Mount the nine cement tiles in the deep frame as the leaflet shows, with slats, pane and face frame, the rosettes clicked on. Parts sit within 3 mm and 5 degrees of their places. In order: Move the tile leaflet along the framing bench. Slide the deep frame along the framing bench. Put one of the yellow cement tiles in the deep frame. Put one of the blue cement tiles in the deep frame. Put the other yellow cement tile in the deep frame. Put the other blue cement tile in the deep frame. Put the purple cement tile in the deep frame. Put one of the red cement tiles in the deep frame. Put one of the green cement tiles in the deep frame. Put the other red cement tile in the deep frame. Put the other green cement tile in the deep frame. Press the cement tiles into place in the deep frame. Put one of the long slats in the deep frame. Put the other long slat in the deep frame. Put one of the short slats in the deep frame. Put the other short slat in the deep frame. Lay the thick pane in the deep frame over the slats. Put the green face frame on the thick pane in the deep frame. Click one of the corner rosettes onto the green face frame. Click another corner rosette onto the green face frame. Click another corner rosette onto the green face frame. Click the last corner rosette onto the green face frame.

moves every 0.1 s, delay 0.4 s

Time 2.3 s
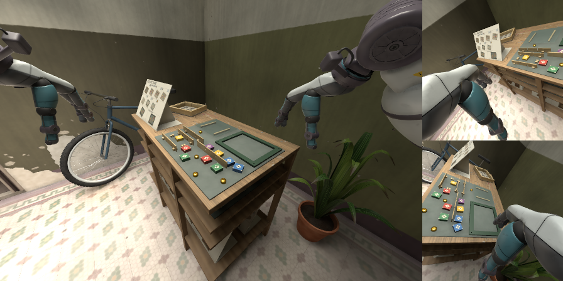C530 R561546347499600500484500599119t521487652i530630654m506630655e650560288 L399540343500600500516500401119t521513652i530370654m506370654e348566259 E491530

hold
R500498500 L500498500
R500493500e502490497 L500493499e502495501
R500486499e503481495 L500486499e503490501
R501480499e503476494 L500479499e504484501
R501476499e501475496 L500476499e504480501
R500472500501500500500e500473498 L500472500501500500500e504477503
R499475500e500476499 L500475501e503479502
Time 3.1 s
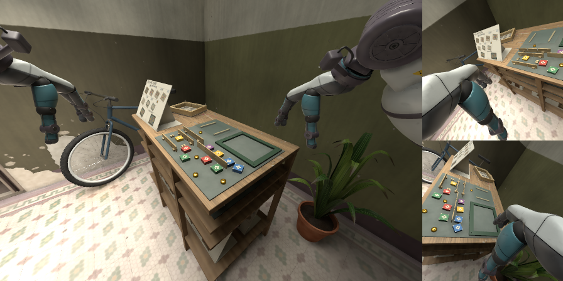C530 R560546348500600500484500599119t521487652i530630654m506630655e651559288 L399540343500600500516500401119t521513652i530370654m506370654e349567260 E491530

R500478500e500479499 L500478500e503480502
R500481500e500481498 L500481500e503482501
R500480500e500480498 L501480500e503481500
R500479500e500478497 L500479500e502479499
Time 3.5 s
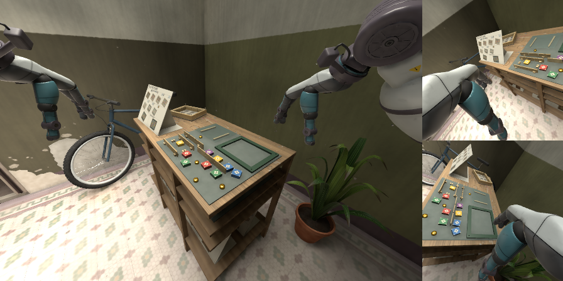C530 R560544350500600500484500599119t521487652i530630654m506630655e650557290 L399538345500600500517500401119t521513652i530370654m506370654e350567264 E491530

R500477500e500476498 L500477500e502478500
R500479500e501478497 L500480500e502480500
R500480500e501479497 L500481500e502482500
R500481500e500480497 L500481500e503482500
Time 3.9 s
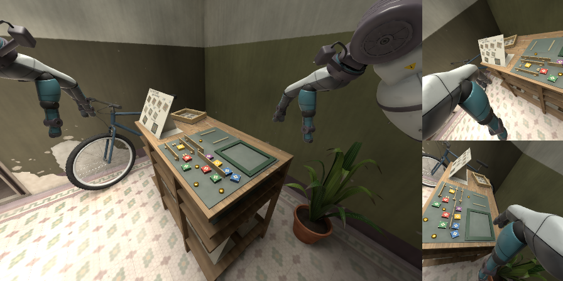C530 R560544352499600500484500599119t521487652i530630654m506630655e650557291 L398537347500600501517500401119t521513652i530370654m506370654e350567266 E491530

R500480500e500479497 L500480500e503480499
R500479500e501477496 L500479500e502479498
R500479500e501476496 L500479500e503479499
R500483500e502478495 L500483500e503482498
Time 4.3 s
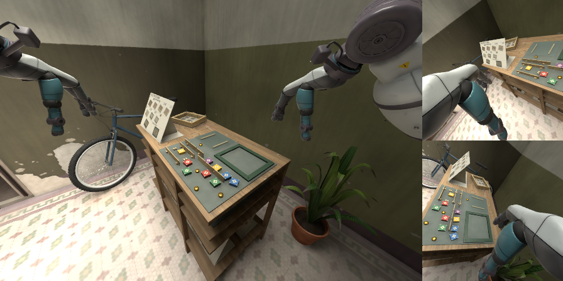C530 R560544354500600500484500599119t521487652i530630654m506630655e649556292 L398537349500600500516500401119t521513652i530370654m506370654e351568268 E491530

R500490501e503481493 L500490501499500500500e502486495
R500497501499500500500e502490495 L500498501e502494497
R500500501 L500501501e502500500
hold
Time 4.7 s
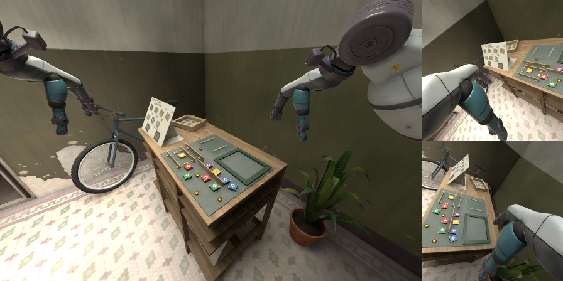C530 R559545357499600500484499599119t521487652i530630654m506630655e649557293 L398539352500600501517500401119t521513652i530370654m506370654e352569270 E491530

hold
hold
hold
hold
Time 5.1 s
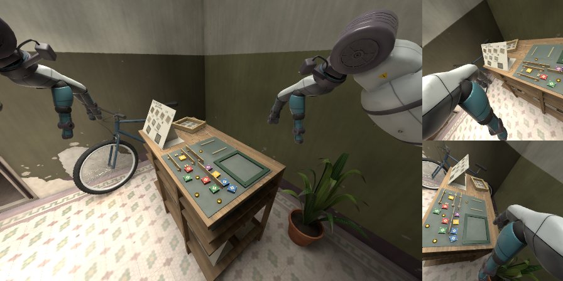C530 R559549359500600499484501599119t521487652i530630654m506630655e650558293 L398542354500600499516499401119t521513652i530370654m506370654e352572270 E491530

B501502499
B501504498
B502505496
B502506496
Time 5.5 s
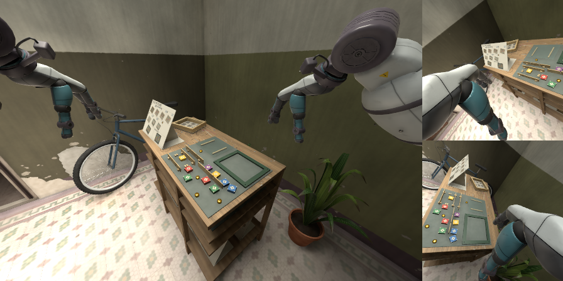C530 R559548359499600500484500599119t521487652i530630654m506630655e650558293 L398542354500600500516500401119t521513652i530370654m506370654e352571271 E491530

B503508495
B504510494
B504511492
B505513491
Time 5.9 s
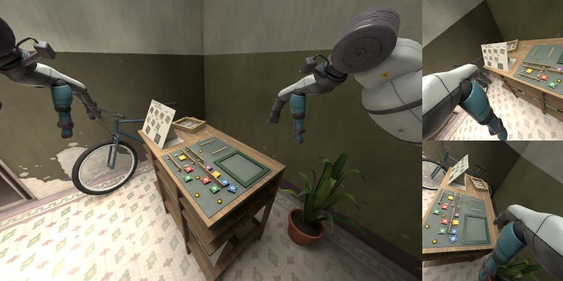C530 R559548359499600500484500599119t521487652i530630654m506630655e650558293 L398542354500600500517500401119t521513652i530370654m506370654e352571271 E491530

B505515491
B506516490
B506517489
B507518487
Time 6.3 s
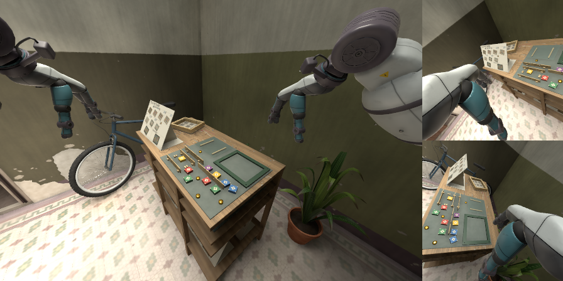C530 R559548359499600500484500599119t521487652i530630654m506630655e650558293 L398542354500600500517500401119t521513652i530370654m506370654e352571271 E491530

B508520486
B508522486
B509523485
B509524484
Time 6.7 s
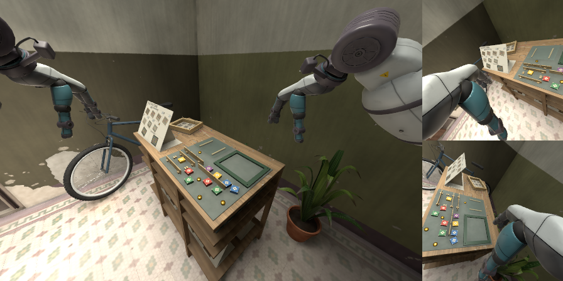C530 R559548359499600500484500599119t521487652i530630654m506630655e650558293 L398542354500600500517500401119t521513652i530370654m506370654e352571271 E491530

B510526483
B510527483
B510528482
B511529481
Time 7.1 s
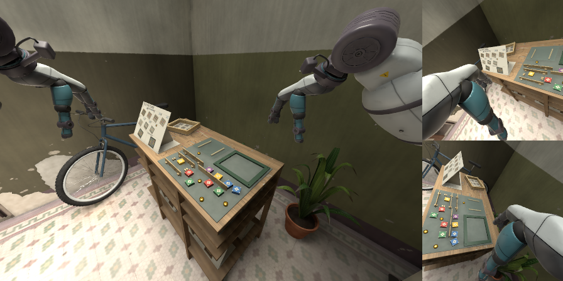C530 R559548359499600500484500599119t521487652i530630654m506630655e650558293 L398542354500600500517500401119t521513652i530370654m506370654e352571271 E491530

B512530480
B512531479
B512532478
B513533478
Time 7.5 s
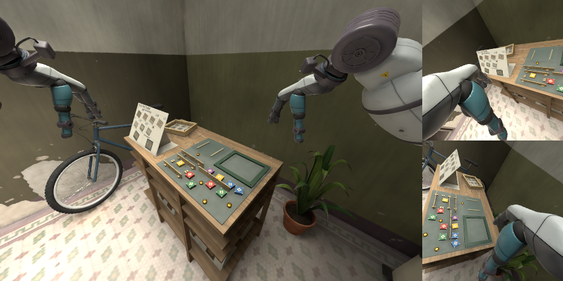C530 R559548359499600500484500599119t521487652i530630654m506630655e650558293 L398542354500600500517500401119t521513652i530370654m506370654e352571271 E491530

B513534478
B513535477
B514536476
B515537476
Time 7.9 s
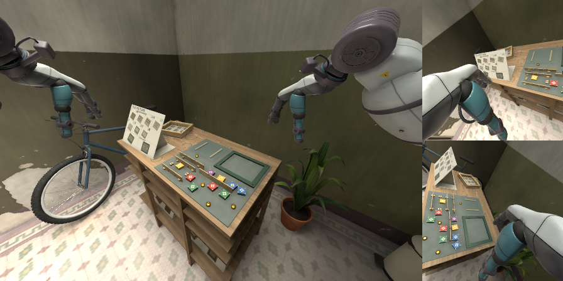C530 R559548359499600500484500599119t521487652i530630654m506630655e650558293 L398542354500600500516500401119t521513652i530370654m506370654e352571271 E491530

B515538475
B515538475
B515539474
B515539474
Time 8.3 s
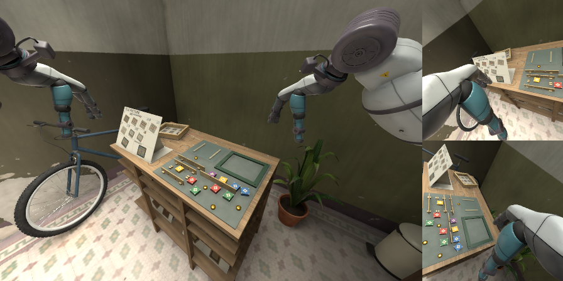C530 R559548359499600500484500599119t521487652i530630654m506630655e651558294 L398542354500600500517500401119t521513652i530370654m506370654e354571269 E491530

B515540474
B515540474
B516540473
B516541473
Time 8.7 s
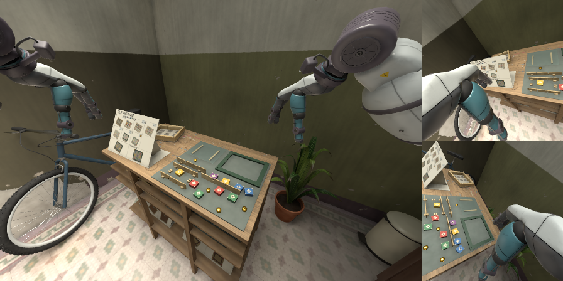C530 R559548359499600500484500599119t521487652i530630654m506630655e650558293 L398542354500600500516500401119t521513652i530370654m506370654e352571271 E491530

B516541473
B516541473
B516541472
B516542472
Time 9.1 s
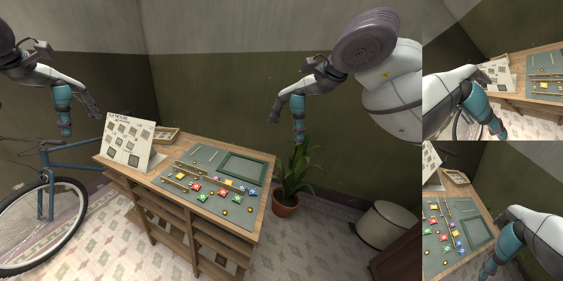C530 R559548359499600500484500599119t521487652i530630654m506630655e650558293 L398542354500600500517500401119t521513652i530370654m506370654e352571271 E491530

B516542472
B516542473
B516541473
B516541473
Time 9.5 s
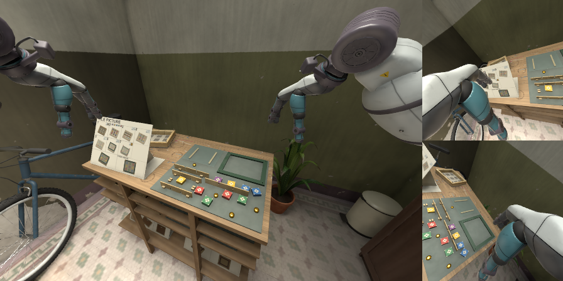C530 R559548359499600500484500599119t521487652i530630654m506630655e650558293 L398542354500600500517500401119t521513652i530370654m506370654e352571271 E491530

B516541473
B516541473
B516540473
B516540474
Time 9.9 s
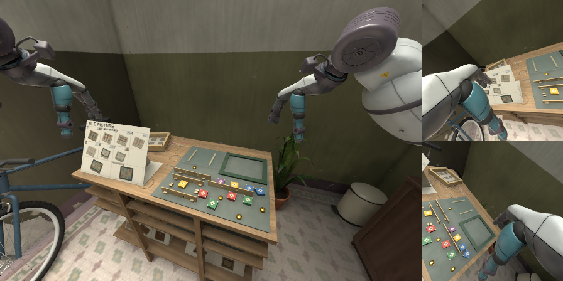C530 R559548359499600500484500599119t521487652i530630654m506630655e650558293 L398542354500600500517500401119t521513652i530370654m506370654e352571271 E491530

B515540474
B515539474
B515538474
B515538475
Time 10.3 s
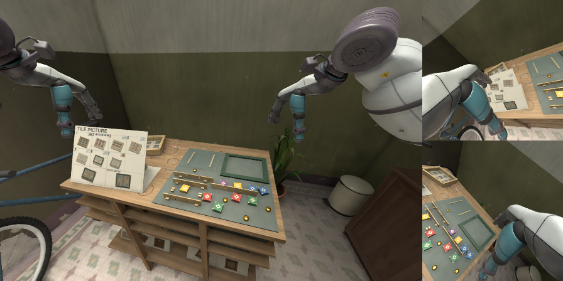C530 R559548359499600500484500599119t521487652i530630654m506630655e651558294 L398542354500600500517500401119t521513652i530370654m506370654e354571269 E491530

B514537476
B514536476
B514535477
B513535477
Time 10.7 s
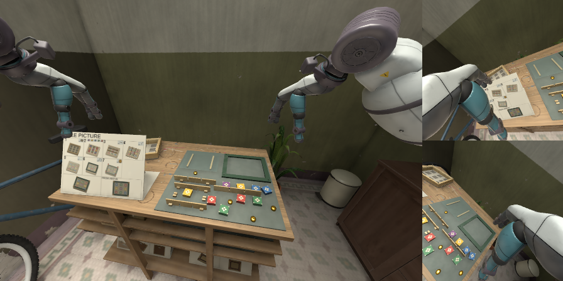C530 R559548359499600500484500599119t521487652i530630654m506630655e650558293 L398542354500600500517500401119t521513652i530370654m506370654e352571271 E491530

B513534478
B513533478
B512532479
B511531480
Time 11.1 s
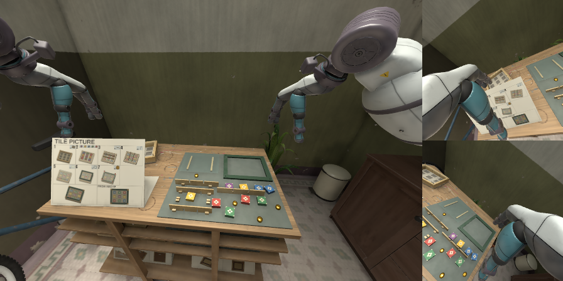C530 R559548359499600500484500599119t521487652i530630654m506630655e651557294 L398542354500600499517499401119t521513652i530370654m506370654e354571269 E491530

B511529481
B511528481
B511527482
B510526483
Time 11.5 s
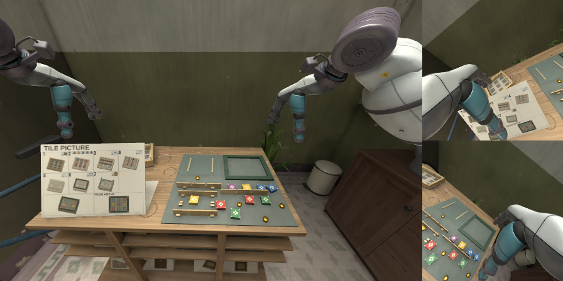C530 R559548359499600500484500599119t521487652i530630654m506630655e650557293 L398542354500600499517499401119t521513652i530370654m506370654e352571271 E491530

B509525484
B509524484
B508522485
B508521486
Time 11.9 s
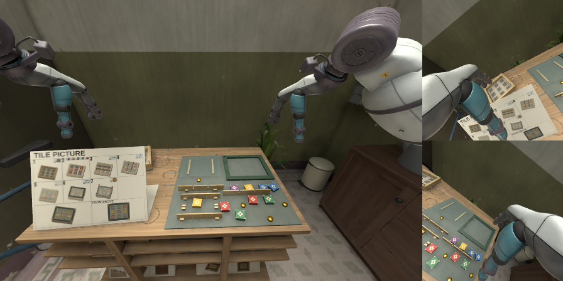C530 R559548359499600500484500599119t521487652i530630654m506630655e650557293 L398542354500600500517499401119t521513652i530370654m506370654e352571271 E491530

B507519487
B507518488
B506516490
B506515491
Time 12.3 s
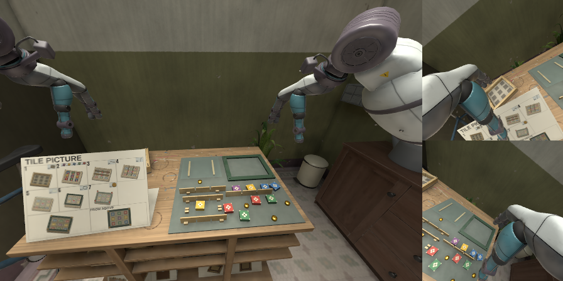C530 R559548359499600500484500599119t521487652i530630654m506630655e650558293 L398542354500600500517500401119t521513652i530370654m506370654e352571271 E491530

B505514491
B504512492
B504510493
B503509494
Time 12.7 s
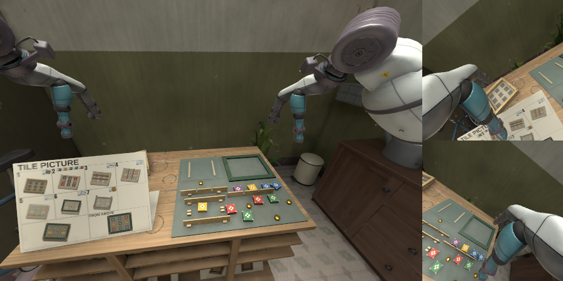C530 R559548359499600500484500599119t521487652i530630654m506630655e650558293 L398542354500600500517499401119t521513652i530370654m506370654e352571271 E491530

B503507495
B502506496
B501504497
hold
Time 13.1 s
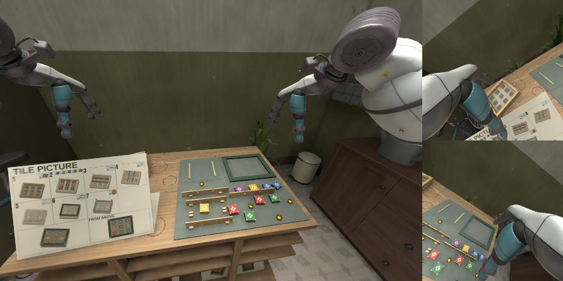C530 R559548359500600500484500599119t521487652i530630654m506630655e650557293 L398542354500600500516500401119t521513652i530370654m506370654e352571271 E491530

B501501500
hold
hold
hold
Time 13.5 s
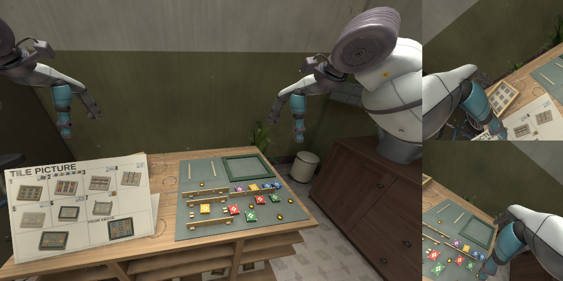C530 R559548359500600500484500599119t521487652i530630654m506630655e650557293 L398542354500600500517499401119t521513652i530370654m506370654e353571271 E491530

hold
hold
E501503
E508521
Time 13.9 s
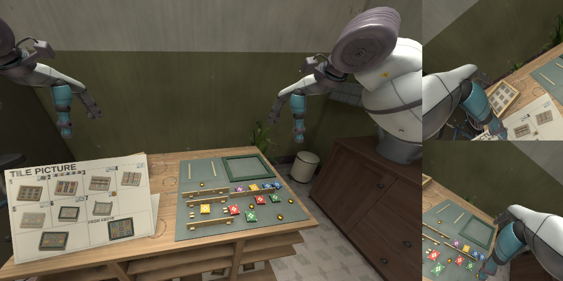C530 R559548359500600500484500599119t521487652i530630654m506630655e650557293 L398542354500600500516499401119t521513652i530370654m506370654e352571270 E491530

E519549
E529574
E533582
E527566
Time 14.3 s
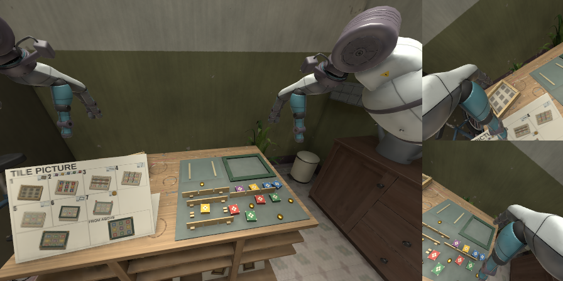C531 R560548358499600500485500599119t521487652i530630654m506630655e650557292 L398541354500600500516500401119t521513652i530370654m506370654e353571272 E492531

hold
hold
hold
hold
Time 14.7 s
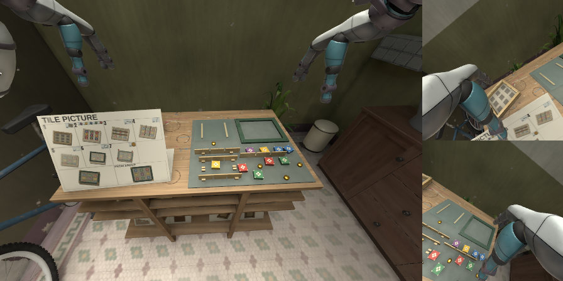C549 R575542353499600500497500600119t521487652i530630654m506630655e657551276 L415535369500600500503500400119t521513652i530370654m506370654e359565293 E499548

hold
hold
hold
hold
Li501500500
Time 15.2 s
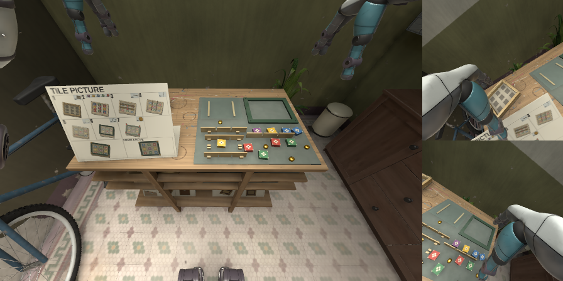C552 R578541351499600500500500600119t521487652i530630654m506630655e658550273 L418534372500600500501500400119t521514652i530371654m506370654e361564297 E500552

Li502500500m502500500
Li503500500m503500500
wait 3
Li501500500
hold
hold
Ri501500500
Ri502500500m502500500
Ri503500500m503500500
hold
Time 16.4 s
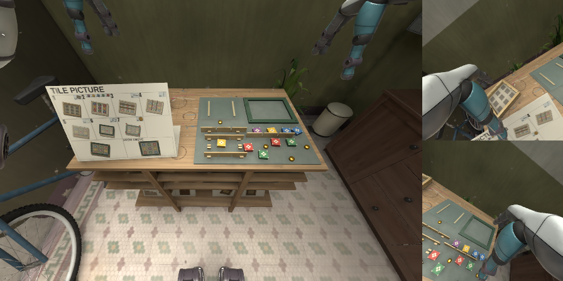C552 R578541351499600500500500600119t521486652i530629654m506630655e658550273 L418534372500600500501500400119t521514652i534371654m509370654e361564297 E500552

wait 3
Ri501500500
L499502500t500497501i500506501m500503500
L497505499499500500500t500494501i500510501m500507500e494497494
L491516498496499500500t500491501i500512500m500510500e483492483
L483532496492497500500t500489501i500510500m500511500e470486469
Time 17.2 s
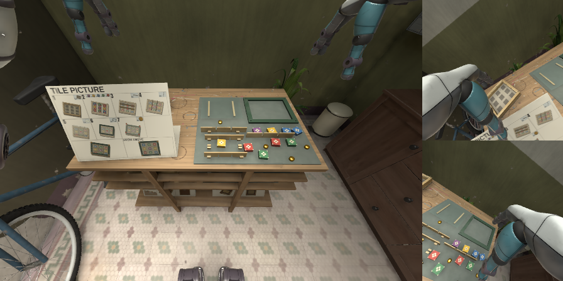C552 R578541351499600500500500600119t521486652i533629654m509630655e658550273 L418534372500600500501500400119t521514652i534371654m509370654e361564297 E500552

L477544495490497499500t500489500i500510500m500511500e464483459
L474547494490497499500t500489500i500510500m500511500e467482459
L479538495492497499500t500490500i500511500m500511500e478490470
L488523497495498499500t500490500i500511500m500511500
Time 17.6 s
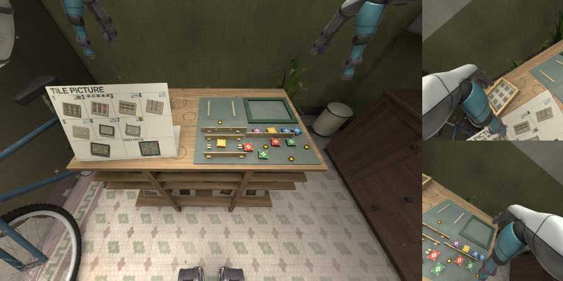C552 R578541352499600500500500600119t521486652i534629654m509630655e657550272 L415542371500600493503493400102t522504653i534384654m509380654e353561290 E500552

L495509500t500489500i500511500m500511500
L498503500t500490500i500511500m500511500
Lt500491500i500505500m500511500
Lt500491500i500505500m500505500
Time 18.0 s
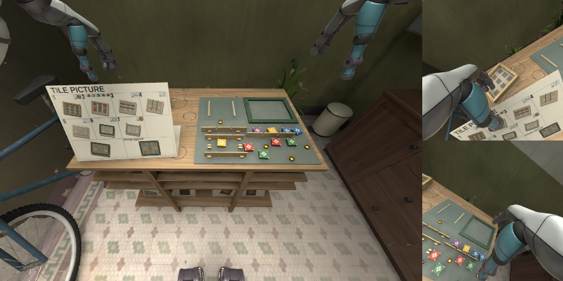C552 R578540351499600500500500600119t521486652i534629654m509630655e658550273 L407557368501598481506481402075t522491653i534397655m509394654e345556278 E500552

L500500500t500498500m500505500
Lt500497500
Lt500500499m500501500
L500503501t500492499i500504499m500503499
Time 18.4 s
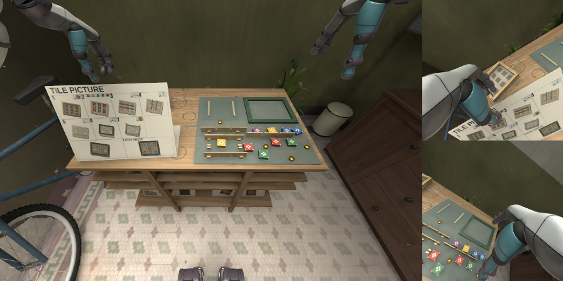C552 R578540351499600500500500600119t521486652i534629654m509630655e658550273 L406558368501598481506481402052t522479654i534407655m509407654e344557277 E500552

L499508503t500498500i500501500m501500500
L498513502499500500500t500496500i500502500m500502500
L498516497t500501500i500498500m500499500
L500517493
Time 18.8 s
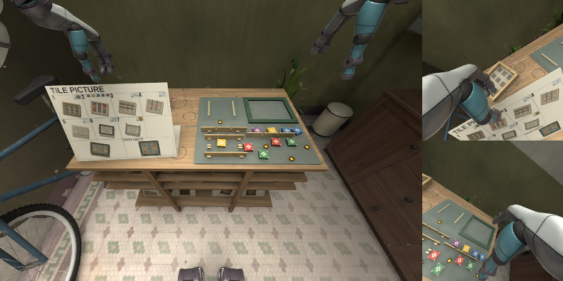C552 R578540351499600500500500600119t521486652i534629654m509630655e658550273 L406559368501598481506481402044t522475653i534411654m509410654e344557277 E500552

L501517490i500498500m500499500
L500515491
L500511494
L500506497
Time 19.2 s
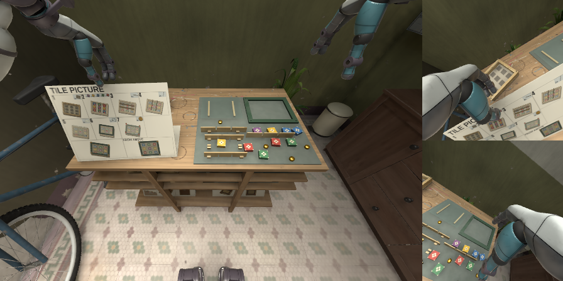C552 R578540351499600500500500600119t521486652i534629654m509630655e658550273 L406564367501598480506480402044t522474653i534410654m509409654e343559274 E500552

L500502499
hold
Li500501500m500501500
Lt500496500i500504500m500504500
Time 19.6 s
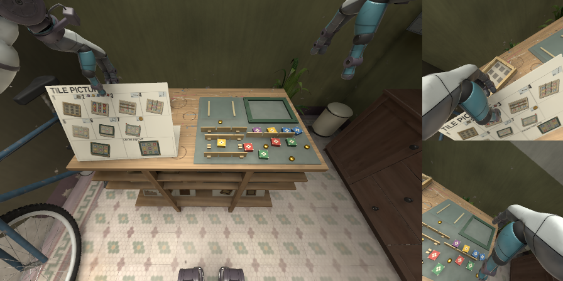C552 R578540351499600500500500600119t521486652i534629654m509630655e658550273 L406569364501598481506480402045t522475653i534409654m509409654e341560270 E500552

hold
Li500504500m500504500
Lt500497500i500504500m500504500
Lt500497500i500504500m500504500
Li500504500m500504500
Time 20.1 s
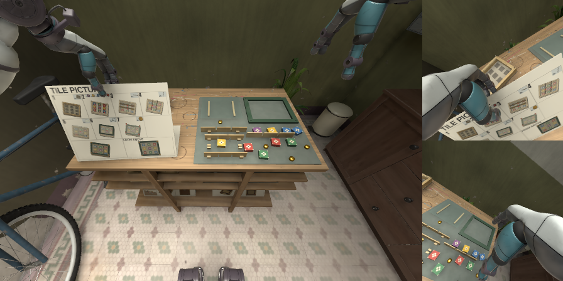C552 R578540351499600500500500600119t521486652i534629654m509630655e658550273 L406569364501598480506480402039t522472653i534412654m509412654e341560270 E500552

Lt500497500i500504500m500504500
Lt499497500i500504500m500504500
Lt499497500i500504500m500504500
Lt500497500i500504500m500504500
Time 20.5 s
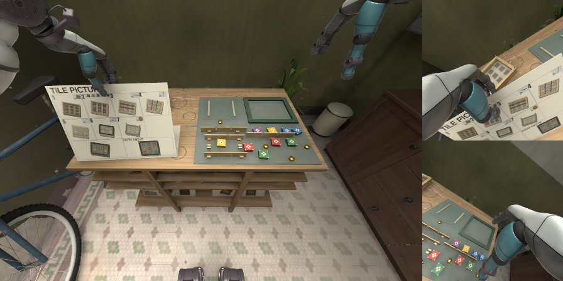C552 R578540351499600500500500600119t521486652i534629654m509630655e658550273 L406569364501598480506480402031t522469653i534417654m509417654e341560270 E500552

Lt500497500i500504500m500504500
Lt500496500i500504500m500504500
Li500504500m500504500
Lt500496500i500505500m500504500
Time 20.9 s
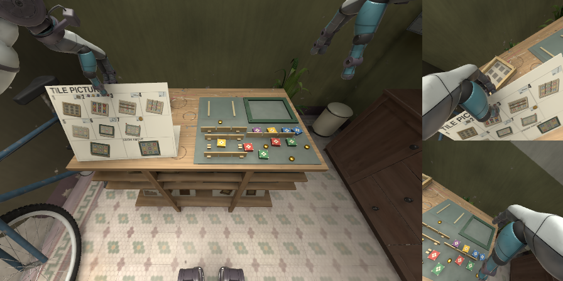C552 R578540351499600500500500600119t521486652i534629654m509630655e658550273 L406569364501598480506480402023t521466653i534422654m509422654e341560270 E500552

Lt500496500i500505500m500504500
Lt500496500i500505500m500504500
Lt500496500i500501500m500505500
Lt500496500i500499500m500505500
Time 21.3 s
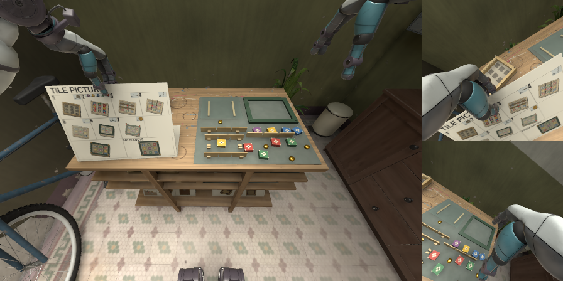C552 R578540351499600500500500600119t521486652i534629654m509630655e658550273 L406569364501598480506480402014t521461653i534427655m509426654e341560270 E500552

Lt500496500m501500500
Lt500496500m500499500
Lt500496500
Lt500496501
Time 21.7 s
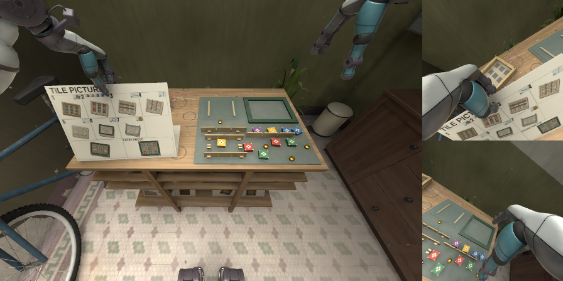C552 R578540351499600500500500600119t521486652i534629654m509630655e658550273 L406569364501598480506480402006t522457653i534429655m509431655e341560270 E500552

Lt500496500
Lt499500500i500501500m500502499
Lt500493497i499505498m500506497
Lt501485494i498509497m499510496
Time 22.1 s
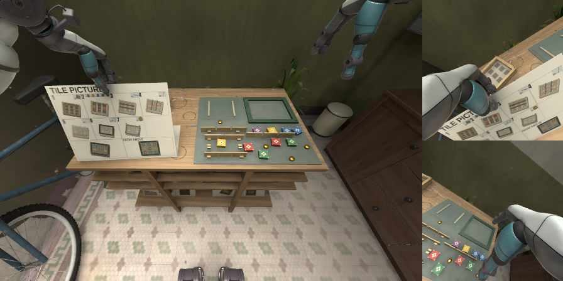C552 R578540351499600500500500600119t521486652i534629654m509630655e658550273 L406569364501598480506480402003t522452653i534428655m509429655e341560270 E500552

Lt503478491i498511496m499512494
hold
L500499499
L501496494
L501493486
L501489477
L502486469
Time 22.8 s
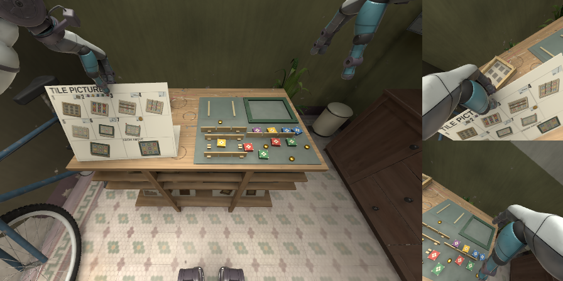C552 R578540351499600500500500600119t521486652i534629654m509630655e658550273 L406569364501598480506480402000t522449652i534431654m509431654e341560270 E500552

L502486466
L502486469e490486481
L501480479
L500471491
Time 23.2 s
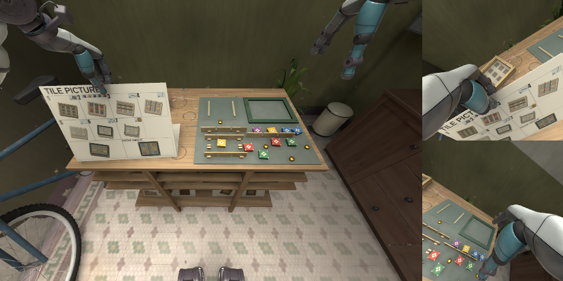C552 R578540351499600500500500600119t521486652i534629654m509630655e658550272 L406566357501598481506481402000t522449652i534431654m509431654e338557264 E500552

L501464498e505491516
L501460501e504482516
L500457500e502473512
L498457499e502471510
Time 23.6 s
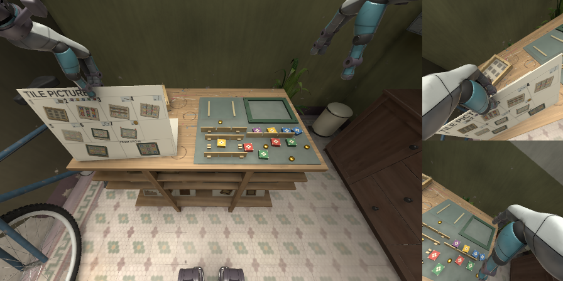C552 R578541352499600500500500600119t521486652i534629654m509630655e658550273 L407559346501598481506481402000t522449652i534431654m509432654e335553261 E500552

L490462499e499473501
L480471500e497483495
L465483501e493492484
L453494501e489497473
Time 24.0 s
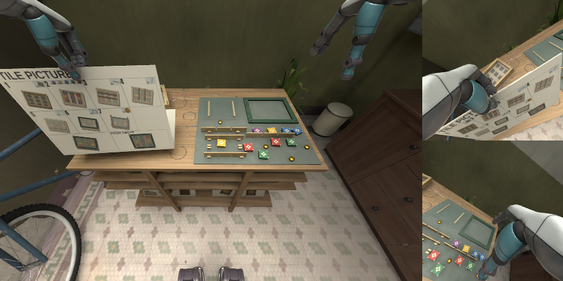C552 R578541352500600500500500600119t521486652i534629654m509630655e658550272 L407542346501598481506481402000t522449652i534431654m509432654e337543266 E500552

L446498500e487498466
L444499500e489498468
L443499500e491496470
L444499500
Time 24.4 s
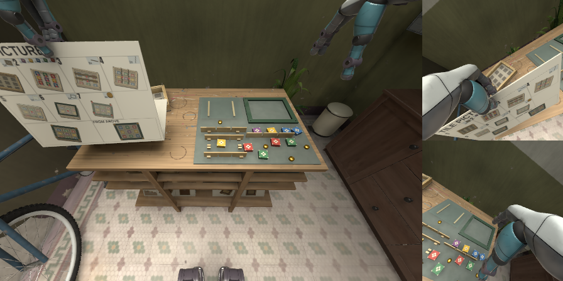C552 R578541351499600500500500600119t521486652i534629654m509630655e658550272 L393532346502598480506480402000t522449652i534431654m509432654e334538259 E500552

L444499500
L444500501
L443499501
L443500501
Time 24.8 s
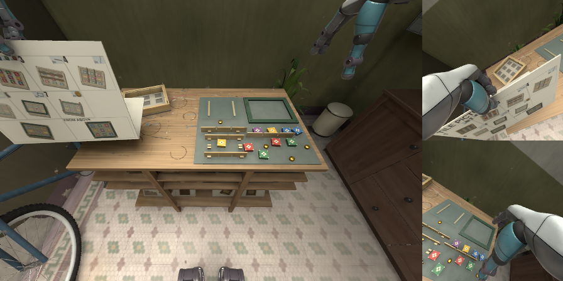C552 R578541351499600500500500600119t521486652i534629654m509630655e658550273 L372531346502598480506480402000t522449653i534431654m509432654e330536246 E500552

L444499500
L446499500
L452499500
L461500501
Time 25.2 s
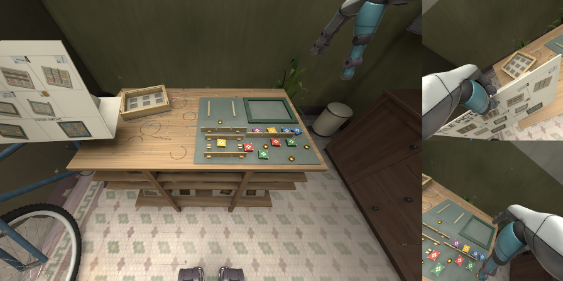C552 R578541352499600500500500600119t521486652i534629654m509630655e658550272 L348532346502598480506480402000t522449653i534431654m509432654e328536239 E500552

L475499501
L488499501
hold
hold
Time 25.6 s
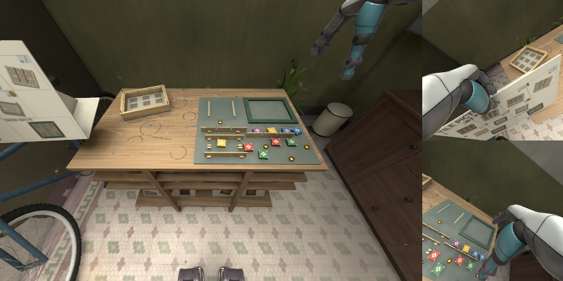C552 R578541352499600500500500600119t521486652i534629654m509630655e658550273 L325532346502598481506480402000t522449653i534431654m509432654e328536239 E500552

hold
hold
L500499500t502479491m499509496
R499500500
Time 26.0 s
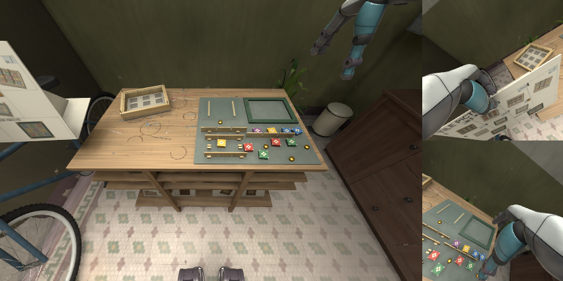C552 R578541352499600500500500600119t521486652i534629654m509630655e658550273 L320532346502598481506481402000t522449653i534431654m509432654e328536239 E500552

R496501501499500502500
R491503502499499505500
R485505503498499507500e498502503
R479506504497499509500e497500505
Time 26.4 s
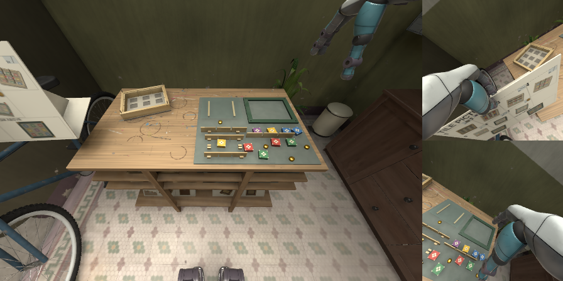C552 R578541352499600500500500600119t521486652i534629654m509630655e658550273 L320532346501598481506481402000t522449652i534431654m509432654e328536239 E500552

R473506504496499512500e496502507
R467508504495499514500e494506510
R462508504493500517500e493506511
R458507504491500520500e492505511
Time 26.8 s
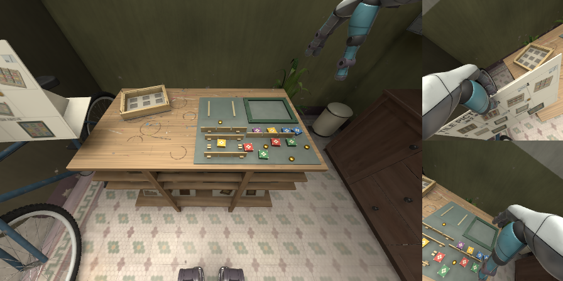C552 R573542352492600497499503600119t521486652i534629654m509630655e656551275 L320532346501598481506481402000t522449652i534431654m509432654e328536239 E500552

R454505503489500522500e492506512
R450504502487501524500e490507514 Le500498498
R446501501484503526500e489509515
R444497500481504527500e487509516
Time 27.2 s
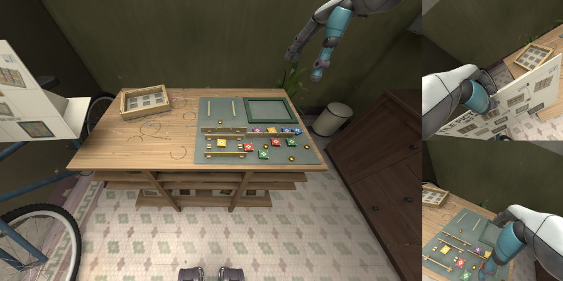C552 R557545354471595488496512599119t521486652i534629654m509630655e653553280 L320532346501598481506481402000t522449652i534431654m509432654e328536239 E500552

R443493500478504529500e486509516
R443489501475506530500e484511517
R444487503470507530500e483512518
R446484507466508530500e482510519
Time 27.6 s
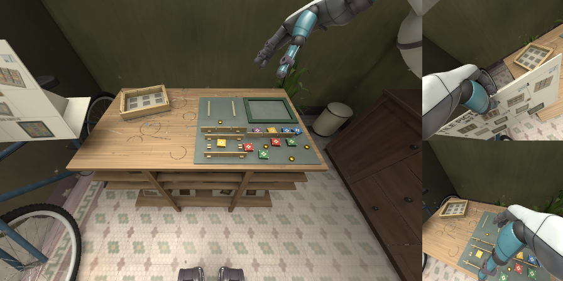C552 R534545353440574470491531595119t521486652i534629654m509630655e648556287 L320531346501598481506481402000t522449652i534431654m509432654e328535239 E500552

R448481512462509530500e481510519
R452480517458509529500e479511519
R455482524455510527500e477512519
R458486531451510526500e476512519
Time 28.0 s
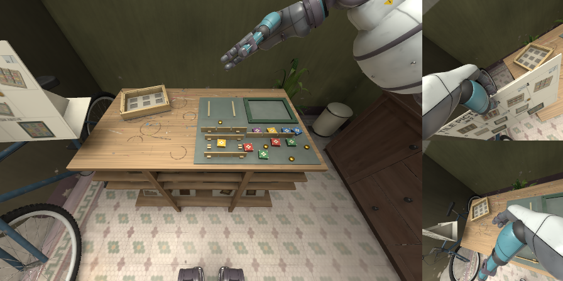C552 R508538354415528455479560577119t521486652i534629654m509630655e641560295 L320532346501598481506481402000t522449652i534431654m509432654e328535239 E500552

R461493538447510525500e475512519
R464502546444511523500e474512519
R466512551442511521500e472511519
R468523553441510520500e471511518
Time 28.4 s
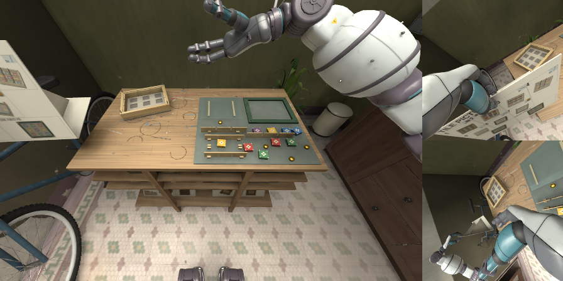C552 R488527363411467469457584534119t521486652i534629654m509630655e630565304 L320532346501598481506481402000t522449652i534431654m509432654e328535239 E500552

R471532553441510519500e472509516
R478536549443510518500e475508513
R488530544448511518500e481506510
R498522538454512518500e486504507
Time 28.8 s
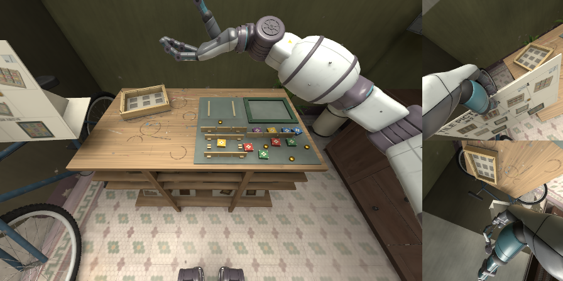C552 R473527385427436525431568474119t521486652i534629654m509630655e618569312 L320531346501598481506481402000t522449652i534431654m509432654e328535239 E500552

R506516533458511517500
R510514528460511516500
R509518525460511516500
R500525521458510516500e486505506
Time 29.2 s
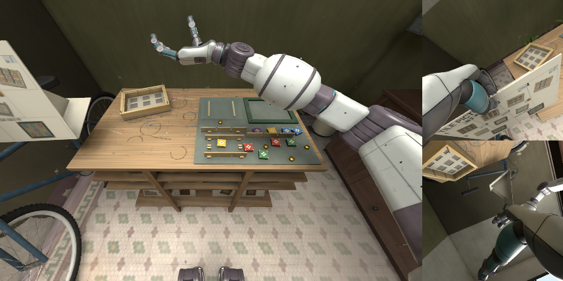C552 R466543409452466581413507452119t521486652i534629654m509630655e609573317 L320532346501598480506480402000t522449652i534431654m509432654e328535239 E500552

R489533517455510515500
R476538510454510513500
R469538503455511511500e466494517
R465538494456511509500e464492517
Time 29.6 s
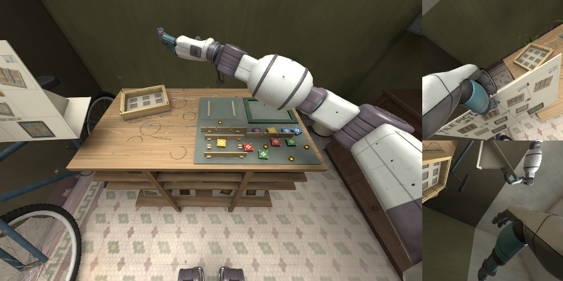C552 R469553421468512594411462475119t521486652i534629654m509630655e605574319 L320532346501598481506481402000t522449652i534431654m509432654e328535239 E500552

R464535487458511508500e463491516
R463532481461512506500e461488516
R463528478465513503500e460485515
R462522477470513501500e459483514
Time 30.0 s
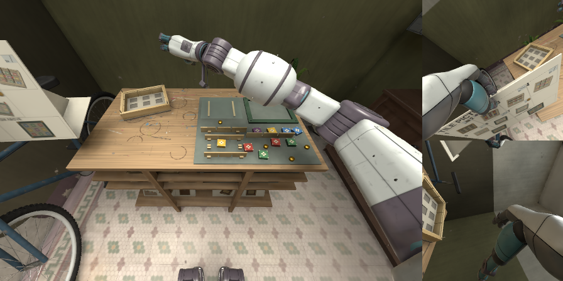C552 R459570423474559576418445514119t521486652i534629654m509630655e591572325 L320532346501598481506481402000t522449652i534431654m509432654e328535239 E500552

R464518478476512499500e460483512
R467512480482512497500e461482510
R470509483486511497500e463482508
R472506484489511497500e465482507
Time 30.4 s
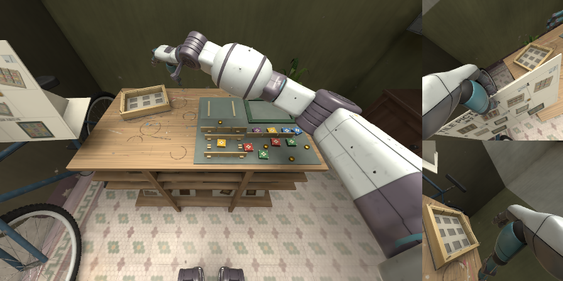C552 R443585413478590538428459556119t521486652i534629654m509630655e574567332 L320532346501598481506481402000t522449652i534431654m509432654e328535239 E500552

R476506485490511496500e467484505
R479504486492511496500e468484504
R481503488494510496500e471485502
R483503489495510496500e473486501
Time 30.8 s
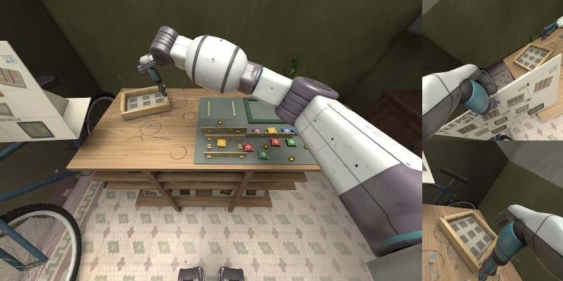C552 R430591404486598516438479576119t521486652i534629654m509630655e558559335 L320532346501598481506481402000t522449652i534431654m509432654e328535239 E500552

R485501489496509497500e476487501
R488501491497508497500e480489500
R490501492498507498500e481491500
R491499493499506498500e485491499
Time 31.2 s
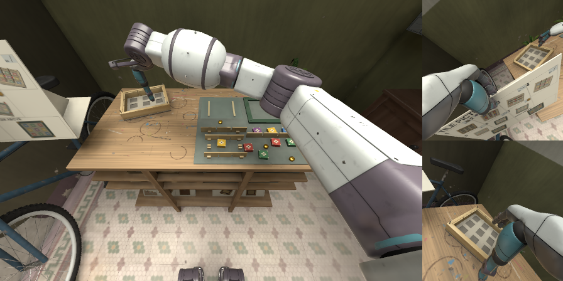C552 R421593397493600505450492586119t521486652i534629654m509630655e546553336 L320532346501598481506481402000t522449652i534431654m509432654e328535239 E500552

R494501494499505498500e487493499 Lt501480492m499509497
R495500495499504498500e490495499
R497500497499503499500e493496500
R498500498500502500500
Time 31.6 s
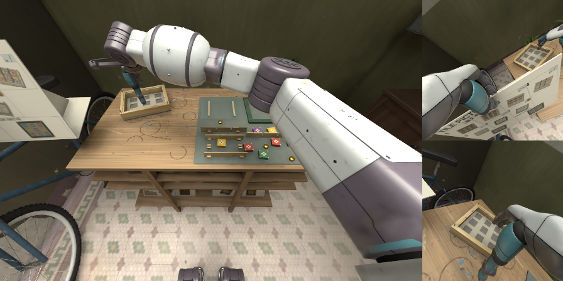C552 R416593393498600501460498592119t521486652i534629654m509630655e538549336 L320531346501598481506481402000t522449652i534431654m509432654e328535239 E500552

R499499500500501500500
hold
hold
R501518499e503497500
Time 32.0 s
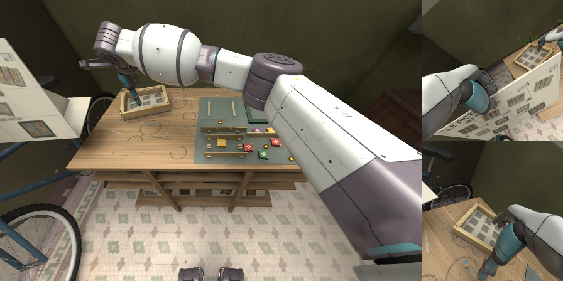C552 R414594392500600500465500594119t521486652i534629654m509630655e535547336 L320531346501598481506481402000t522450652i534431654m509432655e328535239 E500552

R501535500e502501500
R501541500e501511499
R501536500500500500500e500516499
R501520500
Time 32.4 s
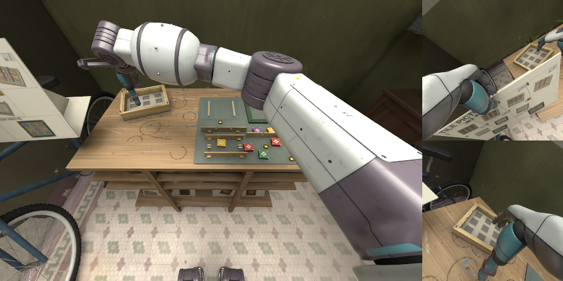C552 R414594392500600500466500594119t521486652i534629654m509630655e535546336 L320531346501598481506481402000t522450653i534431654m509432655e328535239 E500552

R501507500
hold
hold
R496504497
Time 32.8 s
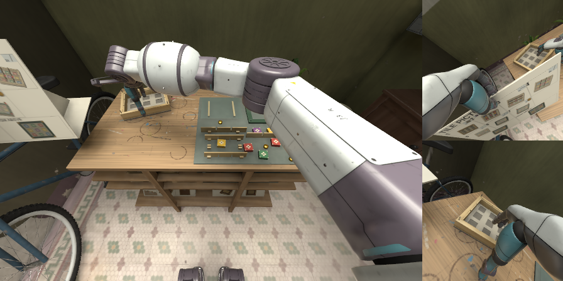C552 R414610391500600500466500594119t521486652i534629654m509630655e535551335 L320532346501598481506481402000t522450653i534431654m509432655e328535239 E500552

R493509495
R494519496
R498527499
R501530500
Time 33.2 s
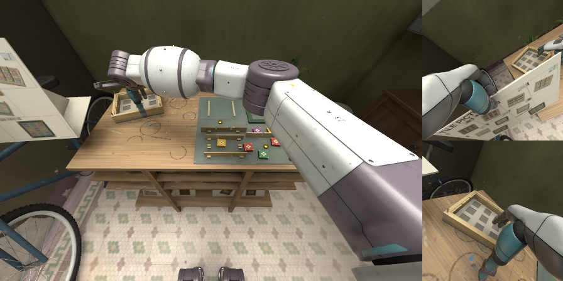C552 R414610391500600500466500594119t521486652i534629654m509630655e535552335 L320531346501598481506481402000t522450653i534431654m509432655e328535239 E500552

R501525501e499511498
R501515500
R500506497
R499502492500501500500
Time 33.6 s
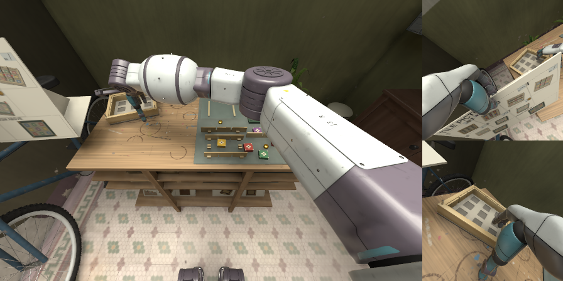C552 R412620390500600500466500594119t521486652i534629654m509630655e533558334 L320532346501598481506481402000t522450653i534431654m509432655e328535239 E500552

R498500487500502500500
R497500479500503500500
R496500473500504500500
R495500469500505500500e496500499
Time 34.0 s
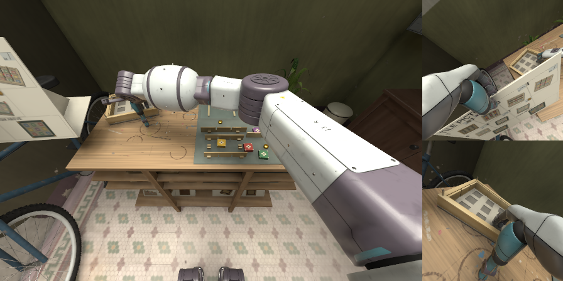C552 R412625389500600500466500594119t521486652i534629654m509630655e533559334 L320531346501598481506481402000t522450653i534431654m509432655e328535239 E500552

R494501466500505500500e494499499
R494501464500505499500i500494502e493501498
R494501463500505499500i500493503e492504498
R493501463499504499500i500491503e491503498
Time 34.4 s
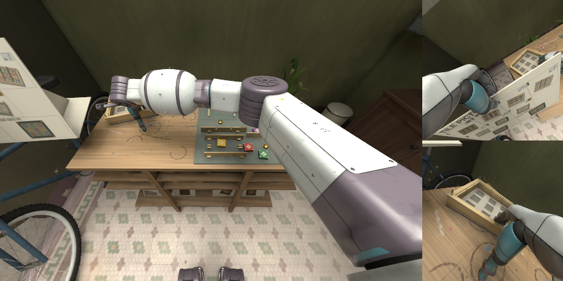C552 R411625380500600500471500596119t521486652i534634652m509630655e533560333 L320531346501598481506481402000t522450653i534431654m509432655e328535239 E500552

R493501463499504499500i500491503e490504497
R494501463499505499500i500489504e489505496
R494502463500505499500e488505496
R494502463500504499500i501490503e487505496
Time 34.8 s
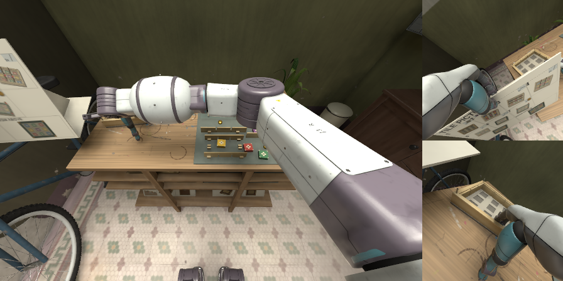C552 R409625366500600501480499598119t521486652i533635651m509630655e530562333 L320532346501598481506481402000t522450653i534431654m509432655e328535239 E500552

R493502462499504499500i501488504e486506495
R493502463499504499500i501489503e485506495
R493502463499504499500e484506494
R494503464499504499500e484507494
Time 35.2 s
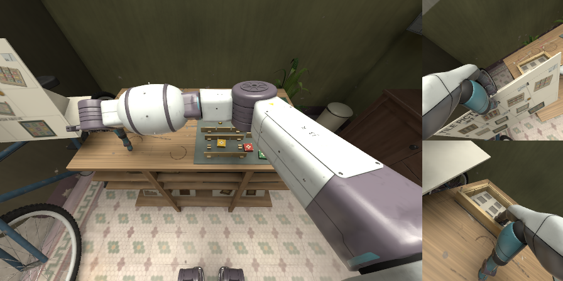C552 R406625352500600501488499599119t521486652i533634652m509630655e525564331 L320532346501598481506480402000t522450653i534431654m509432655e328535239 E500552

R494502466499504499500i500491503e484506494
R495502471499503499500i500491502e486505494
R496501478499502499500i499488503e489504495
R497502486i499489503e493503497
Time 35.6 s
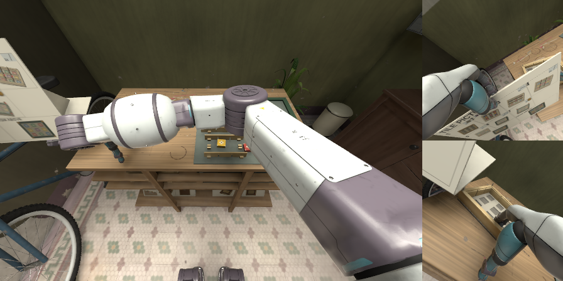C552 R404625336500600501496499600119t521486652i534629653m509630655e519566329 L320532346501598481506481402000t522450653i534431654m509432655e328535238 E500552

R499502492i499488503
R500501496499500500500i499486504
hold
Ri500490502
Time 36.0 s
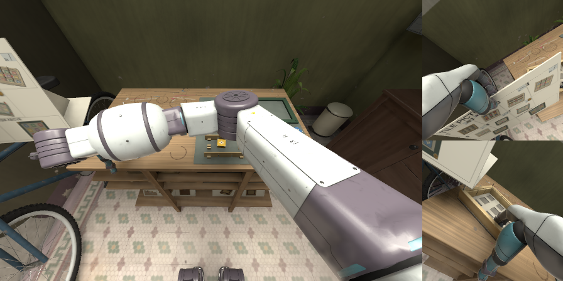C552 R403625328500600501500499600119t521486652i534626654m509630655e515568327 L320532346501598481506481402000t522450653i534431654m509432655e328535239 E500552

Ri500493501
R499502497i500497500 Lm499509495
R499501499 L500499500
R499499503i501500500 L500499502
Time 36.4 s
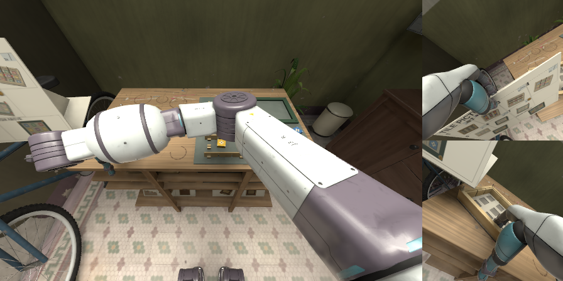C552 R403625327500600501501499600119t521486652i533620657m509630655e515568327 L320532346501598481506481402000t522450653i534431654m509432655e328535238 E500552

R499495506i501500500 L500499506
R500488507 L500499514
R500479506i500508498 L501499523500501500500
R500467503i500510498e499481504 L501499531500502500500
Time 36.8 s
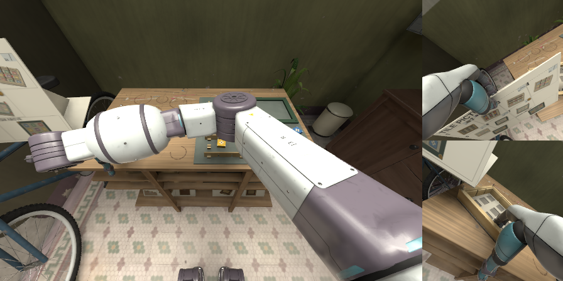C552 R403625327500600500501500600118t521486652i533618656m509630655e515568327 L320532346501598481506481402000t522450653i534431654m509432654e328535239 E500552

R500463501i500509498e498476505 L501499535500503501500
R500471500i500505499e498477504 L501499536
R500484499e499484503 L502499536500502501500
L504498537500502501500
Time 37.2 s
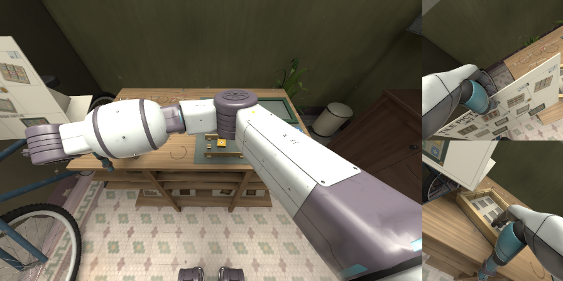C552 R403619330500600500500500600119t521486652i534622656m509630655e515564329 L320531354502598481505481402000t522450652i534431654m509432654e331536250 E500552

L510499540500502501500
L518499545501503501500
L525498547
L531498547501502501500
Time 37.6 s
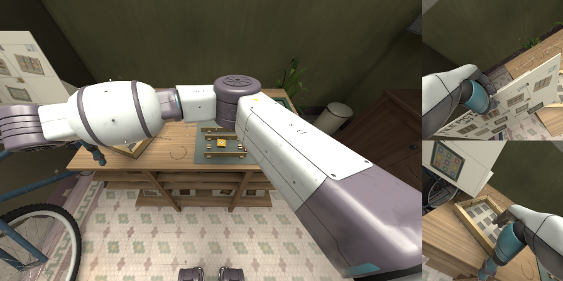C552 R402608330500600500500500600119t522486652i534629654m509630655e515557330 L320532369501598480502480402000t522450652i534431654m509432654e337536267 E500552

L533498542
L534499534501501501500e519494526
L533498525e514495518
R500499499 L533498519
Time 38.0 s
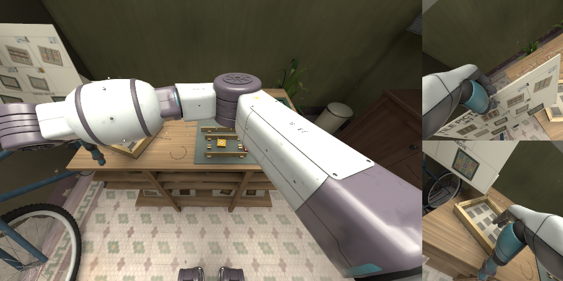C552 R403608330500600500500500600119t522486652i534630654m509630655e515557330 L328532388501598480499480402000t522449652i534431654m509432654e347533284 E500552

L533498516
L533500515
L533499516
L533499516
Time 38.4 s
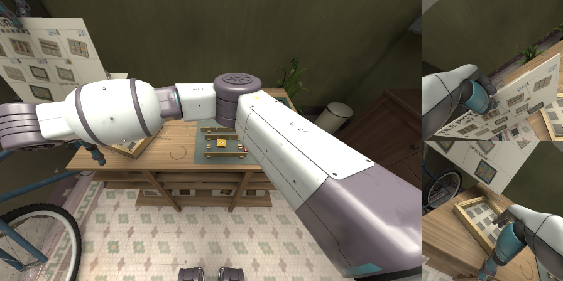C552 R402608330500600500500500600119t522486652i534630654m509630655e514557330 L342532402500598481498481402000t522449652i534431654m509432654e354531294 E500552

L533499515
L532499515
L533499515e514496514
L533499515
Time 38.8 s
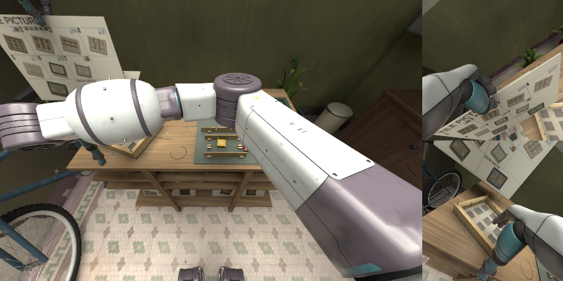C552 R403608330500600500500500600119t522486652i534630654m509630655e515557330 L356532409500598481498481402000t522449652i534431654m509432654e359532300 E500552

L533498515
L533498515
L533499516
L532499516
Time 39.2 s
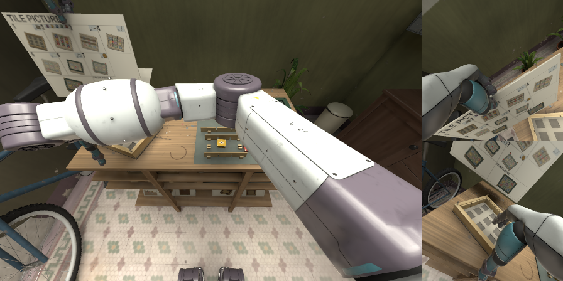C552 R403608330500600500500500600119t522486652i534630654m509630655e515557330 L370532416500598481498481402000t522449652i534431654m509432654e365531306 E500552

L530499514
L527501512
L521505509
L512509506
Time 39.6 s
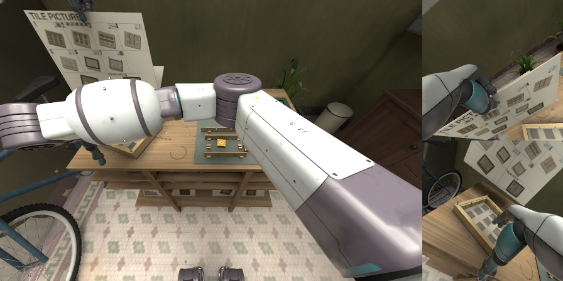C552 R403608330500600500500500600119t522486652i534630654m509630655e514557330 L384532423500598481498481402000t522449652i534431654m509432654e373530313 E500552

L506513503e498507498
L502515501e495507497
L500516500
L500516499
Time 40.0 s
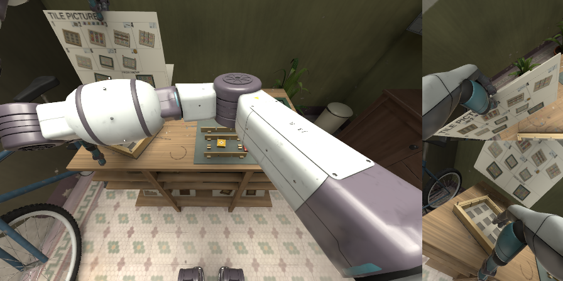C552 R402608330500600500500500600119t522486652i534630654m509630655e514557330 L394533427500598481498481402000t522449652i534431654m509432654e378531316 E500552

L500518499
L500516500
L500517500e493505495
L500516500
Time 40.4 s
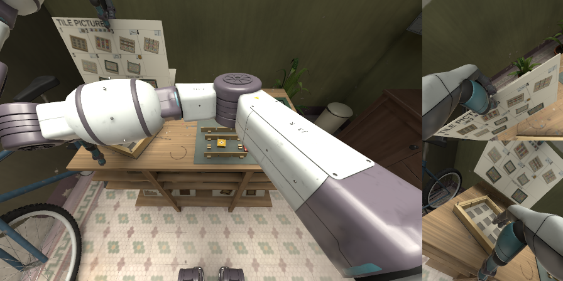C552 R403608330500600500500500600119t522486652i534630654m509630655e515557330 L395540428500598481498481402000t522449652i534431654m509432654e376535315 E500552

L500516500
L500516500
L500517499
L500517500
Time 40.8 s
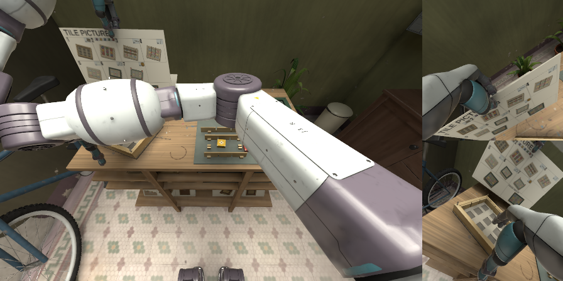C552 R403608330500600500500500600119t522486652i534630654m509630655e515557330 L395548428500598481498481402000t522449652i534431654m509432654e374538313 E500552

L500516500
L500515500e495503496
L500511500e494499495
hold
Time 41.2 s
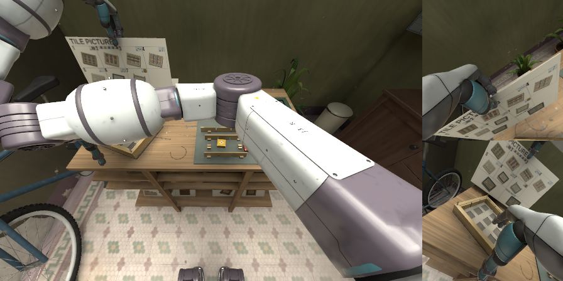C552 R403608330500600500500500600119t522486652i534630654m509630655e515557330 L395556428500598481498481402000t522449652i534431654m509432654e372543312 E500552

L500500499
hold
hold
hold
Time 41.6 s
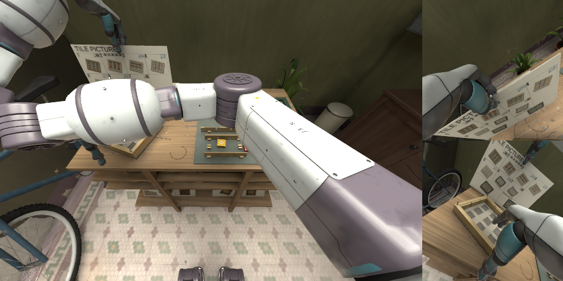C552 R403608330500600500500500600119t522486652i534630654m509630655e515557330 L395561428500598481498481402000t522449652i534431654m509432654e371544310 E500552

Le497491499
Le493483495
Le492480494
Le494481496
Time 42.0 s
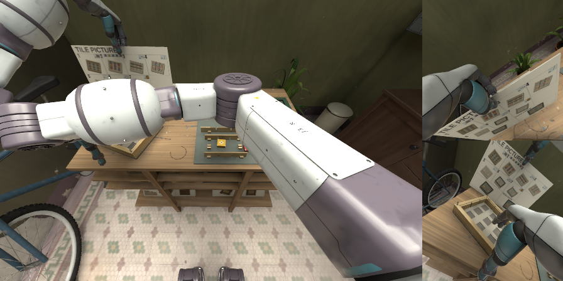C552 R403608330500600500500500600119t522486652i534630654m509630655e515557330 L395561428500598481498481402000t522449652i534431654m509432654e370544310 E500552

Le494481495
Le495481496
Le496482496
L500499501500500500500
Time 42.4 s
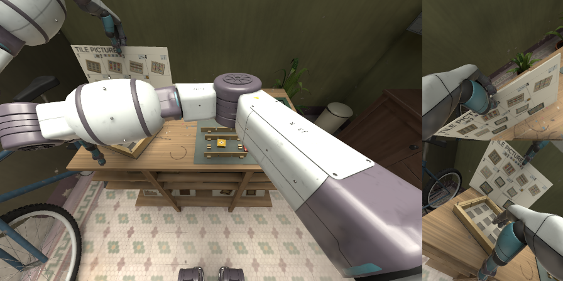C552 R403608330500600500500500600119t522486652i534630654m509630655e515557330 L395561428500598481498481402000t522449652i534431654m509432654e368536308 E500552

L500501503e502494502
L500505508e506499505
L500504514e511499509
L501504518e515500511
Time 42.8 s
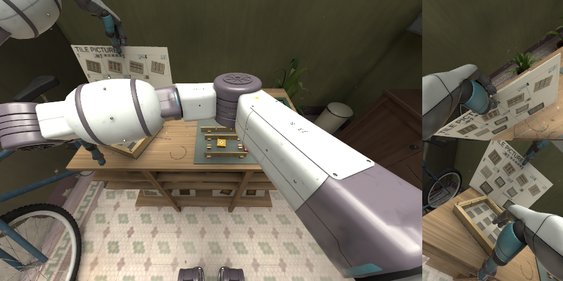C552 R403608330500600500500500600119t522486652i534630654m509630655e515557330 L395561428499598481498481402000t522449652i534431654m509432654e366530307 E500552

L501504518e516500512
L501504516e515500511
L500505514e514499511
L500506515
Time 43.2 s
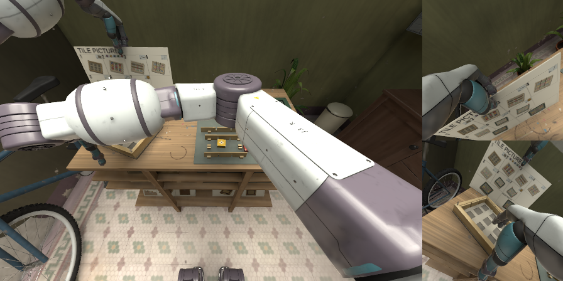C552 R403608330500600500500500600119t522486652i534630654m509630655e515557330 L395564432500598481498481402000t521449652i534431654m509432654e371529310 E500552

L500507516501499500500
L500509517
L500510517
L500508514e516496509
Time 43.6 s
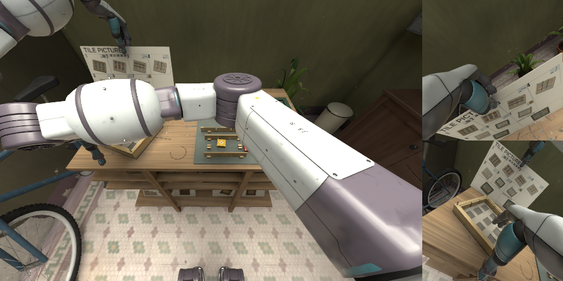C552 R403608330500600500500500600119t522486652i534630654m509630655e514557330 L395566439500598480498480402000t521449652i534431654m509432654e378529316 E500552

L500506509e510494506
L500503505e505495502
hold
hold
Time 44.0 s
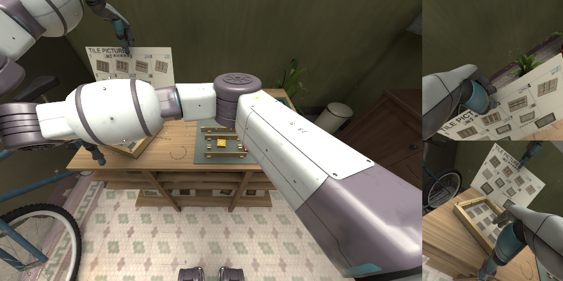C552 R403608330500600500500500600119t522486652i534630654m509630655e514557330 L395569446501598481498481402000t521449652i534431654m509431654e386529321 E500552

hold
R500500501i500498501 Lt501482493
R502500505500501499500t500503501i500494501m500496500 L499501500t500491497i499505498m500505498
R504501511500503499500t500507502i500490501m500493500 Lt500501500i500499500m500501500
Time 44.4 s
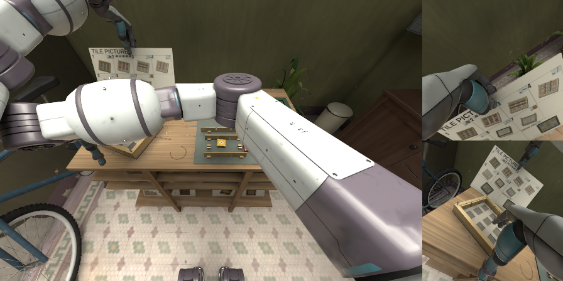C552 R402608330500600500500500600119t522486652i534630654m509630655e514557330 L395570448500598481498481402000t521449652i534431654m509431654e388527322 E500552

R509502523500506499500t500510501i500490500m500490500 L499497500m500499500
R513503534499508498500t500511501m500489500e507498503 L500492501t500501500
R515503540499509497500t500510500i500499499m500490500e507496503 L501481502i500499500m500499500
R516503541500510497500t500506501i500499500m500496500e505497502 L501472503t500501500m500499500
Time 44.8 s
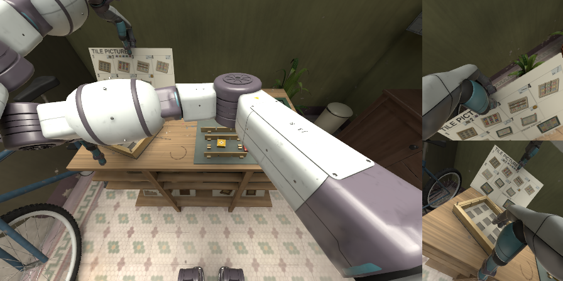C552 R403608331501600500501500600118t522488652i533624656m509628654e515557330 L395570449500598481498481402000t521449652i534430654m509431655e388528322 E500552

R515503538500510498500t500499500e504497502 L500467502500500501500t500506500i500495500m500495499
R513503533500508498500t500500499i500496500m500498500 L500471498t500511500i500491500m500491499
R509505521500505498500t500504500i500498500m500496500 L497479487t500514500i500489500m500489499
R504509510t500518501i500493501m500490500 L493488475501499500500t500514500i500488500m500489500
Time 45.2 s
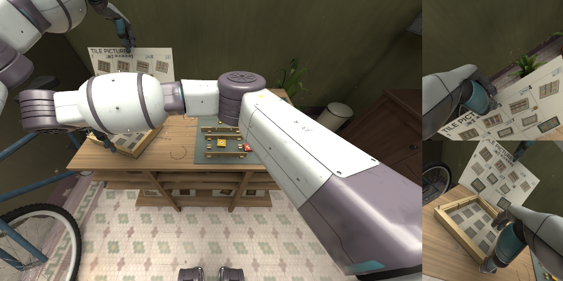C552 R409610348505600498515501599094t522501654i533617655m509615654e518556331 L395563449501598481498481402002t521451653i534428655m509428655e390524322 E500552

R501518502501501500500t499500500i500499500m501500500 L488493461503499499500t500513500i500489500m500490500e440505464
R500523499i500501499 L486493451503500499500t500510500i500492500m500492500e437505456
R501526498t500492499i500502499m500505500 L486492445503500499500e440505451
R502525499t500497499 L487493442502500499500i500499500e447507451
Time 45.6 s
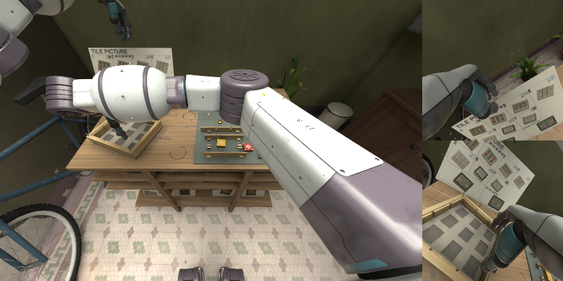C552 R413612357507600497523502597090t522503654i533614655m509613654e518556331 L394554446499598481499481402023t521463653i534419654m509419654e384520319 E500552

R505518499 L487492440502500499500e451506447
R507509497 L487492439502500499500e457505448
R509504496 L486493439502500499500e462506448
R511500495 L486492439502500498500e466505447
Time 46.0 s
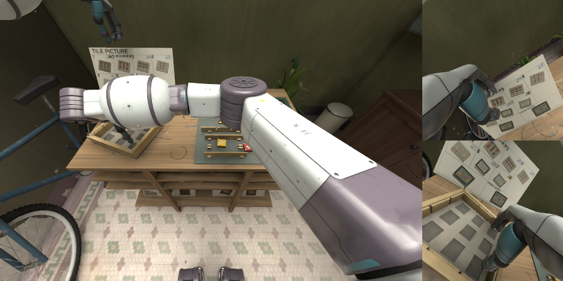C552 R414621357507600497524501597090t521503654i533613654m509613655e519561330 L390551426499599487500487401044t521474653i534409654m509410654e359522298 E500552

R512500498500499500500 L486491439502499498500
R512500501500497500500 L486491439502499499500
R515500504499495499500 L486492440502500499500
R521500506499493499500 L486493440502500499500
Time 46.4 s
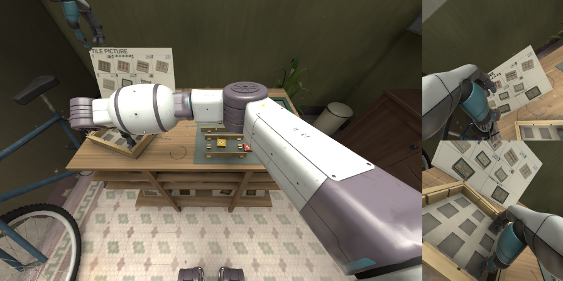C552 R417625356507600498524501597090t521503653i533613654m509613655e523563331 L384547400499600492500492400045t521475653i534409654m509409654e342525275 E500552

R525500507500492500500t495501500e532494506 L487492443501500499500
R528500508500491500500t494501500e535493506 L489493448501500500500
R529500508500491500500t494501500e536494505 L493494462501500500500
R528501508499491500500t494501500e536496504 L496498478
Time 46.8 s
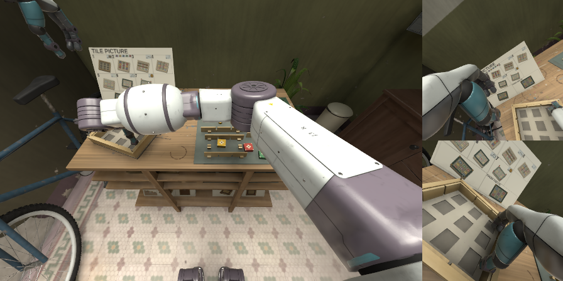C552 R423625357507600498519501598090t525502653i533613654m509613655e531563333 L378544375500600498500498400045t521475653i534409654m509409654e331529251 E500552

R528501509499491499500t494500500e536495503 L498499492
R528501510499491499500t494500500e536495502
R528501509499491500500e536494501
R528501508499491500500t494500499
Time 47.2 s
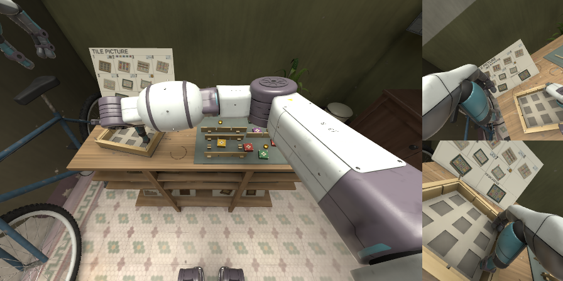C552 R433625360507600499507500600090t523503653i533613654m509614655e545561335 L374541356499600501501501400045t521475653i534409654m509409654e328531235 E500552

R526500507499492500500
R521500506499493500500
R514500505500495500500
R508500503
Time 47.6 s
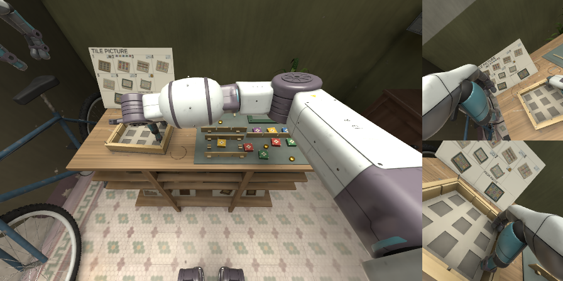C552 R444625363507600500493501600089t522503654i533613654m509613655e559558335 L374541355500600500501500400045t521475653i534409654m509409654e328531234 E500552

R504500501
Rt496499500
Rm500499500
Rt497498500
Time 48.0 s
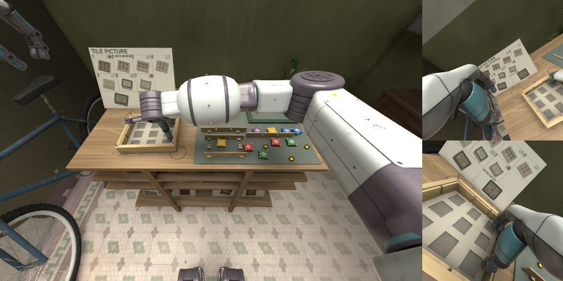C552 R451625365507600501485500599089t521503653i533613654m509614655e567558335 L374541355500600500501500400045t521475653i534409654m509409654e327531234 E500552

hold
R498499500t497498499
R493498500
R492491500t498498499
R493481499t502500500i500499500e494486503
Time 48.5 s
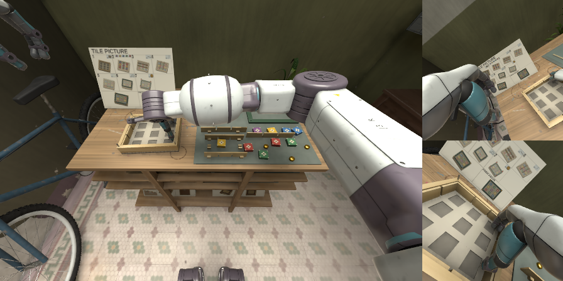C552 R452625365507600501485500599089t520503654i533613654m509613655e568558335 L374541355500600500501500400045t521475653i534409654m509409654e328531235 E500552

R497468499500498500500t503505501i500495500m500496500
R502459498499496500500t503509501i500492500m500492500
R515466495499491500500t502511500i500490500m500490500
R528482492499483500500t501511500i500489500m500489500e545488493
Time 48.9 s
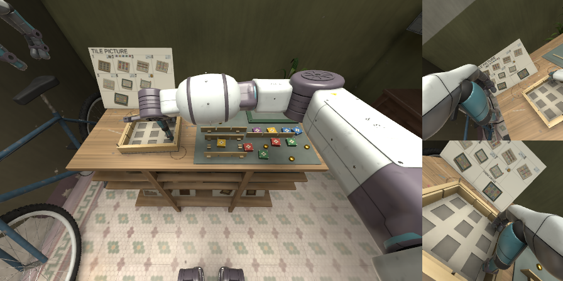C552 R449621365507600500485501599091t518501653i533613654m509613655e565555335 L374541355500600500501500400045t521475653i534409654m509409654e328531234 E500552

R540496490498476501500t501510500i500489500m500489500e562492487
R547500488498472501500t500510500i500489500m500489500e573496480
R551503486498471501500t500509500i500495500m500495500e575499474
R551501485497470502500t500498500i501500500m500499500e573496469
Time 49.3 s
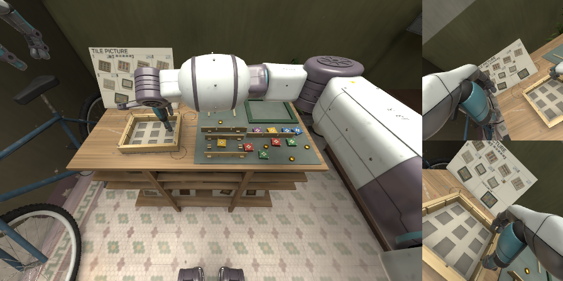C552 R455608363507600501471501596069t521512653i533602654m509602655e575548335 L374541355500600500501500400045t521475653i534409654m509409654e328531235 E500552

R550502485497469502500t501507499i500495499m500495499e568494466
R550502486497470501500t501500500i500498500m500498500
R550502487497471501500t500501500i499500500m500499500
R549502487497471502500t500510499i500496500m500495499
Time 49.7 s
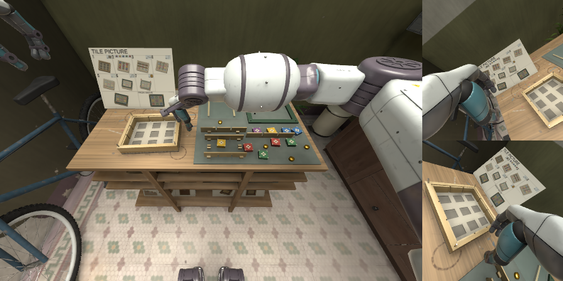C552 R477608357504600502430501571053t521520653i534594655m509594655e605546325 L374541355500600500501500400045t521475653i534409654m509409654e327531234 E500552

R546509488497472502500t500502500i500499500m500499500
R543520489497474501500t500509499i500495500m500496499
R533523491497480500500t500496501i500503501m500503501e518509482
R520518495498488500500i500503500
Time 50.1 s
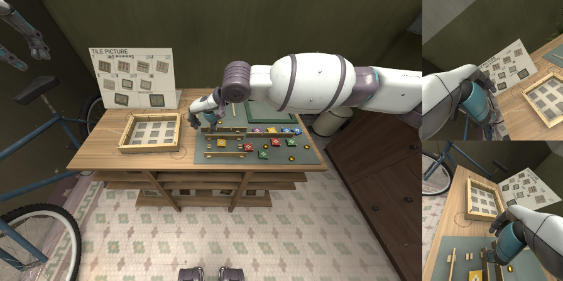C552 R495609352502600502408501539046t522524653i533591654m509590654e628544310 L374541355500600500501500400045t521475653i534409654m509409654e327531234 E500552

R509510499499494500500
Rt500498500
hold
hold
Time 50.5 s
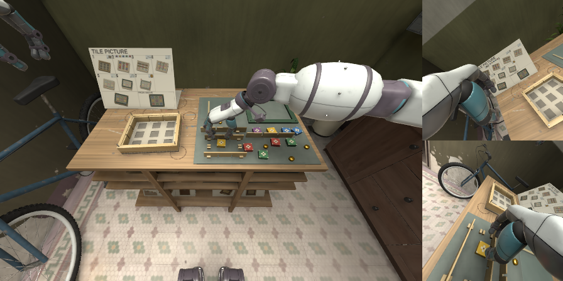C552 R509616348500600501401500511043t522527653i533590655m509590654e637547301 L374541355500600500501500400045t521475653i534409654m509409654e327531234 E500552

R500501499
R499504498499500500500
R499509497
R499517498
R500523499
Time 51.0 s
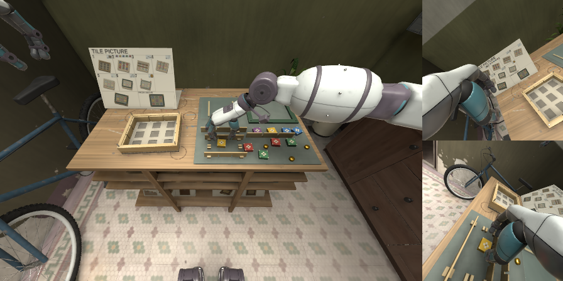C552 R510617348500600501400500509046t522525653i533591654m509591655e637548301 L374541355500600500501500400045t521475653i534409654m509409654e328531235 E500552

R500521500
R501513500
R500505500e499499501
hold
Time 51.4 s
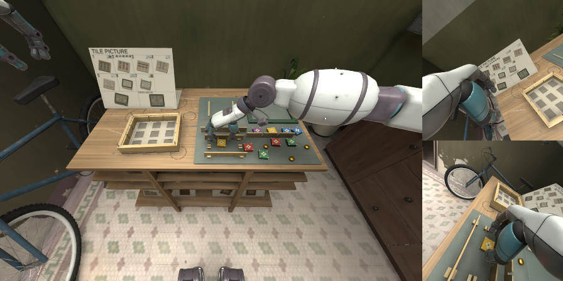C552 R509622347500600500400500509046t522525653i533591654m509591655e637551301 L374541355500600500501500400045t521475653i534409654m509409654e328531235 E500552

hold
Rt500503500i500499500m500498500
Rt500506500i500496500m500494500
Rt500509500i500492500m500491500
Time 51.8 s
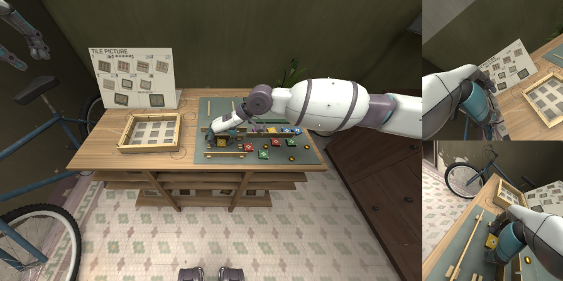C552 R509627347500600500400500509046t521525653i533591654m509591655e636552301 L374541355500600500501500400045t521475653i534409654m509409654e327531235 E500552

Rt500511500i500490500m500489500
Rt499500500i500489500m500499500
Rt500506498i500499499m500497498
Rt502519495i499495498m499492496
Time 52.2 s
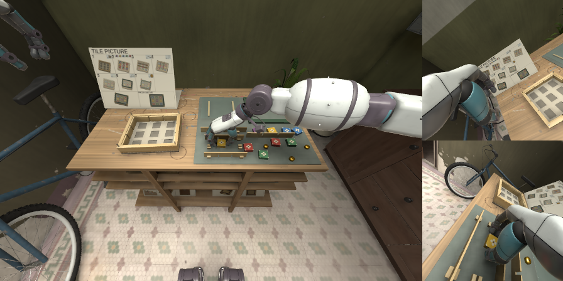C552 R509627347500600500400500509035t522530654i534586654m509585655e636552301 L374541355500600500501500400045t521475653i534409654m509409654e327531235 E500552

Rt504532490i498492496m499487494
Rt504533489i498487496m499485494
Rt503531490i498486496m499484494
Ri499485496
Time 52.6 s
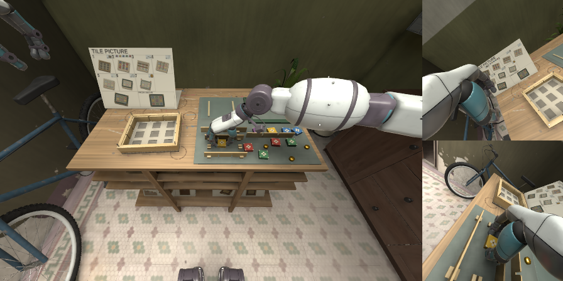C552 R509627347500600500400500509034t521530653i534585654m509584655e636552301 L374541355500600500501500400045t521475653i534409654m509409654e328531235 E500552

hold
hold
R500494500
R500485500
R499470500
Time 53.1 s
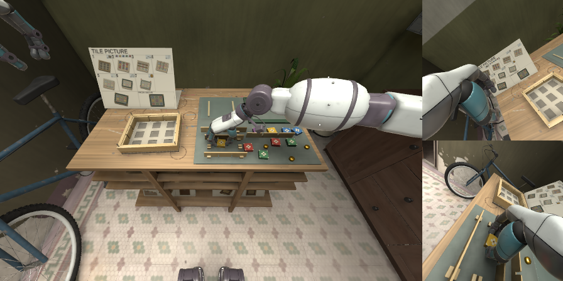C552 R509627347500600500400500509032t522532653i534585654m508584654e636552301 L374541355500600500501500400045t521475653i534409654m509409654e328531235 E500552

R497459500500501500500e500481502
R488463502499505500500e494480508
R475475504499510500500
R458489506499517500500
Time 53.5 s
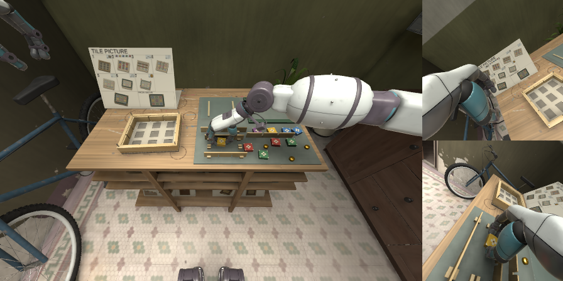C552 R509620347500600500400500509032t522532653i534585654m508584654e637550301 L374541355500600500501500400045t521475653i534409654m509409654e327531234 E500552

R445496508499522500500
R438500509499524500500e453499537
R436500510500526500500e447502537
R436500509500526501500e442504535
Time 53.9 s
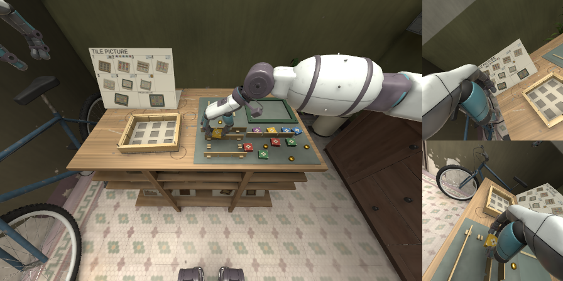C552 R499609348500600498403501524032t522532653i534585654m508584654e631544308 L374541355500600500501500400045t521475653i534409654m509409654e327531235 E500552

R436500509500526501500e436507533
R436500509500526500500e431508530
R436500509501526500500e427508526
R435500509501526501500e425507521
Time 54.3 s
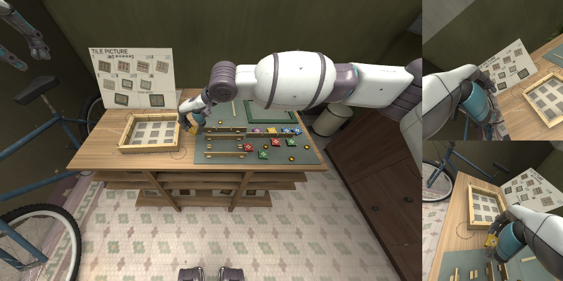C552 R473609352500600495418503557032t522532653i534585654m508584654e609544323 L374541355500600500501500400045t521475653i534409654m509409654e328531235 E500552

R435500509500526501500e420505517
R436500509500526500500t501530490e417504511
R437500509501526500500e417504505
R442501508501524500500e422504499
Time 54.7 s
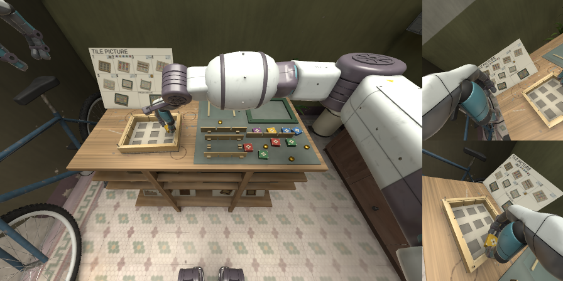C552 R446609356497600493446504584032t522532653i534585654m508584654e578547334 L374541355500600500501500400045t521475653i534409654m509409654e328531235 E500552

R450503506501520500500e432504495
R467502504501514500500e454501495
R483501502501507500500
R495500502501503500500
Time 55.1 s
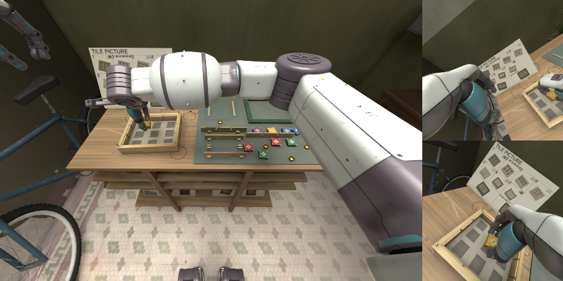C552 R420609360495600492480506598032t521532653i534585654m508584654e544549337 L374541355500600500501500400045t521475653i534409654m509409654e328531235 E500552

hold
R500500500
hold
hold
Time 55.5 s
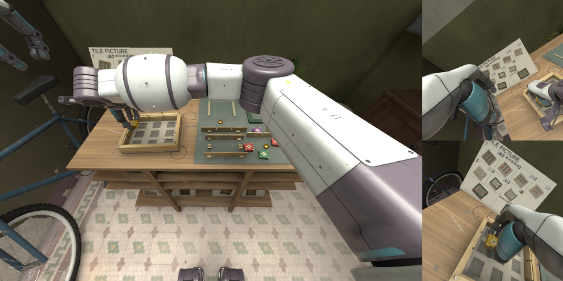C552 R410609361495600493494506600032t521532653i534585654m508584654e531549335 L374541355500600500501500400045t521475653i534409654m509409654e327531235 E500552

hold
R499503500
R499508500499500501500
R499517500
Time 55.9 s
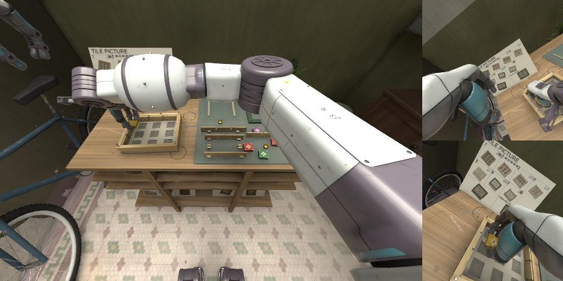C552 R410610361495600494494506600032t521532653i534585654m508584654e531549335 L374541355500600500501500400045t521475653i534409654m509409654e328531235 E500552

R500523501
R500527500
R500525500
R500519499
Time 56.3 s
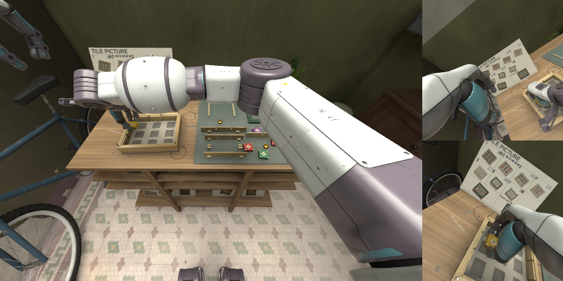C552 R409615361494600493494507600032t521532653i534585654m508584654e531551335 L374541355500600500501500400045t521475653i534409654m509409654e327531235 E500552

R500512499e500511498
R500507500500500500500e501514497
R501505500e501515497
R502502502e502509498
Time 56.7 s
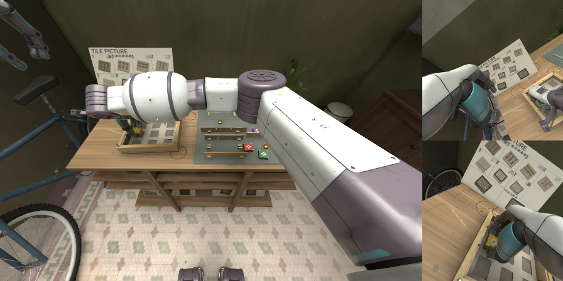C552 R409623361494600493494507600032t521532653i534585654m508584654e530558334 L374541355500600500501500400045t521475653i534409654m509409654e328531234 E500552

R502501502
R503501503
R503501503501500499500
R501502502503500497500
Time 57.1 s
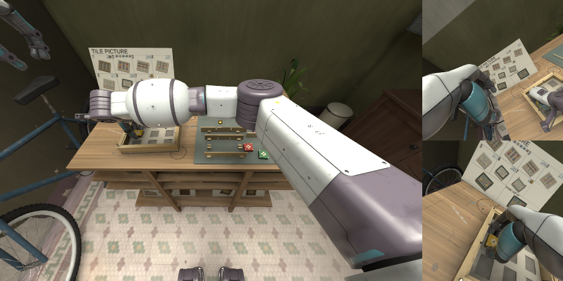C552 R410626361494600492494507600032t521532653i534585654m508584654e531563333 L374541355500600500501500400045t521475653i534409654m509409654e328531235 E500552

R499502500504500496500t502523493i498489497m500488496 L500500500
R499502500t500508498i499496499m500496499
Rt500499500i500501500m500501500
hold
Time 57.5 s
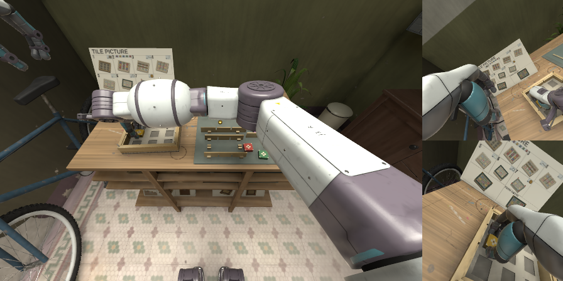C552 R410626362496600495494505600032t521532653i534584654m508584654e530563333 L374541355500600500501500400045t521475653i534409654m509409654e327531235 E500552

Ri500502500
Rt500501500m500502500
Rt500499499i500503500m500504500
Rt500494499i500506500m500508500
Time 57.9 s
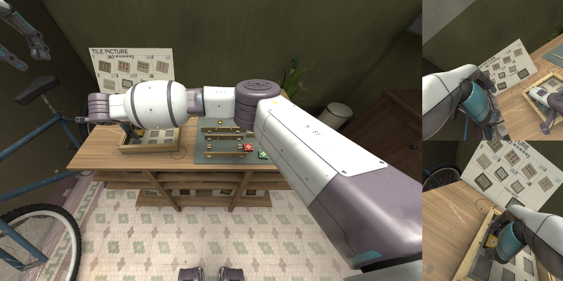C552 R410626362498600497494503600036t521529653i534586654m509585654e529562333 L374541355500600500501500400045t521475653i534409654m509409654e327531235 E500552

Rt500493500i500506501m500508501
Rt500495501i500506501m500507501
R500500500t500499501i500505501m500505501
R500494500i500504500
R500485500t500499500i500506500m501504500
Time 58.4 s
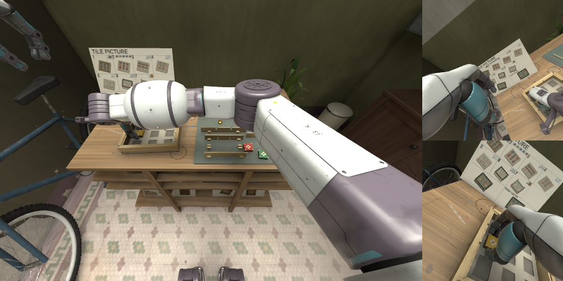C552 R410626362498600497494503600043t521526652i534590654m509590654e529562333 L374541355500600500501500400045t521475653i534409654m509409654e327531235 E500552

R501469500i500502500m500501500e501482504
R505458499i500499500m500499500e505477505
R517464499500499500500i500497500m500498500e518480506
R532480500500498499500m500498500e533488507
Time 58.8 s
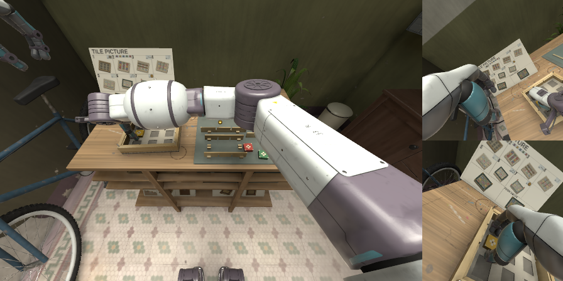C552 R411625362498600497494503600051t521523653i534595655m509595655e529561333 L374541355500600500501500400045t521475653i534409654m509409654e328531234 E500552

R549493502500497499500e550496506
R561498503499496500500i500499500e563499504
R567499503499496500500e570499500
R568501502499496499500e570499496
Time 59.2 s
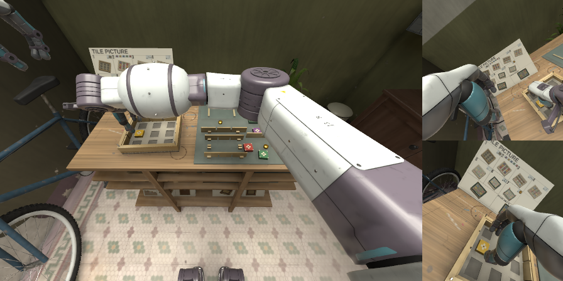C552 R418610362498600498492502600053t521522653i534595655m509595655e537553336 L374541355500600500501500400045t521475653i534409654m509409654e328531235 E500552

R567500502500496499500e569498491
R566501502500496499500e569498487
R566500502499496499500e569497483
R567501502499496499500e569498478
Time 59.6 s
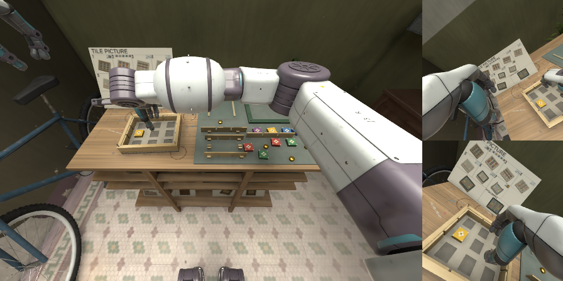C552 R441609363498600498487502599052t521522653i533594655m509594655e565553336 L374541355500600500501500400045t521475653i534409654m509409654e327531234 E500552

R567500502499496500500e568496473
R567500502499496500500e566494469
R567500502499496499500e563493466
R567500502499496499500e560494462
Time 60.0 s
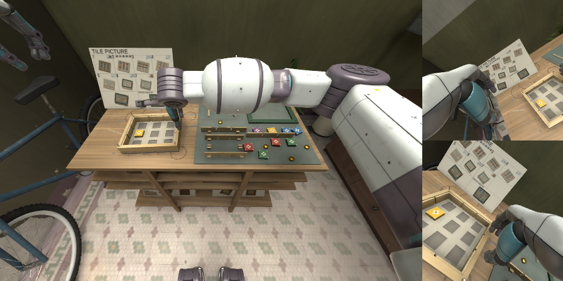C552 R469609364499600498481501598052t521522653i533594655m509594655e595552329 L374541355500600500501500400045t521475653i534409654m509409654e328531234 E500552

R566500501500496500500e558495457
R566500501500496500500e555494454
R567500502500496500500e550493452
R567500502499496500500e546493450
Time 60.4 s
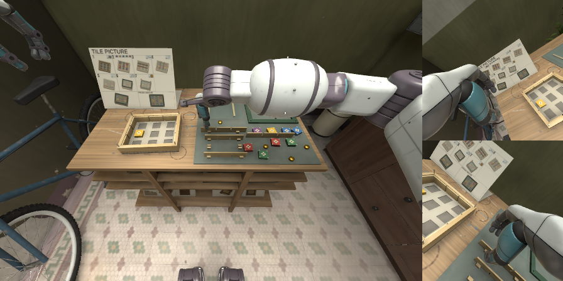C552 R502609365499600498474501597052t521522653i533594655m509594655e622549314 L374541355500600500501500400045t521475653i534409654m509409654e327531234 E500552

R566499502499497500500e542492449
R566500502500497500500e537492449
R566500502500496500500e533492449
R567500502500496500500e528493450
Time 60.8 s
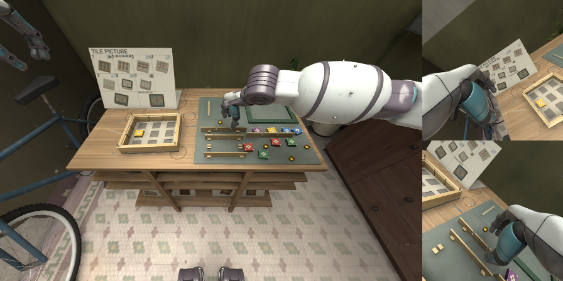C552 R526609365499600499469500595052t521522653i533594655m509594655e644547293 L374541355500600500501500400045t521475653i534409654m509409654e327531234 E500552

R567500502500496500500e523494453
R567501501500496500500e520495454
R566501501500496500500e517495457
R562500502500497500500e512495465
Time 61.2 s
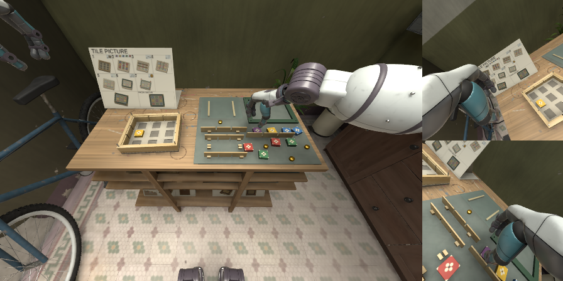C552 R555608366500600499464500593052t521522653i533594655m509594655e659543271 L374541355500600500501500400045t521475653i534409654m509409654e327531234 E500552

R539500501
hold
R500501500500500499500
hold
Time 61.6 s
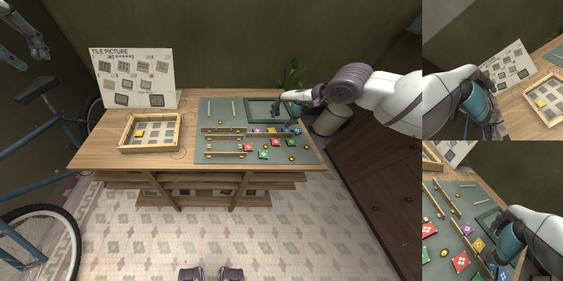C552 R583609367500600500458500591052t521522653i533594655m509594655e666541253 L374541355500600500501500400045t521475653i534409654m509409654e327531235 E500552

R503502500
R522512501500498500500
R540521501500497500500
R536518501
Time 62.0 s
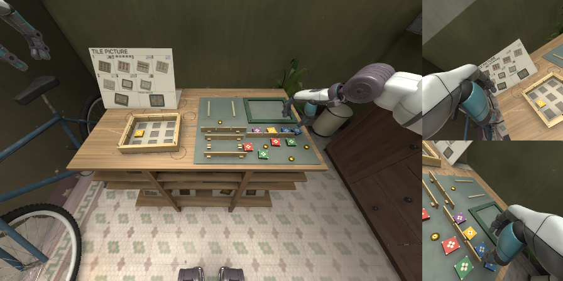C552 R590609367500600500457500590052t521522653i533594655m509594655e667541251 L374541355500600500501500400045t521475653i534409654m509409654e328531234 E500552

R520510500500499500500
R508503500
hold
hold
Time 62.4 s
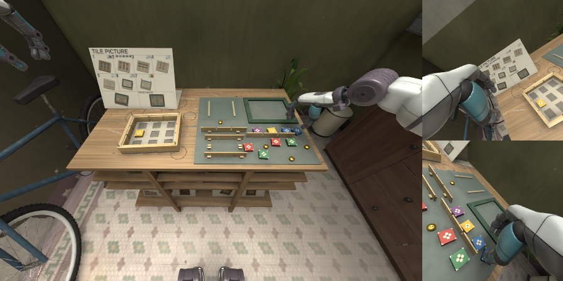C552 R600614368500600500455500589052t521522653i533594655m509594655e668542247 L374541355500600500501500400045t521475653i534409654m509409654e328531234 E500552

hold
R499502500
R499505500500501500500
R499512500
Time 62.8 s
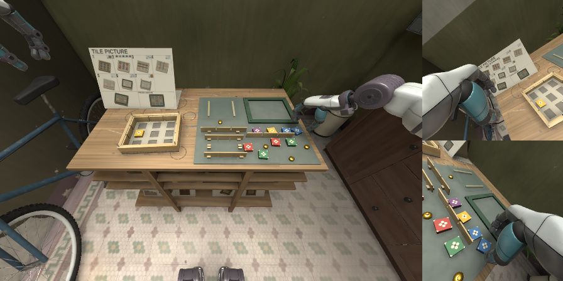C552 R604616368500600500454500589052t521522653i533594655m509594655e669542246 L374541355500600500501500400045t521475653i534409654m509409654e328531234 E500552

R499518500
R500521501
R501521501
R500515500
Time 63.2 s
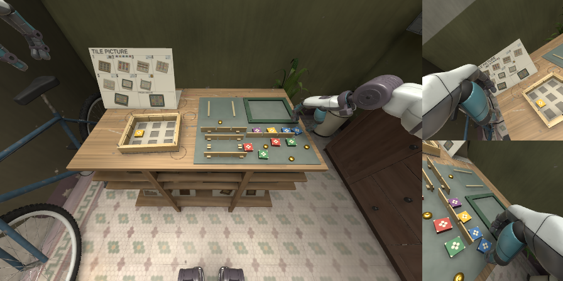C552 R603617368500600500455500589052t521522653i533594655m509594655e668543247 L374541355500600500501500400045t521475653i534409654m509409654e327531235 E500552

R500508500
hold
hold
Rt500502500i500498500m500498500
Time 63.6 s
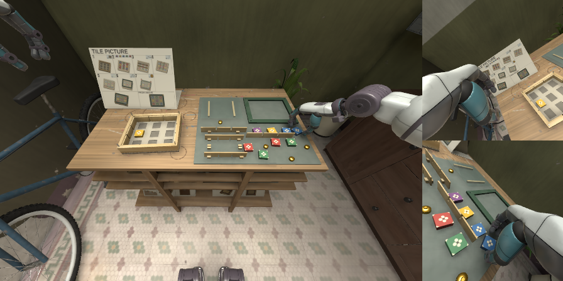C552 R603626368500600500455500589052t521522653i533594655m509594655e668545248 L374541355500600500501500400045t521475653i534409654m509409654e327531234 E500552

Rt500505500i500494500m500495500
Rt500508500i500491500m500491500
Rt500510500i500490500m500490500
Rt500511500i500489500m500489500
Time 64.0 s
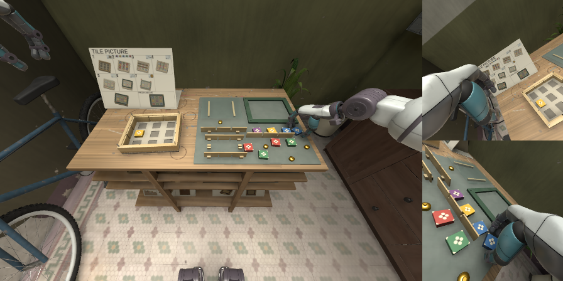C552 R603627368500600500455500589050t521523653i533593655m509593655e668545248 L374541355500600500501500400045t521475653i534409654m509409654e328531234 E500552

Rt500503500i500496500
Rt501510497i499495498m500496497
Rt502523493i498491496m499492495
Rt503533490i498487496m499488494
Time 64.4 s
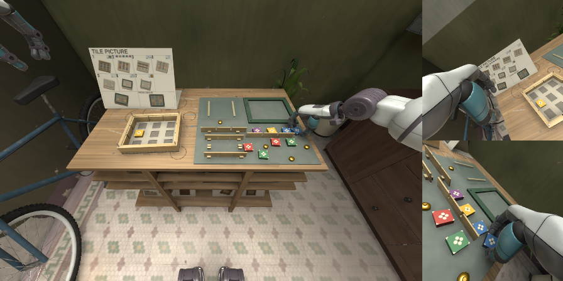C552 R603627368500600500455500589034t521530654i534584655m509584655e668545248 L374541355500600500501500400045t521475653i534409654m509409654e328531234 E500552

Rt503530491i499486496
Rt503530491i499484496m500485495
hold
Rm499485495
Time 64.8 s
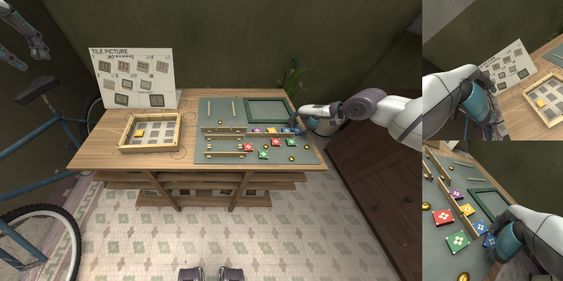C552 R603627368500600500455500589032t521531653i533584654m509584654e668545248 L374541355500600500501500400045t521475653i534409654m509409654e327531234 E500552

R499499500
R499493500
R500485500
R500470500e502491495
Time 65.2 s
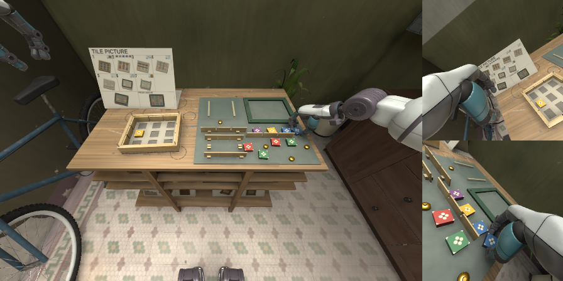C552 R603627368500600500455500589032t521531653i534583654m509584654e668545248 L374541355500600500501500400045t521475653i534409654m509409654e328531234 E500552

R497459499e502489495
R487461500500498500500e500493501
R475475501500495501500e498496509
R458489503500492501500
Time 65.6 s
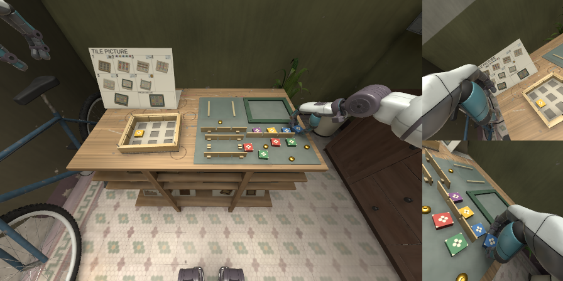C552 R603621368500600500455500589032t521531653i534583654m509583654e668543247 L374541355500600500501500400045t521475653i534409654m509409654e327531234 E500552

R445497504500490502500
R436500504500489502500
R435500504501489502500e486503538
R435499503502488502500
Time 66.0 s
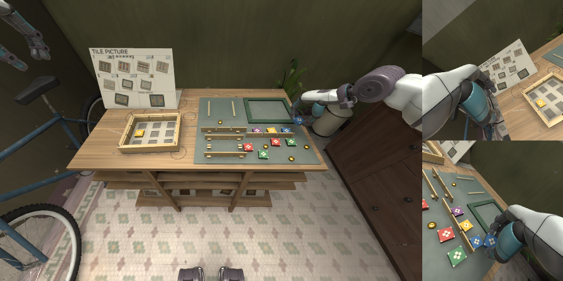C552 R593609369499600501449499586032t521531653i534583654m509583654e667541251 L374541355500600500501500400045t521475653i534409654m509409654e327531235 E500552

R435500502501488503500
R435501503501488503500
R435500504501488503500e477505541
R436500504501489503500e474502542
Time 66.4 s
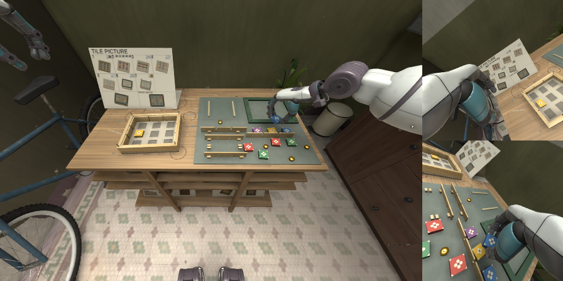C552 R565608370496600502436496576032t521531653i534583654m509583654e661543266 L374541355500600500501500400045t521475653i534409654m509409654e328531234 E500552

R436500503502489502500
R435501502502488502500
R435499503501488503500e465507541
R435500504501489503500e461505541
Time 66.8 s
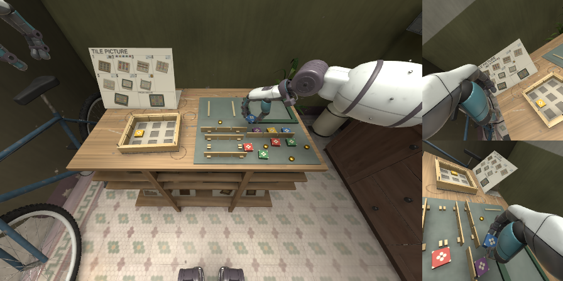C552 R537609371492600502424493564032t521531653i534583654m509583654e651545284 L374541355500600500501500400045t521475653i534409654m509409654e327531234 E500552

R435500504502489503500e460506538
R435501503502488503500e458508536
R436500503501488502500e455509535
R436500503501489502500e453509533
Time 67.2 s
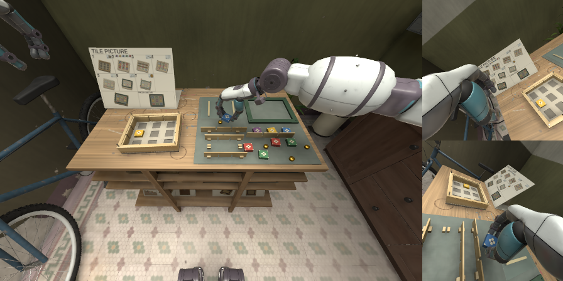C552 R509609372489599502414489550032t521531653i534583654m509583654e636548302 L374541355500600500501500400045t521475653i534409654m509409654e327531235 E500552

R435500503502489503500e451509530
R435500503502488503500e449510527
R435500503501488503500e446510525
R436501503501489502500e444511522
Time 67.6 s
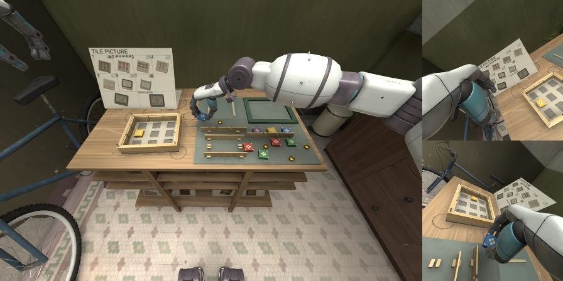C552 R481609373485599501407486534032t521531653i534583654m509583654e616551318 L374541355500600500501500400045t521475653i534409654m509409654e327531235 E500552

R436500503502489502500e442511519
R435499503502489503500e440511516
R436500503502489503500e438512512
R441500503502490502500e440511508
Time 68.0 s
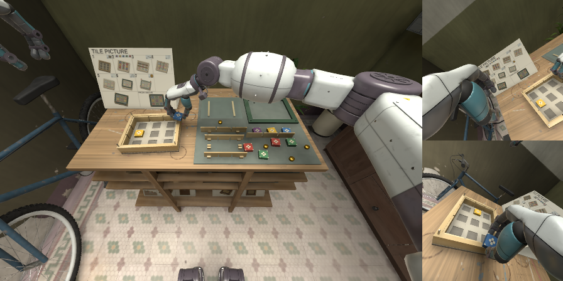C552 R453609374482598499403482517032t521531653i534583654m509583654e592556329 L374541355500600500501500400045t521475653i534409654m509409654e327531235 E500552

R448499503502491502500e446508505
R466501502501494502500e464505502
R482500501501497501500e481503500
Re494501500
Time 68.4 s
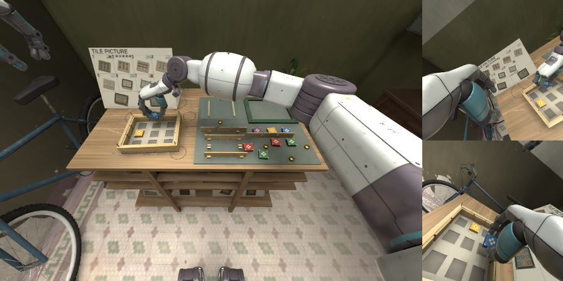C552 R426609376479598498402479500032t521531653i534583654m509583654e566560334 L374541355500600500501500400045t521475653i534409654m509409654e328531234 E500552

R500500500
hold
hold
R498503500500500501500
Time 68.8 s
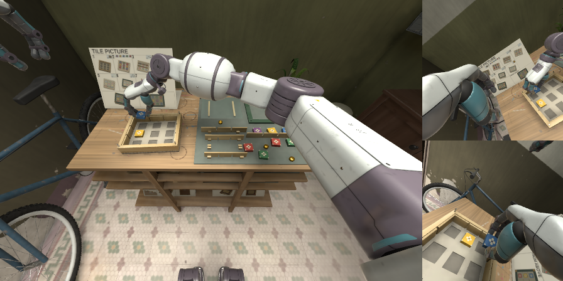C552 R416609376478597497403478494032t521531653i534583654m509583654e555562335 L374541355500600500501500400045t521475653i534409654m509409654e328531234 E500552

R497507501500500502500
R498515501
R499522501
R500526500e498513497
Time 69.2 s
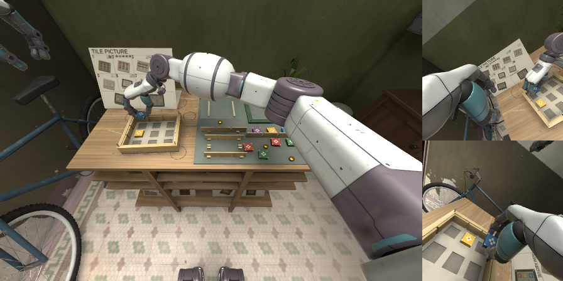C552 R416609376477597497403477494032t521531653i534583654m509583654e555563335 L374541355500600500501500400045t521475653i534409654m509409654e328531235 E500552

R500525500e499511497
R500518500
R500510500
R500503501
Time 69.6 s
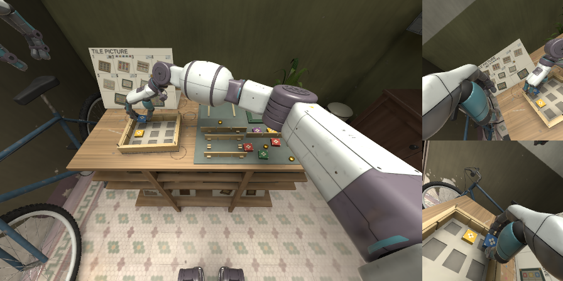C552 R415618377476597497403476494032t521531653i534583654m509583654e554568333 L374541355500600500501500400045t521475653i534409654m509409654e327531234 E500552

hold
hold
hold
R501501499
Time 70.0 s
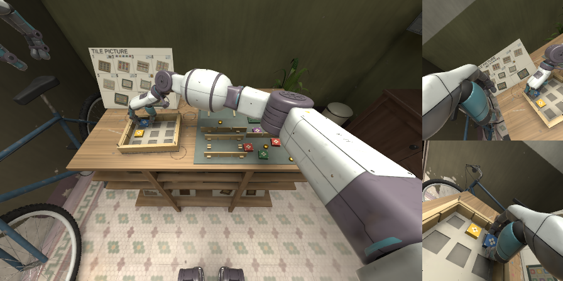C552 R415623377476597497403476494032t521531653i534583654m509583654e553571333 L374541355500600500501500400045t521475653i534409654m509409654e328531234 E500552

R501502499
hold
Rt503524494i498488497m500489497
Rt501508498i499496499m500496499
Rt500499500i500501500m499500500
Rm500501500
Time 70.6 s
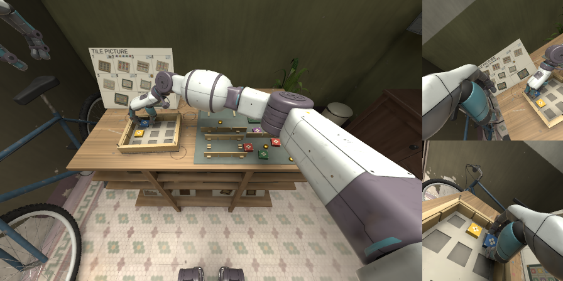C552 R415624377476597497403476494032t521531653i534583654m509583654e554571333 L374541355500600500501500400045t521475653i534409654m509409654e327531234 E500552

Ri500501500
Rt500500499i500501500m500501500
Rt500498500i500503500m500503500
Rt500496500i500504500m500504499
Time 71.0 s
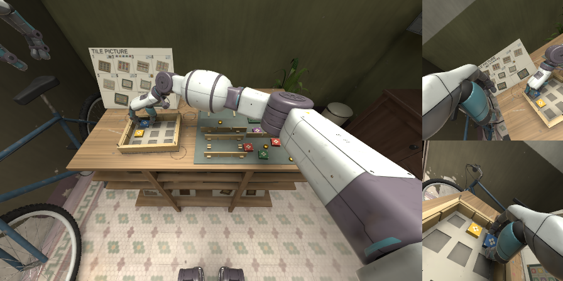C552 R415624377476597497403476494035t521529653i534584655m508584655e554571333 L374541355500600500501500400045t521475653i534409654m509409654e328531234 E500552

hold
Rt500498500
R500500500500500501500
R501499500500500505500
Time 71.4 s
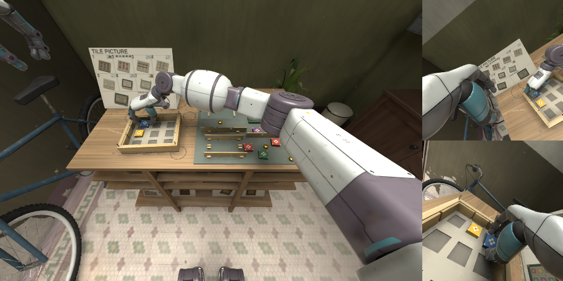C552 R415624377476597497403476494039t521528653i534587655m509587655e553571333 L374541355500600500501500400045t521475653i534409654m509409654e328531234 E500552

R503498500499500510500t500502501i500498500m500499501
R502498500499500510500t500505501i500494500m500496501
R500499501500500507500t500505500
R495500500500500504500t500506500i500495500m500494500
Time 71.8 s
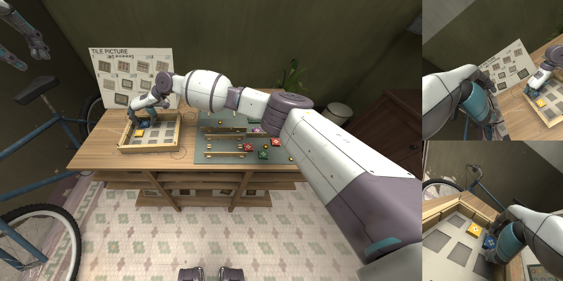C552 R415624377474597497404474494043t521526653i534589655m509589654e555573332 L374541355500600500501500400045t521475653i534409654m509409654e328531235 E500552

R492502499t500506499m500497499
R491501499t501513497i499495499m500494498
R494501500t502519495i499491498m500491497
R498500501t500498500i500501500m500500501
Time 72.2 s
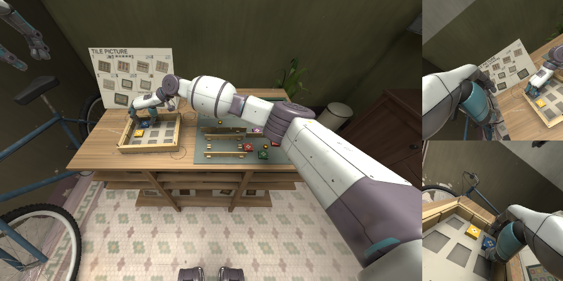C552 R415622377463593497407463495035t521530654i534584655m509586655e557579330 L374541355500600500501500400045t521475653i534409654m509409654e327531234 E500552

R499500501t499494502
R498501499t499489503
R499501496t499495501
R502500497t500499500e504496501
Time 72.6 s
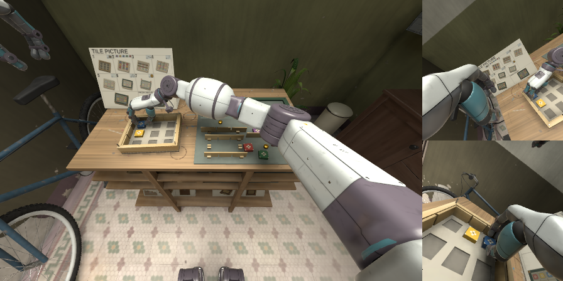C552 R413623377463593497407462495015t522541651i533577654m509578653e555580330 L374541355500600500501500400045t521475653i534409654m509409654e328531235 E500552

R504497500t500501500
R504484501
R504473500t500499500i500501500m500502500
R512468499500500499500t500496500i500505500m500505500
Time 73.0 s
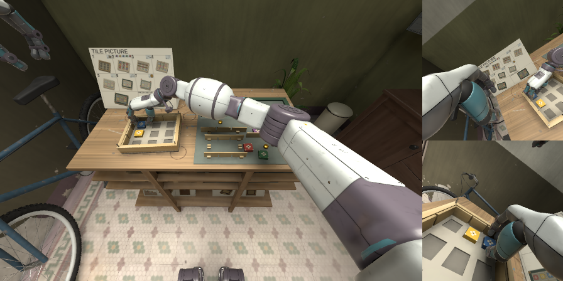C552 R412623376462593497407462495030t521532654i534582655m509582655e556579330 L374541355500600500501500400045t521475653i534409654m509409654e328531234 E500552

R525472498500499498500t500492500i500508500m500508500e525480505
R542482498500499497500t500492500i500508500m500508500e539484501
R556493498500499496500e548491496
R564500497500499496500e553495491
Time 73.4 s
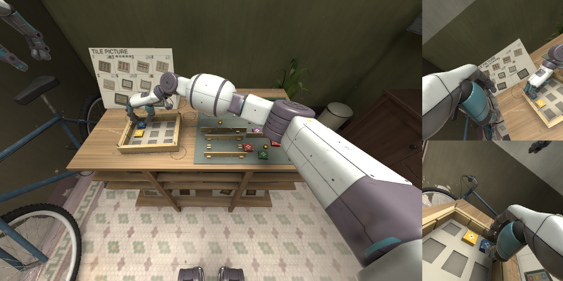C552 R414615376463593497407462495030t521533654i534583655m509583655e559574331 L374541355500600500501500400045t521475653i534409654m509409654e328531234 E500552

R565500497500499496500e553494488
R565500496499499495500e551494486
R565500496499499495500e548494485
R565500496499498495500e547493483
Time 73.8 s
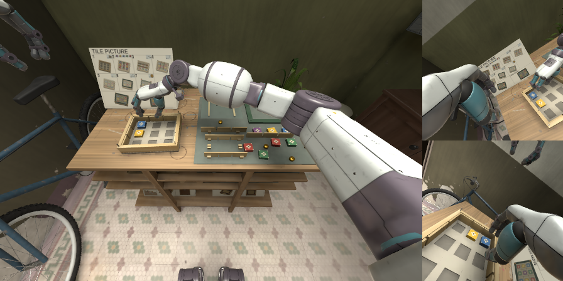C552 R433609375467594498406467494047t521524654i534592655m509592655e579569330 L374541355500600500501500400045t521475653i534409654m509409654e328531234 E500552

R566500497500498495500e545492481
R566500497500499495500e544492479
R566500497499499495500e542492478
R565500497499499494500e539492477
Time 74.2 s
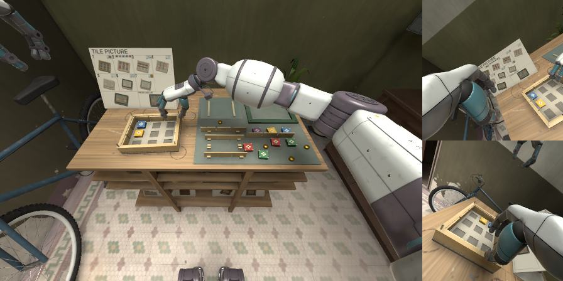C552 R461609373473596498404473492048t521524654i534592655m509592655e600566323 L374541355500600500501500400045t521475653i534409654m509409654e328531234 E500552

R565499497499499494500e537491476
R565499497500499495500e536491474
R565501496500498495500e535491473
R566500496499498495500e532491473
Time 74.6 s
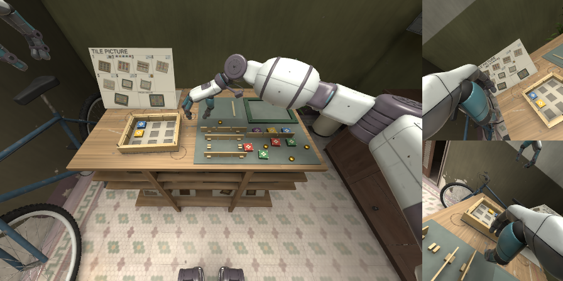C552 R490609372480598499403480491048t521524654i534592655m509592655e619563313 L374541355500600500501500400045t521475653i534409654m509409654e327531234 E500552

R566500497499499495500e530491473
R565500497500499495500e528490472
R565500497500499495500e526490472
R566499497500499495500e524490473
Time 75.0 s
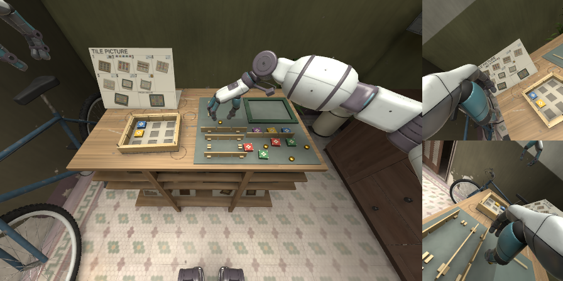C552 R517609370486599500402486489048t521524654i534592655m509592655e634559302 L374541355500600500501500400045t521475653i534409654m509409654e327531234 E500552

R565503496500499494500e522493473
R560512497500499495500e518496476
R552521498499499496500e513498481
R536520498499499497500
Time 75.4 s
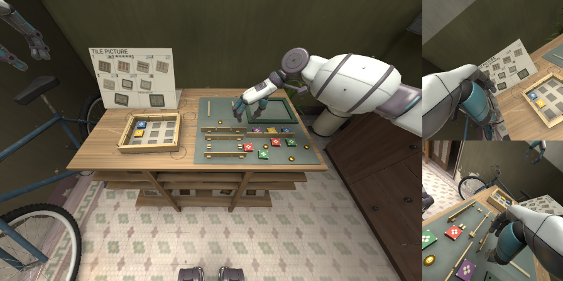C552 R549609369494600500401494487048t521524654i534592655m509592655e646556289 L374541355500600500501500400045t521475653i534409654m509409654e327531234 E500552

R520510500500500497500
R507504500
hold
hold
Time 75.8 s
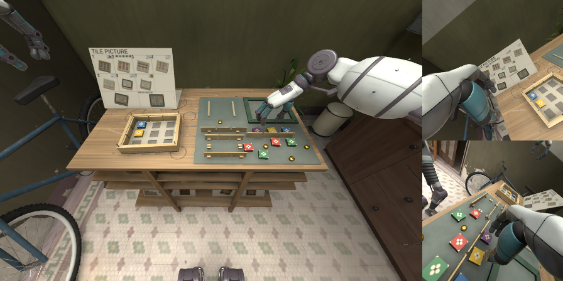C552 R569614368498600500401498486048t521524654i534592655m509592655e652555281 L374541355500600500501500400045t521475653i534409654m509409654e327531235 E500552

hold
R501503500
R501506500499500501500
R500512500
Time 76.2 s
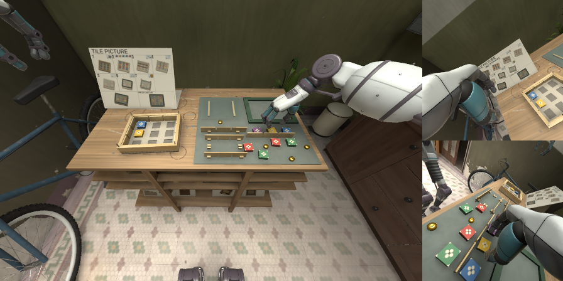C552 R573616368500600500401500486048t521524654i534592655m509592655e653555280 L374541355500600500501500400045t521475653i534409654m509409654e328531234 E500552

R500517501500499500500
R500520500
R500519500
R500514500
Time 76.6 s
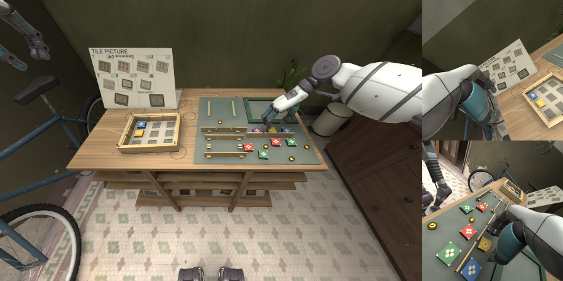C552 R573618368500600499401500486048t521524654i534592655m509592655e653556280 L374541355500600500501500400045t521475653i534409654m509409654e327531235 E500552

R500508500
hold
hold
Rt501505500i500498500m500498500
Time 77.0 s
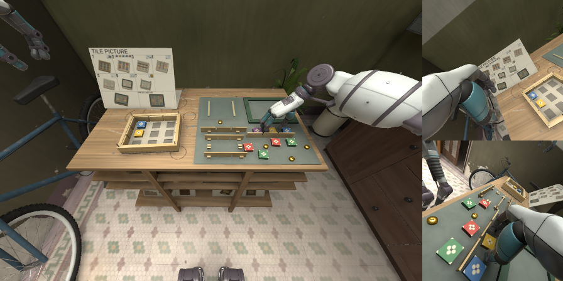C552 R573626368500600500401500485048t521524654i534592655m509592655e652559280 L374541355500600500501500400045t521475653i534409654m509409654e327531234 E500552

Rt501508500i500495500m500494500
Rt500511500i500491500m500491500
Rt500511500i500490500m500489500
Rt500500499i500496500m500499499
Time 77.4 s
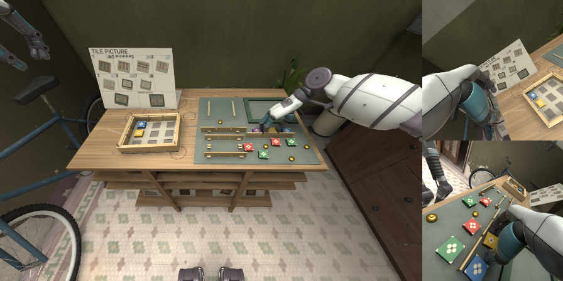C552 R573627368500600500401500485047t521524654i534592655m509592655e652559280 L374541355500600500501500400045t521475653i534409654m509409654e328531235 E500552

Rt501512496i499496498m500495497
Rt502525492i498491497m499490495
Rt504533489i498487496m499486495
Rt503531490i498486496
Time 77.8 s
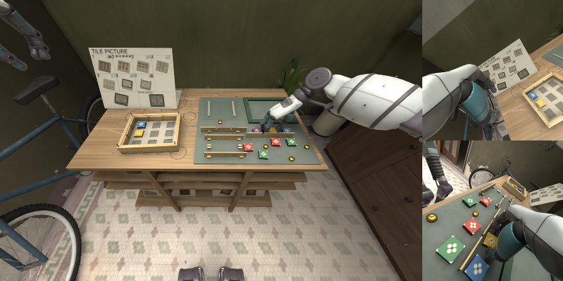C552 R573627368500600500401500485034t521530654i534585655m509585656e652559280 L374541355500600500501500400045t521475653i534409654m509409654e328531235 E500552

Ri499485496m500485495
hold
hold
hold
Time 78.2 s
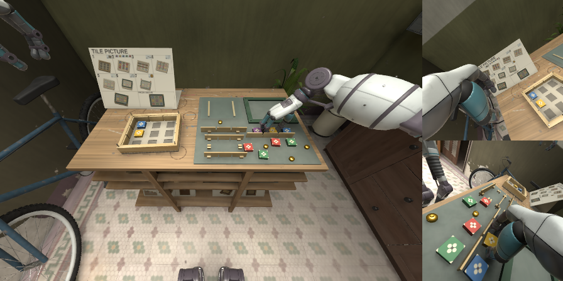C552 R573627368500600500401500485032t522533653i533586654m509585654e652559280 L374541355500600500501500400045t521475653i534409654m509409654e327531234 E500552

R500493500
R500483500
R499467500500501500500e503486499
R495457499500502500500e503483500
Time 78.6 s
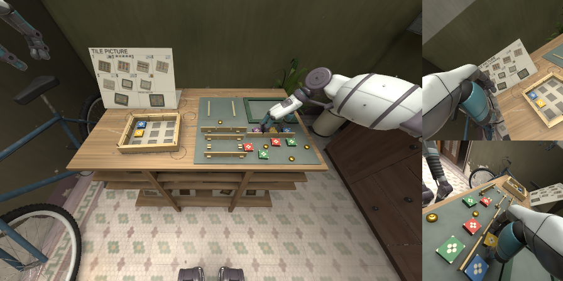C552 R573627368500600500401500485032t522533653i534585654m510585654e652559280 L374541355500600500501500400045t521475653i534409654m509409654e328531234 E500552

R483462499500506500500e502486501
R469478499500511500500e499493504
R452491499500518499500e496498507
R440497499500523499500e492497513
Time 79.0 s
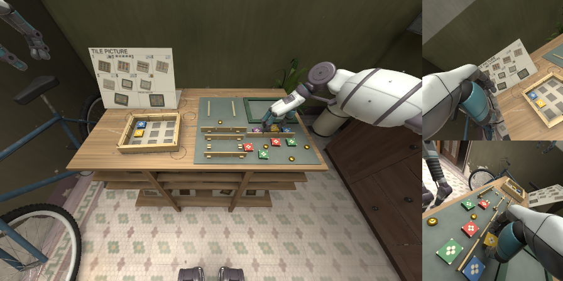C552 R572617368500600500401500486032t522533653i534585654m510585654e653555280 L374541355500600500501500400045t521475653i534409654m509409654e327531234 E500552

R433500497500525499500
R431500497501526499500
R431500497501526500500
R433500498502525500500e475499531
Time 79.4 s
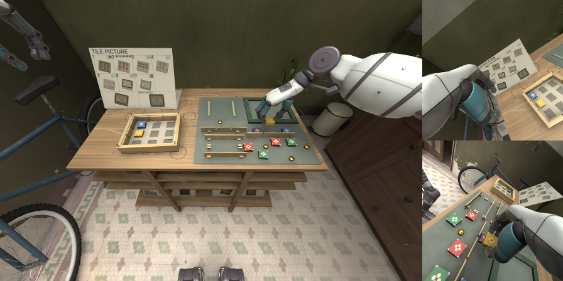C552 R557609367502600499400502507032t522533653i534585654m510585654e651552284 L374541355500600500501500400045t521475653i534409654m509409654e327531235 E500552

R433500498502525500500e468500536
R431500497501525499500e460503541
R430500497501526499500e450507545
R430499498502526499500e442508545
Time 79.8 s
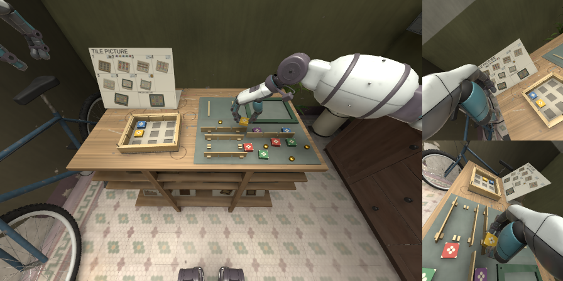C552 R529609366504600497410504543032t522533653i534585654m510585654e642552296 L374541355500600500501500400045t521475653i534409654m509409654e328531235 E500552

R430501498502526499500e433507545
R430500498502526498500e426507543
R430501497501526498500e419507539
R431500497501526498500e415505533
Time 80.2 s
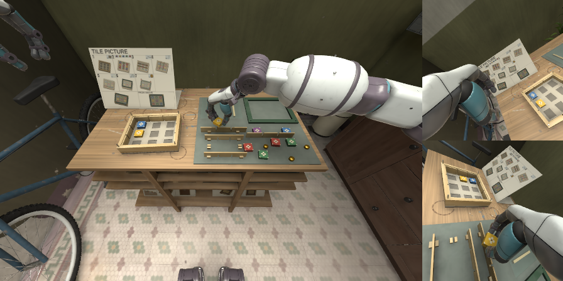C552 R500609365505600496433506574032t522533653i534585654m510585654e621554314 L374541355500600500501500400045t521475653i534409654m509409654e327531235 E500552

R435501498502524498500e416504526
R441502498502522498500t504530491e422504518
R459502498501516499500e444502510
R477501498501509499500e468501504
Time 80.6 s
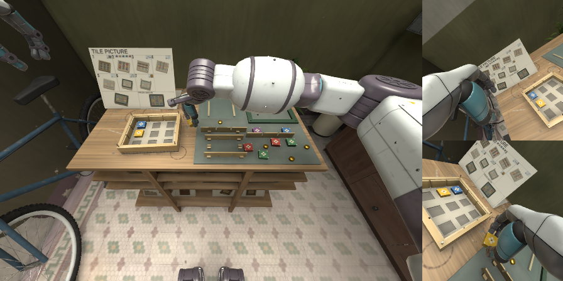C552 R471609364505600494465508593032t522533653i534585654m510585654e588557330 L374541355500600500501500400045t521475653i534409654m509409654e327531235 E500552

R492501499
hold
hold
hold
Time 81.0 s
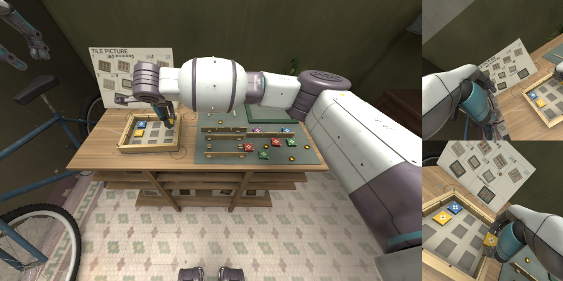C552 R450609363505600493492508599032t522533653i534586654m510585654e565557335 L374541355500600500501500400045t521475653i534409654m509409654e328531234 E500552

hold
hold
R500503501
R500508502
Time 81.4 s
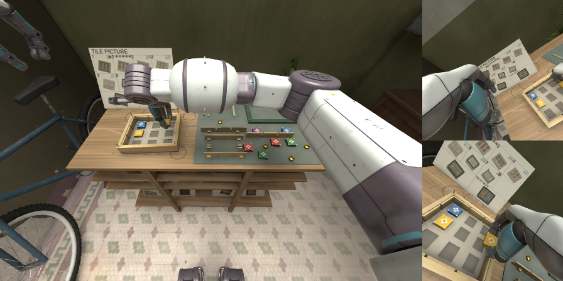C552 R448610363505600493494507600032t522533653i534586654m510585654e563558335 L374541355500600500501500400045t521475653i534409654m509409654e327531234 E500552

R500516501
R500523501501500500500
R500527501
R500526500e501511497
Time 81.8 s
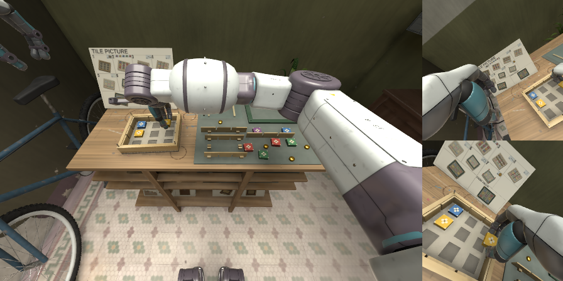C552 R448611363505600493494507600032t522533653i534586654m510585654e563559335 L374541355500600500501500400045t521475653i534409654m509409654e328531235 E500552

R500519500
R500511500
R500507500
R500505500
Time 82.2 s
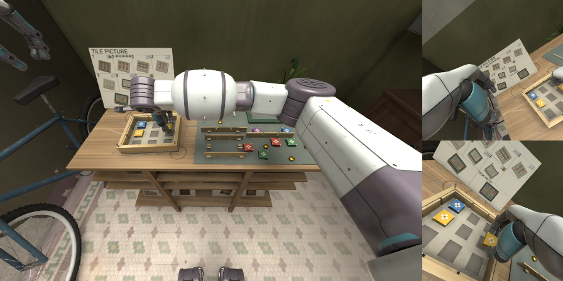C552 R448620363506600494494507600032t522533653i534586654m510585654e563564334 L374541355500600500501500400045t521475653i534409654m509409654e328531234 E500552

R499503501
R498501501
R497501502
R496501503501500501500
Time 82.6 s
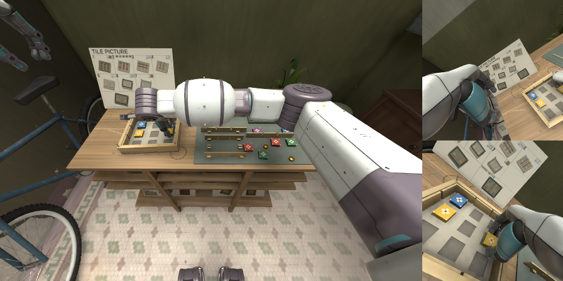C552 R448626363506600494494506600032t522533653i534586654m510585654e563566333 L374541355500600500501500400045t521475653i534409654m509409654e328531234 E500552

R498502502502500503500
R501503500503500504500t503523493i498489497m499489496
R502502500t501508498i500497499m500497499
R501502500501500501500t501500500i500501500m500501500
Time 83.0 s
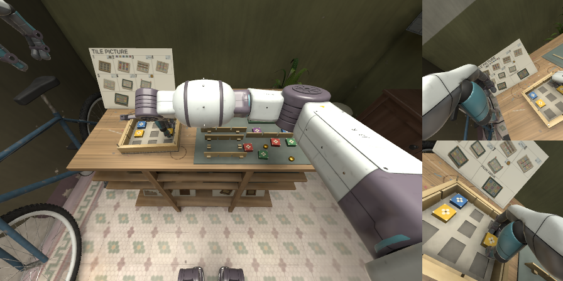C552 R447626364505600494494506600032t522533653i534585654m510585654e562566334 L374541355500600500501500400045t521475653i534409654m509409654e327531235 E500552

hold
Rt501500500i500502500m500501500
Rt500500499m500501500
Rt500498500i500504500m500503500
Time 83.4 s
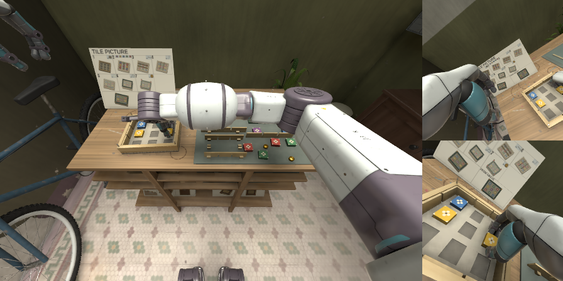C552 R447626364501600497494503600033t522532653i534585654m510585654e564568333 L374541355500600500501500400045t521475653i534409654m509409654e327531235 E500552

Rt500492500i500508501m500507500
Rt500492500i500509501m500505500
Rt500492500i500509501
R500500501t500498500i500508500m499499500
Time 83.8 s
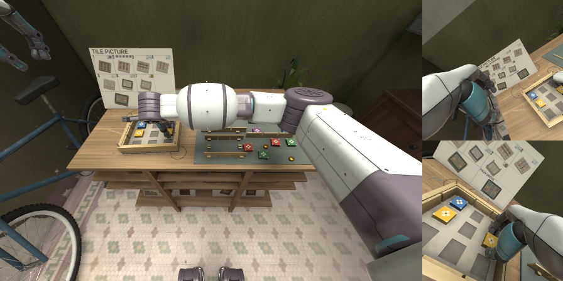C552 R447626364501600498494502600037t522530653i534587654m510587654e565568333 L374541355500600500501500400045t521475653i534409654m509409654e327531235 E500552

R500495501t500501500
R500486501t500500501i499505500m500502500
R501470500t500499500i500499500e501482505
R504459499500499500500i500496500m500502500e505476505
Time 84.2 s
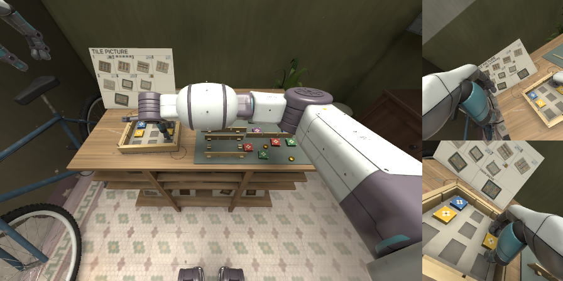C552 R447626364501600498494502600051t522522653i534594654m510593654e565568333 L374541355500600500501500400045t521475653i534409654m509409654e327531235 E500552

R514464499500495500500i500495500e518479502
R528478500500492500500e535486497
R546491501499488500500e555493490
R558497502499484500500e570495483
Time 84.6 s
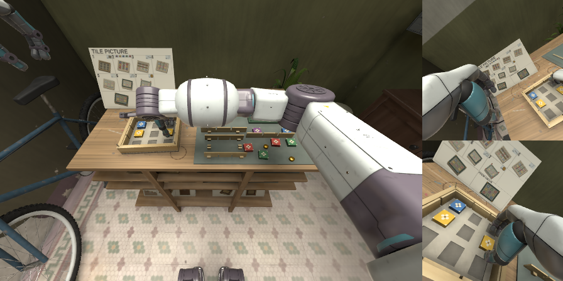C552 R448617364501600498494502600054t522522653i534598654m509594655e566561334 L374541355500600500501500400045t521475653i534409654m509409654e328531234 E500552

R564500502499483500500e576496476
R565501501499482500500e576495470
R565500501499482500500e575494464
R565501500499482501500e569493460
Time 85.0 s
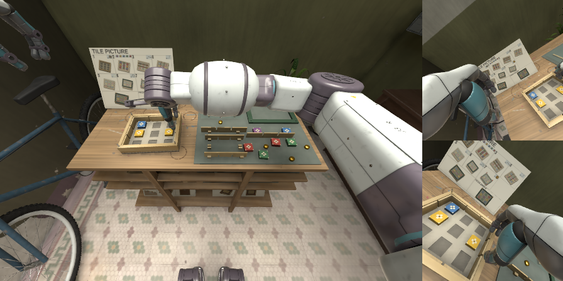C552 R462609364501600499479502598052t522521653i533594654m509594655e587557331 L374541355500600500501500400045t521475653i534409654m509409654e328531234 E500552

R565501501499482501500e564491457
R565501502499482500500e559491455
R565501501499483500500e553491454
R565501501499483501500e548490453
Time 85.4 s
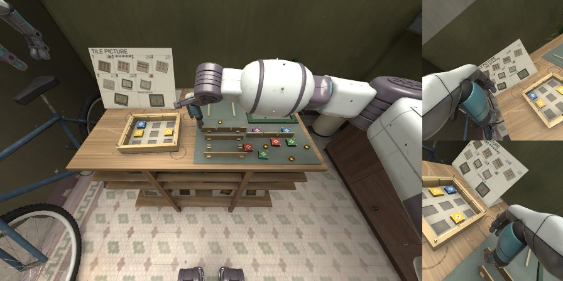C552 R489609365502600499454501589052t522521653i533594654m509594655e618554316 L374541355500600500501500400045t521475653i534409654m509409654e327531234 E500552

R566501501499482501500
R566500502499482500500
R565500502499482500500
R565501502499482500500
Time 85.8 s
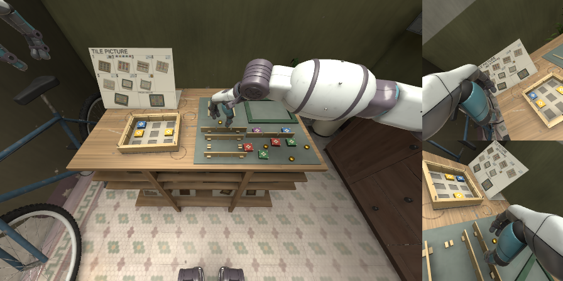C552 R516609365502600500433501574052t522521653i533594654m509594655e641550297 L374541355500600500501500400045t521475653i534409654m509409654e327531234 E500552

R565502502498483500500e519496469
R565501502498483500500e516496472
R565500502499482500500e512498477
R564503501499482500500e509500482
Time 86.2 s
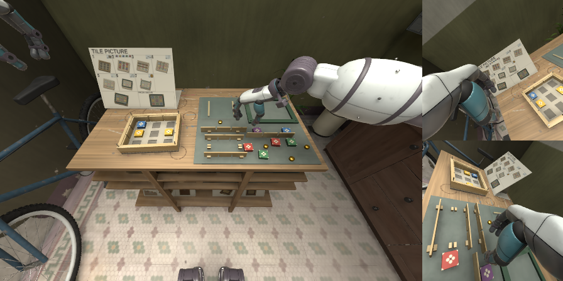C552 R544608366501600501415500553052t522521653i533594654m509594655e654548279 L374541355500600500501500400045t521475653i534409654m509409654e327531234 E500552

R559514501499484500500e506503487
R551523501499486500500e502506494
R535520501499491499500
R519511501499495499500
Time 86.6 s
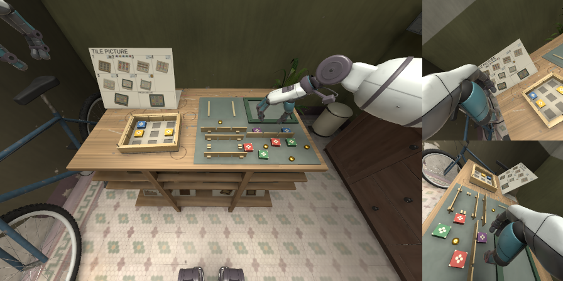C552 R571609367500600501404500530052t522521653i533594654m509594655e660547269 L374541355500600500501500400045t521475653i534409654m509409654e327531235 E500552

R507505500
hold
R500500500
hold
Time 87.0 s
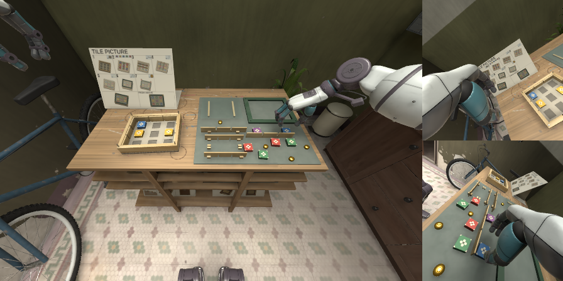C552 R589616367499600501401499513052t522521653i533594654m509594655e660549266 L374541355500600500501500400045t521475653i534409654m509409654e327531234 E500552

hold
hold
R499502500
R499505501
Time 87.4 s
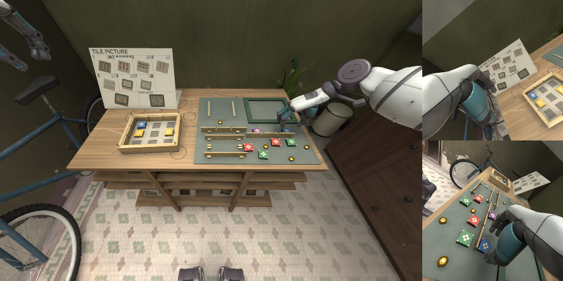C552 R590616367500600500401500512052t522521653i533594654m509594655e661550267 L374541355500600500501500400045t521475653i534409654m509409654e327531234 E500552

R500512501
R500518500
R500522500
R500521500
R500514500
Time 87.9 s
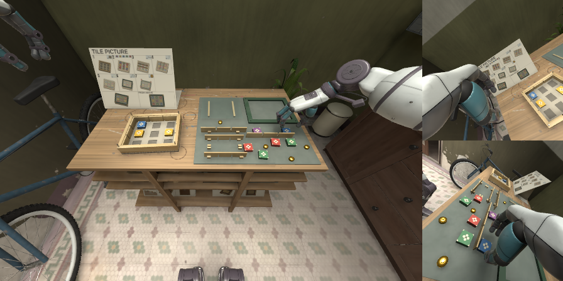C552 R590619367500600500401500512052t522521653i533594654m509594655e660551267 L374541355500600500501500400045t521475653i534409654m509409654e328531235 E500552

R500507500
R500503500
R500501500
hold
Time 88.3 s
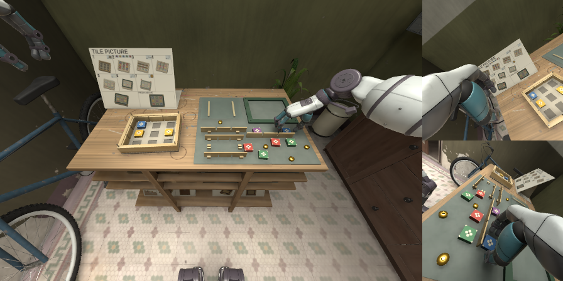C552 R590626367500600500401500512052t522521653i533594654m509594655e660553268 L374541355500600500501500400045t521475653i534409654m509409654e327531234 E500552

Rt500501500i500499500m500498500
Rt500505500i500495500m500495500
Rt500508500i500492500m500491500
Rt500511500i500490500m500490500
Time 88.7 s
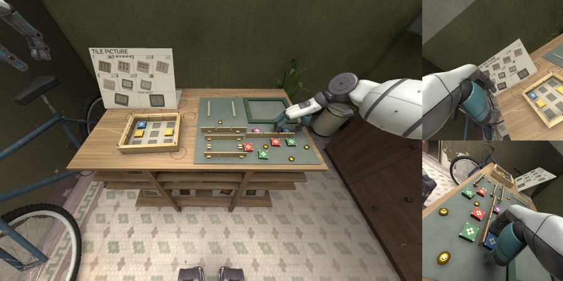C552 R590628367500600500401500512052t522521653i533594654m509594655e660554268 L374541355500600500501500400045t521475653i534409654m509409654e327531234 E500552

Rt500510500i500489500m500489500
Rt500506500i500489500m500493500
Rt500504499i500499500m500497499
Rt501518495i499495497m500493496
Rt503530491i498490496m499489494
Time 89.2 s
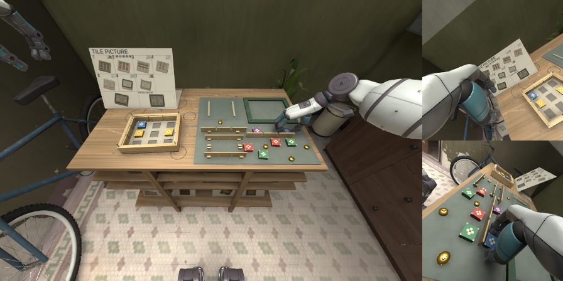C552 R590628367500600500401500512035t522529653i533585655m509585655e660554268 L374541355500600500501500400045t521475653i534409654m509409654e327531234 E500552

Rt503531490i498487496m499486494
Rt503531491i498484496m499484494
hold
hold
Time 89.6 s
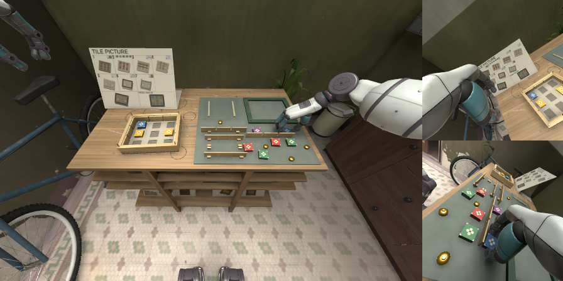C552 R590628367500600500401500512033t522530653i534584654m509584655e660554268 L374541355500600500501500400045t521475653i534409654m509409654e328531234 E500552

hold
R500493500
R500484500
R499468500e502487500
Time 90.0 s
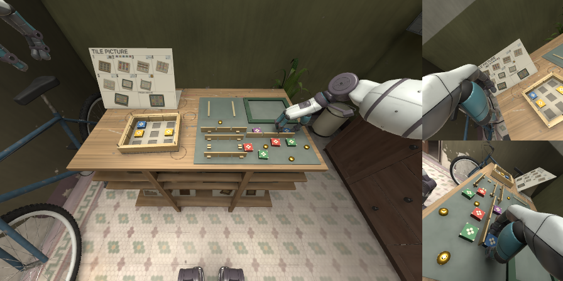C552 R590628367500600500401500512032t522531653i533584654m509583654e660554268 L374541355500600500501500400045t521475653i534409654m509409654e328531234 E500552

R497458499
R487462498500499499500
R474476496
R456489496499498499500
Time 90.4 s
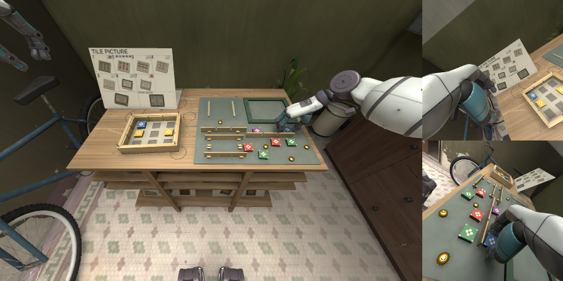C552 R590623367500600500401500512032t522531653i533584655m509583654e660551267 L374541355500600500501500400045t521475653i534409654m509409654e327531234 E500552

R443497495e489500522
R435501493499498499500e487501525
R434499492500497500500e484503528
R433500492500497500500e481504531
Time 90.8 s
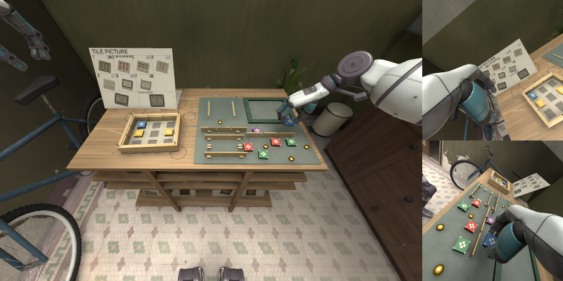C552 R582609366501600500401501511032t522531653i533584654m509583654e659548271 L374541355500600500501500400045t521475653i534409654m509409654e327531235 E500552

R434500492500498500500e478503533
R434500493500498499500e475503535
R434500492500497499500e472503536
R434500492e469502536
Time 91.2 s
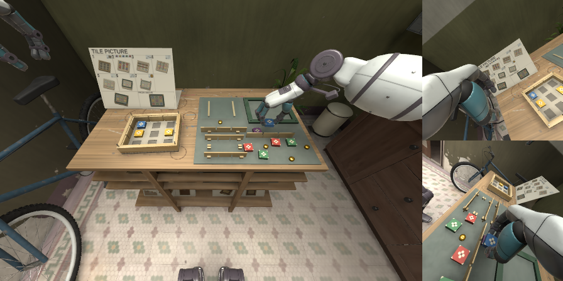C552 R555609363502600499400502507032t522531653i533584655m509583654e652549283 L374541355500600500501500400045t521475653i534409654m509409654e328531235 E500552

R434500492501498500500e467502535
R434500492501497500500e461502537
R434500492500497500500e459501536
R434499493500498500500e456499535
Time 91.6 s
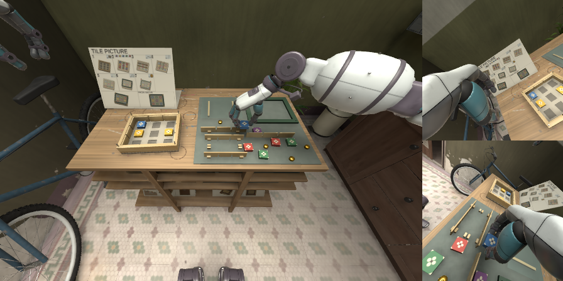C552 R527609359504600499400504503032t522531653i533584655m509583654e639550299 L374541355500600500501500400045t521475653i534409654m509409654e327531234 E500552

R435500493500498499500
R435500492501498499500
R434500492501498500500e447500529
R434500492501498500500e444498527
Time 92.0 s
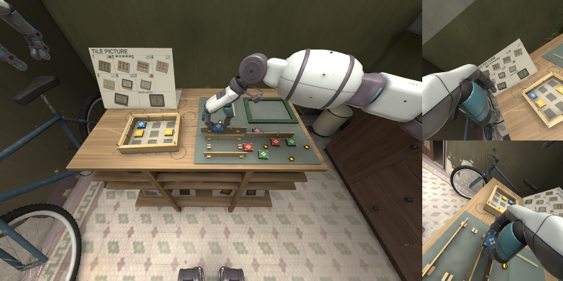C552 R499609356505600499400505500032t522531653i533584655m509583654e621550315 L374541355500600500501500400045t521475653i534409654m509409654e327531235 E500552

R435500492501497500500e443498524
R440500493500498500500e446500519
R448500494500498500500e452500514
R465500496
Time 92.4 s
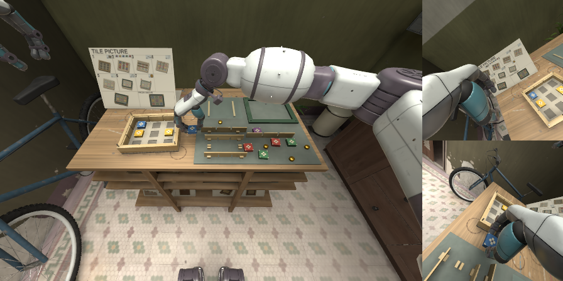C552 R467609352507600499400507497032t522531653i533584655m509583654e598550328 L374541355500600500501500400045t521475653i534409654m509409654e327531235 E500552

R482500498
R495499500
hold
hold
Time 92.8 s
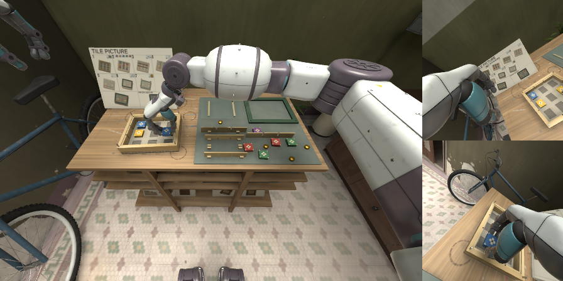C552 R446609349508600499401508493032t522531653i533584655m509583654e578550334 L374541355500600500501500400045t521475653i534409654m509409654e328531234 E500552

hold
R499504501
R499508501t502530490
R500516500
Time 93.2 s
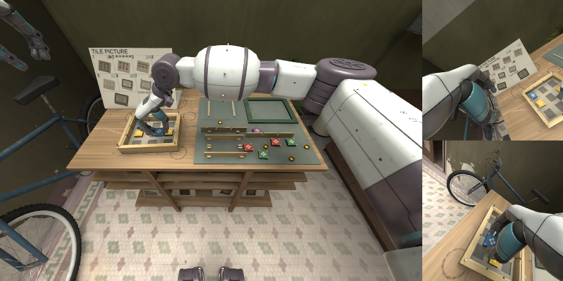C552 R444609349508600499400508494032t522531653i533584655m509583654e576550334 L374541355500600500501500400045t521475653i534409654m509409654e327531235 E500552

R501523500
R501527501e500514498
R500526501e498510499
R500519500
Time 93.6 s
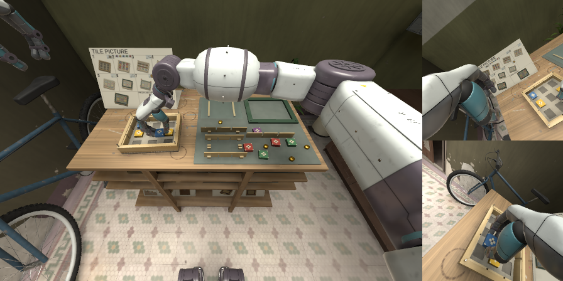C552 R443611349508600499400508494032t522531653i533584654m509583654e576552334 L374541355500600500501500400045t521475653i534409654m509409654e328531235 E500552

R500510500
R500504500
hold
hold
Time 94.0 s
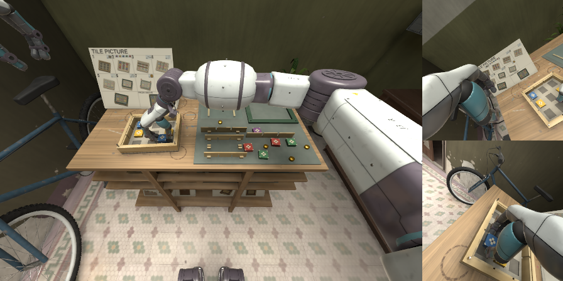C552 R443623349508600499400507494032t522531653i533584655m509583654e576557333 L374541355500600500501500400045t521475653i534409654m509409654e328531234 E500552

hold
R501501499500499500500
R501502499
R501502500
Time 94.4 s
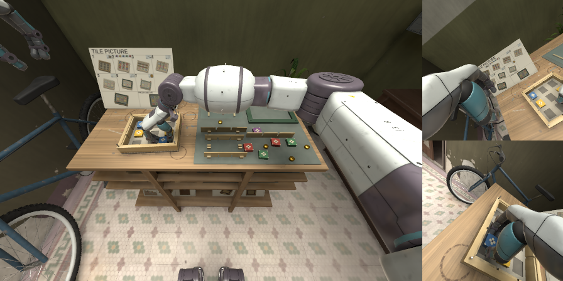C552 R443624349507600499400507494032t522531653i533584655m509583654e575558333 L374541355500600500501500400045t521475653i534409654m509409654e327531234 E500552

Rt501523494i499488497m499488496
Rt500508498i500496499m500496499
Rt500499500i500501500m500501500
hold
Ri500501500m500501500
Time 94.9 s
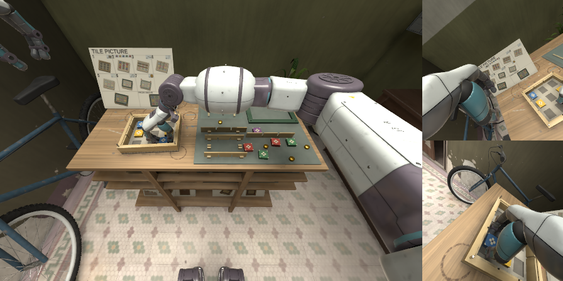C552 R444625349507600499401507493032t522531653i533584655m509583654e576558333 L374541355500600500501500400045t521475653i534409654m509409654e327531234 E500552

Rt501500500i500501500
Rt500498500i500503500m500503500
Rt500496500i500504500m500504500
hold
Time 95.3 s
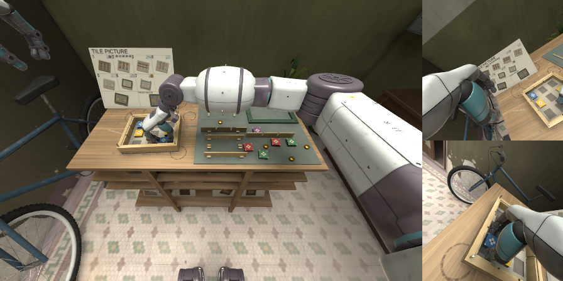C552 R444625349507600499401507493036t522529653i533585655m509585655e576558333 L374541355500600500501500400045t521475653i534409654m509409654e328531234 E500552

Rt500498500i500501500
R500500499500500499500t500501500
R499499499501500495500t500501500
R497497500501500491500t500502500i500498500m500497500
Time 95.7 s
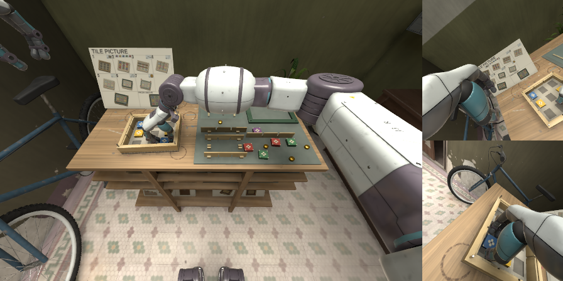C552 R444625349507600499401507493042t522527653i533589655m509589655e576558333 L374541355500600500501500400045t521475653i534409654m509409654e328531234 E500552

R497496500501500489500t500505500i500495500m500494500
R498497500501500489500i500495500
R502499500500500493500t500504500i500495500m500495500
R506499501500500497500t500503500
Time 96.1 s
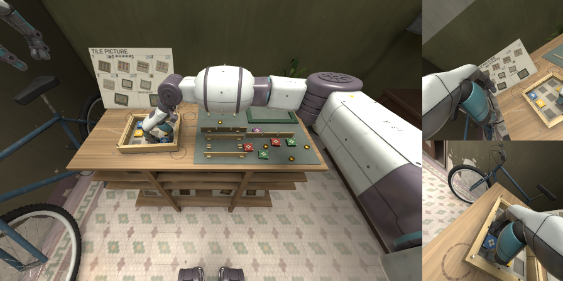C552 R444624349512599500401512493043t522526653i533589655m509590655e572555334 L374541355500600500501500400045t521475653i534409654m509409654e327531234 E500552

R508501501m500497499
R506501500t500510498i500495499m500495498
R503501499t499501500i500499500m500501500
Rm500501500
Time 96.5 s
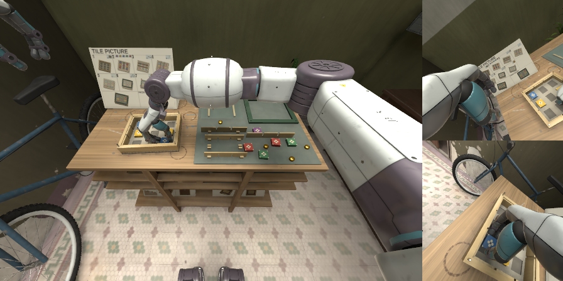C552 R445623349525597501403525493031t522531653i533583655m509583655e567551336 L374541355500600500501500400045t521475653i534409654m509409654e328531235 E500552

R500501501i500501500
R500500503
R499499502
R497497501
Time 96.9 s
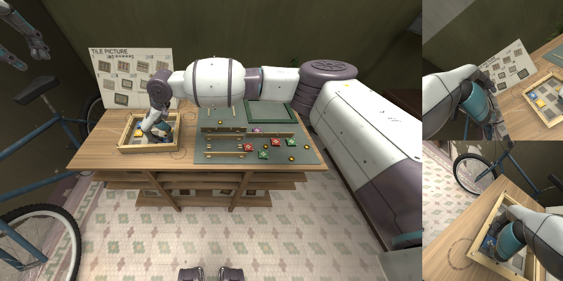C552 R446624349525597501403525493025t522536652i534582655m509582654e568551336 L374541355500600500501500400045t521475653i534409654m509409654e328531234 E500552

R497487499e498490501
R500476500t500498500i500502500m500502500e502484501
R507467501500500501500t500495500i500505500m500505500e510482500
R518467502t500491500i500508500m500509500e521484498
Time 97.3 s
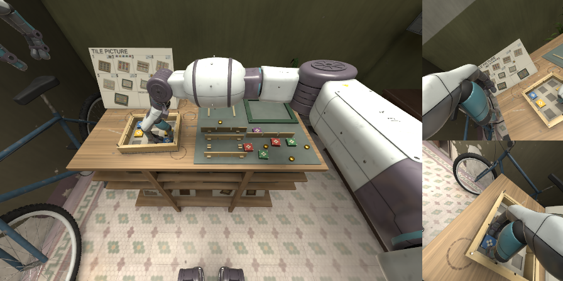C552 R446623350525597501403525493029t521533653i534583655m509583654e567551336 L374541355500600500501500400045t521475653i534409654m509409654e327531234 E500552

R535478505500500502500i500507500m500508500e537491494
R550492508499501503500i500505500e550500489
R560500510499501504500e560506483
R563499511499500504500e560507479
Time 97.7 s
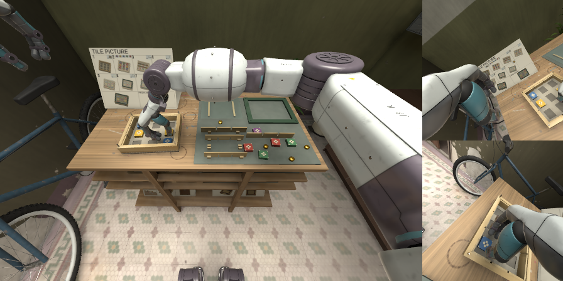C552 R449611350524597501403524493038t521529653i534587655m509587654e572544336 L374541355500600500501500400045t521475653i534409654m509409654e328531235 E500552

R564500510499500504500e559507475
R563500509499500504500e557506472
R563500509499500503500e554505470
R563500510500500503500e550505469
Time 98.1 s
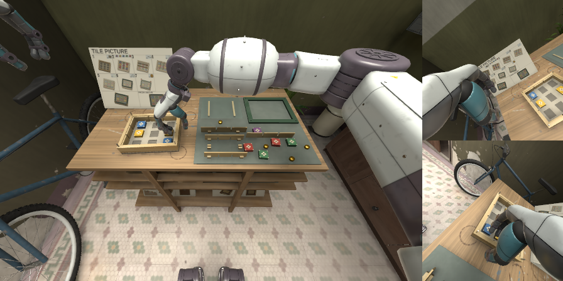C552 R469609353519598501402519493047t521525653i534592655m509592654e596545329 L374541355500600500501500400045t521475653i534409654m509409654e327531234 E500552

R564500511499501503500e547505467
R564501510499501504500e544504465
R563500511499500504500e540503465
R563500510499500503500e535503466
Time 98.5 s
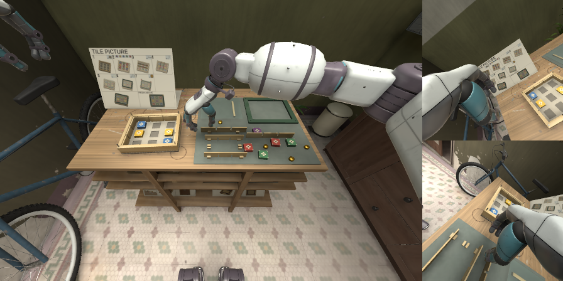C552 R496609358513599501401513493047t521524653i534592655m509592654e620548316 L374541355500600500501500400045t521475653i534409654m509409654e327531234 E500552

R563500510499501503500e532502466
R562502510500501503500e529501467
R557513509500500503500e523505471
R549523508499500503500e516509477
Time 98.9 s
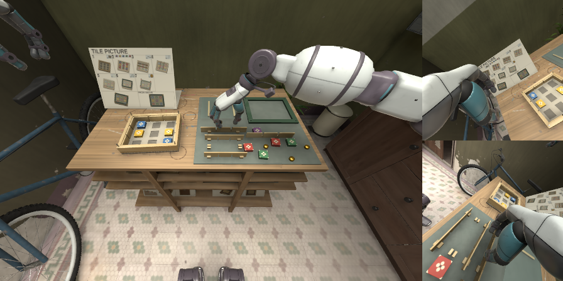C552 R526609363506600501400506494047t521524653i534592655m509592654e637550301 L374541355500600500501500400045t521475653i534409654m509409654e327531234 E500552

R533520506
R518511503500500500500
R506503502
hold
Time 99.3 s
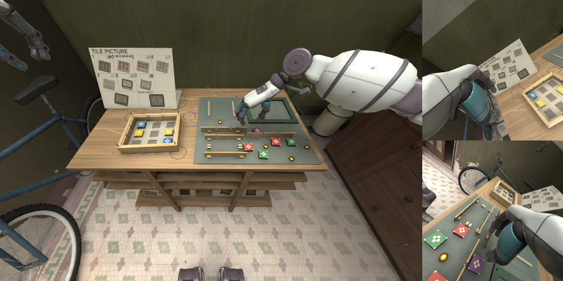C552 R550614367500600500400500494047t521524653i534592655m509592654e648552288 L374541355500600500501500400045t521475653i534409654m509409654e327531235 E500552

R499499500
hold
R500501500
R500504500
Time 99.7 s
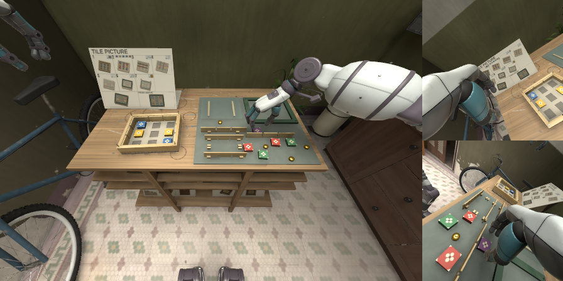C552 R555617368500600500400500494048t521524653i534592655m509592654e649553286 L374541355500600500501500400045t521475653i534409654m509409654e328531234 E500552

R500509500
R500518500
R500524500
R500522500
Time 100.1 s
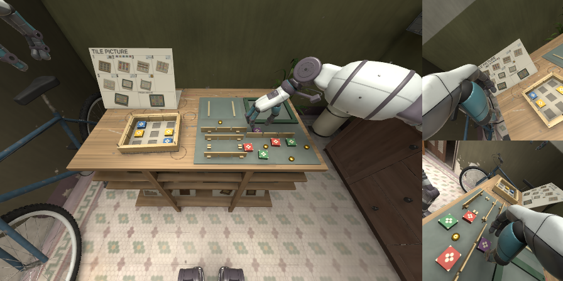C552 R555617368500600500400500494048t521524653i534592655m509592654e649554286 L374541355500600500501500400045t521475653i534409654m509409654e327531234 E500552

R500513500e499502501
R500507499
hold
hold
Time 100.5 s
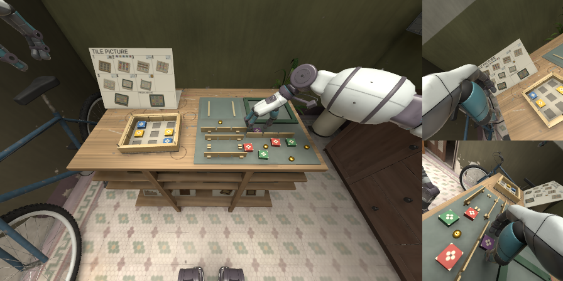C552 R555625368500600500400500495047t521524653i534592655m509592654e648557286 L374541355500600500501500400045t521475653i534409654m509409654e328531234 E500552

Rt500503500i500498500m500499500
Rt500506500i500495500m500495500
Rt500510500i500491500m500492500
Rt500511500i500490500m500489500
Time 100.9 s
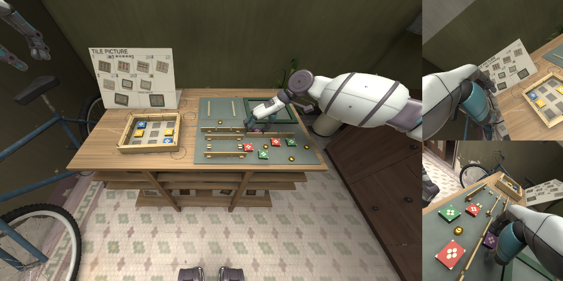C552 R555627368500600500400500495047t521524653i534592655m509592654e648557286 L374541355500600500501500400045t521475653i534409654m509409654e328531235 E500552

Rt500510500i500489500m500489500
Rt501505499i499498499m500499499
Rt502517495i499493498m500495497
Rt504530490i498489495m499490494
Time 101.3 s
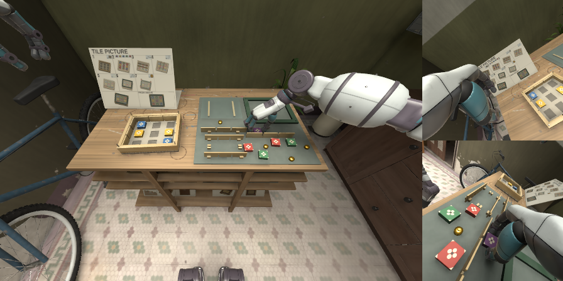C552 R555627368500600500400500495035t521531654i534586655m509586655e648557286 L374541355500600500501500400045t521475653i534409654m509409654e328531234 E500552

Rt504531490i498486496m499487495
Rt503531490i498482495m499484495
Rt502524493i499485497m500487496
Rt502521494i499487497m500489497
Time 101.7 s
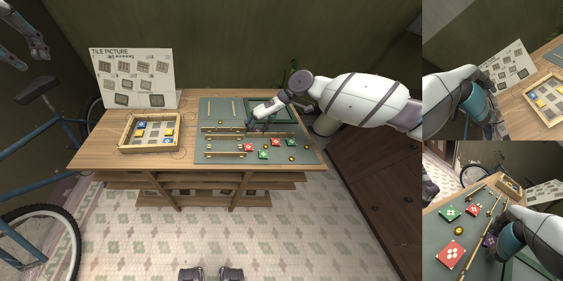C552 R555627368500600500400500495032t521533653i534585655m509586654e648557286 L374541355500600500501500400045t521475653i534409654m509409654e327531234 E500552

Rt502523493i498486497m500488496
R500498500t503528491i498484496m499486495
R500492500t503532489i498483495m499485494
R500484500t503529491i498484496m499486495
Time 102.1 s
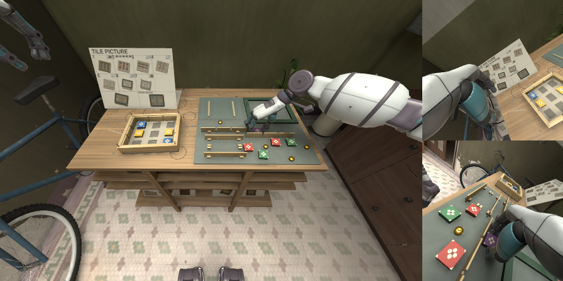C552 R555627368500600500400500495032t521532653i534585655m509585654e648557286 L374541355500600500501500400045t521475653i534409654m509409654e328531234 E500552

R499468500t502522494i498488497m500489497
R495457500499500500500e501484503
R483463499t502524493i499487496m500488496e496486509
R468478499t503527492i499485496m499487495e489494516
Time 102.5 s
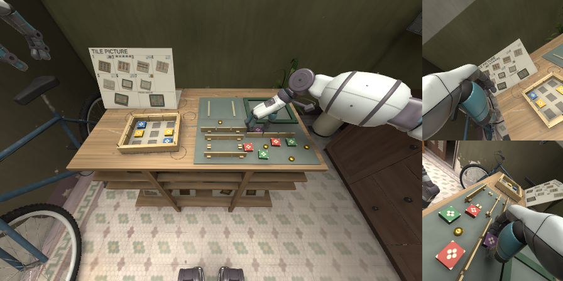C552 R555622368500600500400500495032t521533653i534585655m509585654e649556286 L374541355500600500501500400045t521475653i534409654m509409654e327531234 E500552

R450491499499500499500t503530490i498484495m499485494e480498526
R438498499t502524493i498487497m499488496e473500533
R432501498499499499500e468501536
R432500498t503527492i498486496m499487495e464502536
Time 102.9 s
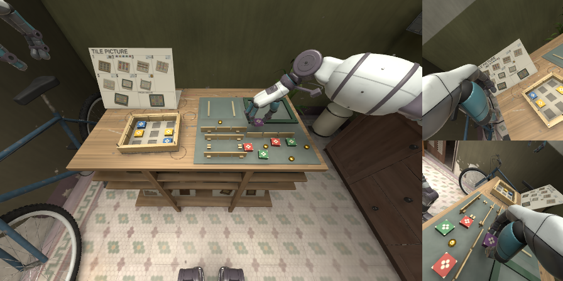C552 R545609368500600500400500495032t521532653i534584655m509585654e647551290 L374541355500600500501500400045t521475653i534409654m509409654e327531235 E500552

R432499498499500500500t503530491i498484496m499485495e461501536
R432499498499500500500t503532489i498483495m499485494e458500535
R432500498e455500534
R431500498500500500500e452501532
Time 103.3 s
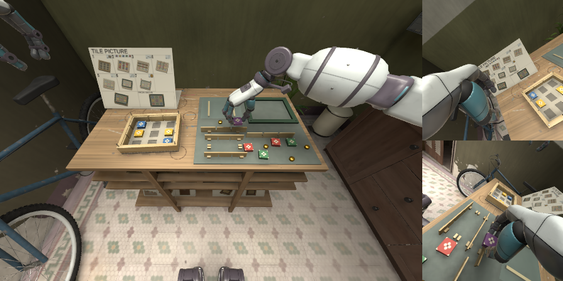C552 R520609366502600498400502494032t521532653i534585655m509585654e633551305 L374541355500600500501500400045t521475653i534409654m509409654e328531234 E500552

R432501497500500499500e450500530
R432500498e447499528
R432500498500500500500e445499525
R432500498500500500500e444499522
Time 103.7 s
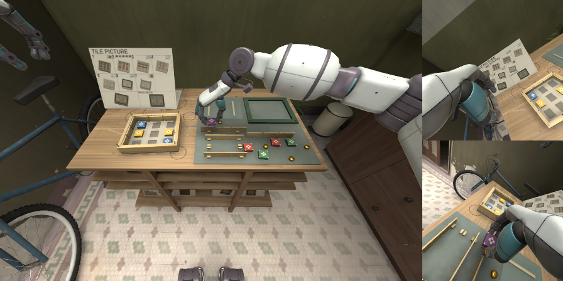C552 R491609365503600496400503494032t521533653i533585655m509585654e614551319 L374541355500600500501500400045t521475653i534409654m509409654e327531235 E500552

R432499499500500500500e440497520
R433500498500500500500e440499516
R437500498500500500500e442499512
R444501499e448500508
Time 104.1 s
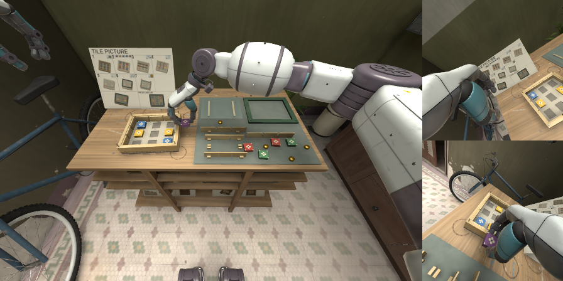C552 R462609364505600495400505493032t521533653i533585655m509585654e589550331 L374541355500600500501500400045t521475653i534409654m509409654e327531235 E500552

R462500500e465500504
R480500500
R494500500
R500500500t502525493i499486497m500488496
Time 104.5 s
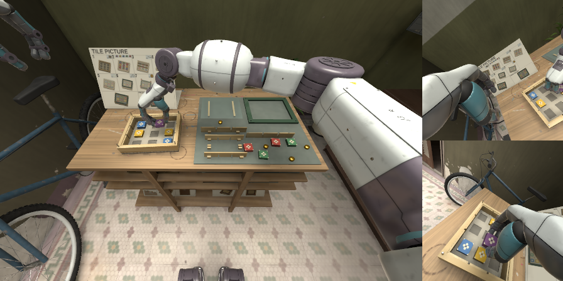C552 R435609363506600493400506493032t521533653i533585655m509585654e564550336 L374541355500600500501500400045t521475653i534409654m509409654e328531235 E500552

Rt502522494i499488497m500489496
hold
hold
R499504501
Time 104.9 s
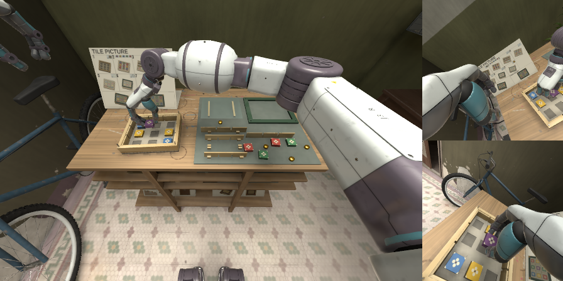C552 R430609363506600494400505493032t521533653i534585655m509585654e559550337 L374541355500600500501500400045t521475653i534409654m509409654e327531235 E500552

R498508501
R498517500499500501500
R499524501
R500528501500500500500e498513499
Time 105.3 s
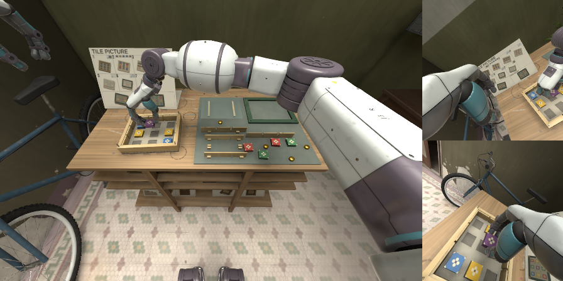C552 R430610363505600494400505493032t521532653i534585655m509585654e559550337 L374541355500600500501500400045t521475653i534409654m509409654e328531235 E500552

R500526500e498510499
R500519499
R500511500
R500506500t503524493i498487496m499488496
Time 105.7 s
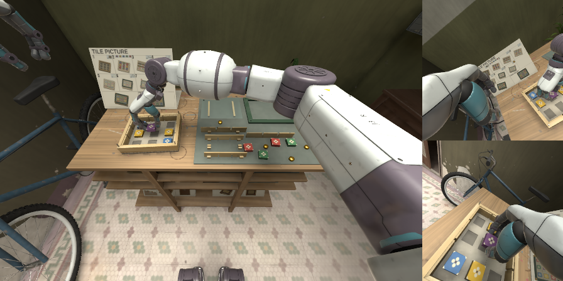C552 R429619363505600493400504493032t521532653i534584655m509585654e558556336 L374541355500600500501500400045t521475653i534409654m509409654e327531234 E500552

R500505500t503523494i498488497m499489496
R499503501
R498501502
R497500503
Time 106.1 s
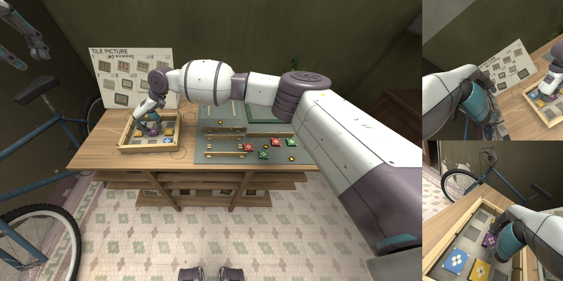C552 R429625363505600493400504493032t521532653i534584655m509585654e558559335 L374541355500600500501500400045t521475653i534409654m509409654e328531235 E500552

R496500503501500501500
R498501501503500503500
R501502500504500504500t501518496i499491498m500493498
Rt500506499i500497500m500498500
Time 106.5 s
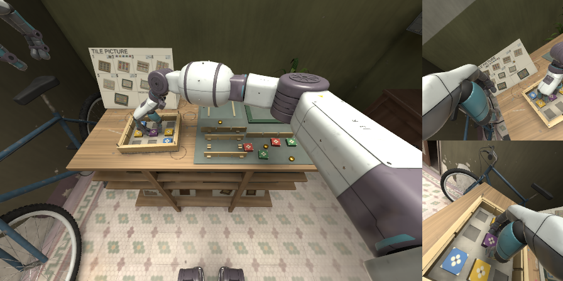C552 R428625364505600493400504493032t521532653i533585655m509585654e557559335 L374541355500600500501500400045t521475653i534409654m509409654e327531235 E500552

R501501500501500501500t500500499i500501500m500501500
Rt500500499i500501500
Rt500500499i500501500m500501500
Rt500500501i500502500m500501500
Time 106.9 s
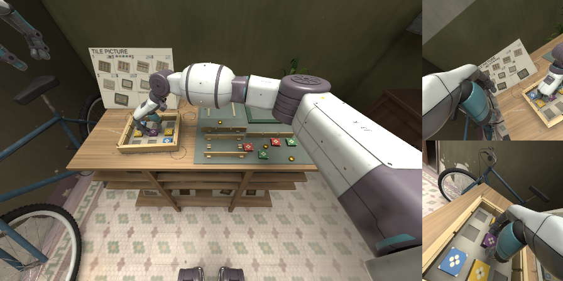C552 R428626364501600497400500493033t522531654i534585655m509585654e559560335 L374541355500600500501500400045t521475653i534409654m509409654e327531235 E500552

Rt500498500i500504500m500503500
Rt500494500i500509500m500507500
Ri500509500m500507500
Rt500497500i500508500
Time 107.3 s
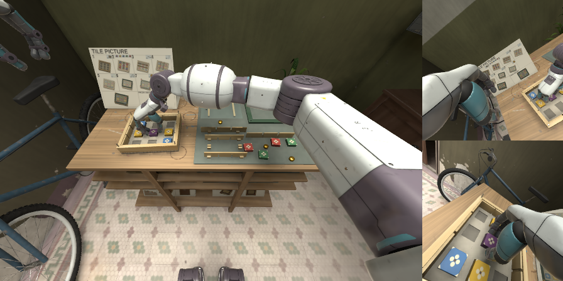C552 R428626364500600497400500493037t522529653i534585655m509586655e560560335 L374541355500600500501500400045t521475653i534409654m509409654e327531235 E500552

R500500500m500503500
R500494500m500503500
R500485500
R501469500i500497500m500499500e503481503
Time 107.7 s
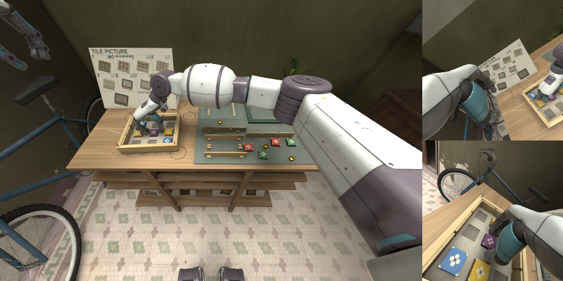C552 R428626364500600497400500493049t521524653i534594655m509593654e560560335 L374541355500600500501500400045t521475653i534409654m509409654e327531235 E500552

R505460499m500497500e507475503
R517466498500501500500i500497500e519480501
R531481496e531489498
R548492496499502500500e547496493
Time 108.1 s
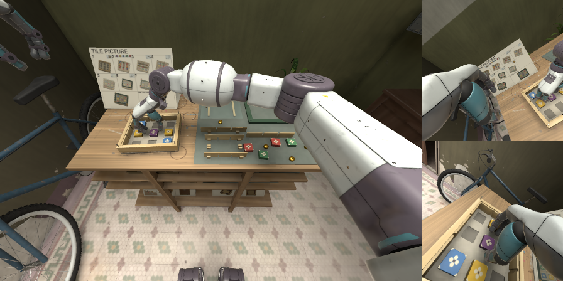C552 R428619364500600497400500493051t521524653i534595655m509595654e561557335 L374541355500600500501500400045t521475653i534409654m509409654e328531234 E500552

R559497495499502500500e558498488
R564501494500502500500e561501484
R565501493500502500500e560501481
R564500493499502500500e559500477
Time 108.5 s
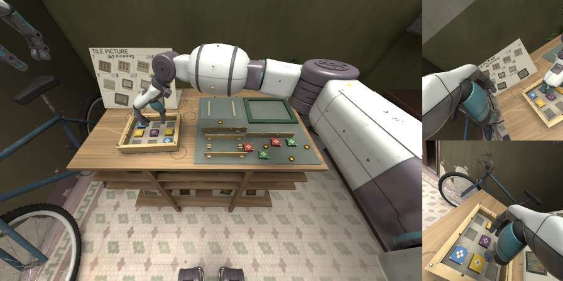C552 R441609363500600498400500495048t521524653i534593655m509592654e574550335 L374541355500600500501500400045t521475653i534409654m509409654e328531234 E500552

R564501493499502500500e557500474
R564501494499502499500e556499471
R565501494499502499500e553499469
R565500494499502499500e551499466
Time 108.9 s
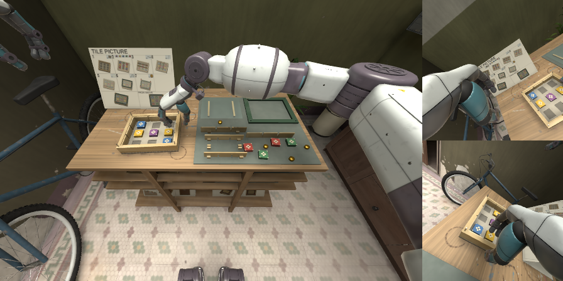C552 R468609360500600499400500498048t521524653i534592655m509592654e600550327 L374541355500600500501500400045t521475653i534409654m509409654e327531234 E500552

R565501493499502500500e548500463
R565501494499502500500e547497460
R565501494500502499500
R565501493500502499500
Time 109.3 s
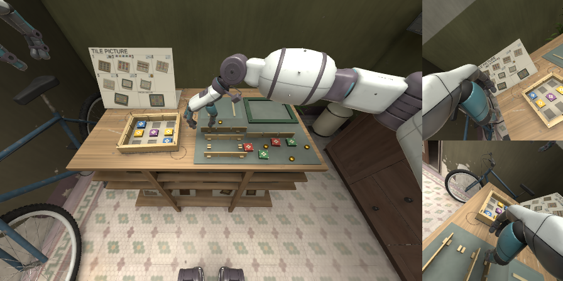C552 R495609358500600499400500502048t521524653i534592655m509592654e623550313 L374541355500600500501500400045t521475653i534409654m509409654e327531234 E500552

R565501493499502499500e538496456
R565500494499502500500e534494456
R565500494499502500500e531496455
R565501494500502499500e528496455
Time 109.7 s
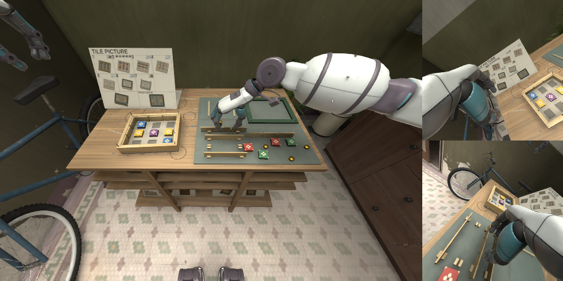C552 R523609355500600500400500505048t521524653i534592655m509592654e642550295 L374541355500600500501500400045t521475653i534409654m509409654e327531234 E500552

R563503494500503499500e524495457
R558513495e520497461
R551523496499502499500
R535520497
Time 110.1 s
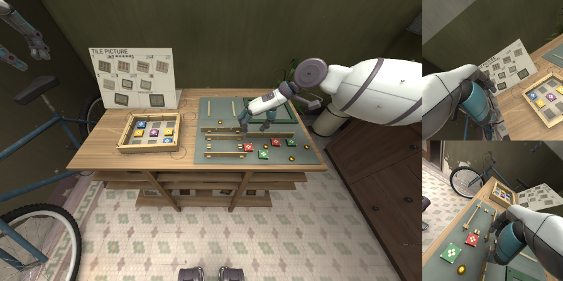C552 R550609352499600500400499508048t521524653i534592655m509592654e656548276 L374541355500600500501500400045t521475653i534409654m509409654e327531234 E500552

R518510499
R506503500
hold
hold
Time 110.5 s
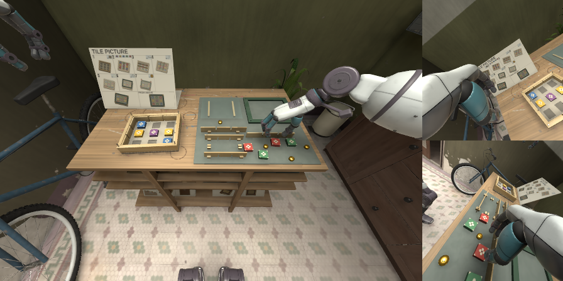C552 R571616351500600500401500511048t521524653i534592655m509592654e663547262 L374541355500600500501500400045t521475653i534409654m509409654e327531235 E500552

hold
R500504500
R500510500500501501500
R500518500
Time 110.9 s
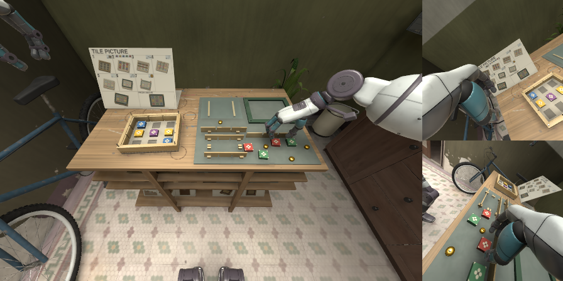C552 R573616351500600500401500511048t521524653i534592655m509592654e663547262 L374541355500600500501500400045t521475653i534409654m509409654e328531234 E500552

R500524500500500500500
R500521500
R500513500
R500506500
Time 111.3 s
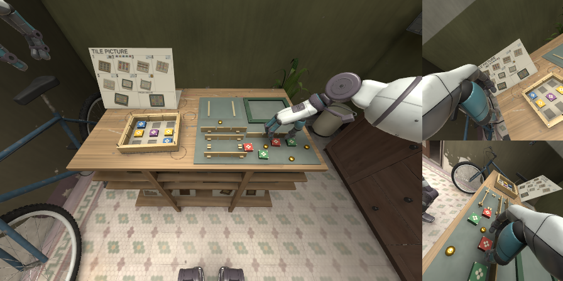C552 R573620351500600500401500512048t521524653i534592655m509592654e663549262 L374541355500600500501500400045t521475653i534409654m509409654e328531235 E500552

hold
R500500500
Rt500501500i500498500m500499500
Rt500505500i500495500m500495500
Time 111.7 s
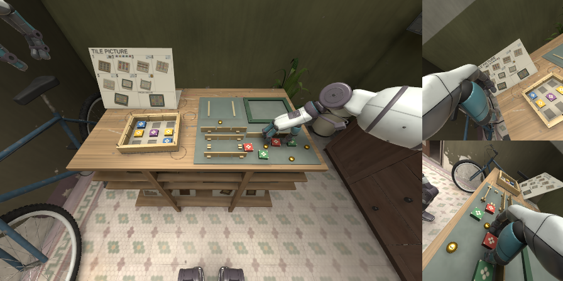C552 R573627350500600500401500511048t521524653i534592655m509592654e662551262 L374541355500600500501500400045t521475653i534409654m509409654e327531234 E500552

Rt500508500i500492500m500492500
Rt500511500i500490500m500490500
Rt500511500i500489500m500489500
Rt500504499i500498499m500498499
Rt501516496i499494498m499494497
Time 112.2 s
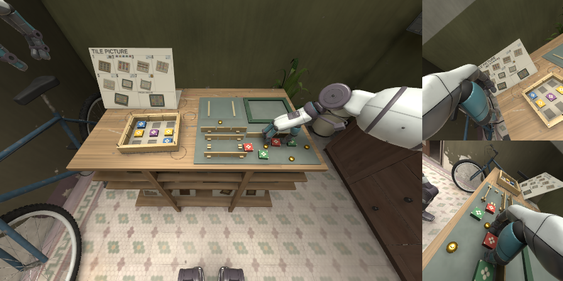C552 R573627351500600500401500511043t522526653i534589655m509589654e662551262 L374541355500600500501500400045t521475653i534409654m509409654e328531234 E500552

Rt503528491i498489496m499489495
Rt503531490i498486496m499487495
Rt503532489i498483495m499484494
Rt503531490
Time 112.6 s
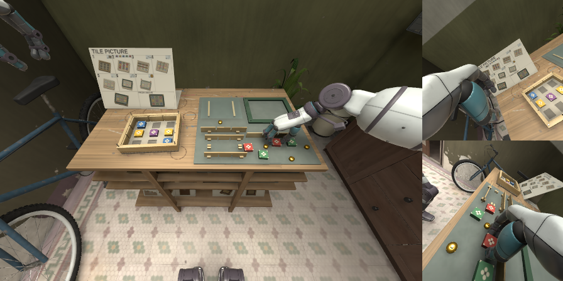C552 R573627351500600500401500511034t521529654i534584655m509584655e662551262 L374541355500600500501500400045t521475653i534409654m509409654e328531235 E500552

hold
hold
R500494500
R500485500
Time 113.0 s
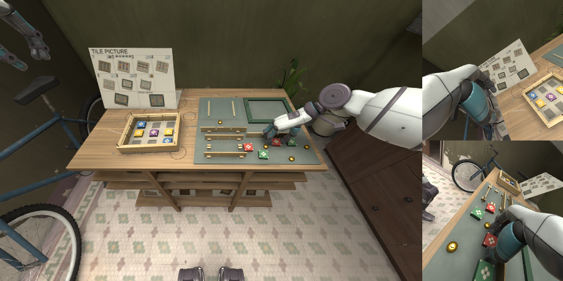C552 R573627351500600500401500511032t522532653i533585655m509584654e662551262 L374541355500600500501500400045t521475653i534409654m509409654e328531234 E500552

R500470500e502489498
R497459500e502485499
R488462500
R477474499500499501500
R460488500500499502500
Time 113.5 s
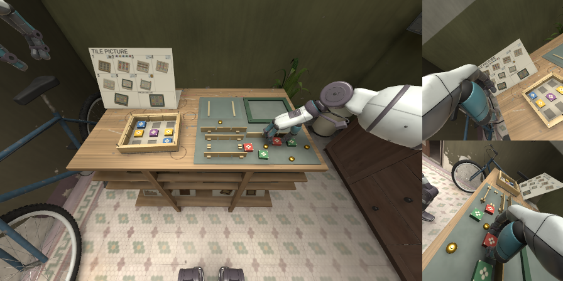C552 R573623350500600500401500511032t522532653i533584655m509584654e663549261 L374541355500600500501500400045t521475653i534409654m509409654e327531234 E500552

R447496500500498503500
R439501500500498503500e482506535
R437500500500498503500e479505538
R436499499500498503500e477505539
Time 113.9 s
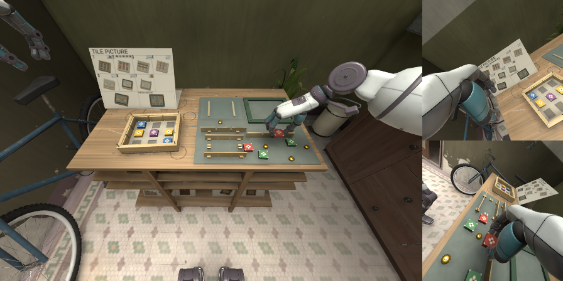C552 R566609351499600501401499511032t522532653i533584655m509584654e661546266 L374541355500600500501500400045t521475653i534409654m509409654e327531235 E500552

R436500499500498503500e474508539
R436500499501498503500e471508539
R436500499501497504500e470506538
R437501499500497504500e467506538
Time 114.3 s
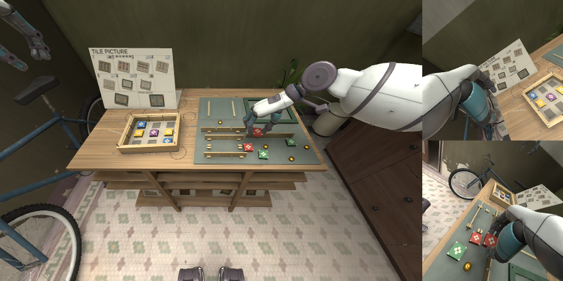C552 R540608350495600500400495508032t522532653i533584655m509584654e653549282 L374541355500600500501500400045t521475653i534409654m509409654e328531235 E500552

R436500500501498504500e464506537
R436500499501498503500e461507536
R436500499500498503500e459507535
R436501499500498504500e457507533
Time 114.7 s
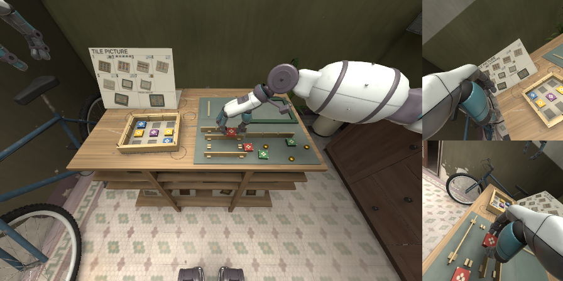C552 R513608349491600499400491504032t522532653i533584655m509584654e639552299 L374541355500600500501500400045t521475653i534409654m509409654e327531235 E500552

R436501500501498504500e455507531
R437500500501498504500e452506529
R437500499501498503500e451506526
R437501499501498503500e449506524
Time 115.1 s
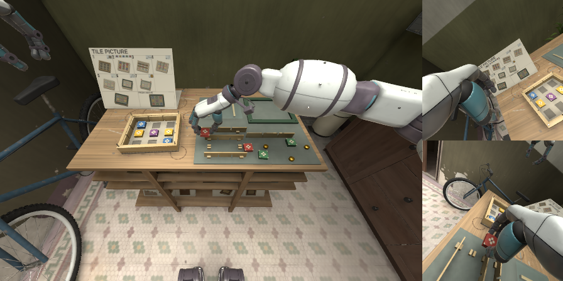C552 R485608349487599498401487501032t522532653i533584655m509584654e621554314 L374541355500600500501500400045t521475653i534409654m509409654e327531235 E500552

R436501500501498504500e448507521
R436501500501498504500e446506519
R437500500501498504500e446506516
R443501500e450507512
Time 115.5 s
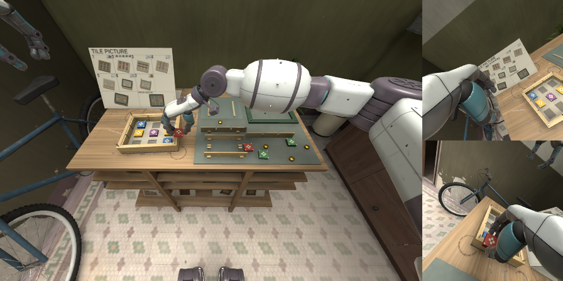C552 R458609348483599498401483498032t522532653i533584655m509584654e599556326 L374541355500600500501500400045t521475653i534409654m509409654e327531235 E500552

R451501500501499503500e456506508
R467500500
R483500500
R494500501
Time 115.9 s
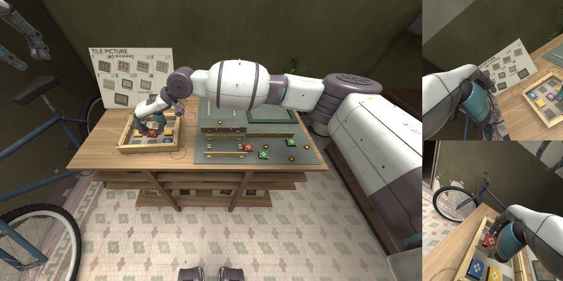C552 R431608348479598497402479495032t522532653i533584655m509584654e576559333 L374541355500600500501500400045t521475653i534409654m509409654e328531235 E500552

hold
hold
hold
R498503501500500501500
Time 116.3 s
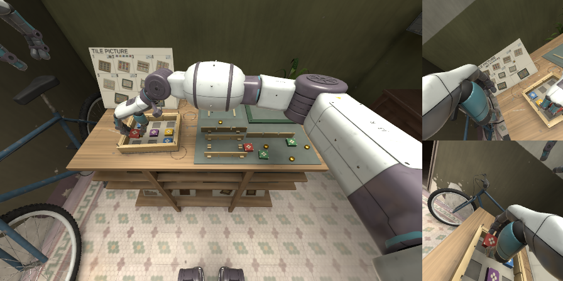C552 R418609347477597498403477494032t522532653i533584655m509584654e567560334 L374541355500600500501500400045t521475653i534409654m509409654e328531235 E500552

R496508501
R497516501
R499522500500499500500
R500526500
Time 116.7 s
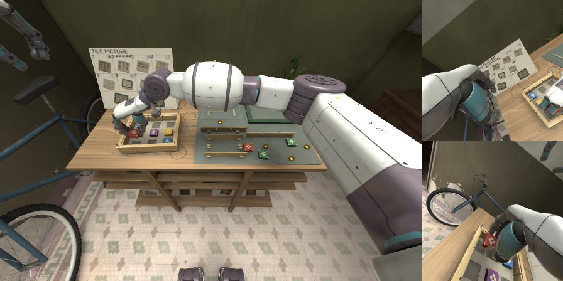C552 R418609348477597498403476494032t522532653i533584655m509584654e567560334 L374541355500600500501500400045t521475653i534409654m509409654e328531234 E500552

R500525500e499512497
R500519500
R500509500
R500504500
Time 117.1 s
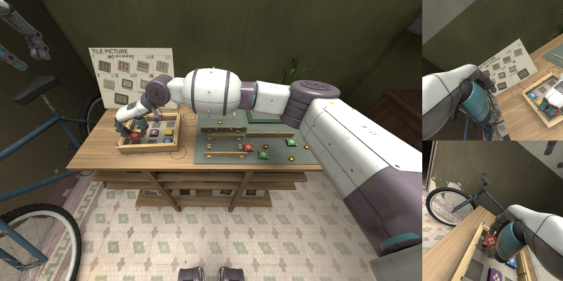C552 R417616348476597498403476493032t522532653i533584655m509584654e566566333 L374541355500600500501500400045t521475653i534409654m509409654e328531234 E500552

hold
hold
hold
R499501499
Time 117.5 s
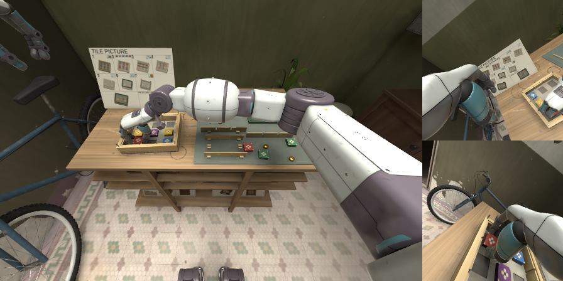C552 R417623348476597498403476493032t522532653i533584655m509584654e566569332 L374541355500600500501500400045t521475653i534409654m509409654e328531234 E500552

R499502499
R499502499500501500500t502531490m500484494
Rt501523493i499487497m500488496
Rt500508498i500496499m500496499
Rt501500500i500501500m499500500
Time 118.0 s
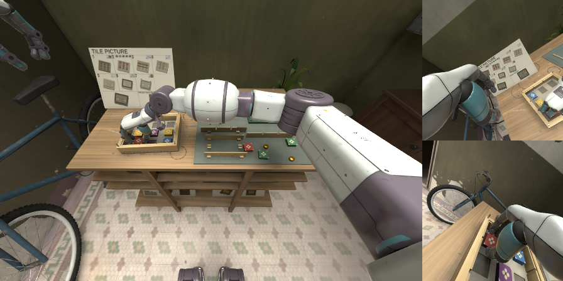C552 R417624348476597498403476493032t522532653i533584655m509584654e565569332 L374541355500600500501500400045t521475653i534409654m509409654e328531234 E500552

Rt501500500m499501500
Rt500499500i499501500
Rt500499500i500501500m500501500
Rt500497500i500503500m500502500
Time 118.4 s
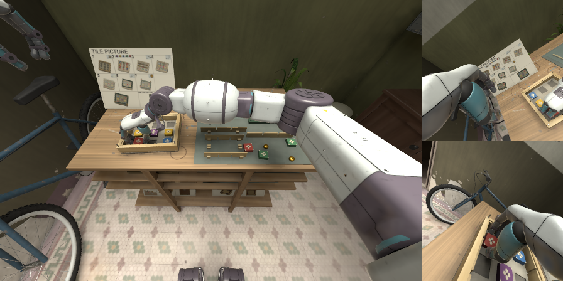C552 R416624348476597498403476494034t521531653i534585655m509585655e565569332 L374541355500600500501500400045t521475653i534409654m509409654e328531235 E500552

Rt500495500i500504500m500504499
hold
Rt500495500i500501500m500501500
R500501500500500501500t501496500i500499500
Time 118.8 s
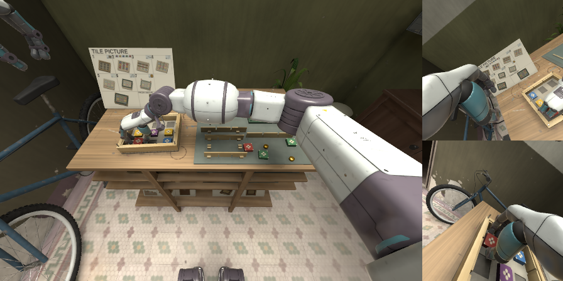C552 R416624348476597498403476494037t521530653i534588655m508587655e565569332 L374541355500600500501500400045t521475653i534409654m509409654e328531235 E500552

R501500500500500504500t501496500
R503498500500500508500t500499501i500498500m501499500
R503498500499500509500t500503501i500495500m501495500
R502498501499500509500i500494500
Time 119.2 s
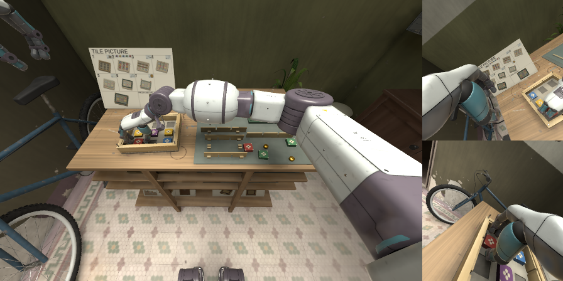C552 R416623348475597498403475494043t521527653i534590655m508590655e565569332 L374541355500600500501500400045t521475653i534409654m509409654e328531235 E500552

R498499500500500506500t500505500i500494500m500495500
R495500500t500505500m500497500
R493501500t500504499i500498499m500498499
R493502500t501512497i499494498m499494498
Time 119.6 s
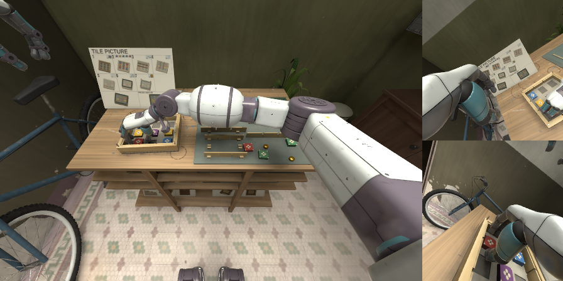C552 R417622348464593497407463494036t522529654i534585655m509585655e570576330 L374541355500600500501500400045t521475653i534409654m509409654e327531234 E500552

R494501500t501518495i499491498m499491497e494498502
R495500499t501515497i499493499e496497502
Rt500507499i500497500m500497500e498499501
R498501498t499490503i501508502m501507503
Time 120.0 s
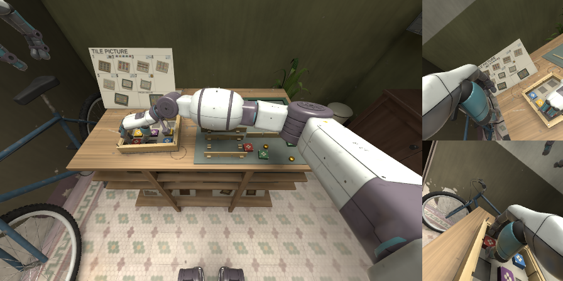C552 R415623348463593498407463494026t522534653i533581654m509582654e569577329 L374541355500600500501500400045t521475653i534409654m509409654e328531235 E500552

R497502500t499487504
R497502503t499487502
R501500503t499493501m500502500
R504498501t499497500
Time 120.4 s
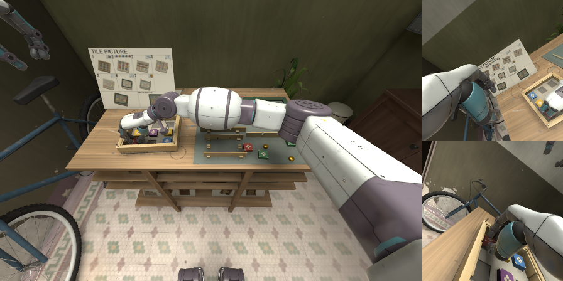C552 R413622348463593498407463494014t522541652i533576653m509576653e567576330 L374541355500600500501500400045t521475653i534409654m509409654e327531235 E500552

R504485500t499495500i500503500m500503500
R505472500t500494500i500507500m500507500e506483504
R514468500500500499500t500494499i500509500m500510500e514478504
R527473500500500498500t501495499i500509500m500509500e525480501
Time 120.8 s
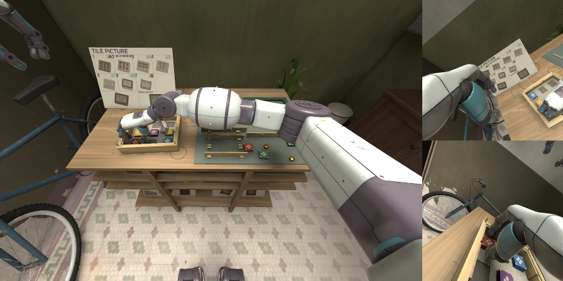C552 R414622348463593498407463494032t521529654i534582655m509582654e568576330 L374541355500600500501500400045t521475653i534409654m509409654e328531235 E500552

R545485500499500497500e540486495
R558493500499501497500e550490490
R565499501499501496500e555493485
R566500501499501496500e554493482
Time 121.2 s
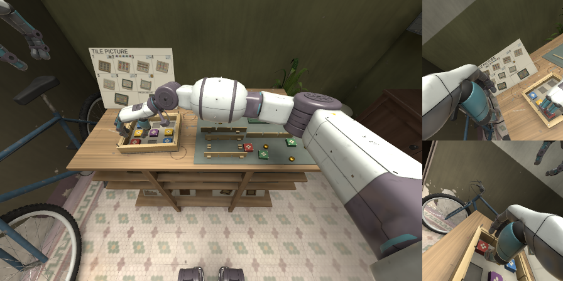C552 R420611349464593498407464494048t521523653i534591655m509592655e575569331 L374541355500600500501500400045t521475653i534409654m509409654e328531235 E500552

R566499501500500496500e553492479
R566500500500500495500e552493476
R566500500499501495500e549492474
R566500500499501495500e548491472
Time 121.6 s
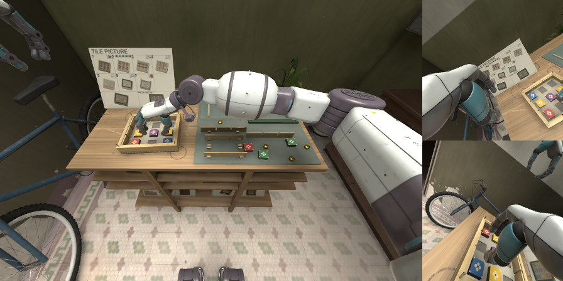C552 R446609349468595499405468496052t522522653i534594655m509594655e597565325 L374541355500600500501500400045t521475653i534409654m509409654e327531234 E500552

R566500501499501495500e546491470
R566500501499501495500e543491468
R566500501499501495500e541491466
R566500500499500495500e539491465
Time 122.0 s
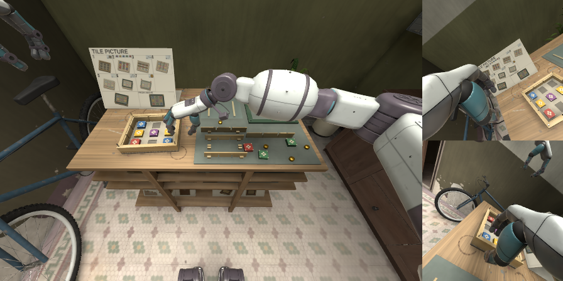C552 R474609349474597500403474497052t522522653i534594655m509594655e619562314 L374541355500600500501500400045t521475653i534409654m509409654e327531234 E500552

R566501500499500495500e536490465
R566500500499501495500e533490464
R567500501499501495500e531490463
R567500501499501495500e528490463
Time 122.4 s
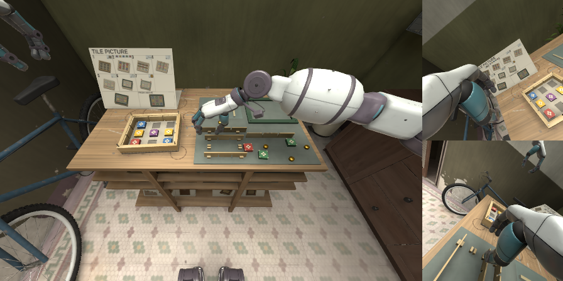C552 R503609349480598500402480498052t522522653i534594655m509594655e637558299 L374541355500600500501500400045t521475653i534409654m509409654e327531234 E500552

R566501501499501495500e525490464
R566500501500501495500e523489464
R566500500500501495500e520489466
R567500500499501495500e517490468
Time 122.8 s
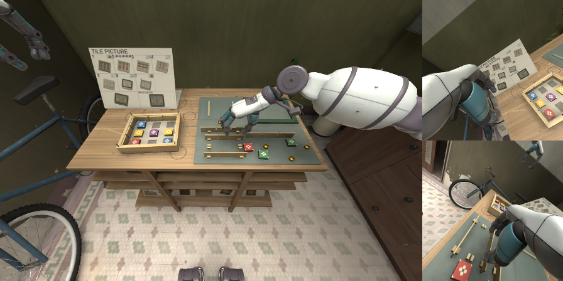C552 R534609350487599500401487500052t522522653i534594655m509594655e651554283 L374541355500600500501500400045t521475653i534409654m509409654e327531234 E500552

R567500501499501495500e515491469
R562500501499501495500e513490472
R539501500e507495484
R514501500
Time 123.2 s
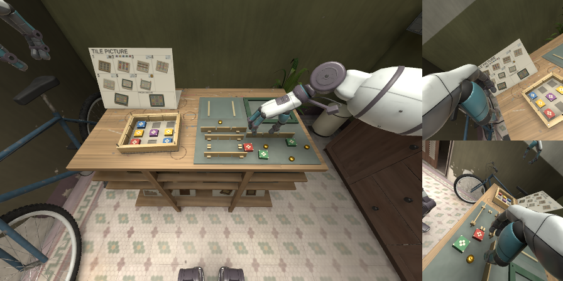C552 R559609350493600501400493501052t522522653i534594655m509594655e660550268 L374541355500600500501500400045t521475653i534409654m509409654e327531234 E500552

hold
hold
hold
R501500500
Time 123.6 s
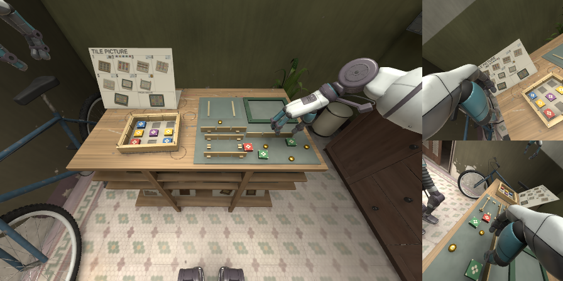C552 R576609350496600500400496502052t522521653i534594655m509594655e663547260 L374541355500600500501500400045t521475653i534409654m509409654e327531235 E500552

hold
R501500500
hold
hold
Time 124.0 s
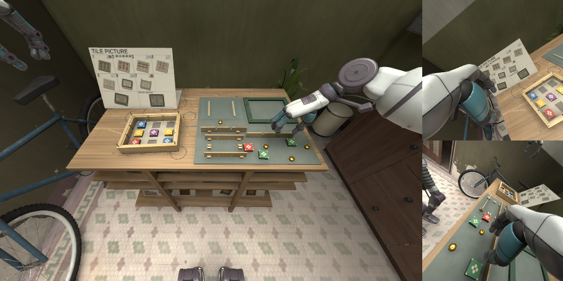C552 R576609350497600500400497502052t522521653i534594655m509594655e664547260 L374541355500600500501500400045t521475653i534409654m509409654e328531234 E500552

R522512500500500499500
R541522500500500497500
R538520500
R521510500
R508503501501501499500
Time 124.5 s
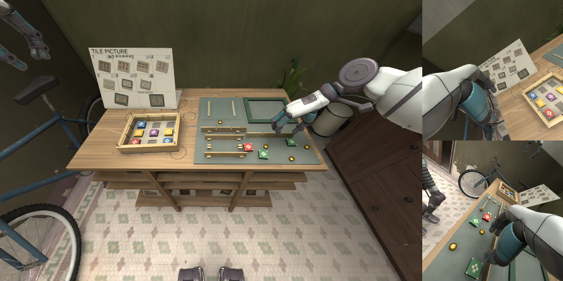C552 R580610350498600500400498502052t522521653i534594655m509594655e664547259 L374541355500600500501500400045t521475653i534409654m509409654e328531234 E500552

hold
hold
hold
hold
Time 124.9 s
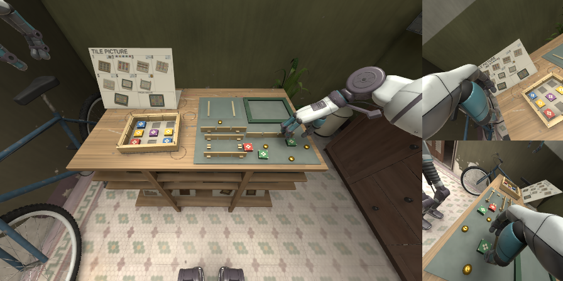C552 R590616350499600500400499502052t522521653i534594655m509594655e665548255 L374541355500600500501500400045t521475653i534409654m509409654e327531235 E500552

hold
R499500500
hold
hold
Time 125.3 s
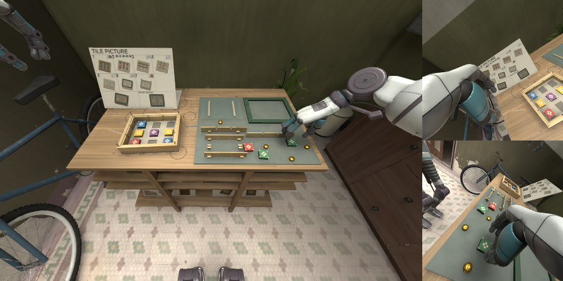C552 R591616350500600501400500503052t522521653i534594655m509594655e665548255 L374541355500600500501500400045t521475653i534409654m509409654e327531234 E500552

hold
hold
R499504499499500500500
R499509499
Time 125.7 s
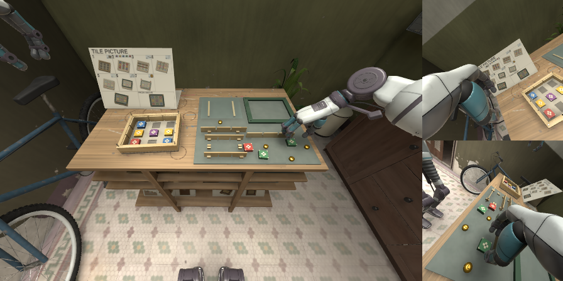C552 R590616350500600501400500503052t522521653i534594655m509594655e666548255 L374541355500600500501500400045t521475653i534409654m509409654e328531234 E500552

R500519500
R500525501e499504502
R500521500e499503502
R501513500e499502502
hold
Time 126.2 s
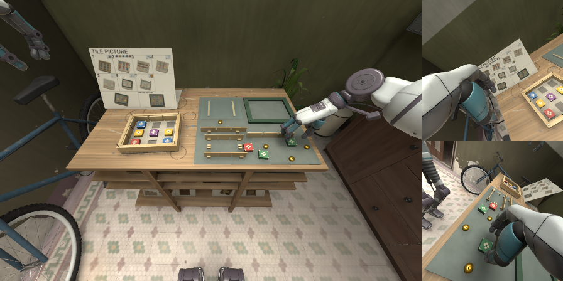C552 R590619350500600500400500503052t522521653i534594655m509594655e665549255 L374541355500600500501500400045t521475653i534409654m509409654e328531235 E500552

R500502500
hold
Rt500505500i500496500m500496500
Rt500508500i500493500m500493500
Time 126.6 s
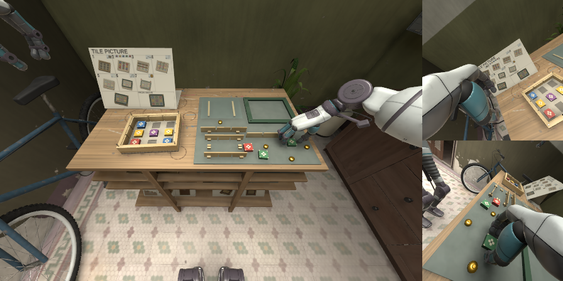C552 R590627350500600500400500503052t522521653i534594655m509594655e665550256 L374541355500600500501500400045t521475653i534409654m509409654e327531234 E500552

Rt500511500i500490500m500490500
Rt500511500i500489500m500489500
Rt500510500i500489500m500489500
Rt500503499i500497499m500498499
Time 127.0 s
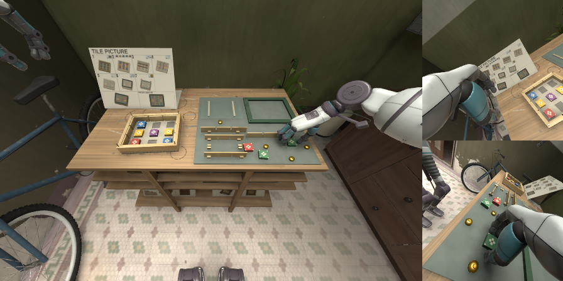C552 R590627350500600500400500503045t522525653i534591655m509591655e665550256 L374541355500600500501500400045t521475653i534409654m509409654e328531234 E500552

Rt501516495i499493497m499494496
Rt503529491i498489496m499489494
Rt503531490i498486495m499487494
Rt503531491i498484496m499485495
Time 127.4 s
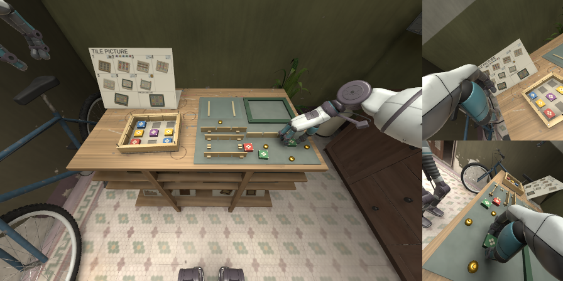C552 R590626350500600500400500503034t521529654i534583656m510583656e665550256 L374541355500600500501500400045t521475653i534409654m509409654e328531235 E500552

hold
Ri498484496m499485495
hold
R500496500
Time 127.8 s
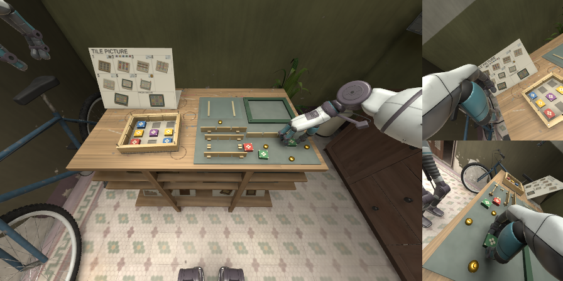C552 R590627350500600500400500503032t521532653i534584654m509584654e665550256 L374541355500600500501500400045t521475653i534409654m509409654e327531234 E500552

R500490500
R500477500
R499462499
R491459499
R478471499
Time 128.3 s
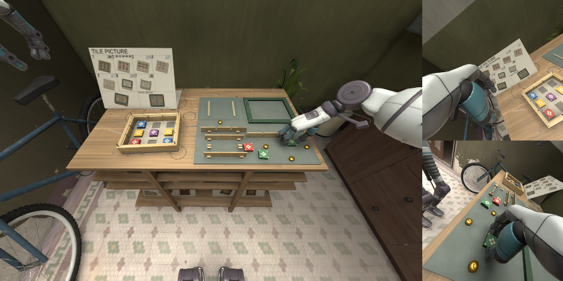C552 R590625350500600500400500503032t521532653i534584655m509584654e665550256 L374541355500600500501500400045t521475653i534409654m509409654e327531234 E500552

R462484501499499500500e494498518
R447494501e490501527
R438499501499499500500e486505533
R435501500499499500500e483507537
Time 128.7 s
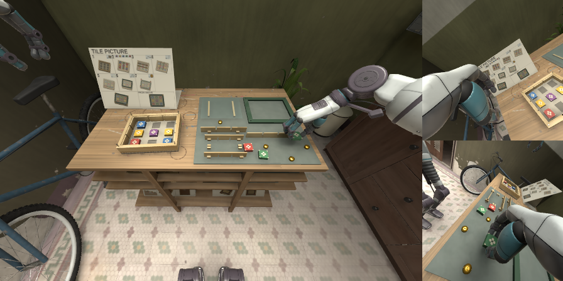C552 R588611350500600500400500503032t521532653i534584655m509584654e665547256 L374541355500600500501500400045t521475653i534409654m509409654e327531235 E500552

R435500500500499500500e480507539
R435500499500499500500e477508540
R434500499500498500500e474506542
R434500500e470506543
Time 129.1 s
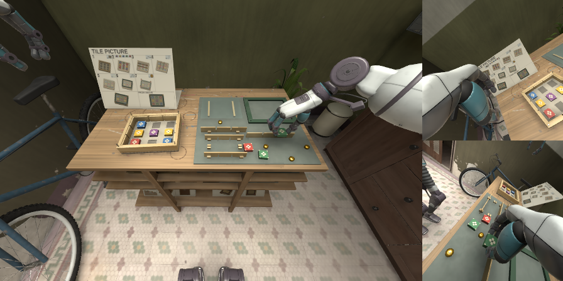C552 R565609350501600498400501502032t521532653i534584655m509584654e659549270 L374541355500600500501500400045t521475653i534409654m509409654e328531234 E500552

R434500500499499500500e468505543
R435499500500499500500e464504543
R435501499500499500500e461505542
R434500499500499500500e457504541
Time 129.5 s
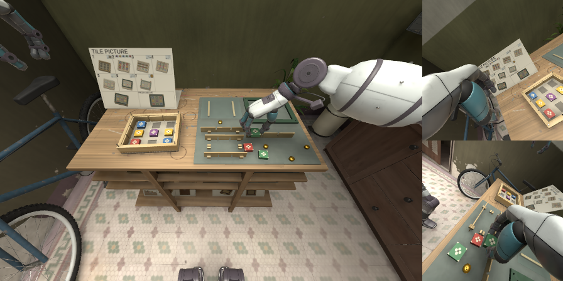C552 R537609349502600498400502499032t521532653i534584655m509584654e648551288 L374541355500600500501500400045t521475653i534409654m509409654e327531235 E500552

R435500499500499500500e453503540
R435500500500499500500e452502537
R435501500500499500500e449502535
R434500500500499500500e446501533
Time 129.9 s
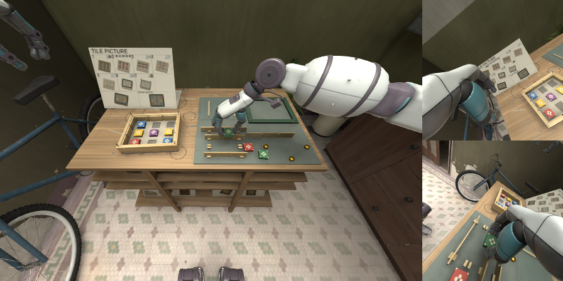C552 R509609349503600496400503498032t521532653i534584655m509584654e631553306 L374541355500600500501500400045t521475653i534409654m509409654e327531234 E500552

R434500500500499500500e445501530
R435500500500499500500e443501526
R435500500e442500523
R435500500500499500500e441501519
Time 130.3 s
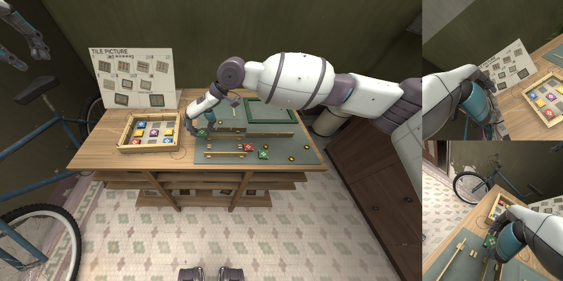C552 R481609349504600495400504496032t521532653i534584655m509584654e608553322 L374541355500600500501500400045t521475653i534409654m509409654e327531235 E500552

R438501500e443502515
R443500500501499501500e447499511
R457501500501499501500e459499507
R474500501
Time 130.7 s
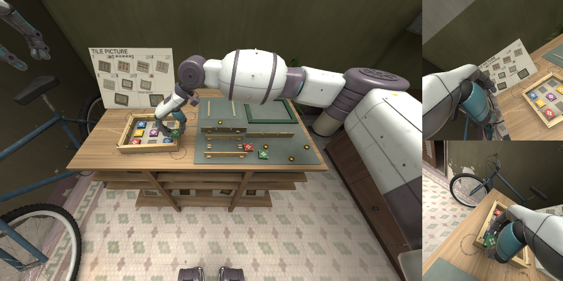C552 R453609348505600494400505495032t521532653i534584655m509584654e583553332 L374541355500600500501500400045t521475653i534409654m509409654e328531235 E500552

R490500501
R498500501
hold
hold
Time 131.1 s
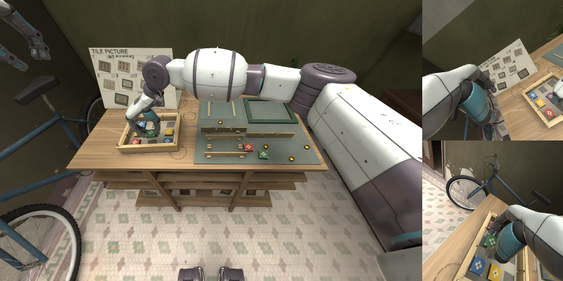C552 R431610348506600494400505493032t521532653i534584655m509584654e565553336 L374541355500600500501500400045t521475653i534409654m509409654e328531235 E500552

hold
R499503500
R499507499499500500500
R499516499
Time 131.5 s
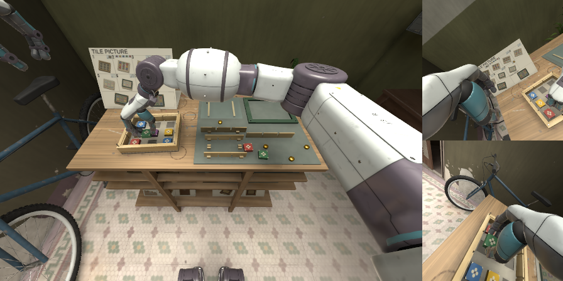C552 R430610348505600494400505493032t521532653i534584655m509584654e564553336 L374541355500600500501500400045t521475653i534409654m509409654e327531234 E500552

R500523500
R500527501
R500525501e500512498
R500519500e500508499
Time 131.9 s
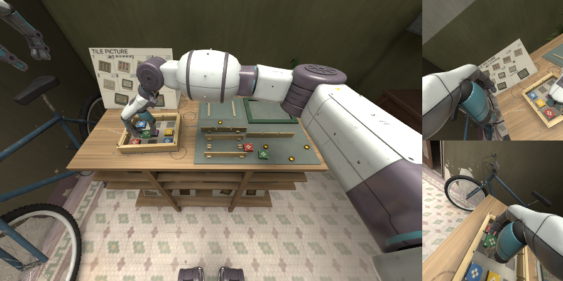C552 R430612348505600493400505493032t521532653i534584655m509584654e564556336 L374541355500600500501500400045t521475653i534409654m509409654e328531235 E500552

R500511500e501504499
R500506500
R500504500
R499503501
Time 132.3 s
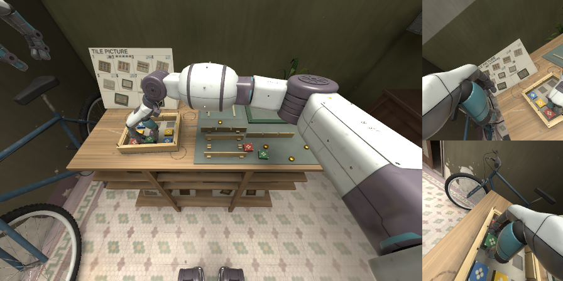C552 R430622348505600493400505493032t521532653i534584655m509584654e563561335 L374541355500600500501500400045t521475653i534409654m509409654e328531234 E500552

R498501502
R497500503501500501500
R497501503
R499501501502500503500
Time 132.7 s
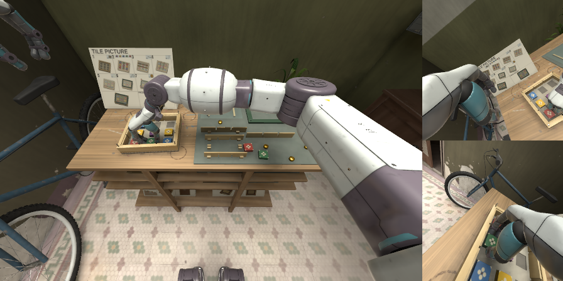C552 R430625348505600493400505493032t521532653i534584655m509584654e563562334 L374541355500600500501500400045t521475653i534409654m509409654e327531235 E500552

R501502500504500504500t502524493i498488496m499489496
R501502500503500503500t501508498i499496499m500496499
Rt500499500i500501500m500501500
hold
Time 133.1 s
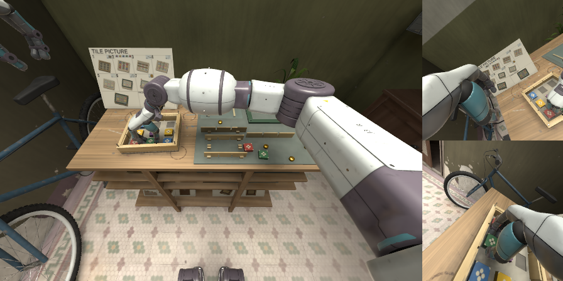C552 R428625349504600494400503493032t522531653i534583655m509583654e563563334 L374541355500600500501500400045t521475653i534409654m509409654e327531235 E500552

Ri500501500m500501500
Rt500500499i500501500m500501500
Rt500498500i500504500m500503500
Rt500494500i500508500m500508500
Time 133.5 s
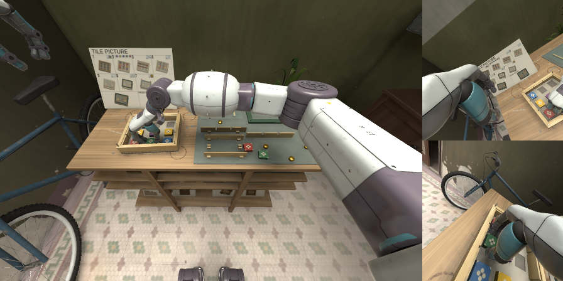C552 R429626349500600497400500494035t522529653i534585655m509585655e565564334 L374541355500600500501500400045t521475653i534409654m509409654e327531235 E500552

Rt499494500i500509500m500509500
Rt499497500i500508500m500509500
Ri500505500m500509501
Rt500501500i500499500m500509501
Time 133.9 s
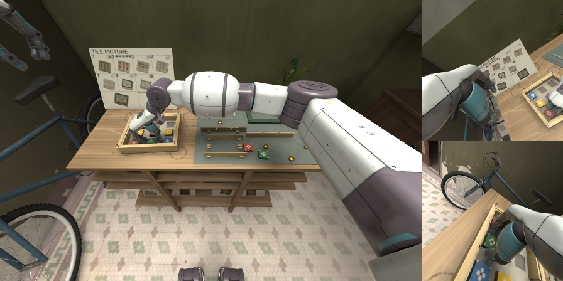C552 R429626349500600497400500494040t522527653i534587654m509586654e565564334 L374541355500600500501500400045t521475653i534409654m509409654e327531235 E500552

R498500499i500497500
R498493499
R499483499t500499500i500499500m500509501
R502468500i500501500m500501501e503480504
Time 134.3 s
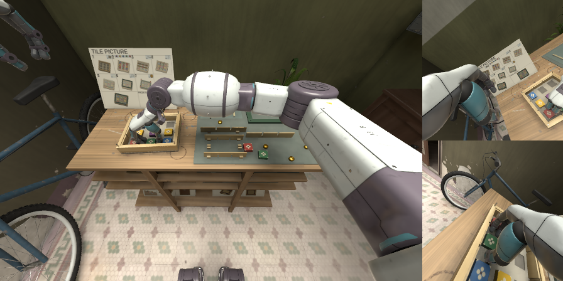C552 R429625349500600498400500494049t521523653i534595654m509590653e565564334 L374541355500600500501500400045t521475653i534409654m509409654e327531235 E500552

R508459500i500501500m500497500e509476503
R525467499500498500500m500495500e523483499
R543484499500497500500m500496500e540493494
R558496500500497500500m500498500e553500489
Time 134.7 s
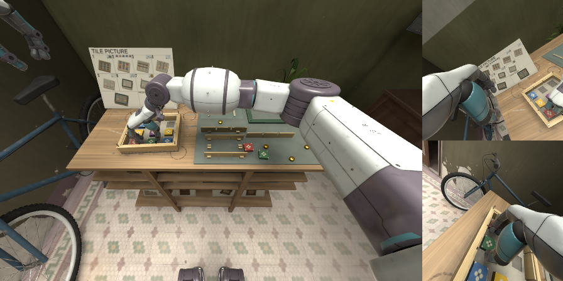C552 R429618349500600497400500494052t521523653i534592654m509599655e566559334 L374541355500600500501500400045t521475653i534409654m509409654e328531234 E500552

R566499500500497500500e559502484
R569501499499496500500e559502480
R569501499499496499500e558502476
R569500499499496499500e557502473
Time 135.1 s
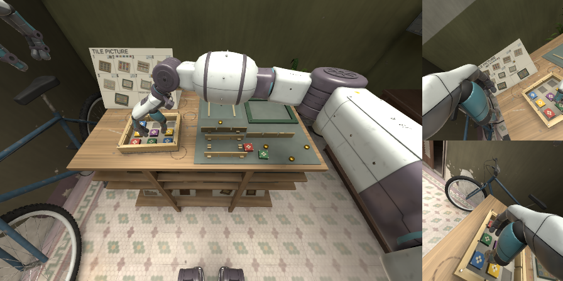C552 R445609349500600499400500490050t521523653i534593654m509594655e581555333 L374541355500600500501500400045t521475653i534409654m509409654e328531234 E500552

R569501499499496499500e555500471
R570502499499496499500e553499468
R569500500500496499500e549498466
R569500500500496499500e547497464
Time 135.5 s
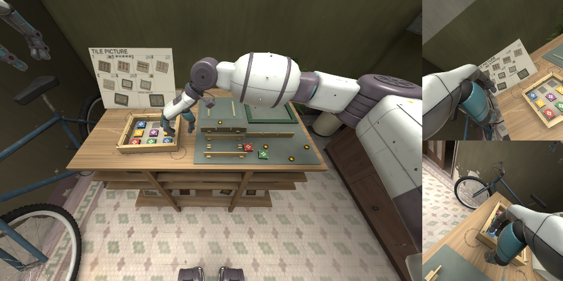C552 R474609349499600500401499485050t521523653i534593654m509594655e607556323 L374541355500600500501500400045t521475653i534409654m509409654e327531234 E500552

R569503499499496499500e543499463
R565513499499496499500e537504464
R557522500500496499500e530505468
R539520499e519503478
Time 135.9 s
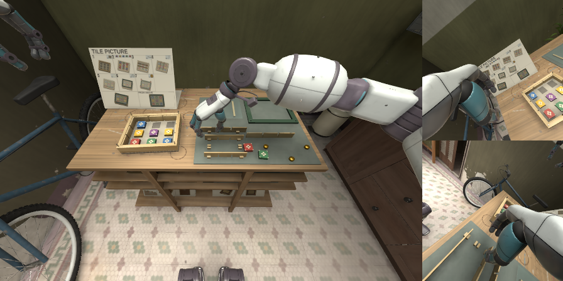C552 R503609348500600501402500479050t521523653i534593654m509594655e629555308 L374541355500600500501500400045t521475653i534409654m509409654e327531234 E500552

R521510500
R508503500
hold
hold
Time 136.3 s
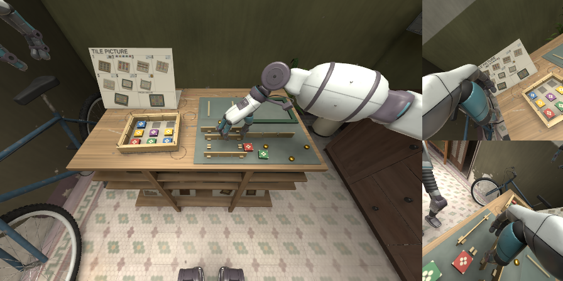C552 R526615348500600501403500474050t521523653i534593654m509594655e642556294 L374541355500600500501500400045t521475653i534409654m509409654e327531234 E500552

hold
R501503501499500500500
R501507502
R501513501
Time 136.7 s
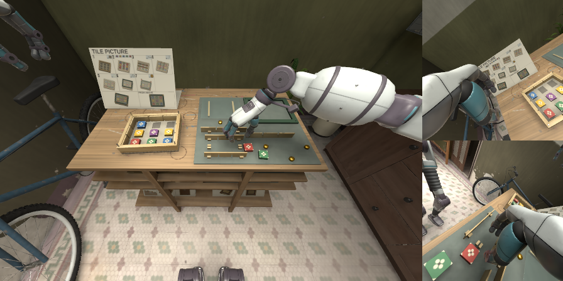C552 R529616348500600501403501474050t521523653i534593654m509594655e643557293 L374541355500600500501500400045t521475653i534409654m509409654e328531234 E500552

R501518500
R500520500
R500519500
R501513500
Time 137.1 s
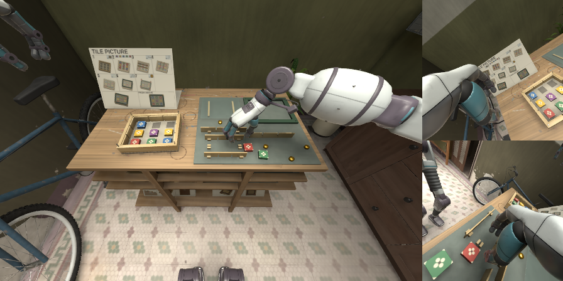C552 R529619349500600500403500474050t521523653i534593654m509594655e642558293 L374541355500600500501500400045t521475653i534409654m509409654e328531234 E500552

R501505500
R502501496
R503501492
R504500489e507496493
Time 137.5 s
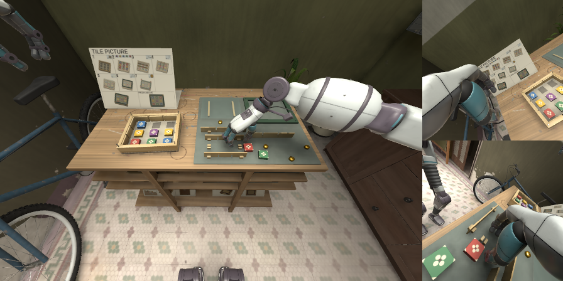C552 R529626348500600500403500474050t521523653i534593654m509594655e642562293 L374541355500600500501500400045t521475653i534409654m509409654e327531234 E500552

R504500488e507495493
R503500491
R502499496
R501491500
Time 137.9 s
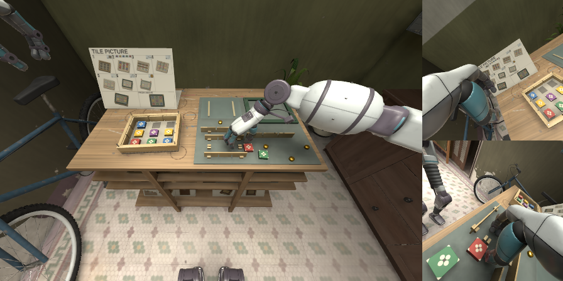C552 R530627345500600500403500474050t521523653i534593654m509594655e644561291 L374541355500600500501500400045t521475653i534409654m509409654e327531234 E500552

R500483501
R499479501
R499480500500501500500
R501488499500508500500
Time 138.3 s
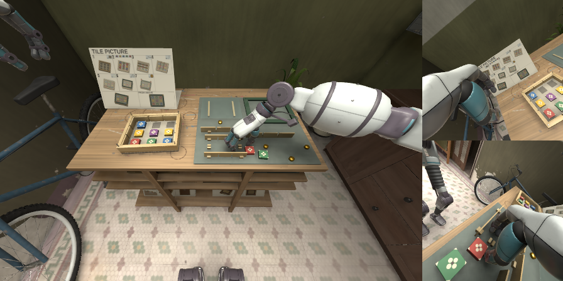C552 R531625343500600500403500474050t521523653i534593654m509594655e645560289 L374541355500600500501500400045t521475653i534409654m509409654e327531234 E500552

R504496498500516500500
R506500497500523501500e516491480
R506499497500527501500
R506498496501530501500
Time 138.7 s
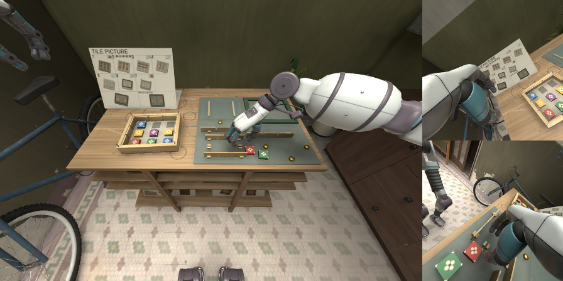C552 R531618343500600500402500479050t521523653i534593654m509594655e647557288 L374541355500600500501500400045t521475653i534409654m509409654e328531234 E500552

R506499496501530501500
R506499496501530501500
R506499496501530501500
R506499496501530500500
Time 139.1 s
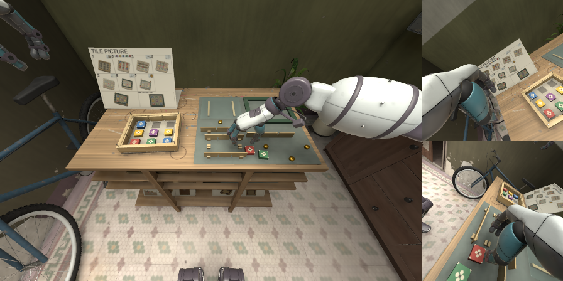C552 R534617342501600499402501517050t521523653i534593654m509594655e653554280 L374541355500600500501500400045t521475653i534409654m509409654e327531234 E500552

R506499496501529500500
R506499496501530500500e503502493
R506499496501530500500e501503497
R506499497501530500500e498506502
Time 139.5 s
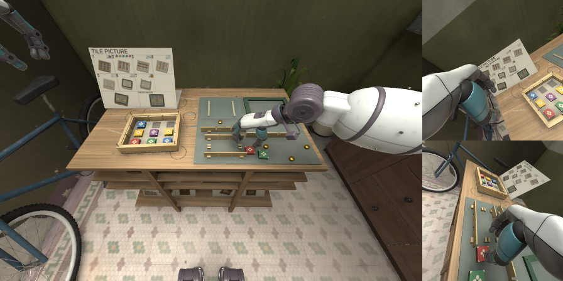C552 R536617341500600499419501558050t521523653i534593654m509594655e657553272 L374541355500600500501500400045t521475653i534409654m509409654e327531234 E500552

R506500497501530500500e494509507
R505500496501529499500e492510512
R505499496501528499500e490510515
R504500497500522499500
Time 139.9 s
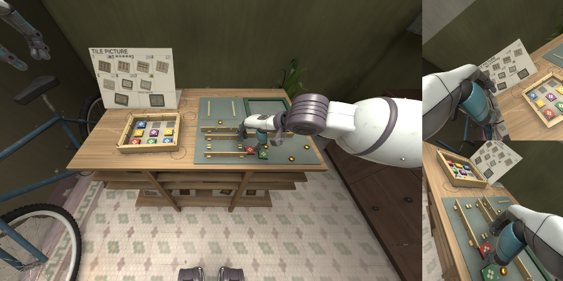C552 R539616339499600500452500588050t521523653i534593654m509594655e658555270 L374541355500600500501500400045t521475653i534409654m509409654e328531235 E500552

R502500499500514499500
R501500500500507498500
hold
hold
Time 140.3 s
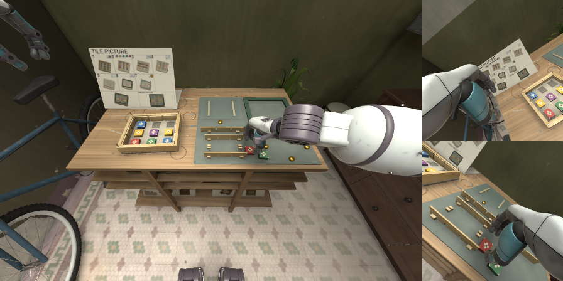C552 R541616338499600500491500600050t521523653i534593654m509594655e655559275 L374541355500600500501500400045t521475653i534409654m509409654e328531235 E500552

R500500499500500500500
hold
R500498500t500498500i500502500m500502500
R500487500500498500500t500494500i500506500m500505500
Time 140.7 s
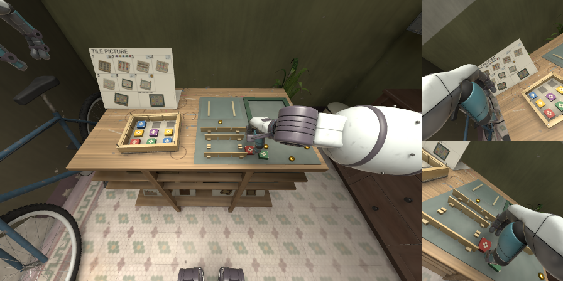C552 R541616338500600500495500600050t521523653i534593654m509594655e654560277 L374541355500600500501500400045t521475653i534409654m509409654e328531234 E500552

R499477499500495500500t500491500i500509500m500509500
R498481497500488500500t500489500i500510500m500510500
R497492495499481500500i500507500
R497499494499476500500
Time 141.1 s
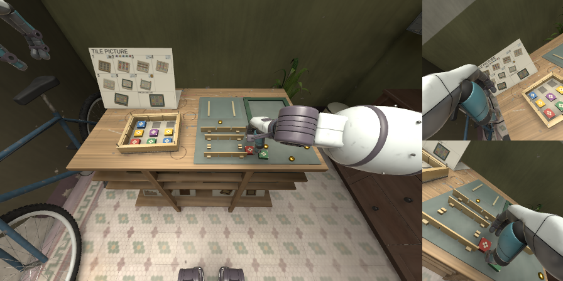C552 R541614338500600501494499600054t521521653i534595654m509596655e654559276 L374541355500600500501500400045t521475653i534409654m509409654e327531234 E500552

R497500494500473500500e510488482
R497500494500472500500
R496500494499471501500
R496501494499471501500
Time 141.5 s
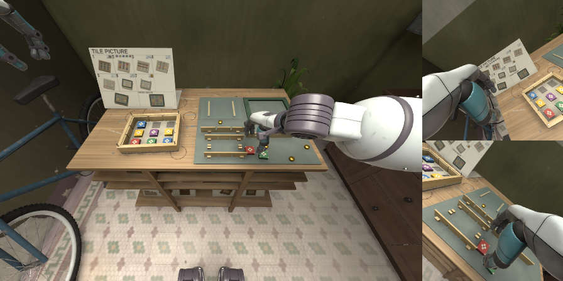C552 R540609336501600500470500595074t521511653i534605655m509605655e657555272 L374541355500600500501500400045t521475653i534409654m509409654e328531235 E500552

R496501494500472501500
R496501494500472500500
R496500494499471500500
R496500494499471500500e497496507
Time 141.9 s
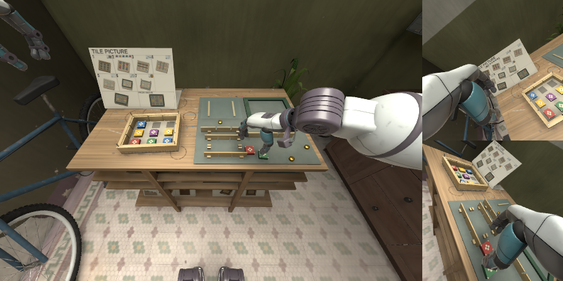C552 R538609333501600500433500574075t521510653i534605655m509605655e661551266 L374541355500600500501500400045t521475653i534409654m509409654e328531235 E500552

R496501494499472500500e496497510
R495501494499472500500
R495501493498471500500
R495500493498471500500
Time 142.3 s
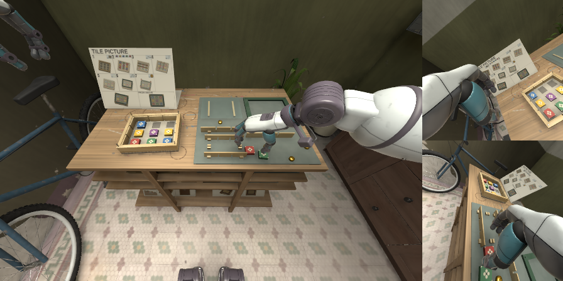C552 R537609330501600501408500540075t521510653i534605655m509605655e660550267 L374541355500600500501500400045t521475653i534409654m509409654e327531235 E500552

R496501494499471500500
R496501494499471499500
R495501493499471499500e483505526
R495501493499471499500e483502526
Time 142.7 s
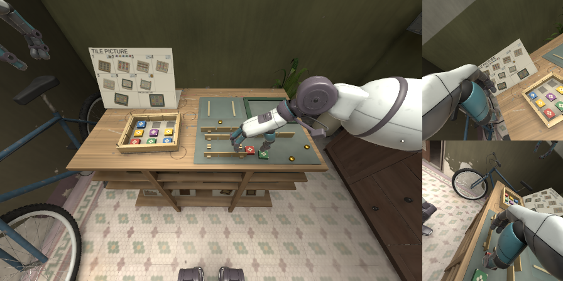C552 R535609327500600501400500499075t521510653i534605655m509605655e657551273 L374541355500600500501500400045t521475653i534409654m509409654e327531235 E500552

R495503494499472499500
R495513494499474499500
R496523495499478499500
R498519497499485499500
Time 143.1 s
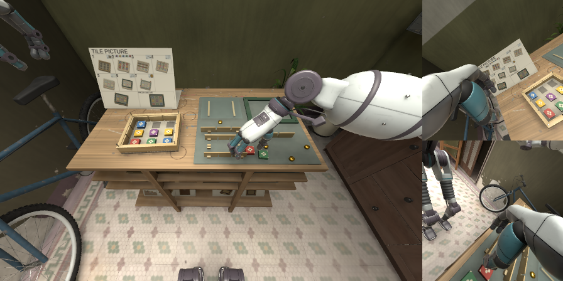C552 R533609324500600501409500458075t521510653i534605655m509605655e651553283 L374541355500600500501500400045t521475653i534409654m509409654e327531235 E500552

R499508498499492499500
R500502499500497499500
R500501499
hold
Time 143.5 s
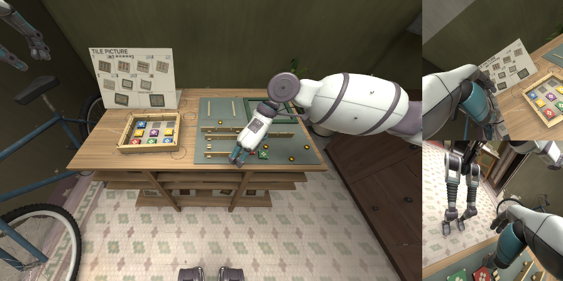C552 R531616322499600500427500431075t521510653i534605655m509605655e645558290 L374541355500600500501500400045t521475653i534409654m509409654e328531234 E500552

hold
R502499507501501498500t500505500i500498500m500498500
R505498516502504497500t500508500i500495500m500495500e498494504
R509496531505508494500t500511500i500491500m500491500e498489506
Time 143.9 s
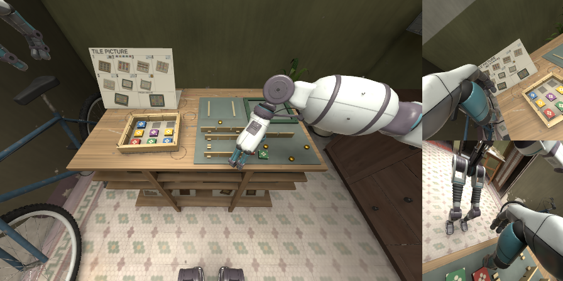C552 R531616322500600501429500429075t521510653i534605655m509605655e644558291 L374541355500600500501500400045t521475653i534409654m509409654e328531235 E500552

R513494543507511491500t500511500i500489500m500489500e495487509
R515493549508513489500t500510500i500489500m500489500e494485511
R515494548508513490500t500509500i500489500m500489500
R512496537507510492500t500508500i500489500m500489500
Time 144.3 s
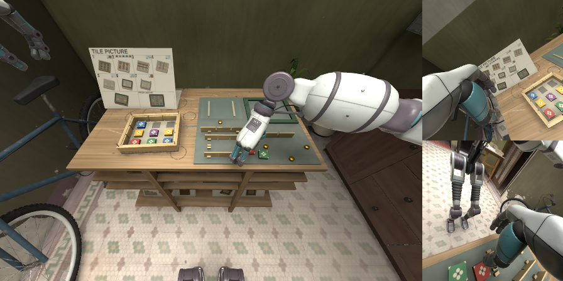C552 R534615329505600504425506434063t521517653i534601655m509601655e643556293 L374541355500600500501500400045t521475653i534409654m509409654e327531235 E500552

R507496523505506495500t500509500i500489500m500489500
R503498510t500509500i500495500m500494500
Rt500503500i500495500m500495500
Rt500503500
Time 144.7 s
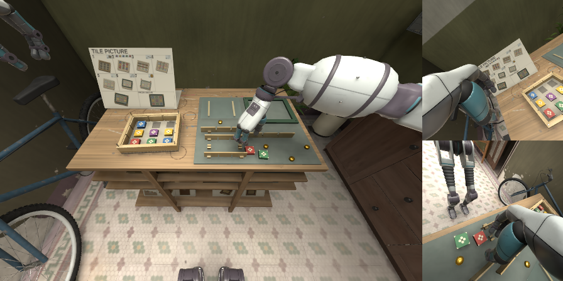C552 R540613348520597511417523449037t521529653i534587655m509586655e640551297 L374541355500600500501500400045t521475653i534409654m509409654e328531234 E500552

Rm500498499
Rt500500501
R499503499t500501500i500499500m500499500
R499507499t500501500i500500499m500500501
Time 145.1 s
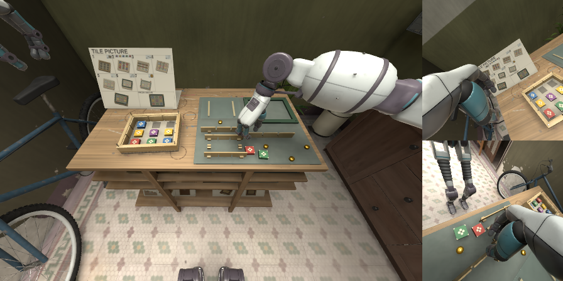C552 R541613351522597513416526452023t521535653i534579655m509579655e640550298 L374541355500600500501500400045t521475653i534409654m509409654e327531235 E500552

R500514500i500501500
R500519500t500501500i500501500
R500521500
R500519500e499505500
R500513500
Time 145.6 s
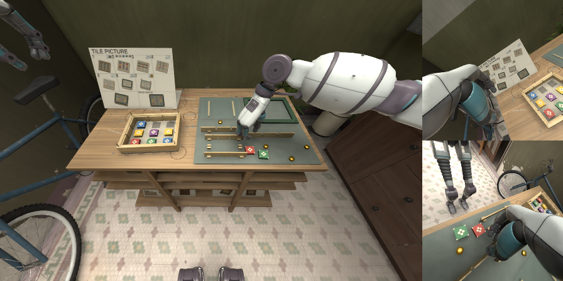C552 R541615351522597513416526452021t521537653i534578654m509578655e640552298 L374541355500600500501500400045t521475653i534409654m509409654e328531235 E500552

R500505499
R502502495
R504500492
R505500489
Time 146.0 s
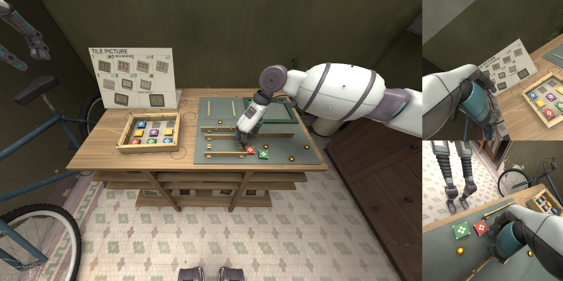C552 R541623351522597513416526452020t522538653i534579654m509578655e639554298 L374541355500600500501500400045t521475653i534409654m509409654e327531234 E500552

R504500488
R503500492
R501498497
R500490500
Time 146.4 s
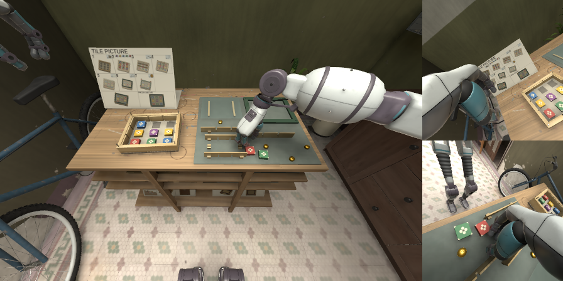C552 R542624348522597513416526452020t522538653i534579654m509578655e641555296 L374541355500600500501500400045t521475653i534409654m509409654e328531234 E500552

R499482501
R499479501500501499500
R500482499500502500500t500499500i500501500m500502500
R500490498500509502500t500495500i500504500m500505500e507493493
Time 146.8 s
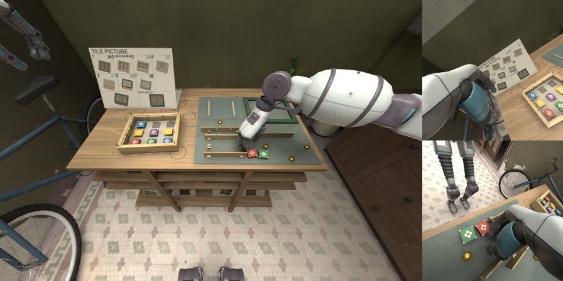C552 R543623346522597513416526452020t522538653i534579654m509578655e643554294 L374541355500600500501500400045t521475653i534409654m509409654e327531235 E500552

R500497496501518503500t500492500i500508500m500508500
R500501495502525504500t500490499i500510500m500510499
R501501494502528505500t500489499i500511500m500511499
R501501493503530505500t500488500i500511500m500512500
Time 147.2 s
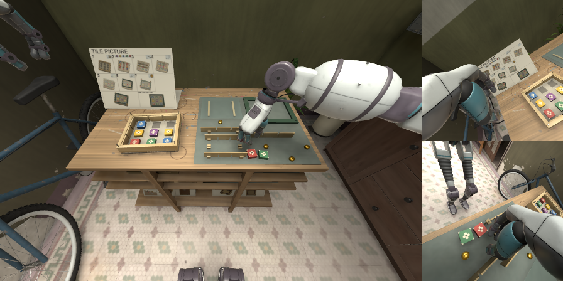C552 R543615345522597512414525457023t521536653i534580654m509580655e644551293 L374541355500600500501500400045t521475653i534409654m509409654e328531234 E500552

R501501493503530505500t500490500i500509500m500509500e518498474
R501501493503530506500e516497475
R500501494503530506500m500502500e515499476
R500502493503530506500e513501477
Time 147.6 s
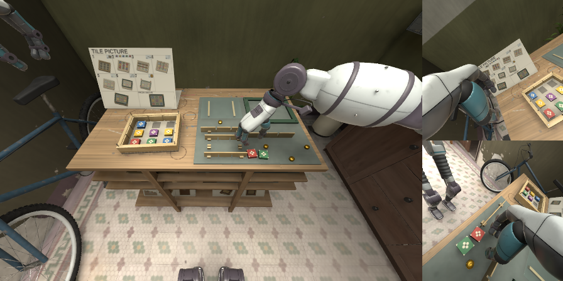C552 R542615343521598506403522489045t521525653i534591654m509591654e650551285 L374541355500600500501500400045t521475653i534409654m509409654e327531234 E500552

R501501493503530506500
R501501492503530505500
R501501493503530505500
R500502493503530505500
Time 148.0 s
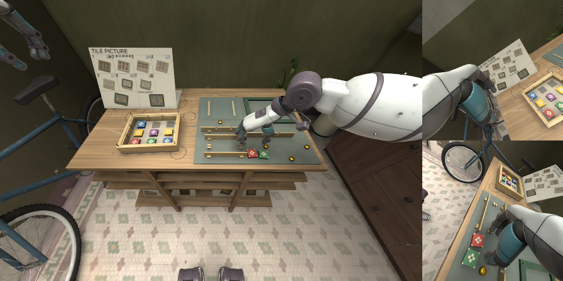C552 R542615340515599501409514539060t521518653i534598654m509598654e656551275 L374541355500600500501500400045t521475653i534409654m509409654e327531234 E500552

R500502493503530505500
R500501492503529505500e501506496
R501501492503528505500
R500501494502522503500
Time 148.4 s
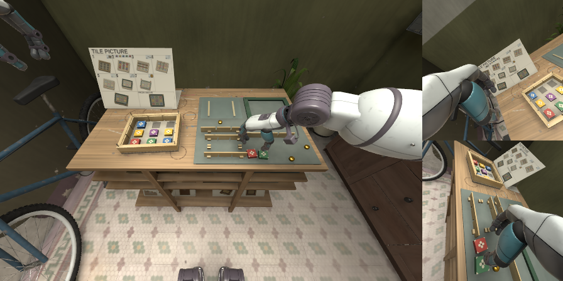C552 R542616337509600499430507571060t521518653i534598654m509598654e659553269 L374541355500600500501500400045t521475653i534409654m509409654e327531235 E500552

R500501496501515502500
hold
R500501500
R500501500500500499500
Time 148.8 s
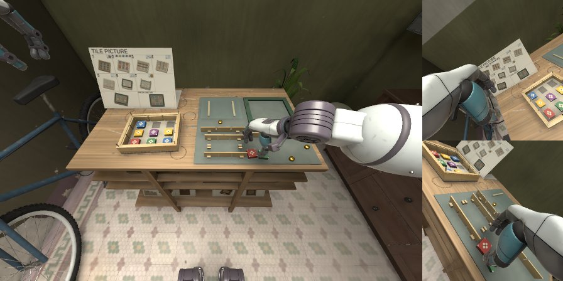C552 R542616334501600500465501594060t521517653i534598654m509598654e659556268 L374541355500600500501500400045t521475653i534409654m509409654e328531235 E500552

hold
hold
R501486499500498500500t500499500i500502500m500502500
R502474498500495500500t500495500i500505500m500505500
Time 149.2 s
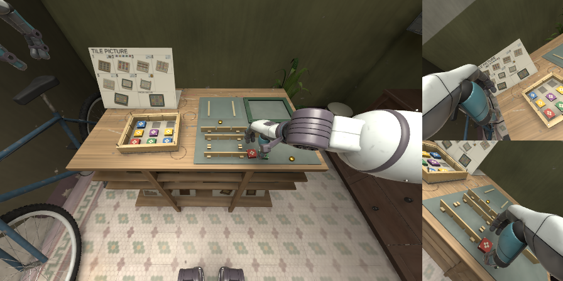C552 R542616333500600500474500596060t521518653i534598654m509598654e659557268 L374541355500600500501500400045t521475653i534409654m509409654e328531234 E500552

R504478497500488500500t500493500i500507500m500507500
R506491494500480500500m500506500
R508499493500474500500
R509500493499471500500e511486475
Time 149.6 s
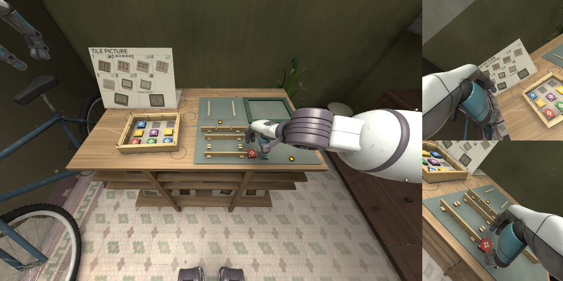C552 R543613333500600500472500596062t521517653i534599654m509599654e660554267 L374541355500600500501500400045t521475653i534409654m509409654e328531234 E500552

R509500493499470500500e509487479
R509500492499471501500e507489482
R509501492499471501500
R509500493499470501500
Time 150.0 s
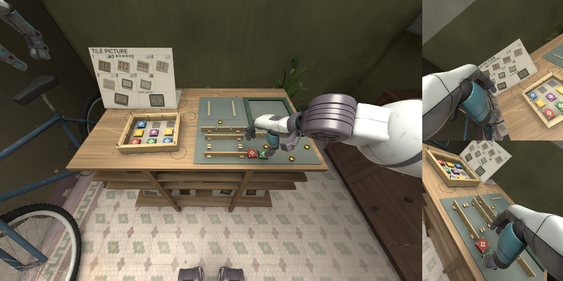C552 R545609331501600501444500583074t521511653i534605654m509606654e664549258 L374541355500600500501500400045t521475653i534409654m509409654e327531234 E500552

R509501492499470500500
R509503492499471500500
R508513493499473500500
R507522494499476500500
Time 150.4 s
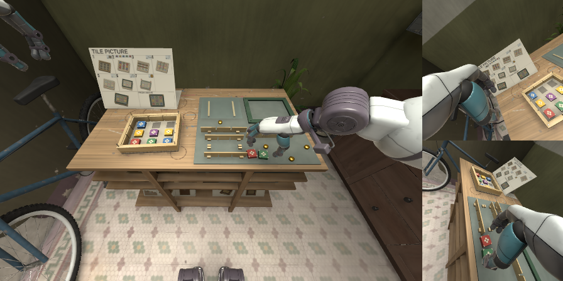C552 R549609327501600501414500551074t521511653i534605654m509606654e666546253 L374541355500600500501500400045t521475653i534409654m509409654e328531235 E500552

R505518496499483500500
R503509498499491500500
hold
hold
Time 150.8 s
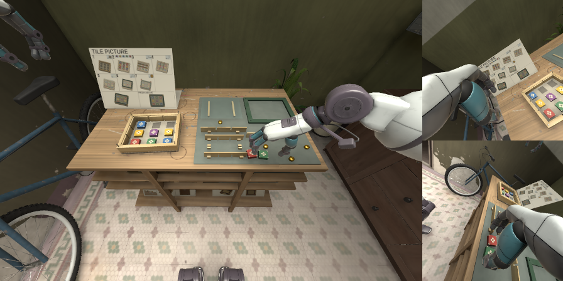C552 R552612324500600501401500512074t521511653i534605654m509606654e666548254 L374541355500600500501500400045t521475653i534409654m509409654e327531235 E500552

R500500500500500499500
R500500500
hold
R500498500t500504500i500498500m500498500
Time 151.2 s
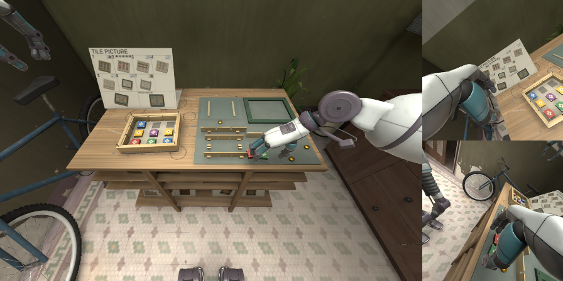C552 R554616323500600500400500500074t521511653i534605654m509606654e665549255 L374541355500600500501500400045t521475653i534409654m509409654e327531234 E500552

R500487500500502500500t500507500i500494500m500495500
R499477501500505500500i500491500m500492500
R496482503500512500500t500505500i500495500m500495500e502492496
R494494505500518501500t500504500i500495500m500495500e502493495
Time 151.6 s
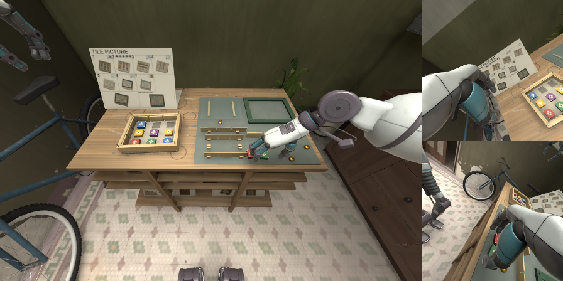C552 R554616323500600501400500500074t521511653i534605654m509606654e665549255 L374541355500600500501500400045t521475653i534409654m509409654e328531234 E500552

R493500507500524501500t500504500i500496500m500495500
R493500507500527500500
R492499507501528500500t500503500m500498500
R492500508501528501500t501511499i500495499m500495499
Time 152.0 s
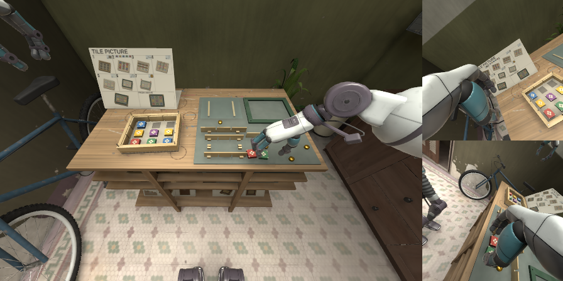C552 R553609324501600500401501513060t521518653i534598654m509599654e666546254 L374541355500600500501500400045t521475653i534409654m509409654e328531235 E500552

R491500508501529501500t500501500i500500501m500499500
R491500508501529500500i500501500m500501500
R492500508502528500500
R492500508502528500500
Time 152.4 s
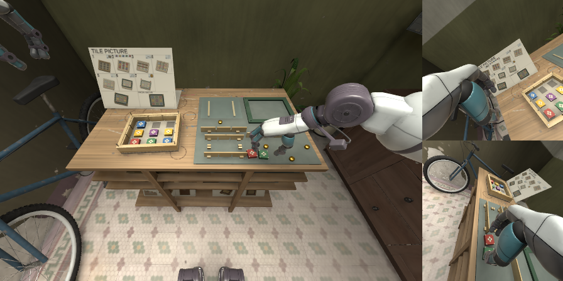C552 R549609327501600499413501550052t521522653i534594654m509594654e666546253 L374541355500600500501500400045t521475653i534409654m509409654e327531235 E500552

R491500507501529500500e489508526
R491502508501528500500
R492512508501526499500
R493523506501522499500
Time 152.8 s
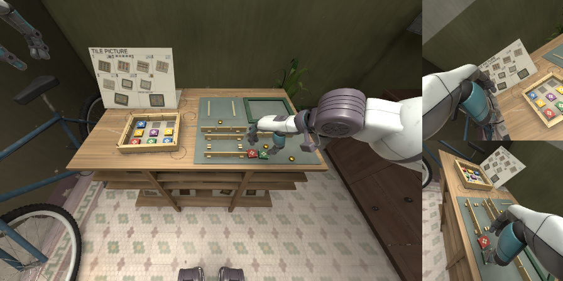C552 R546609330500600500441500581051t521523653i534594654m509594654e664549259 L374541355500600500501500400045t521475653i534409654m509409654e328531235 E500552

R495520504501515499500
R498511502501508499500
hold
R499501499500501500500
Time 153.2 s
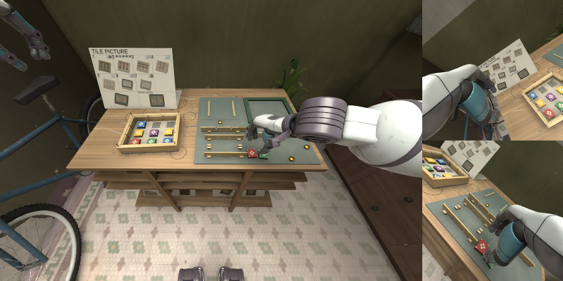C552 R543612334500600500477500597052t521522653i534594654m509595654e658556271 L374541355500600500501500400045t521475653i534409654m509409654e328531235 E500552

hold
hold
R502505501500499499500
R504510501499498499500
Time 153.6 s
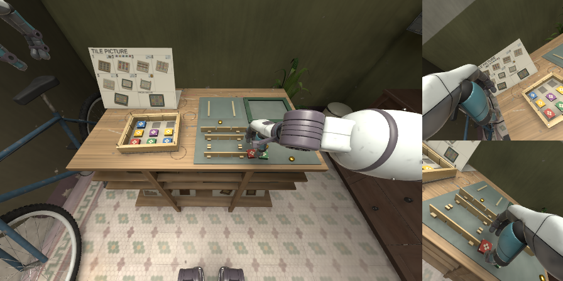C552 R542616334500600501488499599052t521522653i534594654m509595654e656559273 L374541355500600500501500400045t521475653i534409654m509409654e327531235 E500552

R503518500
R501524500
R500521500e501506498
R500513500
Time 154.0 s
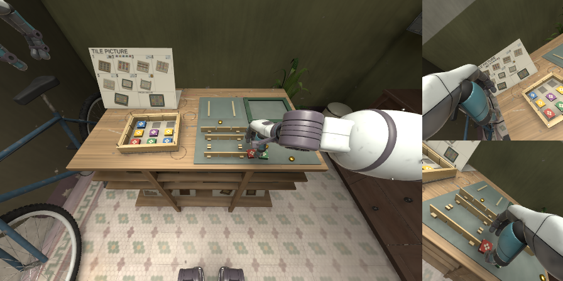C552 R542618334501600500488500599052t521522653i534594654m509595654e656559273 L374541355500600500501500400045t521475653i534409654m509409654e328531234 E500552

R500505500
hold
R500500500
Rt500501500i500499500m500499500
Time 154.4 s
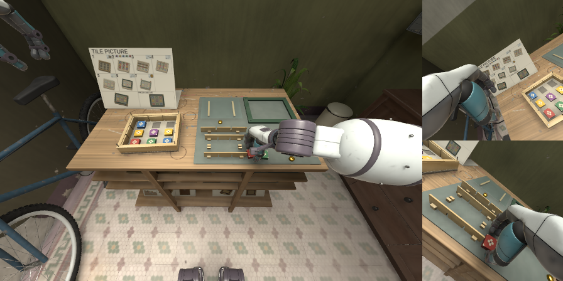C552 R542626334501600499487501599052t521522653i534594654m509595654e656562272 L374541355500600500501500400045t521475653i534409654m509409654e327531234 E500552

Rt500505500i500495500m500495500
Rt500508500i500492500m500492500
Rt500511500i500490500m500490500
Rt500510500i500489500m500489500
Rt500505500i500496500m500489500
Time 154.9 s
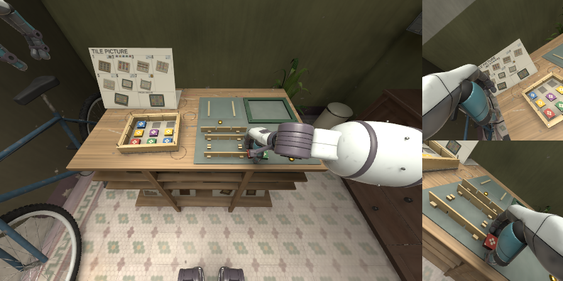C552 R542627334501600500487501599051t521523653i534594654m509594654e656562272 L374541355500600500501500400045t521475653i534409654m509409654e327531235 E500552

Ri499498499m500499499
Rt502517496i499494498m499495497
Rt503529491i498488496m499490494
Rt503530490i499486496m499487494
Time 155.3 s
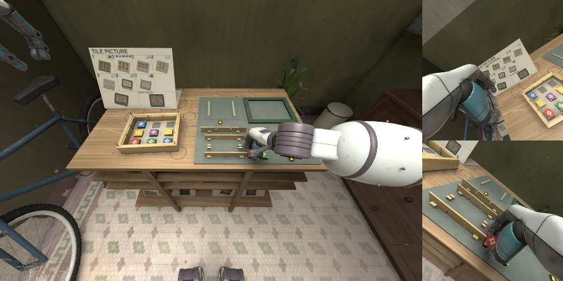C552 R542627335501600500487500599034t521530654i534584655m509584655e656562272 L374541355500600500501500400045t521475653i534409654m509409654e328531235 E500552

Rt503531490i498483496m499484495
Rm499484495
hold
hold
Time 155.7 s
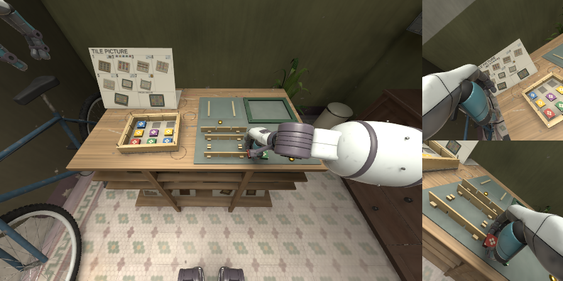C552 R542627334501600500487501599032t522532653i533585654m509584654e656562272 L374541355500600500501500400045t521475653i534409654m509409654e327531234 E500552

hold
R500493500
R500483500
R499467500
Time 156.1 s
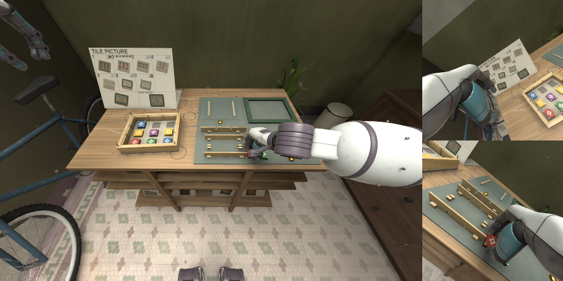C552 R542627334501600500487500599032t522532653i533584655m509584654e656562272 L374541355500600500501500400045t521475653i534409654m509409654e328531234 E500552

R495457501500498500500e500482507
R483464507500493500500e493485518
R469479514499487499500
R454492521498481499500
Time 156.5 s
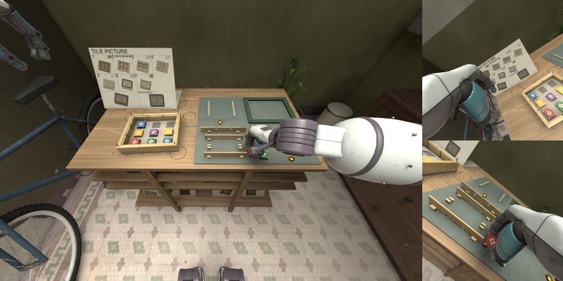C552 R542620334501600500487500599032t522532653i533584655m509584654e656560272 L374541355500600500501500400045t521475653i534409654m509409654e327531234 E500552

R443497526499476499500e467505547
R439500528499474499500e461503549
R438500527499473499500e457501548
R437499527499473500500e455501545
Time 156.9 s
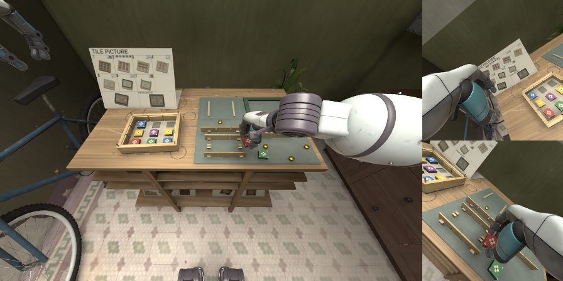C552 R530609340502600499469501595032t522532653i533584655m509584654e650557285 L374541355500600500501500400045t521475653i534409654m509409654e327531235 E500552

R437499527499473500500e452500543
R438500528499474500500e449499540
R438501528500474500500e445499538
R437500528500474500500e443499535
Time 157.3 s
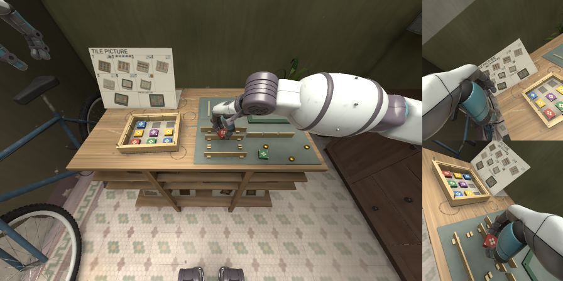C552 R504609351504600498435504576032t522532653i533584655m509584654e631557305 L374541355500600500501500400045t521475653i534409654m509409654e327531235 E500552

R437501527499473500500e438501532
R438499528499473500500e434501529
R439500527500474500500e430502525
R442500525500476500500
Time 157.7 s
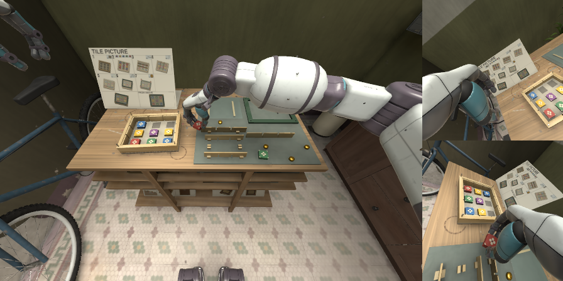C552 R477609362506600498411506545032t522532653i533584655m509584654e607556322 L374541355500600500501500400045t521475653i534409654m509409654e327531235 E500552

R449499522500479500500
R466501514500486499500
R482500508501492500500
R494499503
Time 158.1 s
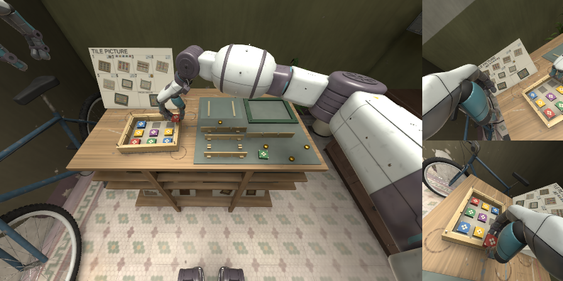C552 R451609374507600499401507508032t522532653i533584655m509584654e578557333 L374541355500600500501500400045t521475653i534409654m509409654e328531234 E500552

hold
Rt502531490
hold
R500501501
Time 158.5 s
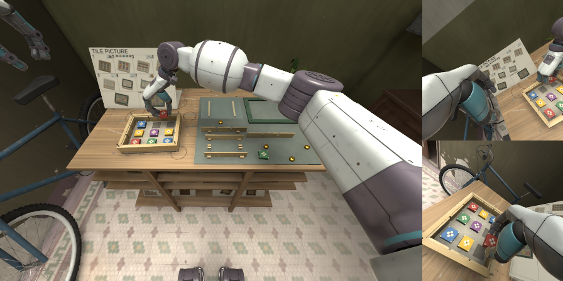C552 R441609378507600500401507493032t522532653i533584655m509584654e564558335 L374541355500600500501500400045t521475653i534409654m509409654e328531234 E500552

R500503501499500500500
R501507502
R501515501e500505499
R501523501e500509498
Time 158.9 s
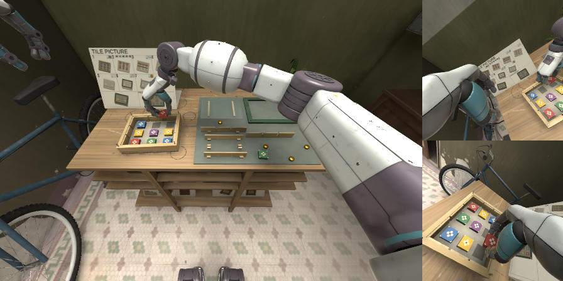C552 R441609378507600500400507493032t521532653i533584655m509584654e564558335 L374541355500600500501500400045t521475653i534409654m509409654e328531234 E500552

R500527500e499513498
R500526500e499514497
R500519500e499510498
R500510500
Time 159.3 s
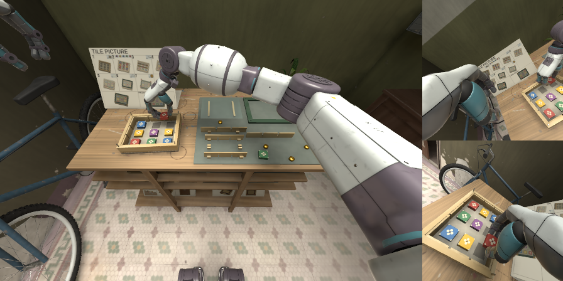C552 R441616379507600499400507493032t521532653i533584655m509584654e563561335 L374541355500600500501500400045t521475653i534409654m509409654e327531235 E500552

R500505499
R500501500
hold
hold
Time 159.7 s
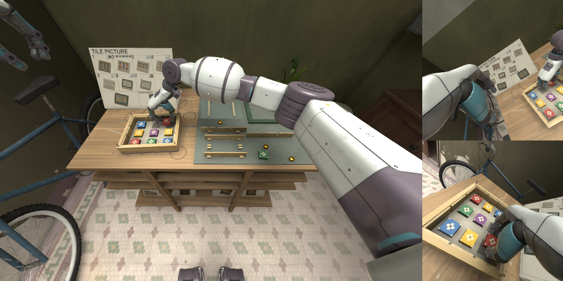C552 R441624378507600499400507493032t521532653i533584655m509584654e563565334 L374541355500600500501500400045t521475653i534409654m509409654e327531234 E500552

R501502500
R501503499
R501502499
Rt502523494i499488497m500489496
Rt500508498i500496499m500496499
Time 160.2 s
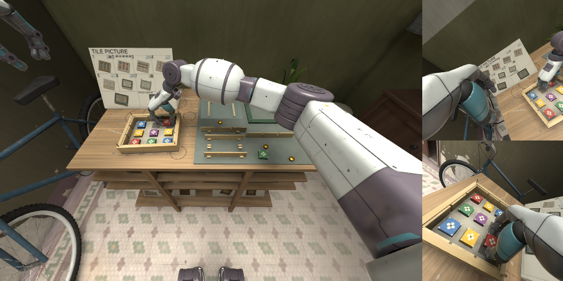C552 R441624378507600499400507493032t521532653i533584655m509584654e563565334 L374541355500600500501500400045t521475653i534409654m509409654e328531234 E500552

Rt500499500i500501500m499500500
Rm500501500
Ri500501500
Rt500500499i500501500m500501500
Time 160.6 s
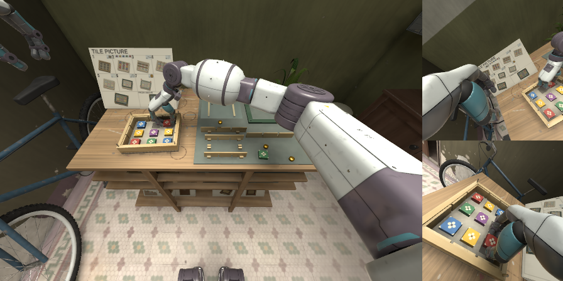C552 R442625378507600499400507493033t521531653i534584655m509584655e563566333 L374541355500600500501500400045t521475653i534409654m509409654e327531234 E500552

R500500500t500498500i500503500m500503500
Rt500496500i500505500m500505500
Ri500503499m500504499
Rt500499500m500501499
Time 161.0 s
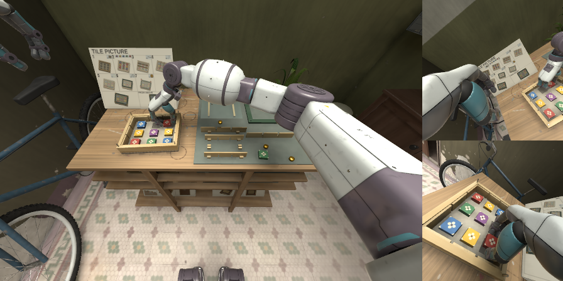C552 R442625378507600499400507493037t521529653i534586655m509586655e563566333 L374541355500600500501500400045t521475653i534409654m509409654e328531234 E500552

Ri500499500m500499500
R499499500500501495500
R498498500500501490500t501502500
R496496500501500489500t501505500i500497500m500496500
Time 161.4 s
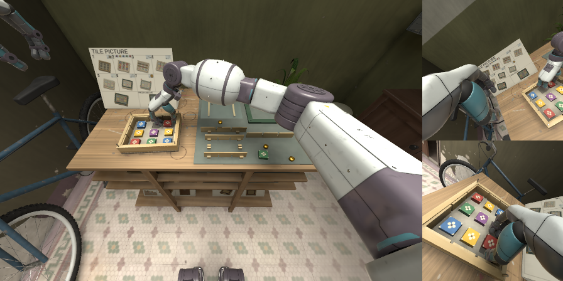C552 R442625378507600499400507493044t521526653i533590654m509590654e563566333 L374541355500600500501500400045t521475653i534409654m509409654e328531234 E500552

R497498499501500489500i500495500m500495500
R502499500500500493500t500504500i500495500m500495500
R506500500t500503500i500496500m500496500
R508501501
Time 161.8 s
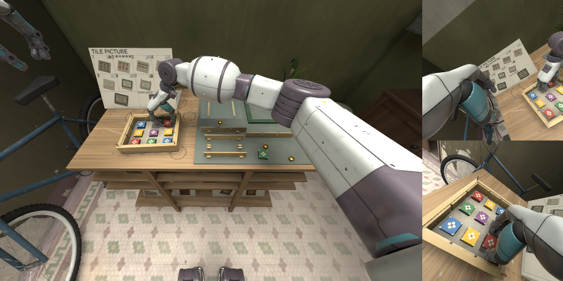C552 R442624378520598500402520494038t522529653i533588655m509587655e558561335 L374541355500600500501500400045t521475653i534409654m509409654e328531235 E500552

R506501501t501511498i499494499m500494498
R503500502t500501500i500499500m500499500
Rt500503499i500497499m500497499
R500500499t499496501i501501500m500501500
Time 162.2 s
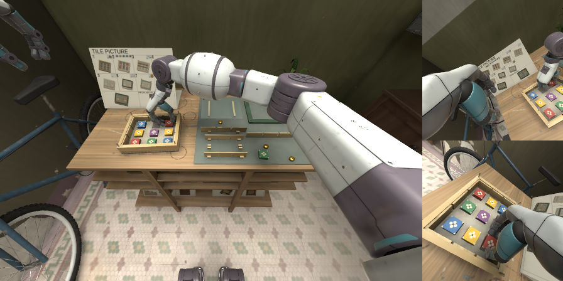C552 R443624378524597500403524494030t522533653i533583655m509583655e556559335 L374541355500600500501500400045t521475653i534409654m509409654e327531234 E500552

R501500497m500501500e502496501
R499500497
R497496499
R497485499
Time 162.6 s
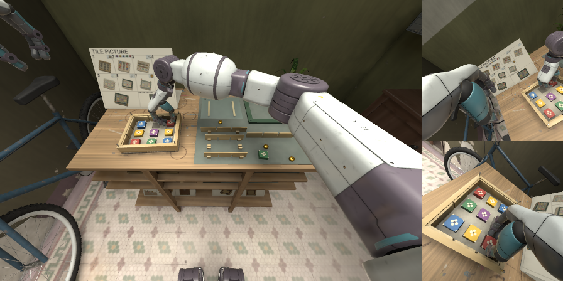C552 R444624378524597500403524494024t522536652i534581654m509581654e557560335 L374541355500600500501500400045t521475653i534409654m509409654e328531235 E500552

R500472499t500497500i500502500m500502500
R509467496t500494500i500505500m500505500
R521468491500501501500t500491500i500508500m500509500e527484500
R538480485500502503500t500490500i500510500m500510500e548491496
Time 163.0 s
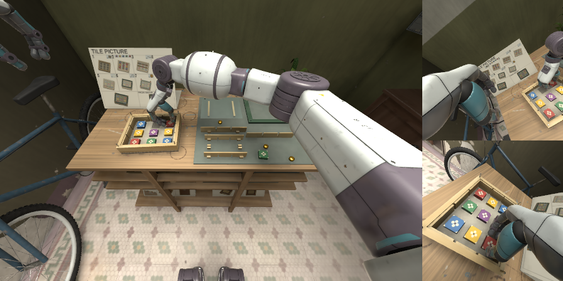C552 R443621378524597500403524494028t522534653i534582655m509582654e557557336 L374541355500600500501500400045t521475653i534409654m509409654e327531234 E500552

R553493479500502503500e563501490
R562501476499502504500e572507483
R563500475499502504500e572507478
R564501474499502504500e570507473
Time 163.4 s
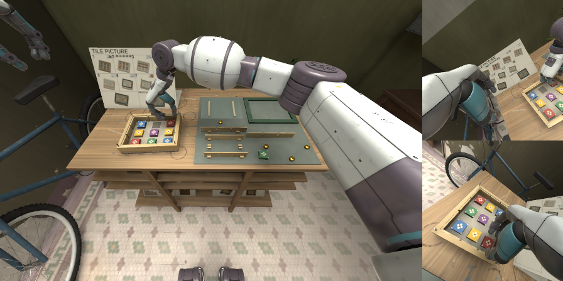C552 R452609374522598501403522495044t521526653i534590655m509591654e569551336 L374541355500600500501500400045t521475653i534409654m509409654e328531234 E500552

R563502474499502504500e568506468
R564500475499502503500e566504464
R564501474499502503500e563504460
R564502474499502504500e561503455
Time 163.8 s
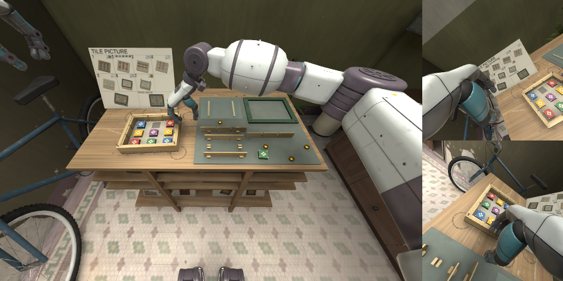C552 R481609362516599501401516499052t521522653i534594655m509594654e599554326 L374541355500600500501500400045t521475653i534409654m509409654e327531234 E500552

R564500475499502504500e559500450
R565501474498502504500e556498446
R564501474499502503500e553496442
R564501474499502503500e549496438
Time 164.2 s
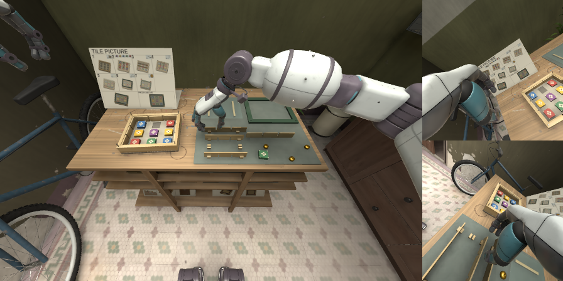C552 R505609353511599501401511501052t521522653i534594655m509594654e627556309 L374541355500600500501500400045t521475653i534409654m509409654e327531234 E500552

R563503475499502504500e544492436
R560513477499502504500e537493437
R553522480499502503500e528496444
R536519485e517496463
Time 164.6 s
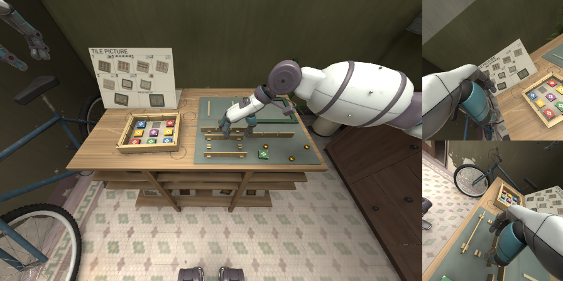C552 R531609342505600501400505504052t521522653i534594655m509594654e650554285 L374541355500600500501500400045t521475653i534409654m509409654e327531234 E500552

R519511492499501500500
R507504498
hold
hold
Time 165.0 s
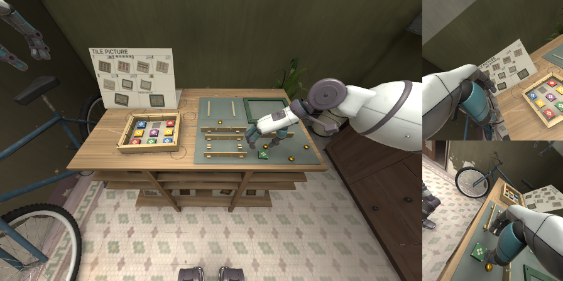C552 R552615334500600501400500507052t521522653i534594655m509594654e662552262 L374541355500600500501500400045t521475653i534409654m509409654e327531235 E500552

hold
R499502500500502500500
R498505501500504501500
R498512501500504501500
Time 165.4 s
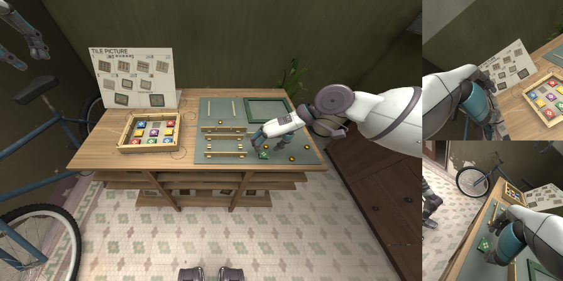C552 R555616333500600500400500507052t521522653i534594655m509594654e663551260 L374541355500600500501500400045t521475653i534409654m509409654e328531234 E500552

R500518501500502500500
R501521500
R500520500
R500514499
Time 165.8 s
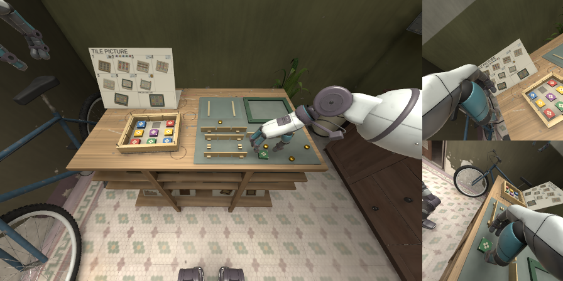C552 R554619333500600500401500512052t521522653i534594655m509594654e663552259 L374541355500600500501500400045t521475653i534409654m509409654e328531235 E500552

R500507500
hold
R499501500
Rt500503500i499498500m500499500
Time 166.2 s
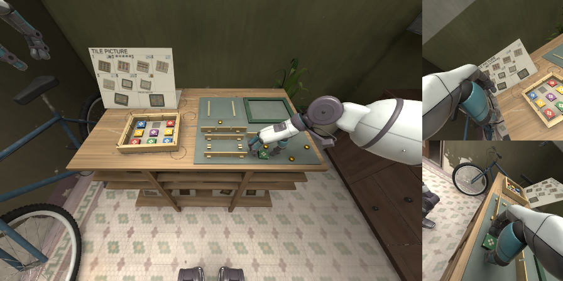C552 R554626333500600500401500512052t521522653i534594655m509594654e663555260 L374541355500600500501500400045t521475653i534409654m509409654e327531234 E500552

R500501500t500506500i500495500m500495500
Rt500509500i500492500m500492500
Rt500511500i500489500m500490500
Rt500510500i500488500m500489500
Rt500502500
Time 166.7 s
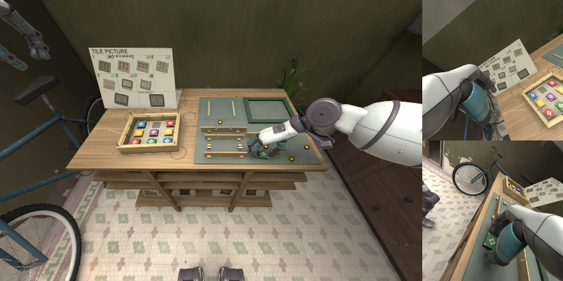C552 R554627333500600500401500512050t521523653i534593654m509594654e663555260 L374541355500600500501500400045t521475653i534409654m509409654e328531235 E500552

Rt501509497i499496498m500497498
Rt502522493i498492497m499493496
Rt503533489i498489496m499489494
R500500500
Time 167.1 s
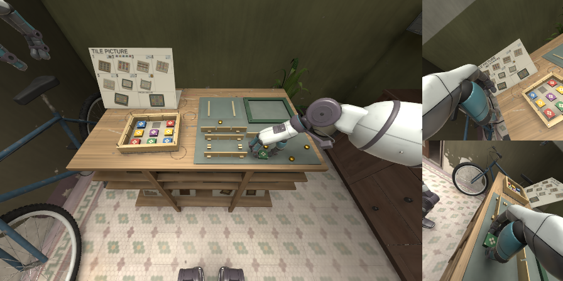C552 R554627333500600500401500512034t521530654i534585655m509585655e663555260 L374541355500600500501500400045t521475653i534409654m509409654e328531235 E500552

R500494500t503530491i498485496m500486495
R500485500
R499469500
R496458501e501487502
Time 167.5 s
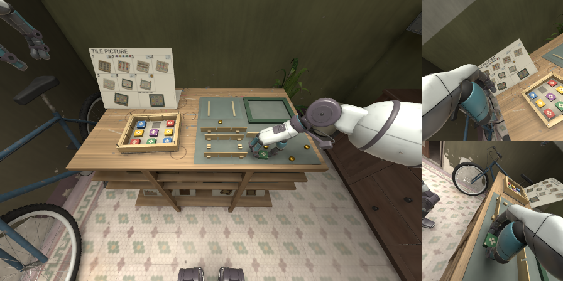C552 R554627333500600500401500512032t521532652i534585654m509585654e663555260 L374541355500600500501500400045t521475653i534409654m509409654e327531235 E500552

R487462505500499500500e496490513
R474476509
R458490515500498499500
R445497521500498499500
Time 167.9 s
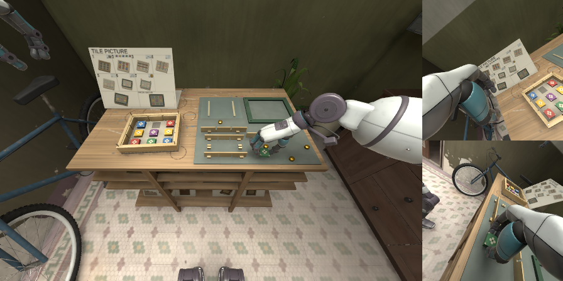C552 R554618333500600500401500512032t521533653i534585654m509585654e663551259 L374541355500600500501500400045t521475653i534409654m509409654e327531234 E500552

R438500523500498499500e464511560
R437500522501497499500e461507558
R438499522502497499500e457507555
R438499522502498500500e454507551
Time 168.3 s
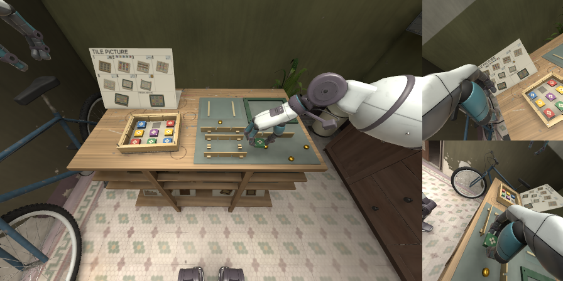C552 R540609338501600501400501510032t521533653i534585654m509585654e655554276 L374541355500600500501500400045t521475653i534409654m509409654e327531235 E500552

R438500522502498500500e450506548
R437500523502497500500e448504545
R437500523502497500500e446503541
R437500522502498500500e444502538
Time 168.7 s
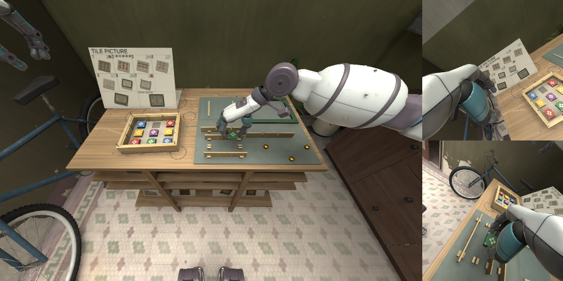C552 R514609347502600501400502506032t521533653i534585654m509585654e636557300 L374541355500600500501500400045t521475653i534409654m509409654e328531235 E500552

R438500522502498500500e443501534
R438500522502497499500e441501530
R438499523e439499526
R438500523502498500500e438498523
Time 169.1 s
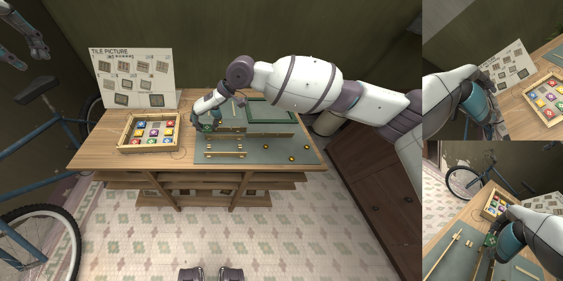C552 R487609357503600502400503502032t521533653i534585654m509585654e613559319 L374541355500600500501500400045t521475653i534409654m509409654e328531234 E500552

R438501523502497500500e437498519
R439500523502497500500e436498515
R443500521502498500500e439497511
R451502518502498500500e448499506
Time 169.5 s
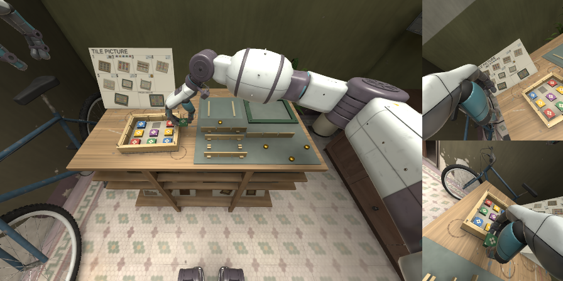C552 R461609366504600503400504499032t521533653i534585654m509585654e586558331 L374541355500600500501500400045t521475653i534409654m509409654e327531235 E500552

R467502512e464499503
R483500507
R495500504
hold
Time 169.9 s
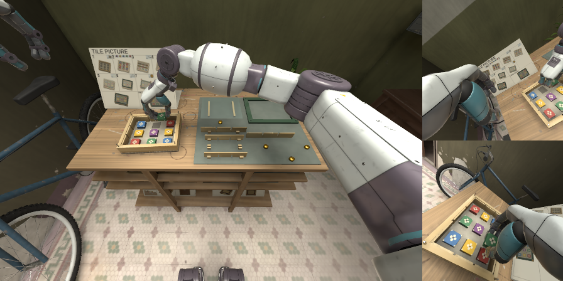C552 R435610375505600504400505495032t521533653i534585654m509585654e559557336 L374541355500600500501500400045t521475653i534409654m509409654e328531235 E500552

hold
R500501500501500500500
hold
hold
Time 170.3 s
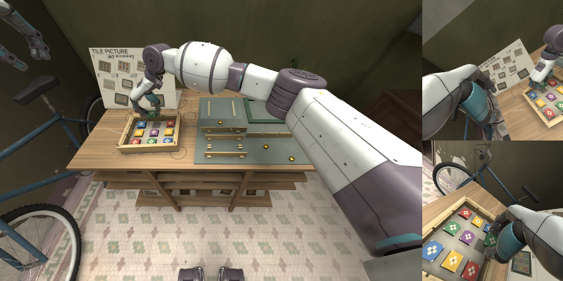C552 R428610378505600505400505494032t521533653i534585654m509585654e554557336 L374541355500600500501500400045t521475653i534409654m509409654e328531235 E500552

R500502500500500501500
R500507500
R500516500
R500523500
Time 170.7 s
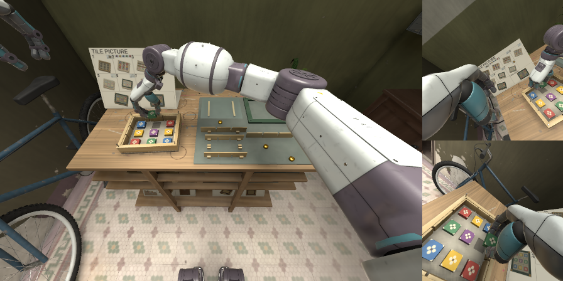C552 R428610378505600506400505494032t521533653i534585654m509585654e554557336 L374541355500600500501500400045t521475653i534409654m509409654e328531234 E500552

R500527501
R500526501
R500519500
R500511500e500503499
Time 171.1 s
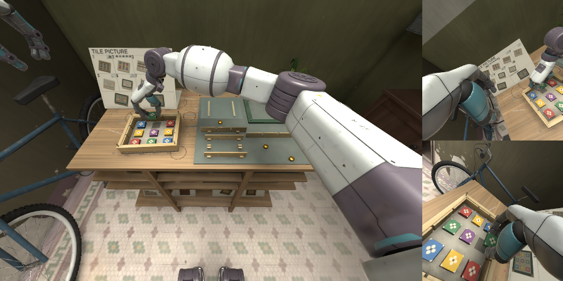C552 R428616378504600505400504494032t521533653i534585654m509585654e554561335 L374541355500600500501500400045t521475653i534409654m509409654e327531234 E500552

R500506500
R500504499
R499503498
R498502498t504529491m498485495
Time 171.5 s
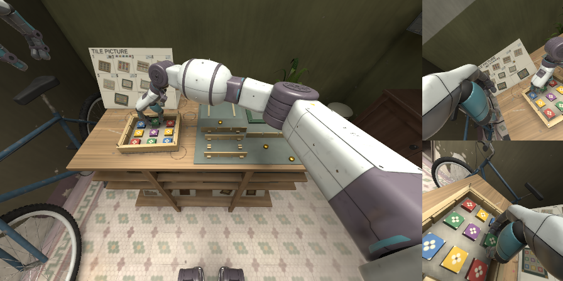C552 R428624378504600505400504494032t521533653i534585654m509585654e554565334 L374541355500600500501500400045t521475653i534409654m509409654e328531234 E500552

R497502497499500501500
R497502496
R499503498497500502500
R500503501496500503500t503523494i499489498m500489497
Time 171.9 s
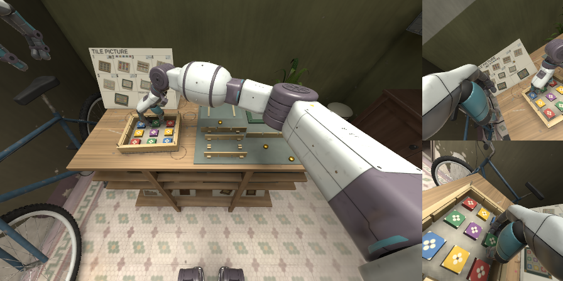C552 R428626378504600506400504494032t521532653i534584654m509585654e554566334 L374541355500600500501500400045t521475653i534409654m509409654e327531235 E500552

R501503502497500502500t501508498i500496499m500496499
Rt500499500i499500500m500501500
R500502500500500500500i500501500
Rm500501500
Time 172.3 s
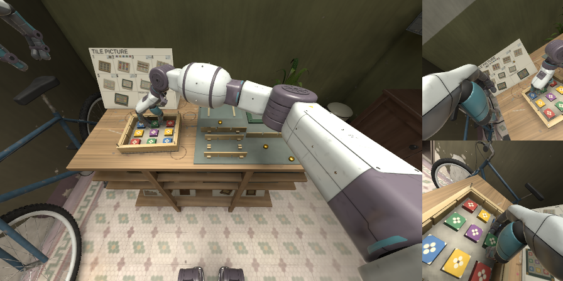C552 R427626377501600502400501494032t522532653i533584654m508584654e554568334 L374541355500600500501500400045t521475653i534409654m509409654e327531235 E500552

R500502501t500501500i500502500m500501500
Rt500499500i500504500m500503500
Rt500494500i500508501m500507500
Ri500509501m500508500
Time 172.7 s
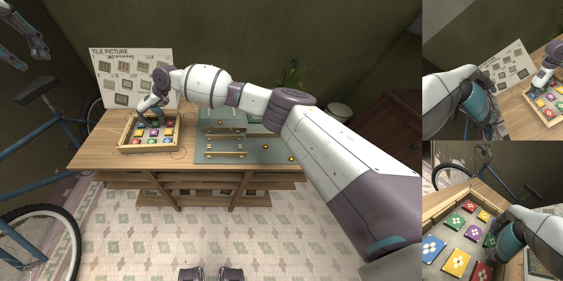C552 R427626377499600501400499494036t521529653i533585654m508585654e554569333 L374541355500600500501500400045t521475653i534409654m509409654e327531235 E500552

Rt500495500i500510500m501509500
Rt500499500i500508500
Rm501507501
R499501500i500499500
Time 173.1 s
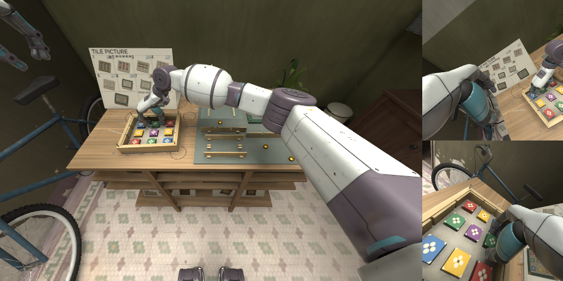C552 R427626377499600501400499494041t521526653i533588654m508588654e554569333 L374541355500600500501500400045t521475653i534409654m509409654e327531235 E500552

R499495499i500496500m501507502
R499486499i500495500
R499468500m500501501e500480505
R500454500t500501500i500499500m499498499e502473506
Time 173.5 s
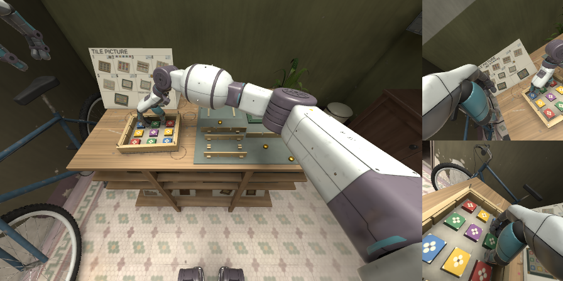C552 R427626377499600501400499494050t521524653i533597654m509591653e554569333 L374541355500600500501500400045t521475653i534409654m509409654e327531235 E500552

R504456499500505500500t500505500i500497500m499494499e508475505
R508470497499511500500t500508500i500494500m500491499e516482503
R515485497500519500500t500510500i500491500m500489500
R520495497500525500500t500510500i500489500m500489500
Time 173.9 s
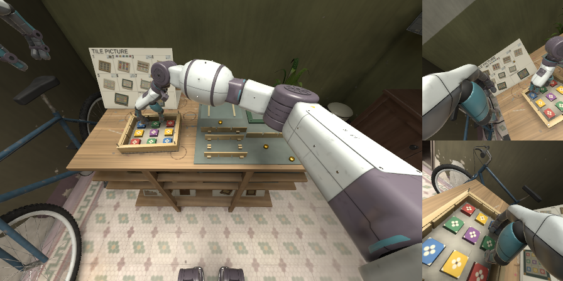C552 R427617377500600501400500494051t521524653i533592654m510597655e555562335 L374541355500600500501500400045t521475653i534409654m509409654e328531234 E500552

R524500496500529501500t500498500i500501500m500497500
R524500494500530501500t501506498i500497499m500497499
R524500494500531501500t500499500i500499500m500499500
R523500494500531500500t500502500i500496500m500496500e520493497
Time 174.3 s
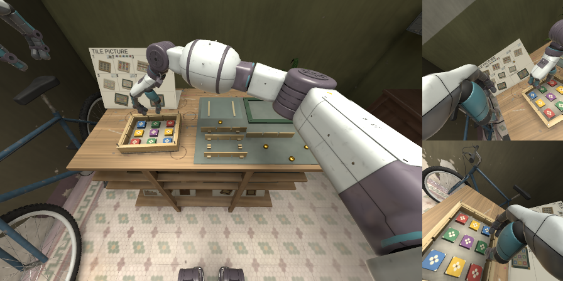C552 R432605376500600501401500515033t521533653i533585654m509587654e565555335 L374541355500600500501500400045t521475653i534409654m509409654e328531234 E500552

R523500495500531500500t499500501i500497501
R523500495501531500500t500501500i500499500m500499500
R524501495501531500500t501514497i499494498m500494498
R523500495500530500500t500500501i500498500m500499500e502500499
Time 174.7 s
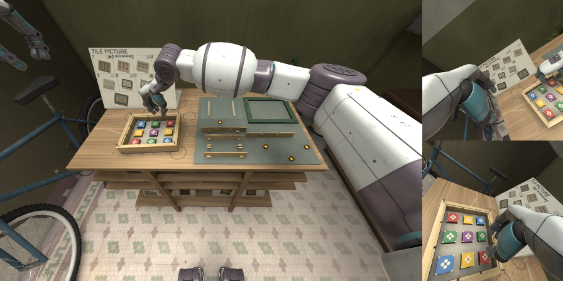C552 R442605374500600500418500557026t522536652i533582654m509582654e577553334 L374541355500600500501500400045t521475653i534409654m509409654e327531235 E500552

R521500495500528499500t500499500e499499500
R519500495500525499500t500507498i500496499m500496499e496500501
R513502496500518499500t500499500i501501500m500500501e496502501
R507501498500510499500
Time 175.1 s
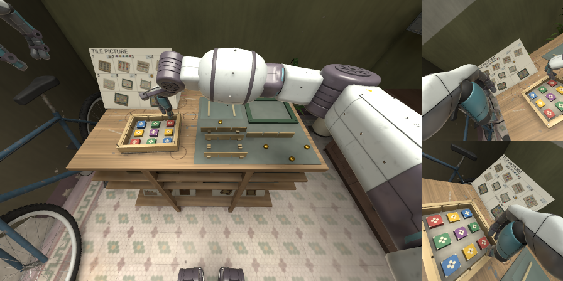C552 R452605372499600501451499587015t522542652i533577654m509578653e581553333 L374541355500600500501500400045t521475653i534409654m509409654e327531234 E500552

hold
Rt500497501
hold
hold
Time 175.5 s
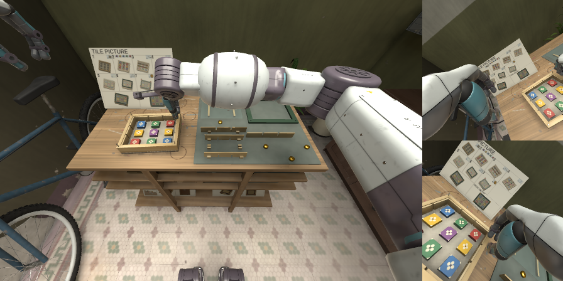C552 R459605370499600501481499598013t522543652i533576654m509576654e581554333 L374541355500600500501500400045t521475653i534409654m509409654e328531234 E500552

R498500499499498499500t500503500i500497500m500496500
R495501498499495499500t500505500i500496500m500495500
R487502494499489498500t500505500i500495500m500495500
R479503491498482497500t500502500i499499500m500499500
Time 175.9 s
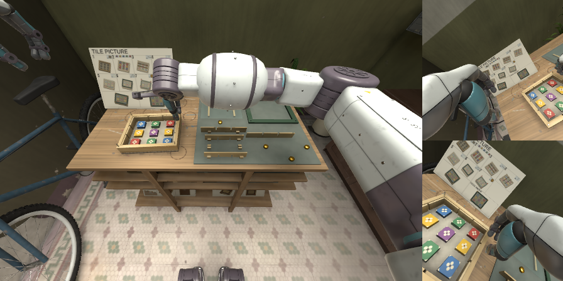C552 R459605370500600501482499598020t521538653i534578654m509578655e580554333 L374541355500600500501500400045t521475653i534409654m509409654e328531234 E500552

R473502488497476497500t501511497i499495499m500495498e489495503
R471502487497473497500t499500500i499500500m500499500e489495503
R469502486497472497500t500506498i500496499m500496498e485495504
R469503486497471497500t499496502i500501501m500502501e482497504
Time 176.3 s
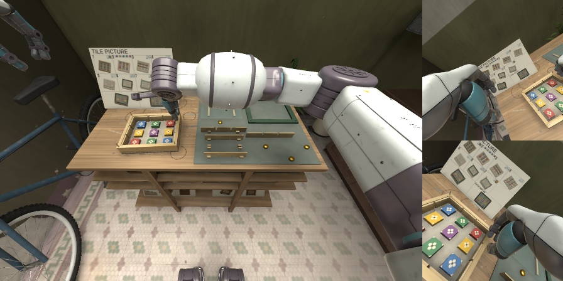C552 R456606368502600499471501596011t522542653i534574654m509573655e577553334 L374541355500600500501500400045t521475653i534409654m509409654e327531235 E500552

R469503486497471497500t500502500i500499500m500499500e481499503
R469503486497472497500t501507498i499497499m500497499e477499503
R468503486496472497500t500498500i501500500m500501500e474499503
R468503486496472497500i501501501e471501502
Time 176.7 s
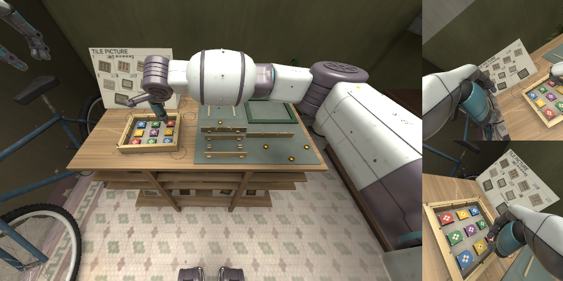C552 R443607362508600498436507577003t521547652i533572654m509570653e570551335 L374541355500600500501500400045t521475653i534409654m509409654e327531235 E500552

R469503486497472497500i501502501e469502501
R470505486497472497500t500497501e466505500
R472515487497474498500e466511499
R475523489497478498500
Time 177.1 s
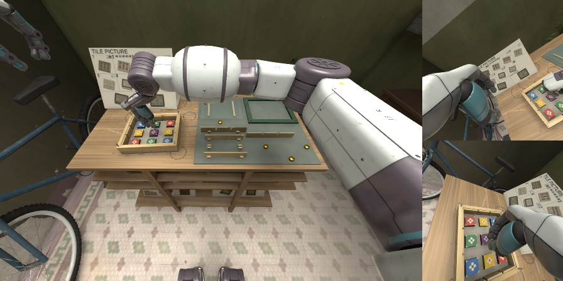C552 R430608356514599498411514543001t522549652i533571654m509570653e558550337 L374541355500600500501500400045t521475653i534409654m509409654e327531235 E500552

R484523493498485498500
R492517496499492499500
R498510498
hold
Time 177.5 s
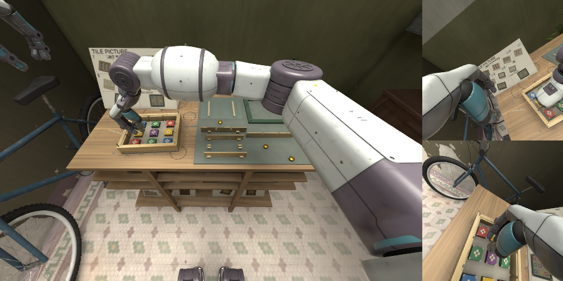C552 R418613350518598501402518505008t521544653i534572655m509572654e544554336 L374541355500600500501500400045t521475653i534409654m509409654e328531235 E500552

hold
hold
R499502500
R499505500
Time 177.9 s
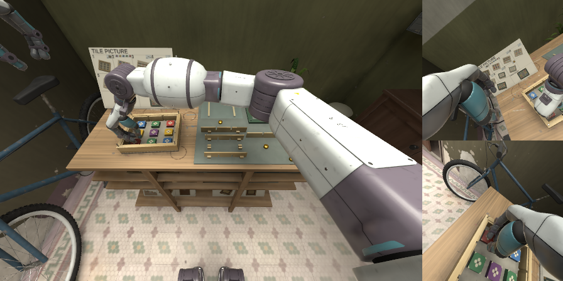C552 R415619349520598502402520494008t521544653i534572655m509572654e541557335 L374541355500600500501500400045t521475653i534409654m509409654e328531234 E500552

R498507499
R498507499
R499505500
R500503500
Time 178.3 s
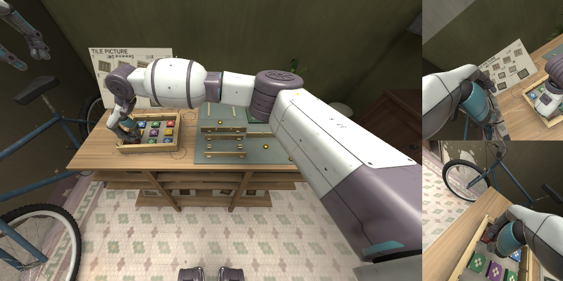C552 R415619349520598502402520494008t521544653i534572655m509572654e541558335 L374541355500600500501500400045t521475653i534409654m509409654e328531234 E500552

R500502499m500501501
R500503497
R500503496i500501500
R500503496
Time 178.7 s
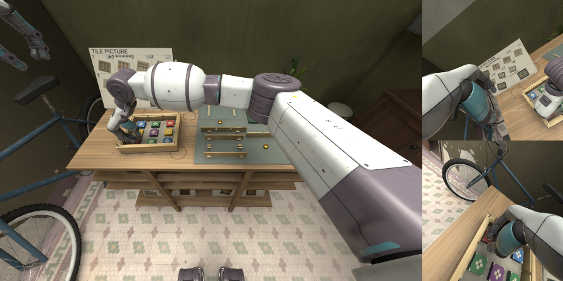C552 R414622348519598502402519494008t521544653i534572654m509572654e540559335 L374541355500600500501500400045t521475653i534409654m509409654e327531235 E500552

R500503496i500502501
R500502496499500500500i500503501m500503502
R500502497m500504502
R500501498
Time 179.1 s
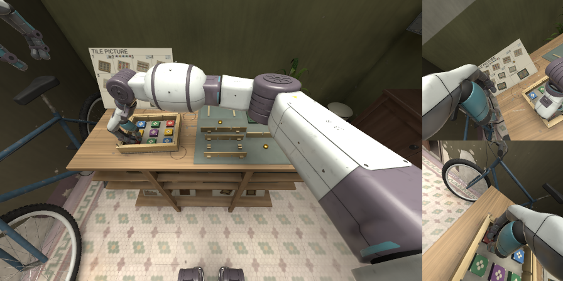C552 R414622347519598502402519494007t521544653i533571654m509570654e540559335 L374541355500600500501500400045t521475653i534409654m509409654e327531235 E500552

R500497499m501505502
R500493500i501502501
R499490501e500491501
R500487502i500499500m500499500
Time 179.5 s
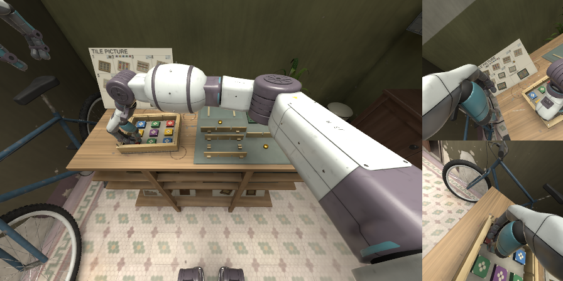C552 R414622346519598501402519494007t521544653i533572654m508570654e541560335 L374541355500600500501500400045t521475653i534409654m509409654e327531235 E500552

R500477511m500498499
R499470523
R498477540
R497493552e482494499
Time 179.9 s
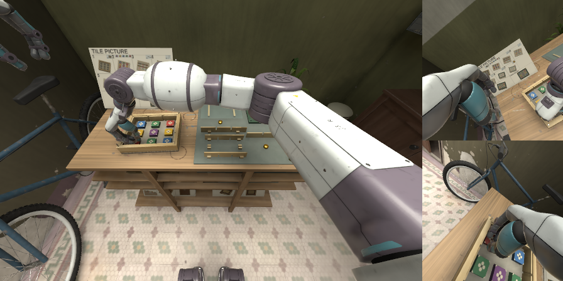C552 R414619346519598501402519494010t521544653i534574655m509575656e541557335 L374541355500600500501500400045t521475653i534409654m509409654e328531234 E500552

R497510555e478501497
R498520550501500499500e478506495
R499524534
R500520518
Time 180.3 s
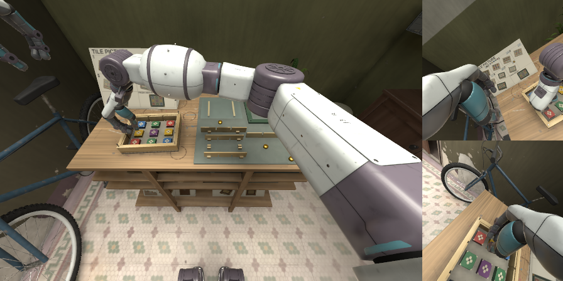C552 R413610359519598501402519494009t521544653i534573655m509573655e536553336 L374541355500600500501500400045t521475653i534409654m509409654e327531235 E500552

R500511507
R500504501
hold
hold
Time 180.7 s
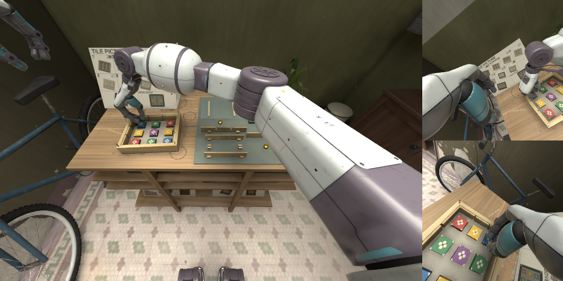C552 R413618377520598500402520494009t521544653i534573655m509573655e528556333 L374541355500600500501500400045t521475653i534409654m509409654e328531234 E500552

hold
hold
R500503500
R500505500
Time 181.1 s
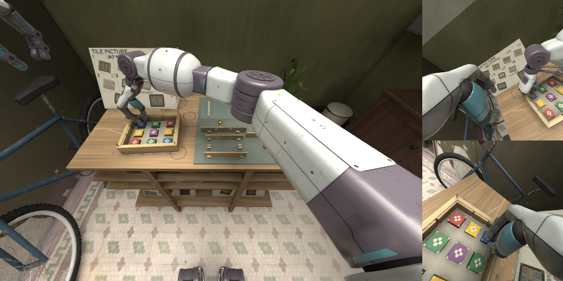C552 R412619377520598501402520494009t521544653i534573655m509573655e528557333 L374541355500600500501500400045t521475653i534409654m509409654e327531235 E500552

R499507500
R499508500
R499506500
R500503500
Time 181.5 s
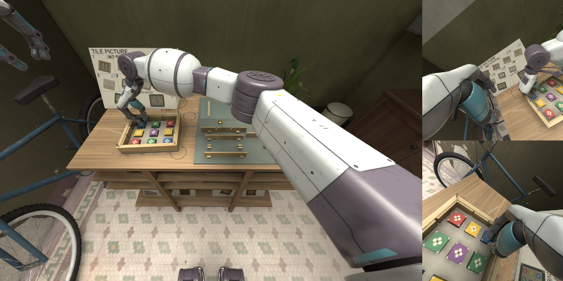C552 R413620377520598501402520494009t521544653i534573655m509573655e528557333 L374541355500600500501500400045t521475653i534409654m509409654e327531235 E500552

R500504498
R500504497
R500504496500499500500m500501500
R501504496i501502500
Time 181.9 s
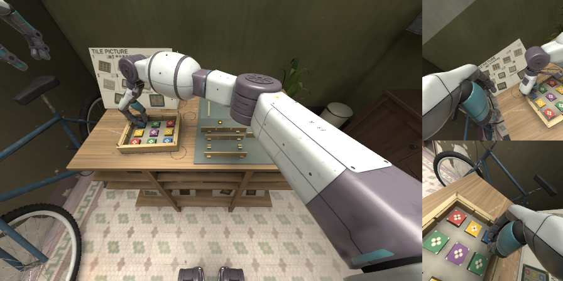C552 R412622378519598501402519494008t521544653i533572655m509572654e527559333 L374541355500600500501500400045t521475653i534409654m509409654e327531235 E500552

R501504496m500502501
R500503496500500500500
R500502497i501503501m500504502
R500499499i501504501
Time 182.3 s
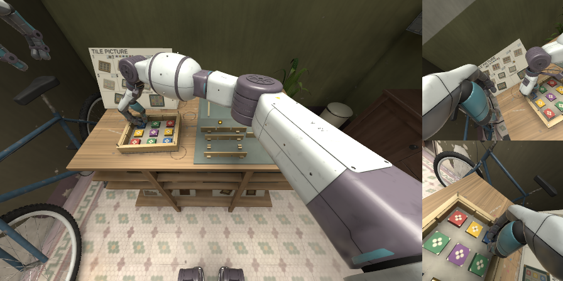C552 R412622376519598502402519494006t521544653i533570654m509571653e528559333 L374541355500600500501500400045t521475653i534409654m509409654e327531235 E500552

R500495500m500505502
R500491500i500502501
R502485500i499499500e503489503
R508482500i499498500m500499500e509487504
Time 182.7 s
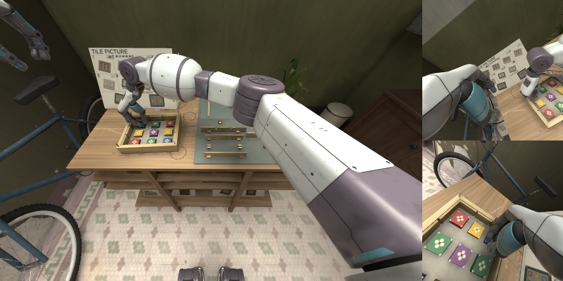C552 R412622375519598502402519494008t521544653i534572654m509571654e529559333 L374541355500600500501500400045t521475653i534409654m509409654e327531235 E500552

R526486501m500498499e527492505
R543493502e542499506
R543507503e542507503
R531516502m500499500e527510501
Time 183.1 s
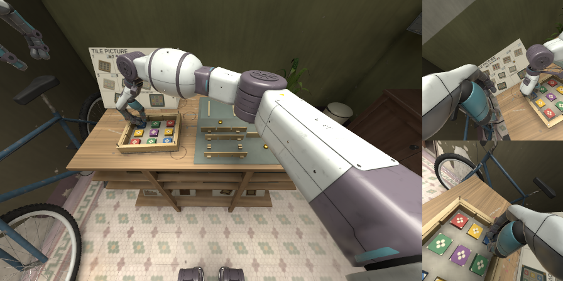C552 R414617375519598502402519494010t521544653i534573655m509575655e532555334 L374541355500600500501500400045t521475653i534409654m509409654e328531235 E500552

R515514500499500499500
hold
hold
hold
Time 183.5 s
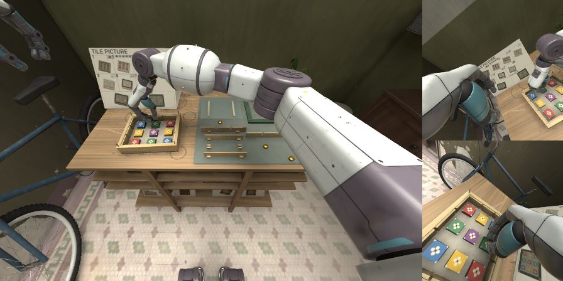C552 R430619376519598502402519494008t521544653i533572655m509573654e547557336 L374541355500600500501500400045t521475653i534409654m509409654e327531234 E500552

R501502500
R500505501
R499507500
R499507500
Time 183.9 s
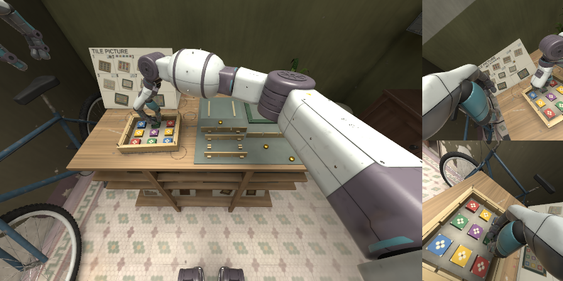C552 R430619376519598502402519494008t521544653i533572655m509572655e548558336 L374541355500600500501500400045t521475653i534409654m509409654e328531235 E500552

hold
R500503501
R501503503
R501503504
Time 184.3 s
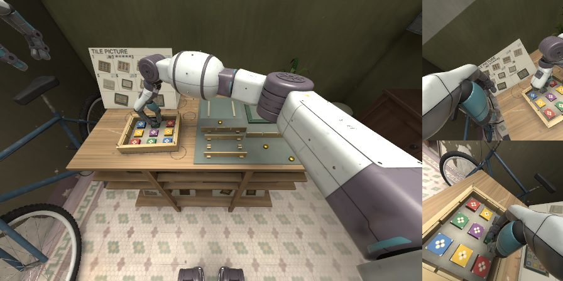C552 R430622376519598502402519494008t521544653i533571654m509572655e548559335 L374541355500600500501500400045t521475653i534409654m509409654e328531234 E500552

R500503505i501503501
R500503505
R500503505i501504501
R500503505500500500500
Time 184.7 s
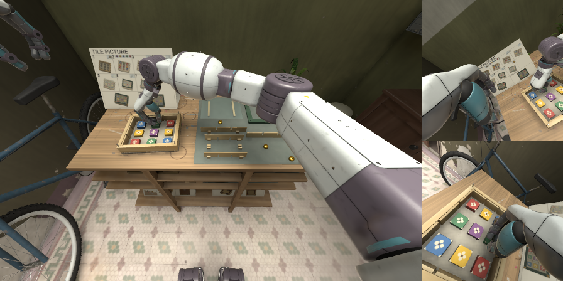C552 R430622377519598502402519494007t521544653i533570654m509572655e547559336 L374541355500600500501500400045t521475653i534409654m509409654e327531235 E500552

R500503504i501505501
R500502503
R500498502
R500494501i500505502
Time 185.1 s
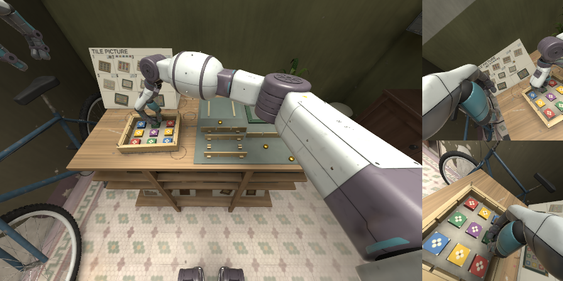C552 R430622378519598501402519494007t521544653i534570654m509572655e546560335 L374541355500600500501500400045t521475653i534409654m509409654e327531235 E500552

R500491500i500502501
R500488500t500498500i499500500m500502500
R501476499500501500500t500495500i499502499m500506500
R502465499500503500500t500494500e504479504
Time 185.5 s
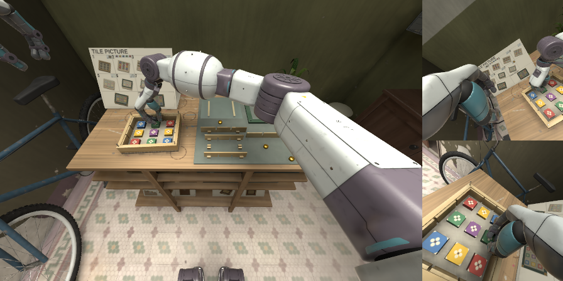C552 R430621379519598501402519494010t521544653i534575655m509572655e546559335 L374541355500600500501500400045t521475653i534409654m509409654e328531234 E500552

R506467498500509501500t500496500e515480503
R511479496501515502500e524486502
R517491496502522503500e533491501
R520496495503526504500
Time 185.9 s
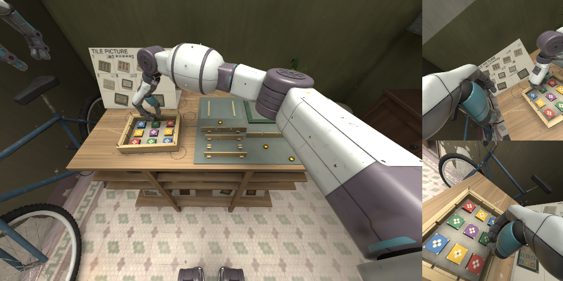C552 R430611379519598501402519496017t521540653i533577655m509577655e547554336 L374541355500600500501500400045t521475653i534409654m509409654e328531234 E500552

R521501494503529504500
R521500494503529504500
R521500494503529504500
R521500493503529504500
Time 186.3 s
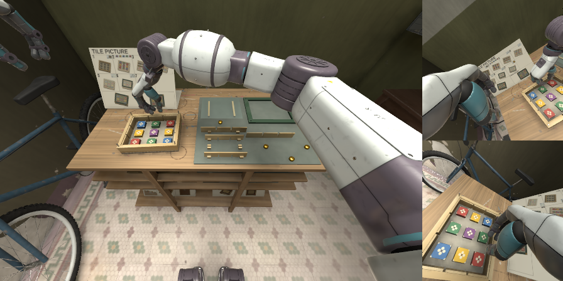C552 R436605377516599499405516526020t521538653i533578655m509578655e560549337 L374541355500600500501500400045t521475653i534409654m509409654e328531234 E500552

R521500493503529504500e521499496
R521500494503529503500e516498497
R521500494503529503500e510499498
R520501493503529503500
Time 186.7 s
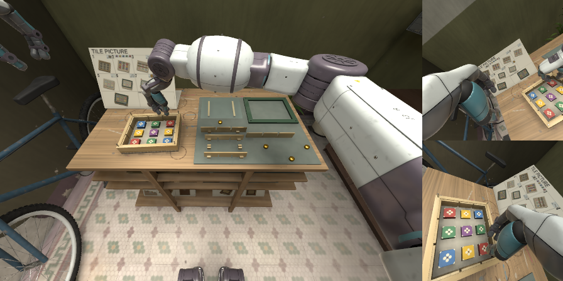C552 R446605374508600497427508568020t521538653i533578655m509578655e573549335 L374541355500600500501500400045t521475653i534409654m509409654e328531234 E500552

R519500494503527503500
R517500494502524502500
R511501496501516501500
R505501498500509500500
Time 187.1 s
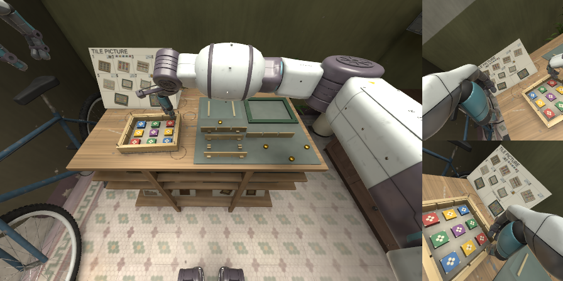C552 R454605372503600499458502591020t521538653i533578655m509578655e579549334 L374541355500600500501500400045t521475653i534409654m509409654e327531234 E500552

hold
hold
R500501500500500499500
Re498495501
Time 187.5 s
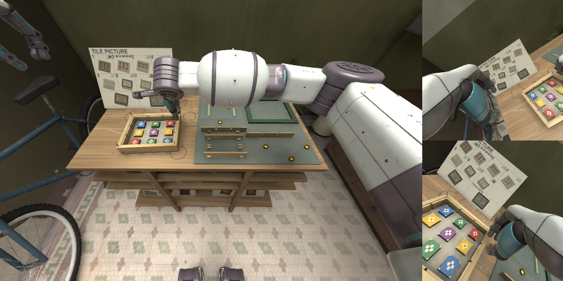C552 R459605370499600500482500598020t521538653i533578655m509578655e580552333 L374541355500600500501500400045t521475653i534409654m509409654e327531235 E500552

hold
hold
R498500499500498500500t500504500i500496500m500496500
R494500497500495499500t500506500i500495500m500495500
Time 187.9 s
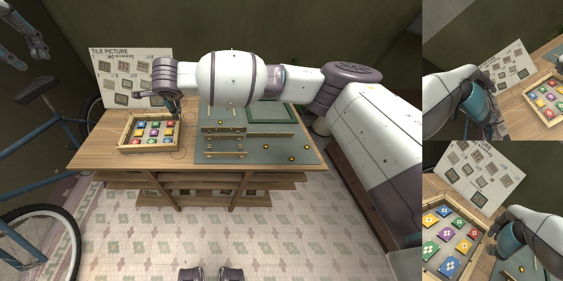C552 R459605370500600500483500599020t521538653i533578655m509578655e580551333 L374541355500600500501500400045t521475653i534409654m509409654e328531234 E500552

R487501494499488498500i500495500m500495500
R479503491498481498500t501508498i500496499m500497499
R474503489497476497500t500501500i500499500m500499500
R471503487497473497500e487495503
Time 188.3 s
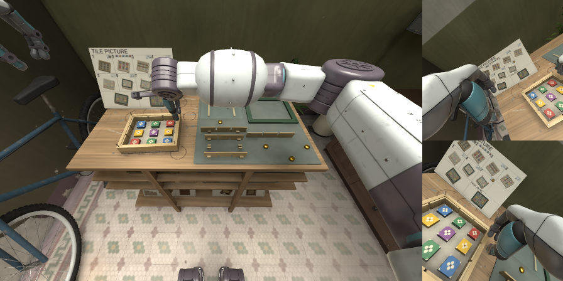C552 R458605369501600500480500598014t521541653i533575655m509575655e579550334 L374541355500600500501500400045t521475653i534409654m509409654e327531234 E500552

R469502486497472497500e485495503
R469502486497472497500e483498503
R469503485496471497500e479498504
R469503486496471497500e476497504
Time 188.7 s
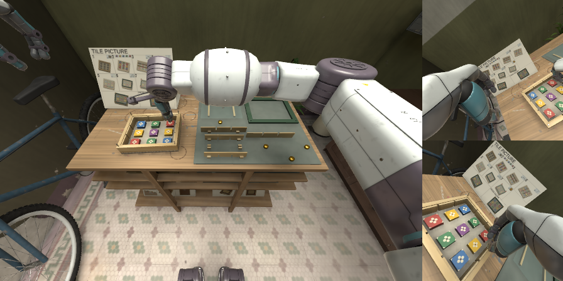C552 R448607365506600498449505586007t521545653i533572655m509573655e574549335 L374541355500600500501500400045t521475653i534409654m509409654e327531234 E500552

R468503486497472497500
R468503486497472497500
R469504485496472497500
R470504486497472497500
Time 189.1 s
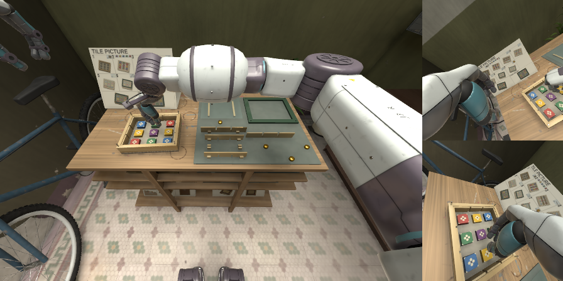C552 R435607358512599497419511557008t521544653i533572655m509573655e565547336 L374541355500600500501500400045t521475653i534409654m509409654e327531235 E500552

R472514487497474498500
R476523489497478498500
R484525493498485498500e477513497
R492517496500492499500
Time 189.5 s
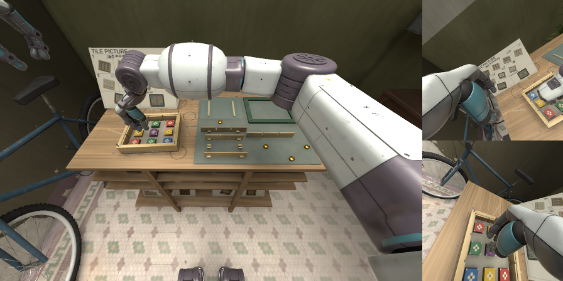C552 R422609352517598500403517518008t521544653i533572655m509573655e551549337 L374541355500600500501500400045t521475653i534409654m509409654e328531235 E500552

R497509498
R500503499
hold
hold
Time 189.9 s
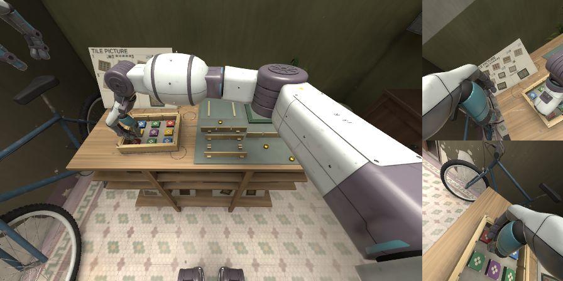C552 R415618349520598502402520494008t521544653i533572655m509573655e541554336 L374541355500600500501500400045t521475653i534409654m509409654e328531234 E500552

R500503500
R499505500
R499507500
R499507500
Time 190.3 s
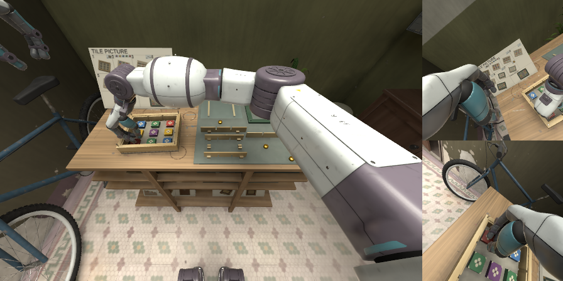C552 R415618349519598502402520494008t521544653i533572655m509573655e541555336 L374541355500600500501500400045t521475653i534409654m509409654e327531235 E500552

R499506500
R499503499
R500502498499500500500
R500503497
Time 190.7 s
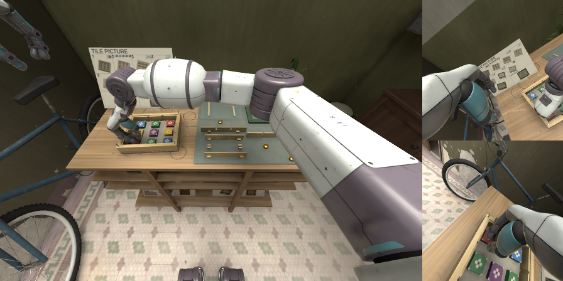C552 R414621349519598502402520494008t521544653i533572655m509573655e540557335 L374541355500600500501500400045t521475653i534409654m509409654e328531235 E500552

R500503497i501501500
R500503496i501502500
R500503496m501502501
R500503496
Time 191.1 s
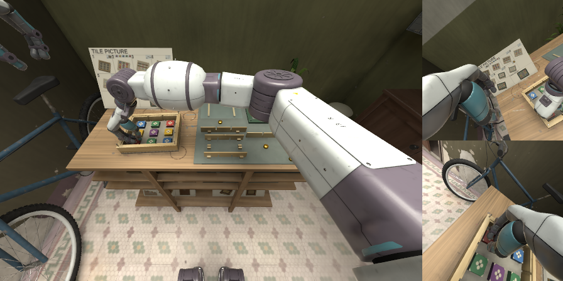C552 R414622348519598501402519494007t521544653i533571654m509571654e540557335 L374541355500600500501500400045t521475653i534409654m509409654e327531235 E500552

R500502497499500500500i501502501
R500500498m501504502
R500497499i500502501
R500493499m500504502
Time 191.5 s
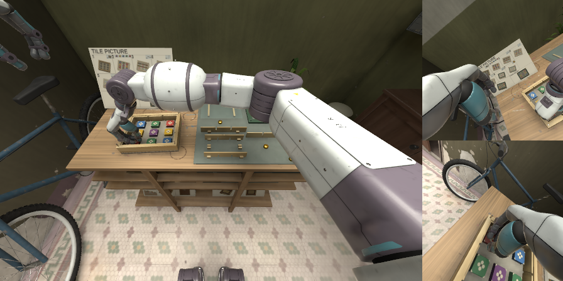C552 R414622347519598501402519494006t521544653i534571654m509570653e540557335 L374541355500600500501500400045t521475653i534409654m509409654e327531235 E500552

R500489500i499500500
R500486503i500499500m499499500
R499477512m500498499e497485502
R498470523m500498499e494481502
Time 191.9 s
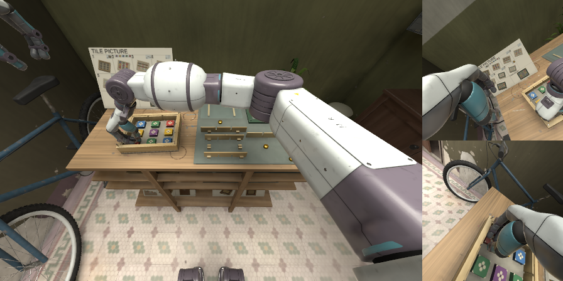C552 R414620346519598501402519494009t521544653i534573655m510574656e541557335 L374541355500600500501500400045t521475653i534409654m509409654e328531234 E500552

R498478540e489487500
R498494552e482496498
R497510555501500500500
R498521549
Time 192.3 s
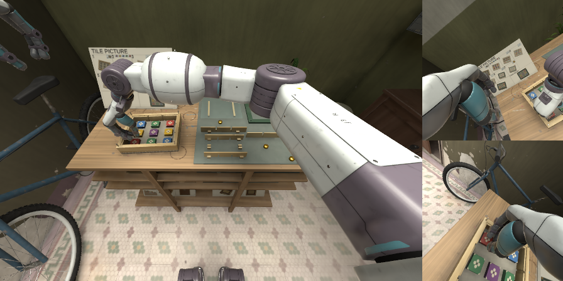C552 R414611351519598501402519494008t521544653i534572655m509573655e540551336 L374541355500600500501500400045t521475653i534409654m509409654e327531235 E500552

R499524533
R499519518
R499511506
hold
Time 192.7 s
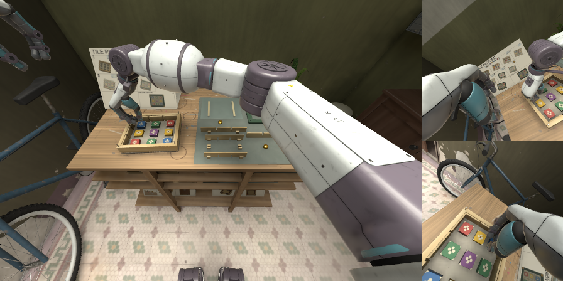C552 R413614373519598500402519494008t521544653i534572655m509573655e531553335 L374541355500600500501500400045t521475653i534409654m509409654e328531234 E500552

hold
hold
R500503501
R500505501
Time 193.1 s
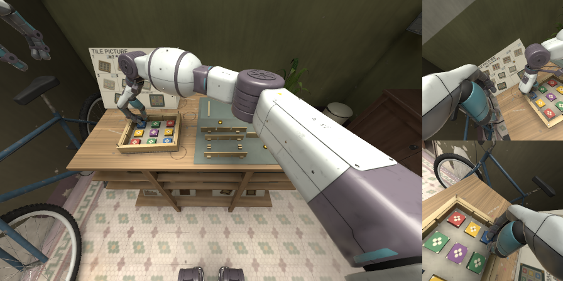C552 R412619378519598501402519494008t521544653i534572655m509573655e528556334 L374541355500600500501500400045t521475653i534409654m509409654e327531235 E500552

R500507500500500499500
R500508499
R500507499
R500504499
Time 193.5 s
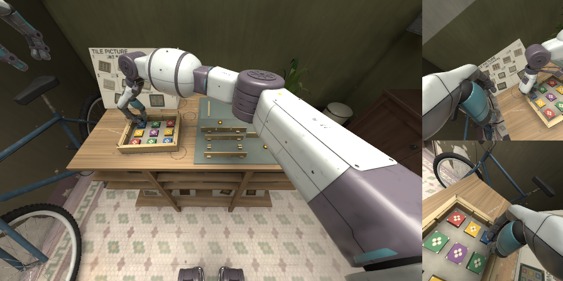C552 R412620378519598501402519494008t521544653i534572655m509573655e528557333 L374541355500600500501500400045t521475653i534409654m509409654e328531234 E500552

R500503498
R500503497i500501500
R500503497
R501503496i500502500e503498501
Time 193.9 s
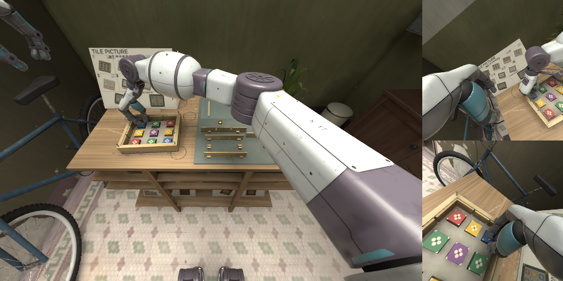C552 R412622378519598502402520494007t521544653i534571655m509572654e528558333 L374541355500600500501500400045t521475653i534409654m509409654e327531235 E500552

R501503496m500502501
R500502496m500503501
R499501497
R499499498m500503501
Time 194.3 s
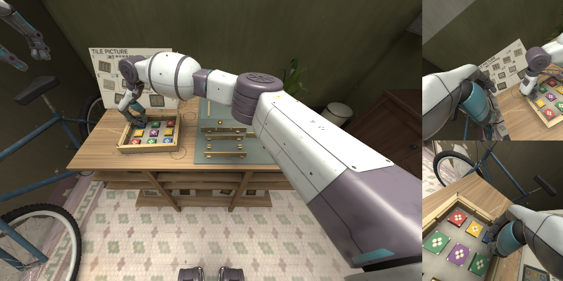C552 R412623376519598502402520494007t521544653i534572654m509570654e529558333 L374541355500600500501500400045t521475653i534409654m509409654e327531235 E500552

R499495499i501502501
R500490500i500501501m500503501
R502485500i500499500
R508483500i500499500m500499500
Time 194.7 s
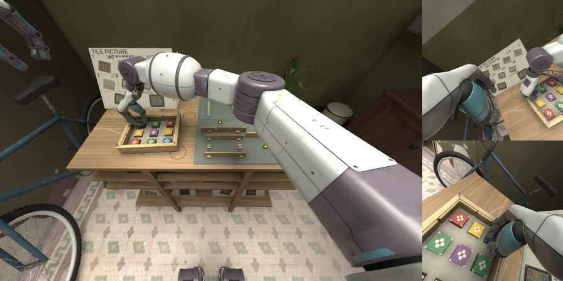C552 R412622375519598502402520494008t521544653i533572654m509572654e529557334 L374541355500600500501500400045t521475653i534409654m509409654e327531234 E500552

R526486501e527491506
R542493502m500499499e544496506
R542506503e542505503
R531515502e529510500
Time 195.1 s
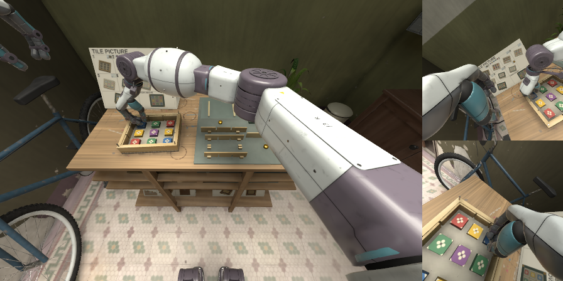C552 R414617375520598502402520494009t521544653i534572655m509574655e531555334 L374541355500600500501500400045t521475653i534409654m509409654e328531235 E500552

R515514500499500500500
hold
hold
hold
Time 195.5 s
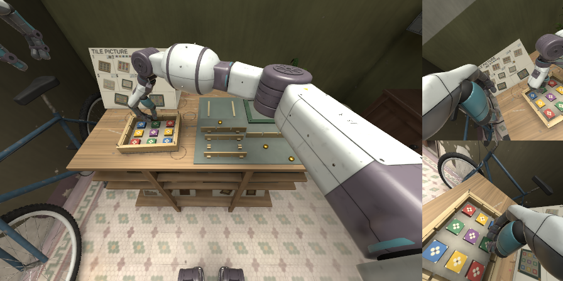C552 R429618376519598502402519494008t521544653i534573655m509573654e546556336 L374541355500600500501500400045t521475653i534409654m509409654e327531234 E500552

R501502500
R501505500
R500507500
R500507500
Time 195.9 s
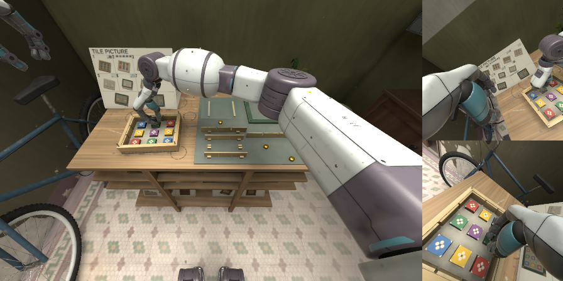C552 R430620376519598502402519494008t521544653i534573655m509573654e548556336 L374541355500600500501500400045t521475653i534409654m509409654e328531235 E500552

R500505500
R500504501
R501504503i500501500
R501504504
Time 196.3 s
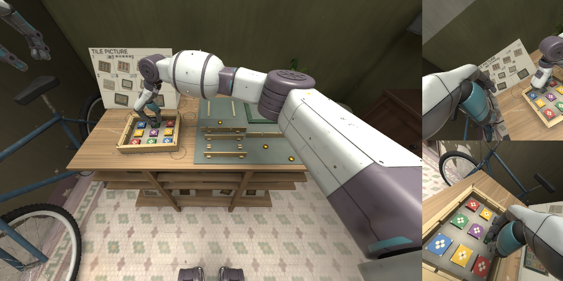C552 R430622376519598502402519494008t521544653i534572655m509573654e548558336 L374541355500600500501500400045t521475653i534409654m509409654e327531234 E500552

R501504505i500502500
R501503505i500503501
R501503505
R500503504500500500500i500504501
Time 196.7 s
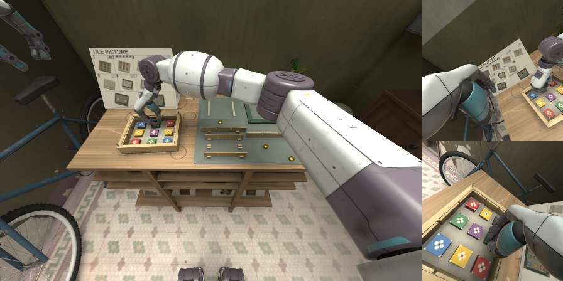C552 R430622377519598501402519494007t521544653i534570654m509573654e547558336 L374541355500600500501500400045t521475653i534409654m509409654e327531235 E500552

R500503503i500504501
R500502502i501505502
R500498502
R500494501i501505502
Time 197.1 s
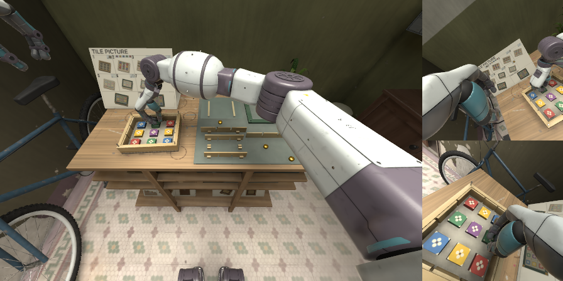C552 R430622378519598501402519494007t521544653i533570654m509573654e546558336 L374541355500600500501500400045t521475653i534409654m509409654e327531235 E500552

R499492500
R499488500t500498500m500501500
R500476499t500495500i500502499m500505500e501484503
R502464499500502500500t500494500i500503499m500505500e504478504
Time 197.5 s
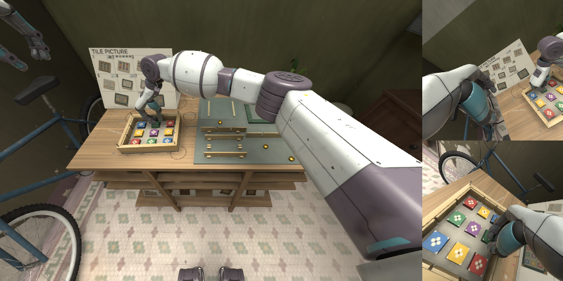C552 R430621379519598501402519494009t521544653i534575656m509573654e546558336 L374541355500600500501500400045t521475653i534409654m509409654e327531234 E500552

R506466498500509501500e514480503
R511479497501516502500
R517491496502522503500
R520497495503526504500
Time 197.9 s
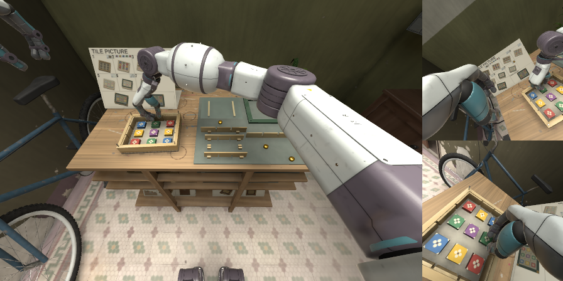C552 R431609378519598501402519497018t521539653i534577655m509577654e548552336 L374541355500600500501500400045t521475653i534409654m509409654e328531234 E500552

R522499495503528504500
R521500494503529504500e533492497
R520501493503530504500e528492497
R521500493503529504500
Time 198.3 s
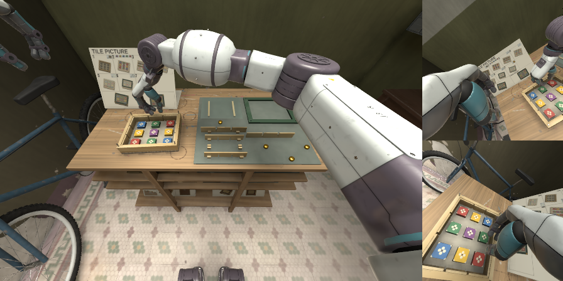C552 R436605377516599499405516526020t521538653i534578655m509578654e560548337 L374541355500600500501500400045t521475653i534409654m509409654e327531234 E500552

R521500494503529504500
R521500494503529504500
R521501493503529503500e512502497
R520500493503529503500e507501498
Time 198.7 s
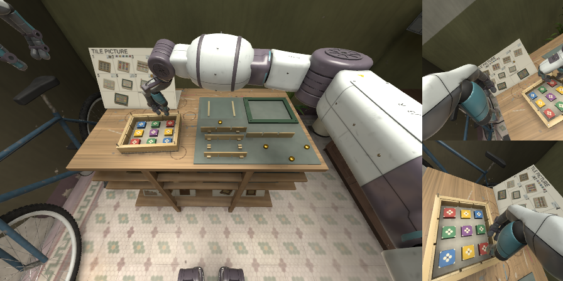C552 R445605374509600497424509564020t521538653i534578655m509578654e573545335 L374541355500600500501500400045t521475653i534409654m509409654e328531235 E500552

R518500494502527502500e503502499
R516501495502524502500e500503500
R511501497502516501500
R506501498501509500500
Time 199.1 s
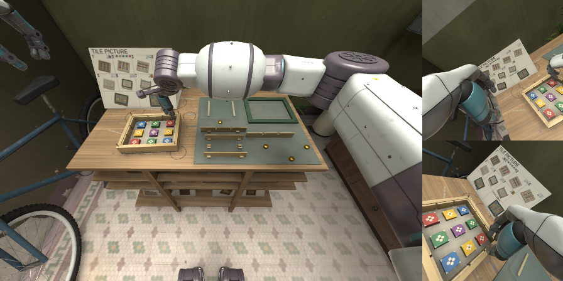C552 R455605371502600499462501593020t521538653i534578655m509578654e580546334 L374541355500600500501500400045t521475653i534409654m509409654e327531235 E500552

R502501499
hold
hold
hold
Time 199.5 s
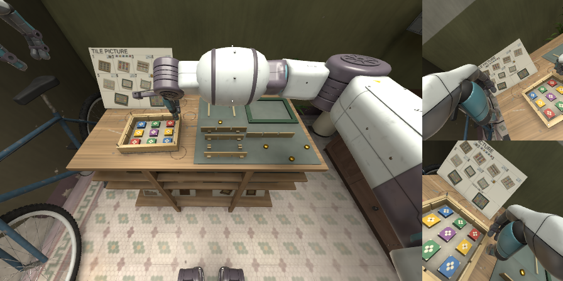C552 R459605370499600501482499598020t521538653i534578655m509578654e580548334 L374541355500600500501500400045t521475653i534409654m509409654e327531234 E500552

R498500499499498499500t500505500i500496500m500497500
R495501497499495499500t500506500i500495500m500496500
R487502494499488498500i500494500m500496500
R479503491498481498500t501503499i499498499m500499499
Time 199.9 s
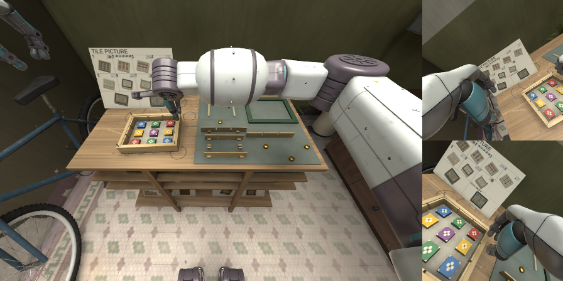C552 R459605370500600501483499598020t521538653i534578655m509578654e580548334 L374541355500600500501500400045t521475653i534409654m509409654e328531234 E500552

R473502489497476497500t501510497i499495498m500496498e489495503
R471503487497474497500t500499500i500499500m500501500e487494503
R469502486497472497500t500504499i500497500m500498500e484496503
R469502486497471497500t501509497i499495499m500496499e482498503
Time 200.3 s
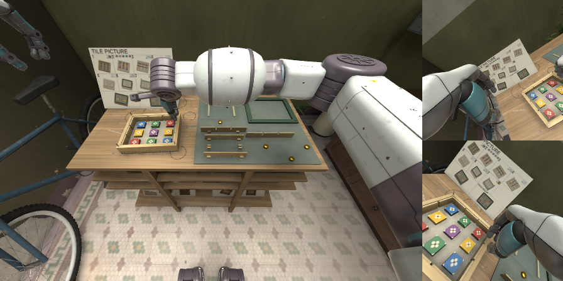C552 R454606368503600499466502594009t521544653i534573655m509574654e578547334 L374541355500600500501500400045t521475653i534409654m509409654e327531235 E500552

R469503486497471497500t502515495i498493497m500493497e480500503
R469503486497472497500t499494502i500503501m500501501e477500503
R468503486497472497500e474501503
R468503486496472497500t499490503e470501503
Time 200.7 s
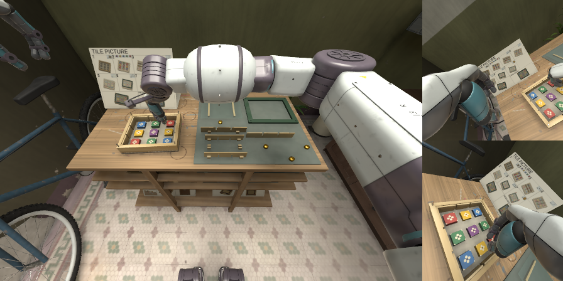C552 R441607362509600498432508573001t522549651i533569654m509571653e570545336 L374541355500600500501500400045t521475653i534409654m509409654e327531235 E500552

R469503485496472497500
R469504486497472497500
R472514487497474497500
R476523489497478498500
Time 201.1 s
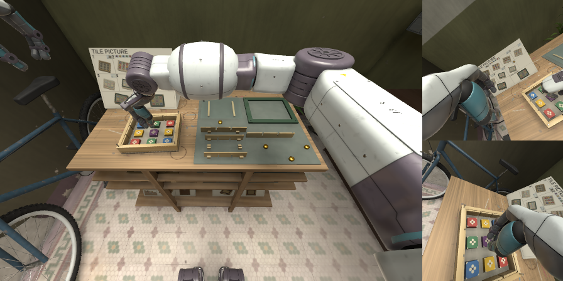C552 R428608355515599498409514538007t521545653i533572655m509572654e558545337 L374541355500600500501500400045t521475653i534409654m509409654e327531235 E500552

R484524492498486499500
R492518496499493499500
R498510498500497500500
hold
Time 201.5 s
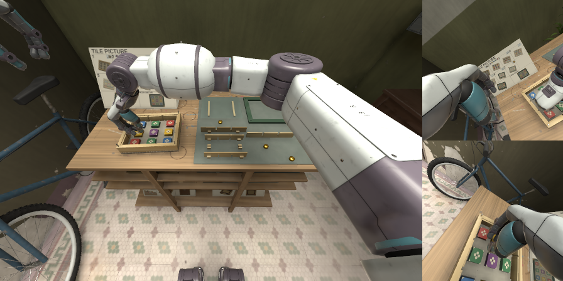C552 R416615349519598501402519498008t521544653i533572655m509572654e544550336 L374541355500600500501500400045t521475653i534409654m509409654e328531235 E500552

hold
R500500500500500500500
hold
R499502500
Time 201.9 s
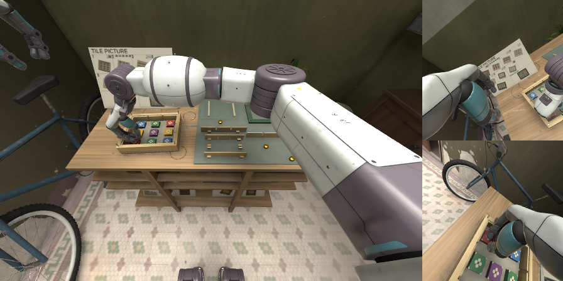C552 R415619348519598502402519494008t521544653i533572655m509572654e541554336 L374541355500600500501500400045t521475653i534409654m509409654e328531234 E500552

R499504500e498498500
R499507500
R499507500
R499506499
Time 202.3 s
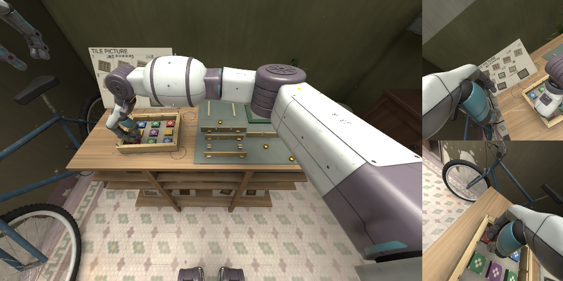C552 R415619348519598502402519494008t521544653i533572655m509572654e541554336 L374541355500600500501500400045t521475653i534409654m509409654e328531234 E500552

hold
R500502498
R500502497i501501500
R500503496m500501501
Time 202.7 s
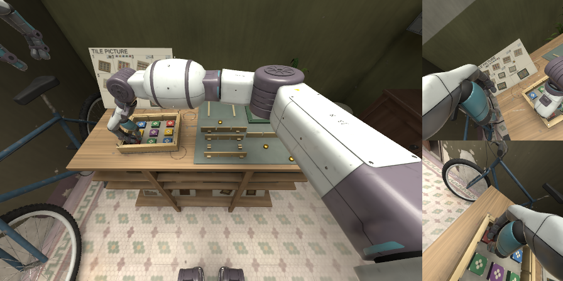C552 R414621348519598502402519494007t521544653i533571655m509572654e540555336 L374541355500600500501500400045t521475653i534409654m509409654e327531235 E500552

R500503496i501502500
R499502496m501502501
R499502496
R499501497m501503501
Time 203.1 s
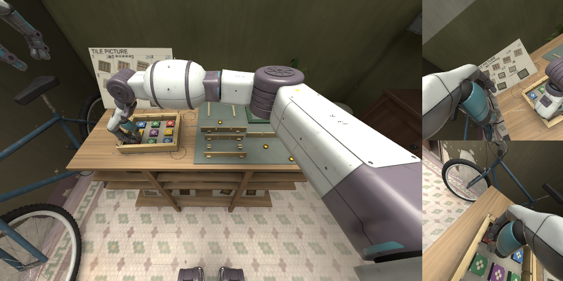C552 R414622348519598502402519494007t521544653i534571654m509571654e540555336 L374541355500600500501500400045t521475653i534409654m509409654e327531235 E500552

R499499498
R499495499m501504502
R499491500
R500487501i500499500m500502501
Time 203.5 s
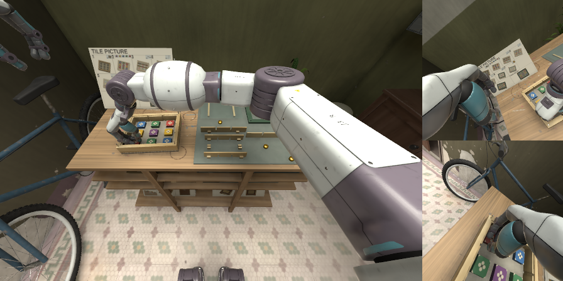C552 R414622346519598502402519494007t521544653i534572654m509570654e541555336 L374541355500600500501500400045t521475653i534409654m509409654e327531234 E500552

R502484503m499499499
R508477513
R514473526e510486502
R522481540e513489502
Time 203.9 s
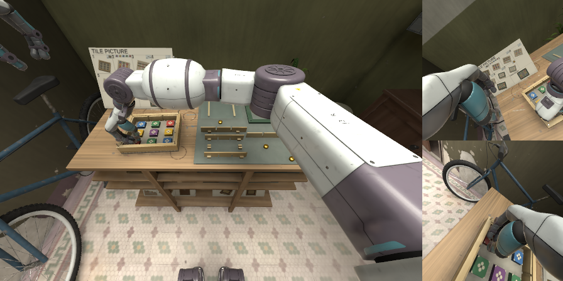C552 R414619346519598502402519494009t521544653i534573654m510574656e541554336 L374541355500600500501500400045t521475653i534409654m509409654e328531234 E500552

R527495548e513497501
R528511550e511507500
R524520545e507511499
R516524530
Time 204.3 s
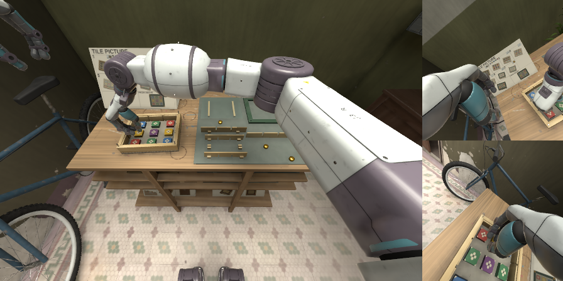C552 R419609357519598502402519494008t521544653i534572654m509573655e544549337 L374541355500600500501500400045t521475653i534409654m509409654e328531235 E500552

R509519516
R503511505
hold
hold
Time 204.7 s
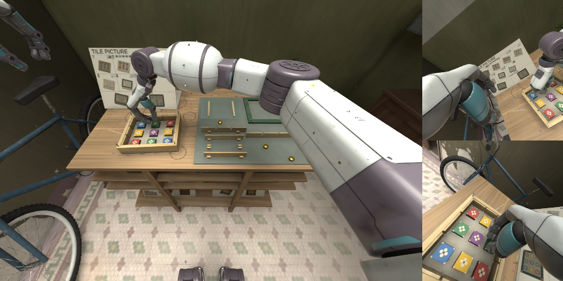C552 R429617374519598501402519494008t521544653i534572654m509573655e548553336 L374541355500600500501500400045t521475653i534409654m509409654e327531234 E500552

hold
R500503500
R500505500
R500507500
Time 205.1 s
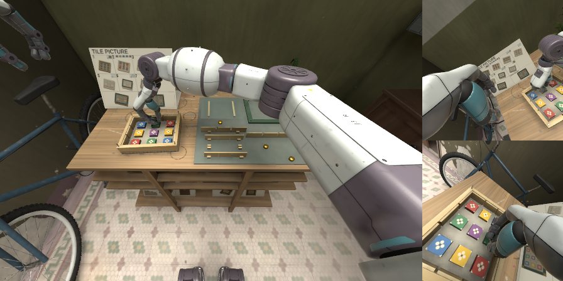C552 R430619376519598502402519494008t521544653i534572654m509573655e548555336 L374541355500600500501500400045t521475653i534409654m509409654e327531235 E500552

R500507500
R501505500
R501503501i500501501
R501503503
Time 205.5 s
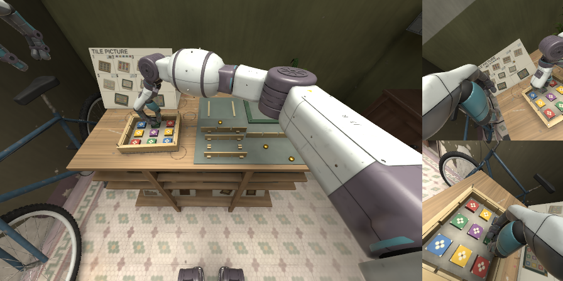C552 R430621376519598502402519494008t521544653i534572654m509573655e548556336 L374541355500600500501500400045t521475653i534409654m509409654e328531234 E500552

R501503504i500502501
R501504505
R500504505i500503501
R500504505500499499500i500504501
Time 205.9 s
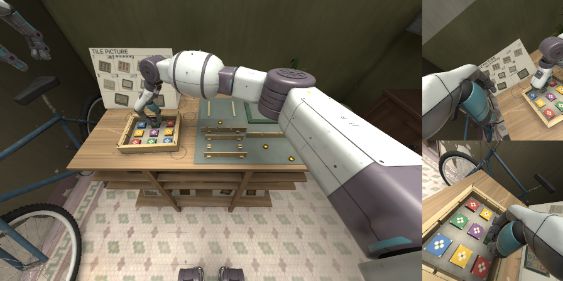C552 R430622376519598502402519494007t521544653i534570654m509573655e548557336 L374541355500600500501500400045t521475653i534409654m509409654e327531235 E500552

R500504504
R500503503i500505501
R500501502
R500497502i500506502
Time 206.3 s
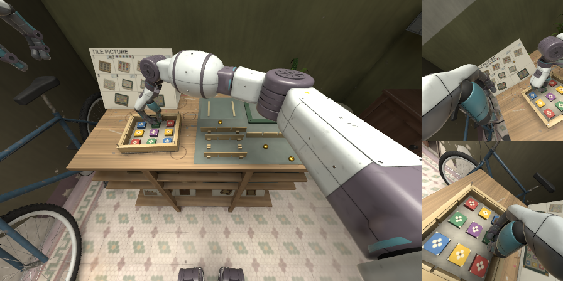C552 R430622378519598501402519493007t521544653i533570654m509573655e546557336 L374541355500600500501500400045t521475653i534409654m509409654e327531235 E500552

R500493501
R500491500i501503501
R500488499t500498500i500500499m500502500
R500475499500501500500t500494500i500502499m500505500e504484502
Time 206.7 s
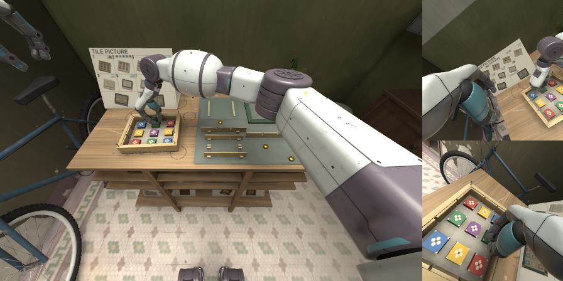C552 R430622379520598501402520493009t521544653i533573655m509573655e546557336 L374541355500600500501500400045t521475653i534409654m509409654e327531235 E500552

R502463499500503501500m500505500e506477504
R506467498501509502500
R512481497501516502500
R518492496502523503500
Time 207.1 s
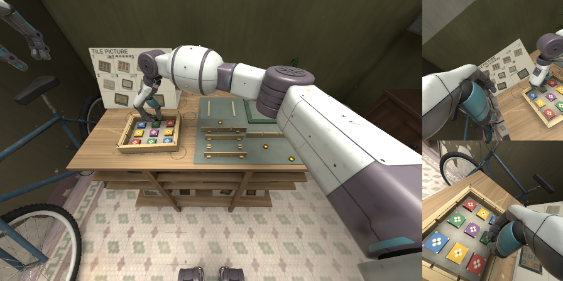C552 R430615378520598502402520494013t521542653i533576655m509575654e547553336 L374541355500600500501500400045t521475653i534409654m509409654e328531234 E500552

R520498495503527504500
R521500494503529504500e536490498
R521500494502529504500e532490497
R521499494503529504500e529493496
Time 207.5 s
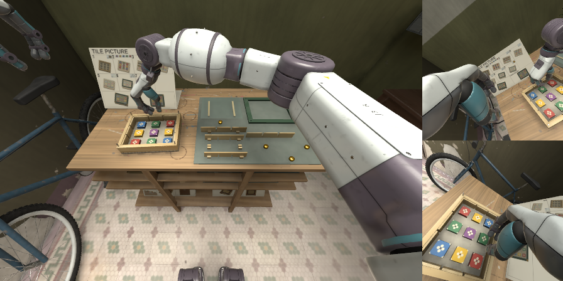C552 R435605377517599500403517516019t521538653i533578655m509578655e557546337 L374541355500600500501500400045t521475653i534409654m509409654e328531234 E500552

R521501493503529504500e524496496
R521500494503529504500
R521500494503529504500
R521501494503529503500
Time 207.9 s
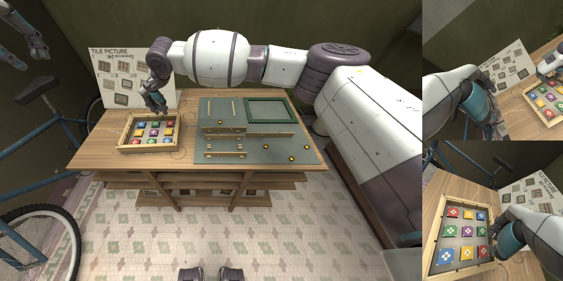C552 R443605375511599497418511556019t521538653i533578655m509578655e571543336 L374541355500600500501500400045t521475653i534409654m509409654e327531234 E500552

R520501493503529503500e506501499
R518501494502527503500e504501499
R516500495502523502500e500501500
R511500496501516501500
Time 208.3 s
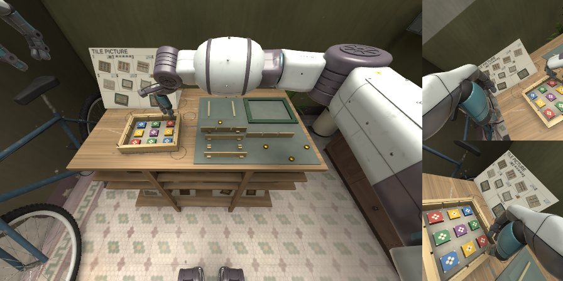C552 R453605372503600499453503588019t521538653i533578655m509578655e578543334 L374541355500600500501500400045t521475653i534409654m509409654e327531234 E500552

R506501497501509499500
hold
R500501500500501499500
hold
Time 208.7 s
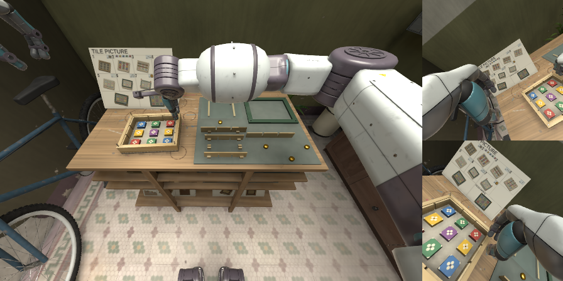C552 R459605370499600500480500598019t521538653i533578655m509578655e581544334 L374541355500600500501500400045t521475653i534409654m509409654e327531235 E500552

R500500500
hold
hold
R498501500499498500500t500504500i500496500m500496500
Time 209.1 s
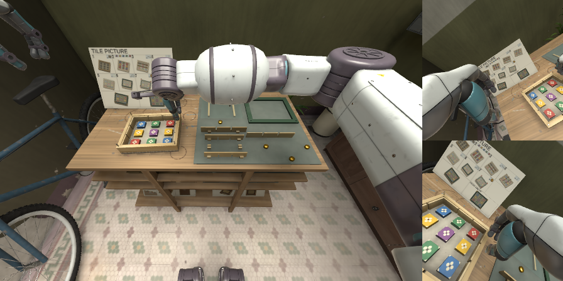C552 R460605370500600501483499599019t521538653i533578655m509578655e580544334 L374541355500600500501500400045t521475653i534409654m509409654e328531234 E500552

R496501501499495499500t500505500i500495500m500495500
R492501502499488498500t500505500i500495500m500495500
R487502503498481498500t501507499i500496499m500497499
R483503504497476497500t501500500i500499500m500499500e496496501
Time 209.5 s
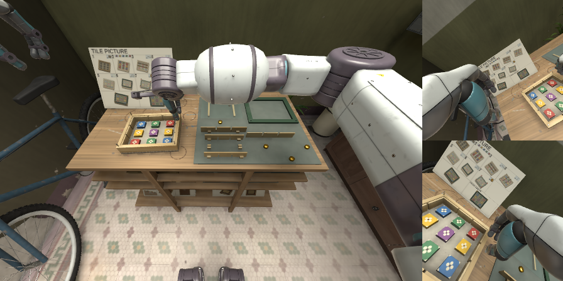C552 R459605370500600500482500598018t521538653i533577655m509577655e580544334 L374541355500600500501500400045t521475653i534409654m509409654e327531235 E500552

R481503505497473497500t500502499i500498499m500498499e495495501
R480502505497472497500t500499500i500501500m500500501e492496502
R480502505497472497500e490499502
R480502504497471497500t500499501e486500503
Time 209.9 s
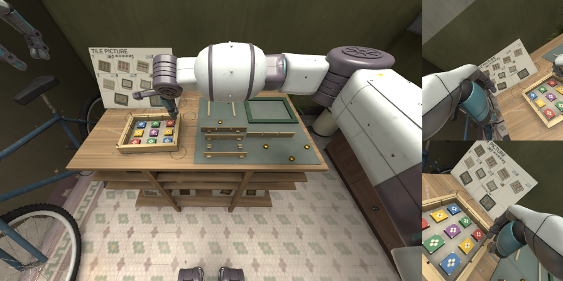C552 R454606371505600498458503591006t522545653i533572654m509572654e578543334 L374541355500600500501500400045t521475653i534409654m509409654e327531235 E500552

R480501505497471498500e483501503
R480503504497472498500m500500499
R479502505497472497500
R479504504497472497500
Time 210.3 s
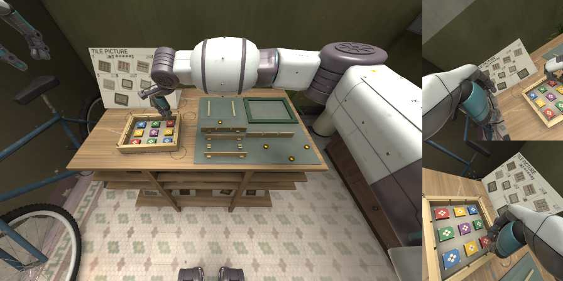C552 R445607373511599498422510561008t522544653i533572654m509572655e573542336 L374541355500600500501500400045t521475653i534409654m509409654e327531234 E500552

R480505504497472497500
R482514504497474497500
R484522503497478497500
R490525502498485498500e477513499
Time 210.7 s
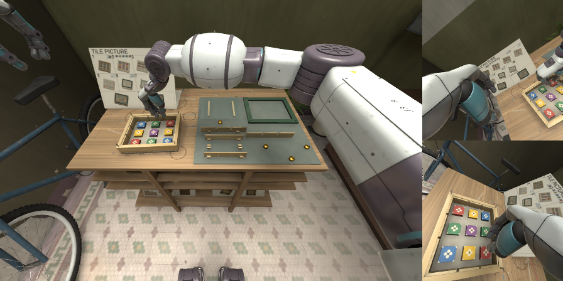C552 R436609375516599499404516523008t522544653i533572654m509572654e562545337 L374541355500600500501500400045t521475653i534409654m509409654e328531235 E500552

R495519502500492499500e488508499
R499510501
R500503499
hold
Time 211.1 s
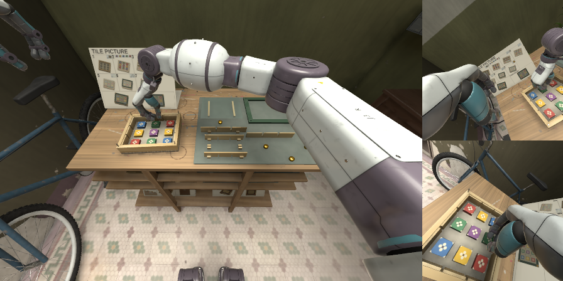C552 R431616376519598501402519496008t522544653i533572654m509572654e550551337 L374541355500600500501500400045t521475653i534409654m509409654e328531234 E500552

hold
R500500501500500501500t500498500i500502501m500502501
R499500501500500502500t500494500i500505501m500506501
R498501501500500504500t500491500i500508500m500509500
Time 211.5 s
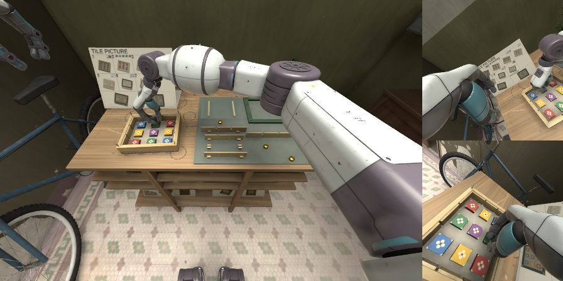C552 R430619376519598502402519494008t522544653i533572654m509572654e548552337 L374541355500600500501500400045t521475653i534409654m509409654e327531235 E500552

R498500501500500505500t500489500i500510500m500510500
R498500501499500506500t500489500i500511500m500511500
R498501500499499506500t500489500i500512500m500511500
R497502501499499506500t500490500i500510500m500510500
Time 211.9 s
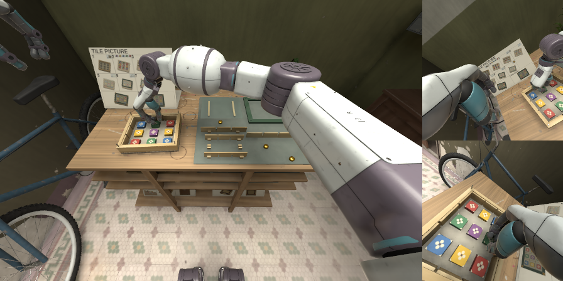C552 R430619376516599502402516494018t521539653i533577655m509578655e550554336 L374541355500600500501500400045t521475653i534409654m509409654e328531234 E500552

R497500501500500506500
R498501501500500505500
R498501500500500505500
R498502500499500504500
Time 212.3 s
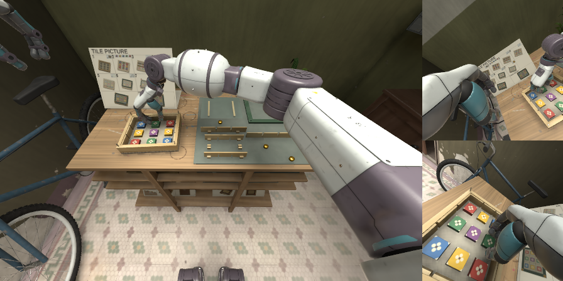C552 R428619377508600501401508493045t521526653i533591655m509591655e552558336 L374541355500600500501500400045t521475653i534409654m509409654e327531234 E500552

R499504500
R500510500
R500515500
R500515500e499505499
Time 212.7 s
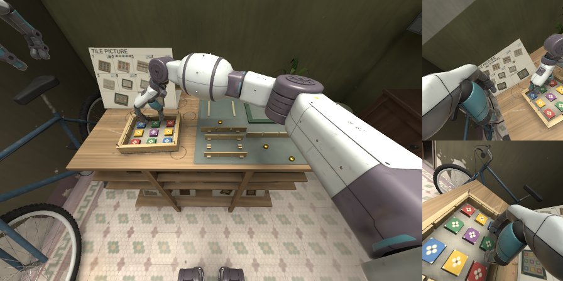C552 R427619377501600500400501494051t521522653i533594655m509594655e555561335 L374541355500600500501500400045t521475653i534409654m509409654e327531235 E500552

R500510500
R500505500
hold
Ri500501500
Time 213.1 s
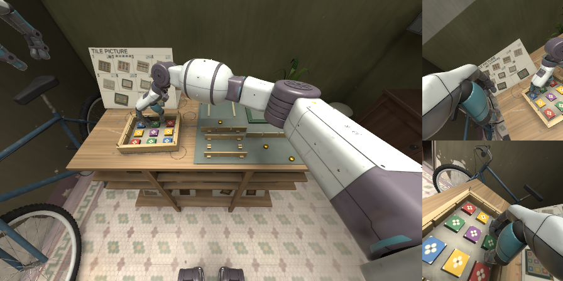C552 R427625377500600500400500494051t521522653i533594655m509594655e554564334 L374541355500600500501500400045t521475653i534409654m509409654e328531234 E500552

Rt500504500i500498500m500498500
Rt500507500i500494500m500494500
Rt500506500i500491500m500491500
Rt500505500i500494500m500495500
Rt500504500i500494500m500494500
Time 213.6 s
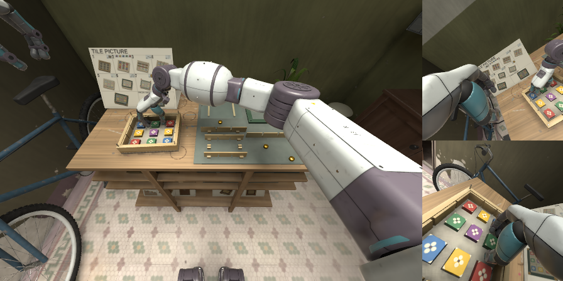C552 R427626377500600500400500494050t521523653i533593655m509594655e554564334 L374541355500600500501500400045t521475653i534409654m509409654e327531235 E500552

Rt500504500i500496500
Rt500501499i500498499m500499499
Rt500505499i500497499m500498499
Rt501508498i500496499m500497498
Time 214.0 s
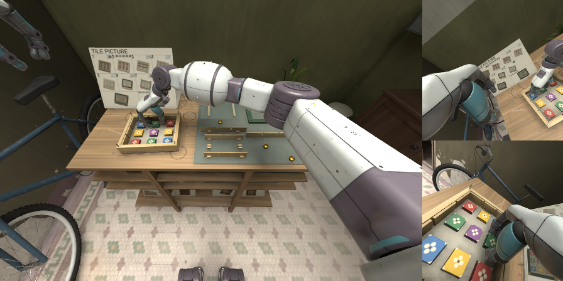C552 R427626377500600500400500494037t521529653i533587655m509586655e554564334 L374541355500600500501500400045t521475653i534409654m509409654e328531235 E500552

hold
Rm500495499
Ri499495499
Rt500507499
hold
R500501501
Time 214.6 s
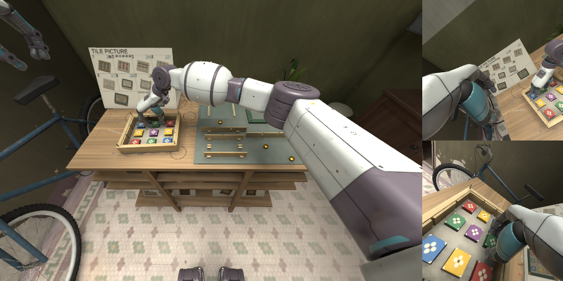C552 R427626377500600500400500494034t522531653i534585655m509585654e554564334 L374541355500600500501500400045t521475653i534409654m509409654e327531235 E500552

R501501502
R501501503
hold
hold
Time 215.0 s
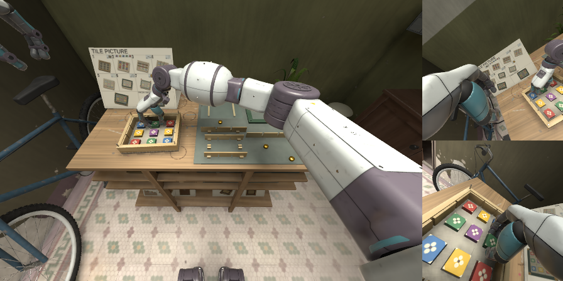C552 R427626377500600500400500494034t522530653i533585654m509584655e554564334 L374541355500600500501500400045t521475653i534409654m509409654e328531235 E500552

R500501501t500506499i500497500m500497499
Rt500502500i500499500m500499500
Rt500499500i500501500m500501500
hold
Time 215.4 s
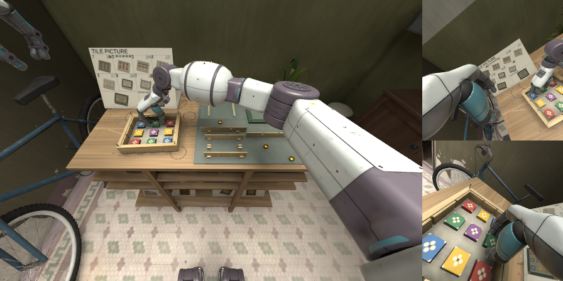C552 R427626377500600500400500493037t522529653i534585654m509586655e554564334 L374541355500600500501500400045t521475653i534409654m509409654e327531235 E500552

Rt500499500i500501500m500501500
Rt500499500i500502500m500501500
Rt500497500i500504500m500503500
Rt500495500i500507500m500506500
Rt500496500i500508500
Rt500498500i500507501
Ri500505501
hold
R499500500
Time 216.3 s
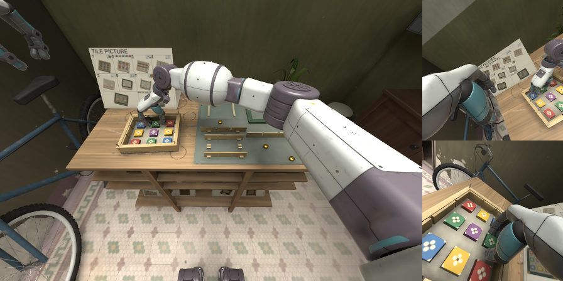C552 R428626378500600500400500494044t522525653i534589654m510590655e554564334 L374541355500600500501500400045t521475653i534409654m509409654e327531235 E500552

R499494500i500503500
R499485500
R500467499i500498500
R501454499500501500500t500502500i500498500m500498500e505473505
R504458498500505500500t500506500i500494500m500494500
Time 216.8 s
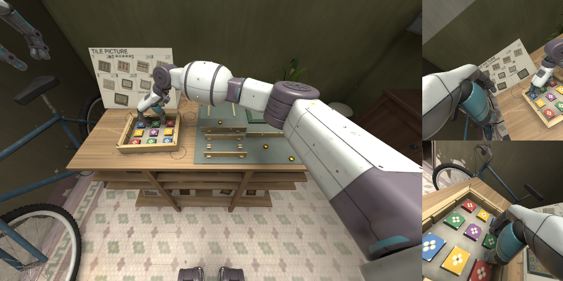C552 R427625378500600500400500494049t521524653i534594655m510592655e554564334 L374541355500600500501500400045t521475653i534409654m509409654e327531235 E500552

R508471497500511500500t500509500i500492500m500491500
R515487497500519500500t500511500i500490500m500489500
R520495496500526501500t500505500i500489500m500494500
R523500495500529501500t500503500i500494500m500495500
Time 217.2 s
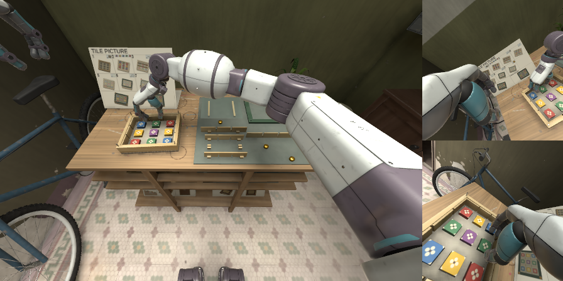C552 R428610377500600500400500495047t521525653i534593655m510591655e556555336 L374541355500600500501500400045t521475653i534409654m509409654e328531234 E500552

R524500494501530501500t500499500i500499500m499499500e530484497
R523499494501531501500t500503499i500499499m499496499e526487496
R523499494500531501500t500501500i500498500m500499500e521493496
R523501494500531500500i500499500m500499500e515497497
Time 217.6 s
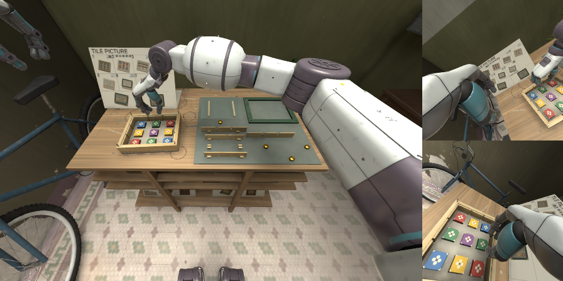C552 R436605375501600500405500531025t522535653i534580655m510580655e569549336 L374541355500600500501500400045t521475653i534409654m509409654e327531234 E500552

R523501494500531500500t500503499i500498499m500499499e510498498
R523499494501531500500t500501500i500499500m500501500e505498499
R522499494501530500500t500502500i500498500m500499500e503500499
R521500494500528499500t500504500i500498500m500498500e499502500
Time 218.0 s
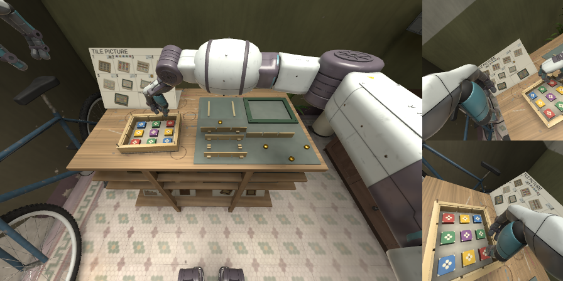C552 R445606374500600500425500566022t522536653i534580655m509578654e579546334 L374541355500600500501500400045t521475653i534409654m509409654e327531235 E500552

R518500495500525499500t500507498i499496499m500496499e495500501
R512502497500518499500t500499500i500501500m500501500e494499502
R507501499500510499500e496500501
hold
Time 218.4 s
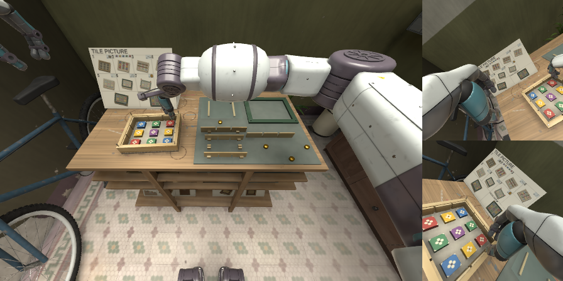C552 R454605371499600501461499592019t522538653i534578655m509578654e581546334 L374541355500600500501500400045t521475653i534409654m509409654e327531234 E500552

hold
R500501499499500499500
hold
hold
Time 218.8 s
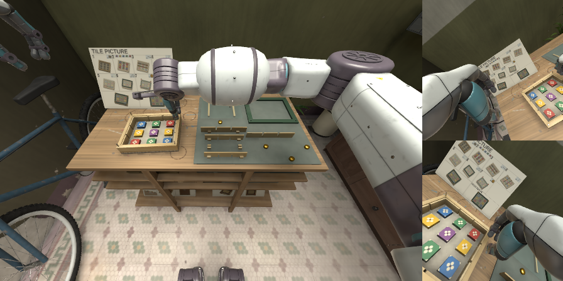C552 R459605370499600501483499598019t522538653i533578654m509578654e580546334 L374541355500600500501500400045t521475653i534409654m509409654e328531234 E500552

R504500500t500501500i500499500m500499500
R511500499500501500500t500502500
R527501497t500500501
R543502495500502500500t500502500m500499500e540499488
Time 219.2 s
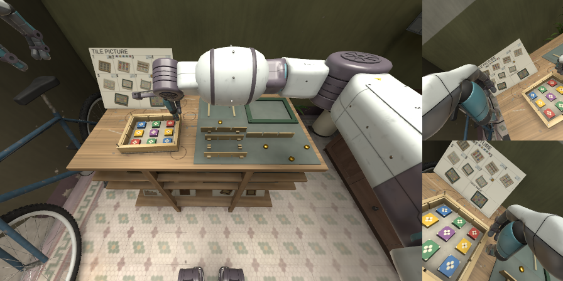C552 R459606370500600500483500598020t522538653i534578654m509578654e580546334 L374541355500600500501500400045t521475653i534409654m509409654e328531234 E500552

R556502495500503500500t499500500m500501500e552498482
R562501494500503500500e556498477
R564502493499503500500t500499500m500501500e558498473
R564503493499503500500e557498469
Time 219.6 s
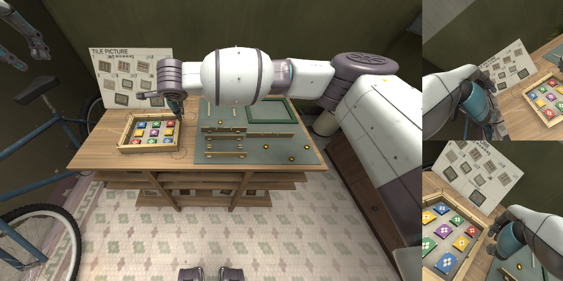C552 R468606369500600501484499599018t522539653i534577654m509577654e590546331 L374541355500600500501500400045t521475653i534409654m509409654e328531234 E500552

R564503494499503499500e554498466
R564501494499503499500e553497462
R564503494499503500500e550498459
R564502494500503500500e550496455
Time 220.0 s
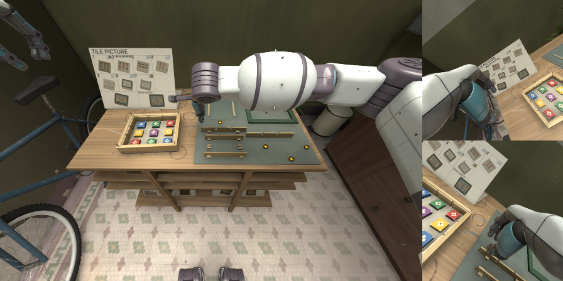C552 R493606367500600501488499599018t521539653i533577654m509578654e614545319 L374541355500600500501500400045t521475653i534409654m509409654e327531234 E500552

R564502493500503500500e547497452
R563501494499503500500e542497451
R563503494499503500500e540496448
R563504494e536497446
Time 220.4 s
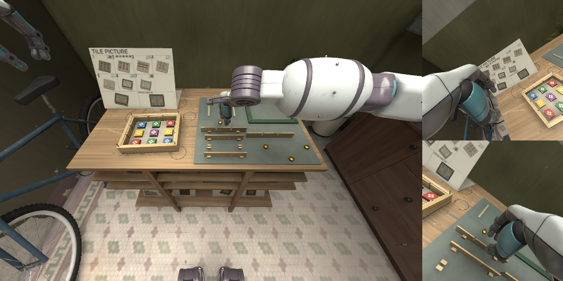C552 R521608364500600501492499600018t522539653i533577654m509578654e637545302 L374541355500600500501500400045t521475653i534409654m509409654e327531234 E500552

R558511494500502500500e530499450
R550517495500503500500
R534513497
R518505499
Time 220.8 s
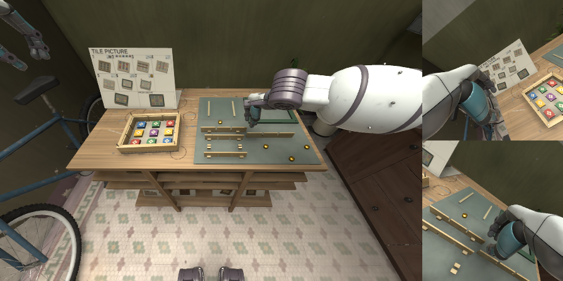C552 R548608362500600501496499600018t522539653i533577654m509578654e655543279 L374541355500600500501500400045t521475653i534409654m509409654e327531234 E500552

R506501500
hold
hold
hold
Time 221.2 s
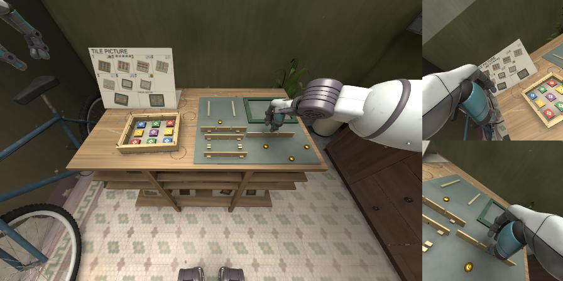C552 R566613360500600501499499600018t522539653i533577654m509578654e661543266 L374541355500600500501500400045t521475653i534409654m509409654e327531235 E500552

R501502498499501500500
R501505497
R500511498
R500516499
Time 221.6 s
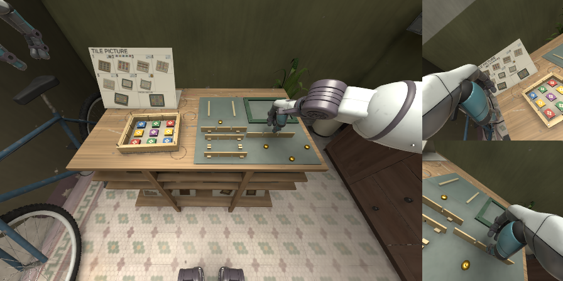C552 R567613360500600501499499600018t522539653i533577654m509578654e662543266 L374541355500600500501500400045t521475653i534409654m509409654e328531234 E500552

R500519500
R500519500
R500513501500500500500
R500507500
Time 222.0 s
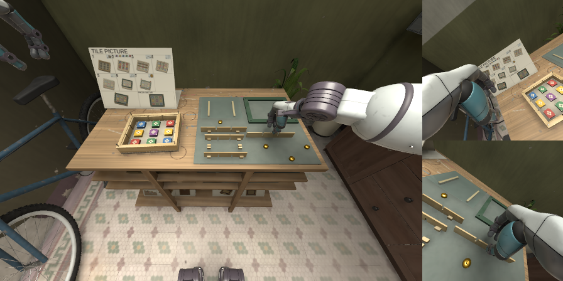C552 R567616359500600500500500600018t522539653i533577654m509578654e661545266 L374541355500600500501500400045t521475653i534409654m509409654e328531235 E500552

R500503500
hold
hold
Rt500502500i500499500m500499500
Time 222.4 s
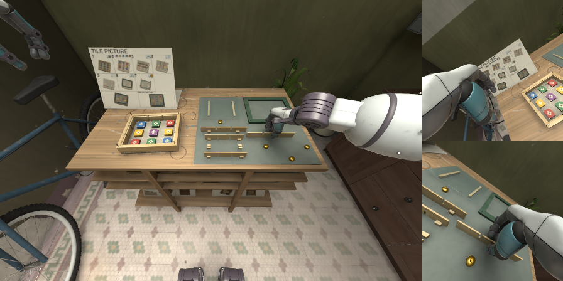C552 R567623359500600500500500600018t522539653i533577654m509578654e661547267 L374541355500600500501500400045t521475653i534409654m509409654e327531234 E500552

Rt500505500i500496500m500495500
hold
Rt500505500i500496500m500495500
Rt500504500i500495500m500495500
Rt500504500m500495500
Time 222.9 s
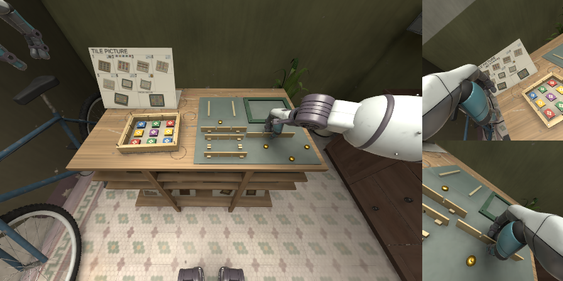C552 R567624359500600500500500600017t522540653i533577654m509577654e661547267 L374541355500600500501500400045t521475653i534409654m509409654e327531234 E500552

Rt500504500i500495500m500495500
Rt500504500i500495500m500495500
Rt499500500i500495500m500500499
Rt500505498i499499499m500498498
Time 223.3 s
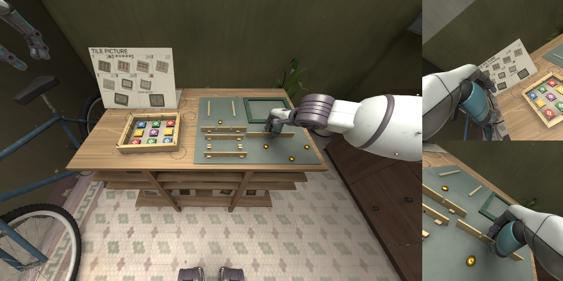C552 R567624359500600500500500600005t522545653i534571655m509571654e661547267 L374541355500600500501500400045t521475653i534409654m509409654e328531235 E500552

Rt501512496i499497498m500496498
Rt502519493i498495497m499492497
Ri499492497
R500499500m499492496
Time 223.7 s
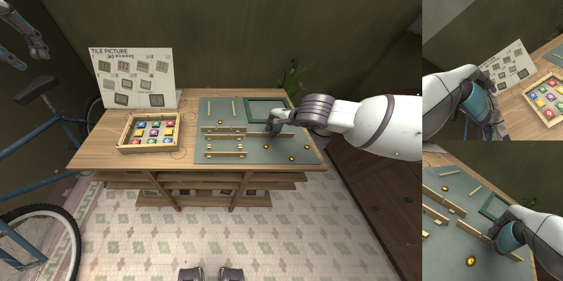C552 R567623359500600500500500600002t522546654i534567655m509568654e661547267 L374541355500600500501500400045t521475653i534409654m509409654e328531235 E500552

R500494500e499495501
R500485500i498492497e501492499
R500470500e501489498
R498459499e501487499
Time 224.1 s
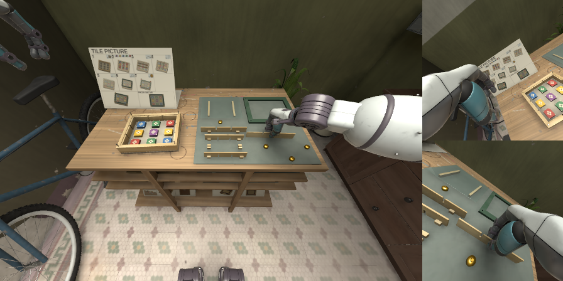C552 R567624359500600500500500600000t522549653i534568654m509567654e661547267 L374541355500600500501500400045t521475653i534409654m509409654e327531234 E500552

R490459501499500500500e498487507
R480470502498500500500e491492519
R463483505496499500500e482495536
R449495507495499499500e472498551
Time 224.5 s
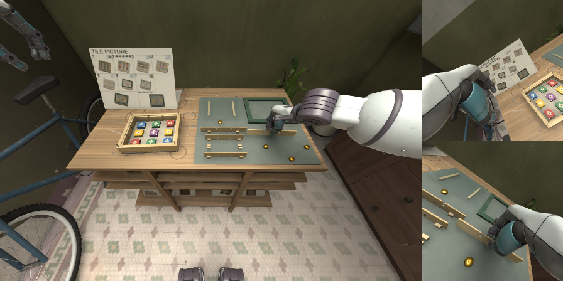C552 R567615359500600500500500600000t522549653i534568654m509567654e662543266 L374541355500600500501500400045t521475653i534409654m509409654e327531234 E500552

R440501508495499499500e463500559
R436500509495500500500e458500559
R435500508495500500500e454500557
R436500507495499500500e451500553
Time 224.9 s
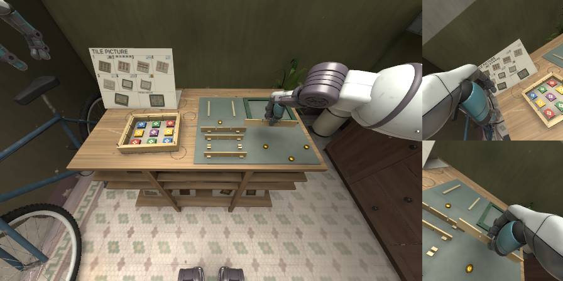C552 R556604360500600496499504600000t522549653i534568654m509567654e654541280 L374541355500600500501500400045t521475653i534409654m509409654e327531235 E500552

R436500507495499500500e449501549
R436500508495499500500e447501545
R436500508495499500500e444500541
R436500508495499500500e443500537
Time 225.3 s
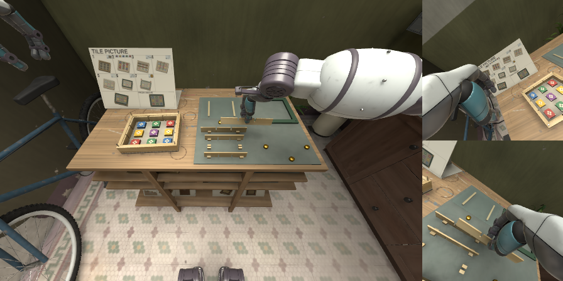C552 R529604363500599489499511599000t522549653i534568654m509567654e635541304 L374541355500600500501500400045t521475653i534409654m509409654e328531235 E500552

R436500508496499500500e441501533
R436500507496499500500e440502529
R436499507496499500500e439501525
R437501508495499500500e439502521
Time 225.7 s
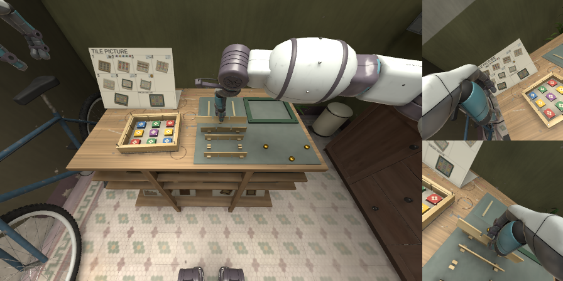C552 R502604366501598480497520598000t522549653i534568654m509567654e611541322 L374541355500600500501500400045t521475653i534409654m509409654e327531234 E500552

R437501508495499501500e439502517
R437500507496499501500e438502513
R436500507496499500500e437502509
R437502508496499500500e435503506
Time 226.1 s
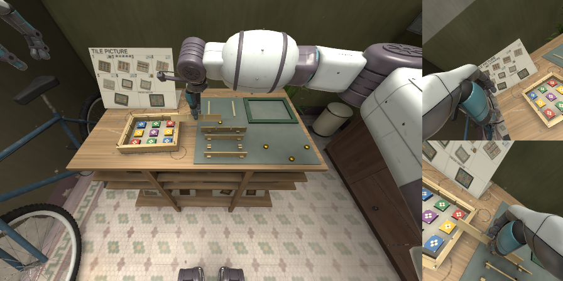C552 R474604368502596473496527596000t522549653i534568654m509567654e584541333 L374541355500600500501500400045t521475653i534409654m509409654e328531235 E500552

R442511507497500501500e441508502
R451518507497500501500e448511499
R468514505
R484506503500500501500
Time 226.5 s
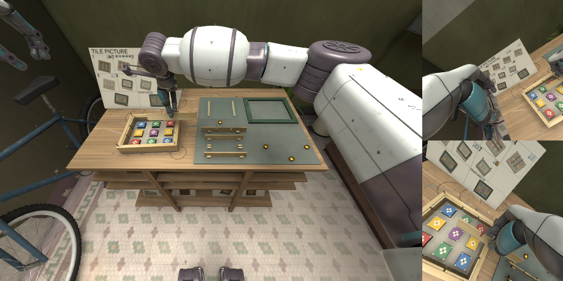C552 R447605371503594465495535593000t522549653i534568654m509567654e556542337 L374541355500600500501500400045t521475653i534409654m509409654e327531235 E500552

R495500501
hold
hold
R500500501
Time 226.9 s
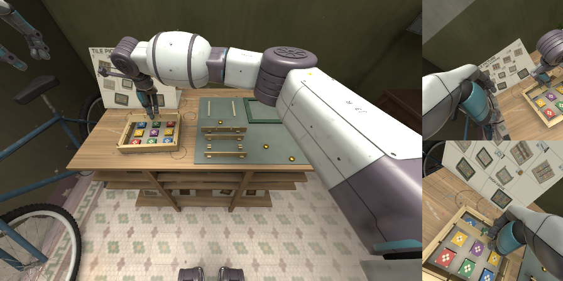C552 R429610373503592460494540591000t522549653i534568654m509567654e540545336 L374541355500600500501500400045t521475653i534409654m509409654e328531234 E500552

hold
R500501500502498501500
R499502499504496501500
R500505500
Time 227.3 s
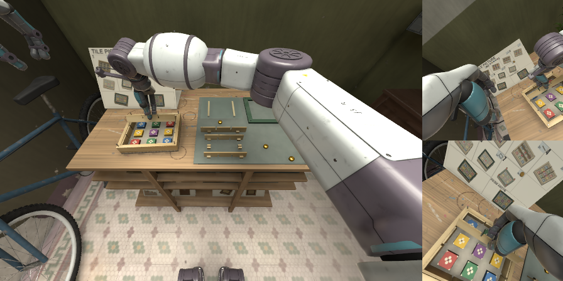C552 R428610373502592461494539592000t522549653i534568654m509567654e540545337 L374541355500600500501500400045t521475653i534409654m509409654e327531235 E500552

R500507500
R500510501
R500510501
R501508500
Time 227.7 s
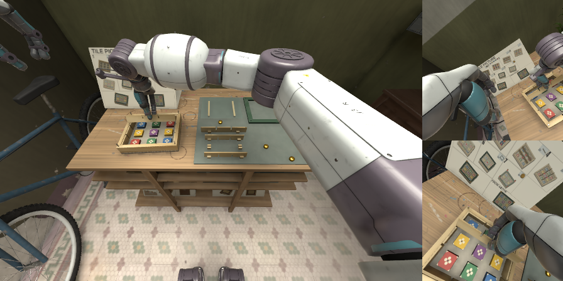C552 R428610373502593464490536593000t522549653i534568654m509567654e541546337 L374541355500600500501500400045t521475653i534409654m509409654e327531234 E500552

R501505500
hold
R500500501
R500500500502500500500
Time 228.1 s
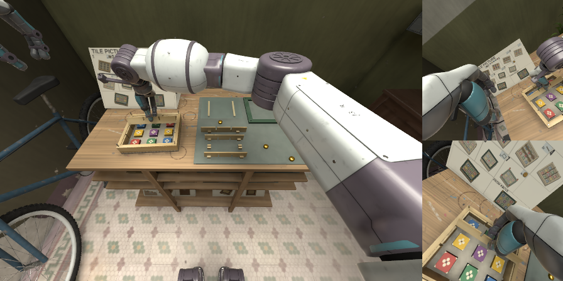C552 R428614373502593464491536593000t522549653i534568654m509567654e541548336 L374541355500600500501500400045t521475653i534409654m509409654e328531234 E500552

R500500499505500501500
R500500496511499501500
R500499494516500501500e510490501
R500499492518500501500e508489501
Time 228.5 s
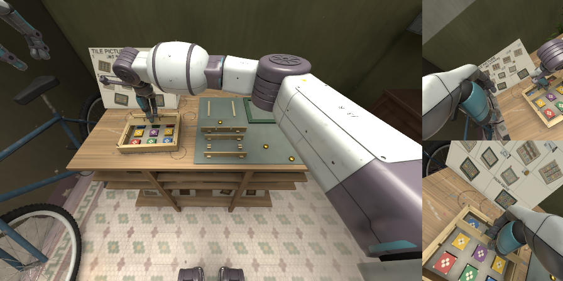C552 R428615374502593464491536593000t522549653i534568654m509567654e541548336 L374541355500600500501500400045t521475653i534409654m509409654e327531235 E500552

R501500492517500501500e506492501
R500501493515500501500
R500501494513500501500i498491497
R500503496508500500500
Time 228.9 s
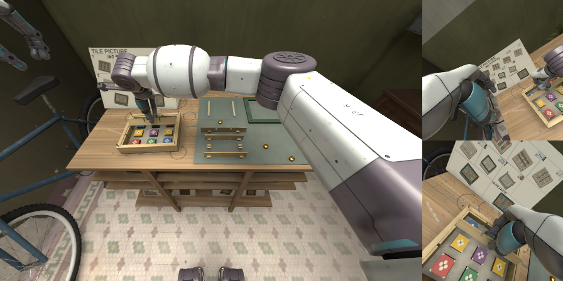C552 R428615372501598481490519598000t522549653i534568654m509567654e545546337 L374541355500600500501500400045t521475653i534409654m509409654e327531234 E500552

R500505498
R500503499
hold
R500500500
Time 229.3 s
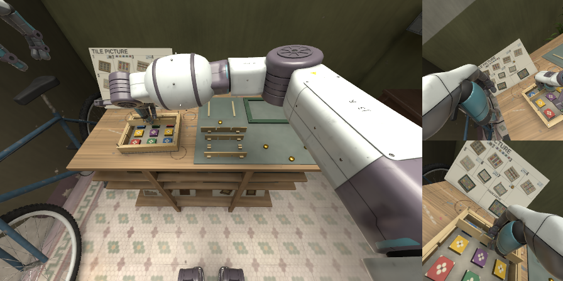C552 R428615370499600503490497599000t522549653i534568655m509567654e546545337 L374541355500600500501500400045t521475653i534409654m509409654e328531234 E500552

hold
hold
R500501499
R500502499
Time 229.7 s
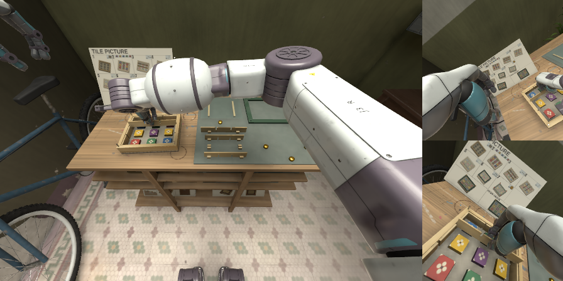C552 R428617370500600503490497599000t522549653i533568655m509567654e546545337 L374541355500600500501500400045t521475653i534409654m509409654e327531234 E500552

R500505499
R500508500
R500512500
R500513500e499504500
R500511500
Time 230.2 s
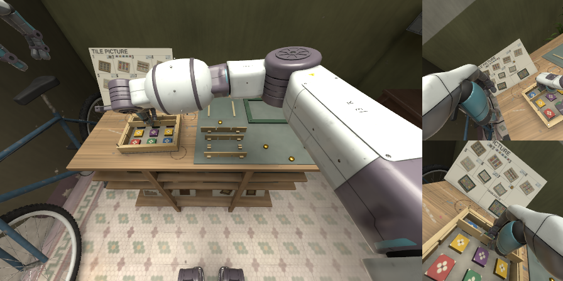C552 R428617370500600503490497599000t522549653i533568655m509567654e546546337 L374541355500600500501500400045t521475653i534409654m509409654e328531234 E500552

R500506500t501512496i499493497m499494498
R500502500t500504499i500498499m500498499
Rt500499500i500501500m500501500
hold
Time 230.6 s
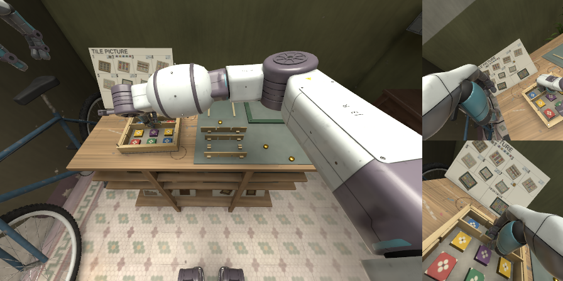C552 R428622370500600503490497599000t522549653i533568655m509567654e545548337 L374541355500600500501500400045t521475653i534409654m509409654e327531234 E500552

Ri500501500m500501500
Rt500500499i500501500m500501500
Rt500498500i500503500m500503500
Rt500493500i500507500m500507500
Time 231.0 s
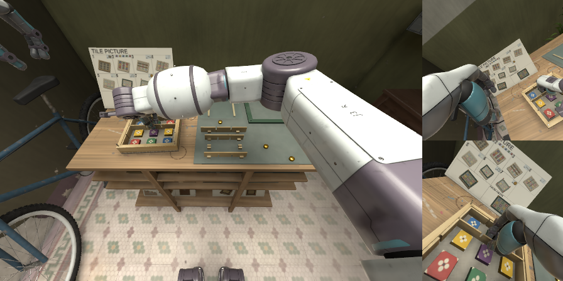C552 R428622370500600503490497599001t522547653i534569655m509568654e545548337 L374541355500600500501500400045t521475653i534409654m509409654e327531235 E500552

Rt500493500i500506500
Rt500496500i500503500m500504500
R500499500
R500491500
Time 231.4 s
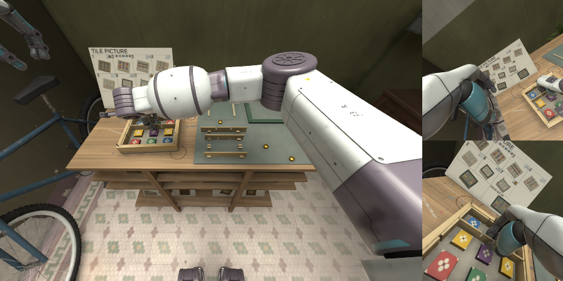C552 R428623370500600503490497599005t522546653i534571655m509571654e545548337 L374541355500600500501500400045t521475653i534409654m509409654e328531234 E500552

R501480500t500499500i500501500m500502500
R508470499e510482501
R519467498m500501500e519478501
R535476499499501500500e535484501
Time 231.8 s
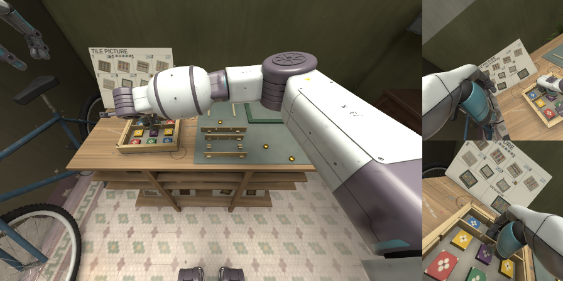C552 R428621370500600503490497599015t522540653i534576655m509576654e545547337 L374541355500600500501500400045t521475653i534409654m509409654e328531234 E500552

R551492498498502500500e548493499
R561500499e556498496
R565499499499502500500e560496492
R566501498499502499500e562498488
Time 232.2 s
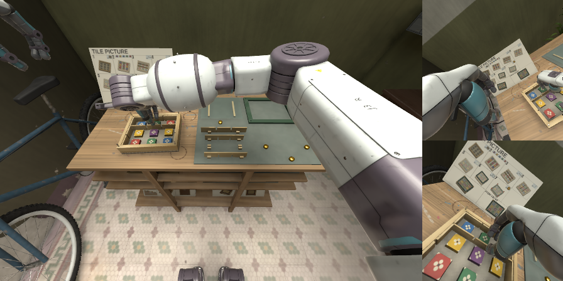C552 R434611370500600504490496599017t522539653i534577655m509577654e554541338 L374542355500600500501500400045t521475653i534409654m509409654e328532235 E500552

R565499498499502499500e559496485
R565500498498502499500e561496481
R565501498498503500500e559498478
R565500498e558497474
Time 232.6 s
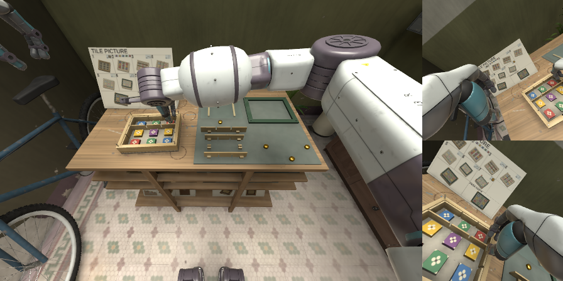C552 R459609369499600503493497600017t522539653i534577655m509577654e580539334 L374541355500600500501500400045t521475653i534409654m509409654e327531234 E500552

R564502498499502499500e557499471
R559507498499502499500e550501471
R551515498e542504473
R534512499499501500500
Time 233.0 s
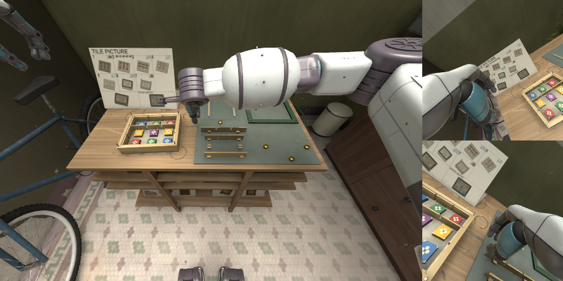C552 R487609368500600502497498600017t522539653i534577655m509577654e606538325 L374541355500600500501500400045t521475653i534409654m509409654e328531234 E500552

R518503501499501500500
R506500501
R501500500
hold
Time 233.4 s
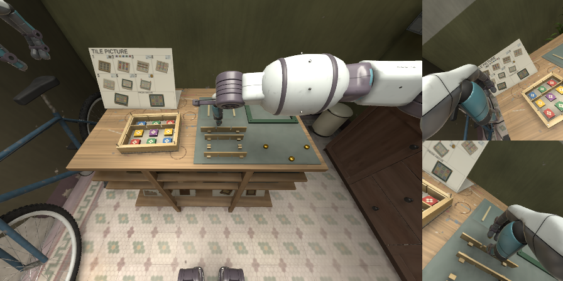C552 R510613367500600501498499600017t522539653i534577655m509577654e623539314 L374541355500600500501500400045t521475653i534409654m509409654e327531235 E500552

hold
R500502501
R499505501499501500500
R499512500
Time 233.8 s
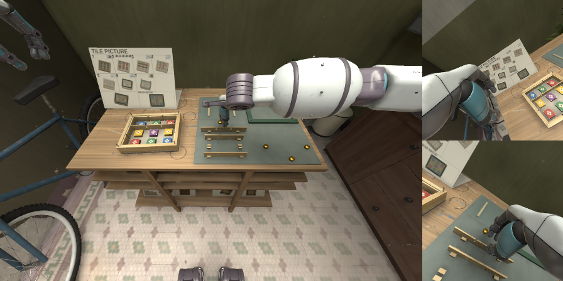C552 R513613367500600500499500600017t522539653i534577655m509577654e625539313 L374541355500600500501500400045t521475653i534409654m509409654e328531234 E500552

R499517500
R500520500e498508501
R500518500
R500513500
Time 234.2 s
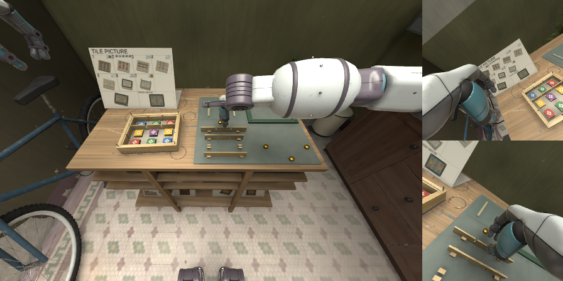C552 R513614368500600500500500600017t522539653i534577655m509577654e624541313 L374541355500600500501500400045t521475653i534409654m509409654e327531235 E500552

R500508500
R500503500
hold
Rt500501500i500498500m500499500
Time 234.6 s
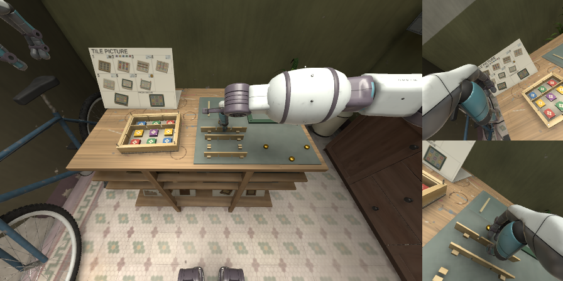C552 R513622368500600499500501600017t522539653i534577655m509577654e624544313 L374541355500600500501500400045t521475653i534409654m509409654e327531234 E500552

Rt500504500i500495500m500495500
Ri500495500
Ri500494500m500495500
Rt500503500i500494500m500495500
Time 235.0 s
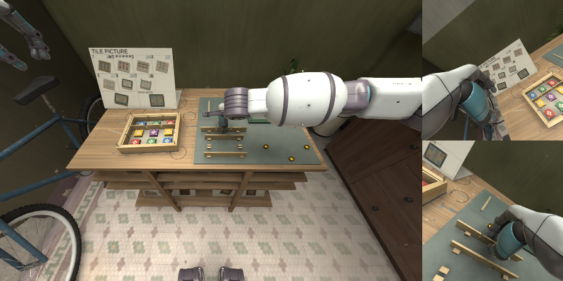C552 R513624368500600500500500600017t522539653i534576655m509577654e624545313 L374541355500600500501500400045t521475653i534409654m509409654e328531234 E500552

Rt500503500i500494500m500495500
Rt500503500i500495499m500495500
Rt500503500m500495500
Rt500503499i499497499m500499499
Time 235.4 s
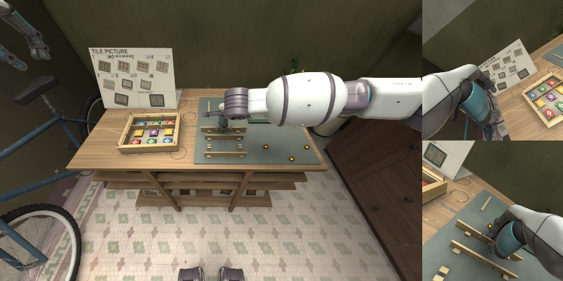C552 R513624368500600500500500600005t522544653i534569655m509570654e624545313 L374541355500600500501500400045t521475653i534409654m509409654e328531234 E500552

Rt501509497i498495498m499497498
Rt501516494i498492497m499495496
Ri498491496m499493496
Rt502515495
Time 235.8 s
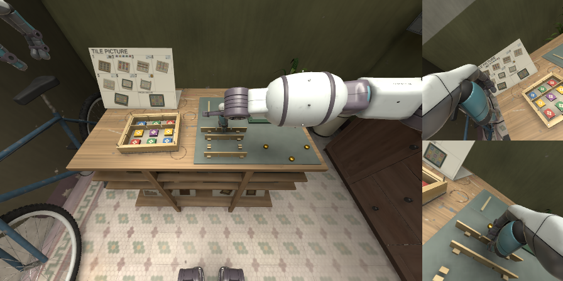C552 R513624368500600500500500600001t522545653i534566655m509566655e624545313 L374541355500600500501500400045t521475653i534409654m509409654e328531234 E500552

Ri498491497
hold
hold
R500494500
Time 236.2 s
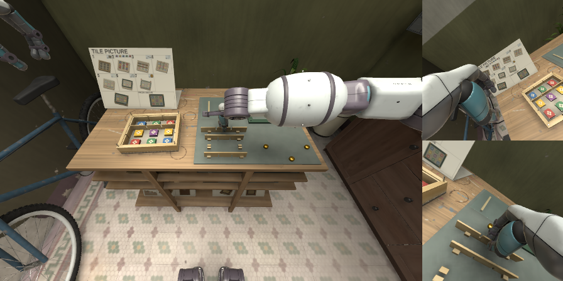C552 R513624368500600500500500600000t522547652i534566655m509566654e624545313 L374541355500600500501500400045t521475653i534409654m509409654e328531234 E500552

R500486499
R500470499e502483499
R498459499e501476500
R491459499499500500500e493477505
R480471498497500500500e486483511
R463484498495499499500e468490522
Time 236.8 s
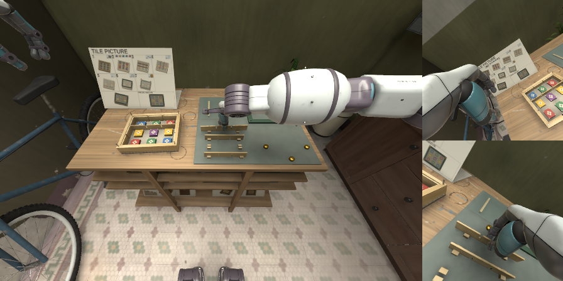C552 R513618367500600500500500600000t522547652i534566655m509566653e624542313 L374541355500600500501500400045t521475653i534409654m509409654e327531234 E500552

R449494498493499499500e454495529
R440501496491499499500e446499531
R436501496491499500500e442500529
R436501495492498500500e439502526
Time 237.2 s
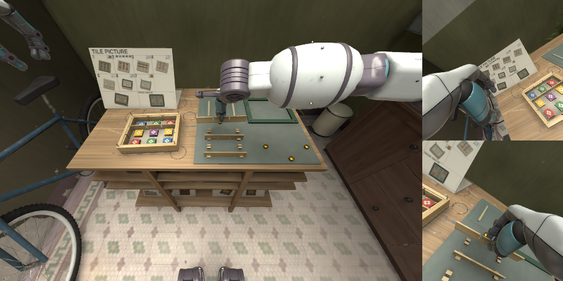C552 R504604367500600496499504600000t522547652i534566655m509566653e617534318 L374541355500600500501500400045t521475653i534409654m509409654e327531235 E500552

R436499495492498500500e440502522
R437500495492499500500e439503518
R437500495492499500500e439504514
R436501495492499501500e438506511
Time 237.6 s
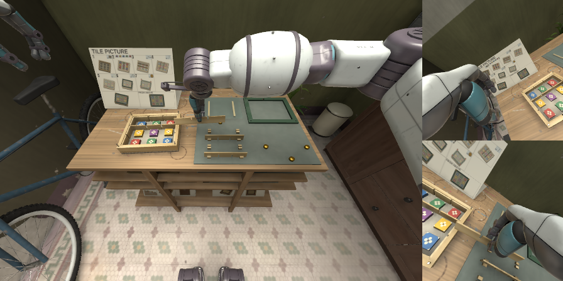C552 R478604364501599483497517599000t522547652i534565655m509566653e593534330 L374541355500600500501500400045t521475653i534409654m509409654e328531234 E500552

R437503495492499501500e440508507
R443512496493499500500e442512504
R451517497494499500500e452514500
R468516497496499501500e469513499
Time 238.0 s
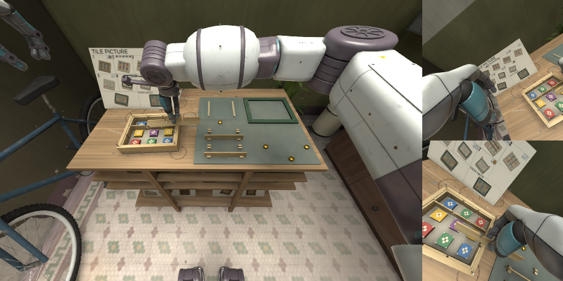C552 R451604361502595470496530595000t522547652i534565655m509566653e566536337 L374541355500600500501500400045t521475653i534409654m509409654e327531235 E500552

R483504499
R495501499500500501500
hold
hold
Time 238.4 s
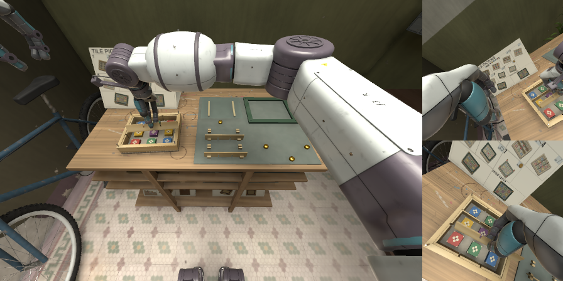C552 R431610359503592461494539592000t522547652i534565655m509566653e545541337 L374541355500600500501500400045t521475653i534409654m509409654e328531234 E500552

hold
R500501502501502500500t501515495i498491496m500494498
R499502502501504500500
R499505501
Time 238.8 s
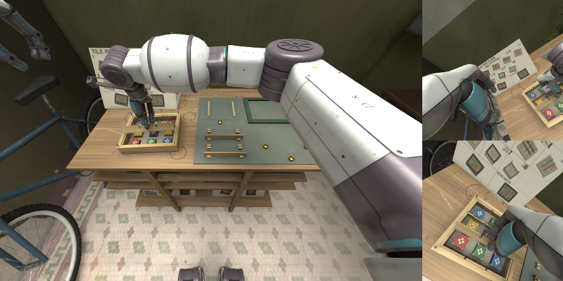C552 R429610359502592461494540592000t522547652i534565655m509566653e543541337 L374541355500600500501500400045t521475653i534409654m509409654e327531235 E500552

R500508500
R500509500
R500509500
R500507500
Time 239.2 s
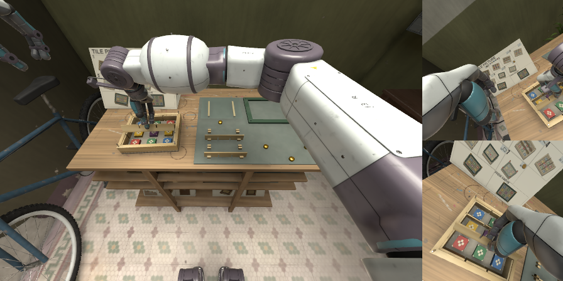C552 R428611359501592461497539592000t522547652i534565654m510567654e543542337 L374541355500600500501500400045t521475653i534409654m509409654e328531234 E500552

R500505500
R500502501
R500501501
R500500500503500501500
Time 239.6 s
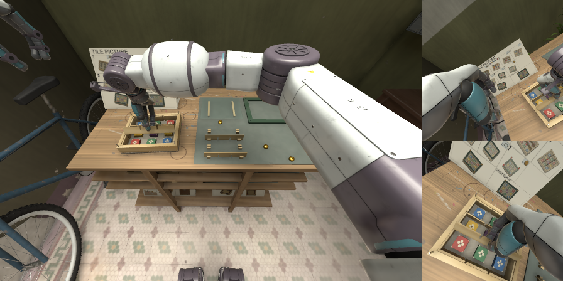C552 R429615359501592461497539592000t522547652i534565654m510567654e543544337 L374541355500600500501500400045t521475653i534409654m509409654e328531234 E500552

R500500498506500501500
R501500496511500501500e504490501
R501500493515500501500
R501499491518500501500
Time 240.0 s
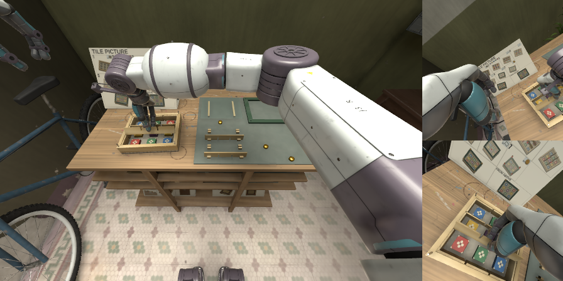C552 R428615360501593463497537593000t522547652i534565654m510566654e543544337 L374541355500600500501500400045t521475653i534409654m509409654e328531234 E500552

R500499491518500501500
R500500493515500501500
R500500494512500500500
R500503496507500500500e496495500
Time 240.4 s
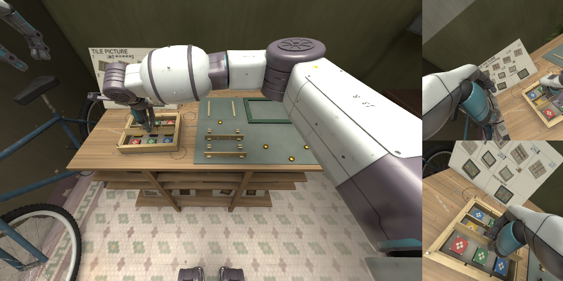C552 R429615358499598482497518598000t522547652i534565654m510566654e545540337 L374541355500600500501500400045t521475653i534409654m509409654e327531235 E500552

R500504498
hold
hold
hold
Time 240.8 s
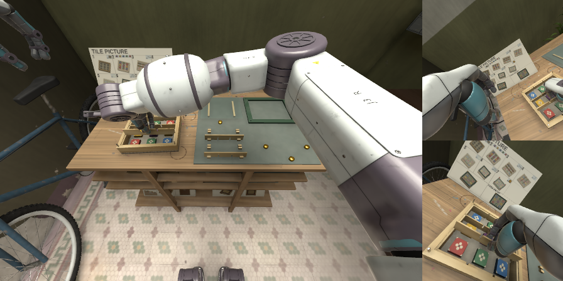C552 R429615356498600500497500600000t522547652i534565654m510566654e544538337 L374541355500600500501500400045t521475653i534409654m509409654e327531234 E500552

R499499499
R499496499
R499491499
R500487500
R500487500
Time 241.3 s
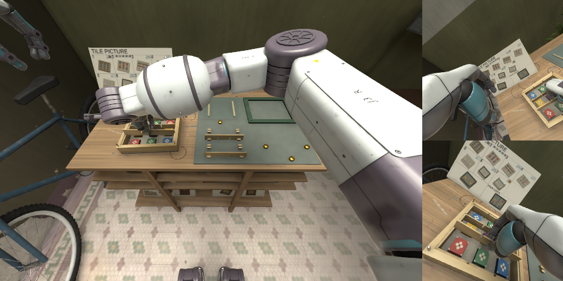C552 R429616356498600500497500600000t522547652i534565654m510567654e544538337 L374541355500600500501500400045t521475653i534409654m509409654e327531234 E500552

R500489501499500500500
R500494503495500499500t502515495m499493496
R500498505490500499500
R500501507486500499500e501504500
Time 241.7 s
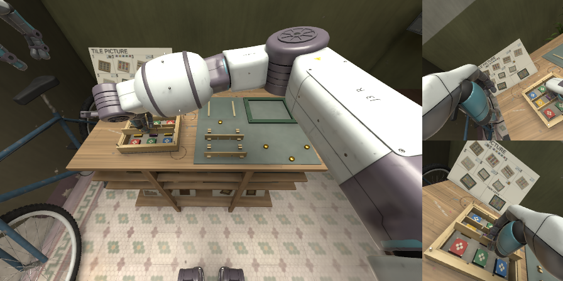C552 R429612356498600500497500600000t522547652i534565654m510567654e544536337 L374541355500600500501500400045t521475653i534409654m509409654e328531234 E500552

R500501508483500499500e500505500
R500501509482500499500e499508500
R500501508483500499500e496510500
R500500506488500499500e498507499
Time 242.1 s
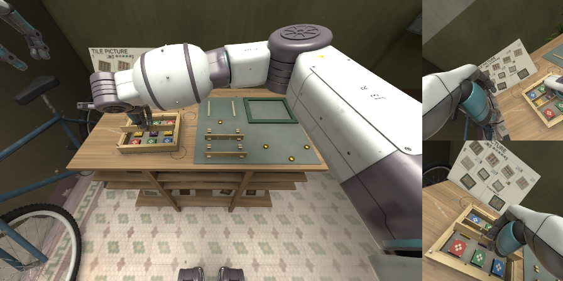C552 R429610356499600490497510599000t522547652i534565654m510566654e545536337 L374541355500600500501500400045t521475653i534409654m509409654e328531235 E500552

R500500503493500500500e497504500
hold
hold
hold
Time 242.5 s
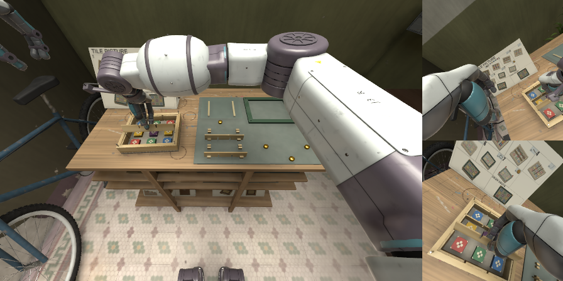C552 R429610359501594466497534594000t522547652i534565654m510566654e543539337 L374541355500600500501500400045t521475653i534409654m509409654e327531234 E500552

R500500500
hold
R500501500501501500500
R500503500502501499500
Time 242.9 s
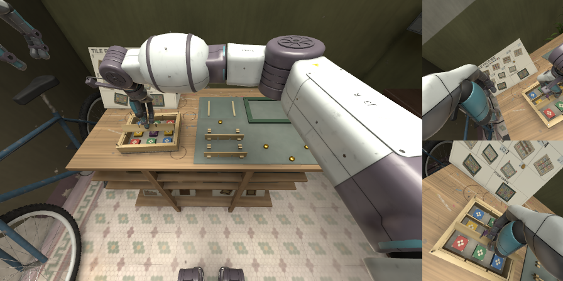C552 R429610359501593462497538593000t522547652i534565654m510566654e543540337 L374541355500600500501500400045t521475653i534409654m509409654e328531234 E500552

R500506500
R499509499
R500510500
R500509500
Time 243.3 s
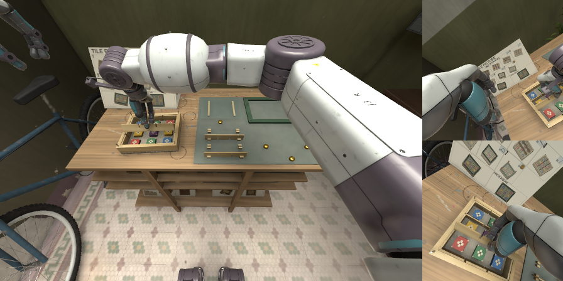C552 R429610359501593464498536593000t522547652i534565654m510566654e543540337 L374541355500600500501500400045t521475653i534409654m509409654e327531234 E500552

R500505501
R500502500t503516495
R500500501501500500500
R500500501502500500500
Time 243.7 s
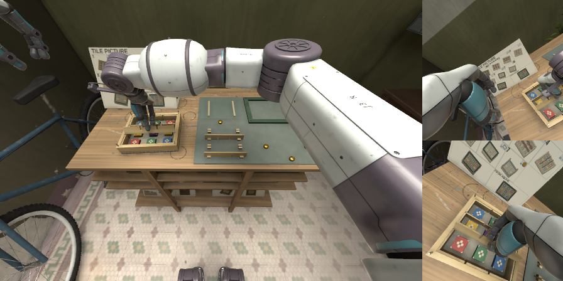C552 R429614359502593464499536593000t522547652i534565654m510566654e543542337 L374541355500600500501500400045t521475653i534409654m509409654e328531234 E500552

R500499498508500501500
R500499494514500501500
R500499491518500501500e502487500
R500500491519500501500e499486500
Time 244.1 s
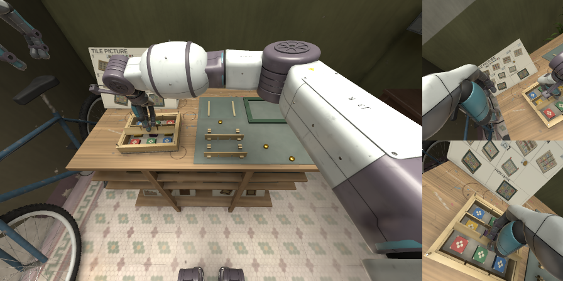C552 R429615359502594465499535594000t522547653i534565654m510567654e543542337 L374541355500600500501500400045t521475653i534409654m509409654e328531235 E500552

R500500491518500501500
R501501492515500500500
R500502495510500500500
R500505498
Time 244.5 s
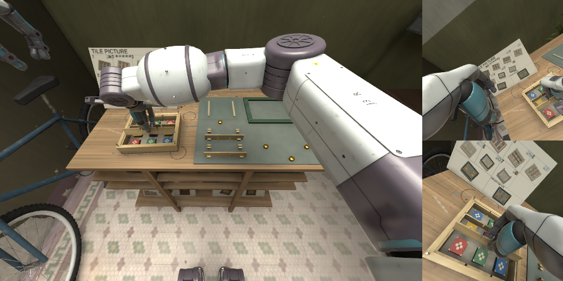C552 R429615357500600492498508600000t522547653i534565654m510567654e544537337 L374541355500600500501500400045t521475653i534409654m509409654e327531235 E500552

hold
hold
hold
R500502499
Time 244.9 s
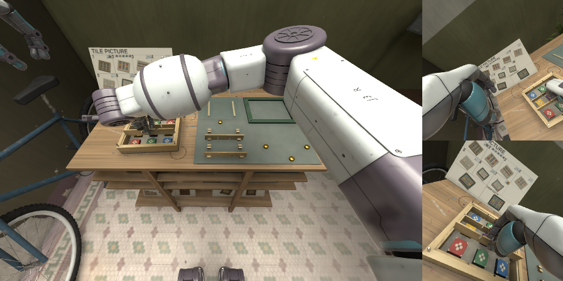C552 R429616356499600504499496600000t522547653i534565654m510567654e542537337 L374541355500600500501500400045t521475653i534409654m509409654e328531235 E500552

R500505499
R501511500
R501515500
R500514500e500505500
R500509500t502512496i498494498m499494497
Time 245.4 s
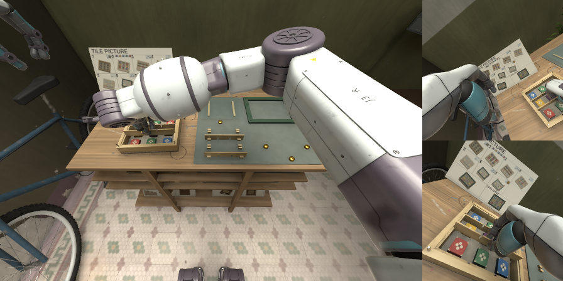C552 R429616355499600504499496600000t522547653i534565654m510567654e542537337 L374541355500600500501500400045t521475653i534409654m509409654e328531235 E500552

Rt501504499i499498499m500498499
R500501500t500499500i500501500m500501500
hold
Rt500499500i500501500m500501500
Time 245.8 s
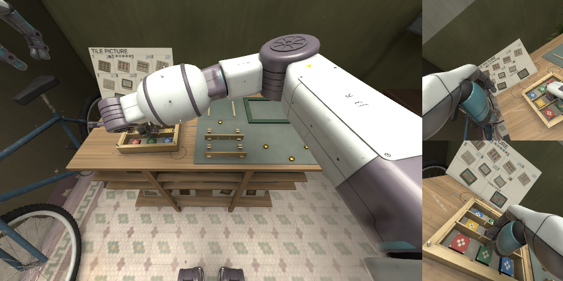C552 R429622355499600503499497600000t522547653i534565654m510567654e542540337 L374541355500600500501500400045t521475653i534409654m509409654e328531234 E500552

Rm500501500
Rt500497500i500503500m500503500
Rt500494500i500507500m500507500
Rt500494500i500508500
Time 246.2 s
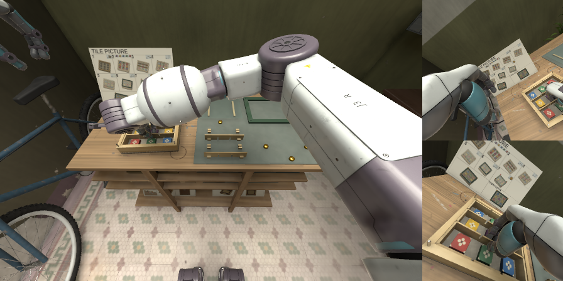C552 R429622355499600503499497600002t522545653i534567655m510568654e542540337 L374541355500600500501500400045t521475653i534409654m509409654e327531235 E500552

Rt500497500
R500499500m499502500
R500490500t500501500
R502479499t500500501i500502500m499502500
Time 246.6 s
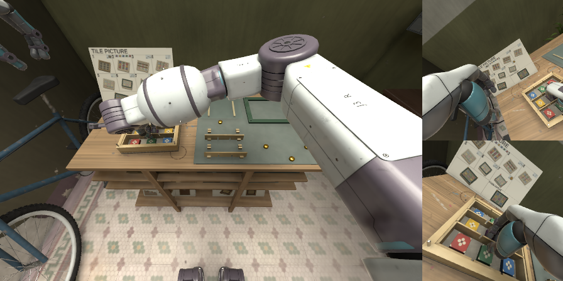C552 R429622355499600504499496600013t522540653i534573654m510574654e542540337 L374541355500600500501500400045t521475653i534409654m509409654e327531235 E500552

R510470497499500500500e513481501
R520469493498500500500t500499500e523479501
R537479489497500500500e537485500
R552492486496500500500e552493499
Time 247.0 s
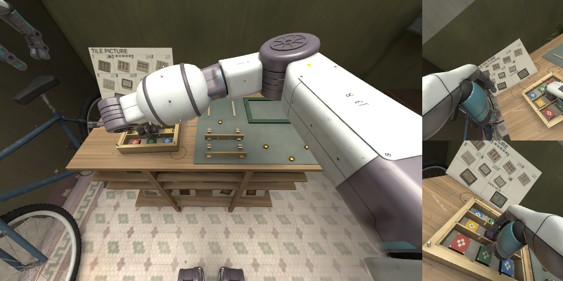C552 R429618355499600504499496600016t522539653i534576655m509576654e543538337 L374541355500600500501500400045t521475653i534409654m509409654e328531234 E500552

R561500484495500499500e558497496
R564502483495500499500e562498493
R563500483495501499500e562496489
R563502482494501499500e563498485
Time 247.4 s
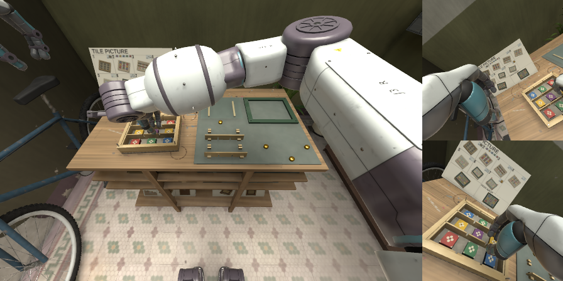C552 R447609350499600500498500600018t522539653i534578655m509577654e558532337 L374541355500600500501500400045t521475653i534409654m509409654e328531234 E500552

R563499482494500499500e563496481
R564502482494500499500e564498477
R564501482494501499500e563499473
R563500483495501499500e563498468
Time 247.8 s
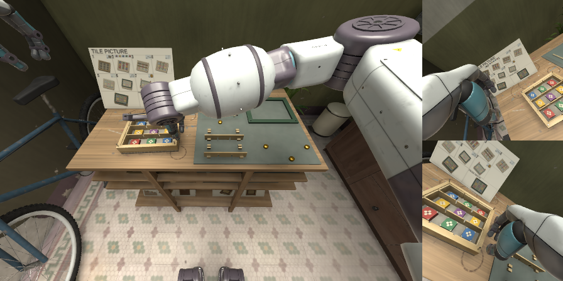C552 R474610343499600494499506600019t522538653i534578655m509577654e584531333 L374542355500600500501500400045t521475653i534409654m509409654e328531234 E500552

R559509484495500499500e557503466
R551514486496500499500e550507467
R534513490496500499500e533506477
R518505495e518502487
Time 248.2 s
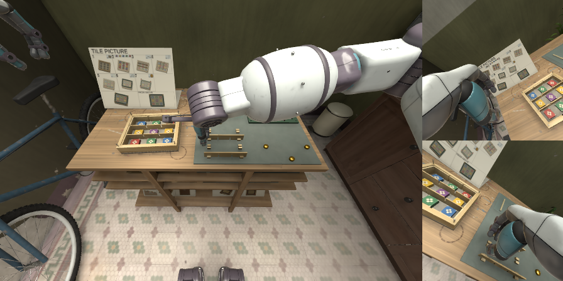C552 R497609336500599488499512599019t522538653i534578655m509577654e612530321 L374541354500600500501500400045t521475653i534409654m509409654e327531234 E500552

R506501499e507500495
Re502500499
hold
hold
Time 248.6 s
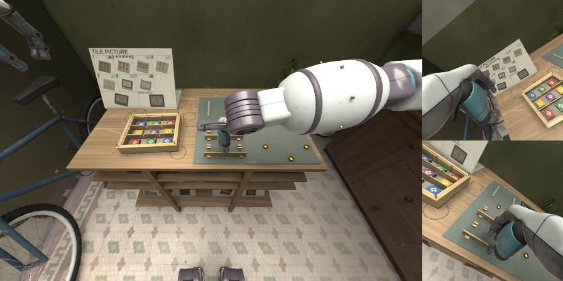C552 R513614332500599483499517599019t522538653i534578655m509577654e627532311 L374541355500600500501500400045t521475653i534409654m509409654e327531235 E500552

R500502500500501501500
R499505501499501501500
R499511501
R500516501e497508502
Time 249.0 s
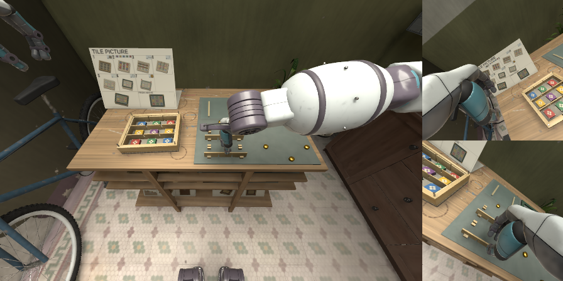C552 R514614332501599483499517599019t522538653i534578655m509577654e627533311 L374541355500600500501500400045t521475653i534409654m509409654e328531234 E500552

R500520500e498509502
R500519500e497509502
R500513500
R500507500
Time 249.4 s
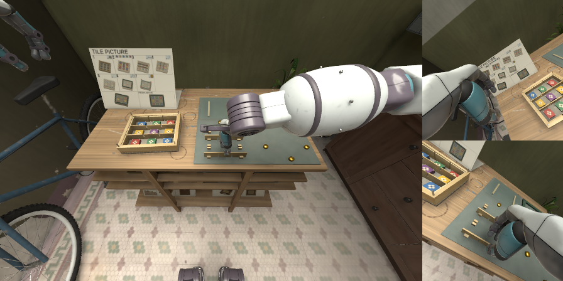C552 R513618332500598482500518598019t522538653i534578655m509577654e627535311 L374541355500600500501500400045t521475653i534409654m509409654e328531234 E500552

R500503500
hold
hold
Rt500501500i500498500m500499500
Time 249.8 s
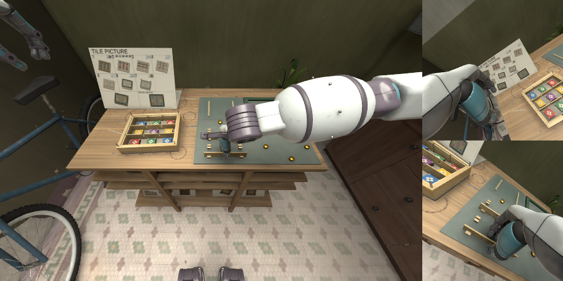C552 R513624332500598482500518598019t522538653i534578655m509577654e626538312 L374541355500600500501500400045t521475653i534409654m509409654e327531234 E500552

Rt500505500i500495500m500496500
hold
Rt500504500i500495500m500495500
Rt500504500i500495500m500495500
Rt500504500i500495500
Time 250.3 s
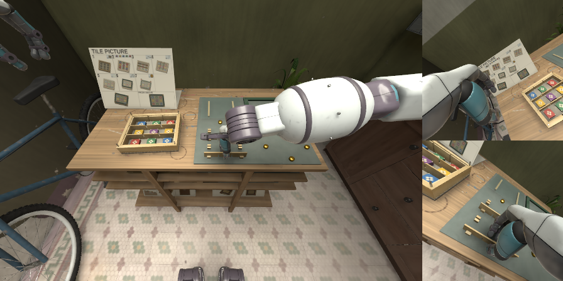C552 R513624332500598482500518598016t522540653i534576655m509576654e626538312 L374541355500600500501500400045t521475653i534409654m509409654e328531234 E500552

Rt500504500i499494500m500495500
Rt500504500i499495500m500495500
Rt500499500i499500500m500495500
Rt500505499i499497499m500499499
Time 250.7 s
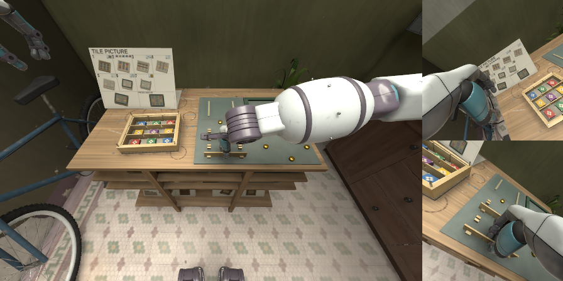C552 R513624332500598482500518598004t522545653i534569655m509570654e626538312 L374541355500600500501500400045t521475653i534409654m509409654e328531234 E500552

Rt501512496i499494497m500497497
Rt502519493i499491496m499495496
Ri498491496m499493496
R500499500i498490496
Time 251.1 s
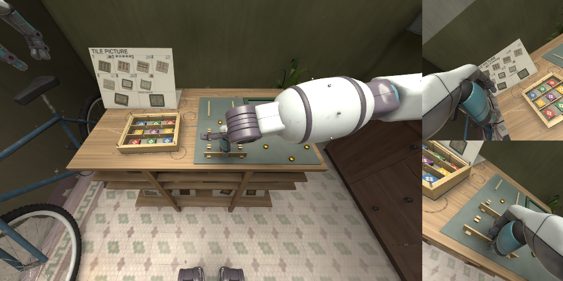C552 R513624332500598482500518598002t522545654i533568655m509567655e626538312 L374541355500600500501500400045t521475653i534409654m509409654e328531234 E500552

R500493500m500492497
R500484499
R499468499
R498456500500499500500e500473498
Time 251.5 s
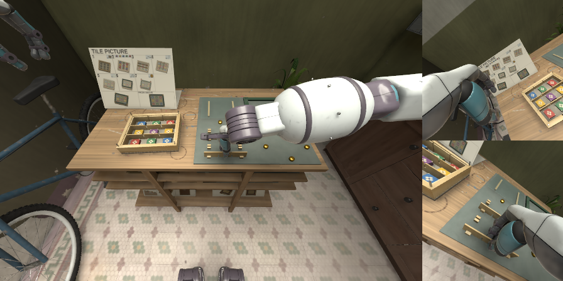C552 R513624332500598482500518598000t522548653i534567655m508568654e626538312 L374541355500600500501500400045t521475653i534409654m509409654e327531234 E500552

R491459503499495499500e496472502
R481472507498490498500e487480509
R467486514498482497500e475488518
R457496519497475497500e465493523
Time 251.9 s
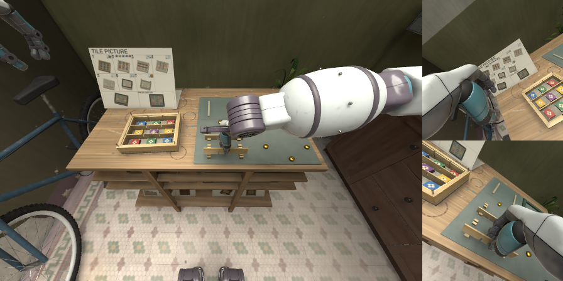C552 R513612332500598483500517598000t522548653i534567654m509568654e627531311 L374541355500600500501500400045t521475653i534409654m509409654e327531234 E500552

R450500521496471497500e461495525
R449500521497470497500e459496524
R448500520497470497500e457497523
R448499520497471498500e453501522
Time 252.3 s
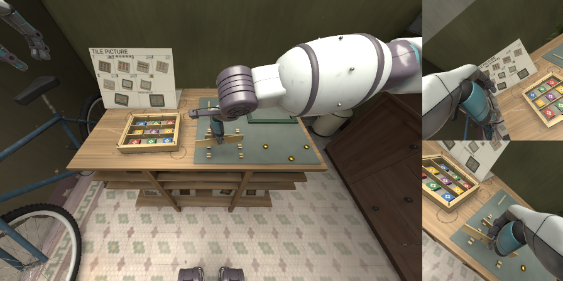C552 R501604337508598480476521595000t522548652i534567654m509568654e617525317 L374541355500600500501500400045t521475653i534409654m509409654e327531235 E500552

R449501520497471498500e452504520
R449502520497470497500e452505518
R448499521497470498500e448506516
R449501519497471497500e447510514
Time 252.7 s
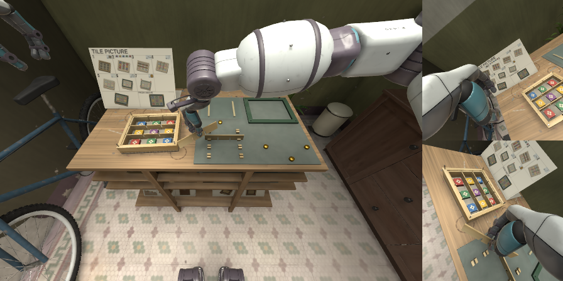C552 R479604345522596482439528574000t522548652i534567654m509568654e598524328 L374541355500600500501500400045t521475653i534409654m509409654e327531235 E500552

R449500519497471497500e442512512
R450503518497471497500i497491497m499491495e441514509
R453511518497473498500e442518506
R460519516498476498500e446521503
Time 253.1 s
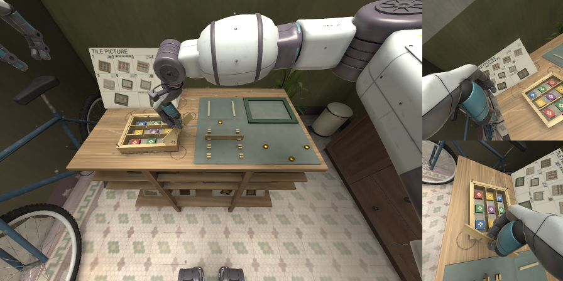C552 R455604355534594490413535535000t522548652i534567654m509568654e575526335 L374541355500600500501500400045t521475653i534409654m509409654e327531235 E500552

R473515511499483498500e463516500
R486505506500491499500e480506499
R495499502
R500499500501499501500
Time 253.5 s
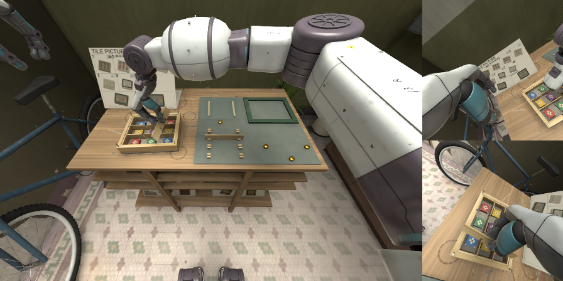C552 R438608361539592498408539502000t522548653i533567655m510567654e550534337 L374541355500600500501500400045t521475653i534409654m509409654e328531235 E500552

hold
hold
hold
hold
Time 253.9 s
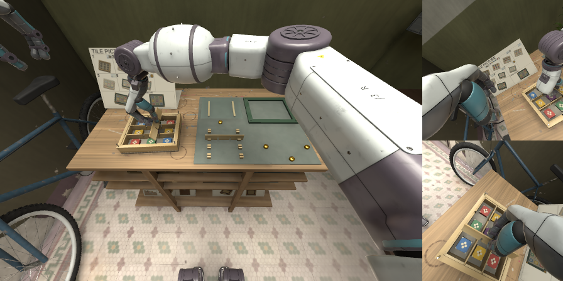C552 R434610363539592502408539494000t522548653i533567655m510567654e544536337 L374541355500600500501500400045t521475653i534409654m509409654e327531235 E500552

R500501499499501502500
R500503499498501504500
R500506500
R500508500
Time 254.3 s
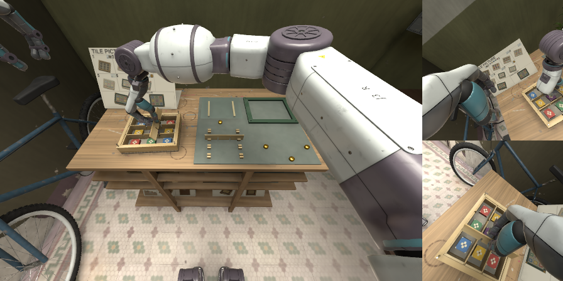C552 R434610363539592502408539494000t522548653i533567655m510567654e545536337 L374541355500600500501500400045t521475653i534409654m509409654e328531234 E500552

R499510500
R500510500
R500508500
R500505500
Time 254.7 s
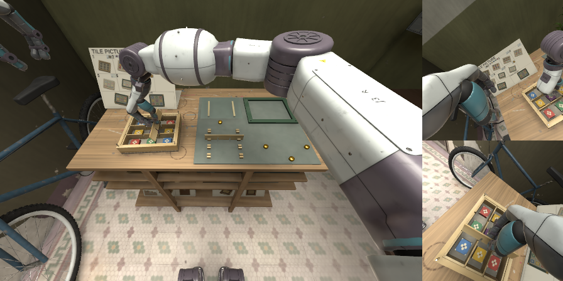C552 R434612363535594500407535494000t522548653i533567655m510567654e546538337 L374541355500600500501500400045t521475653i534409654m509409654e327531234 E500552

hold
R499501500
R500501500500500502500
R501500500500500505500
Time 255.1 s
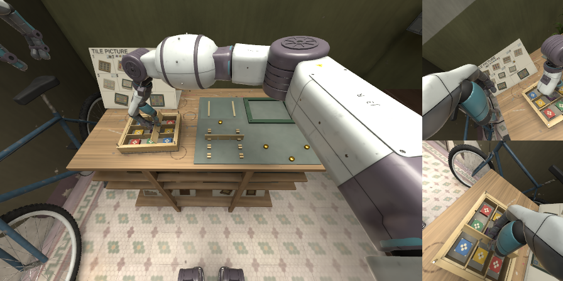C552 R434615363536593500407536494000t522548653i533567655m510567654e546540337 L374541355500600500501500400045t521475653i534409654m509409654e327531234 E500552

R504500500500500510500
R507500500499500515500e536515499
R509500501499500518500
R509500501499500519500
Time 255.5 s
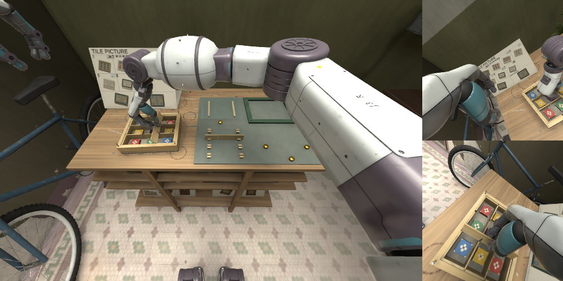C552 R434616363533595500406532494000t522548652i533567655m510567654e548542337 L374541355500600500501500400045t521475653i534409654m509409654e328531235 E500552

R509500501499500517500
R507501501499500514500
R504503500499500508500
R502505500
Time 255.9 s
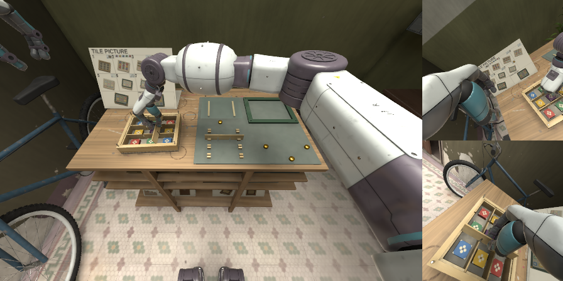C552 R436615363509600499401509494000t522548652i533567655m510567654e564550336 L374541355500600500501500400045t521475653i534409654m509409654e327531234 E500552

hold
hold
hold
hold
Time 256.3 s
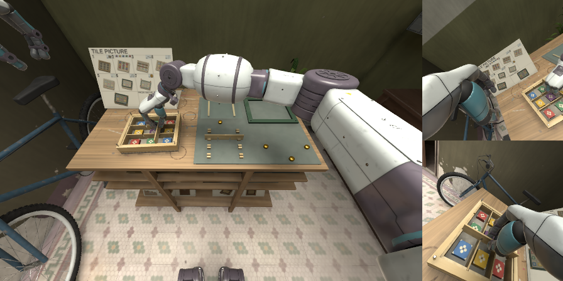C552 R437616363496600498400496495000t522548652i533567655m510567654e572557334 L374541355500600500501500400045t521475653i534409654m509409654e327531234 E500552

R500502500
R500504499
R500510499
R500514500e500505499
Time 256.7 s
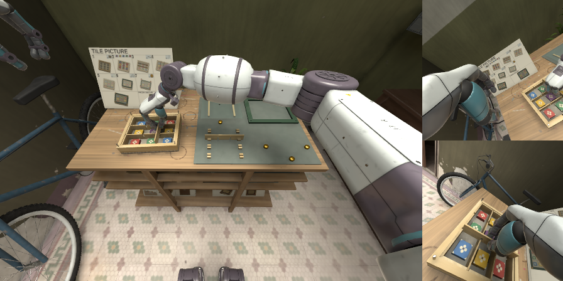C552 R437616363496600498400496495000t522548652i533567655m510567654e572557334 L374541355500600500501500400045t521475653i534409654m509409654e327531235 E500552

R500513501e499504499
R500508501t501511497i499493498m499494497e500503499
Rt500504499i500498499m499498499e501502499
Rt500499500i500501500m500501500
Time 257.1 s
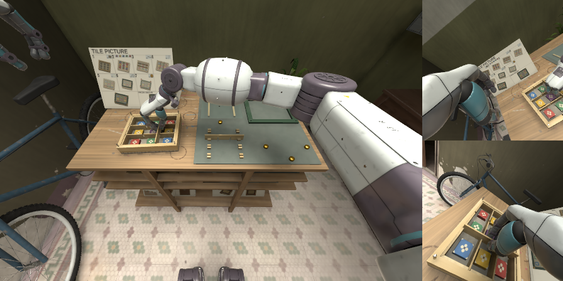C552 R437620363496600498400496495000t522548652i533567655m510567654e572559334 L374541355500600500501500400045t521475653i534409654m509409654e328531235 E500552

R501500500
Ri499501500m500501500
Rt500499500i500501500
Rt500497500i500503500m500503500
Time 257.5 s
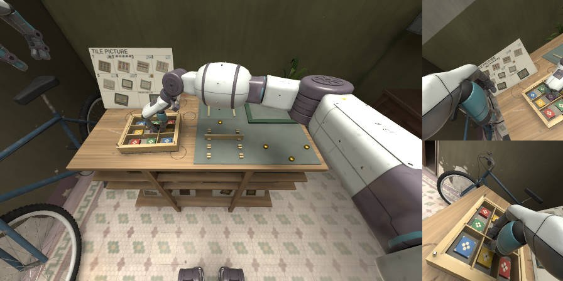C552 R437622363496600498400496495001t522547653i534568655m509568654e572560334 L374541355500600500501500400045t521475653i534409654m509409654e328531235 E500552

Rt500493500i500508500m500507500
Rt500494500i500507500
Rt500497500i500504499
R499498500m500501500
R500490500
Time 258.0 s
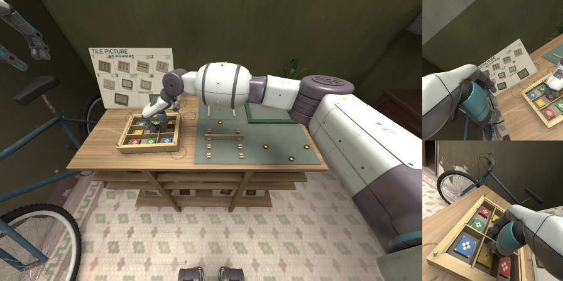C552 R437623363496600498400496495006t522544653i534570655m509571654e572560334 L374541355500600500501500400045t521475653i534409654m509409654e328531234 E500552

R501479500500501500500t500499500i500502500m500501500
R508470499500505500500e512480501
R516468497500510500500e523475499
R529479497500518500500e536476495
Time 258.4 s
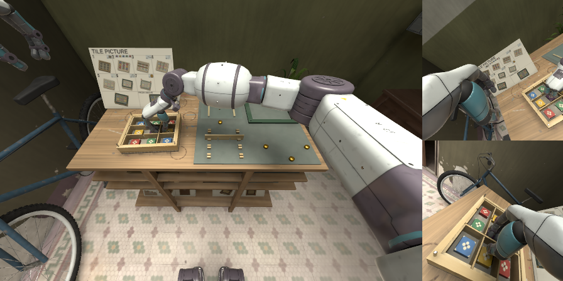C552 R437622363496600498400496495015t522540653i533576654m509576654e572559334 L374541355500600500501500400045t521475653i534409654m509409654e327531234 E500552

R540493495499524500500e546481490
R547499495499528500500
R548499495500529500500
R548500494500530500500
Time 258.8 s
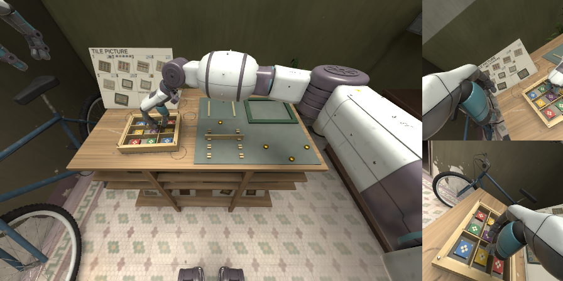C552 R442610363496600499400496506018t522539653i533578654m509577654e581550333 L374541355500600500501500400045t521475653i534409654m509409654e328531234 E500552

R548500494500530499500
R548500495500529499500e535501482
R547500495500529499500e530500483
R547500495500530499500e527502483
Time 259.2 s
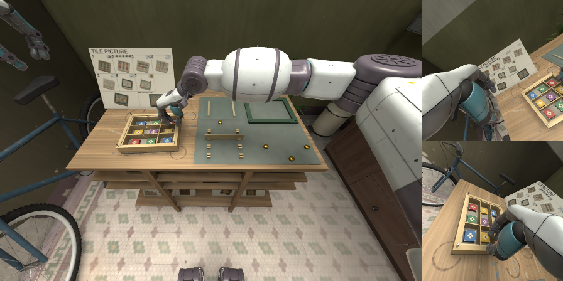C552 R462609361496600500411497545018t522539653i533578654m509577654e602546326 L374541355500600500501500400045t521475653i534409654m509409654e327531234 E500552

R548500495499530498500e524503484
R548501495499530498500e521502486
R547502495500529498500e518502487
R544509495500527498500e515506488
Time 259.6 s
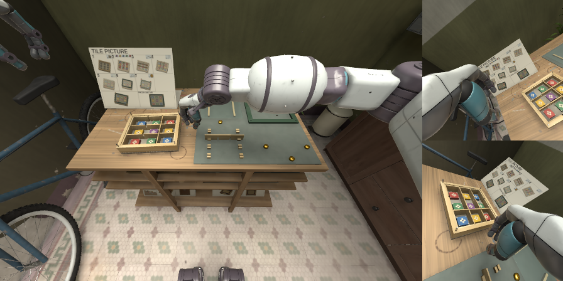C552 R482609359497600501439497579018t522539653i533578654m509577654e616547318 L374541355500600500501500400045t521475653i534409654m509409654e327531234 E500552

R538515496499524498500e509508491
R526514497499517498500
R514505499500509498500
hold
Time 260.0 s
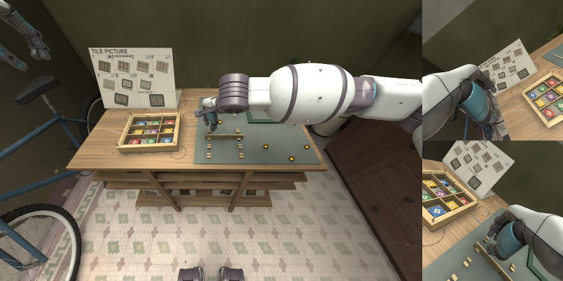C552 R503609357498600502478498598018t522539653i533578654m509577654e626549311 L374541355500600500501500400045t521475653i534409654m509409654e328531234 E500552

R501501500
R500501500499500499500
hold
hold
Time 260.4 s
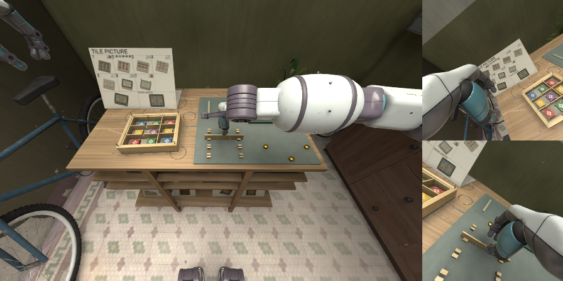C552 R513613356499600501499499600018t522539653i533578654m509577654e628551309 L374541355500600500501500400045t521475653i534409654m509409654e327531234 E500552

R500502500
R501505499499501500500
R501511499
R500516500
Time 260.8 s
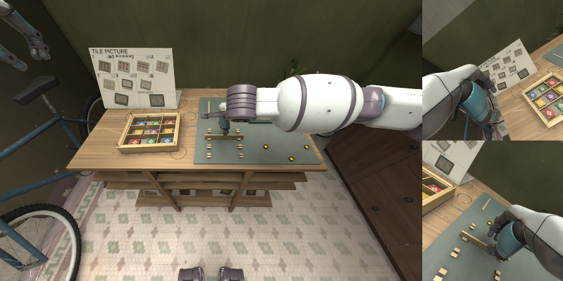C552 R513614356500600501499499600018t522539653i533578654m509577654e627551310 L374541355500600500501500400045t521475653i534409654m509409654e328531234 E500552

R500518500
R500517500e499506500
R500513500
R500507500
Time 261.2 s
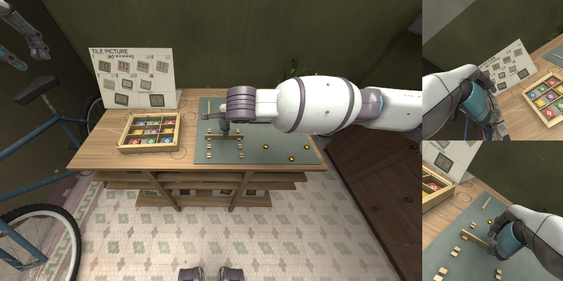C552 R513617355500600500500500600018t522539653i533578654m509577654e627553309 L374541355500600500501500400045t521475653i534409654m509409654e328531235 E500552

R500503500
hold
hold
Rt500501500i500499500m500498500
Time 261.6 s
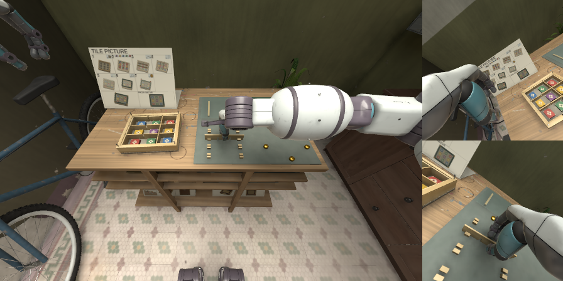C552 R513623355500600499500501600018t522539653i533578654m509577654e627555309 L374541355500600500501500400045t521475653i534409654m509409654e327531234 E500552

Rt500504500i500496500m500495500
hold
Rt500504500i500496500m500495500
Rt500503500i500496500m500495500
Rt500503500i500496500m500495500
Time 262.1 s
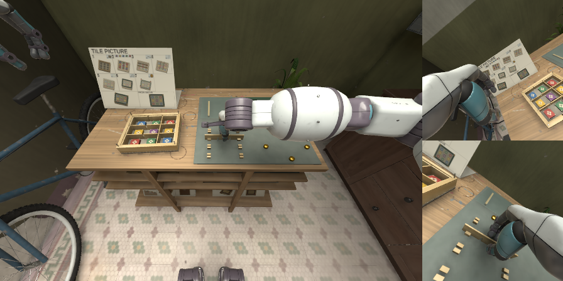C552 R513623355500600500500500600017t522539653i533577654m509576654e627556309 L374541355500600500501500400045t521475653i534409654m509409654e327531234 E500552

Rt500503500i500496500m500495500
Rt500503500i500496500m500496500
Rt499499500i500496500m499500500
R500500500i500495500
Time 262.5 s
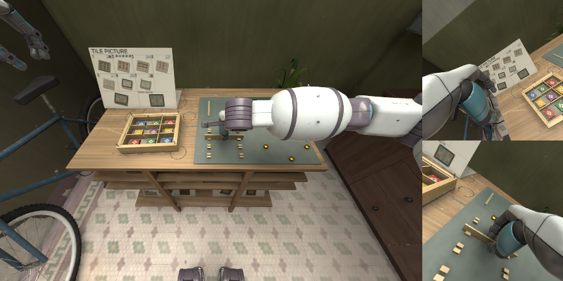C552 R513623355500600500500500600005t522545653i533571654m509569655e627555309 L374541355500600500501500400045t521475653i534409654m509409654e327531235 E500552

Rt500506498i500498499m499495498
Rt501513496i499496497m500492496
Rt502518494i498494496m499490495
R500499500i498493497m499491496
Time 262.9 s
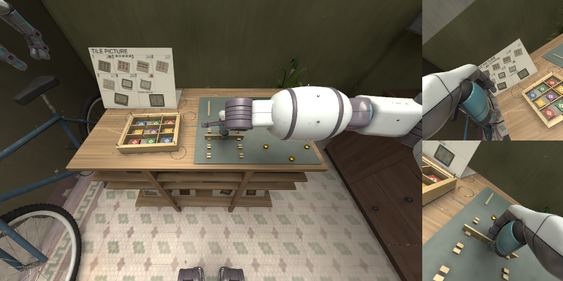C552 R513623355500600500500500600003t522545653i534568655m509568655e627555309 L374541355500600500501500400045t521475653i534409654m509409654e328531235 E500552

R500493500
R500484499
R499468499e501483502
R497456499500499500500e501476503
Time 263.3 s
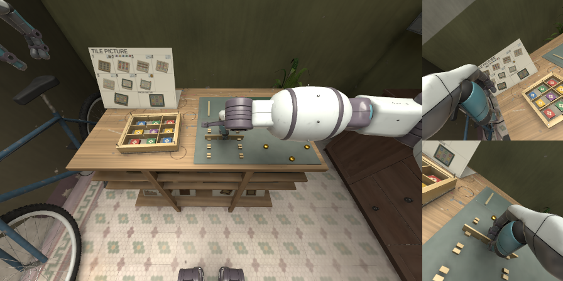C552 R513623355500600500500500600000t521547652i533567653m509566654e627555309 L374541355500600500501500400045t521475653i534409654m509409654e327531234 E500552

R488460501499495499500e493477508
R476474502497489497500e484483515
R459488504495481496500e470487523
R447496506495475495500e462491527
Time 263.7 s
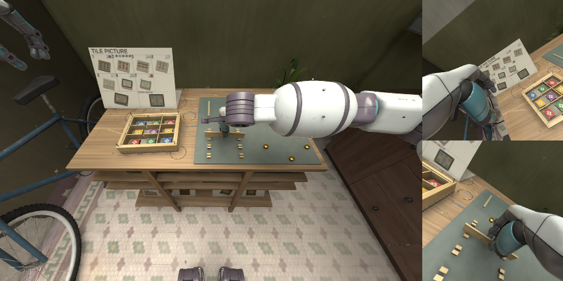C552 R513614355500600500500500600000t521547652i533567654m509566655e627549310 L374541355500600500501500400045t521475653i534409654m509409654e327531234 E500552

R440500507495472494500e454492529
R438501506494471494500e450494528
R438500505494471495500e447494526
R438500505494471495500e446495523
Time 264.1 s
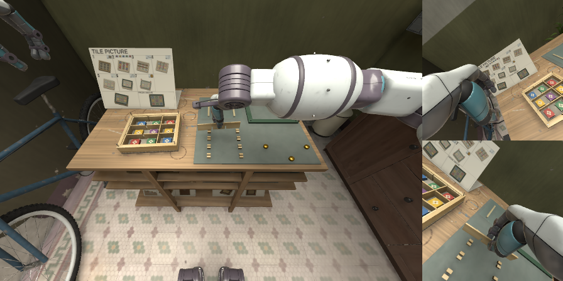C552 R500604356505600496479505598000t521547652i533567654m509566655e616543319 L374541355500600500501500400045t521475653i534409654m509409654e327531235 E500552

R438500505495471495500e442497521
R437500505495471496500e439498518
R437502504494471495500e436501515
R437500505494471495500e432501511
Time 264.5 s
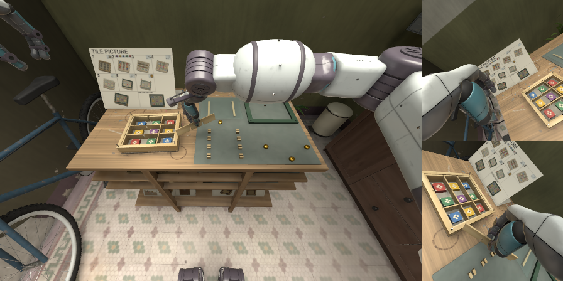C552 R475604358517598492441517579000t521547652i533567654m509566655e593540330 L374541355500600500501500400045t521475653i534409654m509409654e328531235 E500552

R438501504495471495500e429504507
R439502504495472495500e427506502
R443511504495473495500t501515495i499494498m499491495e428510497
R450516503496476496500e433512493
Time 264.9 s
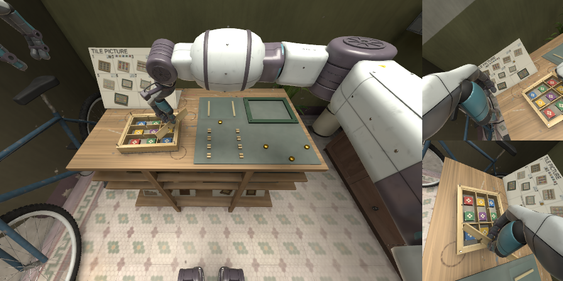C552 R448604360528596493416528545000t521547652i533567654m509566655e565540337 L374541355500600500501500400045t521475653i534409654m509409654e327531234 E500552

R466513502498484498500e455509493
R482505501499492499500
R495500501500497500500
hold
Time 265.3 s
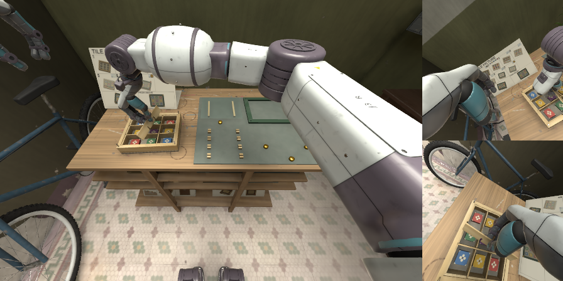C552 R424607362537593499407537506000t521547652i533567654m509566654e534544336 L374541355500600500501500400045t521475653i534409654m509409654e328531235 E500552

hold
hold
hold
hold
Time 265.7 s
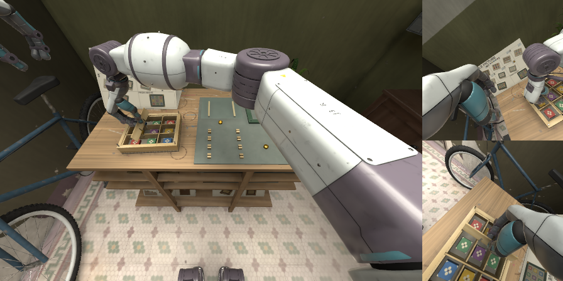C552 R416610362539592501408539494000t521547652i534567654m509565654e527545335 L374541355500600500501500400045t521475653i534409654m509409654e328531235 E500552

R499501500499497501500
R498502499497494502500
R498505499
R499508500
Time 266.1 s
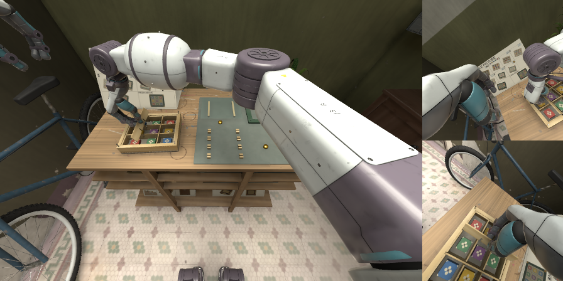C552 R416610362538592502408538494000t521547652i534567654m509565654e527545335 L374541355500600500501500400045t521475653i534409654m509409654e328531234 E500552

R500510501500500500500
R500510500
R500508500
R500506500
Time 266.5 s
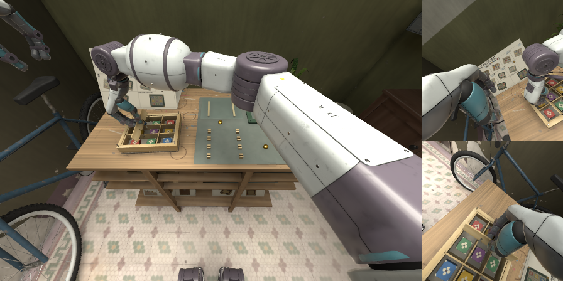C552 R416611362536593501408536488000t521547652i534567654m509565654e526547334 L374541355500600500501500400045t521475653i534409654m509409654e327531234 E500552

hold
hold
R500501500500500502500
R501501500499500504500
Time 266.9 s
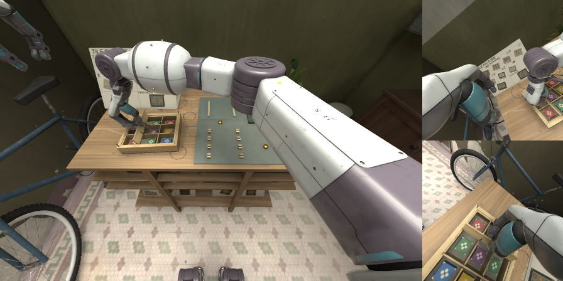C552 R416615362536593501408536488000t521547652i534567654m509565654e526550334 L374541355500600500501500400045t521475653i534409654m509409654e327531234 E500552

R504500500499500510500
R507500501499499516500e537516505
R510500501499499518500
R509500501499500519500
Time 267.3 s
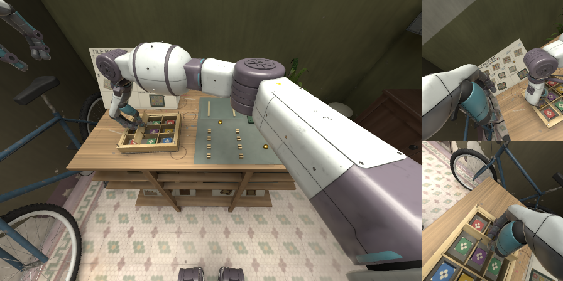C552 R416615362535594501407534488000t521547652i534567654m509565654e528551334 L374541355500600500501500400045t521475653i534409654m509409654e328531235 E500552

R508500501499500517500
R507500501499500514500
R504502501499500508500
R502505500499500503500
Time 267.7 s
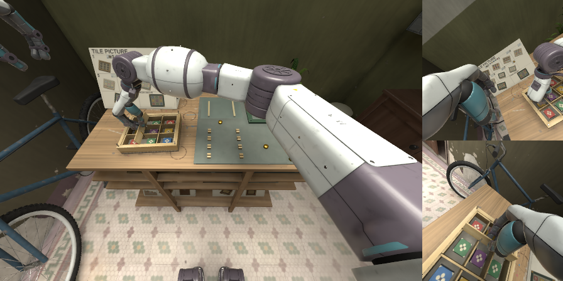C552 R417615362514599500402514487000t521547652i534567654m509565654e544559335 L374541355500600500501500400045t521475653i534409654m509409654e327531234 E500552

hold
hold
R500500501
hold
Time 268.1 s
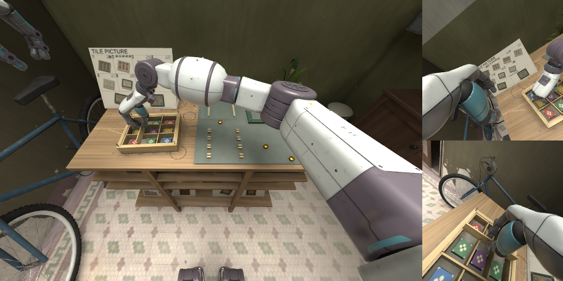C552 R419615362497600499401497488000t522547652i534567654m509565654e552566334 L374541355500600500501500400045t521475653i534409654m509409654e327531235 E500552

hold
R500502500
R500505500t500515495i499495498
R500511500
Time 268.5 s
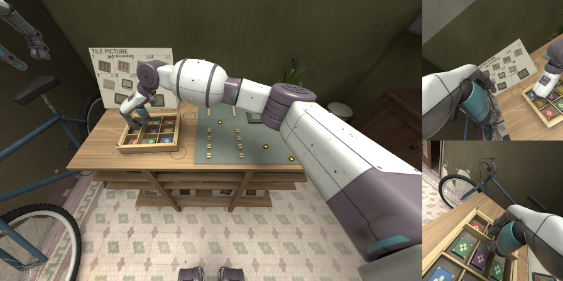C552 R419616362497600499401497488000t522547652i534567654m509565654e552566334 L374541355500600500501500400045t521475653i534409654m509409654e327531235 E500552

R500515500
R500514500
R500510500t500512496i499496498m500493496
Rt500504499i500499500m500498499
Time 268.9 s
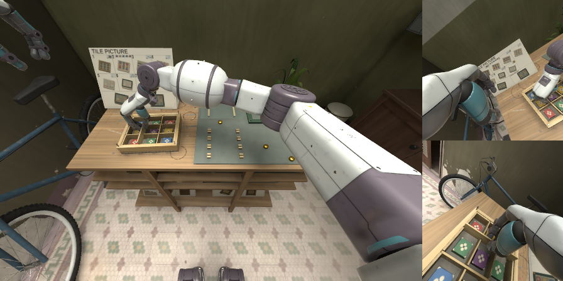C552 R419618362497600499401497488000t521547652i534567654m509565654e552567334 L374541355500600500501500400045t521475653i534409654m509409654e328531235 E500552

Rt500499500i500501500m500501500
hold
Rt500499500i500501500m500501500
R500501500t500499500i500501500
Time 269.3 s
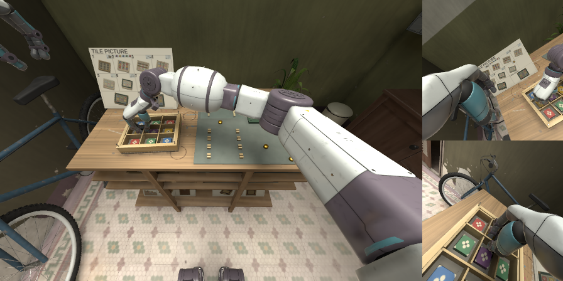C552 R419622362497600499401497488000t521547653i534568654m509566654e552570333 L374541355500600500501500400045t521475653i534409654m509409654e327531235 E500552

Rt500497500i500503500m500503500
Rt500494500i500506500m500507500
Rm500508500
Rt500497500
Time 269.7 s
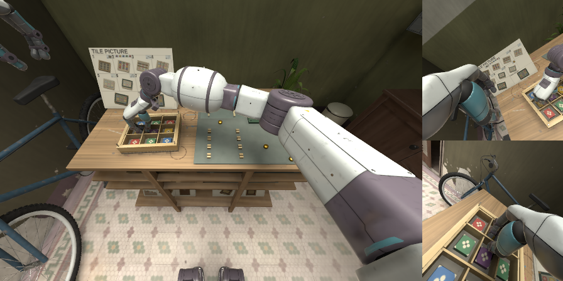C552 R419622362497600499401497488003t521545653i534569654m509567654e552570333 L374541355500600500501500400045t521475653i534409654m509409654e328531234 E500552

R500498500t500500501
R500492500t500501500e501492502
R500482500
R502467500
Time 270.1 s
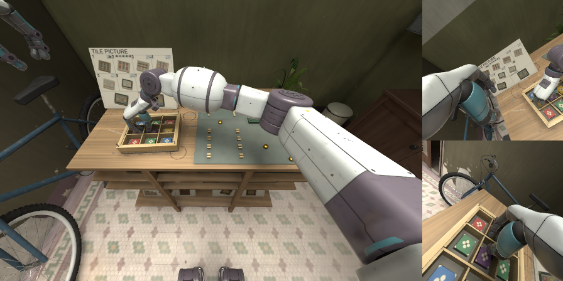C552 R419622362497600499401497488015t521539653i534575654m509575654e552570333 L374541355500600500501500400045t521475653i534409654m509409654e327531235 E500552

R508459501
R523467505e522482503
R540484507e536491500
R556494511e549500495
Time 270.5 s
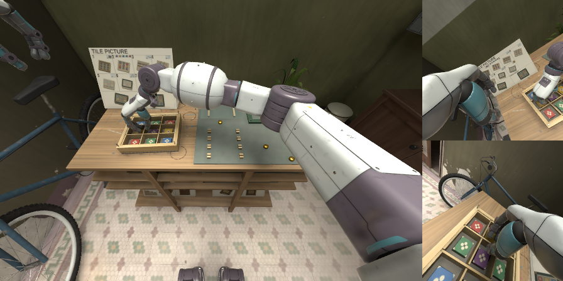C552 R420612362497600499401497488015t521540653i534575654m509576654e553565334 L374541355500600500501500400045t521475653i534409654m509409654e328531234 E500552

R564499513e553503492
R563500513e551503489
R556501511e544503489
R538500507e530501492
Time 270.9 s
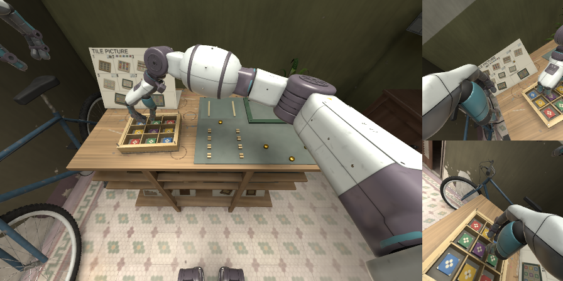C552 R435605365497600500401497488015t521541653i534575654m509576654e567561334 L374541355500600500501500400045t521475653i534409654m509409654e328531234 E500552

R521502504e516501495
R508501502
hold
hold
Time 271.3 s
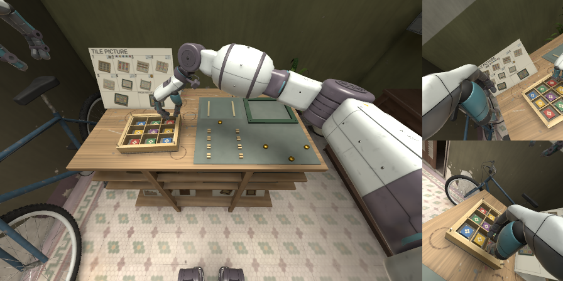C552 R457605370496600500401496488015t521540653i534575654m509576654e585562330 L374541355500600500501500400045t521475653i534409654m509409654e327531235 E500552

hold
Lt500500501
Lt500504502i499494502m500505498
Lt500516503i496482503m498520485
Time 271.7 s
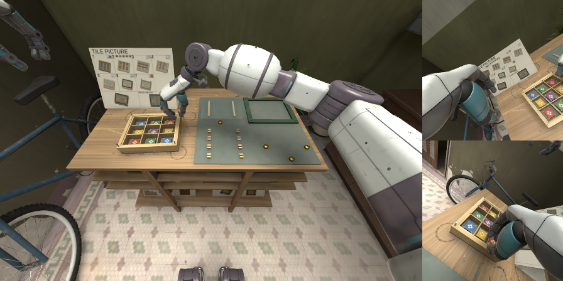C552 R460605370497600499401497488015t521540653i534575654m509576654e587562329 L374541355500600500501500400045t521475653i534409654m509409654e328531234 E500552

Lt500527501i492472501m498535461
Lt501529499i491473498m500529450
Lt501524496i493479495m501515457
Lt500514497i495489497m501504481
Lm501501493
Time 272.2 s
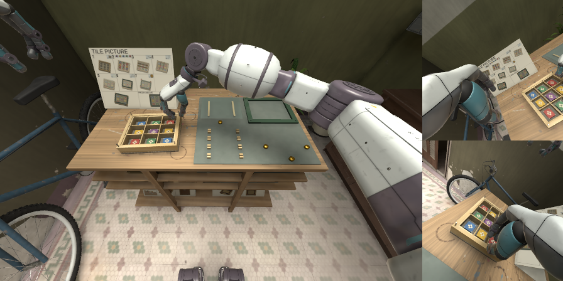C552 R460605370497600499401497488015t521540653i534575654m509576654e587562329 L374541355500600500501500400062t521495655i528386657m507439627e328531234 E500552

Lm500500496
Ri500501500 Lm500499496
Rt500494502i500509503m499496497
Rt500478503i498526504m498483482
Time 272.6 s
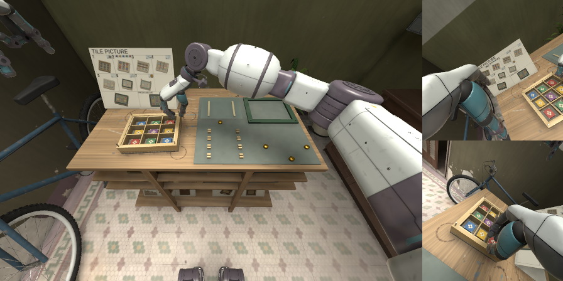C552 R460605370497600499401497488015t521540653i534575654m509576654e587562330 L374541355500600500501500400084t521513652i522370653m508447597e327531235 E500552

Rt500464502i493540501m499476459
Rt500454498i489542496m500484449
Ri491529495m501496459
Rt501480496i494514496
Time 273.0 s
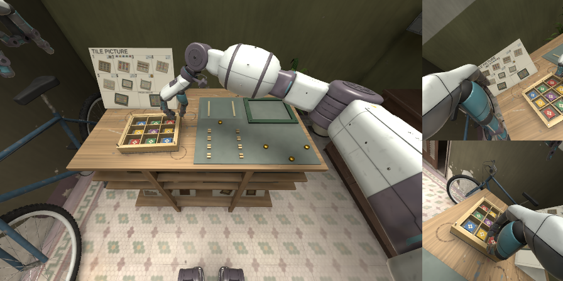C552 R460605370497600499401497488024t521533655i534586657m508569649e587562329 L374541355500600500501500400084t521514652i522372653m508446593e328531234 E500552

hold
hold
R504500502499502500500t500505501i499499500 L504502502t500499500i499501500
R510500505499506501500t500509501i500496500 L509506505500500499500t500496501i499504501
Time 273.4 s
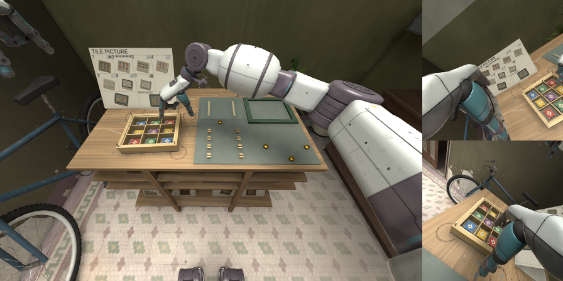C552 R460605370497600499401497488082t521489653i523628653m508554595e587562329 L374541355500600500501500400084t521514652i522372653m508446593e328531234 E500552

R523500511499514502500t500511501i500494500 L522514512t500493501i499507501
R536501517498521502500t500511500i500493499 L535522519500499498500t500491501i500508500
R547501521497526502500t499511500i499492499e544496482 L546528524500499497500t500489500i500508499
R551501523497529503500t499511500i499492499e547494479 L551530526500499497500t500489500i500506499
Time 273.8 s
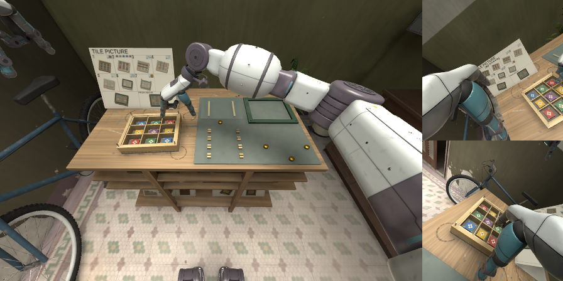C552 R462605371497600498400496492076t522491653i522622655m508554594e589562329 L375542356500600500501500400081t521512652i521376654m508446593e328531236 E500552

R551500524498530503500t500511500i500491500e545494477 L551532527501498498500t500489500i500506499e510498537
R550501523498530503500t500511500i500490500e540496477 L550532527501498497500t500489500i500508500e512499538
R550500523498530503500t500511500i500489500e536496478 L550531526501499497500t500489500i500510500e514502540
R551501523497530503500t500510500i500489500e532497478 L550532526501499497500t500489500i500510500e515505543
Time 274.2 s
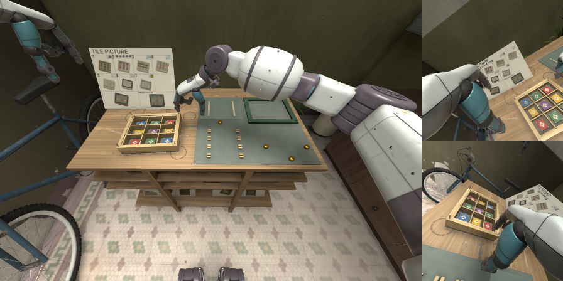C552 R479606380493600496404494528058t521505653i521612655m508554594e606561322 L393553365504600500502499400062t521499653i521387655m508446593e330531248 E500552

R551501523497530502500t500509500i501489500 L550532527501499497500t500489500i500511500e518506541
R551500523498530502500t500509500i501489500 L551531528501498497500t500490500i501511500e521507543
R551501522498530502500t500509500i501489500 L550532527501498497500t500491500i501511500e524510544
R551502522497530502500t500509500i501489500 L550533527501499497500t500491500i501511500e526511542
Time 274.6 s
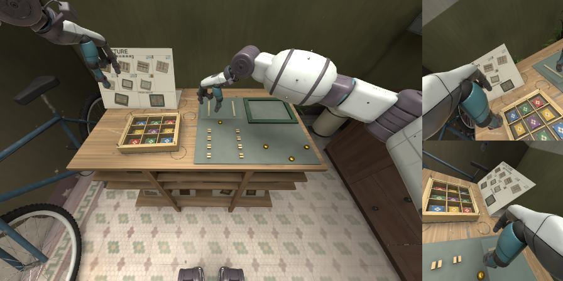C552 R501606390487599496426493567038t521518653i521599655m508554593e622559312 L415567377508600500504500400044t521486653i521398655m508446593e336532265 E500552

R550500523497530502500t500509500i501489500 L550531527501499497500t500491500i501511500e528511541
R549501523498530502500t500510500i501489500 L550531527501498497500t500491500i501511500e530512540
R544517519498527501500t500510500i500495500 L550534526501498497500t500490500i501512500e532517539
R537523518499522500500t500508500i500495500 L551530528501499497500t500490500i500505500e534516537
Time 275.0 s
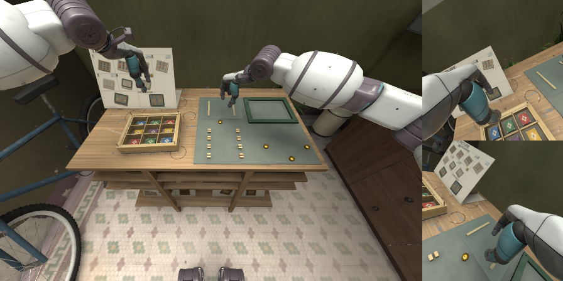C552 R522607399482598497463496593021t521529653i523586655m508554593e632559304 L436580388512599500507500400026t521475653i522411655m508446593e346535284 E500552

R523528511499514500500t500503500i500497500 L550532528501499497500t500491500i501505500e537517536
R510522505500506500500t500504500i501495500 L549534527501498497500t501498499i501505499e538519533
R502514501500502499500t500504500i501495500 L543541523501498497500t500501500i500502500e535523527
Rt500505500i501495500 L535546519t500498500i500503500e530525520
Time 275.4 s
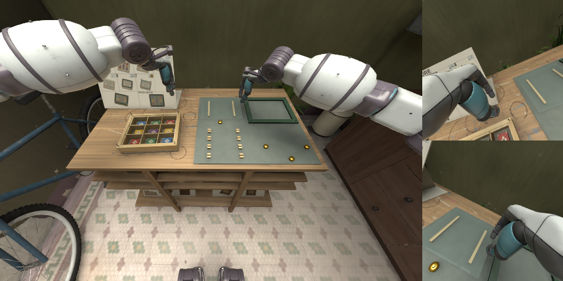C552 R541612408479598501501499600005t521540653i524577655m508554593e635560301 L458594400516599501509499400008t521463653i524424655m508446593e361541302 E500552

Rt500505500i500495500 L521539512502499498500i500503500e519521511
Rt500505500i500495500 L508527506t500495500i501505500
Rt500505500i500495500 L500514502t500495500i501505500
Rt500502499i500498499m500500499 Lt500496500i501504500
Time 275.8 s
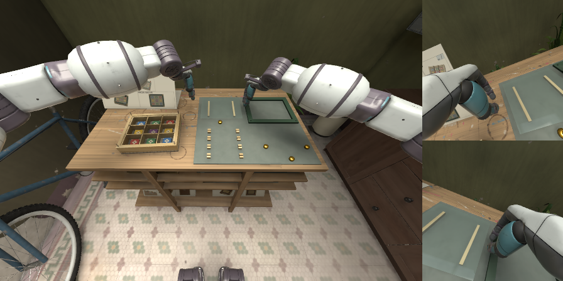C552 R544618410479598502508499600000t521545653i525571655m508554593e635563300 L477611410520598501510499401003t522460653i524427655m508446593e376550314 E500552

Rt500508497i501491497m500500497 Lt499496500i500504500
Rt501510497i502490497m501499496 Lt500496500
Rt501510498i501494498m501500496 Lt500496500
Rm500500496 L500500500t500497499i500504499
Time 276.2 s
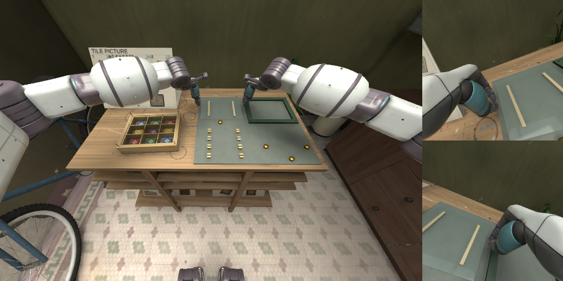C552 R544618410480598502507499600000t521549654i525567656m508554593e635563300 L479618412521598502511500401000t522454653i525433655m508446593e379554315 E500552

Rt500505499i500501500m500501498 Lt501491497i502511497m500500497
Rt500503499i500502500m500500502 Lt502485495i503517494m500501496
Rm500500504 Lt502482494i503518493
Rt500504499m500500504 Lm500500496
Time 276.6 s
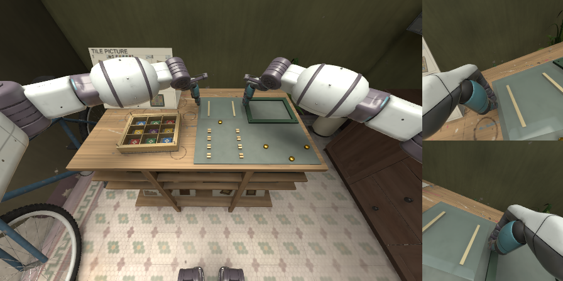C552 R544618410480598502507499600000t521548654i525563655m509554588e635563300 L479618412521598503511500401000t521451653i525434655m508446593e379554315 E500552

Li503517493m500500496
Rm500500502 Lm501500496
Lm501500496
Lm500500496
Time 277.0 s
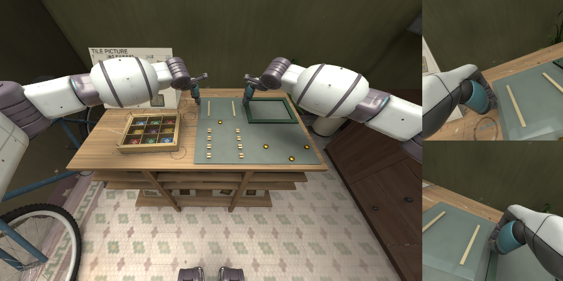C552 R544618410480598502507499600000t521547654i526563655m509554591e635563300 L479618412521598503511500401000t521450653i525436655m508446588e379554315 E500552

Lm500500496
Lm500500497
Lm500499497
hold
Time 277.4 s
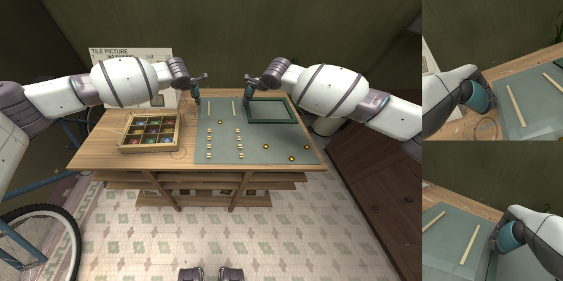C552 R544618410480598502507499600000t521547654i526563655m509554593e635563300 L479618412521598503511500401000t521450653i525436655m509446583e379554315 E500552

Lm500498499
Lm500499499
hold
hold
hold
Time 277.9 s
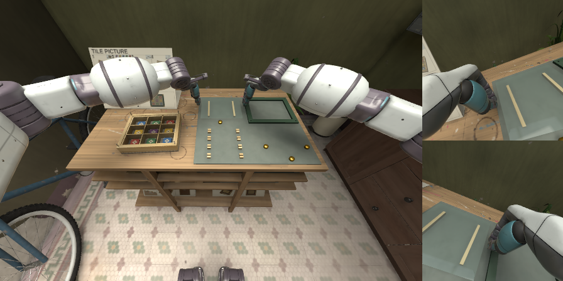C552 R544618410480598502507499600000t521547654i526563655m509554593e635563300 L479618412521598503511500401000t521450653i525436655m509444578e379554315 E500552

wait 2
R500503499499501500500 L500503501499501500500
R501508498499501501500 L501508502499502500500
R500516499 L501515502
R501521500 L500521501
R500520500 L500519501
R500514500500500500500 L500514500
R498508500 L502507500
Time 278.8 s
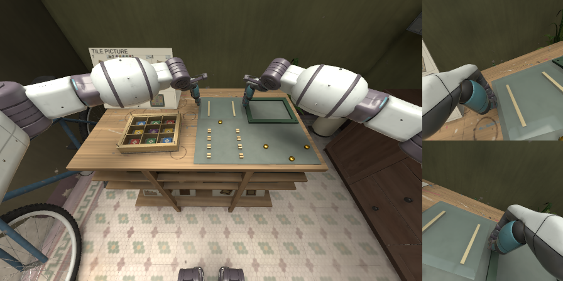C552 R544620409479598502508500600000t521548654i526563655m509554593e635564300 L480621412521598501509499400000t521450653i525436655m509444578e379556315 E500552

R496503500 L504502499e503498502
R495501500 L506501500
R494501500 L506501500
L505501500
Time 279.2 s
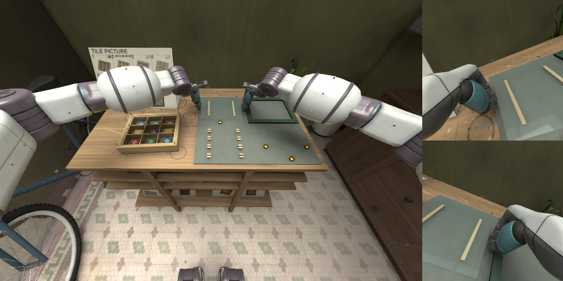C552 R544627409479598501508500600000t521548654i526563655m509554593e634567299 L479628412521598501509499400000t521450653i525436655m509444578e380559315 E500552

hold
hold
R495497500 L504497499
R495491500 L504491499
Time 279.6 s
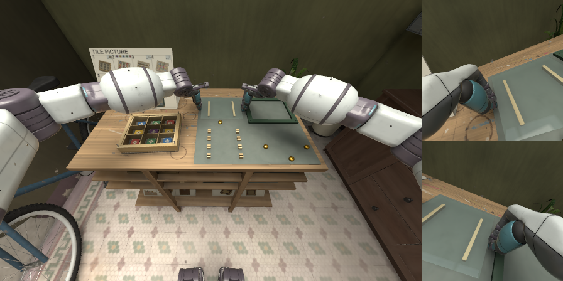C552 R543628409479598501509500600000t520548654i525564655m509554593e633568300 L480628413520598502510499400000t521449653i525436655m509444578e381559316 E500552

R495480500 L504480500
R495470499e501485504 L505470499
R494465495 L504465495
R493466491 L503466490e494482499
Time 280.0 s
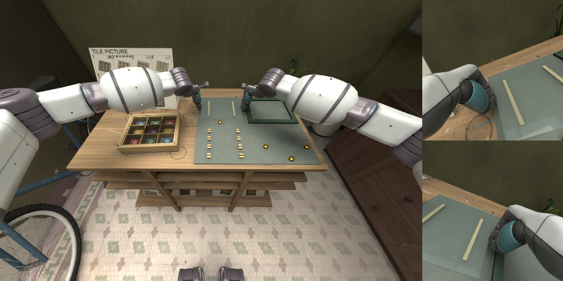C552 R543626409479598501509501600000t520548654i525564655m509554593e634567300 L480627412520598501510499401000t521449653i525435655m509444578e381558315 E500552

R489476482 L499476482500501500500
R483484475 L492486473
R471494468 L481494466500500499500
R460497466500498500500e494502506 L470498463e464497471
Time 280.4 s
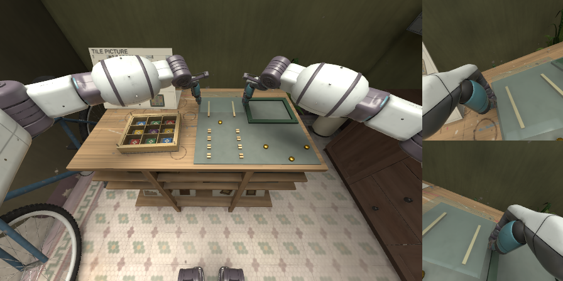C552 R542614408479598502509500600000t520548654i525564655m509554593e635562300 L480614411520598502510500401000t521449653i525435655m509444578e379553315 E500552

R452499465501498500500e489503510 L462500462501500499500e460496465
R450499465501498500500e485505513 L460499463e460496461
R450500464501498500500e481508515 L460500462500500499500e462497458
R450500464e479508517 L460500462500500499500e463496456
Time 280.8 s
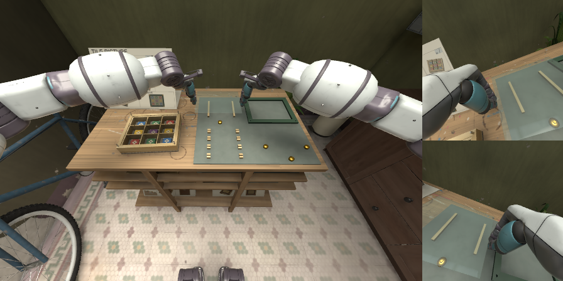C552 R533610396480598502508500600000t520548654i525564655m509554593e636561299 L471610398520598503511501401000t521449653i525435655m509444578e366551306 E500552

R449500465500498500500e476508519 L460501462500500499500e465495453
R449500465501498500500e473509520 L460501462500500499500e468495451
R449499465501498500500e470509521 L460500463500500499500e470494449
R449500467e466509522 L460501465500500499500e472493449
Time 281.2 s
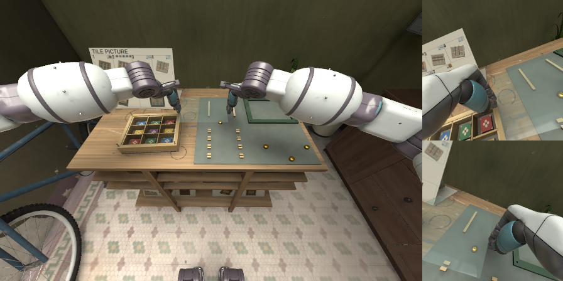C552 R515610381480598504507498600000t520548654i525564655m509554593e630564305 L453610383521598505512503401000t521449653i525435655m509444578e350549288 E500552

R450499474501497500500e463508523 L460500472500500499500
R450499482e460507523 L461500480501500499500
R450499491e457506523 L461501489
R451499497501498500500e456504522 L461501495500500499500
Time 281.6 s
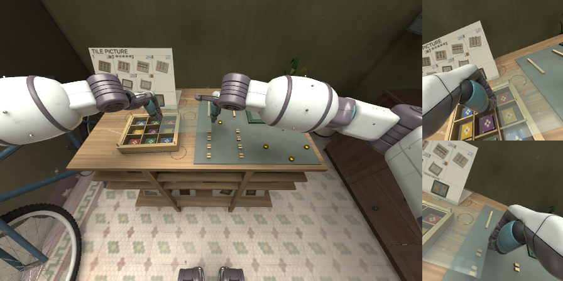C552 R494610366480598505506496600000t520548654i525565655m509554593e618568313 L432610366521598507514504401000t521449653i525435655m509444578e337546266 E500552

R455501500e460504518 L466502498500499499500
R462502500501498501500e466505513 L472502498
R473501499e477503508 L484502499
R484501498 L495502499501501499500
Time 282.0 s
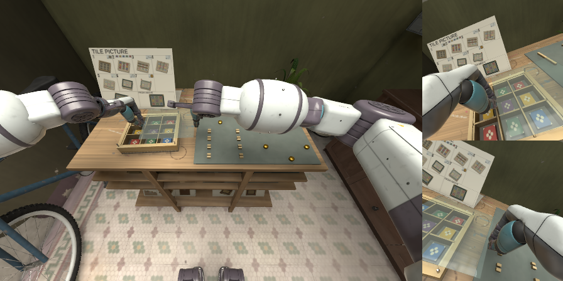C552 R478610363481598505504495600000t520548654i525565655m509554593e602570322 L415611362521597508515505401000t521449653i525435655m509444578e330543248 E500552

hold
L505500499
R495499499
hold
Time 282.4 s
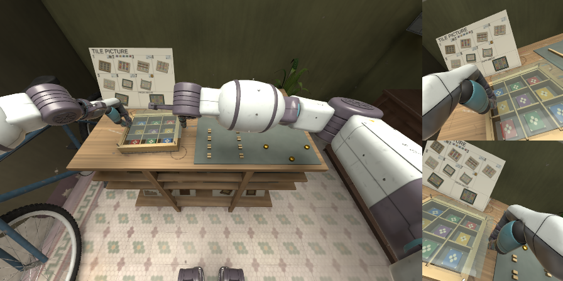C552 R468611363481598506503495600000t520548654i525565655m509554593e592571325 L405612362521597509516506401000t521449653i525435655m509444578e329542241 E500552

R495498499501499500500
R495497498501499499500 L506501500500501498500
R496496498501499498500 L506503500501501497500
R496499498 L506505500501501497500
R495503498500500499500 L506507499
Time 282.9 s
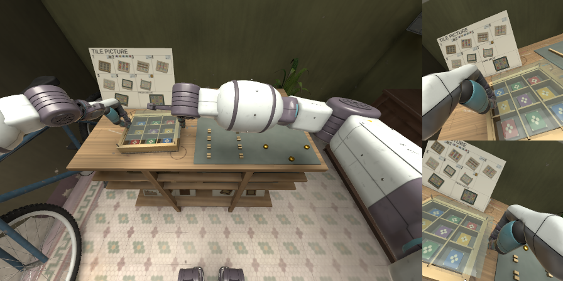C552 R467612363481598506503495600000t520548654i525565655m509554593e592571325 L405612362521597509516506401000t521449653i525435655m509444578e328542240 E500552

R495509498 L506510500
R495511499500499501500 L505512500499501499500
R495512499499499501500 L506512500
R496510499499499501500 L506509500
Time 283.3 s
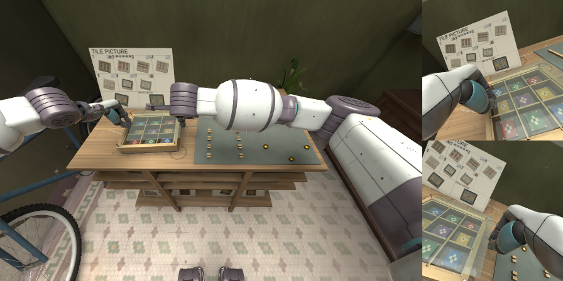C552 R468611363483598507503494600000t520548654i525565655m509554593e591571326 L405613362523597510516506402000t521449653i525435655m509444578e328542240 E500552

R496507498 L506506499500501500500
R495503498
R495501498 L506501498499501499500
R495501497499499501500 L506501498
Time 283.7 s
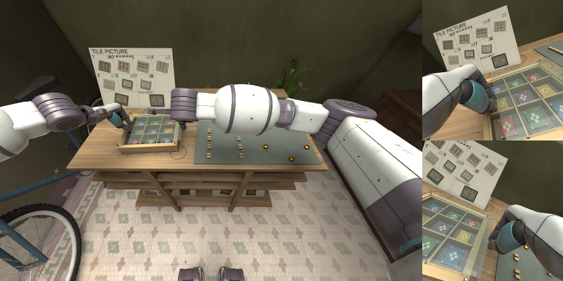C552 R468616363484599506503495600000t520548654i525565655m509554593e591574325 L405618362524597509516505401000t521449653i525435655m509444578e329543241 E500552

R496501497498499501500 L506501498498501500500
R496501498498500501500e498498502 L506501499498501500500
R495501499497500501500 L505501500497501500500
R495501500497499501500 L504502499497501499500
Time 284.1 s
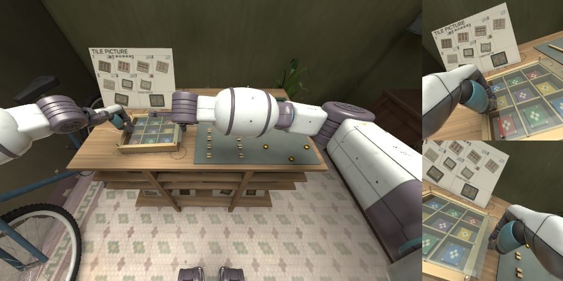C552 R468618362484599505503495600000t520548654i525565655m509554593e591575324 L405620361524597508516504401000t521449653i525435655m509444578e329544241 E500552

R498501499 L502501499
R501500498499499501500 L500500499
R502499499 L499498499
R502498500 L499494499
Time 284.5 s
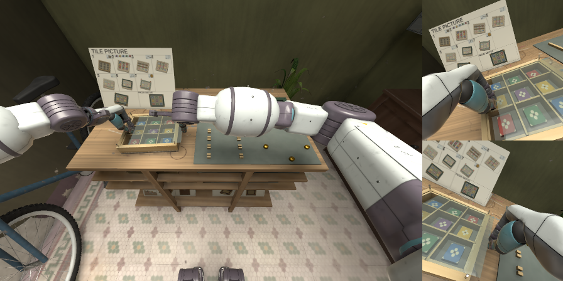C552 R468619362483599502503499600000t520548654i525565655m509554593e591574325 L405620361523597504516501401000t521448653i525434655m509444578e329544242 E500552

R501495501 L500483499
R500492502 L501472500
R500492503 L502472500
R500495502 L502479500
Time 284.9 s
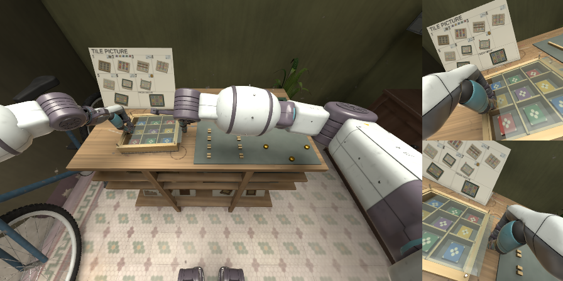C552 R468619362482598500503500600000t521548654i525564655m509554593e592574324 L405620361524597504515500401000t521449653i525435655m509444578e329543242 E500552

R500498501 L501489500
R500499501
hold
hold
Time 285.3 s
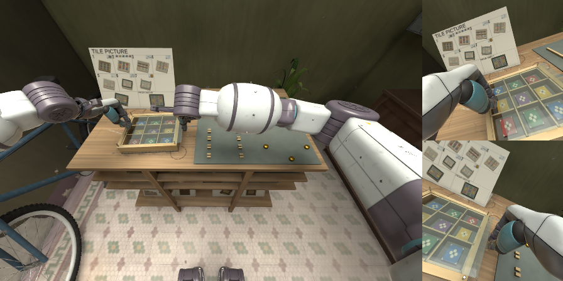C552 R468616363482598500502500600000t521548654i525564655m509554593e592573325 L406610361524597504515500401000t521449653i525435655m509444578e328542241 E500552

R499501501
R497501502
R496502502
R495501501
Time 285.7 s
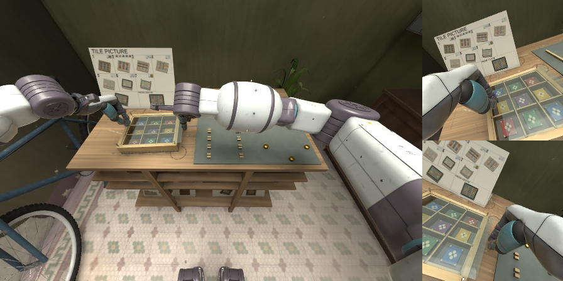C552 R468615363482598500502500600000t521548654i525564655m509554593e592573325 L406608361524597504515500401000t521449653i525435655m509444578e328541240 E500552

R493501500
R490500500e491498504
R489500500
R489500499
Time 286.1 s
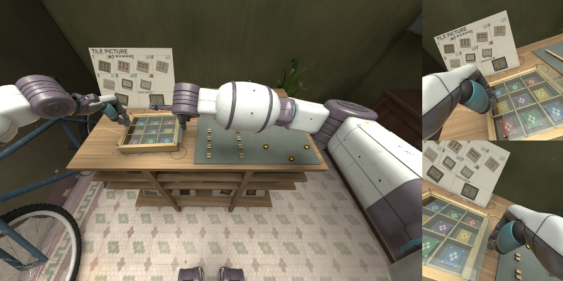C552 R467616364482598500502500600000t521548654i525564655m509554593e591573325 L406608361524597504515500401000t521449653i525435655m509444578e328541240 E500552

R489500499
R489500499
R489500500
R489500500
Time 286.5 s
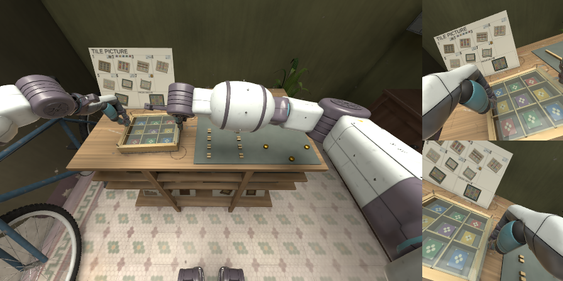C552 R463616364482598500502500600000t521548654i525564655m509554593e587573327 L406608361524597504515500401000t521449653i525435655m509444578e328541240 E500552

R490500499
R492499499
R496494500e496494503
R498487500e498490503
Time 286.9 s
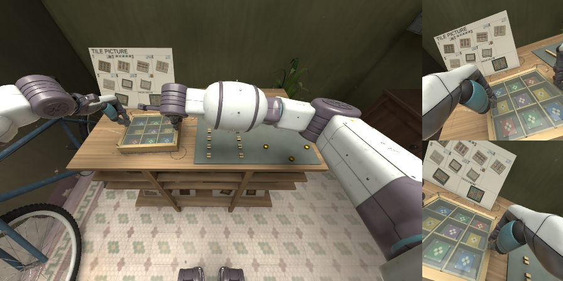C552 R458616364482598500502501600000t521548654i525564655m509554593e582574328 L406608361524597504515500401000t521449653i525435655m509444578e328541240 E500552

R500480500e499489503
R500478500e499489504
R500486500
hold
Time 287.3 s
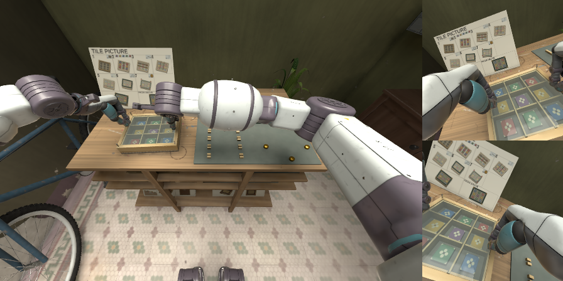C552 R456614363482598500502500600000t521548654i525564655m509554593e580572329 L406608361524597504515500401000t521449653i525435655m509444578e329541240 E500552

hold
R500500500
hold
hold
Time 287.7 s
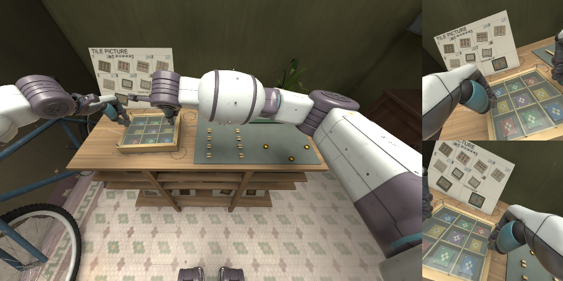C552 R456607363482598500502500600000t521548654i525564655m509554593e579569330 L406608361524597504515500401000t521449653i525435655m509444578e328541240 E500552

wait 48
Li503515494
Lt501496498i500502499m500500501
Lt501518504i498477504m500501505
Lt498543503i496450501m500502509
Lt499551502i497445499m500500508
Lt502542498m500500508
Lt502528495i500481496m500500507
Lt501516496i500488497
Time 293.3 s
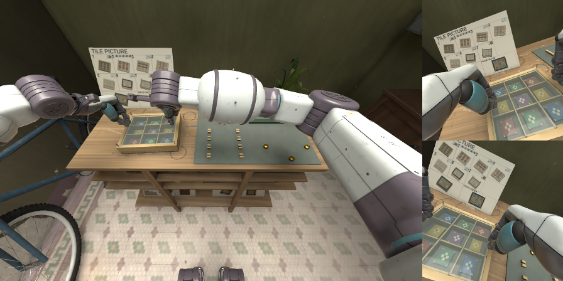C552 R456607363482598500502500600000t521548654i525564655m509554593e579569330 L406608361524597504515500401002t521456655i524423658m509445581e328541240 E500552

hold
hold
Rt500495501i498509502
Rt500478503i497527504
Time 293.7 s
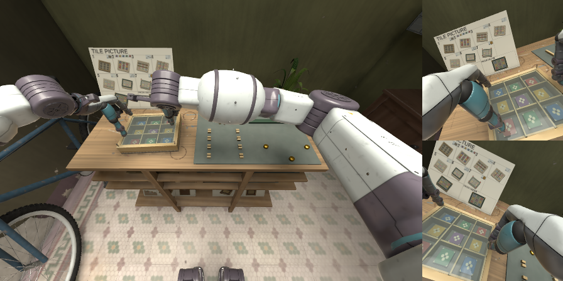C552 R456607363482598500502500600000t521548654i525564655m509554593e579569330 L406608361524597504515500401075t522507654i522378655m509446592e328541240 E500552

Rt499464503i496554501
Rt502454499i498556497
Rt502466497
Rt501473495i500519495
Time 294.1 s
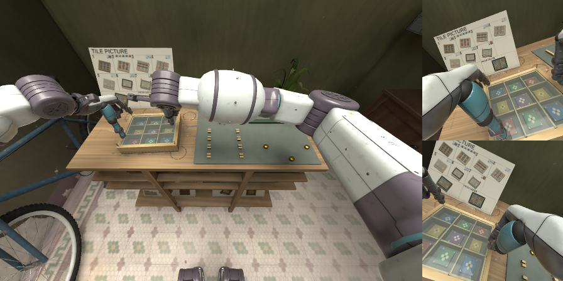C552 R456607363482598500502500600000t521546655i525566656m509554593e579569330 L406608361524597504515500401085t521513652i522370653m509446593e328541240 E500552

Rt500484496
hold
Rt500501500i500498500 Lt500494501i500508502
R504500501500499500500t500507501i500494501 L503499501500501501500t500491501i500512502
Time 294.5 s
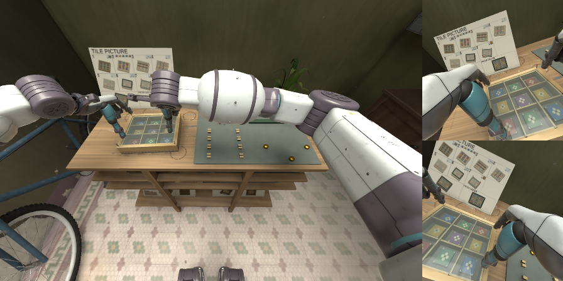C552 R456607363482598500502500600072t522496654i522623655m509554593e579569330 L406608361524597504515500401085t521513652i522370653m509446593e328541240 E500552

R509500503500497500500t499511501i499492500 L508498503500502501500t500488501i500513501
R525500508501493499500t499512501i499494499 L523498508500507501500t500489500i500511500
R542500513501488499500t500511500i500495498e549492486 L539499514501513501500t500489500i500510500e508502532
R556499518501484499500t500511500i500494499e564489478 L552500518502517502500t500489500i500510500e513503543
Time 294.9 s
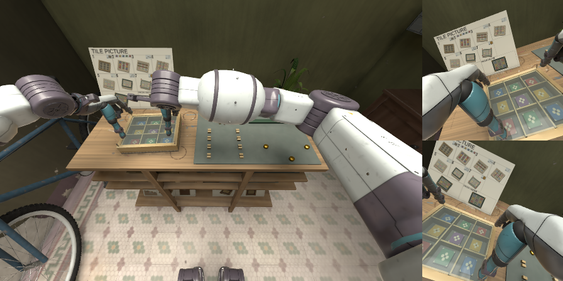C552 R456607363482598500502500600079t522489652i522622655m509554593e580569330 L406608361524597503515500401079t521510653i522375654m509446593e329542241 E500552

R563499520501482499500t500510500i500492500e568488472 L558499521502519503500t500490499i500511494e517504549
R565500520501481499500t500509496i500491496e566488468 L561500521502520503500t501490494i501511488e521506553
R565500520501481499500t501510490i501490491e562487466 L561500521503521502500t502489486i502510484e525506552
R565499520501481499500t502510485i502490485e555486465 L560499521503521502500t502489482i502509487e527505552
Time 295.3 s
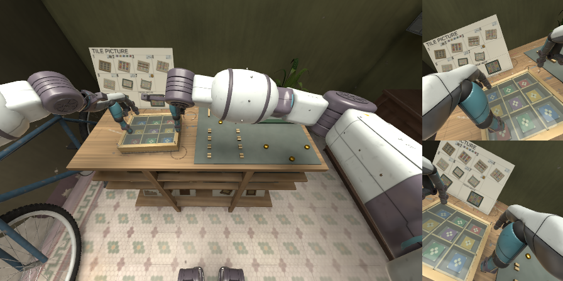C552 R472607368485599499486498599057t522505653i522611655m509554593e598566324 L421607366522598501498502400055t522494653i522392654m509446593e332543253 E500552

R565498520500481499500t502508486i503491485e548486465 L560499521502520502500e530504552
R566499520500481499500t501506489i502491490e542487467 L561499521502520502500t501494493i501504497e534503551
R566499521501481499500t501507494i501496495e535488469 L561499521503520502500t500495498i500503499e537502550
R565500520501481499500t500505497i500497499e529491472 L561500520503520502500t500497499e540503548
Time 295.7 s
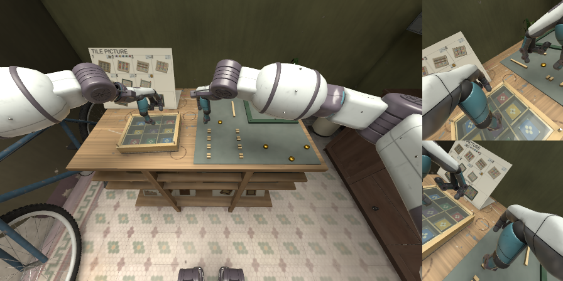C552 R495608375487599498462497592039t522517647i522599648m509554593e624560311 L443607374518598498471504404035t523481644i524405640m509446593e342545276 E500552

R565498520501482499500t500502499i500498500 L561500520502521502500i500502500e543502546
R565500519501482498500i500498500 L560501520502521502500t500499500e548504545
R564499520501481498500t500501500 L560500521503520502500t500499500i500502500e551505542
R564499520501481498500i500498499 L561499521503520502500i500500499e554505539
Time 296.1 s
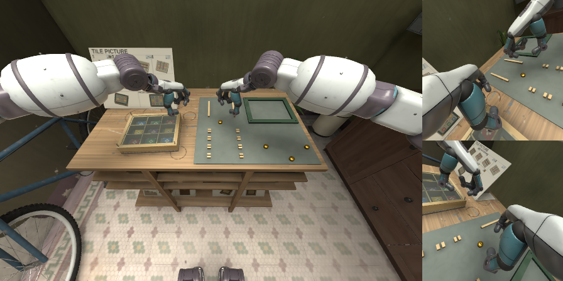C552 R523607384491600497437497578025t524526634i525590635m509554593e639555298 L469607383514599496444505418024t524473634i525411635m509446593e358546298 E500552

R563500519501481498500i500499500 L561500521502520502500t500499500i500499500e558505537
R564500519501481498500t500501500i500501500 L561500520502520502500i500499500e561506534
R564500519501481498500i500501500 L561500520503520502500e564507530
R563499519501481497500 L561500520503520502500e569507527
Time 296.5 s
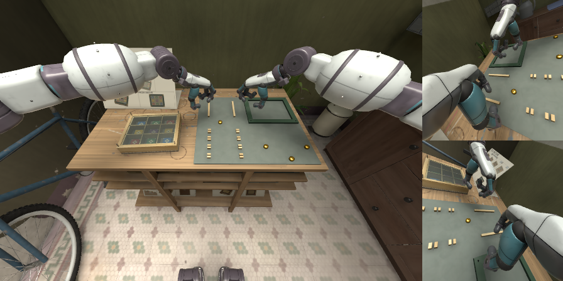C552 R550607392494600497418497557023t524528633i525588635m509554593e645554292 L495607392509600496421504439022t524472633i525413635m509446593e380548317 E500552

R563499519501481497500 L561499521503520502500e575507523
R561502519501482497500 L558503520503520502500e577506518
R559505518501483496500 L555507519503518502500e578505512
R546518514500486496500 L542519514503514502500e564509506
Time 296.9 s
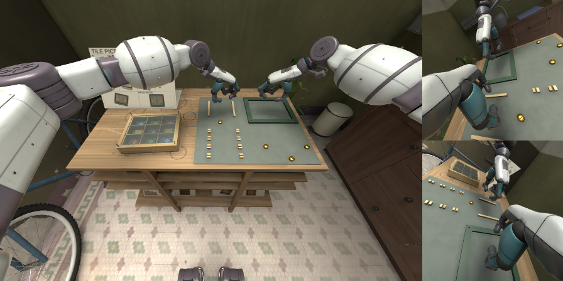C552 R578607401496600499405496532022t524529633i525588635m509554593e643555293 L521607401504600496406503466022t524471633i525412635m509446593e408550330 E500552

R530530510500490497500 L527530508502509501500e544514500
R514532505 L511531504502504501500
R504521502500498497500 L503520502
R500510500 L499509500501500500500
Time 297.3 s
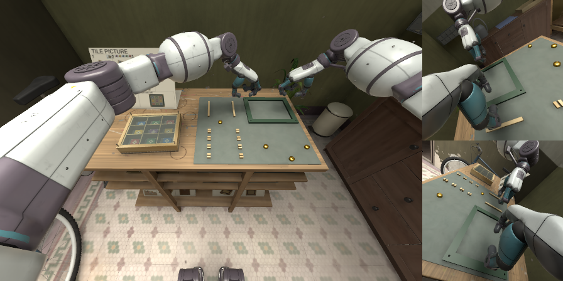C552 R603608409498600501400498507022t524529633i525588635m509554593e635554302 L545610410501600498400501494022t524471633i525412635m509446593e440554336 E500552

R499503499
hold
R500501500
hold
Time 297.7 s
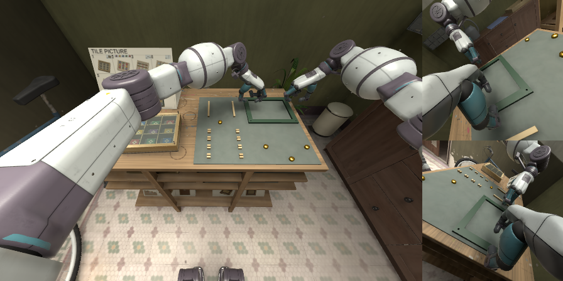C552 R609620410499600501400499500022t524529633i525588635m509554593e631558305 L550621411500600500400500499022t524471633i525412635m509446593e447559335 E500552

hold
hold
R499500500 L500500501
L500500501
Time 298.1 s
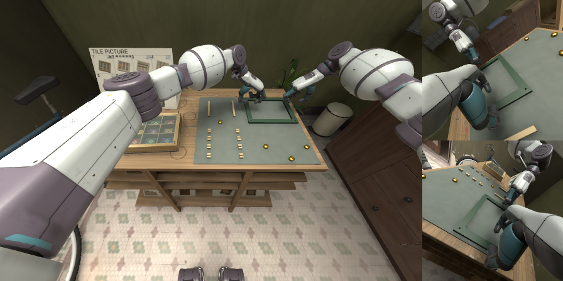C552 R609620411500600501400500500022t524529633i525588635m509554593e631558306 L550621411500600500400500500022t524471633i525412635m509446593e446559335 E500552

hold
hold
R498502500499500500500 L499503501
R497506500 L499506501500499500500
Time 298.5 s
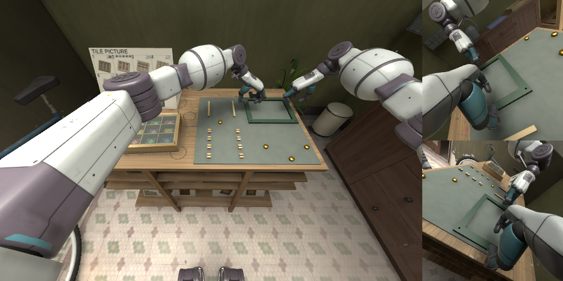C552 R609620411501600501400501500022t524529633i525588635m509554593e631558306 L550621412500600500400500499022t524471633i525412635m509446593e447559335 E500552

R498514500 L499513501
R500520501 L500519501
R500523501 L500523500
R501522501 L501522500
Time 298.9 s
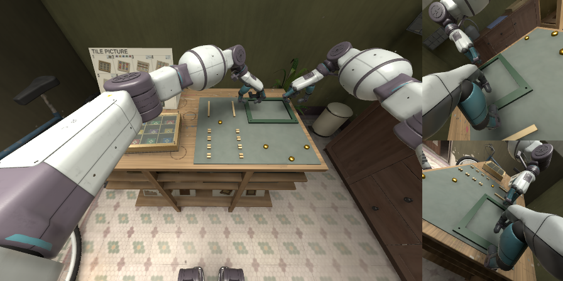C552 R608621411500600500400500500022t524529633i525588635m509554593e630558306 L550622412500600500400500499022t524471633i525412635m509446593e447559335 E500552

R501516500 L500516500
R500509500 L500509499
R500503500500500500500 L499503500
hold
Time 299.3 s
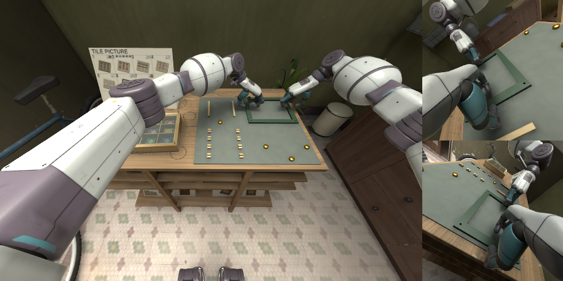C552 R608630411500600500400500500022t524529633i525588635m509554593e628562307 L549631412500600500400500499022t524471633i525412635m509446593e448564334 E500552

hold
Rt500502500i500499500 Lt500498500i500502500
Rt500505500i500495500 Lt500495500i500505500
Rt500509500i501492500 Lt500491500i501508500
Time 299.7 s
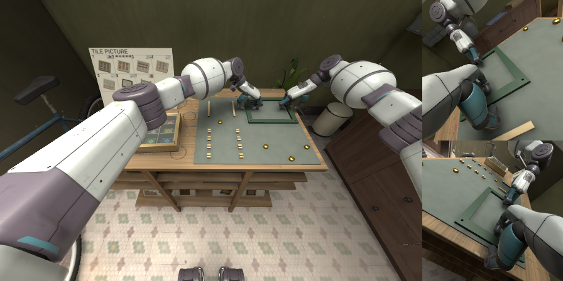C552 R608633411500600500400500500022t524529633i525588635m509554593e627563307 L549633412500600500400500499022t524471633i525412635m509446593e449566334 E500552

Rt500511500i501490501 Lt500490500i501510500
Ri501489501 Li501511500
Rt500501500i500495500 Lt500499500i501505500
Rt500495498i500498498 Lt500504499i500501499m500500499
Rt501500497i501494496m500500497 Lt501499497i501505496m500500497
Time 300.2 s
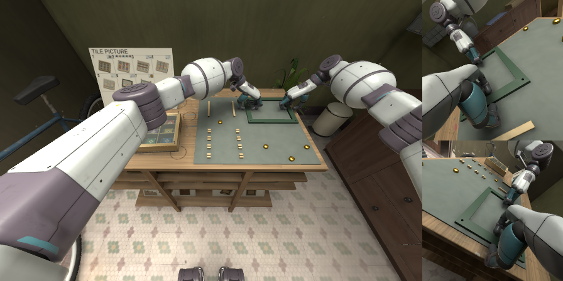C552 R608633411500600500400500500013t524535634i526582635m509554593e627563307 L549633412500600500400500499012t524465634i526418635m509446593e449566334 E500552

R500501500t501506496i502490495m500499496 Lt501493495i502509494m500501496
Rt501509497i502489495 Lt501492496i502510495m500500496
Rt501511497i502487495m500500496 Lt501490497i502513496m500500496
Rt501511496m500500496 Lm500500496
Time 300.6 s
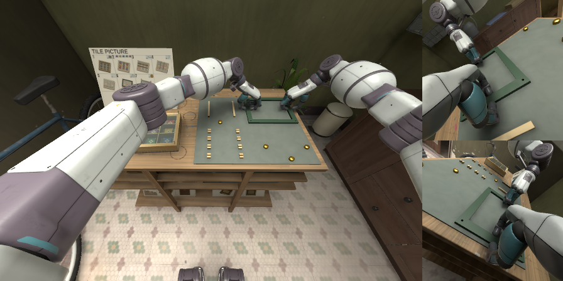C552 R608633411500600500400500500010t524535633i526577635m509554592e627563307 L550633412500600500400500499010t524464633i526423635m509446592e449566334 E500552

Rm500500496 Li502513495m500500496
Ri503487493m500500496 Lt501490496m500500496
Rm500500496 Lm500500496
R501500500m500500496 Lm500500496
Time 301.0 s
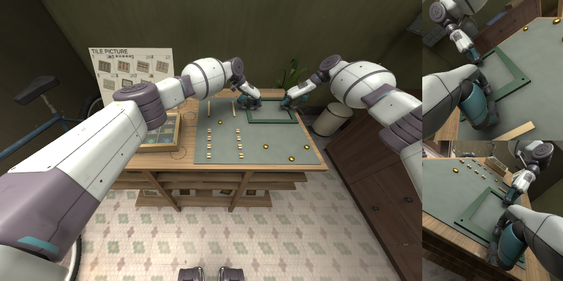C552 R608633411500600500400500500008t524537633i526576636m509554588e627563307 L550633412500600500400500499008t525463632i526424635m509446587e449566334 E500552

R501496499 L499496500
R501491499m500501497 L499490500m500499498e497491503
R501479500 L499479500
R501470499 L499470500m500498498
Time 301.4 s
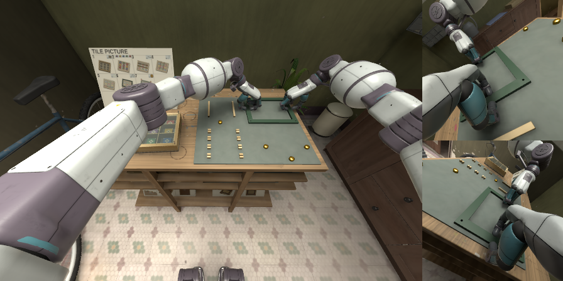C552 R608633411500600500400500500007t525537633i527575636m509554582e627563307 L550633412500600500400500499007t525463633i526424635m509446582e449566334 E500552

R500465498e509483496 L499465499
R500466495e511483494 L499465496
R498471487 L496472488
R493480479 L492479479
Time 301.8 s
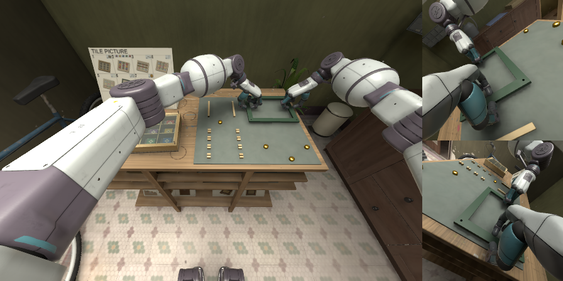C552 R608627411500600500400500500008t525537633i528575636m509555579e629561306 L550627412500600500400500499008t525463633i526424635m509445580e447561335 E500552

R483490471 L481490471e458494498
R472496467 L470496467
R462499465 L461499465499499500500
R457501464500499502500e518503476 L455501464e440501488
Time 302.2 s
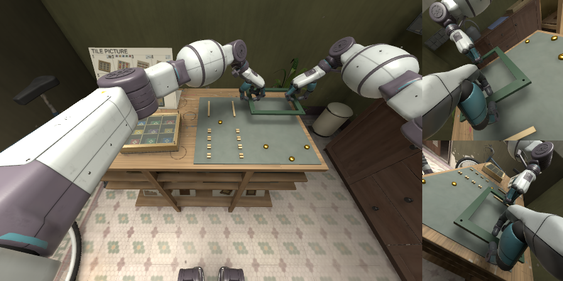C552 R607614407501600500400501500008t525537633i528575636m509555579e636556301 L549614408500600500400500499009t524463633i526424635m509444578e439555336 E500552

R455501465e515501480 L454500464e441499484
R455501465e512501483 L454500464e443499481
R455500465e510501486 L454500464e446500479
R455501464499499501500e508502489 L454501464e448500476
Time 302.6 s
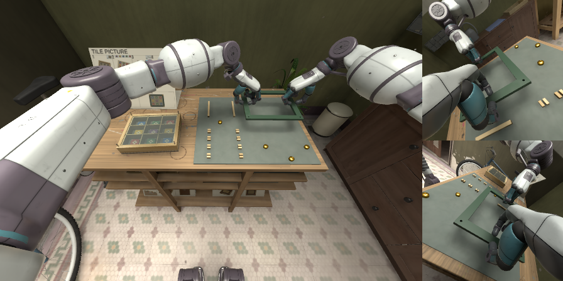C552 R594612393501600500400501500008t525537633i528575636m509555579e646557289 L536612394500600501400500498009t524463633i526424635m509444578e416554332 E500552

R455501465e505502491 L455501465e450499475
R455501468e503502495 L454500467498499500500e452498472
R455501475e498503502 L454500474e457499472
R455501483e492504510 L455500483e462499473
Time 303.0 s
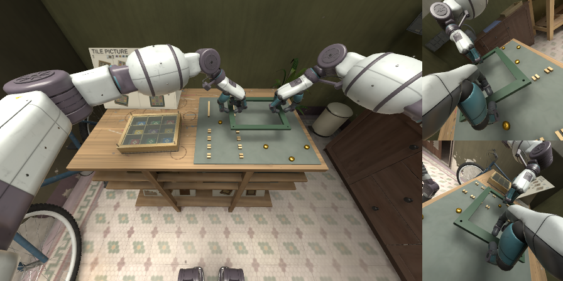C552 R575612378501600500400501499008t525537633i528575636m509555579e650557283 L517612379500600501400500497009t525463633i526424636m509444578e392554323 E500552

R455501493500499501500e487505517 L455501492499500500500e467499475
R455501499e483506522 L455501497e470499475
R454500501500499501500e481506524 L455501500e472499475
R454500501e479505524 L455500500e474499476
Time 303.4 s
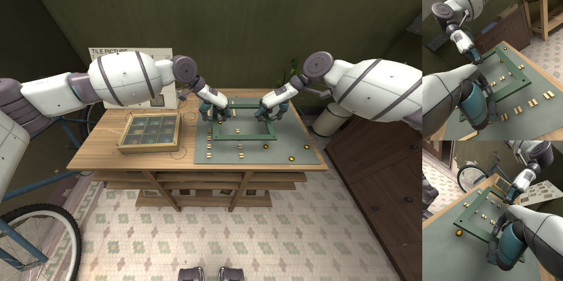C552 R556613366501600500400501499008t525537633i528575636m509555579e650558284 L498612366500600501400500496008t525463633i526424636m509444578e373553312 E500552

R455500500500499501500e478505524 L455500500e476499476
R455499500e477504524 L456499500499499500500e477498475
R455500501e476504524 L456500499e478497475
R455500501e474504524 L456500500e480497476
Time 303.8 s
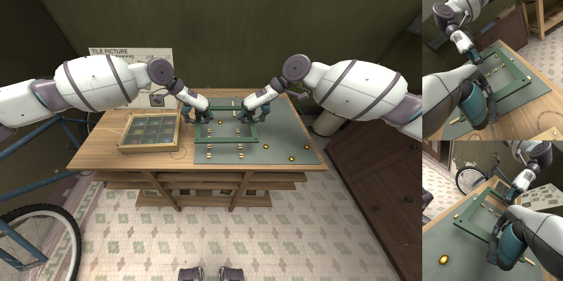C552 R535613365501600500400501498008t525537633i528575636m509555579e642560294 L476613364500600500400500496009t525463633i526424636m509444578e361553300 E500552

R456500500500499500500e473504523 L456500500e481497476
R456499500e472503523 L456500500e483497476
R455500501e471503522 L456500500e484497477
R455500501e470503521 L456500500500499500500e485497477
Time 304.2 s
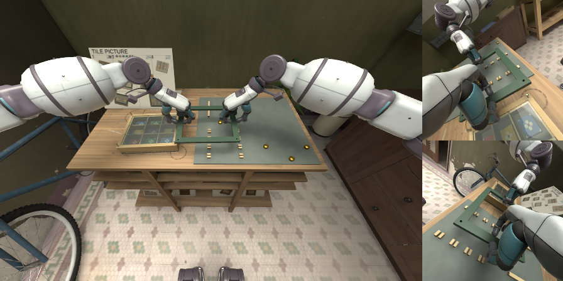C552 R518613365500600499400500497008t525537633i528575636m509555579e631562304 L460612364500600500400500495009t525463633i526425636m509444578e351552289 E500552

R455500501501499501500e470503520 L456500500e486497478
R455500500e469502520 L457500500e488497480
R456500500e467502519 L457500500e489497481
R456500501e466501518 L457500500e490496481
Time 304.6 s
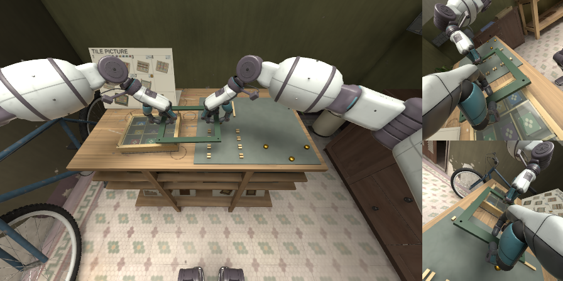C552 R499613366501600499400501496008t525537633i528575636m509555579e618563314 L441612364500600500400500495009t525463633i526425636m509444578e344551279 E500552

R455500500e464501517 L456500500
R456500500501499500500e464501516 L457500500499499501500
R460501501e467501513 L462501500
R467502501e473501510 L468503500
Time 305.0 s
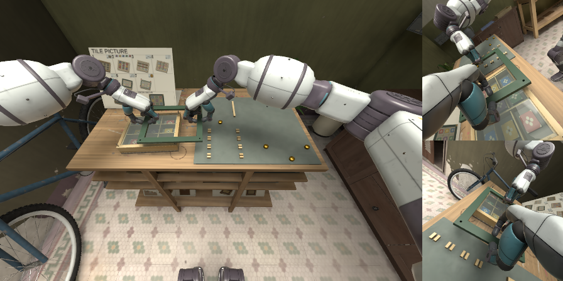C552 R480613366500600499400500496008t525536633i528575636m509555579e604563322 L422612363500600500400500494009t525464633i526425636m509444578e339549270 E500552

R479502500e483501506 L480502500500500500500
R490502500 L491502500
R497501500 L498501500
hold
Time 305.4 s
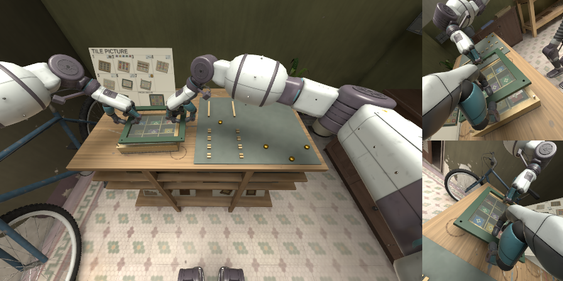C552 R462613366501600499400501495008t525536633i528575636m509555579e590564328 L404613363500600500400500493009t525464633i526425635m509444578e336548264 E500552

hold
hold
R498501500499500500500 L499502500499500500500
R498502499498500500500 L499504500498500499500
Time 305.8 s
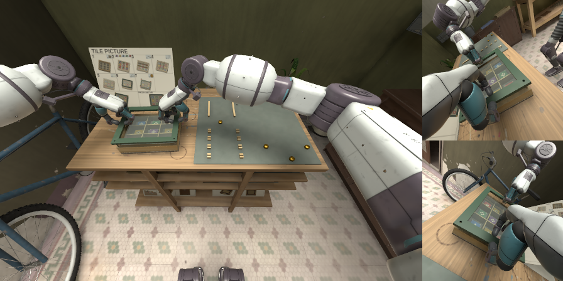C552 R458614366500600500400500495008t525536633i528575636m509555579e587564329 L400613363500600500400500493009t525464633i526425635m509444578e336548263 E500552

R498502499498500499500 L499505501498501498500
R498502500498500499500 L499504501498501499500
R498501500 L499502500
L500501500499500500500
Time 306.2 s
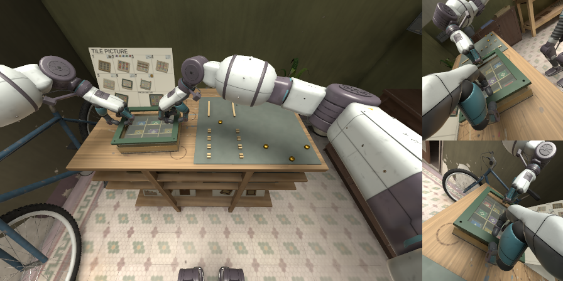C552 R457614366500600499400500495008t525536633i528575636m509555579e587564329 L399614363500600499400500493009t525464633i527425635m509444578e336548263 E500552

R500499499500500500500
hold
R500500500 L501500500
R501500501 L502500500500500499500
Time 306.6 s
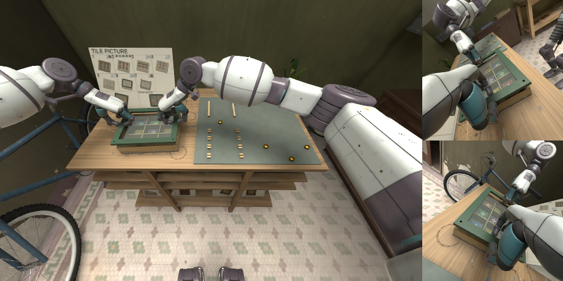C552 R457615366502600496400501495008t525536633i528575636m509555579e585564329 L399616363501600496400501494009t525464633i527425635m509444578e336549264 E500552

R501500501499500500500 L502501499
R501501500 L502502499
R500503500 L501503500
R500504500 L501504500
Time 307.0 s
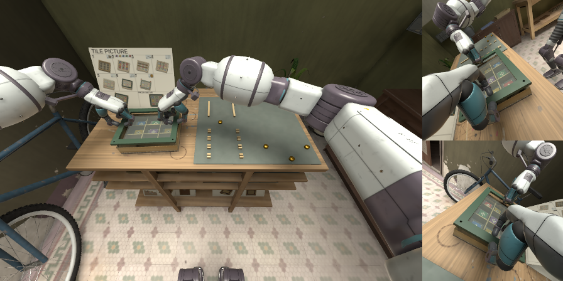C552 R457615366502600496400502495008t525536633i528575636m509555579e585564329 L399616363501600496400501494009t525464633i527425635m509444578e336549264 E500552

R500505500 L500505500
R500504500 L500504500
R500503500 L501503500
hold
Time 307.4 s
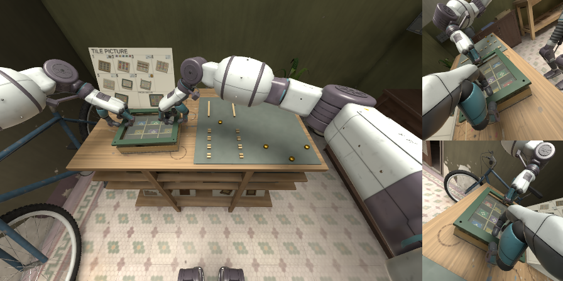C552 R457616366502600495400502495008t525536633i528575636m509555579e585565329 L399617363502600496400502493009t525464633i527425635m509444578e336549264 E500552

R500501500
hold
Rt502512495i501488494m500501499
L500500500
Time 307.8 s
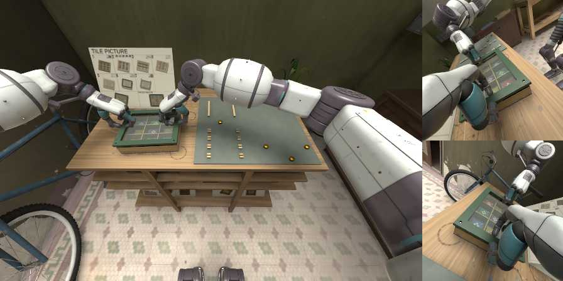C552 R457617366502600495400502495008t525536633i528575636m509555579e585566329 L399618363502600496400502493009t525464633i527425635m509444578e337550264 E500552

R500502500 L500503500
R500505501 L501505500
R500507501 L501506500
R500506500500500499500t502509496i502491495 L501506500t500492497i502509495
R500504500t500503499i500497499 Lt500497499i501503498
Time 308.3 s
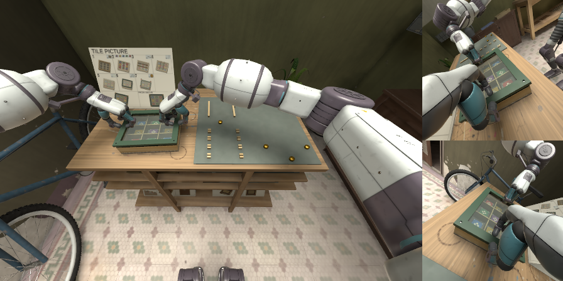C552 R457618366502600496400501495008t524536633i527575636m509556578e585566329 L399619363502600496400502493009t525464633i527425635m509444578e337550265 E500552

Rt499500500i500501500 Lt500501500i500499500
Rt500499500
Rt500499500i500502500 Lt500501500
Rt500498500 L500501500t500501500i500499500
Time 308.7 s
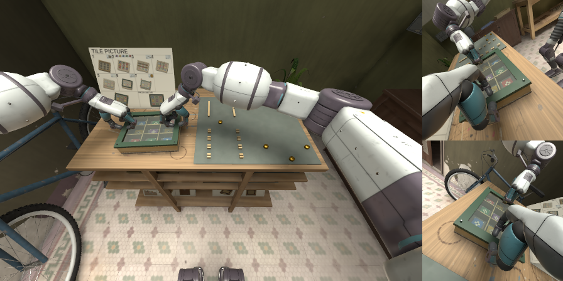C552 R457620366503600495400502494009t525536633i527575636m509556578e585567329 L399621363502600496400502493009t525464633i527425635m509444578e337551265 E500552

Rt500496500i500503500 Lt500503500i499496500
Rt500494500i499508500m500499504 Lt500507500i499490499m500501504
Rt500493500i499510500m500498508 Lt500509500i499490500m500502509
Rt500497500m500499511 Lt499505500m500502509
Rt499500500m500499509 Lt499500500i500498500m500501509
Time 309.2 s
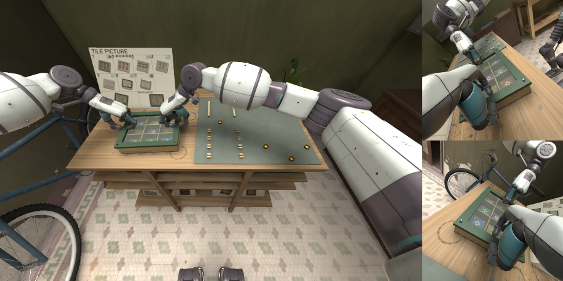C552 R457620366503600496400502495012t525534633i527577636m509556578e585567329 L399621363502600496400502494012t525466633i526423636m509444578e337551265 E500552

Rm500501506 Lt500496500m500500506
R500498500t500502500i500497500m500501504 L500499500t500497500
R501487500500501500500t500503500i500499500 L500494500
R504475501500503500500t500504499i500496498m500500501e506484502 L500487500m500500501
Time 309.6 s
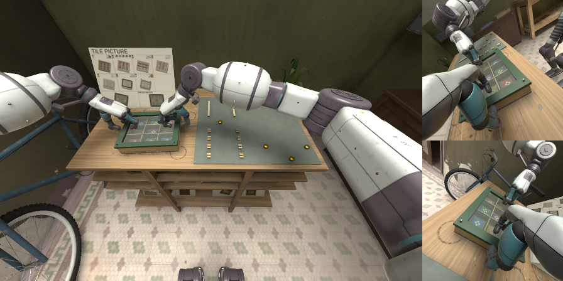C552 R457620366503600495400502495021t524529633i525587636m509554590e585567329 L399621363502600496400502494023t524473633i525413635m509446590e337551265 E500552

R513472504501509500500t500501500i500498500e517480499 L500474500
R524478508501517500500t500499500i500499500e529484493 L500464499499499500500
R535488511501524501500t501503499i501495499m500500498e539489488 L499463499499498500500
R542495513502528501500t500501500i500499500m500500501 L498468499500495500500
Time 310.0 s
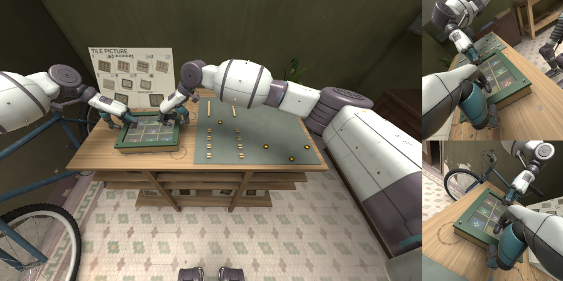C552 R458615366503600495400502497018t524531633i526585635m509555593e586564329 L400619363502600496400502494020t524471633i526413635m509446592e337550264 E500552

R544500514502530500500t500501500i500498500m500500501 L493472498500488500500
R543499514502531500500i500503501 L488469497500482501500
R542499514502531500500i500502500 L485467495500478501500
R542499514502531500500e529497483 L485464495501475500500e489484469
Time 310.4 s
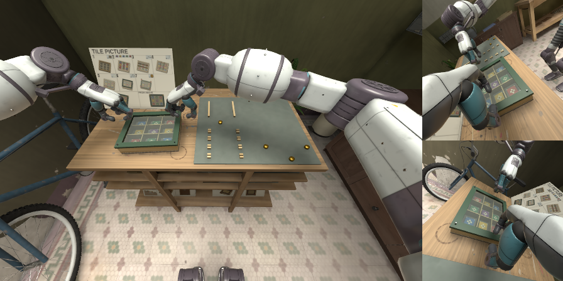C552 R471609371501600497404502529014t524533633i526581634m509555592e601558325 L399604363502600496401502490020t524470633i526413635m509446593e335546262 E500552

R543500514502531500500e525497484 L485463495501475500500
R543502514502530500500e521500485 L485463495500475500500
R540511514501528500500e516506487 L485464495500475501500
R536520513501525499500e511510490 L485463495501475501500
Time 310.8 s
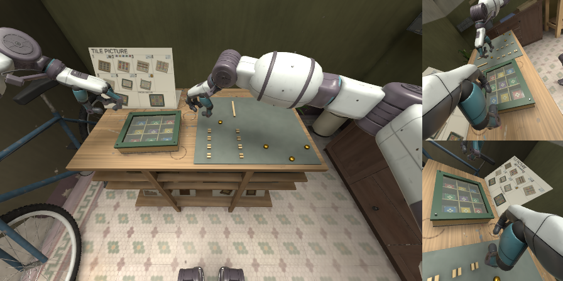C552 R490609377500600498427501569016t524533633i526583635m509554593e616557317 L393590361502600497409501459020t524470633i526413635m509446593e331541251 E500552

R524521509501518499500 L485463495501475501500
R513516504501510499500 L484463495500475501500
R505508502 L484463496500475501500
L485464496501475501500
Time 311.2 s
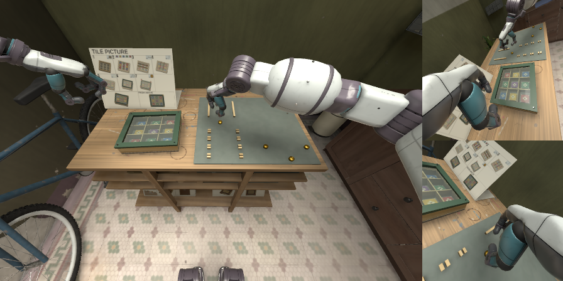C552 R508614383499600500465500594016t524533633i526583635m509554593e623559311 L386572359502600498433500426020t524470633i526413635m509446593e328536240 E500552

R499501500500500499500 L485464495501475501500
L486463495501475501500
L487466496500477501500
L489470497500480501500
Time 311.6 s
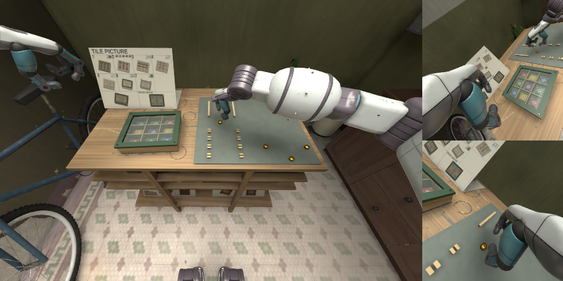C552 R511617384500600500470499595016t524533633i526583635m509554593e624562310 L380558357502600499461500408020t524470633i526413635m509446593e327534234 E500552

L493480498500487501500
L496490499499493501500
R500500500 L498496500499497501500
hold
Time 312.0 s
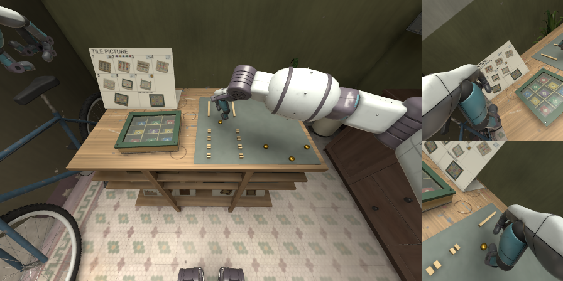C552 R510617384500600500470500595016t524533633i526583635m509554593e624562311 L374544355501600501494501400020t524470633i526413635m509446593e327533234 E500552

hold
hold
hold
hold
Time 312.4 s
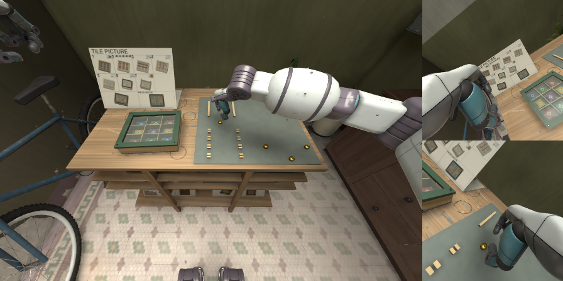C552 R510617384500600500470500595016t524533633i526583635m509554593e624562310 L373541355500600500501500400020t524470633i526413635m509446593e328532235 E500552

R501500500 L501501499
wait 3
R499504500
R498508499
R499516499
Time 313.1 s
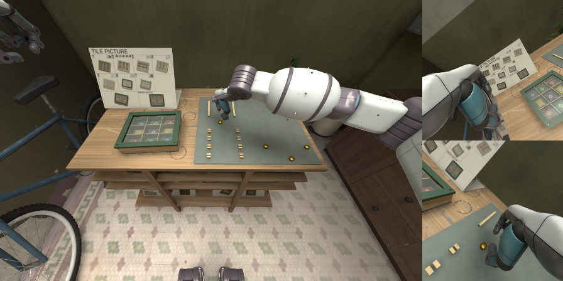C552 R511617384500600500470500595016t524533633i526583635m509554593e624561310 L374541355500600500501500400020t524470633i526413635m509446593e328532235 E500552

R500523500
R501527501e499510498
R500526500
R500518500
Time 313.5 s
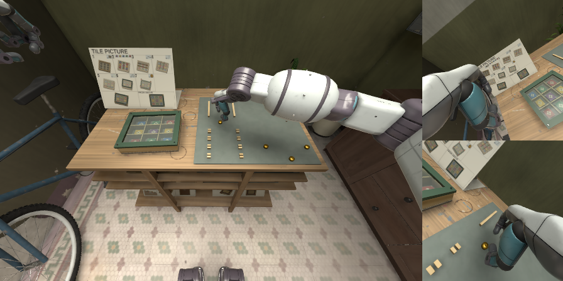C552 R510621384500600500470500595016t524533633i526583635m509554593e624563310 L374541355500600500501500400020t524470633i526413635m509446593e328532235 E500552

R500511500
hold
R500502500
Rt500501500i500499500
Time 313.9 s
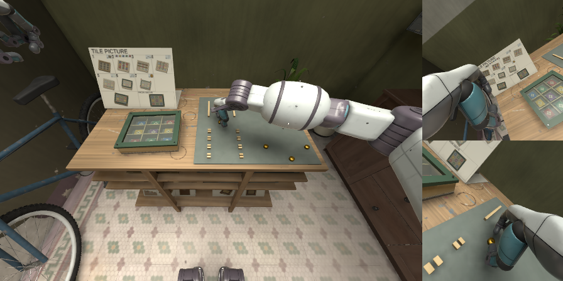C552 R510631384500600500470500595016t524533633i526583635m509554593e623568309 L374541355500600500501500400020t524470633i526413635m509446593e328532235 E500552

Rt500505500i500495500
hold
Ri501495500
Ri501495500
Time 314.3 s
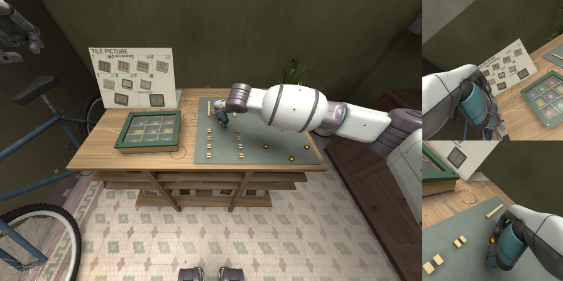C552 R510632384500600500470500595016t524533633i526583635m509554593e623569309 L374541355500600500501500400020t524470633i526413635m509446593e328532235 E500552

Rt500501500i501495500
Rt500502500i500495500
Rt500499500i500499500
Rt500501499i500498499m500500498
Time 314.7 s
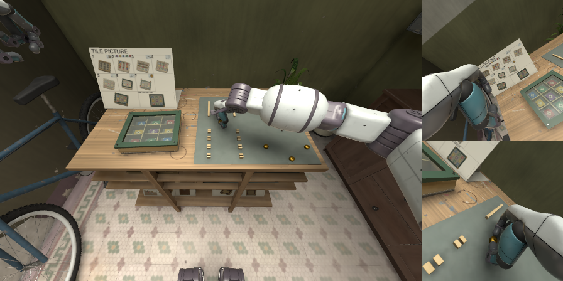C552 R510632384500600500470500595008t524538633i527577635m509554593e623569309 L374541355500600500501500400020t524470633i526413635m509446593e328532235 E500552

Rm500500496
Rt500504499i500496499
Rm500500496
Rm500500497
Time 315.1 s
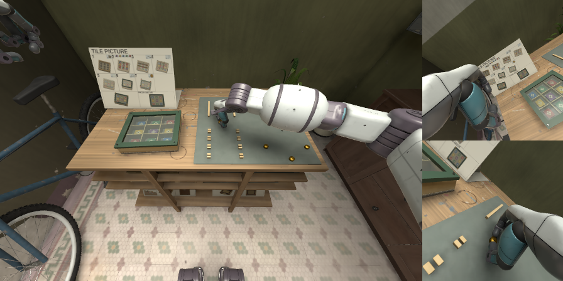C552 R510632384500600500470500595007t524537633i527575635m509555593e623568309 L374541355500600500501500400020t524470633i526413635m509446593e328532235 E500552

hold
Ri501496498
R501500500m500500499
R501494500
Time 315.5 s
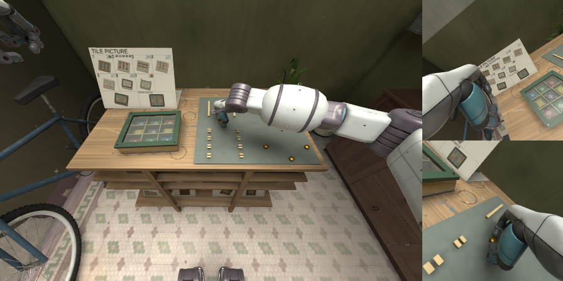C552 R510632384500600500470500595006t524538633i527574636m509555588e623568309 L374541355500600500501500400020t524470633i526413635m509446593e328532235 E500552

R500485500
R499469500t501505499
R499455500e502477505
R496450500t501506498i501495498m500500498e500473507
R490456500499500500500t501507497i501494498m500500497e494478510 L500500500
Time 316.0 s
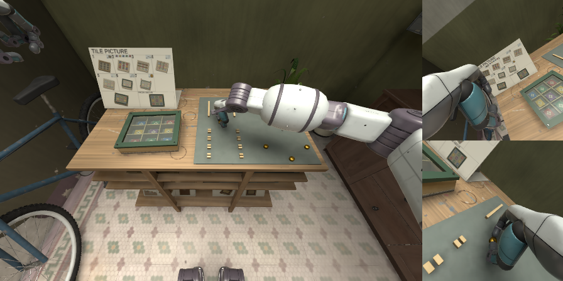C552 R510630384500600500470500595005t524538633i527573635m509555586e623567309 L374541355500600500501500400020t524470633i526413635m509446593e328532235 E500552

R475473502498501500500m500500497e479488518
R459487505t501506497i501495498m500500496e465496525
R444497507499501499500e452500530
R437500507499502499500t501505498i500496498m500501497e443501531
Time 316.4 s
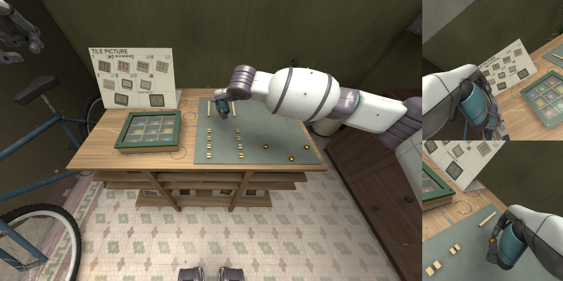C552 R509612384500600501470499595005t524538634i527573635m509555585e623558312 L374541355500600500501500400020t524470633i526413635m509446593e327532235 E500552

R433500507499502499500i500495498e439501529
R435501507t501506497e438501525
R440510506500501499500t501507497i501493497m500500499e442505519
R448519505t501508496e449509513
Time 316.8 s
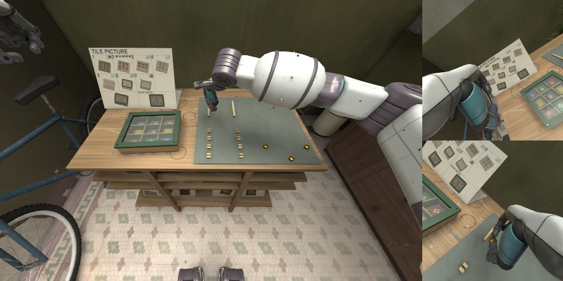C552 R490607386500600498472502596005t524539634i528573636m509555581e604557324 L374541355500600500501500400020t524470633i526413635m509446593e327532235 E500552

R465517504500501500500t501509496i502492495
R482506503t501510496i502491495
R494500501
Rt501508496i501492496
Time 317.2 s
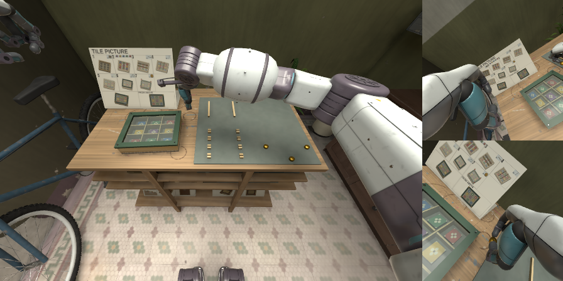C552 R464610388502600496474504596005t524539634i527573636m509556579e579559332 L374541355500600500501500400020t524470633i526413635m509446593e328532235 E500552

Rt501506498i501495498
Rt501505498
hold
Ri500495498
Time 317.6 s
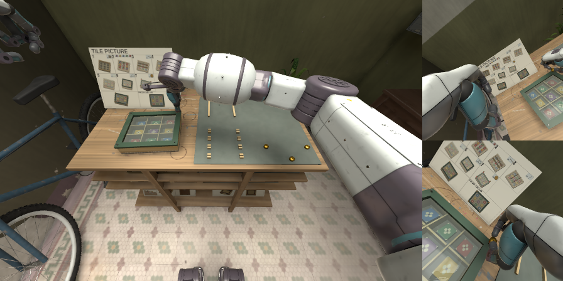C552 R456613389502600496474505597005t524539634i527573636m509556579e574560333 L374541355500600500501500400020t524470633i526413635m509446593e328532235 E500552

Rm500500501
R501501501
R501503501
R501506501
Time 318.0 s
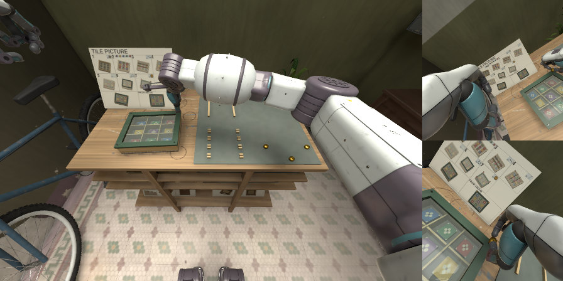C552 R457613389502600496474504597005t524539634i527573636m509556579e574560333 L374541355500600500501500400020t524470633i526413635m509446593e328532235 E500552

R500507500
R500508500
R500506500
R500504501
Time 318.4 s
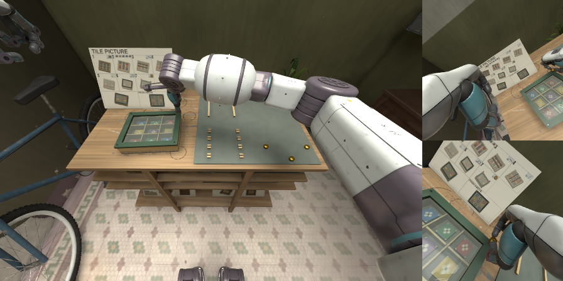C552 R457614390502600496474504597005t524539634i527573636m509556580e574561333 L374541355500600500501500400020t524470633i526413635m509446593e328532235 E500552

R500504500t501506498i501494497
Rt501507497m500500499
Rt501508497i501493497
Ri502492496
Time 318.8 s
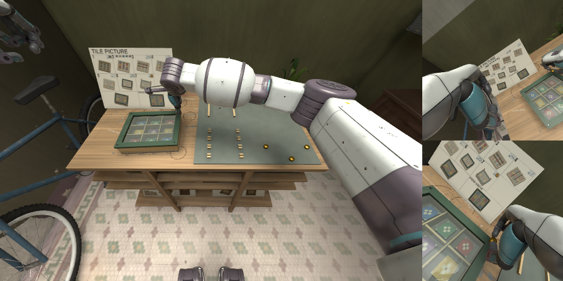C552 R457616390501600496474504597006t524538634i527573636m509556580e574563333 L374541355500600500501500400020t524470633i526413635m509446593e327532235 E500552

Rt501509496
R501500500t501505498i501496498
R500502500t500505498
R500504500i500495497
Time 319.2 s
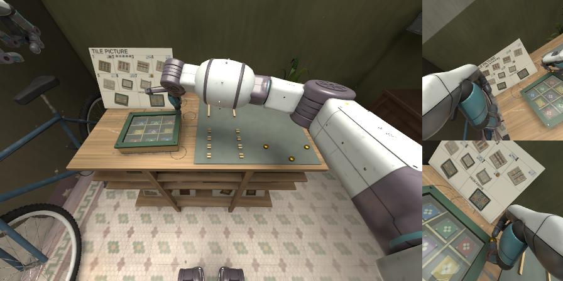C552 R457617389502600496474504597006t524538634i527573636m509556579e574563332 L374541355500600500501500400020t524470633i526413635m509446593e328532235 E500552

R500506500
R501507500t501506497i501494497
R501508500t501508497
Ri501493498
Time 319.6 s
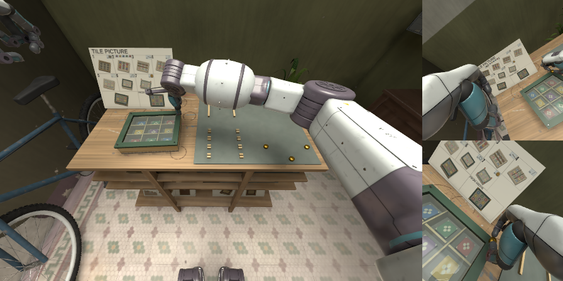C552 R457618390501600496474504597005t524539634i527573636m509556579e574563333 L374541355500600500501500400020t524470633i526413635m509446593e328532235 E500552

Rt501509497i501492497
R501505500t501510497i501491497
R501502500
R501500500e501496501
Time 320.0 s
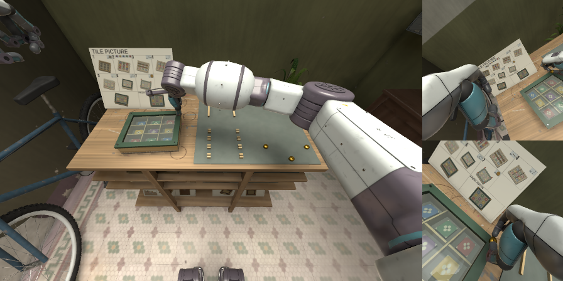C552 R457618390501600496474504597006t524538633i527573635m509556579e574564333 L374541355500600500501500400020t524470633i526413635m509446593e328532235 E500552

R501498500
R501498500
hold
hold
R501499500
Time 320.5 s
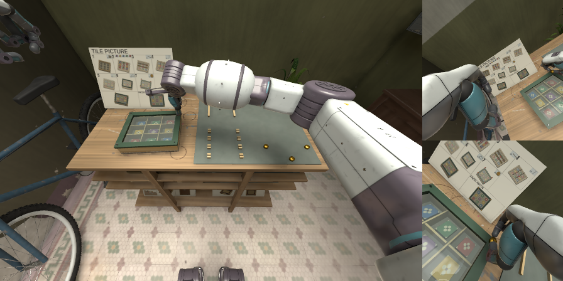C552 R457618389501600496474504597006t524538634i527573636m509556579e574563333 L374541355500600500501500400020t524470633i526413635m509446593e328532235 E500552

R501500500t501508497i501494497
Rt500503499i500498499
Rt500499500i500501500
hold
Rt500498500i500501500
Rt500498500i500502500
Rt500496500i499504500
Rt500494500i499508500m500499504
Ri499508500m500499508
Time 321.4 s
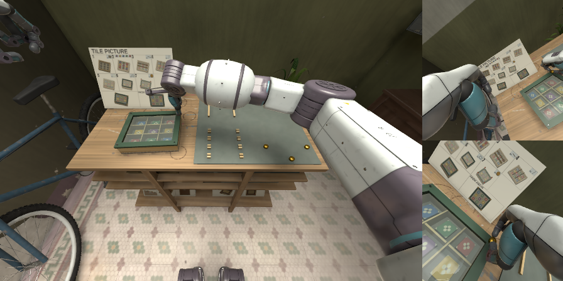C552 R457618390501600496474504597007t524538634i527574636m509555579e574563333 L374541355500600500501500400020t524470633i526413635m509446593e328532235 E500552

Rt500498499i499506499m500498509
Rt500501499i500502499m500500508
Rm500500506
R501498500
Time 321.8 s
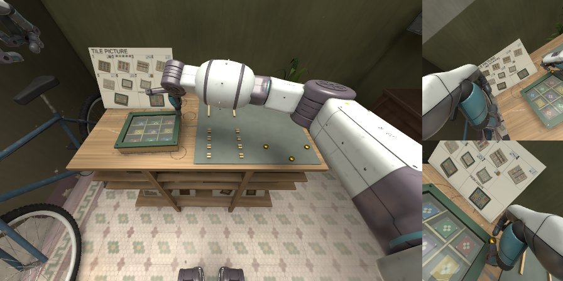C552 R457618390502600496474504597015t524532634i526581636m509554583e574563333 L374541355500600500501500400020t524470633i526413635m509446593e328532235 E500552

R504486498
R511475495500499500500m500500501
R527477488500497501500e531488495
R543488481500496501500e547493488
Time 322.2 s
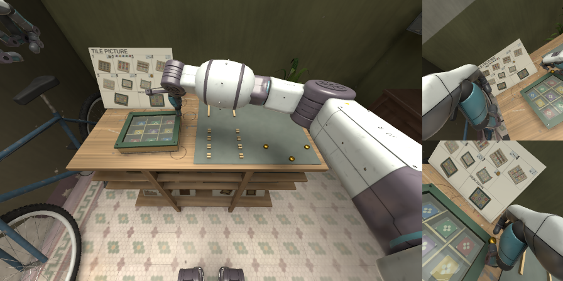C552 R457617390502600496474504597015t524533633i526583635m509554592e574563333 L374541355500600500501500400020t524470633i526413635m509446593e328532235 E500552

R555496477500496500500e558498481
R560499475500495500500e563501475
R562501473499495500500e565501470
R562502473499495500500e564498466
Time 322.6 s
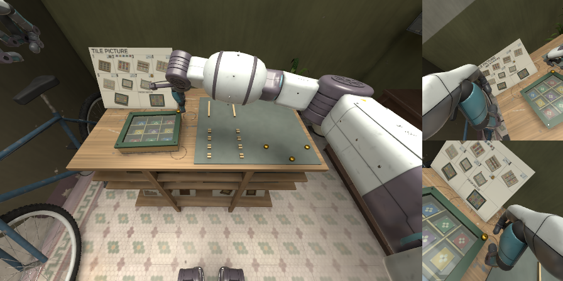C552 R468609385501600497471503596015t524533633i526583635m509554593e587559330 L374541355500600500501500400020t524470633i526413635m509446593e328532235 E500552

R561501473499495500500e562495462
R562501473499495500500e560494457
R562500474500495500500e559493452
R562501473500494500500e556492448
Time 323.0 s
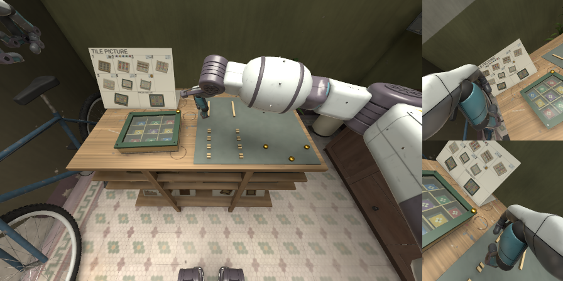C552 R493609374501600499464502593015t524533633i526583635m509554593e614559318 L374541355500600500501500400020t524470633i526413635m509446593e327532235 E500552

R562501473499494500500e553490444
R562500474499495500500e549488440
R562500474499495500500e545487436
R562503473500495500500e540487433
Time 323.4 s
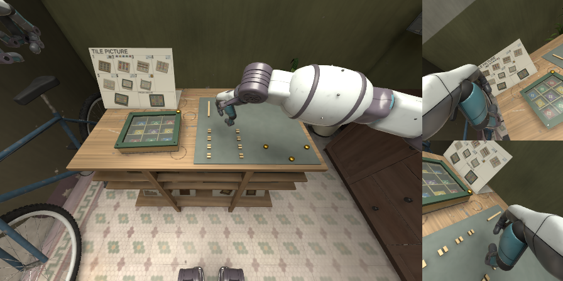C552 R519609363501600500457500590015t524533633i526583635m509554593e639556298 L374541355500600500501500400020t524470633i526413635m509446593e327532235 E500552

R558513475500495501500e533488435
R551522479499496501500e525491443
R535519486499498500500e514494463
R518512493499499500500
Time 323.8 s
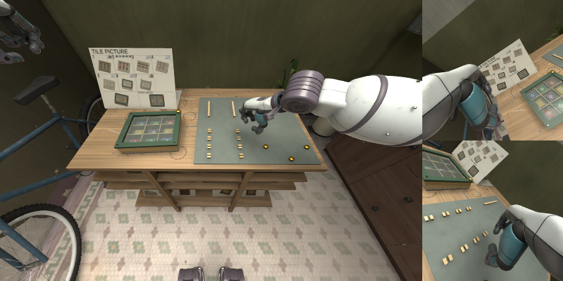C552 R546609352501600501450500587015t524533633i526583635m509554593e658551271 L374541355500600500501500400020t524470633i526413635m509446593e327532235 E500552

R506505498
hold
hold
hold
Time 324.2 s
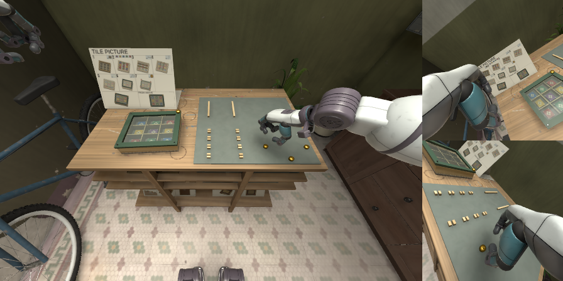C552 R561616346500600501447499585015t524533633i526583635m509554593e666548254 L374541355500600500501500400020t524470633i526413635m509446593e327532235 E500552

R499504500
R497509500
R497517500
R499524500
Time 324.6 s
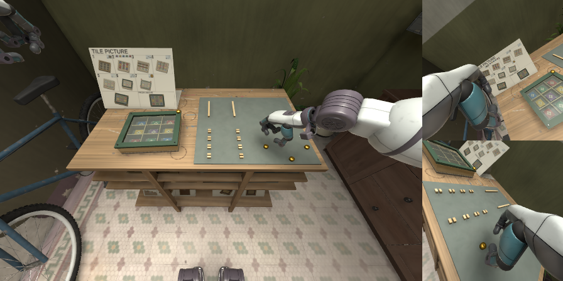C552 R562617345500600500447500585015t524533633i526583635m509554593e666548253 L374541355500600500501500400020t524470633i526413635m509446593e328532235 E500552

R500528500
R500527500500499500500
R501519500
R500511500
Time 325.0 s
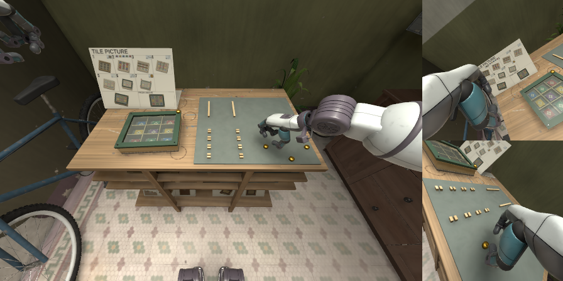C552 R561623345500600500447500585015t524533633i526583635m509554593e665550254 L374541355500600500501500400020t524470633i526413635m509446593e328532235 E500552

R500505500
hold
hold
Rt500501500i500498500
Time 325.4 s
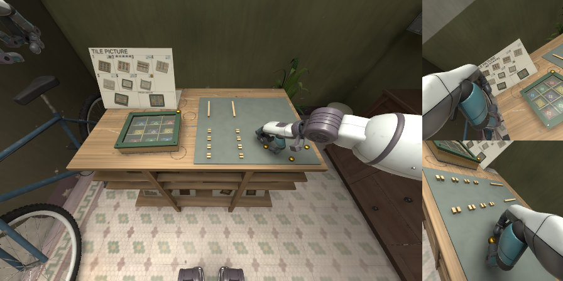C552 R561632345500600500446500584015t524533633i526583635m509554593e665553255 L374541355500600500501500400020t524470633i526413635m509446593e327532235 E500552

Rt500505500i500495500
hold
Ri501495500
Ri501495500
Rt500501500i501495500
Rt500498499i500499499
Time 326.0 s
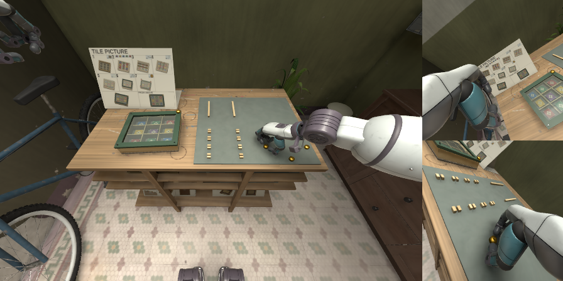C552 R561632345500600500446500584011t524536633i526580635m509554593e665553255 L374541355500600500501500400020t524470633i526413635m509446593e328532235 E500552

Rt500502498i500498498m500500498
Rt501506497i501495497m500499496
hold
Rt501507498i501493498m500500496
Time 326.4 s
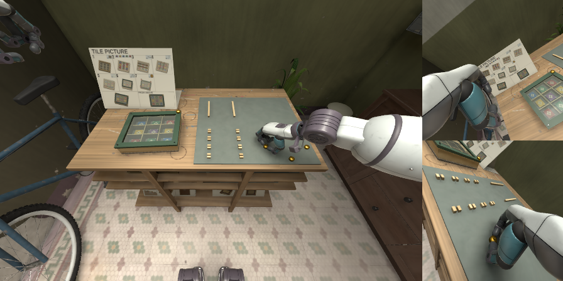C552 R561632345500600500446500584007t524537634i527575636m509554593e665553255 L374541355500600500501500400020t524470633i526413635m509446593e328532235 E500552

R500499500t501507498m500500496
R500493500i501492497m500500496
R500485500t501508498m500500496
R500469500m500500496
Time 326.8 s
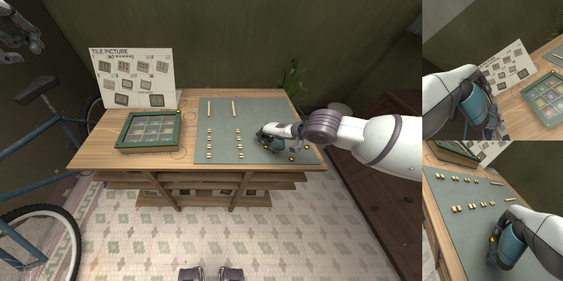C552 R561632345500600500446500584005t524538632i527575634m509553589e665553255 L374541355500600500501500400020t524470633i526413635m509446593e328532235 E500552

R499455500m500500496e502485498
R496450500e501484501
R489456502i502492497m500501498e499489508
R475473507e491498526
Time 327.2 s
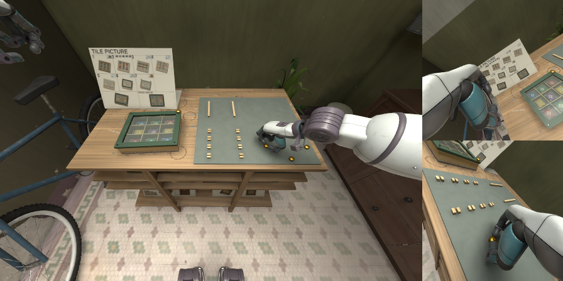C552 R561625345500600500446500584005t525539633i527574635m509554583e665551254 L374541355500600500501500400020t524470633i526413635m509446593e327532235 E500552

R459488511
R446497515499499499500i501492496m500502499
R438499517
R435500517e460513564
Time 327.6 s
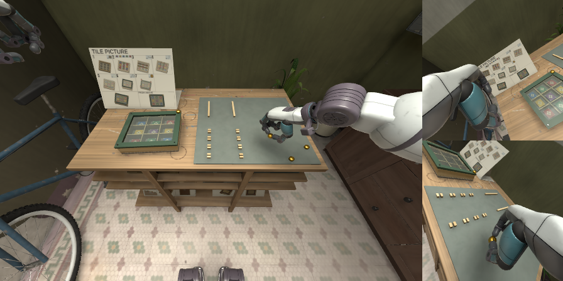C552 R558608346500600501446500584005t525539633i527574635m509554580e664547259 L374541355500600500501500400020t524470633i526413635m509446593e328532236 E500552

R435500516500499500500e458508560
R436500516
R436501515500499500500
R436500516501499500500e447508549
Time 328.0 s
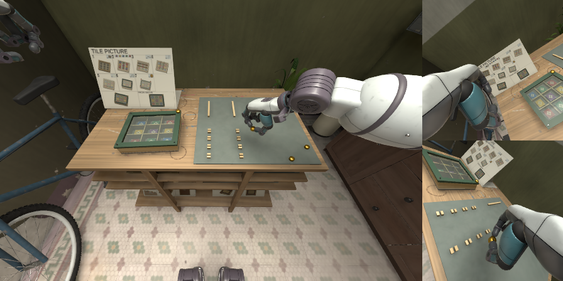C552 R534607352501600499445501584006t525539633i527574636m509556579e650553284 L374541355500600500501500400020t524470633i526413635m509446593e328532235 E500552

R436500517501499499500e445504546
R436499516e443504542
R435500516501499500500e442504537
R436500516501498500500e441503532
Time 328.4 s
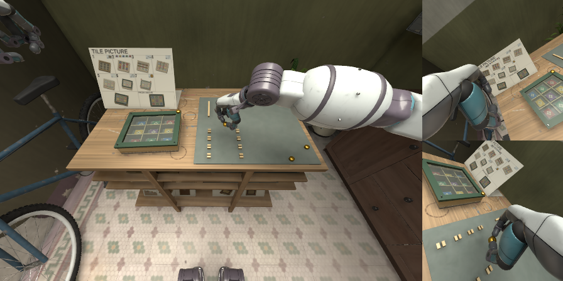C552 R507607359501600498444502583006t525539633i527574636m509556579e629556307 L374541355500600500501500400020t524470633i526413635m509446593e327532235 E500552

R437500516e440502528
R437500516e440502524
R436500517500499500500e439501521
R436499517e438499517
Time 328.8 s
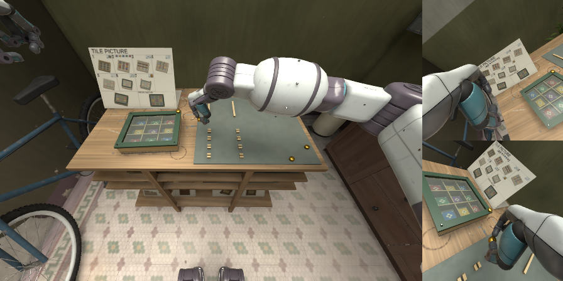C552 R479607366502600498443503582006t525539633i527574636m509556579e604557324 L374541355500600500501500400020t524470633i526413635m509446593e328532235 E500552

R436500517501499501500e438499513
R437500517501499501500e438498509
R437501516501499500500e436498506
R437500517e435497502
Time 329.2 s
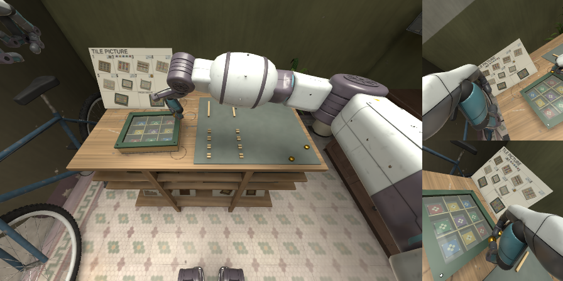C552 R452607372503600497442504581006t525539633i527574636m509556579e576557333 L374541355500600500501500400020t524470633i526413635m509446593e327532235 E500552

R437502517501499501500e435487500
R442510517502499501500e442485496
R451518515502499501500e447496493
R467516510
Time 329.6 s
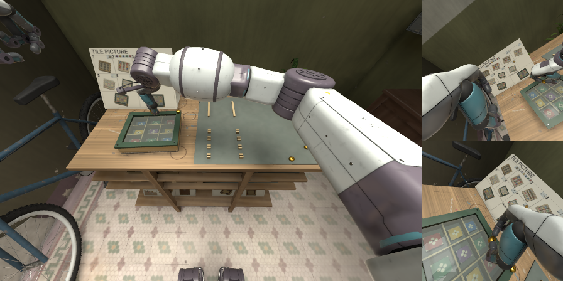C552 R424607379504600496441505580006t525539633i527574636m509556579e548556336 L374541355500600500501500400020t524470633i526413635m509446593e327532235 E500552

R483506506
R496501504
hold
hold
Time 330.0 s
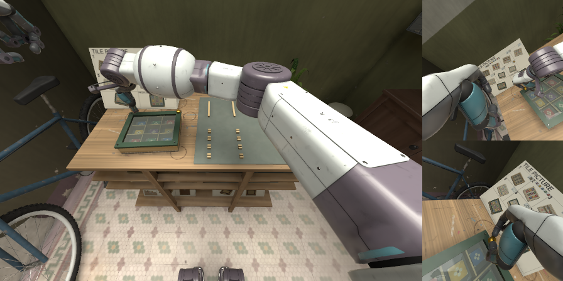C552 R401612385504600496439506579006t525539633i527574636m509556579e525553333 L374541355500600500501500400020t524470633i526413635m509446593e328532235 E500552

R500500500
hold
hold
R499501500
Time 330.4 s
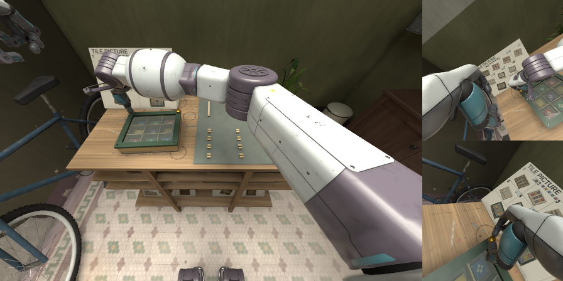C552 R398613386503600497439504579006t525539633i527574636m509556579e523553333 L374541355500600500501500400020t524470633i526413635m509446593e327532235 E500552

R499502500499500500500
R499504500
R499505501
R500507501
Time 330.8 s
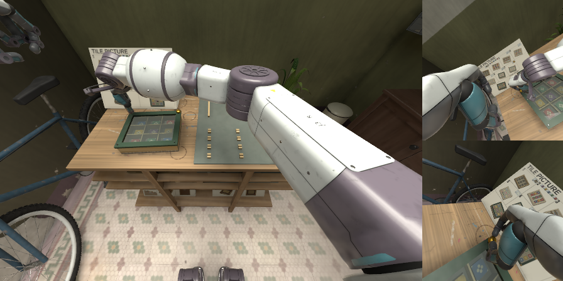C552 R398613386503600497439504579006t525539633i527574636m509556579e523554333 L374541355500600500501500400020t524470633i526413635m509446593e328532235 E500552

R500507500
R500505500
R500502500
hold
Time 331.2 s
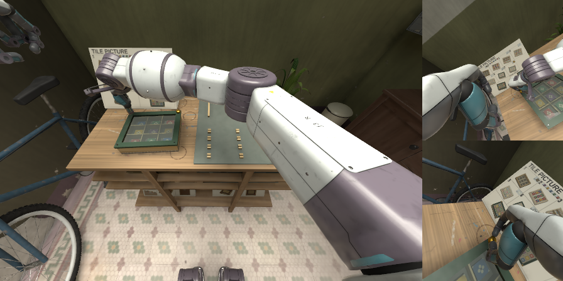C552 R398615386503600496439505579006t525539633i527574636m509556579e523555332 L374541355500600500501500400020t524470633i526413635m509446593e328532235 E500552

hold
R500503500
R500505500
R500507500
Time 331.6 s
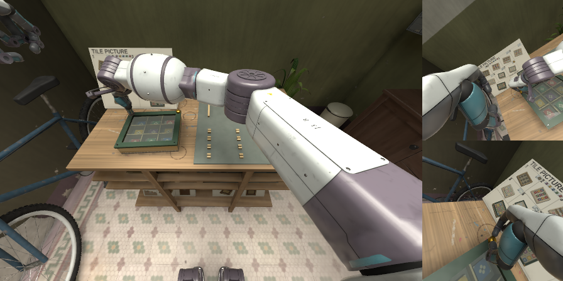C552 R398617386503600496439505579006t525539633i527574636m509556579e522556332 L374541355500600500501500400020t524470633i526413635m509446593e327532235 E500552

R501510501
R501511501
R501511501
hold
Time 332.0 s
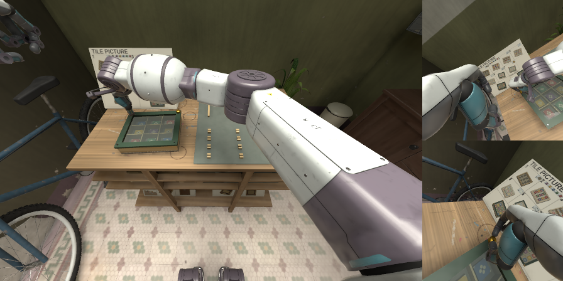C552 R397617386503600497439504579006t525539633i527574635m509556579e522556333 L374541355500600500501500400020t524470633i526413635m509446593e327532235 E500552

R501509501
R501506501
R500498500
R500497500
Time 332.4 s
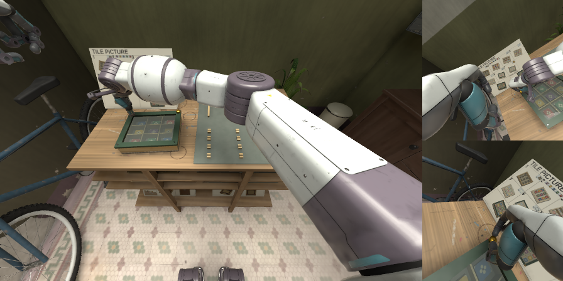C552 R397617386502600497439504579006t525538632i527574635m509556579e522557333 L374541355500600500501500400020t524470633i526413635m509446593e327532236 E500552

R500496500
R500496499
Rt501509496i502490495
hold
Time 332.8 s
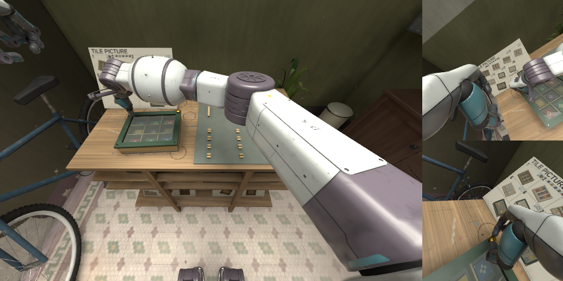C552 R398618386503600496439505579006t524539633i527574636m509556579e523557332 L374541355500600500501500400020t524470633i526413635m509446593e328532235 E500552

hold
hold
R500499500t500507497i501492496e498495501
Rt500502499i500497499e498496501
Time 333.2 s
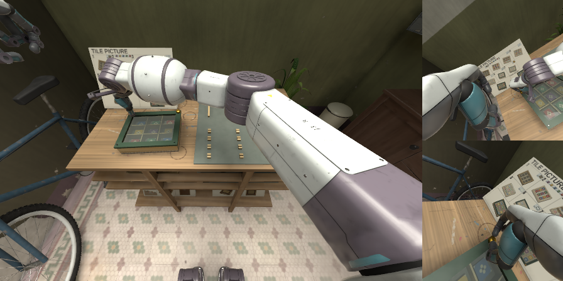C552 R398618386503600496439505579006t525539634i527574636m509556579e523557332 L374541355500600500501500400020t524470633i526413635m509446593e328532235 E500552

Rt500499500i500501500
hold
Rt500499500i500502500
Rt500498500i500503500m500500501
Rt500495500i499506500m500499506
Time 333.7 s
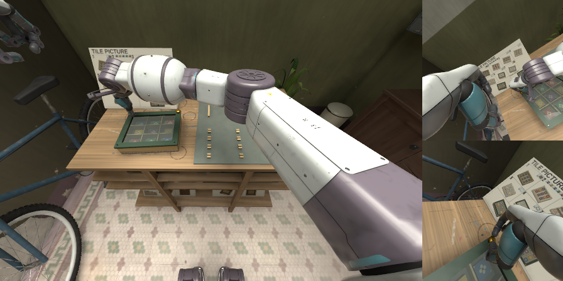C552 R398618386503600496439505579006t525539634i527574636m509556579e522556332 L374541355500600500501500400020t524470633i526413635m509446593e328532235 E500552

Rt500494500i499508499m500500507
Rt500496499m500500507
Rt500499500i499503500m500500507
R501498500m500499506
R504486498i499500500m500499505
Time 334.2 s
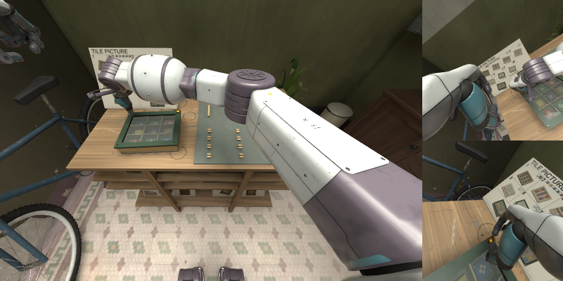C552 R398618386503600496439505579011t525535634i527579636m509555582e522556332 L374541355500600500501500400020t524470633i526413635m509446593e328532235 E500552

R511475496500499500500
R527478491
R543489486500499500500e549495509
R555497484500499500500e563497507
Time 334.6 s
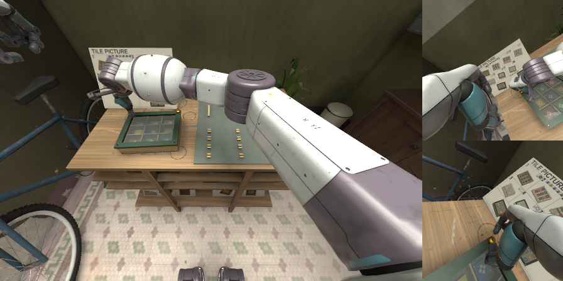C552 R399616385503600496439505579015t524533634i526583636m509555592e524555333 L374541355500600500501500400020t524470633i526413635m509446593e328532235 E500552

R561499482499498500500e567500504
R564501481e568503500
R564502480499498500500e567502496
R563501480e566500492
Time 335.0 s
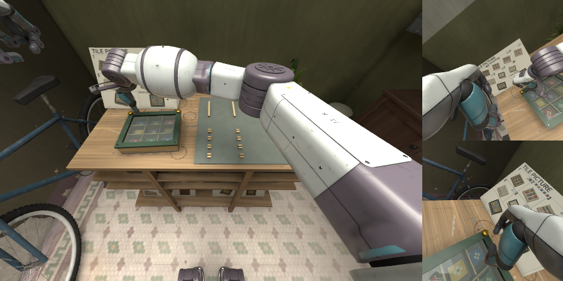C552 R412609382503600498438503579015t524533634i525583635m509554593e543552336 L374541355500600500501500400020t524470633i526413635m509446593e328532235 E500552

R563501480498498499500e564500488
R564501481498498499500e563500484
R564501481e563499480
R563501480499498500500e563500476
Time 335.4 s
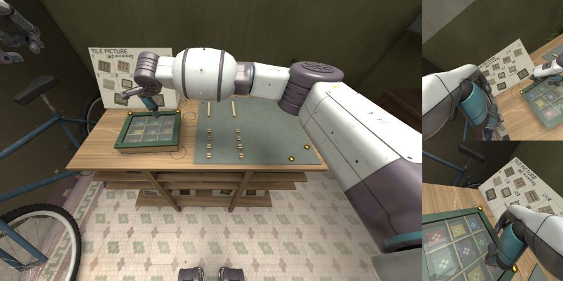C552 R438609373502600499436502577015t524533634i525583635m509555593e572553335 L374541355500600500501500400020t524470633i526413635m509446593e328532235 E500552

R563501480e561497473
R564501480499498499500e560496469
R564501481e560497464
R563501481498498500500e558496460
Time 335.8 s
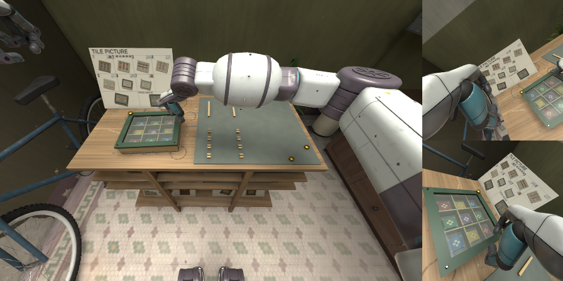C552 R465609366502600499435502576015t524533634i525583635m509555593e600553326 L374542355500600500501500400020t524470633i526413635m509446593e327532235 E500552

R563501480e558494455
R564501480499498500500e554492451
R564501480e553491446
R564500481499499500500
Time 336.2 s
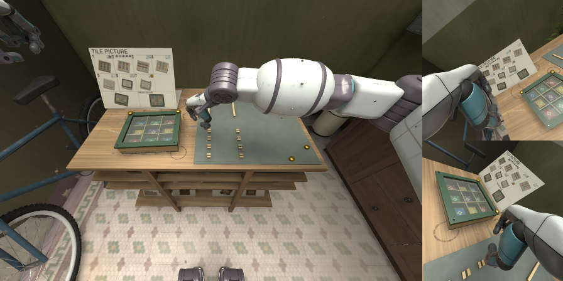C552 R496609356501600500432501574015t524533634i525583635m509555593e625552311 L374541355500600500501500400020t524470633i526413635m509446593e328532235 E500552

R564500481499498500500
R564501481
R564501480499498500500
R564501481e532486432
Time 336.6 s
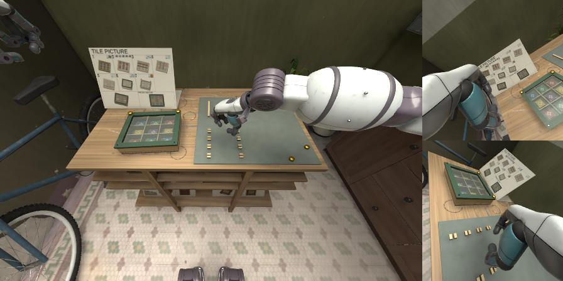C552 R519609349501600500431501572015t524533634i525583635m509555593e648549289 L374541355500600500501500400020t524470633i526413635m509446593e327532235 E500552

R564501481500499500500
R564500481500499500500
R563503480499498500500
R558513482
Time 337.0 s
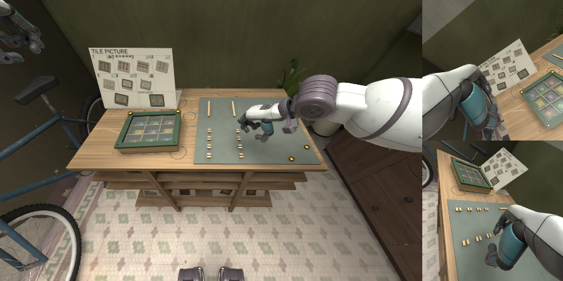C552 R546609341501600500429501570015t524533634i525583635m509555593e664544260 L374541355500600500501500400020t524470633i526413635m509446593e327532235 E500552

R551522486500499500500
R535520490
R519512495
R507505498
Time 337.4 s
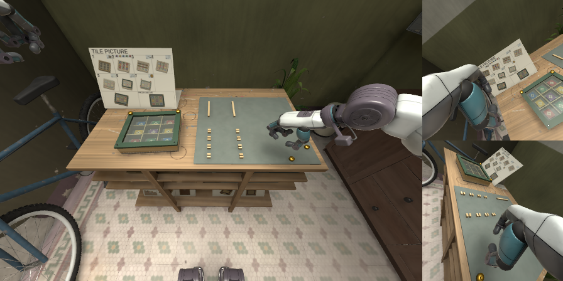C552 R573610333501600501427500569015t524533634i525583635m509554593e671540232 L374541355500600500501500400020t524470633i526413635m509446593e327532235 E500552

R501502500499500500500
hold
R500500500
R500500500
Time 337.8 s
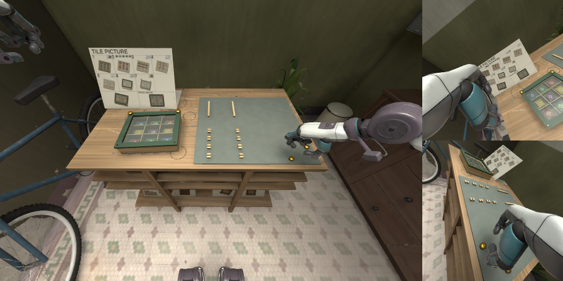C552 R586616329500600501427499568015t524533634i525583635m509554593e672538223 L374541355500600500501500400020t524470633i526413635m509446593e327532235 E500552

R497503501
R494508502499499500500
R496517501
R499524501
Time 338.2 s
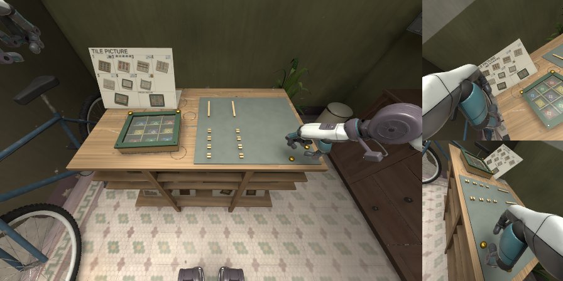C552 R586617329500600501427500568015t524533634i525583635m509554593e672538224 L374541355500600500501500400020t524470633i526413635m509446593e328532235 E500552

R500527500
R500526500
R500519500
R500511500
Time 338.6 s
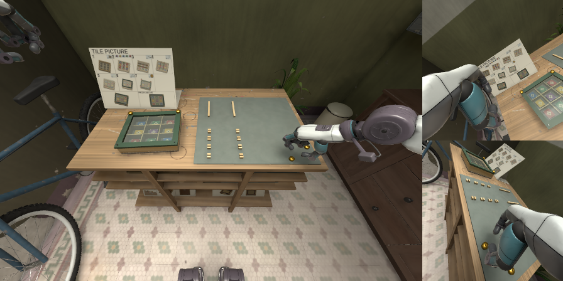C552 R584622329500600499426501567015t524533634i525583635m509554593e672540227 L374541355500600500501500400020t524470633i526413635m509446593e328532235 E500552

R500504500
hold
R500500500
Rt500503500i501496500
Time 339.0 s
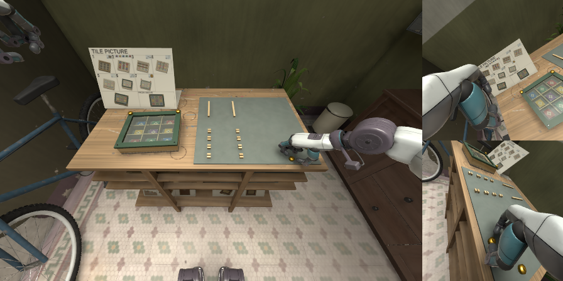C552 R584631330500600499426500567015t524533634i525583635m509554593e671542229 L374541355500600500501500400020t524470633i526413635m509446593e327532235 E500552

Rt500505500i501495500
Ri501495500
Ri500495500
Ri500495500
Rt500499500i500499500
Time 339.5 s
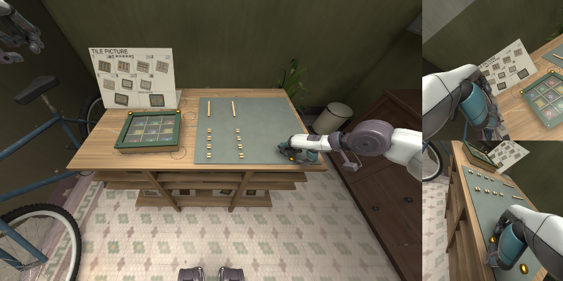C552 R584632330500600500426500567013t525535634i526581635m509554593e671542229 L374541355500600500501500400020t524470633i526413635m509446593e328532235 E500552

Rt500500498i501498498m500500499
Rt500504497i501496497m500500496
Rt500507497i501493497
Rm500500496
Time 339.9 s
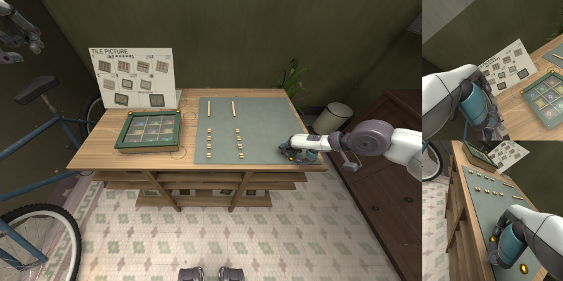C552 R584632330500600500426500567007t524538634i526576636m509554593e671542229 L374541355500600500501500400020t524470633i526413635m509446593e328532235 E500552

Rt501508498i501493498m500500496
R500497500m500500496
R500491500i501492497m500500496
R500477500t501508497m500500496
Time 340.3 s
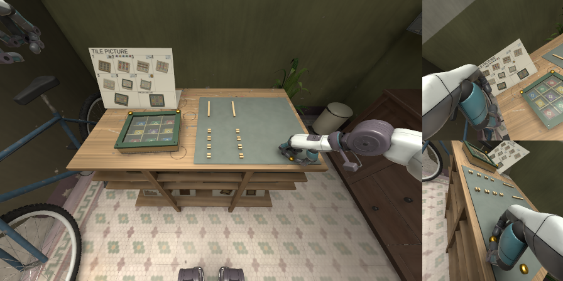C552 R584632330500600500426500567006t524538632i527575634m509555589e671542229 L374541355500600500501500400020t524470633i526413635m509446593e328532235 E500552

R500460500i501492497m500500496
R498451500
R493453499t502509497m500501497
R482465500
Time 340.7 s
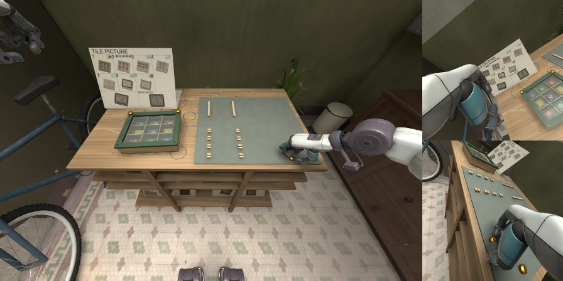C552 R584629329500600500426500567005t524539633i527574635m509555584e671541228 L374541355500600500501500400020t524470633i526413635m509446593e327532235 E500552

R465482502
R449494504e496506542
R439499505500501500500
R432499504500501499500
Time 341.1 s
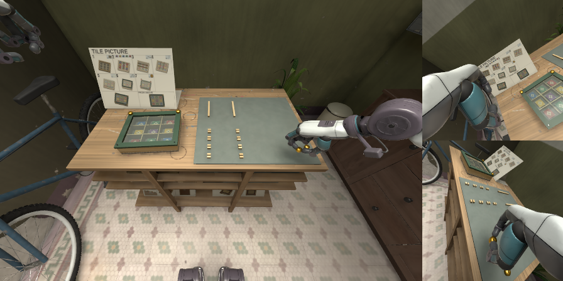C552 R582610329500600500426500567005t524539633i527574635m509555580e672538227 L374541355500600500501500400020t524470633i526413635m509446593e328532235 E500552

R430500503
R432500503
R433500503e470511569
R433500503500501500500e464510570
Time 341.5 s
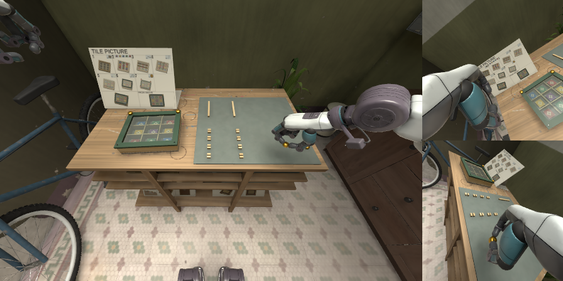C552 R560607331501600499427501568006t524539633i527574635m509556579e668542248 L374541355500600500501500400020t524470633i526413635m509446593e327532235 E500552

R433500503e458511569
R433501503e454512565
R433501503501500500500e448511562
R433499503e443511558
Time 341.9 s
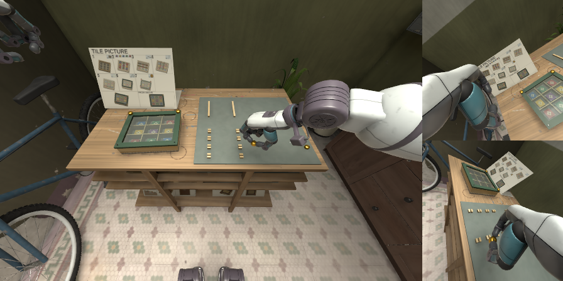C552 R531607332502600499427502568006t524539634i527574635m509556579e655547278 L374541355500600500501500400020t524470633i526413635m509446593e327532235 E500552

R434500502e439509553
R434500503500500500500e437508548
R433500503e434508543
R433501503501501500500e432506538
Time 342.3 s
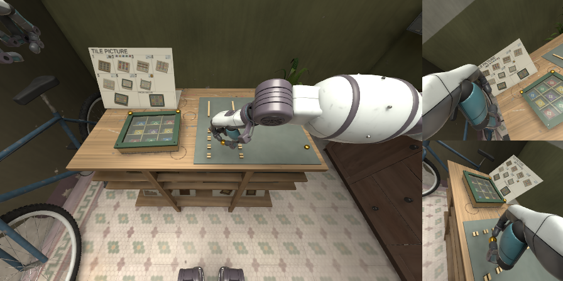C552 R503607333502600498428502569006t524539634i527574635m509556579e633552305 L374541355500600500501500400020t524470633i526413635m509446593e328532235 E500552

R434501503e432505532
R434500503501500500500e432503527
R434500503e432502522
R434500503501501500500e432502517
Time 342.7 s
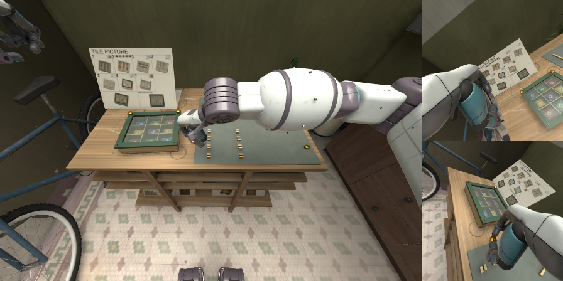C552 R474607334502600498428503569006t524539634i527574635m509556579e604554324 L374541355500600500501500400020t524470633i526413635m509446593e328532235 E500552

R434500504e433502512
R434501504e434501508
R435501504501500500500e435500504
R438506504e438503500
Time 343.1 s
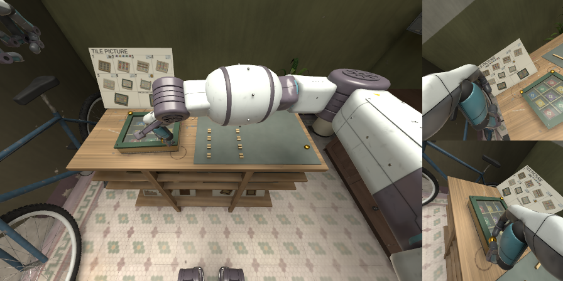C552 R446607335503600498429504570006t524539634i527574635m509556579e574555334 L374541355500600500501500400020t524470633i526413635m509446593e328532235 E500552

R443516504e444509496
R456519503e457512494
R474510503e476506496
R489503502
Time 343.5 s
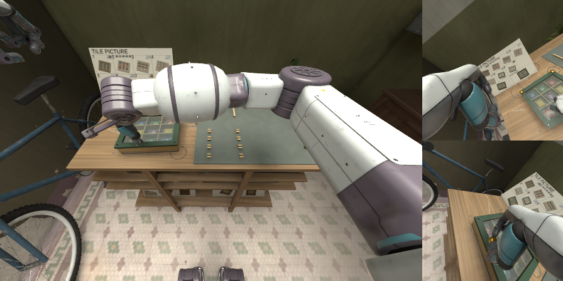C552 R418608336504600497429505571005t524539634i527574635m509556579e546555336 L374541355500600500501500400020t524470633i526413635m509446593e328532235 E500552

hold
hold
hold
hold
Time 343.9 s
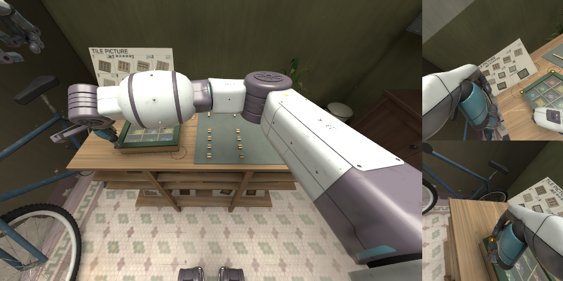C552 R401613337504600498429505571005t524539634i527574635m509556579e533558334 L374541355500600500501500400020t524470633i526413635m509446593e328532235 E500552

hold
R499501501499501500500
R499503501
R499506501499500500500
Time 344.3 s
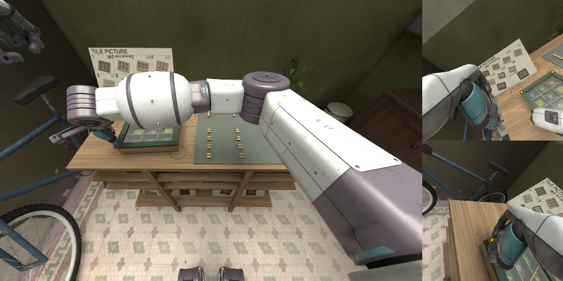C552 R401613337503600498429504571005t524539634i527574635m509556579e533558334 L374541355500600500501500400020t524470633i526413635m509446593e327532235 E500552

R499509500
R500507500
R500504500
Rt503508497m500500499
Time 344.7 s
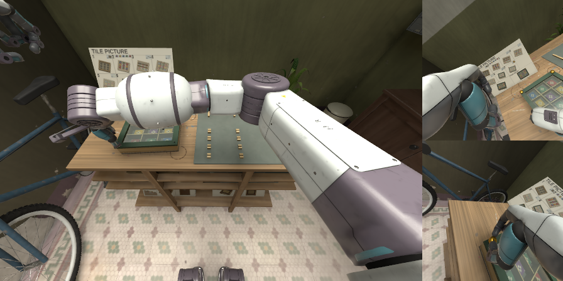C552 R400614337503600497430505571005t524539634i527574635m509556579e533559334 L374541355500600500501500400020t524470633i526413635m509446593e328532235 E500552

hold
hold
R500504500
hold
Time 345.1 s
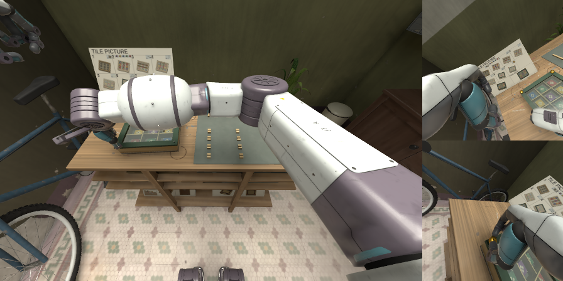C552 R400616338503600497430505571006t524539633i527574635m509556579e532560334 L374541355500600500501500400020t524470633i526413635m509446593e327532235 E500552

R501503501
R500502500
hold
R500501499
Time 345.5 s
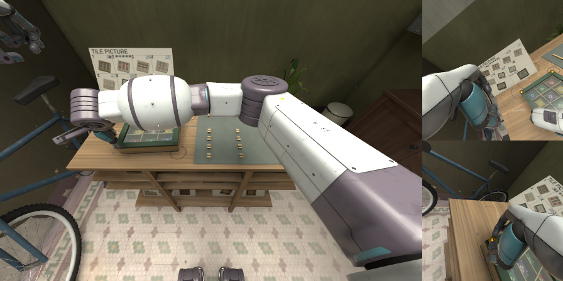C552 R400616338503600497430505571006t524539633i527574635m509556578e532560334 L374541355500600500501500400020t524470633i526413635m509446593e327532235 E500552

R499501500
hold
R499500501
R500500502
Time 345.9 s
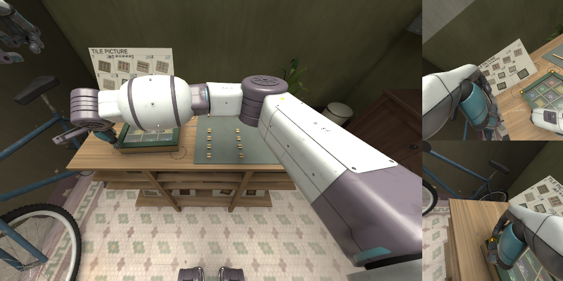C552 R400616337503600497430505571006t524539633i527574635m509556578e533560334 L374541355500600500501500400020t524470633i526413635m509446593e327532235 E500552

R501501501
R501503501
hold
R500503500
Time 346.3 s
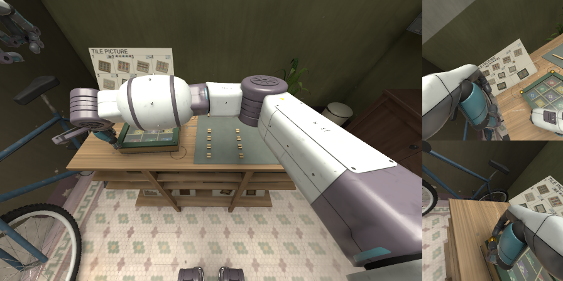C552 R400616338503600497430505571006t525539634i527574635m509556578e532560334 L374541355500600500501500400020t524470633i526413635m509446593e328532235 E500552

R501503500
R502502501
R502501501
hold
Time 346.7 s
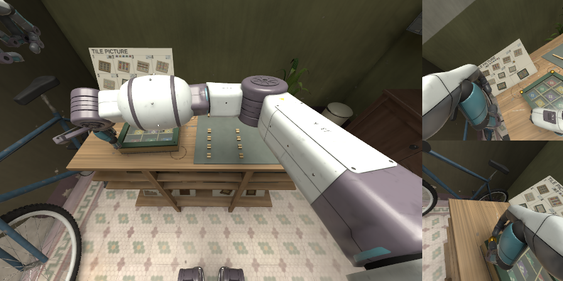C552 R400616338503600497430505571006t525539633i527574635m509556578e532560334 L374541355500600500501500400020t524470633i526413635m509446593e327532235 E500552

R502500499
hold
R501502500
R500503500
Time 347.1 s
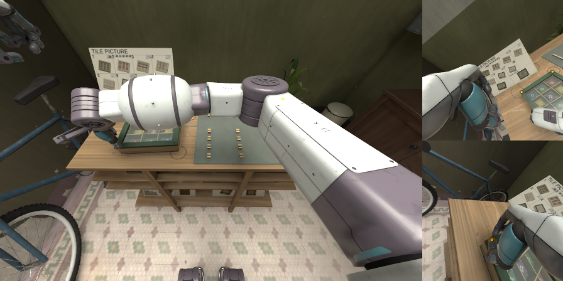C552 R400616338503600497430505571006t525539633i527574635m509556578e533560334 L374541355500600500501500400020t524470633i526413635m509446593e328532235 E500552

R500503500
R500503499
R500504499
R500504500
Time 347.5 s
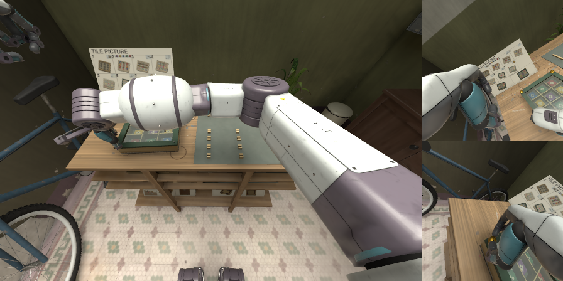C552 R401616338503600497430505571006t525539634i527574635m509556578e533561334 L374541355500600500501500400020t524470633i526413635m509446593e328532235 E500552

R500504500
R500505500
R500505500
hold
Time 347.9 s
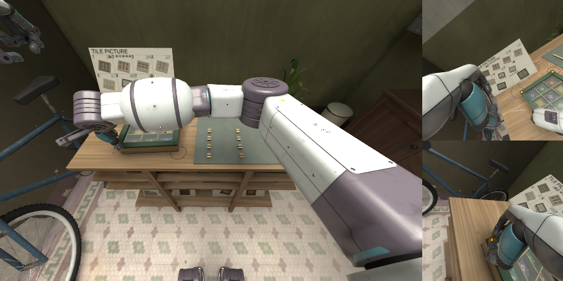C552 R401617337503600497430505571006t525539633i527574635m509556578e533561334 L374541355500600500501500400020t524470633i526413635m509446593e327532235 E500552

hold
hold
hold
R500500500
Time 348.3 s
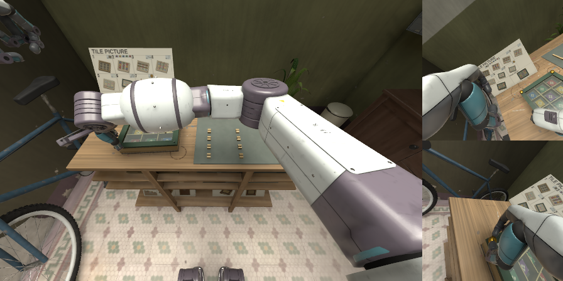C552 R401618338503600497430505571006t525539633i527574635m509556578e533562334 L374541355500600500501500400020t524470633i526413635m509446593e327532235 E500552

hold
hold
R500501500
hold
hold
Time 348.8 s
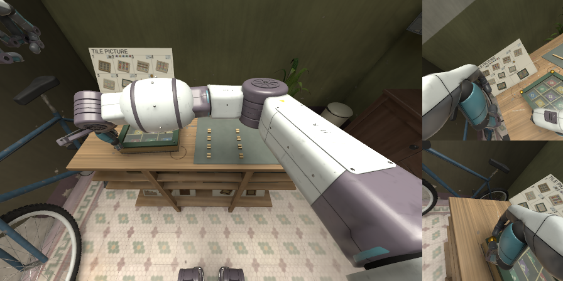C552 R401618337503600496430505571006t525539633i527574636m509556578e533562333 L374541355500600500501500400020t524470633i526413635m509446593e328532235 E500552

R500502500
R500504500
R500506500
R500507500
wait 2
R500504500
R500502500
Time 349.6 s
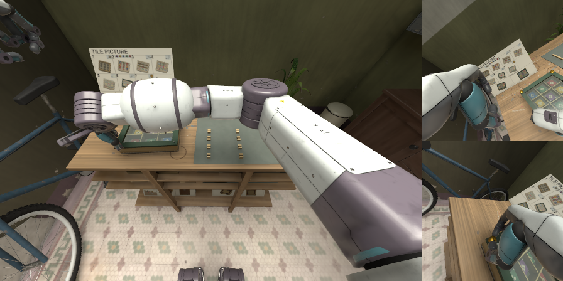C552 R401618338503600497430505571006t525539633i527574635m509556578e533562334 L374541355500600500501500400020t524470633i526413635m509446593e327532235 E500552

R500500500
R500498500
R500498500
R499498500
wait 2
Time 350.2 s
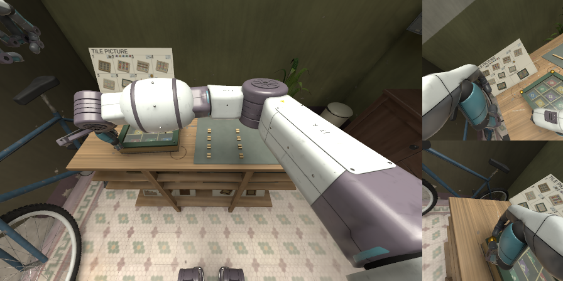C552 R401617337503600497430505571006t525539634i527573636m509556578e533562333 L374541355500600500501500400020t524470633i526413635m509446593e328532235 E500552

R500499500
R500500500t501506498i501494497
Rt500502499i500498499
Rt500499500i500501500
hold
Rt500499500i500502500
Rt500498500
Rt500496500i499503500
Rt500494500i499508500m500499506
Rt499496500m500498509
Rt499499500m500499510
R501498500m499500508
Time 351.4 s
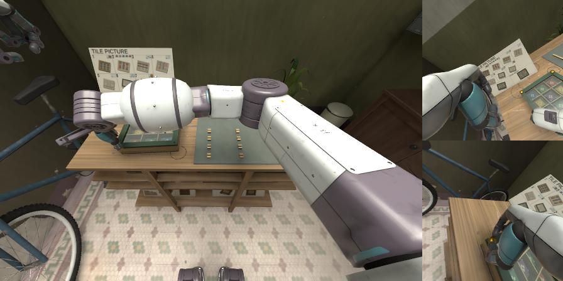C552 R401617338503600497430505571008t525537634i527575636m509556578e533562333 L374541355500600500501500400020t524470633i526413635m509446593e328532235 E500552

R504487500
R511476500500501500500m500500503e510485504
R527478500500502500500m500500502e526486506
R544488501500503500500e541494505
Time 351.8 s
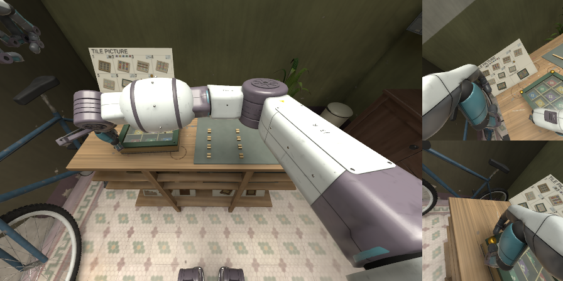C552 R401617338503600497430505571015t525533634i526583636m509554588e533562333 L374541355500600500501500400020t524470633i526413635m509446593e328532235 E500552

R557498502500504500500e554501503
R563499503500504500500e560501500
R565501502499504500500e562501497
R565501501499504500500e563500493
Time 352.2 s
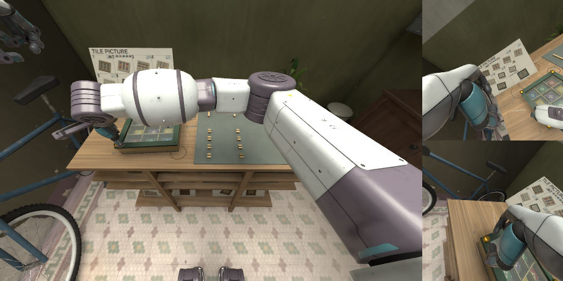C552 R409610338503600497431504572015t524533634i526583636m508554592e544558336 L374541355500600500501500400020t524470633i526413635m509446593e328532235 E500552

R565501501500504499500e562500489
R565501502500504499500e562499486
R565501502499505499500e563497483
R566501502499505499500e563497478
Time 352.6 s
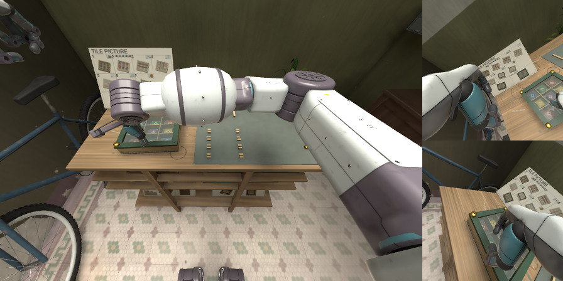C552 R435609339501600497436503576015t524533634i526583636m508554593e570558334 L374541355500600500501500400020t524470633i526413635m509446593e327532235 E500552

R566500502499504500500e562495473
R566501502499504500500e563497468
R565500502500504499500e560496465
R565500502500504499500e558493461
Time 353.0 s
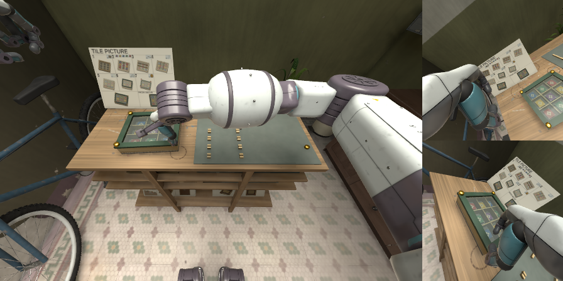C552 R466609340501600498441502581015t524533634i526583636m508554593e597557327 L374541355500600500501500400020t524470633i526413635m509446593e328532235 E500552

R565501502500505500500e556491457
R565501502500505500500
R565500502500504500500
R565500502499504500500e547489446
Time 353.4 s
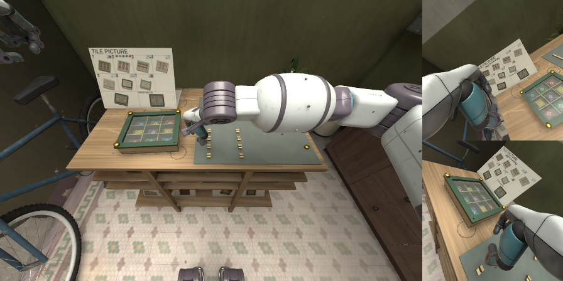C552 R491609341501600499445502584015t524533634i526583636m508554593e624556312 L374541355500600500501500400020t524470633i526413635m509446593e327532235 E500552

R565500502499505500500e543487444
R564500502500505500500e539487442
R564501501500504500500e534488441
R565500501500504500500e530486440
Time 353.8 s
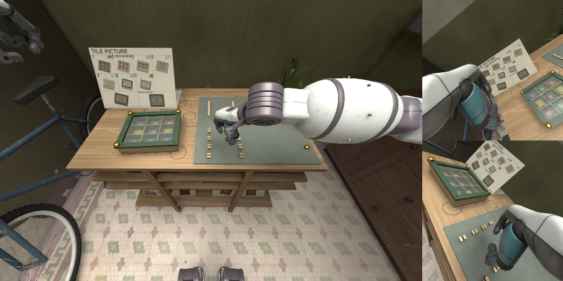C552 R519610341501600499451501587015t524533634i526583636m508554593e647552289 L374541355500600500501500400020t524470633i526413635m509446593e327532235 E500552

R565500502500504500500
R565500502500504500500
R565501502500505500500
R565500502500505500500
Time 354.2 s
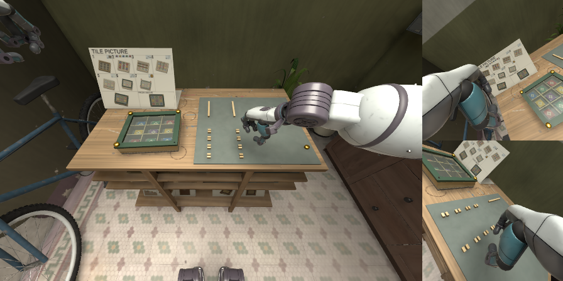C552 R546610342500600499457501590015t524533634i526583636m508554593e662546264 L374541355500600500501500400020t524470633i526413635m509446593e328532235 E500552

R564500502500505500500
R563502502500504500500
R559512502501504500500
R551522501501504500500
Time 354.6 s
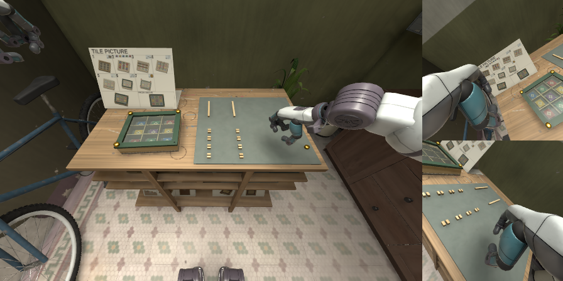C552 R577610344500600499463501593015t524533634i526583636m508554593e670542240 L374541355500600500501500400020t524470633i526413635m509446593e327532235 E500552

R535520501
R519512501
R506505501500501499500
hold
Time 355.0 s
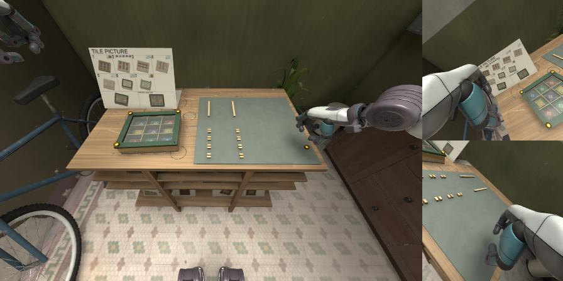C552 R600613344500600500468500595015t524533634i526583636m508554593e672538225 L374541355500600500501500400020t524470633i526413635m509446593e328532235 E500552

hold
R500500499
hold
hold
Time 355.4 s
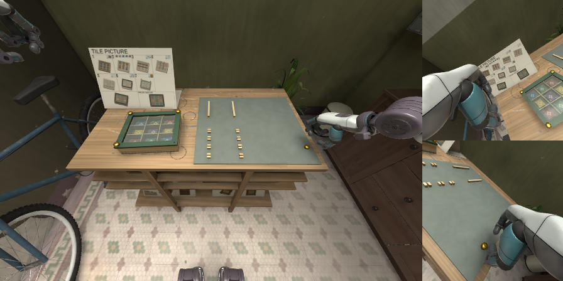C552 R607617345500600500470500595015t524533634i526583636m508554593e672538223 L374541355500600500501500400020t524470633i526413635m509446593e327532235 E500552

R500503501
R500508502499500500500
R500516502
R500523501
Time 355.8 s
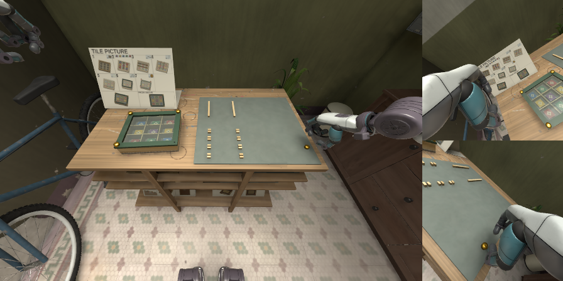C552 R607617344500600500470500595015t524533634i526583636m508554593e672538223 L374541355500600500501500400020t524470633i526413635m509446593e328532235 E500552

R500526500
R501526499
R500519500
R500511500
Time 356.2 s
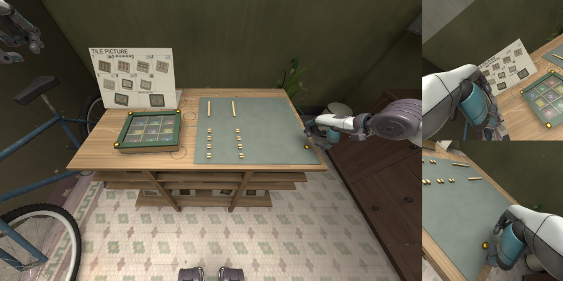C552 R607622345500600499470501595015t524533634i526583636m508554593e672539225 L374541355500600500501500400020t524470633i526413635m509446593e328532235 E500552

R500504500
hold
hold
Rt500502500i500498500
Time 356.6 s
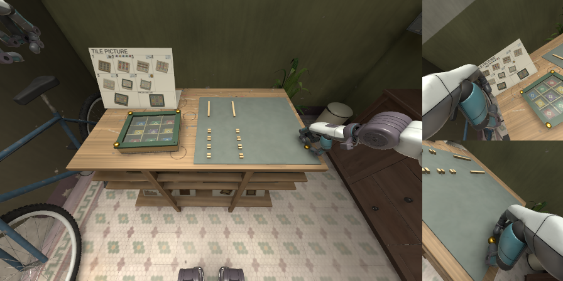C552 R607632345500600499470501595015t524533634i526583636m508554593e671541228 L374541355500600500501500400020t524470633i526413635m509446593e327532235 E500552

Rt500505499i501495500
hold
Ri501495500
Ri500495500
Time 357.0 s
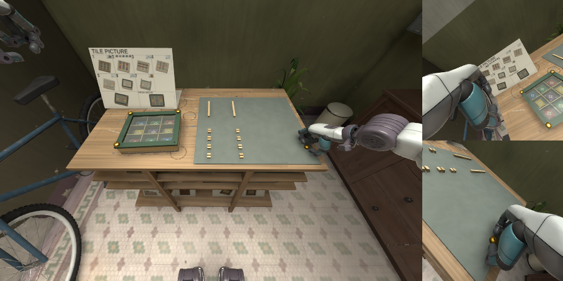C552 R607632345500600499470501596015t524534634i526583635m508554593e671541228 L374541355500600500501500400020t524470633i526413635m509446593e328532235 E500552

Rt500501500i500498500
Rt500499499i500499499
Rt501502498i501497498m500500497
Rt501505497i501493496m500499496
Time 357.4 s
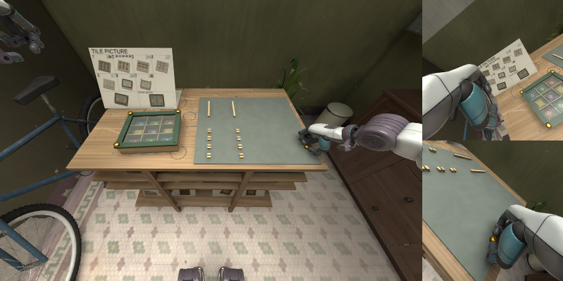C552 R607632345500600499470501596007t524538633i527577635m508554593e671541227 L374541355500600500501500400020t524470633i526413635m509446593e328532235 E500552

Rt501506498i501494497
Rt500507498i501493498m500500496
Rm500500496
Rt500507498i501493498m500500496
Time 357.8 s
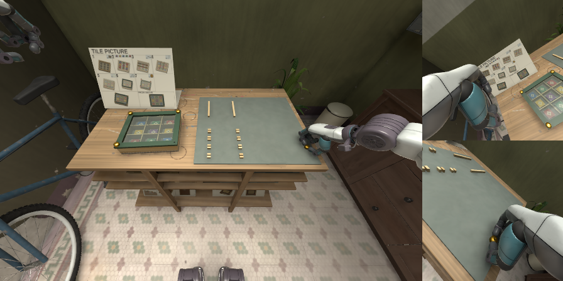C552 R607632345500600499470501596006t525538632i527575634m508554590e671541227 L374541355500600500501500400020t524470633i526413635m509446593e328532235 E500552

Rt501508498i501492497m500500496
Rm500500496
R500500500
R500495500m501501497
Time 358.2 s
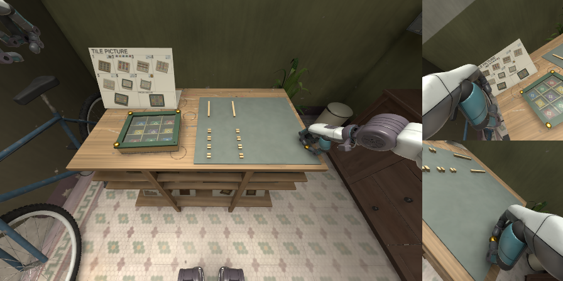C552 R607632345500600499470501596005t524538632i527575635m508554586e671541228 L374541355500600500501500400020t524470633i526413635m509446593e328532235 E500552

R500487500
R500470500
R499456500t501508497i502491496m500501498
R496452500
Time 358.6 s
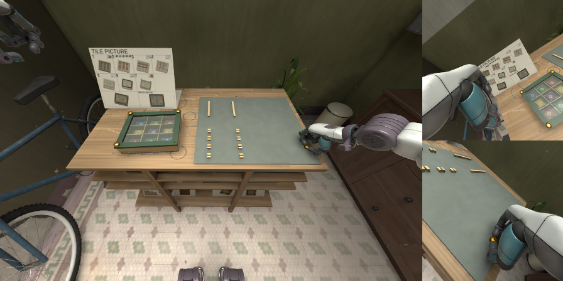C552 R607631345500600499470501596005t524539633i527575635m509554581e671541227 L374541355500600500501500400020t524470633i526413635m509446593e328532235 E500552

R491457500
R477472500
R461487500
R447496500
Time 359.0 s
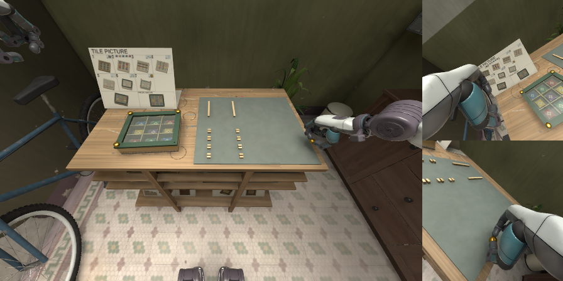C552 R607615345500600500470500596005t525539633i527575636m509555579e672538224 L374541355500600500501500400020t524470633i526413635m509446593e328532235 E500552

R439499500499500500500e496509541
R435500499e492507549
R433499499
R433500498
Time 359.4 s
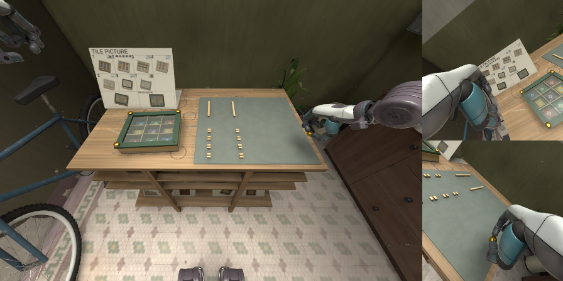C552 R592607344500600499470501595005t525539633i527574636m509556579e671540231 L374541355500600500501500400020t524470633i526413635m509446593e327532235 E500552

R435500498499501500500
R435500498
R436500498e470511563
R436500499500500499500e464510565
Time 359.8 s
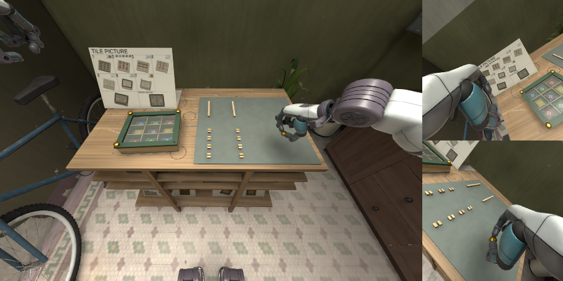C552 R564607343500600498471502596005t525539633i527574636m509556579e667544252 L374541355500600500501500400020t524470633i526413635m509446593e328532235 E500552

R435500499e458511565
R435500498500501500500e453512562
R435500498e449511559
R436500498e445510555
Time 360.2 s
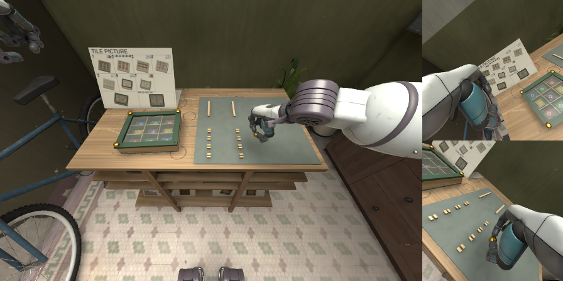C552 R537607343500600498472503596005t525539633i527574636m509556579e654549280 L374541355500600500501500400020t524470633i526413635m509446593e327532235 E500552

R436500498e440510551
R436499498500500500500e437506547
R435500498e434507542
R436500498500501499500e433505538
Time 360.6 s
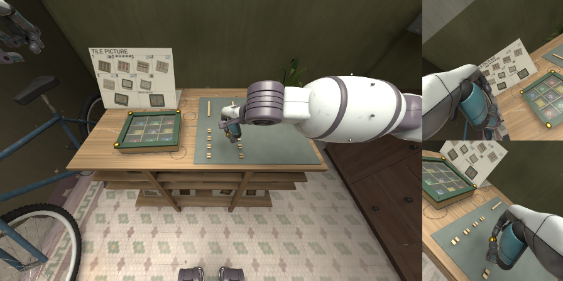C552 R509608342500600497473503596005t525539633i527574636m509556579e632554305 L374541355500600500501500400020t524470633i526413635m509446593e328532235 E500552

R437502498e433506532
R442511498500500500500e439510523
R450519498e449514515
R467515499e466511508
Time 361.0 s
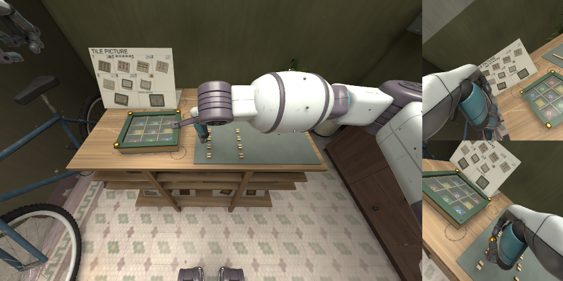C552 R482608341501600496474504596005t525539633i527574636m509556579e604557324 L374541355500600500501500400020t524470633i526413635m509446593e328532235 E500552

R483506499e483505504
R495500500
hold
hold
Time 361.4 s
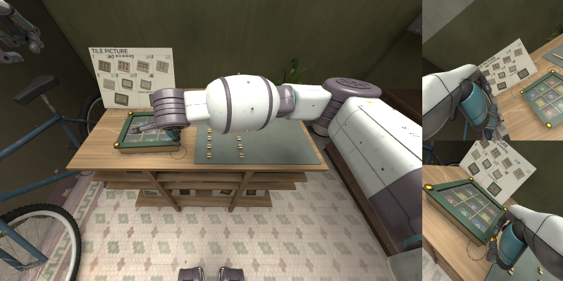C552 R461613340502600495474505596005t525539633i527574636m509556579e582561331 L374541355500600500501500400020t524470633i526413635m509446593e328532235 E500552

hold
R501502502500501500500
R502503503
R502506502
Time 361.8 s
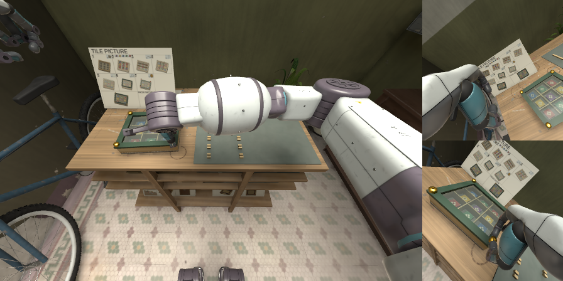C552 R459613340501600496474504596005t525539633i527574636m509556579e581561332 L374541355500600500501500400020t524470633i526413635m509446593e327532235 E500552

R501508501
R501508500
R500505500
hold
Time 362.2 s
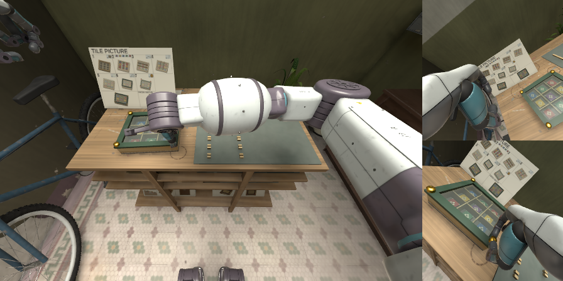C552 R460614341501600496475504597005t525539633i527574636m509556579e581562331 L374541355500600500501500400020t524470633i526413635m509446593e328532235 E500552

hold
hold
R500502500
R500504500
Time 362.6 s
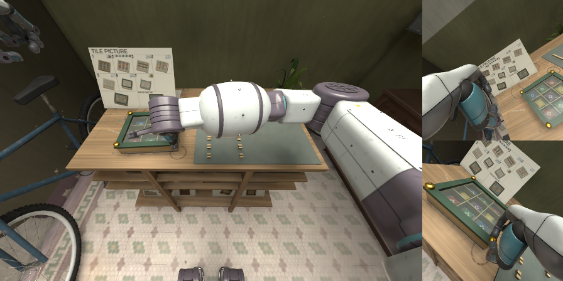C552 R460617341501600496475504597005t525539633i527574636m509556579e581563331 L374541355500600500501500400020t524470633i526413635m509446593e327532235 E500552

R500506500
R500506500
R500507500t500507498i501490495
hold
R499506500
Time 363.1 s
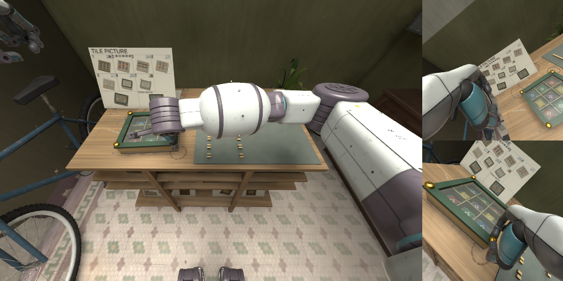C552 R460618341501600496475504597005t525539633i527575636m509556579e582564331 L374541355500600500501500400020t524470633i526413635m509446593e328532235 E500552

hold
R500503500
R500500500
R500499500
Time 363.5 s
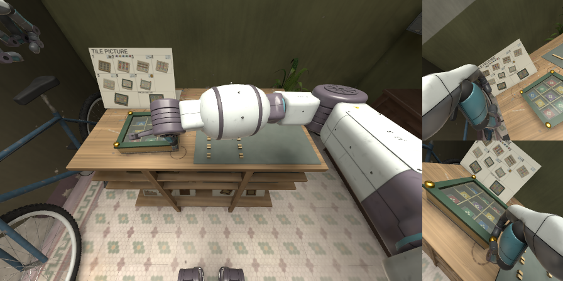C552 R460618341501600496475504597006t524539632i527575636m509556579e582564331 L374541355500600500501500400020t524470633i526413635m509446593e327532235 E500552

R500497499
R500497499500500500500
hold
hold
R500499499e499497500
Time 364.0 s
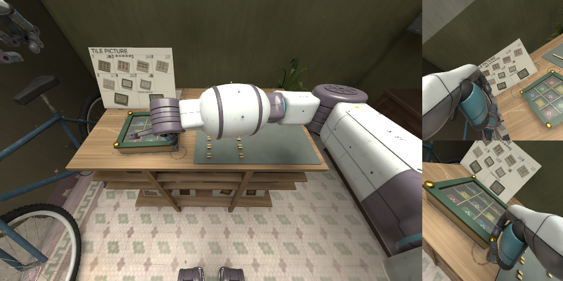C552 R460618341501600496475504597005t524539633i527574636m509556579e582564330 L374541355500600500501500400020t524470633i526413635m509446593e328532235 E500552

R500500499t501505498i502493496e500497500
Rt500502500i500497499e500498500
Rt500499500i500501500
hold
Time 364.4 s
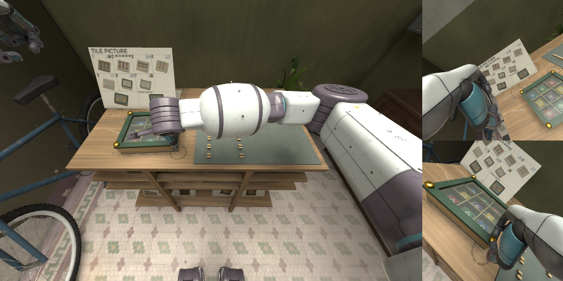C552 R460617341501600495475505597005t524540633i526574636m509556579e582564330 L374541355500600500501500400020t524470633i526413635m509446593e328532235 E500552

Rt500498500i500501500
Rt500498500i500501500
Rt500496500i499503500
Rt500493501i499508499m500499504
Rt500495500i499508499m500500507
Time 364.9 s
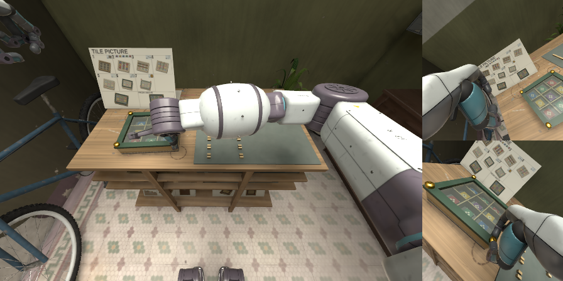C552 R460618341501600496475504597007t524539633i526576636m509556579e582564331 L374541355500600500501500400020t524470633i526413635m509446593e328532235 E500552

Rt500498500i499505499m500500507
R500499500i500501500m499500508
R500491500i500499500m499500507
R500481500m500499506
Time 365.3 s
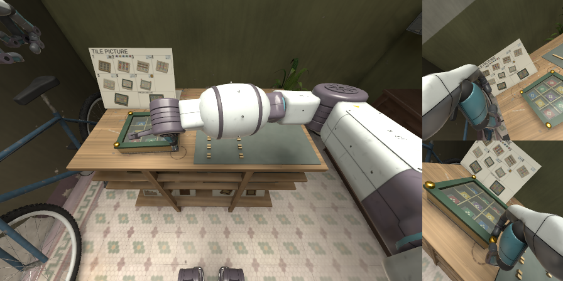C552 R460618341501600496475504597016t524533634i526583636m509555582e582564331 L374541355500600500501500400020t524470633i526413635m509446593e328532235 E500552

R500476500m500500503
R499478500e498486504
R499487500m500500501
R500495500
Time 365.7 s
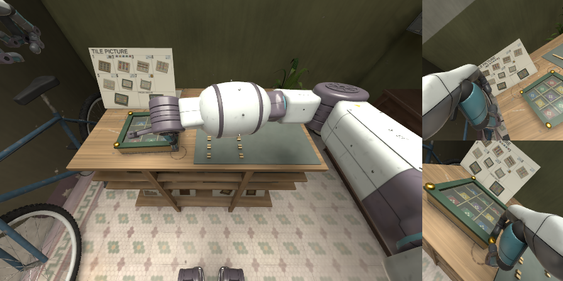C552 R460614341501600496475504597016t524533633i525584635m508555591e582562331 L374541355500600500501500400020t524470633i526413635m509446593e328532235 E500552

hold
hold
hold
Lt501503504i499495506m499500505
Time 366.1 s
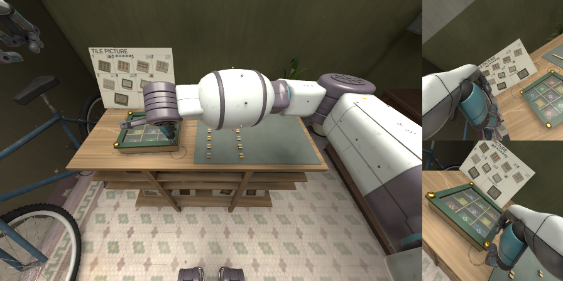C552 R460607341501600496475504597015t524533633i525583635m509554593e581558332 L374541355500600500501500400020t524470633i526413635m509446593e328532235 E500552

Lt500514515i501482517m498495525
Lt501528520i501467519m498469551
Lt501536514i504465511m500441553
Lt499529504i506481502m502431534
Lt497516499i507491499m502459513
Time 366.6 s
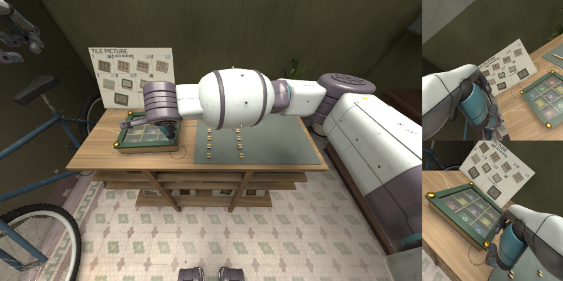C552 R460608341501600496475504597015t524533633i525583635m509554593e581558332 L374541355500600500501500400028t525475639i525406643m508446601e328532235 E500552

Lt496506498i505496499m501477501
hold
hold
Rt501497505i500505507m500500505 Lt500501500
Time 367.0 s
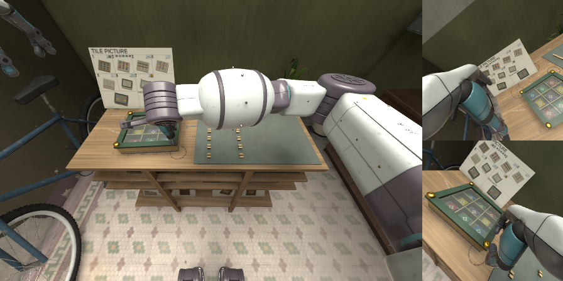C552 R460608341501600496475504597015t524533633i525583635m509554593e581558332 L374541355500600500501500400115t524511653i531373654m509378655e328532235 E500552

Rt501485515i501519517m499502524
Rt500469519i504535518m498527550
Rt501460514i507538510m500567554
Rt499469504i506522502m501564535
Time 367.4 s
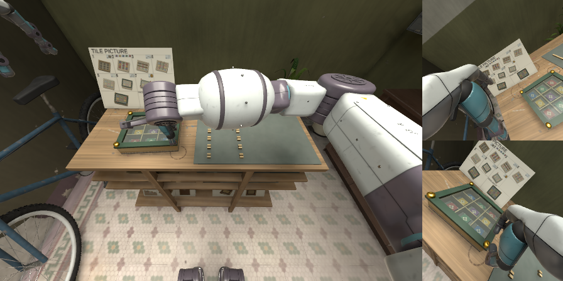C552 R460608341501600496475504597019t524531636i525587640m509554596e581558332 L374541355500600500501500400119t521514652i533374655m509370655e328532235 E500552

Rt497483498i505507499m502544510
Rt497494498i502503499m501521500
hold
Ri501507498
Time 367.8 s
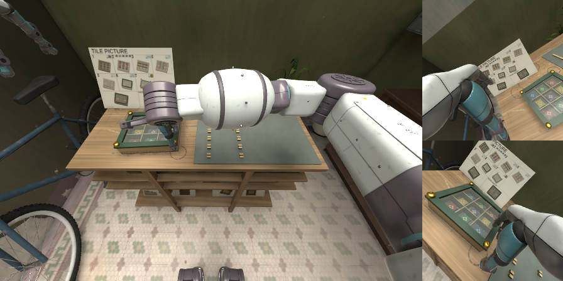C552 R460608341501600496475504597105t525492654i531627655m508609655e581558332 L374541355500600500501500400119t522514652i533374655m509370655e328532235 E500552

Lt500499501i500499500m500501500
R499500500500498500500 L500501505t500495501i500502500m500505500
R497500499500495499500 L499502512499500500500t500492502i501506500m500508500
R493501496502489499500 L498504529498500500500t500490501i501509499m500510500
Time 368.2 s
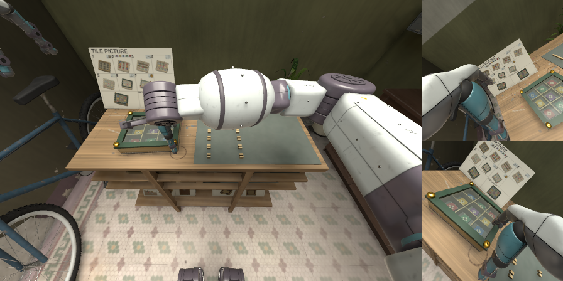C552 R460608341501600496475504597119t522487652i533628654m509629655e581558332 L374541355500600500501500400119t522514652i533374655m509370655e328532235 E500552

R488501494503482498500 L496506547498500500500t500489500i500509499m500511500
R485502493504476497500e501492501 L495508561497500500500t500491500i500509499m500511500e514497553
R483502492504472497500e502490501 L494509567497500501500i500510500m500511500e519496558
R483502490504471498500e502491501 L494509569497500501500t500497498i500511500m500511500e524497560
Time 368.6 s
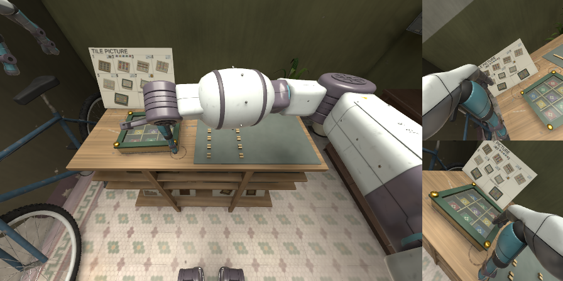C552 R459608340502600497467503594119t522487652i534629654m509630655e581558332 L373542361500600498501498400107t521507653i534381655m509378654e329532241 E500552

R483501489504471498500e502492501 L494510568497500501500t500495499i500511500m500511500e527498559
R483501489504471498500e500492501 L494508568498500501500t500492500i500511500m500511500e531496559
R483501490504471498500e499491501 L494508569499500501500t500490500i500511500m500511500e536494558
R484502490504472498500e498491502 L494509568498500501500t500489500i500505500m500510500e542493558
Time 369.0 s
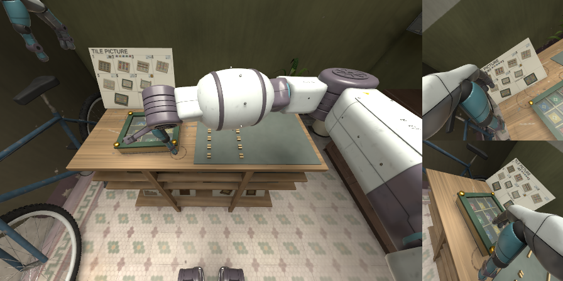C552 R452608336506600506433500575119t522486652i534629654m509630655e581554333 L370546387501600493500493400084t521497653i534393654m509392654e336531265 E500552

R484501490504472498500 L495508566498500502500t500488500i500505500m501505500e548490557
R484501490503472498500 L505507562499500502500t500489500i500503500m501503500
R484501491503471498500 L517506557499499502500t500498500m500502500
R486503491503473498500 L533506549499499502500i500500501m500501500
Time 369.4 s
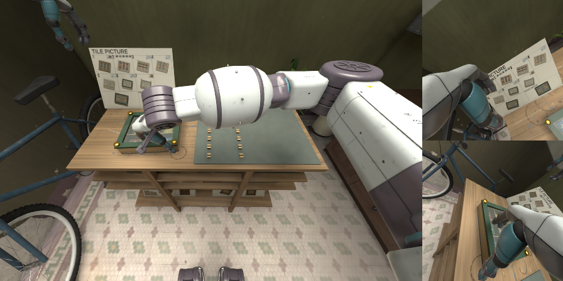C552 R445609332506599516409499541119t522486652i534629654m509630655e579550334 L367549416502599487500487401060t522487653i534406654m509406655e352529292 E500552

R487502492504476498500 L547506543499500502500t500499500i500501500
R490502494502483499500 L552511538499500502500t500499500m500501500
R495501497501490499500 L550517533499500502500t501490499i500505499m500505499
L536515524t500498500i500499500m499500500
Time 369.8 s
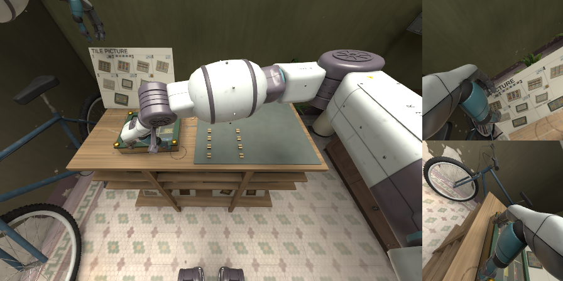C552 R438609328501597523400501500119t522486652i534629654m509630655e575544335 L374553440502599483501483401050t521480653i534409655m509409654e378524315 E500552

R499500499 L521506514500500501500t500497500i500501500m500501500
L507500506i500498500m500497500
Lt499500500i500499500
hold
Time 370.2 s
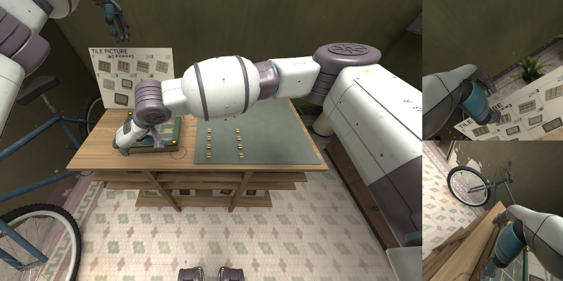C552 R435610327499596526402503483119t522486652i534629654m509630655e572542335 L393559453501598480500480402042t522474653i534411654m509412654e404521328 E500552

hold
hold
hold
hold
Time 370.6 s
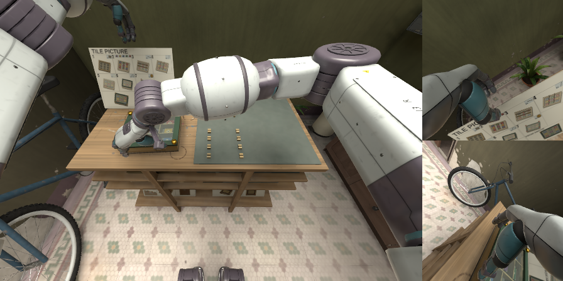C552 R435610327499597526401503483119t522486652i534629654m509630655e573543336 L395559455501598481501481402045t521475653i534409654m509409654e411519331 E500552

L500499500
hold
hold
hold
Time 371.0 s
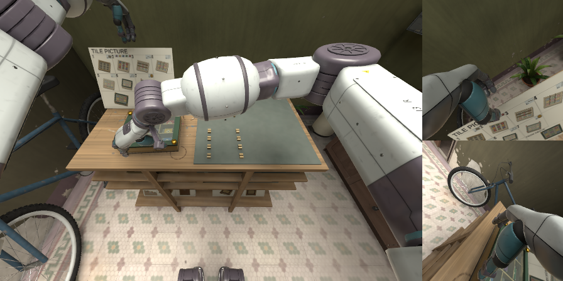C552 R435610327499597526401503483119t522486652i534629654m509630655e572543336 L395559455501598481501481402045t521475653i534409654m509409654e411519330 E500552

hold
L500500500
hold
L501501500
L500507498500501501500
L499513495
L498516492e462517487
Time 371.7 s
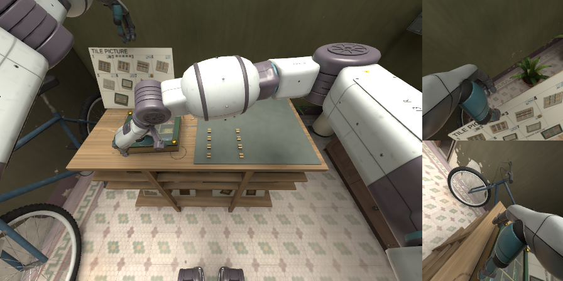C552 R435610327499597526401503483119t522486652i534629654m509630655e573543336 L395559455501598481501481402045t521475653i534409654m509409654e412519331 E500552

L499517490
L500517489
L501516490
L501512494
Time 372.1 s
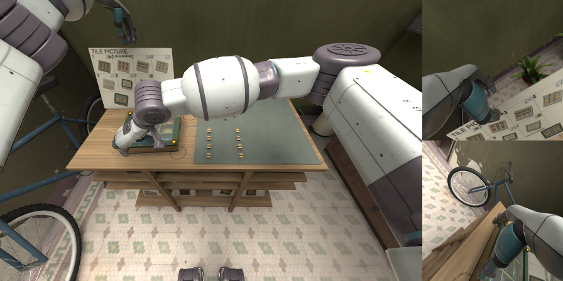C552 R435610327498597526401503483119t522486652i534629654m509630655e572543336 L395562454499598481500481402045t521475653i534409654m509409654e400524328 E500552

L501507497
hold
hold
hold
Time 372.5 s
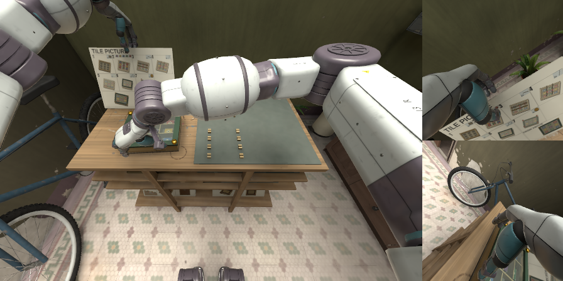C552 R435610327499597526401503483119t522486652i534629654m509630655e573543336 L395569450499598481500481402045t521475653i534409654m509409654e390530323 E500552

Lt500498500i500501500m500501500
Lt500495500i500504500m500504500
hold
Lt500496500i500504500m500504500
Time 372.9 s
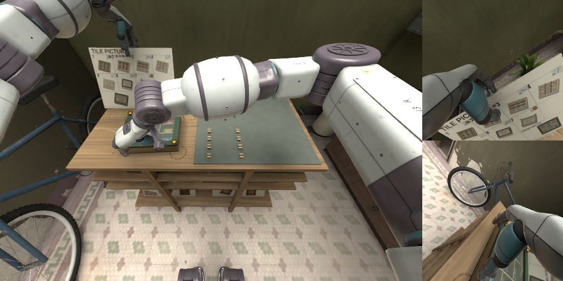C552 R435610327499597526401503483119t522486652i534629654m509630655e573543336 L395570449500598481500481402045t521474653i534409654m509409654e390531323 E500552

Lt500497500i500504500m500504500
Lt500497500i500504500m500504500
Lt500497500i500504500m500504500
Lt500497500i500504500m500504500
Lt500497500i500504500m500504500
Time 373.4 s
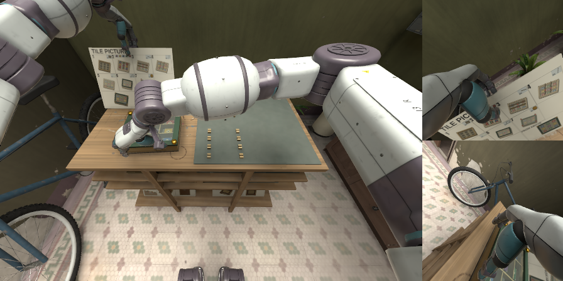C552 R435610327499597526401503483119t522486652i534629654m509630655e573543336 L395570449500598481500481402036t521470653i534414654m509413654e390530323 E500552

Lt500496500i500504500m500504500
Lt500496500i500504500m500504500
Lt500496500i500504500m500504500
Lt500496500i500504500m500504500
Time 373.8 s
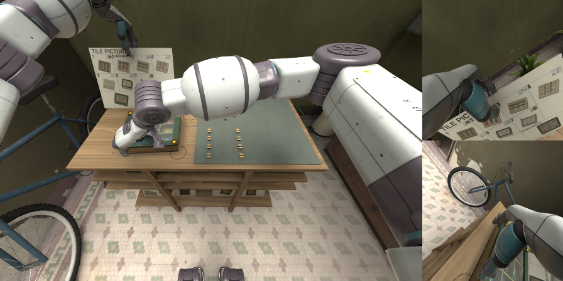C552 R435610327499597526401503483119t522486652i534629654m509630655e573543336 L395570449500598481500481402027t521466653i534419654m509418654e390530323 E500552

Lt500496500i500504500m500504500
Lt500496500i500505500m500504500
Lt500496500i500505500m500504500
Lt500496500i500505500m500504500
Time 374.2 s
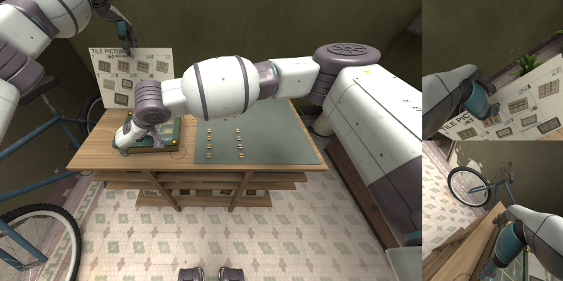C552 R435610327499597526401503483119t522486652i534629654m509630655e573543336 L395570449500598481500481402018t522462653i534424654m509423654e390530323 E500552

Lt500496500i500505500m500504500
Lt499496500i500500499m500505500
Lt499496500i500499500m500505500
Lt500496500m501500500
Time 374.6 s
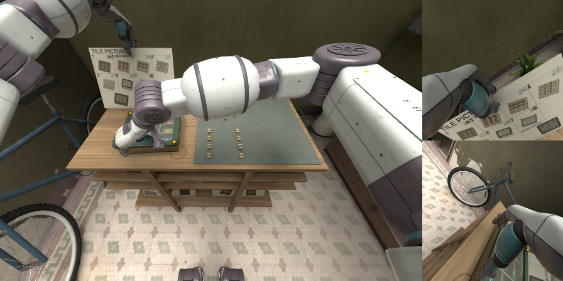C552 R435610327499597526401503483119t522486652i534629654m509630655e573543336 L395570449500598481500481402008t522457653i534429655m509428654e390530323 E500552

Lt501495498i499504499m500502498
Lt501487495i498509497m499507496
Lt502480492i498512496m498512494
Lt502480492i498511496
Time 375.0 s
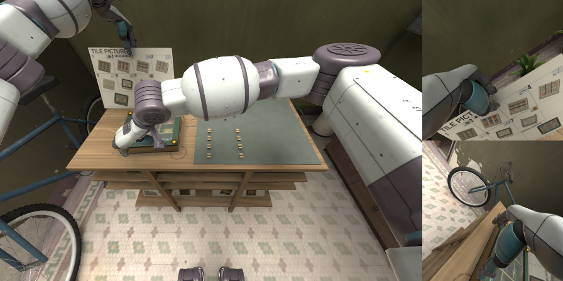C552 R435610327499597526401503483119t522486652i534629654m509630655e573543336 L395570449500598481500481402002t521453653i534430655m509432655e390530323 E500552

hold
Lt502480492m499511495
L499499499
hold
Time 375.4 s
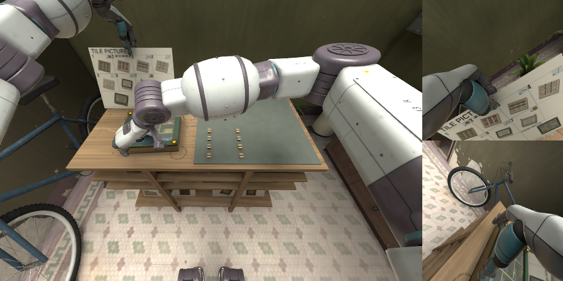C552 R435610327499597526401503483119t522486652i534629654m509630655e573543336 L395570449500598480500480402000t522451652i534433654m508432654e390531323 E500552

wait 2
L500496494
L500493486
L499489477
L499486470
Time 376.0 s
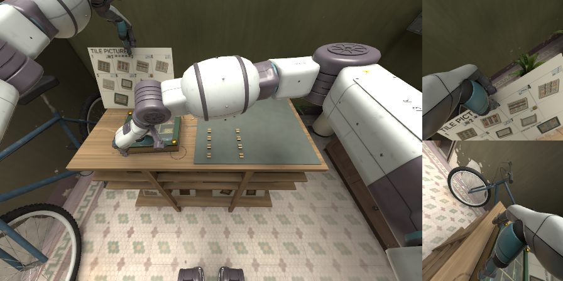C552 R435610327499597526401503483119t522486652i534629654m509630655e573543336 L395570449500598481500481402000t521451652i534433654m508433654e389531323 E500552

L499486467e465498475
L500486469
L500481479
L500474490
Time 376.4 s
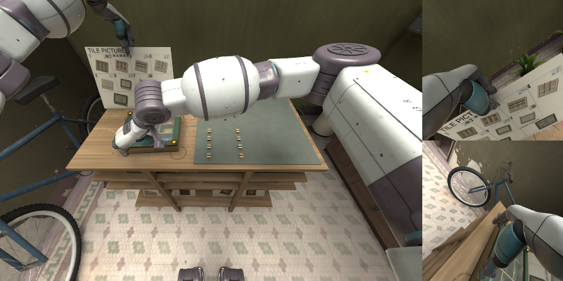C552 R435610327498597526401503483119t522486652i534629654m509630655e573543335 L395567442499598481500481402000t521451652i533433654m508433654e378532316 E500552

L501465497
L501461499
L501457500
L500458499e511475505
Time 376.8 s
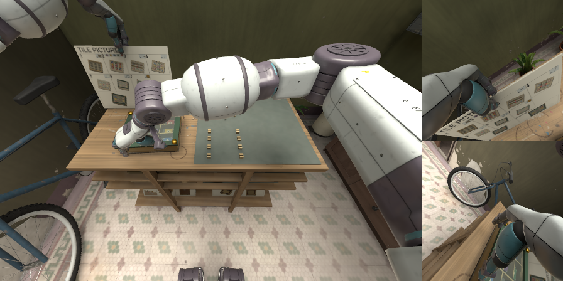C552 R435610327499597526401503483119t522486652i534629654m509630655e573543336 L395560431499598481500481402000t521451652i533433654m508434654e370530309 E500552

L498462498
L496467497
L488479492
L477490486
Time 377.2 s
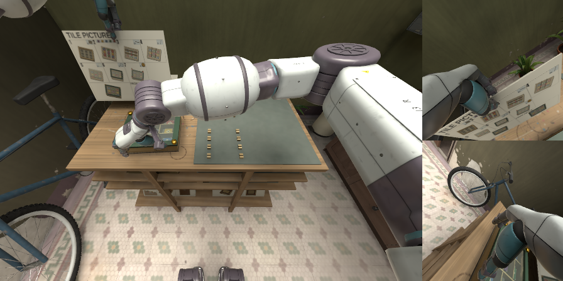C552 R435610327499597526401503483119t522486652i534629654m509630655e572543335 L395544431500598481500481402000t521451652i533433654m508434654e373521311 E500552

L465497479
L458498474
L454499471e470503474
L454499471e471502471
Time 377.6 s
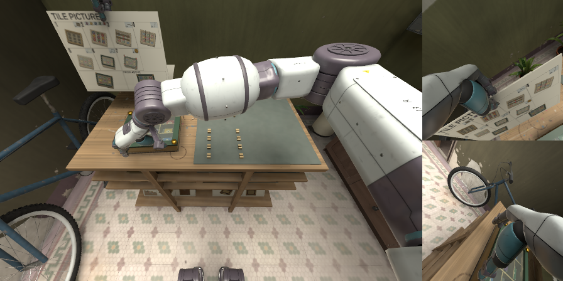C552 R435610327498597526401503483119t522486652i534629654m509630655e572543335 L391532428500598481500481402000t521451652i533433654m508434654e372517309 E500552

L454499471
L455499471
L454499471
L453499471
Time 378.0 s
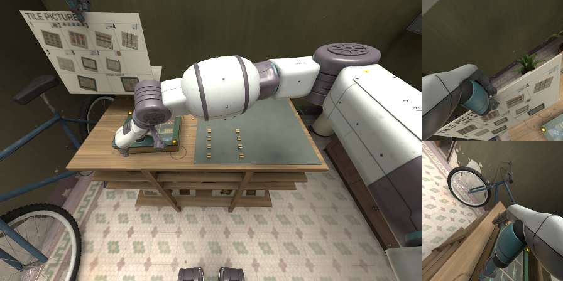C552 R435610327499597526401503483119t522486652i534629654m509630655e573543336 L371532416499598481500481402000t521451652i533433654m508434654e360519298 E500552

L453499471
L454499471e482502474
L455499471e485500474
L457499472e486502477
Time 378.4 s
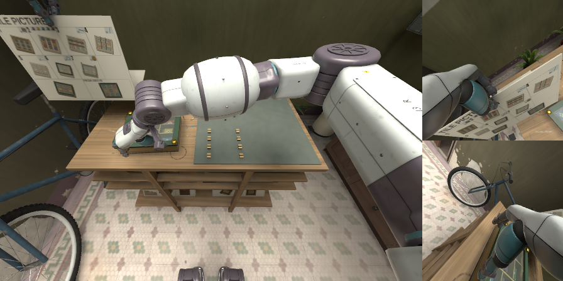C552 R435610327498597526401503483119t522486652i534629654m509630655e573543335 L354532404499598481500481402000t521451652i533433654m508434654e349522287 E500552

L462499476e490503482
L470498481e493501486
L481500488e496499492
L492499495
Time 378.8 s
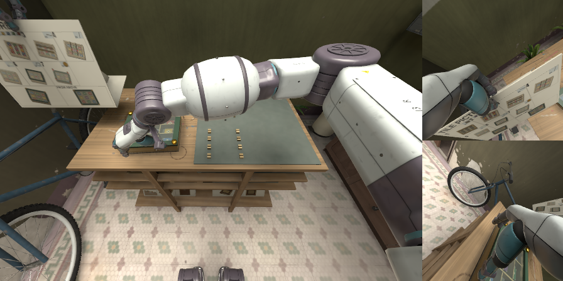C552 R435610327499597526401503483119t522486652i534629654m509630655e573543336 L334532392500598481500481402000t521451652i533433654m508434654e342523276 E500552

L498498499
hold
hold
hold
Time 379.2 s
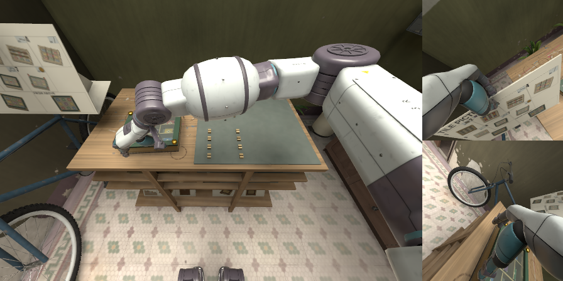C552 R435611327499597526401503483119t522486652i534629654m509630655e573543336 L323533385500598481500481402000t521451652i533433654m508434654e340523272 E500552

hold
hold
hold
hold
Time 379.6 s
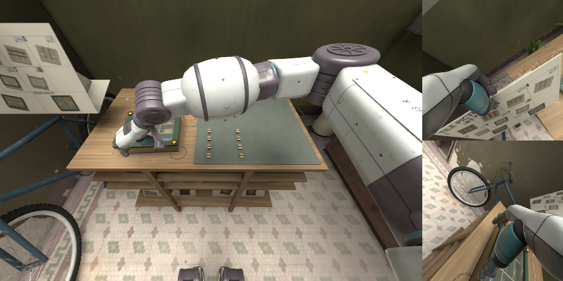C552 R435611327499597526401503483119t522486652i534629654m509630655e573543335 L323533385500598481500481402000t521451652i533433654m508434654e340523272 E500552

hold
hold
hold
hold
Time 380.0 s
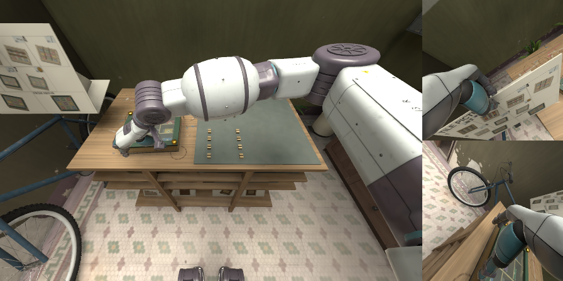C552 R435611327499597526401503483119t522486652i534629654m509630655e573543336 L323532385500598481500481402000t521451652i533433654m508434654e340523272 E500552

hold
hold
hold
hold
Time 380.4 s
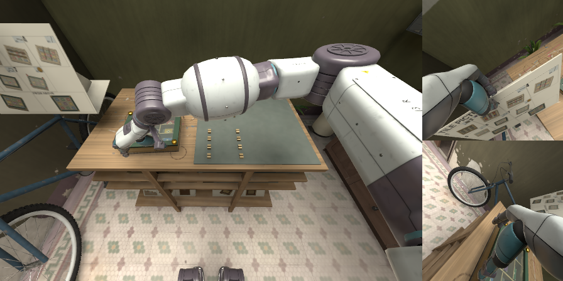C552 R435611327499597526401503483119t522486652i534629654m509630655e573543336 L323532385500598481500481402000t521451652i533433654m508434654e340523272 E500552

hold
hold
hold
hold
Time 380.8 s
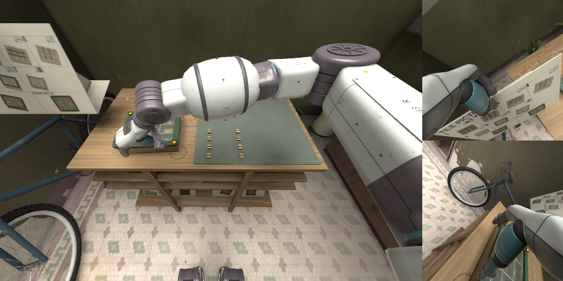C552 R435611327499597526401503483119t522486652i534629654m509630655e573543336 L323532385500598481500481402000t521451652i533433654m508434654e340523272 E500552

hold
hold
hold
hold
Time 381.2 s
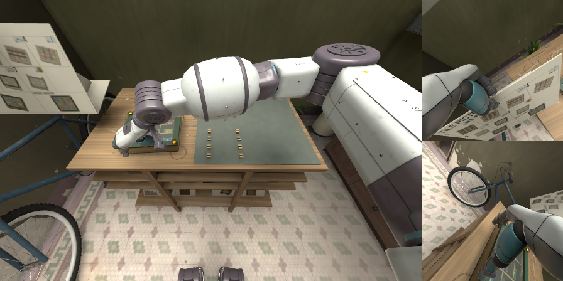C552 R435611327499597526401503483119t522486652i534629654m509630655e573543336 L323533385500598481500481402000t521451652i533433654m508434654e340523272 E500552

hold
hold
R500504500500499500500
R501509500
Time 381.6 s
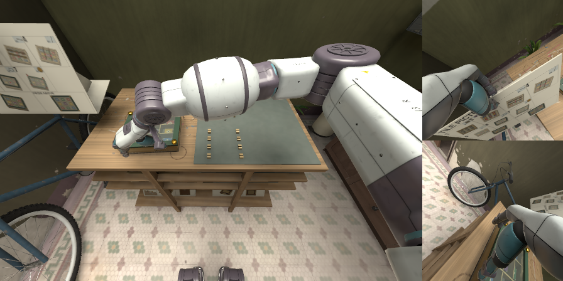C552 R435611327499597526401503483119t522486652i534629654m509630655e573543336 L323533385500598481500481402000t521451652i533433654m508434654e340523272 E500552

R501519500e501510500
R501528500e500516499
R501531500e500519499
R500525501e500515499
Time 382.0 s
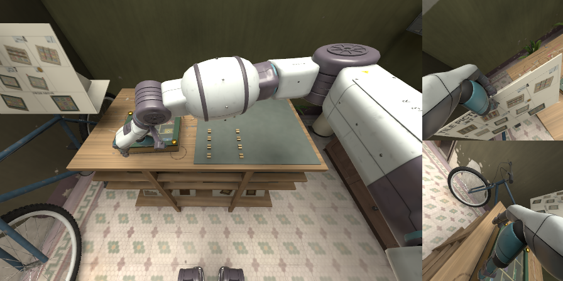C552 R435612327498597526402503482119t522486652i534629654m509630655e573544336 L323532385500598481500481402000t521451652i533433654m508434654e340523272 E500552

R500517503
R500506507
R500501510
R499500511
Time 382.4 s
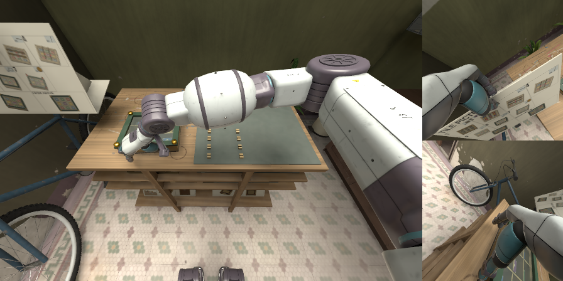C552 R435622327498597526402503482119t522486652i534629654m509630655e572550335 L323532385500598481500481402000t521451652i533433654m508434654e340523272 E500552

R499499510
R498500510500499500500
R497500514500498500500
R496500520500497501500t494500500
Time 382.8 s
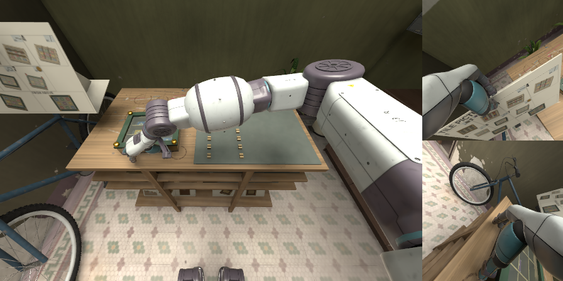C552 R435625330498597526402503482119t522486652i534629654m509630655e572551335 L323532385500598481500481402000t521451652i533433654m508434654e340523272 E500552

R495500527500497501500t490501500 L500500501
R493500532500496501500t487502500m498501500e494495501 Lt501480492i498509497
R492500535501495500500t486502500e491494502
R492500535501495500500t485502499m497502500e489497502
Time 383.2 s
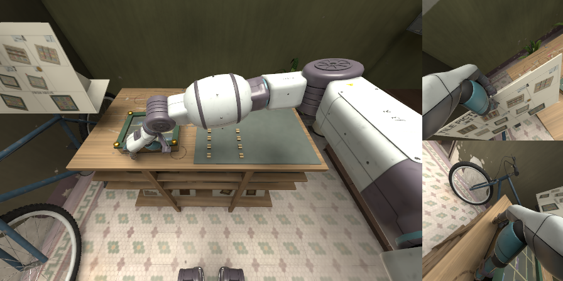C552 R433625334498597525402503481119t530485652i534629654m510629655e571551336 L323532385499598481500481402000t521451652i533433654m508434654e340523272 E500552

R492500533501496500500t485502499
R492499534501496500500t486503499m497502500
R492500533501496500500t487502499m497501500
R492500533501495500500
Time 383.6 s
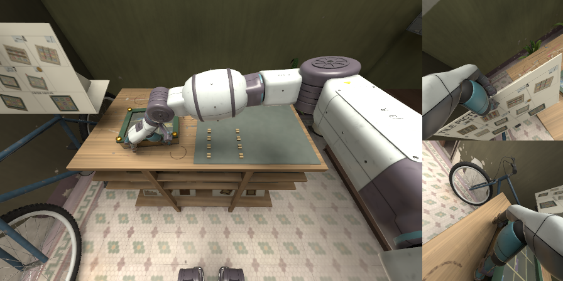C552 R430625346496597525403503476119t527485652i534629654m511629655e567549336 L323532385499598481500481402000t521451652i533433654m508434654e340523272 E500552

R492500534501495500500t487502499
R491500534501495500500t487502499m497501499e484506500
R491500533501496501500e482506500
R491499533501496501500t490502500e481507500
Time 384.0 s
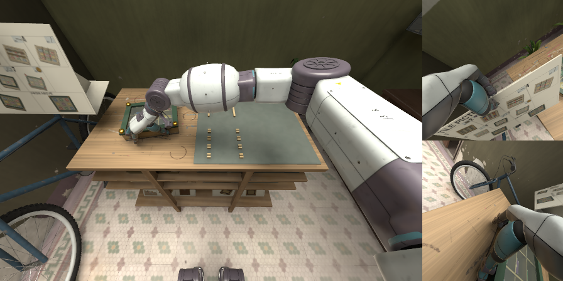C552 R427625358495597525404503472119t521486652i534629654m510631655e562552336 L323532385499598481500481402000t521451652i533433654m508434654e340523272 E500552

R492499532501495500500t493502500m497500500e478508500
R492500532501495500500e478508499
R491500533501496500500t493501500e477507498
R492500533501496500500m498499501e474506498
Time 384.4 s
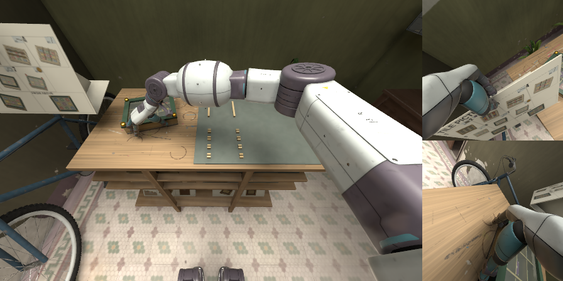C552 R424626371494597524406502467119t518486652i534629654m509631654e555555336 L323532385499598481500481402000t521451652i533433654m508434654e340523272 E500552

R492499532501496500500t493500499e472504498
R492499530501496500500e472503497
R494500525501497500500t493500499e475502498
R495500519501498500500t493500499m498499500
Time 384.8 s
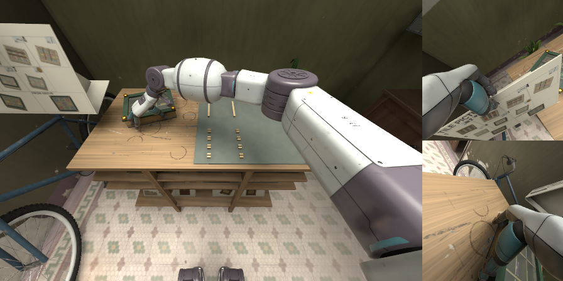C552 R420626383492597524408502461119t520487652i534629654m509631654e546558336 L323532385499598481500481402000t521451652i533433654m508434654e340523272 E500552

R497500514
R498500508501499500500t490500499
hold
R500500503t492500499
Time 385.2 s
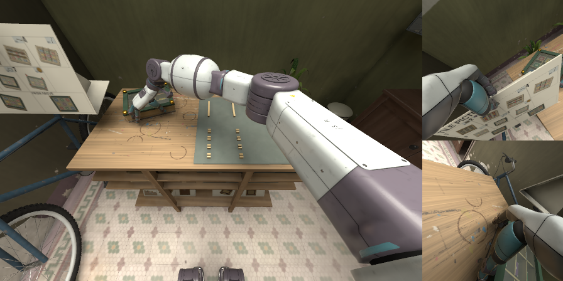C552 R418625393491597523410502457119t521487652i534629654m509631655e536559335 L323532385499598481500481402000t521451652i533433654m508434654e340523272 E500552

Rt494500499
R500500502
R500500501t496500499
R502500495t494500499m499499500 L500499498
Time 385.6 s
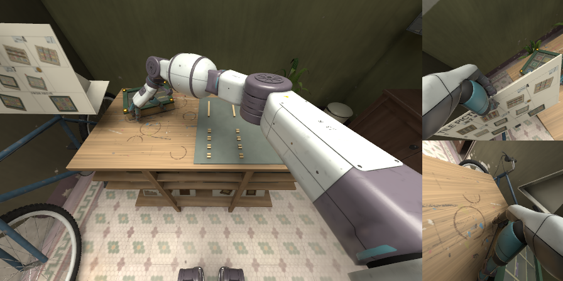C552 R417626395491597523410502456119t519486652i534629654m508630655e534559334 L323532385500598481500481402000t521451652i533433654m508434654e340523272 E500552

R504498489 L500499493
R505490486t500500501m501500500 L500499482
R505479487t506500501 L500499470500499500500
R503463491t507500501e511479504 L500498458500498499500
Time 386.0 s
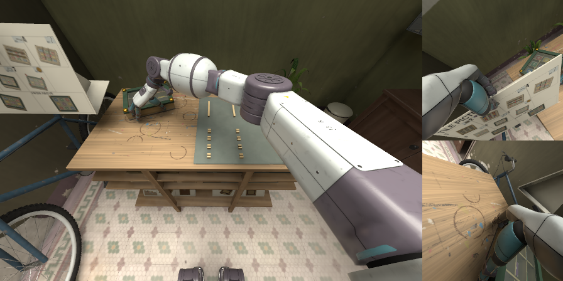C552 R417626395491597524410502456119t518486651i534629654m508630655e536559334 L323532385500598481500481402000t521451652i533433654m508434654e340523272 E500552

R502453495t505500501e508472504 L499498451500498499500
R509455497499503500500m501500500e515474504 L499499448500498499500
R519468495498507501500e528481503 L502500449499498499500
R537479494497512502500e549484502 L509499456499498499500
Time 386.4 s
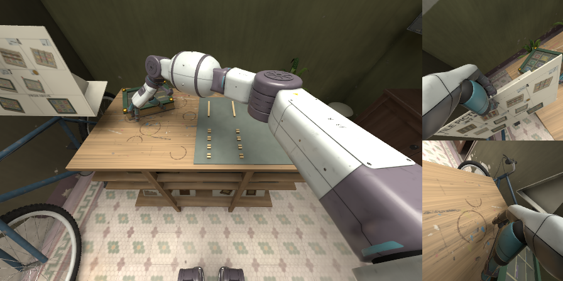C552 R419620390491597524410502456119t518486651i534629654m508630655e542554335 L323532375499598481501481402000t521451652i533433654m508434654e335526260 E500552

R553487491497516502500e566485498 L519498465
R563492488496519502500e574487493 L533498477499499499500
R564490487496521502500e573484488 L546497488
R564492486496521502500e570483484 L554499496
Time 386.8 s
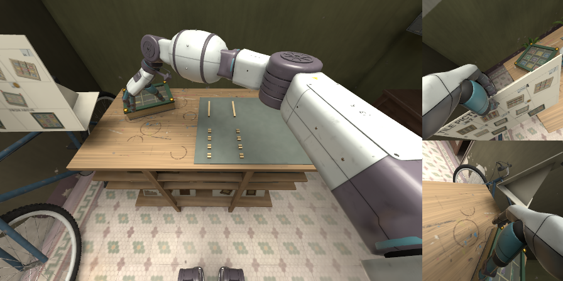C552 R425603388492597524407501462119t521486652i534629654m509630654e555544337 L324533354500598481504481402000t521451652i533433654m508434654e329530241 E500552

R564493487496520502500e566484480 L556500499
R564492487495520502500e563485476 L556499501
R563491487495520502500e560486473 L557498500
R563491486496521502500e557488470 L558499500
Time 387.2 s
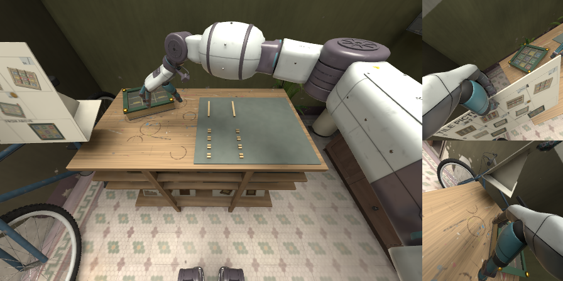C552 R451599383496598521400498491119t521486652i534630654m509630655e585537333 L339532346501598481505481402000t521451652i533433654m508434654e327531235 E500552

R564491487496521502500e554489467 L558499500
R564490487496520501500 L558498500
R564492487496520501500 L557499500
R563491487496521501500e547496459 L556499500e509492525
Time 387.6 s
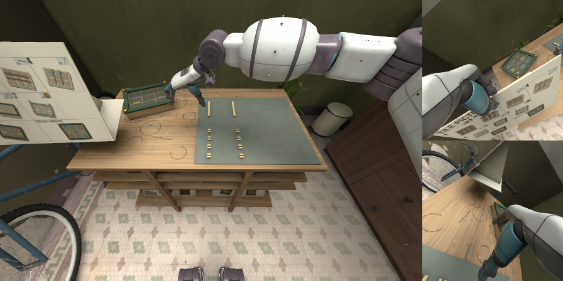C552 R478595377499599516402495521119t521486652i534630654m509630655e612532321 L363532345501598481505481402000t521451652i533433654m508434654e329530240 E500552

R563491487496521501500e544495457 L554499500e509490526
R563491486496520501500e540497456 L547501500500500500500
R564492486496520501500e539500453 L537507500
R564491487496521501500e535498452 L523514500
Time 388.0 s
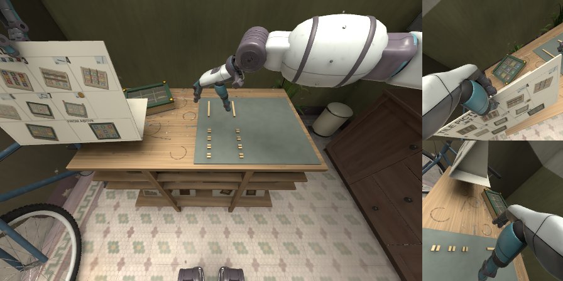C552 R505591372501599511414495550119t521486652i534630654m509630655e634529304 L388532346501598481505481402000t521451652i533433654m508434654e331527250 E500552

R562491487496521501500e531499452 L511520500
R557491488496519501500e527502455 L503524499
R550493490497516501500e521503461 L500527499
R535495494498511500500e513500473 L499528500t500480492
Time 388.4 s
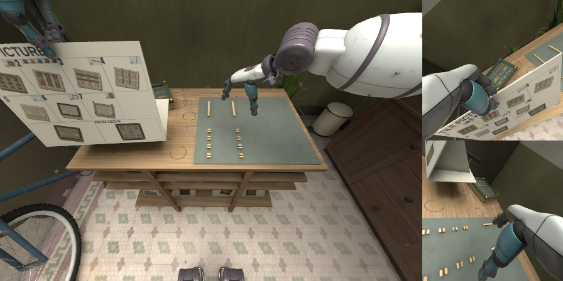C552 R533587366501600506433496574119t521486652i534630654m509630655e651528284 L406534346501598481505481402000t521451652i533433654m508434654e334525258 E500552

R519496498498506499500e506499488 L499525501
R507500500e501500498 L500527501
R501503500499500499500e500501500 L500530501
Re500497500 L499522501
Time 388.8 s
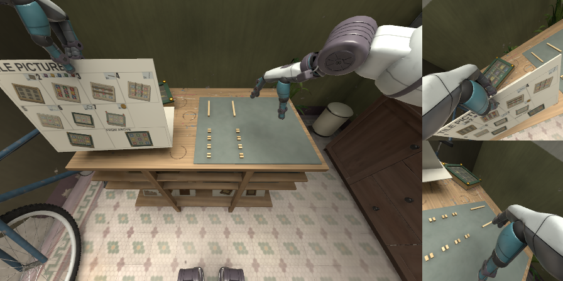C552 R557584361499600501456499590119t521486652i534630654m509630655e661529267 L408546346501598481505481402000t521451652i533433654m508434654e332529255 E500552

L500521499
L500516502
L500507509
L499507518
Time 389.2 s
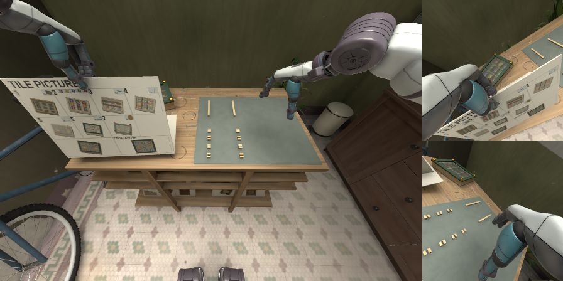C552 R559584361500600500458500591119t521486652i534630654m509630654e662530266 L408559346501598481505481402000t521451652i533433654m508434654e331532252 E500552

L499508524
L498508525
L499509523500499500500
L498511523
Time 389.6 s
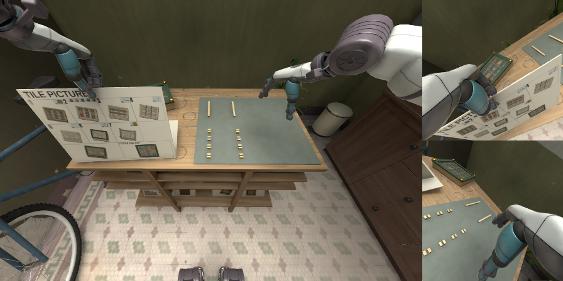C552 R559584361500600500458500591119t521486652i534630654m509630655e661530266 L408563349501598481505481402000t521451652i533433654m508434654e332533254 E500552

L499512523
L499511519
L499508513
hold
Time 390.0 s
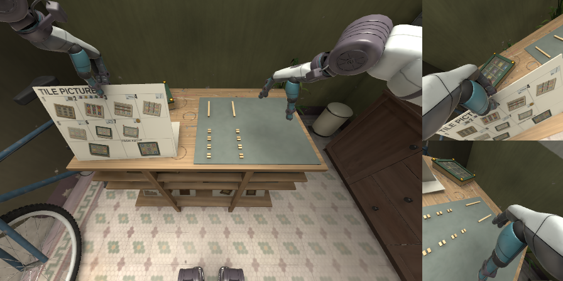C552 R559584361500600500458500591119t521486652i534630654m509630655e661530266 L407567359502598480506480402000t521451652i533433654m508433654e334535261 E500552

L500502500
hold
hold
hold
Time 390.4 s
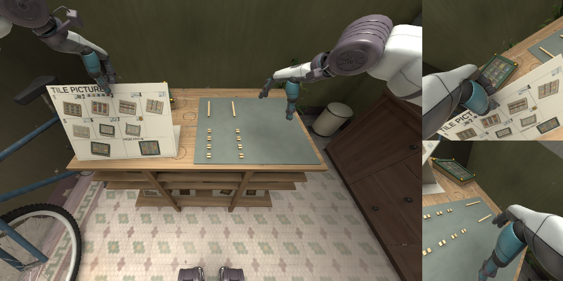C552 R559584361500600500458500591119t521486652i534630654m509630655e661530266 L406570366502598480506480402000t521451652i533433654m508433654e336536264 E500552

hold
hold
hold
hold
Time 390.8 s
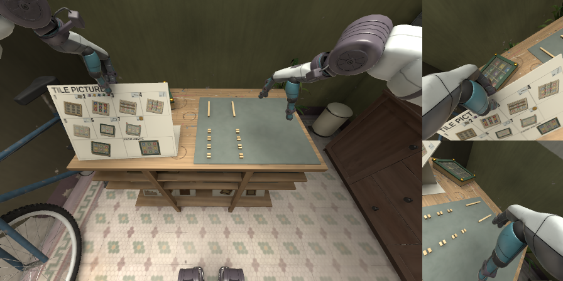C552 R559584361500600500458500591119t521486652i534630654m509630655e661530266 L406570366501598480506480402000t521451652i533433654m508433654e336536265 E500552

L500500501
hold
hold
R500500501 Lt501481493i498510496m499511494
L500500500
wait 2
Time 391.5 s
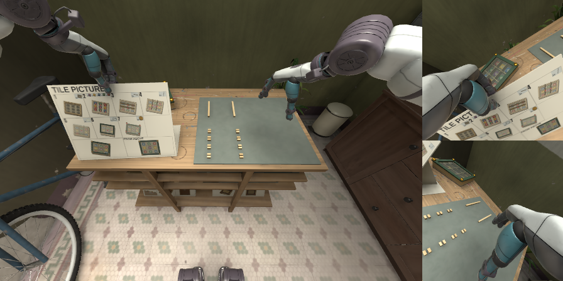C552 R559584361500600500458500591119t521486652i534630654m509630655e661530266 L406570366501598480506480402000t521451652i533433655m508433654e336536265 E500552

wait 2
Lt501490497i499505498m500506497
Lt500501500i500501500m500501500
Li500499500m500499500
hold
Lt500501500i500499500m500499500
Li500499500
Lt500505500i500495500m500495500
Lt500510500i500490499m500490499
Lt501513500i500488499m501488499
Li500490500m501490500
hold
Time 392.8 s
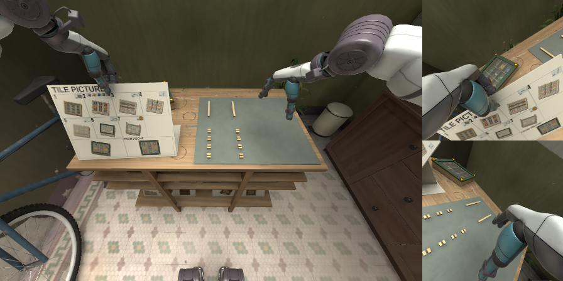C552 R559584361500600500458500591119t521486652i534630654m509630655e661530266 L406570366501598480506480402004t521454653i534430655m508430655e336536264 E500552

hold
L500499500t500502500i500498500m500498500
L500497500t500506501i500494500m500495500
L500490501t500507501i500493500m500493500
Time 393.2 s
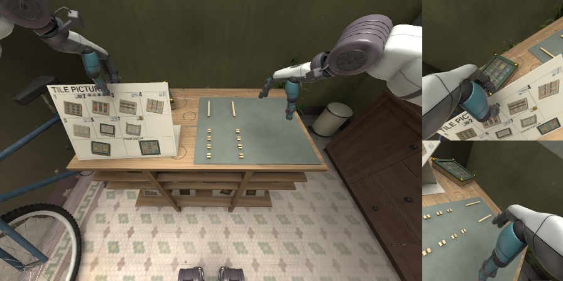C552 R559584361500600500458500591119t521486652i534630654m509630655e661530266 L406570366501598480506480402029t521467653i534417654m509417654e336536264 E500552

L500481502i500494500
L500474503t500503500
L500471503
L496473501501500500500
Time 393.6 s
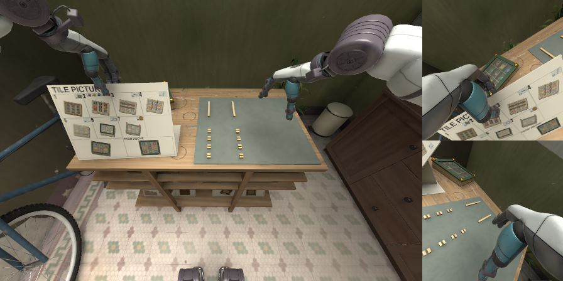C552 R559584361500600500458500591119t521486652i534630654m509630655e661530266 L406568367501598481506481402039t521472653i534412654m509412654e336535265 E500552

L489480497502500500500
L478483491503501500500
L466482485505502500500
L457480481507502501500
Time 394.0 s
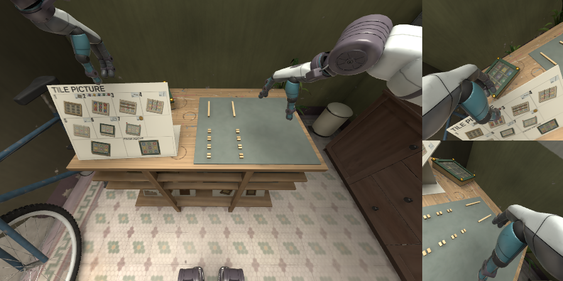C552 R559584361500600500458500591119t521486652i534630654m509630655e661530266 L406557367502598481506481402044t521474653i534409654m509410655e337533267 E500552

L453479479508502500500
L455481480508502500500
L459483483507502500500
L470488488505501500500
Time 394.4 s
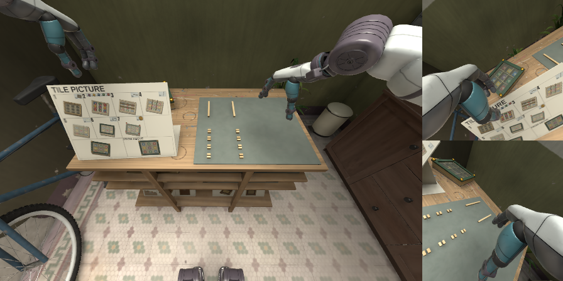C552 R559584361500600500458500591119t521486652i534630654m509630655e661530266 L393549362500599488504488401044t521474653i534409654m509410655e332532255 E500552

L482493493
L492497497501500500500
L498499500
hold
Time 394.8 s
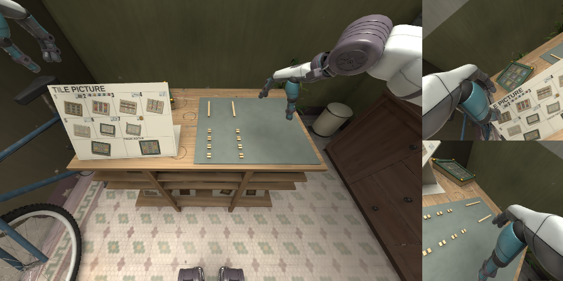C552 R559584361500600500458500591119t521486652i534630654m509630655e661530266 L376542355500600499501499400045t521474653i534409654m509410655e328533237 E500552

hold
hold
hold
hold
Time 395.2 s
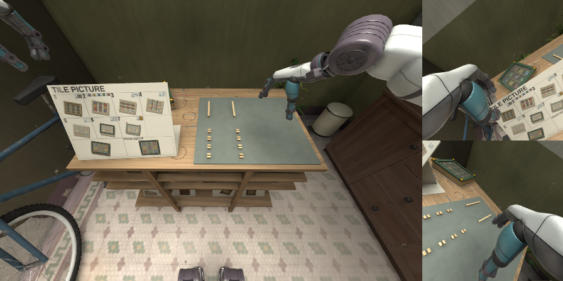C552 R559584361500600500458500591119t521486652i534630654m509630655e661530266 L374541355500600500501500400045t521474653i534409654m509410655e327533235 E500552

L500501500
hold
hold
hold
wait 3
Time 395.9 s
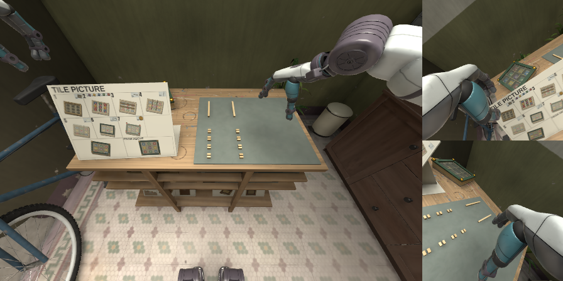C552 R559584361500600500458500591119t521486652i534630654m509630655e661530266 L374541355500600500501500400045t521474653i534409654m509410655e327533235 E500552

hold
hold
hold
hold
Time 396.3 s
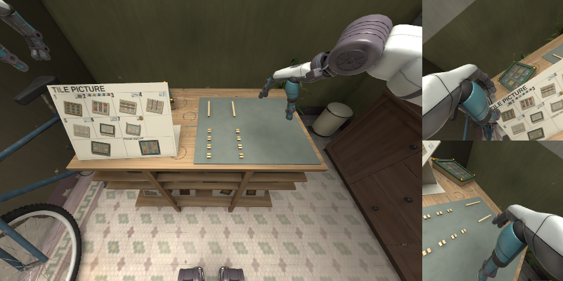C552 R559584361500600500458500591119t521486652i534630654m509630655e661530266 L374541355500600500501500400045t521474653i534409654m509410655e327533235 E500552

hold
hold
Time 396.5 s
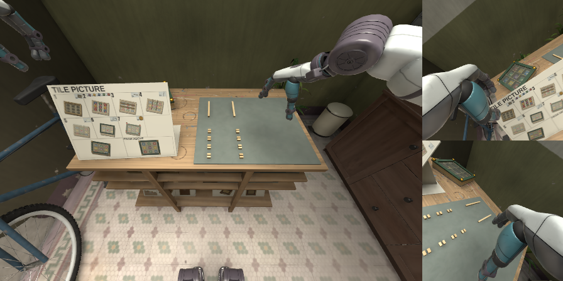C552 R559584361500600500458500591119t521486652i534630654m509630655e661530266 L374541355500600500501500400045t521474653i534409654m509410655e327533235 E500552

hold
hold
hold
hold
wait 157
done
